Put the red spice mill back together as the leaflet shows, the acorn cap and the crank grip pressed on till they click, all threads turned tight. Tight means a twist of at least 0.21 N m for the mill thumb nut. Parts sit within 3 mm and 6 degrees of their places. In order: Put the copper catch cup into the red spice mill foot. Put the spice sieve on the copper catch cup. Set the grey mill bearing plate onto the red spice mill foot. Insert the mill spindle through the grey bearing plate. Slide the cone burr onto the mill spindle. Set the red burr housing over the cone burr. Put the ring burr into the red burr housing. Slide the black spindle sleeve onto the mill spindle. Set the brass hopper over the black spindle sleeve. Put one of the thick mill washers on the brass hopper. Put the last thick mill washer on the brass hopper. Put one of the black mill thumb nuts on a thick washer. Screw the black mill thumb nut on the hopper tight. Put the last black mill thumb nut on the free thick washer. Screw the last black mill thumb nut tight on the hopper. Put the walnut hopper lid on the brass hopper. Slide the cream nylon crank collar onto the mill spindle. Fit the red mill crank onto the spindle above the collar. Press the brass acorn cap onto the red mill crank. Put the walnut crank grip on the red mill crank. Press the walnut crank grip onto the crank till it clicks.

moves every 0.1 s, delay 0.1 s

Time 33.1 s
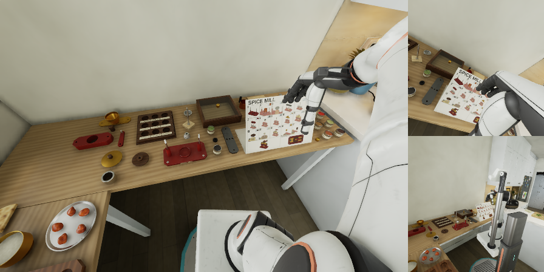C549 R584586352500600500503500600136t521485675i530648677m506649678r482650673l460647646e523534240

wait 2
Ri501500500m501500500r500485502l500497502
Ri503500500m502500500r501441491l502469509
Rm503500500r502416458l509424494
Ri503501500r503428424l511413455
Rr501466433l506444432
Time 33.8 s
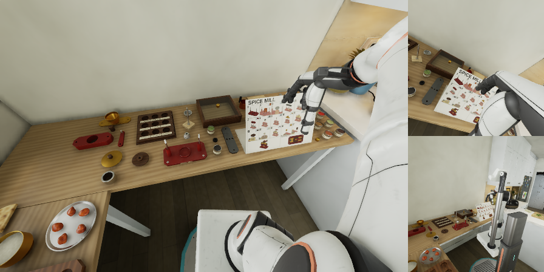C549 R584586352500600500503500600136t521485675i533649677m508649678r484563632l468571640e523534240

Rr501493464l502483451
Rr501500491l501500480
Ri500499500r501500497l501501493
R504500508500501500500t500506502i500494501m500494500
R509499520500504500500t500511502i500489501m500488500
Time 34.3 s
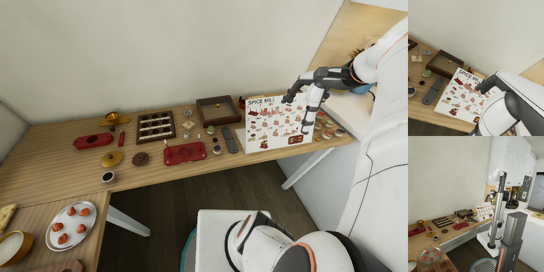C549 R584586352500600500503500600136t521484675i534645678m509649678r486557595l470554587e523534240

R512500529500507500500t500511501i500492499m500488500l500501499
R514500532501508500500t500511500i500496498m500488500
R514503531501509500500t500509499i500495498m500488500
R513508530501509499500t500511500i500490500m500488500
R510517524502509499500t500512500i500488500m500488500
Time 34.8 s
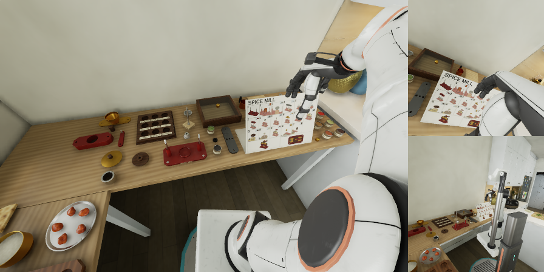C549 R592588369499600499518502598104t522503677i533630678m509627678r486557594l469556585e534530251

R506525515502507499500t500512500i500487500m500488500
R503522507501505499500t500511500i500489500m500495500
R501510502t500503500i500495500m500495500
Rt500503500i500496500m500497500
Rt500499500i500499500m500499500
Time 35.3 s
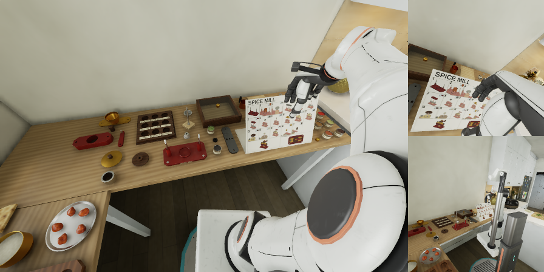C549 R591597373500600499526501597079t522515677i533616678m509616678r486557594l469556585e533531253

R500500499501500500500t500509499i500495499m500496499r500501498l501500498
Rt500502500i500499500m500499500r500501500l501500500
Rt500507500i500496500m500496500r500500499l501500499 B503499506
Rt500498500i500502500m500501500r500500501l500500501 B511498520
Ri500501500 B520497538
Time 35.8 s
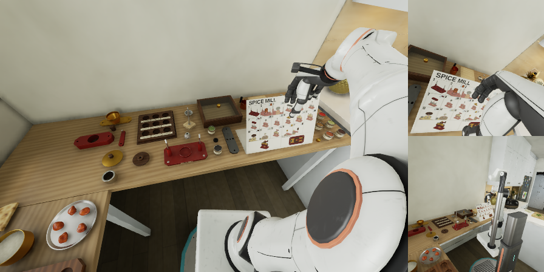C549 R592596376500600501524499597069t522522677i533612678m509613678r486557593l470556584e535530255

B527496550
B531496557
B530496555
B524496545
B515497529
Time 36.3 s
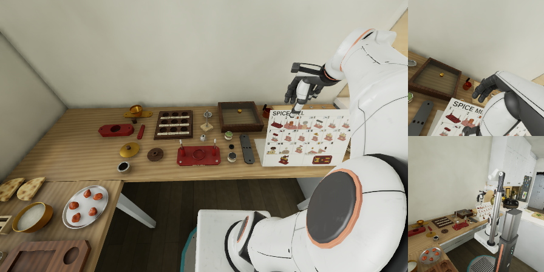C549 R590596377500600500522500597074t522519676i533614678m509615677r486557594l469556585e536530254

hold
hold
hold
hold
R501486502500501500500
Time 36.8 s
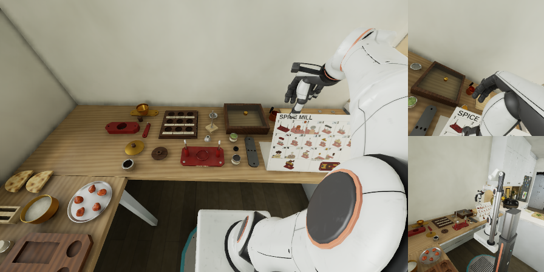C549 R593596373500600500525500597074t522519676i533614678m509615677r486557594l469556585e536530252

R502474505500503499500
R507476519500505499500
R513489534499507499500
R517510543499509499500
R519528547500510498500
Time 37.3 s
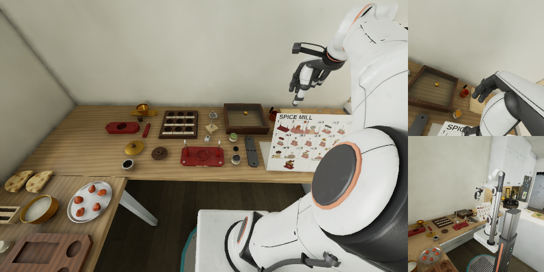C549 R599589386501600498536501593074t522519676i533614678m509615677r486557594l469556585e542530264

R519537547500511497500
R518538547500512497500
R517538547500513497500
R517538547500513497500
R518538547501513496500
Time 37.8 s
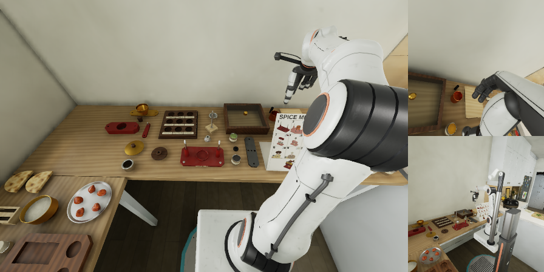C549 R609609411504600494557503582074t522519676i533614678m509615677r486557594l469556585e552536290

R518538546500513496500
R517540545500513497500
R517543543500513497500
R515547537500511497500
R512550530500510497500
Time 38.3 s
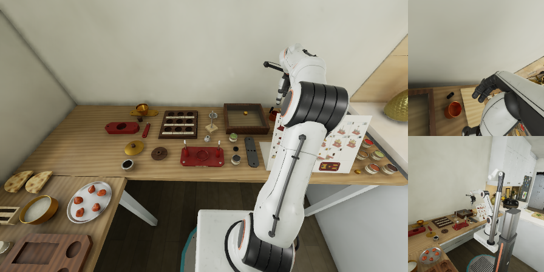C549 R619632434506599490575502566074t522519676i533614678m509615677r486557594l469556585e560555318

R508550520500508497500
R504545511501506498500
R501536505501504498500
R500526501
R499514500
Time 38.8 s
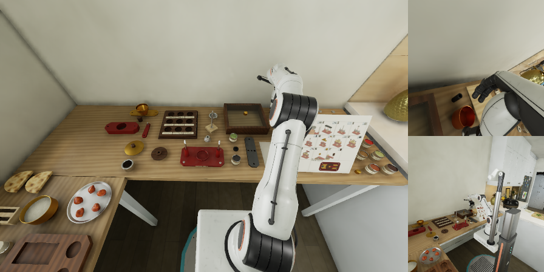C550 R622654441508599488582501558074t522519676i533614678m509615677r486557594l469556585e561567329

hold
R500499499
hold
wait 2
R499498498
hold
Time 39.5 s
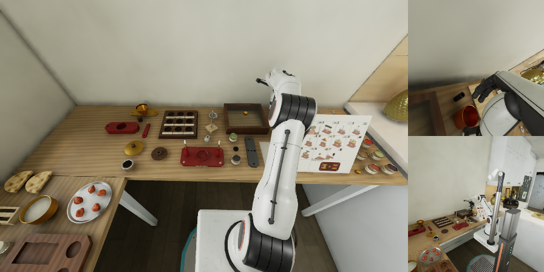C549 R622655441508599489582500558074t522519676i533614678m509615677r486557594l469556585e561567329

hold
hold
R504508496
R508518493500501500500
R507521495
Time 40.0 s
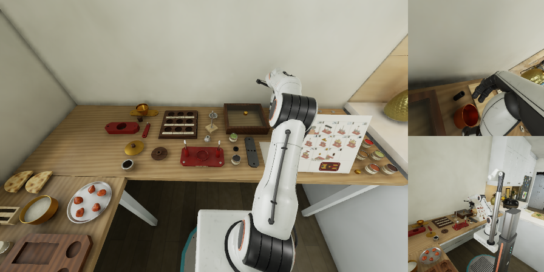C549 R623658440508599488582500558074t522519676i533614678m509615677r486557594l469556585e562567329

R502517498
R499510499
hold
hold
hold
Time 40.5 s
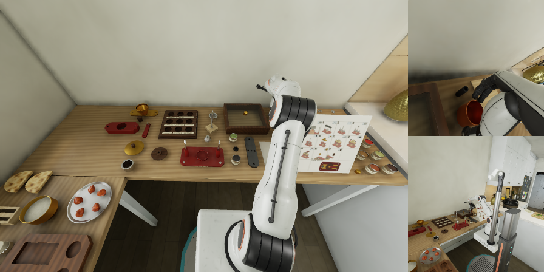C550 R624664439508599488582500557074t522519676i533614678m509615677r486557594l469556585e563569330

Rt500503500i500497500m500498500
Rt500505500i500495500m500496500
Rt500505500m500496500
Rt500504500i500495500m500496500
Rt500499500i500496500m500496500
R500499499i500495500m500496500
Ri500496500m500496500
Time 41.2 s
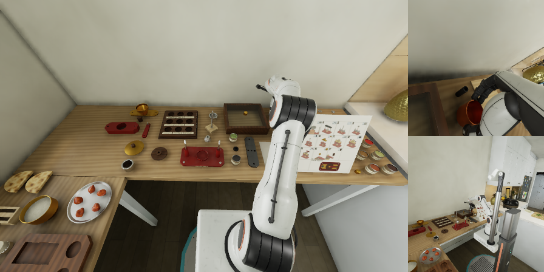C549 R624664439508599488582500557063t522523676i533606678m508608677r486557594l469556585e563569330

Ri500496500m500496500
Ri500496500m501496500
Ri500496500m501496500
Ri500496500m500496500
Ri500496500m500496500
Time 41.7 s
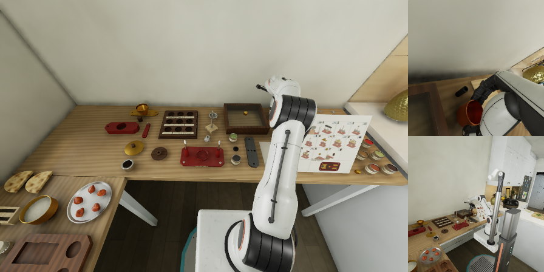C549 R624664439508599488582500557058t522522676i533600678m509602677r486557594l469556585e563569330

Ri500501500m500496500
Rm500496500
Rm500496500
Rm500496500
Rt500506500i500498500m500499500l501500499
Rt500513499i500495499m500497499r500500497l501500497
Rt501520498i499492499m499494498r500500496l501501496
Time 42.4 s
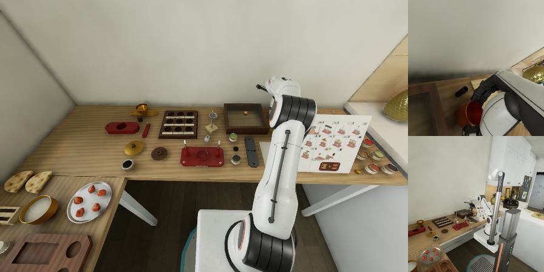C549 R624664439508599488582500557056t522521676i533600678m509596678r486557594l470556585e563569330

Ri499493498m499492497r500500496
Rt501519497i499491498m500490496r500500496l501501496
Ri499490498m500489497r500500496
Rm500490497r500501496l501501497
Rr500501496l500501497
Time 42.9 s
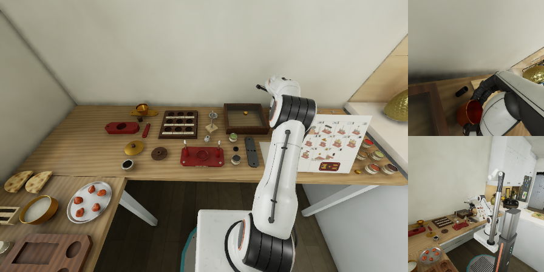C549 R624664439508599488582500557051t522525677i534598678m509597677r486557587l470557579e563569330

hold
R500497499r500501496l500501497
R499487499
R498474498r499501497l500501497
R493460495500498500500
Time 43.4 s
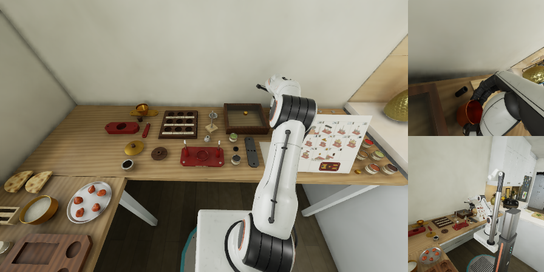C550 R624663439508599488582500557051t522525677i534598678m509597678r486558582l470559575e563569329

R486454490500497500500r499502498
R472455482500496500500
R459462474500495500500
R451472468499495500500
R448480466499495501500
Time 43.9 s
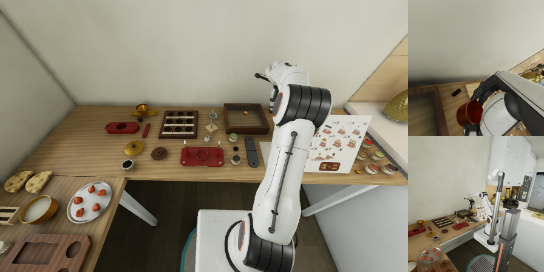C550 R610639430510599490578499563051t522525677i534598678m509597678r485560580l469559573e553549313

R446484465499494501500
R446483465498493501500
R446483465498493501500
R446484465498493501500
R446484464498493501500
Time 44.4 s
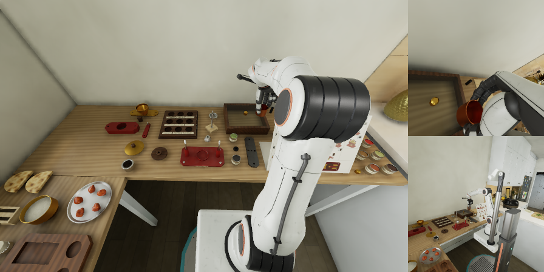C549 R581630412511599492569498572051t522525677i534598678m509597678r485560580l469559573e543535290

R446483464498492501500
R447483465498492502500
R447484465498492502500
R446484465498492502500
R446484465498492502500
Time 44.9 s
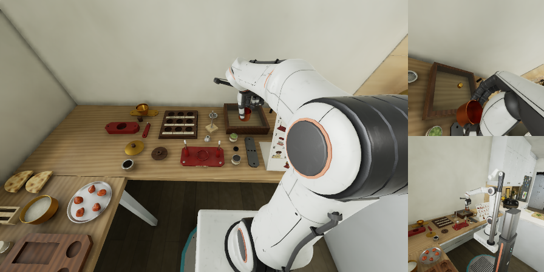C549 R552622394513599493558498582051t522525677i534598678m509597678r485560580l469559573e539530267

R446484465498492501500
R447484465498493501500
R446484465498493502500
R447486465498492502500
R447495465498492501500
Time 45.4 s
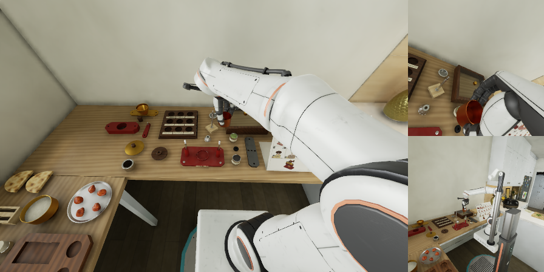C549 R522613375514599495546498589051t522525677i534598678m509597678r485560580l469559573e544530253

R449509467498493502500
R459531474498494502500
R472549482498494502500
R486560491498494502500
R495562496498495502500
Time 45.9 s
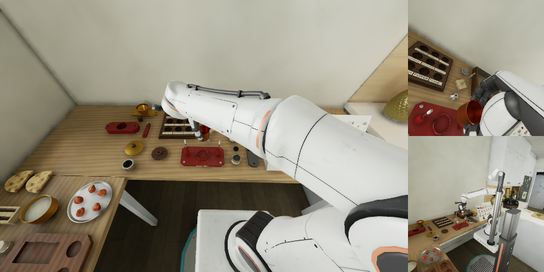C550 R498633358514599496535499594051t522525677i534598678m509596678r485560580l469559573e540535251

R500556498499496501500
R501548499500497501500
R500535499
R501525499500499501500
R501512499
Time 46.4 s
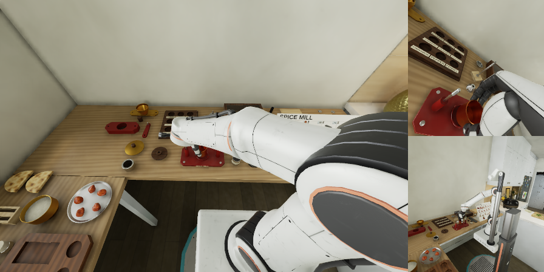C550 R498659357514599495530500595051t522525677i534598678m509596678r485560580l469559573e533535260

R501503499
hold
hold
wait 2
R501500501
R502500501
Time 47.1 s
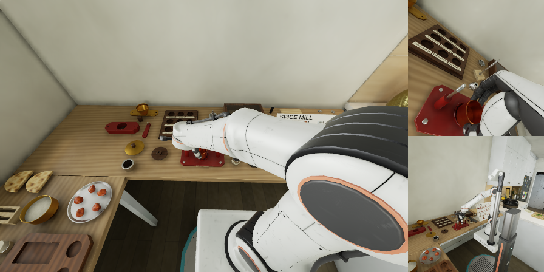C550 R498661357514599496530500596051t522525677i534598678m509596678r485560580l469559573e533535260

hold
hold
hold
R504502503500500501500
R506504506500500502500
R505503504
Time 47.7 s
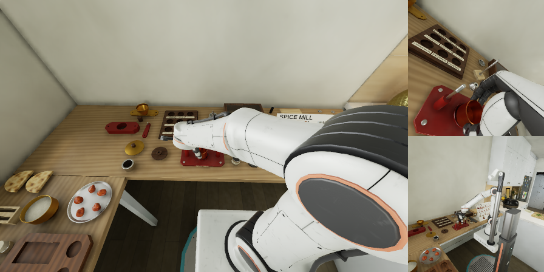C550 R499662358513599495530501596051t522525677i534598678m509596678r485560580l469559573e533535261

R502500501
R501499500501500500500
hold
hold
R501503499
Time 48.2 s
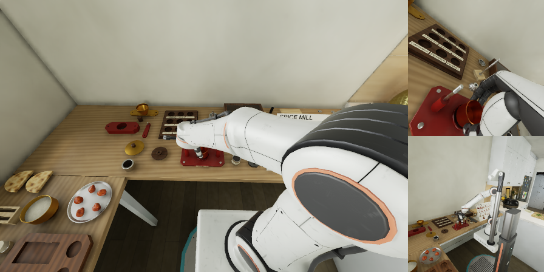C550 R499663359512599496530500596051t522525677i534598678m509596678r485560580l469559573e533535261

R501507499
R500509499
R500507499
R501504499
hold
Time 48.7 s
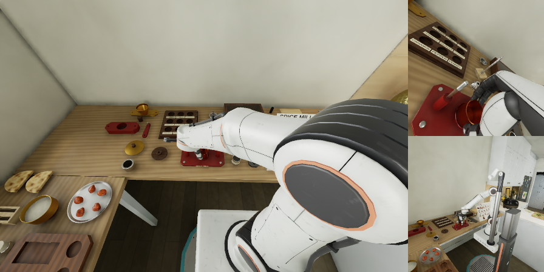C550 R499667359512599496530500596051t522525677i534598678m509596678r485560580l469559573e531535263

hold
Rt500509499i499495499m500495499
Rt500499500i500499500m500499500
Ri500501500m500501500
Rt500499500i500502500m500502500
Rt500499500i500503500m500503500
Rt500498500i500503500m500503500
Rt500493500i500510500m500512500r500500504l501498503
Rt500495500r500498505l501497505
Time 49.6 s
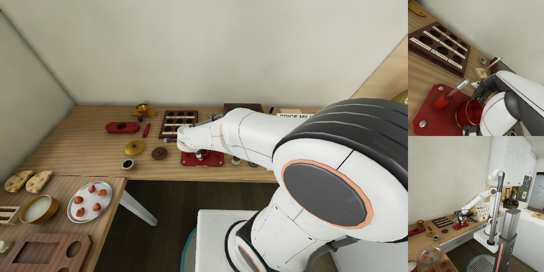C550 R499667359512599496530500596058t522522677i534602678m509600678r485560580l469559573e531535263

Rt500499500i500507500m500509500r501496506l501497508
Rt500503500r500498507
Rt500504500r500499506l500499505
Rr500501505
Rr500500503l500500503
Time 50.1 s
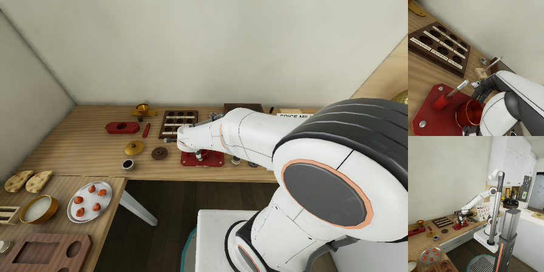C550 R499667359512599496530500596068t522521677i534610678m509611678r486557591l469555582e531535263

Rr500500503l501500502
R501497500
R501492500
R500484500
R500476500
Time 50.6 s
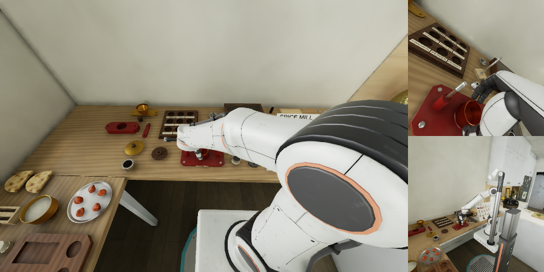C550 R499663359512599496530500596068t522521677i534610678m509611678r486557593l470555584e533535261

R501466500
R501456500
R501452500500500500500
R501453501
R501466501
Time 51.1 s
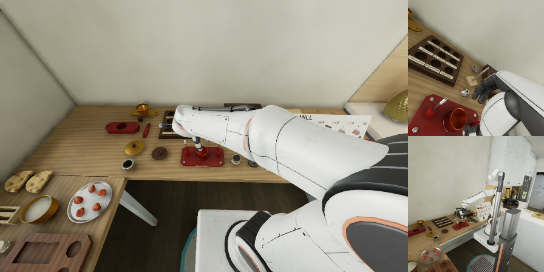C549 R501638363512599497528499596068t522521677i534611678m509611678r486557594l470555584e543529257

R500484500
hold
hold
hold
R505499514501499502500t500498500i500503500m500502500
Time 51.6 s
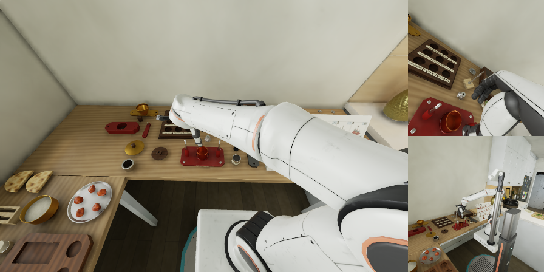C550 R499637359512599496530500596068t522521677i534611678m509611678r486557594l470555584e541535249

R510499529501497504500
R514499541501496506500i500502500
R516499547502495507500
R516498545503495506500
R513498537503497505500
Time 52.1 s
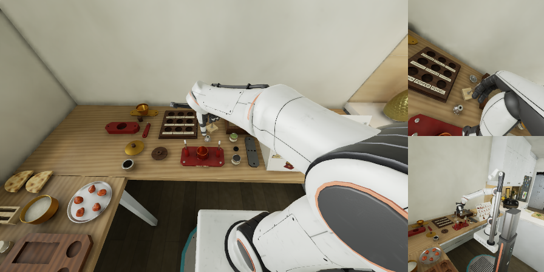C549 R507632384502600498520502598072t521520677i534613678m509613678r486557594l470555584e539529263

R508498522503499503500
hold
hold
hold
hold
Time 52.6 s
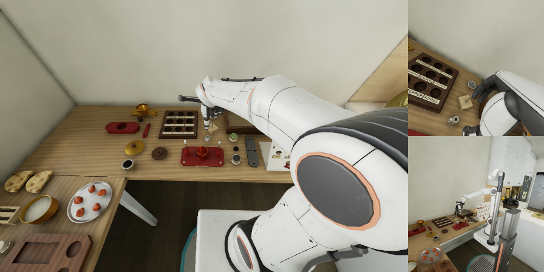C549 R509631390499600500519500598072t521520677i534613678m509613678r486557594l470555584e538530266

hold
B499503500
B495513500
B490526500
B486538500
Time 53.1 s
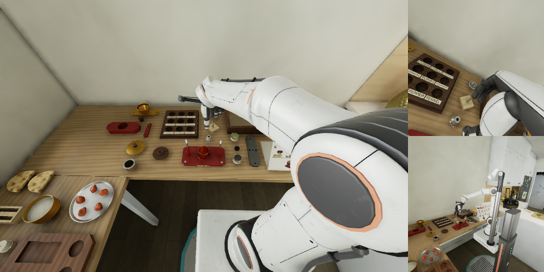C549 R505632388499600500520500598072t521520677i534613678m509613678r486557594l470555584e534530263

B482547500
B480553499
B479555499
B480553499
B482548499
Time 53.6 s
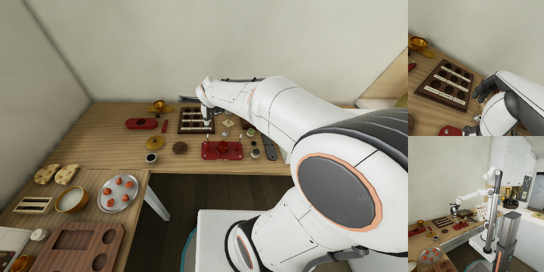C549 R505631390499600500520500598072t521520677i534613678m509613678r486557594l470555584e538530267

B485540500
B488530500
B493517500
hold
hold
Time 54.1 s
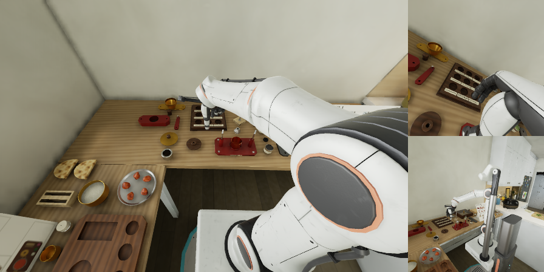C549 R512633393500600500520500598072t522520677i534613678m509613678r486557594l470555584e542531268

hold
hold
hold
hold
hold
R507501512500499500500
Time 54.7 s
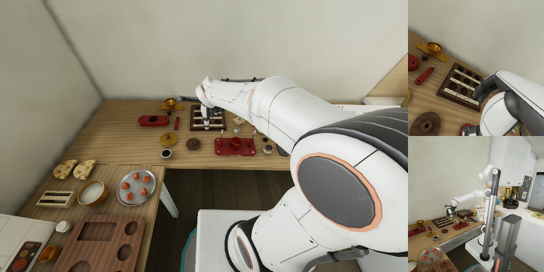C550 R508634388500600500520500598072t522520677i534613678m509613678r486557594l470555584e537533263

R513503527
R519506540500498500500
R523507547500497500500
R527507552501496500500
R530508556502495500500
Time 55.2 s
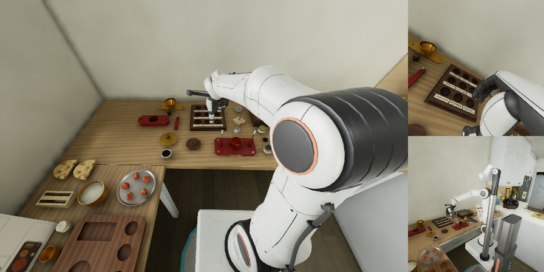C550 R517637407500600498516502599072t522520677i534613678m509613678r486557594l470555584e535536282

R531508556502495500500
R533508556502495500500
R535509554502494500500
R537510553503494500500
R540510550503495500500
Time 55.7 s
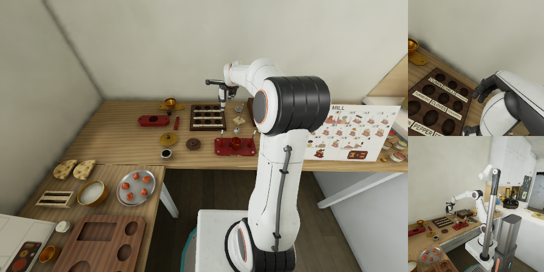C550 R535643437499600498504502600072t522520677i534613678m509613678r486557594l470555584e539549309

R544511545502495499500
R550513536502495500500
R552517528503496500500
R546523519503497500500
R533530511502497500500
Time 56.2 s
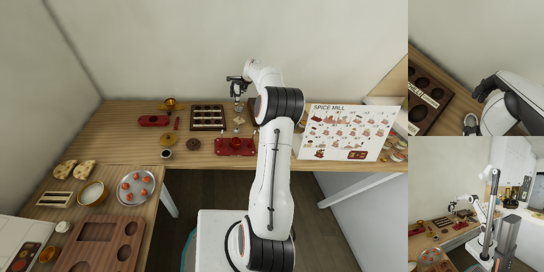C550 R558650456500600498495502600072t522520677i534613678m509613678r486557594l470555584e549564324

R518530506
R507524502
R500513499
hold
hold
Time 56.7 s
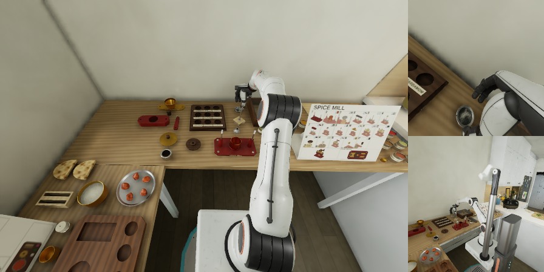C550 R567664459500600499492500600072t522520677i534613678m509613678r486557594l470555584e553572329

hold
hold
hold
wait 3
R498510498500499500500
R497521497
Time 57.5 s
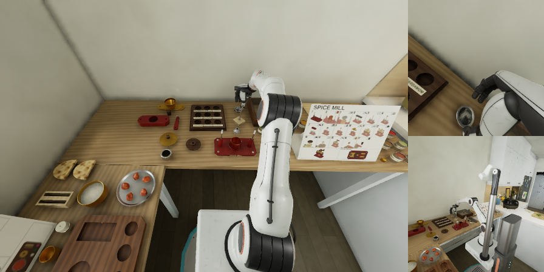C550 R567664460500600500492500600072t522520677i534613678m509613678r486557594l470555584e553572329

R498525497
R499519498
R500510499
hold
hold
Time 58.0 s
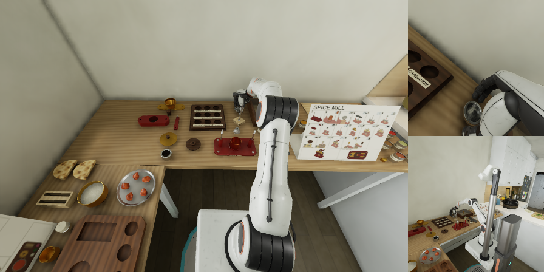C550 R566673459500600500491500600072t522519677i534613678m509613678r486557594l470555584e553575331

R500500499t500506500i500495500m500495500
R500499499
Ri500495500m500495500
Rt500505500i500495500m500495500
Rt500504500i500495500m500495500
Rt500504500i500495500m500495500
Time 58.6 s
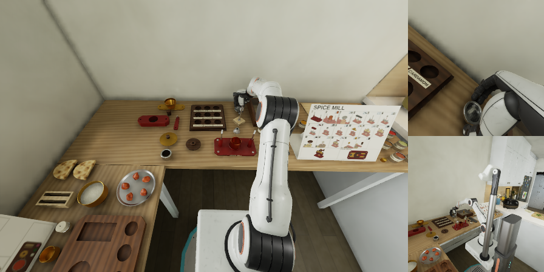C550 R566673459500600500491500600062t522524677i534607678m509607678r486557594l470555584e553575331

Rt500505500i500495500m500495500
Ri500495500m500495500
Rt500501500i500495500m500495500
Rt500504499i500499499m500499499
Rt500510498i499497499m500497498r500501497l500501498
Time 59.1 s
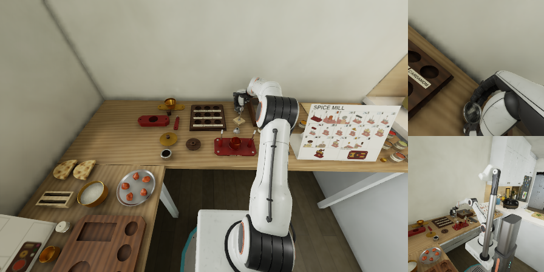C550 R566673459500600500491500600053t522526677i534600678m509600678r486557594l470555584e553575331

Rt501517497i499495499m500495498r500500496l501500496
R500499499t501517497i499494499r500500496l501501496
Ri499492499m500493499r500500496l501501496
Rt501515498m500492498r500500496l501501496
Rr500501496
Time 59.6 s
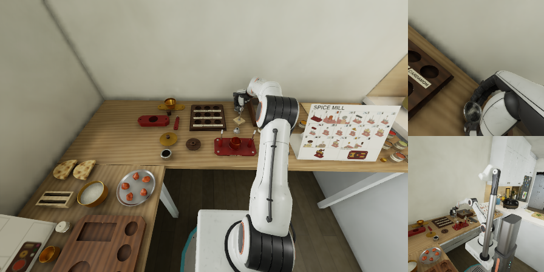C550 R566673459500600500491500600051t522529676i534601678m509600678r486557587l470557579e553575331

Rr500501496l500501497
R500497499r500501496l500501497
R500487499
R500473499500499500500r499501497l500501497
R500457499
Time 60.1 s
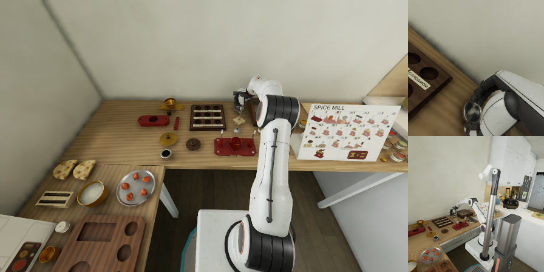C550 R566667459500600500490500600051t522528677i534601678m509600678r486558582l470558574e553573330

R500447499500498500500
R500439497500497500500r500502498l500501499
R499436491500497500500
R497439477499497500500
R494447462499497500500
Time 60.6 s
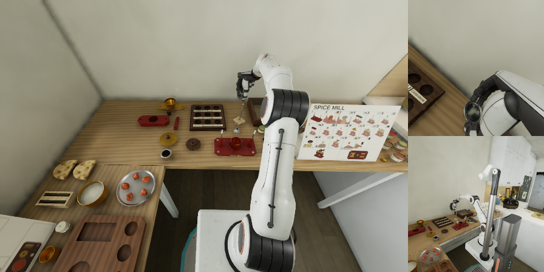C550 R565636454500600501486499599051t522528677i534601678m509600678r486560580l469560572e552562321

R492466450499497500500
R491483443499496500500
R491496439498496501500
R490501434498496501500
R489504432498496500500
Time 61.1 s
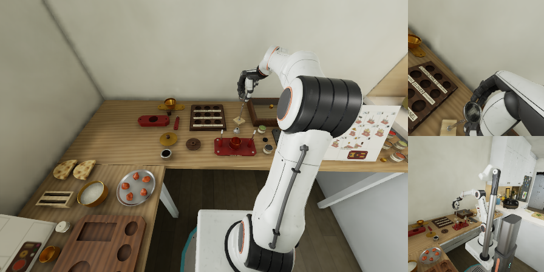C550 R560627428500600502480498598051t522528677i534601678m509600678r486560580l469560572e549544300

R487505431498496500500
R486506432498496501500
R486507432497496501500
R485516436497496500500
R485528445497496500500
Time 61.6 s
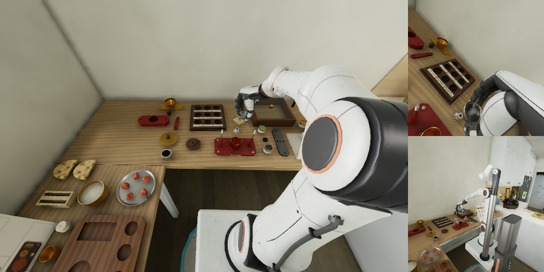C550 R551631389501600503473498596051t522528677i534601678m509600678r486560580l469560572e541533263

R488540460
R493546477498498500500
R497542490498498500500
R500532496
R501518498
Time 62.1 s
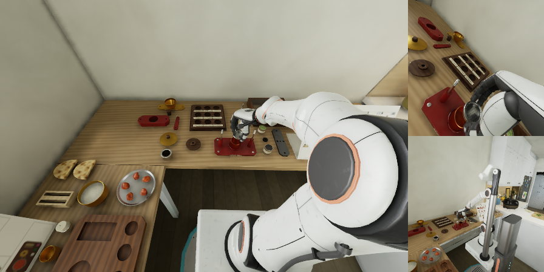C550 R547652377501600500469500595051t522528677i534601678m509600678r486560580l469560572e541533263

hold
hold
hold
hold
R499503499500500502500
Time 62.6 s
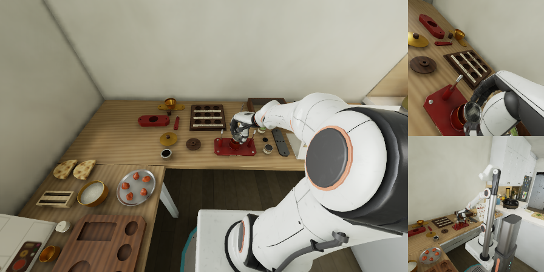C550 R547654377500600500469500595051t522528677i534601678m509600678r486560580l469560572e541533264

R498506498499500503500
R498507498
R498507498500500501500
R499507498500500501500
R500506499
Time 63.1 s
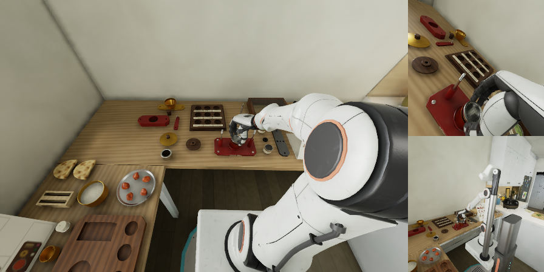C550 R546658376497600499469500595051t522528677i534601678m509600678r486560580l469560572e542533267

R500504500
hold
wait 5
R501500499
hold
hold
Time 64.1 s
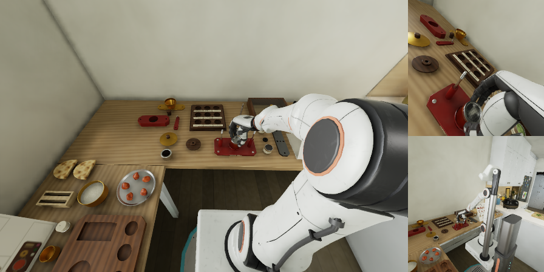C550 R546659376497600499469500595051t522528677i534601678m509600678r486560580l469560572e542533268

hold
Rt500508499i500496499m500497499
Rt500501500i500499500m500499500
Rt500499500i500501500m500501500
Rt500498500i500502500m500502500
Rt500498500i500503500m500502500
Rt500498500i500503500m500503500
Rt500495500i500507500m500508500r500500504l501497503
Rt500497500m500507500r500498505l500498504
Rr500496506l501497508
Rr500498507l500500505
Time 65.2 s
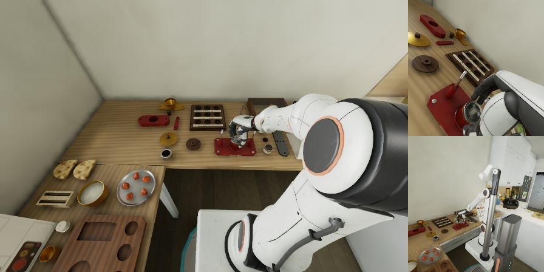C550 R546659376497600499469500595065t521522677i534609678m509609678r486560583l469557575e542533268

Rl501499503
Rr500500506l500500502
Rr500500503l500500502
Rt500501500r500500503l500500502
R500497500r500500502l501500502
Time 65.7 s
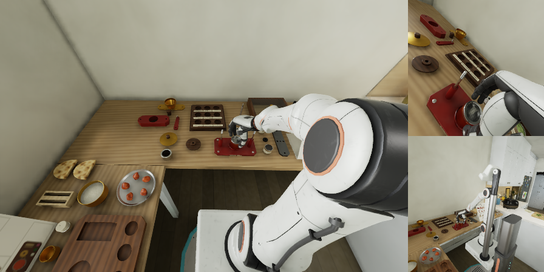C550 R546659376497600499469500595066t521522677i534610678m509610678r486557592l469556582e542533268

R500493500l501500502
R500488500l501500502
R500482499l500499501
R500473500l500499501
R500463500
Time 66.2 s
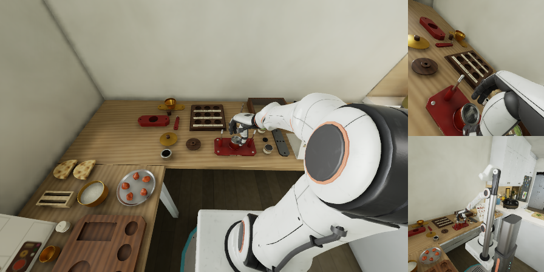C550 R546653376497600499469500595066t521523677i534610678m509610678r486557594l470556584e541533263

R500459500
R500461500500500501500
R501471500
R501486500
R500497500
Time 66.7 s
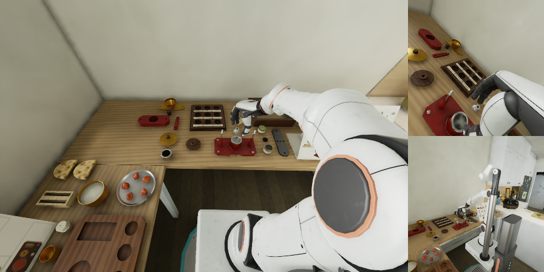C550 R546635377496600500470499595066t521523677i534610678m509610678r486557594l469555584e539532255

hold
hold
Rt500499500i499502500m500499500
Rt500491501i497512502m499487495
Rt500477502i494525502m498464471
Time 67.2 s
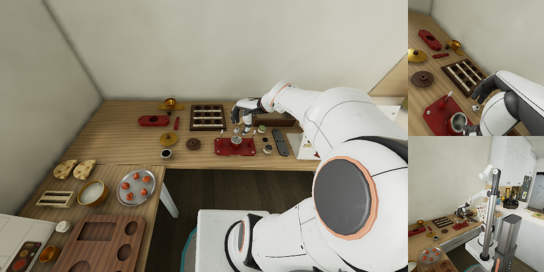C550 R546635377496600499469499595068t521521677i533613679m509607677r486557594l469555584e539532255

Rt501472501i492528500m499455443
Rt500473498i492522497m501470443
Rt500482496i493514496m502487463
Rm501499484
Rm500499491
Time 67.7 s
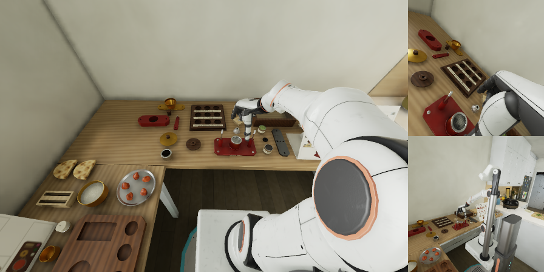C550 R546635377496600500469499595097t521485675i522646677m509562611r486557594l469555584e539532255

Rt500499500i500502499
hold
hold
hold
hold
R502486501500507500500t500501500i500501500
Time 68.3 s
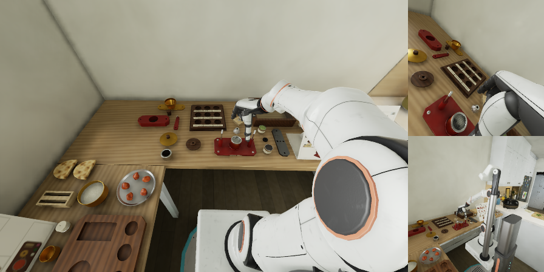C550 R546635377496600499469499595097t521484675i522643678m509562606r486557594l469555584e539532255

R505472503500514500500t500506501i500495500
R510469507501519500500t500511501i500490500
R517476511501522500500t500515501i500488500
R522488515500523500500t500513501i500489500
R524499516500523499500t500513500i500489500
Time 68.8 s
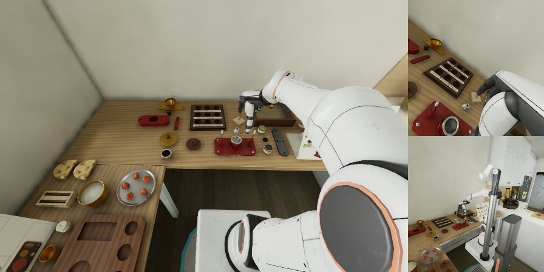C550 R552623381495600501501499600077t522498677i522632678m508562606r486557594l469555584e538533251

R523507516500524499500t500512500i500489500
R520509514500523499500t500511500i500489500
R519510514500523498500t500511500i500489497
R519512514500524498500t500510499i500489491
R520512513500525499500t500509495i501488483
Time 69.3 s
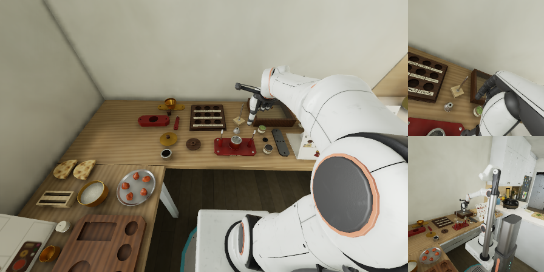C550 R564627389496600501545500589051t522515677i522613677m508562606r486557594l469555584e540532260

R521512513500527499500t500509489i502489481
R524514514500530498500t501509483i502490488
R526516514499533498500t500505489i501490495
R526517512499533498500t501504490i501490499
R527517509499533498500t501508494i501488500
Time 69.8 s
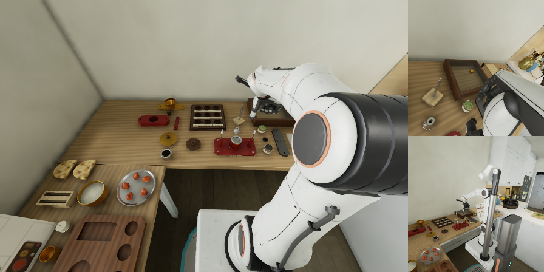C550 R575633396497600503583501556029t523529661i524597657m509562606r486557594l469555584e541534275

R527518507499533499500t502511495i501495500
R527519504499534499500t501510498i500495500
R528520501499534499500t501507499i500497500
R529520497499533499500t500507500
R529521493498533499500t500498499i500499499
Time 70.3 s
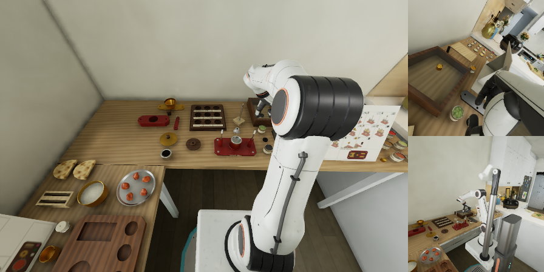C550 R592643399500600503599500489011t524542655i525587657m509562605r486557594l469555584e545545302

R528522489498533500500t500500499i501495498m500500499r500500499l501500499
R527522485499532500500t500502500i500498500m500500501r499500500l501500500
R526521482499530500500t500506500i500499500m500500501
R525521482499528501500t500506500m500500501
R524521482499525501500t500502499i500498499m500500499
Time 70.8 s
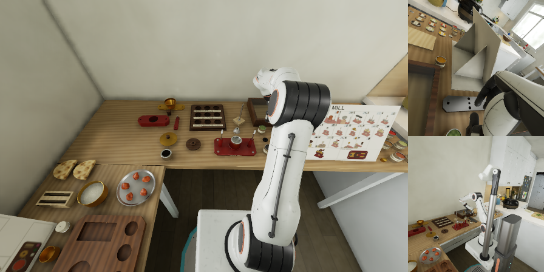C550 R606655392501600501575500434006t524546655i525585657m509561606r486557594l470555584e554557316

R524521482499523500500t500501500i500499500m500501500
R520522485500519500500i500498499
R513524490500514500500t501504499i501496498m500500497r500501497l500501497
R505519495500508500500t500501500i500501500m499500500r500501500l500500501
R502509498500503500500m499500501r500500501l500500501
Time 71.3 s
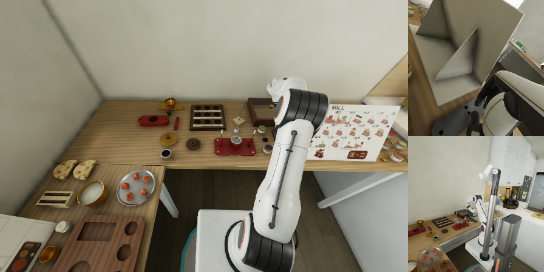C550 R616667385500600500547500412001t525549654i526582655m509562603r486557592l470556583e562566322

R500501499500501500500
hold
R499499499
hold
R499500499i501500500
R499506497
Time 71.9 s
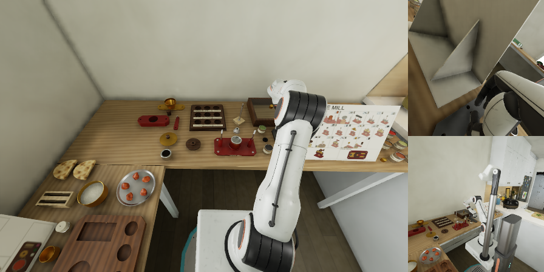C550 R616669385500600500545500411003t524549654i526585656m508562605r486557594l469556585e562566323

R498512495
R498514495
R498512497500499500500
R499508499
Ri499500500m501500500
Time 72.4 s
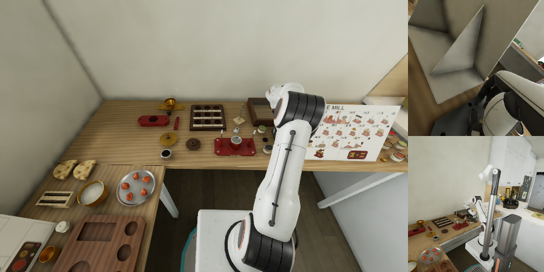C550 R615676383500600500546499411003t524549654i527585656m508562605r486557594l469556585e562567324

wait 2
Ri499500500
hold
R500500499
R500501499
R499502499
R499502499
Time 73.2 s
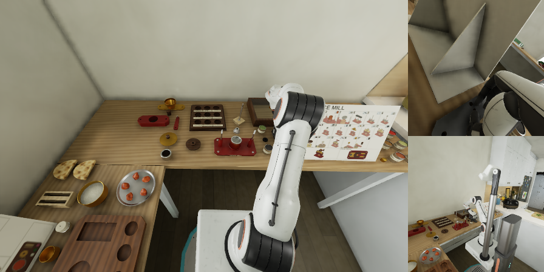C550 R616676383500600500546500411003t524548654i525585656m509562605r486557594l469556585e562568324

R499502499
Ri500500501
hold
R500501499
hold
Ri499501502
R499502499500500501500
R498502498
R496502496
R493502494
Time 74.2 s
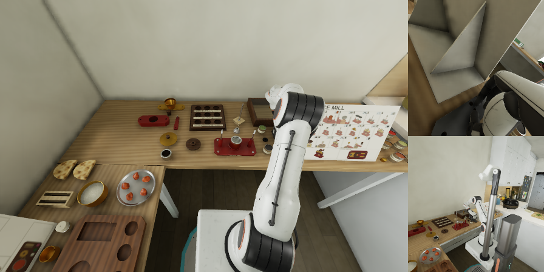C550 R615676383500600500546500411003t524549654i525584656m509562605r486557594l469556585e562567324

R492502492
R491502491i499503503
R491502491
R491502492i499504503
R491502491i499504503
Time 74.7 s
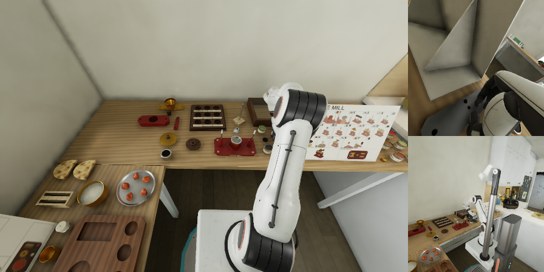C550 R611676380500600500546500411003t524549654i526583656m509562605r486557594l469556585e560564321

R490502491
R491503491i499505503
R492502493
R494502494
Ri498505503
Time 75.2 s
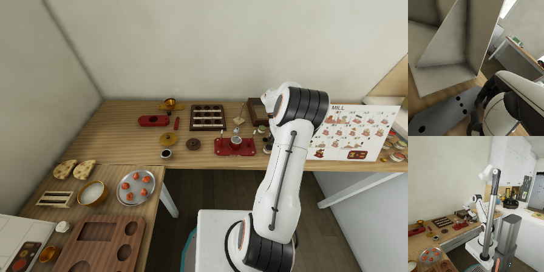C550 R607676377500600500546500411003t524548654i526584656m509562605r486557594l469556585e558561319

hold
hold
R499486499500500500500t500495500i498510503
R499474499500497500500t500489501i497517503
R499472503501486498500t499484502i498516498
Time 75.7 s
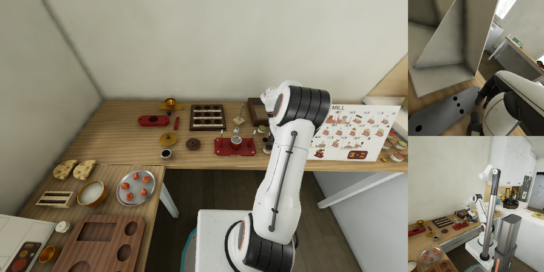C549 R608664383500600500547500412013t524544655i524594659m509562605r486557594l469556585e558552324

R499480506502476497500t497484507i498512504
R498485510503472496500t497490506i499506505
R499490511503471496500i499502505
R499496512504471497500t499498502i500499501
R500500513505471497500t499499501
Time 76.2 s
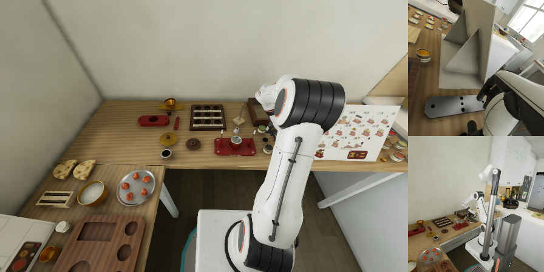C550 R607664382504600506585500447034t521528662i522606664m509562605r486557594l469556585e551548306

R503503511505471497500
R507506507505472498500t501500500
R512508500505477499500
R514508494504482499500
R509505494503490500500
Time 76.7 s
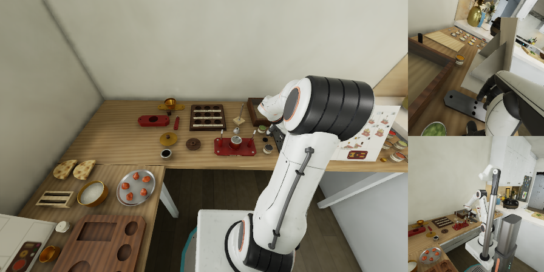C550 R612668385502599515600499491034t522528662i522605663m509562605r486557594l469556585e551543297

R503501497502497500500
hold
hold
R507507499
R513515499
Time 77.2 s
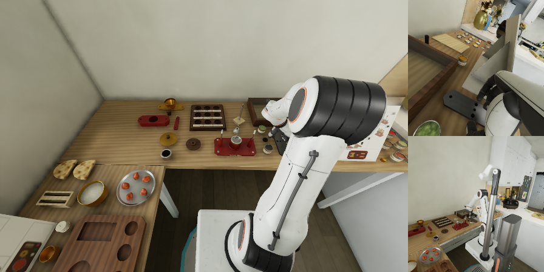C550 R613669385502599517600499494034t522528662i522605663m509562605r486557594l469556585e552542295

R512519499501500500500
R506516499
R501509498
R500503499
R500501499
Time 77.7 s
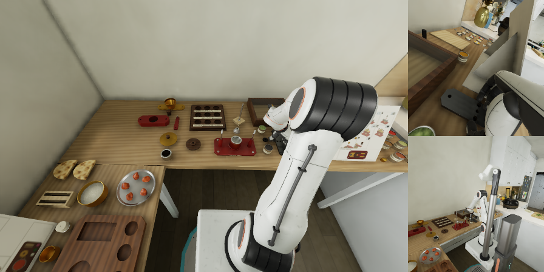C550 R617676385502598518600499494034t522528662i522605663m509562605r486557594l469556585e555545300

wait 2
R498501498
R497501498500500500500
R495501499500500501500t499498500
R494501499500500502500
R494501499500499502500t499497501
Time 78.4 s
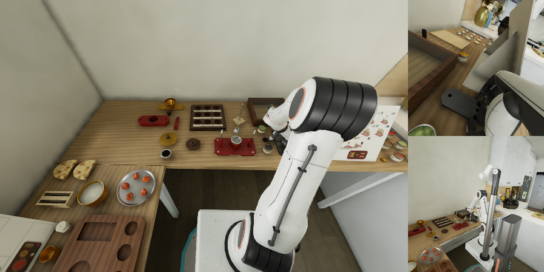C550 R616677385501598518600501494034t522529662i522606663m509562605r486557594l469556585e554545299

R495501499500499503500
R496502499i500498500
R497502499t500501500
R499502499
R501502499i500497500
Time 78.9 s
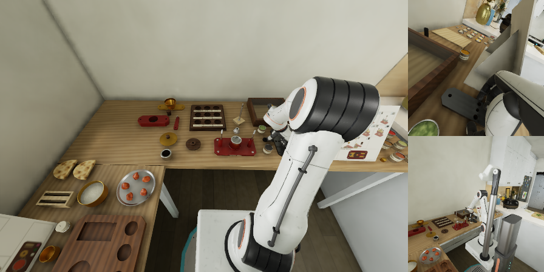C550 R614676385498598518600503495036t521527662i522607663m509562605r486557594l469556585e554544299

hold
R500502499500500501500i500498501
hold
hold
R499501499t501502495i500500501
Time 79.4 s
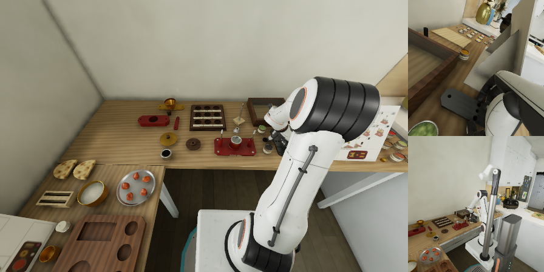C550 R615676385498598518600503495033t522528661i522604663m509562605r486557594l469556585e555544299

R499500499t502505492i500501500
R499499499
Rt501504497
hold
hold
R500498499t500502502i501493498m500500498r500500498l501500498
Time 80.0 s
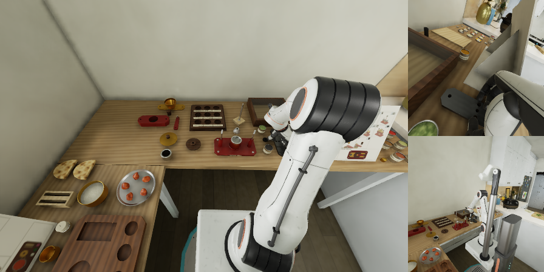C550 R615676385497598518600504495029t523533655i522605663m509562605r486557594l469556585e555544299

Rt500509500i502485496m500499495r500500496l501500496
Rt501515498i503480494r500500496
Rt501516496i503483495m500500495r500500496l501501496
R499500499t501517494m500500495r500500496l501501496
Rr500501496
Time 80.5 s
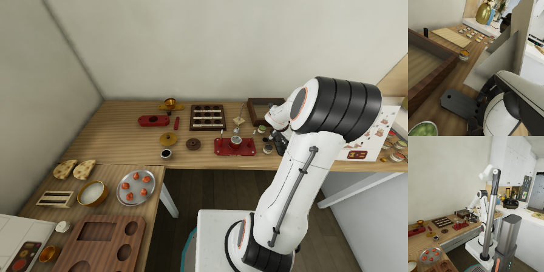C550 R615676385497598518600504495027t523533658i523601662m509561599r486557589l470556580e554544298

R499500500i502485495m500500496r500501496l501501497
Rm500500496r500501496l500501497
hold
Rm500500496r500501496l500501497
hold
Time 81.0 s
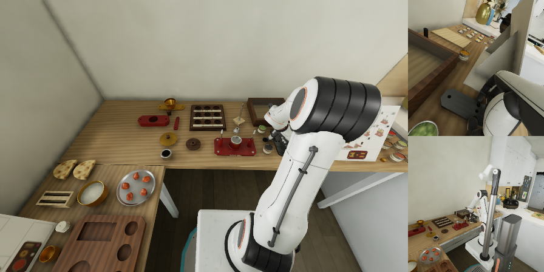C550 R615676385498598518600503494027t523533657i523601662m509561593r486558583l469558575e554544299

Rm500501497r500501497l500501498
Rt502517494m500502498r499502498l500501498
hold
hold
R499488499500499500500i502485496r500502499
R498475499500497499500
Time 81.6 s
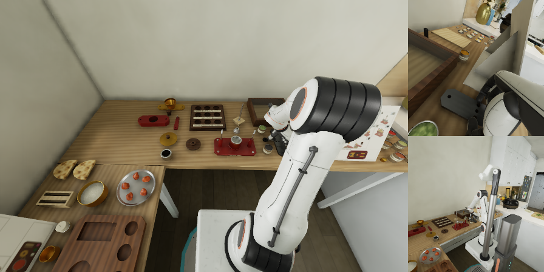C550 R614674385498598518600503495027t523534657i522602662m509563589r486560580l469559572e554543297

R496462501500493499500
R491454502500487500500
R480449504500481501500
R468450506500476500500
R458456508500472500500
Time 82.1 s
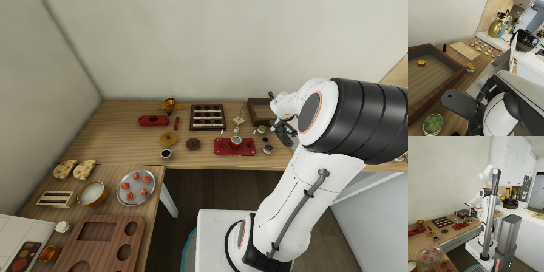C550 R605651387494598516597503523026t524535657i522602663m509563589r486561579l469559572e547536280

R452461509500470501500
R453467505500471501500
R455470501500471501500
R457473496500472501500
R458473493500473501500
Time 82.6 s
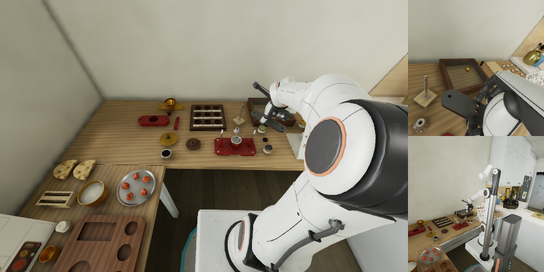C550 R582635389487599510574503567026t524535657i522602663m509563589r486561579l469559572e542533267

R458475489500473501500
R456475485499472502500
R454478481499473502500
R450486479500473502500
R452500480499476502500
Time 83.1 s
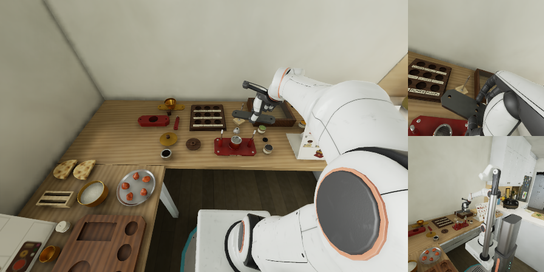C550 R555623381484599501526503596026t524535657i522602663m509563589r486561579l469559572e537533250

R466519485499481502500
R481532492499486502500
R493532497499491503500t500515493m500501500
R499522499499496502500
R501511498500499501500
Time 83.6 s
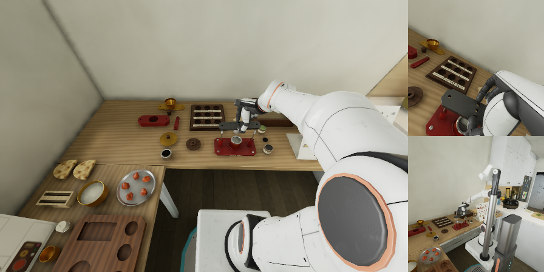C550 R544635377483599496503504600026t524536656i522603663m509564589r486561579l469559572e538533253

hold
hold
hold
R500500498503500503500
R502500495505500505500
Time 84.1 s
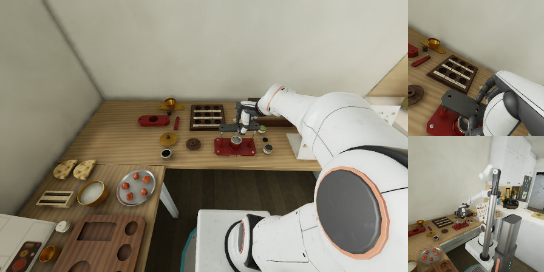C550 R544636376481598498502502600026t523536655i522603664m509564589r486561579l469559572e538533252

R503501493506500505500
R503501495506501505500
R503500497504501503500
hold
hold
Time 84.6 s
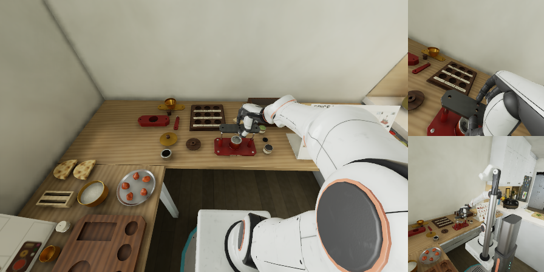C550 R545637375475597507503494600026t523536655i522603664m509564589r486561579l469559572e537533250

hold
R499503500
R499506501501500501500
R500508500
R501506499
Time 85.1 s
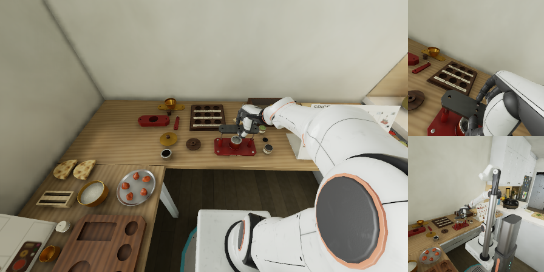C550 R545639375474596507503493600026t523536655i522603664m509564589r486561579l469559572e537533251

R501503499
hold
R500499500
hold
R500500499
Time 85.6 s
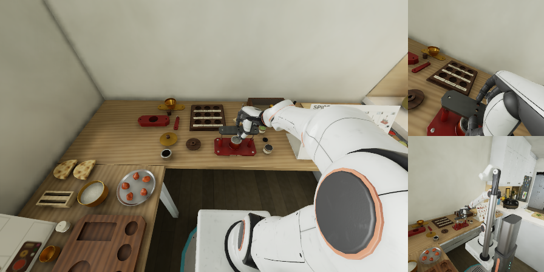C550 R545641375474596507503493600026t523536655i522603664m509564589r486561579l469559572e537533252

R501508499500500501500
R501517499500500502500
R501524499500501502500
R500526499
R500524499501500501500
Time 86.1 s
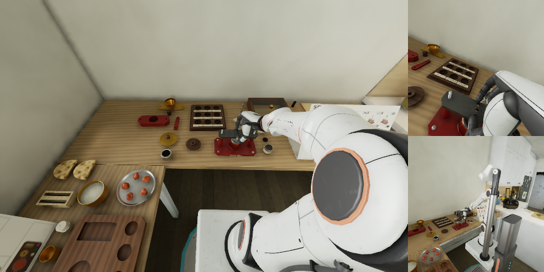C550 R544651375472596507504493600026t523536655i522603664m509564589r486561579l469559572e540532259

R500519499
R501513498500500500500
R501507498
R501502498
R500501498
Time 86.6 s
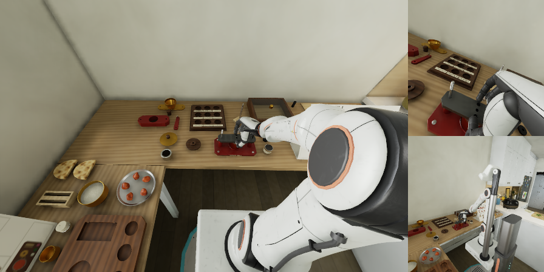C550 R545657375472596507503493600026t524536655i522603664m509564589r486561579l469559572e541533263

hold
hold
R500499500500500500500
hold
hold
R501499499
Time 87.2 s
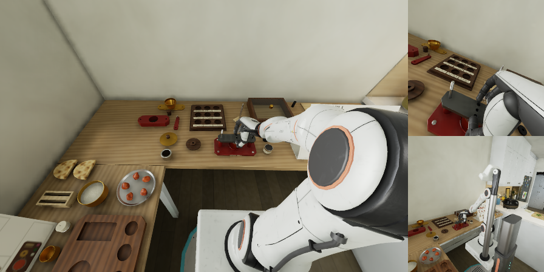C550 R544657376472596508503493600026t523536655i522603664m509564589r486561579l469559572e541533263

R500499499
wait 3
R500500500t500510497i502487496
R500501499t500503499i501496499
R501502498t500500501i500501501
Rt498500501i499502503
Rt497499504i499502504r501500500l499500500
R500501499t499498503
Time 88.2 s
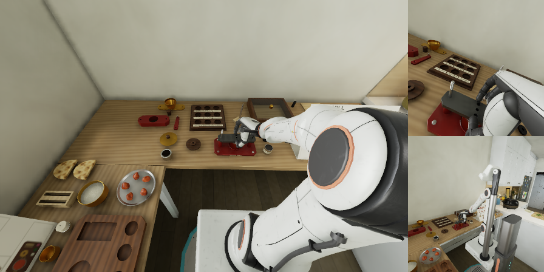C550 R545657376472596508503492600027t522536656i522605665m509564589r486561579l469559572e541533263

R500499499t501499502
R500494499r499500500l501500500
R500487500l501500500
R500478500i501499499
R501469500i501498497l501500500
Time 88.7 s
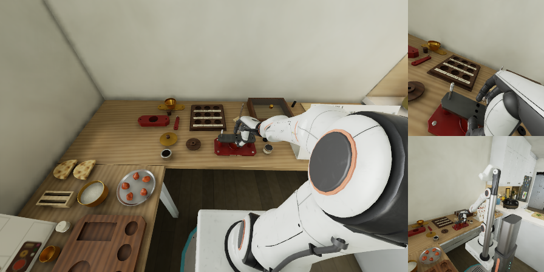C550 R544653376471596508503493600029t523535658i521606668m509564589r486561579l468559572e540532259

R501462500t499497504m500499504r500499502l501498503
R500463500t499495504i500500498m500499508r500496505
R500477499t499494503m500499508r500497509l501497508
Ri500502500m500500509r500499506l501499505
Rt500497501m500499507r500500504
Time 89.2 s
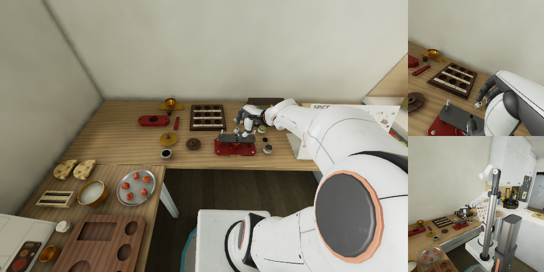C550 R545638375472596508503493600033t522530662i522604664m509563597r486557586l469556578e537533251

Ri500501500m500499507r500500503l501498504
R501499503t501502495i501497494r500499506l501499506
R504496515500502499500t502510492i502492492
R508493529500504497500t502512492i502489493
R511490541500507495500i501490497
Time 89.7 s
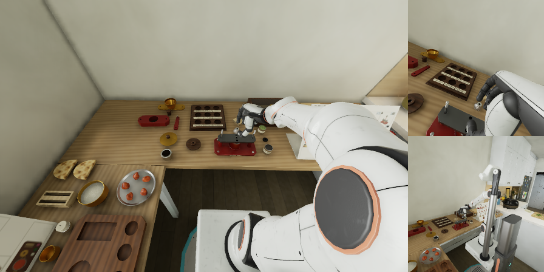C550 R546637380473596508505493600026t523534657i524600658m509562605r486557593l470555585e539532256

R513488548500509494500
R511488547500510493500t500502500i500495500
R510488544500510492500t500504500
R509488541501510493500t500502500i500497500
R510488543501510493500t500503500
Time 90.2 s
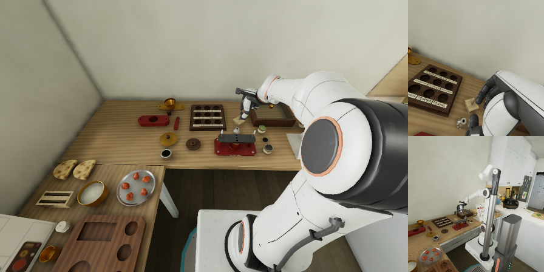C550 R553632404486599508521495598013t524542654i525590657m509562605r486557594l470555585e542534273

R511489543500510492500t500499500i500498499l500500499
R511493543499509492500i500499500l500500499
R511504541499508493500t501500500i500498500
R509515534500507494500t501505498i501495498m500500497r500500497l500500498
R505521518500505496500t500502500i500501500m500500501r499500500l500500501
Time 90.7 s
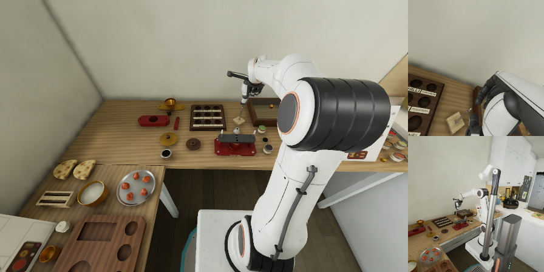C550 R561631427499600505537495593012t524542654i525588657m509562605r486557594l470555584e543541294

R501519505501503498500i500501500m500500501r500500501
R500510499r500500502
Rl501500500
hold
R501500499
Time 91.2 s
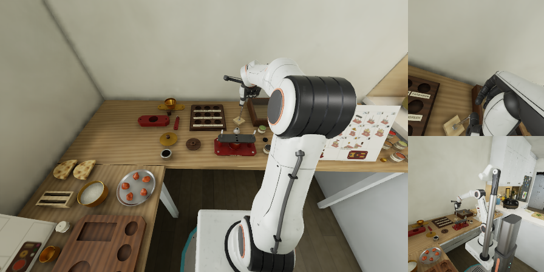C550 R561637430502600506540494591010t524544654i525589656m509562605r486557594l470555585e542542297

hold
hold
R501499499
R502499498
hold
hold
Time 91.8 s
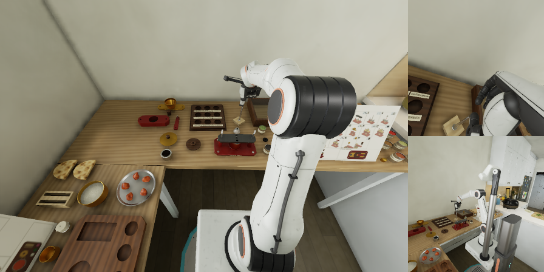C550 R562637430502600506540494591010t524544654i525589656m509562605r486557594l470555585e542542297

hold
R502506497
R504514495500500499500
R504521495
R502522497
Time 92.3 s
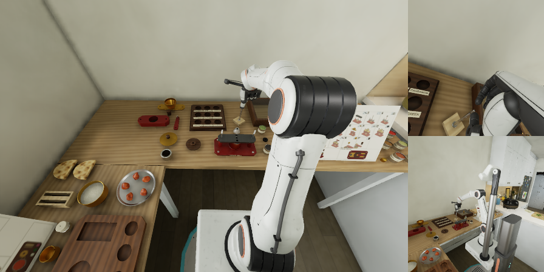C550 R563642429503600506540494591010t524544654i525589656m509562605r486557594l470555585e543542297

R501520498
R500514499
R500506499
hold
hold
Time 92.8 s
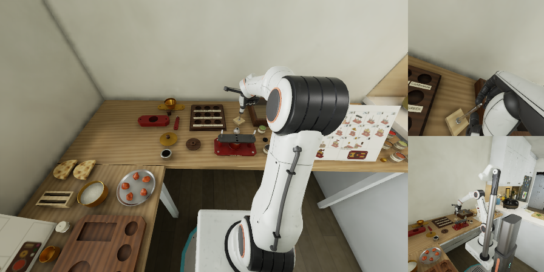C550 R563650428503600506540494591010t524544654i525589656m509562605r486557594l470555585e543543300

R500499499
hold
Rt500505500i500496500
hold
Rt500505500i500495500
Rt500503500i500495500
Ri500495500
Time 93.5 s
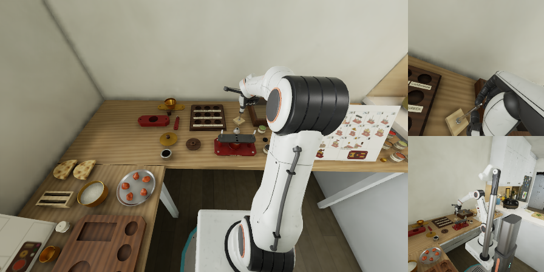C550 R563650429503600506540493591002t524549654i525584657m509562605r486557594l470555585e543543300

Rt500502500i501495500
Rt500503500i501495500
Rt500504500i501495500
Rt500500499i500499499
Rt501504498i501496497m500500497r500501497l500501498
Rt501508496i501492495m500499495r500500496l501500496
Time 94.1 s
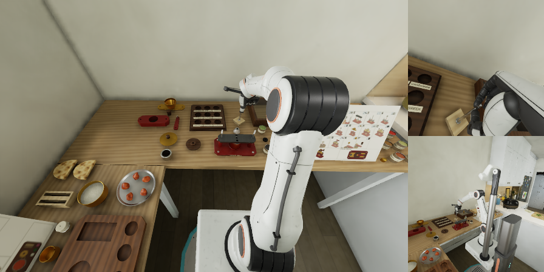C550 R563650429503600506540493591000t524551655i526579657m509562605r486557594l470555585e543543300

Rt501510496i501491495r500500496l501501496
Rt501510496i501490496m500500495r500500496l501501496
Rm500500495r500500496l501501496
Rr500500496
Ri502491495m500500496r500501496l500501497
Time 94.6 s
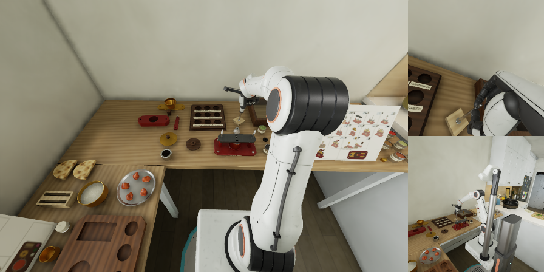C550 R563650429503600506540493591000t524552654i526578657m509561597r486557587l470557578e543543300

Rm500500496r499501496l500500497
hold
Rm500501496r499501496l500501497
R500498499
hold
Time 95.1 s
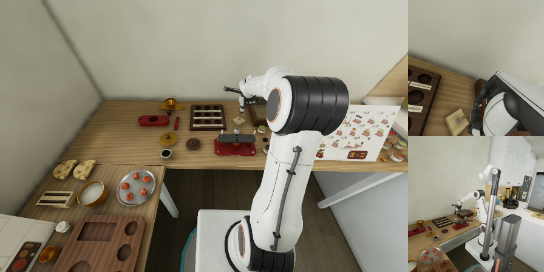C550 R563650428503600506540493591000t524552654i526578657m509562592r486558582l469558574e543543300

Rm500502498r500502499l500501499
hold
hold
R500487499r500502499
R499474498500499500500
R497463489500494499500
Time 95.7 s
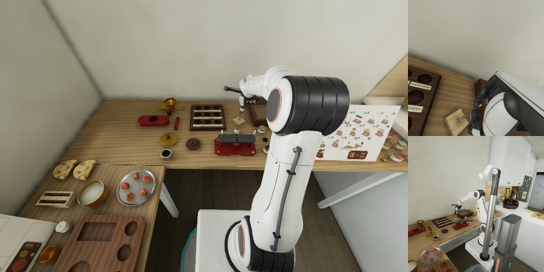C550 R563646429503600506540493591000t524552654i526578657m509564589r486561580l469559573e543542297

R495462478500488499500
R492468468500484500500
R490478462499483501500
R490484461499483501500
R491485462499482501500
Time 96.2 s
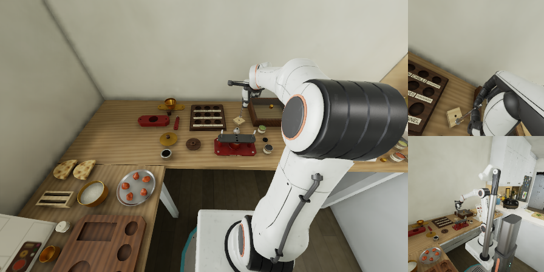C550 R558630414503600507516493598000t524552654i526578657m509564589r486561580l469559572e542535278

R491485462498481501500
R490485462498481501500
R489483459499479501500
R487481453498477501500
R487486452498478501500
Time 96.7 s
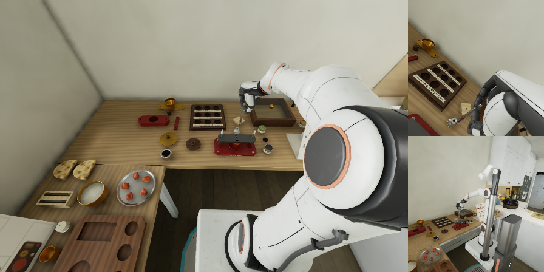C550 R552622393500600508478492597000t524552654i526578657m509564589r486561580l469559572e540532259

R488499456498481501500
R491512467497486502500
R495520483497491502500
R499520495497495501500
hold
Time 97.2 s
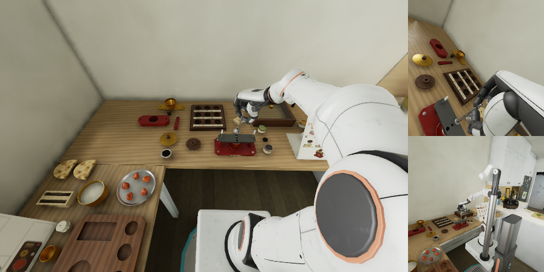C550 R546625377498600507453493588000t524552654i526578657m509564589r486561580l469559572e538533253

R500502499
hold
hold
hold
hold
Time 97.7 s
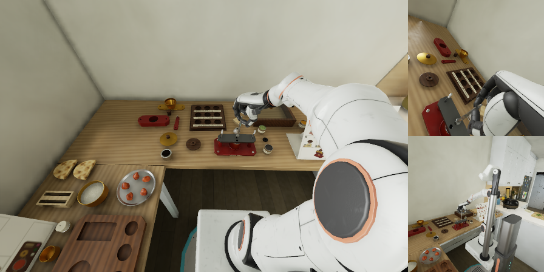C550 R546626377497600506452494587000t524552654i526578657m509564589r486561580l469559572e538532254

hold
R500500500
hold
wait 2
R502503499501500501500
R503506499501500502500
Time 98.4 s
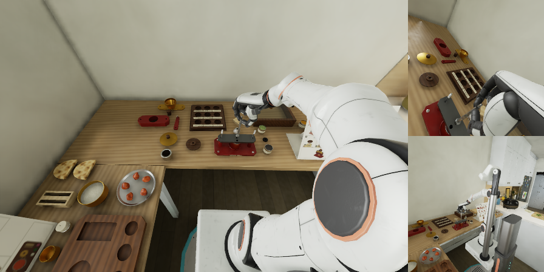C550 R546627377497600506452493587000t524552654i526578657m509564589r486561580l469559572e538532254

R502508499
R501508499
R501508499t502510495
R500506499
R500503499
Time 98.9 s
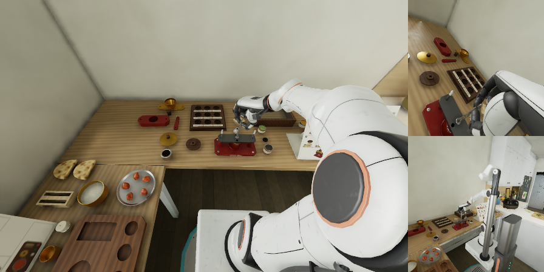C550 R547631377495600506452492587000t524552654i526578657m509564589r486561580l469559572e539532256

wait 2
R500500499t501505498i501495498
Rt499500500i500499500
Rt500499500i500501500
Rt500499500i500502500
Rt501498499i500502499
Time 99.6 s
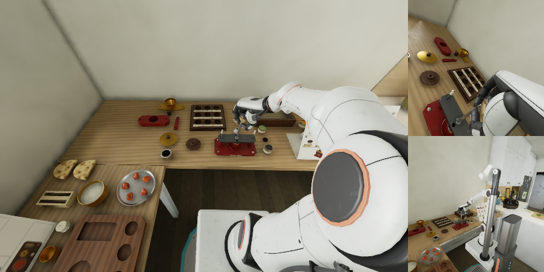C550 R547632377496600506452492587000t524551655i526580657m509564589r486561580l469559572e539532256

Rt500497499i499502499
Rt500492500i499509499m500498506r500497504l501498503
Rt500494500i499508500m500497510r500496505l501497505
Rt500497501m500497511r500497509l501497508
Rm499500509r500499506
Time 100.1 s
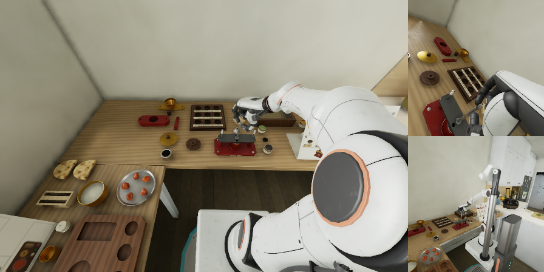C550 R547632377496600506452492587010t525544654i525588656m509561598r486557585l469556577e539532256

Rm499501506
Rt500501500m499501504r500500503l500500502
Rr500500503l500500503
R501499500m500500502
R501497500r500500503l501500502
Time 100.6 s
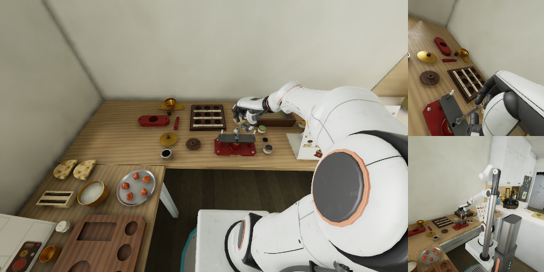C550 R547632377496600506452492587009t525545655i525589656m508562605r486557591l469556583e539532256

R500494500
R500490499l501500501
R500484499
R500478500
R500473500
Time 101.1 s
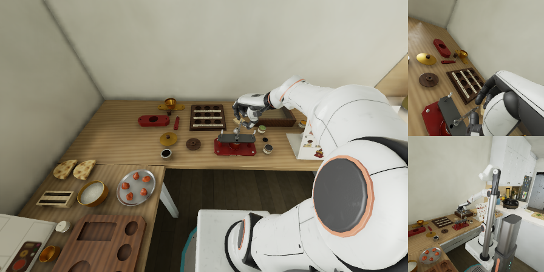C550 R547625377496600507452492587009t525545655i525589656m509562605r486557593l470556584e538532254

R500477499
R500488499
hold
hold
hold
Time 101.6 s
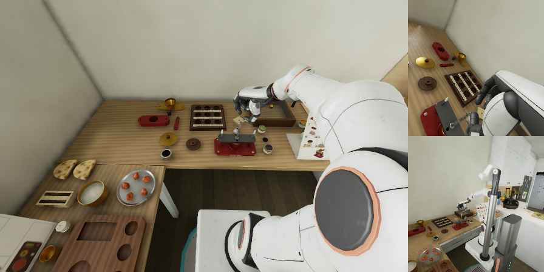C550 R547619377496600506452492587009t525545655i525589656m509562605r486557593l470556584e537533252

R502489507500500501500t500494500i499505500
R504480517499499502500t499488500i498511500
R509488533497499503500t499488501i498512500
R512506547496498505500t499492500
R513522551495497506500
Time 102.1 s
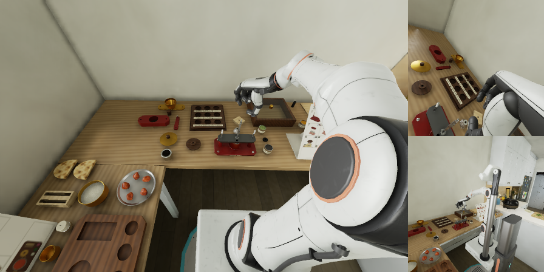C550 R550615390491600502450494587027t524533655i523601657m509562606r486557593l470556584e543533268

R512531547494498506500
R510543537494498507500
R507555526495497507500
R505564515495497507500
R502566507495498507500
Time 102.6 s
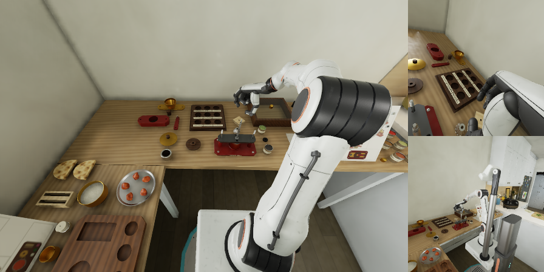C550 R554640407479597488445499584029t523532655i523602657m509562606r486557593l470556584e555545300

R501561502496498506500
R501554500497498504500
R501544499498499502500
R500532499499500501500
R500518498
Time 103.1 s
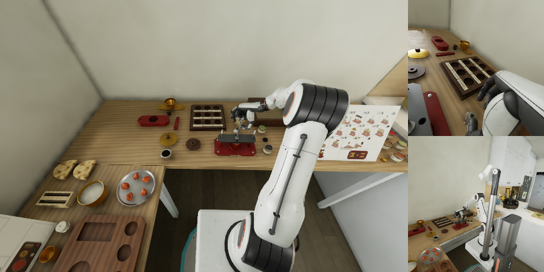C550 R554667408472594480443500582029t523532655i523602657m509562606r486557593l470556584e561557314

R500506498
R500500499
hold
hold
R500506499
R500516498
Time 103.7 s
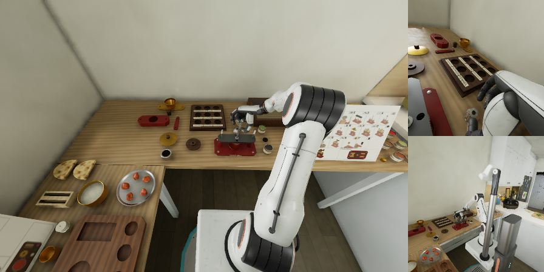C550 R554669408472594481443500582029t523532655i523602657m509562606r486557593l470556584e562557315

R499521498
R499518498
R500511498
hold
R500500499
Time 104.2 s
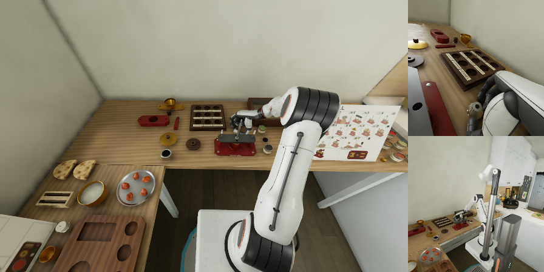C550 R554678407472594481443500582029t523532655i523602656m509562606r486557593l470556584e563560317

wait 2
R500501499
R500503499
R500499499
Rr499499501
hold
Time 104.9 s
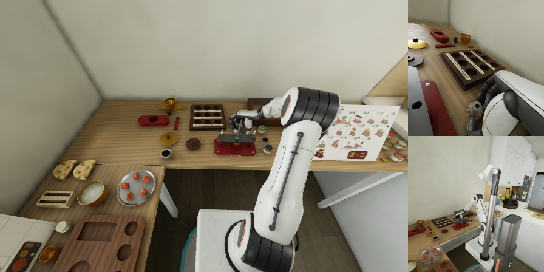C550 R554678408472594481443500582029t524532655i523602656m509562606r486557593l470556584e563560317

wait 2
Rr500501500
Rt500503500i500499500
Rt501508500i501495500
hold
Ri501495500
Rt499498500i500495500
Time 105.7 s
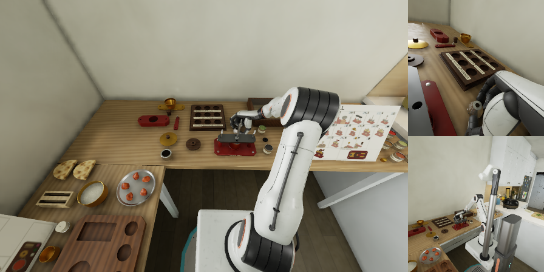C550 R554678408472594481443500582020t524538655i524597656m509562606r485557594l470556585e563560317

Rt500500499i500498499m500500499r500500499
R500500499t500504498i501495498m500500496r500500496l500500497
R500501499t501510496i501492496m500499495l501500496
Rt501509497m500500495r500500496
R499501499t501510497i501491497m500500495r500500496l501501496
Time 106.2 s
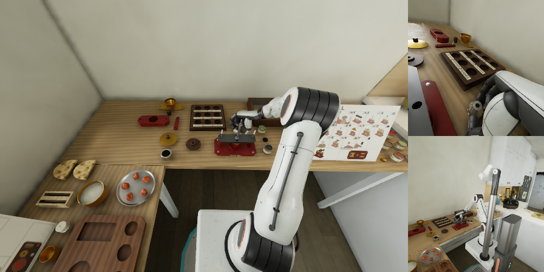C550 R554678408472594481443500582018t524538654i524595655m509561601r486557591l470556582e563560317

Rm500500496r500500496
Rm500500496r500501496l501501497
Rm500500496r500501496l500501497
Rm501500496r500501496l500501497
Rm501500496r500501496l500501497
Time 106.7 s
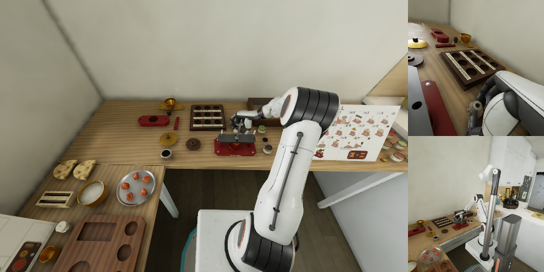C550 R554678408472594481443500582018t524539654i524594655m509562594r486558584l470558576e563560318

Rm500501496r500501496l500501497
hold
R500499499m500502498r500502498l500501498
R500492499
R500482499
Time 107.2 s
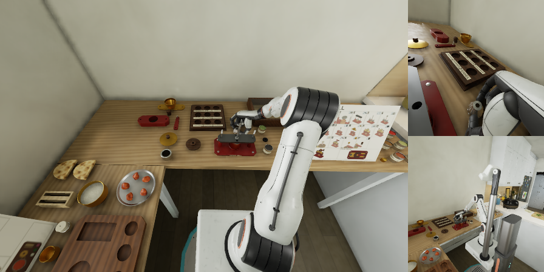C550 R554677408472594481443500582019t524539654i524594656m509564590r486560580l469559573e562560317

R500467499501501500500t501511497i501491497r499502499
R500454500501502500500
R500444499500503500500
R500438498499504500500
R499435494499504500500
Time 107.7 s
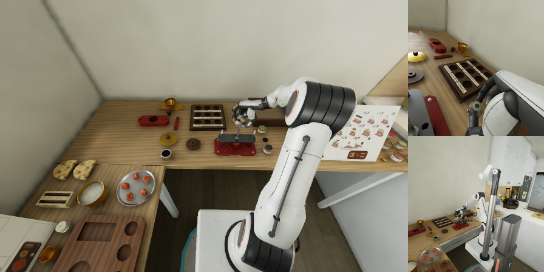C550 R554652407471594483447499585019t524539655i524595656m509564589r485561580l469559572e558550306

R497436488500504500500
R495438478500505501500
R492443468499505501500
R490450460499504500500
R488456454499504500500
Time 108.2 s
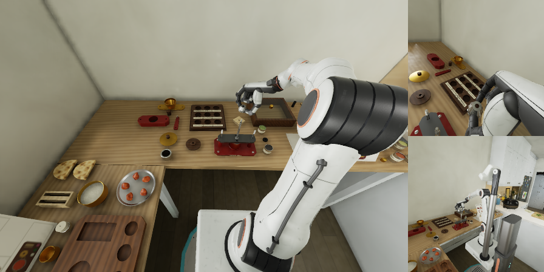C550 R550621394470594486456499590019t524539655i524595656m509564589r485561580l469559572e550537283

R489470453499503501500
R491488458498502501500
R493505472498501501500
R496515487
R500516496498500500500
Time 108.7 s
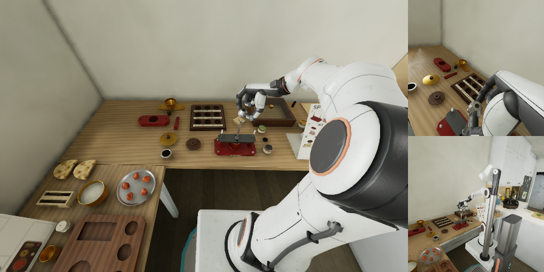C550 R546616377469594488460498592019t524539655i524595656m509564589r485561579l469559572e543533266

hold
hold
hold
hold
R500503500499500500500
R500506500498500501500
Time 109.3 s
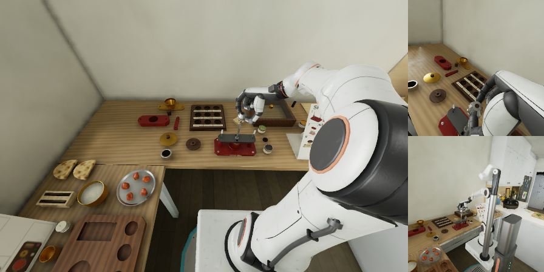C550 R546619376469594486460500592019t524539655i524595656m509564589r485561579l469559572e543533267

R500507500498500501500
R501507499498500501500
R500507499
R500506499
hold
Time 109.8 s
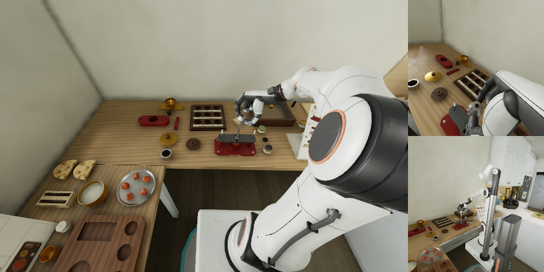C550 R546624376467593483460502592019t524539655i524595656m509564589r485561579l469559572e544533269

hold
hold
R501509500
R501520500
R501527500
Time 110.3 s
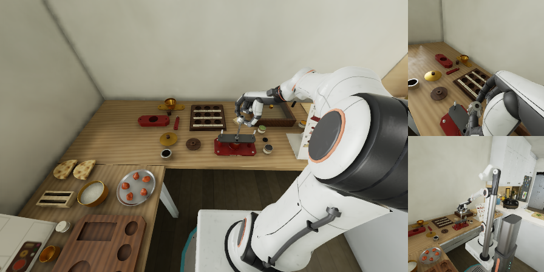C550 R546626376467593483460502592019t524539655i524595656m509564589r485561580l469559572e545533270

R500537498
R499537499
R500531499t500504499i500495499m500500499
R500529498t500503500
R500529498t500504500i500495500
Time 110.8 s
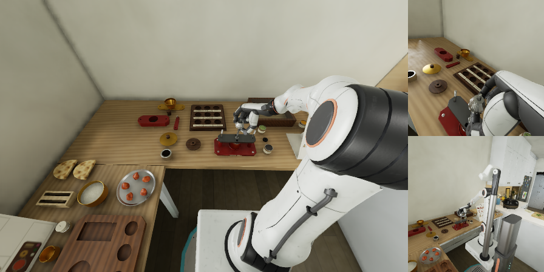C549 R547638384467593483461503592003t525550651i526584653m509564589r485561579l469559572e548529285

R500526499t501505499i501495500
R500521499t501506499i501494500
R500514499t501506498i501494499
R500508499t500506499
R500503499t500507498i500494498
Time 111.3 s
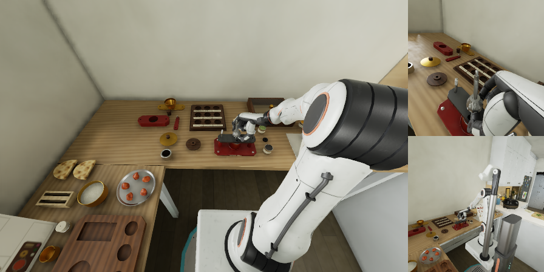C550 R546655377467593483460502592000t525554652i527579654m509564589r485561579l469559572e550537283

Ri501494498
Rt501508497
Rt501508497i501493498
R500499499
hold
hold
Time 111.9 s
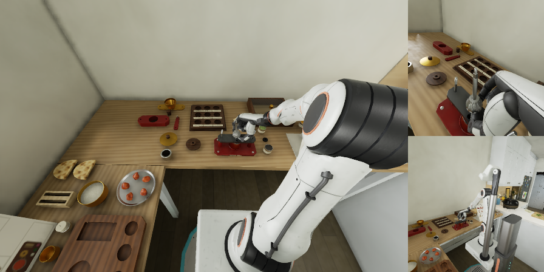C550 R546655377467593484460502592000t525554653i526578655m509564589r485561579l469559572e550537283

Rt501509496i501492496
R500499499
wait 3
Ri501492497
R500500499t501504498i501496498
R499502499t500499500i500500499r501500500l499500500
R499503498i500501500
R499502498t500498500i500502500
Rt500497501i500503501
Rt500495501i499504500r499500500l501500500
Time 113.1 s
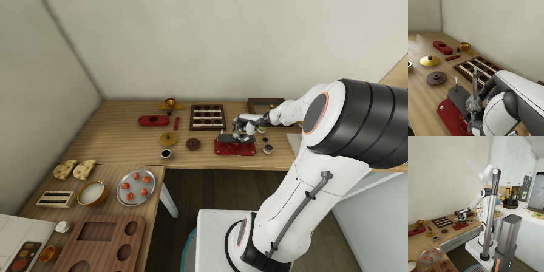C550 R546656377467593484460502592000t525554653i526580655m509564589r487561580l468559572e550537283

Rt500488502i498511501m500498507r499498506l502498505
Rt500481501i498515501m500497510r499498505l501499505
Rt499475501i498517501m500497511r500496506l501498505
Rt498479500i498514500m499500509r500498507l502497505
Rt499492500i499509500m499501507r500499507l502497505
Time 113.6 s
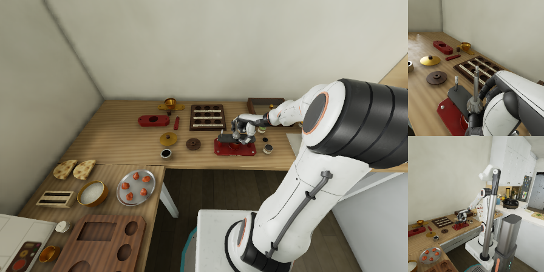C550 R546656376467593483460502592028t524530654i524599656m509560599r486558586l469557578e550537283

Rt500503500i500502500r500500506l501498504
Rt500507500i500498500l500500503
Rt500505500r500500502
Rl500501502
R500499499t500501500r500500501
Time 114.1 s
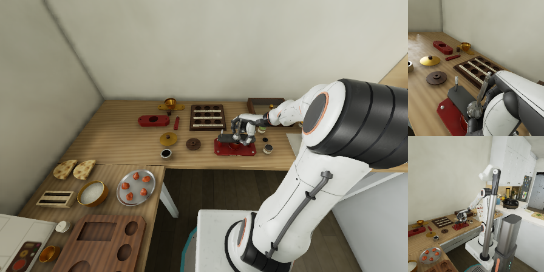C550 R546656376467593484460502592029t523531654i523602656m508562605r486557593l470555584e550537283

R500496499
R500491500
R500485500
R500478499
R500470499
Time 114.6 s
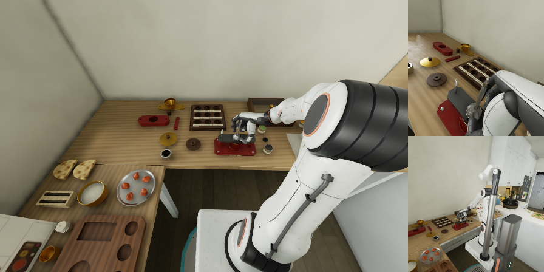C550 R546652377467593484460502592029t523532654i523602656m508562605r486557594l469556585e549536280

R500461499
R501455500
R501452499
R500453499
R500457499
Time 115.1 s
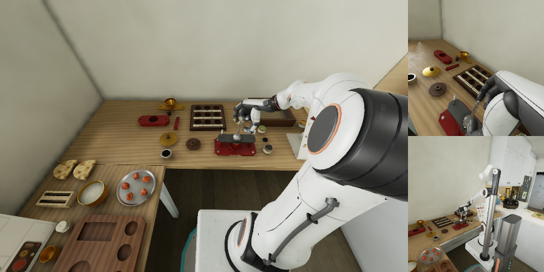C550 R546629376468593484460502592029t523532654i523602656m508562605r486557594l469556585e545533270

R500471500
R500487500
hold
hold
hold
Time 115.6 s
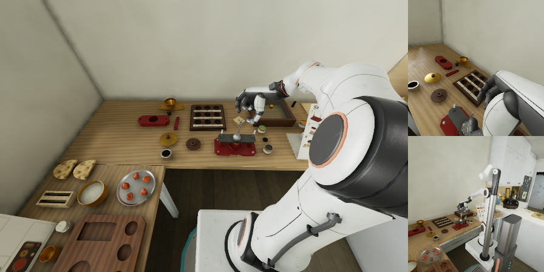C550 R546619376467593484460502592029t523532654i523602656m508562605r486557594l469556585e544533268

Rt500499502i500502504m500500502
Rt501491512i500513514m499502519
Rt500474521i501530521m498522551
Rt502461519i508535517m499565567
Rt501465509i507528507m501581551
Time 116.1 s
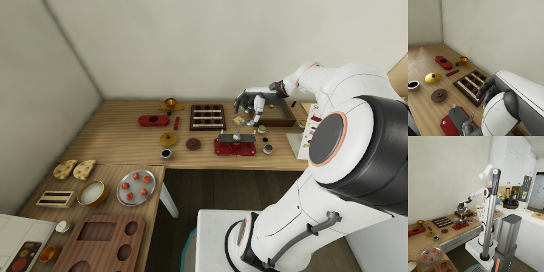C550 R546619376467593483460502592079t524507675i525632678m507582657r486557594l469556585e544533268

Rt498480500i507512500m502564521
Rt497491498i505508498m502529501
Rm501510499
hold
hold
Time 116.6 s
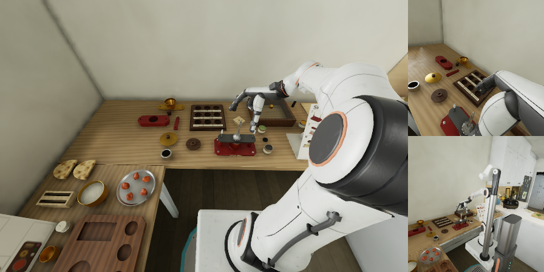C550 R546619376467593483460502592136t522484675i534649677m509649678r486557594l469556585e544533268

hold
R498500500i500498501m500499500
R487503504501501500500t500506501i500490501m500493500
R472506510501501499500t500511501i500485501m500488500
R458509515501502498500t500512501i500488500m500488500
R450511518502503497500t500513500i500490499m500488500
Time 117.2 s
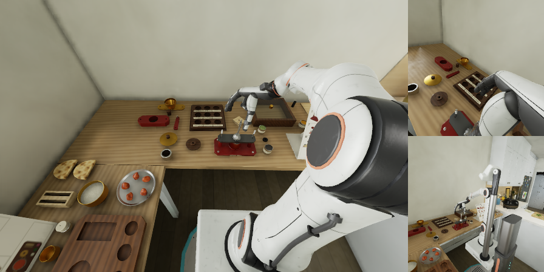C550 R535622381468594484461503592120t522495677i534634678m509638678r486557594l469556585e542533269

R444511520503504497500t500512500i500489500m500488500
R440511521503505497500t500512500i500495500m500488500
R439512521504506496500t500506500i500495500m500495500
R438512522504506496500t500501500i500498500m500500501
R438512522504506496500t500505500i500495500m500498500r500500499l501500499
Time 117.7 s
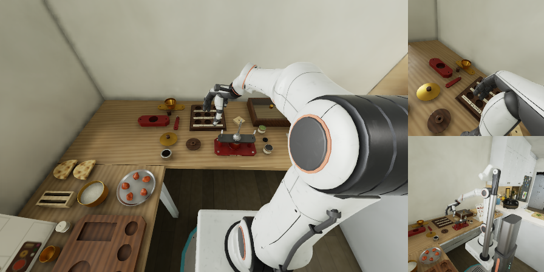C550 R504629393475596488470504595095t522508677i534624678m509625678r486557594l469556585e538534274

R438512522505506496500t499502500i500499500m500498500r500501500l501500500
R437511521505506496500t500505500i500497500m500497499r500500499l500500499
R437511521504506496500t500499500i500501500r500500501l500500501
R437512522504506496500
R437512522504506495500
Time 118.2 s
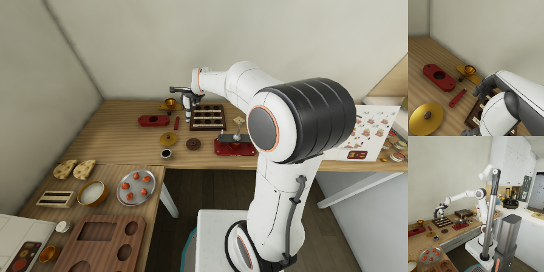C550 R471637407485599494481503598090t521511677i534622678m509623677r486557594l470556585e527539288

R436513522503506495500
R438513522503506496500
R438513522503506496500
R440512521503505496500
R446511519503504497500
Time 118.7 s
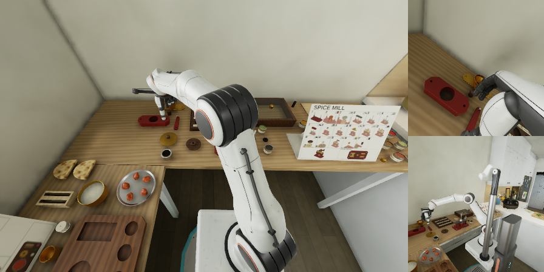C549 R440639428494600497493502600091t521510677i534623678m509623677r486557594l470556585e506549313

R453511518503504497500
R458513516502503498500
R463523513502503498500
R473529510
R485529505502501500500
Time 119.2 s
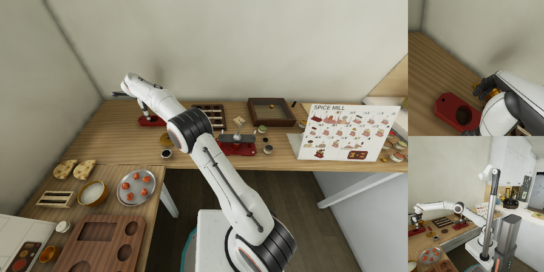C549 R419650437500600499499501600091t521510677i534623678m509623677r486557594l470556585e489573324

R496521502502501500500
R500510500
hold
hold
hold
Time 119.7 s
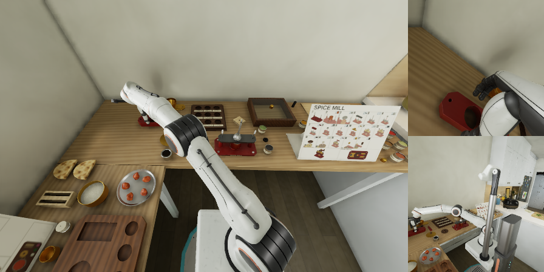C549 R417656438500600500500500600091t521510677i534623678m509623677r486557594l470556585e488577325

hold
hold
R502497499
hold
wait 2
R508509500499500500500
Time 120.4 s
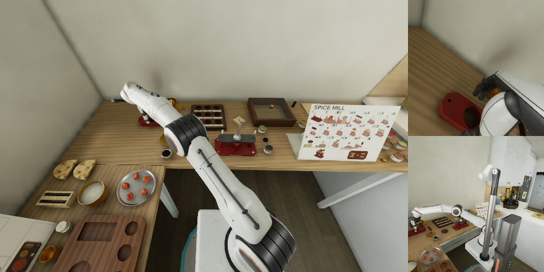C549 R418655438500600501500499600091t521510677i534623678m509623677r486557594l470556585e488576325

R513518501
R511523502
R505519500
R502511499
hold
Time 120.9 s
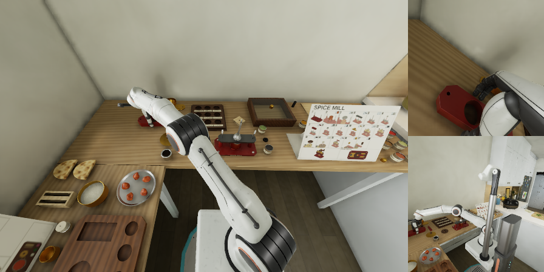C549 R421665439500600499500501600091t521510677i534623678m509623677r486557594l470556585e489577326

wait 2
Rt500503500i500497500m500497500
Rt500505500i500495500m500495500
Ri500495500
Rt500505500i500495500m500495500
Rt500504500i500495500m500496500
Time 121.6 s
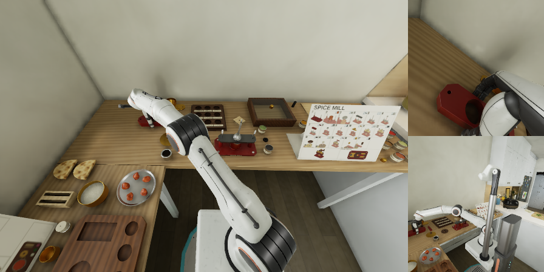C549 R421665439500600500500500600082t522514677i534618678m509618677r486557594l470556585e489577326

Rt500504500i500495500m500495500
Rt500504500i500495500m500496500
Rt500504500i500495500m500496500
Rt499500500i500499500m500500501
Rt500513499i499494499m500495499r500500497l500500498
Rt501526497i499488499m500489498r500500496l501500496
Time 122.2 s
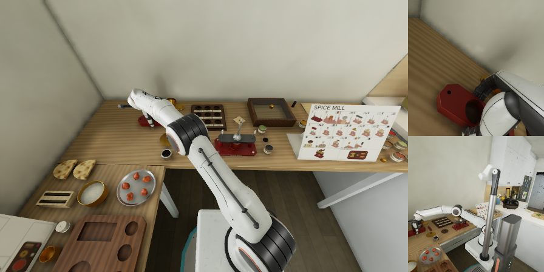C549 R421665439500600500500500600073t521518677i534612678m509613678r486557594l470556585e489577326

Rt502536494i499483498m500484496r500500496
Rr500500496l501501496
Rt503536493i498481497m499482496r500500496l501501496
Rr500500496
Rr500501496l500501497
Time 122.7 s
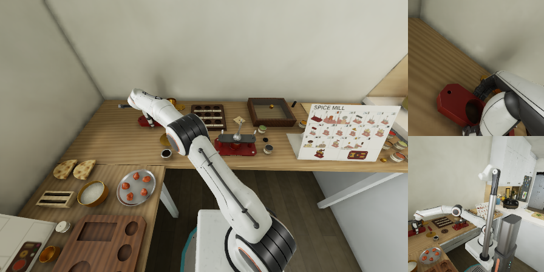C549 R421665439500600499500501600070t521520677i533611678m509612678r486557587l470557578e489577326

Rr500501496l500501497
R501496499
R501486499r500501496l500501497
R503473498
R507454497
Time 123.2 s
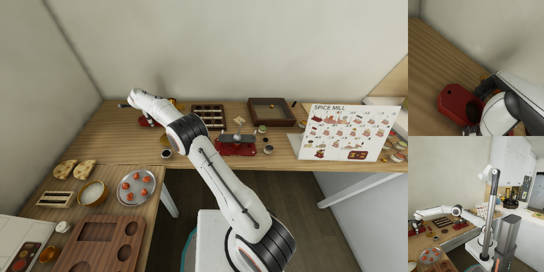C549 R422662438500600499500501600070t522520677i533611678m508611678r486558581l469558574e490575325

R515441494500500500500i499481497r499502498l500501498
R528443489
R540452483
R550460480
R555465478500501500500
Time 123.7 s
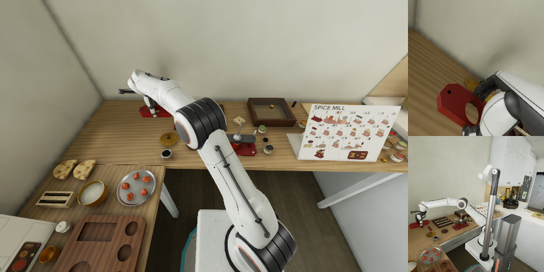C549 R438637431500600500500500600070t522520677i534611678m509611678r486560580l469559572e503553315

R558469476
R558470476
R558469477
R558469477
R558469477498501499500
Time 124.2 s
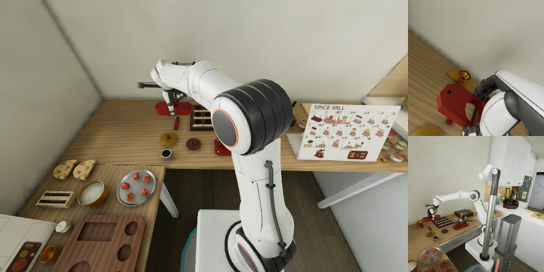C549 R469622418499600501501499600070t522520677i534611678m509611678r486560580l469559572e522534295

R557469477t501537492r500501499
R557469477499501499500
R558469477
R559468477
R558469478499501499500
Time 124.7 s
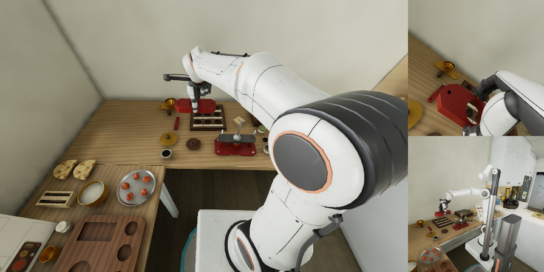C549 R496609406499600501502499600070t521520677i534611678m509611678r486561579l469559572e534528278

R558469478
R559470477
R559469476
R559471476499501498500
R557484478
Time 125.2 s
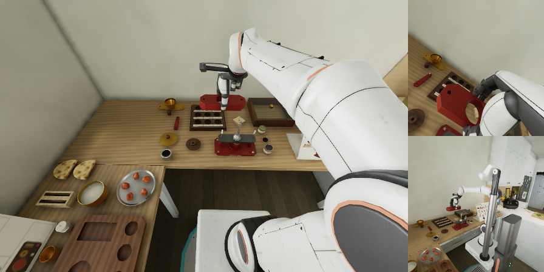C549 R530594391499600501503499600070t521521677i534611678m509611678r486561579l469559572e540527254

R555503479
R540529485
R521548492
R506553497t504536492m500482495
R502547499
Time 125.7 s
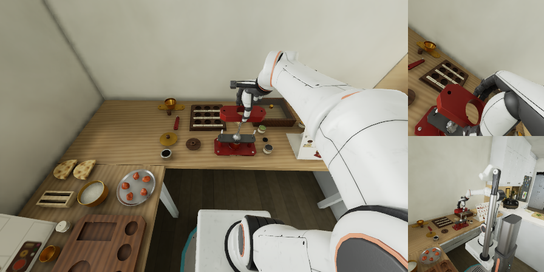C550 R546615376499600500502500600070t520521677i534611678m509612678r486561579l469559572e537534242

R500534500
R500524500
R500510500
hold
hold
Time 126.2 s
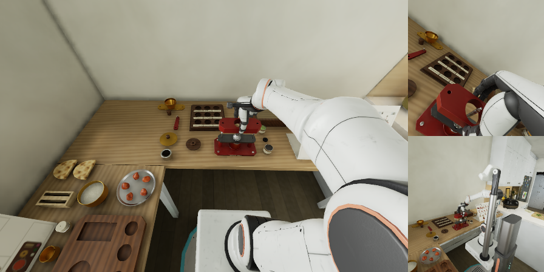C550 R546630376500600499502501600070t522520677i534611678m509611678r486561579l469559572e538533247

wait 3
R500497500
hold
R500497499
hold
hold
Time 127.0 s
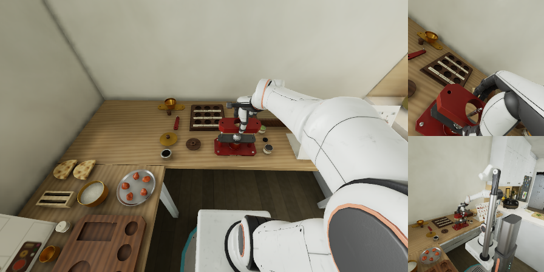C550 R546631376500600500502500600070t522520677i534611678m509611678r486561579l469559572e538533247

hold
R501500499
R502503498
R503505498
R502504498
R501504498
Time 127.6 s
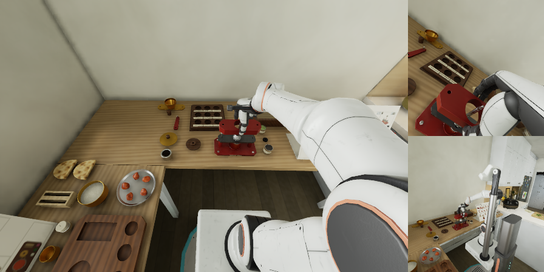C550 R547634376500600499502501600070t522520677i534611678m509611678r486561579l469559572e538533248

R501503499
R500501499
R500498499
hold
hold
R500504499
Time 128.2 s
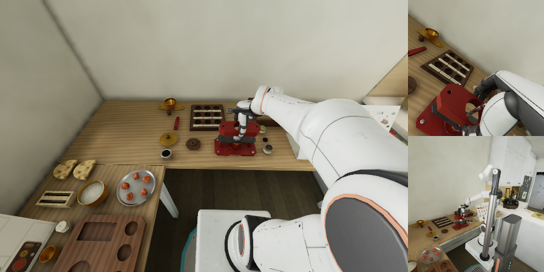C550 R547636376500600500502500600070t522520677i534611678m509611678r486561579l469559572e538533248

R500513499
R500520499
R501520500
R501517499
R501512498
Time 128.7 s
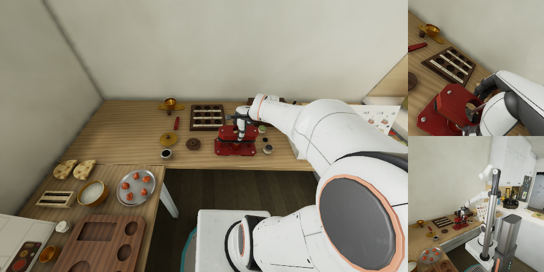C550 R547646376500600499502501600070t522520677i534611678m509611678r486561579l469559572e539532254

R501506499
R500503499
hold
hold
hold
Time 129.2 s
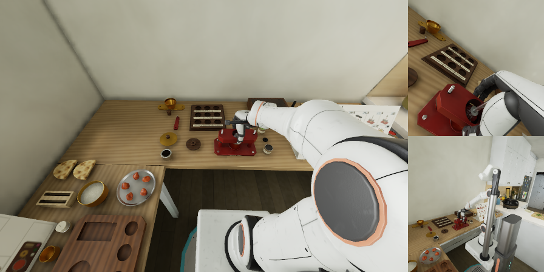C550 R547650376500600500502500600070t522520677i534611678m509611678r486561579l469559572e539532256

R500500499t502519498i499491499m500491498
Rt501500500i500499500m500499500
Rt500499500i500501500m500501500
Rt500499500i500502500m500502500
Rt500499500i500502500m500502500
Rt500498500i500503500m500503500
Rt500492500i500508500m500508500r500500504l501498505
R501500499i500509500m500509500r500498505l500498504
Rt500495500i500506500m500506500r500497510l501497508
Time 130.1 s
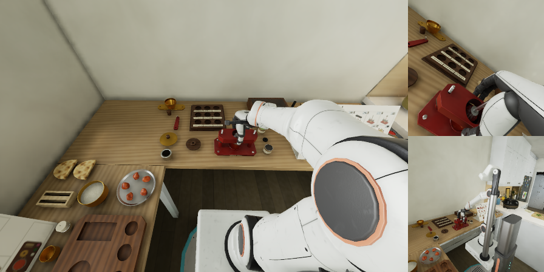C550 R547650376500600500502500600088t522512677i534621678m509621678r486560583l469558575e539532256

Rr500499506l500499504
Rr500500505
Rr500500503l500500502
Rl501500502
R500499500r500500503l501500502
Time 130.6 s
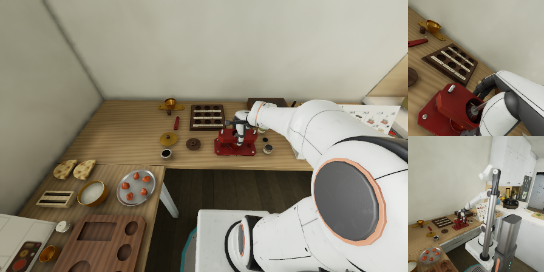C550 R547650376500600500502500600091t522510677i534623678m509623678r486558591l469556581e539532256

R500497500r500500503l501500502
R500494500r500499502l500500502
R500488500l500500502
R500482499r500499501l500499502
R500474499
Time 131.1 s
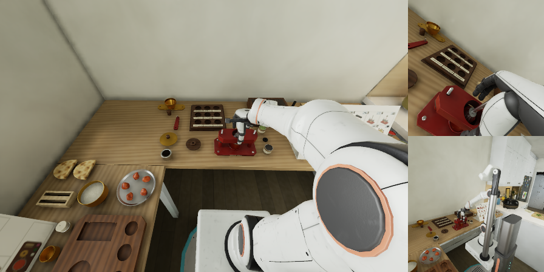C550 R547646376500600500502500600091t522510677i534623678m509623678r486557594l469556584e539533253

R500465500
R501459501
R501456500
R500456500
R500459500
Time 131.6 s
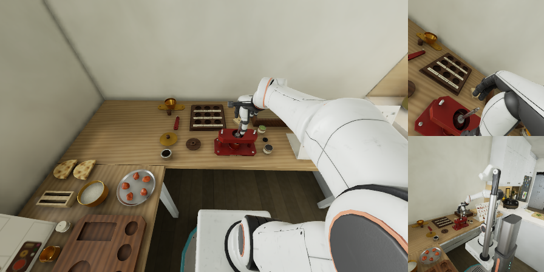C550 R547624376500600500502500600091t522510677i534623678m509623678r486557594l469555585e538533244

R500471500
R501486500
hold
hold
hold
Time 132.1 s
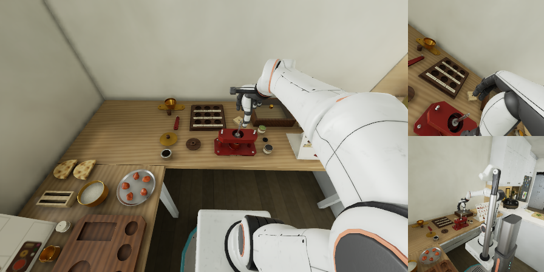C550 R547616376500600500502500600091t522510677i534623678m509623678r486557594l469555585e537534243

R486504497t500505500i500495500m500495500
R469510494
R455514492500499500500i500495500m500495500
R447517490t500504500i500495500m500495500
R441519488501498501500t500504500
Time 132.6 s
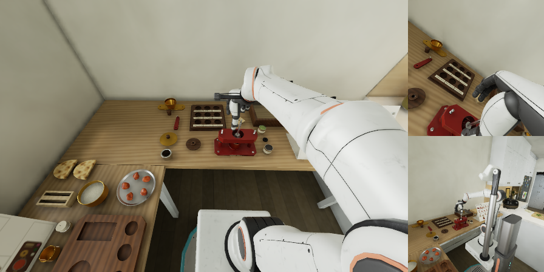C550 R529622374501600499502501600080t522515677i534617678m509617678r486557594l469555585e541534241

R437520488501497501500t500508500i500496500m500496499r500500498l501500499
R436520488500497502500t500501500i500499500m500499500r499500500l501500500
R435522487499497502500t499500500
R436522487499497502500r500500501
R437521487t500499500
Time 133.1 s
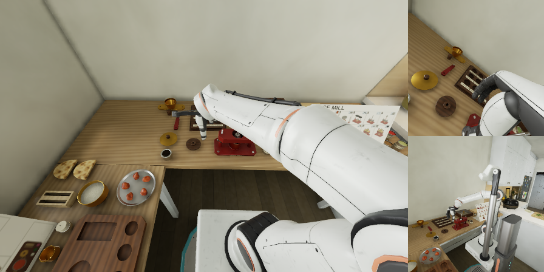C550 R494634368501600500497500600074t521519677i534614678m509614678r486557594l470555585e544533249

R436521487500498502500
R436522487500497502500
R438521488499497502500
R440522488499498502500
R451528490499498502500
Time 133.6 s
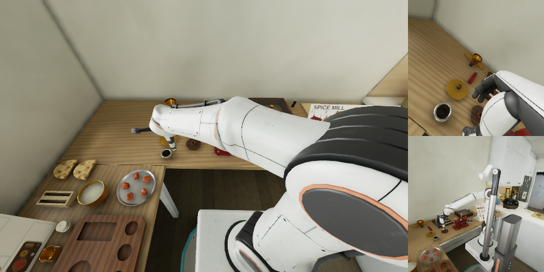C549 R461639370501600500495500600074t521519677i534614678m509614678r486557594l470555585e531527273

R464534492
R481533496500499502500
R494527498
R501515500
hold
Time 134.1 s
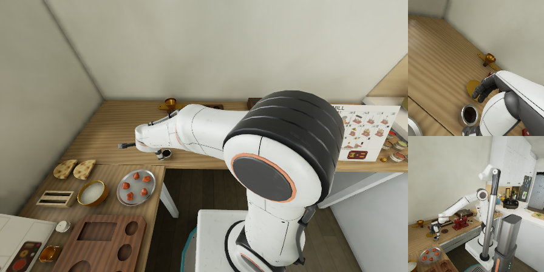C549 R450654368501600500493500600074t522518677i534614678m509614678r486557594l470555585e521530281

hold
hold
hold
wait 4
R505509503
R507518507499499500500
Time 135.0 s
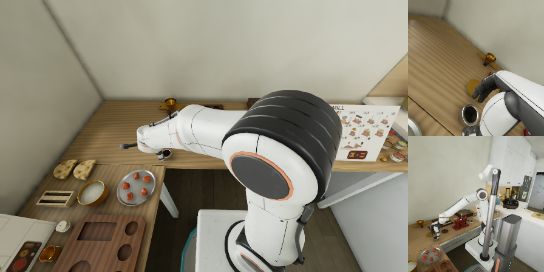C549 R450655369500600501493499600074t522518677i534614678m509614678r486557594l470555585e520530281

R506521506
R504516503
R503509500
R502502499
hold
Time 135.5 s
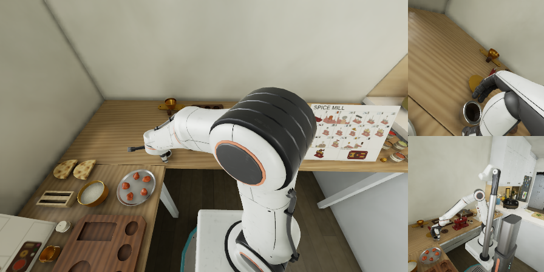C549 R453663371500600499492501600074t522518677i534614678m509614678r486557594l470555585e517532285

hold
Rt500503500i500497500m500497500
Rt500505500i500495500m500495500
Ri500495500m500495500
Rt500505500i500495500m500495500
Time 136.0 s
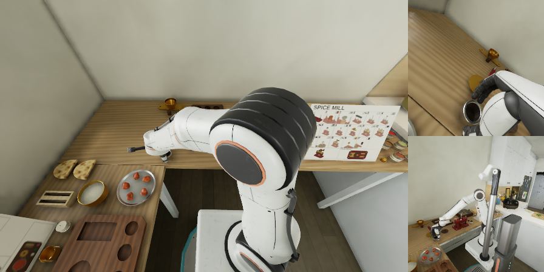C549 R453663371500600500492500600066t522522677i534609678m509610678r486557594l470555585e517532285

Rt500504500i500495500m500495500
Rt500504500i500495500m500495500
Rt500504500i500495500m500495500
Rt500504500i500495500m500495500
Rt500499500i500495500m500495500
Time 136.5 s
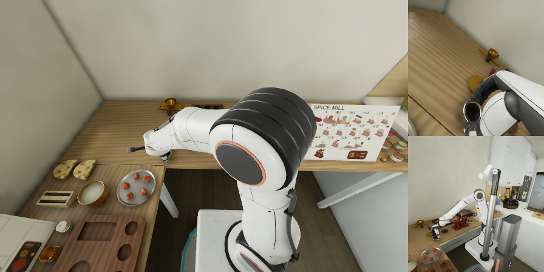C549 R452663371500600500492500600054t522527677i534602678m509602678r486557594l470555585e517532285

Rt500501500i500499500m500499500
Rt500511498i499496499m500496498r500501498l500501498
Rt501522496i499492498m500493497r500500496l501500496
Rt502528494i499489497m499489496r500500496l501501496
Rt502526495r500500496l501501496
Rt502526494i498487497m499487496r500500496l501501496
Rr500500496
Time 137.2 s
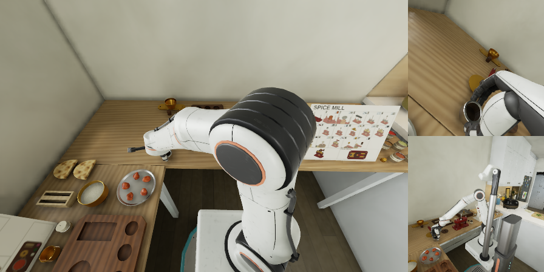C549 R453663371500600500492500600051t521529676i534601678m509601678r486557590l470556580e517532285

Rr500501496l500501497
R501497500r500501496l500501497
R501487500
R504474501500499500500r499501496l500501497
R516463502500498500500
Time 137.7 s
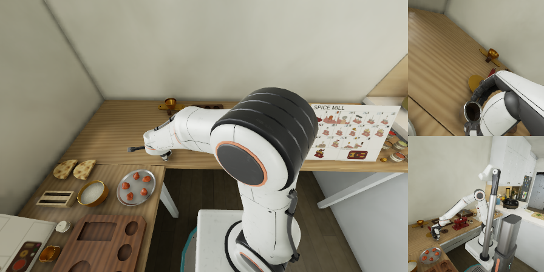C549 R453660371500600500492500600051t522529676i533601678m508601678r487558583l470558575e520530283

R530459504500498500500
R544460507500497500500r500502498l500501499
R553462509500495500500
R556465510500495500500
R556465510500495499500r499502499
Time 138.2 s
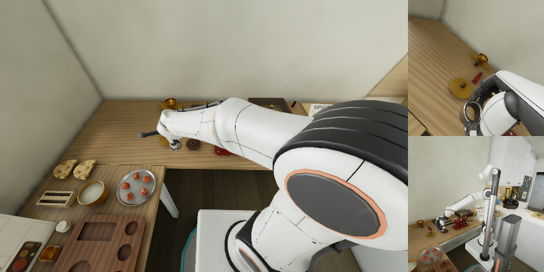C549 R470642373500600500486500599051t522529676i533601678m508601678r486560580l469559573e535527270

R554466509500495499500
R552467508500495499500
R552468508500495498500
R552469509500495498500
R553469508500496499500
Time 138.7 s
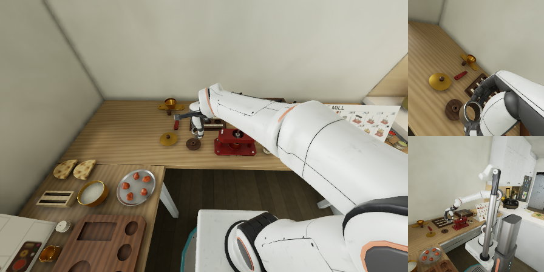C550 R498630369499600500475500597051t521529676i533601678m508601678r485561579l469560572e543533246

R556466509500495499500
R558465509500495499500
R559464510499495499500
R559469509499496498500
R558479509499496498500
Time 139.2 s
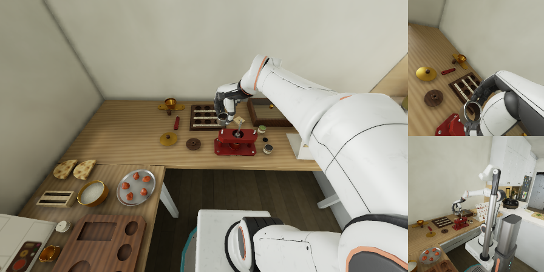C550 R530610374499600501464499593051t522529676i533601678m508601678r485561579l469560572e538533244

R549500507499497499500
R528532504
R510555501499500499500
R502558499
R500547498
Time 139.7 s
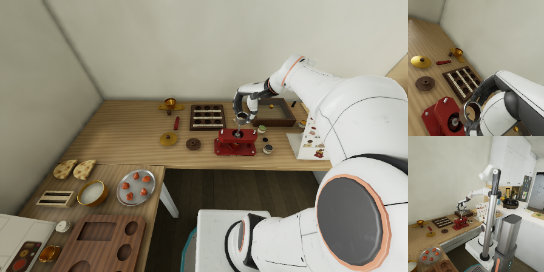C550 R547623377499600500460500592051t521529676i533601678m508601678r485561579l469560572e538533253

R500535498500500499500
R500523499
R500510499
hold
hold
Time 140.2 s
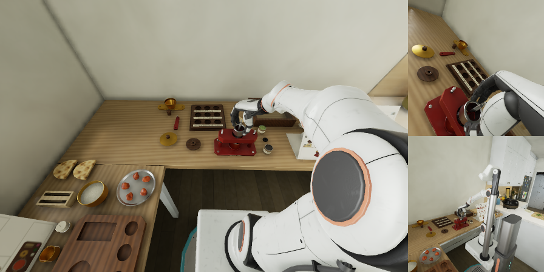C550 R547637376500600500460500592051t521529676i533601678m508601678r485561579l469560572e539532257

hold
hold
hold
R499499499
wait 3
R501503500
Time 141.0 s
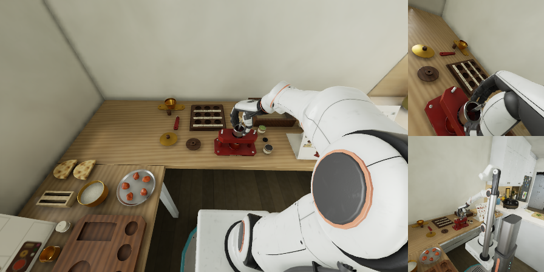C550 R546637376500600500460500592051t521529676i533601678m508601678r485561579l469560572e539532257

R501508501499500501500
R500510500
R500509500
R500508499
R500508499
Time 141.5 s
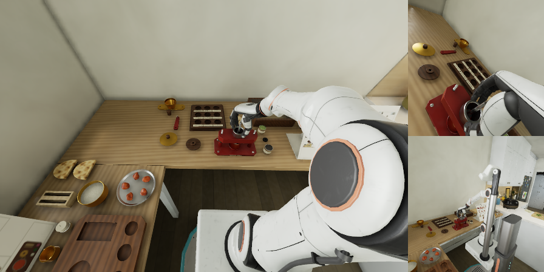C550 R546642377499600499460501592051t521529676i533601678m508601678r485561579l469560572e540532260

R500505499
hold
Rt501525495m501488497
hold
R501500499t501519496i499490498m500491497
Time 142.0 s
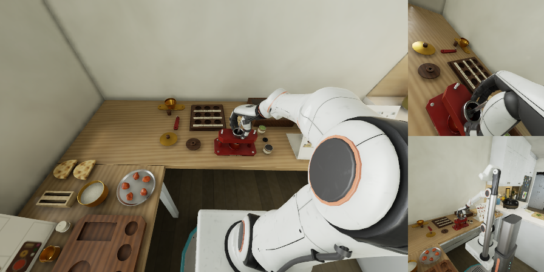C550 R546643377499600499460500592051t521529676i533601678m509601678r485561579l469560572e540532261

Rt500507499i500497499m499497499
Rt500499500i500501500m499500500
Ri500502500m500501500
Rt500499500i500502500m500502500
Rt500499500i500503500m500503500
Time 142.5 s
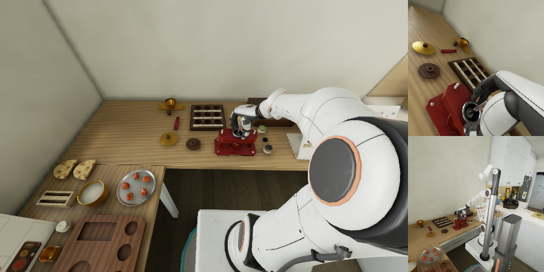C550 R546643377499600499460500592054t521527677i534603678m508602677r485561579l469560572e540532261

Rt500495500i500507500m500508500r500499502l500499502
Rt500495500i500509500m500511500l500500504
Ri500509500m500510500r500497508l500498505
Ri500507500m500504500r500498505l501497508
Rm500499500r501496506
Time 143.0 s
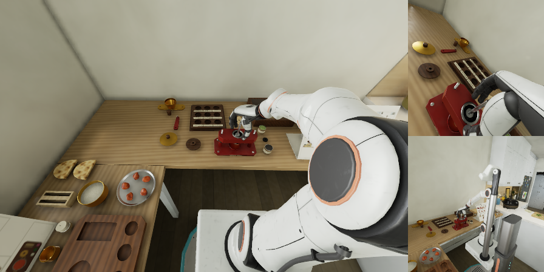C550 R546643377499600499460500592069t521522677i534612678m508613677r486558585l468558577e540532261

Ri499502501r501498505l501500504
Rr500498504l501500502
Ri500498500r500500503l501500502
R500498500i500496500r500501502
R500495500r500501502
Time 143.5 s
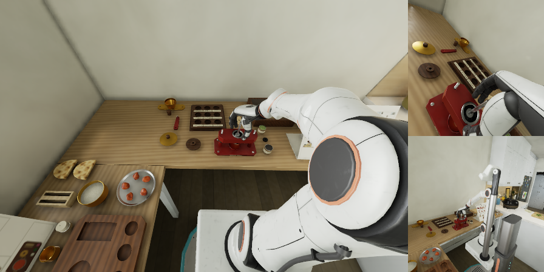C550 R547644376499600499460501592070t521522677i533614678m508612677r486556591l470556583e540532261

R500490500i500497500l500499501
R500482500r499501502
R500474499
R500464500
R500456500
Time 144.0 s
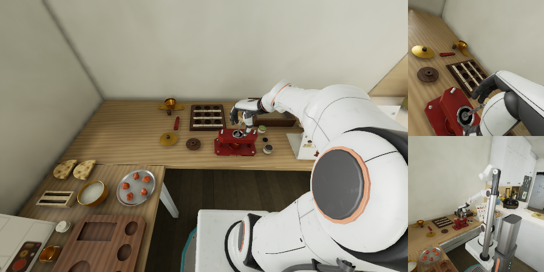C550 R546632377499600499460500592068t521522677i533611678m508612677r486557594l469555585e539532256

R500455500
R500460499
R500476500
hold
hold
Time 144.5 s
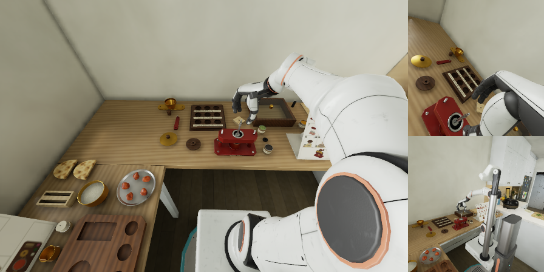C550 R546616377500600499460500592068t521522677i533611678m508612677r486557594l469555585e538533252

hold
R501500499 B501500500
B509498500
B523495500
B537491500
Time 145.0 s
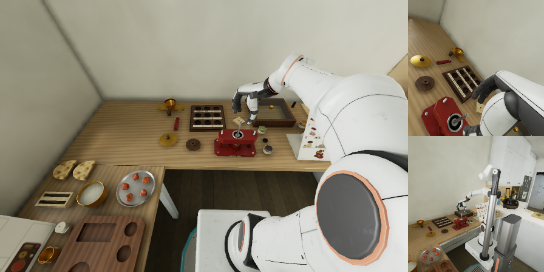C550 R547616380500600500460500592068t521522677i533611678m508612677r486557594l469555585e539533256

B547489500
B552488499
B551489499
B544490500
B532493500
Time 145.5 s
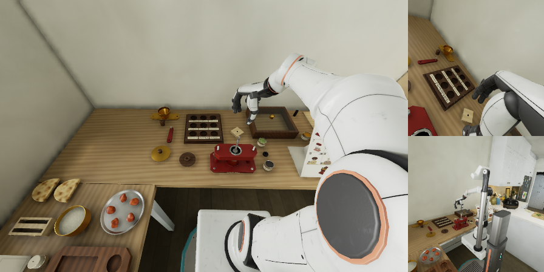C549 R546613383499600499459501591068t521522677i533611678m508612677r486557594l469555585e538529258

B517496500
hold
hold
R500499499
hold
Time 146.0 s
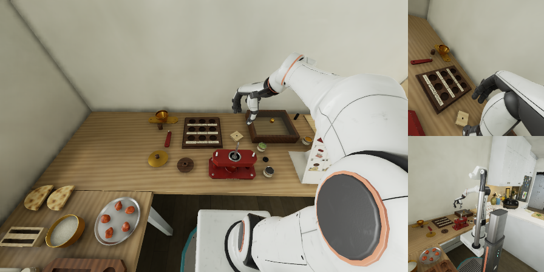C550 R546614377499600499459501591068t521522677i533611678m508612677r486557594l469555585e538530253

hold
hold
R502500500
R513503506500502500500t500506500i500494500m501495500
R527507514500505500500t500512500i500488500m501489500
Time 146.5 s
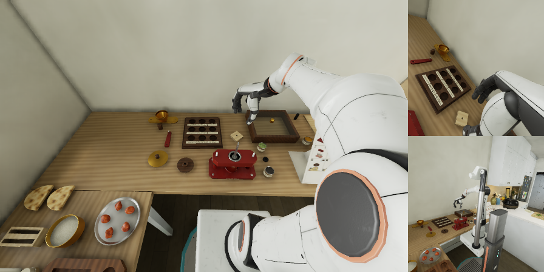C550 R547614378499600499460501591068t521522677i533611678m508612677r486557594l469555585e538530253

R539510520500508500500i500488500m500489500
R548512524500510500500t500510500i500490500m500489500
R554514527501513500500t500503500m500496500
R557515529501516499500t500502500m500496500
R557514530501518499500t500499500m500500501
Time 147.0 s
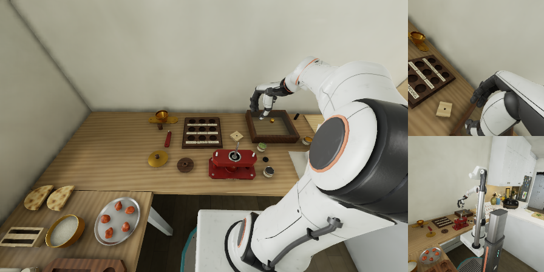C550 R574621392498600498481501598040t521535677i533596678m509597678r486557594l469555585e545531271

R557514530501518498500t501506499i500496499m500497499r500500498l501500499
R557514529502519498500t500502500i500499500m500499500r501500500l501500500
R558514530502521498500t500505499i500498499m500497499r500500499
R557514530502521498500t500510498i500496499m500495499r500501496l500501497
R556514530502520498500t500500501i500501500m500500501r499500500l500500501
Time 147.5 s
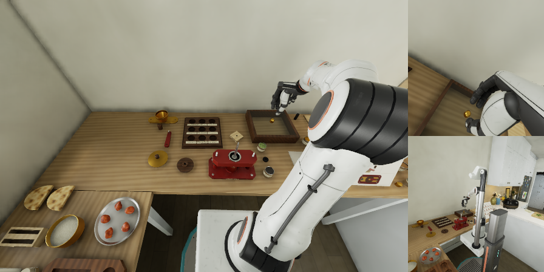C550 R603629407497600498514502599034t521539676i533593677m509595677r486557593l470555584e555536287

R557514530502520497500t500497501r500500501l500500501
R556514530502520497500m500503501
R556513530502519498500
R556513530501518498500
R553513528501516497500
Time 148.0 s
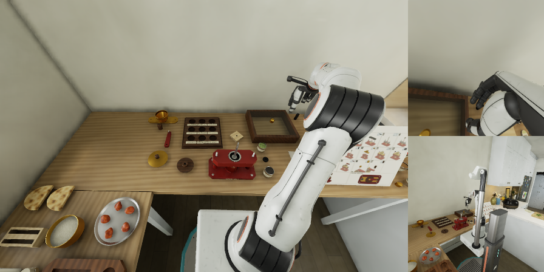C550 R638638425497600499552503585036t521538677i533594678m509595678r486557593l470555585e571554310

R548512526502514497500
R542516523502512497500
R535525519501510497500
R523530513501508498500
R510528506502505498500
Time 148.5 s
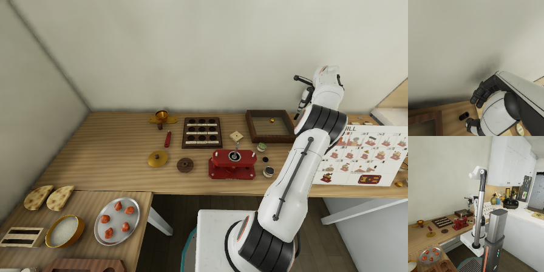C550 R659651436498600499569502572036t521538677i533594678m509595678r486557594l470555585e582579324

R502517501
hold
R498498500
hold
hold
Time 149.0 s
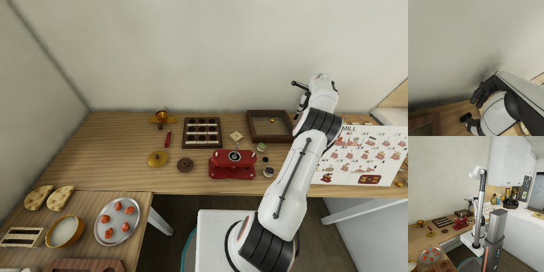C550 R660656437500600500570500571036t521538677i533594678m509595678r486557594l470555585e582579324

hold
hold
R499498499
hold
R499498499
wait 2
R499508496
R499518494499501500500
R499521495
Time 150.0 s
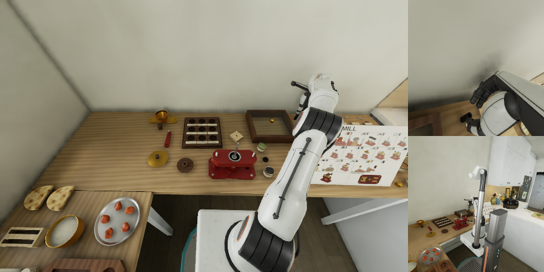C550 R660658436500600500570500571036t521538677i533594678m509595678r486557594l470555585e582579324

R499516498500500500500
R499509499
hold
hold
hold
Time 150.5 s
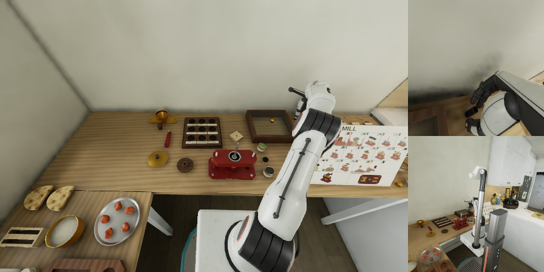C550 R660665435500600499571501571036t521538677i533594678m509595678r486557594l470555585e583580325

Rt500504500i500498500m500497500
Rt500506500i500496500m500495500
Rm500495500
Rt500505500i500496500m500495500
Rt500504500i500496500m500495500
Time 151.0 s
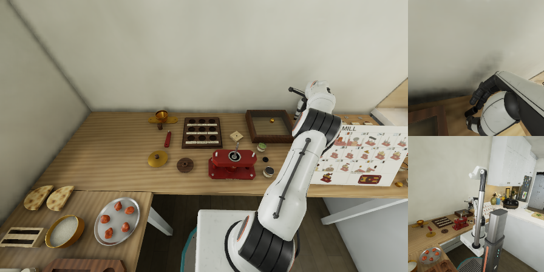C550 R660664435500600499571500571025t522544677i533590678m509590678r486557594l470555585e583580325

Rt500504500i500496500m500495500
Rt500504500i500496500m500495500
Rt500504500i500496500m500495500
Rt500504500i500496500m500495500
Rt500504500i500496500m500495500
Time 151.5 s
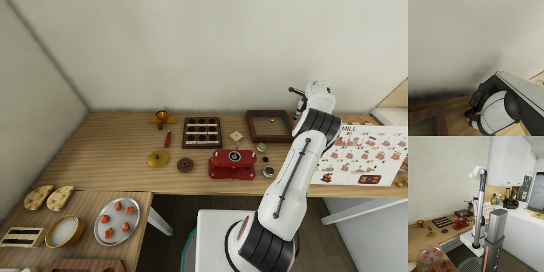C550 R660664435500600499571500571012t522550677i533584678m509582678r486557594l470555585e583580325

Rt499502500i500496500m500494500
Ri501500500m500499499
Rt500505498i500499499m500498498r500500499l501500499
Rt501509497i499498499m500498498r500500496l501501496
Rt501511497i499496499m499495498
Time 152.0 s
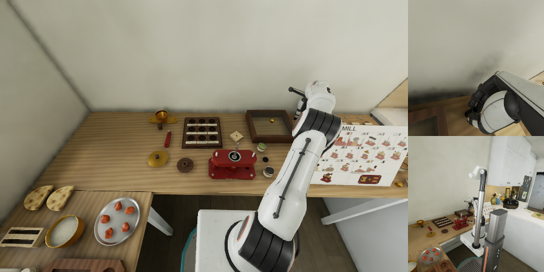C550 R660664435500600499571500571009t522552676i534583678m509580678r486557592l470556583e583580325

Rr500500496l501501496
Ri499495498r500500496l501501496
Ri499494498r500500496
Rr500501496l500501497
R499496499t501505498i499496499m500498499r500501496l500501497
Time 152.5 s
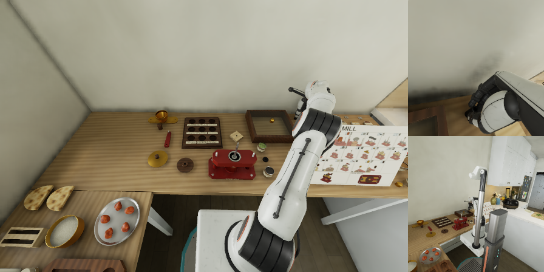C550 R660664435500600499571500571007t522553676i534583678m508579678r486557586l470557578e583580325

R499486499500501500500r500501496l500501497
R498472498500502500500r499501496l500501497
R492459494500503500500l500501497
R485453488500505500500
R474456480499506500500r500502499
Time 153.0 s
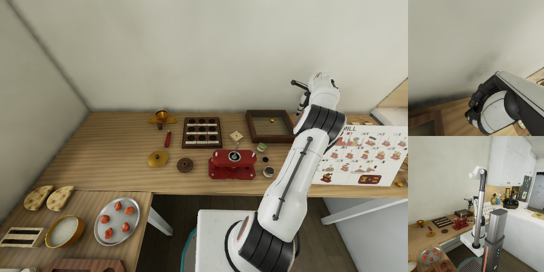C550 R657649433500600500574500567008t522552676i534583678m508579678r486559581l469559573e579571321

R465463474499507500500t500507498i499495498r500502499
R457471468499508500500t501508498m500497499r500502499
R451475463499509501500t501509498i499494498
R448478460499510501500
R447479459498511501500
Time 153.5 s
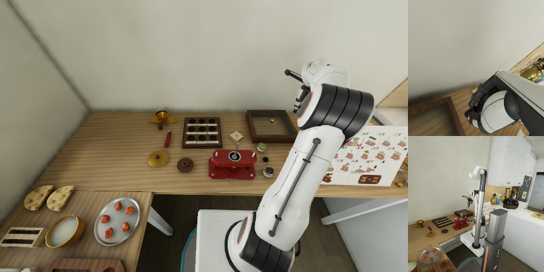C550 R636634418500600501583499556007t522552676i534583678m508579678r486561580l469559572e566550308

R447479460497512501500
R447479460498512501500
R447479459498512501500
R447479459497513502500
R447479459497513502500
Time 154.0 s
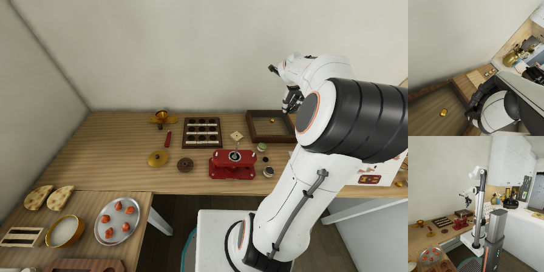C550 R605621394501600502595499532007t522553676i534583678m508579678r486561580l469559572e546534281

R448480459498513502500
R448479459498513502500
R448479459497513501500
R447479460497512501500
R447480460497512502500
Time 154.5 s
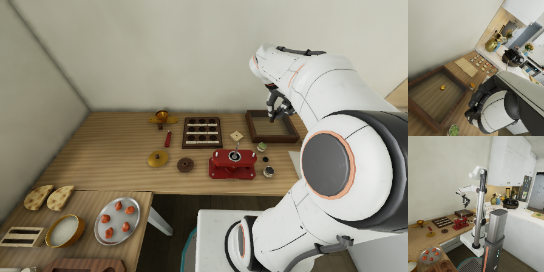C550 R577610373502600502600498508007t522553676i534583678m508579678r486561580l469559572e540530262

R448480459497512502500
R448480459498511502500
R448480460498510502500
R448480460497509502500
R454490465497507502500
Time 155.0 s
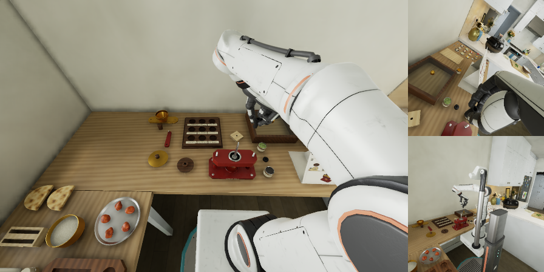C550 R548598351502600502599498488007t522553676i534583678m508579678r486561580l469559572e542531250

R462505471497506502500
R475517480497505502500
R488522491
R497518498498501502500
R500508500
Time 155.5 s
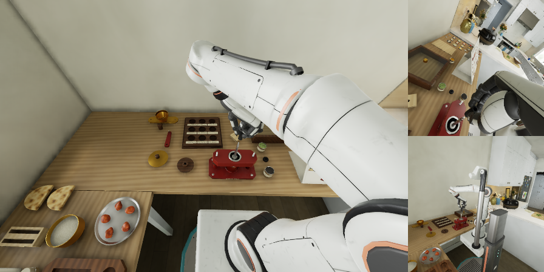C550 R536605342501600500598499481007t522553676i534583678m508579678r486561580l469559572e544531250

hold
Rt501505498i499495498m501498499
R501499499500500501500
hold
R500500499i499496499
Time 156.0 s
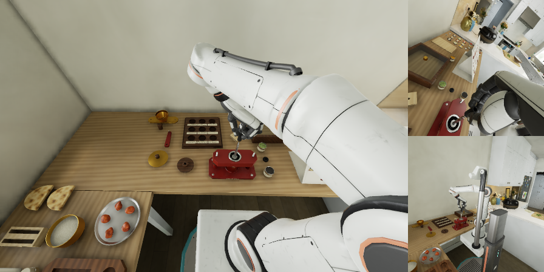C550 R536605342500600500598500481008t522551676i534582677m509579678r486561580l469559572e544531249

R499504500
R499507499499500499500
R500508499
R500507499
R500507500
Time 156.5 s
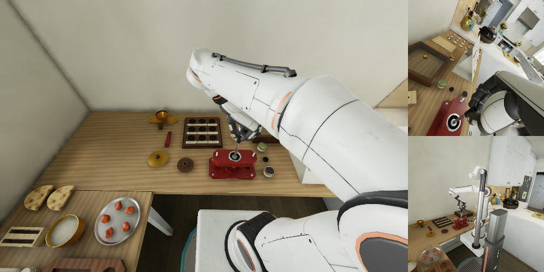C550 R536609342501600499598499481008t522552676i534582678m509579678r486561580l469559572e543531251

R501507500
hold
hold
R500499500500500500500
hold
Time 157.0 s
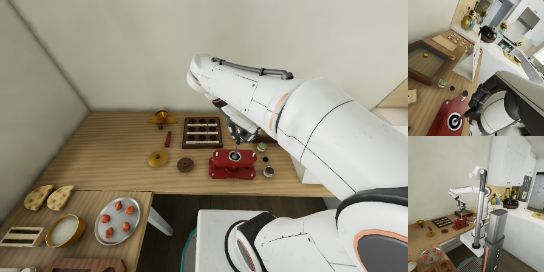C550 R536611342501600499598499481008t522552676i534582678m509579678r486561580l469559572e543531251

R501502499
R502511499
R502520499
R502527499500500501500
R501529499t502507498
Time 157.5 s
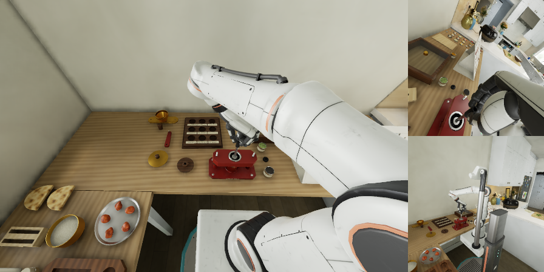C550 R536619341500600499598499481008t522552676i534582678m509579678r486561580l469559572e542530252

R500530499t502508498i499495498
R500530499t502509498i498494498
R501526499
R501520499
R500514499i499494498
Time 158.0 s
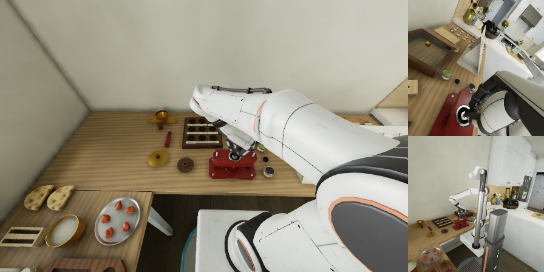C550 R536634341501600499598499481008t522552676i533583678m509579678r486561580l469559572e540530257

R500508499
hold
Rt501506499i499495499m499499500
R501501499t501507498
Ri499494498m500498499
R501500500t501509497
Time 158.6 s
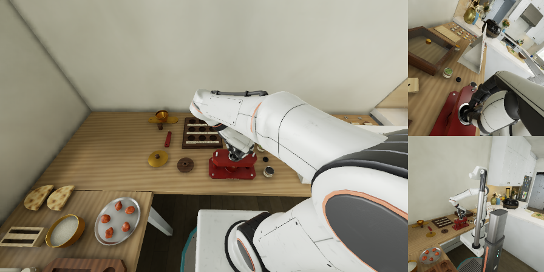C550 R536636341500600499598499481008t522552677i534583678m509579678r486561580l469559572e540530257

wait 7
Rt501508497
Rt500503499i499497499m500499500
R501501499t500499500i500501500m500501500
Rr501500500l499500500
Rt500499500i500502500m500502500
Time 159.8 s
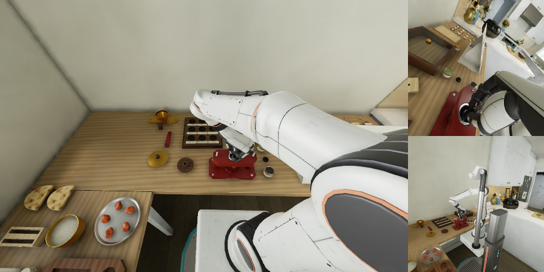C550 R536636341500600499598499481009t522551676i534583678m509579678r486561580l469559572e540530257

Rt500498500i500502500m500503500
Rt500496500i500504500m500505500r499500500l501500500
Rt500490500i500509500m500511500r499499502l501500502
Rt500492500i500507500r499497509l502496505
Rt499495500i500504500r500499507l501498505
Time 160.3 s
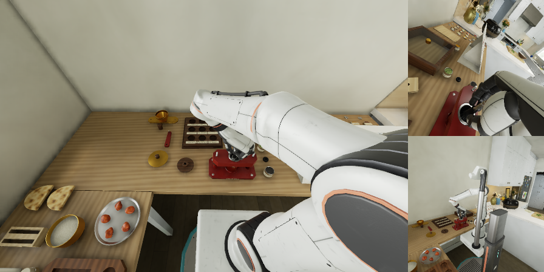C550 R536636341500600499598499481024t522544676i534590678m509588677r486560581l468559573e540530257

Rr500499504l501498508
Rr500500503l501499506
Rl501499506
Rr500500503
R500499499r500500503
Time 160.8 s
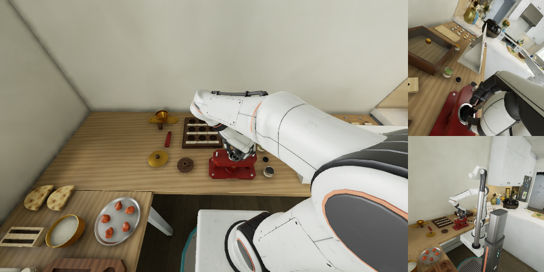C550 R536636341500600499598500481030t521541676i534592678m509592678r486558590l470555584e540530257

R500496499r500500503
R501493499
R501487500r500499502
R501482500
R501475500
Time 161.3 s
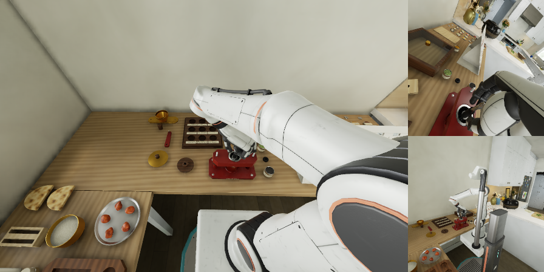C550 R536632341500600499598500481030t521541676i534592678m509592678r486557593l470555584e541530256

R501468500
R501465500
R501466500
R501476500
R500490500
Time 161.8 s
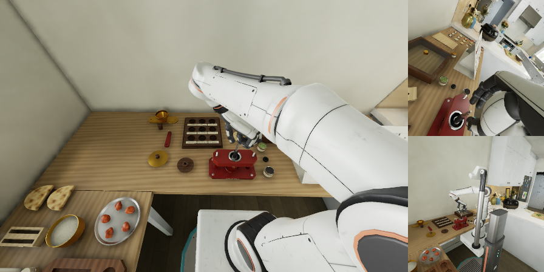C550 R536614341500600499598500481030t521541676i534592678m509592678r486557594l470555584e543531250

hold
hold
R501500500
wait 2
R502501501
hold
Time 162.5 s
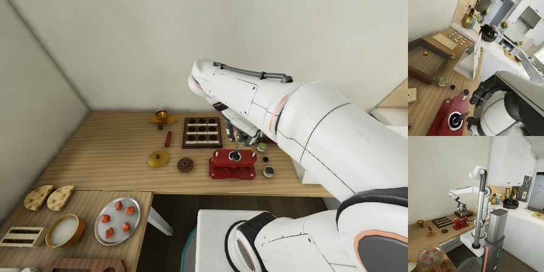C550 R536614341500600499598500481030t521541676i534592678m509592678r486557594l470555584e543531251

hold
hold
R496488503500496500500t500494500i500505500m500506500
R489480509500491500500t500489500i500511500m500511500
R476489520500486500500t500484500i500516500m500516500
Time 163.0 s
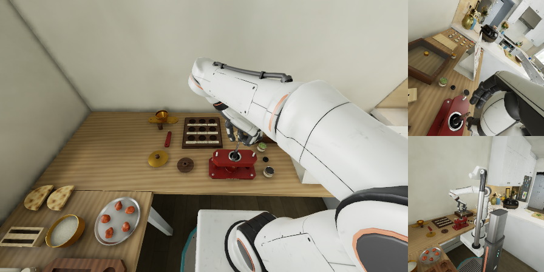C550 R535611343500600499599500485035t521538677i534595678m509595678r486557594l470555584e543531251

R464505531500481500500t500482500i500517500m500517500
R457513537500475501500t500482500i500517500m500518500
R454515538501471501500t500482500i500517500m500517500
R454515537501469501500t500487500i500513500m500512500
R455514536501468502500
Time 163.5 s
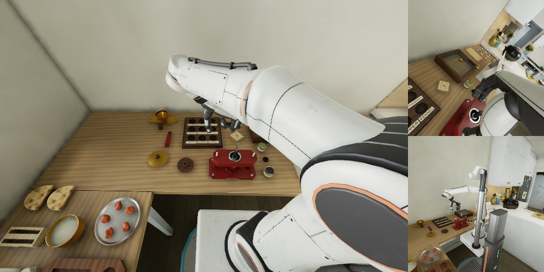C550 R517614359501600498597499523084t521514677i534619678m509620678r486557594l470555584e538530261

R458514535502468502500
R460513533502468502500
R461512532502468503500
R462511531502468503500
R463512530502468502500
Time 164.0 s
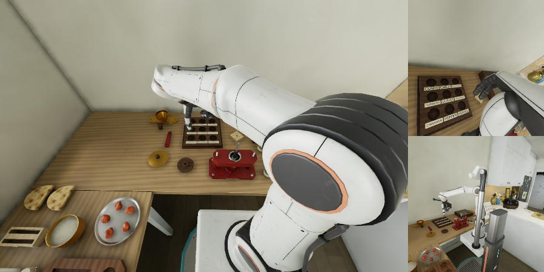C550 R496621378502600497567500574098t521507677i534626678m509626678r486557594l470555584e533531270

R463512530502468502500
R464511531502468503500
R464511531502468503500
R465511531502469503500
R465511531502469503500
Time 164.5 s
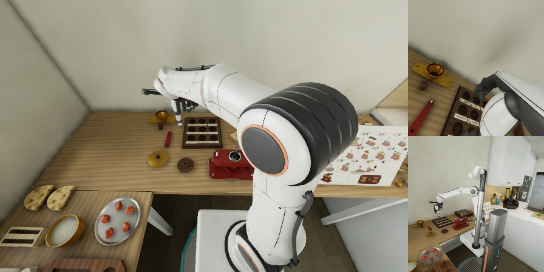C550 R473629397503600498506502600098t521507677i534626678m509626678r486557594l470555584e526534283

R467510530502472503500
R470509528502475502500
R471510527502476502500
R470511528502476503500
R468511530501476503500
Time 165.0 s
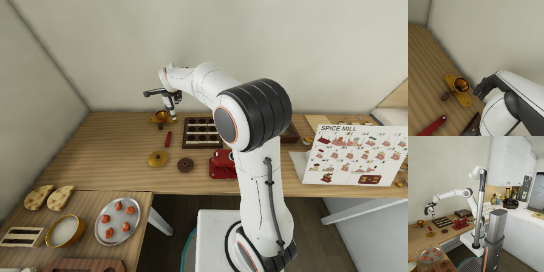C550 R455635413503600498456503590098t521507677i534626678m509626678r486557594l470555584e518544301

R468511529501478502500
R469511527501481502500
R470511525501482503500
R473518523501483503500
R477528521501484502500
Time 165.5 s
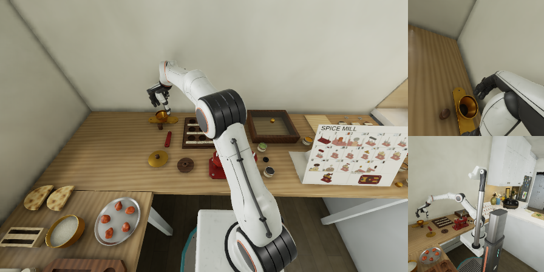C550 R437642429502600499424502565098t521507677i534626678m509626678r486557594l470555584e509565321

R485531513501488502500
R494527506501493502500
R500516501501497502500
hold
hold
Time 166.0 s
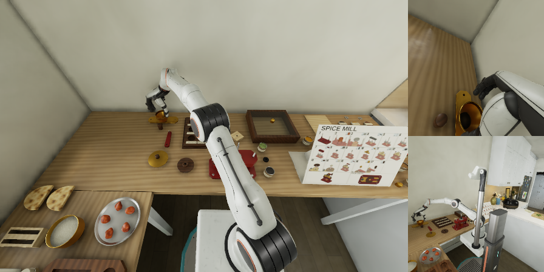C550 R431655434501600500414501552098t521507677i534626678m509626678r486557594l470555584e506577328

R501499499500500501500
hold
R502502501
R505509505
R506517507500499501500
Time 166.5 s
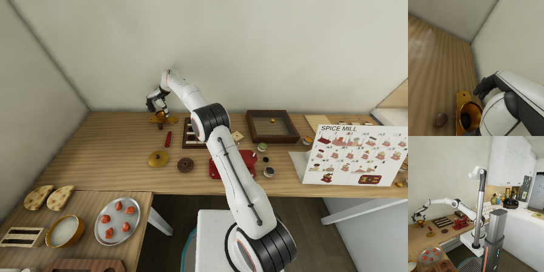C550 R432656434500600500414500552098t521507677i534626678m509626678r486557594l470555584e506578329

R504520505
R502515501
R501507498
hold
R501498499
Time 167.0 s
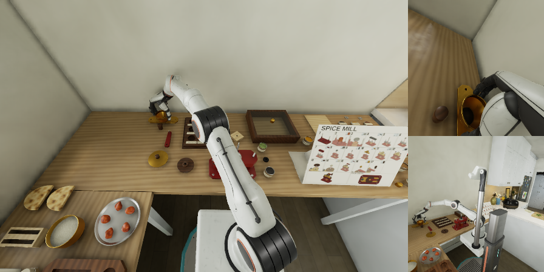C550 R433664436500600500414500551098t521507677i534626678m509626678r486557594l470555584e507582331

hold
hold
hold
R500497498
hold
hold
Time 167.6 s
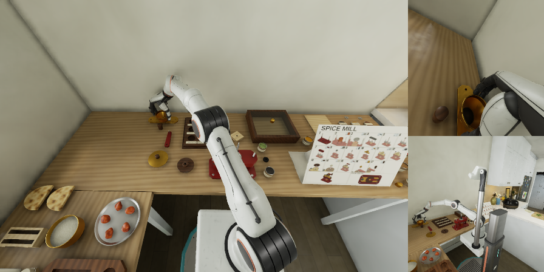C550 R433663436499600500414500551098t521507677i534626678m509626678r486557594l470555584e506581331

hold
Rt500505500i500495500m500496500
Rt500506500i500494500m500495500
Ri500494500
Rt500505500i500494500m500495500
Rt500504500i500494500m500495500
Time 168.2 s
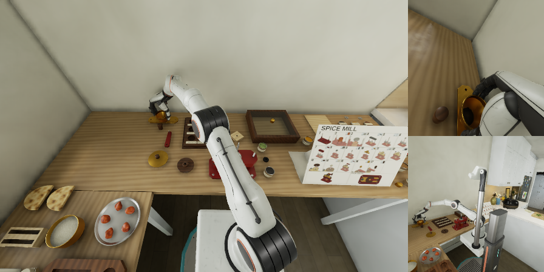C550 R433663436499600500414500551086t521512677i534619678m509620678r486557594l470555584e506581331

Rt500499500i500495500m500495500
Ri500495500m500495500
Ri500495500m500495500
Ri500495500m500495500
Rt500502500i500499500m499500500
Rt501510500i499497500m500497499r500500498l500500499
Rt501517499i499494499m500494498r500500496l501500496
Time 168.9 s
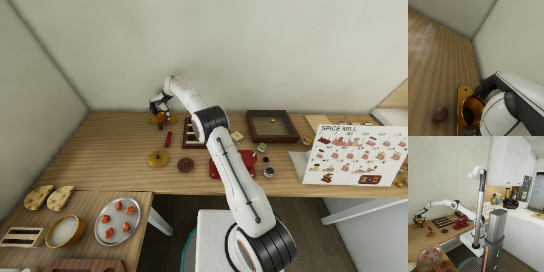C550 R433663436499600500414500551080t521512677i534612678m509614678r486557594l470555584e506581331

Rt501520499i499491499m500491498r500500496
Rt501518499r500500496l501501496
Rt501520498i499489499m500489498r500500496l501501496
Rr500500496
Rr500501496l500501497
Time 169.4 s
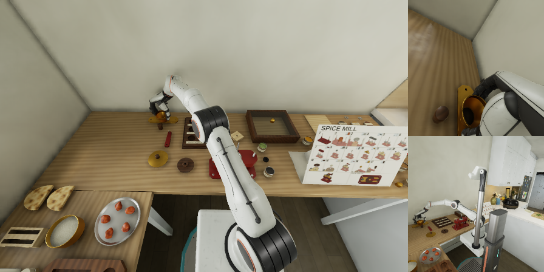C550 R433664436500600500414500551076t521515677i534611678m509613677r486557588l470556579e506581331

R501494499500501500500r499501496l500501497
R502483498500503500500
R505470495500505501500r499501496l500501497
R514463488501510501500
R522463481500514500500
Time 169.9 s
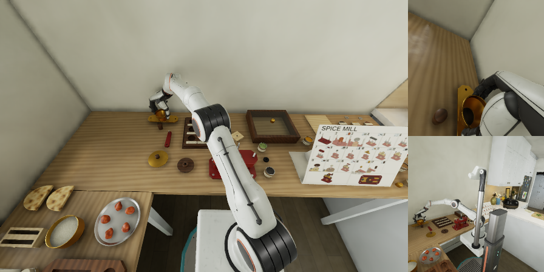C550 R434658435499600499416500555075t521515676i534611678m509613677r486558583l470558575e508577328

R528468475500518500500r500502498l500501499
R531474472500521500500
R533478469500522499500
R531478471500522499500t500520498r500502499
R529479474499522499500
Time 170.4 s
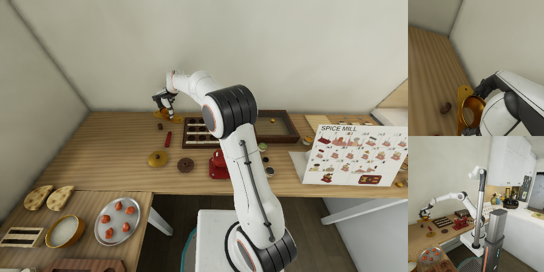C550 R450644420497600501445498583075t521515676i534611678m509612677r486560580l469559573e518546304

R528481475498522498500
R527482475499522498500
R527482475499523498500
R528481475499525498500
R531479473499528498500
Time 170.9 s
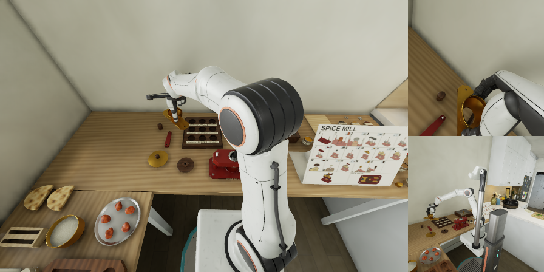C550 R465636407497600501486499599075t521515676i534611678m509612677r486561579l469559572e524536287

R535477470499532498500
R536477469499533498500
R536478470499534498500
R536478470498534498500
R536478470498534498500
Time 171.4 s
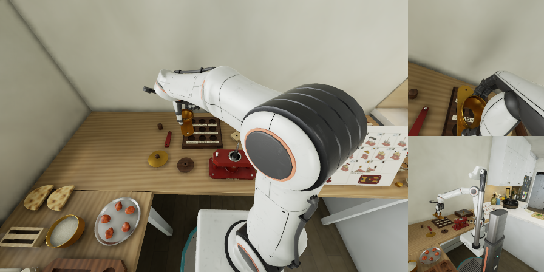C550 R481626392498600503540499592075t521515676i534611678m509612678r486561579l469559572e529532276

R536478470498534498500
R537478469498535499500
R537478469498534499500
R538478469497534498500
R539477468497534498500
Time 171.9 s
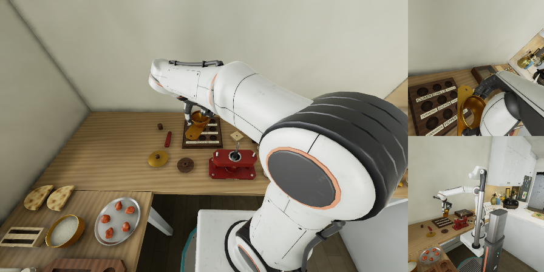C550 R501616375498600503587500548075t521515676i534611678m509612678r486561579l469559572e533531270

R541476466498535499500
R543475464498534499500
R545475462497534499500
R548474460497533499500
R547480460498531499500
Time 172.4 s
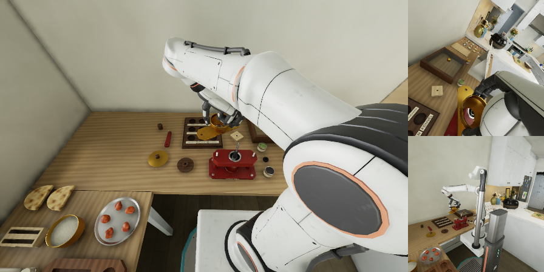C550 R522604356499600502599501486075t521515676i534611678m509612678r486561579l469559572e538530264

R538506468498525499500
R527532477498519498500
R513545489497511498500
R504544497
R500534500
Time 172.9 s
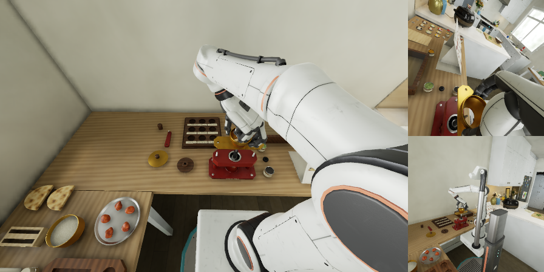C550 R537615341500600500585500448075t521515676i534611678m509612678r486561579l469559572e539530260

R500522499
R501509499
hold
hold
R501500501
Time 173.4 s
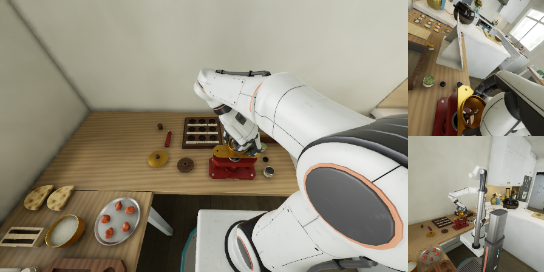C550 R537625341501600500585499448075t521515676i534611678m509613678r486561579l469559572e538530262

R501505502500500501500
R501507502t502520499m499490499
R501506500
R501506499
R501506499
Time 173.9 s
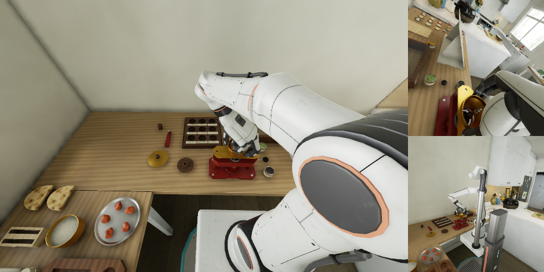C550 R539628342500600499585500447076t521515677i534611678m509612678r486561579l469559572e539530263

R500506499
R500505499
R501502499
hold
hold
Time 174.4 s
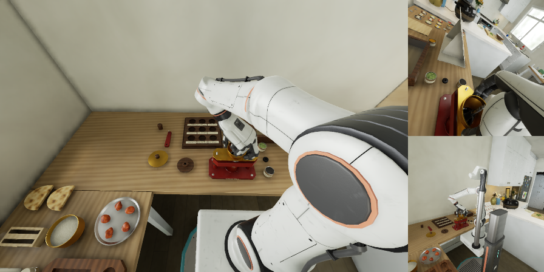C550 R539632342500600499585499448076t521515677i534611678m509612678r486561579l469559572e539530265

hold
R500499500499500501500
R500502500498499501500
R501503500499499501500
R501502499
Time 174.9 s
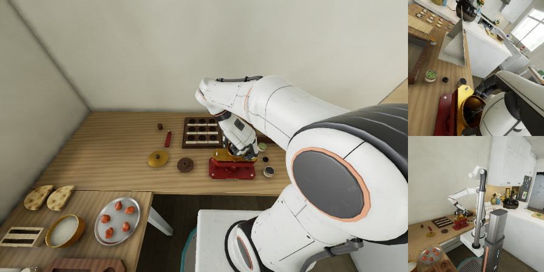C550 R537634342499600498586500449076t522515677i534611678m509612678r486561579l469559572e537531266

hold
Rt500520498m500490498
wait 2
R501499499
R502499498
hold
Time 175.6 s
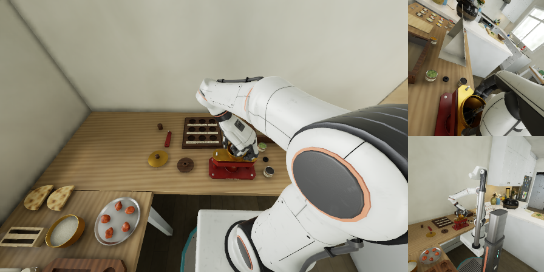C550 R537634342499600498586500448075t522515677i534611678m509612678r486561579l469559572e537530266

hold
R500498500
hold
R500498500
R499498500
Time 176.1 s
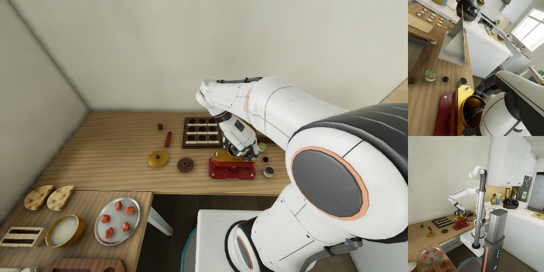C550 R539634342499600498586499448075t521515677i534611678m509612678r486561579l469559572e538530266

hold
Rt499520498i500490499
hold
R501498499
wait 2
R501500499t500510500i499495500m500495499
Rt500501500i499500500m500499500
Rt500499500i500501500m500501500
Rt500499500i500502500m500502500
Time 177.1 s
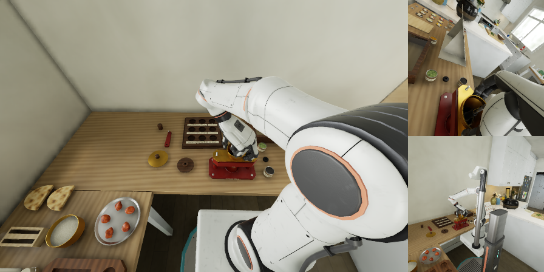C550 R537635342499600498586500448079t521512677i534612678m509613678r486561579l469559572e537531266

Rt500498500i500502500m500503500
Rt500498500i500503500m500503500
Rt500492500i500511500m500510500r500498505l501498503
Rt500491500i500513500m500511500l501496505
Rt500495500r500497510l501497508
Rt500501500l500499504
Ri499501500r500500505l500500503
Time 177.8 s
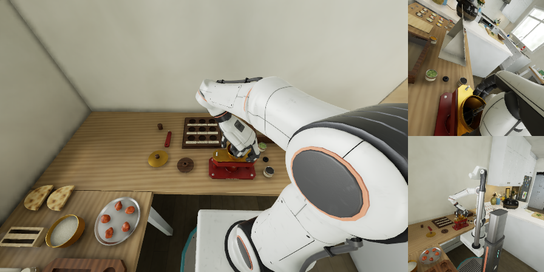C550 R537635342499600498586500448100t521504677i534626678m509626678r486558587l469556579e537530266

Rr500500503l501500502
Rr500500503
Rl501500502
R500498499r500499502l500500503
R500495499
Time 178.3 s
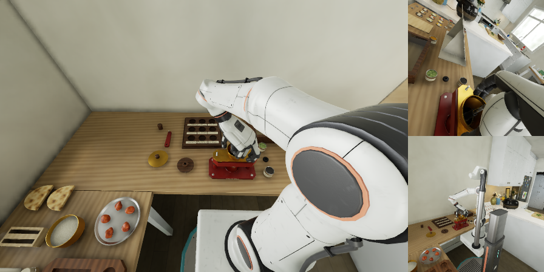C550 R537635342499600498586500448098t521507677i533626678m509626678r486558593l470556583e537530266

R500489499
R501484499
R501478500
R501471500
R501467500
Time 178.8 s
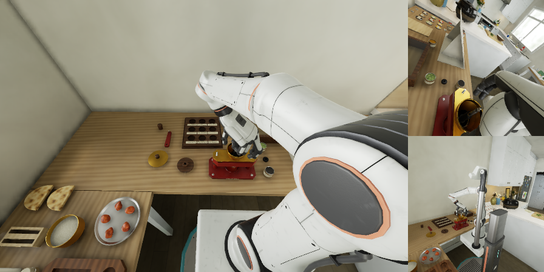C550 R537624342499600498586500449098t521507677i533626678m509626678r486557593l470556584e538530262

R501466500
R501474500
R501488500
hold
hold
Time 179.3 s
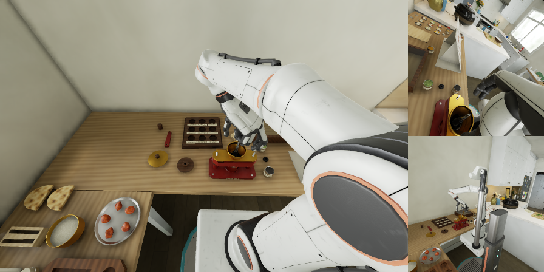C550 R537614342498600498586501448098t521507677i533626678m509626678r486557593l470556584e539530260

hold
hold
hold
R501500500
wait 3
Rt500498500i499504500m500492498
Rt500491501i495511501m498468486
Rt500483500i492513501m498447461
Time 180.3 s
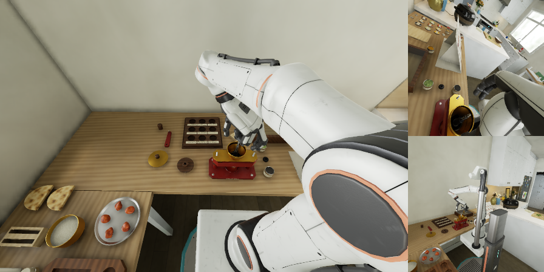C550 R537614342499600498586500448098t521506677i533628678m509621677r486557593l470556584e539530260

Rt500482499i491517498m500447442
Rt501487497i493511497m504469445
hold
Rt500498499m500498487
Rm500500495
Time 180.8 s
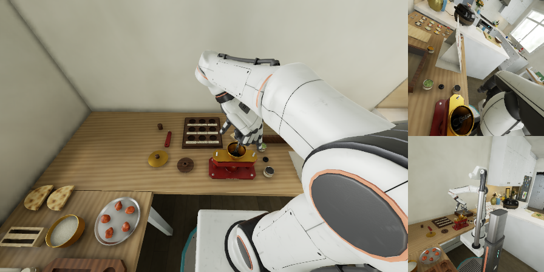C550 R537614342499600498586500448097t522485675i522645677m509562608r486557593l470556584e539530260

hold
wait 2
R502500501t500502501i499500500
R511502508500498500500t500512502i499494501
R522505516500496500500t500518502i500489501
R527506521501495500500t500514501i500488500
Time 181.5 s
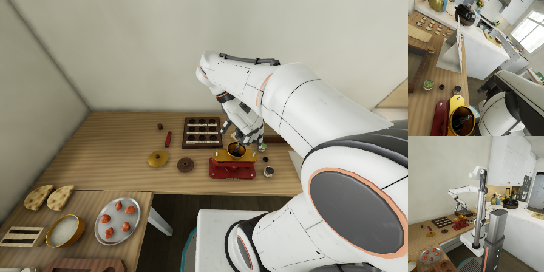C550 R540615344499600498587500450089t521492677i521641678m509562605r486557593l470556584e539530262

R528505522501495500500t500510499i500491499
R528504522501494500500t500510499i500491499
R528505522501493499500t500511500i500488500
R528505521501492499500t500513500i500487500
R529505522501491499500t500511499i500487497
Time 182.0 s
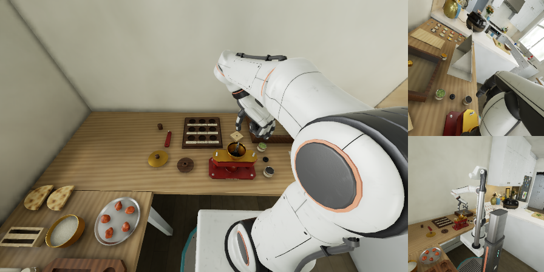C550 R556618356498600498592501461060t521511677i521622678m509562605r486557593l470556584e538531268

R529504522502491499500t500510496i500488490
R528504522502491499500t500508491i501488482
R528505522502491499500t501509483i502489482
R528505522502491499500i502490489
R528505521502491499500i502490496
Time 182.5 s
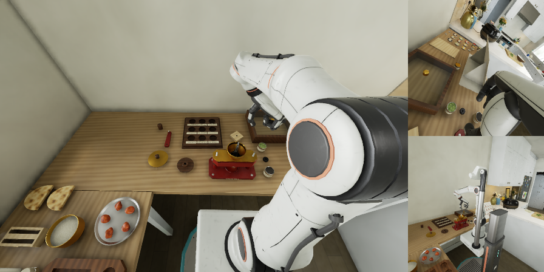C550 R571621369498600498597501477032t522528664i523601658m509562605r486557593l470556584e539531274

R528505521502491499500t501507494i500497499
R528504522502491499500t502511496i501496500
R528505522502492499500t500503499i500498499
R528505522502492499500t500497499i500498500
R527505521502492499500t500500499i500499500
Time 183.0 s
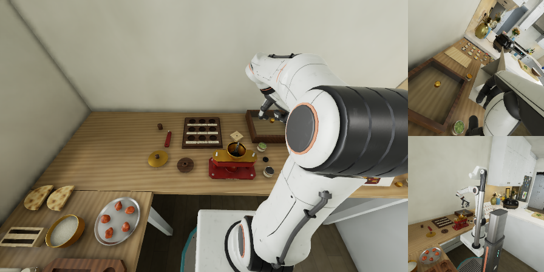C550 R587625381499600499600501493020t523536656i524593656m509562605r486557593l470556584e542533281

R526510520501493499500i500499500
R523516518501494499500t501508498i501495498m500500497r499501498l501500498
R516524513502495499500t501505500i500499500m500500501r500500501l501500500
R509527506502496499500t500504499i500497499m500500499r500500499l500500499
R503518502t500499501i500502501m500500502r500500501l500500501
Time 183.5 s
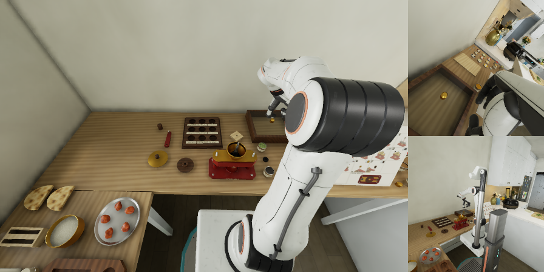C550 R598632390499600499600501504015t524540654i525590655m509562603r486557592l470556583e545536288

R500505500t500500499i500499500
Rt500500501i500502501r500500501
hold
Rt500500501
hold
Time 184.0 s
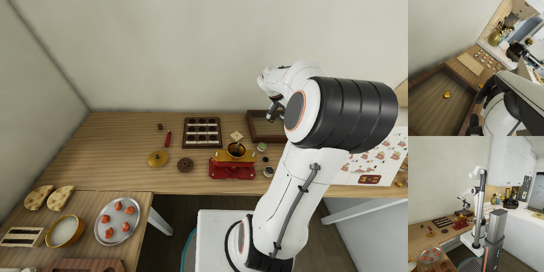C550 R599637391500600500600500506015t524541655i525592657m509562605r486557594l470556584e546536289

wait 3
B500498500
B501492500
B502482500
B503472500
B504464500
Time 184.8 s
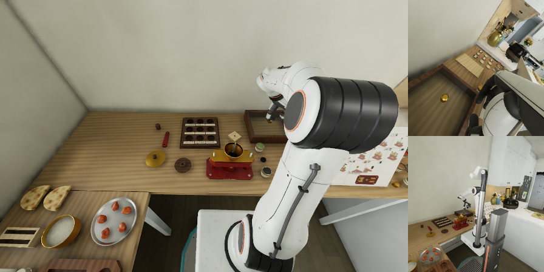C549 R605634390500600500600500505015t524541655i525592657m509562605r486557594l470556584e550534289

B505457500
B506450500
B506443500
B506439500
R500499498 B507435500
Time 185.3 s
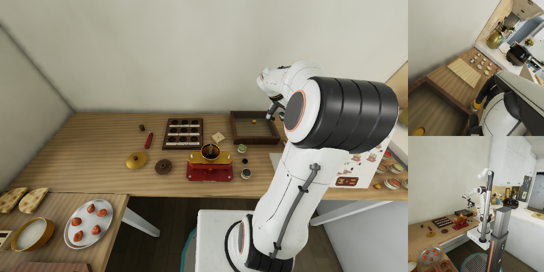C549 R612637393500600500600500505015t524541655i525592657m509562605r486557594l470556584e558536292

B508434499
B508432499
B507433500
B507434500
R500499499 B507437500
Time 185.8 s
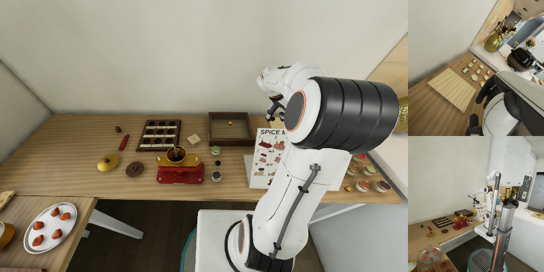C550 R605637392500600500600500505015t524541655i525592657m509562605r486557594l470556584e548536290

B507441500
B506446500
B505453500
B504460500
B503469500
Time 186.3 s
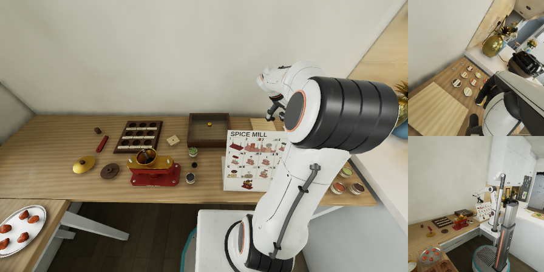C549 R602639389500600500600500505015t524541655i525592657m509562605r486557594l470556584e548538288

B503477500
B502487499
hold
hold
hold
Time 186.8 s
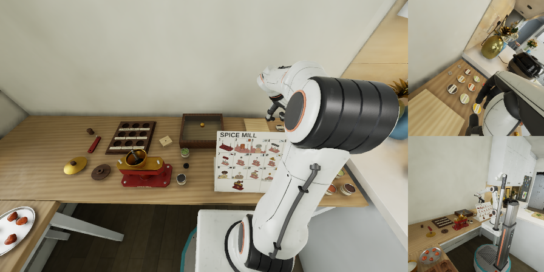C549 R599639391500600500600500505015t524541655i525592657m509562605r486557594l470556584e544538290

hold
R511505507501499500500
R523512517502498500500
R534519525503497501500
R540521529504495500500
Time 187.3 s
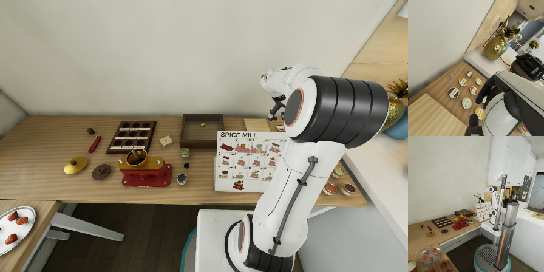C549 R608644398499600502600501508015t524541655i525592657m509562605r486557594l470556584e549541297

R545524532506494500500
R548525535507493500500
R550526536508493500500
R549526535508493500500
R545524531507494500500
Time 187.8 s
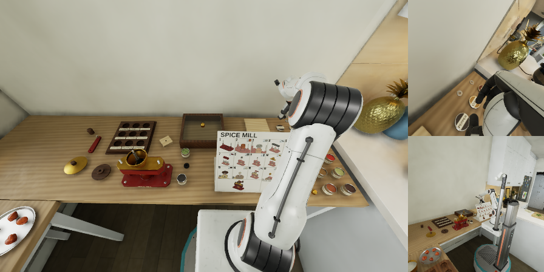C549 R634658417496599511598502521015t524541655i525592657m509562605r486557594l470556584e563555313

R538521527506496500500
R524521517505498499500
R511521508504499499500
R504512502
R501503500
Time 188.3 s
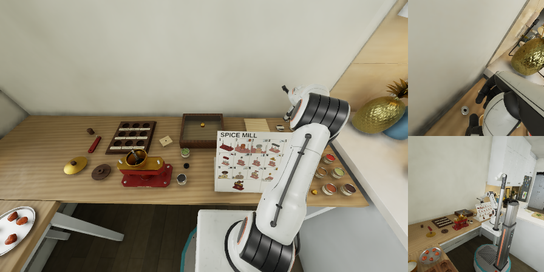C549 R646669425494599516597502525015t524541655i525593657m509562605r486557594l470556584e571565320

hold
R499499500501500499500
hold
hold
R499508505
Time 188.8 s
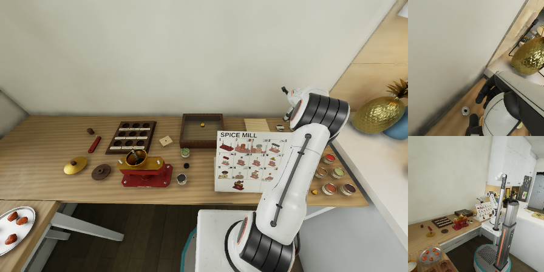C549 R646670426495598517597500525015t524541655i525593657m509562605r486557594l470556584e571565320

R498517511
R498522511
R499518506
R499510501
hold
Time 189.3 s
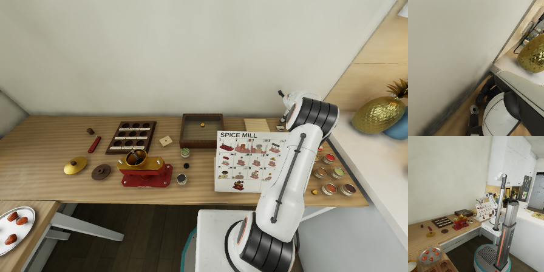C549 R646679430495599517597501525015t524541655i525592657m509562605r486557594l470556584e572571324

hold
Rt500505500i500495500
R499500500
Ri500495500
Rt500502500i501495500
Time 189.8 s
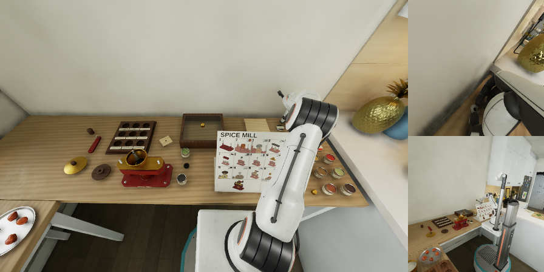C549 R645679430496598517597500525008t524546654i525588656m509562605r486557594l470556584e572572325

Ri501495500
Rt500502500i501495500
R500500499t500498500i499500500
Rt500501499i500498499m500500499r500500499l500500499
Rt500503499i500497498m500499495r500500496l501500496
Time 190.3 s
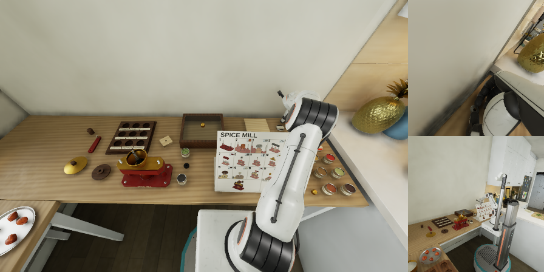C549 R646679430496598517597500525006t525546654i525584656m509562605r486557594l470556584e572572325

R499500499t500503499l501501496
Rt500504499i501496499m500500495r500500496l501501496
Rm500500495r500500496l501501496
Rr500500496
Rm500500496r500501496l500501497
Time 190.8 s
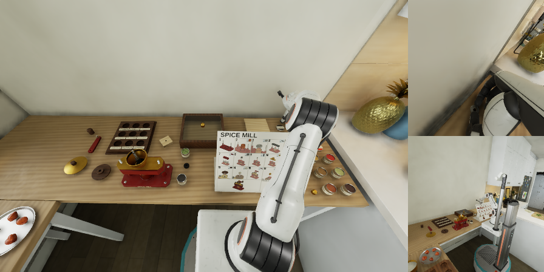C549 R646679430496598517597500525005t525546654i526584657m509561597r486557587l470557578e572572325

Rm500500496r499501496l500501497
R499493499
R498481499m500500496r499501496l500501497
R489470497500498499500
R474467493500497499500t500503499i500497498m500502498r500502498
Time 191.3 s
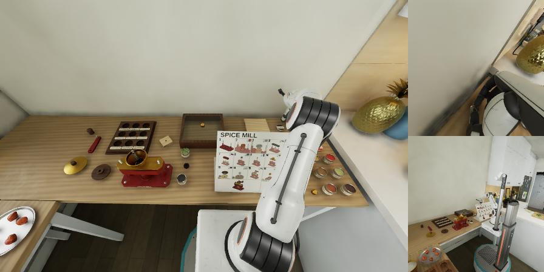C549 R644672430496598517597500526005t524546654i526584657m509562591r486558581l469559574e570568322

R459470490500497500500t500502499m500502501r500502500l501500501
R447474487500496501500t500503499m500501502r500501502
R439478485499495501500r500501501
R438480485499494500500t500504499m499500500
R437479485499493501500t501505498i501496498m500500498r500501498l500500499
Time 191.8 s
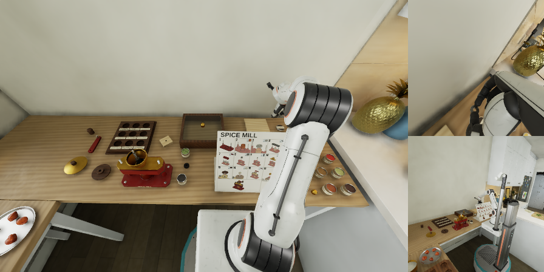C549 R616659424496598518594498534006t524546655i525584656m509563593r486560582l470559575e556551311

R438479484499493501500m500501497
R439480484499493501500r499501498l500501498
R438480483498492502500t500505498r499501498
R440479482498492502500
R440479481499492501500
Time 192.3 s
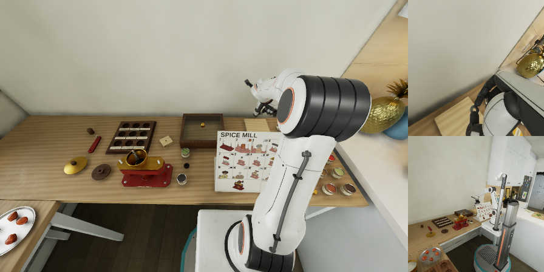C549 R585648417494598517589498545006t525546655i526584656m509564590r485561580l469560573e546541298

R440480479499492501500
R441480477499491502500
R442480475498491502500
R442480473498491501500
R443480472499491501500
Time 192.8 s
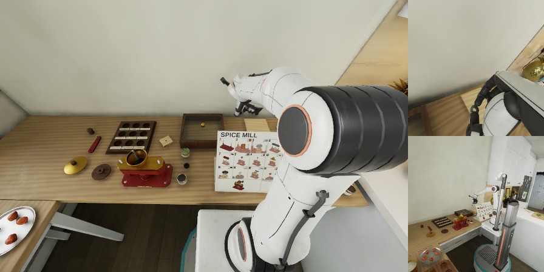C549 R553637406492598515582498558006t525546655i526584656m509564590r485561580l469560572e538535280

R444480471499491502500
R444480469498490502500
R445481467498490502500
R447481466499491501500
R447481465499491501500
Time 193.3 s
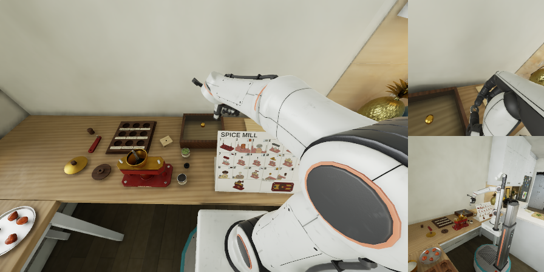C549 R522627390489598514571498570006t525546655i526584656m509564590r485561579l469560572e538532263

R447481463498491502500
R449482462498491502500
R449482461498491501500
R450481460498491501500
R450481460498491502500
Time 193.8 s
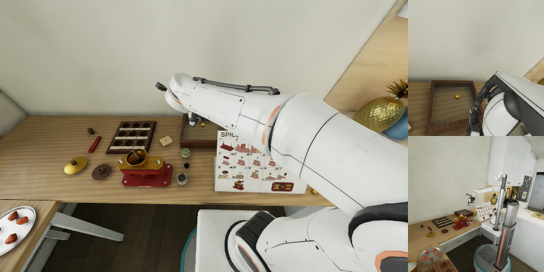C549 R491616368488598513558497581006t525546655i526584656m509564590r485561579l469560572e545533251

R450482460498492502500
R450483461497492501500
R450484461497492501500
R451492461498493501500
R451507461498493501500
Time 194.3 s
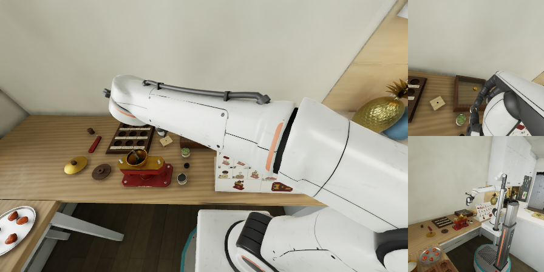C549 R467604350486598510547498588006t525546655i526584656m509564590r485561579l469560572e550530255

R460527468498494501500
R474546478498494502500
R487554489498495502500
R496551495498496502500
R500541498
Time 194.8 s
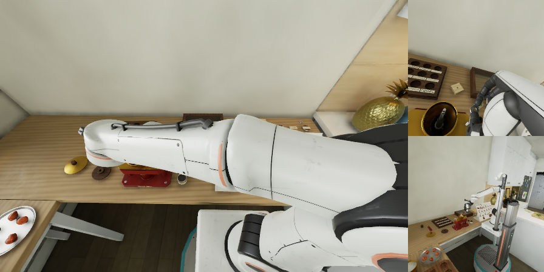C549 R454629337485599507539499592006t525546655i526584656m509564590r485561579l469560572e544531259

R501531500
R501519500
hold
hold
R501499500t500504498i500497500r500500501
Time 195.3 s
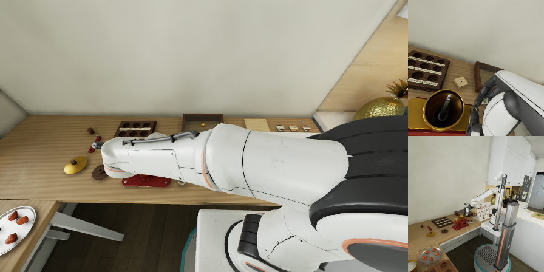C549 R451636338484598507537500593006t525546655i526584656m509564590r485561579l469560572e538529262

Rt500503498i500498500m500499503r500499502l501499502
R501500500m500499504r500499504l501498503
Rm500499505r500499504l501498504
R502500501r500499503
R502500501
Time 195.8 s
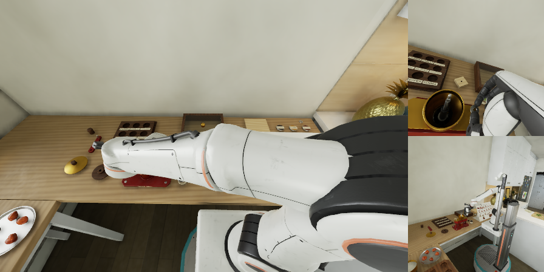C549 R451636338484598507537500593006t524546654i525584657m509563595r486559584l469557576e538529262

hold
Rm500500502r500500501l501500501
hold
R502500500
R506501497
R510501495
R508500496
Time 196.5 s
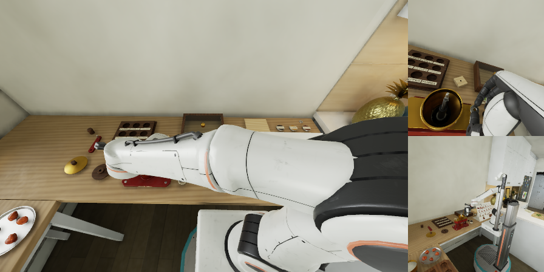C549 R454637337484598507537500593006t524546654i525584657m509562597r486559586l470557578e540529262

hold
R501500500
hold
R502500500
R502503500
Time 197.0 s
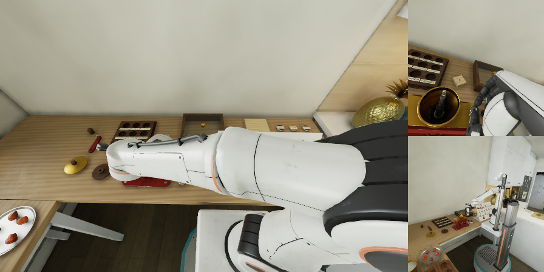C549 R454637337484598507537500593006t524546654i525584657m509562597r486559586l470557578e541529261

R502506500
R501508500
R501507500
R501504500
hold
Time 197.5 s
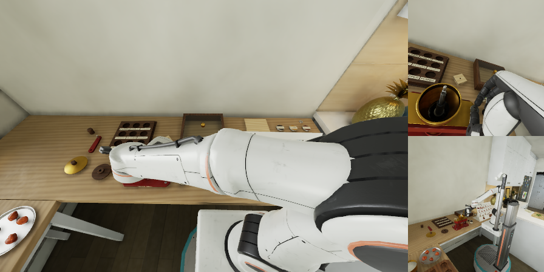C549 R454641337484598507537500593006t524546654i525584657m509562597r486559586l470557578e539529262

hold
hold
Rt500502500
R501502500
R501507500
R501509500
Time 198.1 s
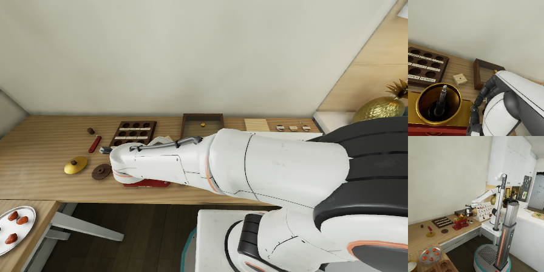C549 R454641337484598507537500593006t524546655i525584657m509562597r486559586l470557578e538529263

R501507500
R501504500
hold
hold
hold
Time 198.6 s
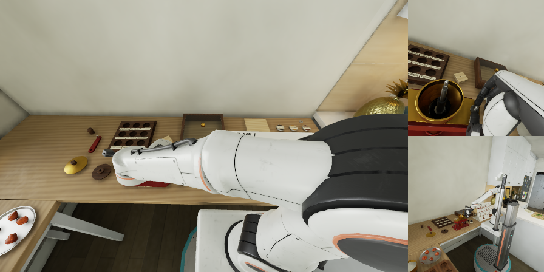C549 R454644337484598507537500593006t524546655i525584657m509562597r486559586l470557578e537529263

Rt500501499i500498499
Rt500500499i500499500
Rt500499500i500501500
Rt500498500i500502500
Rt500497501i500503500
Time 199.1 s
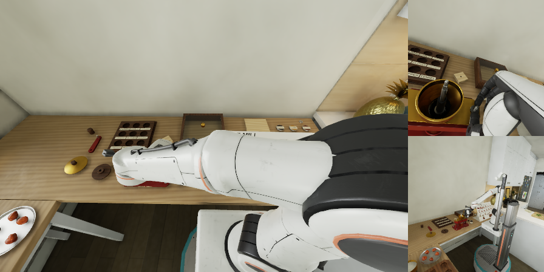C549 R454644337484598507537500593006t524546654i525584657m509562597r486559586l470557578e537529263

Rt500495500i499507499m500500503r500499503l500499502
Rt500497500r500498504l500498504
Ri499504500m500499506r500498505l501498504
Rm500500503r500499504l501499503
Rt500501500m500500503r500500503l501500503
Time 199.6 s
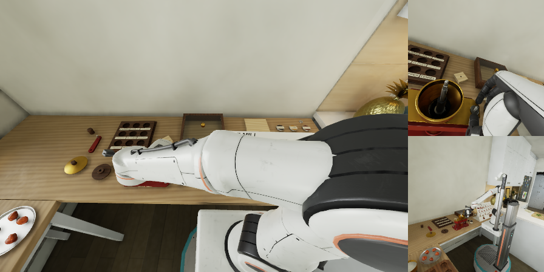C549 R454644337484598507537500593014t524541654i524591656m509562600r486557590l469555581e537529263

Ri500499500m500500503r500500503
hold
hold
hold
R502497500
R502493500
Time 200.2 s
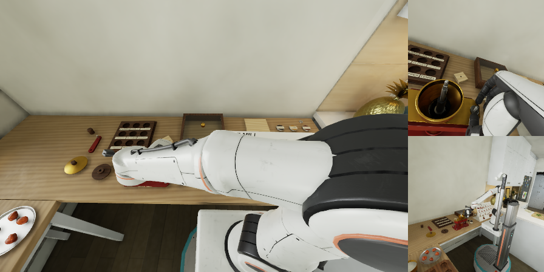C549 R454644337484598507537500593013t524542654i524591657m509562605r486557594l470555584e537529263

R501486500
R500478500
R500469500
R500459500
R501455500
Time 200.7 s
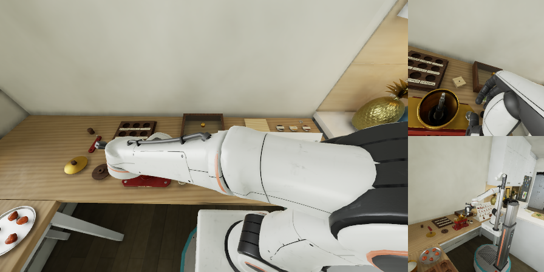C549 R454630337484598507537500593013t524542654i524591657m509562605r486557594l470555584e544529260

R501456500
R500468501
R500486500500500499500
R501497500
hold
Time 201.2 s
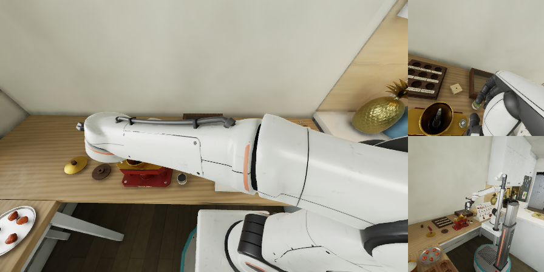C549 R457618336484599507538499593013t524542654i524591657m509562605r486557594l470555584e550531256

hold
R503485502t500498500i500501499
R507470504500501500500
R520465512500503500500i500501500
R532472522500504500500
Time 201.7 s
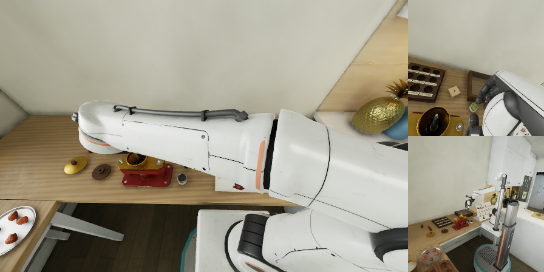C549 R456610339484599507540499592015t524541655i524592656m509562605r486557594l470555584e549533255

R544487530500504500500
R550502535500505499500
R554511537501506499500
R554513537501506499500
R555514536501507499500
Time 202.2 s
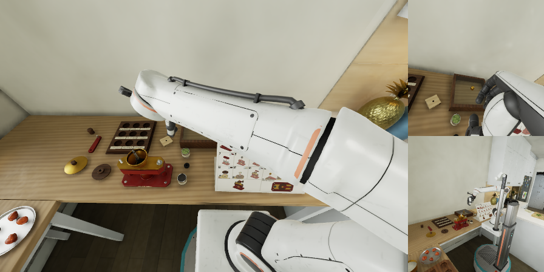C549 R484607358484599507547501588015t524540655i524592657m509562605r486557594l470555584e554531248

R554514536502508499500
R554514536502508499500
R554515536501508499500
R554515535502508498500
R555515535502509498500
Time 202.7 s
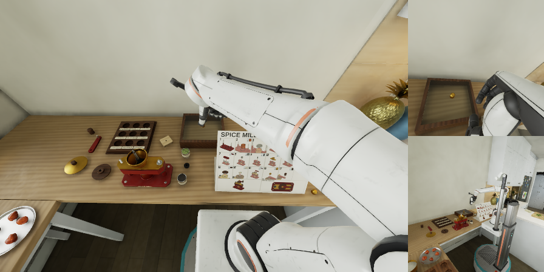C549 R512618376485599509559501581015t524540655i524592657m509562605r486557594l470555584e544533247

R555514534502509499500
R555514533502509499500
R557515532501509498500
R558516530501509498500
R557515529502509498500
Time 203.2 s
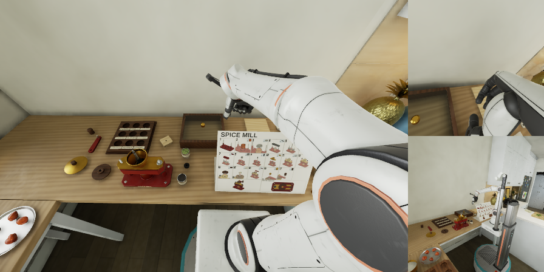C549 R542626393487599511570502571015t524540655i524592657m509562605r486557594l470555584e538532261

R558515527502509498500
R559516526501509499500
R560516525501509499500
R559515523502509498500
R559515522502509498500
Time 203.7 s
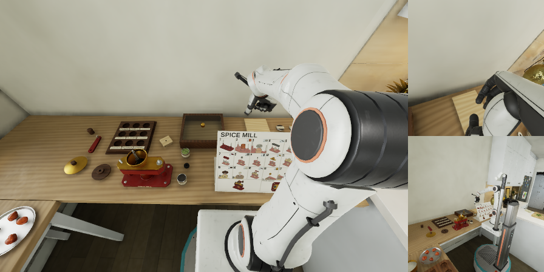C549 R571633406488599512580502561015t524540655i524592657m509562605r486557594l470555584e540534276

R561516520501509498500
R562516519501509498500
R561516517501508499500
R561516516501508499500
R562516514502508498500
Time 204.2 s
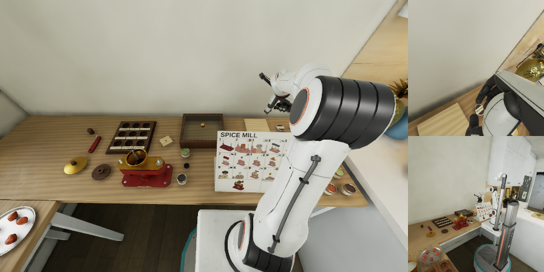C549 R608642417491599514588502547015t524540655i524592657m509562605r486557594l470555584e552542298

R562516513502508498500
R562515512501508498500
R562515513501507498500
R562516513501506498500
R563517512501506499500
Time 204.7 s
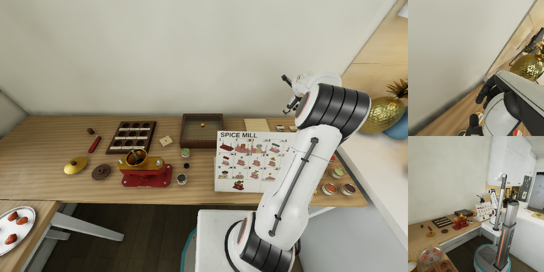C549 R642651423493599515594501535015t524540655i524592657m509562605r486557594l470555584e568556312

R562517512501506499500
R559518512501506498500
R547525510501505498500
R532531506502504498500
R517530503
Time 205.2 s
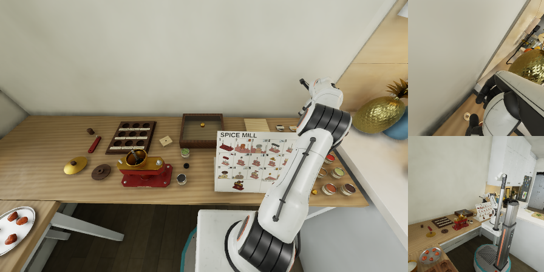C549 R669663428494599516596502527015t524540655i524592657m509562605r486557594l470555584e583579323

R505524502
R500513501501501498500
R498505500
hold
R499499499
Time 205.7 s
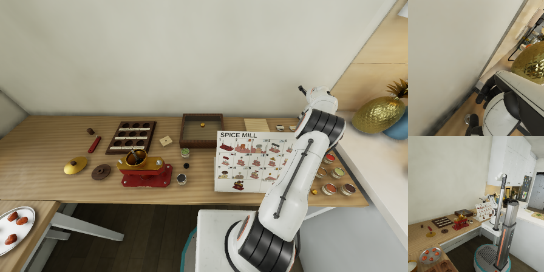C549 R671670429496598517597500526015t524540655i524592657m509562605r486557594l470555584e584582324

R499500499
R495509498
R491518497
R492520498500500500500
R494517498
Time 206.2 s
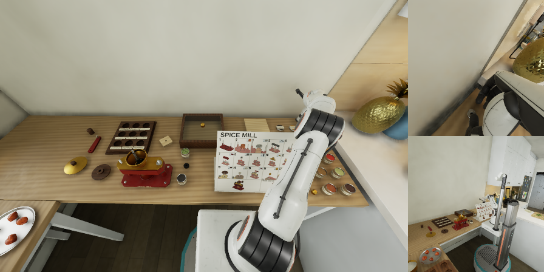C549 R669676428496599517597500525015t524540655i524592657m509562605r486557594l470555584e583582325

R497510498
hold
Rt500500501
hold
Rt500503501i500497500
Rt500505500i500495500
R499501499
Ri501495500
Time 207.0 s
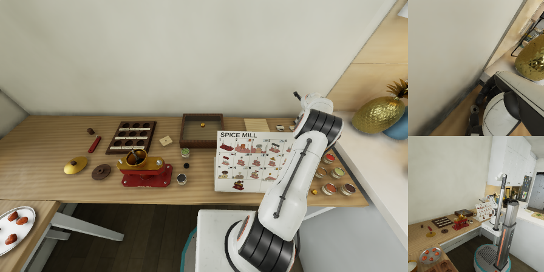C549 R669679428496599517597500525011t524543654i525590656m509562605r486557594l470555584e583582325

R499500499i501495501
Rt500501501
Rt500498500i499500500
Rt500500499i500499498m500500499r500501499
Rt500502499i500497498m500500496r500500496l500501497
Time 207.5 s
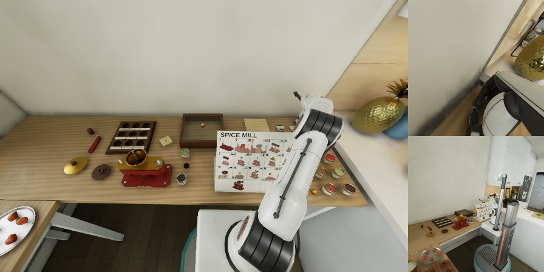C549 R669679428496599517597500525006t524546655i526585657m509562605r486557594l470555584e583582325

Rm500499495l501500496
R499499499t500503500m500500495r500500496l501501496
Ri501496499m500500495r500500496l501501496
Rt501504499i501495499m500500496r500500496
R499497499m500500496r500501496l500501497
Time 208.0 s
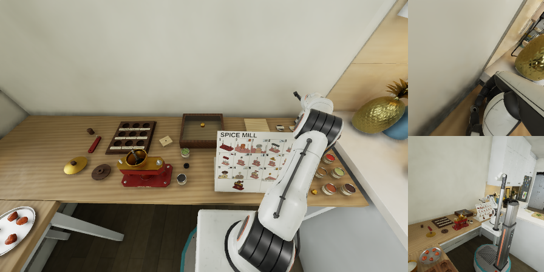C549 R669679428496599517597500525006t524546654i525585656m509562599r486557588l470556580e583582325

R498486499500499500500t500504499m500500496r500501496l500501497
R494474498500497500500i500496498m500500496r500501496l500501497
R479468494500493500500t500503499i500497498m500501497r499501497l500501497
R461472489500489500500t500502499i500498499m500501499r499502499l500500499
R447477485500485500500m500501502r499501501l500500501
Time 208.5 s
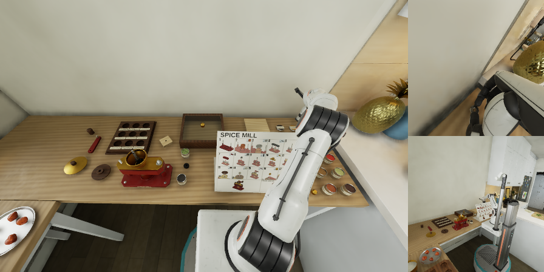C549 R662669427495598516594500533006t524545655i525584657m509562592r486558582l470558574e578570319

R439483482499482500500t501503499
R435486481499480501500i501497499m500500501
R435486482499480501500t501504498i501497498m500500499r500501499
R439486482499479501500m500501498r500501498l501500499
R440487483499478502500i500496498m500501497r500501497l501501498
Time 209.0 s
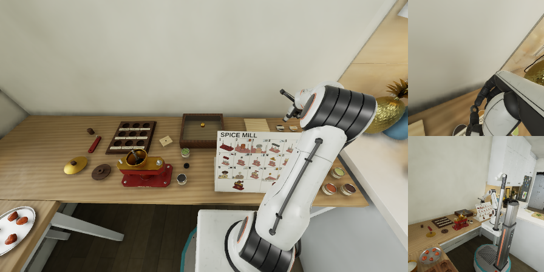C549 R629660418492599514577498563007t525545654i526584657m509563593r485559583l469558575e564549305

R444488484499478502500t500505498i500495498m500501497r500501497l500501498
R446489485499479502500r500502498l500501498
R448489485499479502500
R448488485499477502500
R446488485499476502500
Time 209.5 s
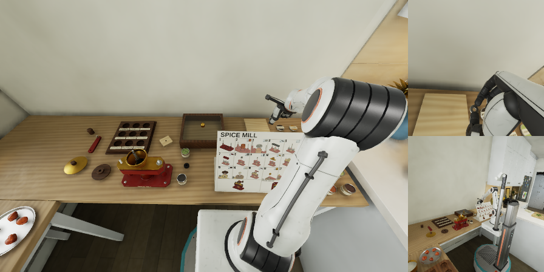C549 R598654410487599508546499589007t524546654i525584657m509564590r486561580l469559573e554540293

R442487484499474503500
R437486482499471503500
R436486481499470502500
R436486480499470502500
R435486479499469502500
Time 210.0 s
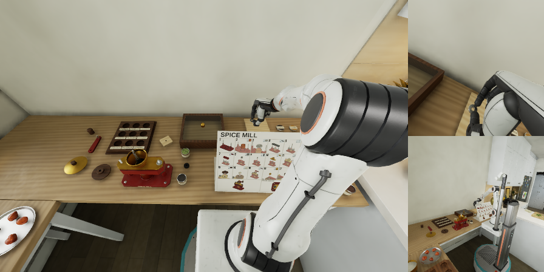C549 R565647401485599500495500600006t524546654i525583656m509564590r486561580l469559573e547536283

R436486479499468502500
R435486478498468503500
R436486477498468503500
R436486477499468502500
R436486477499468502500
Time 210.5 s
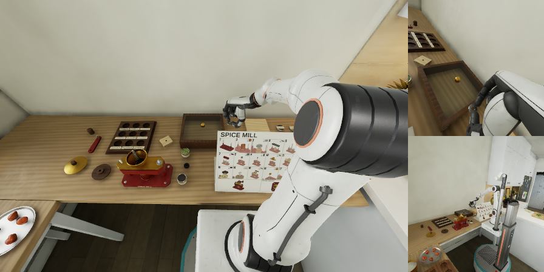C549 R530640389488599491440500580006t524546654i525583656m509564590r486561580l469559573e542535280

R435486475498468502500
R437486475498469502500
R436486474498469502500
R437486473498469502500
R437486472498470502500
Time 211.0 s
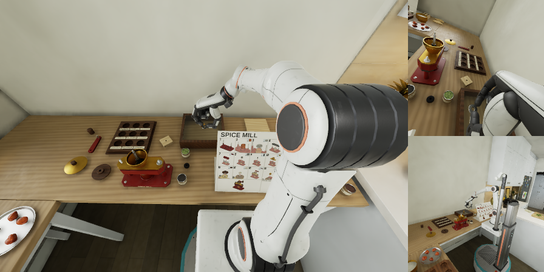C549 R495633376496599485405501532006t524546654i525583656m509564590r486561580l469559573e536536284

R437486472498471502500
R437487471498472501500
R438487471499473501500
R437486470499474502500
R437486469498475502500
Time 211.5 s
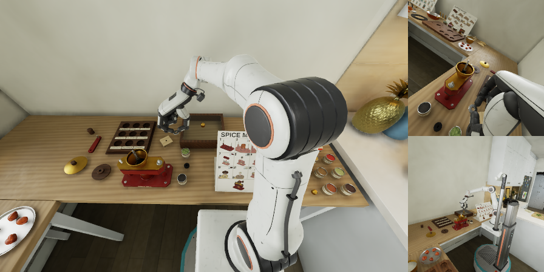C549 R463623362505599485402502478006t524546654i525583656m509564590r486561580l469559573e526536292

R438486469498475501500
R439486470499477501500
R438487469499479501500
R439490469499480501500
R444506471499482501500
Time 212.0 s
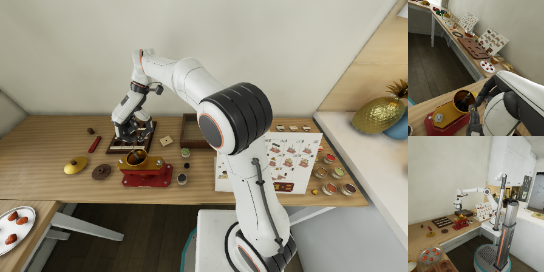C549 R432616348511599487419501441006t524546654i525583656m509564590r486561580l469559573e511543299

R450523475499484501500
R466537482499487501500
R485543491499490501500
R497537497499494502500
R500527500
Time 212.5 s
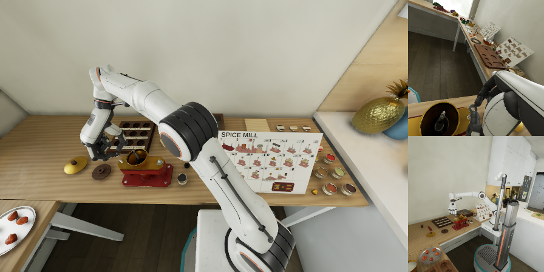C549 R411631337515598489440501420006t524546654i525583656m509564590r486561580l469559573e492558305

R501513500
Rt501504499m500500499r500500499
R501499499
Rt501503499i500497499m500500501r500499500l501500501
Rt501502499i500498499m500499503r500499503l501499502
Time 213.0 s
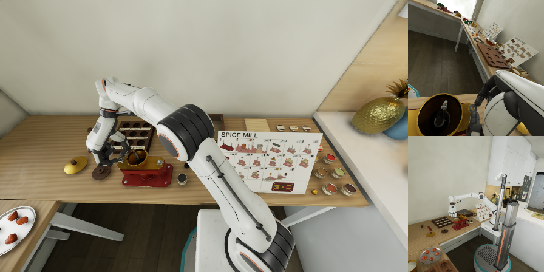C549 R410637337514598489441499419006t525546654i525583656m509564589r486561580l469559572e492559305

R498497500m500499505r500498504l501498504
R495496501m500499505r500499504
R495497501l501499503
hold
R501499499
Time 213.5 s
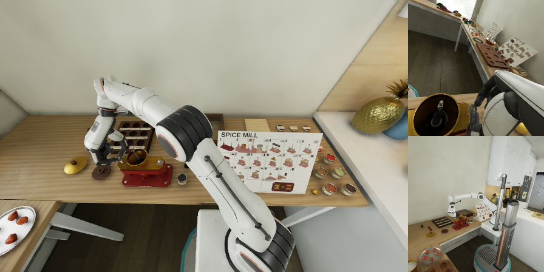C549 R408636338514598489441500419005t525546654i525583657m509562595r486559585l470557577e490560306

hold
hold
hold
R501498499m500500501r500499501
hold
R501498499
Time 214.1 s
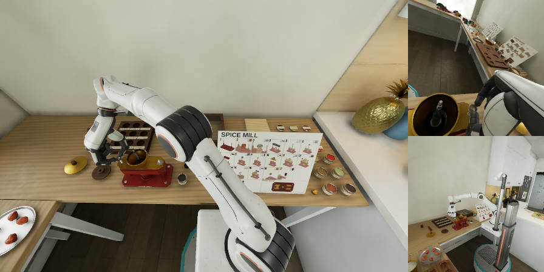C549 R408636338514598489441499419005t525546654i525583657m510562596r486559585l470557577e490560306

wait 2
R501502499
R500506499
R500508499
R501507499
hold
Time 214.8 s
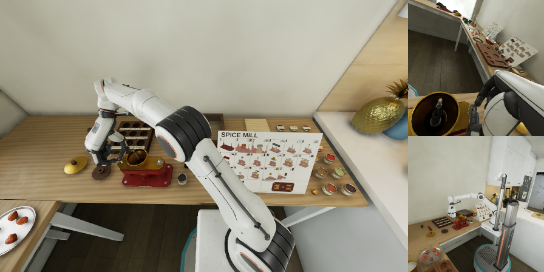C549 R408638338514598489441499419005t525546654i525583656m510562596r486558586l470557577e490561306

hold
hold
hold
R501505499
R500511499
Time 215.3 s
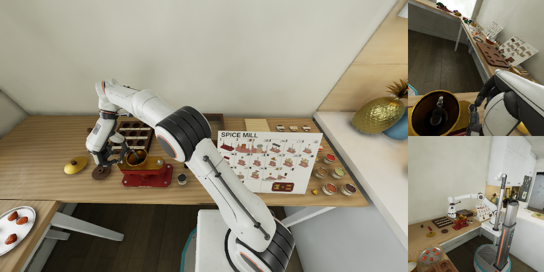C549 R408639338514598489441499419005t525546654i525583656m510562596r486558586l470557577e490561306

R500511499
R501506499
R501502499
hold
hold
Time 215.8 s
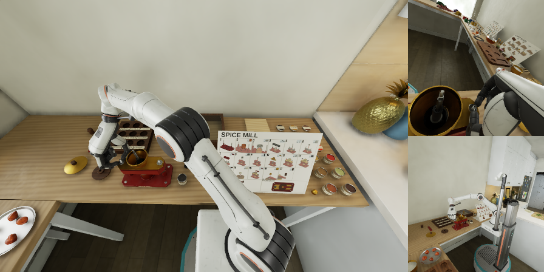C549 R408644338514598489441499419005t525546654i526583656m510562596r486558586l470557577e489562307

Rt500501500i500499500
Rt499500500i500500501
Rt500499500i500501500
Rt500498500i500502500
Rt500497500i499503500
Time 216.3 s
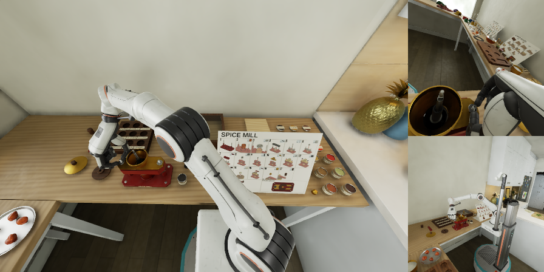C549 R408644338514598489441499419006t525546654i526583657m510562596r486558586l470557577e489562307

Rt500496500i499504500
Rt500494500i499504500
Rt500496500i499504500
Rt500498500i500502500
hold
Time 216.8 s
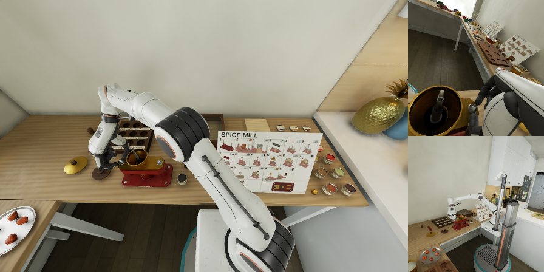C549 R408644338514598489441499419014t525540654i525588656m510562596r486558586l470557577e489562307

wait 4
R501497499
R500493499
R500485499t500502500i500501500m500500503r500499503l500499502
R500477499i500502500m500499506r500498504
R501468499m499499507r500498504l500499502
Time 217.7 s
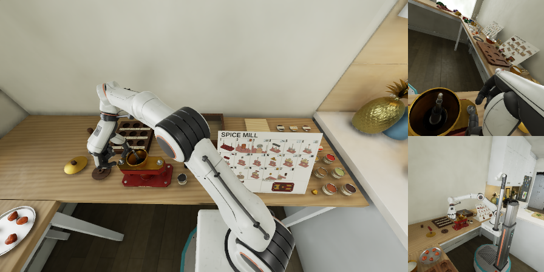C549 R407639338514598489441499419014t525541654i525590656m509562598r486558587l469556579e490561306

R501459499m499500505r500500503l500500502
R501454499m499500503r500500503l501500502
R502455499l501500502
R502468499r500500503l501500502
R501485499m500500501l500500503
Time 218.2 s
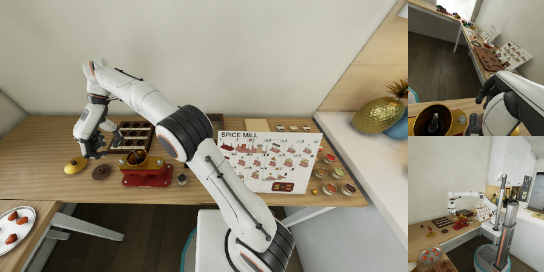C549 R408617338513599490441499419013t525542654i525591656m508561604r486557592l470556582e491559305

hold
hold
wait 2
Rt499500501i499500501
Rt499497506i498506508
Rt499481518i496523519
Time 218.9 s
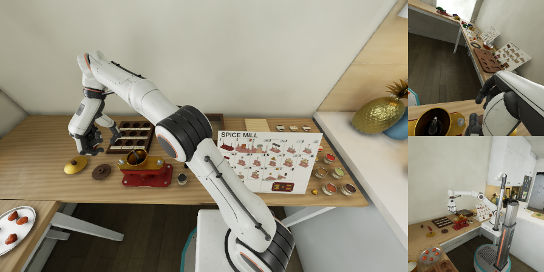C549 R407616338514598489441499419014t525542655i525592657m509561605r486557594l470556584e490560305

Rt500460522i495543520
Rt499454515i498543511
Rt499463504i501527502
Rt498481498i502514497
Rt498491498i501507498
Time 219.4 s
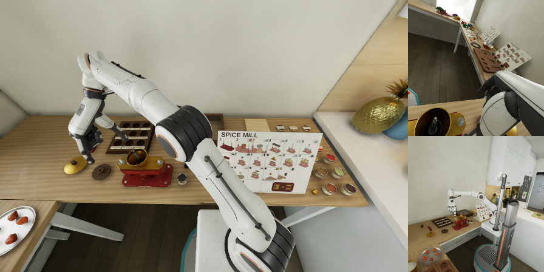C549 R407616338514598489441499419087t523493677i520641678m508561605r486557594l470556584e490560305

hold
hold
hold
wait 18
R507485500501503500500t500502501i500490502
R516472501501505500500t500508501i500485502
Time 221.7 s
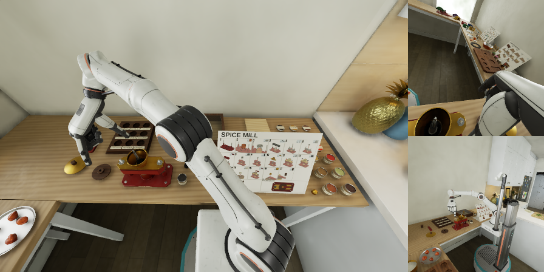C549 R408615338514598489440500420099t521484675i521648676m508561605r486557594l470556584e492558305

R534471504500507501500t500511501i500483501
R550480506500510501500t500514501i500487500
R561483507500512501500i500488500
R566483507500513500500i500486500
R568485508500515499500t500502498i500487500
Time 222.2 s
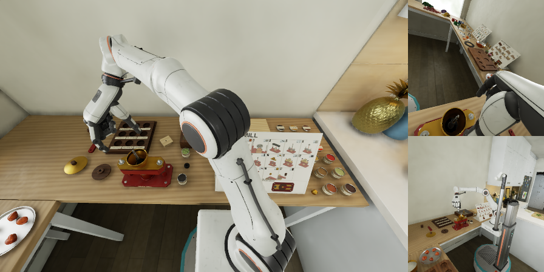C549 R431603341510599488427499432070t521501678i521624678m508561605r486557594l470556584e514540294

R569486508500516499500t500508499i500487500
R569489508500516499500t500511500i500488500
R570490508500517499500t500512500i500488500
R570492507500519498500t500512500i500489500
R570493507500519498500t500511500i500496500
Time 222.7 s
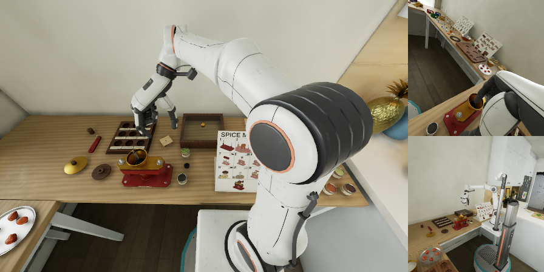C549 R468597345504599486409498459049t521513677i521604678m509561605r486557594l470556584e535530276

R570495507501520498500t500511500i500496500
R570496507501520498500t500511500
R570497506500520498500t500511500
R571498506500521498500t500501500i500498500
R570499505500521497500t500503499i500493499m500501498r499501497l501500498
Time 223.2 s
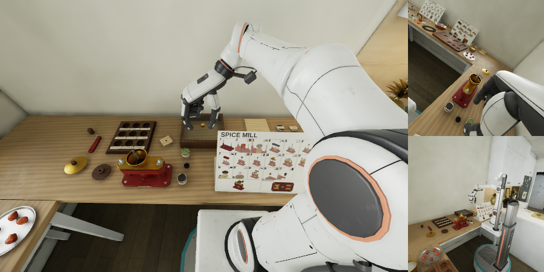C549 R504598347498599487400497498030t521530677i522600678m509561605r486557594l470556584e538532258

R570499504500522497500t500503500i500499500m500501500r499500500l501500500
R570499503500522497500t500503500i500499500
R570498502500521497500t500506499i500497499m500500498r500500498l500500499
R570497501500521497500t500503500i499501500m500500501r500500501l500500501
R570497499500522497500i500498500m500500501r501500500l500499500
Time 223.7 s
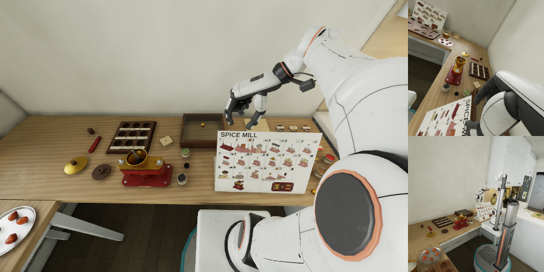C549 R541598348493599489408498540024t522534676i522596677m509562603r486557592l470556583e536532254

R570496497500522497500t500499501i499503501r500500502l500500502
R570496495500521497500t500499500m500500501
R570495494500520497500
R569495493500520497500
R570494491500520497500
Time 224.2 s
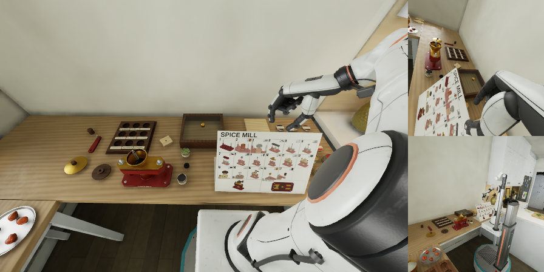C549 R578595346490599493432498573025t521534676i521599678m509562605r486557594l469556585e538532259

R569494490500519497500
R569496490499519497500
R568501490499518497500
R563515491500517498500
R555531492500516498500
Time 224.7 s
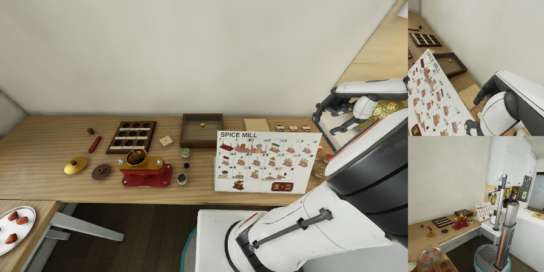C549 R615594340490599497462499593025t521534676i521599678m509562605r486557594l469556585e550533266

R539548494500515497500
R522560497500514497500
R508566499500512497500
R502568499500511497500
R500567499501507497500
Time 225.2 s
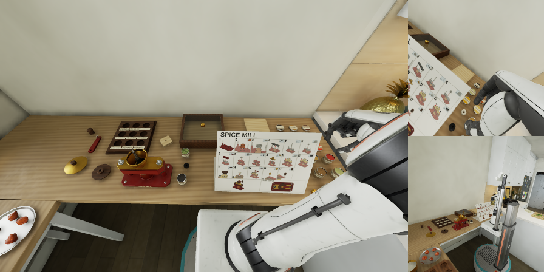C549 R630624338489599498487500599025t521534676i521599678m509562605r486557594l469556585e555534267

R499566500501503497500
R499562500
R499554500
R499542499
R499530500
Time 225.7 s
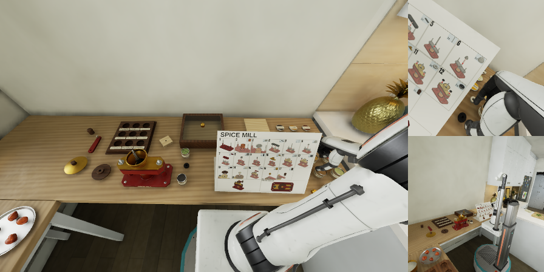C549 R630655338491600499492500600025t521534676i521599678m509562605r486557594l469556585e563537271

R499515500
R499505500
hold
R500500500500500500500
hold
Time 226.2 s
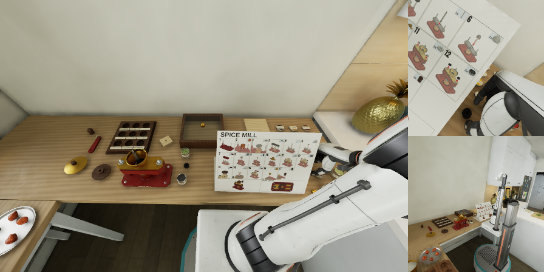C549 R630663338492600499492500600025t521534676i521599678m509562605r486557594l469556585e567538273

R499501500
R497509501
R495518503
R496522503
R497519502
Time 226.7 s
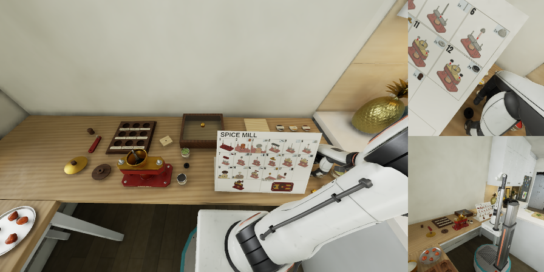C549 R629667338491600499492500600025t521534676i521599678m509562605r486557594l469556585e569539274

R498511501
hold
Rt500501500
hold
Rt500502500i500498500
Rt500504500i500495500
R499500499
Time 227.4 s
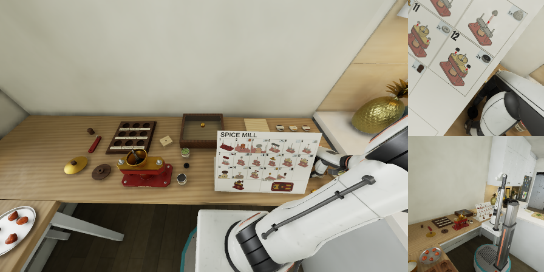C549 R628672339491600500492500600023t522535676i522598678m509562605r486557594l469556585e572540276

Rt500504500i500495500
Rt500503501i500494500
Rt500503501i500494500
Rt499504500i500493499
Rt499506500i500493500
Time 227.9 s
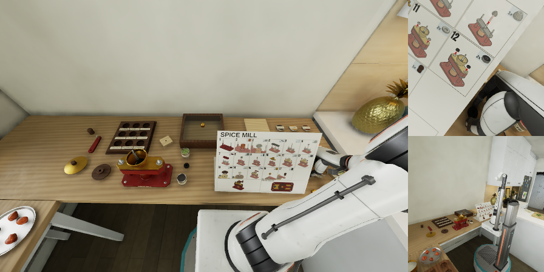C549 R628672339492600500492500600015t522540677i522591679m509562605r486557594l469556585e572540275

Rt500501500i501493500
Rt501504499i501496499r500500499l501500499
R500501499t501508497i501493497m500500497r500500496l501500497
Rt501512496i501490496m500499495l501501496
Rt501511497m500500495r500500496
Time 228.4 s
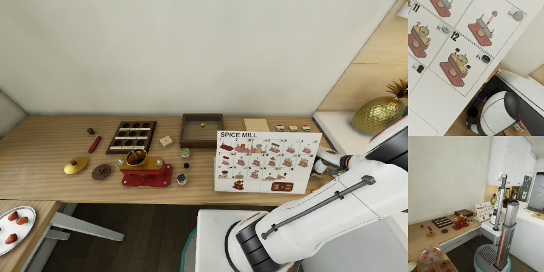C549 R629672339491600500492500600012t522542677i522589678m509562604r486557592l470556583e572540275

Rm500500495r500500496l501501496
Rm500500495r500500496
Rr500501496l501501497
Rm500500496r500501496l500501497
Rm500500496r500501496l500501497
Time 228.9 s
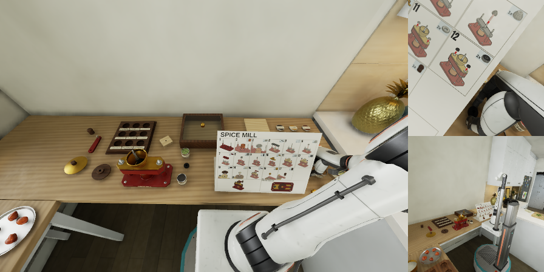C549 R629672339492600500492500600011t522543676i522589678m509562597r486557586l470558578e572540275

R499499500
R499488499t500510498m500500496r500501496l500501497
R500475499
R504461495m500501497r499501497l500501497
R508452490m500502498r499502498
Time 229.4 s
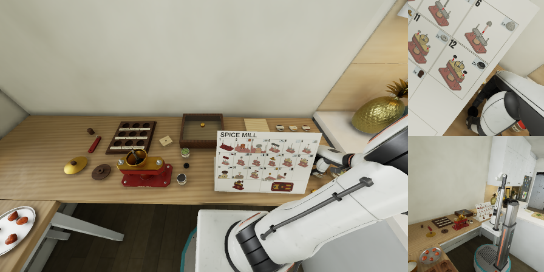C549 R628665338492600499492500600011t522542677i522589678m509562591r486558581l469559573e566538272

R513445484500499501500
R516441479500498501500
R517439477499498501500
R515440478499497501500
R507439483499497501500
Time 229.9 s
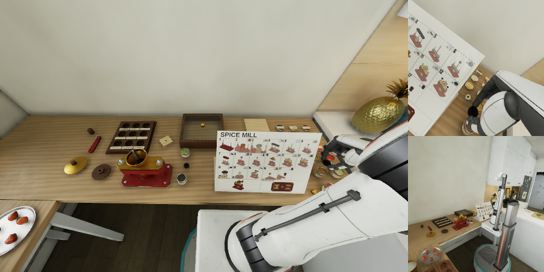C549 R636634328493600500490499599012t522543677i522589678m509564589r486560579l469560572e558535266

R495438490499497501500
R476444501499496501500
R460452512498496501500
R449462520498496501500
R445471524499496501500
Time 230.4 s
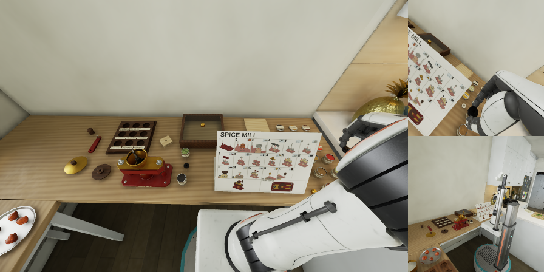C549 R630605330493600499481500598012t522543677i522589678m509564589r486560579l469560572e548532262

R442478527500496502500
R441482529501496502500
R440486530501496502500
R441488530501496501500
R441490531501496501500
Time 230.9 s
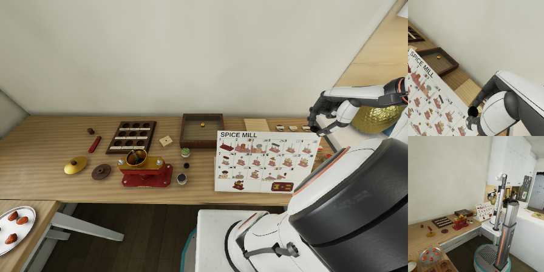C549 R594595344493600497476501597012t522543677i522589678m509564589r486560579l469560572e529533252

R440491530502496502500
R438491529502496502500
R439491527502496501500
R437490526502496501500
R437490523502496502500
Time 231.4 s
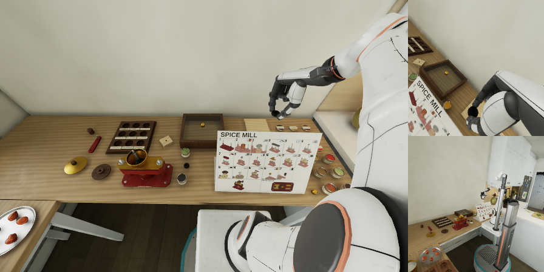C549 R562591360493600496469502595012t522543677i522589678m509564589r486560579l469560572e530534244

R436490519502496502500
R434490516502497502500
R434489511502497502500
R434488507502497502500
R433488501502497502500
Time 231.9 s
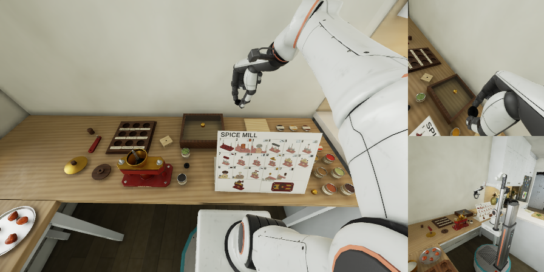C549 R528586369494600495463502593012t522543677i522589678m509564589r486560579l469560572e537534242

R433488494
R435486486
R438486479501499502500
R440486471
R444487465501499502500
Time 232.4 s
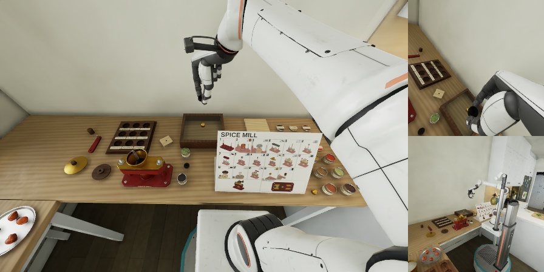C549 R493580363494600496461501592012t522543677i522589678m509564589r486560579l469560572e546535241

R446487461
R446488460
R447498461499499502500
R450511463
R460532470
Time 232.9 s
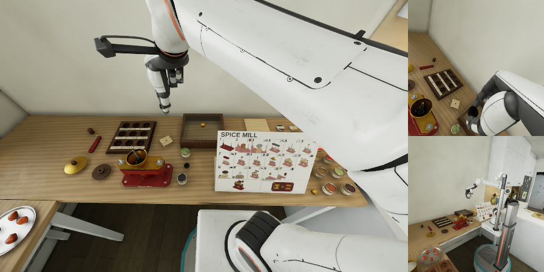C549 R468575342494600497459500591012t522543677i522589678m509564589r486560579l469560572e561534245

R473549479499499502500
R486561489
R496565496
R501566499
R502564499
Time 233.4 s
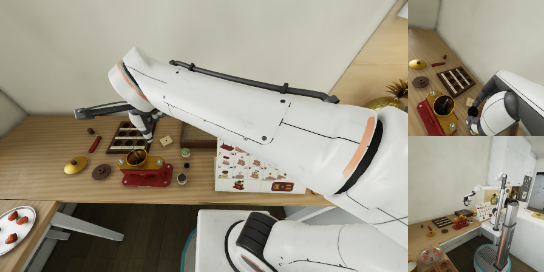C549 R457604335493600497460500592012t522543677i522589678m509564589r486560579l469560572e560533246

R502557500
R502549500500500501500
R502537500
R502526500
R502513500
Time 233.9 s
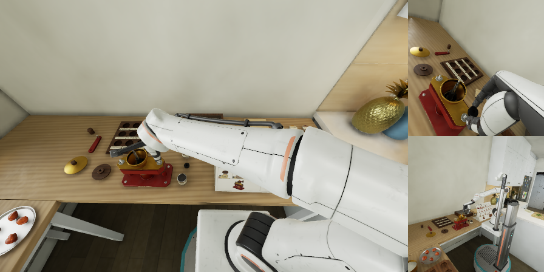C549 R454629337493600496459500591012t522543677i522589678m509564589r486560579l469560572e553530252

hold
hold
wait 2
R501500500
R501500501
hold
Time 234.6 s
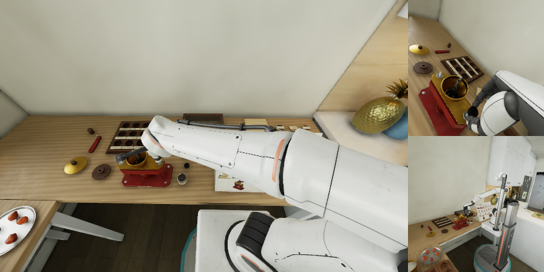C549 R454631337492600497459500591012t522543677i522589678m509564589r486560579l469560572e553530252

hold
hold
R500503499
R499506499
R499508499
R501509500
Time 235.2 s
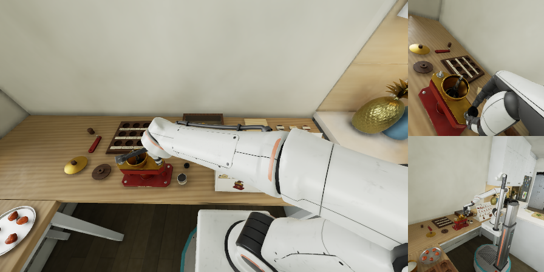C549 R452636336492600497460500592012t522543677i522589678m509564589r486560579l469560572e550533251

R502509500
R501507500
R501504499
hold
hold
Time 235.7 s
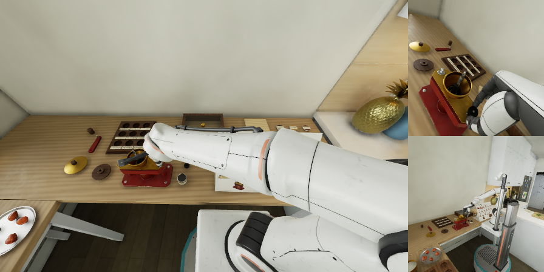C549 R453637337492600497459500591012t522543676i522589678m509564589r486560579l469560572e551530254

Ri502491498m500500501r500500501l500500501
Rt500499499i500500499m500500502r500499502l500499502
Rt500495500i500505500m500499504r500499503l501499503
Rt495496500i504504500m500499504r500499503l501499503
R501499500t488499500i512500500m500500504r500500503
Rt482506500i517494500m500500503r500500503l501500502
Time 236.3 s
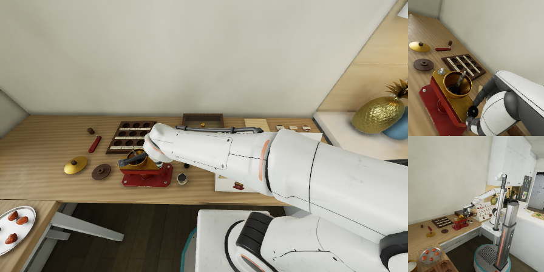C549 R453637337492600497459500591017t519539676i524594678m509563593r486559583l469558575e551530254

Rt483509500i516491500
Rt492510500i508491499m500500502r500499502l501500502
Rt501511500i499490499
Rt508512499i494488497m500500502r500500501
Rt510507500i494491498r500500501
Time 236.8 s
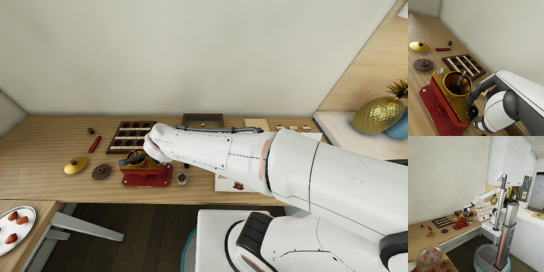C549 R453637337492600497459500591001t502550676i541583678m509563597r486558586l470558578e551530254

Ri495493498
Rt510505499i495493497r500500501l500499501
Rt511505499i494494497m500500501
Rt513505498i493494497
Rt514506498i492494497
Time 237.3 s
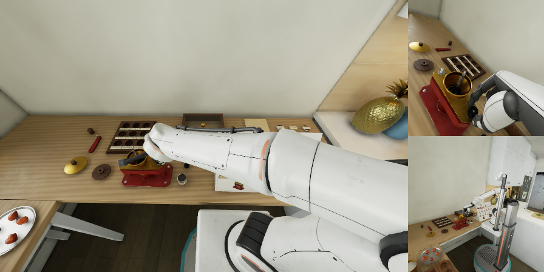C549 R453637337492600497459500591004t507549677i536584678m509563598r486558587l469557579e551530254

Rt514507497i492492497
Rt513509497i492491497
Rt511510497i494490497r500500501
Rt505499500i495501500
Rt502497500i498503500
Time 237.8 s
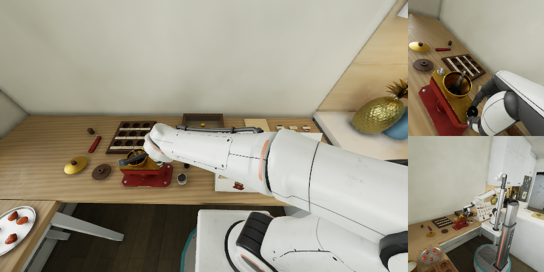C549 R453637337492600497459500591011t519543677i524588678m509563599r486558588l469557579e551530254

Rt501495500i500505500
Rt498496500i502504500
R501500500t491499500i509501500
Rt484505500i515496500
Rt482509500i517491500
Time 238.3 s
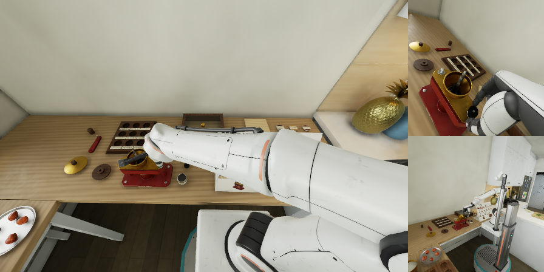C549 R453637337492600497459500591018t516539677i528593679m509563599r486558588l469557579e551530254

Rt488510499i511491499
Rt497510499i502491499
Rt506511499i495489498
Rt509511499i493488497
Rt510506500i495492498
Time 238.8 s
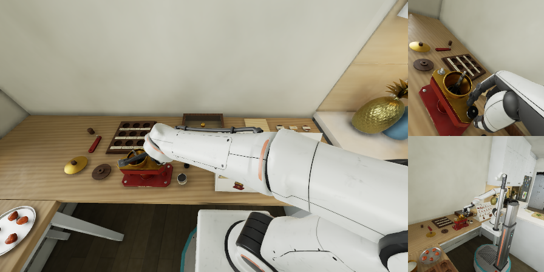C549 R453637337492600497459500591000t503551676i539581678m509563599r486558588l469557579e551530254

Ri495493497
Rt511505499i494494497
Rt512506498i493494496
Rt513506498i492493497
Rt513507498i492492497
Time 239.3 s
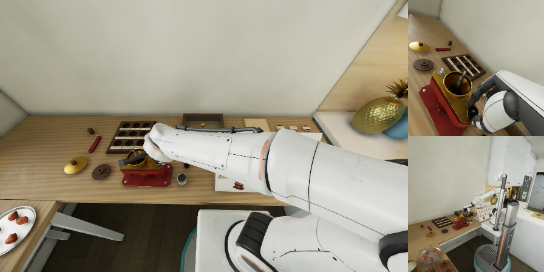C549 R453637337492600497459500591006t509547677i533586678m509563599r486558588l469557579e551530254

Rt513508497i493491497
Rt511510497i494490497
Rt510511497
Rt503499500i497502500
Rt502496500i499505500
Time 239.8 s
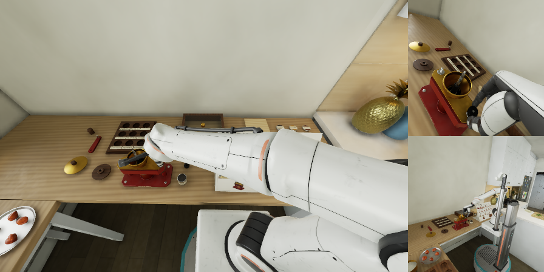C549 R453637337492600497459500591011t521543677i522588678m509563599r486558588l469557579e551530254

Rt500495500i501505500
Rt494497499i506503499
Rt486502500i513498500
Rt482507500i517493500
Rt484509500i514491500
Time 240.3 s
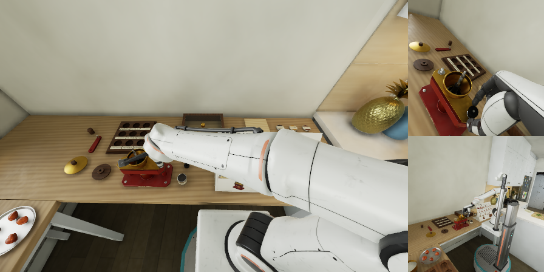C549 R453637337492600497459500591017t515539677i528593678m509563599r486558588l469557579e551530254

Rt494510499i506491499
Rt504511499i498490498
Rt509512499i494489498
Rt510507500i494492498
hold
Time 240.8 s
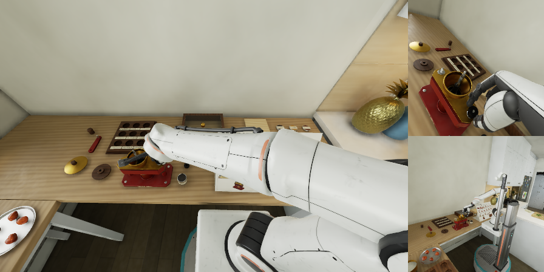C549 R453637337492600497459500591000t504551677i539581678m509563599r486558588l469557579e551530254

Rt511506499i495494497
Rt511506498i494494497
Rt512506498i492494497
Rt513507497i492493497
Rt513508497i492492497
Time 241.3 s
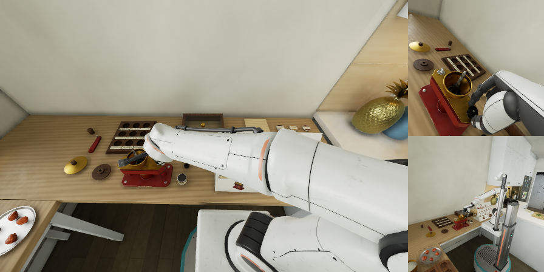C549 R453637337492600497459500591006t509547677i534585678m509563599r486558588l469557579e551530254

Rt512509497i493491497
Rt511511497i495490497
Rt505499500i496501500
Rt502497500i498504500
Rt501495500i500505500
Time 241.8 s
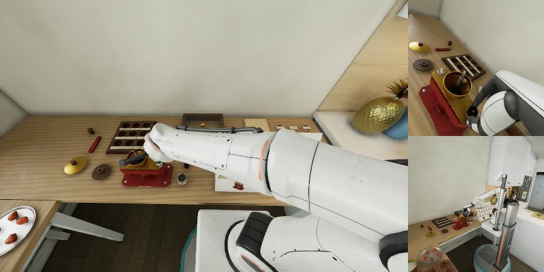C549 R453637337492600497459500591012t521543677i522589678m509563599r486558588l469557579e551530254

Rt497497500i504504500
R501500500t489500500i510500500
Rt483506500i516495500
Rt482509499i516491499
Rt490510499i509491499
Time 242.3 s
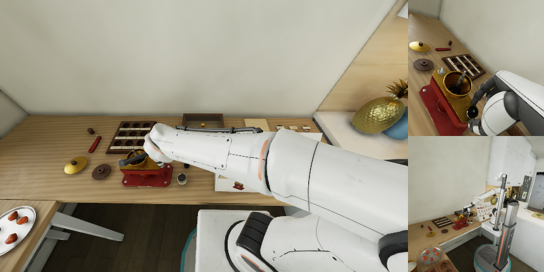C549 R453637337492600497459500591013t508542677i535590679m509563599r486558588l469557579e551530254

Rt500510499i501491499
Rt508511499i495489498
Rt509511499i494489497
Rt509506500i495493498
Rt510505500i495494498
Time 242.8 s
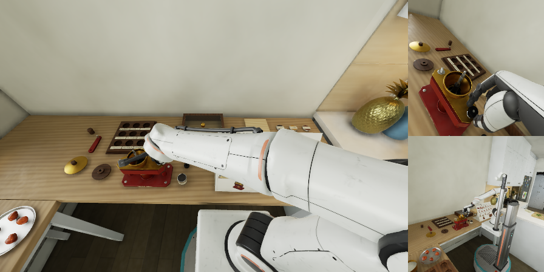C549 R453637337492600497459500591000t504552676i539581678m509563599r486558588l469557579e551530254

Rt511505499i494494497
Rt512505498i493494497
Rt513506498i492494497
Rt514507498i492493497
Rt513509497i493492497
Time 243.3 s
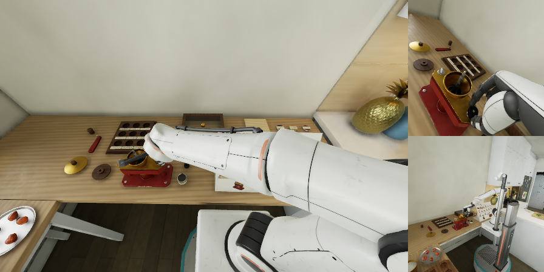C549 R453637337492600497459500591008t512546677i531587678m509563599r486558588l469557579e551530254

Rt511510497i494491497
Rt509511497
Rt503498500i497502500
Rt502495499i499505500
Rt499495499i501505500
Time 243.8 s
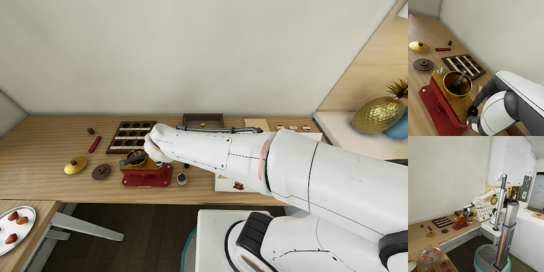C549 R453637337492600497459500591013t521542677i522590678m510563599r486558588l469557579e551530254

Rt493498500i508502500
Rt485503500i514497500
Rt482508500i517492500
Rt486510500i512491500
Rt496510500i504491499
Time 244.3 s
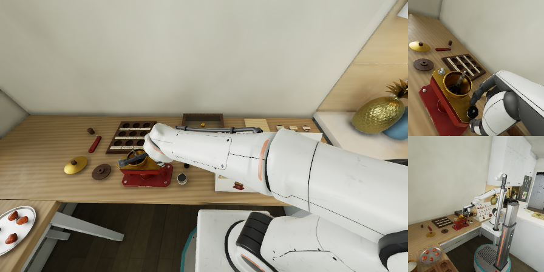C549 R453637337492600497459500591011t505544677i539588678m509563599r486558588l469557579e551530254

Rt505511499i497490498
Rt510512499i494489497
Rt510507500i495492498
Rt509505500i495493498
Rt510505499i494494497
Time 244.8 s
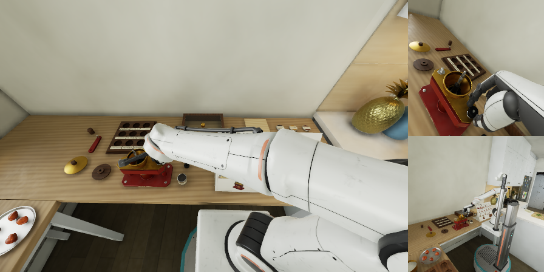C549 R453637337492600497459500591000t505551677i538581678m509563599r486558588l469557579e551530254

Rt511505498i493494497
Rt512506498i492494497
Rt513507498i492493497
Rt513508497i493492497
Rt512510497i494491497
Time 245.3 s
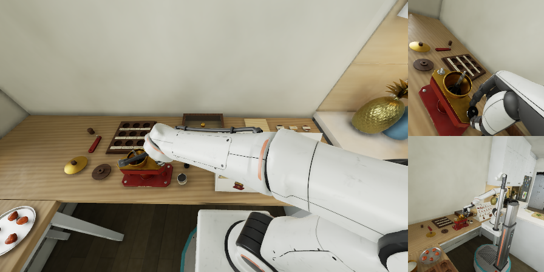C549 R453637337492600497459500591008t512546677i530587679m509563599r486558588l469557579e551530254

Rt511511497i496490497
Rt504499500i496502500
Rt502496500i498504500
Rt501495499i500505499
Rt496497499i505503499
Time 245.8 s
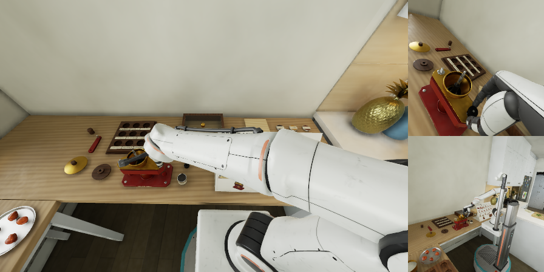C549 R452640336492600497460500592014t521542677i522591679m510563599r486558588l469557579e548533252

Rt488501500i512500500
Rt482507500i517494500
Rt483509500i515491500
Rt491510500i507491500
Rt502510500i499490499
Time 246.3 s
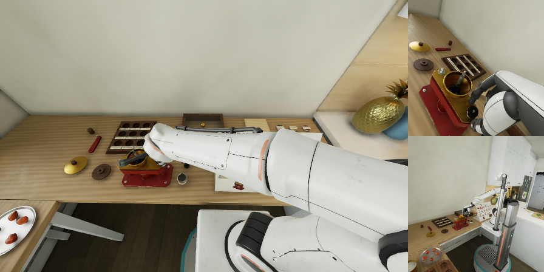C549 R453637337492600497459500591010t504544677i539588678m509563599r486558588l469557579e551530254

Rt508512499i494488498
Rt511508500i494491498
Ri495493498
Rt510505499i495494497
Rt511505498i494494497
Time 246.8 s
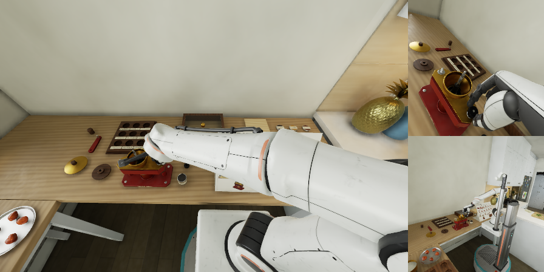C549 R452640336492600497460500592001t505550677i538582679m509563599r486558588l469557579e548533252

Rt512506498i493494497
Rt513506498i492493497
Rt513508497i492493496
Rt513509497i493492497
Rt511510497i494490497
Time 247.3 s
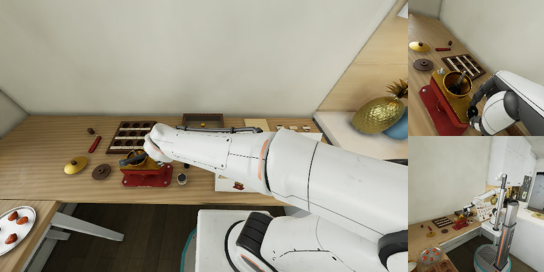C549 R453637337492600497459500591009t513545677i529587679m509563599r486558588l469557579e551530254

Rt506499500i496501500
Rt503497500i498503500
Rt501495500i500505500
Rt497496500i502504500
R501500500t491499500i509501500
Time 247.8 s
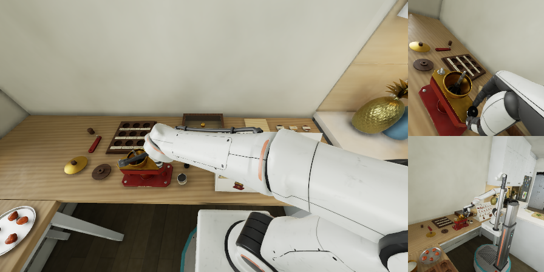C549 R452640336492600497460500592017t522540677i522592678m510563599r486558588l469557579e548533252

Rt484505500i515496500
Rt482509499i517491499
Rt488510499i511491499
Rt498510499i503491499
Rt506511499i495489498
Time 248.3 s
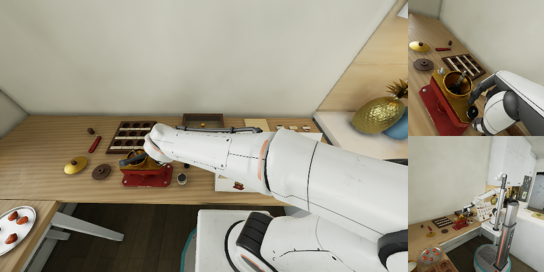C549 R453637337492600497459500591005t501548676i541585678m509563599r486558588l469557579e550530254

Rt509511499i493488498
Rt509506500i495493498
Rt510505500i496494498
Rt511505499i495494497
Rt512505498i493494497
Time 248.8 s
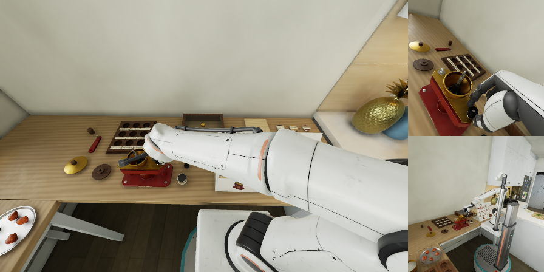C549 R452640336492600497460500592001t505550677i538582678m509563599r486558588l469557579e548533252

Rt513506498i492494497
Rt513507498i492493497
Rt513509498i493492497
Rt512510497i494491497
Rt510511497i495490497
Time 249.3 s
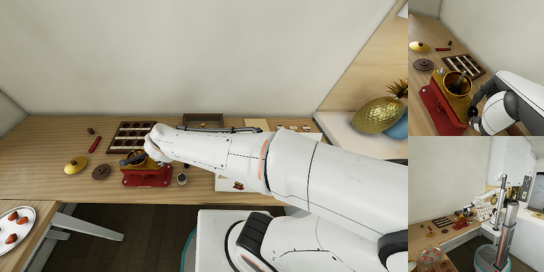C549 R453637337492600497459500591010t516544677i526588678m509563599r486558588l469557579e550530254

Rt504499499i496502500
Rt502496499i499505500
Rt500496500i501505500
Rt494497500i506503500
Rt487502500i513498500
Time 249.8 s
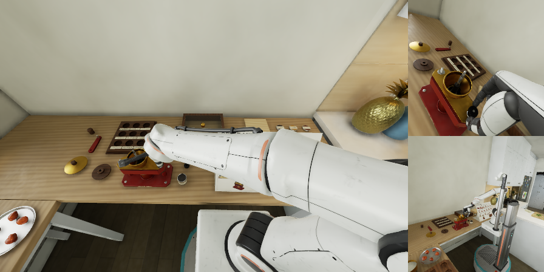C549 R453637337492600497459500591016t521540676i522592678m510563599r486558588l469557579e551530254

Rt482507500i517493500
Rt484509500i514491500
Rt494510500i506491499
Rt503511499i498490498
Rt509512499i494488497
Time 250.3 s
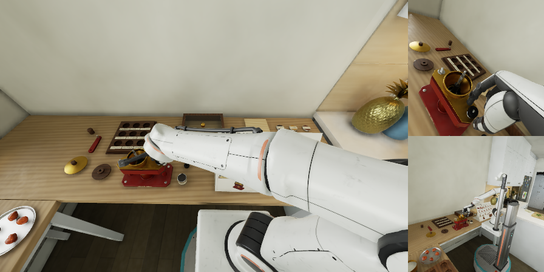C549 R453637337492600497459500591005t501547677i542584678m509563599r486558588l469557579e550530254

Rt510507500i494492498
hold
Rt510505499i494494498
Rt511506498i494494497
Rt513506498i493494497
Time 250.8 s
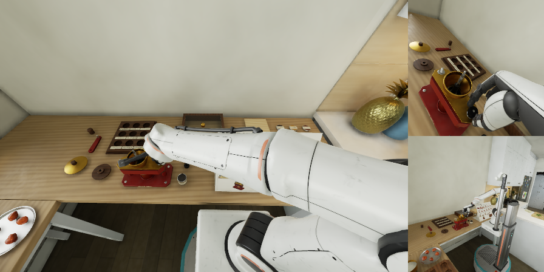C549 R452640336492600497460500592002t506550677i537582678m509563599r486558588l469557579e548533252

Rt513507497i492494496
Rt513508497i492493497
Rt512509497i493491497
Rt511511497i495490497
Rt505499500i496501500
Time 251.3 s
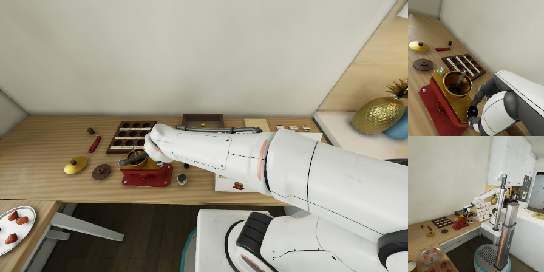C549 R453637337492600497459500591011t517544677i525588678m509563599r486558588l469557579e550530254

Rt502497500i498504500
R501500499t501496499i500505500
Rt497497500i504503500
Rt489500500i510500500
Rt483505500i516495500
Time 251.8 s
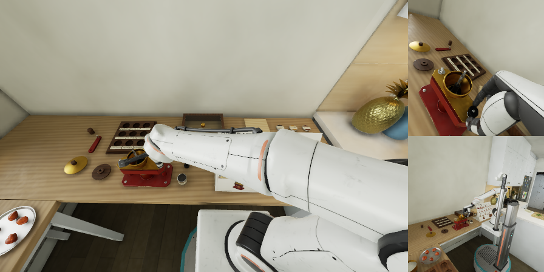C549 R452640336492600497460500592017t521540677i523593678m510563599r486558588l469557579e548533252

Rt482509500i516492500
Rt490510499i509491499
Rt500510499i501490498
Rt508512499i495489498
Rt509511499i494489498
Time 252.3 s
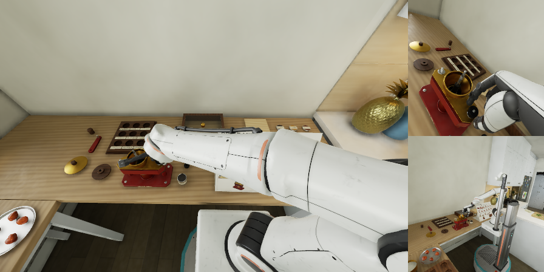C549 R453637337492600497459500591000t503551676i540582677m509563599r486558588l469557579e550530254

Rt509506500i495493498
Rt510505499i495494497
Rt511505499i494494497
Rt512505498i493494497
Rt513506498i492494497
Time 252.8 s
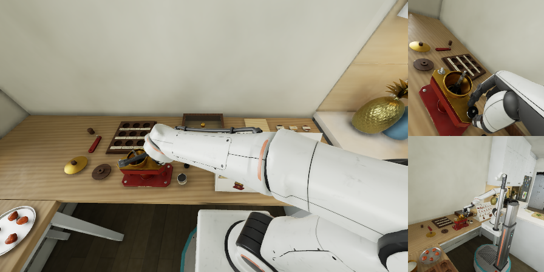C549 R453637337492600497459500591003t507549677i535584678m509563599r486558588l469557579e550530254

Rt514507498i492493497
Rt513509497i493492497
Rt511510497i494490497
Rt509511497
Rt503498500i497502500
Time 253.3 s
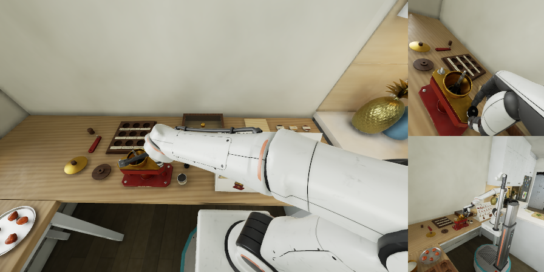C549 R453637337492600497459500591011t519543677i523589678m509563599r486558588l469557579e550530254

Rt502495500i499505500
Rt499495500i501505500
Rt493498500i508502500
Rt485503500i514497500
Rt482508500i517492500
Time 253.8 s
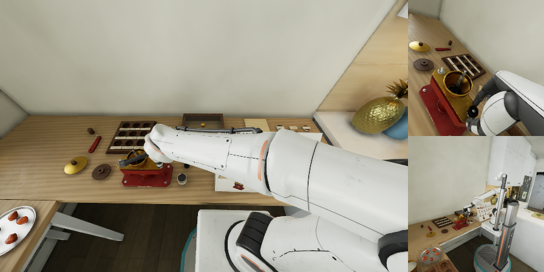C549 R453637337492600497459500591018t517539677i527593678m509563599r486558588l469557579e550530254

Rt486510499i512491499
Rt496510499i504491499
Rt505511499i497490498
Rt509511499i494488497
Rt510507500i495492498
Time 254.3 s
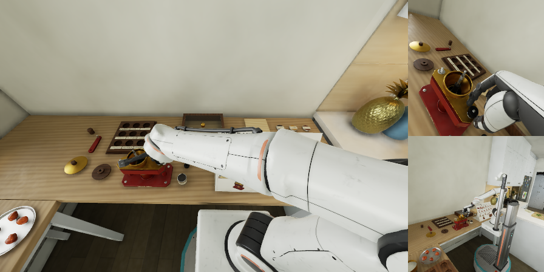C549 R453637337492600497459500591000t504551676i539581678m509563599r486558588l469557579e550530254

Rt509506500i495493498
Rt510505499i494494497
Rt511505498i493494497
Rt513506498i493494497
Rt513507498i492493497
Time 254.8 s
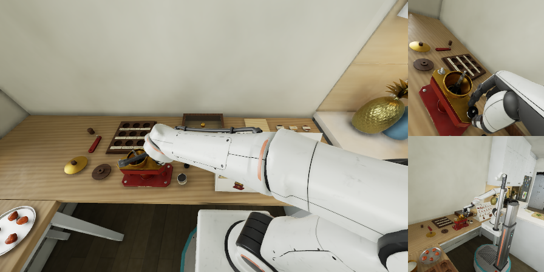C549 R452640336492600497460500592005t508548677i534585678m509563599r486558588l469557579e548533252

Rt513508497i492492497
Rt512509497i493491497
Rt511511497i496490497
Rt504499500i497501500
Rt502496500i499504500
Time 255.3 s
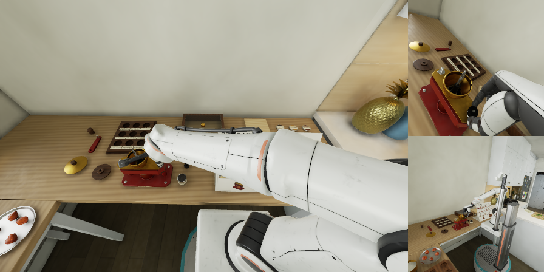C549 R453637337492600497459500591011t520543677i523589678m509563599r486558588l469557579e550530254

Rt501495500i500505500
Rt496497500i505503500
R501500500t488501500i512499500
Rt482507500i517494500
Rt483509499i515491499
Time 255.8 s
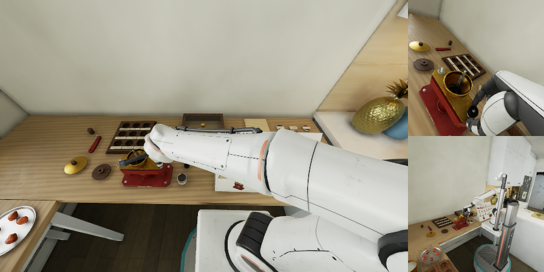C549 R453637337492600497459500591017t514540677i531592679m509563599r486558588l469557579e550530254

Rt491510499i507491499
Rt501510499i499490498
Rt508512499i494489498
Rt510507500
Rt509506500i495493498
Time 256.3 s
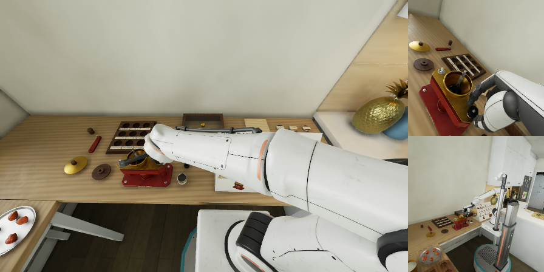C549 R453637337492600497459500591000t504552676i539581678m509563599r486558588l469557579e550530254

Rt510505500i495494498
Rt511505499i494494497
Rt513505498i493494497
Rt513506497i492494496
Rt514507497i492493497
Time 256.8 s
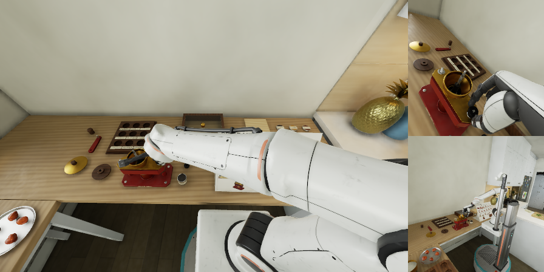C549 R452640336492600497460500592006t510547677i533585678m509563599r486558588l469557579e548533252

Rt513509497i493492497
Rt511510497i494490497
Rt505499500i495501500
Rt503497500i498503500
Rt501495500i499505500
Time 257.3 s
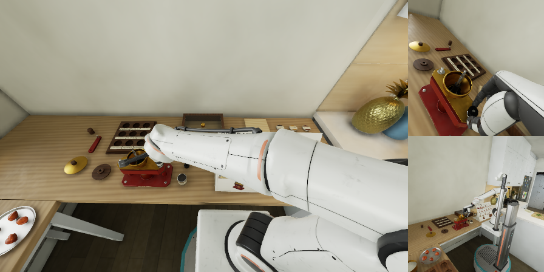C549 R453637337492600497459500591013t521542677i522590678m510563599r486558588l469557579e550530254

Rt498496500i502504500
Rt491499500i509501500
Rt484505500i516496500
Rt482509500i517491500
Rt488510500i511491500
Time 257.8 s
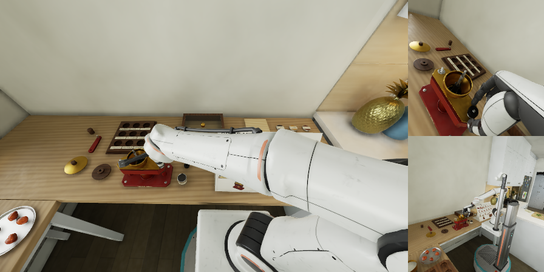C549 R453637337492600497459500591015t509541677i534591678m509563599r486558588l469557579e550530254

Rt498510499i502490499
Rt506511499i495489498
Rt509511499i493488497
Rt509506500i495493498
Rt510506499i495494497
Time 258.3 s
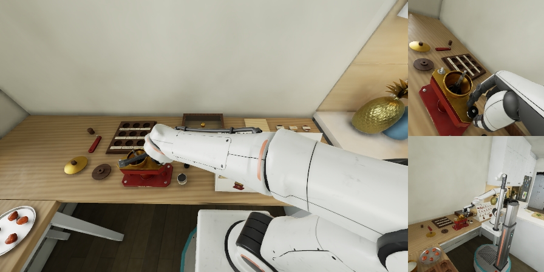C549 R453637337492600497459500591000t504551677i538581678m509563599r486558588l469557579e550530254

Rt511505499i495494497
Rt512505498i494494497
Rt512506498i492494497
Rt513507498i492493497
Rt513508497i492492496
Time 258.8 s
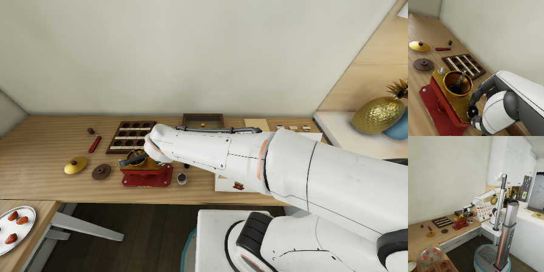C549 R453637337492600497459500591007t511546677i531586679m509563599r486558588l469557579e550530254

Rt512510497i494491497
Rt510511497i496490497
Rt504498500i497502500
Rt502496500i499504500
Rt499495500i500505500
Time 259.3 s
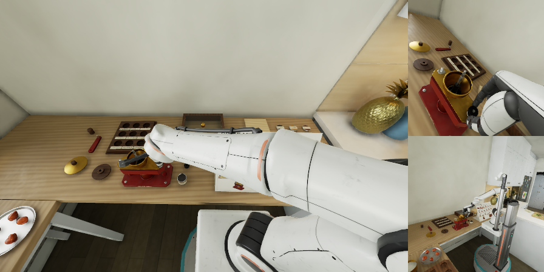C549 R453637337492600497459500591013t521542677i522590678m510563599r486558588l469557579e550530254

Rt494497500i506502500
Rt486502500i513498500
Rt482507500i517493500
Rt484509500i514491500
Rt494510499i506491499
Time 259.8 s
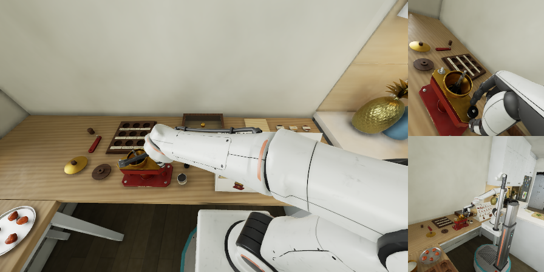C549 R453637337492600497459500591012t505543677i538589678m509563599r486558588l469557579e550530254

Rt504511499i498490498
Rt509512498i494488497
Rt510507500i494492498
hold
Rt510505499i494494497
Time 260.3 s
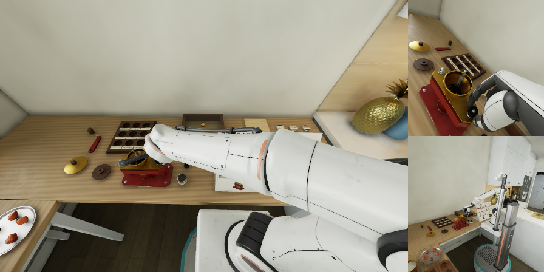C549 R453637337492600497459500591000t504551677i538581678m509563599r486558588l469557579e550530254

Rt511505498i494494497
Rt513506498i493494497
Rt513507498i492493497
Rt513508498i492493497
Rt513509497i493491497
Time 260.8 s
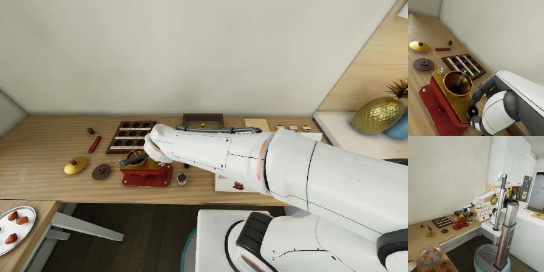C549 R453637337492600497459500591008t513545677i530587678m509563599r486558588l469557579e550530254

Ri495490497
Rt505499499i496501500
Rt502497500i498504500
Rt501495500i500505500
R501500500t497497500i504503500
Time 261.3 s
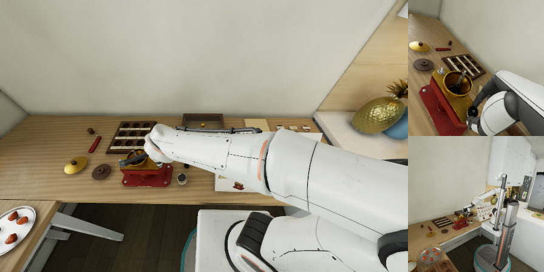C549 R453637337492600497459500591014t521542677i522590679m510563599r486558588l469557579e550530254

Rt489500500i510500500
Rt483505500i516495500
Rt482509500i516491500
Rt490510499i509491499
Rt500511499i501490498
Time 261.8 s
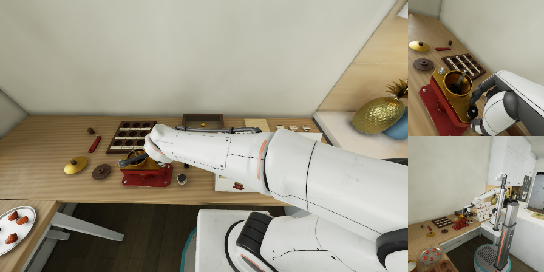C549 R453638337492600497459500591012t505543677i538589679m509563599r486558588l469557579e550530254

Rt508512499i495489498
Rt509511499i494489497
Rt510506500i495493498
Ri495494497
Rt511505499i494495497
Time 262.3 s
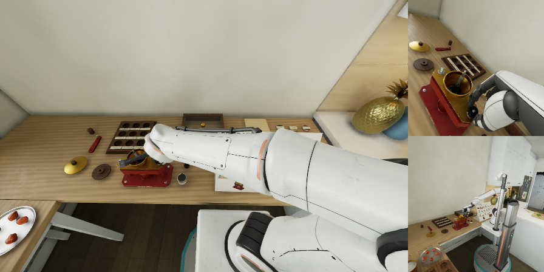C549 R452641336492600497460500592000t504551677i538581678m509563599r486558588l469557579e548533252

Rt512505498i493494497
Rt513506497i492494497
Rt514507497i492493497
Rt513509497i492492497
R501499499t512510497i494491497
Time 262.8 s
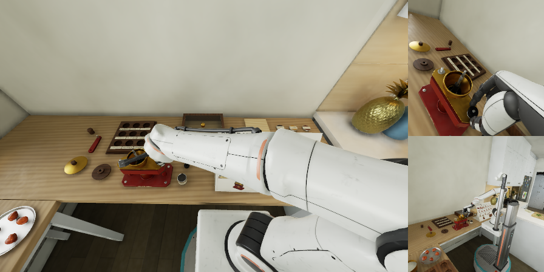C549 R453638337492600497459500591009t514544677i528587678m509563599r486558588l469557579e550530254

Rt510511497
Rt504498500i498503500
Rt501495500i499505500
Rt499495500i501505500
Rt492498500i507502500
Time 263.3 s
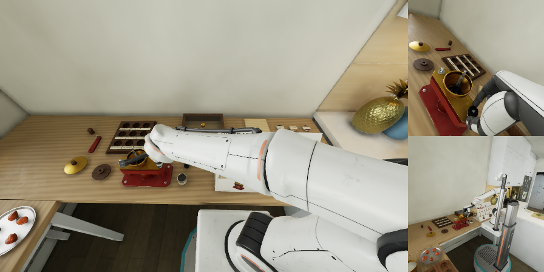C549 R452641336492600497460500592016t521540677i522592678m510563599r486558588l469557579e548533252

R501500500t485503500i514497500
Rt482508500i517492500
Rt487510500i513491500
Rt496510499i504491499
Rt505511499i497489498
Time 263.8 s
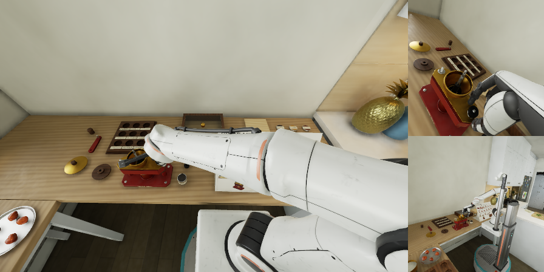C549 R453638337492600497459500591006t502547677i541585678m509563599r486558588l469557579e550530254

Rt509512499i494488497
Rt510507500i495492498
Ri495494498
Rt510505499i494494497
Rt511505498i493494497
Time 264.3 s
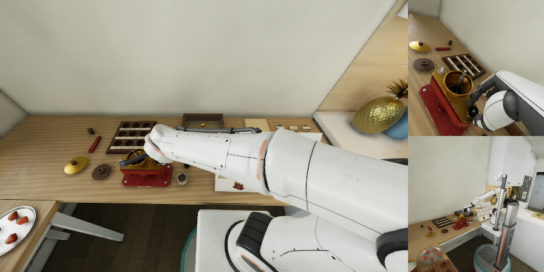C549 R452641336492600497460500592001t505550677i538582678m509563599r486558588l469557579e548533252

Rt513506498i493494497
Rt513507497i492493497
Rt513508497i492493497
Rt512510497i493491497
Rt510511497i495490497
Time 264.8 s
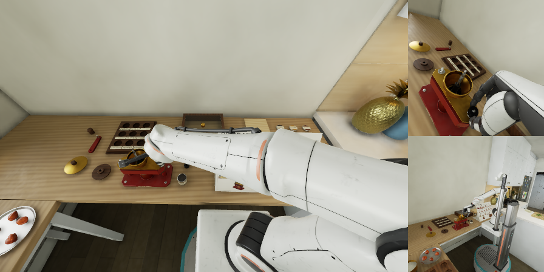C549 R453638337492600497459500591010t516544677i526588678m509563599r486558588l469557579e550530254

Rt505499500i497501500
Rt502496500i498504500
Rt501495500i500505500
Rt495497500i504503500
Rt488501500i512499500
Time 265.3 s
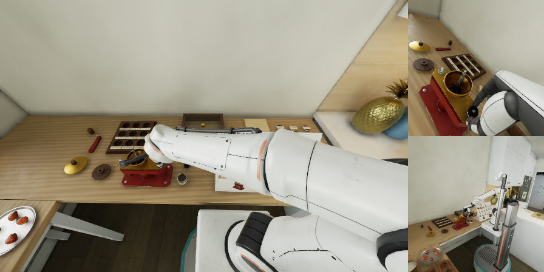C549 R452641336492600497460500592017t521539677i522593678m510563599r486558588l469557579e548533252

Rt482507500i517494500
Rt484510499i516491499
Rt492510499i508491499
Rt501510499i499490498
Rt508511499i494489498
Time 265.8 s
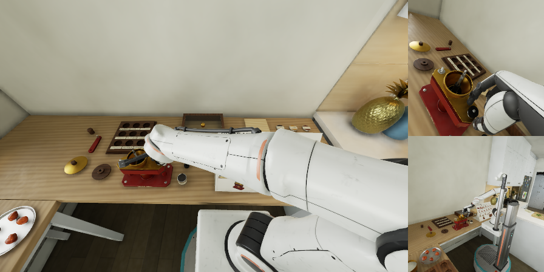C549 R453638337492600497459500591003t502549676i542584678m509563599r486558588l469557579e550530254

Rt510507500i494492498
hold
Rt510505500i495494498
Rt511505499i494494498
Rt513505498i493494497
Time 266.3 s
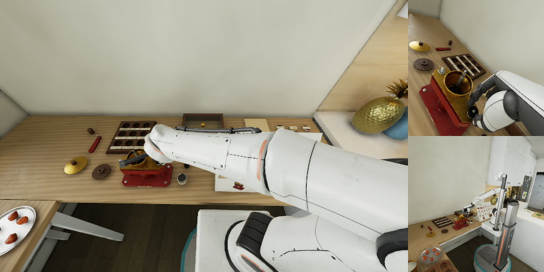C549 R452641336492600497460500592002t506550677i537582678m509563599r486558588l469557579e548533252

Rt513506498i492494497
Rt513508497i492493496
Rt513509497i493492497
Rt511511497i494491497
Rt506499500i496501500
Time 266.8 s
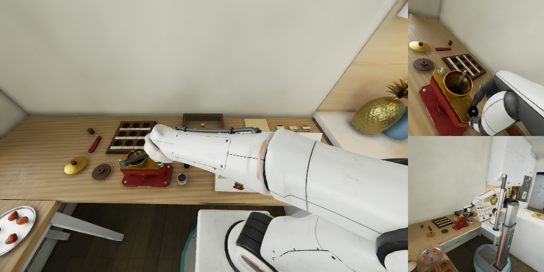C549 R453638337492600497459500591011t518544677i525588678m509563599r486558588l469557579e550530254

Rt503497500i498503500
Rt501495500i499505500
Rt498496500i502503500
Rt491499500i509501500
Rt484505500i515496500
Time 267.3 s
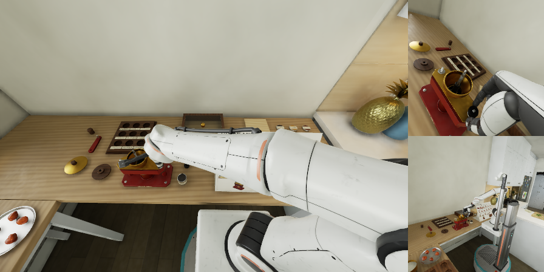C549 R453638337492600497459500591018t520539677i523593678m510563599r486558588l469557579e550530254

Rt482509500i517492500
Rt488510499i511491499
Rt498510499i503490499
Rt506511499i496489498
Rt509511499i493489497
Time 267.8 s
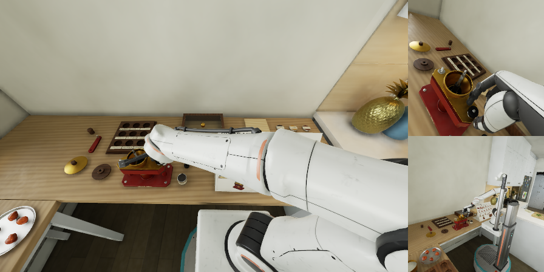C549 R453638337492600497459500591001t502550676i541582678m509563599r486558588l469557579e550530254

Rt510506500i495493498
Ri495494498
Rt511505499i495494497
Rt512506498i493494497
Rt513506498i492494497
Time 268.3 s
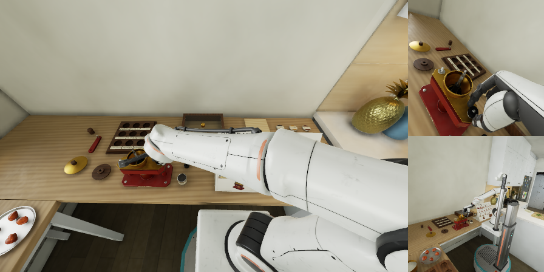C549 R452641336492600497460500592003t507549677i536583678m509563599r486558588l469557579e548533252

Rt514507497i492493497
Rt513509497i492492497
Rt512510497i494491497
Ri496490497
Rt503499500i497502500
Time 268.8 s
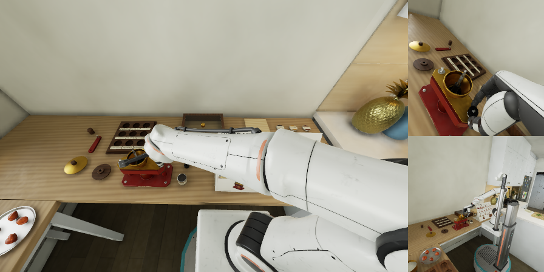C549 R453638337492600497459500591011t518543677i524588678m509563599r486558588l469557579e550530254

Rt502496500i499505500
Rt500495500
R501500500t494497499i506502499
Rt486502500i513498500
Rt482508500i517494500
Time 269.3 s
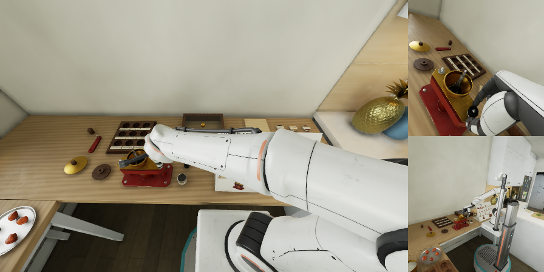C549 R453638337492600497459500591018t518539677i525593678m509563599r486558588l469557579e550530254

Rt484509500i514492500
Rt494510499i506491499
Rt503511499i498489498
Rt509512499i494488498
Rt510507500i495492498
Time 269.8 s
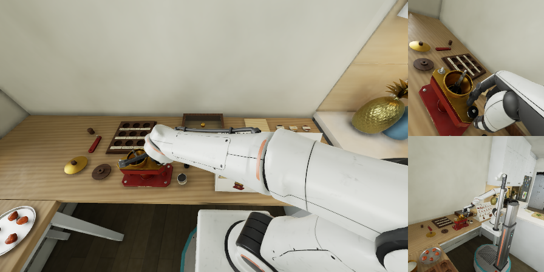C549 R453638337492600497459500591000t503551676i540581677m509563599r486558588l469557579e550530254

Rt510506500i495494498
Rt511505499i495494497
Rt512505498i494494497
Rt513506498i493494497
Rt513507498i492494497
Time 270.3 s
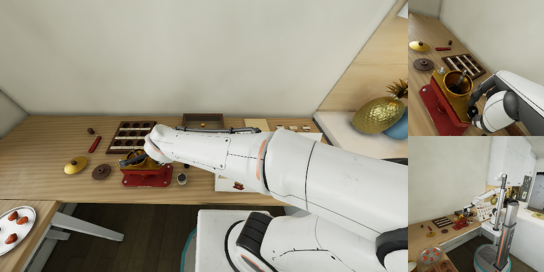C549 R452641336492600497460500592004t508548677i535584678m509563599r486558588l469557579e548533253

Rt513508497i492493497
Rt513509497i493492497
Rt511511497i495490497
Rt505499500i496501500
Rt503497500i498504500
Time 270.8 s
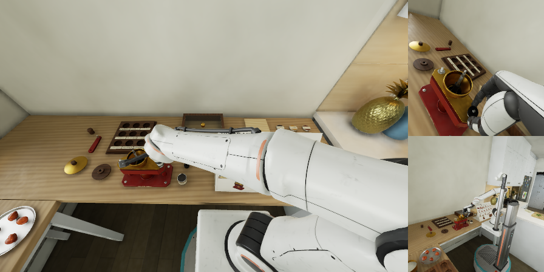C549 R453638337492600497459500591011t520543677i523588678m509563599r486558588l469557579e550530254

Rt501495500i499505500
Rt497497500i503503500
Rt489500500i510500500
Rt483506500i516495500
Rt482509500i516492500
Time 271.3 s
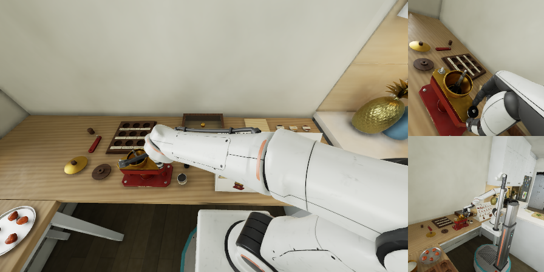C549 R453638337492600497459500591018t518539677i526593678m509563599r486558588l469557579e550530254

Rt490510499i510491499
Rt500510499i501490499
Rt508511499i495489498
Rt509511499i493489497
Rt510506500i495493498
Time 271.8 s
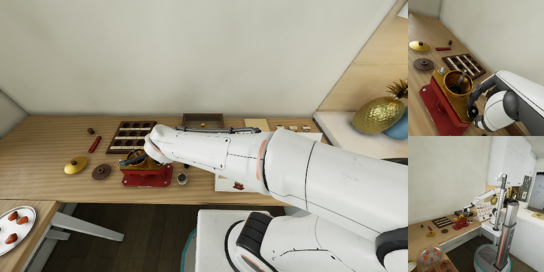C549 R453638337492600497459500591000t503551677i540581678m509563599r486558588l469557579e550530254

Ri495494497
Rt511505499i494494497
Rt512506498i493494497
Rt513506497i492494497
Rt514507497i493493497
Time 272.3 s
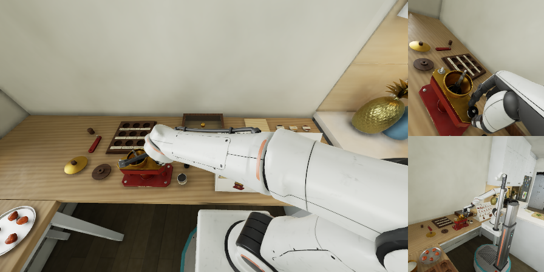C549 R453638337492600497459500591006t509547677i533585678m509563599r486558588l469557579e550530254

Rt513509497i493492497
Rt511510497i494491497
Rt509511497
Rt503498500i497503500
Rt502496500i499505500
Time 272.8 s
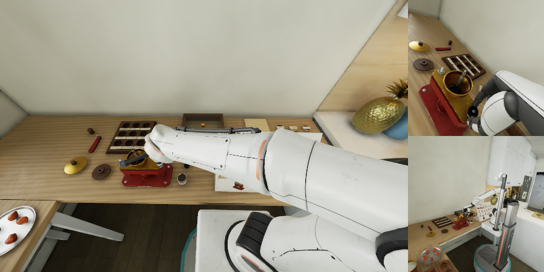C549 R453638337492600497459500591011t520543677i522588678m509563599r486558588l469557579e550530254

R501500499t499496500i501505500
Rt493498500i508502500
Rt485503500i514497500
Rt482508500i517492500
Rt486510500i512491500
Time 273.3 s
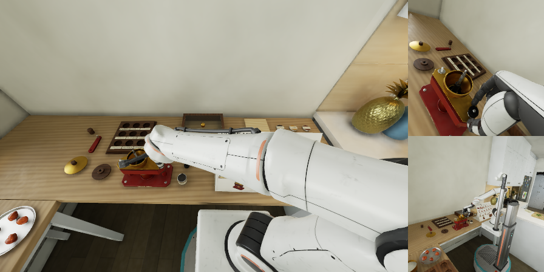C549 R453638337492600497459500591017t514540677i530593678m509563599r486558588l469557579e550530254

Rt496510499i504491499
Rt505511499i497490498
Rt509511498i494489497
Rt510506500i495492498
Ri495493498
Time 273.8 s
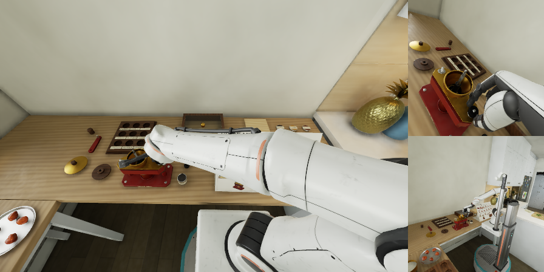C549 R453638337492600497459500591000t503552676i539581678m509563599r486558588l469557579e550530254

Rt510505499i495494497
Rt511505499i494494497
Rt512506498i493494497
Rt513507498i493494497
Rt512508497i493493497
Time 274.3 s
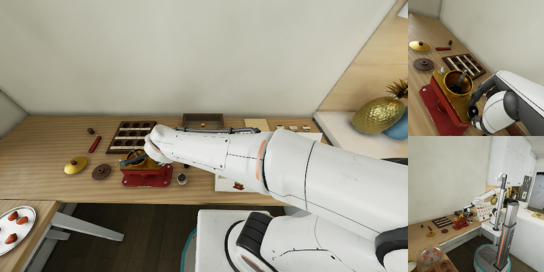C549 R453638337492600497459500591006t510547677i533586678m509563599r486558588l469557579e550530254

Rt512509497i494492497
Rt510510497i495491497
Rt503499500i497502500
Rt501496500i499504500
Rt500495500i501505500
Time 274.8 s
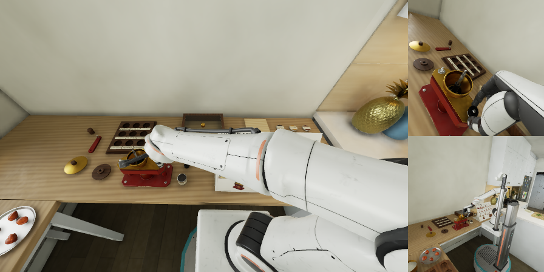C549 R453638337492600497459500591012t518543677i524590678m509563599r486558588l469557579e550530254

Rt496497500i505502500
Rt490501500i511499500
Rt485507500i515494500
Rt486509500i513492500
Rt493509499i506491499
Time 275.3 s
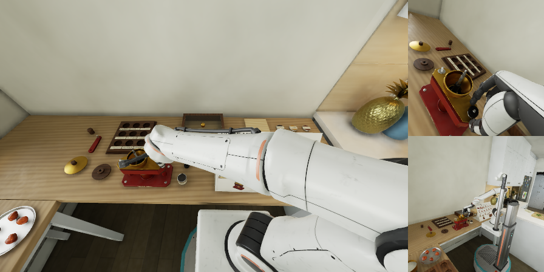C549 R453638337492600497459500591012t506543677i538589678m509563599r486558588l469557579e550530254

Rt502510499i498490498
Rt508512499i494488498
Rt510508500i494491498
hold
Rt509506500i496493498
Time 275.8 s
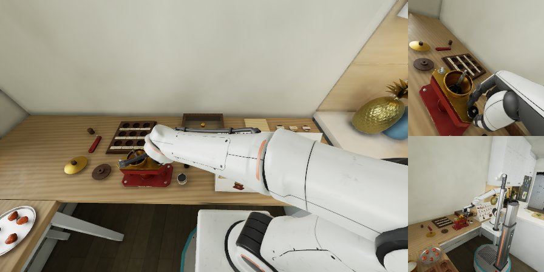C549 R452641336492600497460500592000t504551677i538581678m509563599r486558588l469557579e548533253

hold
Rt509507499i496493497
Rt509507499i496493497
Ri496493497
hold
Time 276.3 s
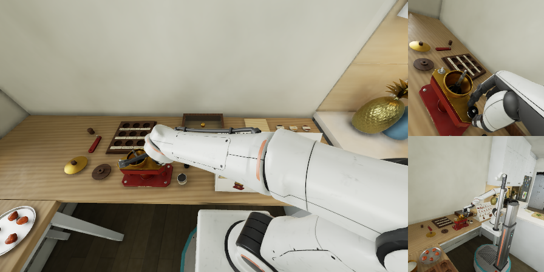C549 R452641336492600497460500592003t506549677i536583678m509563599r486558588l469557579e548533253

Rt508508498
Rt506510498i497491497
Rt503506499i498495498
Rt499500499i502501499
Rt497496500i503504500
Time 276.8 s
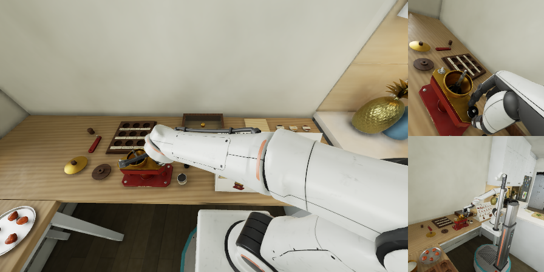C549 R453638337492600497459500591004t506548677i536584678m509563599r486558588l469557579e550530254

Rt500495500i501505500
Rt506493500i494507500
Rt513493500i488507500
Rt515495500i486505500
Rt498501500i501499500
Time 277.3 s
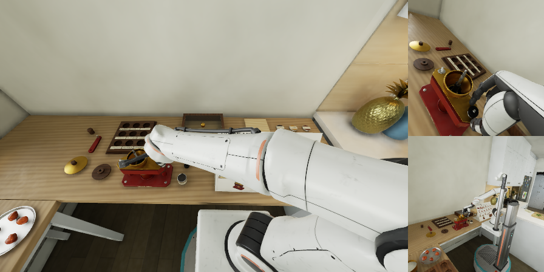C549 R453638337492600497459500591016t514540677i529593678m509563599r486558588l469557579e550530254

Rt501500500i497500500m500499504r500500503l500499502
Rt503499500i496501500m499499507r500498504l501498504
Rt508502500i493503500r500499505l501498505
Rt505507500i497497500
Rt501506500i499495500
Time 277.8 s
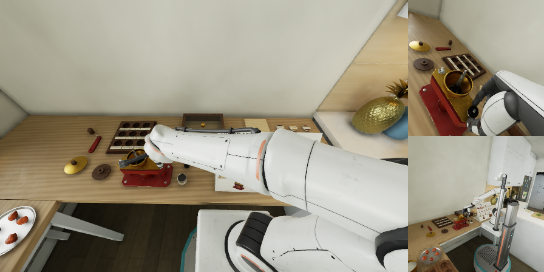C549 R453638337492600497459500591017t521541677i522595678m509562605r486557593l470555583e550530254

Rt500501500i499494500
hold
Rt500506498i500495498m500500499r500500499
Rt501511498i501492498m500500496r500501496l500501497
Rt501513497i501490497m500499495r500500496l501501496
Rm500500495r500500496
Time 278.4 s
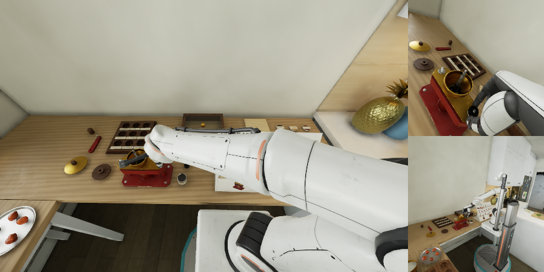C549 R453638337492600497459500591011t521544677i521590678m509562602r486557591l470556582e550530254

Rm500500495r500500496l501501496
Ri502490497m500500496r500500496
Rm500500496r500501496l501501497
Rm500500496r500501496l500501497
hold
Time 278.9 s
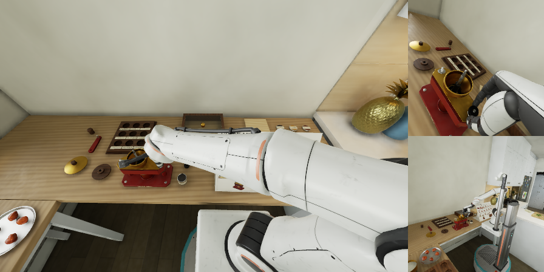C549 R453638337492600497459500591011t521544677i522590678m509562596r486558585l470557577e550530254

Rm500500496r499501496l500501497
Rm500500496l500501497
hold
Rm500501497r500502498l500501498
hold
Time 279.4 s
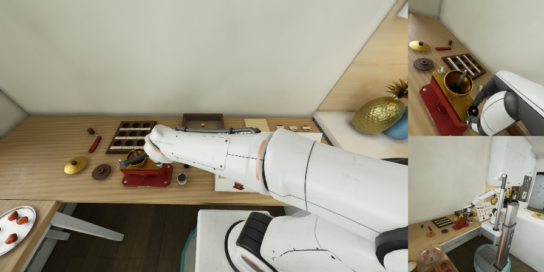C549 R453638337492600497459500591011t521544677i522590678m509563590r486559580l469559573e550530254

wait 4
Rt501509498i501491498m500500501r500500501l500500501
Rt500499500i500501500m500500503r500499502l500499502
Rt499495500i500505500m500499504r500499503l501499503
Rt494496500i506504500m500500504r500499504l501499503
Rt487501500i513499500m500500503
Rt482507500i517493500m500500503r500500503l500500502
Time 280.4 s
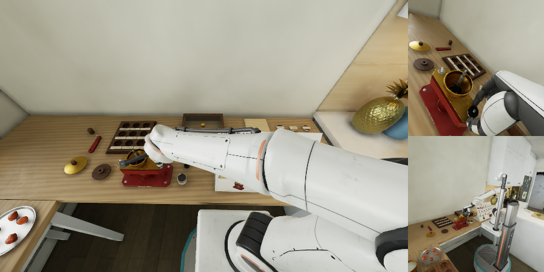C549 R452641336492600497460500592017t515540677i528594678m509563594r486559584l469558576e548533253

Rt484510500i514491500
Rt493510499i506491499m500500502r500500502l501500502
Rt503511499i499490498m500500502
Rt509512499i494489497r500499502
Rt511507500i495492498
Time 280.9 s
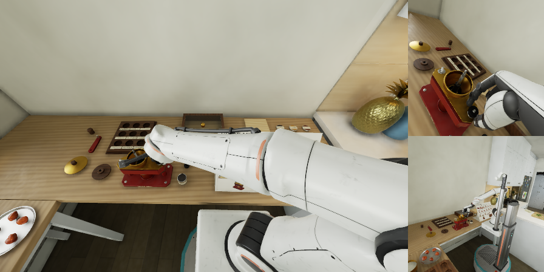C549 R453638337492600497459500591000t503553677i540581677m509563597r486559587l470558578e550530254

Rt510506500i495494499m500500501
Rt511505499i495494498l500500501
Rt512505499i494495498
Rt513505498i492495497
Rt514506498i491495497m500500501
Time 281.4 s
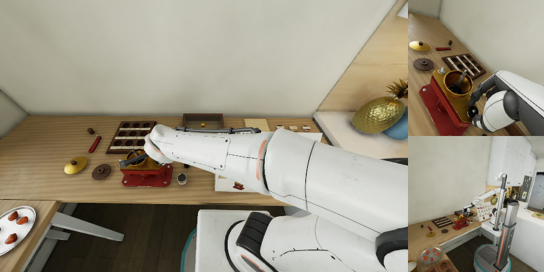C549 R452641336492600497460500592003t507549677i535584678m509563598r486558588l469558579e548533253

Rt515508497i491493497
Rt515510497i493492497r500500501
Rt513512497i496490497
Rt506500500i497501500
Rt503498499i498504500
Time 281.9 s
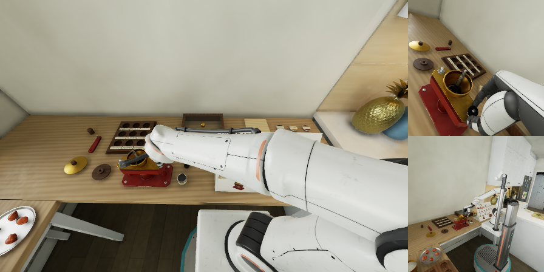C549 R453638337492600497459500591011t521543678i522589678m509563599r486558589l469558579e550530254

Rt502496499i499506500
Rt498497500i502504500
Rt489499500i509501500
Rt482505500i516495500
Rt481510500i518491500
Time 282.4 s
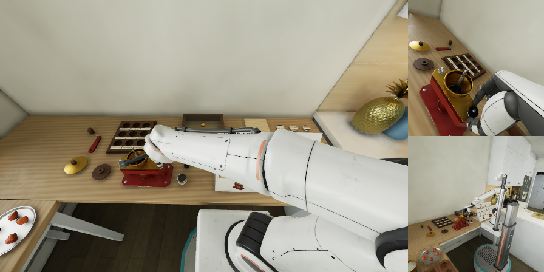C549 R453638337492600497459500591016t512541677i531593678m509563599r486558589l469558579e550530254

Rt488511500i511490500
Rt498511500i502490499
Rt507511499i495489498
Rt510511499i494489497
Rt510506500i495493498
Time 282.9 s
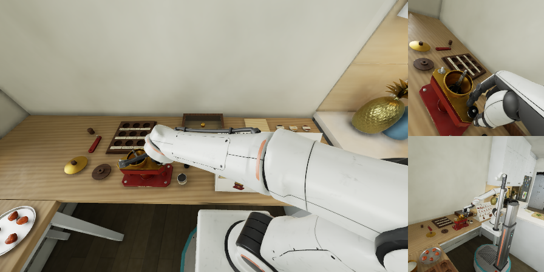C549 R453638337492600497459500591000t503552677i539581678m509563599r486558589l469558579e550530254

Rt511506499i495494497
Rt512505499i494495497
Rt513506498i493495497
Rt514507498i492494497
Rt514508497i491494497
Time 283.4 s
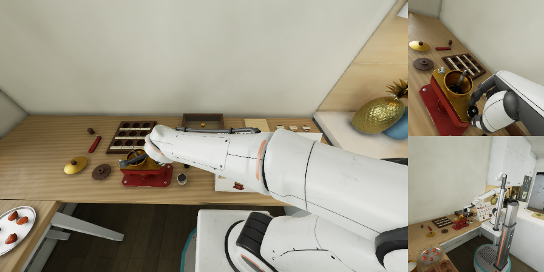C549 R453638337492600497459500591006t510547677i533586678m509563599r486558589l469558579e550530254

Rt514509497i492492497
Rt513511496i494491497
hold
Rt504499499i497503500
Rt502496500i498506500
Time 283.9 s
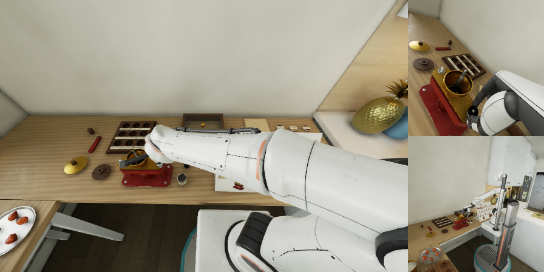C549 R452641336492600497460500592011t522543677i522589678m509563599r486558589l469558579e548533252

Rt500496500i499506500
Rt493498500i506503500
Rt484502500i514498500
Rt480508500i518492500
Rt485510500i515490500
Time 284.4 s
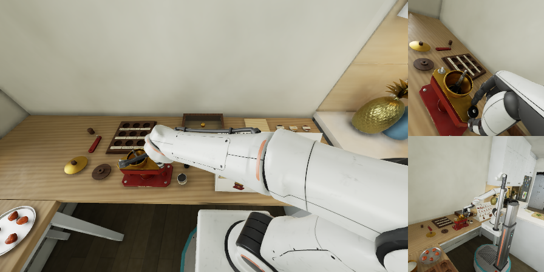C549 R452641336492600497460500592014t508542677i535592678m509563599r486558589l469558579e548533253

Rt495511500i506490500
Rt504511499i498490498
Rt509512499i493489497
Rt510507500
Rt510506500i495494498
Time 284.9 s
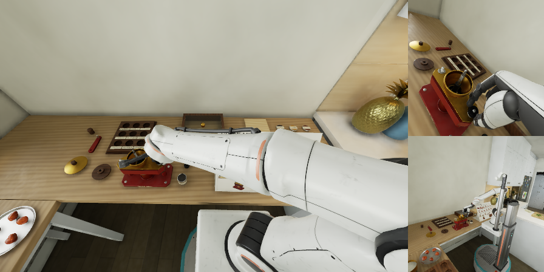C549 R453638337492600497459500591000t503552677i538581678m509563599r486558589l469558579e550530254

Rt511506499i495495498
Rt512506498i494495497
Rt513506497i492495497
Rt514507497i492494497
Rt514508497i492493497
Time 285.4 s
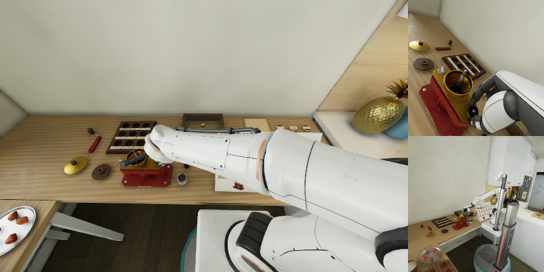C549 R453638337492600497459500591008t512546677i530587678m509563599r486558589l469558579e550530254

Rt513510497i493492497
Rt511512497
Rt505500499i496502500
Rt503497500i498505501
Rt502496499i499506500
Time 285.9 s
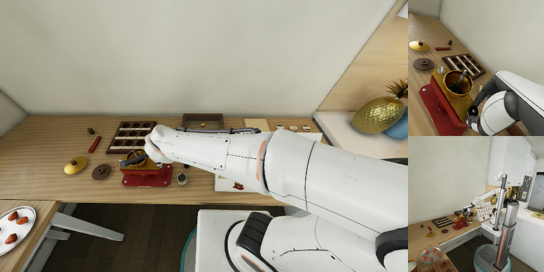C549 R452641336492600497460500592013t522542677i521591678m509563599r486558589l469558579e548533252

Rt496497500i503504500
Rt487500500i511500500
Rt481506500i518494500
Rt481510500i517490500
Rt490511500i509490500
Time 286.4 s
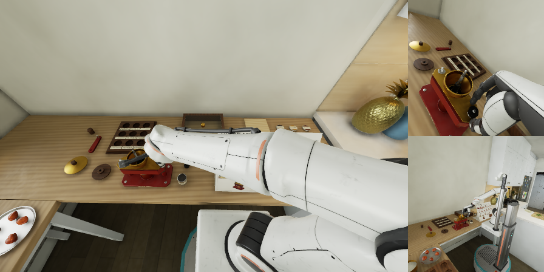C549 R453638337492600497459500591010t504545677i539589678m509563599r486558589l469558579e550530254

Rt501511500i500490499
Rt509512499i495489497
Rt510510499i494489497
Rt510506500i495494498
Rt511505500i495495498
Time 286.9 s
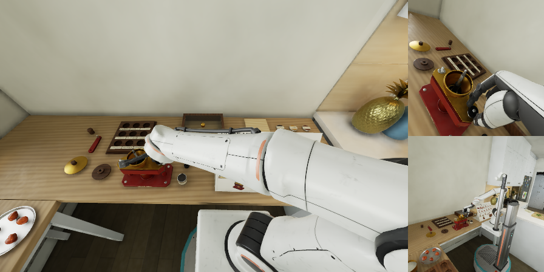C549 R453638337492600497459500591000t503553677i539581678m509563599r486558589l469558579e550530254

Rt512505499i494495497
Rt513505498i493495497
Rt514506497i491495497
Rt515507497i491494497
Rt514509497i492492497
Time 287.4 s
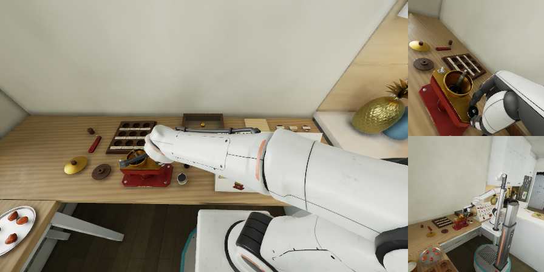C549 R453638337492600497459500591008t512545677i528588678m509563599r486558589l469558579e550530254

Rt513511497i495491497
Rt511512497
Rt506498500i498504500
Rt504495500i498506500
Rt501496500i500506500
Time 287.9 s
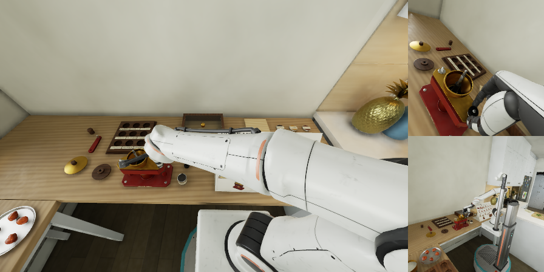C549 R453638337492600497459500591014t522542677i522592678m509563599r486558589l469558579e550530254

Rt492498500i507502500
Rt483504500i515497500
Rt480509500i518491500
Rt486511500i513490500
Rt497511499i504490499
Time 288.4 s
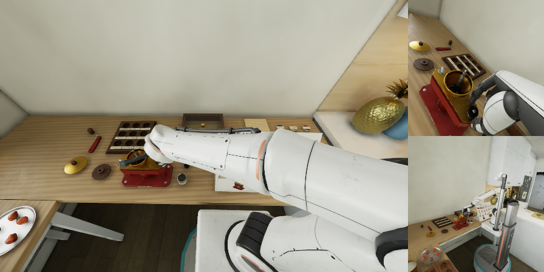C549 R453638337492600497459500591010t504545678i539589678m509563599r486558589l469558579e550530254

Rt506512499i496489498
Rt510511498i494489497
Rt510506500i495493499
Rt510506500i495494498
Rt511505499i494495497
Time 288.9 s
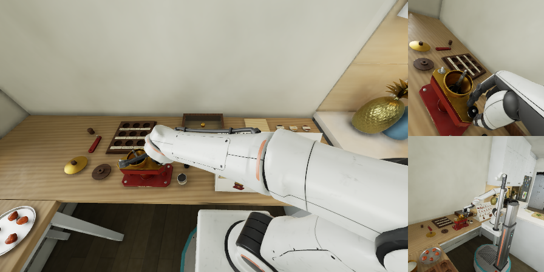C549 R453638337492600497459500591000t504552677i539582678m509563599r486558589l469558579e550530254

Rt513506498i493495497
Rt515505498i492495497
Rt515506497i491494497
Rt516508497i492493497
Rt515510497i493492497
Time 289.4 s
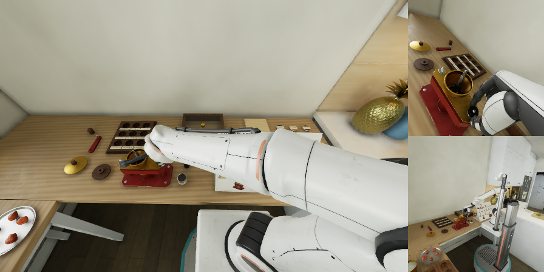C549 R453638337492600497459500591009t513545676i527588678m509563599r486558589l469558579e550530254

Rt513511498
Rt508510498i498492498
Rt506503499i499498499
Rt505496500i498505500
Rt505495500i498505500
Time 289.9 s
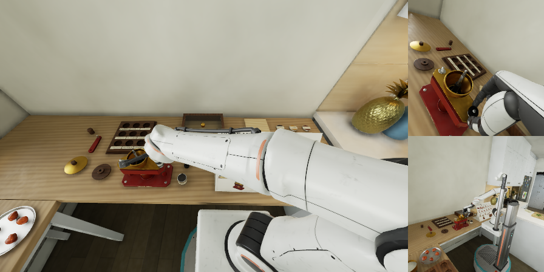C549 R453638337492600497459500591013t520543677i522591678m509563599r486558589l469558579e550530254

Ri499504500
Rt499498500i500502500
Ri501501500
Rt499500500i500501500
Ri499500500m500500502r500500501
Rm500499505r500500503l500498504
Rt500499500m500499505r499500503
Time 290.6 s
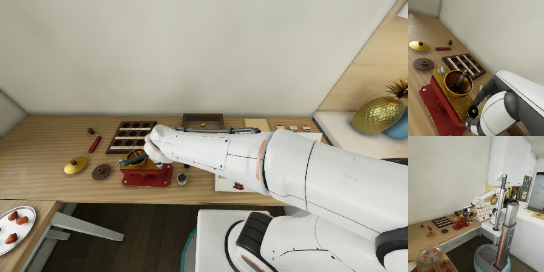C549 R453638337492600497459500591018t522539677i521595678m509562601r486558590l469558580e550530254

Rt499504500i500497500m499500504r499499504l501498505
Rt500506500i501495500
R501500501i501495500
Rt500501500i500495500m500500501
R501499501t500501500i500499500
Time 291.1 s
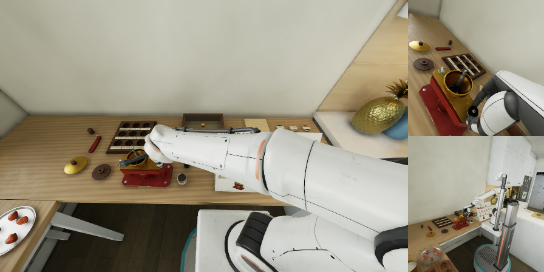C549 R457640334492600497458500591013t521542677i522591678m509562605r486557594l470556585e554532253

Rt501515496i501487496m500500498r500500498l500500498
Rt503529490i504476491m500499495r500500496l500500496
Rt503537486i505468487r500500496l501500496
R501499500500501500500m500500495r500500496l501501496
R501499500500506500500m500500495r500500496l501501496
R501499500500511500500t504535487r500501496
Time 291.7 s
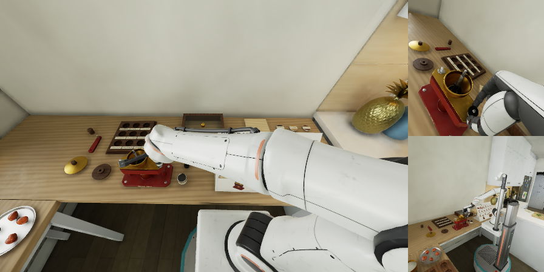C549 R456640336492600497464500593010t521544676i522589677m509562599r486557588l470556579e552532253

R501499500500513500500m500500496r500501496l501501497
R501499500500514500500m500500496r500501496l500501497
R501499500500514500500
R501499500500513500500m500500496r500501496l500501497
R501500500500513500500
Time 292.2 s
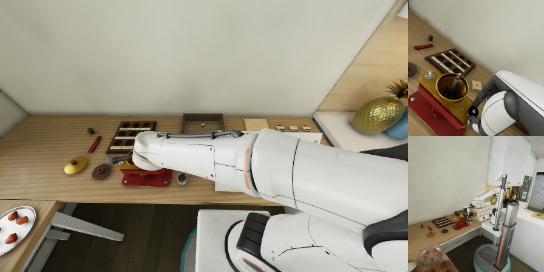C549 R456640336491600499489500599009t517545676i522588677m509562593r486558583l469558575e550531255

R502500500500514500500t509535487m500501497r500502497l500501498
R502500500500514500500
R501500500499513499500t511535487m500502498r499502499l500501499
R501500500499513499500
R501500500500514500500
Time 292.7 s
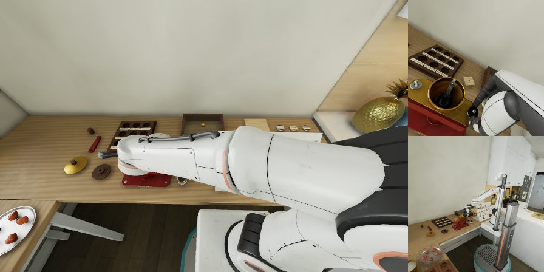C549 R456640336491600501515500599009t516545676i522588677m509564589r486560580l469559573e544531259

R502500500500514500500t513534487r500501499
R501500500499514499500
R501500500499514499500
R501500500500514500500
R501500500500514500500t514535488i505470489
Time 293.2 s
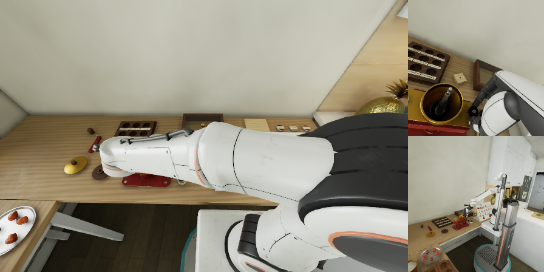C549 R453638337492600503537500593010t516545676i522588677m509564589r486561579l469560572e536529263

R501500500500513500500
R501500500499510500500
R501500500499507500500t515535487i505471489
R501500500500505499500
R501500500500505499500
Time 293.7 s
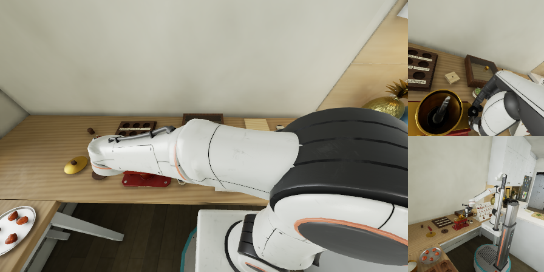C549 R453638337493600505553500585010t516545676i522588677m509564589r486561579l469560572e530530266

R501500500500505500500t516535487
R501500500500505500500
hold
Rt517535487
R501499500500500500500
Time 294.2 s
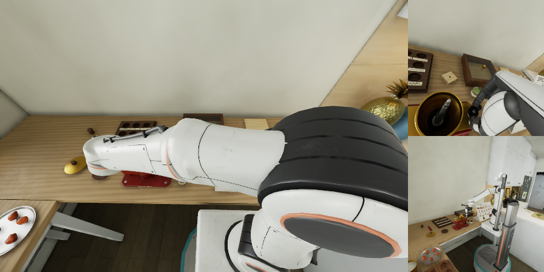C549 R453638337493600505558499582010t516545676i522588677m509564589r486561579l469560572e528530267

hold
hold
Rt517536487
hold
Rt514529490i504477492
Rt505511497i501491497
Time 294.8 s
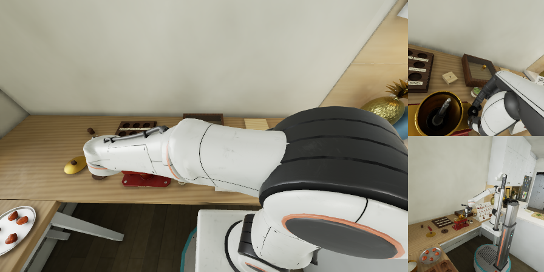C549 R453638337493600505557499582010t519544676i522588677m509564589r486561579l469560572e529530266

R501500500t499500500i499500500
Rt498499500i499501500
Rt499498500i499501500
Rt500498500i500502500
Rt501495500i500505500m500499502r500499501l500499501
Rt503494500i500507500m500498507r500500505l501497504
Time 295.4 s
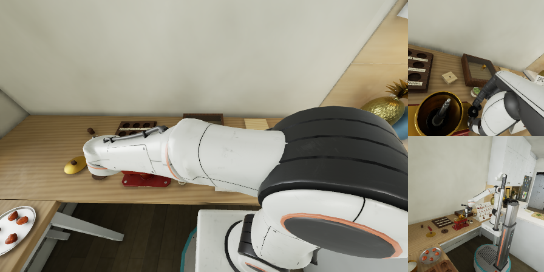C549 R453638337493600505558499582015t517541677i522591678m509564589r486561579l469560572e528530267

Rt503496500i499505500m500499505r500498505l502496506
Rt503498500i500501500m500499510r500497510l501498507
Rt502500500i500499500m499500506r500499506
Rm499501506r500500505l500500503
R501499500m500500503r500500503l500500502
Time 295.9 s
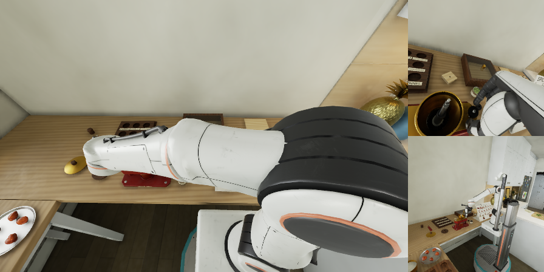C549 R453638337493600505558499582021t521536677i522597678m509562600r486558589l469556580e528530267

Rm500500503r500500503l500500502
R501498500m500500503r500500503l501500502
R501495500m500500503r500500502l501500502
R501492500m500500503l501500502
R501485500
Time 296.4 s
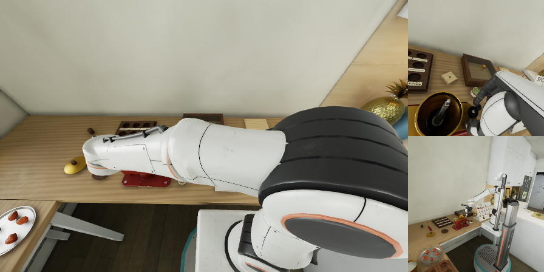C549 R453637337493600505558499582021t521536677i522597678m509562604r486558593l470556583e529530266

R501478500
R501469500
R500463500
R500460500
R500464500
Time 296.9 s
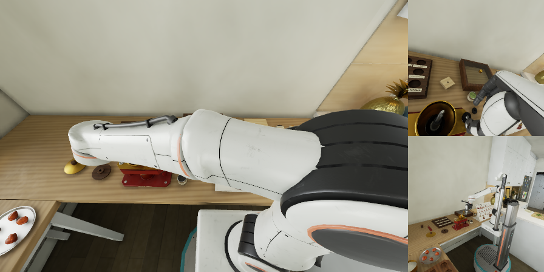C549 R453621337493600505558500582021t521536677i522596678m509562605r486558594l470556584e534529264

R501477500
R501492500
hold
hold
R511509504499504499500t500498500i499502500
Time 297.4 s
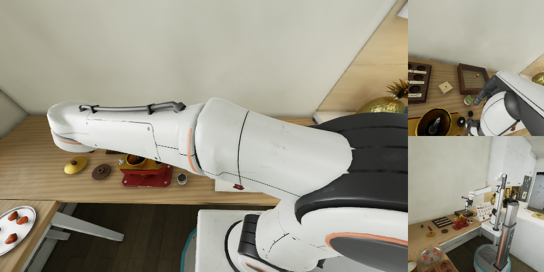C549 R453613337493600505558500582021t521536677i522596678m509562605r486558594l470556584e535529264

R521519509498508498500
R529527514497513497500
R534532516496517496500i500501500
R536537517495520495500
R534539517494522494500
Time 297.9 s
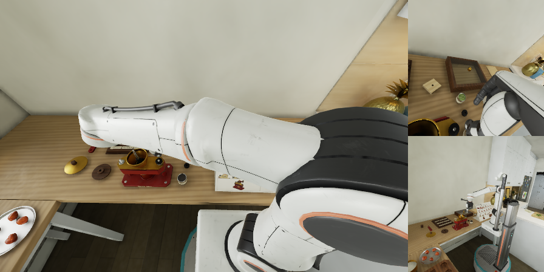C549 R468626340498600501572501569024t521534677i521598678m509562606r486558594l470556584e534531264

R530544516493523494500
R525548513493523495500
R519548509494520496500
R513544506495515497500
R507535502497509499500
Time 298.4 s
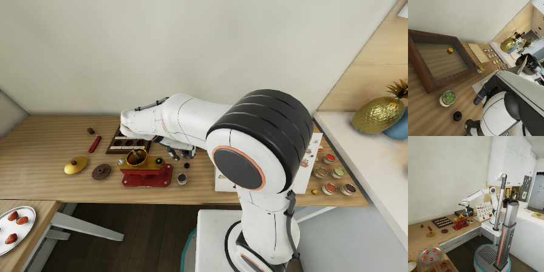C549 R479649348505599487594500534024t521535677i522599678m509562606r486558594l470556584e516535282

R503526500499505500500
R501513499
hold
hold
hold
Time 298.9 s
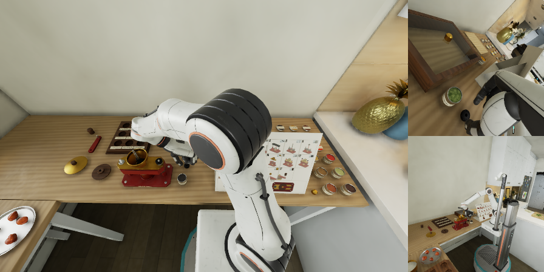C549 R481661348504599484597500525024t521535677i522599678m509562606r486558594l470556584e510539288

hold
hold
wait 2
R500510498499499500500
R499520498
R499522498
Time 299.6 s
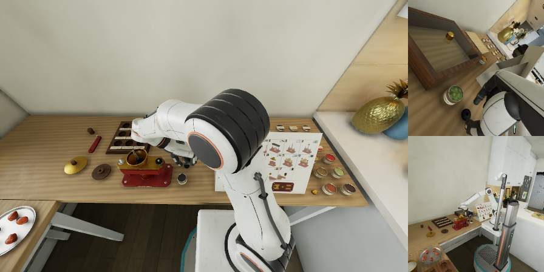C549 R479667347505598483597500525024t521535677i522599678m509562606r486558594l470556584e507543288

R500517499
R501509499
R501504499
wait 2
R501502499t501504500i500496500
R501500499
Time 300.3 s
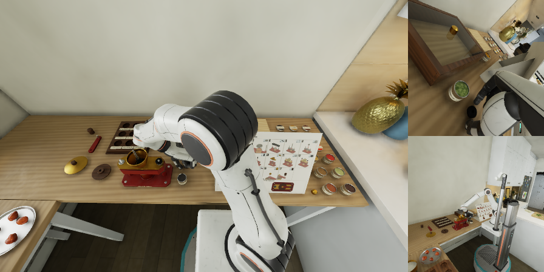C549 R479672347505598483597500525024t520535676i521599678m509562606r486558594l470556584e504545290

R501499499i500495500
Rt500504500i500495500
Ri500495500
Rt500503500i500495500
Rt500503500i500494500
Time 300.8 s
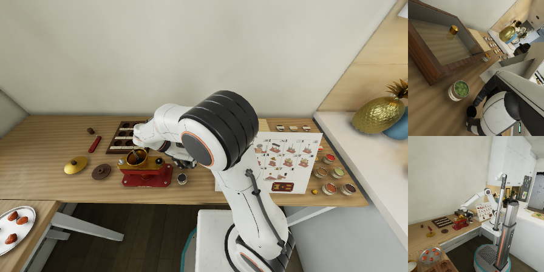C549 R480669348505598483597500526015t521541676i521593678m509562605r486558594l470556584e506542291

Rt500504500i500494500
Ri501494500
Rt501500500i500497499
Rt501504499i501494498m500500499r500500499l500500499
Rt501508498i501491497m500499495r500500496l500500496
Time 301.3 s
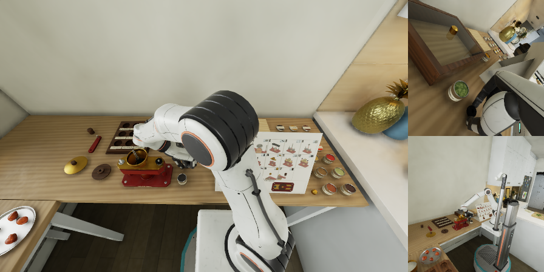C549 R480669348505598483597500526013t521542677i522589679m509562605r486558594l470556584e507541291

Rt501511497i502490497l501500496
Rm500500495r500500496l501501496
Rm500500495r500500496l501501496
Rr500500496
Rm500500496r500501496l500501497
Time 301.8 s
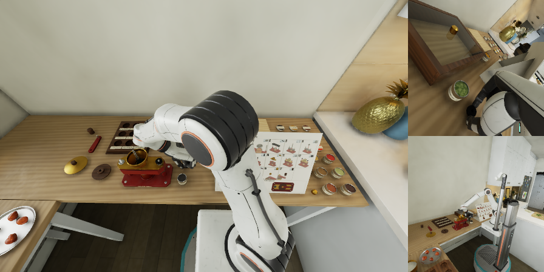C549 R480669348505598483597500526011t522543676i522588678m509561598r486557587l470557578e507542291

Rm500500496r500501496l500501497
R501498500
R501488500500499500500m500500496r499501496l500501497
R501476499500497500500m500501496l500501497
R500463499500493500500
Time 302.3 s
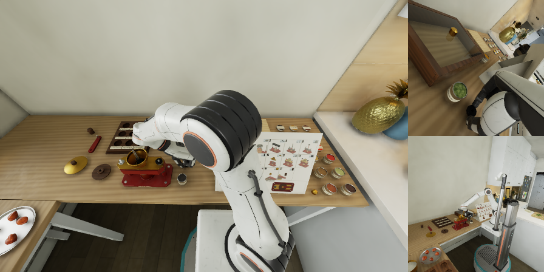C549 R480664348505598483596500528011t522543676i522588678m510562592r486559581l469559573e509540289

R500454499500489499500m500502498r500502498l500501499
R499445499500484499500
R496440499500480500500
R489438497500476500500
R480440495500474499500
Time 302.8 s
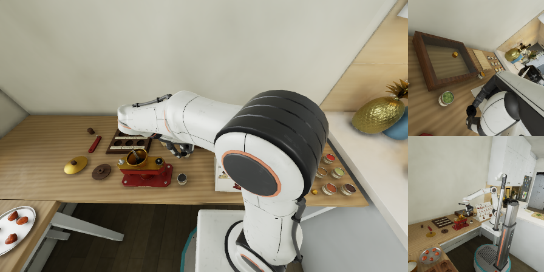C549 R478634348510598485582500558012t522543676i522588678m510564590r486560580l469560572e523532275

R468447494500473499500
R459454493500471499500
R451462491500470500500
R445469489500470500500
R443475489500470501500
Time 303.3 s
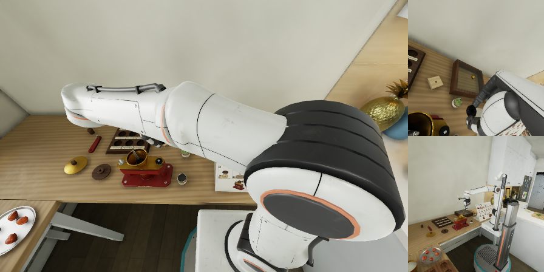C549 R458612345517598492545500589012t522543676i522588678m510564590r486560580l469560572e526531269

R442476489500469501500
R442476489500470502500
R442481490500472502500
R442494490500473502500
R446512490499474502500
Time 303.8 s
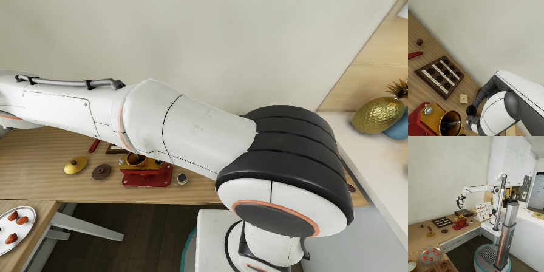C549 R426601340520598502491500600012t522543676i522588678m510564590r486560580l469560572e519532270

R461534492499477503500
R478550495500480503500
R492552497500485503500
R498545498500489503500
R501535499500494503500
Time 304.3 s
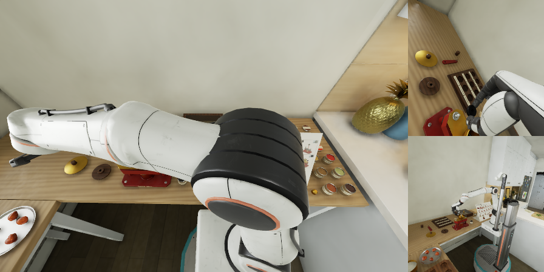C549 R411624338518598509454501589012t522543676i522588678m510564590r486560580l469560572e513534271

R502525500
R501513500
hold
R501500499
hold
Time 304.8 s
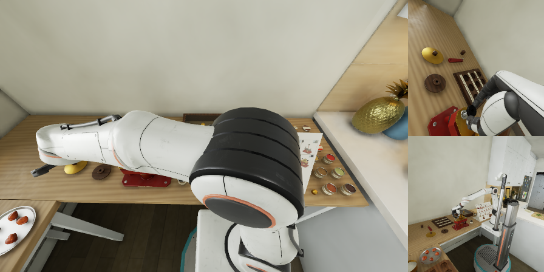C549 R411631338516598509452500588012t522543676i522588678m510564590r486560580l469560572e513534271

hold
R502501499
R503504498
R503506498
R502506498
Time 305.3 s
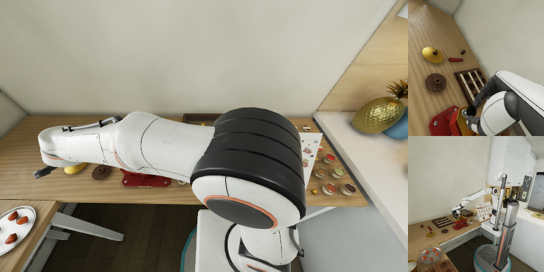C549 R411633338516598509452500588012t522543676i522588678m510564590r486560580l469560572e513534271

R501506499
R501508500499500500500
R502508500
hold
hold
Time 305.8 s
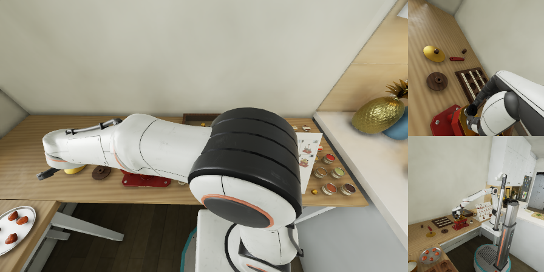C549 R410638337516598508453500588007t522546675i523585677m510564590r486560580l469560572e510538270

Rt500501500i500497500m500500499r499501499
Rt499500500i500497499
Ri500496499
Rt500502500i501495499
hold
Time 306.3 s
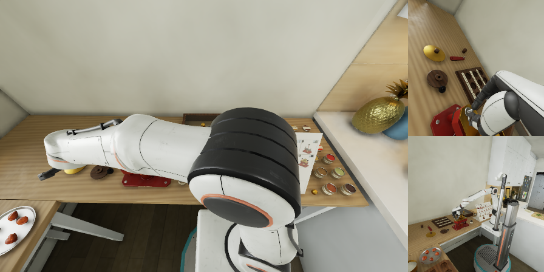C549 R411635337516598508452500588000t522553674i523581677m510564589r485561579l469560572e512534272

Rt500502500
Rt500502500i500494499
hold
Rt500502500i500494498
Rt500501500i501494498
Rt500498501i501497499m499500503r501499502l500499502
Rm499499504r501499503l500498503
Rm500499505r501499504
Rl501499502
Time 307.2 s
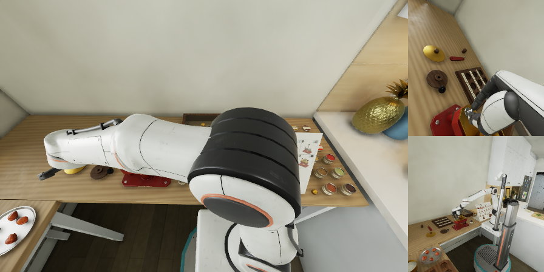C549 R411635338516598508452500588000t522553675i523581677m509563592r486560582l468558575e512534271

Ri500496499m500500502r500499502
Rm500500502r499499501l501500501
Rl501500501
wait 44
R501499500
hold
Rt500501500
hold
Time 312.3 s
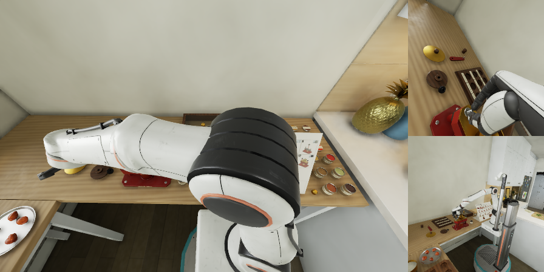C549 R411635338516598508452500588000t522554675i523580677m509562595r486559584l469558576e512535272

hold
hold
hold
hold
Ri501496499
hold
Ri500496499
hold
Ri500496499
hold
Rt500501500
hold
Ri501496499
hold
Ri501495499
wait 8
R501500499
R500500500m500500502r500500502l501499502
Rm500500503r500500503
Rt499501500m499500503r500499503l501499503
Ri500496499m499500503r500499502
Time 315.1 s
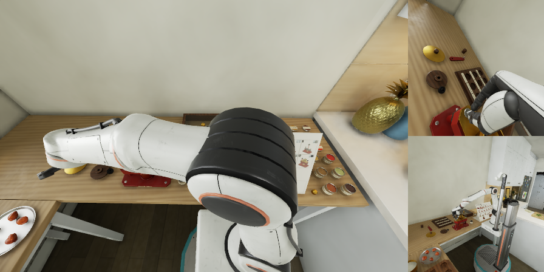C549 R411635338516598508452500588000t522555675i523578677m509562598r486559587l470557578e512535272

hold
Rt500501500r500500501l500500501
R501500499500501500500i501495499
R501500499500506500500t501502500
R501500500500511500500
R501500500500513500500t500502499
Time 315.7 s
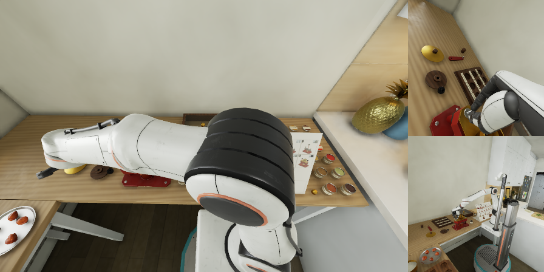C549 R411635338516598507458500591000t522555676i523578678m509562600r486558589l469556580e510535272

R501501500500514500500
R501501500500514500500
R501501500500514500500t500501500
R501500500500513499500
R501501500500513499500
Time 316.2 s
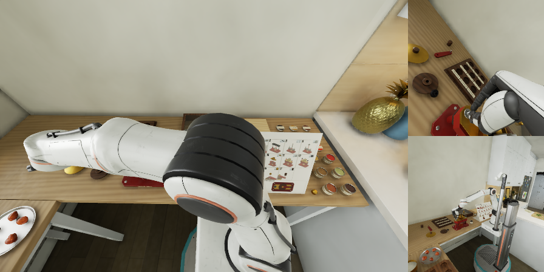C549 R411635338517599503483500598000t521556675i524577678m509562600r486558589l469556580e503538273

R501501500500514499500t501502500i501495499
R502501501500514499500
R502501501500514500500
R502501500500514500500
R502502500500514499500t501503499
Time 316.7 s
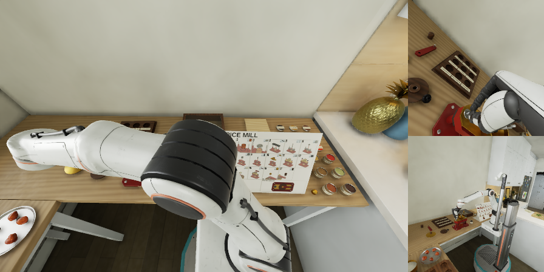C549 R411634338517599499509500600000t521555676i524576678m509562600r486558589l469556580e496543275

R501502501500513499500
R502502501499514499500
R502502501499514499500t502503499
R502502501500514500500
R502502500500514500500i500497499
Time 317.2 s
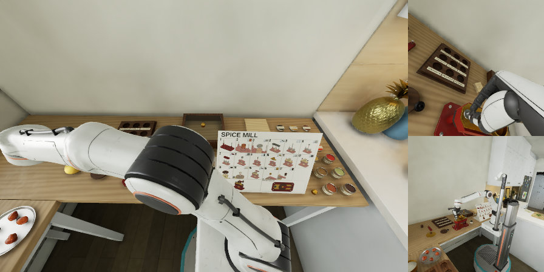C549 R411635338516598494534500594000t521555676i524575678m509562600r486558589l469556580e489548278

R502502500500514499500
R502502501500512499500
R502502500499507500500
R502502500499503500500
hold
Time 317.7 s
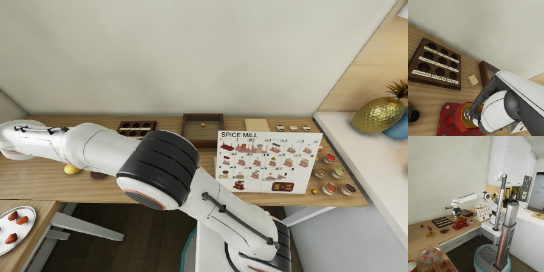C549 R411634338514599491552500586000t521555676i524575678m509562600r486558589l469556580e485552280

hold
R501499500500500500500
hold
hold
Rt502504499i500497499
R501499500
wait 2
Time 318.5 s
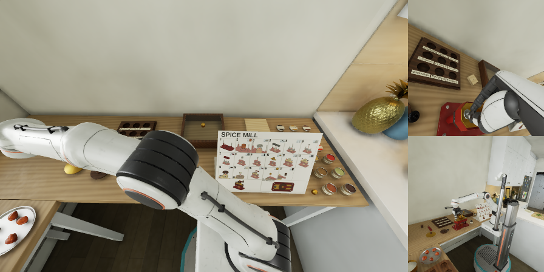C549 R411634338515598491552500585000t522556676i523575678m509562600r486558589l469556580e484552280

hold
Rt501502499i500498499
Rt500501500i500499500
Rt500499500i500501500
Rt500498500i500502500
Rt500498500i500503500
Rt500497500i499503500
Rt500492500i499509500m500500501r500500501l500500501
Rt500485501i498514501m500500503r500500503l500500502
Rt499483501i498518501l500500502
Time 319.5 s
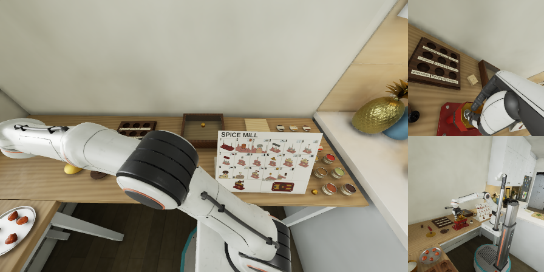C549 R411634338515598491552500585000t522550675i523581677m509563601r486558589l469556581e484552280

Rt500489501m500500503r500500503l501500502
Rt500495500m500499502r500499502l501500502
Rt500499500i500503500m500499502r500499502
Rl500499501
hold
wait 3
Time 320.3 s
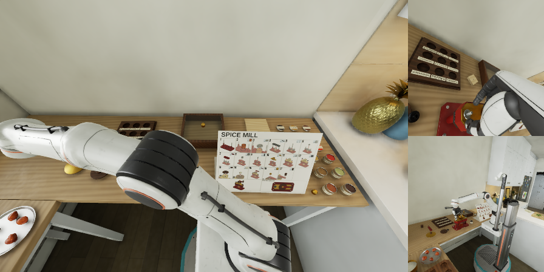C549 R411634338515598491552500585022t521536676i522597678m509562605r486557594l469555584e484552280

hold
R501500499500498500500
R501501500500492500500
R501502500500486500500
R501501499500483500500
R501499498501483500500
R501498498501483501500
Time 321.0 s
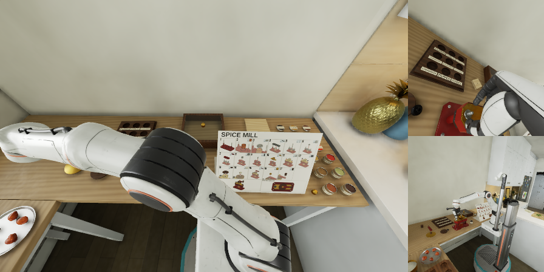C549 R411635338517598493536500593022t521536676i522597678m509562605r486557594l469555584e488548278

R501499498500483501500
R501499499500483500500
R501499499500483500500
R501498499500483501500
R501498499500483501500
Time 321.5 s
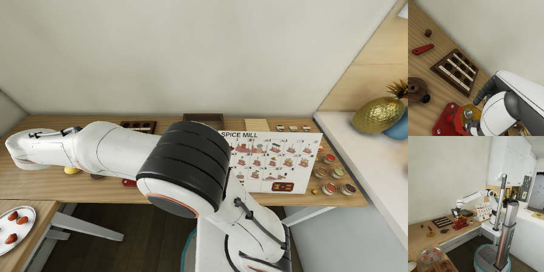C549 R411635338519598499504500600022t521536676i522597678m509562605r486557594l469555584e497542275

R501499498500484501500
R502499499500484501500
R502498499500483501500
R502498499500483501500
R501499499500484501500
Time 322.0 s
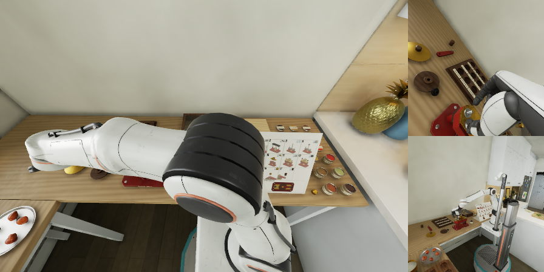C549 R411635338518598505468500595022t521536676i522597678m509562605r486557594l469555584e508536272

R501499499500485501500
R502499499500491501500
hold
R501499500
hold
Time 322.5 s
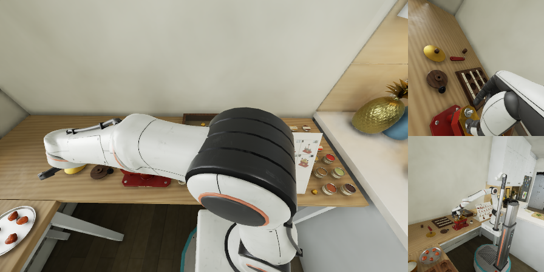C549 R411635338516598509452500588022t521536676i522597678m509562605r486557594l469555584e512535272

Rt500503500i500496500
R501498500t500505500i500495500
Ri500494500
Rt500504500i500494500
Rt500503500i500494500
Rt500503500i500494500
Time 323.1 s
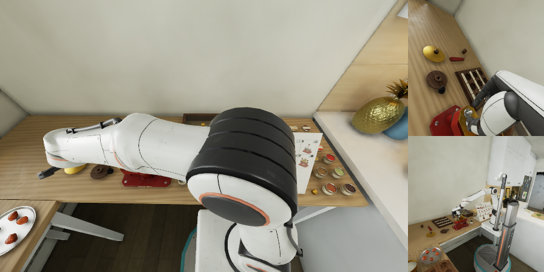C549 R411635338516598508452500588013t522541676i522590678m509562605r486557594l469555584e512535272

Rt500503500i500494499
Rt500504500i501494500
R500499500500501500500t500504500i501494500
R500499500500506500500t499504500
R501499500500512500500t499504500i500494500
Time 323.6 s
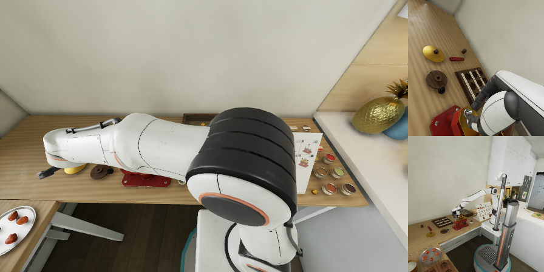C549 R410635338516598508454500589003t522547676i523581679m509562605r486557594l469555584e511535272

R501500501500514500500t500504500i500494500
R501500501500513500500t500504500i500494500
R501500501500513500500t500504500i500499499
R501500500500514499500t500504500i500500499
R501501500500514499500t500504500
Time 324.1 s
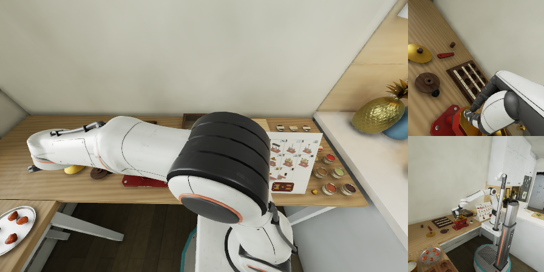C549 R410634339516599504478500598000t521552677i523575679m509562605r486557594l469555584e504538273

R501501500500513499500t500501500i500501500
R502501499500513499500t501506498i502491497m500500499r500500499l501500499
R502501500500514499500m500500497r500501497l501501498
R502501500500514500500t501506498i501492498l501501497
R502503499500513500500t501506498i501495498m500500497r500501497
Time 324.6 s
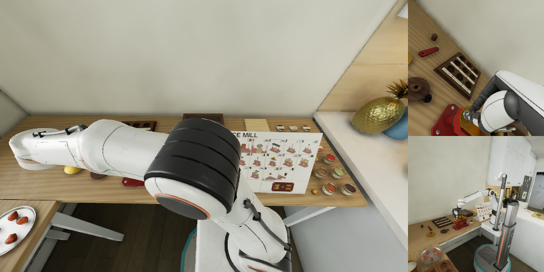C549 R411634339517599500505500600000t521554676i525568677m509562603r486557592l470556583e497542275

R501503499499513499500
R501503500499514499500i501494498
R502503500500514499500t501506499m500500499
R502503500500513499500
R502503500499513499500
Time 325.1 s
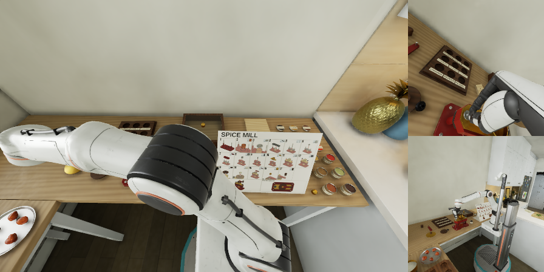C549 R410634339516599496530499595000t521554676i525569677m509562601r486558590l470556581e490547277

R502503500499514499500
R503503500499514499500
R503503500499512500500
R502503499500507500500
R502503499500502499500
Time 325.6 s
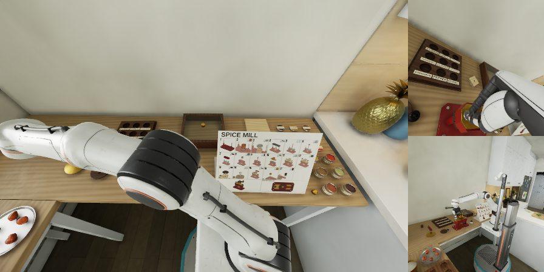C549 R411634339514599491552500586000t520553677i525569677m509562601r486558590l470556581e485552280

Rt502508498
hold
R501499500500500500500
hold
hold
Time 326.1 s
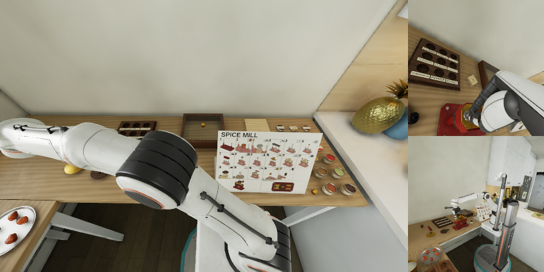C549 R410634339515599491553500585000t520553677i525569677m509562601r486558590l470556581e484552280

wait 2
R501499500
hold
Rt502505498i500499499
Rt502507498i501495498
Rt502506498i501496498
Rt501498499i500504501m500500502r500500501l500500501
Rt501486500i498520502m500500504r500500503l500499502
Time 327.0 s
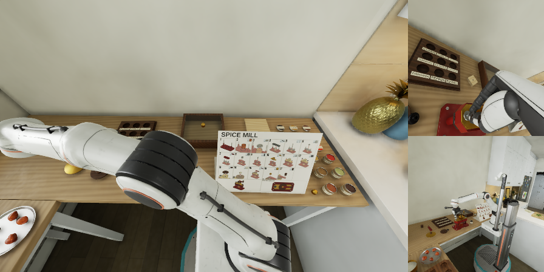C549 R410634339515599491552500585000t520554676i525570677m509562601r486558590l470556581e484552280

Rt501479501i497529503m500500505l500500503
Rt500482500i497524500r500500503l500500502
Rt500491500l500500502
hold
hold
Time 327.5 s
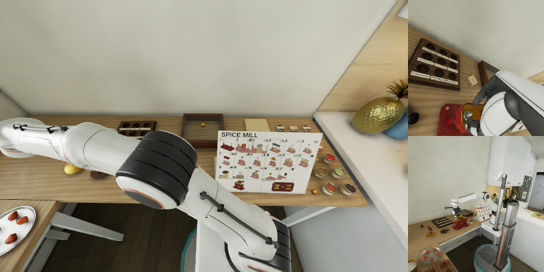C549 R410634339515599491552500585024t521534676i522598678m509562606r486558594l470556585e484552280

Rt500501500
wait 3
R501500499500498500500
R502502498500492500500t500501500
R502502497500486500500
R502501497500483500500
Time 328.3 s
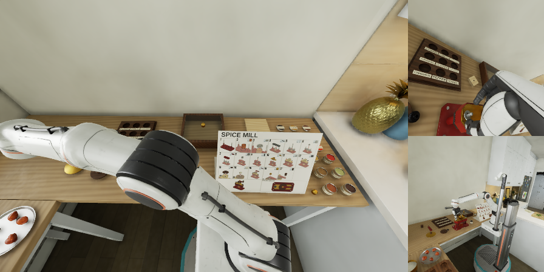C549 R411635339516598492545500589024t521535676i522599678m509562606r486558594l470556585e487550278

R501499498500483500500
R501499499500483500500
R501499499500483501500
R501499498500483501500
R501498498500483501500
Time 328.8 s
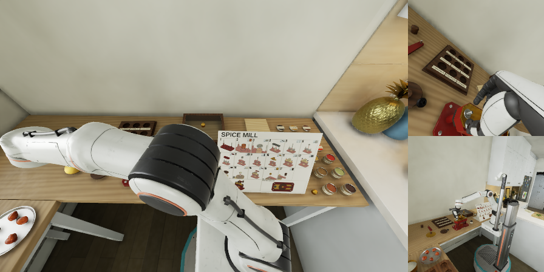C549 R411635338518598497517500599023t521536676i522599678m509562606r486558594l470556585e494544276

R501498499500483501500
R501498499500483501500
R501499499500484501500
R502499499501484501500
R502499499500483501500
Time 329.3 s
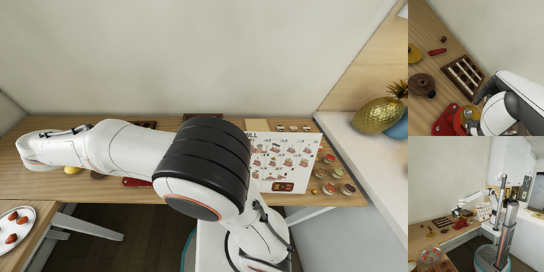C549 R411635338518598503481500598023t521536676i522599678m509562606r486558594l470556585e504538273

R501498498500483501500
R501498499500484501500
R502499499500485501500
R502499500500491501500
hold
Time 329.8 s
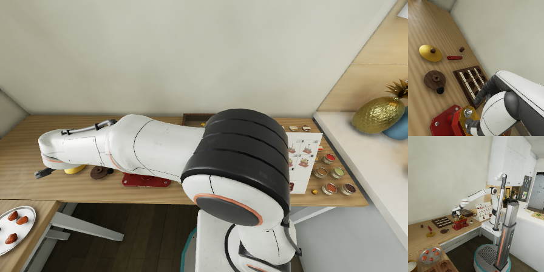C549 R411635338516598509453500588023t521536676i522599678m509562606r486558594l470556585e512535272

hold
hold
Rt500502500i499498500
Rt500504500i500496500
Ri500496500
Rt500503500i500495500
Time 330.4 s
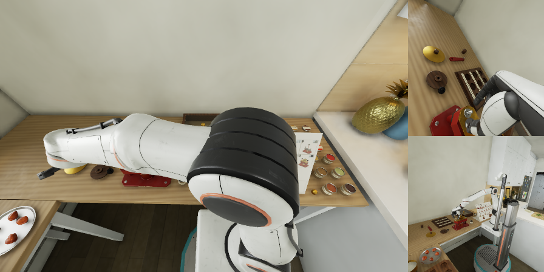C549 R411635338515598509452500588019t521539676i522596678m509562606r486558594l470556585e512535272

Rt500503500i500495500
Ri500495500
Rt500503501i500494500
Rt500503501i500494500
Rt499504500i500494500
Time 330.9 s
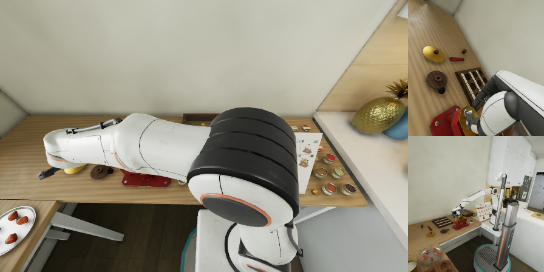C549 R411635338515598509452500588011t522543677i522588679m509562606r486558594l470556585e512535272

Rt500506500i501494500
Rt500506500i501494500
Rt500505500i501494500
Rt500506500i500494500
Rt500506500i501494500
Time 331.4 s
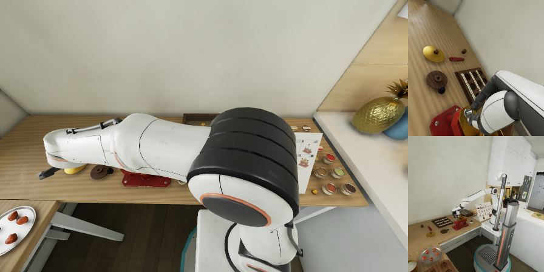C549 R411635338515598509452500588000t521551677i523580679m509562606r486558594l470556585e512535272

Rt500506500i500497500
Rt500506499i500499499
Rt500502499i501495499
Rt500506498i501489497m500500498r500500498l501500498
Rm500500496r500500496l501500496
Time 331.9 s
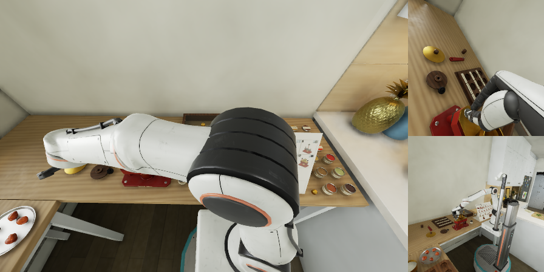C549 R411635338515598509452500588000t521555677i523577679m509562605r486558594l470556585e512535272

Rt500506498i501490497m500499495
Rm500500495r500500496l500500497
Rt501505498r499501497l500501497
Rm500501497
Rr500501498
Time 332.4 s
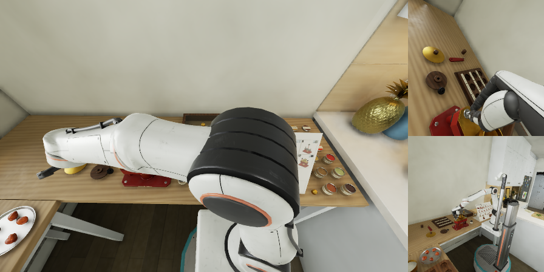C549 R411634338515598509452499588000t521557676i523575679m509562598r486558588l470557579e512535272

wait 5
Rt502513496i502492496m500500501r500500501l500500501
Rt500500499i501505499m500500503r500500503l500500502
Rt499494500i501510500m500500504r500500504l500500503
Rt496493501i503508501m500500505r500500504l501500503
Rt492497501i507503501r500500503l501500503
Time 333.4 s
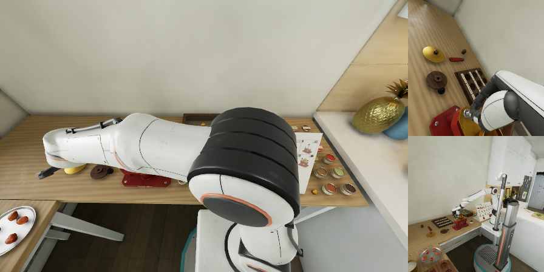C549 R411634338515598509452500588000t521559674i524579678m509562600r486558590l469557581e512535272

Rt490503501i509497501m500501503r500500503l501500503
Rt491506500i508494500m500501503
Rt498507500i503493499r500500502l500500502
Rt506510498i497490497m500500502r500500502
Rt512513497i494487496
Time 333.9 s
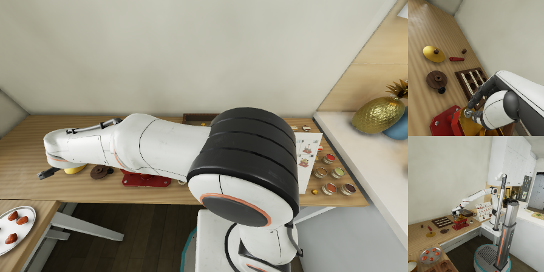C549 R411635338515598509452500588000t510560676i535578679m509563606r486558594l470557585e512535272

Rt513507499i495492498m500500501l500500501
Ri497495499r500500501
Rt509503499m500500501
Rt510504498i498495497l500500501
Rt511505497i498494496r500500501
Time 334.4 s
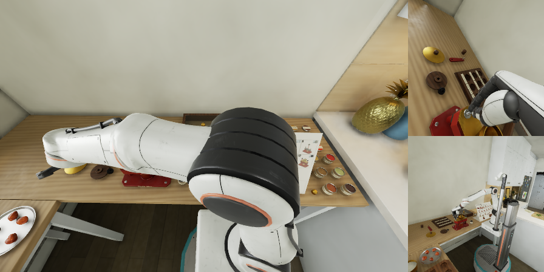C549 R410634338515598509452499588000t515567674i529572678m509563608r486558596l470556586e512535272

Rt512506497i498492496
Rt513507497i498491497m500501501
Ri498491497
Rt514508497
Rt510492503i497507502
Rt511489503i497510502
Rt511488503i497512502
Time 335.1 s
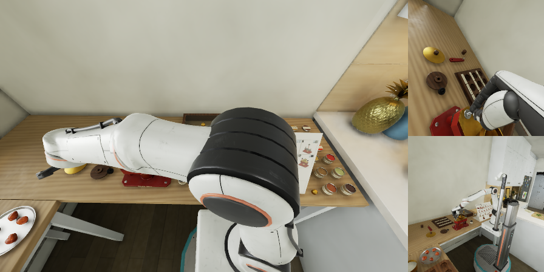C549 R410634338515599509452499588000t512564673i525573677m509564609r486558597l469556587e512534272

Rt507492502i500509501
Rt495498500i506502500
Rt489503500i510498500
Rt488506500i510494500
Rt494508499i506493499
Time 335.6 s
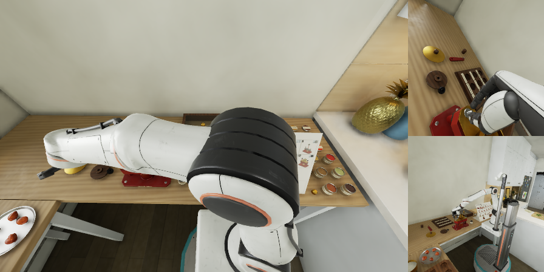C549 R411635338515598509452500588000t515555676i530582679m509564609r486558597l470556587e512535272

Rt503510499i500491498
Rt510512498i496488497
Rt512512497i495487496
Rt511505499i496494498
Rt509503499
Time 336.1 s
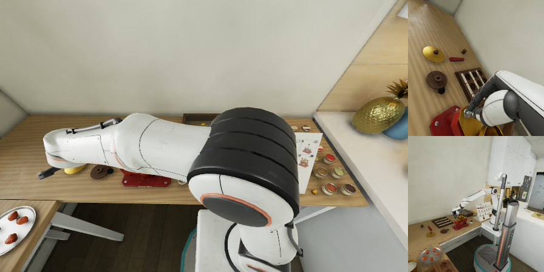C549 R411634338515598509452500588000t517568674i530570677m509564609r486558597l470556587e512535272

Rt510503499
Rt511504498i498495498
Rt511505497i497494497
Rt512506497i497493496
Rt513507497i497492496
Ri499492497
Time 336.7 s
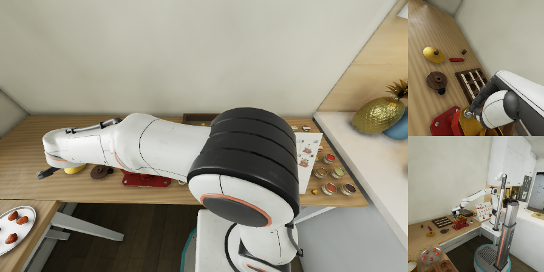C549 R410634338515598509452499588000t513567672i526571677m509564609r486558597l470556587e512535272

Rt515508497
Rt512504499i500495498
Rt512495502i499505501
Rt512487503i497513502
hold
Rt511489503i498512502
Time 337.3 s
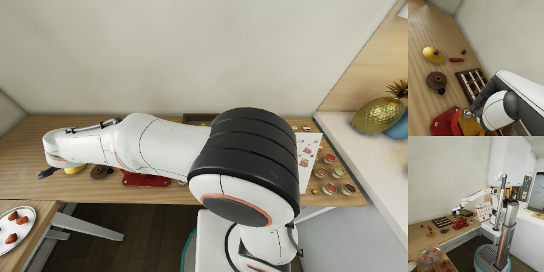C549 R410634338515599509452499588000t512564672i525572676m509564609r486558597l470556587e512535272

Rt501497501i501504501
hold
Rt500501500i499500500
Rt500499500i499499499m500499499r500500499l500500499
Rt499498501i499498499m500498497r499499498l500499498
Rt499497501m500499498
Rt499501501i500496500m500499498r500499498l501499499
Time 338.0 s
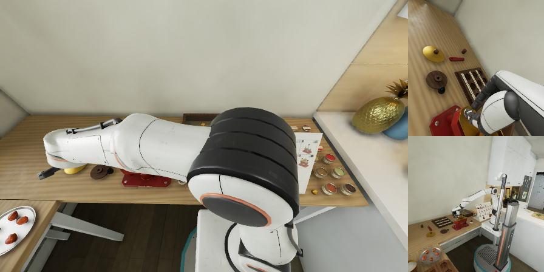C549 R411635338515598509452500588000t522552676i522583678m509563607r486558595l469556586e512535272

Rt500504500
Rt500504500i500496500
Rt500504500i500495500
Rt500504500i501495500
Rt500503499i500496499
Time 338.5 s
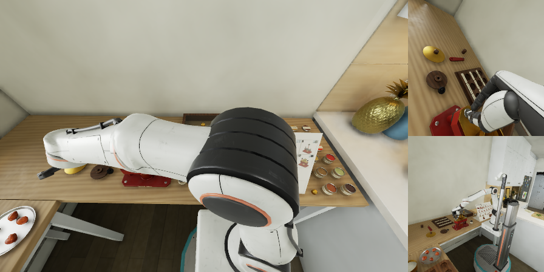C549 R411635338515598509452500588000t521555677i523578679m509562606r486557594l470555585e512535272

Rt501505498i501494497m500500498r500500498l500500498
Rt501508498i502492497m500500496r500501497l500501497
Ri501492498r500501496
Rm500500497l500500498
hold
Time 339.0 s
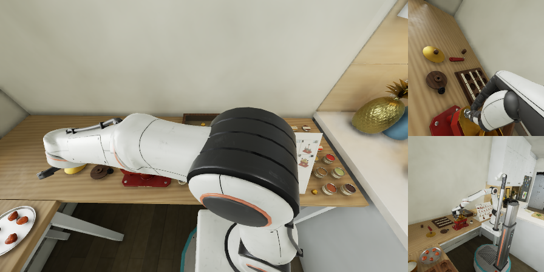C549 R411634338515598509452500588000t521557676i524576678m509562602r486558591l470556582e512535272

hold
hold
R501500500
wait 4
R502500500
hold
hold
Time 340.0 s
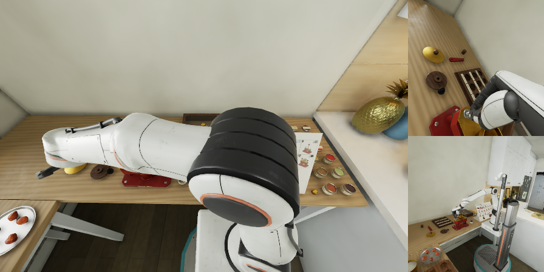C549 R411634338515598509452500588000t521559676i523575678m509562601r486558590l470556581e512535272

hold
hold
hold
R501500499
hold
Ri501494498
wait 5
R501500500500501500500
R501500500500502500500
R501500500500503500500
R501500500501504500500
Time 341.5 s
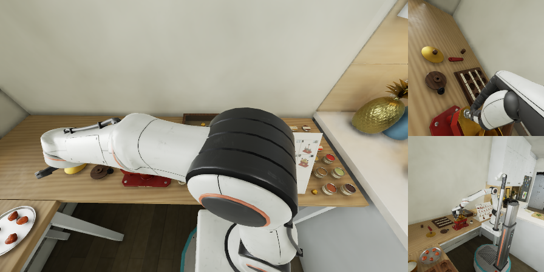C549 R411634338515598508455500589000t521559676i523574678m509562601r486558590l470556581e511535272

R501500500501504500500
R501500500501503500500
R502500500500503501500
R502500500500504501500
R501500500501504500500
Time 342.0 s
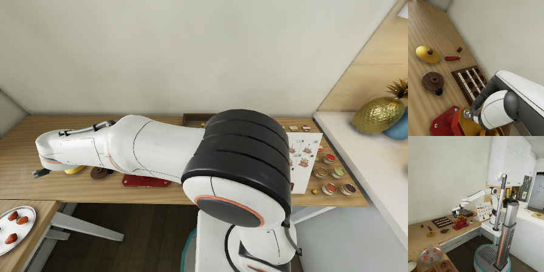C549 R411634338515599508460498592000t521559676i523574678m509562601r486558590l470556581e510535272

R501500500501504500500
R501500500501504500500
R501500500501504500500
R501500500501504500500
R501500500500503500500
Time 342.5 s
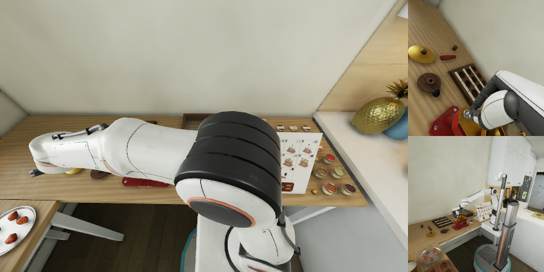C549 R411634338516598509468497595000t521558676i523574678m509562601r486558590l470556581e508536272

R501500500500503500500
R501500500501504501500
R501500499501504501500
R501500500501504500500
R501500500500504500500
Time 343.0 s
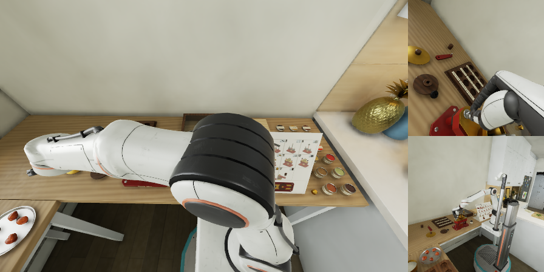C549 R411634338515598509475495597000t521558676i523574678m509562601r486558590l470556581e507537272

R501500500500503500500
R501500500501503500500
R501500500501504500500
R501500500501504500500
R501500500500503500500
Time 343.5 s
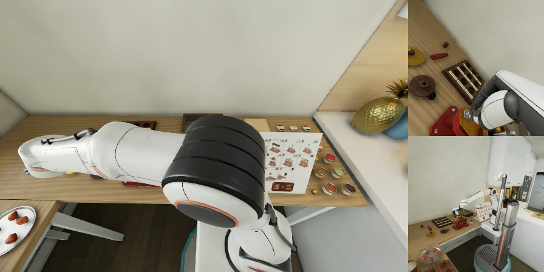C549 R411634338516598509482494598000t521558676i524574678m509562601r486558590l470556581e505537272

R501500500500504501500
R501500500501504501500
R501500499501503500500
R501500500500503500500
hold
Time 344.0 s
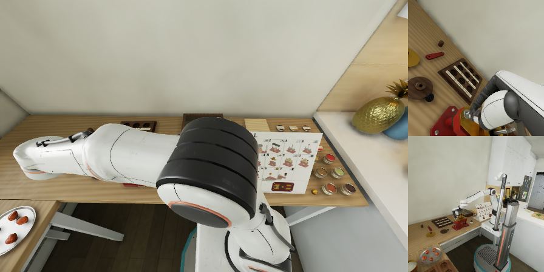C549 R411634338515598508489493599000t521558676i523574678m509562601r486558590l470556581e503538272

hold
Rt501504499i501496499
Rt501501500i500499500m500500502r500500502l500500502
Rt500499500i499502500m500500503r500500503
Rt500498500i499503500
Rt500497500
Rt501497500i500503500
Rt501495500i500505500
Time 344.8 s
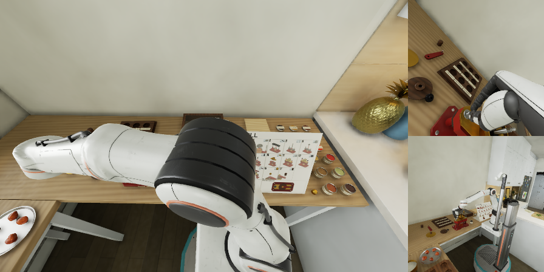C549 R411634338515598508489494599000t521556677i523577678m509562604r486558593l469556583e503538272

Rt501490500i499511500m500500501l501500501
Rr500499501
hold
Rm500500501
Rt500499500
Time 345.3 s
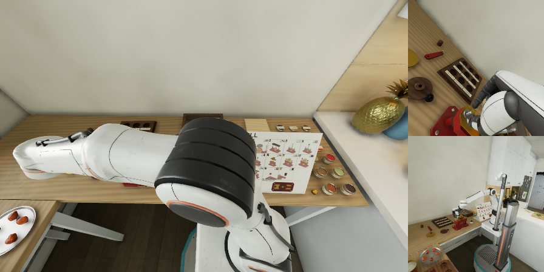C549 R411634338515598508489494599008t522546676i522587678m509562605r486557594l470556584e503538272

hold
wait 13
R501499499500493499500
R501499499499487499500
R502499500498484499500
R502499500497484499500
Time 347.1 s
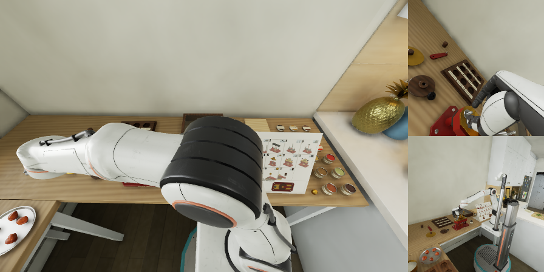C549 R411634338516598509476495597009t522545676i522588678m509562606r486557594l470556584e507537272

R502498501497484499500
R501498501497485499500
R501499500497485500500
R502499500498484500500
R502499500498484499500
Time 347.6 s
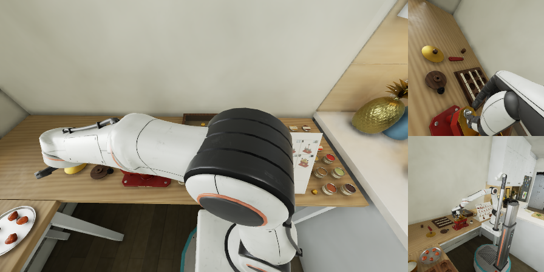C549 R410634338516598508451501587009t522545676i522588678m509562606r486557594l470556584e512535272

R502499500497485499500
R501499500497485499500
R502498501497486500500
R502499501498491500500
hold
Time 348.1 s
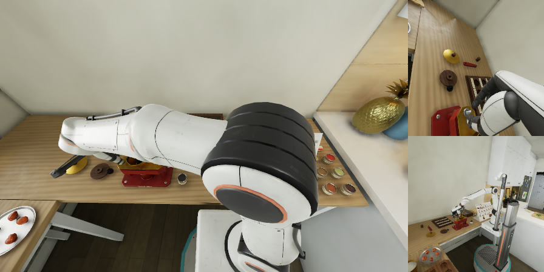C549 R411634338516598509426506567009t522545676i522588678m509562606r486557594l470556584e516533273

hold
Rt500503500i500498500
Rt500505500i500496500
Ri500496500
Rt499504500i500495500
Rt499504500i500495500
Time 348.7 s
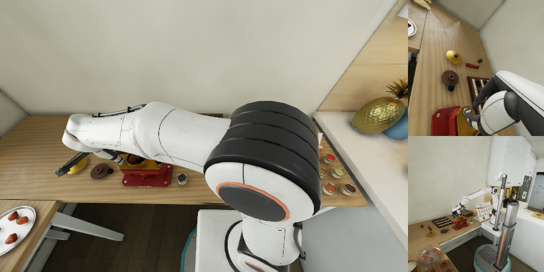C549 R411634338516598508426506567003t522549677i522584678m509562606r486557594l470556584e517533273

Rt500504500i501495500
Rt500504500i500495500
Rt500504500i500495500
Rt500504500i500495500
Rt500504500
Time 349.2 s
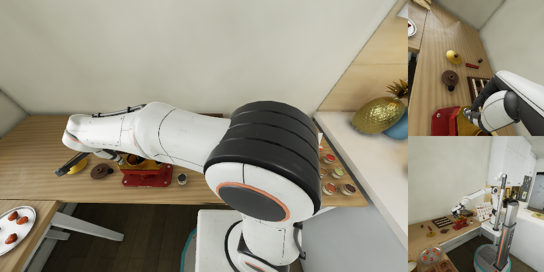C549 R411634338516598508426506567000t521555677i523577679m509562606r486557594l470556584e517533273

Rt500502499i500496498
Rt500505498i501493497m500499498r499501498l500500499
Rt500506498i501491498m500500496r499501497l500500498
Ri501492498m500500496l500500497
R501499499m500500497r500500498
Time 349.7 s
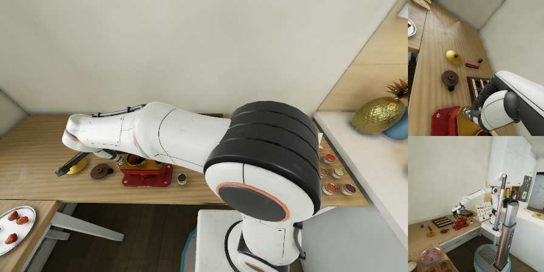C549 R411634338516598508426506567000t521557676i523575679m509562603r486558592l470556583e517533273

Rt501507498r500500498
Rt501506499i500499500m500500501r501500500l501500500
Rr500500501l501500501
Rm500500502r500500502
R501500500t501509498i501495498l500500501
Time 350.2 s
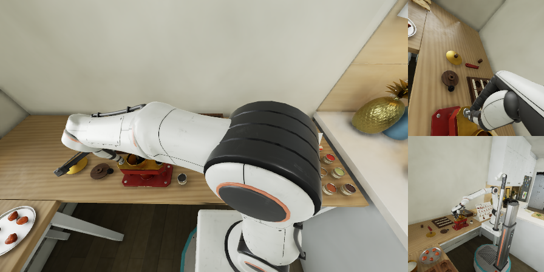C549 R411634338516598508426506567000t521556677i523573678m509562602r486557591l470556582e517533273

Rt501508498m500499500r499500500
Rt501509498i501493498m500500499r500500499
Rt501515495i502484495m500500497r500500498l500500498
Rt501509497i502489496r500501497
Rt501507498i502490497m500500498
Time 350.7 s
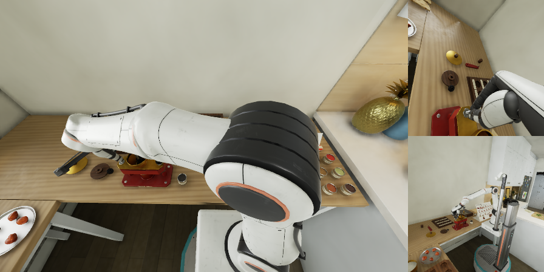C549 R411634338516598508426506567000t521559677i523574679m509562601r486557590l469556582e516533273

hold
hold
hold
Rt501503499i500499499m500500501r500500501l501500501
Rm500500503r500499503l501500502
Rm500500504l501500503
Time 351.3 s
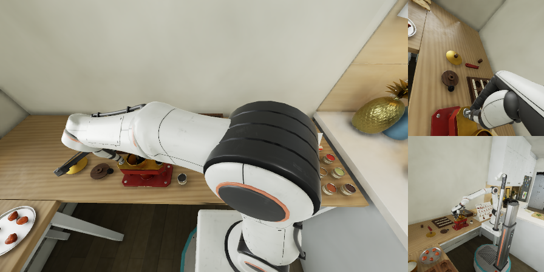C549 R411634338516598508426506567000t521556678i524573678m509562601r486558590l470556581e516533273

R501499500t500504499r500499503
Rt500504499m500500502r500500502l500500502
Rm500500502
Ri500501500r500500501
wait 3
R501500499501502501500
R501500499501504501500
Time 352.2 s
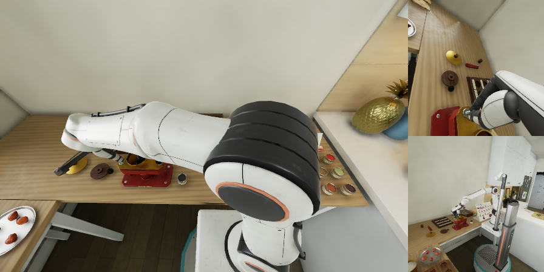C549 R411634338516598508426506567000t521555678i524573678m509562605r486557593l470556584e516533272

R501499499500504500500
R501499500500504500500
R501500500501503500500
R501500499501503500500
R501500499501504500500
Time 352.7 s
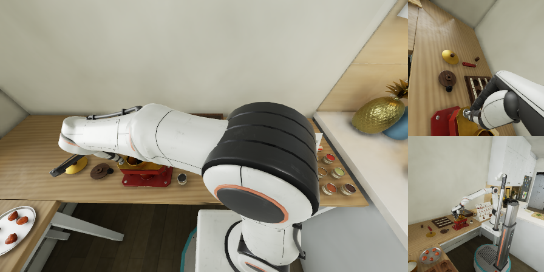C549 R411634338516598509431505572000t521555678i524572678m509562605r486557593l470556584e516533272

R501500500501504501500
R501500500500503501500
R501499499500503500500
R501500499501504500500
R501500500501504500500
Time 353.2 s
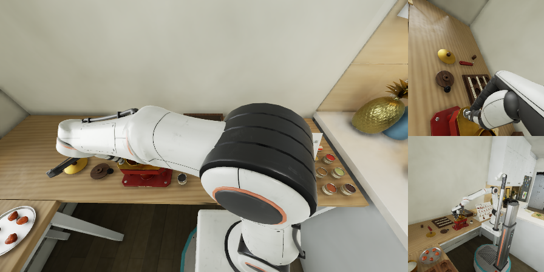C549 R411634338515598508436504577000t521555678i524572678m509562605r486557593l470556584e515534272

R501500500500504500500
R501500500500504500500
R501499499501503500500
R502499499501503500500
R501500500501504501500
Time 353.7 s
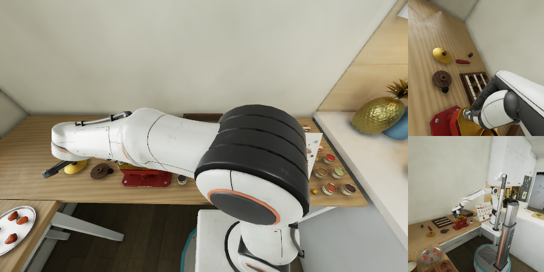C549 R411634338516598508442502582000t521555678i524572678m509562605r486557593l470556584e514534272

R501500500501504501500
R501500499501503500500
R501500499500503500500
R501500500500504500500
R501500500501504500500
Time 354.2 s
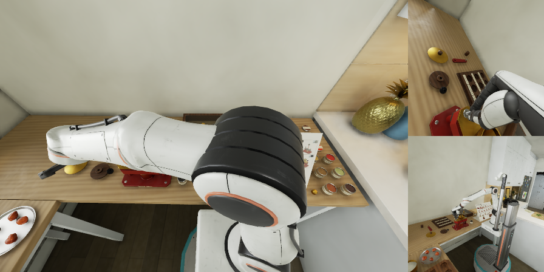C549 R411634338515598508448501585000t521555678i524572678m509562605r486557593l470556584e513534272

R501500500501504500500
R501499500500504500500
R501500500500503500500
R501500499501503501500
R501499499501503501500
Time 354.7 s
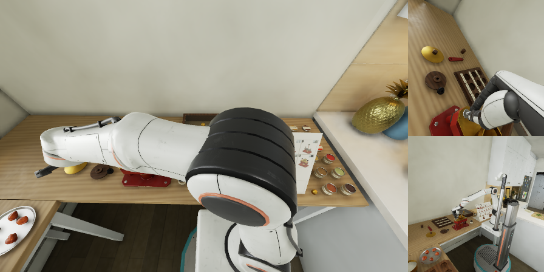C549 R410634338516598508454500589000t521555678i524572678m509562605r486557593l470556584e511535272

hold
R501500500
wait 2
Rt500503499i499502501
Rt500498499i498509501
Rt501492499i499507499
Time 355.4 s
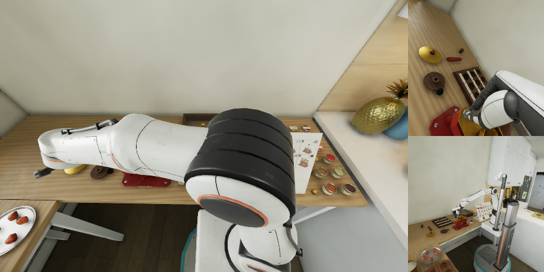C549 R410634338515598509456499590000t521555678i524573678m509562605r486557593l470556584e511535272

Rt500490499i498513500
Rt500491500i498516500
Ri499510500
hold
hold
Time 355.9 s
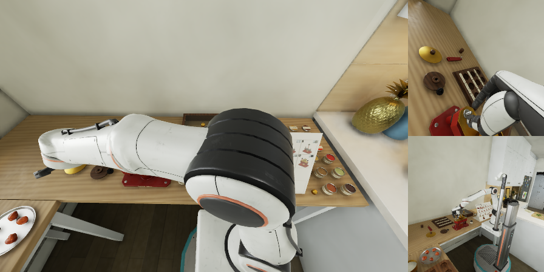C549 R411634338515598509456499590009t521545677i522589679m509562606r486557593l470556584e511535272

hold
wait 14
R501499500499493499500
R501499500498486499500
R502499500498484499500
R502499501497484499500
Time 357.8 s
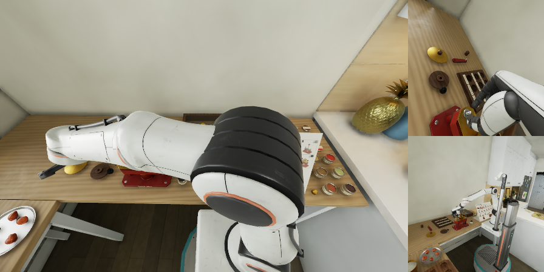C549 R411634338516598509442502581009t521544677i522588678m509562606r486557593l470556584e514534272

R501499501497485499500
R501498501497485499500
R502499500497484499500
R502499501498484499500
R502499501498485499500
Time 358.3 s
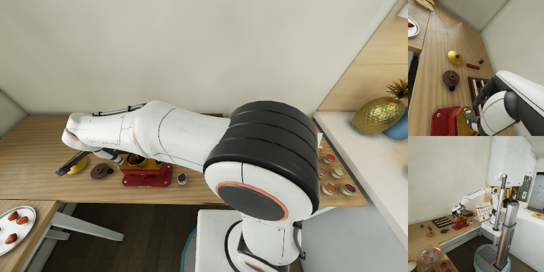C549 R411634338516598509420508560009t521544677i522588678m509562606r486557593l470556584e517533273

R501498501497485500500
R501499501497485500500
R502499501497486499500
R502499500498491499500
R501499500
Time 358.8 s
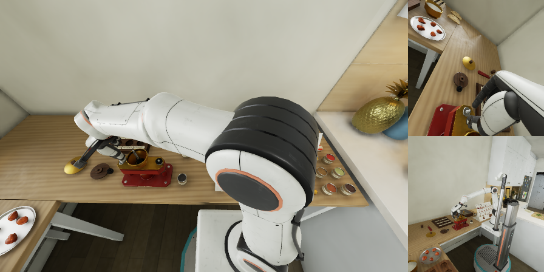C549 R411634339516598509408512538009t521544677i522588678m509562606r486557593l470556584e517533275

hold
hold
Rt500505500i500498500
Rt500507500i500496500
Ri500496500
Rt500506499i500495500
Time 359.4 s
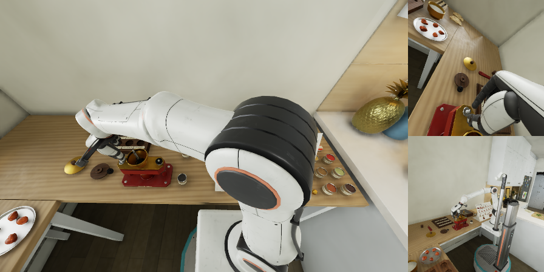C549 R411634339516598509408512537003t521549677i522585678m509562606r486557593l470556584e517533275

Rt500505499i500495500
Rt500505500
Ri500495500
Rt500503500i501495500
Rt500504500i501495500
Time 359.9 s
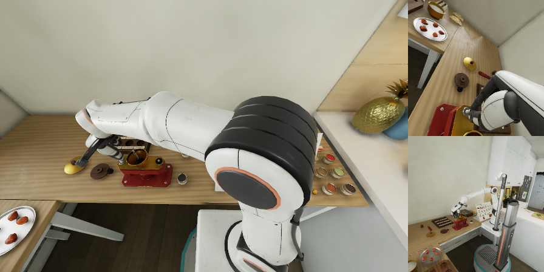C549 R411634339516598509408512537000t521556677i523578678m509562606r486557593l470556584e517533275

Rt500503499i500497499
Rt501513495i502487495m500500497r500501498l501500498
Rt501508497i501492497m500500496r500501496l501500496
Rm500500495
Rt501507498i501493498r500500497l500501497
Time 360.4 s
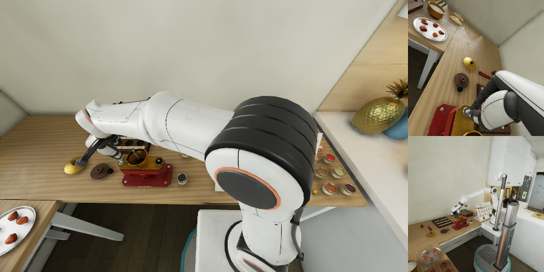C549 R411634339516598509408512537000t521559676i523575678m509562602r486558591l470556582e517533275

Rt501508498i502491498m500500497
Rt501509497i502490497r500501498
Rt501511497i502489496
Rt501512496i501489495m500500499l500500499
Rt501513496i501488495m500500499r500500499
Rt501514495i502487495m500500498
Rt502514495i503486495r499500498l501500499
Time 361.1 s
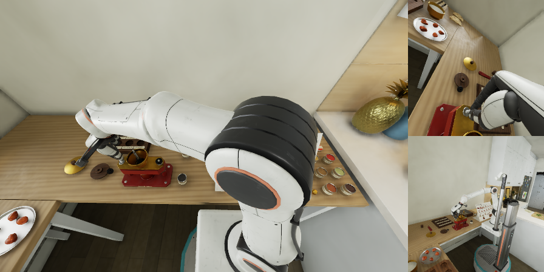C549 R411634339516598509408512537000t521559676i523575678m509562597r486558587l469557579e517533275

Rt502515495i503485495
Rt502516495i503483494m500500499l501500499
Rt502517494i502482493r500501499l500501499
Rt502518493i503481492m500501499r500501499
Rt502519493i503480492m500501498r500501499l500500499
Rt503520492r500501499l501500499
Rt502521492i503478491r500501498
Rt503522492m500500499l501500499
Rt503523491i504476490m500500499
Rt503524490m500500499r500500499l500500499
Rt503524490i503474489m500500499r500500499l500501499
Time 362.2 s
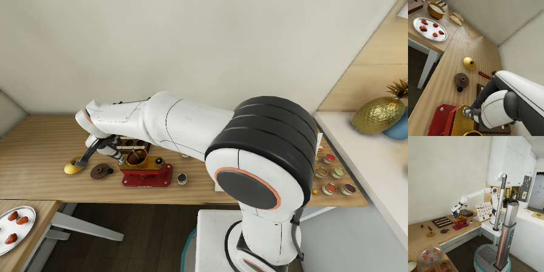C549 R411634339516598509408512537000t523560676i530574679m509563594r486560584l469558576e517533275

Ri494478489m500500499
Rt506520492i496479490m500500499r500501499
Rt510521492i501477489m500500499l501500499
Rt509521491i499478489m500500499r500501499
Rt513522491i504476488m500500499
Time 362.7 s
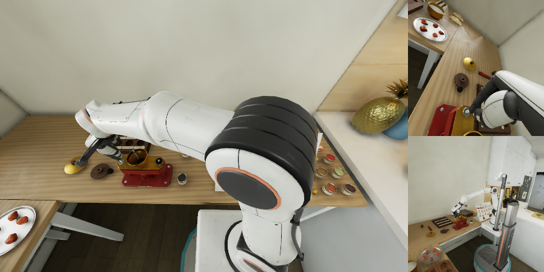C549 R411634339516598509408512537000t510566673i524570677m509563592r486560582l469558575e517533275

Rt514523491i505475488m500500499r499500499
Rt513523490i504475487m500501499r499500499l500501499
R502500499500502501500t513524490i504474487m500501498r499500498
R502500500500503501500t514525489i505473486r500501498
R501499500500504500500t514526489i505473486l500500499
R501500499501504500500m500500499
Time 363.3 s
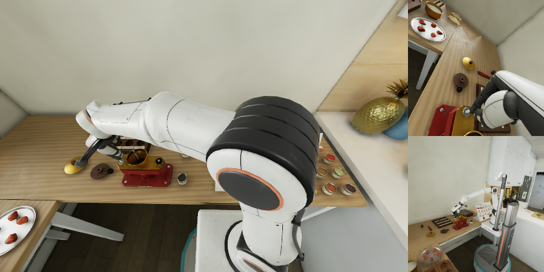C549 R411634339515598508409511539000t510567673i524569676m509564590r485560580l469559573e517533275

R501500499501503500500i505473486
R502499499501503500500i505473486
R501499499500504500500
R501499499500504501500
R502499499501504501500
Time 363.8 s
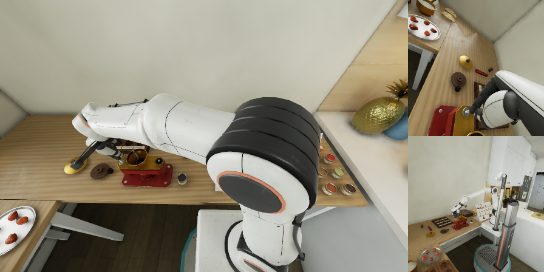C549 R411634339516598508412510547000t510568672i525569676m509564589r486561580l468559573e517533274

R502499499501503500500
R501499499501503500500
R501499499501504500500
R502499499500504500500
R502499499500504500500
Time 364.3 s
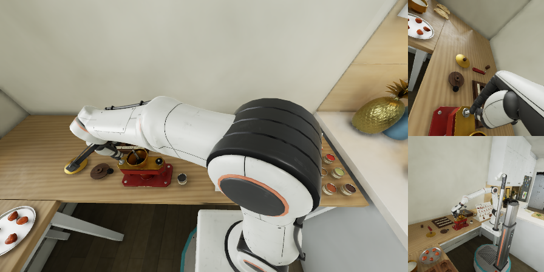C549 R411634339515598509416509553000t510568672i525568676m509564589r486561580l468559573e517533274

R501499499501503500500
R501499498501503500500
R502499498501504501500
R502499499500504501500
R501499499500503500500
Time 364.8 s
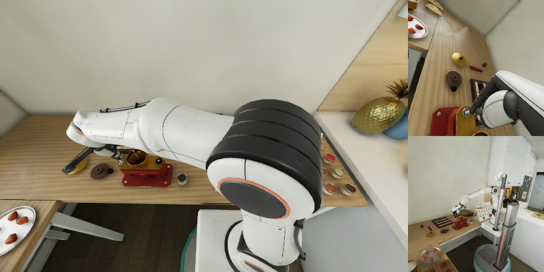C549 R411634339515598509420507559000t510568672i525568676m509564589r486561580l468559573e517533273

R501499499501503500500
R501499498501504500500
R501499498500504500500
R501499499500504500500
R501499499501503500500
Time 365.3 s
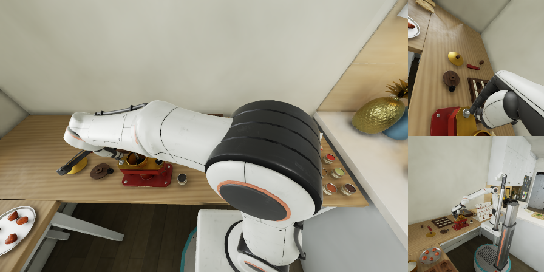C549 R411634339515598508424506565000t510568672i525568676m509564589r486561580l468559573e517533273

R501499498501503500500
R502499498500504500500
R502499499500504500500
hold
hold
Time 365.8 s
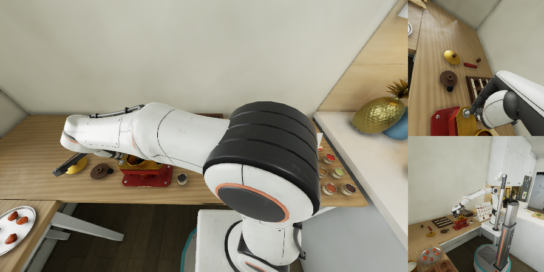C549 R411634338516598508428505569000t510569672i525568676m509564589r486561580l468559573e516533272

Ri505475487
Rt514513495i503485492m500500503r500499502l501499502
Rt510493501i499505499m500499505r500496505l502496505
Rt507478504i497519503m500498513r500497512l501497510
R501499498t507477504i495519502m500499509r500498510
Rt507480505i496518503m500500509
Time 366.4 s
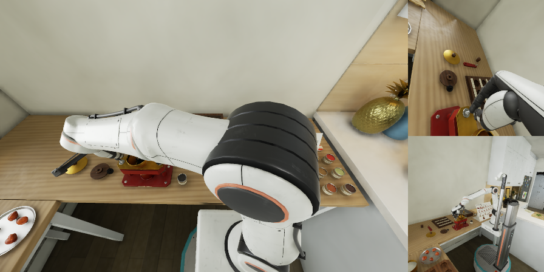C549 R411634338516598508428506570000t513559673i524576676m509562598r486557588l469555580e516533272

Rt505492502m500500503r500500503l501500503
Rm499500503r500500502
Rm499499502
hold
hold
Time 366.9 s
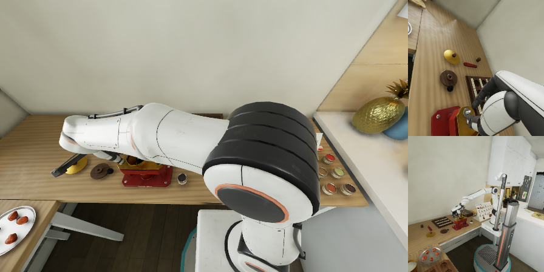C549 R411634338516598508428506570009t521545677i522588678m509562606r486557594l470556584e516533272

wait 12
R501500500501503501500
R501500500501506501500
R501499499501506501500
R500499499501506501500
R501499499501506500500
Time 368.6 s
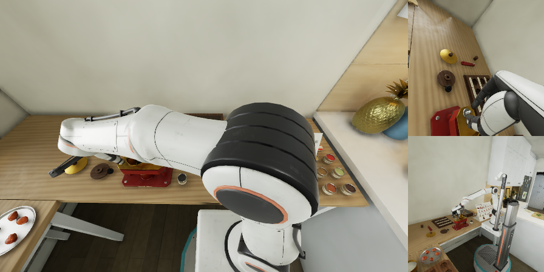C549 R411634338515598509434504575009t521545677i522588678m508562606r486557594l470556584e515533272

R501499500501507500500
R501499500501507501500
R501500500501506501500
R501500499501506500500
R501499499501506500500
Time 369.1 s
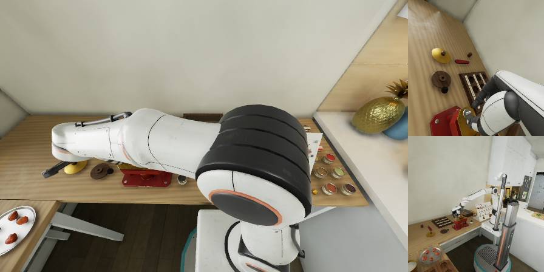C549 R411634338515599508444502583009t521545677i522588678m508562606r486557594l470556585e514534272

R501499499502506500500
R501499500501506500500
R500500500500504500500
hold
hold
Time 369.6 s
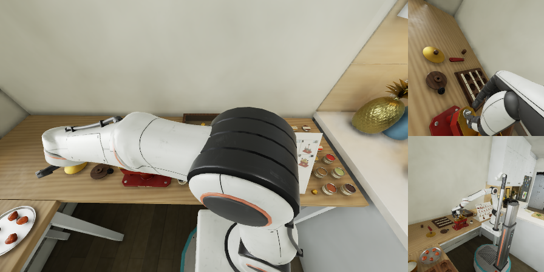C549 R410634338516598508453500588009t521545677i522588678m508562606r486557594l470556585e512535272

hold
Rt500506500i500496501
hold
Rt500506500i500495500
Rt500506500i501493500
Rt500505500i501493500
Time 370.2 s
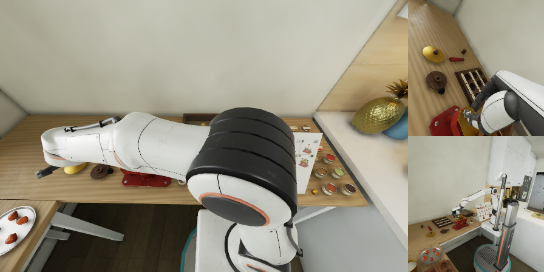C549 R410634338516598508452500588001t521551677i522583678m508562605r486557594l470556585e512535272

Rt500506500i501494500
Rt500506499i501493499
Rt500503499
Rt501510496i502489496m501500497r500500498l500500498
Rt500506498i501493498m501500496r500500496l500501497
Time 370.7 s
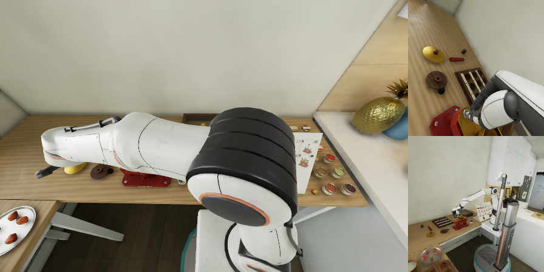C549 R410634338516598508452500588000t522557677i523575679m508562605r486557594l470556585e512535272

hold
Rm500500498
Rl501500499
hold
Rm500500499
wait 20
R502499500501501500500
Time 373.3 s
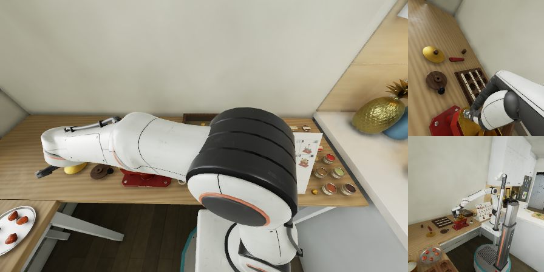C549 R410634338516598508452500588000t521557676i524574678m509562600r486557590l470556581e512535272

R502499500501502501500
R501499499500503501500
R501499499500504500500
R500500500501504500500
R501500500501504500500
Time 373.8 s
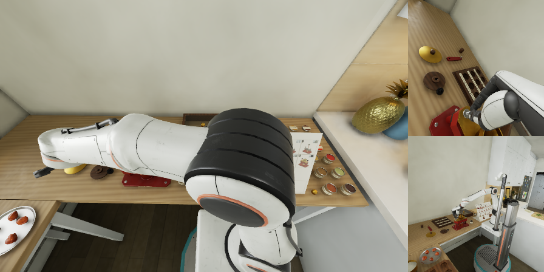C549 R410634338515598509458499591000t521557676i524574678m509562600r486557590l470556581e511535272

R501499500500504500500
R501499500500504500500i501494498
R501500500501503500500
R501500499501503501500r500501499
R501500499501504501500
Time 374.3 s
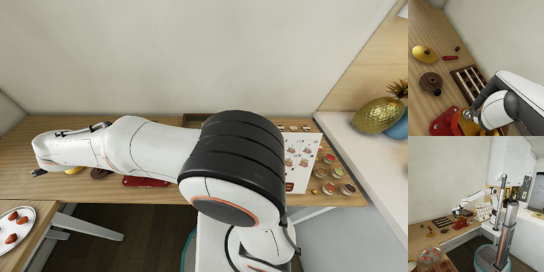C549 R411634338515598508464498593000t521558676i524574678m509562600r486557590l470556581e509535272

R501499500501504500500
R501499500500503500500
R501500500500503500500
R501500500501504500500
R501499499501504500500
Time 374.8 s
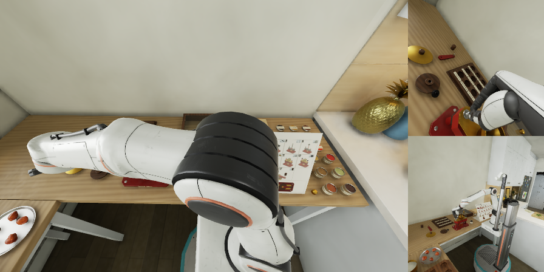C549 R411634338516598508470497595000t521558676i524574678m509562600r486558589l470556581e508536272

R501499499501504500500
R501500500500504501500
R501500500500503501500t501506498
R502499500501503500500
R501500500501504500500
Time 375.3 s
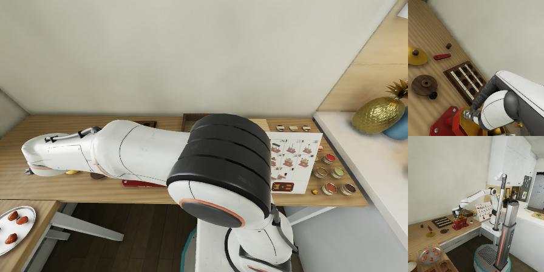C549 R411634338515598509478495597000t521558676i524574678m509562600r486558589l470556581e506537272

R500500500500504500500
R501499500500504500500
R501499500501503500500
R501500500501503500500
R501500499501504500500t501507498i501493498
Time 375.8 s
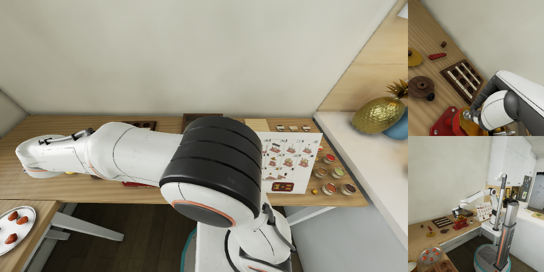C549 R410634338516598509485494599000t521557676i524574678m509562600r486558589l470556581e504538272

R501500500501504500500t501506498i501494498
R501499500500503501500
hold
R501499500500500500500
hold
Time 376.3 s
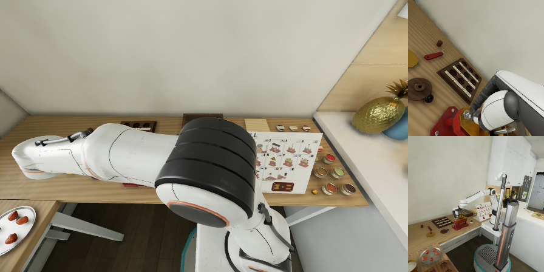C549 R410634338515599508489493599000t521558676i524574678m509562600r486558589l470556581e503538272

hold
Rt501504499i500496498r500500501
Rt501497500i499503500m500500502r500500502l500499502
Rt501490501i498511500m500500504r500500503
Rt501487501i498515501r500500503l500500503
Ri499511500m500500503r500500503l500500502
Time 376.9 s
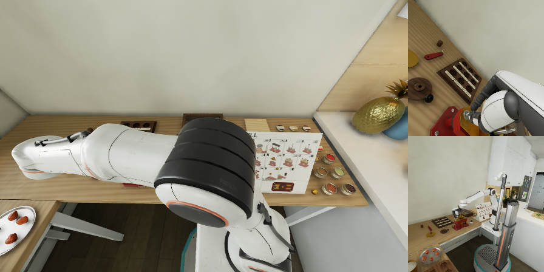C549 R410634338515598508489493599001t521550677i522583678m509562604r486558592l470555583e503538272

Rt500495500r500499502
hold
hold
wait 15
R501499500499493499500
R502499500498487499500
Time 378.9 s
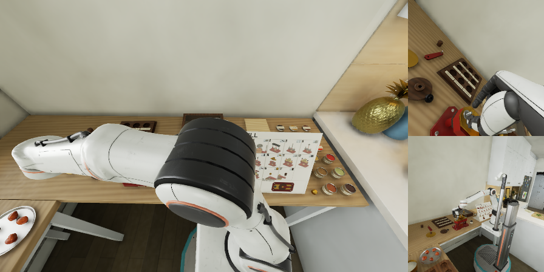C549 R410634338515598508489493599009t521545677i522588678m509562605r486557594l470555584e503538272

R502499500498484499500
R502499500498484499500
R501499500497484499500
R501499500497484500500
R502498500497485500500
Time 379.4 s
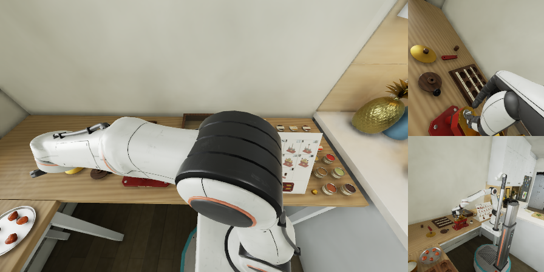C549 R410634338516598509458499591009t521545677i522588678m509562605r486557594l470555584e511535272

R502498500498485499500
R501499500498484499500
R501499501497484499500
R502498501497485500500
R502499501497486500500
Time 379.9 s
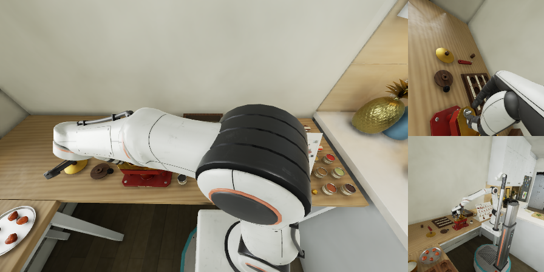C549 R410634338516598509435504576009t521545677i522588678m509562605r486557594l470555584e515534272

R502499500498491500500
hold
hold
hold
R500486501500502501500t500498500i499503500
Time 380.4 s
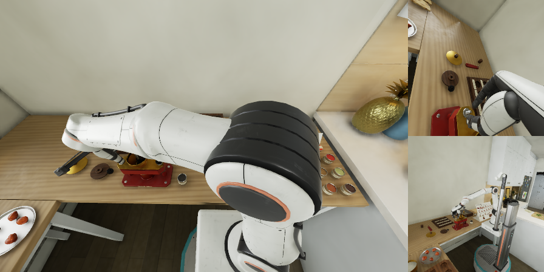C549 R411634338516598508425506566009t521545677i522588678m509562605r486557594l470555584e517533273

R500474505500505501500t500492500i499508500
R500474520499512502500t500489500i499511500
R500483536498518503500
R502492544498522504500
R507498545499524505500i500502500
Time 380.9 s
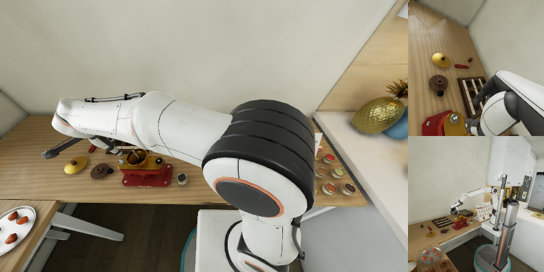C549 R413625348513599503441505581024t521534677i521598678m509562605r486557594l470555584e516536274

R517502541500525505500
R527503534501525505500
R536507527502525505500
R538514519502523505500
R528523512502518503500
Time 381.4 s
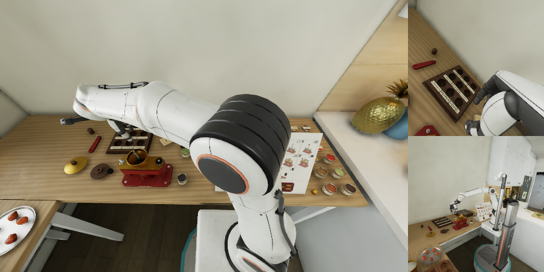C549 R423626367503600499484501599026t521534677i522599678m509562605r486557594l470555584e514535279

R515527505501513501500
R507519501501507500500
hold
hold
R501500499
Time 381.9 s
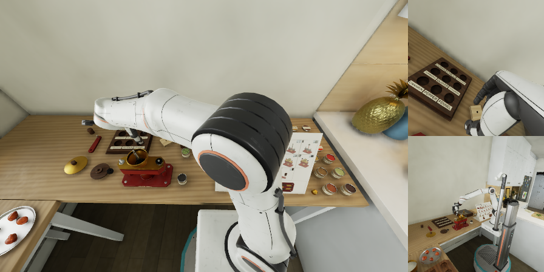C549 R428635370500600500500500600026t521534677i522599678m509562605r486557594l470555584e513536280

hold
B496506500
B489517500
R499499498 B482529500
B476538500
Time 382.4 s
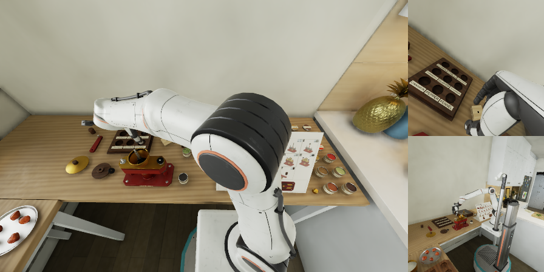C550 R427637362500600500500500600026t521534677i522599678m509562605r486557594l470555584e509538271

B471544500
B468549500
B467551500
B469549500
B472544500
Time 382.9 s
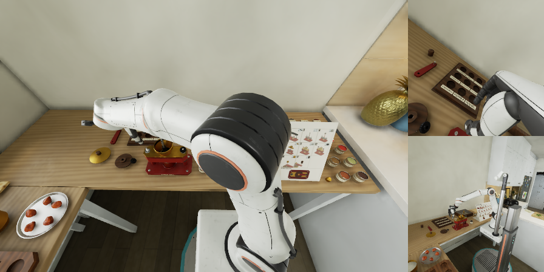C549 R421636367500600500501500600026t521534677i522599678m509562605r486557594l470555584e502537275

B477536500
B482527500
B490516500
hold
hold
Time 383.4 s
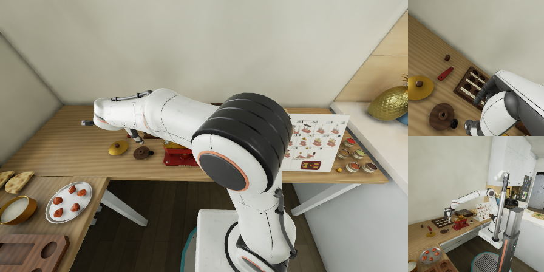C549 R426636369501600501499499600026t521534677i522599678m509562605r486557594l470555584e512537280

hold
hold
hold
hold
hold
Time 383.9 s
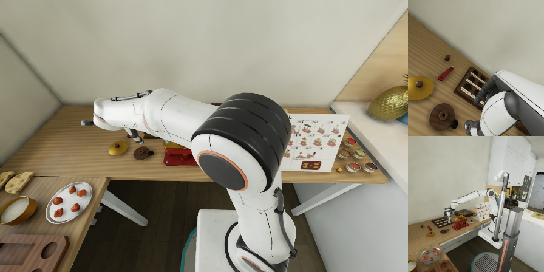C549 R426634369500600500500500600026t521534677i522599678m509562605r486557594l470555584e511534280

R497513499500500488500
R494526500501500475500
R491531500501500470500
R493526500501500470500
R495524499501500470500
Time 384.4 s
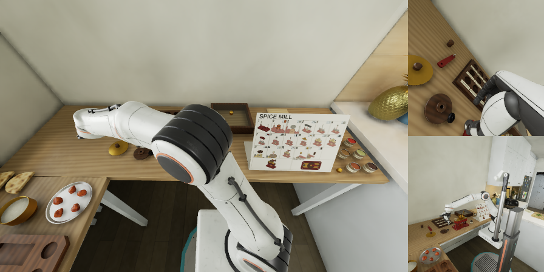C549 R426646370534594501499500600026t521534677i522599678m509562605r486557594l470555584e496546286

R496525499501500472500
R496526499500500473500
R497528498500500476500
R499529498500500480500
R501520498501500487500
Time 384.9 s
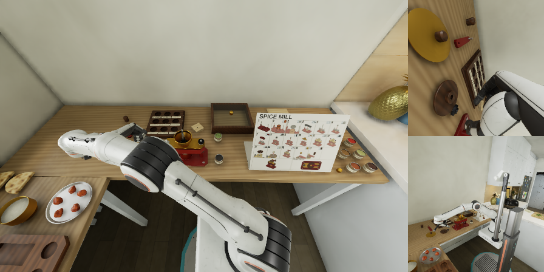C549 R425660369576565500500500600026t521534677i522599678m509562605r486557594l470555584e468579294

R501507499
hold
hold
R502510498
R502520497
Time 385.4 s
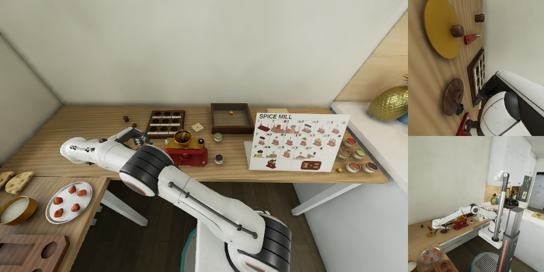C549 R425662369579562501500499600026t521534677i522599678m509562605r486557594l470555584e466582294

R502523497
R501518498
R501510499
hold
R501499499
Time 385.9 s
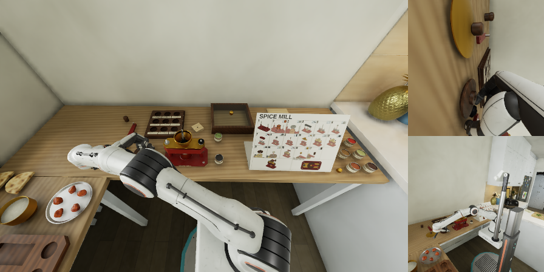C549 R426671368579561501500500600026t521534677i522599678m509562605r486557594l470555584e464587294

hold
Rt500504500i500497500
Rt500506500i500495500
Rt500506500
Rt500505500i500495500
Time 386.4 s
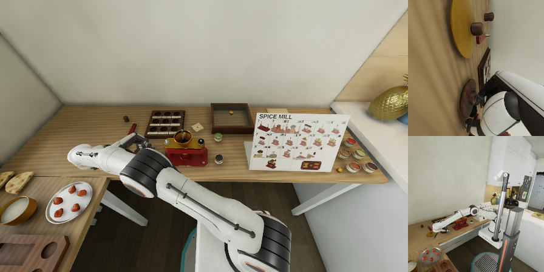C549 R426671368579562501500500600019t521539677i522596678m509562605r486557594l470555584e464586294

Rt500505500i500495500
Rt500504500i500495500
Rt500504500i500494500
Rt500500499i500499500
Rt500505498i500495498m500500499r500500499l501500499
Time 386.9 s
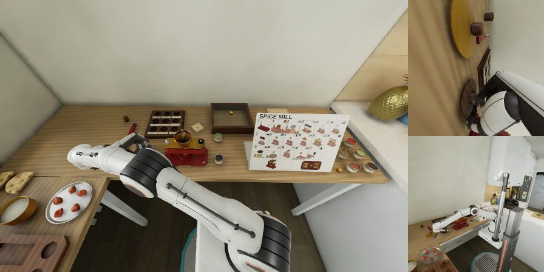C549 R426671368579562501500500600012t522543677i522591679m509562605r486557594l470555584e464586294

Rt500510497i501490497m500500496r500500496l501501496
Rt501513497i502488496m500499495
Rm500500495r500500496l501501496
Rm500500495r500500496l501501497
Ri501489497m500500496r500500496l501501497
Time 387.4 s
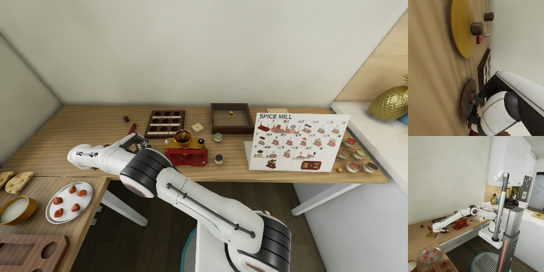C549 R426671368579562501500500600010t522544676i522589678m509562599r486557589l470557579e464586294

Rm500500496r500501496l500501497
Rm500500496r500501496l500500497
Rm500500496r499501496l500500497
Rm500500496r499501496l500501497
Rm500501496l500501497
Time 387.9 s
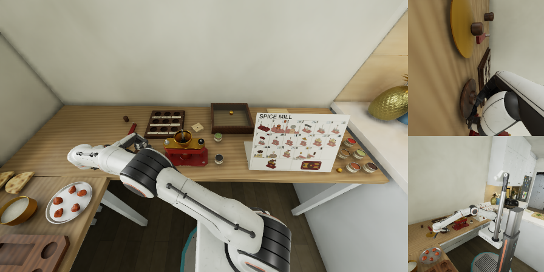C549 R426671368579562501500500600010t522544676i522590678m510562593r486558582l470558575e464586294

R501497500
R501488500500501502500m499502498r500502498l500501499
R500477499500504505500
R497472498501509510500
R495475495501513515500r499502499
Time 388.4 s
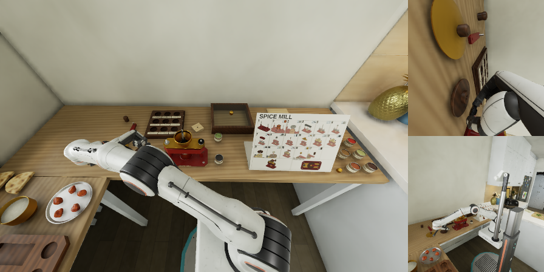C549 R425664368574568496506499600011t522544676i522590678m509564589r486560580l469559572e467582294

R492480493502515517500
R490487491503515517500
R489493490503515517500
R489494490504515518500
R491496490506515517500
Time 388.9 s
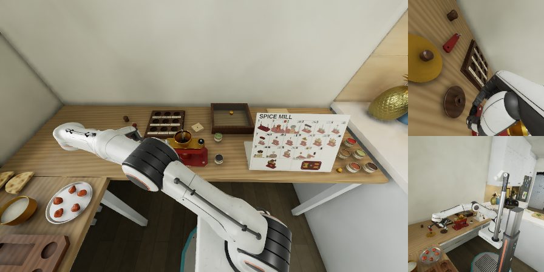C549 R417659362544588484534500594011t522544676i522590678m509564589r485561579l469560572e471574294

R491496489507516516500
R491496488508515516500
R492496489508515516500
R492496489509515515500
R491497489510515514500
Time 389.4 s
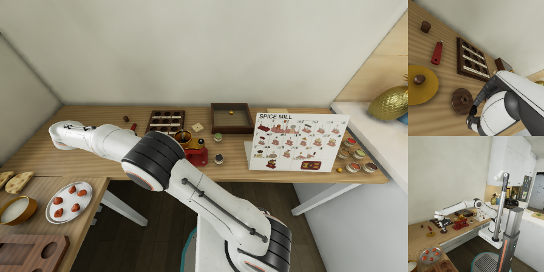C549 R411658358515598490558500581011t522544676i522590678m509564589r485561579l469560572e475567291

R491497487511515514500
R492497487512515513500
R491497487513515512500
R490499487513515511500
R489499487514514510500
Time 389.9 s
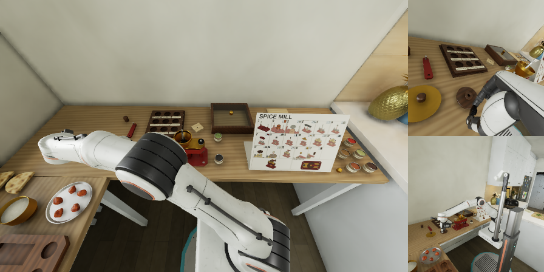C549 R402655352489598516581500558011t522544676i522590678m509564589r485561579l469560572e476558283

R489499487514515509500
R487500486515515509500
R487501486515514508500
R487505485516515507500
R486508486516515506500
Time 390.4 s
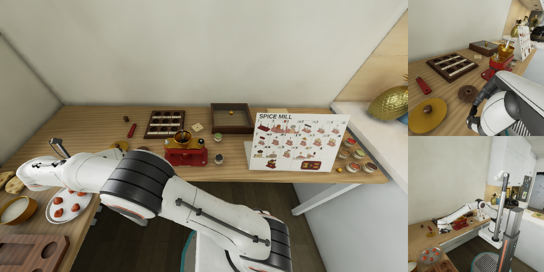C549 R395658347483586548594500533011t522544676i522590678m509564589r485561579l469560572e469568277

R487515487517515505500
R489521489517514504500
R493524493513511503500
R498522497509507502500
R501513500505503501500
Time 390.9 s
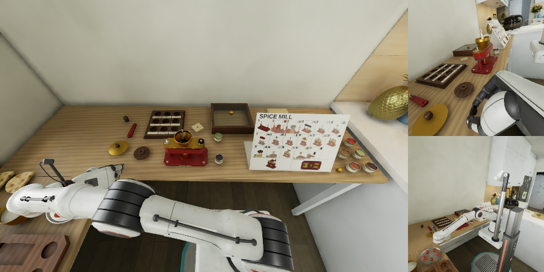C549 R390668343493569572599500510011t522544676i522590678m509564589r485561579l469560572e457589274

hold
hold
hold
hold
R501501500
R501503500
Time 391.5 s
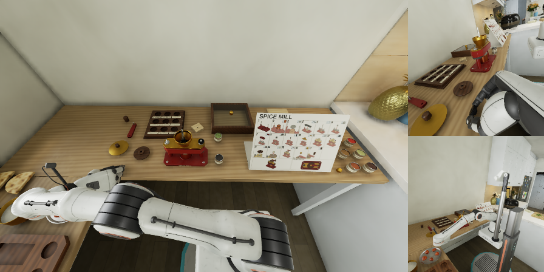C549 R390669343493568573599500510011t522544676i522590678m509564589r485561579l469560572e457591273

R501504500
R501503500
R501503500
R501504500
R501504500
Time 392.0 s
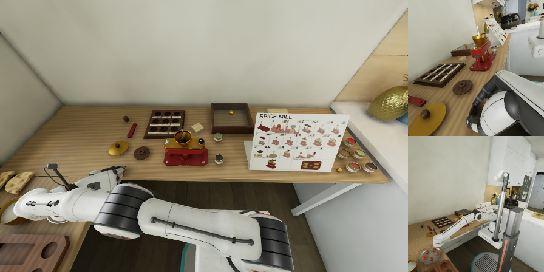C549 R390671343493568573600500510011t522544676i522590678m509564589r485561579l469560572e456592273

R501503500
R501499500
hold
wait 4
R501499499
R502500498
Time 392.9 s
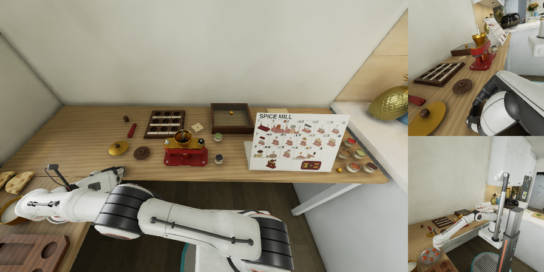C549 R390672343493568573599500510011t522544676i522590678m509564589r485561579l469560572e456592273

R502500498
R502501498
R501502498500501500500t499511497
R501502498
hold
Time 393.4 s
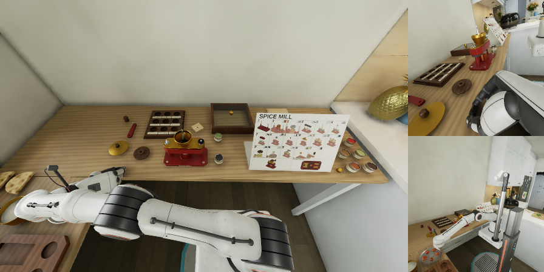C549 R390672342493568573600500509011t522545676i522590678m509564589r485561579l469560572e456593273

hold
R501499500500500500500
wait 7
Rt499507498i501491498
Rt500502500i501498500
Rt500499500i500501500r501500500l499500500
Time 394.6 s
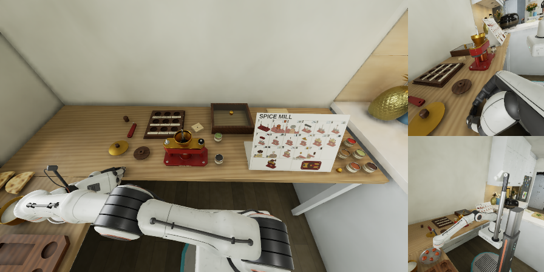C549 R390672342493568573600500509011t522544676i522590678m509564589r485561579l469560572e456593273

Rt500499500i500501500
Rt500498500i500502500
Rt500497500i500502500
Rt500492500i500507500m500500503r500499502l501500502
Rt499491500i499508500m500497506r499499505l502496504
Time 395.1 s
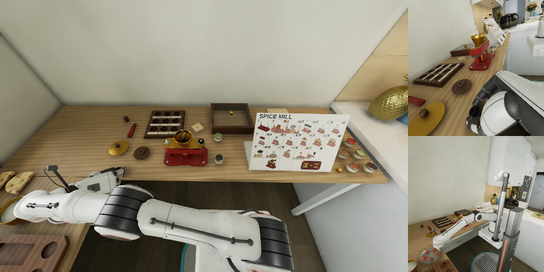C549 R390672342493568573600500509017t522540676i522594678m509564590r486561580l468560573e456593273

Rt499491500i499508499m500496508r499498505l501498505
Rt499493500m500498511r500498509l501498508
Ri499503500m500500509r500499506l501499506
Rt499499501i500500501m500502507r500499508l501499507
Rt499502501i500498501
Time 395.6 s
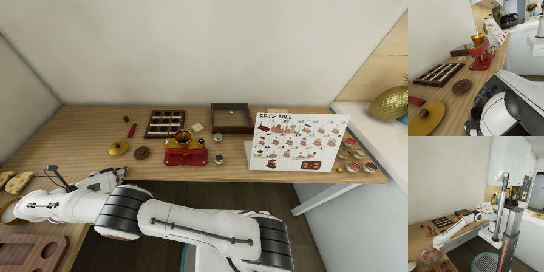C549 R390671342493568573600500509029t522531676i521602678m509561603r486558590l469556582e456593273

Rt500502500i500499500m500501502l501500502
R501498500t500508499i501493499m500500499r500500499l501500499
R502491500t500513498i501488498m500500495r500500496l501500496
R502482499t500513498i501488498r500500496
R501474499t500496501i499503501m500500503r500500502l500500501
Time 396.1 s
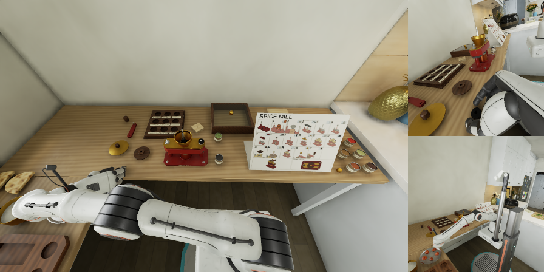C549 R390668342493568573600500509012t522543675i523591677m509562600r486557590l470556582e457590273

R501472499m500500503r500500503
R502483500500501500500m500500503
Rm500500502r500500501
hold
R501500500
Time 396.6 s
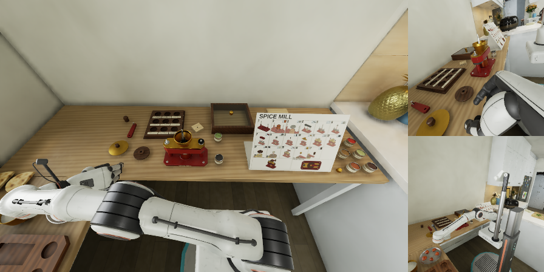C549 R390661342494568573600500509024t522534677i522599678m509561605r486557593l470556584e458587273

R501498500499498500500
R502497500496490499500
R504496501493482499500
R505495501491478498500
R504495501490476497500
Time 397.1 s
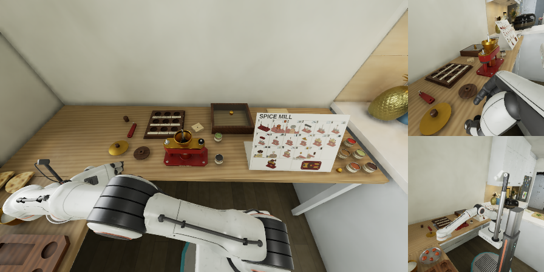C549 R390660342482573566596500527025t522534677i522599678m509561606r486557593l470556584e463577272

R503496501490476496500
R504496501491477495500
R503496502492477495500
R503495503493477494500
R502495502493477493500
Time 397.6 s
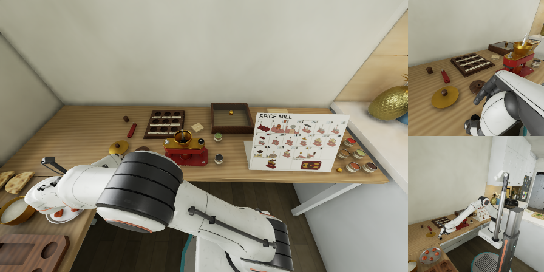C549 R390659342463585538571500570025t522534677i522599678m509561606r486557593l470556584e480555273

R501496502494477493500
R501496503495477493500
R501496503495477492500
R501496503496477492500
R501498502497477492500
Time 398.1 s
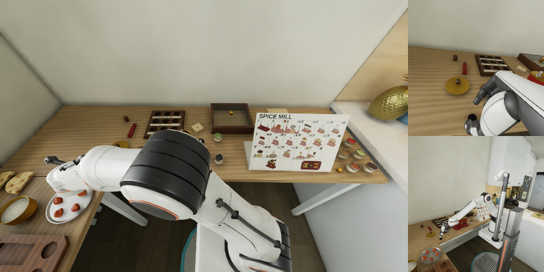C549 R390656342465593514539500592025t522534677i522599678m509561606r486557593l470556584e487545274

R500498502498477491500
R499499502499477491500
R499499502500477492500
R500500501501477492500
R499499500502477492500
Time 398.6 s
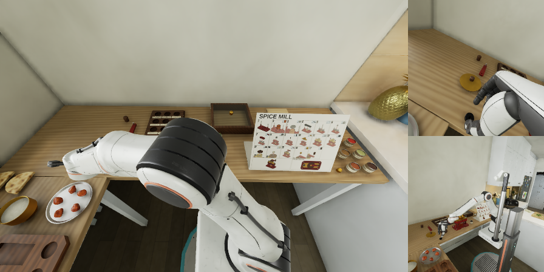C549 R390656342481598498490500599025t522534677i522599678m509561606r486557593l470556584e493542278

R499500501502477492500
R499500500503477492500
R499501500503478492500
R499503499503481494500
R500505499503485496500
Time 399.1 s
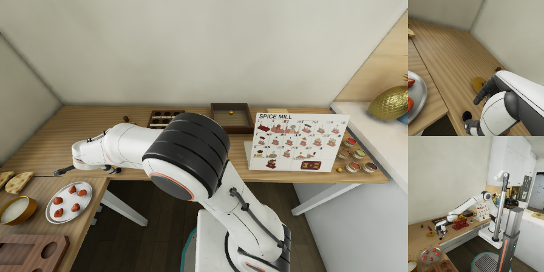C549 R390657343498600499450500586025t522534677i522599678m509561606r486557593l470556584e494542280

R501504499502491498500
hold
hold
hold
R502509501
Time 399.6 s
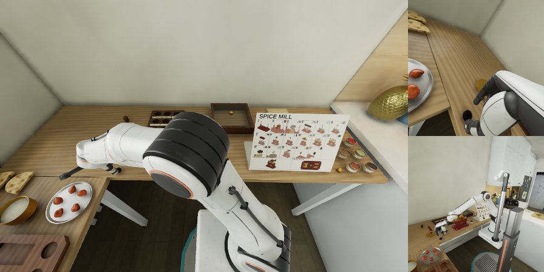C549 R390659342500600500443500582025t522534677i522599678m509561606r486557593l470556584e494542280

R502520502
R502524501
R502519500
R502510500
hold
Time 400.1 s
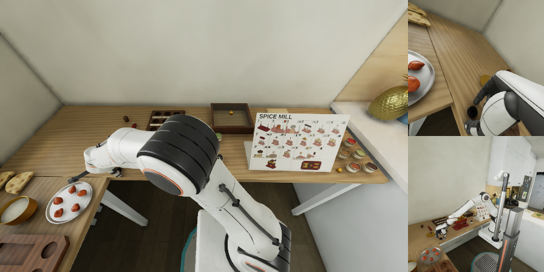C549 R391671343500600500442500582025t522534677i522599678m509561606r486557593l470556584e491548283

hold
R501500500t500507500i500494500
R501499500
Ri500494500
Rt500506500i500494500
Rt500506500i500494500
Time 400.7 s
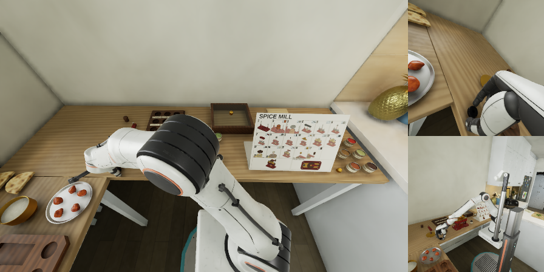C549 R390668343500600500443500582015t522540677i522593679m509561606r486557593l470556584e490545282

Ri500493499
Rt500502499i500497499
Rt500506498i501494498m500500499
R501497500t500510497i501491498m500500496r500500496l501500497
R502486500t500512497i501489497m500499495l501501496
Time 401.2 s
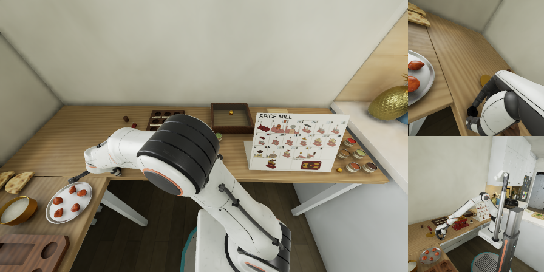C549 R390668343500600500443500582011t522543677i522589678m509562605r486557593l470556584e490545282

R504474501m500500495r500500496
R515465505t501511497m500500495r500500496l501501496
R530462511m500500495r500500496
R543462516500499500500m500500496r500501496l500501497
R553464519m500500496r500501496l500501497
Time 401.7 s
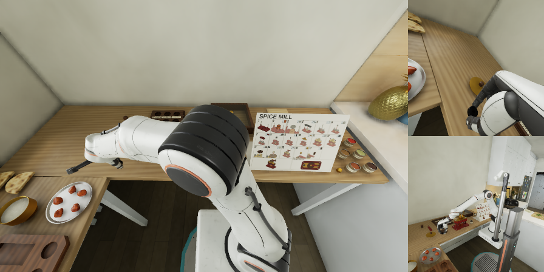C549 R402653347499600501442499581010t521543677i522588678m509562597r486557586l470557578e506539279

R557466521500498499500m500500496r500501496l500501497
R558466521
R558466521m500500496r499501497l500501497
R558466521499498499500
R557466521m500501497r499502498
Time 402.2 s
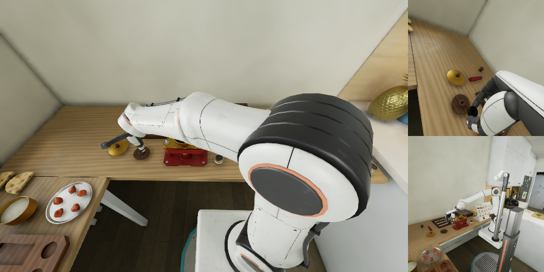C549 R433632358499600500440499580011t521543677i522588678m510562591r486559581l469559573e528529270

R556468521500499498500
R549479517m499502498r500502499
R539492513
R522508508
R508517503
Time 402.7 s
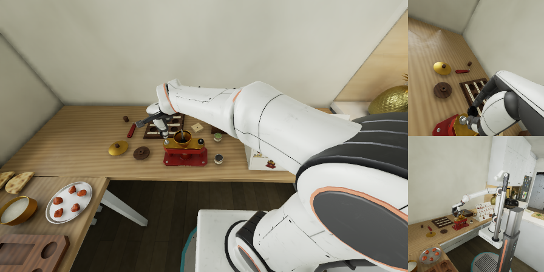C549 R455625366499600500439499579012t521543677i522588678m509564589r486561580l469559573e536528263

R501514500
hold
hold
hold
R501501496500499500500
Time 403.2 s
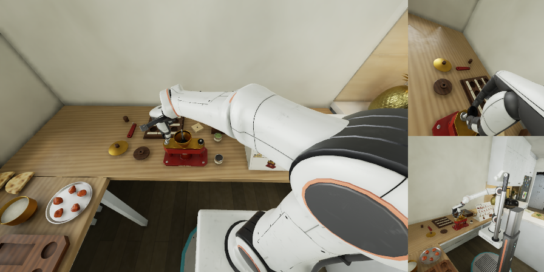C549 R455628366500600500439500579012t521543676i522588678m509564589r486561580l469559573e535528264

R501503493
R501502495
hold
R501499500
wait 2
R501502499
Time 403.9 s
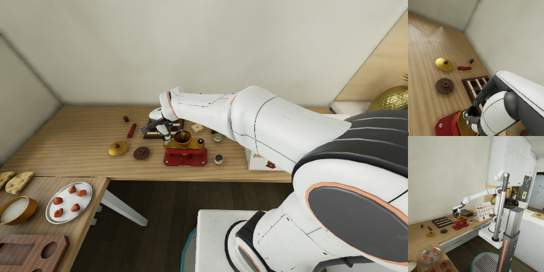C549 R455630364500600500438500579012t521543676i522588678m509564589r486561580l469559573e536528264

R501506499
R501508499500499500500
R501508499
R502508499
R502507499
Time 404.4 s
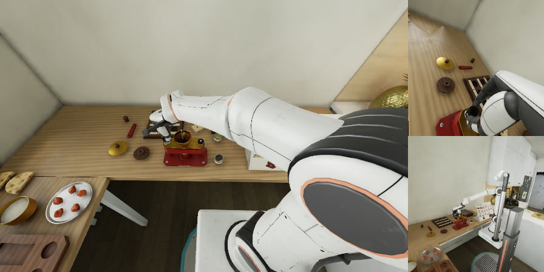C549 R454633364501600500437500578011t521544676i522589678m509564589r486561580l469559573e535528265

R501504499
R501501499
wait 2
Ri502491498m500500501r500500501l500500501
Rt500500499i500501499m500500502r500499502l500499502
Rt499495500i500505500m500499504r500499503l501499503
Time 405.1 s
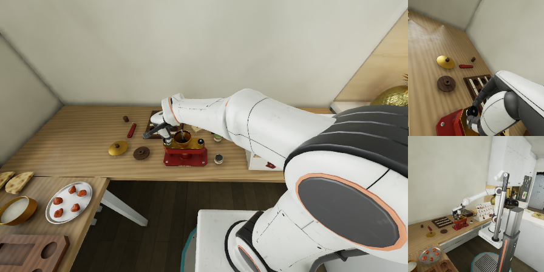C549 R455635364500600500437500578011t521544676i522589678m509564589r486560580l469559573e534528266

Rt495496500i504504500m500499504r500499503l501499503
Rt488499500i512500500m500500504r500500503
Rt483506500i517494500m500500503r500500503l500500502
Rt484509500i516491500
Rt492510500i507491500m500500502l501500502
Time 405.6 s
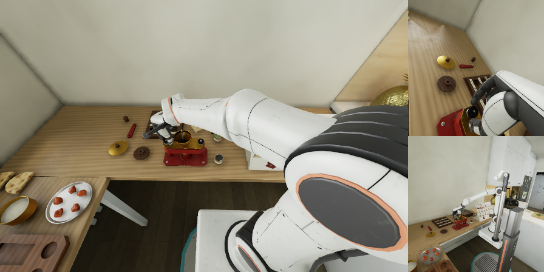C549 R454635364500600500437500578014t509542676i533592678m509563594r486559585l469558577e535528266

Rt502511500i499490499r500499502
Rt508512499i494488497m500500502
Rt510507500i494491498l500500501
Rt510506500i495493498
Rt511505499i495494497
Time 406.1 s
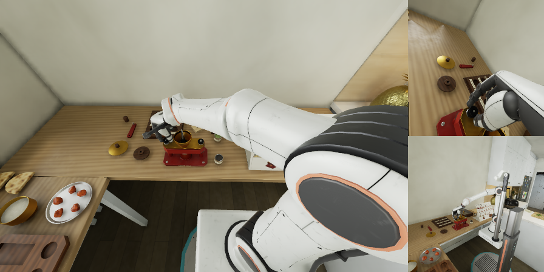C549 R454635364500600500437500578000t503552677i538582678m509563597r486558587l469558579e534528266

Rt511506499i494494497r500500501
Rt512506498i493494497m500500501l501500501
Rt513507498i492493497
Rt513508497i492492497
Rt512509497i493491497
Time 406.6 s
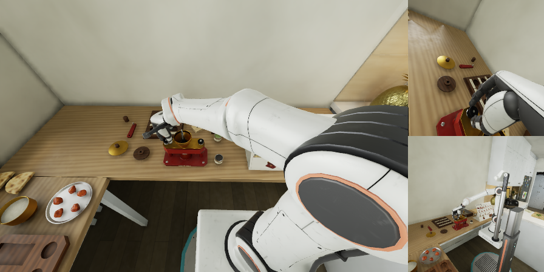C549 R454635364500600500437500578008t512546677i530587679m509563598r486558588l470558580e534528266

Rt511510497i495490497
Rt505499499i496500499
Rt503497499i498502499
Rt501495499i499504499
Rt498497500i502503500
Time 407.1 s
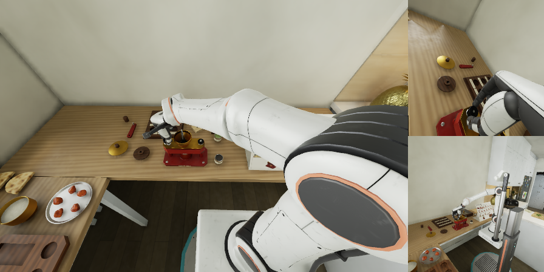C549 R454635364500600500437500578013t520543676i522591678m509563598r486558589l470558580e534528266

Rt491499500i509501500
Rt484505500i515496500
Rt482509500i516492500
Rt489510500i511491500
Rt498510500i502491499
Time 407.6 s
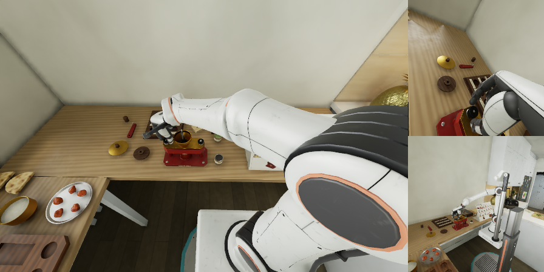C549 R454635364500600500437500578009t503545676i539588678m509563598r486558589l470558580e535528266

Rt506511499i496489498
Rt509511499i494488497
Rt510507500i495493498
Rt510506500
Rt511506499i494494497
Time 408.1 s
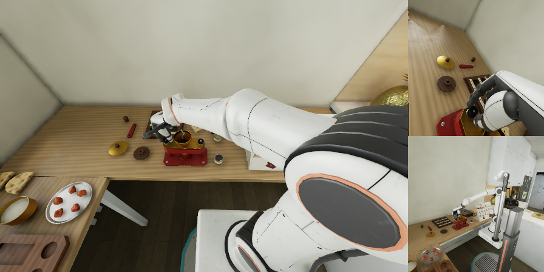C549 R454635364500600500437500578000t504551677i538582678m509563598r486558589l470558580e535528266

Rt512506498i494494497
Rt513506498i492494497
Rt513507497i492493497
Rt513508497i492492497
Rt512510497i494490497
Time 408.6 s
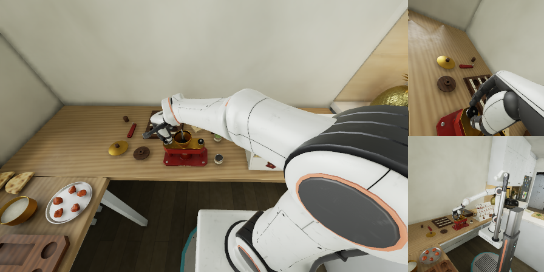C549 R454635364500600500437500578008t512546677i530587679m509563598r486558589l470558580e534528266

Rt510511497
Rt503499500i497501500
Rt502496499i499504499
Rt500495499i500504499
Rt494497500i506502500
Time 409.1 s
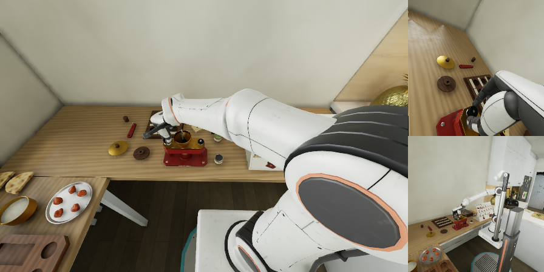C549 R454635364500600500437500578014t521542676i522592678m509563598r486558589l470558580e534528265

Rt487502500i513498500
Rt482508500i517493500
R501500500t485510500i514491500
Rt494510500i506491500
Rt504511499i498490498
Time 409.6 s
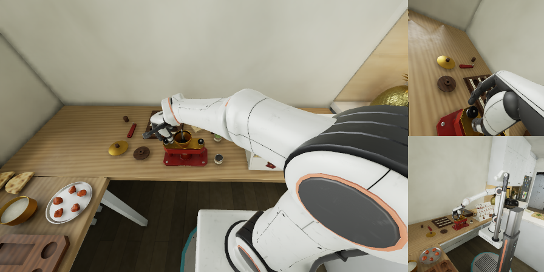C549 R454635364500600500437500578008t503546676i540587678m509563598r486558589l470558580e534528266

Rt509512499i493488497
Rt510507500i494492498
Rt510506500
Rt511505499i495494497
Rt511506498i494494497
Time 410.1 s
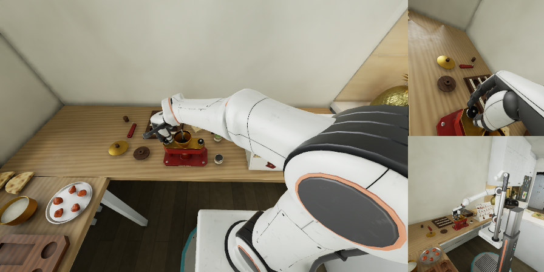C549 R454635364500600500437500578001t505551677i537582679m509563598r486558589l470558580e534528266

Rt512506498i492494497
Rt513507498i492493497
Rt513508497i492492497
Rt513510497i494491497
Ri496490497
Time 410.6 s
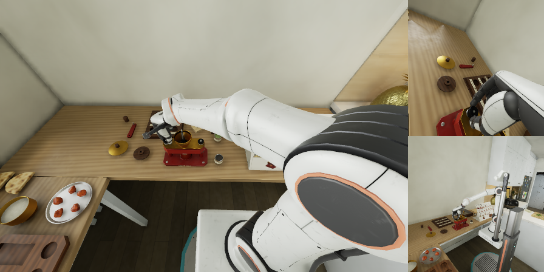C549 R454635364500600500437500578010t515545677i526588679m509563598r486558589l470558580e534528266

Rt505500499i497501499
Rt502497499i498503499
Rt501496499i499504499
Rt497497500i503503500
Rt490500500i510500500
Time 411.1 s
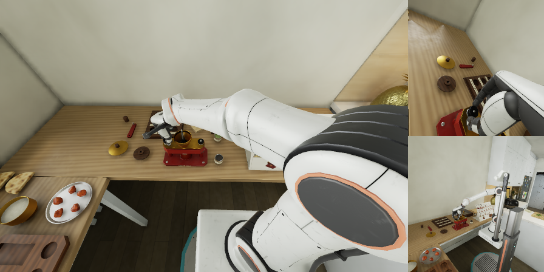C549 R454635364500600500437500578016t520541676i522592678m509563598r486558589l470558580e534528266

Rt484505500i516495500
Rt483509500i516491500
Rt490510500i509491500
Rt500511500i501490499
Rt508512499i495489498
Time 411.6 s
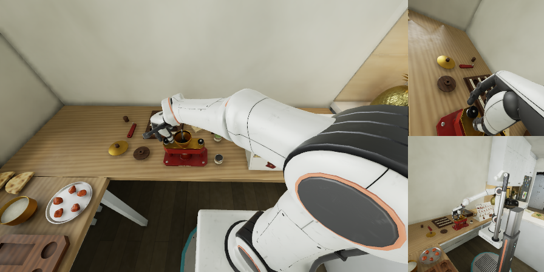C549 R454635364500600500437500578003t501549676i541584678m509563598r486558589l470558580e534528266

Rt509511499i494489497
Rt510506500i495493498
Ri495494498
Rt511505499i494494498
Rt512506498i493494497
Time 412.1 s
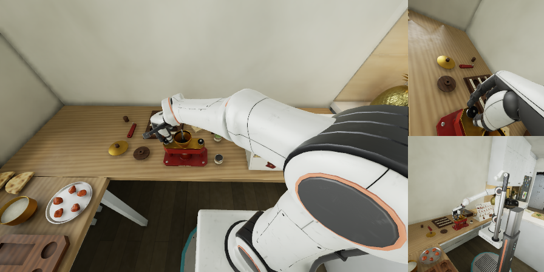C549 R454635364500600500437500578001t505550677i537582679m509563598r486558589l470558580e534528266

Rt513506497i492494496
Rt514507497i492493496
Rt513509497i493492497
Rt512510497i495490497
Ri497490497
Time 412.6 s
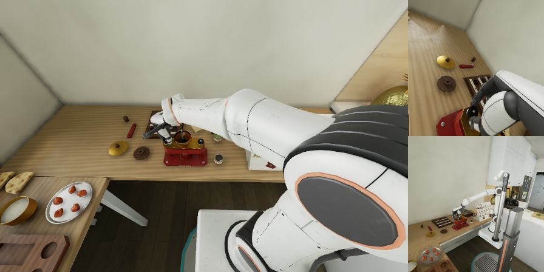C549 R454635364500600500437500578010t516544677i525589679m509563598r486558589l470558580e534528266

Rt503498500i497502500
Rt502496500i499505500
Rt499496500i501504500
Rt493498500i507501500
Rt485503500i513497500
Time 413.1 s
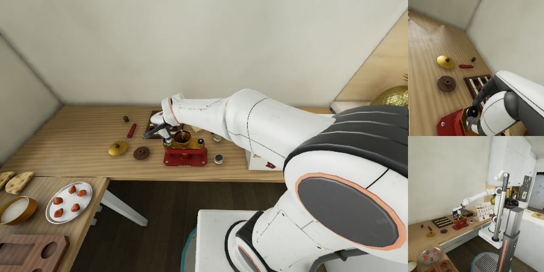C549 R454635364500600500437500578017t520540677i523593678m509563598r486558589l470558580e534528266

Rt482508500i516492500
Rt487510499i513491499
Rt496510499i504491499
Rt505511499i497490498
Rt509511499i494489497
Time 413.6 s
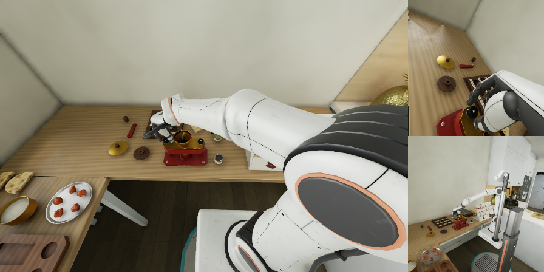C549 R454635364500600500437500578001t502551676i540583678m509563598r486558589l470558580e534528266

Rt510507500i495492498
Rt510506500i495494498
Rt511505499i495494498
Rt512506498i494494497
Rt513506498i493494497
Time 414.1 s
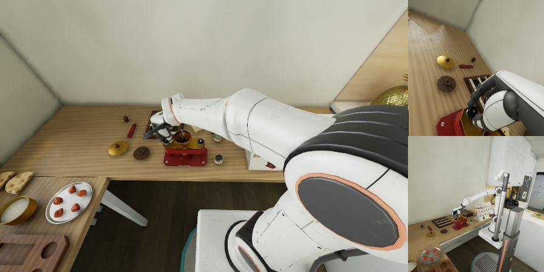C550 R458637364500600500439500579002t506550677i536583679m509563598r486558589l470558580e537530264

Rt513507498i492493497
Rt513508497i492492497
Rt512510497i493491497
Rt511511497
Rt505499500i497501500
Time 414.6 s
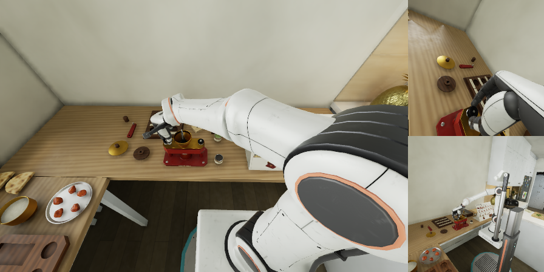C549 R454635364500600500437500578010t516544677i525589679m509563598r486558589l470558580e534528266

Rt502496499i499504499
Rt501496499i500504499
Rt495497500i504503500
Rt488501500i511499500
Rt482507500i516494500
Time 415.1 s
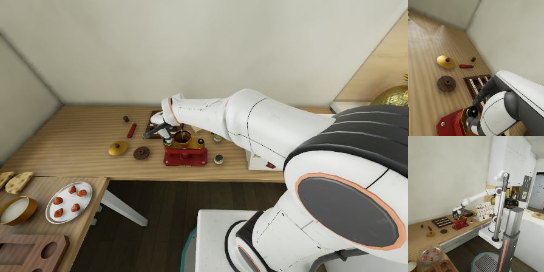C549 R454635364500600500437500578017t518540676i524594678m509563598r486558589l470558580e534528266

Rt484510500i515491500
Rt492510500i507491500
Rt502510500i499490499
Rt509511499i495488497
Rt511507500i495491498
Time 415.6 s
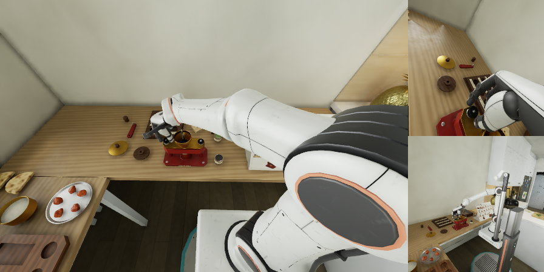C549 R454635364500600500437500578000t502552677i539582678m509563598r486558589l470558580e534528266

Ri496493498
Rt510505499i495494498
R501500499t511506498i494494497
Rt512506498i492494497
Rt513507498i492494497
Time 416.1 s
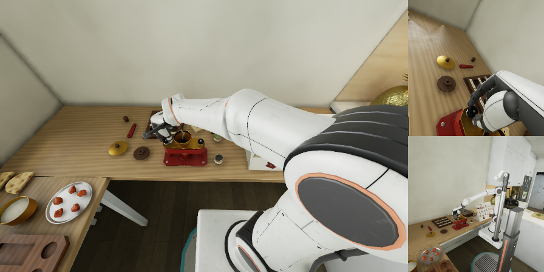C549 R454635364500600500437500578003t507549677i535584679m509563598r486558589l470558580e534528266

Rt513508497i492493496
Rt513509497i493491497
Rt512510497i495490497
Rt506499500i496500500
Rt503497500i498502500
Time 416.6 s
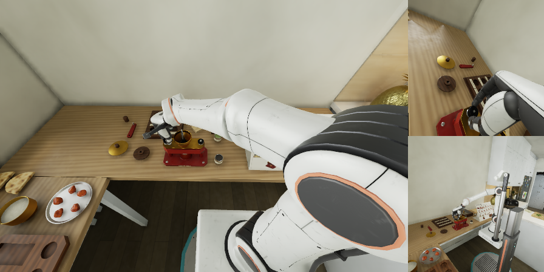C549 R454635364500600500437500578011t519544677i523590679m509563598r486558589l470558580e534528266

Rt501495499i499504499
Rt498497499i502503499
Rt491499500i509501500
Rt484505500i515496500
Rt483509500i517492500
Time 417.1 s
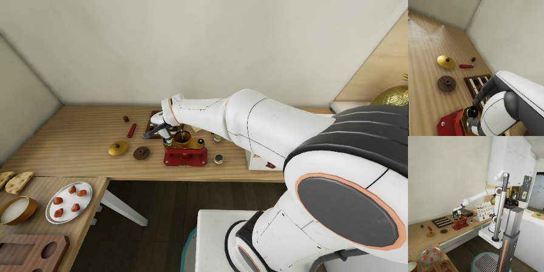C549 R454635364500600500437500578017t517540676i525593678m509563598r486558589l470558580e534528266

Rt489510500i511491500
Rt498510500i502490499
Rt506511499i495489498
Rt509511499i493488497
Rt510506500i495493498
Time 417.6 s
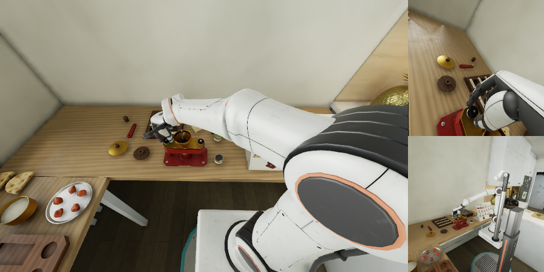C549 R454635364500600500437500578000t503552676i539581678m509563598r486558589l470558580e534528266

Rt510505500
Rt511506499i495494497
Rt512506498i494494497
Rt513506498i492494497
Rt514507497i492493497
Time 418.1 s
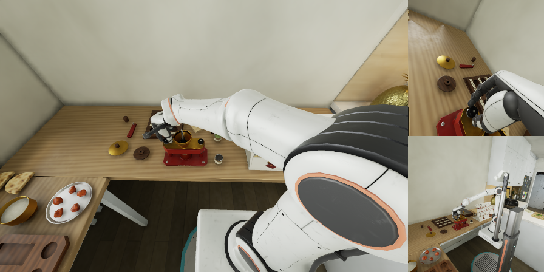C549 R454635364500600500437500578003t507549677i535584678m509563598r486558589l470558580e534528266

Rt513508497i492492497
Rt512510497i494490497
Rt510511497
Rt504499500i497501500
Rt502496499i499504499
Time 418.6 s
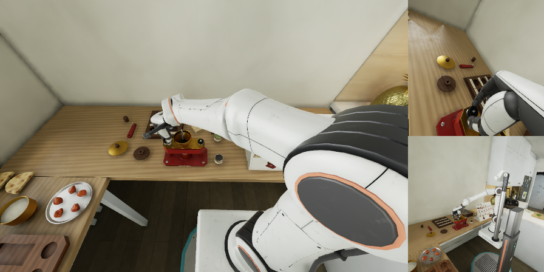C549 R454635364500600500437500578011t520544677i523590679m509563598r486558589l470558580e534528266

Rt500496499i500504499
Rt494498499i506502499
Rt486502500i512498500
Rt482507500i517493500
Rt485509500i514491500
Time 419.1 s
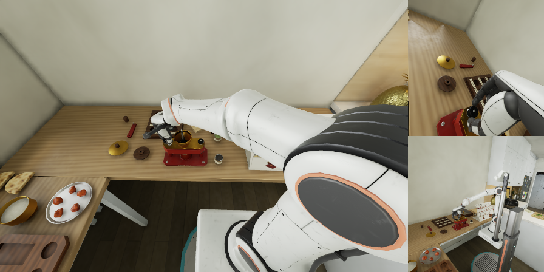C549 R454635364500600500437500578015t511541676i531592678m509563598r486558589l470558580e534528266

Rt494510500i506491500
Rt504511500i498490499
Rt509512499i494488497
Rt510507500i494492498
Rt510506500
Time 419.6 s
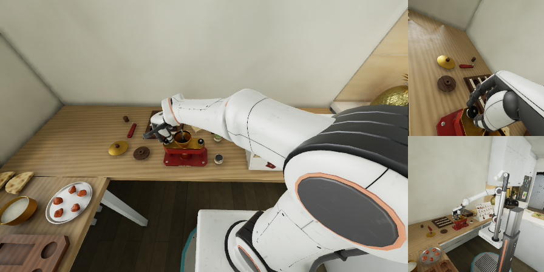C549 R454635364500600500437500578000t503553676i539581678m509563598r486558589l470558580e534528266

Rt511505499i495494497
Rt511505499i494494497
Rt513506498i493494497
Rt513507498i492493497
Rt513508497i492492497
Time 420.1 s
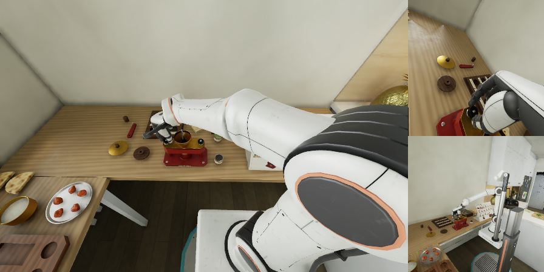C549 R454635364500600500437500578006t509547677i532586679m509563598r486558589l470558580e534528266

Rt513509497i493491497
Ri495490497
Rt505499499i496501499
Rt502497499i498503499
Rt501496499i499504499
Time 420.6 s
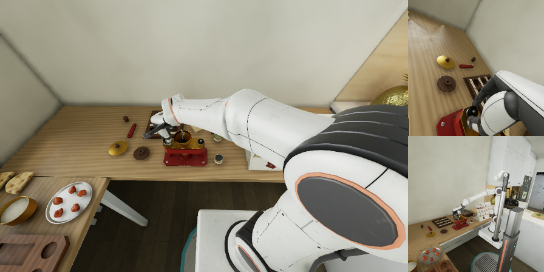C549 R454635364500600500437500578012t520544677i522590679m509563598r486558589l470558580e534528266

Rt497497500i503503500
Rt490500500i510500500
Rt483505500i516495500
R501500500t483509500i516491500
Rt490510500i509491500
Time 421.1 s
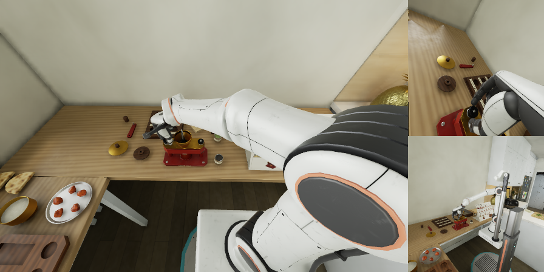C549 R454635364500600500437500578015t511541676i532592678m509563598r486558589l470558580e534528266

Rt500511500i501490499
Rt508512499i495489497
Rt509511499i494489497
Rt510506500i495493498
Rt510505500i495494498
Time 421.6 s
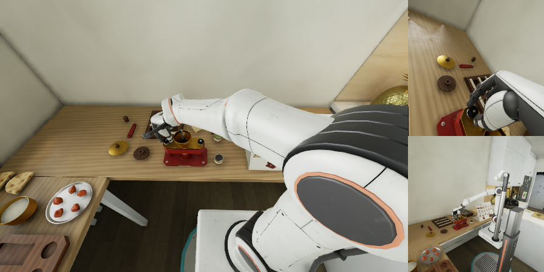C549 R454636364500600500438500578000t503553676i538581678m509563598r486558589l470558580e534528266

Rt511505499i494494498
Rt512506498i493494497
Rt513506498i492494497
Rt514507497i493493496
Rt513509497i493492497
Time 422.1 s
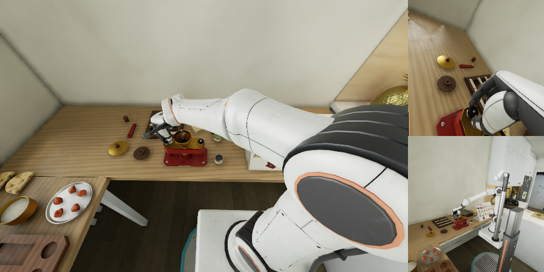C549 R454636364500600500437500578006t509547677i531586679m509563598r486558589l470558580e534528266

Rt512510497i495490497
Rt510511497
Rt504498500i498502500
Rt502495499i499504499
Rt499496499i501504499
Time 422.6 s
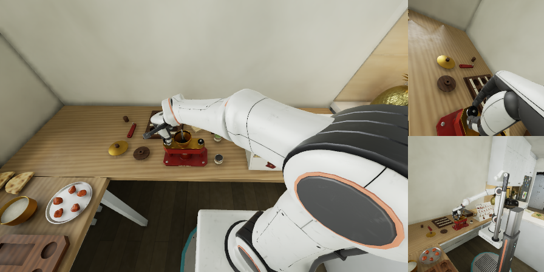C549 R454636364500600500437500578012t520544677i522590679m509563598r486558589l470558580e534528266

Rt492498500i507502500
Rt485504500i514497500
Rt482508500i516492500
Rt487510500i512490500
Rt496510500i504491500
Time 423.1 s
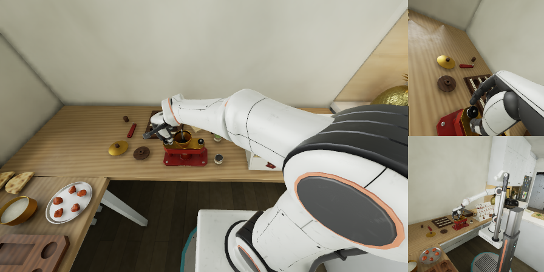C549 R454636364500600500437500578012t507543676i536590678m509563598r486558589l470558580e534528266

Rt505511499i497490498
Rt509512499i493489497
Rt510507500i495493498
Rt510506500i495494498
Rt511505499i495494498
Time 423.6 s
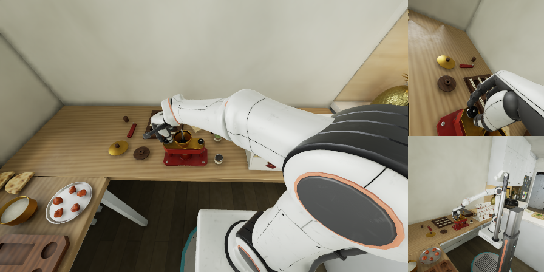C549 R454636364500600500437500578000t504552677i537582678m509563598r486558589l470558580e534528266

Rt512506498i494494497
Rt512506498i493494497
Rt513507497i492493496
Rt513508497i492492497
Rt513510497i494491497
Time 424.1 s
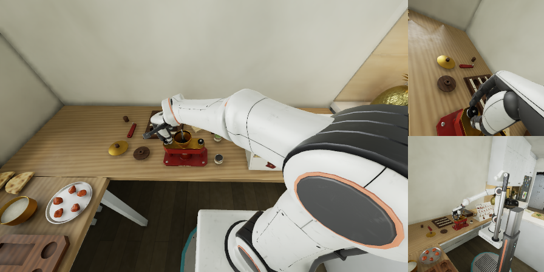C549 R454636364500600500437500578009t512546677i528588679m509563598r486558589l470558580e534528266

Ri496490497
Rt504499500i497501500
Rt502496500i498504500
Ri500504500
Rt496498499i505502499
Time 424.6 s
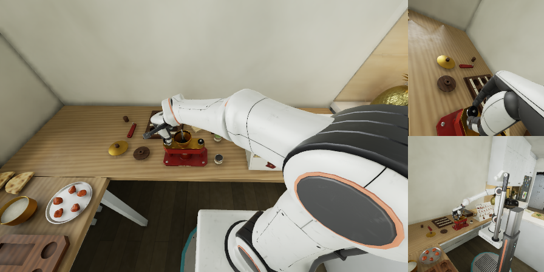C549 R454636364500600500437500578015t520542677i522592679m509563598r486558589l470558580e534528266

Rt488501500i512499500
Rt482506500i516494500
Rt484509500i515491500
Rt492510499i507491499
Rt502511499i499490498
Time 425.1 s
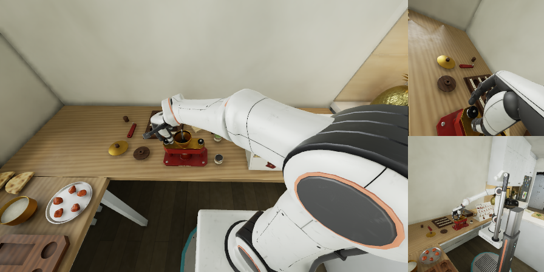C549 R454636364500600500437500578009t503545677i539588679m509563598r486558589l470558580e534528266

Rt508512499i494489498
Rt511507500
Ri496493498
Rt510506499i495494497
Rt511506499i494494497
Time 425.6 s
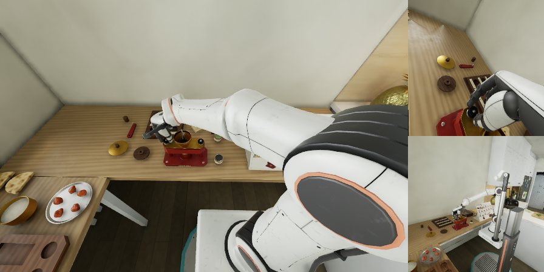C550 R459637364500600500439500579000t504551677i538581679m509563598r486558589l470558580e537530264

Rt512506498i492494497
Rt513506498i492494497
Rt514508497i492493497
Rt513509497i493491497
Rt512511497i495490497
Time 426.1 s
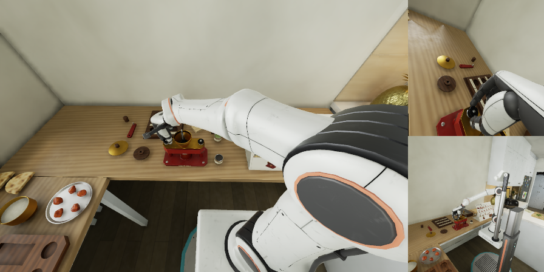C549 R454636364500600500437500578009t512545677i528588679m509563598r486558589l470558580e534528266

Rt506500500i496500500
Rt503498499i498502499
Rt502496499i500504499
Rt498497499i502503499
Rt491499500i509501500
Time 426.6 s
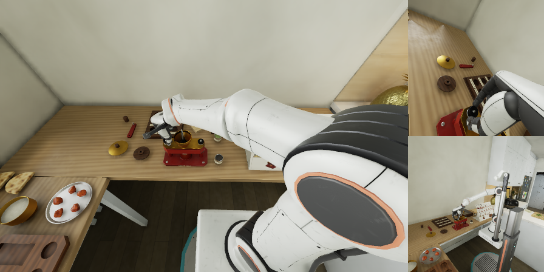C549 R454636364500600500437500578015t521541676i522592678m509563598r486558589l470558580e534528266

Rt484504500i515496500
Rt483509500i517492500
Rt489510500i511491500
Rt498511500i502490499
Rt506511499i495489498
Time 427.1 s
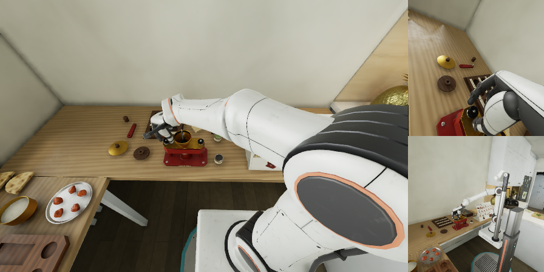C549 R454636364500600500437500578006t502547676i541586678m509563598r486558589l470558580e534528266

Rt509511499i493488497
Rt510506500i495493499
Ri495494498
Rt511506499i495494497
Rt512506498i494494497
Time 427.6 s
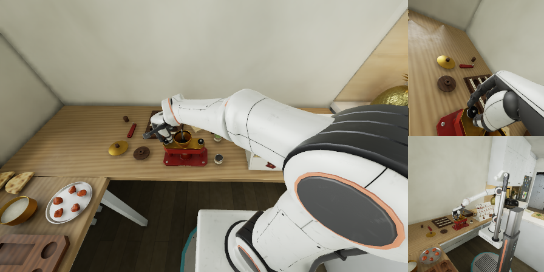C549 R454635364500600500437500578000t504551677i537582679m509563598r486558589l470558580e534528266

Rt513506498i493494497
Rt514507497i492493497
Rt513509497i492492497
Rt512510497i494491497
Rt510511497i496490497
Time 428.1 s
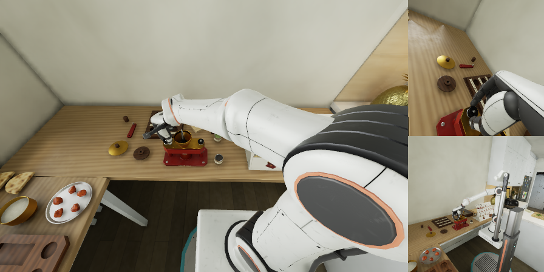C549 R454636364500600500437500578010t515544677i525589679m509563598r486558589l470558580e534528266

Rt504499499i497501499
Rt502496499i499504499
Ri501504500
R501500499t494498500i506502500
Rt487502500i513498500
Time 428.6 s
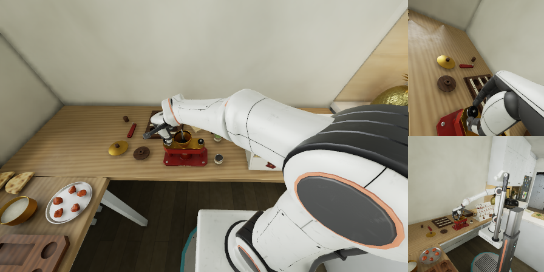C549 R454636364500600500437500578017t520540676i523593678m509563598r486558589l470558580e534528266

Rt482507500i516493500
Rt485510500i514491500
Rt494510500i506491499
Rt504511499i498490498
Rt509512499i493489497
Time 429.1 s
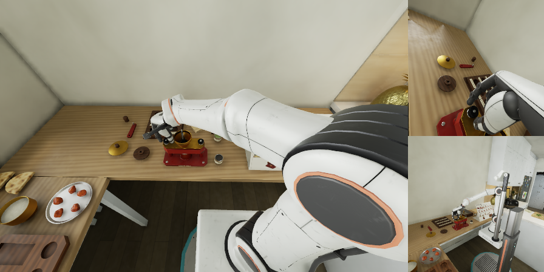C549 R454636364500600500437500578002t501550676i541583678m509563598r486558589l470558580e534528266

Rt510507500i494492498
Rt510506500
Rt511505499i496494498
Rt511506498i494494497
Rt513506498i493494497
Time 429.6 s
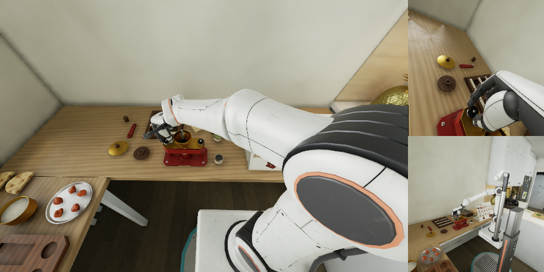C550 R458638363500600500439500579001t505551677i537582678m509563598r486558589l470558580e537530264

Rt513507498i492494497
Rt514508497i492492497
Rt513510497i493491497
Rt512511497i495490497
Rt504500500i496501500
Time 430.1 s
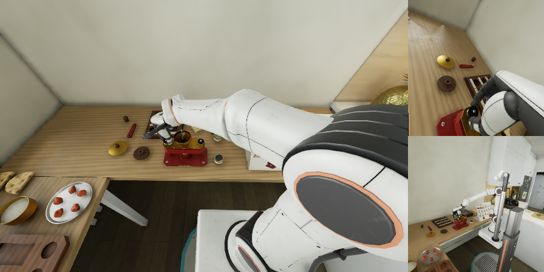C549 R454636364500600500437500578011t518544677i524589679m509563598r486558589l470558580e534528266

Rt502497500i499503500
Rt500496499i499504499
Rt497497499i504503499
Rt489500500i510500500
Rt483505500i516495500
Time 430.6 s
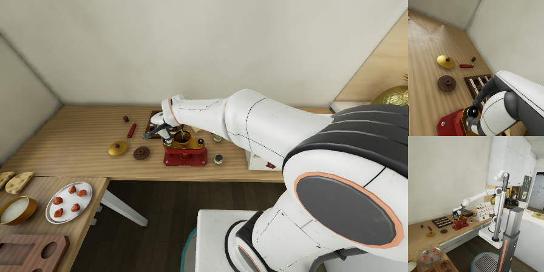C549 R454636364500600500437500578017t519540676i524593678m509563598r486558589l470558580e534528266

Rt483509500i516491500
Rt491510500i509491500
Rt500511500i500491499
Rt507512499i494489498
Rt509511499i494489497
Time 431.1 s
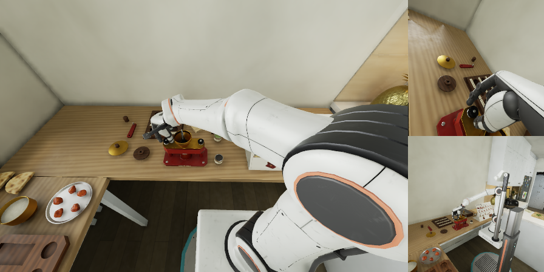C549 R454636364500600500437500578000t502551677i540582678m509563598r486558589l470558580e534528266

Rt510506499i496493498
Rt510506499i495493497
Rt511505498i494494497
Rt512506498i493494497
Rt514507498i493494497
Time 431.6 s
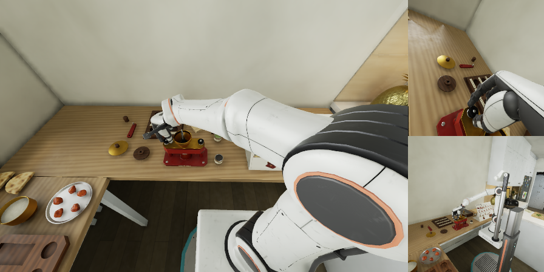C549 R454636364500600500437500578002t505550677i536583678m509563598r486558589l470558580e534528266

Rt514508498i492493497
Rt513509497i493491497
Rt511510497i494490497
Rt509511497
Rt503498500i497502500
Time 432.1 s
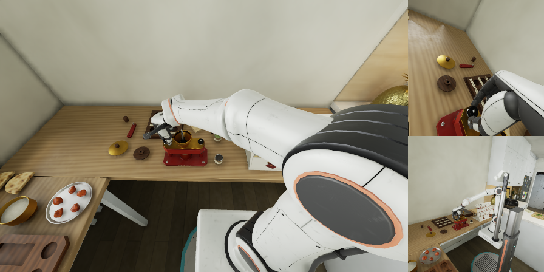C549 R454636364500600500437500578011t519544677i523589679m509563598r486558589l470558580e534528266

Rt501495500i499505500
Rt499496500i501504500
Rt492498499i507502499
Rt485504500i514497500
Rt482508500i517493500
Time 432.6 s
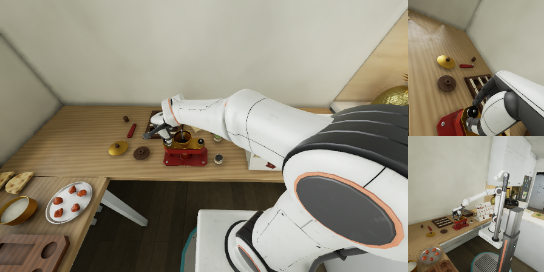C549 R454636364500600500437500578016t516540676i526593678m509563598r486558589l470558580e534528266

Rt487510500i512491500
Rt497510499i504491499
Rt505511499i497489498
Rt509511499i494488497
Rt510507500i495492498
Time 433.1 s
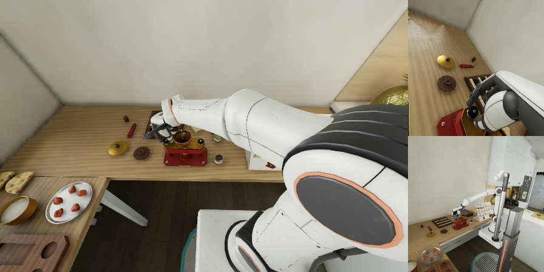C549 R454636364500600500437500578000t502552676i539581678m509563598r486558589l470558580e534528266

Rt510506500i495494498
Rt511506499i494494498
Rt512506498i494494497
Rt513506498i493494497
Rt513507497i492493496
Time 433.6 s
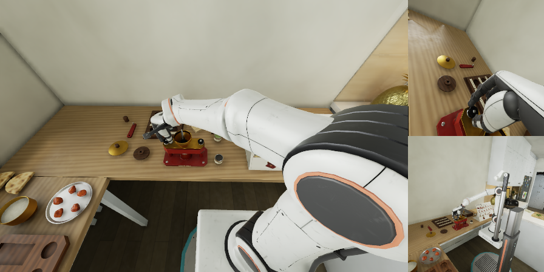C549 R454636364500600500437500578005t508548677i534585679m509563598r486558589l470558580e534528266

Rt513509497i492492497
Rt512510497i494491497
Rt510511497i496490497
Rt504499500i497501500
Rt502496500i498504500
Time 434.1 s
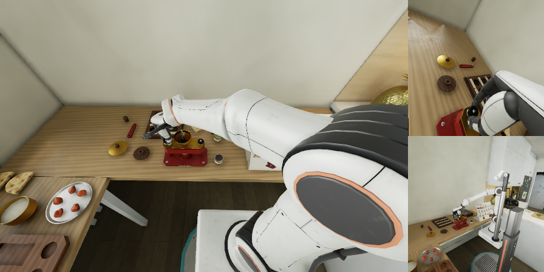C549 R454636364500600500437500578011t520544677i523589679m509563598r486558589l470558580e534528266

Rt501496500i500505500
Rt496497499i505503499
Rt488501499i512499499
Rt482506500i516494500
Rt483509500i514491500
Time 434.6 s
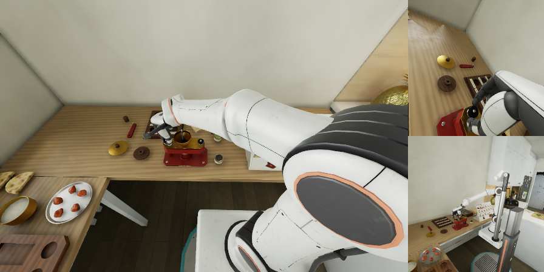C549 R454636364500600500437500578016t513541676i530592678m509563598r486558589l470558580e534528266

Rt492510500i507491500
Rt502511499i499490498
Rt509512499i495489498
Rt511508500i495491498
Rt510506500i495493499
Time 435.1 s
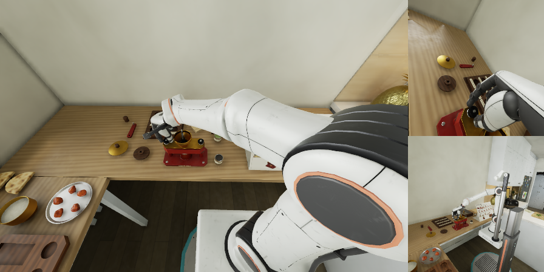C549 R454636364500600500437500578000t503552676i539581678m509563598r486558589l470558580e534528266

Rt511506499i495494497
Rt511506498i494494497
Rt512506498i493494497
Rt513507498i492494497
Rt513508498i492493497
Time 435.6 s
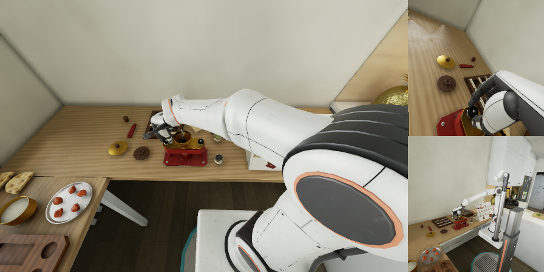C549 R454636364500600500437500578006t509547677i533586679m509563598r486558589l470558580e534528266

Rt513509497i493491497
Rt511511497i495490497
Rt505500499i496501499
Rt503498499i498503499
Rt501496499i499504499
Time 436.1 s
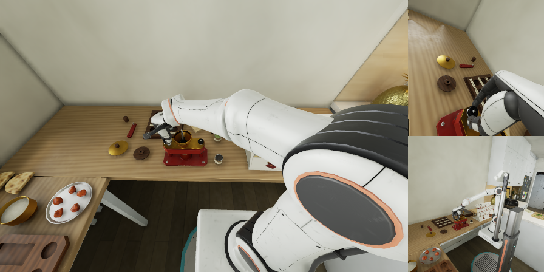C549 R454636364500600500437500578012t519543677i522590678m509563598r486558589l470558580e534528266

Rt498496500i502503500
Rt491499500i509500500
Rt484504500i515496500
Rt483509500i517492500
Rt489510500i511491500
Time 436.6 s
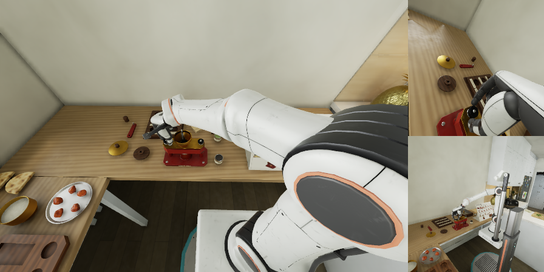C549 R454636364500600500437500578015t512541676i531592678m509563598r486558589l470558580e534528266

Rt498510500i502491500
Rt506511499i495489498
Rt509511499i493488497
Rt510507500i495493498
Rt510506500
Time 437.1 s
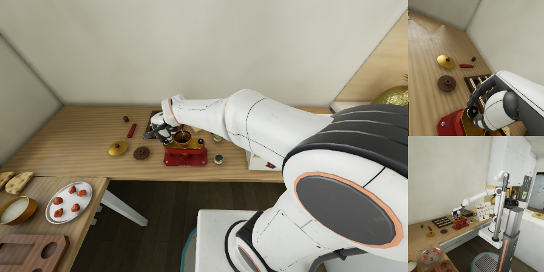C549 R454636364500600500438500578000t503552676i538581678m509563598r486558589l470558580e534528266

Rt512506499i495494497
Rt512506498i494494497
R501500499t513506497i492494496
Rt514507497i492493497
Rt513509497i492492497
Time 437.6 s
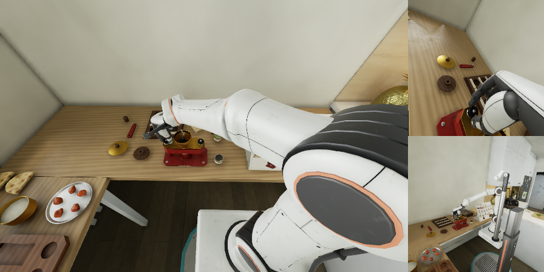C549 R454636364500600500437500578007t510547677i531586678m509563598r486558589l470558580e534528266

Rt512510497i494491497
Rt510511497i496490497
Rt504499500i497501500
Rt502496500i499504500
Rt500496500i501504500
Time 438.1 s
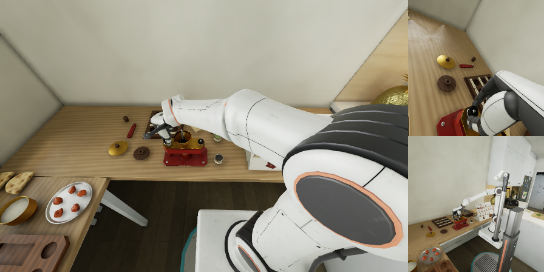C549 R454636364500600500437500578012t520543677i522590679m509563598r486558589l470558580e534528266

Rt494497500i506502500
Rt487502500i513498500
Rt482507500i516493500
Rt485510499i514491499
Rt494510499i506491499
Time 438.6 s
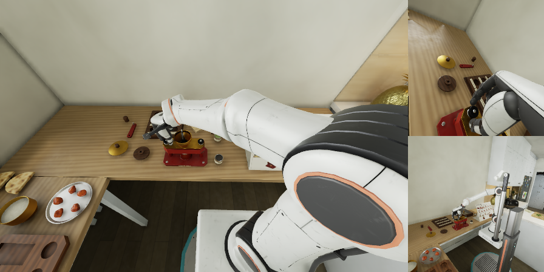C549 R454636364500600500437500578013t508542677i535591679m509563598r486558589l470558580e534528266

Rt504511499i498490498
Rt509511499i494489497
Rt510507500i494492498
Rt510506500i495494498
Rt511506499i495494498
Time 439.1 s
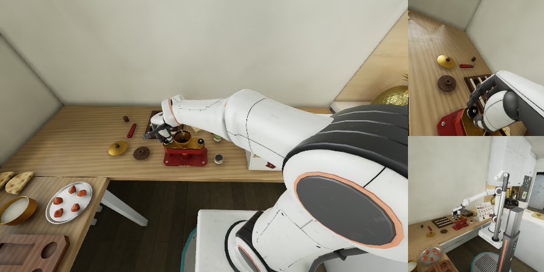C549 R454636364500600500437500578000t503552676i538581678m509563598r486558589l470558580e534528266

R501500500t511506498i494494497
Rt512506498i493494497
Rt513507498i492494497
Rt513508497i492493497
Rt513510497i494491497
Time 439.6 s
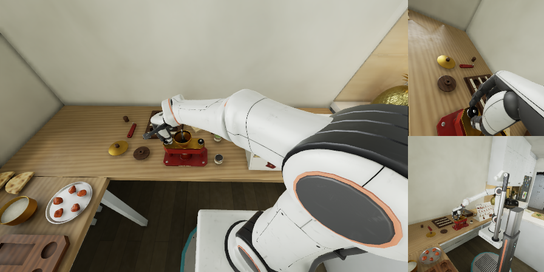C549 R454636364500600500437500578008t512546677i529587679m509563598r486558589l470558580e534528266

Rt511511497i495490497
Rt505500500i497501500
Rt502497500i498503500
Rt501496500i500504500
Rt497497499i503503499
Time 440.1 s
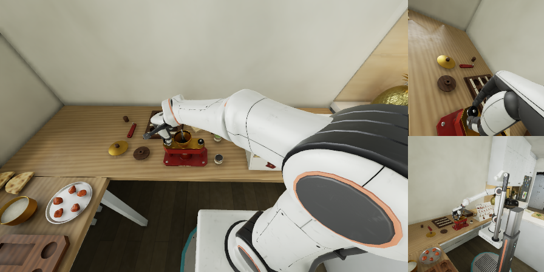C549 R454636364500600500437500578014t520542677i522591679m509563598r486558589l470558580e534528266

Rt490500500i510500500
Rt483505500i515495500
Rt483509500i516491500
Rt490510499i509491499
Rt500511499i501490499
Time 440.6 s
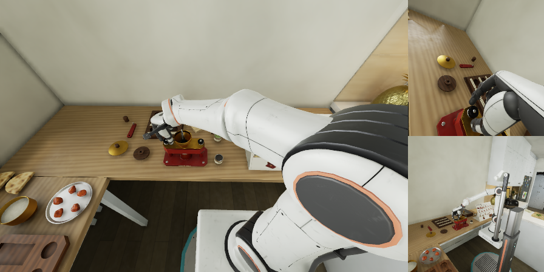C549 R454636364500600500437500578008t502546677i540587678m509563598r486558589l470558580e534528266

Rt507511499i495489498
Rt509511499i494489497
Rt510506500i495493498
Rt510506500i495494498
Rt511505499i494495497
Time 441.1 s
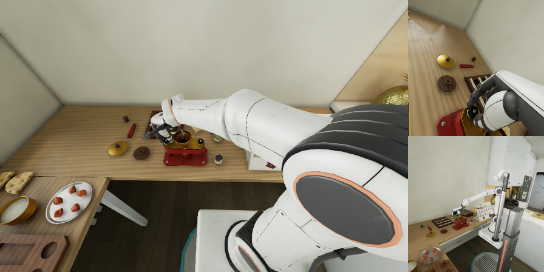C549 R454636364500600500437500578000t504551677i537581678m509563598r486558589l470558580e534528266

Rt512506498i493495497
Rt514506498i493494497
Rt514507497i493493497
Rt513509497i493492497
Rt512510497i494490497
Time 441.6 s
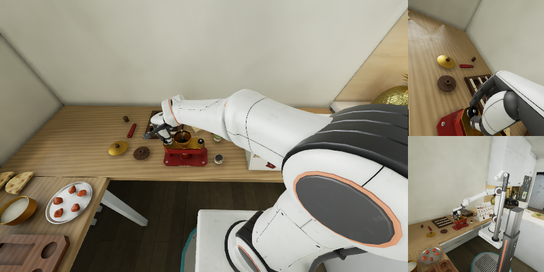C549 R454636364500600500437500578009t513545677i528588679m509563598r486558589l470558580e534528266

hold
Rt504498500i498502500
Rt502496499i499504499
Rt499496499i501504499
Rt492498500i507502500
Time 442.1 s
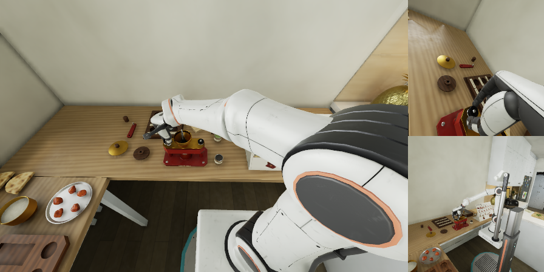C549 R454636364500600500437500578014t521542677i522591679m509563598r486558589l470558580e534528266

Rt485503500i514497500
Rt482508500i516492500
Rt487510500i512491500
Rt496510500i504491500
Rt505511499i497490498
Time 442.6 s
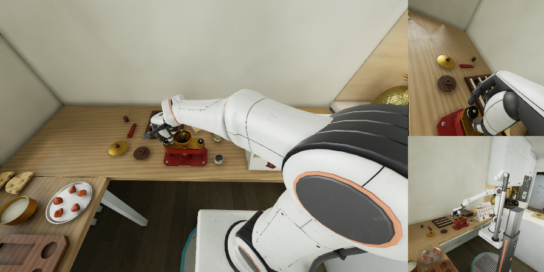C549 R454636364500600500437500578005t501548676i541585678m509563598r486558589l470558580e534528266

Rt510512499i494488497
Rt510507500i495493498
Rt510506500
Rt510506499i495494497
Rt511506498i495494497
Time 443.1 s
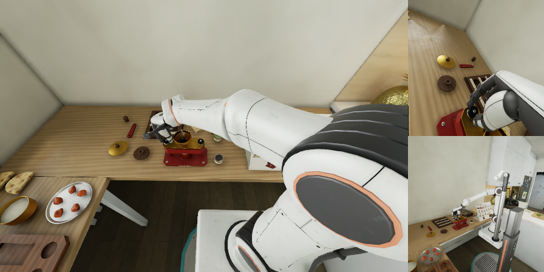C549 R454636364500600500437500578000t504551677i537582678m509563598r486558589l470558580e534528266

Rt511506498i494494497
Rt511507498i494493497
Rt511508498i494493497
Rt511509498i495492497
Ri496491497
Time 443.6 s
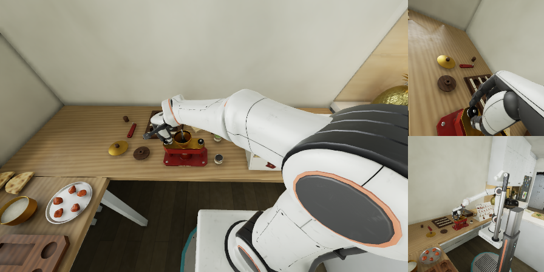C549 R454636364500600500437500578007t510547677i531586679m509563598r486558589l470558580e534528266

Rt503499500i498501500
Rt500496500i500504500
Rt499496499i501504499
Rt496498499i504502499
Rt492502500i508498500
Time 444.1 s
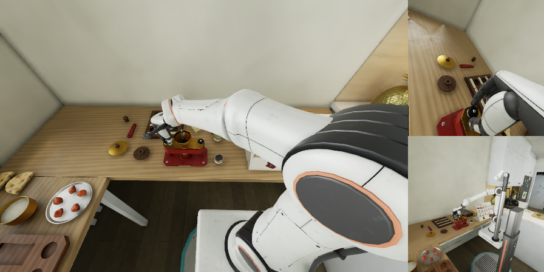C549 R454636364500600500437500578014t513542676i528592678m509563598r486558589l470558580e534528266

Rt489506500i511494500
Rt490508500i510493500
Rt496508500i505493500
Rt503510500i498491499
Rt509511499i494489498
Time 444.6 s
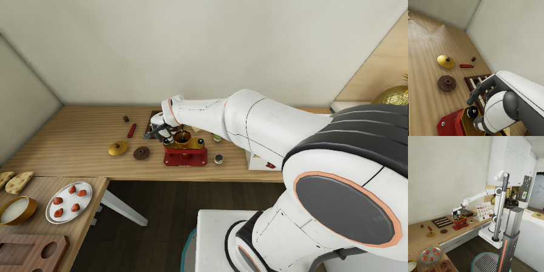C549 R454636364500600500437500578002t501550677i541584678m509563598r486558589l470558580e534528266

Rt511507500i494491498
hold
Ri496493498
hold
hold
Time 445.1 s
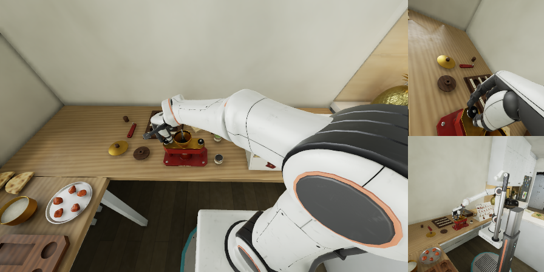C550 R458638363500600500439500579001t504551677i537582679m509563598r486558589l470558580e537530264

Rt509507499
Ri496493497
hold
hold
R502500499t507510498i497490497
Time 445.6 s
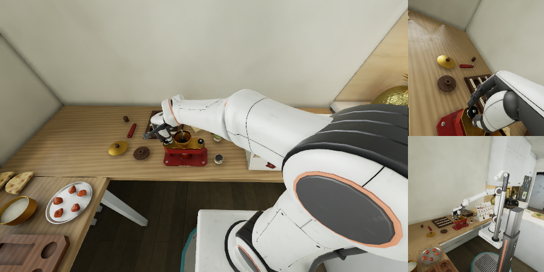C549 R454636364500600500437500578003t506549677i536584679m509563598r486558589l470558580e534528266

Rt504507499i499494498
Rt499500499i502500499
Rt497497499i504503499
Rt499495500i500505500
R501499500t506493500i494507500
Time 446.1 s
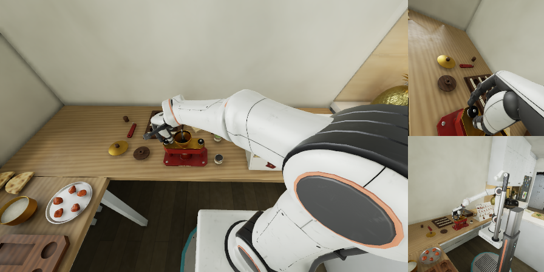C549 R455636364500600500437500578006t503547676i539587678m509563598r486558589l470558580e534528266

Rt513492500i488507500
Rt516494500i486505500
Rt498501500i502499500
Rt499501500i500499500m500499504r500500503l500499502
Rt504499500i496500500m500499507l501498504
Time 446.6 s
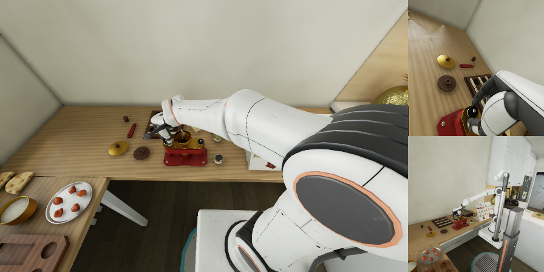C549 R454636364500600500437500578014t512542676i530592678m509563599r486558589l470557580e534528266

Rt509501500i491504499m500499507r500499505l500498504
Rt506506500i494498500
Rt502505500i498496500
Rt501505500i500496500
Rt501499500i500497500
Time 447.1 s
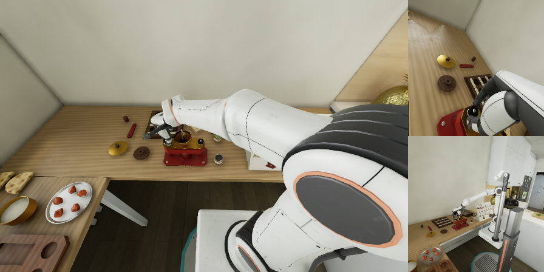C549 R454636364500600500437500578012t521543677i522591679m509562605r486557594l470555584e534528266

Rt501504499i501495499m500500499r500500499
Rt501508498i501492498m500500496r500500496l501501497
Rt501512497i501490497m500499495l501501496
Rm500500495r500500496
Ri501490497m500500495r499500496l501501496
Rm500500495r499500496
Rm500500496r500501496l501501497
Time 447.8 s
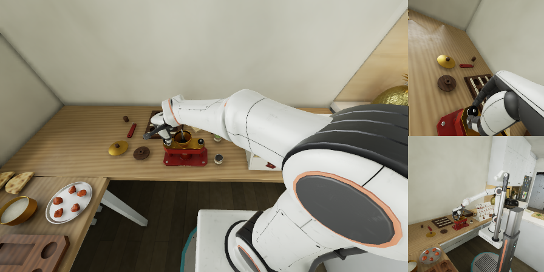C549 R454636364500600500437500578010t521545677i522590678m509562598r486557587l470557578e534528266

Rm500500496r500501496l500501497
Rm500500496r500501496l500501497
hold
Rm500501496r500501496l500501497
hold
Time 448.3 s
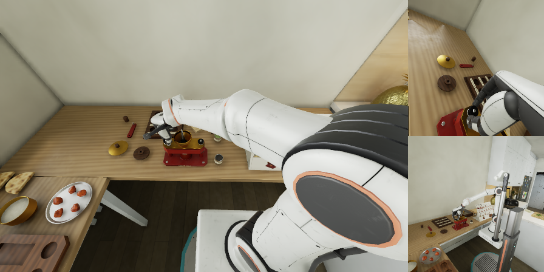C549 R454636364500600500437500578010t521545677i522590678m510562592r486558582l469558574e534528266

hold
Rm500501498r499502499
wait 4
Rt501509498i501491498m500500501r500500501l500500501
Rt500499500i500501500m500500503r500499502l500499502
Rt500495500i501505500m500499504r500499503l501499503
Rt494496500i505504500m500499504r500499503l501499503
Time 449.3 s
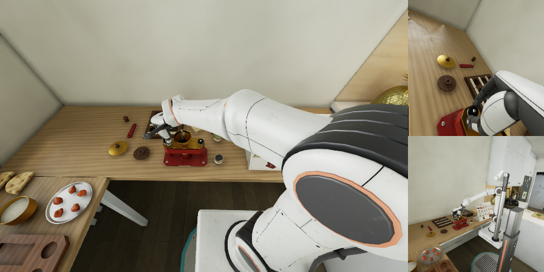C549 R454636364500600500437500578012t521544677i521591678m510563590r486560581l469559574e534528266

Rt487500500i512499500m500500503r500500503
Rt482507500i517494500m500500503r500500503l501500502
Rt484510500i515491500l501500502
Rt493510499i507491499m500500502r500500502
Rt503511499i498490498m500500502l500500501
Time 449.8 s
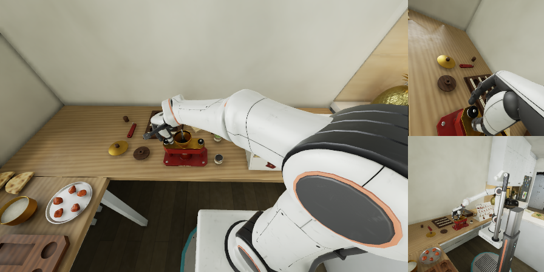C549 R454636364500600500437500578006t501548677i541587678m510563595r486559586l470558578e534528266

Rt509512499i494488497r500499501l500500501
Rt511507500i495492498r500499501
Ri495494498m500500501
Rt511505499i495494498r500500501l501500501
Rt512506499i494494498
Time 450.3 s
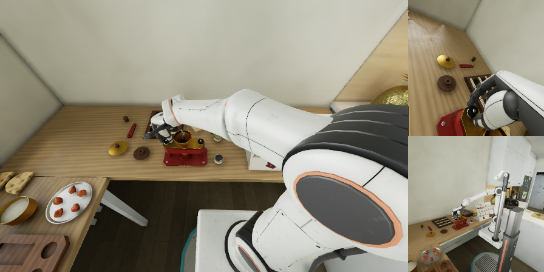C550 R459638363500600500439500579000t504551677i537583678m510563597r486558587l469558579e537530264

Rt512506498i493494497
R501500499t513507498i492494497
Rt513508497i492493497m500500501
Rt513510497i493492497
Rt512511497i495491497
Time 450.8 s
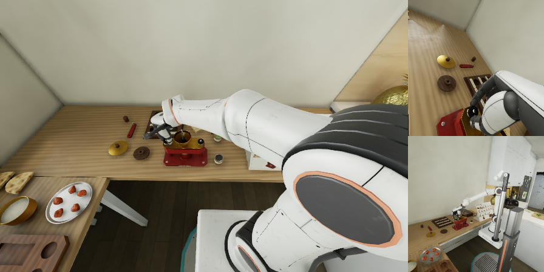C549 R454636364500600500437500578009t514546677i527589678m510563598r486558588l470558580e534528266

Rt506500500i496501500
Rt503497500i498503500
Rt502496500i500505500r500500501
Rt498497499i503503499
Rt490500500i509500500
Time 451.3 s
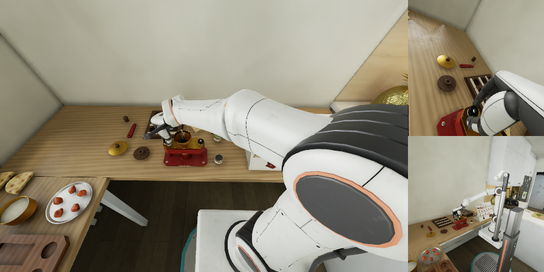C549 R454636364500600500437500578015t521541677i522593678m510563599r486558589l470558580e534528266

Rt483505500i515495500
Rt482509500i516492500
Rt489510499i510491499
Rt500511499i502491499
Rt508511499i496489498
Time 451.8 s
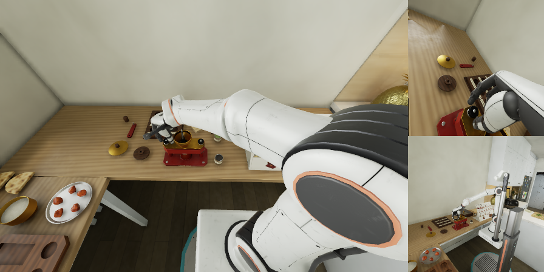C549 R454636364500600500437500578003t500550677i541585678m510563599r486558589l470558580e534528266

Rt510511499i494489498
Rt510506500i495493498
Rt510506500i495494498
Rt511505499i494495497
Rt512506498i493495497
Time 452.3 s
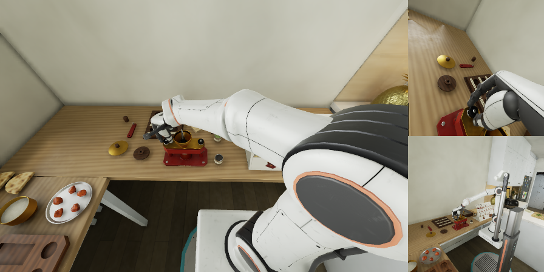C550 R459638363500600500439500579001t505551677i537583678m510563599r486558589l470558580e537530264

Rt513506498i493494497
Rt514508497i493493497
Rt513509497i493492497
Rt512510497i494491497
Rt510511497i496490497
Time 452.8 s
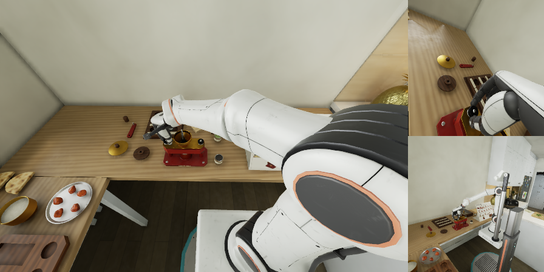C549 R454636364500600500437500578010t516545677i525589678m510563599r486558589l470558580e534528266

Rt504499500i497502500
Rt502496500i499505500
Rt500496500i501505500
Rt494498500i507502500
Rt486503500i513497500
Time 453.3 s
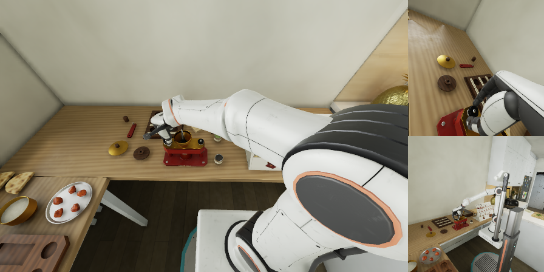C549 R454636364500600500437500578016t520541677i522594678m510563599r486558589l470558580e534528266

Rt482508500i517492500
Rt486510499i513491499
Rt495510499i505491499
Rt504511499i497490498
Rt509511499i494489498
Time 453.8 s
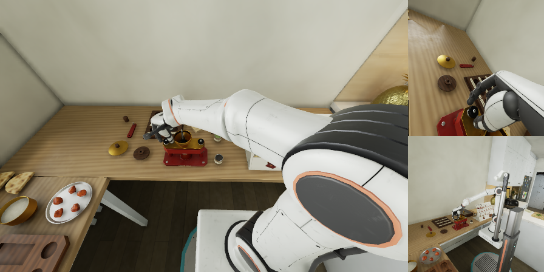C549 R454636364500600500437500578001t501551677i541584677m510563599r486558589l470558580e534528266

Rt510507500i495493499
Rt510506499i496494498
Rt511506499i495494497
Rt512506498i494494497
Rt513506498i493495497
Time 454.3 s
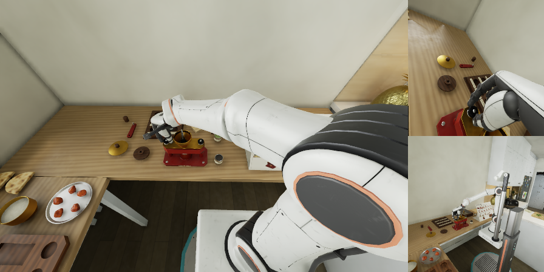C550 R459638363500600500439500579002t506550677i536584678m510563599r486558589l470558580e537530264

Rt513507498i492494497
Rt513509497i492493497
Rt512510497i493491497
Rt511511497i495490497
Rt505500500i497501500
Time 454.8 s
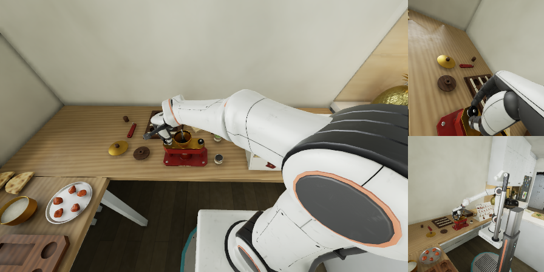C549 R454636364500600500437500578010t517545677i524589678m510563599r486558589l470558580e534528266

Rt503497500i499504500
Rt501496500i500505500
Rt497497499i504503499
Rt489501500i511499500
Rt483506500i516494500
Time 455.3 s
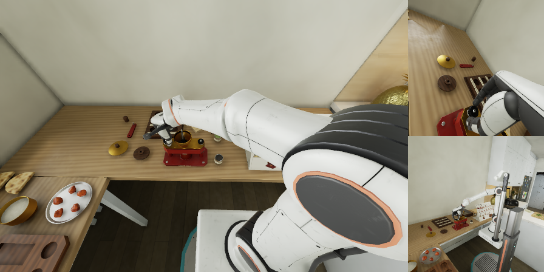C549 R454636364500600500437500578017t519541677i524594678m510563599r486558589l470558580e534528266

Rt483510500i515491500
Rt491510499i508491499
Rt501511499i500490499
Rt508511499i495489498
Rt509511499i494490498
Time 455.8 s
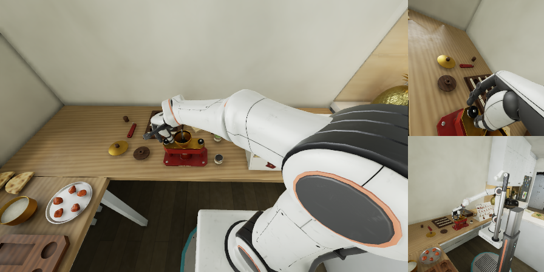C549 R454636364500600500437500578000t502552677i540582677m510563599r486558589l470558580e534528266

Rt510506500i495494498
Rt511506500i495494498
Rt512505499i494495497
Rt513506498i494495497
Rt514507497i493494496
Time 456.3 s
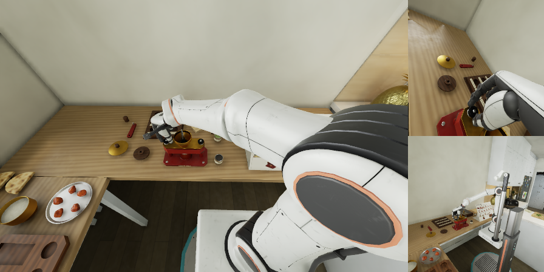C550 R459638363500600500439500579003t506550677i535585678m510563599r486558589l470558580e537530264

Rt514508497i493493497
Rt514509497i493492497
Rt513510497i494491497
Ri496490497
Rt505498500i497503500
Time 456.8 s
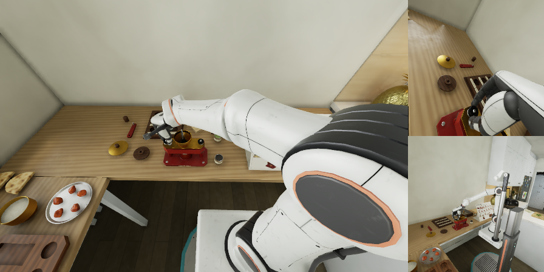C549 R454636364500600500437500578010t518545677i524589678m510563599r486558589l470558580e534528266

Rt503495500i499505500
Rt499496500i501505500
Rt492499500i508502500
Rt484504500i514496500
Rt482509500i516492500
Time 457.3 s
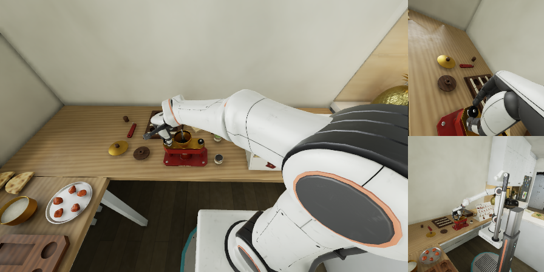C549 R454636364500600500437500578016t516541677i527594678m510563599r486558589l470558580e534528266

Rt488510500i512491500
Rt497510499i503491499
Rt506511499i496489498
Rt509511499i493488497
Rt510507500i495493498
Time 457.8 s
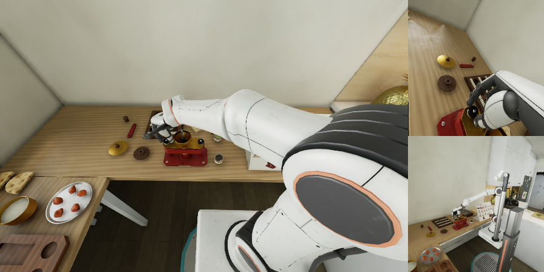C549 R455636364500600500437500578000t502553677i539582678m510563599r486558589l470558580e534528266

Rt511506500
Rt512506499i495494497
Rt513506498i494494497
Rt514506498i492494497
Rt516507498i492494497
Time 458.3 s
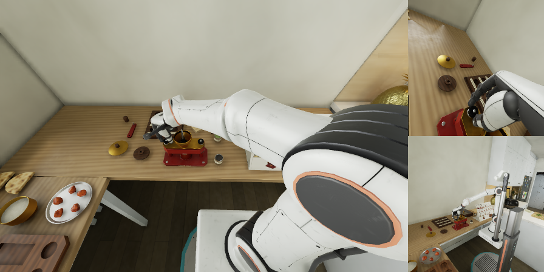C549 R454636364500600500437500578003t505549676i534585678m510563599r486558589l470558580e534528266

Rt516508498i492493497
Rt515509497i493492497
Rt514510497
Rt510509498i498491498
Rt507502499i499498499
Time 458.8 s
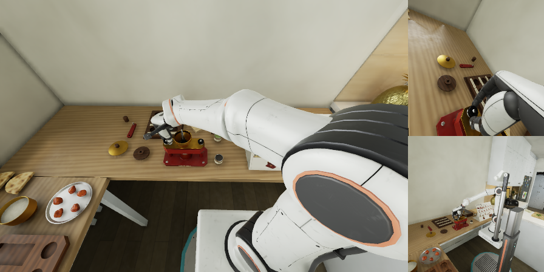C549 R455637364500600500437500578009t514546676i523589678m510563599r486558589l470558580e534528266

Rt507495500i499505500
Ri499505500
hold
Rt501498500
hold
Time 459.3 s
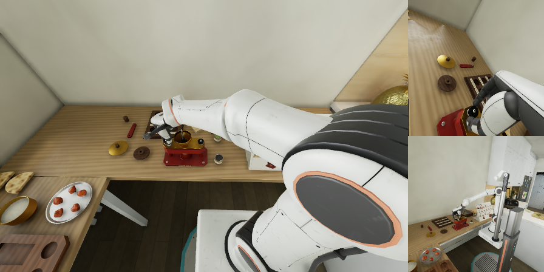C550 R459638363500600500439500579017t521540676i522594678m510563599r486558589l470558580e537530264

Rt500499500
Rm500500502r500500501l500499501
Rm499500503r500500503l500499502
Rt501499501m499500503
Rt501502501i500496500m499499505r500499504l501498504
R501499501t500504500i500495500
R501499502t500506500i500495500
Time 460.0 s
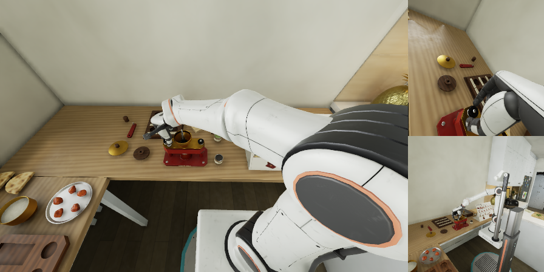C549 R454636364500600500437500578014t522541677i522592678m509562604r486557593l470555584e534528266

Rt500505500i500494500
Rt499500500i500494500
Rt500502499i500498499
Rt501516495i502486495m500500498r500500497l500501498
Rt502530490i504475490m500500495r500500496l501500496
R502499499500502500500t504537487i506467487r500500496l501501496
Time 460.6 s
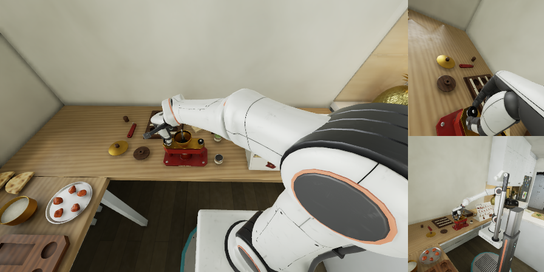C549 R454636364501600500437500578011t522543677i522588678m509562604r486557593l470555584e534528267

R501499499500507500500m500500495r500500496l501501496
R501499499500511500500t503535487m500500496r500500496l501501496
R500499499500513500500m500500496r500500496
R499499498500513500500t505534487m500500496r500501496l500501497
R499499499500513500500m500500496r499501496l500501497
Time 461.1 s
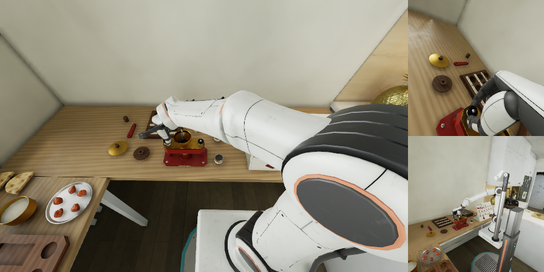C550 R459638364501600500451500587009t520545676i526588678m509562597r486557587l471556578e536530264

R500499499500513500500t508534487m500500496r499501496l500501497
R500499499500513500500t510534487m500500496r499501496l500501497
R500499499500514500500
R500499499500514500500t513534487m500501497r500502498l500501498
R500499500500514499500
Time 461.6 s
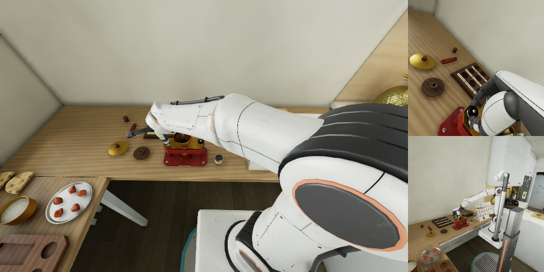C549 R455636364500600500473500596008t515546676i527587678m509562591r486558581l469558573e533528266

R500499500500514499500t516534487m500502498r500502499l500501499
R501499500500513500500
R501499500500510500500t518535487r499502499
R501499500500507499500
R501499500500506499500t519535487i500468486
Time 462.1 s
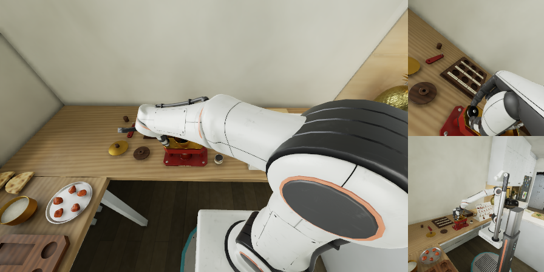C549 R455636364500600500497500600009t515545676i527587678m509564589r486561580l469559572e530528268

R501499500499505500500
R503500500499505500500
R504499499500506500500t503532488i505470488
R505499497500506499500t488517493i505470488
R504499494499505499500t490503500
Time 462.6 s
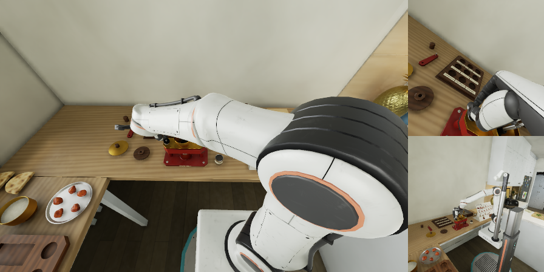C549 R455639366500600501505499600000t535574666i523581676m509564588r485561579l469560572e529532270

R504500494499505499500
R505500494499505500500t491505499i505471488
R505501494500505500500i506470488
R505501494500506499500t491505498
R502502496499509499500t487508497i498469486
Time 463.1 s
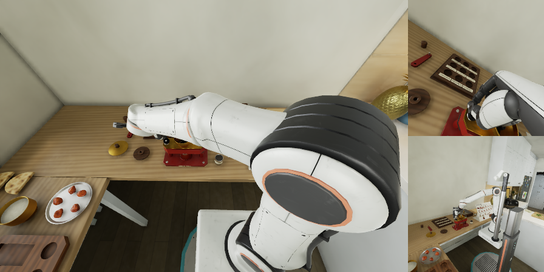C549 R455636365499600501514499599000t539573668i531581678m509564588r485561579l469560572e527529270

R504504494498513499500i506468486
R504504493499514499500
R504504493499513499500t488481509i499503501m500498517r501496514l501496513
R504504493498508499500t488483509
Rr500497512
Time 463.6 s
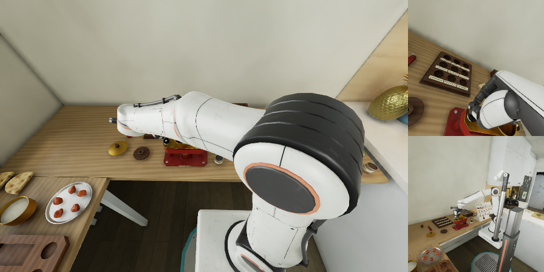C549 R454635365500600502536499593000t534574669i523584678m509562597r486558586l469556578e522530273

R504505494t488485507
Rt488487505i501492498l501500500
R501499499500500500500t490498500i504479493m500500496r500501497l501501497
Rt491509495i506468487r500500496l501501496
Rt493514492i506467485m500500495r500500496
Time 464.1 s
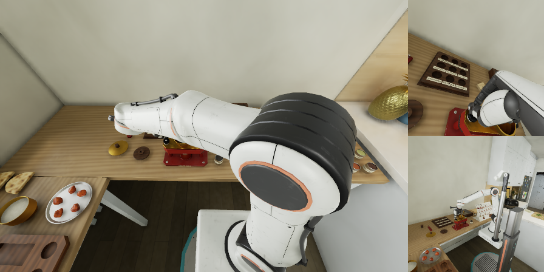C549 R454634366499600502536499593000t532572671i523582678m509562603r486558592l470556583e522530273

Rt492511495i504473488m500500495r500500496l501501496
Rt491506498i502478491r500500496
Rt490501500i502483494m500500496r500501496l500501497
Rt491496501i502488496m500500496r500501497l500500497
R501499499500500500500t490491502i501494498m500500498r500502498l500500498
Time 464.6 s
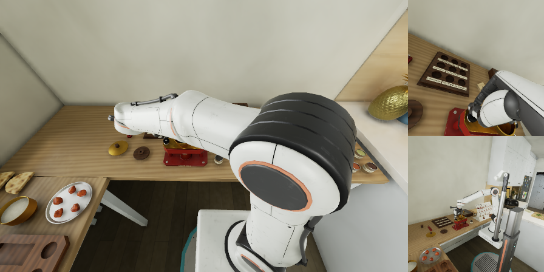C549 R454634366500600502536499593000t532572671i523582678m509563596r486558585l470558577e521530273

Rt490487503i500497499m500500501r500501501l500499501
Rm500499503r500500502
Rt492491503m500499503r500499503l501499503
Rt495495502i500496499
Rt496498501i500495499
hold
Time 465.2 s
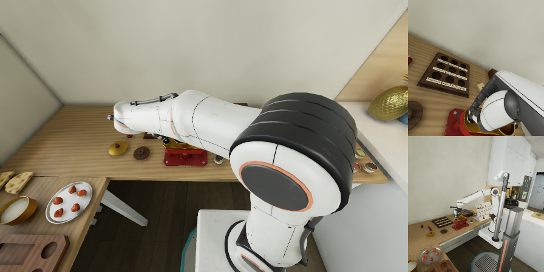C550 R458635366499600502538498592000t526564672i523581678m509562598r486558588l470556580e524532272

Rt497492502i500500499m500500501r500500501l500500501
Rt496480503i499510501m500500503r500500503l500500502
Rt496470503i498518501m499502505l500500502
Rt496470504i498517502m499500503r499500503l500500502
Rt497474504m500500503r499500503l500500503
Rt498489502i499504500m500499502
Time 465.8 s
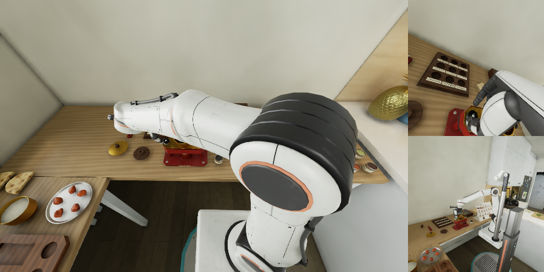C550 R458636366500600502538499592025t522534676i521598679m509562603r486558592l469556583e524532272

Rt500500501m500500502r500499502
Rt500505500
Rl501499500
hold
hold
hold
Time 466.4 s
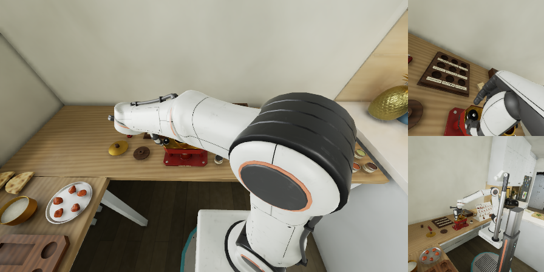C549 R454634366500600502536499593025t522535676i521600679m509562605r486557594l470555584e521530273

hold
R501500499500499500500t500501500
R502503497499494499500
R504506495498487499500
R504504496499484500500
R502501497500483501500
R501499499500483501500
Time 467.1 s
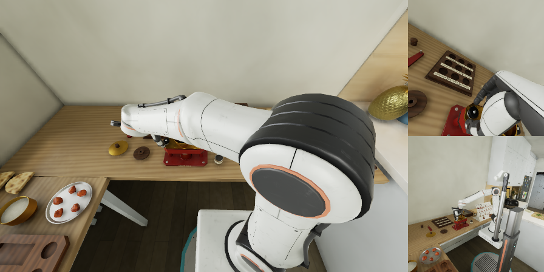C549 R455636364501600500518500598024t522536676i521600679m509562605r486557594l470555584e526529270

R501499499500483500500i501500500
R502498500501483500500
R502499500501483501500
R501499499500483501500
R501499499500484501500i499501500
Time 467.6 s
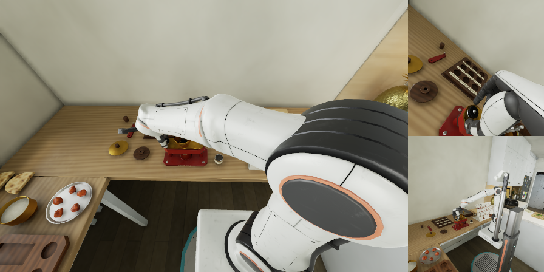C549 R455636365501600500487500599024t522536676i522599679m509562605r486557594l470555584e531528268

R502498500500484501500
R502498500500483501500
R502499500500483500500
R502499500500484500500
R502499500500484501500
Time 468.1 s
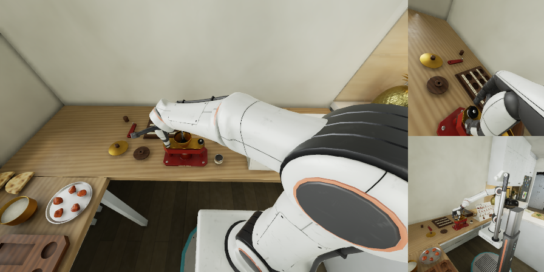C549 R455636364502600500453501588024t522536676i521600679m509562605r486557594l470555584e534528266

R502499501500485501500
R501499501500490501500
hold
hold
hold
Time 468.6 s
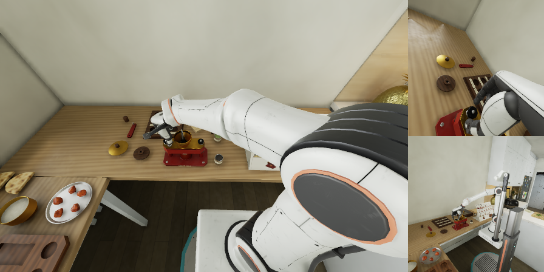C549 R454636365501600501438500578024t522536676i521600679m509562605r486557594l470555584e534528266

hold
R502499499
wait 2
Rt500501500i500497500
R501500499t500504500i500494500
Ri500494500
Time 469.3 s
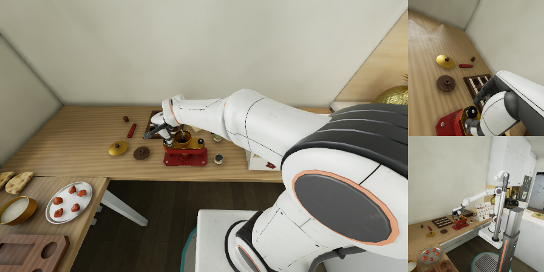C549 R455636365500600500438500578024t522536676i521600679m509562605r486557594l470555584e534528266

Rt500504500i500494500
Rt499504500i500493500
Ri500493500
Rt500504500i501493500
Ri501494499
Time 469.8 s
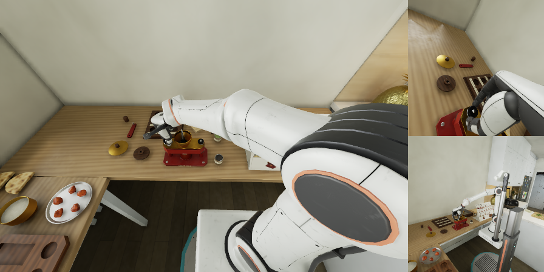C549 R454636364500600500438500578014t521541677i522590680m509562605r486557594l470555584e534528266

Rt502516496i503482494m500500497r500501497l500501498
Rt503528491i505470488m500499495r500500496l501501496
Rt504534488i506465485r500500496
Rm500500495r500500496l501501496
Rt504534487i504464485m500500496r500500496l501501496
Rt504534487i499465485m500500496r500501496
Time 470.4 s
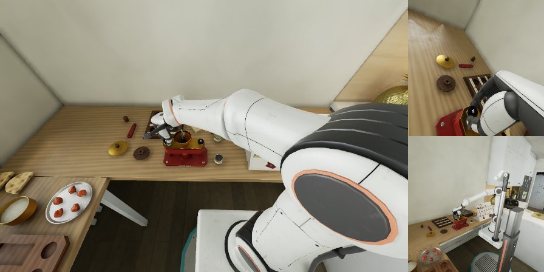C549 R455637364500600500438500578009t521543676i530586679m509562599r486557588l470557579e534528266

Rt505534488i501464485m500500496r500501496l500501497
Rt508534488i507465486m500500496r500501496l500501497
Rt508535487m500500496r500501496l500501497
R503499500500502500500m500500496r500501496l500501497
R504499500500504500500
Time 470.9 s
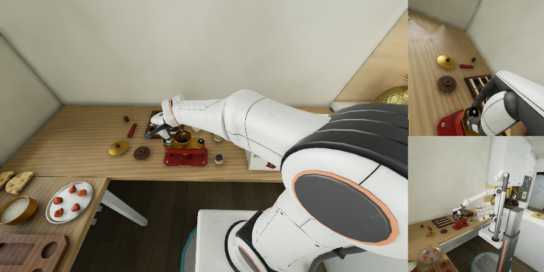C549 R454636364500600500437500578010t519543676i522586679m509562594r486558583l470558575e534528266

R503499500500505500500m500501497r499502498l500501498
R503499500500505499500
R504499501500505499500
R504499501500505500500t510534487m500501499r500502499
R504499500500505500500
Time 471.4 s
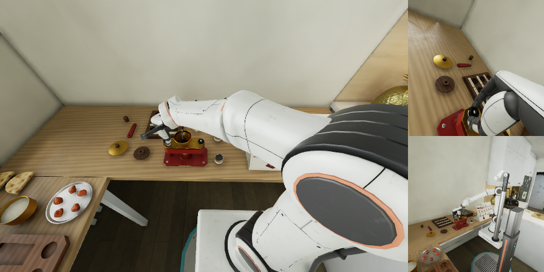C549 R454637364500600500444500583010t518543676i522587679m509563590r486560580l469559572e534528266

R504499500500506499500
R504499501500506499500t504533488
R504499501500505500500
R505499501500505500500
R505499501500506499500
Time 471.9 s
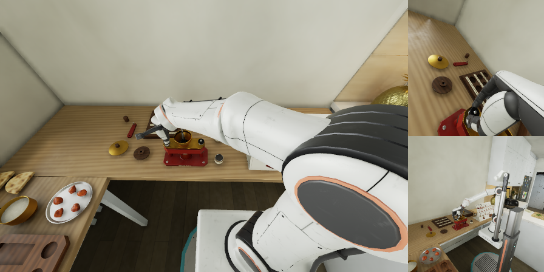C549 R454639364500600500451500587009t523545676i522587679m509564589r486561579l469559572e535531266

R505499501500506499500
R502499500500499500500
hold
hold
hold
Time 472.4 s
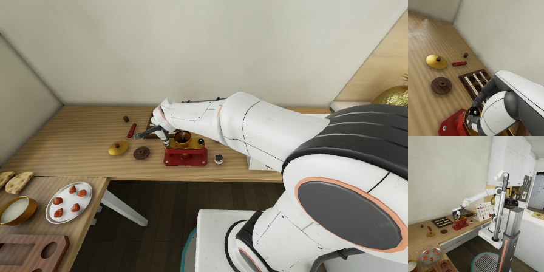C549 R454637364500600500452500588009t522545676i522586679m509564589r486561579l469559572e534528266

hold
R501499500500500500500
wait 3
R501499500500500500500
hold
hold
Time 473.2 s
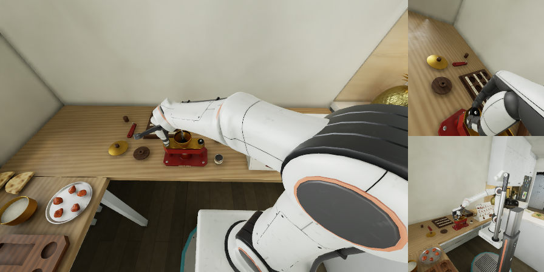C549 R453637364500600500451500587009t521545676i522586679m509564589r486561579l469559572e534528266

hold
Rt506531489i506467486
Rt503515496i503484495
Rt500499500i499500500
Ri498502500
Rt500499500i498503500
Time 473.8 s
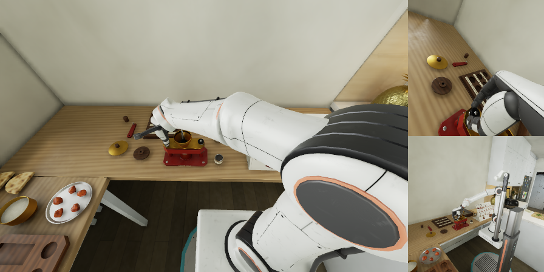C549 R453636364500600500452500587011t521542676i523586679m509564589r486561579l469559572e534528266

Rt501499500r501500500l499500500
Rt501498500i498503500
Rt500491500i498511499m500500503r500499502l500499502
Ri499510499m500498510r499497509l502497507
Rt500495500i500506499m500499507r499498507l501498505
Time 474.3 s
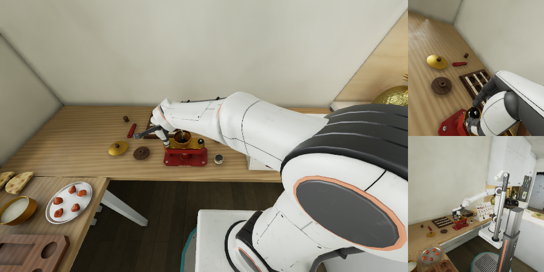C549 R453637364500600500452500588024t521535676i521597678m509563592r486560582l468558574e534528266

Rt500501500i500501500m500499510l501498508
Ri500499500m499500507r500497505l501499506
Rm499500507r500497505
hold
Rm500500503r500500503l500500502
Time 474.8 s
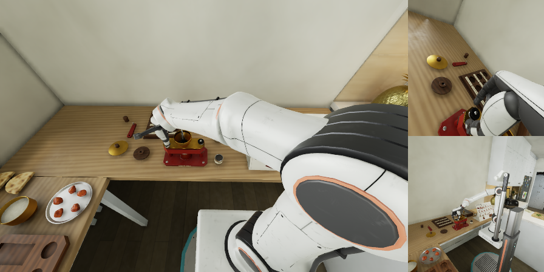C549 R453637364500600500452500588023t521536676i521598678m509562604r486556591l470556583e534528266

R503499500r500501502
R506499501500499499500
R506499502500498499500r500501501l501500500
R503499501500498500500
R501499500500498500500
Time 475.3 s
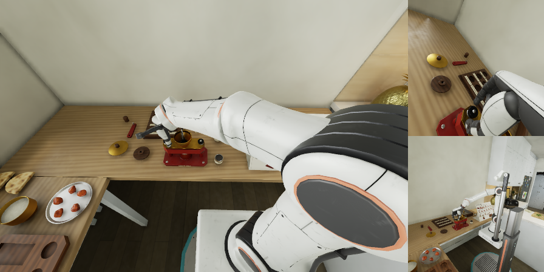C549 R455636364501600500450500587023t521536676i521598678m509561605r486557593l470556585e534528266

R501499500500497500500
R501499500500497500500
R502499500500497500500
R502499499500497501500
R501499499500497501500
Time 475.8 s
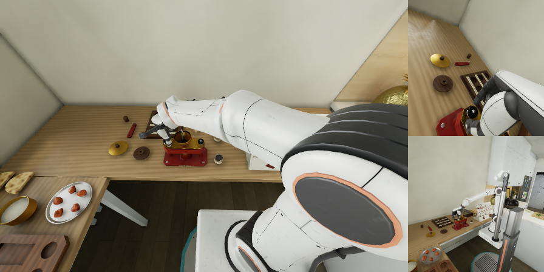C549 R455636364500600500445500583023t521536676i521598678m509561605r486557594l470556585e534528266

R501499500501497500500
R501499500500498500500
R501499499500498500500
R502499499500497500500
R502499499500497500500
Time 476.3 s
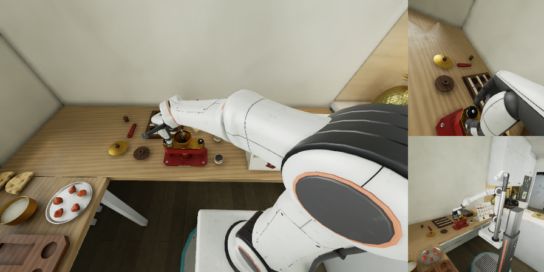C549 R455636364501600500441500581023t521536676i521598678m509561605r486557594l470556585e534528266

R501499500500497500500
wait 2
Rt500499500i500500501
Rt500504500i500496500
Ri500495500
Ri500493499
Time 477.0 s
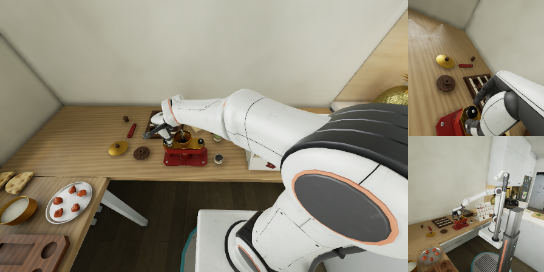C549 R455636364501600500438500579021t521537676i522597678m509561605r486557594l470556585e534528266

Rt500503500i500494500
Rt500503500i500495500
Rt500503500i500495500
Rt500503500i500494500
Rt500501500i500498499
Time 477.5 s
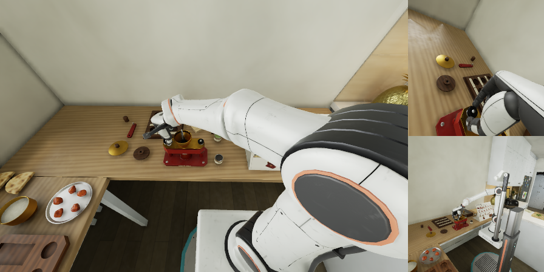C549 R454636365501600500438500579013t521541677i522589678m509562606r486557594l470556585e534528266

Rt501506499i501493498m500500498r500501498l500500498
Rt501512497i502488496m500499495r500500496l500500496
Rt501515496i502486496m500499495r500500496l501500496
Ri502486496m500500495r500500496l501501496
Rt501514496i502485495m500500495r500500496l501501496
Ri502485496r500500496
Rm500500496r500501496l500501497
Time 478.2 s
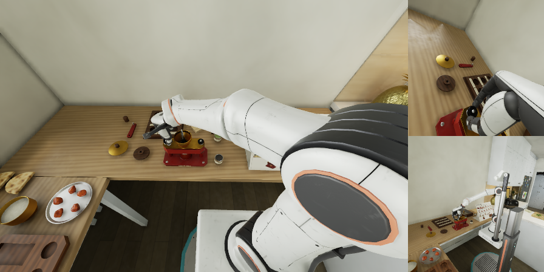C549 R455636365501600500438500579011t521543676i522588678m509562598r486557587l470557578e534528266

Rm500500496r500501496l500501497
hold
Rm500500496r499501496l500501497
hold
Rm500501497r499502498l500501498
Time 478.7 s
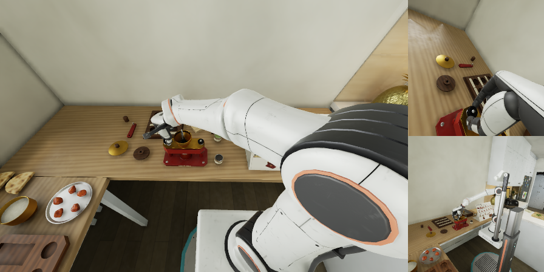C549 R455636365501600500438500579011t521543676i522588678m509562593r486558582l470558575e534528266

hold
Rm500502498r500502499
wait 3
Rt501513497i502487497m500500501r500500501l500500501
Rt500500499i500500499m500500503r500499502l500499502
Rt499495500i500505500m500499504r500499503l500499503
Rt494496500i505504500m500500504r500499503l501499503
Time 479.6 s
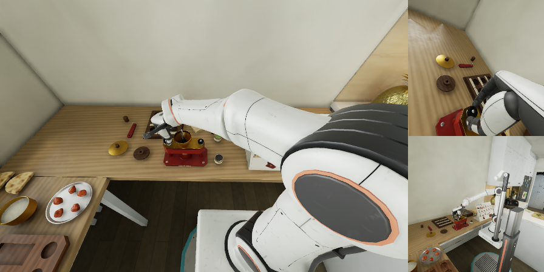C549 R455636364501600500438500579015t521541676i522590678m509564592r486559582l469558574e534528266

Rt487500500i512500500m500500503r500500503l501500503
Rt482507500i517493500m500500503r500500503l501500502
Rt484510500i515491500l501500502
Rt494511500i507490499m500500502r500499502
Rt504512499i497488497m500500502
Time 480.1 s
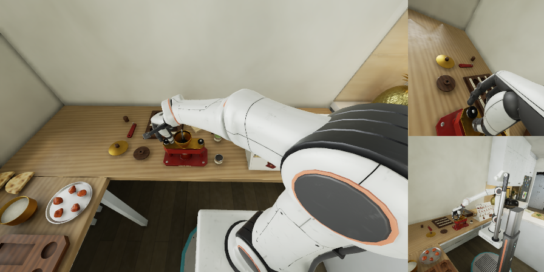C549 R454636364501600500438500579007t502546676i541585678m509563596r486559586l470558578e534528266

Rt512515498i492485496l500500501
Rt514509500i493488497r500500501
Ri494489497m500500501
Rt514508499i494489496r500500501
Rt514509497i493490495l501500501
Rt516509497i492490495r500500501
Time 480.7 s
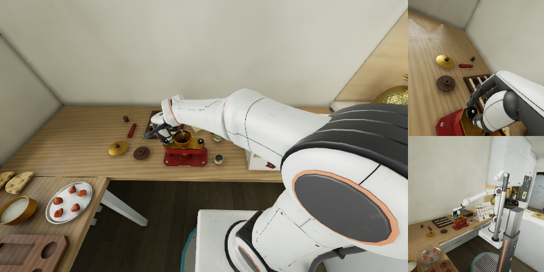C550 R459638364500600500439500580001t505550677i537581679m509563598r486558588l469558579e536530265

Rt517510496i492489494m500500501
Rt517511497i492488495
Rt518512496i493487495
Ri495486495
Rt510496501i496502500
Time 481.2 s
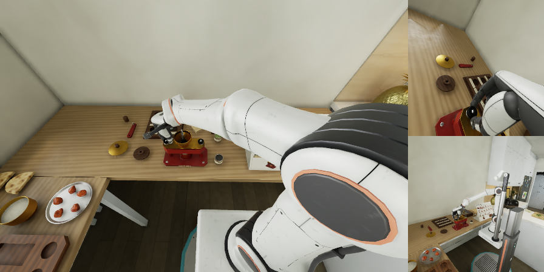C549 R455636365500600500438500578008t511546675i525586678m509563599r486558588l470558580e534528266

R501499497t510494501i498504500
Rt509493501i499506500
Rt500496500i502503500
Rt490500500i509500500
Rt483505500i515495500
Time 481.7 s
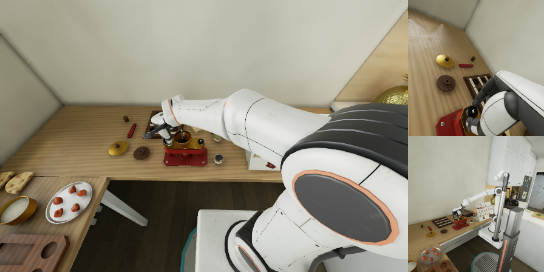C550 R459638364501600500440500580018t519538676i524592678m509563599r486558588l470558580e536530265

Rt483509500i517491500
Rt490510500i510491500
Rt500512499i501489498
Rt509514498i494486496
Rt512514498i492485495
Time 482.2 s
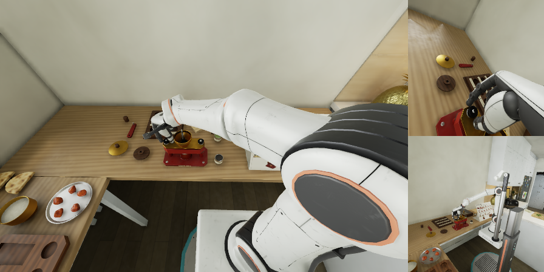C549 R455636364501600500438500579000t503551676i541581678m509563599r486558588l470558580e534528266

Rt513508499i493489496
Rt513508499i493489496
Rt514508498i493489495
Rt515509498i493489495
Rt516509497i492489495
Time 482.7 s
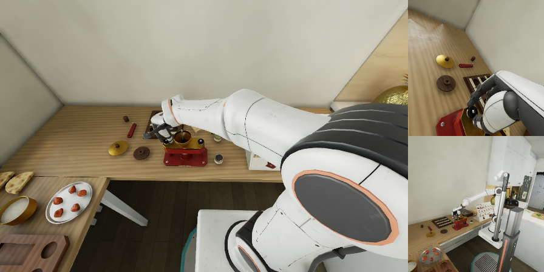C549 R455636364501600500438500579002t506550676i536582678m509563599r486558588l470558580e534528266

Rt517510497i492488495
Rt518511496i492487495
Rt518513496i494486495
Ri497485495
Rt510495501i497503500
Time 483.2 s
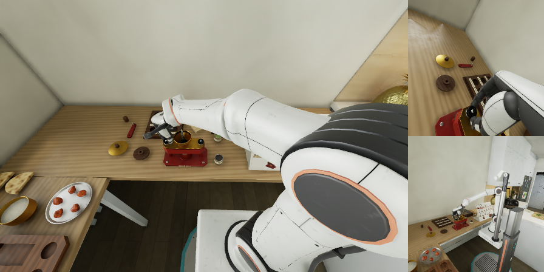C549 R455637365500600500438500578008t512546675i524587678m509563599r486558588l470558580e534528266

Rt509492501i498506500
Rt506492501i500506500
Rt495497500i506502500
Rt486503500i514497500
Rt482508500i517492500
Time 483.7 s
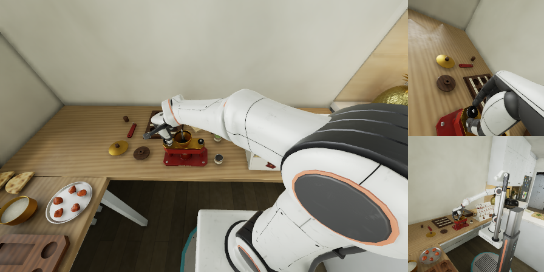C550 R459638364501600500440500580018t517538676i526592678m509563599r486558588l470558580e536530265

Rt486510500i513490500
Rt496511500i504490499
Rt506513499i496487497
Rt512515498i492485495
Rt513509499i493488496
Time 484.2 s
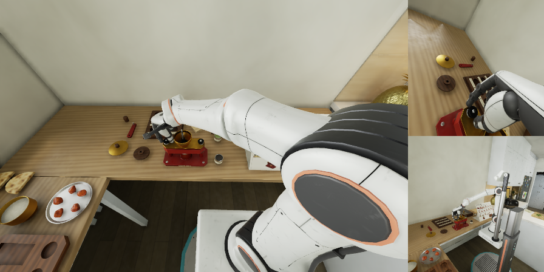C549 R455636364501600500438500579000t504551676i540580678m509563599r486558588l470558580e534528266

Rt513508499i494489496
Rt513508499i493489496
Rt514508498i492489495
Rt516509497i492489495
Rt517510496i492488494
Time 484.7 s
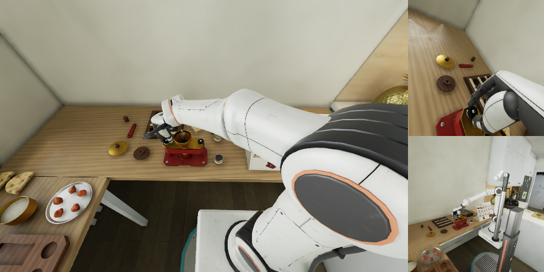C549 R454636364500600500438500578003t506549676i534583679m509563599r486558588l470558580e534528266

Rt518511496i493487494
Ri493486495
Rt516513496i496485495
Rt509496501i496502500
Rt509493501i498504500
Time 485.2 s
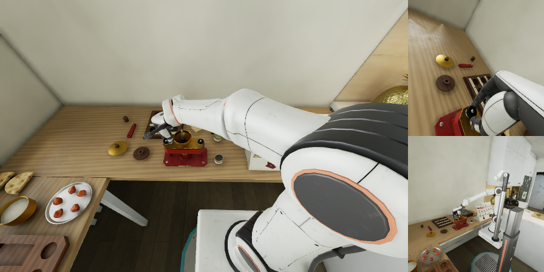C549 R455637365501600501438500578008t513545675i522587678m509563599r486558588l470558580e534528266

Rt508492501i500506500
Rt499496500i504503500
Rt489501500i511499500
Rt482506500i516494500
Rt483510500i516491500
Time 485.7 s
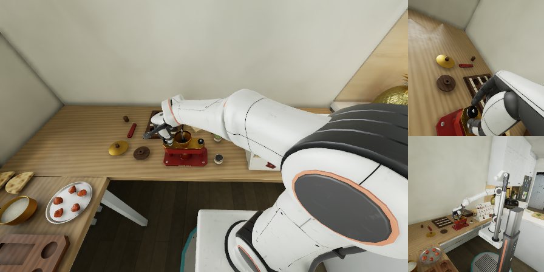C549 R455636364501600500438500579017t513539676i530591679m509563599r486558588l470558580e534528266

Rt491510500i508491499
Rt502512499i499489498
Rt511514498i493485496
Rt512514498i492485496
Rt513508499i494489496
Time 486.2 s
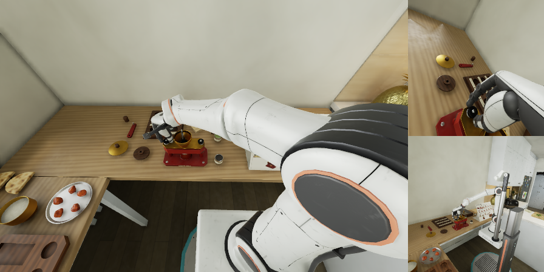C549 R455636364501600500438500579000t504552676i539580678m509563599r486558588l470558580e534528266

Rt513508499i493489496
Rt514508498i493490495
Rt515509497i492490495
Rt516509497i492489495
Rt517510497i492488495
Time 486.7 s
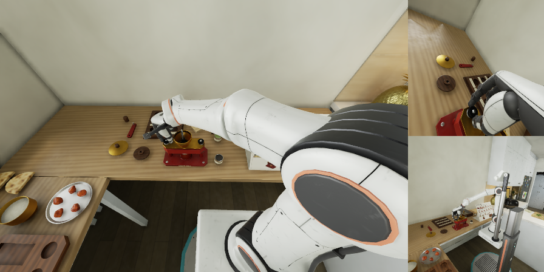C549 R454636364500600500438500578004t507548675i533585678m509563599r486558588l470558580e534528266

Rt518512497i493487495
Rt518513496i494486495
hold
Rt509494501i497503500
Rt509492501i499506500
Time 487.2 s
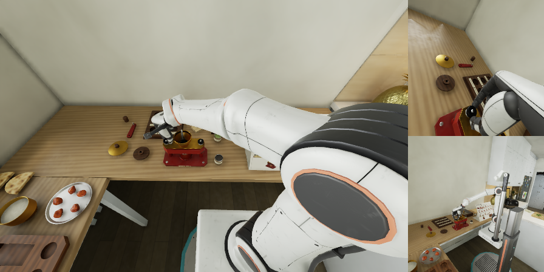C549 R455637365501600501438500578008t514546675i522587678m509563599r486558588l470558580e534528266

Rt505492501i502506500
Rt494498500i508502500
Rt485504500i515496500
Rt482509500i516492500
Rt487510500i511490500
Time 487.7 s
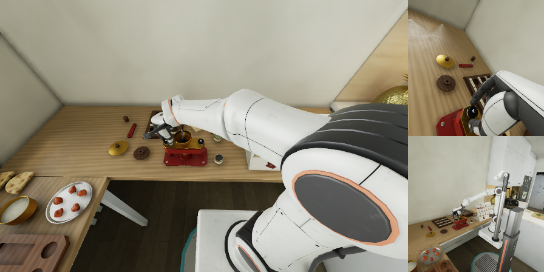C549 R455636364501600500438500579012t506542676i537588678m509563599r486558588l470558580e534528266

Rt498511500i502489499
Rt508513499i495486497
Rt512515498i492485495
Rt513508499i493489496
Rt513508499
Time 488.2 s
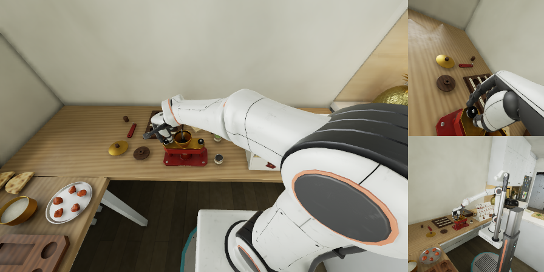C549 R455636364501600500438500579000t504552676i539580678m509563599r486558588l470558580e534528266

Rt514508498i494489495
Rt515509498i493489495
Rt516509497i492489495
Rt516510497i491488495
Rt517511496i492487494
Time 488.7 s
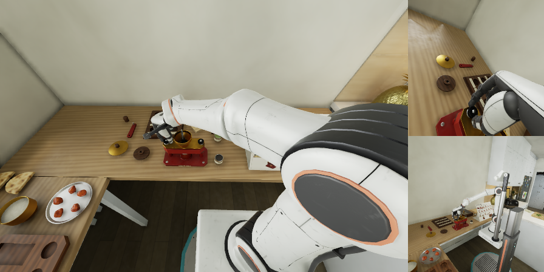C549 R454636364500600500438500578005t508547676i532585679m509563599r486558588l470558580e534528266

Rt517513496i493486494
Rt516513496i496485495
Rt510495501i497502500
Rt509492501i499505500
Rt507492501i501506500
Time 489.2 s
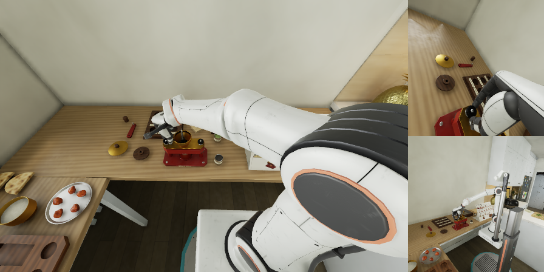C549 R455636364500600500438500579013t518542676i522589678m509563599r486558588l470558580e534528266

Rt497497500i505503500
Rt488502500i512498500
Rt482507500i516493500
Rt484510500i515491500
Rt493511499i506490499
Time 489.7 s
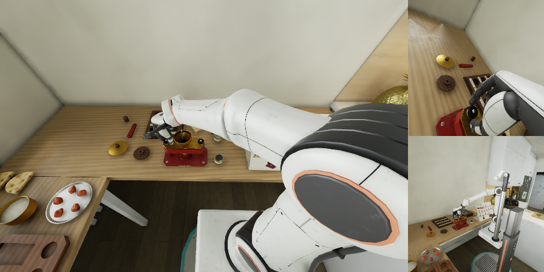C549 R455636364501600500438500579009t504544677i539586678m509563599r486558588l470558580e534528266

Rt504513499i498488498
Rt511515498i492485496
Rt514509500
Ri493489496
Rt513508499
Rt514508498i492489495
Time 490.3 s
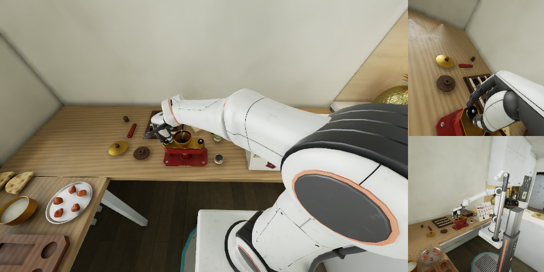C549 R455636364501600500438500579000t505551677i538581679m509563599r486558588l470558580e534528266

Rt516509497i492489495
Rt517509496i492489494
Rt517511496i492488494
Rt517512496i493487495
Rt517513496i495485495
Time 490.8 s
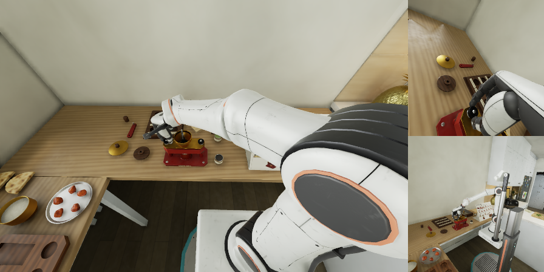C549 R455636365501600500438500578007t510546675i528587678m509563599r486558588l470558580e534528266

Rt510496501i496501500
Rt509494501i498504500
Rt508493501i499505500
Rt500496500i503503500
Rt490499500i509500500
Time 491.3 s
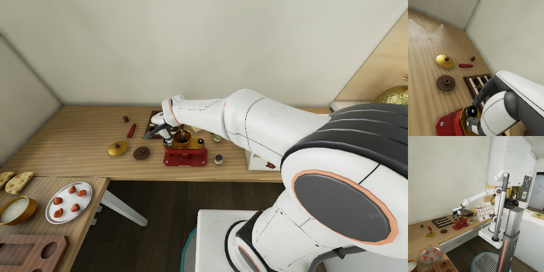C550 R459638364501600500439500580016t520540676i522591678m509563599r486558588l470558580e536530265

Rt484505500i516495500
Rt483509500i516491500
Rt490510500i510491500
Rt500512499i501489498
Rt509514498i494486496
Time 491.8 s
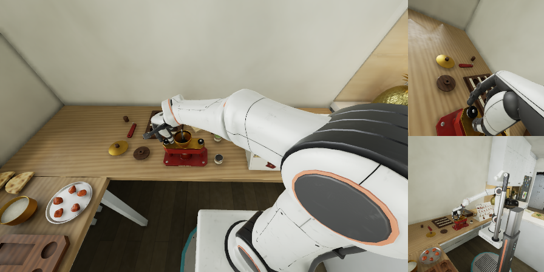C549 R455636364501600500438500579006t502546676i541584679m509563599r486558588l470558580e534528266

Rt512515498i492485495
Rt513508500i493489497
Rt513508499i493489496
Rt514508498i493489495
Rt515509498i492489495
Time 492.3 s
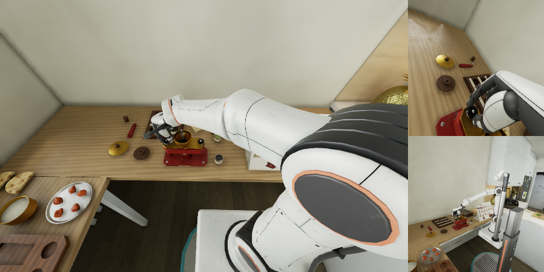C549 R455636364501600500438500579001t505550676i538581679m509563599r486558588l470558580e534528266

Rt516509497i492489495
Rt517510497i492488495
Rt517511496i492487495
Rt517513496i493486495
Rt516514496
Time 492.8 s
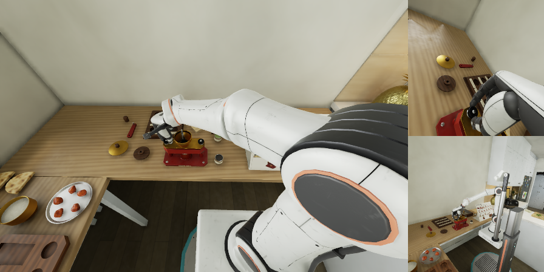C549 R455636365501600501438500578008t511546676i526587679m509563599r486558588l470558580e534528266

Rt509495501i497503500
Rt508493501i499506500
Rt506493501i501506500
Rt496497500i507502500
Rt486502500i513497500
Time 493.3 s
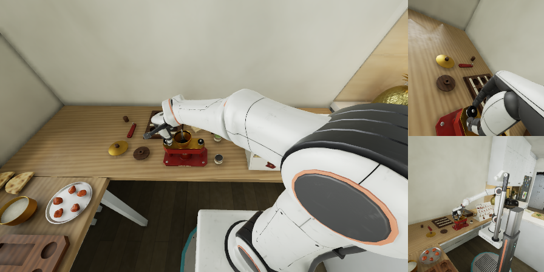C550 R459638364501600500439500580016t520540676i522591678m509563599r486558588l470558580e536530265

Rt482508500i517492500
Rt486510500i513491500
Rt496511500i505490499
Rt506513499i496487497
Rt512515498i492485495
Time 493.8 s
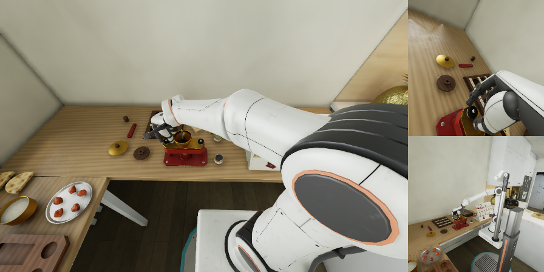C549 R455636364501600500438500579004t501548677i541583679m509563599r486558588l470558580e534528266

Rt513509499i493488496
Rt513508499i494489496
Rt513508498i493489495
Rt514508497i492489495
Rt515509497i491489495
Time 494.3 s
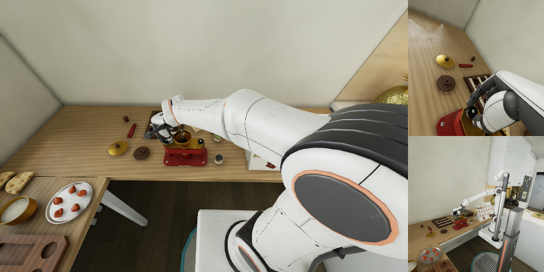C549 R454636364501600500438500579002t506550676i536582678m509563599r486558588l470558580e534528266

Rt517510497i492489495
Rt517511497i493488495
Rt518513496i494486495
Ri495485495
Rt510496501i496502500
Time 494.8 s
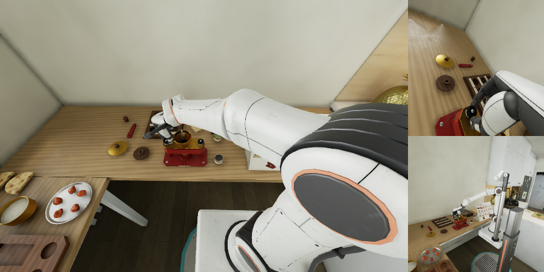C549 R455636365500600500438500578007t512546675i525587678m509563599r486558588l470558580e534528266

Rt509493501i498504500
Rt508492501i500506500
Rt498496500i504503500
Rt489501500i511499500
Rt482506500i516494500
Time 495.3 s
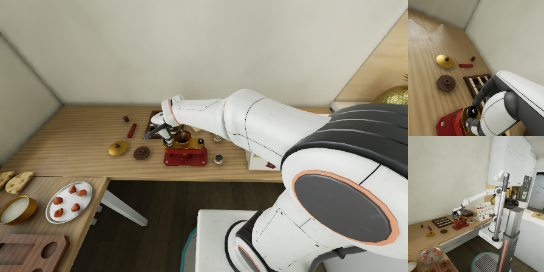C549 R455636364501600500438500579018t519538676i524592678m509563599r486558588l470558580e534528266

Rt484510500i516491500
Rt492510499i508491499
Rt502512499i499489498
Rt510514498i492485496
Rt512514498i492485495
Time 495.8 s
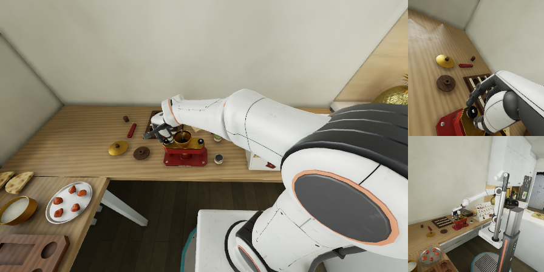C549 R455636364501600500438500579000t504551676i540581678m509563599r486558588l470558580e534528266

Rt513508499i494489496
Rt513508499i494489496
Rt514508498i493489495
Rt515509498i492489495
Rt516509497i491489495
Rt517510497i492488495
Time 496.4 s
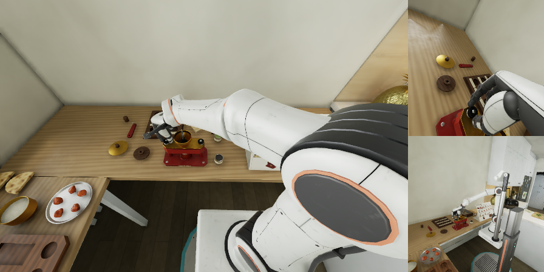C549 R454636364500600500438500578004t507549676i534584679m509563599r486558588l470558580e534528266

Rt518512496i493487495
Rt517513496i495485495
hold
Rt509494501i497503500
Rt509492501i500506500
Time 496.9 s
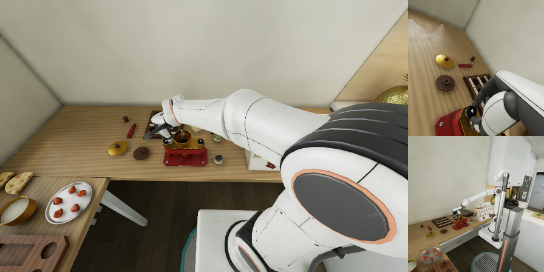C549 R455637365501600501438500578007t513547675i522586678m509563599r486558588l470558580e534528266

Rt505492501i502506500
Rt494498500i509502500
Rt485504500i515496500
Rt482509500i517492500
Rt488510500i511491499
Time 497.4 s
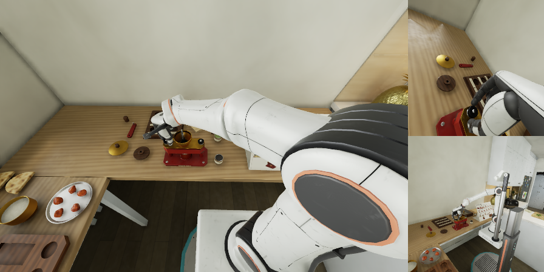C549 R455636364501600500438500579016t513540676i531591679m509563599r486558588l470558580e534528266

Rt498511500i502490499
Rt507513499i494486497
Rt512515498i492484496
Rt513508499i493488496
Rt513508499i494489496
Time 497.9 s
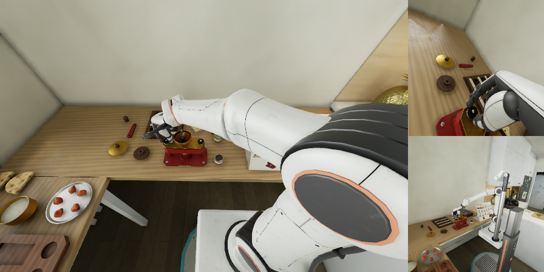C549 R455636364501600500438500579000t504551676i539580679m509563599r486558588l470558580e534528266

Rt513508498i493489495
Rt515509498i493489495
Rt516509497i492489495
Rt517510496i492488494
Rt517511496i492487494
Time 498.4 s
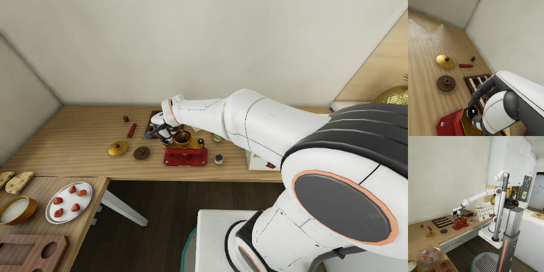C549 R454636364500600500438500578005t508548676i533584679m509563599r486558588l470558580e534528266

Rt517513496i493486494
Rt516514496i496485495
Rt509496501i497502500
Rt509493501i499505500
Rt507493501i500506500
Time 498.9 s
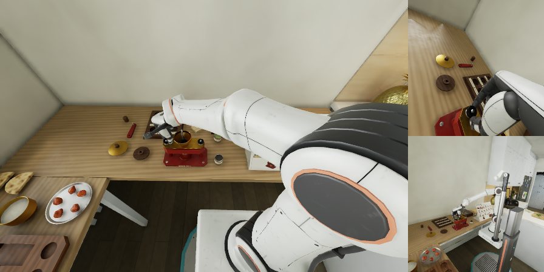C549 R455637365501600500438500578011t515544676i522588678m509563599r486558588l470558580e534528266

Rt497497500i505503500
Rt487501500i512498500
Rt482507500i517493500
Rt485509500i515491500
Rt494511499i506490499
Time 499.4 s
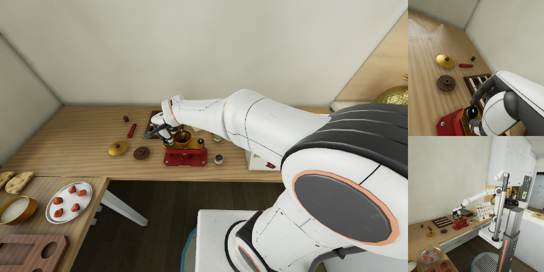C549 R455636364501600500438500579015t508541676i534590678m509563599r486558588l470558580e534528266

Rt504513499i497488498
Rt511515499i492485496
Rt513509500
Ri494489496
Rt512508499
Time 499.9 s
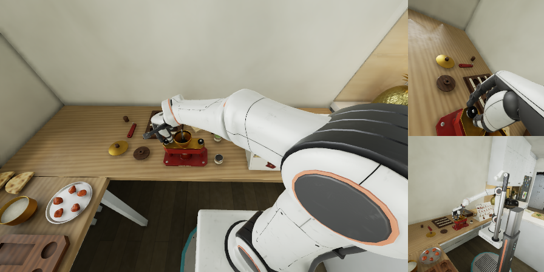C549 R455636364501600500438500579000t505551677i538581679m509563599r486558588l470558580e534528266

Rt512508499i494489496
Rt513509498
Ri494489495
Rt514509498i494489495
hold
Rt514510498
Rt503497500i499501500
Rt501495500i501503500
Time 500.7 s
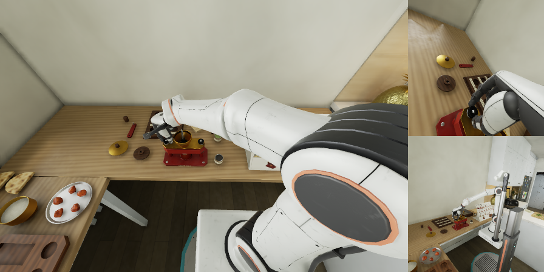C549 R455636364500600500438500578004t507549676i534584678m509563599r486558588l470558580e534528266

Rt500494500i502505499
Rt498497500i502502499
Rt496500500i504499500
Rt494504500i506496500
Rt493505500i506495500
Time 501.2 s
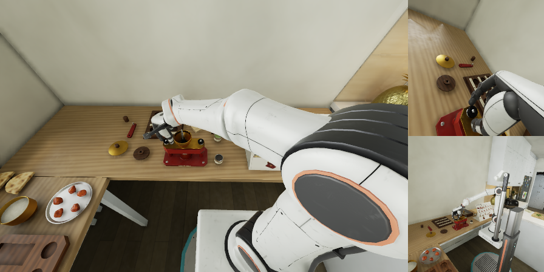C549 R455636364501600500438500579011t506543676i538588678m509563599r486558588l470558580e534528266

Rt496506500i502495500
Rt503508500i497492499
Rt510513499i493487497
Rt513514498i492485495
Rt513508499i494488496
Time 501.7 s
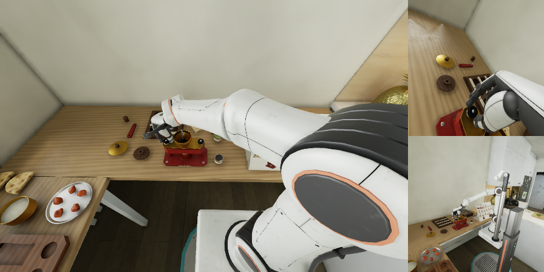C549 R455636364501600500438500579000t504552676i539581678m509563599r486558588l470558580e534528266

Ri494489496
hold
hold
Rt512509499
Ri495489496
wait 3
Rt507510498i497489496
Rt501502499i500497498
Rt497496500i504503500
Rt498494500i502504500
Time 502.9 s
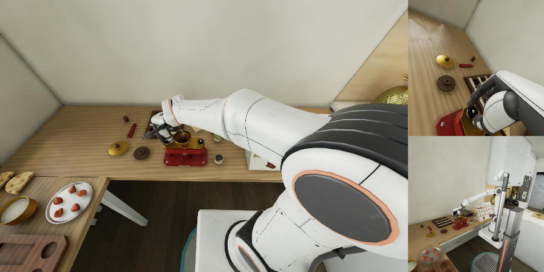C549 R455636364500600500438500579002t505550676i537583678m509563599r486558588l470558580e534528266

Rt504492500i497506500
Rt511491500i489507500
Rt515493500i485507500
Rt499501500i501500500
Rt499502500i502500500m500499502r500499502l500499502
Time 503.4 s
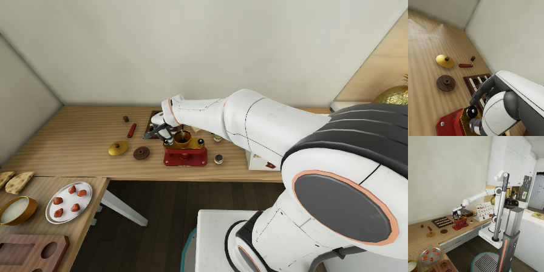C549 R455636364501600500438500579016t514540676i529591678m509563599r486558588l470558580e534528266

Rt505500501i496502500m499499506r500498504
Rt511497501i490504500l500499502
Rt508496500r499500503l500500502
R501500500i498502500m500500501l500499502
R501501499i498501500
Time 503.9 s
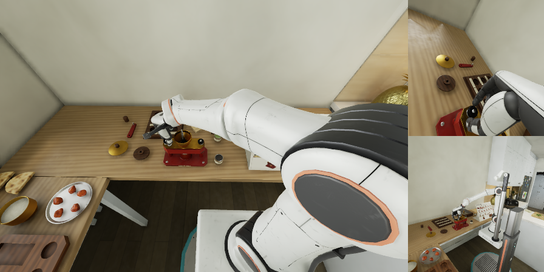C549 R455636364501600500438500579019t521538677i523594679m509562605r486557593l469557583e534528266

R501502499r500500501
R501502499l501499501
hold
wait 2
Rt500503500i500494499
Rt500504500i500493499
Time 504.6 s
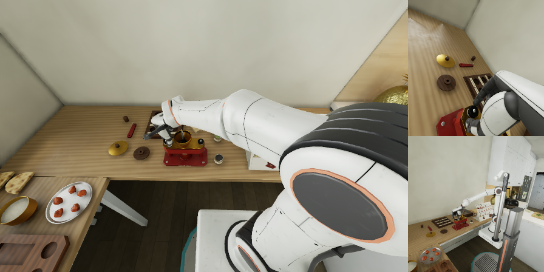C550 R459639364501600500440500580020t521538676i522595679m509562605r486557594l470555585e536530265

R501499500
Rt500504500i500499500
Rt500503500i500501500
Rt501508498i501491498m500500499r500501498l500501499
Rt502520494i503478493m500500495r500500496l500501497
Rt503532489i505467488r500500496l501501496
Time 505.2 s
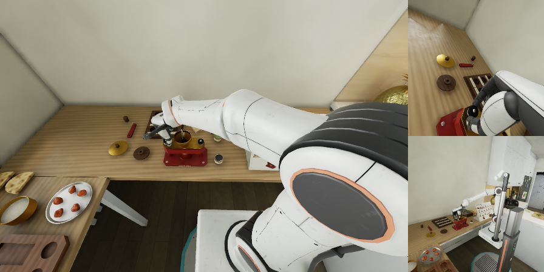C549 R455637364501600500438500579011t521543676i522589678m509562604r486557592l470556583e534528267

Rt503532489i505468488m500500495r500500496l501501496
R501499499t504533488i506468487m500500496r500500496l501501496
Rm500500496r500500496
Rm500500496r500501496l500501497
Rm500500496r500501496l500501497
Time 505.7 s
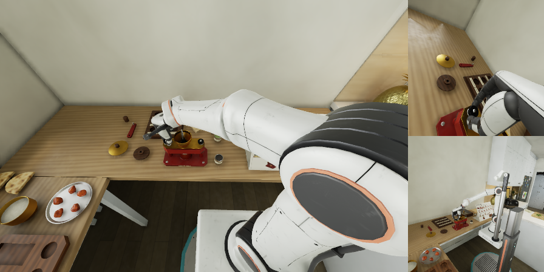C549 R455637364501600500438500579010t521544676i524588678m509562597r486557586l470557578e534528267

Rm500500496r500501496l500501497
Rm500500496r500501496l500501497
Rm500500496l500501497
Rt505532489m500501497r499502497
R500499499500501500500
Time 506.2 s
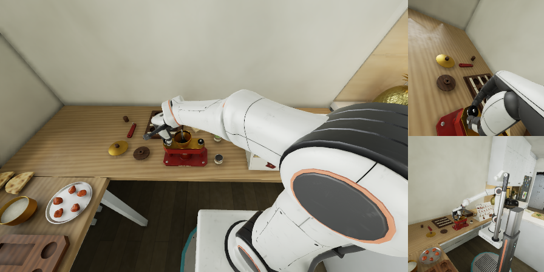C549 R455637364501600500438500579010t521544676i524588678m509563590r486559581l469559573e534528267

R500499499500506500500
R500499498500510500500m500501499r500502499
R500499498500511500500
R500499498499511500500
R500499499499511500500t509532489
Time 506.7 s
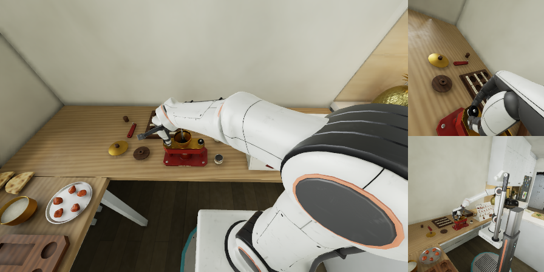C549 R455637364500600500452500588011t518544676i524588678m509564589r486561579l469559573e534528266

R500499499500512500500
R500499498500512500500
R500499498500511500500t511533488
R500499498500511500500
R500499499500512500500
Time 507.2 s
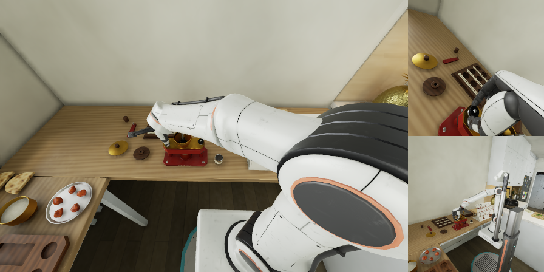C549 R455637364500600500470500595010t519544676i525588678m509564589r486561579l469559573e533528266

R500499499500512499500
R501499499500511499500t511532488
R501499499500511500500
R501499499500512500500t513532488
R501499499500512499500
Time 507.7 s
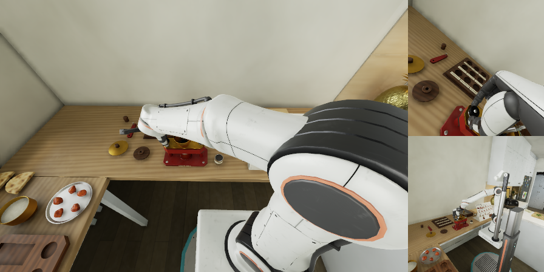C549 R454637364500600500493500600010t517545675i525587678m509564589r486561579l469559573e530528268

R501499499500511499500
R501499499500508500500t514532489
R501499499500505500500
R501499499499504500500
R501499499499504500500t513532488
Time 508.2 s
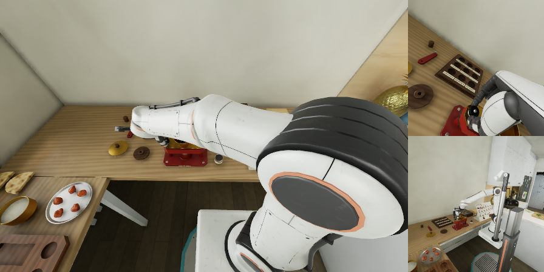C549 R455637364500600500506500600010t519545676i525588678m509564589r486561579l469559573e528529269

R501499499500505500500
R500499498500505500500
R500499498500504500500
R501499499500504499500t514532488
R501499499500504500500
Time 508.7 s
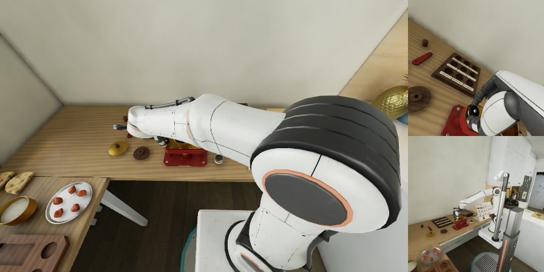C549 R455637364500600500514500599010t521545676i525588678m509564589r486561579l469559573e526529270

R500499498500504500500
R500499498500505500500
R500500499499506500500
R502500498499508500500t505529489
R503499497499511500500t495520493i503468487
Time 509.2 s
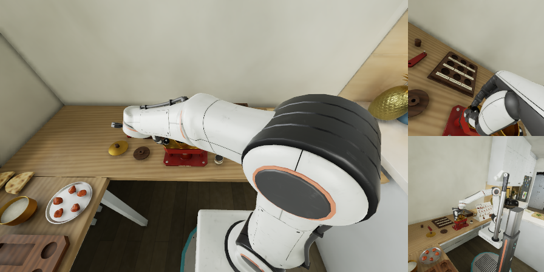C549 R454637365500600500524500597000t538558672i524586677m509564589r486561579l469559572e524530272

R503499497500512499500t487516494
R503500494500510499500t488505498i505472488
hold
hold
R505500493499501500500t489508498i503470488
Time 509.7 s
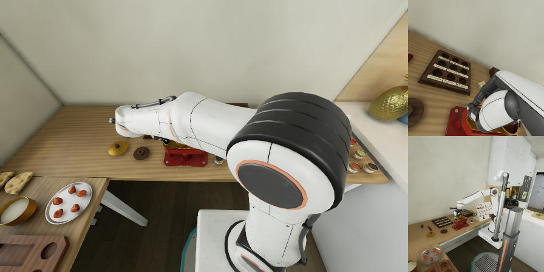C549 R454640365500600501536499593000t536569668i527582676m509564589r486561579l469559572e522533274

hold
R505500493
Rt493505497i505472488m500500501
R505501493t491492502i503486494m500497504r500498503l501498503
R503501493t488474506i500506499m500498511r500497509l501498504
R501500494t487467508i499516501l501498508
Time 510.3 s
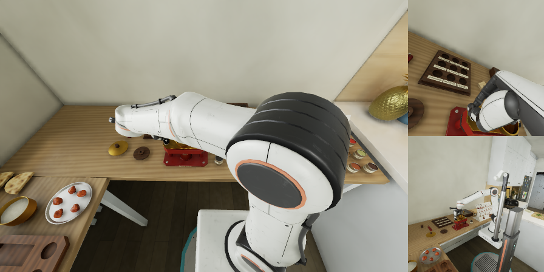C550 R454640365500600501536499593000t535568669i523582677m509562591r486560581l469558574e522533274

R499500495t485464508i498517502m500500507r500499506l500498506
R500502497499500499500t483464506m500500503r500500503l500499503
R498499501t494488501i499503500m500500503r500500503l500500502
R499498501t501500500m499500503r500500503l501500502
R500499500t503506500m499500503r500500503
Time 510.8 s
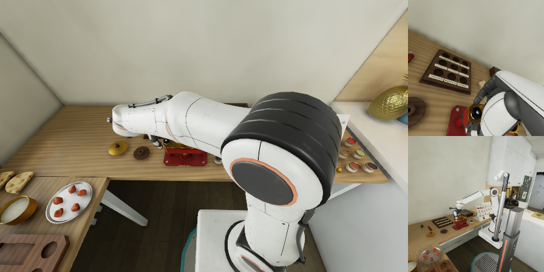C549 R452637365500600500537500593030t518529677i521599678m509562602r486558591l469556582e519531275

Rt503505500m500500503r500500503l501500502
Rr500499502l500500502
Ri500499500
hold
hold
R503499499500491500500i500501500
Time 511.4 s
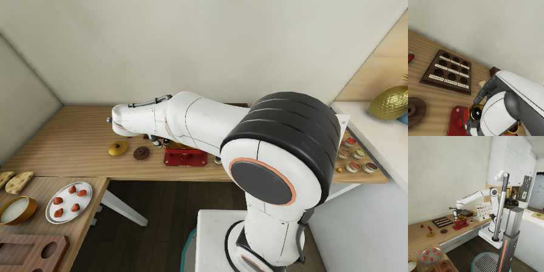C549 R452637365500600500537500593025t521534677i521599678m509561605r486557594l469556584e519531275

R504499498500481500500t501507499i501494499m499500499r500500499l501500499
R505498498500478501500t500502500i500498500m499500501r499500500l501500500
R504498498501478501500t500506499i500495499m499500500r500500499
R504499499501478501500t501513497i501488497m500501497r500501496l500500497
R504500498500478501500t500501500i500499500m500501501r500501500l500500501
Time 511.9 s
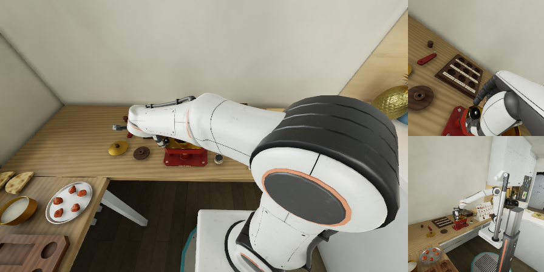C549 R453637365501600500503500600018t521539676i522595677m508561605r486557593l470556584e527529270

R505500498500478501500t500505499i500495499m500500498r500501498l500500499
R505499499500480501500t498492502i498507502m500500503r500500503l500500502
R503499500500487501500t499494501i499504501
Rt499493501i499505501
Rt500498500
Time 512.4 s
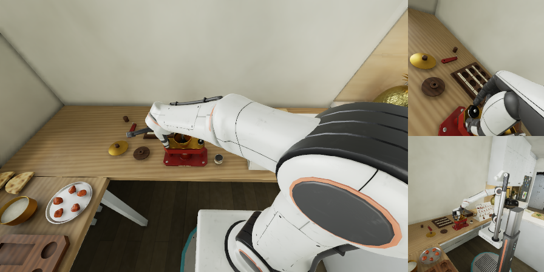C550 R459639364500600500472500596021t521537677i522596678m509562605r486557594l469556584e535530265

hold
Rt501505500i500498500
R502499500t500506500i500496500
R503499500i500496500
Rt500504500i500495500
Rt500504500i500495500
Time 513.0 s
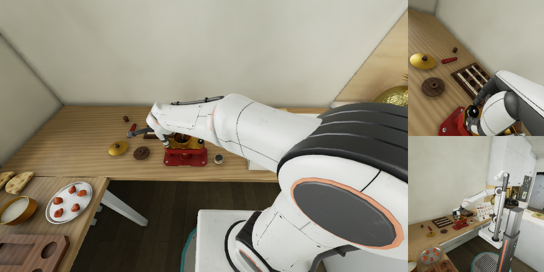C549 R455637364500600500471500596015t521541677i522593678m509562605r486557594l469556584e533528266

Rt500499500i500495500
Rt500501500i500499500
Rt501513496i501488496m500500498r500500498l501500499
Rt502526492i503476492m500499495r500500496l501500496
Rt503535487i505468487r500500496
R501499500m500500495r500500496l501501496
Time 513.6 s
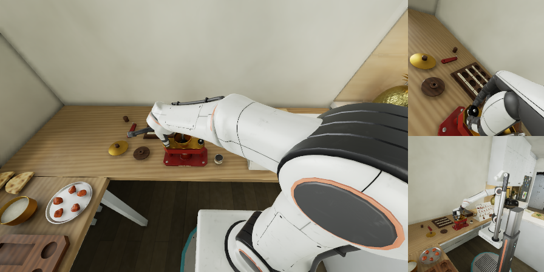C549 R455637364500600500470500596009t520544676i522589678m509561601r486557590l470556581e533528266

Rt505534488i506468488m500500495r500500496l501501496
Rr500500496
R501499500500501500500m500500496r500501496l500501497
R500499500500505500500m500500496r500501496l500501497
R500499500500509500500
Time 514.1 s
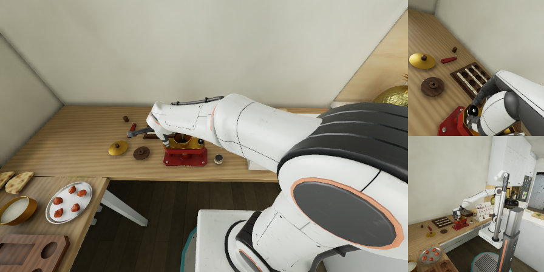C550 R459639364500600500474500596009t521544676i525588678m509562596r486558585l470557577e535530265

R500499500501511500500m500500496r499501496l500501497
R500499500501511500500
R500499500500507500500t507534487m500501497r499501497l500501498
hold
Rt509534487m500502498r500502499
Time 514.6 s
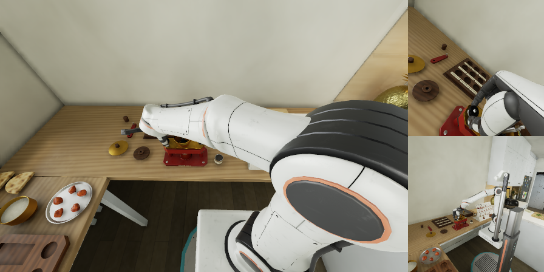C549 R455637365500600500488500599009t518544676i525588678m509562591r486559580l469559573e531528267

hold
hold
R501499500500504500500t510534487r499502499
R501499500500508500500
R501499500500509500500
R501499501500508500500
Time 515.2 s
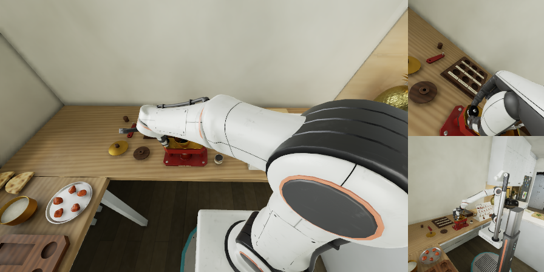C549 R455637364500600500497500600010t519545676i525588678m509564589r485561579l469559573e530528268

R501499501500506500500t511534487
Rt510531489i501472489
Rt510534487i502470487
hold
Ri505471488
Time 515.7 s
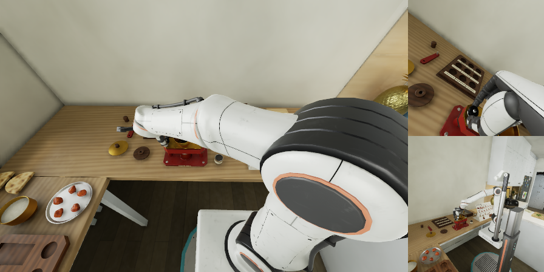C549 R455637365500600500502500600010t521544676i522587677m509564589r485561579l469559573e529529269

R500499500500503500500i505471489
R500500500500506500500
R500500500500507500500
R500500500500507500500
hold
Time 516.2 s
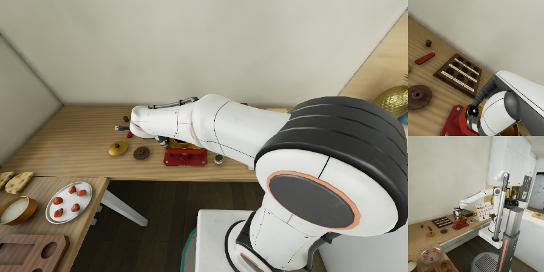C550 R459639364500600500512500599010t520544676i523588678m509564589r485561579l469559573e530531268

hold
R500500500500504500500t512534487
R500500500500508500500
R500500500500510500500
R500500500500509500500
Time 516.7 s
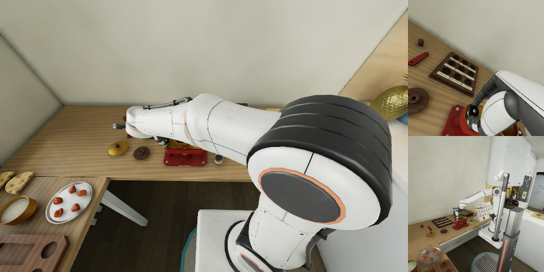C549 R455637365500600500519500598010t520544676i523588678m509564589r485561579l469559573e526529271

R501500500500506500500
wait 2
Rt510526492i503478492
Rt503509498i500492498
Rt500499500i500501500l500500501
Rt500499500l500500501
Rt501499500i500502500l501500500
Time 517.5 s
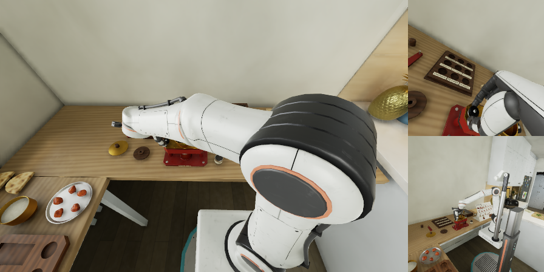C549 R455637365500600501525500597013t519542676i523589678m509564589r485561580l469559573e524530272

R501500500t501498500i500502500l501500500
Rt501494500i499506500m500499503r500499502l501499501
Rt502494500i498508500m500499508r500500505l500499502
Rt502495500i498508500m500497511r500499506l501497507
Rt502499500i498507500m500498510r501495506l501498505
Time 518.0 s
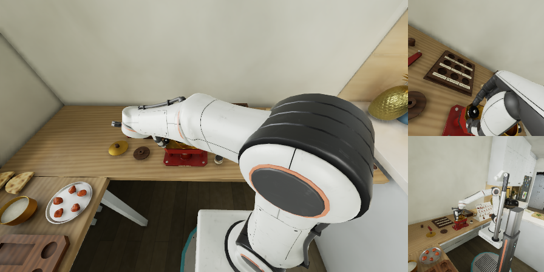C549 R455637365500600501526500597021t520536676i522595678m509563594r485561583l468558574e524530272

Rt501501500i499502500m500498506r500497507
Ri499498500m500500503r500500505l501498504
Ri500496500m500501503r500501505l501498504
Rr500500503
R501498500l501500502
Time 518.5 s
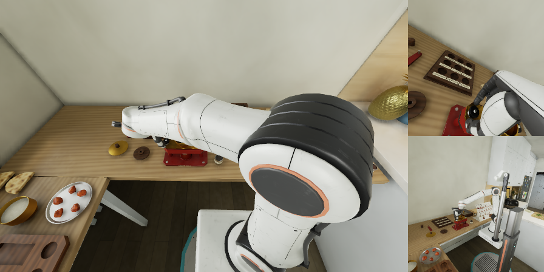C549 R455637365500600500526500597021t521537676i521598678m509561603r486558592l470554582e524530272

R501495499m499501502r500499501
R501490499500499500500l500501501
R501483500l500501501
R501476500
R501466500
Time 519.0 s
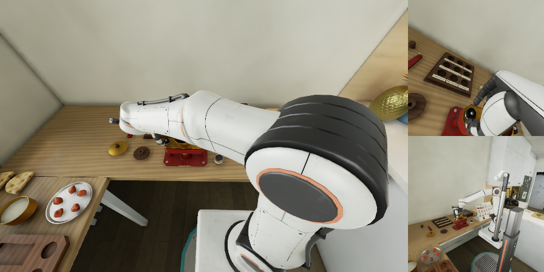C549 R455630365500600501525500597021t521537676i521597678m509562605r486557593l470555584e526529270

R500458500501500500500
R501457500
R501463500
R501477500
hold
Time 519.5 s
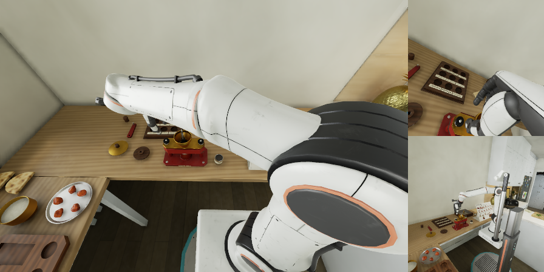C549 R455611365500600501525499597021t521537676i521597678m509562605r486557593l470555584e530528267

hold
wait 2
Rt499495501i499507502
Rt499479503i499520503
Rt500461502i500538501
Rt501457498i501539498
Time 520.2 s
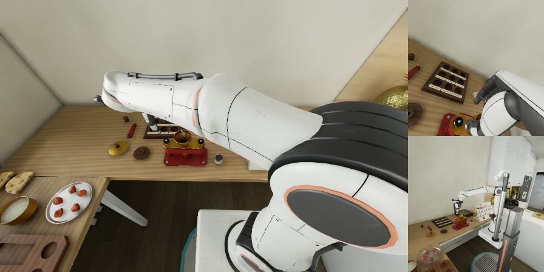C549 R455611365500600501525499597041t520524679i521611681m508562605r486557593l470555584e530528267

Rt501468496
Rt500483496i500515496
Ri500506498
hold
R499500499500499500500t500502501i500498501
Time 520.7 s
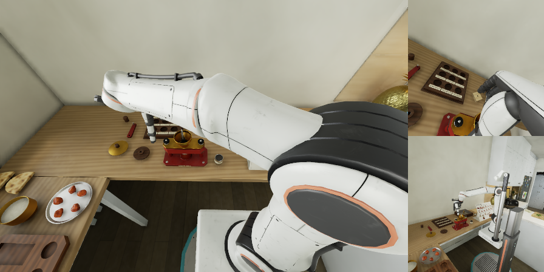C549 R455611365500600501525499597098t521484675i522645677m508562605r486557593l470555584e530528267

R491509500500494502500t500508502i500491501
R482518500500487503500t500511502i500488501
R478523500501482504500t500513501i500488500
R477524500501479506500i499490499
R477524500500476507500i500490500
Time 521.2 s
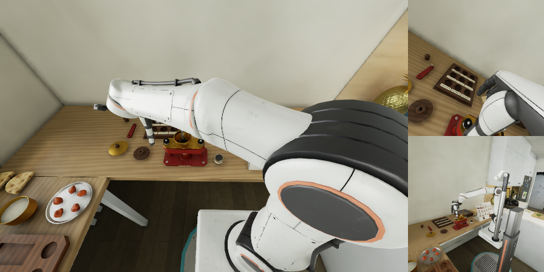C549 R447618365497600501508499600082t521494677i522633678m508562605r486557593l470555584e529528268

R478523500499474507500i500489500
R482519501499476507500t500502498i500488500
R485516502499480506500t500508499i500489498
R487513502499482506500t500510500i500489489
R488512502499484505500t500511500i501488481
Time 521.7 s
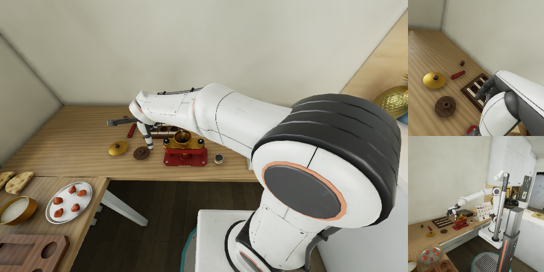C549 R434631365488599494461501592061t521505677i521613677m508562605r486557593l470555584e526529273

R490511502499485504500t500512500i502489481
R490511502498485504500t500511499i502491489
R489512502498485504500t500510495i501496497
R488513502498485504500t500510488i500497499
R487514502497484504500t501511480i500498500
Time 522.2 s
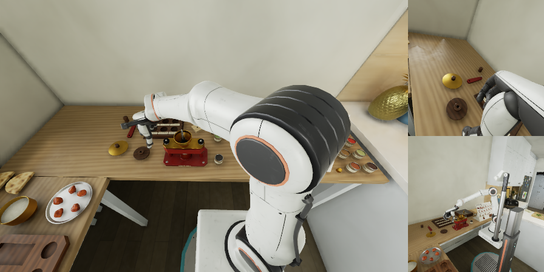C549 R427638366485598487435501576036t522522674i524598657m508562605r486557593l470555584e520532282

R486515501496483504500t502511483
R482520501496479504500t501507493i500499500
R480525502495476504500t500502504i501494498m500500498r500500499l501500499
R481530502495477504500t499496503i500499500m501500500r500500501l501500500
R486532502495480504500t501500496
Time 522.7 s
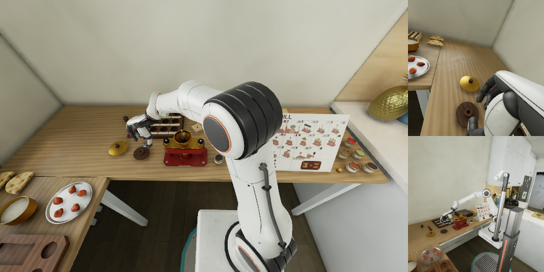C549 R417649367488596474411501545023t523534660i524594656m508562604r486557593l470555584e509543300

R493530500496485503500t501502494m500500501r500500501l500500501
R497526500497490502500i500501500
R500515499t500503499
R501504499
Rt500501500
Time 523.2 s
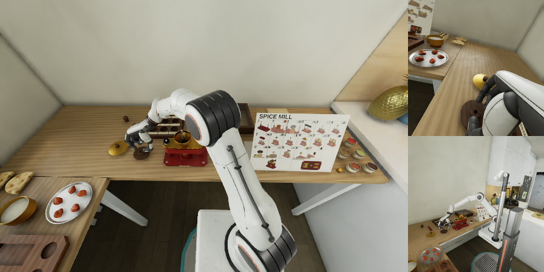C549 R414662367491594467403500526021t524536655i524596656m509562605r486557594l470555585e503552310

R501499499500500500500
hold
hold
R497508501
R494517503
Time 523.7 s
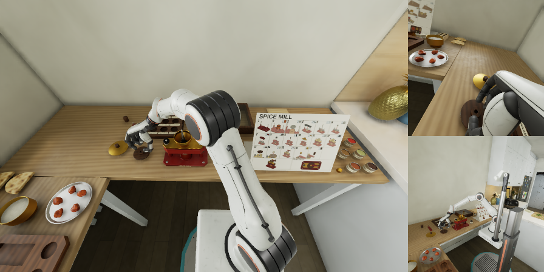C549 R414662367491594467403500526021t524537655i524596656m509562605r486557594l470555585e503553311

R494520503
R497516501
R499509500
hold
hold
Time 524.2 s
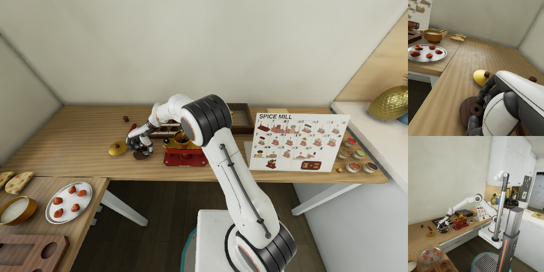C549 R411670368491594466403500526021t524537654i524595656m509562605r486557594l470555585e500557314

hold
R501498499t500505500i500496500
R501496499
Ri500495500
Rt501502500i501495500
Rt500502500
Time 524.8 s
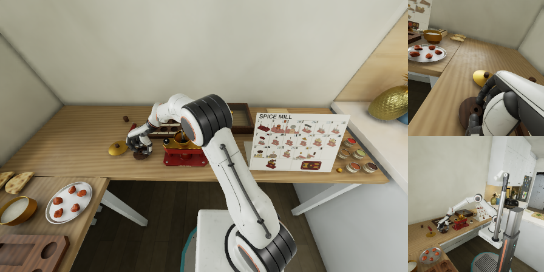C549 R411670368491594467403500526014t524541655i524592656m509561605r486557594l470555585e500557314

Ri500495500
Rt500497500i500495500
Rt500500499i500499499
Rt501503498i501498498m500500498r500500497l500501498
Rt500504499i500498498m500500496r500500496l501501497
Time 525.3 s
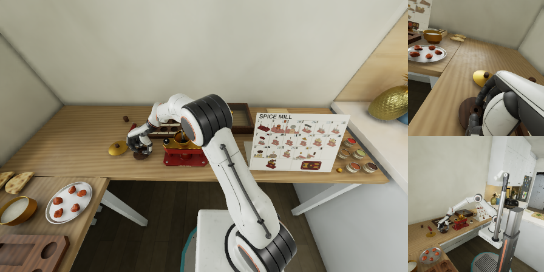C549 R411670368491594467403500526012t524541654i525587656m509561605r486557594l470555585e500557314

Rt500505499i500496499m500500496r500500496l501500496
Rm500500496r500501496l501501496
Rt501505499i501495499m500500496r500501496
Rt501506498m500500496r500501496l500501497
Rm500500496r500501496l500501497
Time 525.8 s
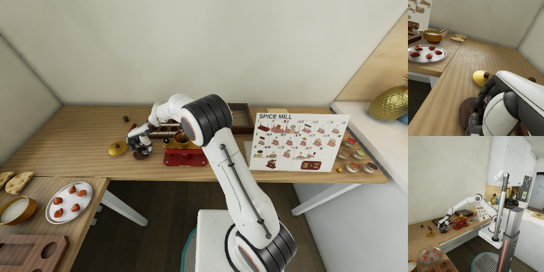C549 R411669368491594467403500526011t524542654i525587656m509562598r486558588l470557579e500557314

Rt501507498i501494497m500500496r500501496l500501497
Rt500506498i500495498m500500496r500501496l500501497
Rt501507498i501494497m500500496r499501496l500501497
Rt500508498i501493497m500501497l500501497
R501497499t501510497i502491496m500501497r499502498
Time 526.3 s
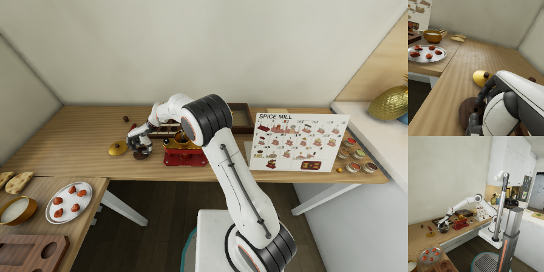C549 R411669368491594467403500526011t524542654i525587656m509562592r486559582l469559574e500557314

R501487499m500502498r500502498
R501474499500501501500
R503459499t500509497i501492497m500501499
R507449499500502500500t500508497l500500499
R514441499500503500500t500509497
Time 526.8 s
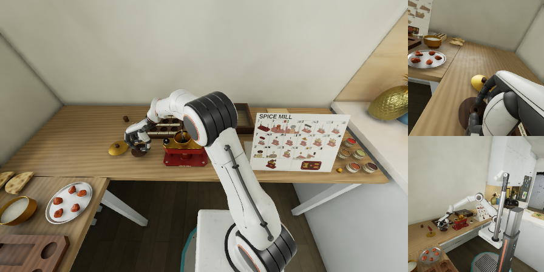C549 R412657368490594467404499527012t524543655i525587657m509564589r486561580l469559573e505550308

R523439498500503500500t501510496i502490495
R535442498500504499500t501511496i502489495
R544448497499504499500
R552455496499504499500
R557461496499504499500
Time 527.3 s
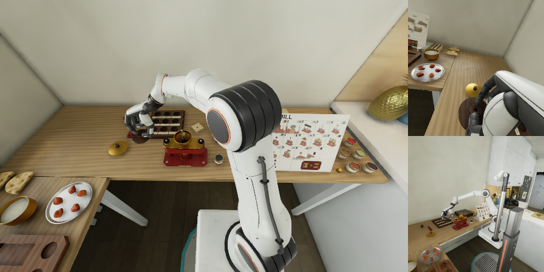C549 R426629367487594469406499534011t524543655i525587657m509564589r486561579l468559572e517538296

R559463496499503499500
R560464496499503499500
R560465495499503499500
R558468495498503498500
R552481496498502498500
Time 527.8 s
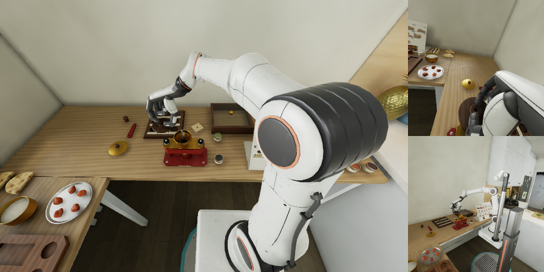C549 R457609365483594471409497542011t524543655i525587657m509564589r486561579l468559572e532530279

R543497497499501498500
R526511498
R510519499
R503514500
R501504500499500499500t501508496i501492496
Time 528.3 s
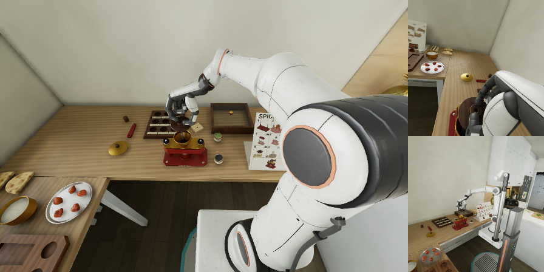C550 R479611363483594471411498546011t524543655i525587657m509564589r486561579l468559572e538531272

R501499499t501509496i501491496
Rt501506497i501494497
R501500499t500506498i501495498
R500503498
R499506498499500499500
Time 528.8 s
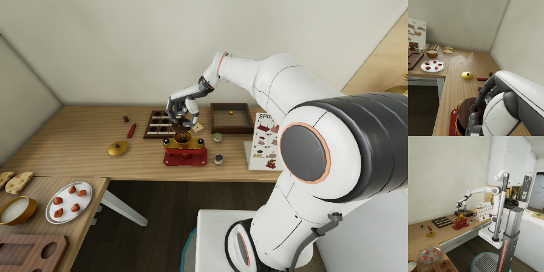C550 R479612363484594470411500546012t525543655i525587657m509564589r486561579l468559572e538531273

R499507498
R499507498
R500507498
R501506499
R501503499
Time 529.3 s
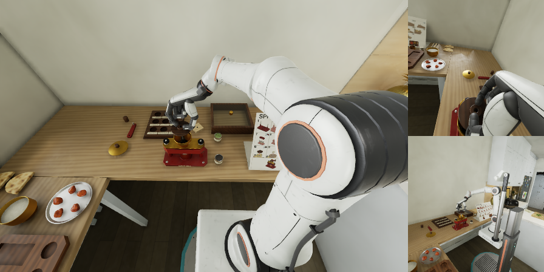C549 R474615363485594469411501545012t524543655i525587657m509564589r486561579l468559572e535529275

hold
R501499499
hold
R501501499
R501509500500500501500
R501519500500500502500
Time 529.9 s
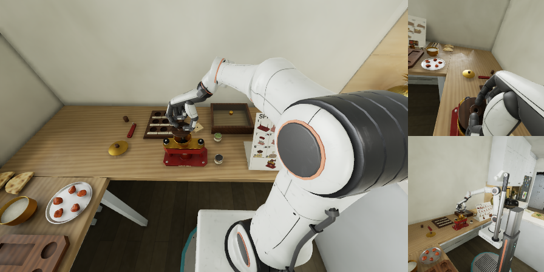C550 R478618362484594469411501546012t524543655i525587657m509564589r486561579l468559572e538531274

R502523500
R502522499t500507497i501493497
R501515499i501492496
R500508499i501493497
R501503499t501508497
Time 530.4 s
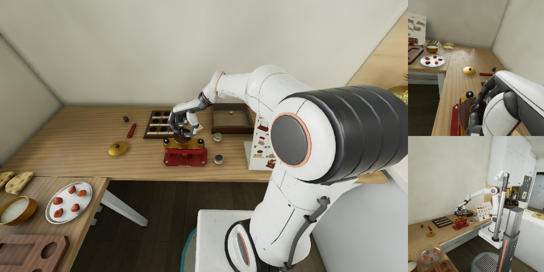C549 R474627363483593468411499545012t524543655i525587657m509564589r486561579l468559572e534530280

Rt500505498i501494498
Rt500507498i501493497
Rt500508497i501492496
Rt500506498i501494497
Rt500502499i500498499
Rt500499500i500501500
Rt500498500
Rt500497500i500502500
Rt500497500i500503500
Rt500494500i499508500m500499503r500499502l500499502
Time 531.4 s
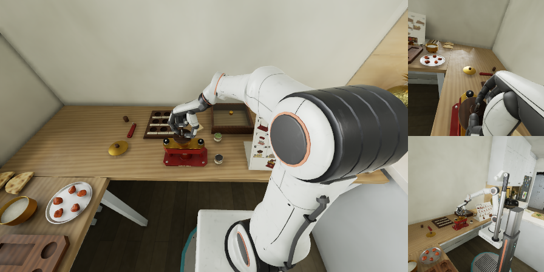C549 R474628363484594469411499545015t524541655i525589657m509564589r486561579l468559572e534530280

Rt500496500m500499508r500496505
Rt500498500m500497511r500497509l501497507
Rm500498510r500499506l501499504
Rm500500508r500500504l502498508
Rm500501505r500500503
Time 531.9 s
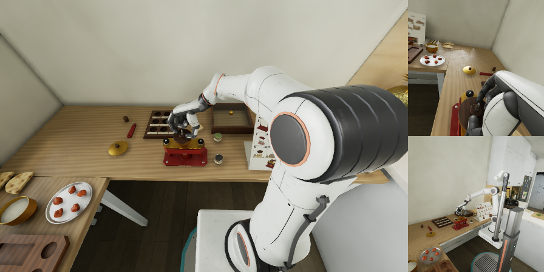C549 R474628363484594469411499545021t524537655i524596657m509561601r486558587l469557578e534530280

Rl501499506
Rr500500503
R501498500m500500501r500500503
R500495500r500500503
R500491500
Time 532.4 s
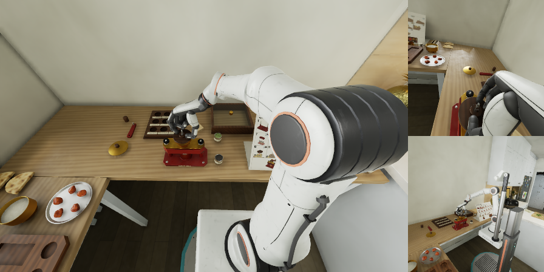C549 R474627363484594469411499545021t524537655i524596657m509562605r486557592l470556584e534530279

R500485499
R501480499
R501475499
R501473499
R501481500
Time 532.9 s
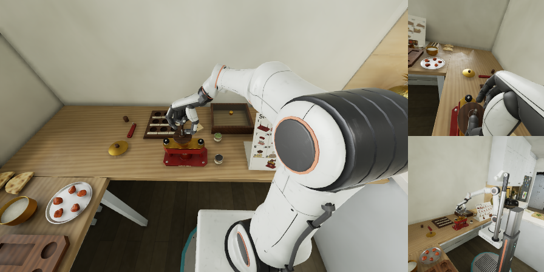C550 R478619363483594469412499547021t524537655i524596657m509562605r486557593l470556585e538531274

hold
hold
hold
B500499500
B504494500
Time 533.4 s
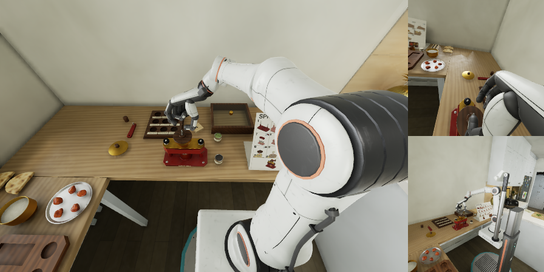C549 R474614363484594469411499545021t524537655i524596657m509562605r486557593l470556585e535529276

R501499499 B511483500
B519471499
B525461499
B529454499
B531450499
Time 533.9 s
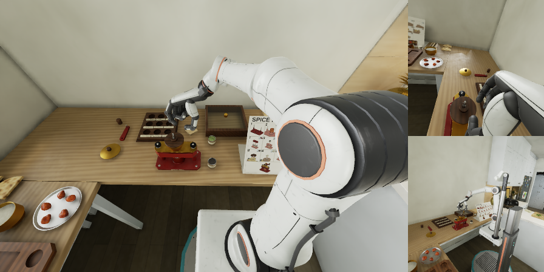C550 R479617363484594469411500545021t524537655i524596657m509562605r486557593l470556585e544532277

B532451499
B530453499
B527458499
B521466499
B515477500
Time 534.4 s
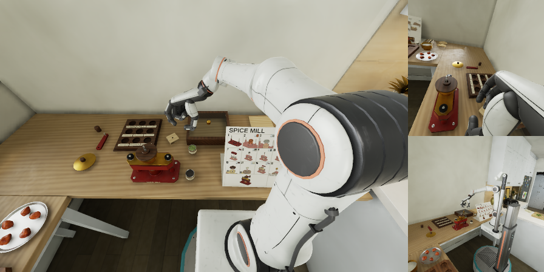C550 R480617362483593469411499546021t524537655i524596657m509562605r486557593l470556585e542531275

B507489500
hold
hold
hold
hold
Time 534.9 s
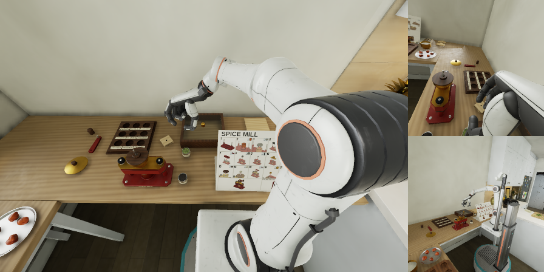C550 R478618358484594469411499545021t524537655i524596657m509562605r486557593l470556585e539533271

hold
hold
R507487503500506500500t500504500i500496500
R516478509500512500500t500503499i501497498m500500499
R532486519501519500500t500502500i500497499m500501500
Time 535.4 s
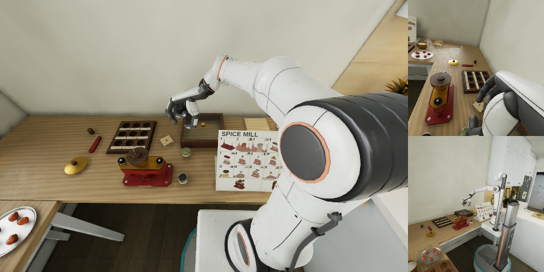C549 R476612370481593470415500552017t524539655i524594657m509562605r486557593l470556585e536531277

R545503527500526500500i501498499m500501500
R551511531500530500500t500504499i501494499m500500497r500500497l500500497
R551512531501533500500t500499500i500500501m500500501r500500501l501500500
R548512528501534499500t500503499i500497499m500499499r500500499l500500499
R545511526501534499500t500499501i499502501m500500502r500500502l500500502
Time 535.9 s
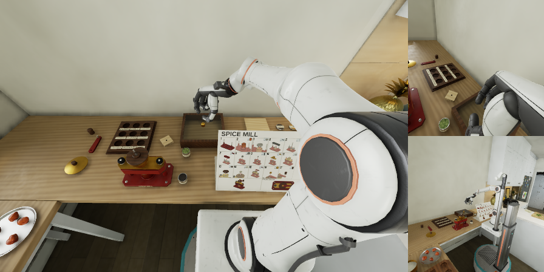C550 R505618377467593484457500590015t524541654i525591656m509562605r486557593l470556584e542531261

R542510525501534499500l500500501
R539510523502534498500
R533509519502530498500
R528507516501526498500
R525506514501523498500
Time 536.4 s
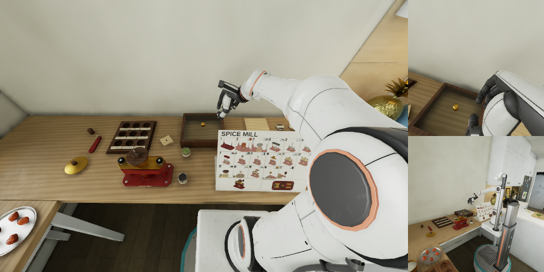C550 R525623390463593504514501599015t524541655i524592656m509562605r486557594l470555585e542531257

R521505512501520498500
R519505509501519498500
R519506508501518498500
R519506508501518499500
R519506507500518499500
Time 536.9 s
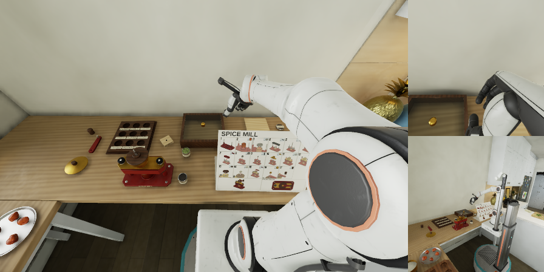C550 R536626396468593516546500589015t524541655i524592656m509562605r486557594l470555585e542531258

R519506506500518499500
R520506506500519499500
R523507506500522499500
R526509506499525499500
R530510506499528499500
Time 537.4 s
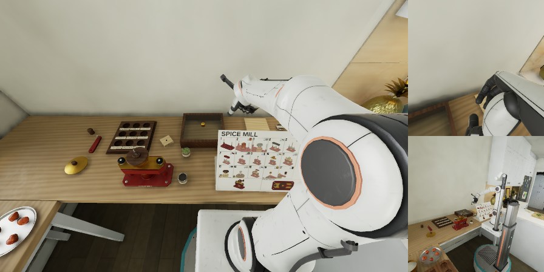C550 R550630400477593527579501561015t524541655i524592656m509562605r486557594l470555585e542532264

R534510504500531498500
R535511502500533498500
R536512499500534499500
R537513496500535499500
R537512492499535499500
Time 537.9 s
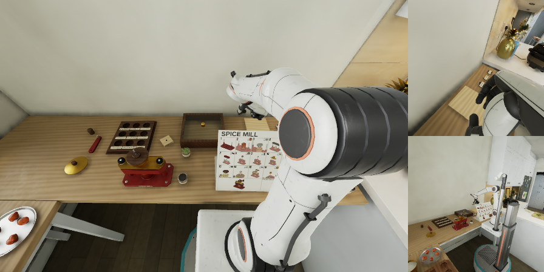C550 R570636401498593536600501504015t524541655i524592656m509562605r486557594l470555585e541534279

R537512490499534499500
R537513487499534499500
R536513484499534499500
R535512481499534499500
R535512478499535499500
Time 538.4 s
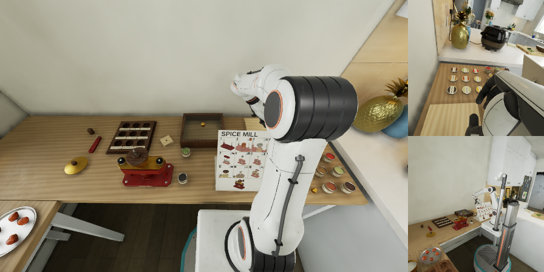C550 R591642393520594529582501443015t524541655i524592656m509562605r486557594l470555585e544541296

R535512476499534500500
R536512474499534500500
R537512471499535500500
R538513470499534500500
R540513469499534500500
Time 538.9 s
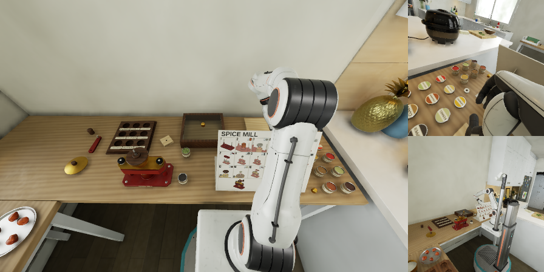C550 R611648378533594511530501405015t524541655i524592656m509562605r486557594l470555585e553550308

R542514467499534500500
R546515465500533500500
R545518466500531500500
R537525471500527500500
R525531480500520500500
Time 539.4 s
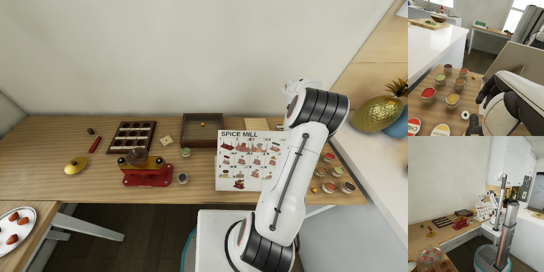C550 R634658364532594491472500404015t524541655i524592656m509562605r486557594l470555585e574562319

R513530489500513499500
R503522496500507499500
R499510498
R499501499
hold
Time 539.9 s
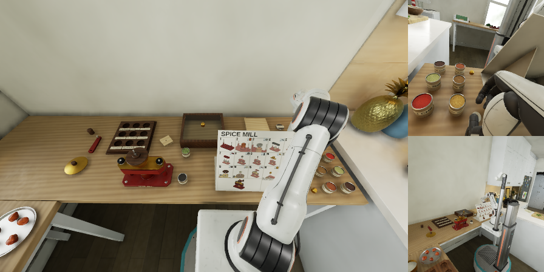C550 R638669361531594485459500409015t524541655i524592656m509562605r486557594l470555585e579568322

hold
hold
hold
R498499499
hold
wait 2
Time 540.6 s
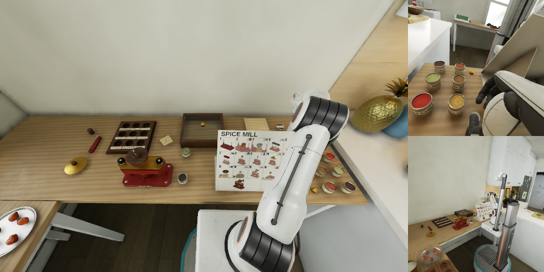C550 R637668362531594486459500409015t524541655i524592656m509562605r486557594l470555585e579567322

R497509501
R495519502500500501500
R495522502
R497517501
R498509499
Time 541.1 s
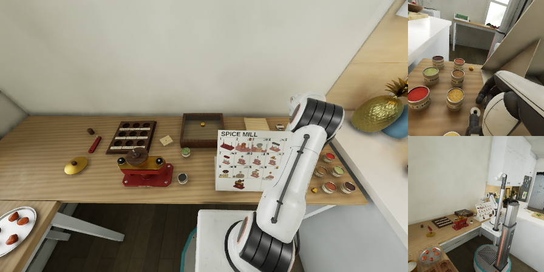C550 R636676363531594485459499409015t524541655i524592656m509562605r486557594l470555585e580572325

R499502499
hold
hold
R499498499t500505500i501495500
R499496499
hold
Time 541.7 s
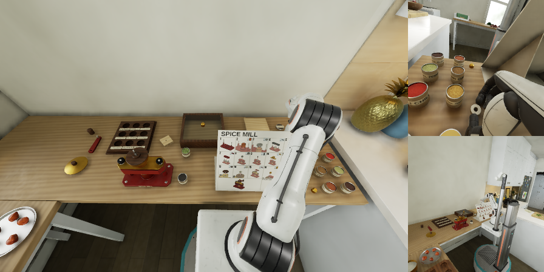C550 R636677363531594486459499409012t524543655i525590656m509562605r486557594l470555585e580571325

Rt500502500i500495500
Rt500497500i500499500
Rt500499499i500498499r500500499l500500499
Rt500502498i500497498m500500496r500500496l500501497
Rt500505499i500496499l501500496
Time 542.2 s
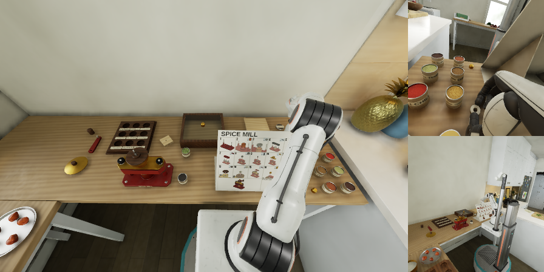C550 R636677363531594486459499409009t524544654i525586656m509562605r486557593l470556584e580571325

Rt500505499i500496499m500500495r500500496l501501496
Rt501506499i501495499m500500495r500500496l501501496
R500498499t501507498i501494498r500500496
R499487500m500500496r500501496l501501497
R497474501m500500496r500501496l500501497
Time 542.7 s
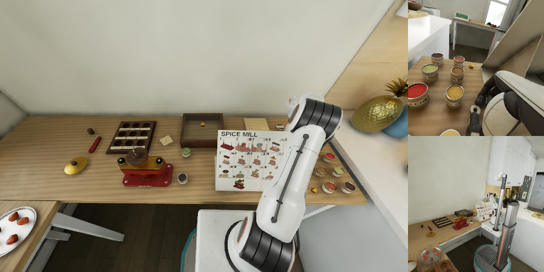C550 R636676363531594486459499409008t524545655i525586657m509562598r486557587l470557579e580571324

R486464507500499500500
R474460515499496500500m500500496r499501496l500501497
R461460522499488500500m500500496l500501497
R453462526499479500500
R449462527499472500500m500501497r500502498l500501498
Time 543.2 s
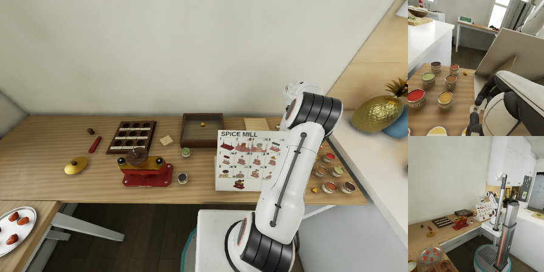C550 R623656371532594490472500404008t524545655i525586657m509562591r486559581l469559574e567560321

R450463526500469499500
R452466523500468499500
R453469521499467500500
R453473519499467500500
R454476516500467500500
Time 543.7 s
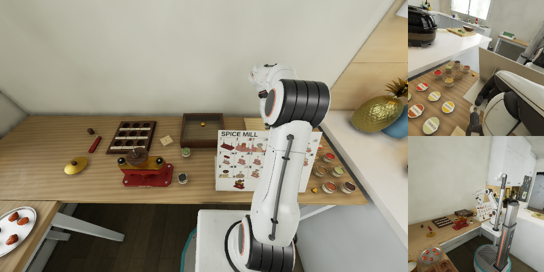C550 R598639379533594508526499403008t524545655i525586657m509563589r486560580l469560572e549549308

R455480512500467500500
R455483509500467500500
R455486507501467501500
R455489505501467501500
R456492502500467501500
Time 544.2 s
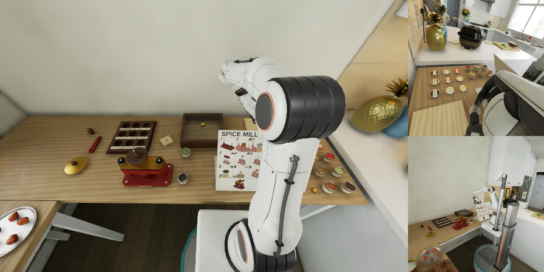C550 R572629388522594526579499438008t524545655i525586657m509563589r486560580l469560572e538539290

R456495500500466501500
R456496498501466501500
R457498495501467501500
R458498492500466501500
R459497491500466501500
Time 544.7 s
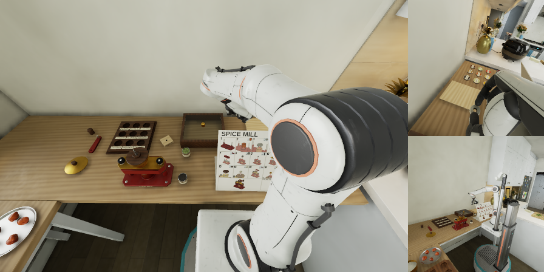C550 R547627389502594533600498498008t524545655i525586657m509563589r486560580l469560572e538533270

R459495489500466502500
R460495487500467502500
R461494485500466502500
R461494484500466502500
R461493483500466502500
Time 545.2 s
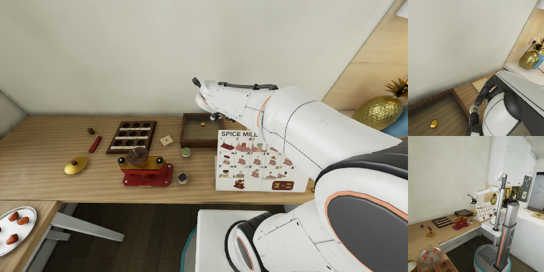C550 R520625382480595525577499564008t524545655i525586657m509563589r486560580l469560572e545532248

R462493483500467502500
R466493484500470502500
R470494485500473502500
R471494486500475502500
R472493486500477502500
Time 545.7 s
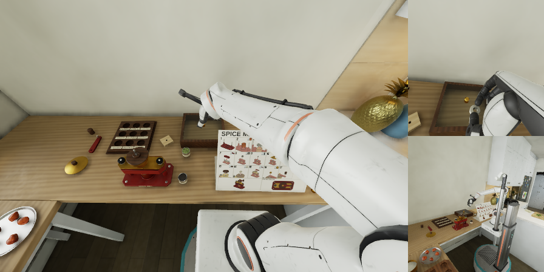C550 R500623373469595510529499596008t524545655i525586657m509563589r486560580l469560572e548533241

R472493486500477502500
R470494484499476502500
R468494483499475501500
R465492481499474502500
R459491476499472502500
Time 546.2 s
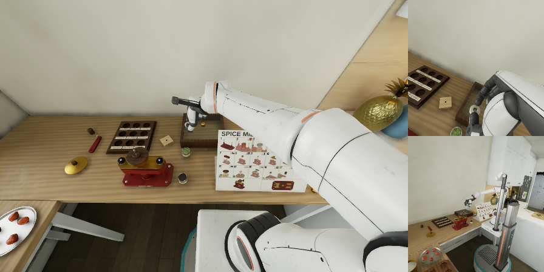C550 R482620363469595495482499598008t524545655i525586657m509563589r486560580l469560572e548532242

R452490472499469502500
R446489469498468502500
R444488467498468502500
R443488466498471502500
R443488466498476502500
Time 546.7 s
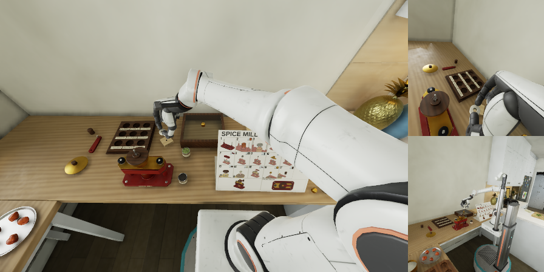C550 R458615348476595480435500576008t524545655i525586657m509563589r486560580l469560572e545531251

R449492468498485503500
R457497472
R474505482
R489514492
R498513498
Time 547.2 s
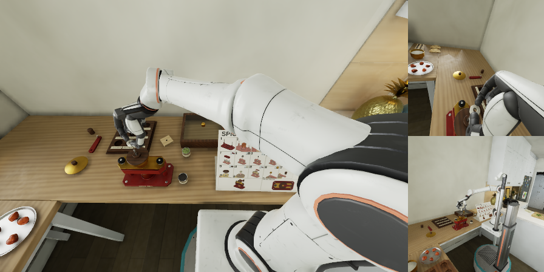C549 R428613341482595473418500558008t525545655i525586657m509563589r486560580l469560572e536530268

R500505500m500501500r499501499
Rt500505498i501495498
Rt500503499i501497499m500501501r499501500l500499501
Rm500499503r500499502l501499502
Ri500497499m500499504r500499503l501498503
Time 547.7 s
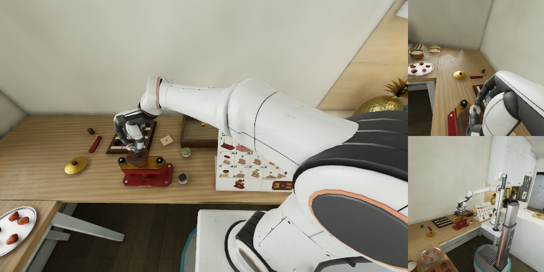C549 R428616341480594473419500558009t524545655i526586657m509564589r485561580l469559573e536530268

R502499500t500503498m500499504r500499503l501499503
hold
R502499500
hold
Rm500500501r500500501
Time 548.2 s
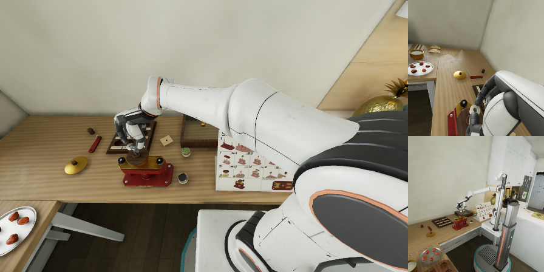C549 R428616341480594473419500558008t524545654i525586657m509563594r486560583l469558576e536530268

hold
R502501500499500501500
R505506500498499504500
R506508501497500506500
Rt501504499i501496498
R502501500m500500499r500500499
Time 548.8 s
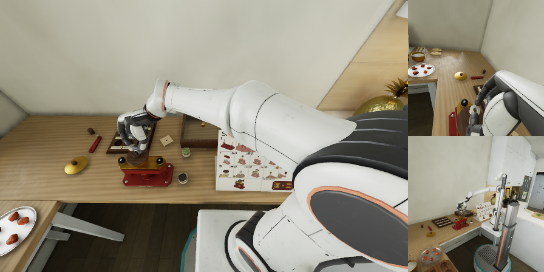C549 R429618341475592470419497558008t524545654i525586657m509563595r486560584l469558576e536530268

Rm500500498r500500498l501500499
Rt500505498m500500497r500501498l501501498
Rr500501498
hold
R501501499t500503499
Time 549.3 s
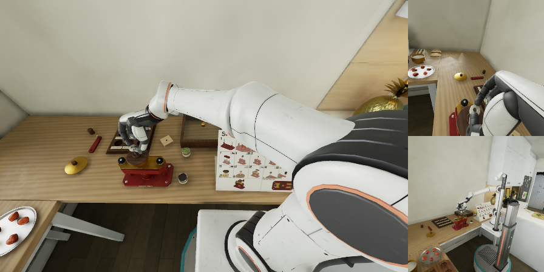C549 R429618341474592470419497558008t524545655i525586657m509563592r486560582l469559574e536530268

R501505499499500500500m500500502r500499501l500499501
R501507500r500499502
R501507500i500497499m500500503l501499502
R501504499
R501501499500500500500
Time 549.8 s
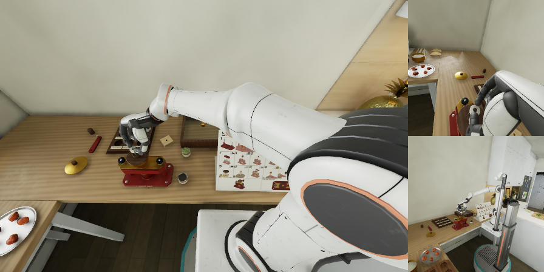C549 R429621341475591469419497558008t524544655i525585657m509563594r486559583l469558576e535530270

hold
hold
R501505500
R501511501500500499500
R501513501
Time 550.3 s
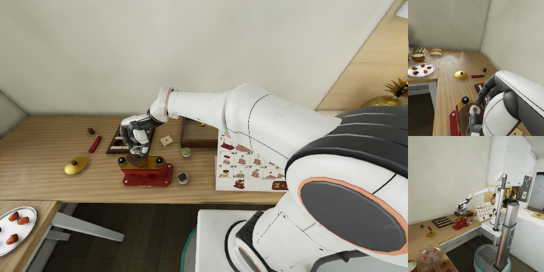C550 R433624332475592469419498558008t524544655i525585657m509563595r486559584l470558576e539531261

R501509500
R502507499
R502505499
R501502500
Ri501497498
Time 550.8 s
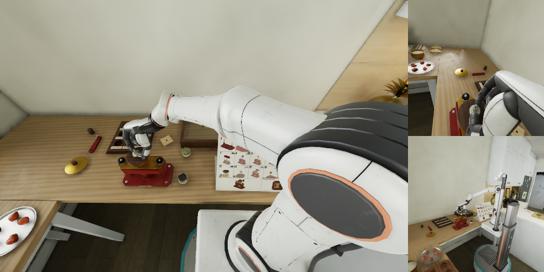C549 R429628341475592469419498558008t524544655i525585657m509563595r486559584l470558576e533530272

Rt501505498i501496498m500500499
Rm500500498r500501498l500501499
Rt500504499
Rt500501500i500499500m500500501r500500499l500500499
Rt500499500i500501500r500499501l500499501
Rt500498500i500502500
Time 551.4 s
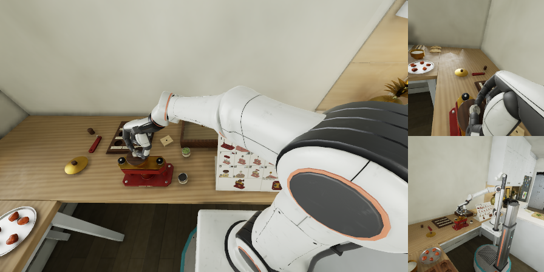C549 R429628341476592469419498558009t525544655i525585657m509563594r486560583l469558575e533531272

Rt500497500i500503500
Rt500497500i500503500
Rt500496500i499506500m500500503r500499503l501500502
Rt500498500m500499506r500499506l500500504
Rm500499508r500499506
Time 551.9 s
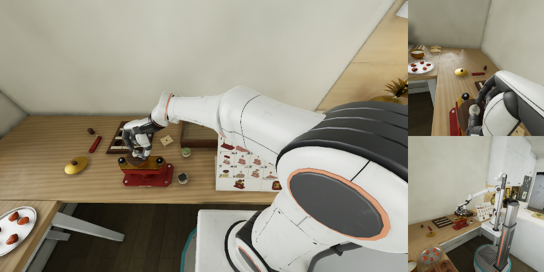C549 R429628341476592469419498558016t524540655i525592657m509562598r486558586l469557578e533531272

Rm500499507r500499506l500500504
Rr500500503
Rt500501500m500500502r500500503l500500502
Rr500500502l501499502
Rm500501501
hold
R501496500l500499501
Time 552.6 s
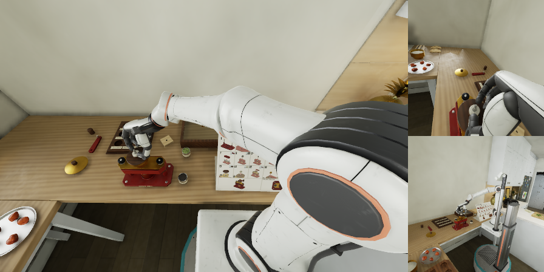C549 R429628341476592469419498558016t524540655i524593657m509562605r486557594l470556583e533531272

R501493500l500499501
R501489500
R501485500
R501479499
R501477499
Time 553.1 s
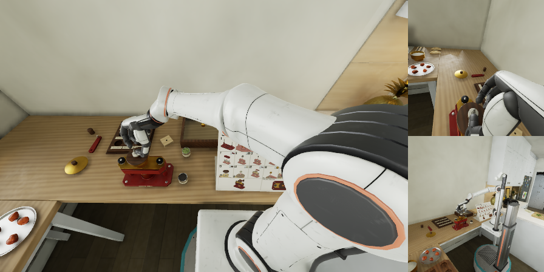C549 R429622342476592469419498558016t524541655i524593657m509562605r486557594l469555584e534530271

R501485499
R501495500
hold
hold
R496489504502498499500t499497500i499503500
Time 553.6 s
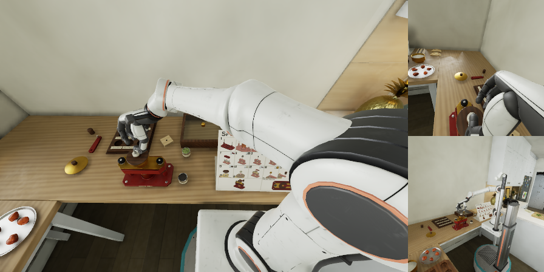C549 R429617342476592469419498558016t524541655i524593657m509562605r486557594l469555584e535530269

R490481509504496497500
R479490518507494495500
R468506527509492494500
R461516533512490493500
R460520535514489493500
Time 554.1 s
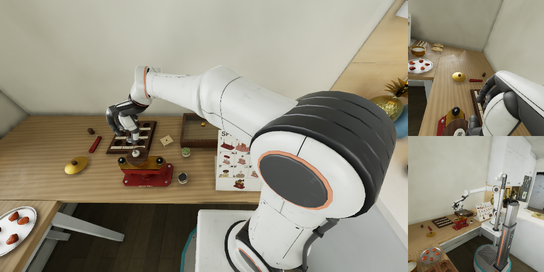C550 R420618345489597480412500547020t524538655i524596657m509562605r486557594l469555584e527534273

R463525532515489494500
R469529526513490495500
R480531516510493498500
R490530508508496500500
R498517502505498501500
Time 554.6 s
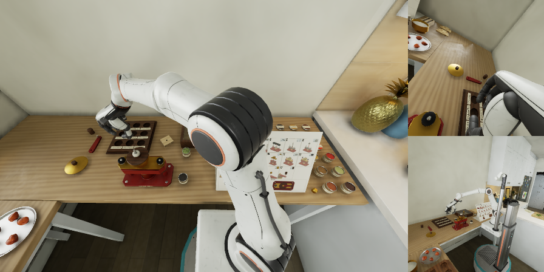C549 R403631367501600497405502532020t524538655i524596657m509562605r486557594l469555584e509540293

hold
hold
hold
R501500499
B499504500
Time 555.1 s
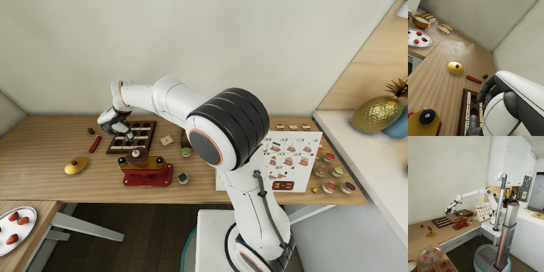C549 R403634368500600500405500531020t524538655i524596657m509562605r486557594l469555584e507541294

B496514500
B493528500
B489541500
B487550500
B486554500
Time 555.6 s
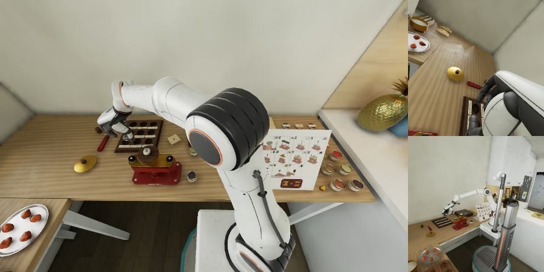C550 R399634360500600500405500532020t524538655i524596657m509562605r486557594l469555584e503541286

B486553500
B487548500
B490539500
B493526500
R503498500500500500500 B497512500
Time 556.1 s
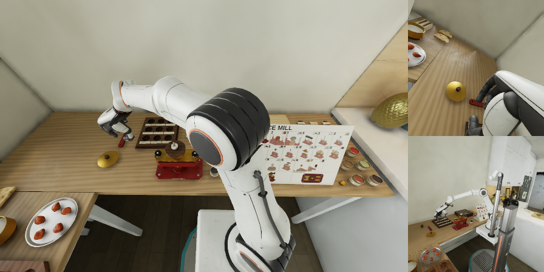C549 R402634363500600500405500531020t524538655i524596657m509562605r486557594l469555584e509540290

hold
hold
hold
hold
hold
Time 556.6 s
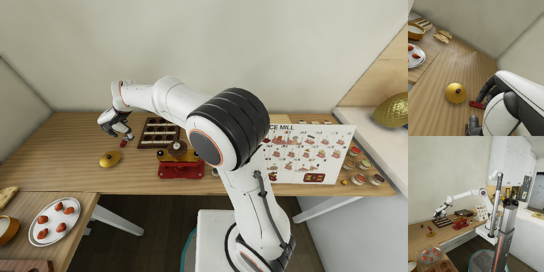C550 R407640360500600500405500532020t524538655i524596657m509562605r486557594l469555584e511546286

hold
R493506509500498500500
R484514520500496500500
R476523530500493500500
R472525535500491501500
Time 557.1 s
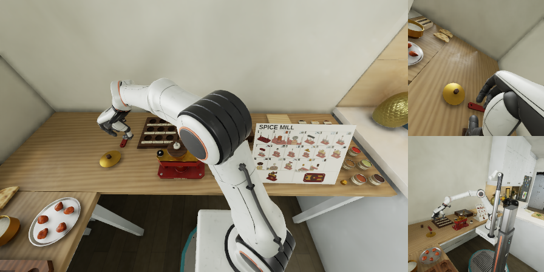C550 R400645369501600500403501525020t524538655i524596657m509562605r486557594l469555584e504554295

R473525535500491501500
R475523532500491501500
R477523529501491502500
R480529525501492502500
R484534520501493502500
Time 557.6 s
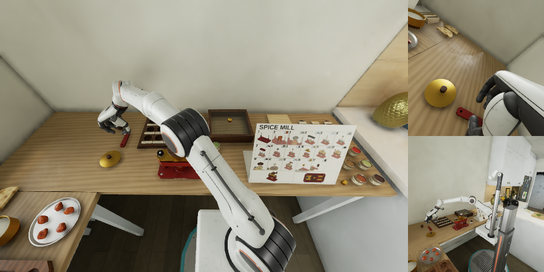C550 R388658384501600500400501510020t524538655i524596657m509562605r486557594l469555584e491575310

R491533512501495502500
R497526505500497502500
R500513500
R501504499501500501500
hold
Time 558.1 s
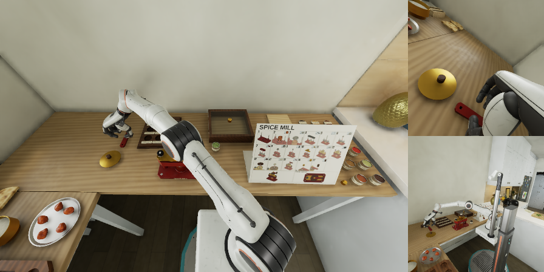C550 R384671389500600500400500502020t524538655i524596657m509562605r486557594l469555584e486592317

hold
hold
hold
R500498498
hold
hold
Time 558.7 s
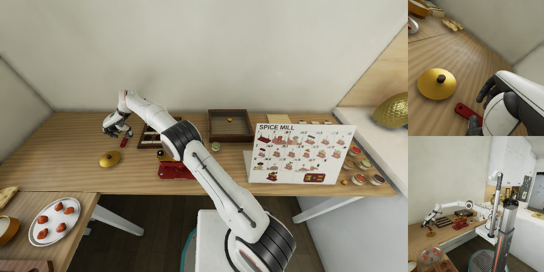C550 R384671389500600500400500503020t524538655i524596657m509562605r486557594l469555584e486592317

hold
R501510498500499500500
R501522497
R501526497500499500500
R501519498
R502510499
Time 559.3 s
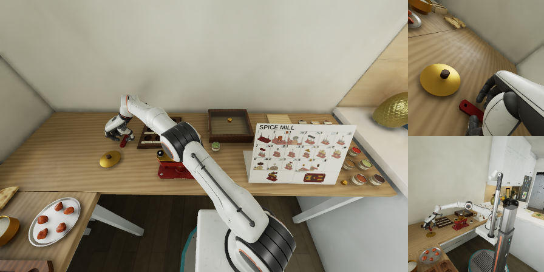C550 R384680388500600500400500501020t524538655i524596657m509562605r486557594l469555584e485595318

R502503499
hold
hold
Rt501507500i501496501
hold
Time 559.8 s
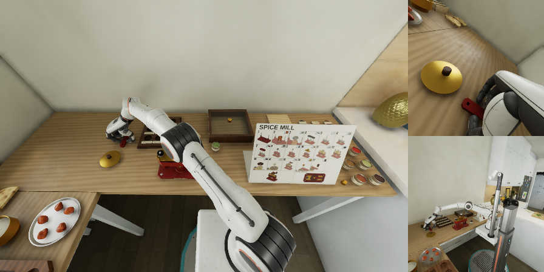C550 R383681388499600500400499501019t524539655i524596656m509562605r486557594l469555584e485595318

R502500499i501495501
Ri500495500
Rt500500499i500495500
Ri500499500
Ri500497499
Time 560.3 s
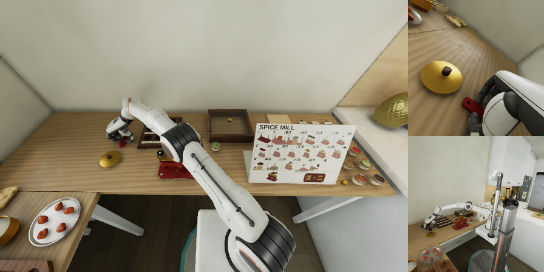C550 R384681388500600500400500501011t525543654i525590656m509562605r486557594l469555584e485595318

Rt501507496i502492496m500500496r500500496l501501497
Rt501514494i502486493m500499495l501501496
Rt502515494i503485494r500500496
Rt502516494i503485494m500500495r500500496l501501496
R501499499i503485494m500500495r500500496
Ri502484493r499500496l501501497
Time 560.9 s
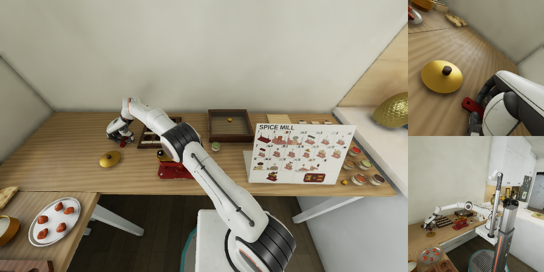C550 R384682388500600500400500501008t525545654i526587655m509562599r486557588l470557579e485595318

Rt501517493m500500496r499501496l500501497
R501500499m500500496r500501496l500501497
hold
Rm500501496r500501497l500501497
hold
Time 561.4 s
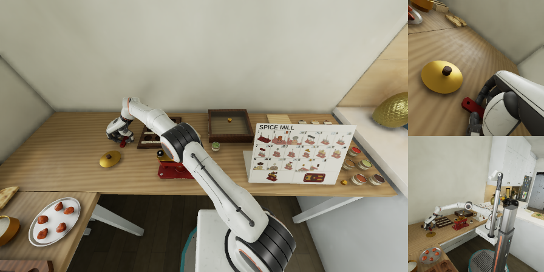C550 R384682388500600500400500501008t525545654i525587656m509562593r486558583l470558575e485595318

Rr499501498
R502491499500501500500m500501498r499502498
R503477499500503500500
R506462497500507501500
R512453494500512500500
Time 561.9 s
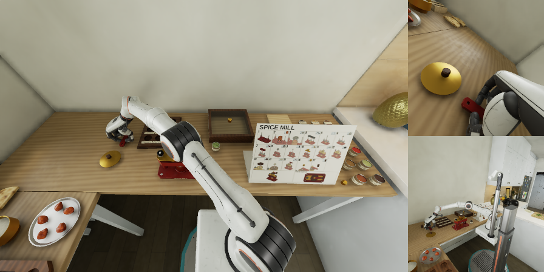C550 R385676388500600500400500505009t524545654i525587656m509564589r486560580l469559573e487588316

R518449492500515500500
R522447491500518500500
R524447490500519499500
R522454490501515499500
R517464492501509499500
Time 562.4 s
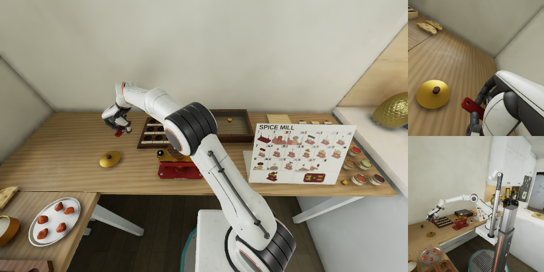C550 R395649384499600500407499536009t524545654i525587656m509564589r486560580l469559572e499561302

R510480496500504499500
hold
hold
hold
B500499500
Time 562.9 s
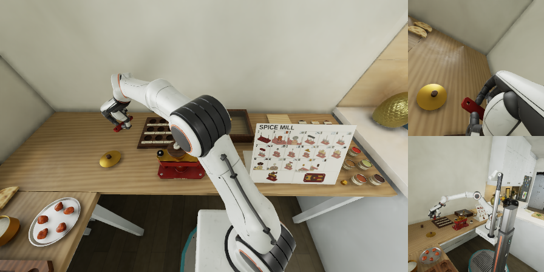C550 R398642383499600500409499541009t524545654i525587656m509564589r486560580l469559572e501558300

B497492500
B492479500
B487466500
B484456501
B481449501
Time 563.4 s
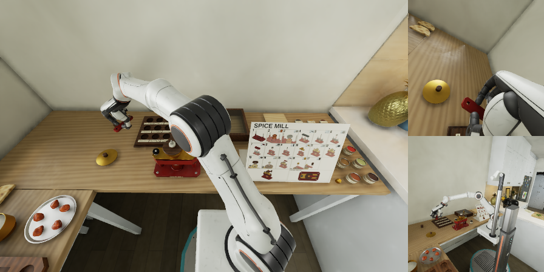C550 R399638382500600500409500541009t524545654i525587656m509564589r486560580l469559572e503553299

B480446501
B480447501
B482451500
B485459500
B489470500
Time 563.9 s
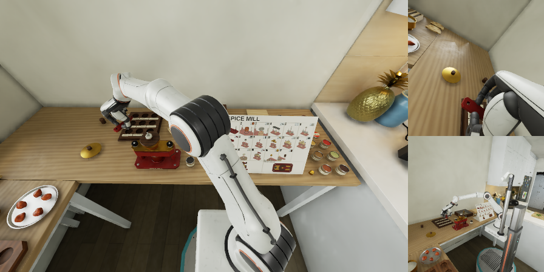C550 R401641382499600500409499542009t524545654i525587656m509564589r486560580l469559572e503557299

B493483500
hold
hold
hold
hold
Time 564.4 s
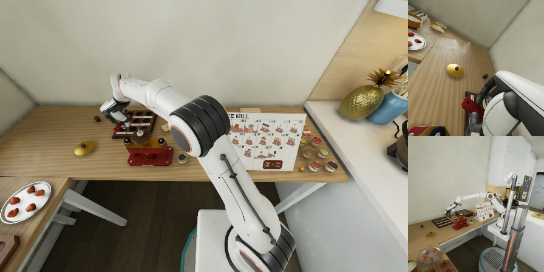C549 R397638381499600500408500540009t524545654i525587656m509564589r486560580l469559572e501554299

hold
Rt503516493r500501499
hold
hold
R509487497500505500500
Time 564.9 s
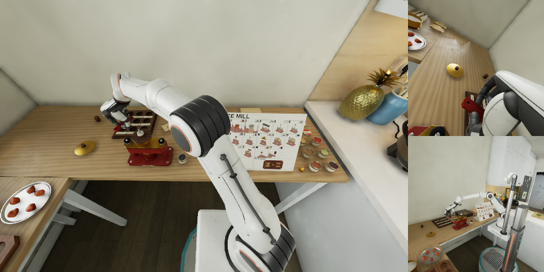C549 R398638381499600500408500540009t525545654i525587656m509564589r486561579l469559572e501554299

R518476495500512500500
R525467491501519500500
R528468488500524500500
R529469486500526500500
R528473485500526499500
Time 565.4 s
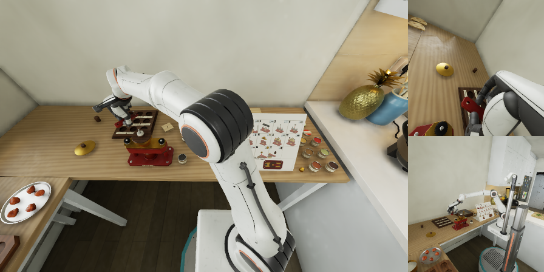C549 R410625377498600500426499567009t526545654i525587656m509564589r486561579l469559572e513542286

R528477484500527498500
R529479482500528498500
R532480480500530498500
R535480478500531498500
R534488477499529497500
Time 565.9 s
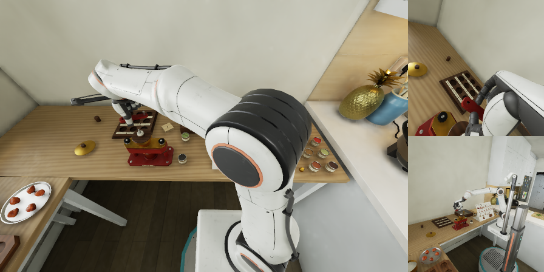C549 R426614368498600500472499596009t526545654i525587656m509564589r486561579l469559572e523535272

R532501479499525497500
R523513485499518497500
R512519492499511498500
R504517497499506498500
R501509499
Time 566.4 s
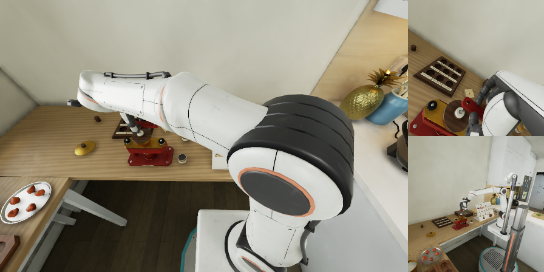C549 R438617360499600500508500600009t526545654i525587656m509564589r486561579l469559572e524534269

hold
hold
R504501499499497498500
R506503499498495497500
R505502499
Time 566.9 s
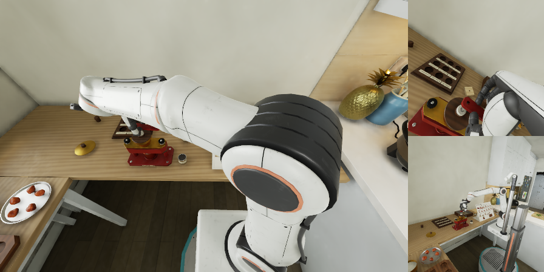C549 R438619360502600499506501600009t526545654i525587656m509564589r486561579l469559572e524534270

hold
hold
hold
R501502500t501517493
R501506500501500500500
R501508500
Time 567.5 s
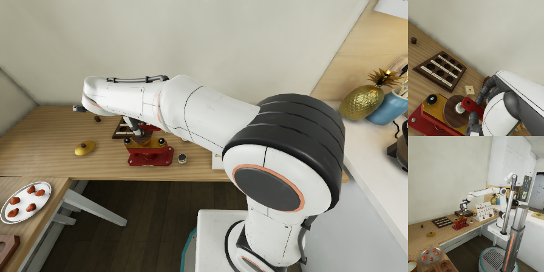C549 R439621360503600498504502600009t526545654i525587656m509564589r486561579l469559572e524534270

R501507499
R501504499
hold
hold
R501502499
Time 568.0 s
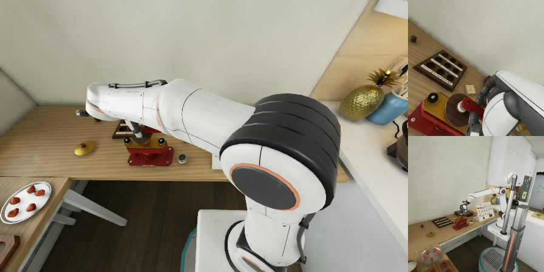C549 R439624360503600499504501600009t525545654i525587656m509564589r486561579l469559572e524534270

R501505499499501501500
R501504500
hold
hold
R502499501500499497500
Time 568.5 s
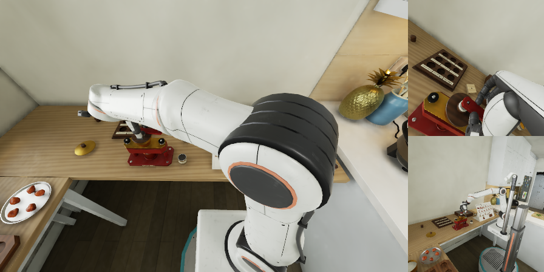C549 R439625360502600498505502600009t525545654i525587656m509564589r486561579l469559572e523534270

R503498502499499495500
R502499502499500496500
R501500501
R500499499
R500499498
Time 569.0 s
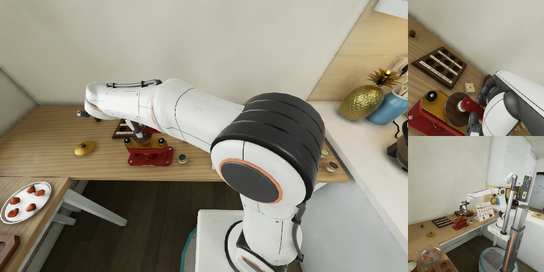C549 R440625361507600497505503600009t525545654i525587656m509564589r486561579l469559572e521535272

R500499498
R499499498
R499499498
R499500498
R501500499
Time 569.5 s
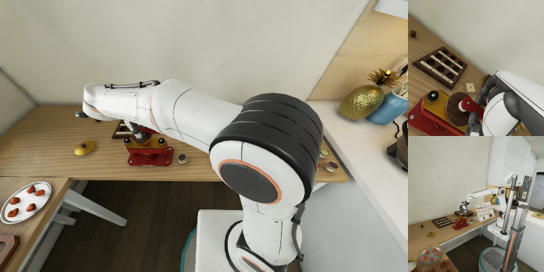C549 R439625360507600497505502600009t525545654i525587656m509564589r486561579l469559572e521535272

R503500501
R503499501
hold
hold
R501500500500497501500
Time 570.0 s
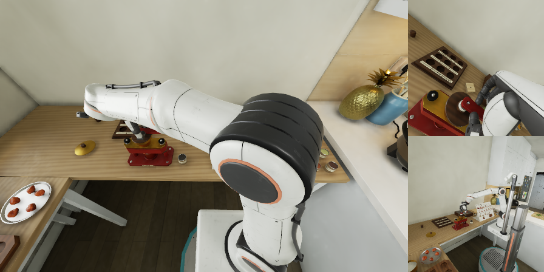C549 R439626360507600497504503600009t525545654i525587656m509564589r486561579l469559572e521535272

R502501500500494502500
R502502500500495502500
R502503500
R501502500500499501500
hold
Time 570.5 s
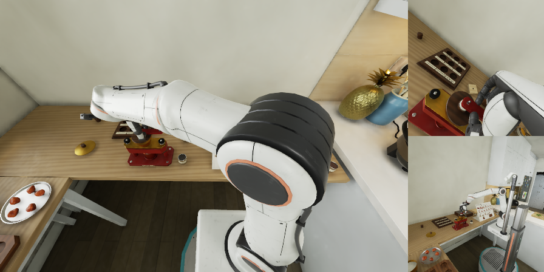C549 R439627361505600497498503600009t525545654i525587656m509564589r486561579l469559572e523535271

hold
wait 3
R501500500t500516493i503484492
hold
hold
hold
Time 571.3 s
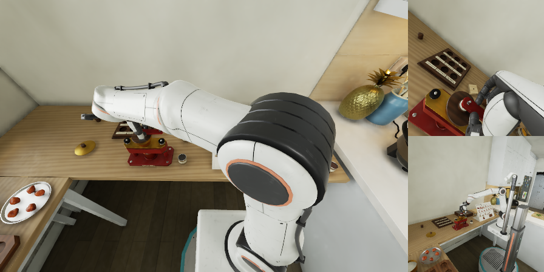C549 R439627361504600497497503600009t525545654i525587656m509564589r486561579l469559572e523535271

Rt500508497i501492496
Rt501500500i500499500
Rt500499500i500501500
Rt500498500i500502500
Rt500498500i500502500
Rt500497500i500503500
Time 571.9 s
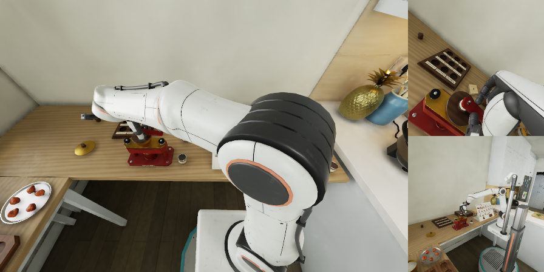C549 R439627361504600497497503600012t525543655i525589656m509564589r486561579l469559572e523535271

Rt499496500i499505500m500499506r500500504l501498504
Rt499497500m500499508r500498505l500498504
Rm499501510r500497510l501498508
Rm499500509l501498506
Rm500499508r500500505l500500505
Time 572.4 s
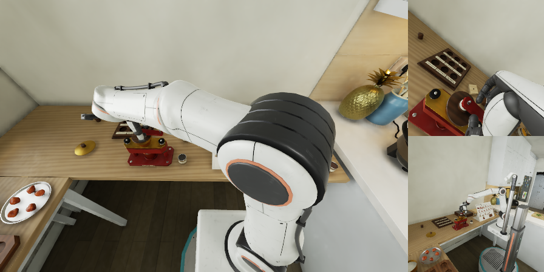C549 R439627361505600497497503600018t524539655i524594656m509563598r486558587l469557579e523535271

Rm500500503r500500503l500500502
Rm500500503r500500503l500500503
Rm500500502
R502497500r500499502
R501494500
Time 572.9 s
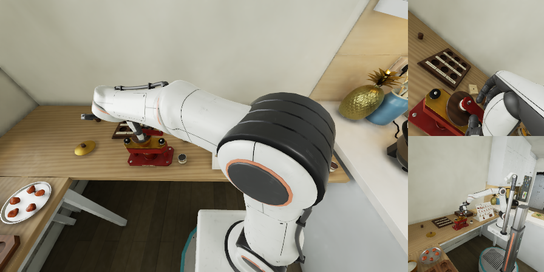C549 R439627361505600497497503600018t524539655i524594656m509562604r486558592l469556584e523535271

R501490500l501500501
R501487500
R501481500
R501476500
R501479499500500499500
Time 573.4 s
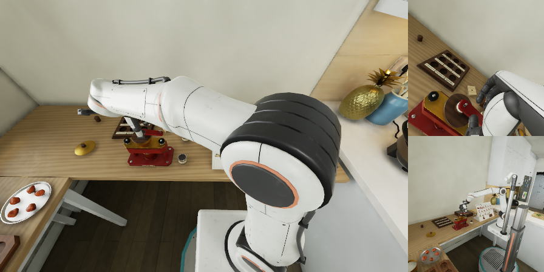C549 R439620361504600497498503600018t524539655i524594656m509562605r486557594l470556585e525534270

R501489499
hold
hold
hold
R507487499500503500500t500501500i500499500
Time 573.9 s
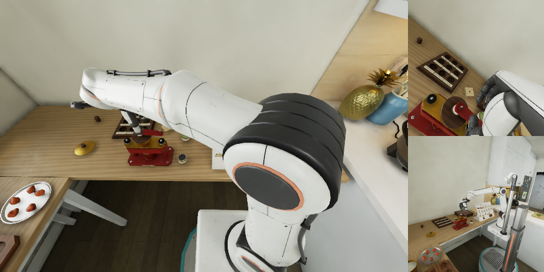C549 R439616361505600497497503600018t524539655i524594656m509562605r486557594l470556585e525534270

R517476498500507499500t501505499i501496499m500500498r500500498l500500498
R535480496500511499500t500502500i500499500m500500501r500501500l500499500
R552493494500514498500t500505499i500496499m500500498r500501498l500500498
R562500493500517498500t500499500i500499500m500500501r500500501l500500501
R566502493500520498500t500502499i500496499m500500498r500500498l501501498
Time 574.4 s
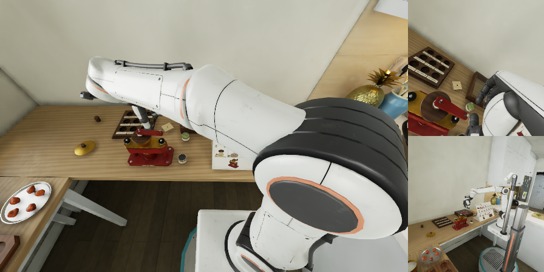C549 R460610358506600497520502598012t524543654i525591656m509562604r486558592l469556583e535532263

R568504492499523498500t500498501i500502501m500500502r500500502l501500501
R567504492499524497500r500500501
R568503493499526496500t500498501
R569503493498527496500
R568504492498528496500
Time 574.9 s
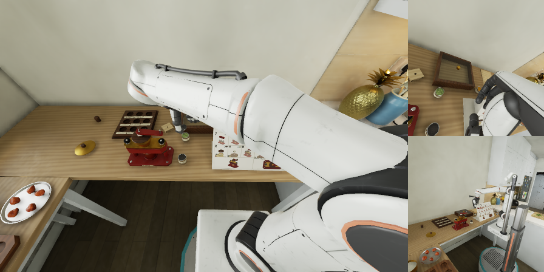C549 R492612354505600493558503582015t524541655i525593657m509562605r486557593l470556584e544531256

R569504492498530496500
R569503493497531496500
R569503493497531496500
R569504493497531497500
R568504492497531497500
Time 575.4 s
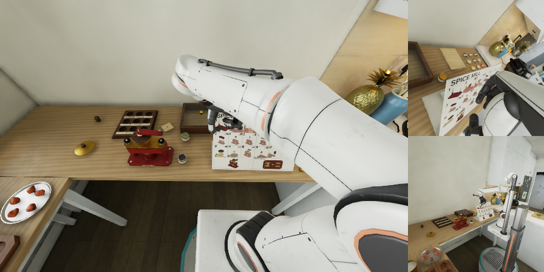C550 R532619350500599487595504531015t524541655i525593657m509562605r486557593l470556584e545537251

R567504492497532496500
R567504493497532496500
R568504492497532497500
R568504492497531498500
R568504491497531498500
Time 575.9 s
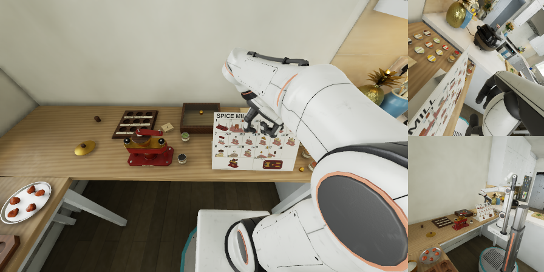C550 R564620345493598484597504477015t524541655i525593657m509562605r486557593l470556584e542536256

R570504491497532498500
R570504490497531498500
R569504490497530499500
R570505490497530499500
R568507490497528500500
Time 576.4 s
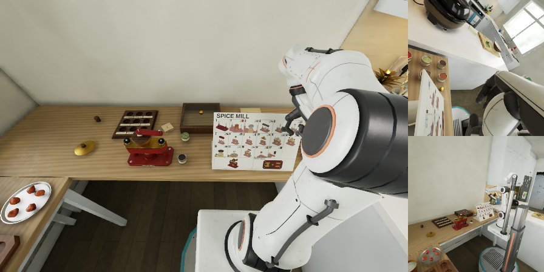C550 R603622340482598488564502423015t524541655i525593657m509562605r486557593l470556584e550539277

R566516489498527500500
R561526489498526500500
R548542491498525500500
R533554494499523499500
R518562496500521499500
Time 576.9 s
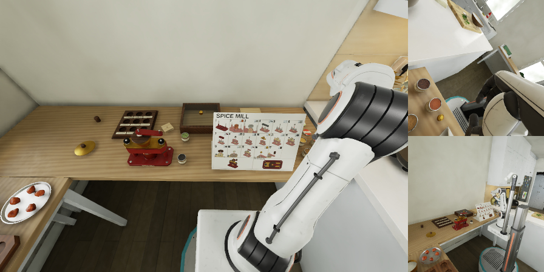C550 R630637336475597494524500403015t524541655i525593657m509562605r486557593l470556584e568548292

R507564497501519500500
R501558497501516500500
R500550498501512499500
R499538499501508499500
R499527498501505500500
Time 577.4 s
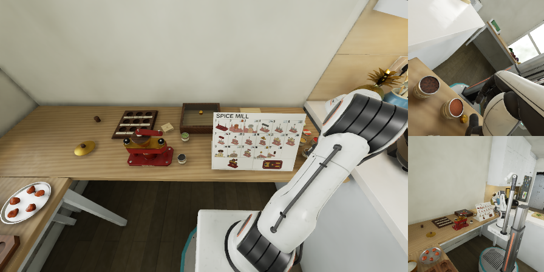C550 R633668335473596501494499400015t524541655i525593657m509562605r486557593l470556584e582559301

R499514498
hold
hold
hold
hold
R498499500
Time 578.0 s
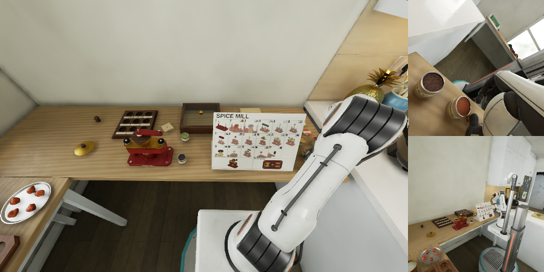C550 R633673335473596502491500400015t524541655i525593657m509562605r486557593l470556584e584562303

hold
hold
R499499499
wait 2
R491508502500501499500
R484517504
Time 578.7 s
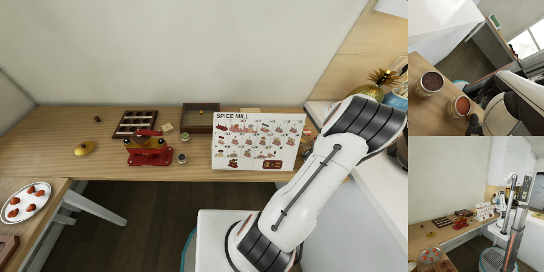C550 R632675336474596503490500400015t524541655i525593657m509562605r486557593l470556584e584562303

R486522503
R493519501
R496511499
R498503499
hold
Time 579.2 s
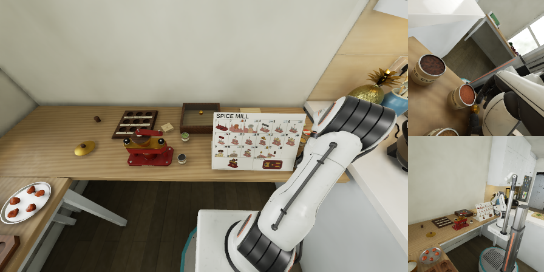C550 R628682337475597502490500401015t524541654i525592655m509562605r486557593l470556584e584563305

hold
R499501499t500506500i500496501
hold
R499500500
Ri500496501
R499500500i500496501
Rt500501500
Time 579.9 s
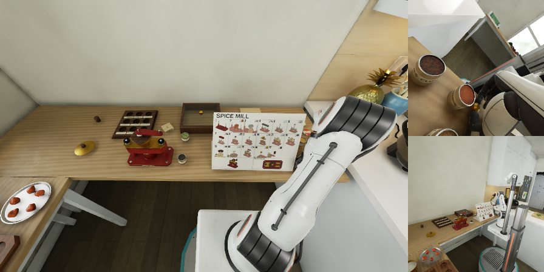C550 R628682337475597502490500401007t524547654i525589656m509562605r486557593l470556584e584563305

Rt500500499i500498499
R500500500500500500500t501506497i501493497m500500496r500500497l500500497
Rt501512494i502488494m500499495r500500496l500500496
Rt502514494i503487494r500500496l501500496
R499499499t501511496i502490496m500500495r500500496l501501496
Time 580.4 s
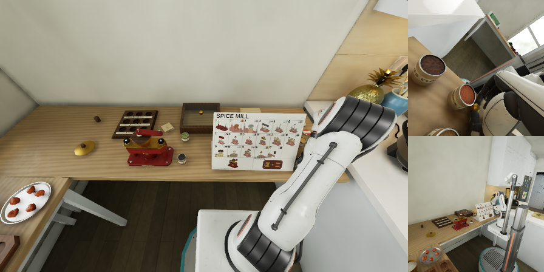C550 R628682337475597502490499401004t524548653i525585655m509561601r486557590l470556581e584563305

R499500499t501506499i501494498m500500495r500500496l501501496
Rr500501496
Rm500500496r499501496l500501497
R498501499t501509497i501492497m500500496r499501496l500501497
Rt501510496i501491496m500500496r499501496l500501497
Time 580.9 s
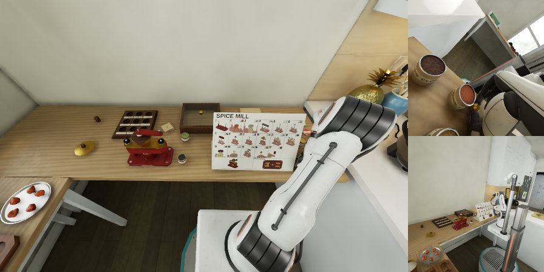C550 R628682337475597502490499401004t524548654i525585655m509561594r486558584l470558576e584563305

R499500499t502512495i502489496m500501496r500501497l500501497
Rt502513494i502488495r500502498l500501498
Rt502515494i503486494m500502498r500502498l500501498
Rm500502499
Rt502515494r499502499
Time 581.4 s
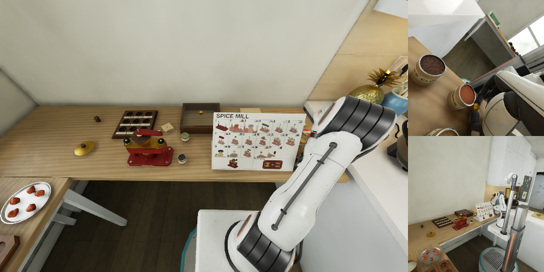C550 R628682337475597502490499401004t525548654i526585656m509563590r486560580l469559572e584563305

R499493499
R499481500500498500500
R499466500500495500500t502511496i501489495m500500499r500501499
R500454500499492500500t501508497i500491496l500501500
R500445500499488500500t502510496i501490496
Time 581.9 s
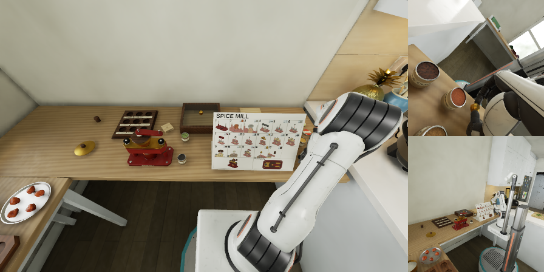C550 R628668337474597500497499400005t525548654i525585656m509564589r486561579l469559572e579558302

R499438500499485500500t502512495i502488495
R498434501499484500500t502514494i503486494
R499433501499482500500t502515493i503485492
R494434501499480500500l501499500
R486435502499479500500
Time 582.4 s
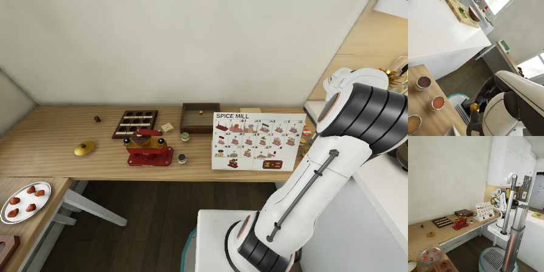C550 R627633337476597493529500404005t525548654i526585656m509564588r486562579l468560572e567547292

R474440504499478500500
R461447506499477500500
R450457507499476500500
R441467507499475500500
R437476508499475500500
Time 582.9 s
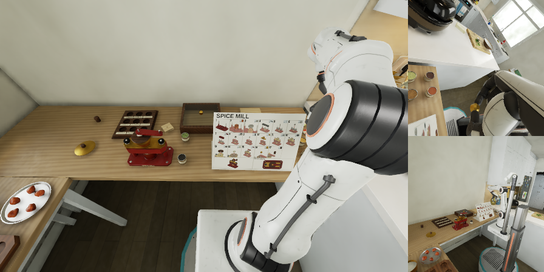C550 R605607340482597483568499426005t525548654i526585656m509564588r486562579l469559572e550539278

R436479508499474501500
R436480508499474501500
R434480508499473501500
R434480508500472502500
R435480507500472502500
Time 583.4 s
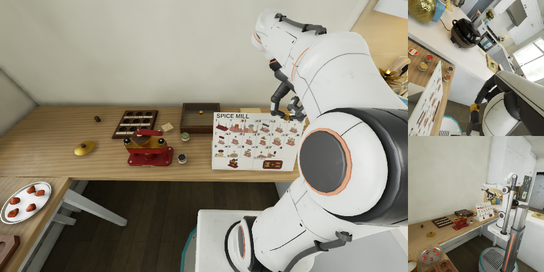C550 R571596345494597475595498469005t525548654i526585656m509564588r486562579l469559572e542537263

R434480507500471502500
R434480507500471502500
R435480507500471502500
R435480507500471502500
R434480507500470502500
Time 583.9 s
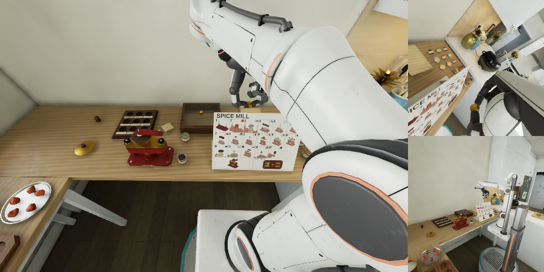C550 R536585350509596475597497524005t525548654i526585656m509564588r486562579l469559572e541536259

R435480506500470503500
R436481506500471503500
R435480506500471503500
R435480505500471502500
R435480505500471502500
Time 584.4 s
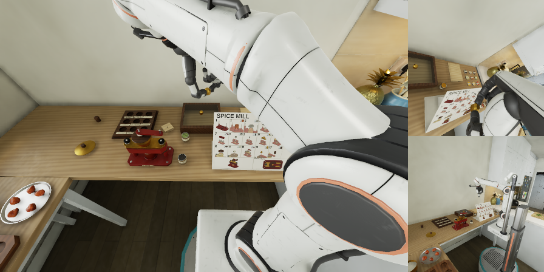C549 R505571353520596481572498570005t525548654i526585656m509564588r486562579l469559572e539531262

R437481505500472503500
R437480506500472503500
R436479505501472503500
R436480505501472503500
R436481505500473503500
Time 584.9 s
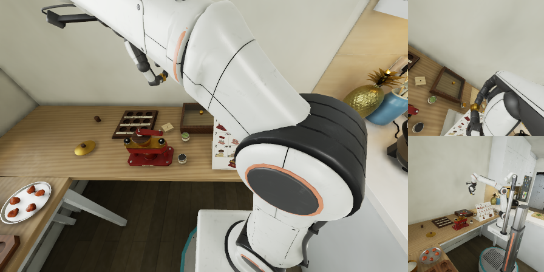C549 R470560356527596493526500596005t525548654i526585656m509564588r486562579l469559572e528533269

R436482506500474503500
R438493506501475503500
R441510506501476503500
R454528504501478502500
R473541502501480503500
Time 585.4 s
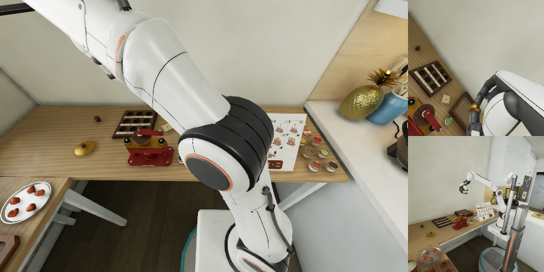C549 R435561361528596506475501597005t525548654i526585656m509564588r486562579l469559572e511540276

R487549500500482504500
R496555499500483504500
R499561499501482503500
R501563498501483503500
R502562498500484503500
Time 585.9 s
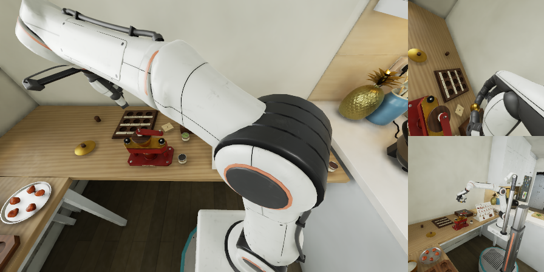C549 R431592361523596514445501583005t525548654i526585656m509564588r486562579l469559572e524534269

R502557499500487503500
R502548499500490502500
R502537499500493502500
R501525500500496502500
R501513500
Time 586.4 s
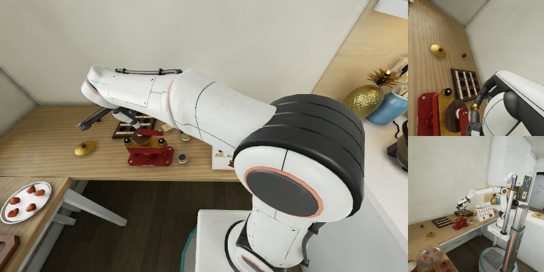C549 R431616361519597518431500572005t525548654i526585656m509564588r486562579l469559572e527533269

hold
R502500499t503514495i502486493
Rt502509497i501490495l500501500
R501500500t502506498i501494497
R504503501
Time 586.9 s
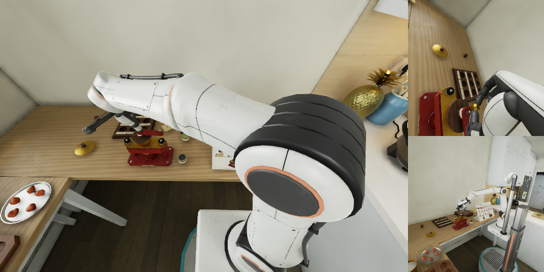C549 R431617361518597518431500572005t526548654i525585656m509564588r486562579l468560571e527533269

R507507502
R507505502i501493497l501499501
R503502500
hold
R501499499
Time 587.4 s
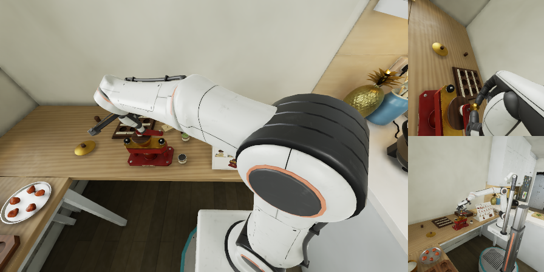C549 R433619362518597518431500572006t526548654i525585656m509564588r486562579l468559572e528533268

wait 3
R502499500
R503499500
hold
R501499499
hold
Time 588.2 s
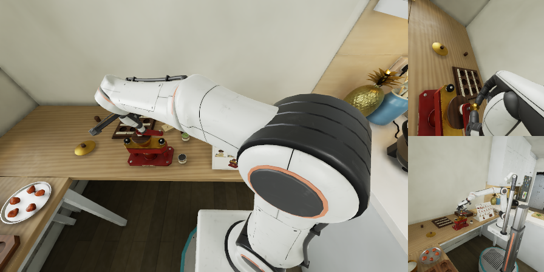C549 R434619362518597518431500572006t526548654i525585656m509564588r486562579l469559572e528533268

R500501499
R500504500t500506498
R500507500
R500509500
R501507500
hold
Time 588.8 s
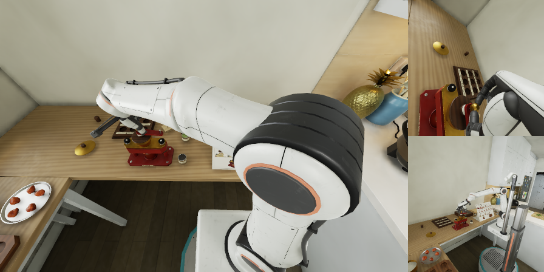C549 R433623362519597518431500572006t526548655i525585656m509564588r486562579l469559572e527534269

R501499499
hold
hold
hold
R501501500
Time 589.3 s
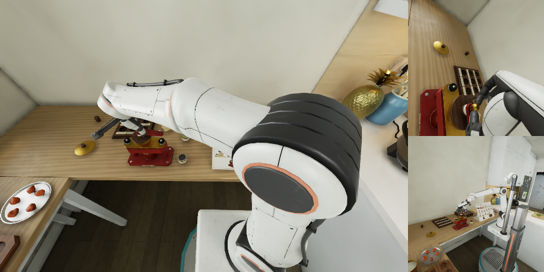C549 R433623362518597518431500572006t526548655i525585656m509564588r486562579l469559572e527534269

R501503500
R501505499
R501506499t500507497i501492496
R501508499t500509497i501491496
R502509499t501511496i502489495
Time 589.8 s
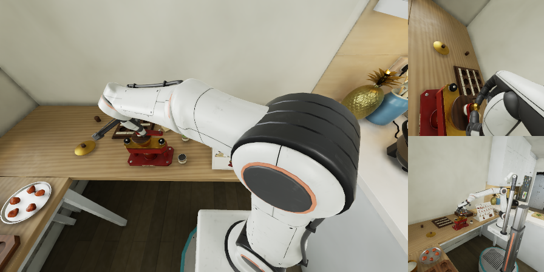C550 R433630365518597518432499573005t525548654i525585655m509564588r486562579l469559572e526539271

R502508499t502512496i502488495
Rt502514495i502487494
Rt503515495i503486494
hold
hold
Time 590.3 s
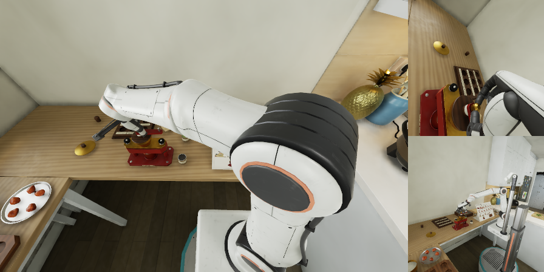C550 R433630365518597518432499573005t524548653i526585655m509564588r486562579l469559572e525539271

R503501499500500500500
R504496499
R503496499
Rt502513495
Rt502514494
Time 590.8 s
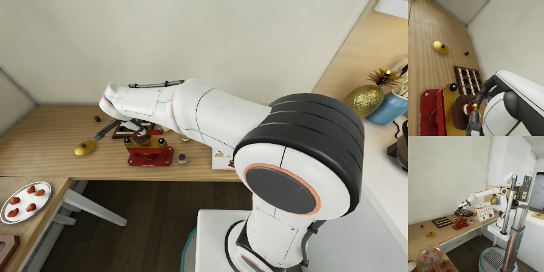C549 R433624362518597518431499572005t525549654i527585656m509564588r486562579l469559572e527533269

Rt502515494i502485492
Rt501511495i501488494
Rt500504498i500496498
Rt500499500i501500500
Rt500499500i501501500
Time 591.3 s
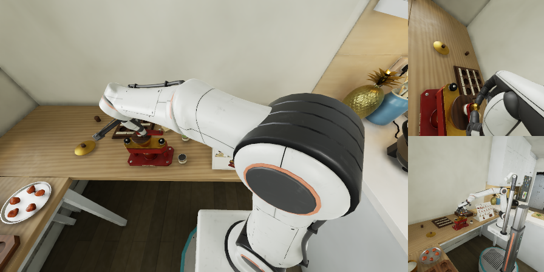C549 R433624362518597518431499572006t525548654i526585656m509564588r486562579l469559572e527533269

Rt500498500i500502500
Rt500498500i500502500
Rt500497499i499503499
hold
Rt500498500i499502500m500499506r500499502l500499502
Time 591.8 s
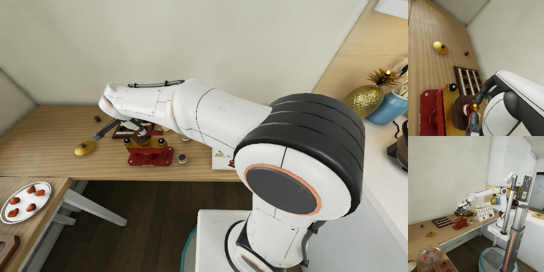C549 R433624362518597518431499572011t525544654i526589656m509564588r486562579l469559572e527533269

Rm500499508r500497509l501497508
Rm500499508r500498506l501498505
Ri499501500m500500509r500497509l502497505
Rm500500508r500498506l501498504
Rm500499507r500499506l501498504
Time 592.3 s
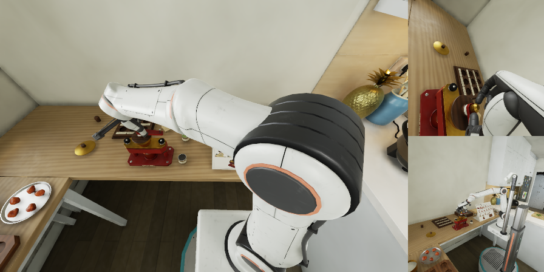C549 R433624362518597518431499572013t525542655i525591656m509562601r486557590l470555580e527533269

R501498500m499500503r500500503
R501495500m499500502r500500502l501500502
R501490499
R501482499m500500501l500501502
R501477499
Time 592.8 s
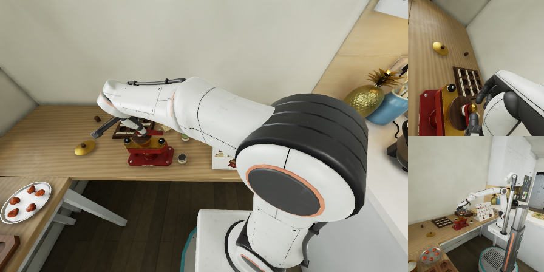C549 R433620362518597518431499572013t525542655i524592656m509562605r486557593l470554584e528533268

R501484500
R501494500
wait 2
Ri500500501
Rt500496506i499506508
Rt500481517i497523519
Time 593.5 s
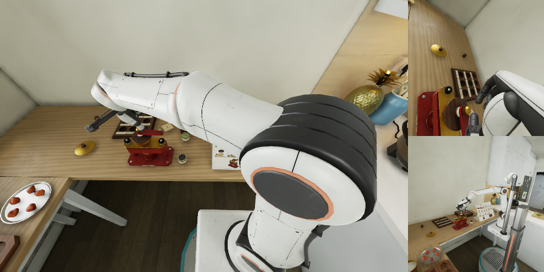C549 R433616362518597518431499572014t525542656i524593659m509562605r486557594l469555584e529533268

Rt498460522i496543520
Rt500453515i498543511
Rt499463504i501527502
Rt498481499i501514498
Rt497491498
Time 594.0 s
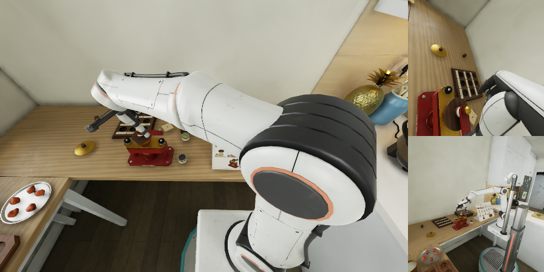C549 R433616362518597518431499572091t524490677i521643678m509562605r486557594l469555584e529533268

Ri500504499
hold
hold
hold
B500505500
B500514500
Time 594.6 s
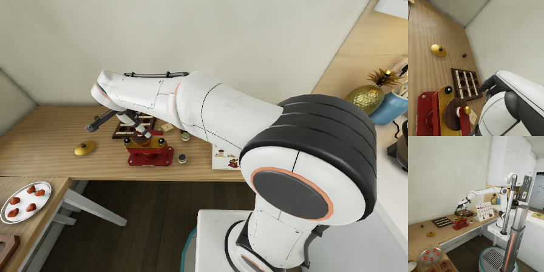C549 R433616362518597518431499572100t521484675i522648676m509562605r486557594l469555584e529533268

B500525500
B500535500
B500543501
B500550501
B500557500
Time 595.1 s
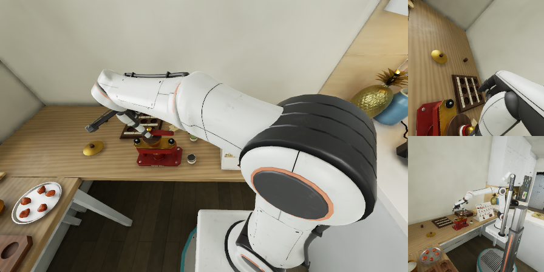C550 R426616367518597518432499573100t521484675i522648676m509562605r486557594l469555584e517533272

B500562500
B500565501
B500566501
B500566501
B500565501
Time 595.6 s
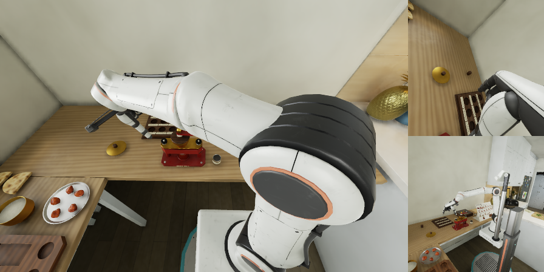C550 R428614365518597518432499573100t521484675i522648676m509562605r486557594l469555584e522532270

B501562500
B501558500
B500551501
B500544501
B500536500
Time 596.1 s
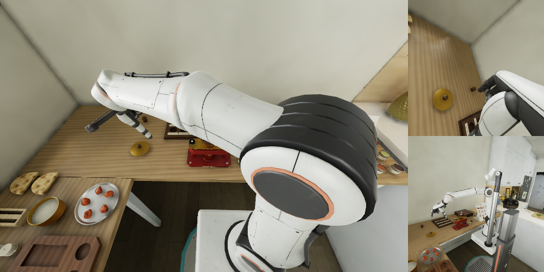C550 R427615367518597518431499573100t521484675i522648676m509562605r486557594l469555584e522532272

B500527500
B500517500
hold
hold
hold
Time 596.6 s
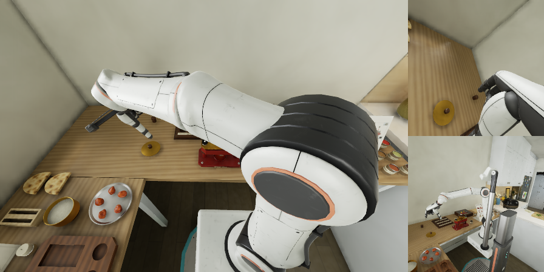C549 R433614365518597518431499572100t521484675i522649676m509562605r486557594l469555584e528531271

hold
hold
R501499500
hold
hold
R501500501t500504501i500496501
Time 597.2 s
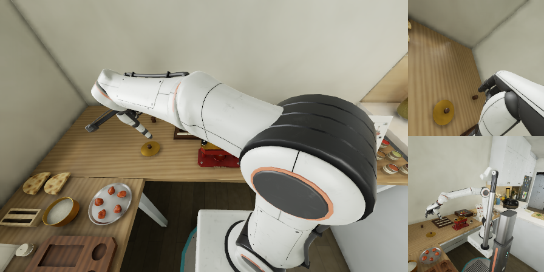C549 R432614365518597518431499572100t521484675i522649676m509562605r486557594l469555584e528531271

R499504511t500510502i500488502
R497510523499500501500t500515501i500483501
R497513530498500502500t500513500i500486500
R497513531t500510500i500489500
R497512532499500502500t500510500i500488500
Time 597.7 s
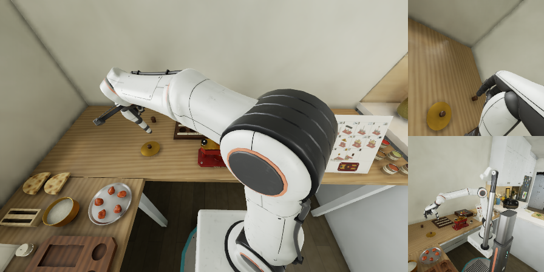C549 R430619377516597516431500572073t521501677i522629678m509562605r486557594l469555584e521533279

R497513531499500503500t500513500i500486500
R497513532499500503500t500511500i500488500
R497513531498500503500t500510500i500487500
R497513531498500503500t500510500i500488500
R497512531499500503500t500510500i500488500
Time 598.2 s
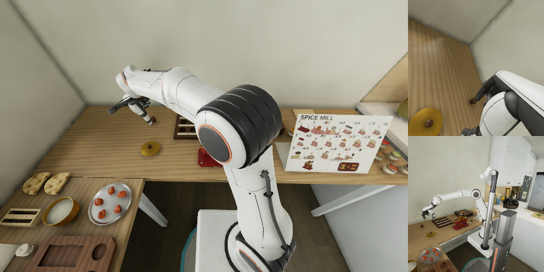C549 R428627394513599511431501572046t521518677i522608678m509562605r486557594l469555584e513540292

R497512532499500504500t500510500i500496500
R496513532498500504500t500510500i500496500
R497513532498500503500t500500499
R497513531499500503500t501508498i501487498m500500497r500500498l501501498
R497512530499500504500t500503500i499498500m500500501r500500501l501500500
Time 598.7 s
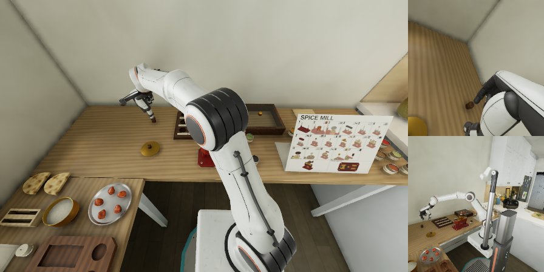C550 R423635411508599506431501572032t521528676i522600678m509562605r486557593l470555584e504551304

R497512530499500504500t500507500i500496500m500500499r500500499
R497513531499500503500t501515498i501489498m500500497r500501497l500500498
R496513531499500503500t500499500i500501500m500500501r500500501l500500501
R496514530499500503500t500497501i499505501l500500501
R497517528499500503500t499492502
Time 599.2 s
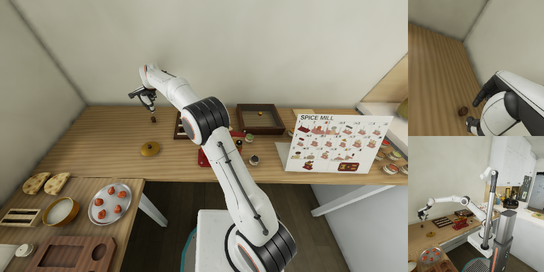C550 R420643428504600502431501572022t522535676i522596678m509562605r486557593l470555584e499567319

R498522523499500503500
R498526517499500502500
R499527510500500502500
R500524504500500502500
R501513501
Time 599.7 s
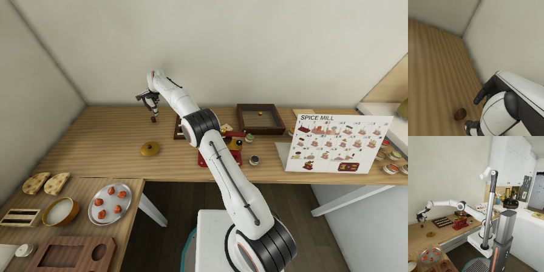C550 R419657436501600499430501572027t521532677i522600678m509562606r486557594l470555585e497582327

hold
hold
hold
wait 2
R501498498
hold
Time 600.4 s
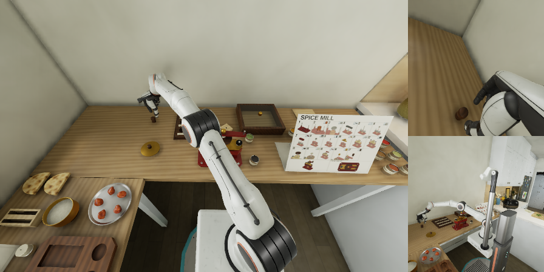C550 R419658437500600500430500572027t521532677i522600678m509562606r486557594l470555585e497582327

hold
hold
R497508493
R493517488
R494521490
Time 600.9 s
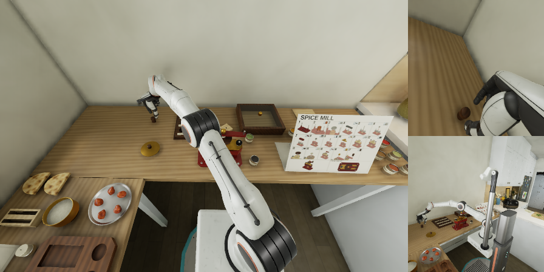C550 R417662434500600500430500572027t521532677i522600678m509562606r486557594l470555585e496581326

R499518496
R501510498
R501502499
hold
hold
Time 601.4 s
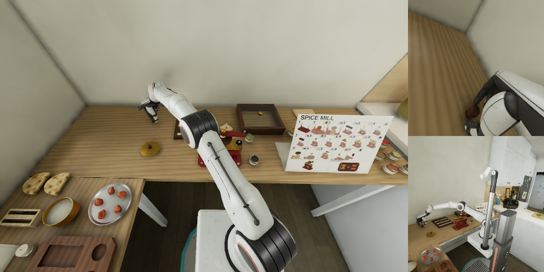C550 R417667433500600500430500572027t521532677i522600678m509562606r486557594l470555585e496582326

Rt500505500i500496500
Rt500507500i500494500
Rt500507500i500494500
Rt500506500i500494500
Rt500505500i500494500
Rt500505500i500493500
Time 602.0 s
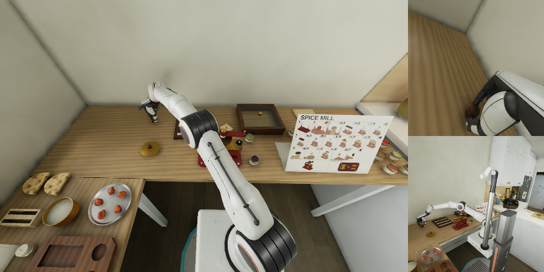C550 R417667433500600500430500572014t522541677i522592679m509562606r486557594l470555585e496582326

Rt500505500i500493500
Rt500506498i500493498m500500499r500500499l500500499
Rt501512496i502487495m500500496r500500496l501501496
Rt501518494i503482493m500499495
Rm500500495r500500496l501501496
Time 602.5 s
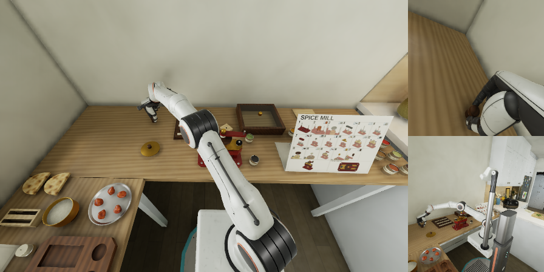C550 R417667433500600500430500572011t522543676i522588678m509562602r486557591l470556581e496582326

Rt501519495i502483495m500500495r500500496l501501496
Rm500500495r500500496
Rm500500496r500501496l500501497
Ri503483495m500500496r500501496l500501497
R501497499m500500496r500501496l500501497
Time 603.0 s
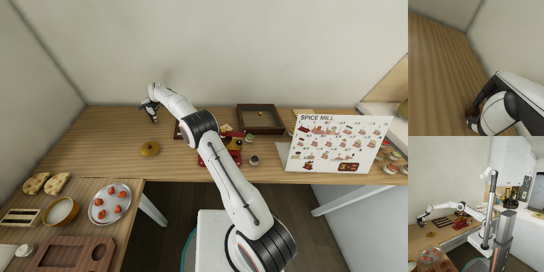C550 R417667433500600500430500572010t521544676i522588678m509562596r486558585l470558576e496582326

R502487498
R504475497t501517495m500500496r499501497l500501497
R515466491
R528466484500499500500m500501497r499502498
R540468478500499501500
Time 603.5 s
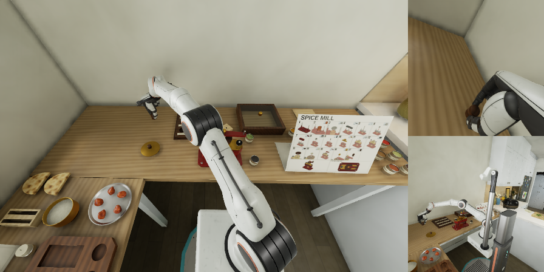C550 R421656431500600500430500572010t521544676i522589678m509562591r486559581l469559573e498575324

R547474474499499501500
R551476472499498500500m500501499r500502499
R554476471499498500500
R555475469498498500500
R555475469498498500500
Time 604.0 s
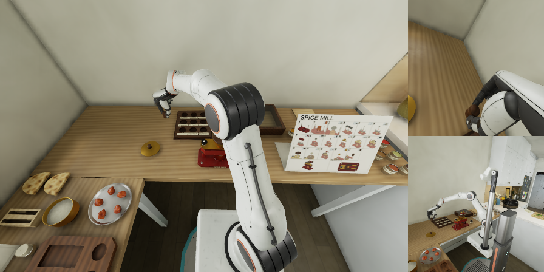C550 R449641414497600502428496570011t521544676i522589678m509564589r486561580l469559572e518545304

R556474469498498500500
R556474469498498500500
R555475469498497500500
R554476470
R555475470497498500500
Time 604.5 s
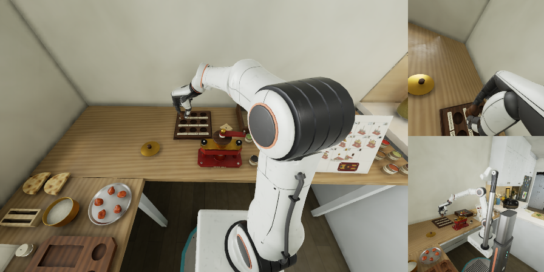C549 R480627399495600503425494566011t521544676i522589678m509564589r486561580l469559572e536532284

R555475469497497500500
R556475469498497500500
R556474469
R556474469497498500500
R555475470497497500500
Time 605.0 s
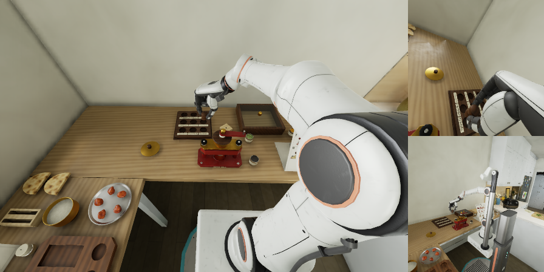C549 R510613384492600503423492564011t521544676i522589678m509564589r486561580l469559572e542529265

R555476470
R554475470497498499500
R555475470497498499500
R554477471497498499500t502517495
R547489474497498499500
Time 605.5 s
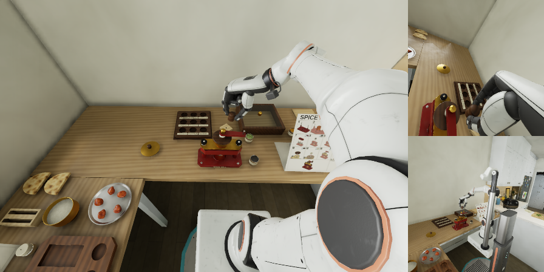C549 R536601370491600503422491561011t521544676i522589678m509564589r486561580l469559572e540529255

R539504479
R524516488497499499500
R510521495
R502516499
hold
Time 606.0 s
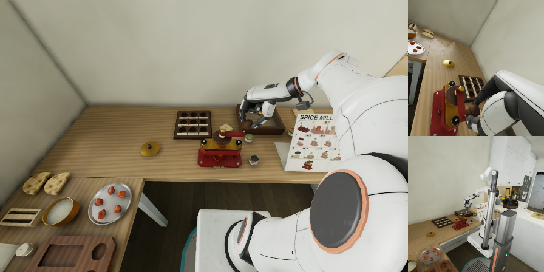C549 R550606362491600501421492560011t521544676i522589678m509564589r486561580l469559572e539529256

hold
hold
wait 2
R500500500
R500501500
hold
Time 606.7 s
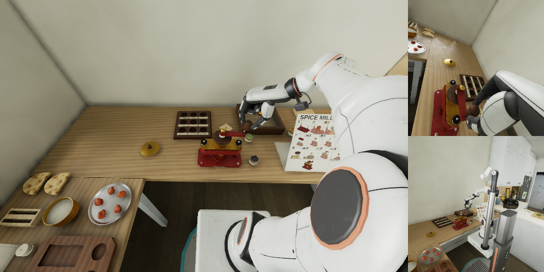C549 R550606362491600500420493560011t521544676i522589678m509564589r486561580l469559572e539529256

hold
hold
R499505502500500501500
R498510504499500502500
R499508503
R500502501
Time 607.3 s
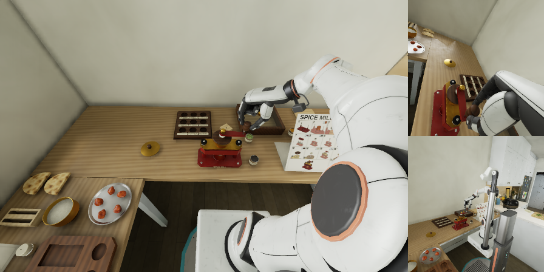C549 R549609363490599499421492560011t522544676i522589678m509564589r486561580l469559572e540529258

hold
hold
R500503500
R500507500499500501500
R499509500
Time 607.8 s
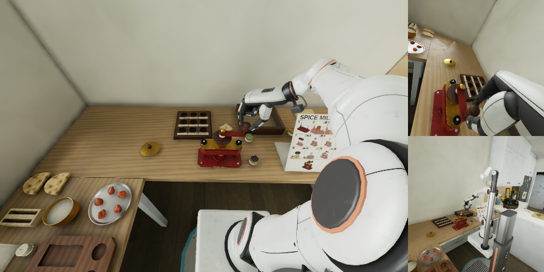C549 R549610363489599499421492560011t522544676i522589678m509564589r486561580l469559572e540529258

R499508500
R499508499
R500507499
R500504499
hold
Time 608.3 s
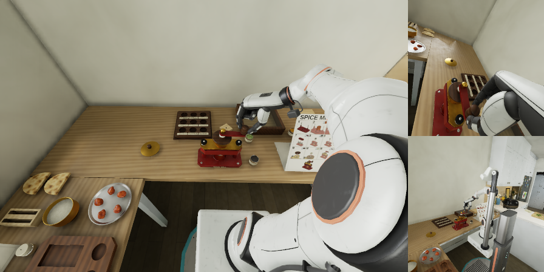C549 R549615363489599498421492560011t521544676i522589678m509564589r486561580l469559572e541529260

hold
Rt502513497i501487496
Rt501504499i501495499
R500500500t500499500i500501500
Ri500501500
Rt500499500i500502500
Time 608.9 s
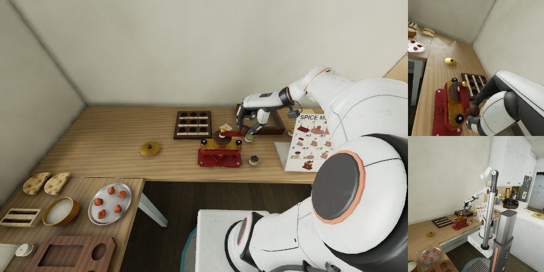C549 R549615363489599498421492560013t522542677i522590678m509564589r486561580l469559572e541529260

Rt500498500i500502500
Rt500494500i500506500m500499502r500499502l500499502
Rt500491500i500508500m500500503r500500505l501497504
Rt500494500m500498510r500497508l501497507
Rm499499513r500499504l500499505
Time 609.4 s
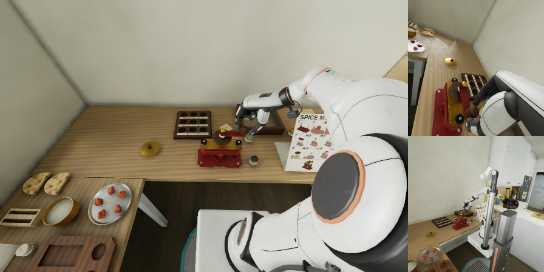C549 R548615363489599498421492560024t522535677i522598678m509563591r486560583l469557575e541529260

Rm499498511r500496506l500499503
Ri499500500m500500503r500497505l500500502
Rm500500503l501500502
Rr500500503l501500502
Rr500501502l501500502
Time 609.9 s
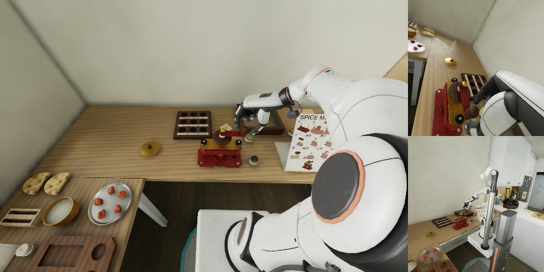C549 R549615363489599498421492560026t522534677i521600678m509561603r486556592l469556581e541529260

Rl500500503
R501498499m500501501r500501501
R500494499l500500502
R500489500
R500481500
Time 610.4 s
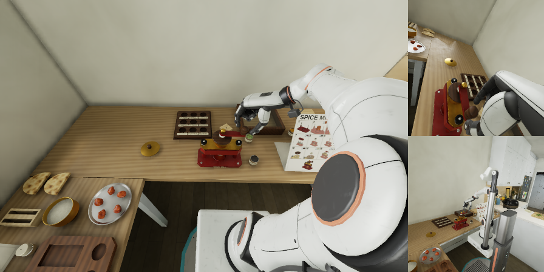C549 R549613363489599499421492560026t522534677i521600678m509562605r486557594l469556584e541529259

R500475500
R500482499
R500494499
hold
hold
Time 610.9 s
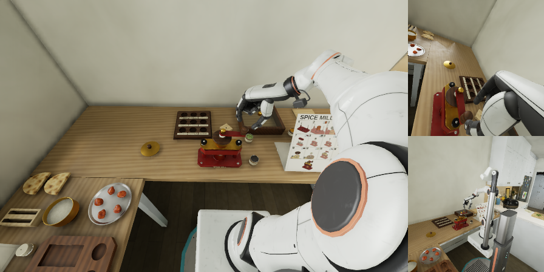C549 R549606363489599499421492560026t522534677i521600678m509562605r486557594l469556584e540529258

R508499500492507504500t500495500i500504500
R515498501485514506500t500489500i500510500
R517499502481518507500t500489500i500510499
R514501502480519508500
R512502502480520508500
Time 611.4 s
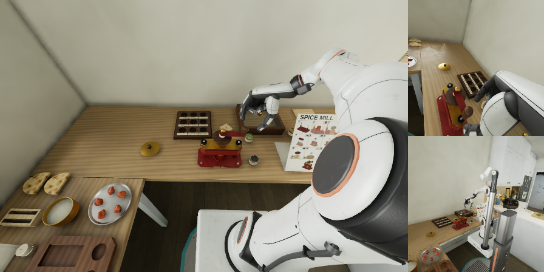C549 R553605363477595480436501577041t521524677i521609678m509562606r486557594l469556584e543529264

R512502501480520507500i500501500
R512502500480520507500
R511504500480519507500
R510505500480519507500
R510505500480519508500
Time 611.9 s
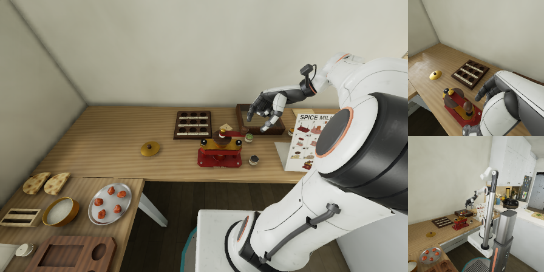C549 R559606362448575458469530590043t522522677i521611678m509562606r486557594l469556584e551531276

R510506499480520508500
R510507498480519507500
R508507498479519507500
R507508498479519508500
R506510497480519508500
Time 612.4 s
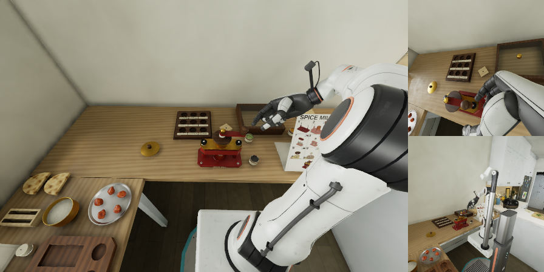C549 R562608362422546458495562578043t522522677i521611678m509562606r486557594l469556584e557533282

R506510497480519507500
R504509497480519507500
R503510496480520507500
R502511495480520508500
R502511495480519508500
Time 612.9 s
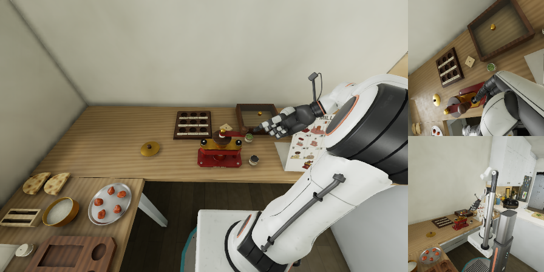C549 R563612361405522476507585552043t522522677i521611678m509562606r486557594l469556584e560534284

R501511496479519507500
R500511496480519507500
R500512495480519507500
R499513495481518507500
R494512497486513505500
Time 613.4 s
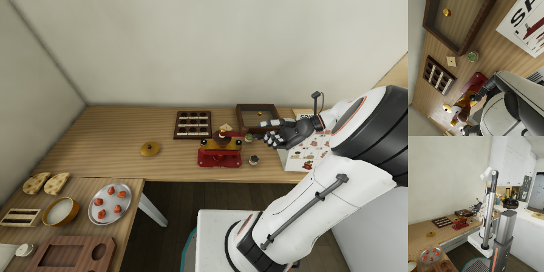C549 R564618361401502512503600508043t522522677i521611678m509562606r486557594l469556584e562534283

R490511499492507503500
R492506500496503501500
hold
hold
hold
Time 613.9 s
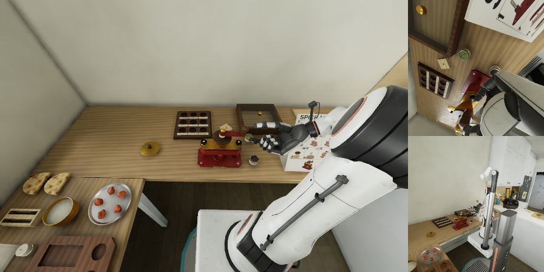C549 R561621362402500519500600500043t522522677i521611678m509562606r486557594l469556584e561534282

R493497500
R486495500
R480495501500499500500
R478496502
R481498502
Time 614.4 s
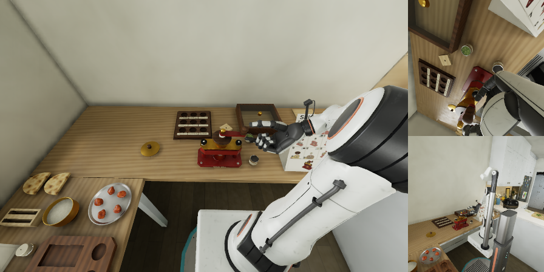C549 R553620362402500518500600500043t522522677i521611678m509562606r486557594l469556584e557532280

R486499502
hold
R498500500
hold
hold
Rt500506500i500495500
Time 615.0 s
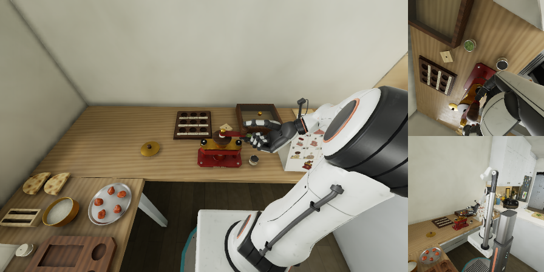C549 R550619363402500518500600500043t522522677i521611678m509562606r486557594l469556584e556532279

hold
Rt500506500
Rt500505500i500496500
Rt500504500i500496500
Rt500504500i500496500
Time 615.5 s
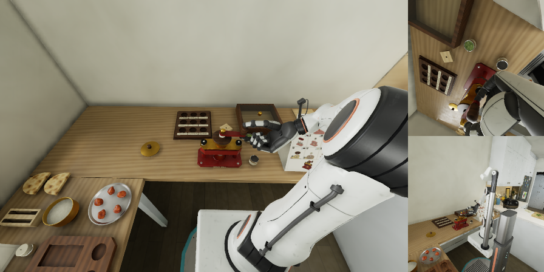C549 R550619363402500518500600500032t522530677i522605678m509562606r486557594l469556584e556532279

Rt500504500i500496500
Rt500504500i500496500
Rt499500500i499500500
Rt501508499i501492499m500500498r500500498l501500499
Rt501520495i502481496m500499495r500500496l501501496
Rt503532491i504469492r500500496
Rt503533490i504468490m500500495r500500496l501501496
Rt503534490i505465490m500500495r500500496l501501497
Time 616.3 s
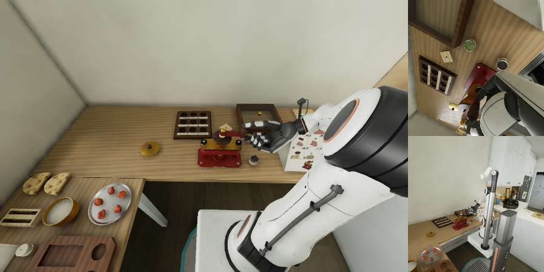C549 R550619363402500518500600500025t522535676i522601678m509561601r486557590l470557581e556532279

Rr500500496l501501497
Rm500500496r500501496l500501497
Ri503467490m500500496r499501496l500500497
Rm500500496r499501496l500501497
Rm500500496r499501496l500501497
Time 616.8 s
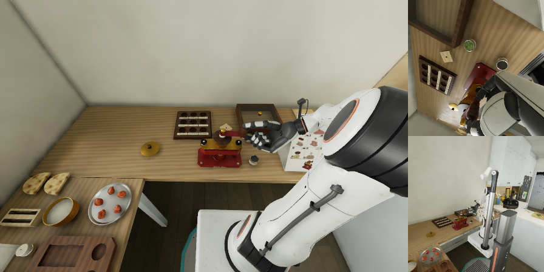C549 R550619363402500518500600500024t521535676i522600678m509561594r486558584l470558576e556532279

Rm500501497l500501497
Rr500502498l500501498
Rm500502498r500502498
hold
Rr500502499
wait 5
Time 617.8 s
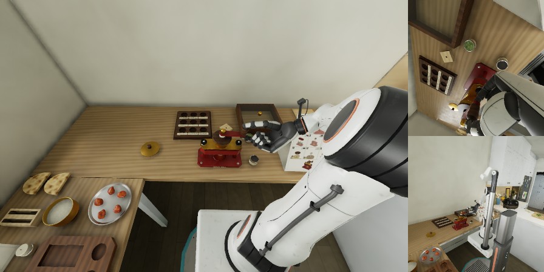C549 R550619363402500518500600500026t521535676i521600678m509564589r486561579l468560572e556532279

hold
hold
hold
hold
Rl500500499
Rl500500499
Rt502534490l500499500
Rl500500501
hold
hold
Rl501500500
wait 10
R500498499
R499495499
R499493499
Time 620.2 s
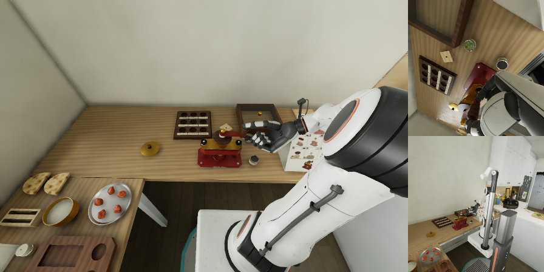C549 R550619363402500518500600500025t521535676i521600678m509564589r486561579l469560572e556532279

R498492499
R499493499
hold
R500498500
hold
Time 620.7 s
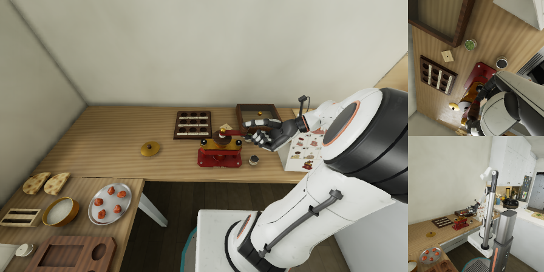C549 R549617363402502518502600500025t520535676i521600678m509564589r486561579l469560572e554531278

Rt504534490
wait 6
R500499499500500500500t505534490
hold
hold
hold
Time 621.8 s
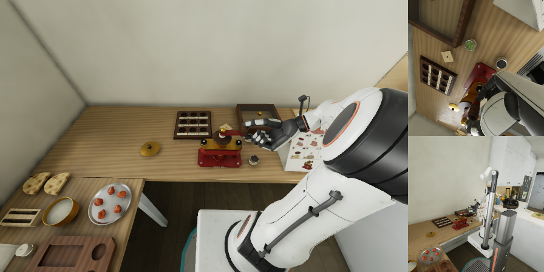C549 R549617363402503518503600500025t520535676i521600678m509564589r486561579l469560572e554531277

Rt503528492i504473493
Rt501511498i502490498l499500500
Rt500499500i500501500r501500500
Rt500499500i500501500
Rt500498500i500501500r499500500l501500500
Rt500498500i500501500r499500500
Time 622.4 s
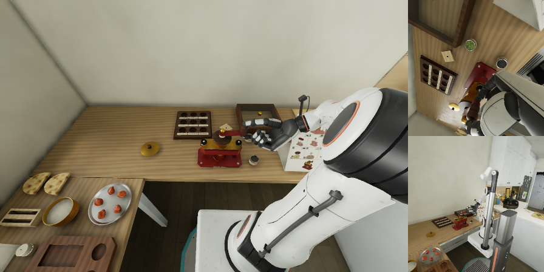C549 R549617363402502518502600500029t520533677i521603678m509564589r487561579l467559572e554531277

Rt500494500i500504500m500500502r499499501l501499501
Rt501488500i500511500m500499508r500497504l501499502
Rt501485500i501518500m500499508r500498504l501498504
Rt501488500i501518500m500500509r500498509l502497508
Rm500500508r500500506l501498505
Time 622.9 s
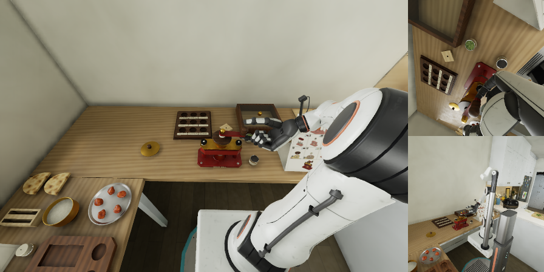C549 R549617363402501518501600500052t521518677i521621678m509563598r486559585l469557577e554531278

Ri500499500m500499507r500499504
Ri500493500m500499505r500500503l500500502
hold
Rr500500503l501500502
Rr500500503l501500502
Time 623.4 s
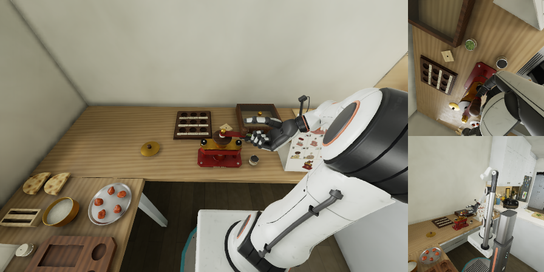C549 R549617363402501518501600500053t521516677i521618678m509562605r486558593l470556583e554531278

Ri500499500r500499502l501500503
Rr500499502
hold
R500501500
R499502499500500501500
R499502499
R501502499
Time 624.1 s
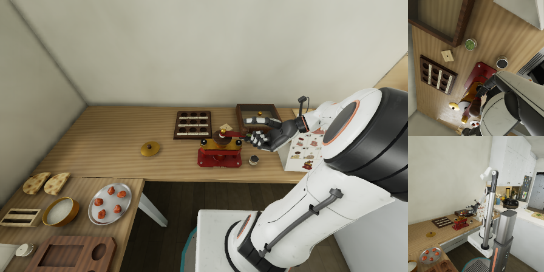C549 R549617363402500518500600500053t521516677i522617678m509562605r486557594l470556584e555531278

R510501498
R520500496
R530499494
R536500493
R534500494
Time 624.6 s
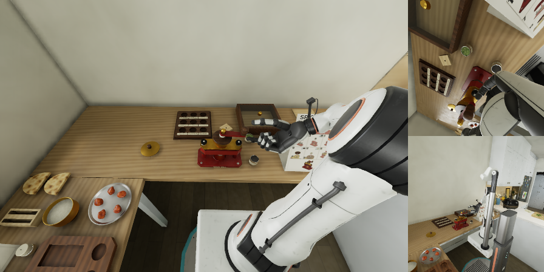C549 R562618361402501518501600500053t521516677i522617678m509562605r486557594l470556584e560533281

R527500495
R514499497
hold
hold
hold
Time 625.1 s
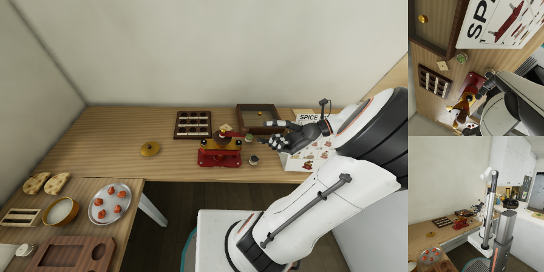C549 R569618359402501518501600500053t521516677i522617678m509562605r486557594l470556584e564534283

hold
hold
hold
hold
hold
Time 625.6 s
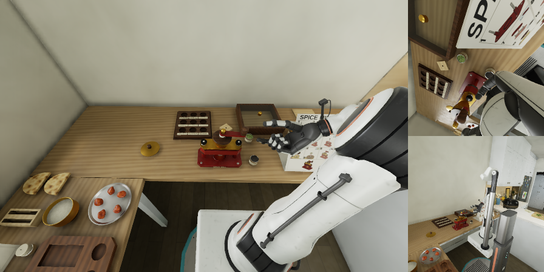C549 R569618359402501518501600500053t521516677i522617678m509562605r486557594l470556584e564534283

hold
hold
hold
hold
hold
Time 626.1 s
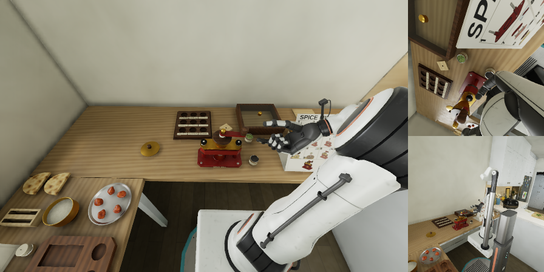C549 R569618359402501518501600500053t521516677i522617678m509562605r486557594l470556584e564534283

done
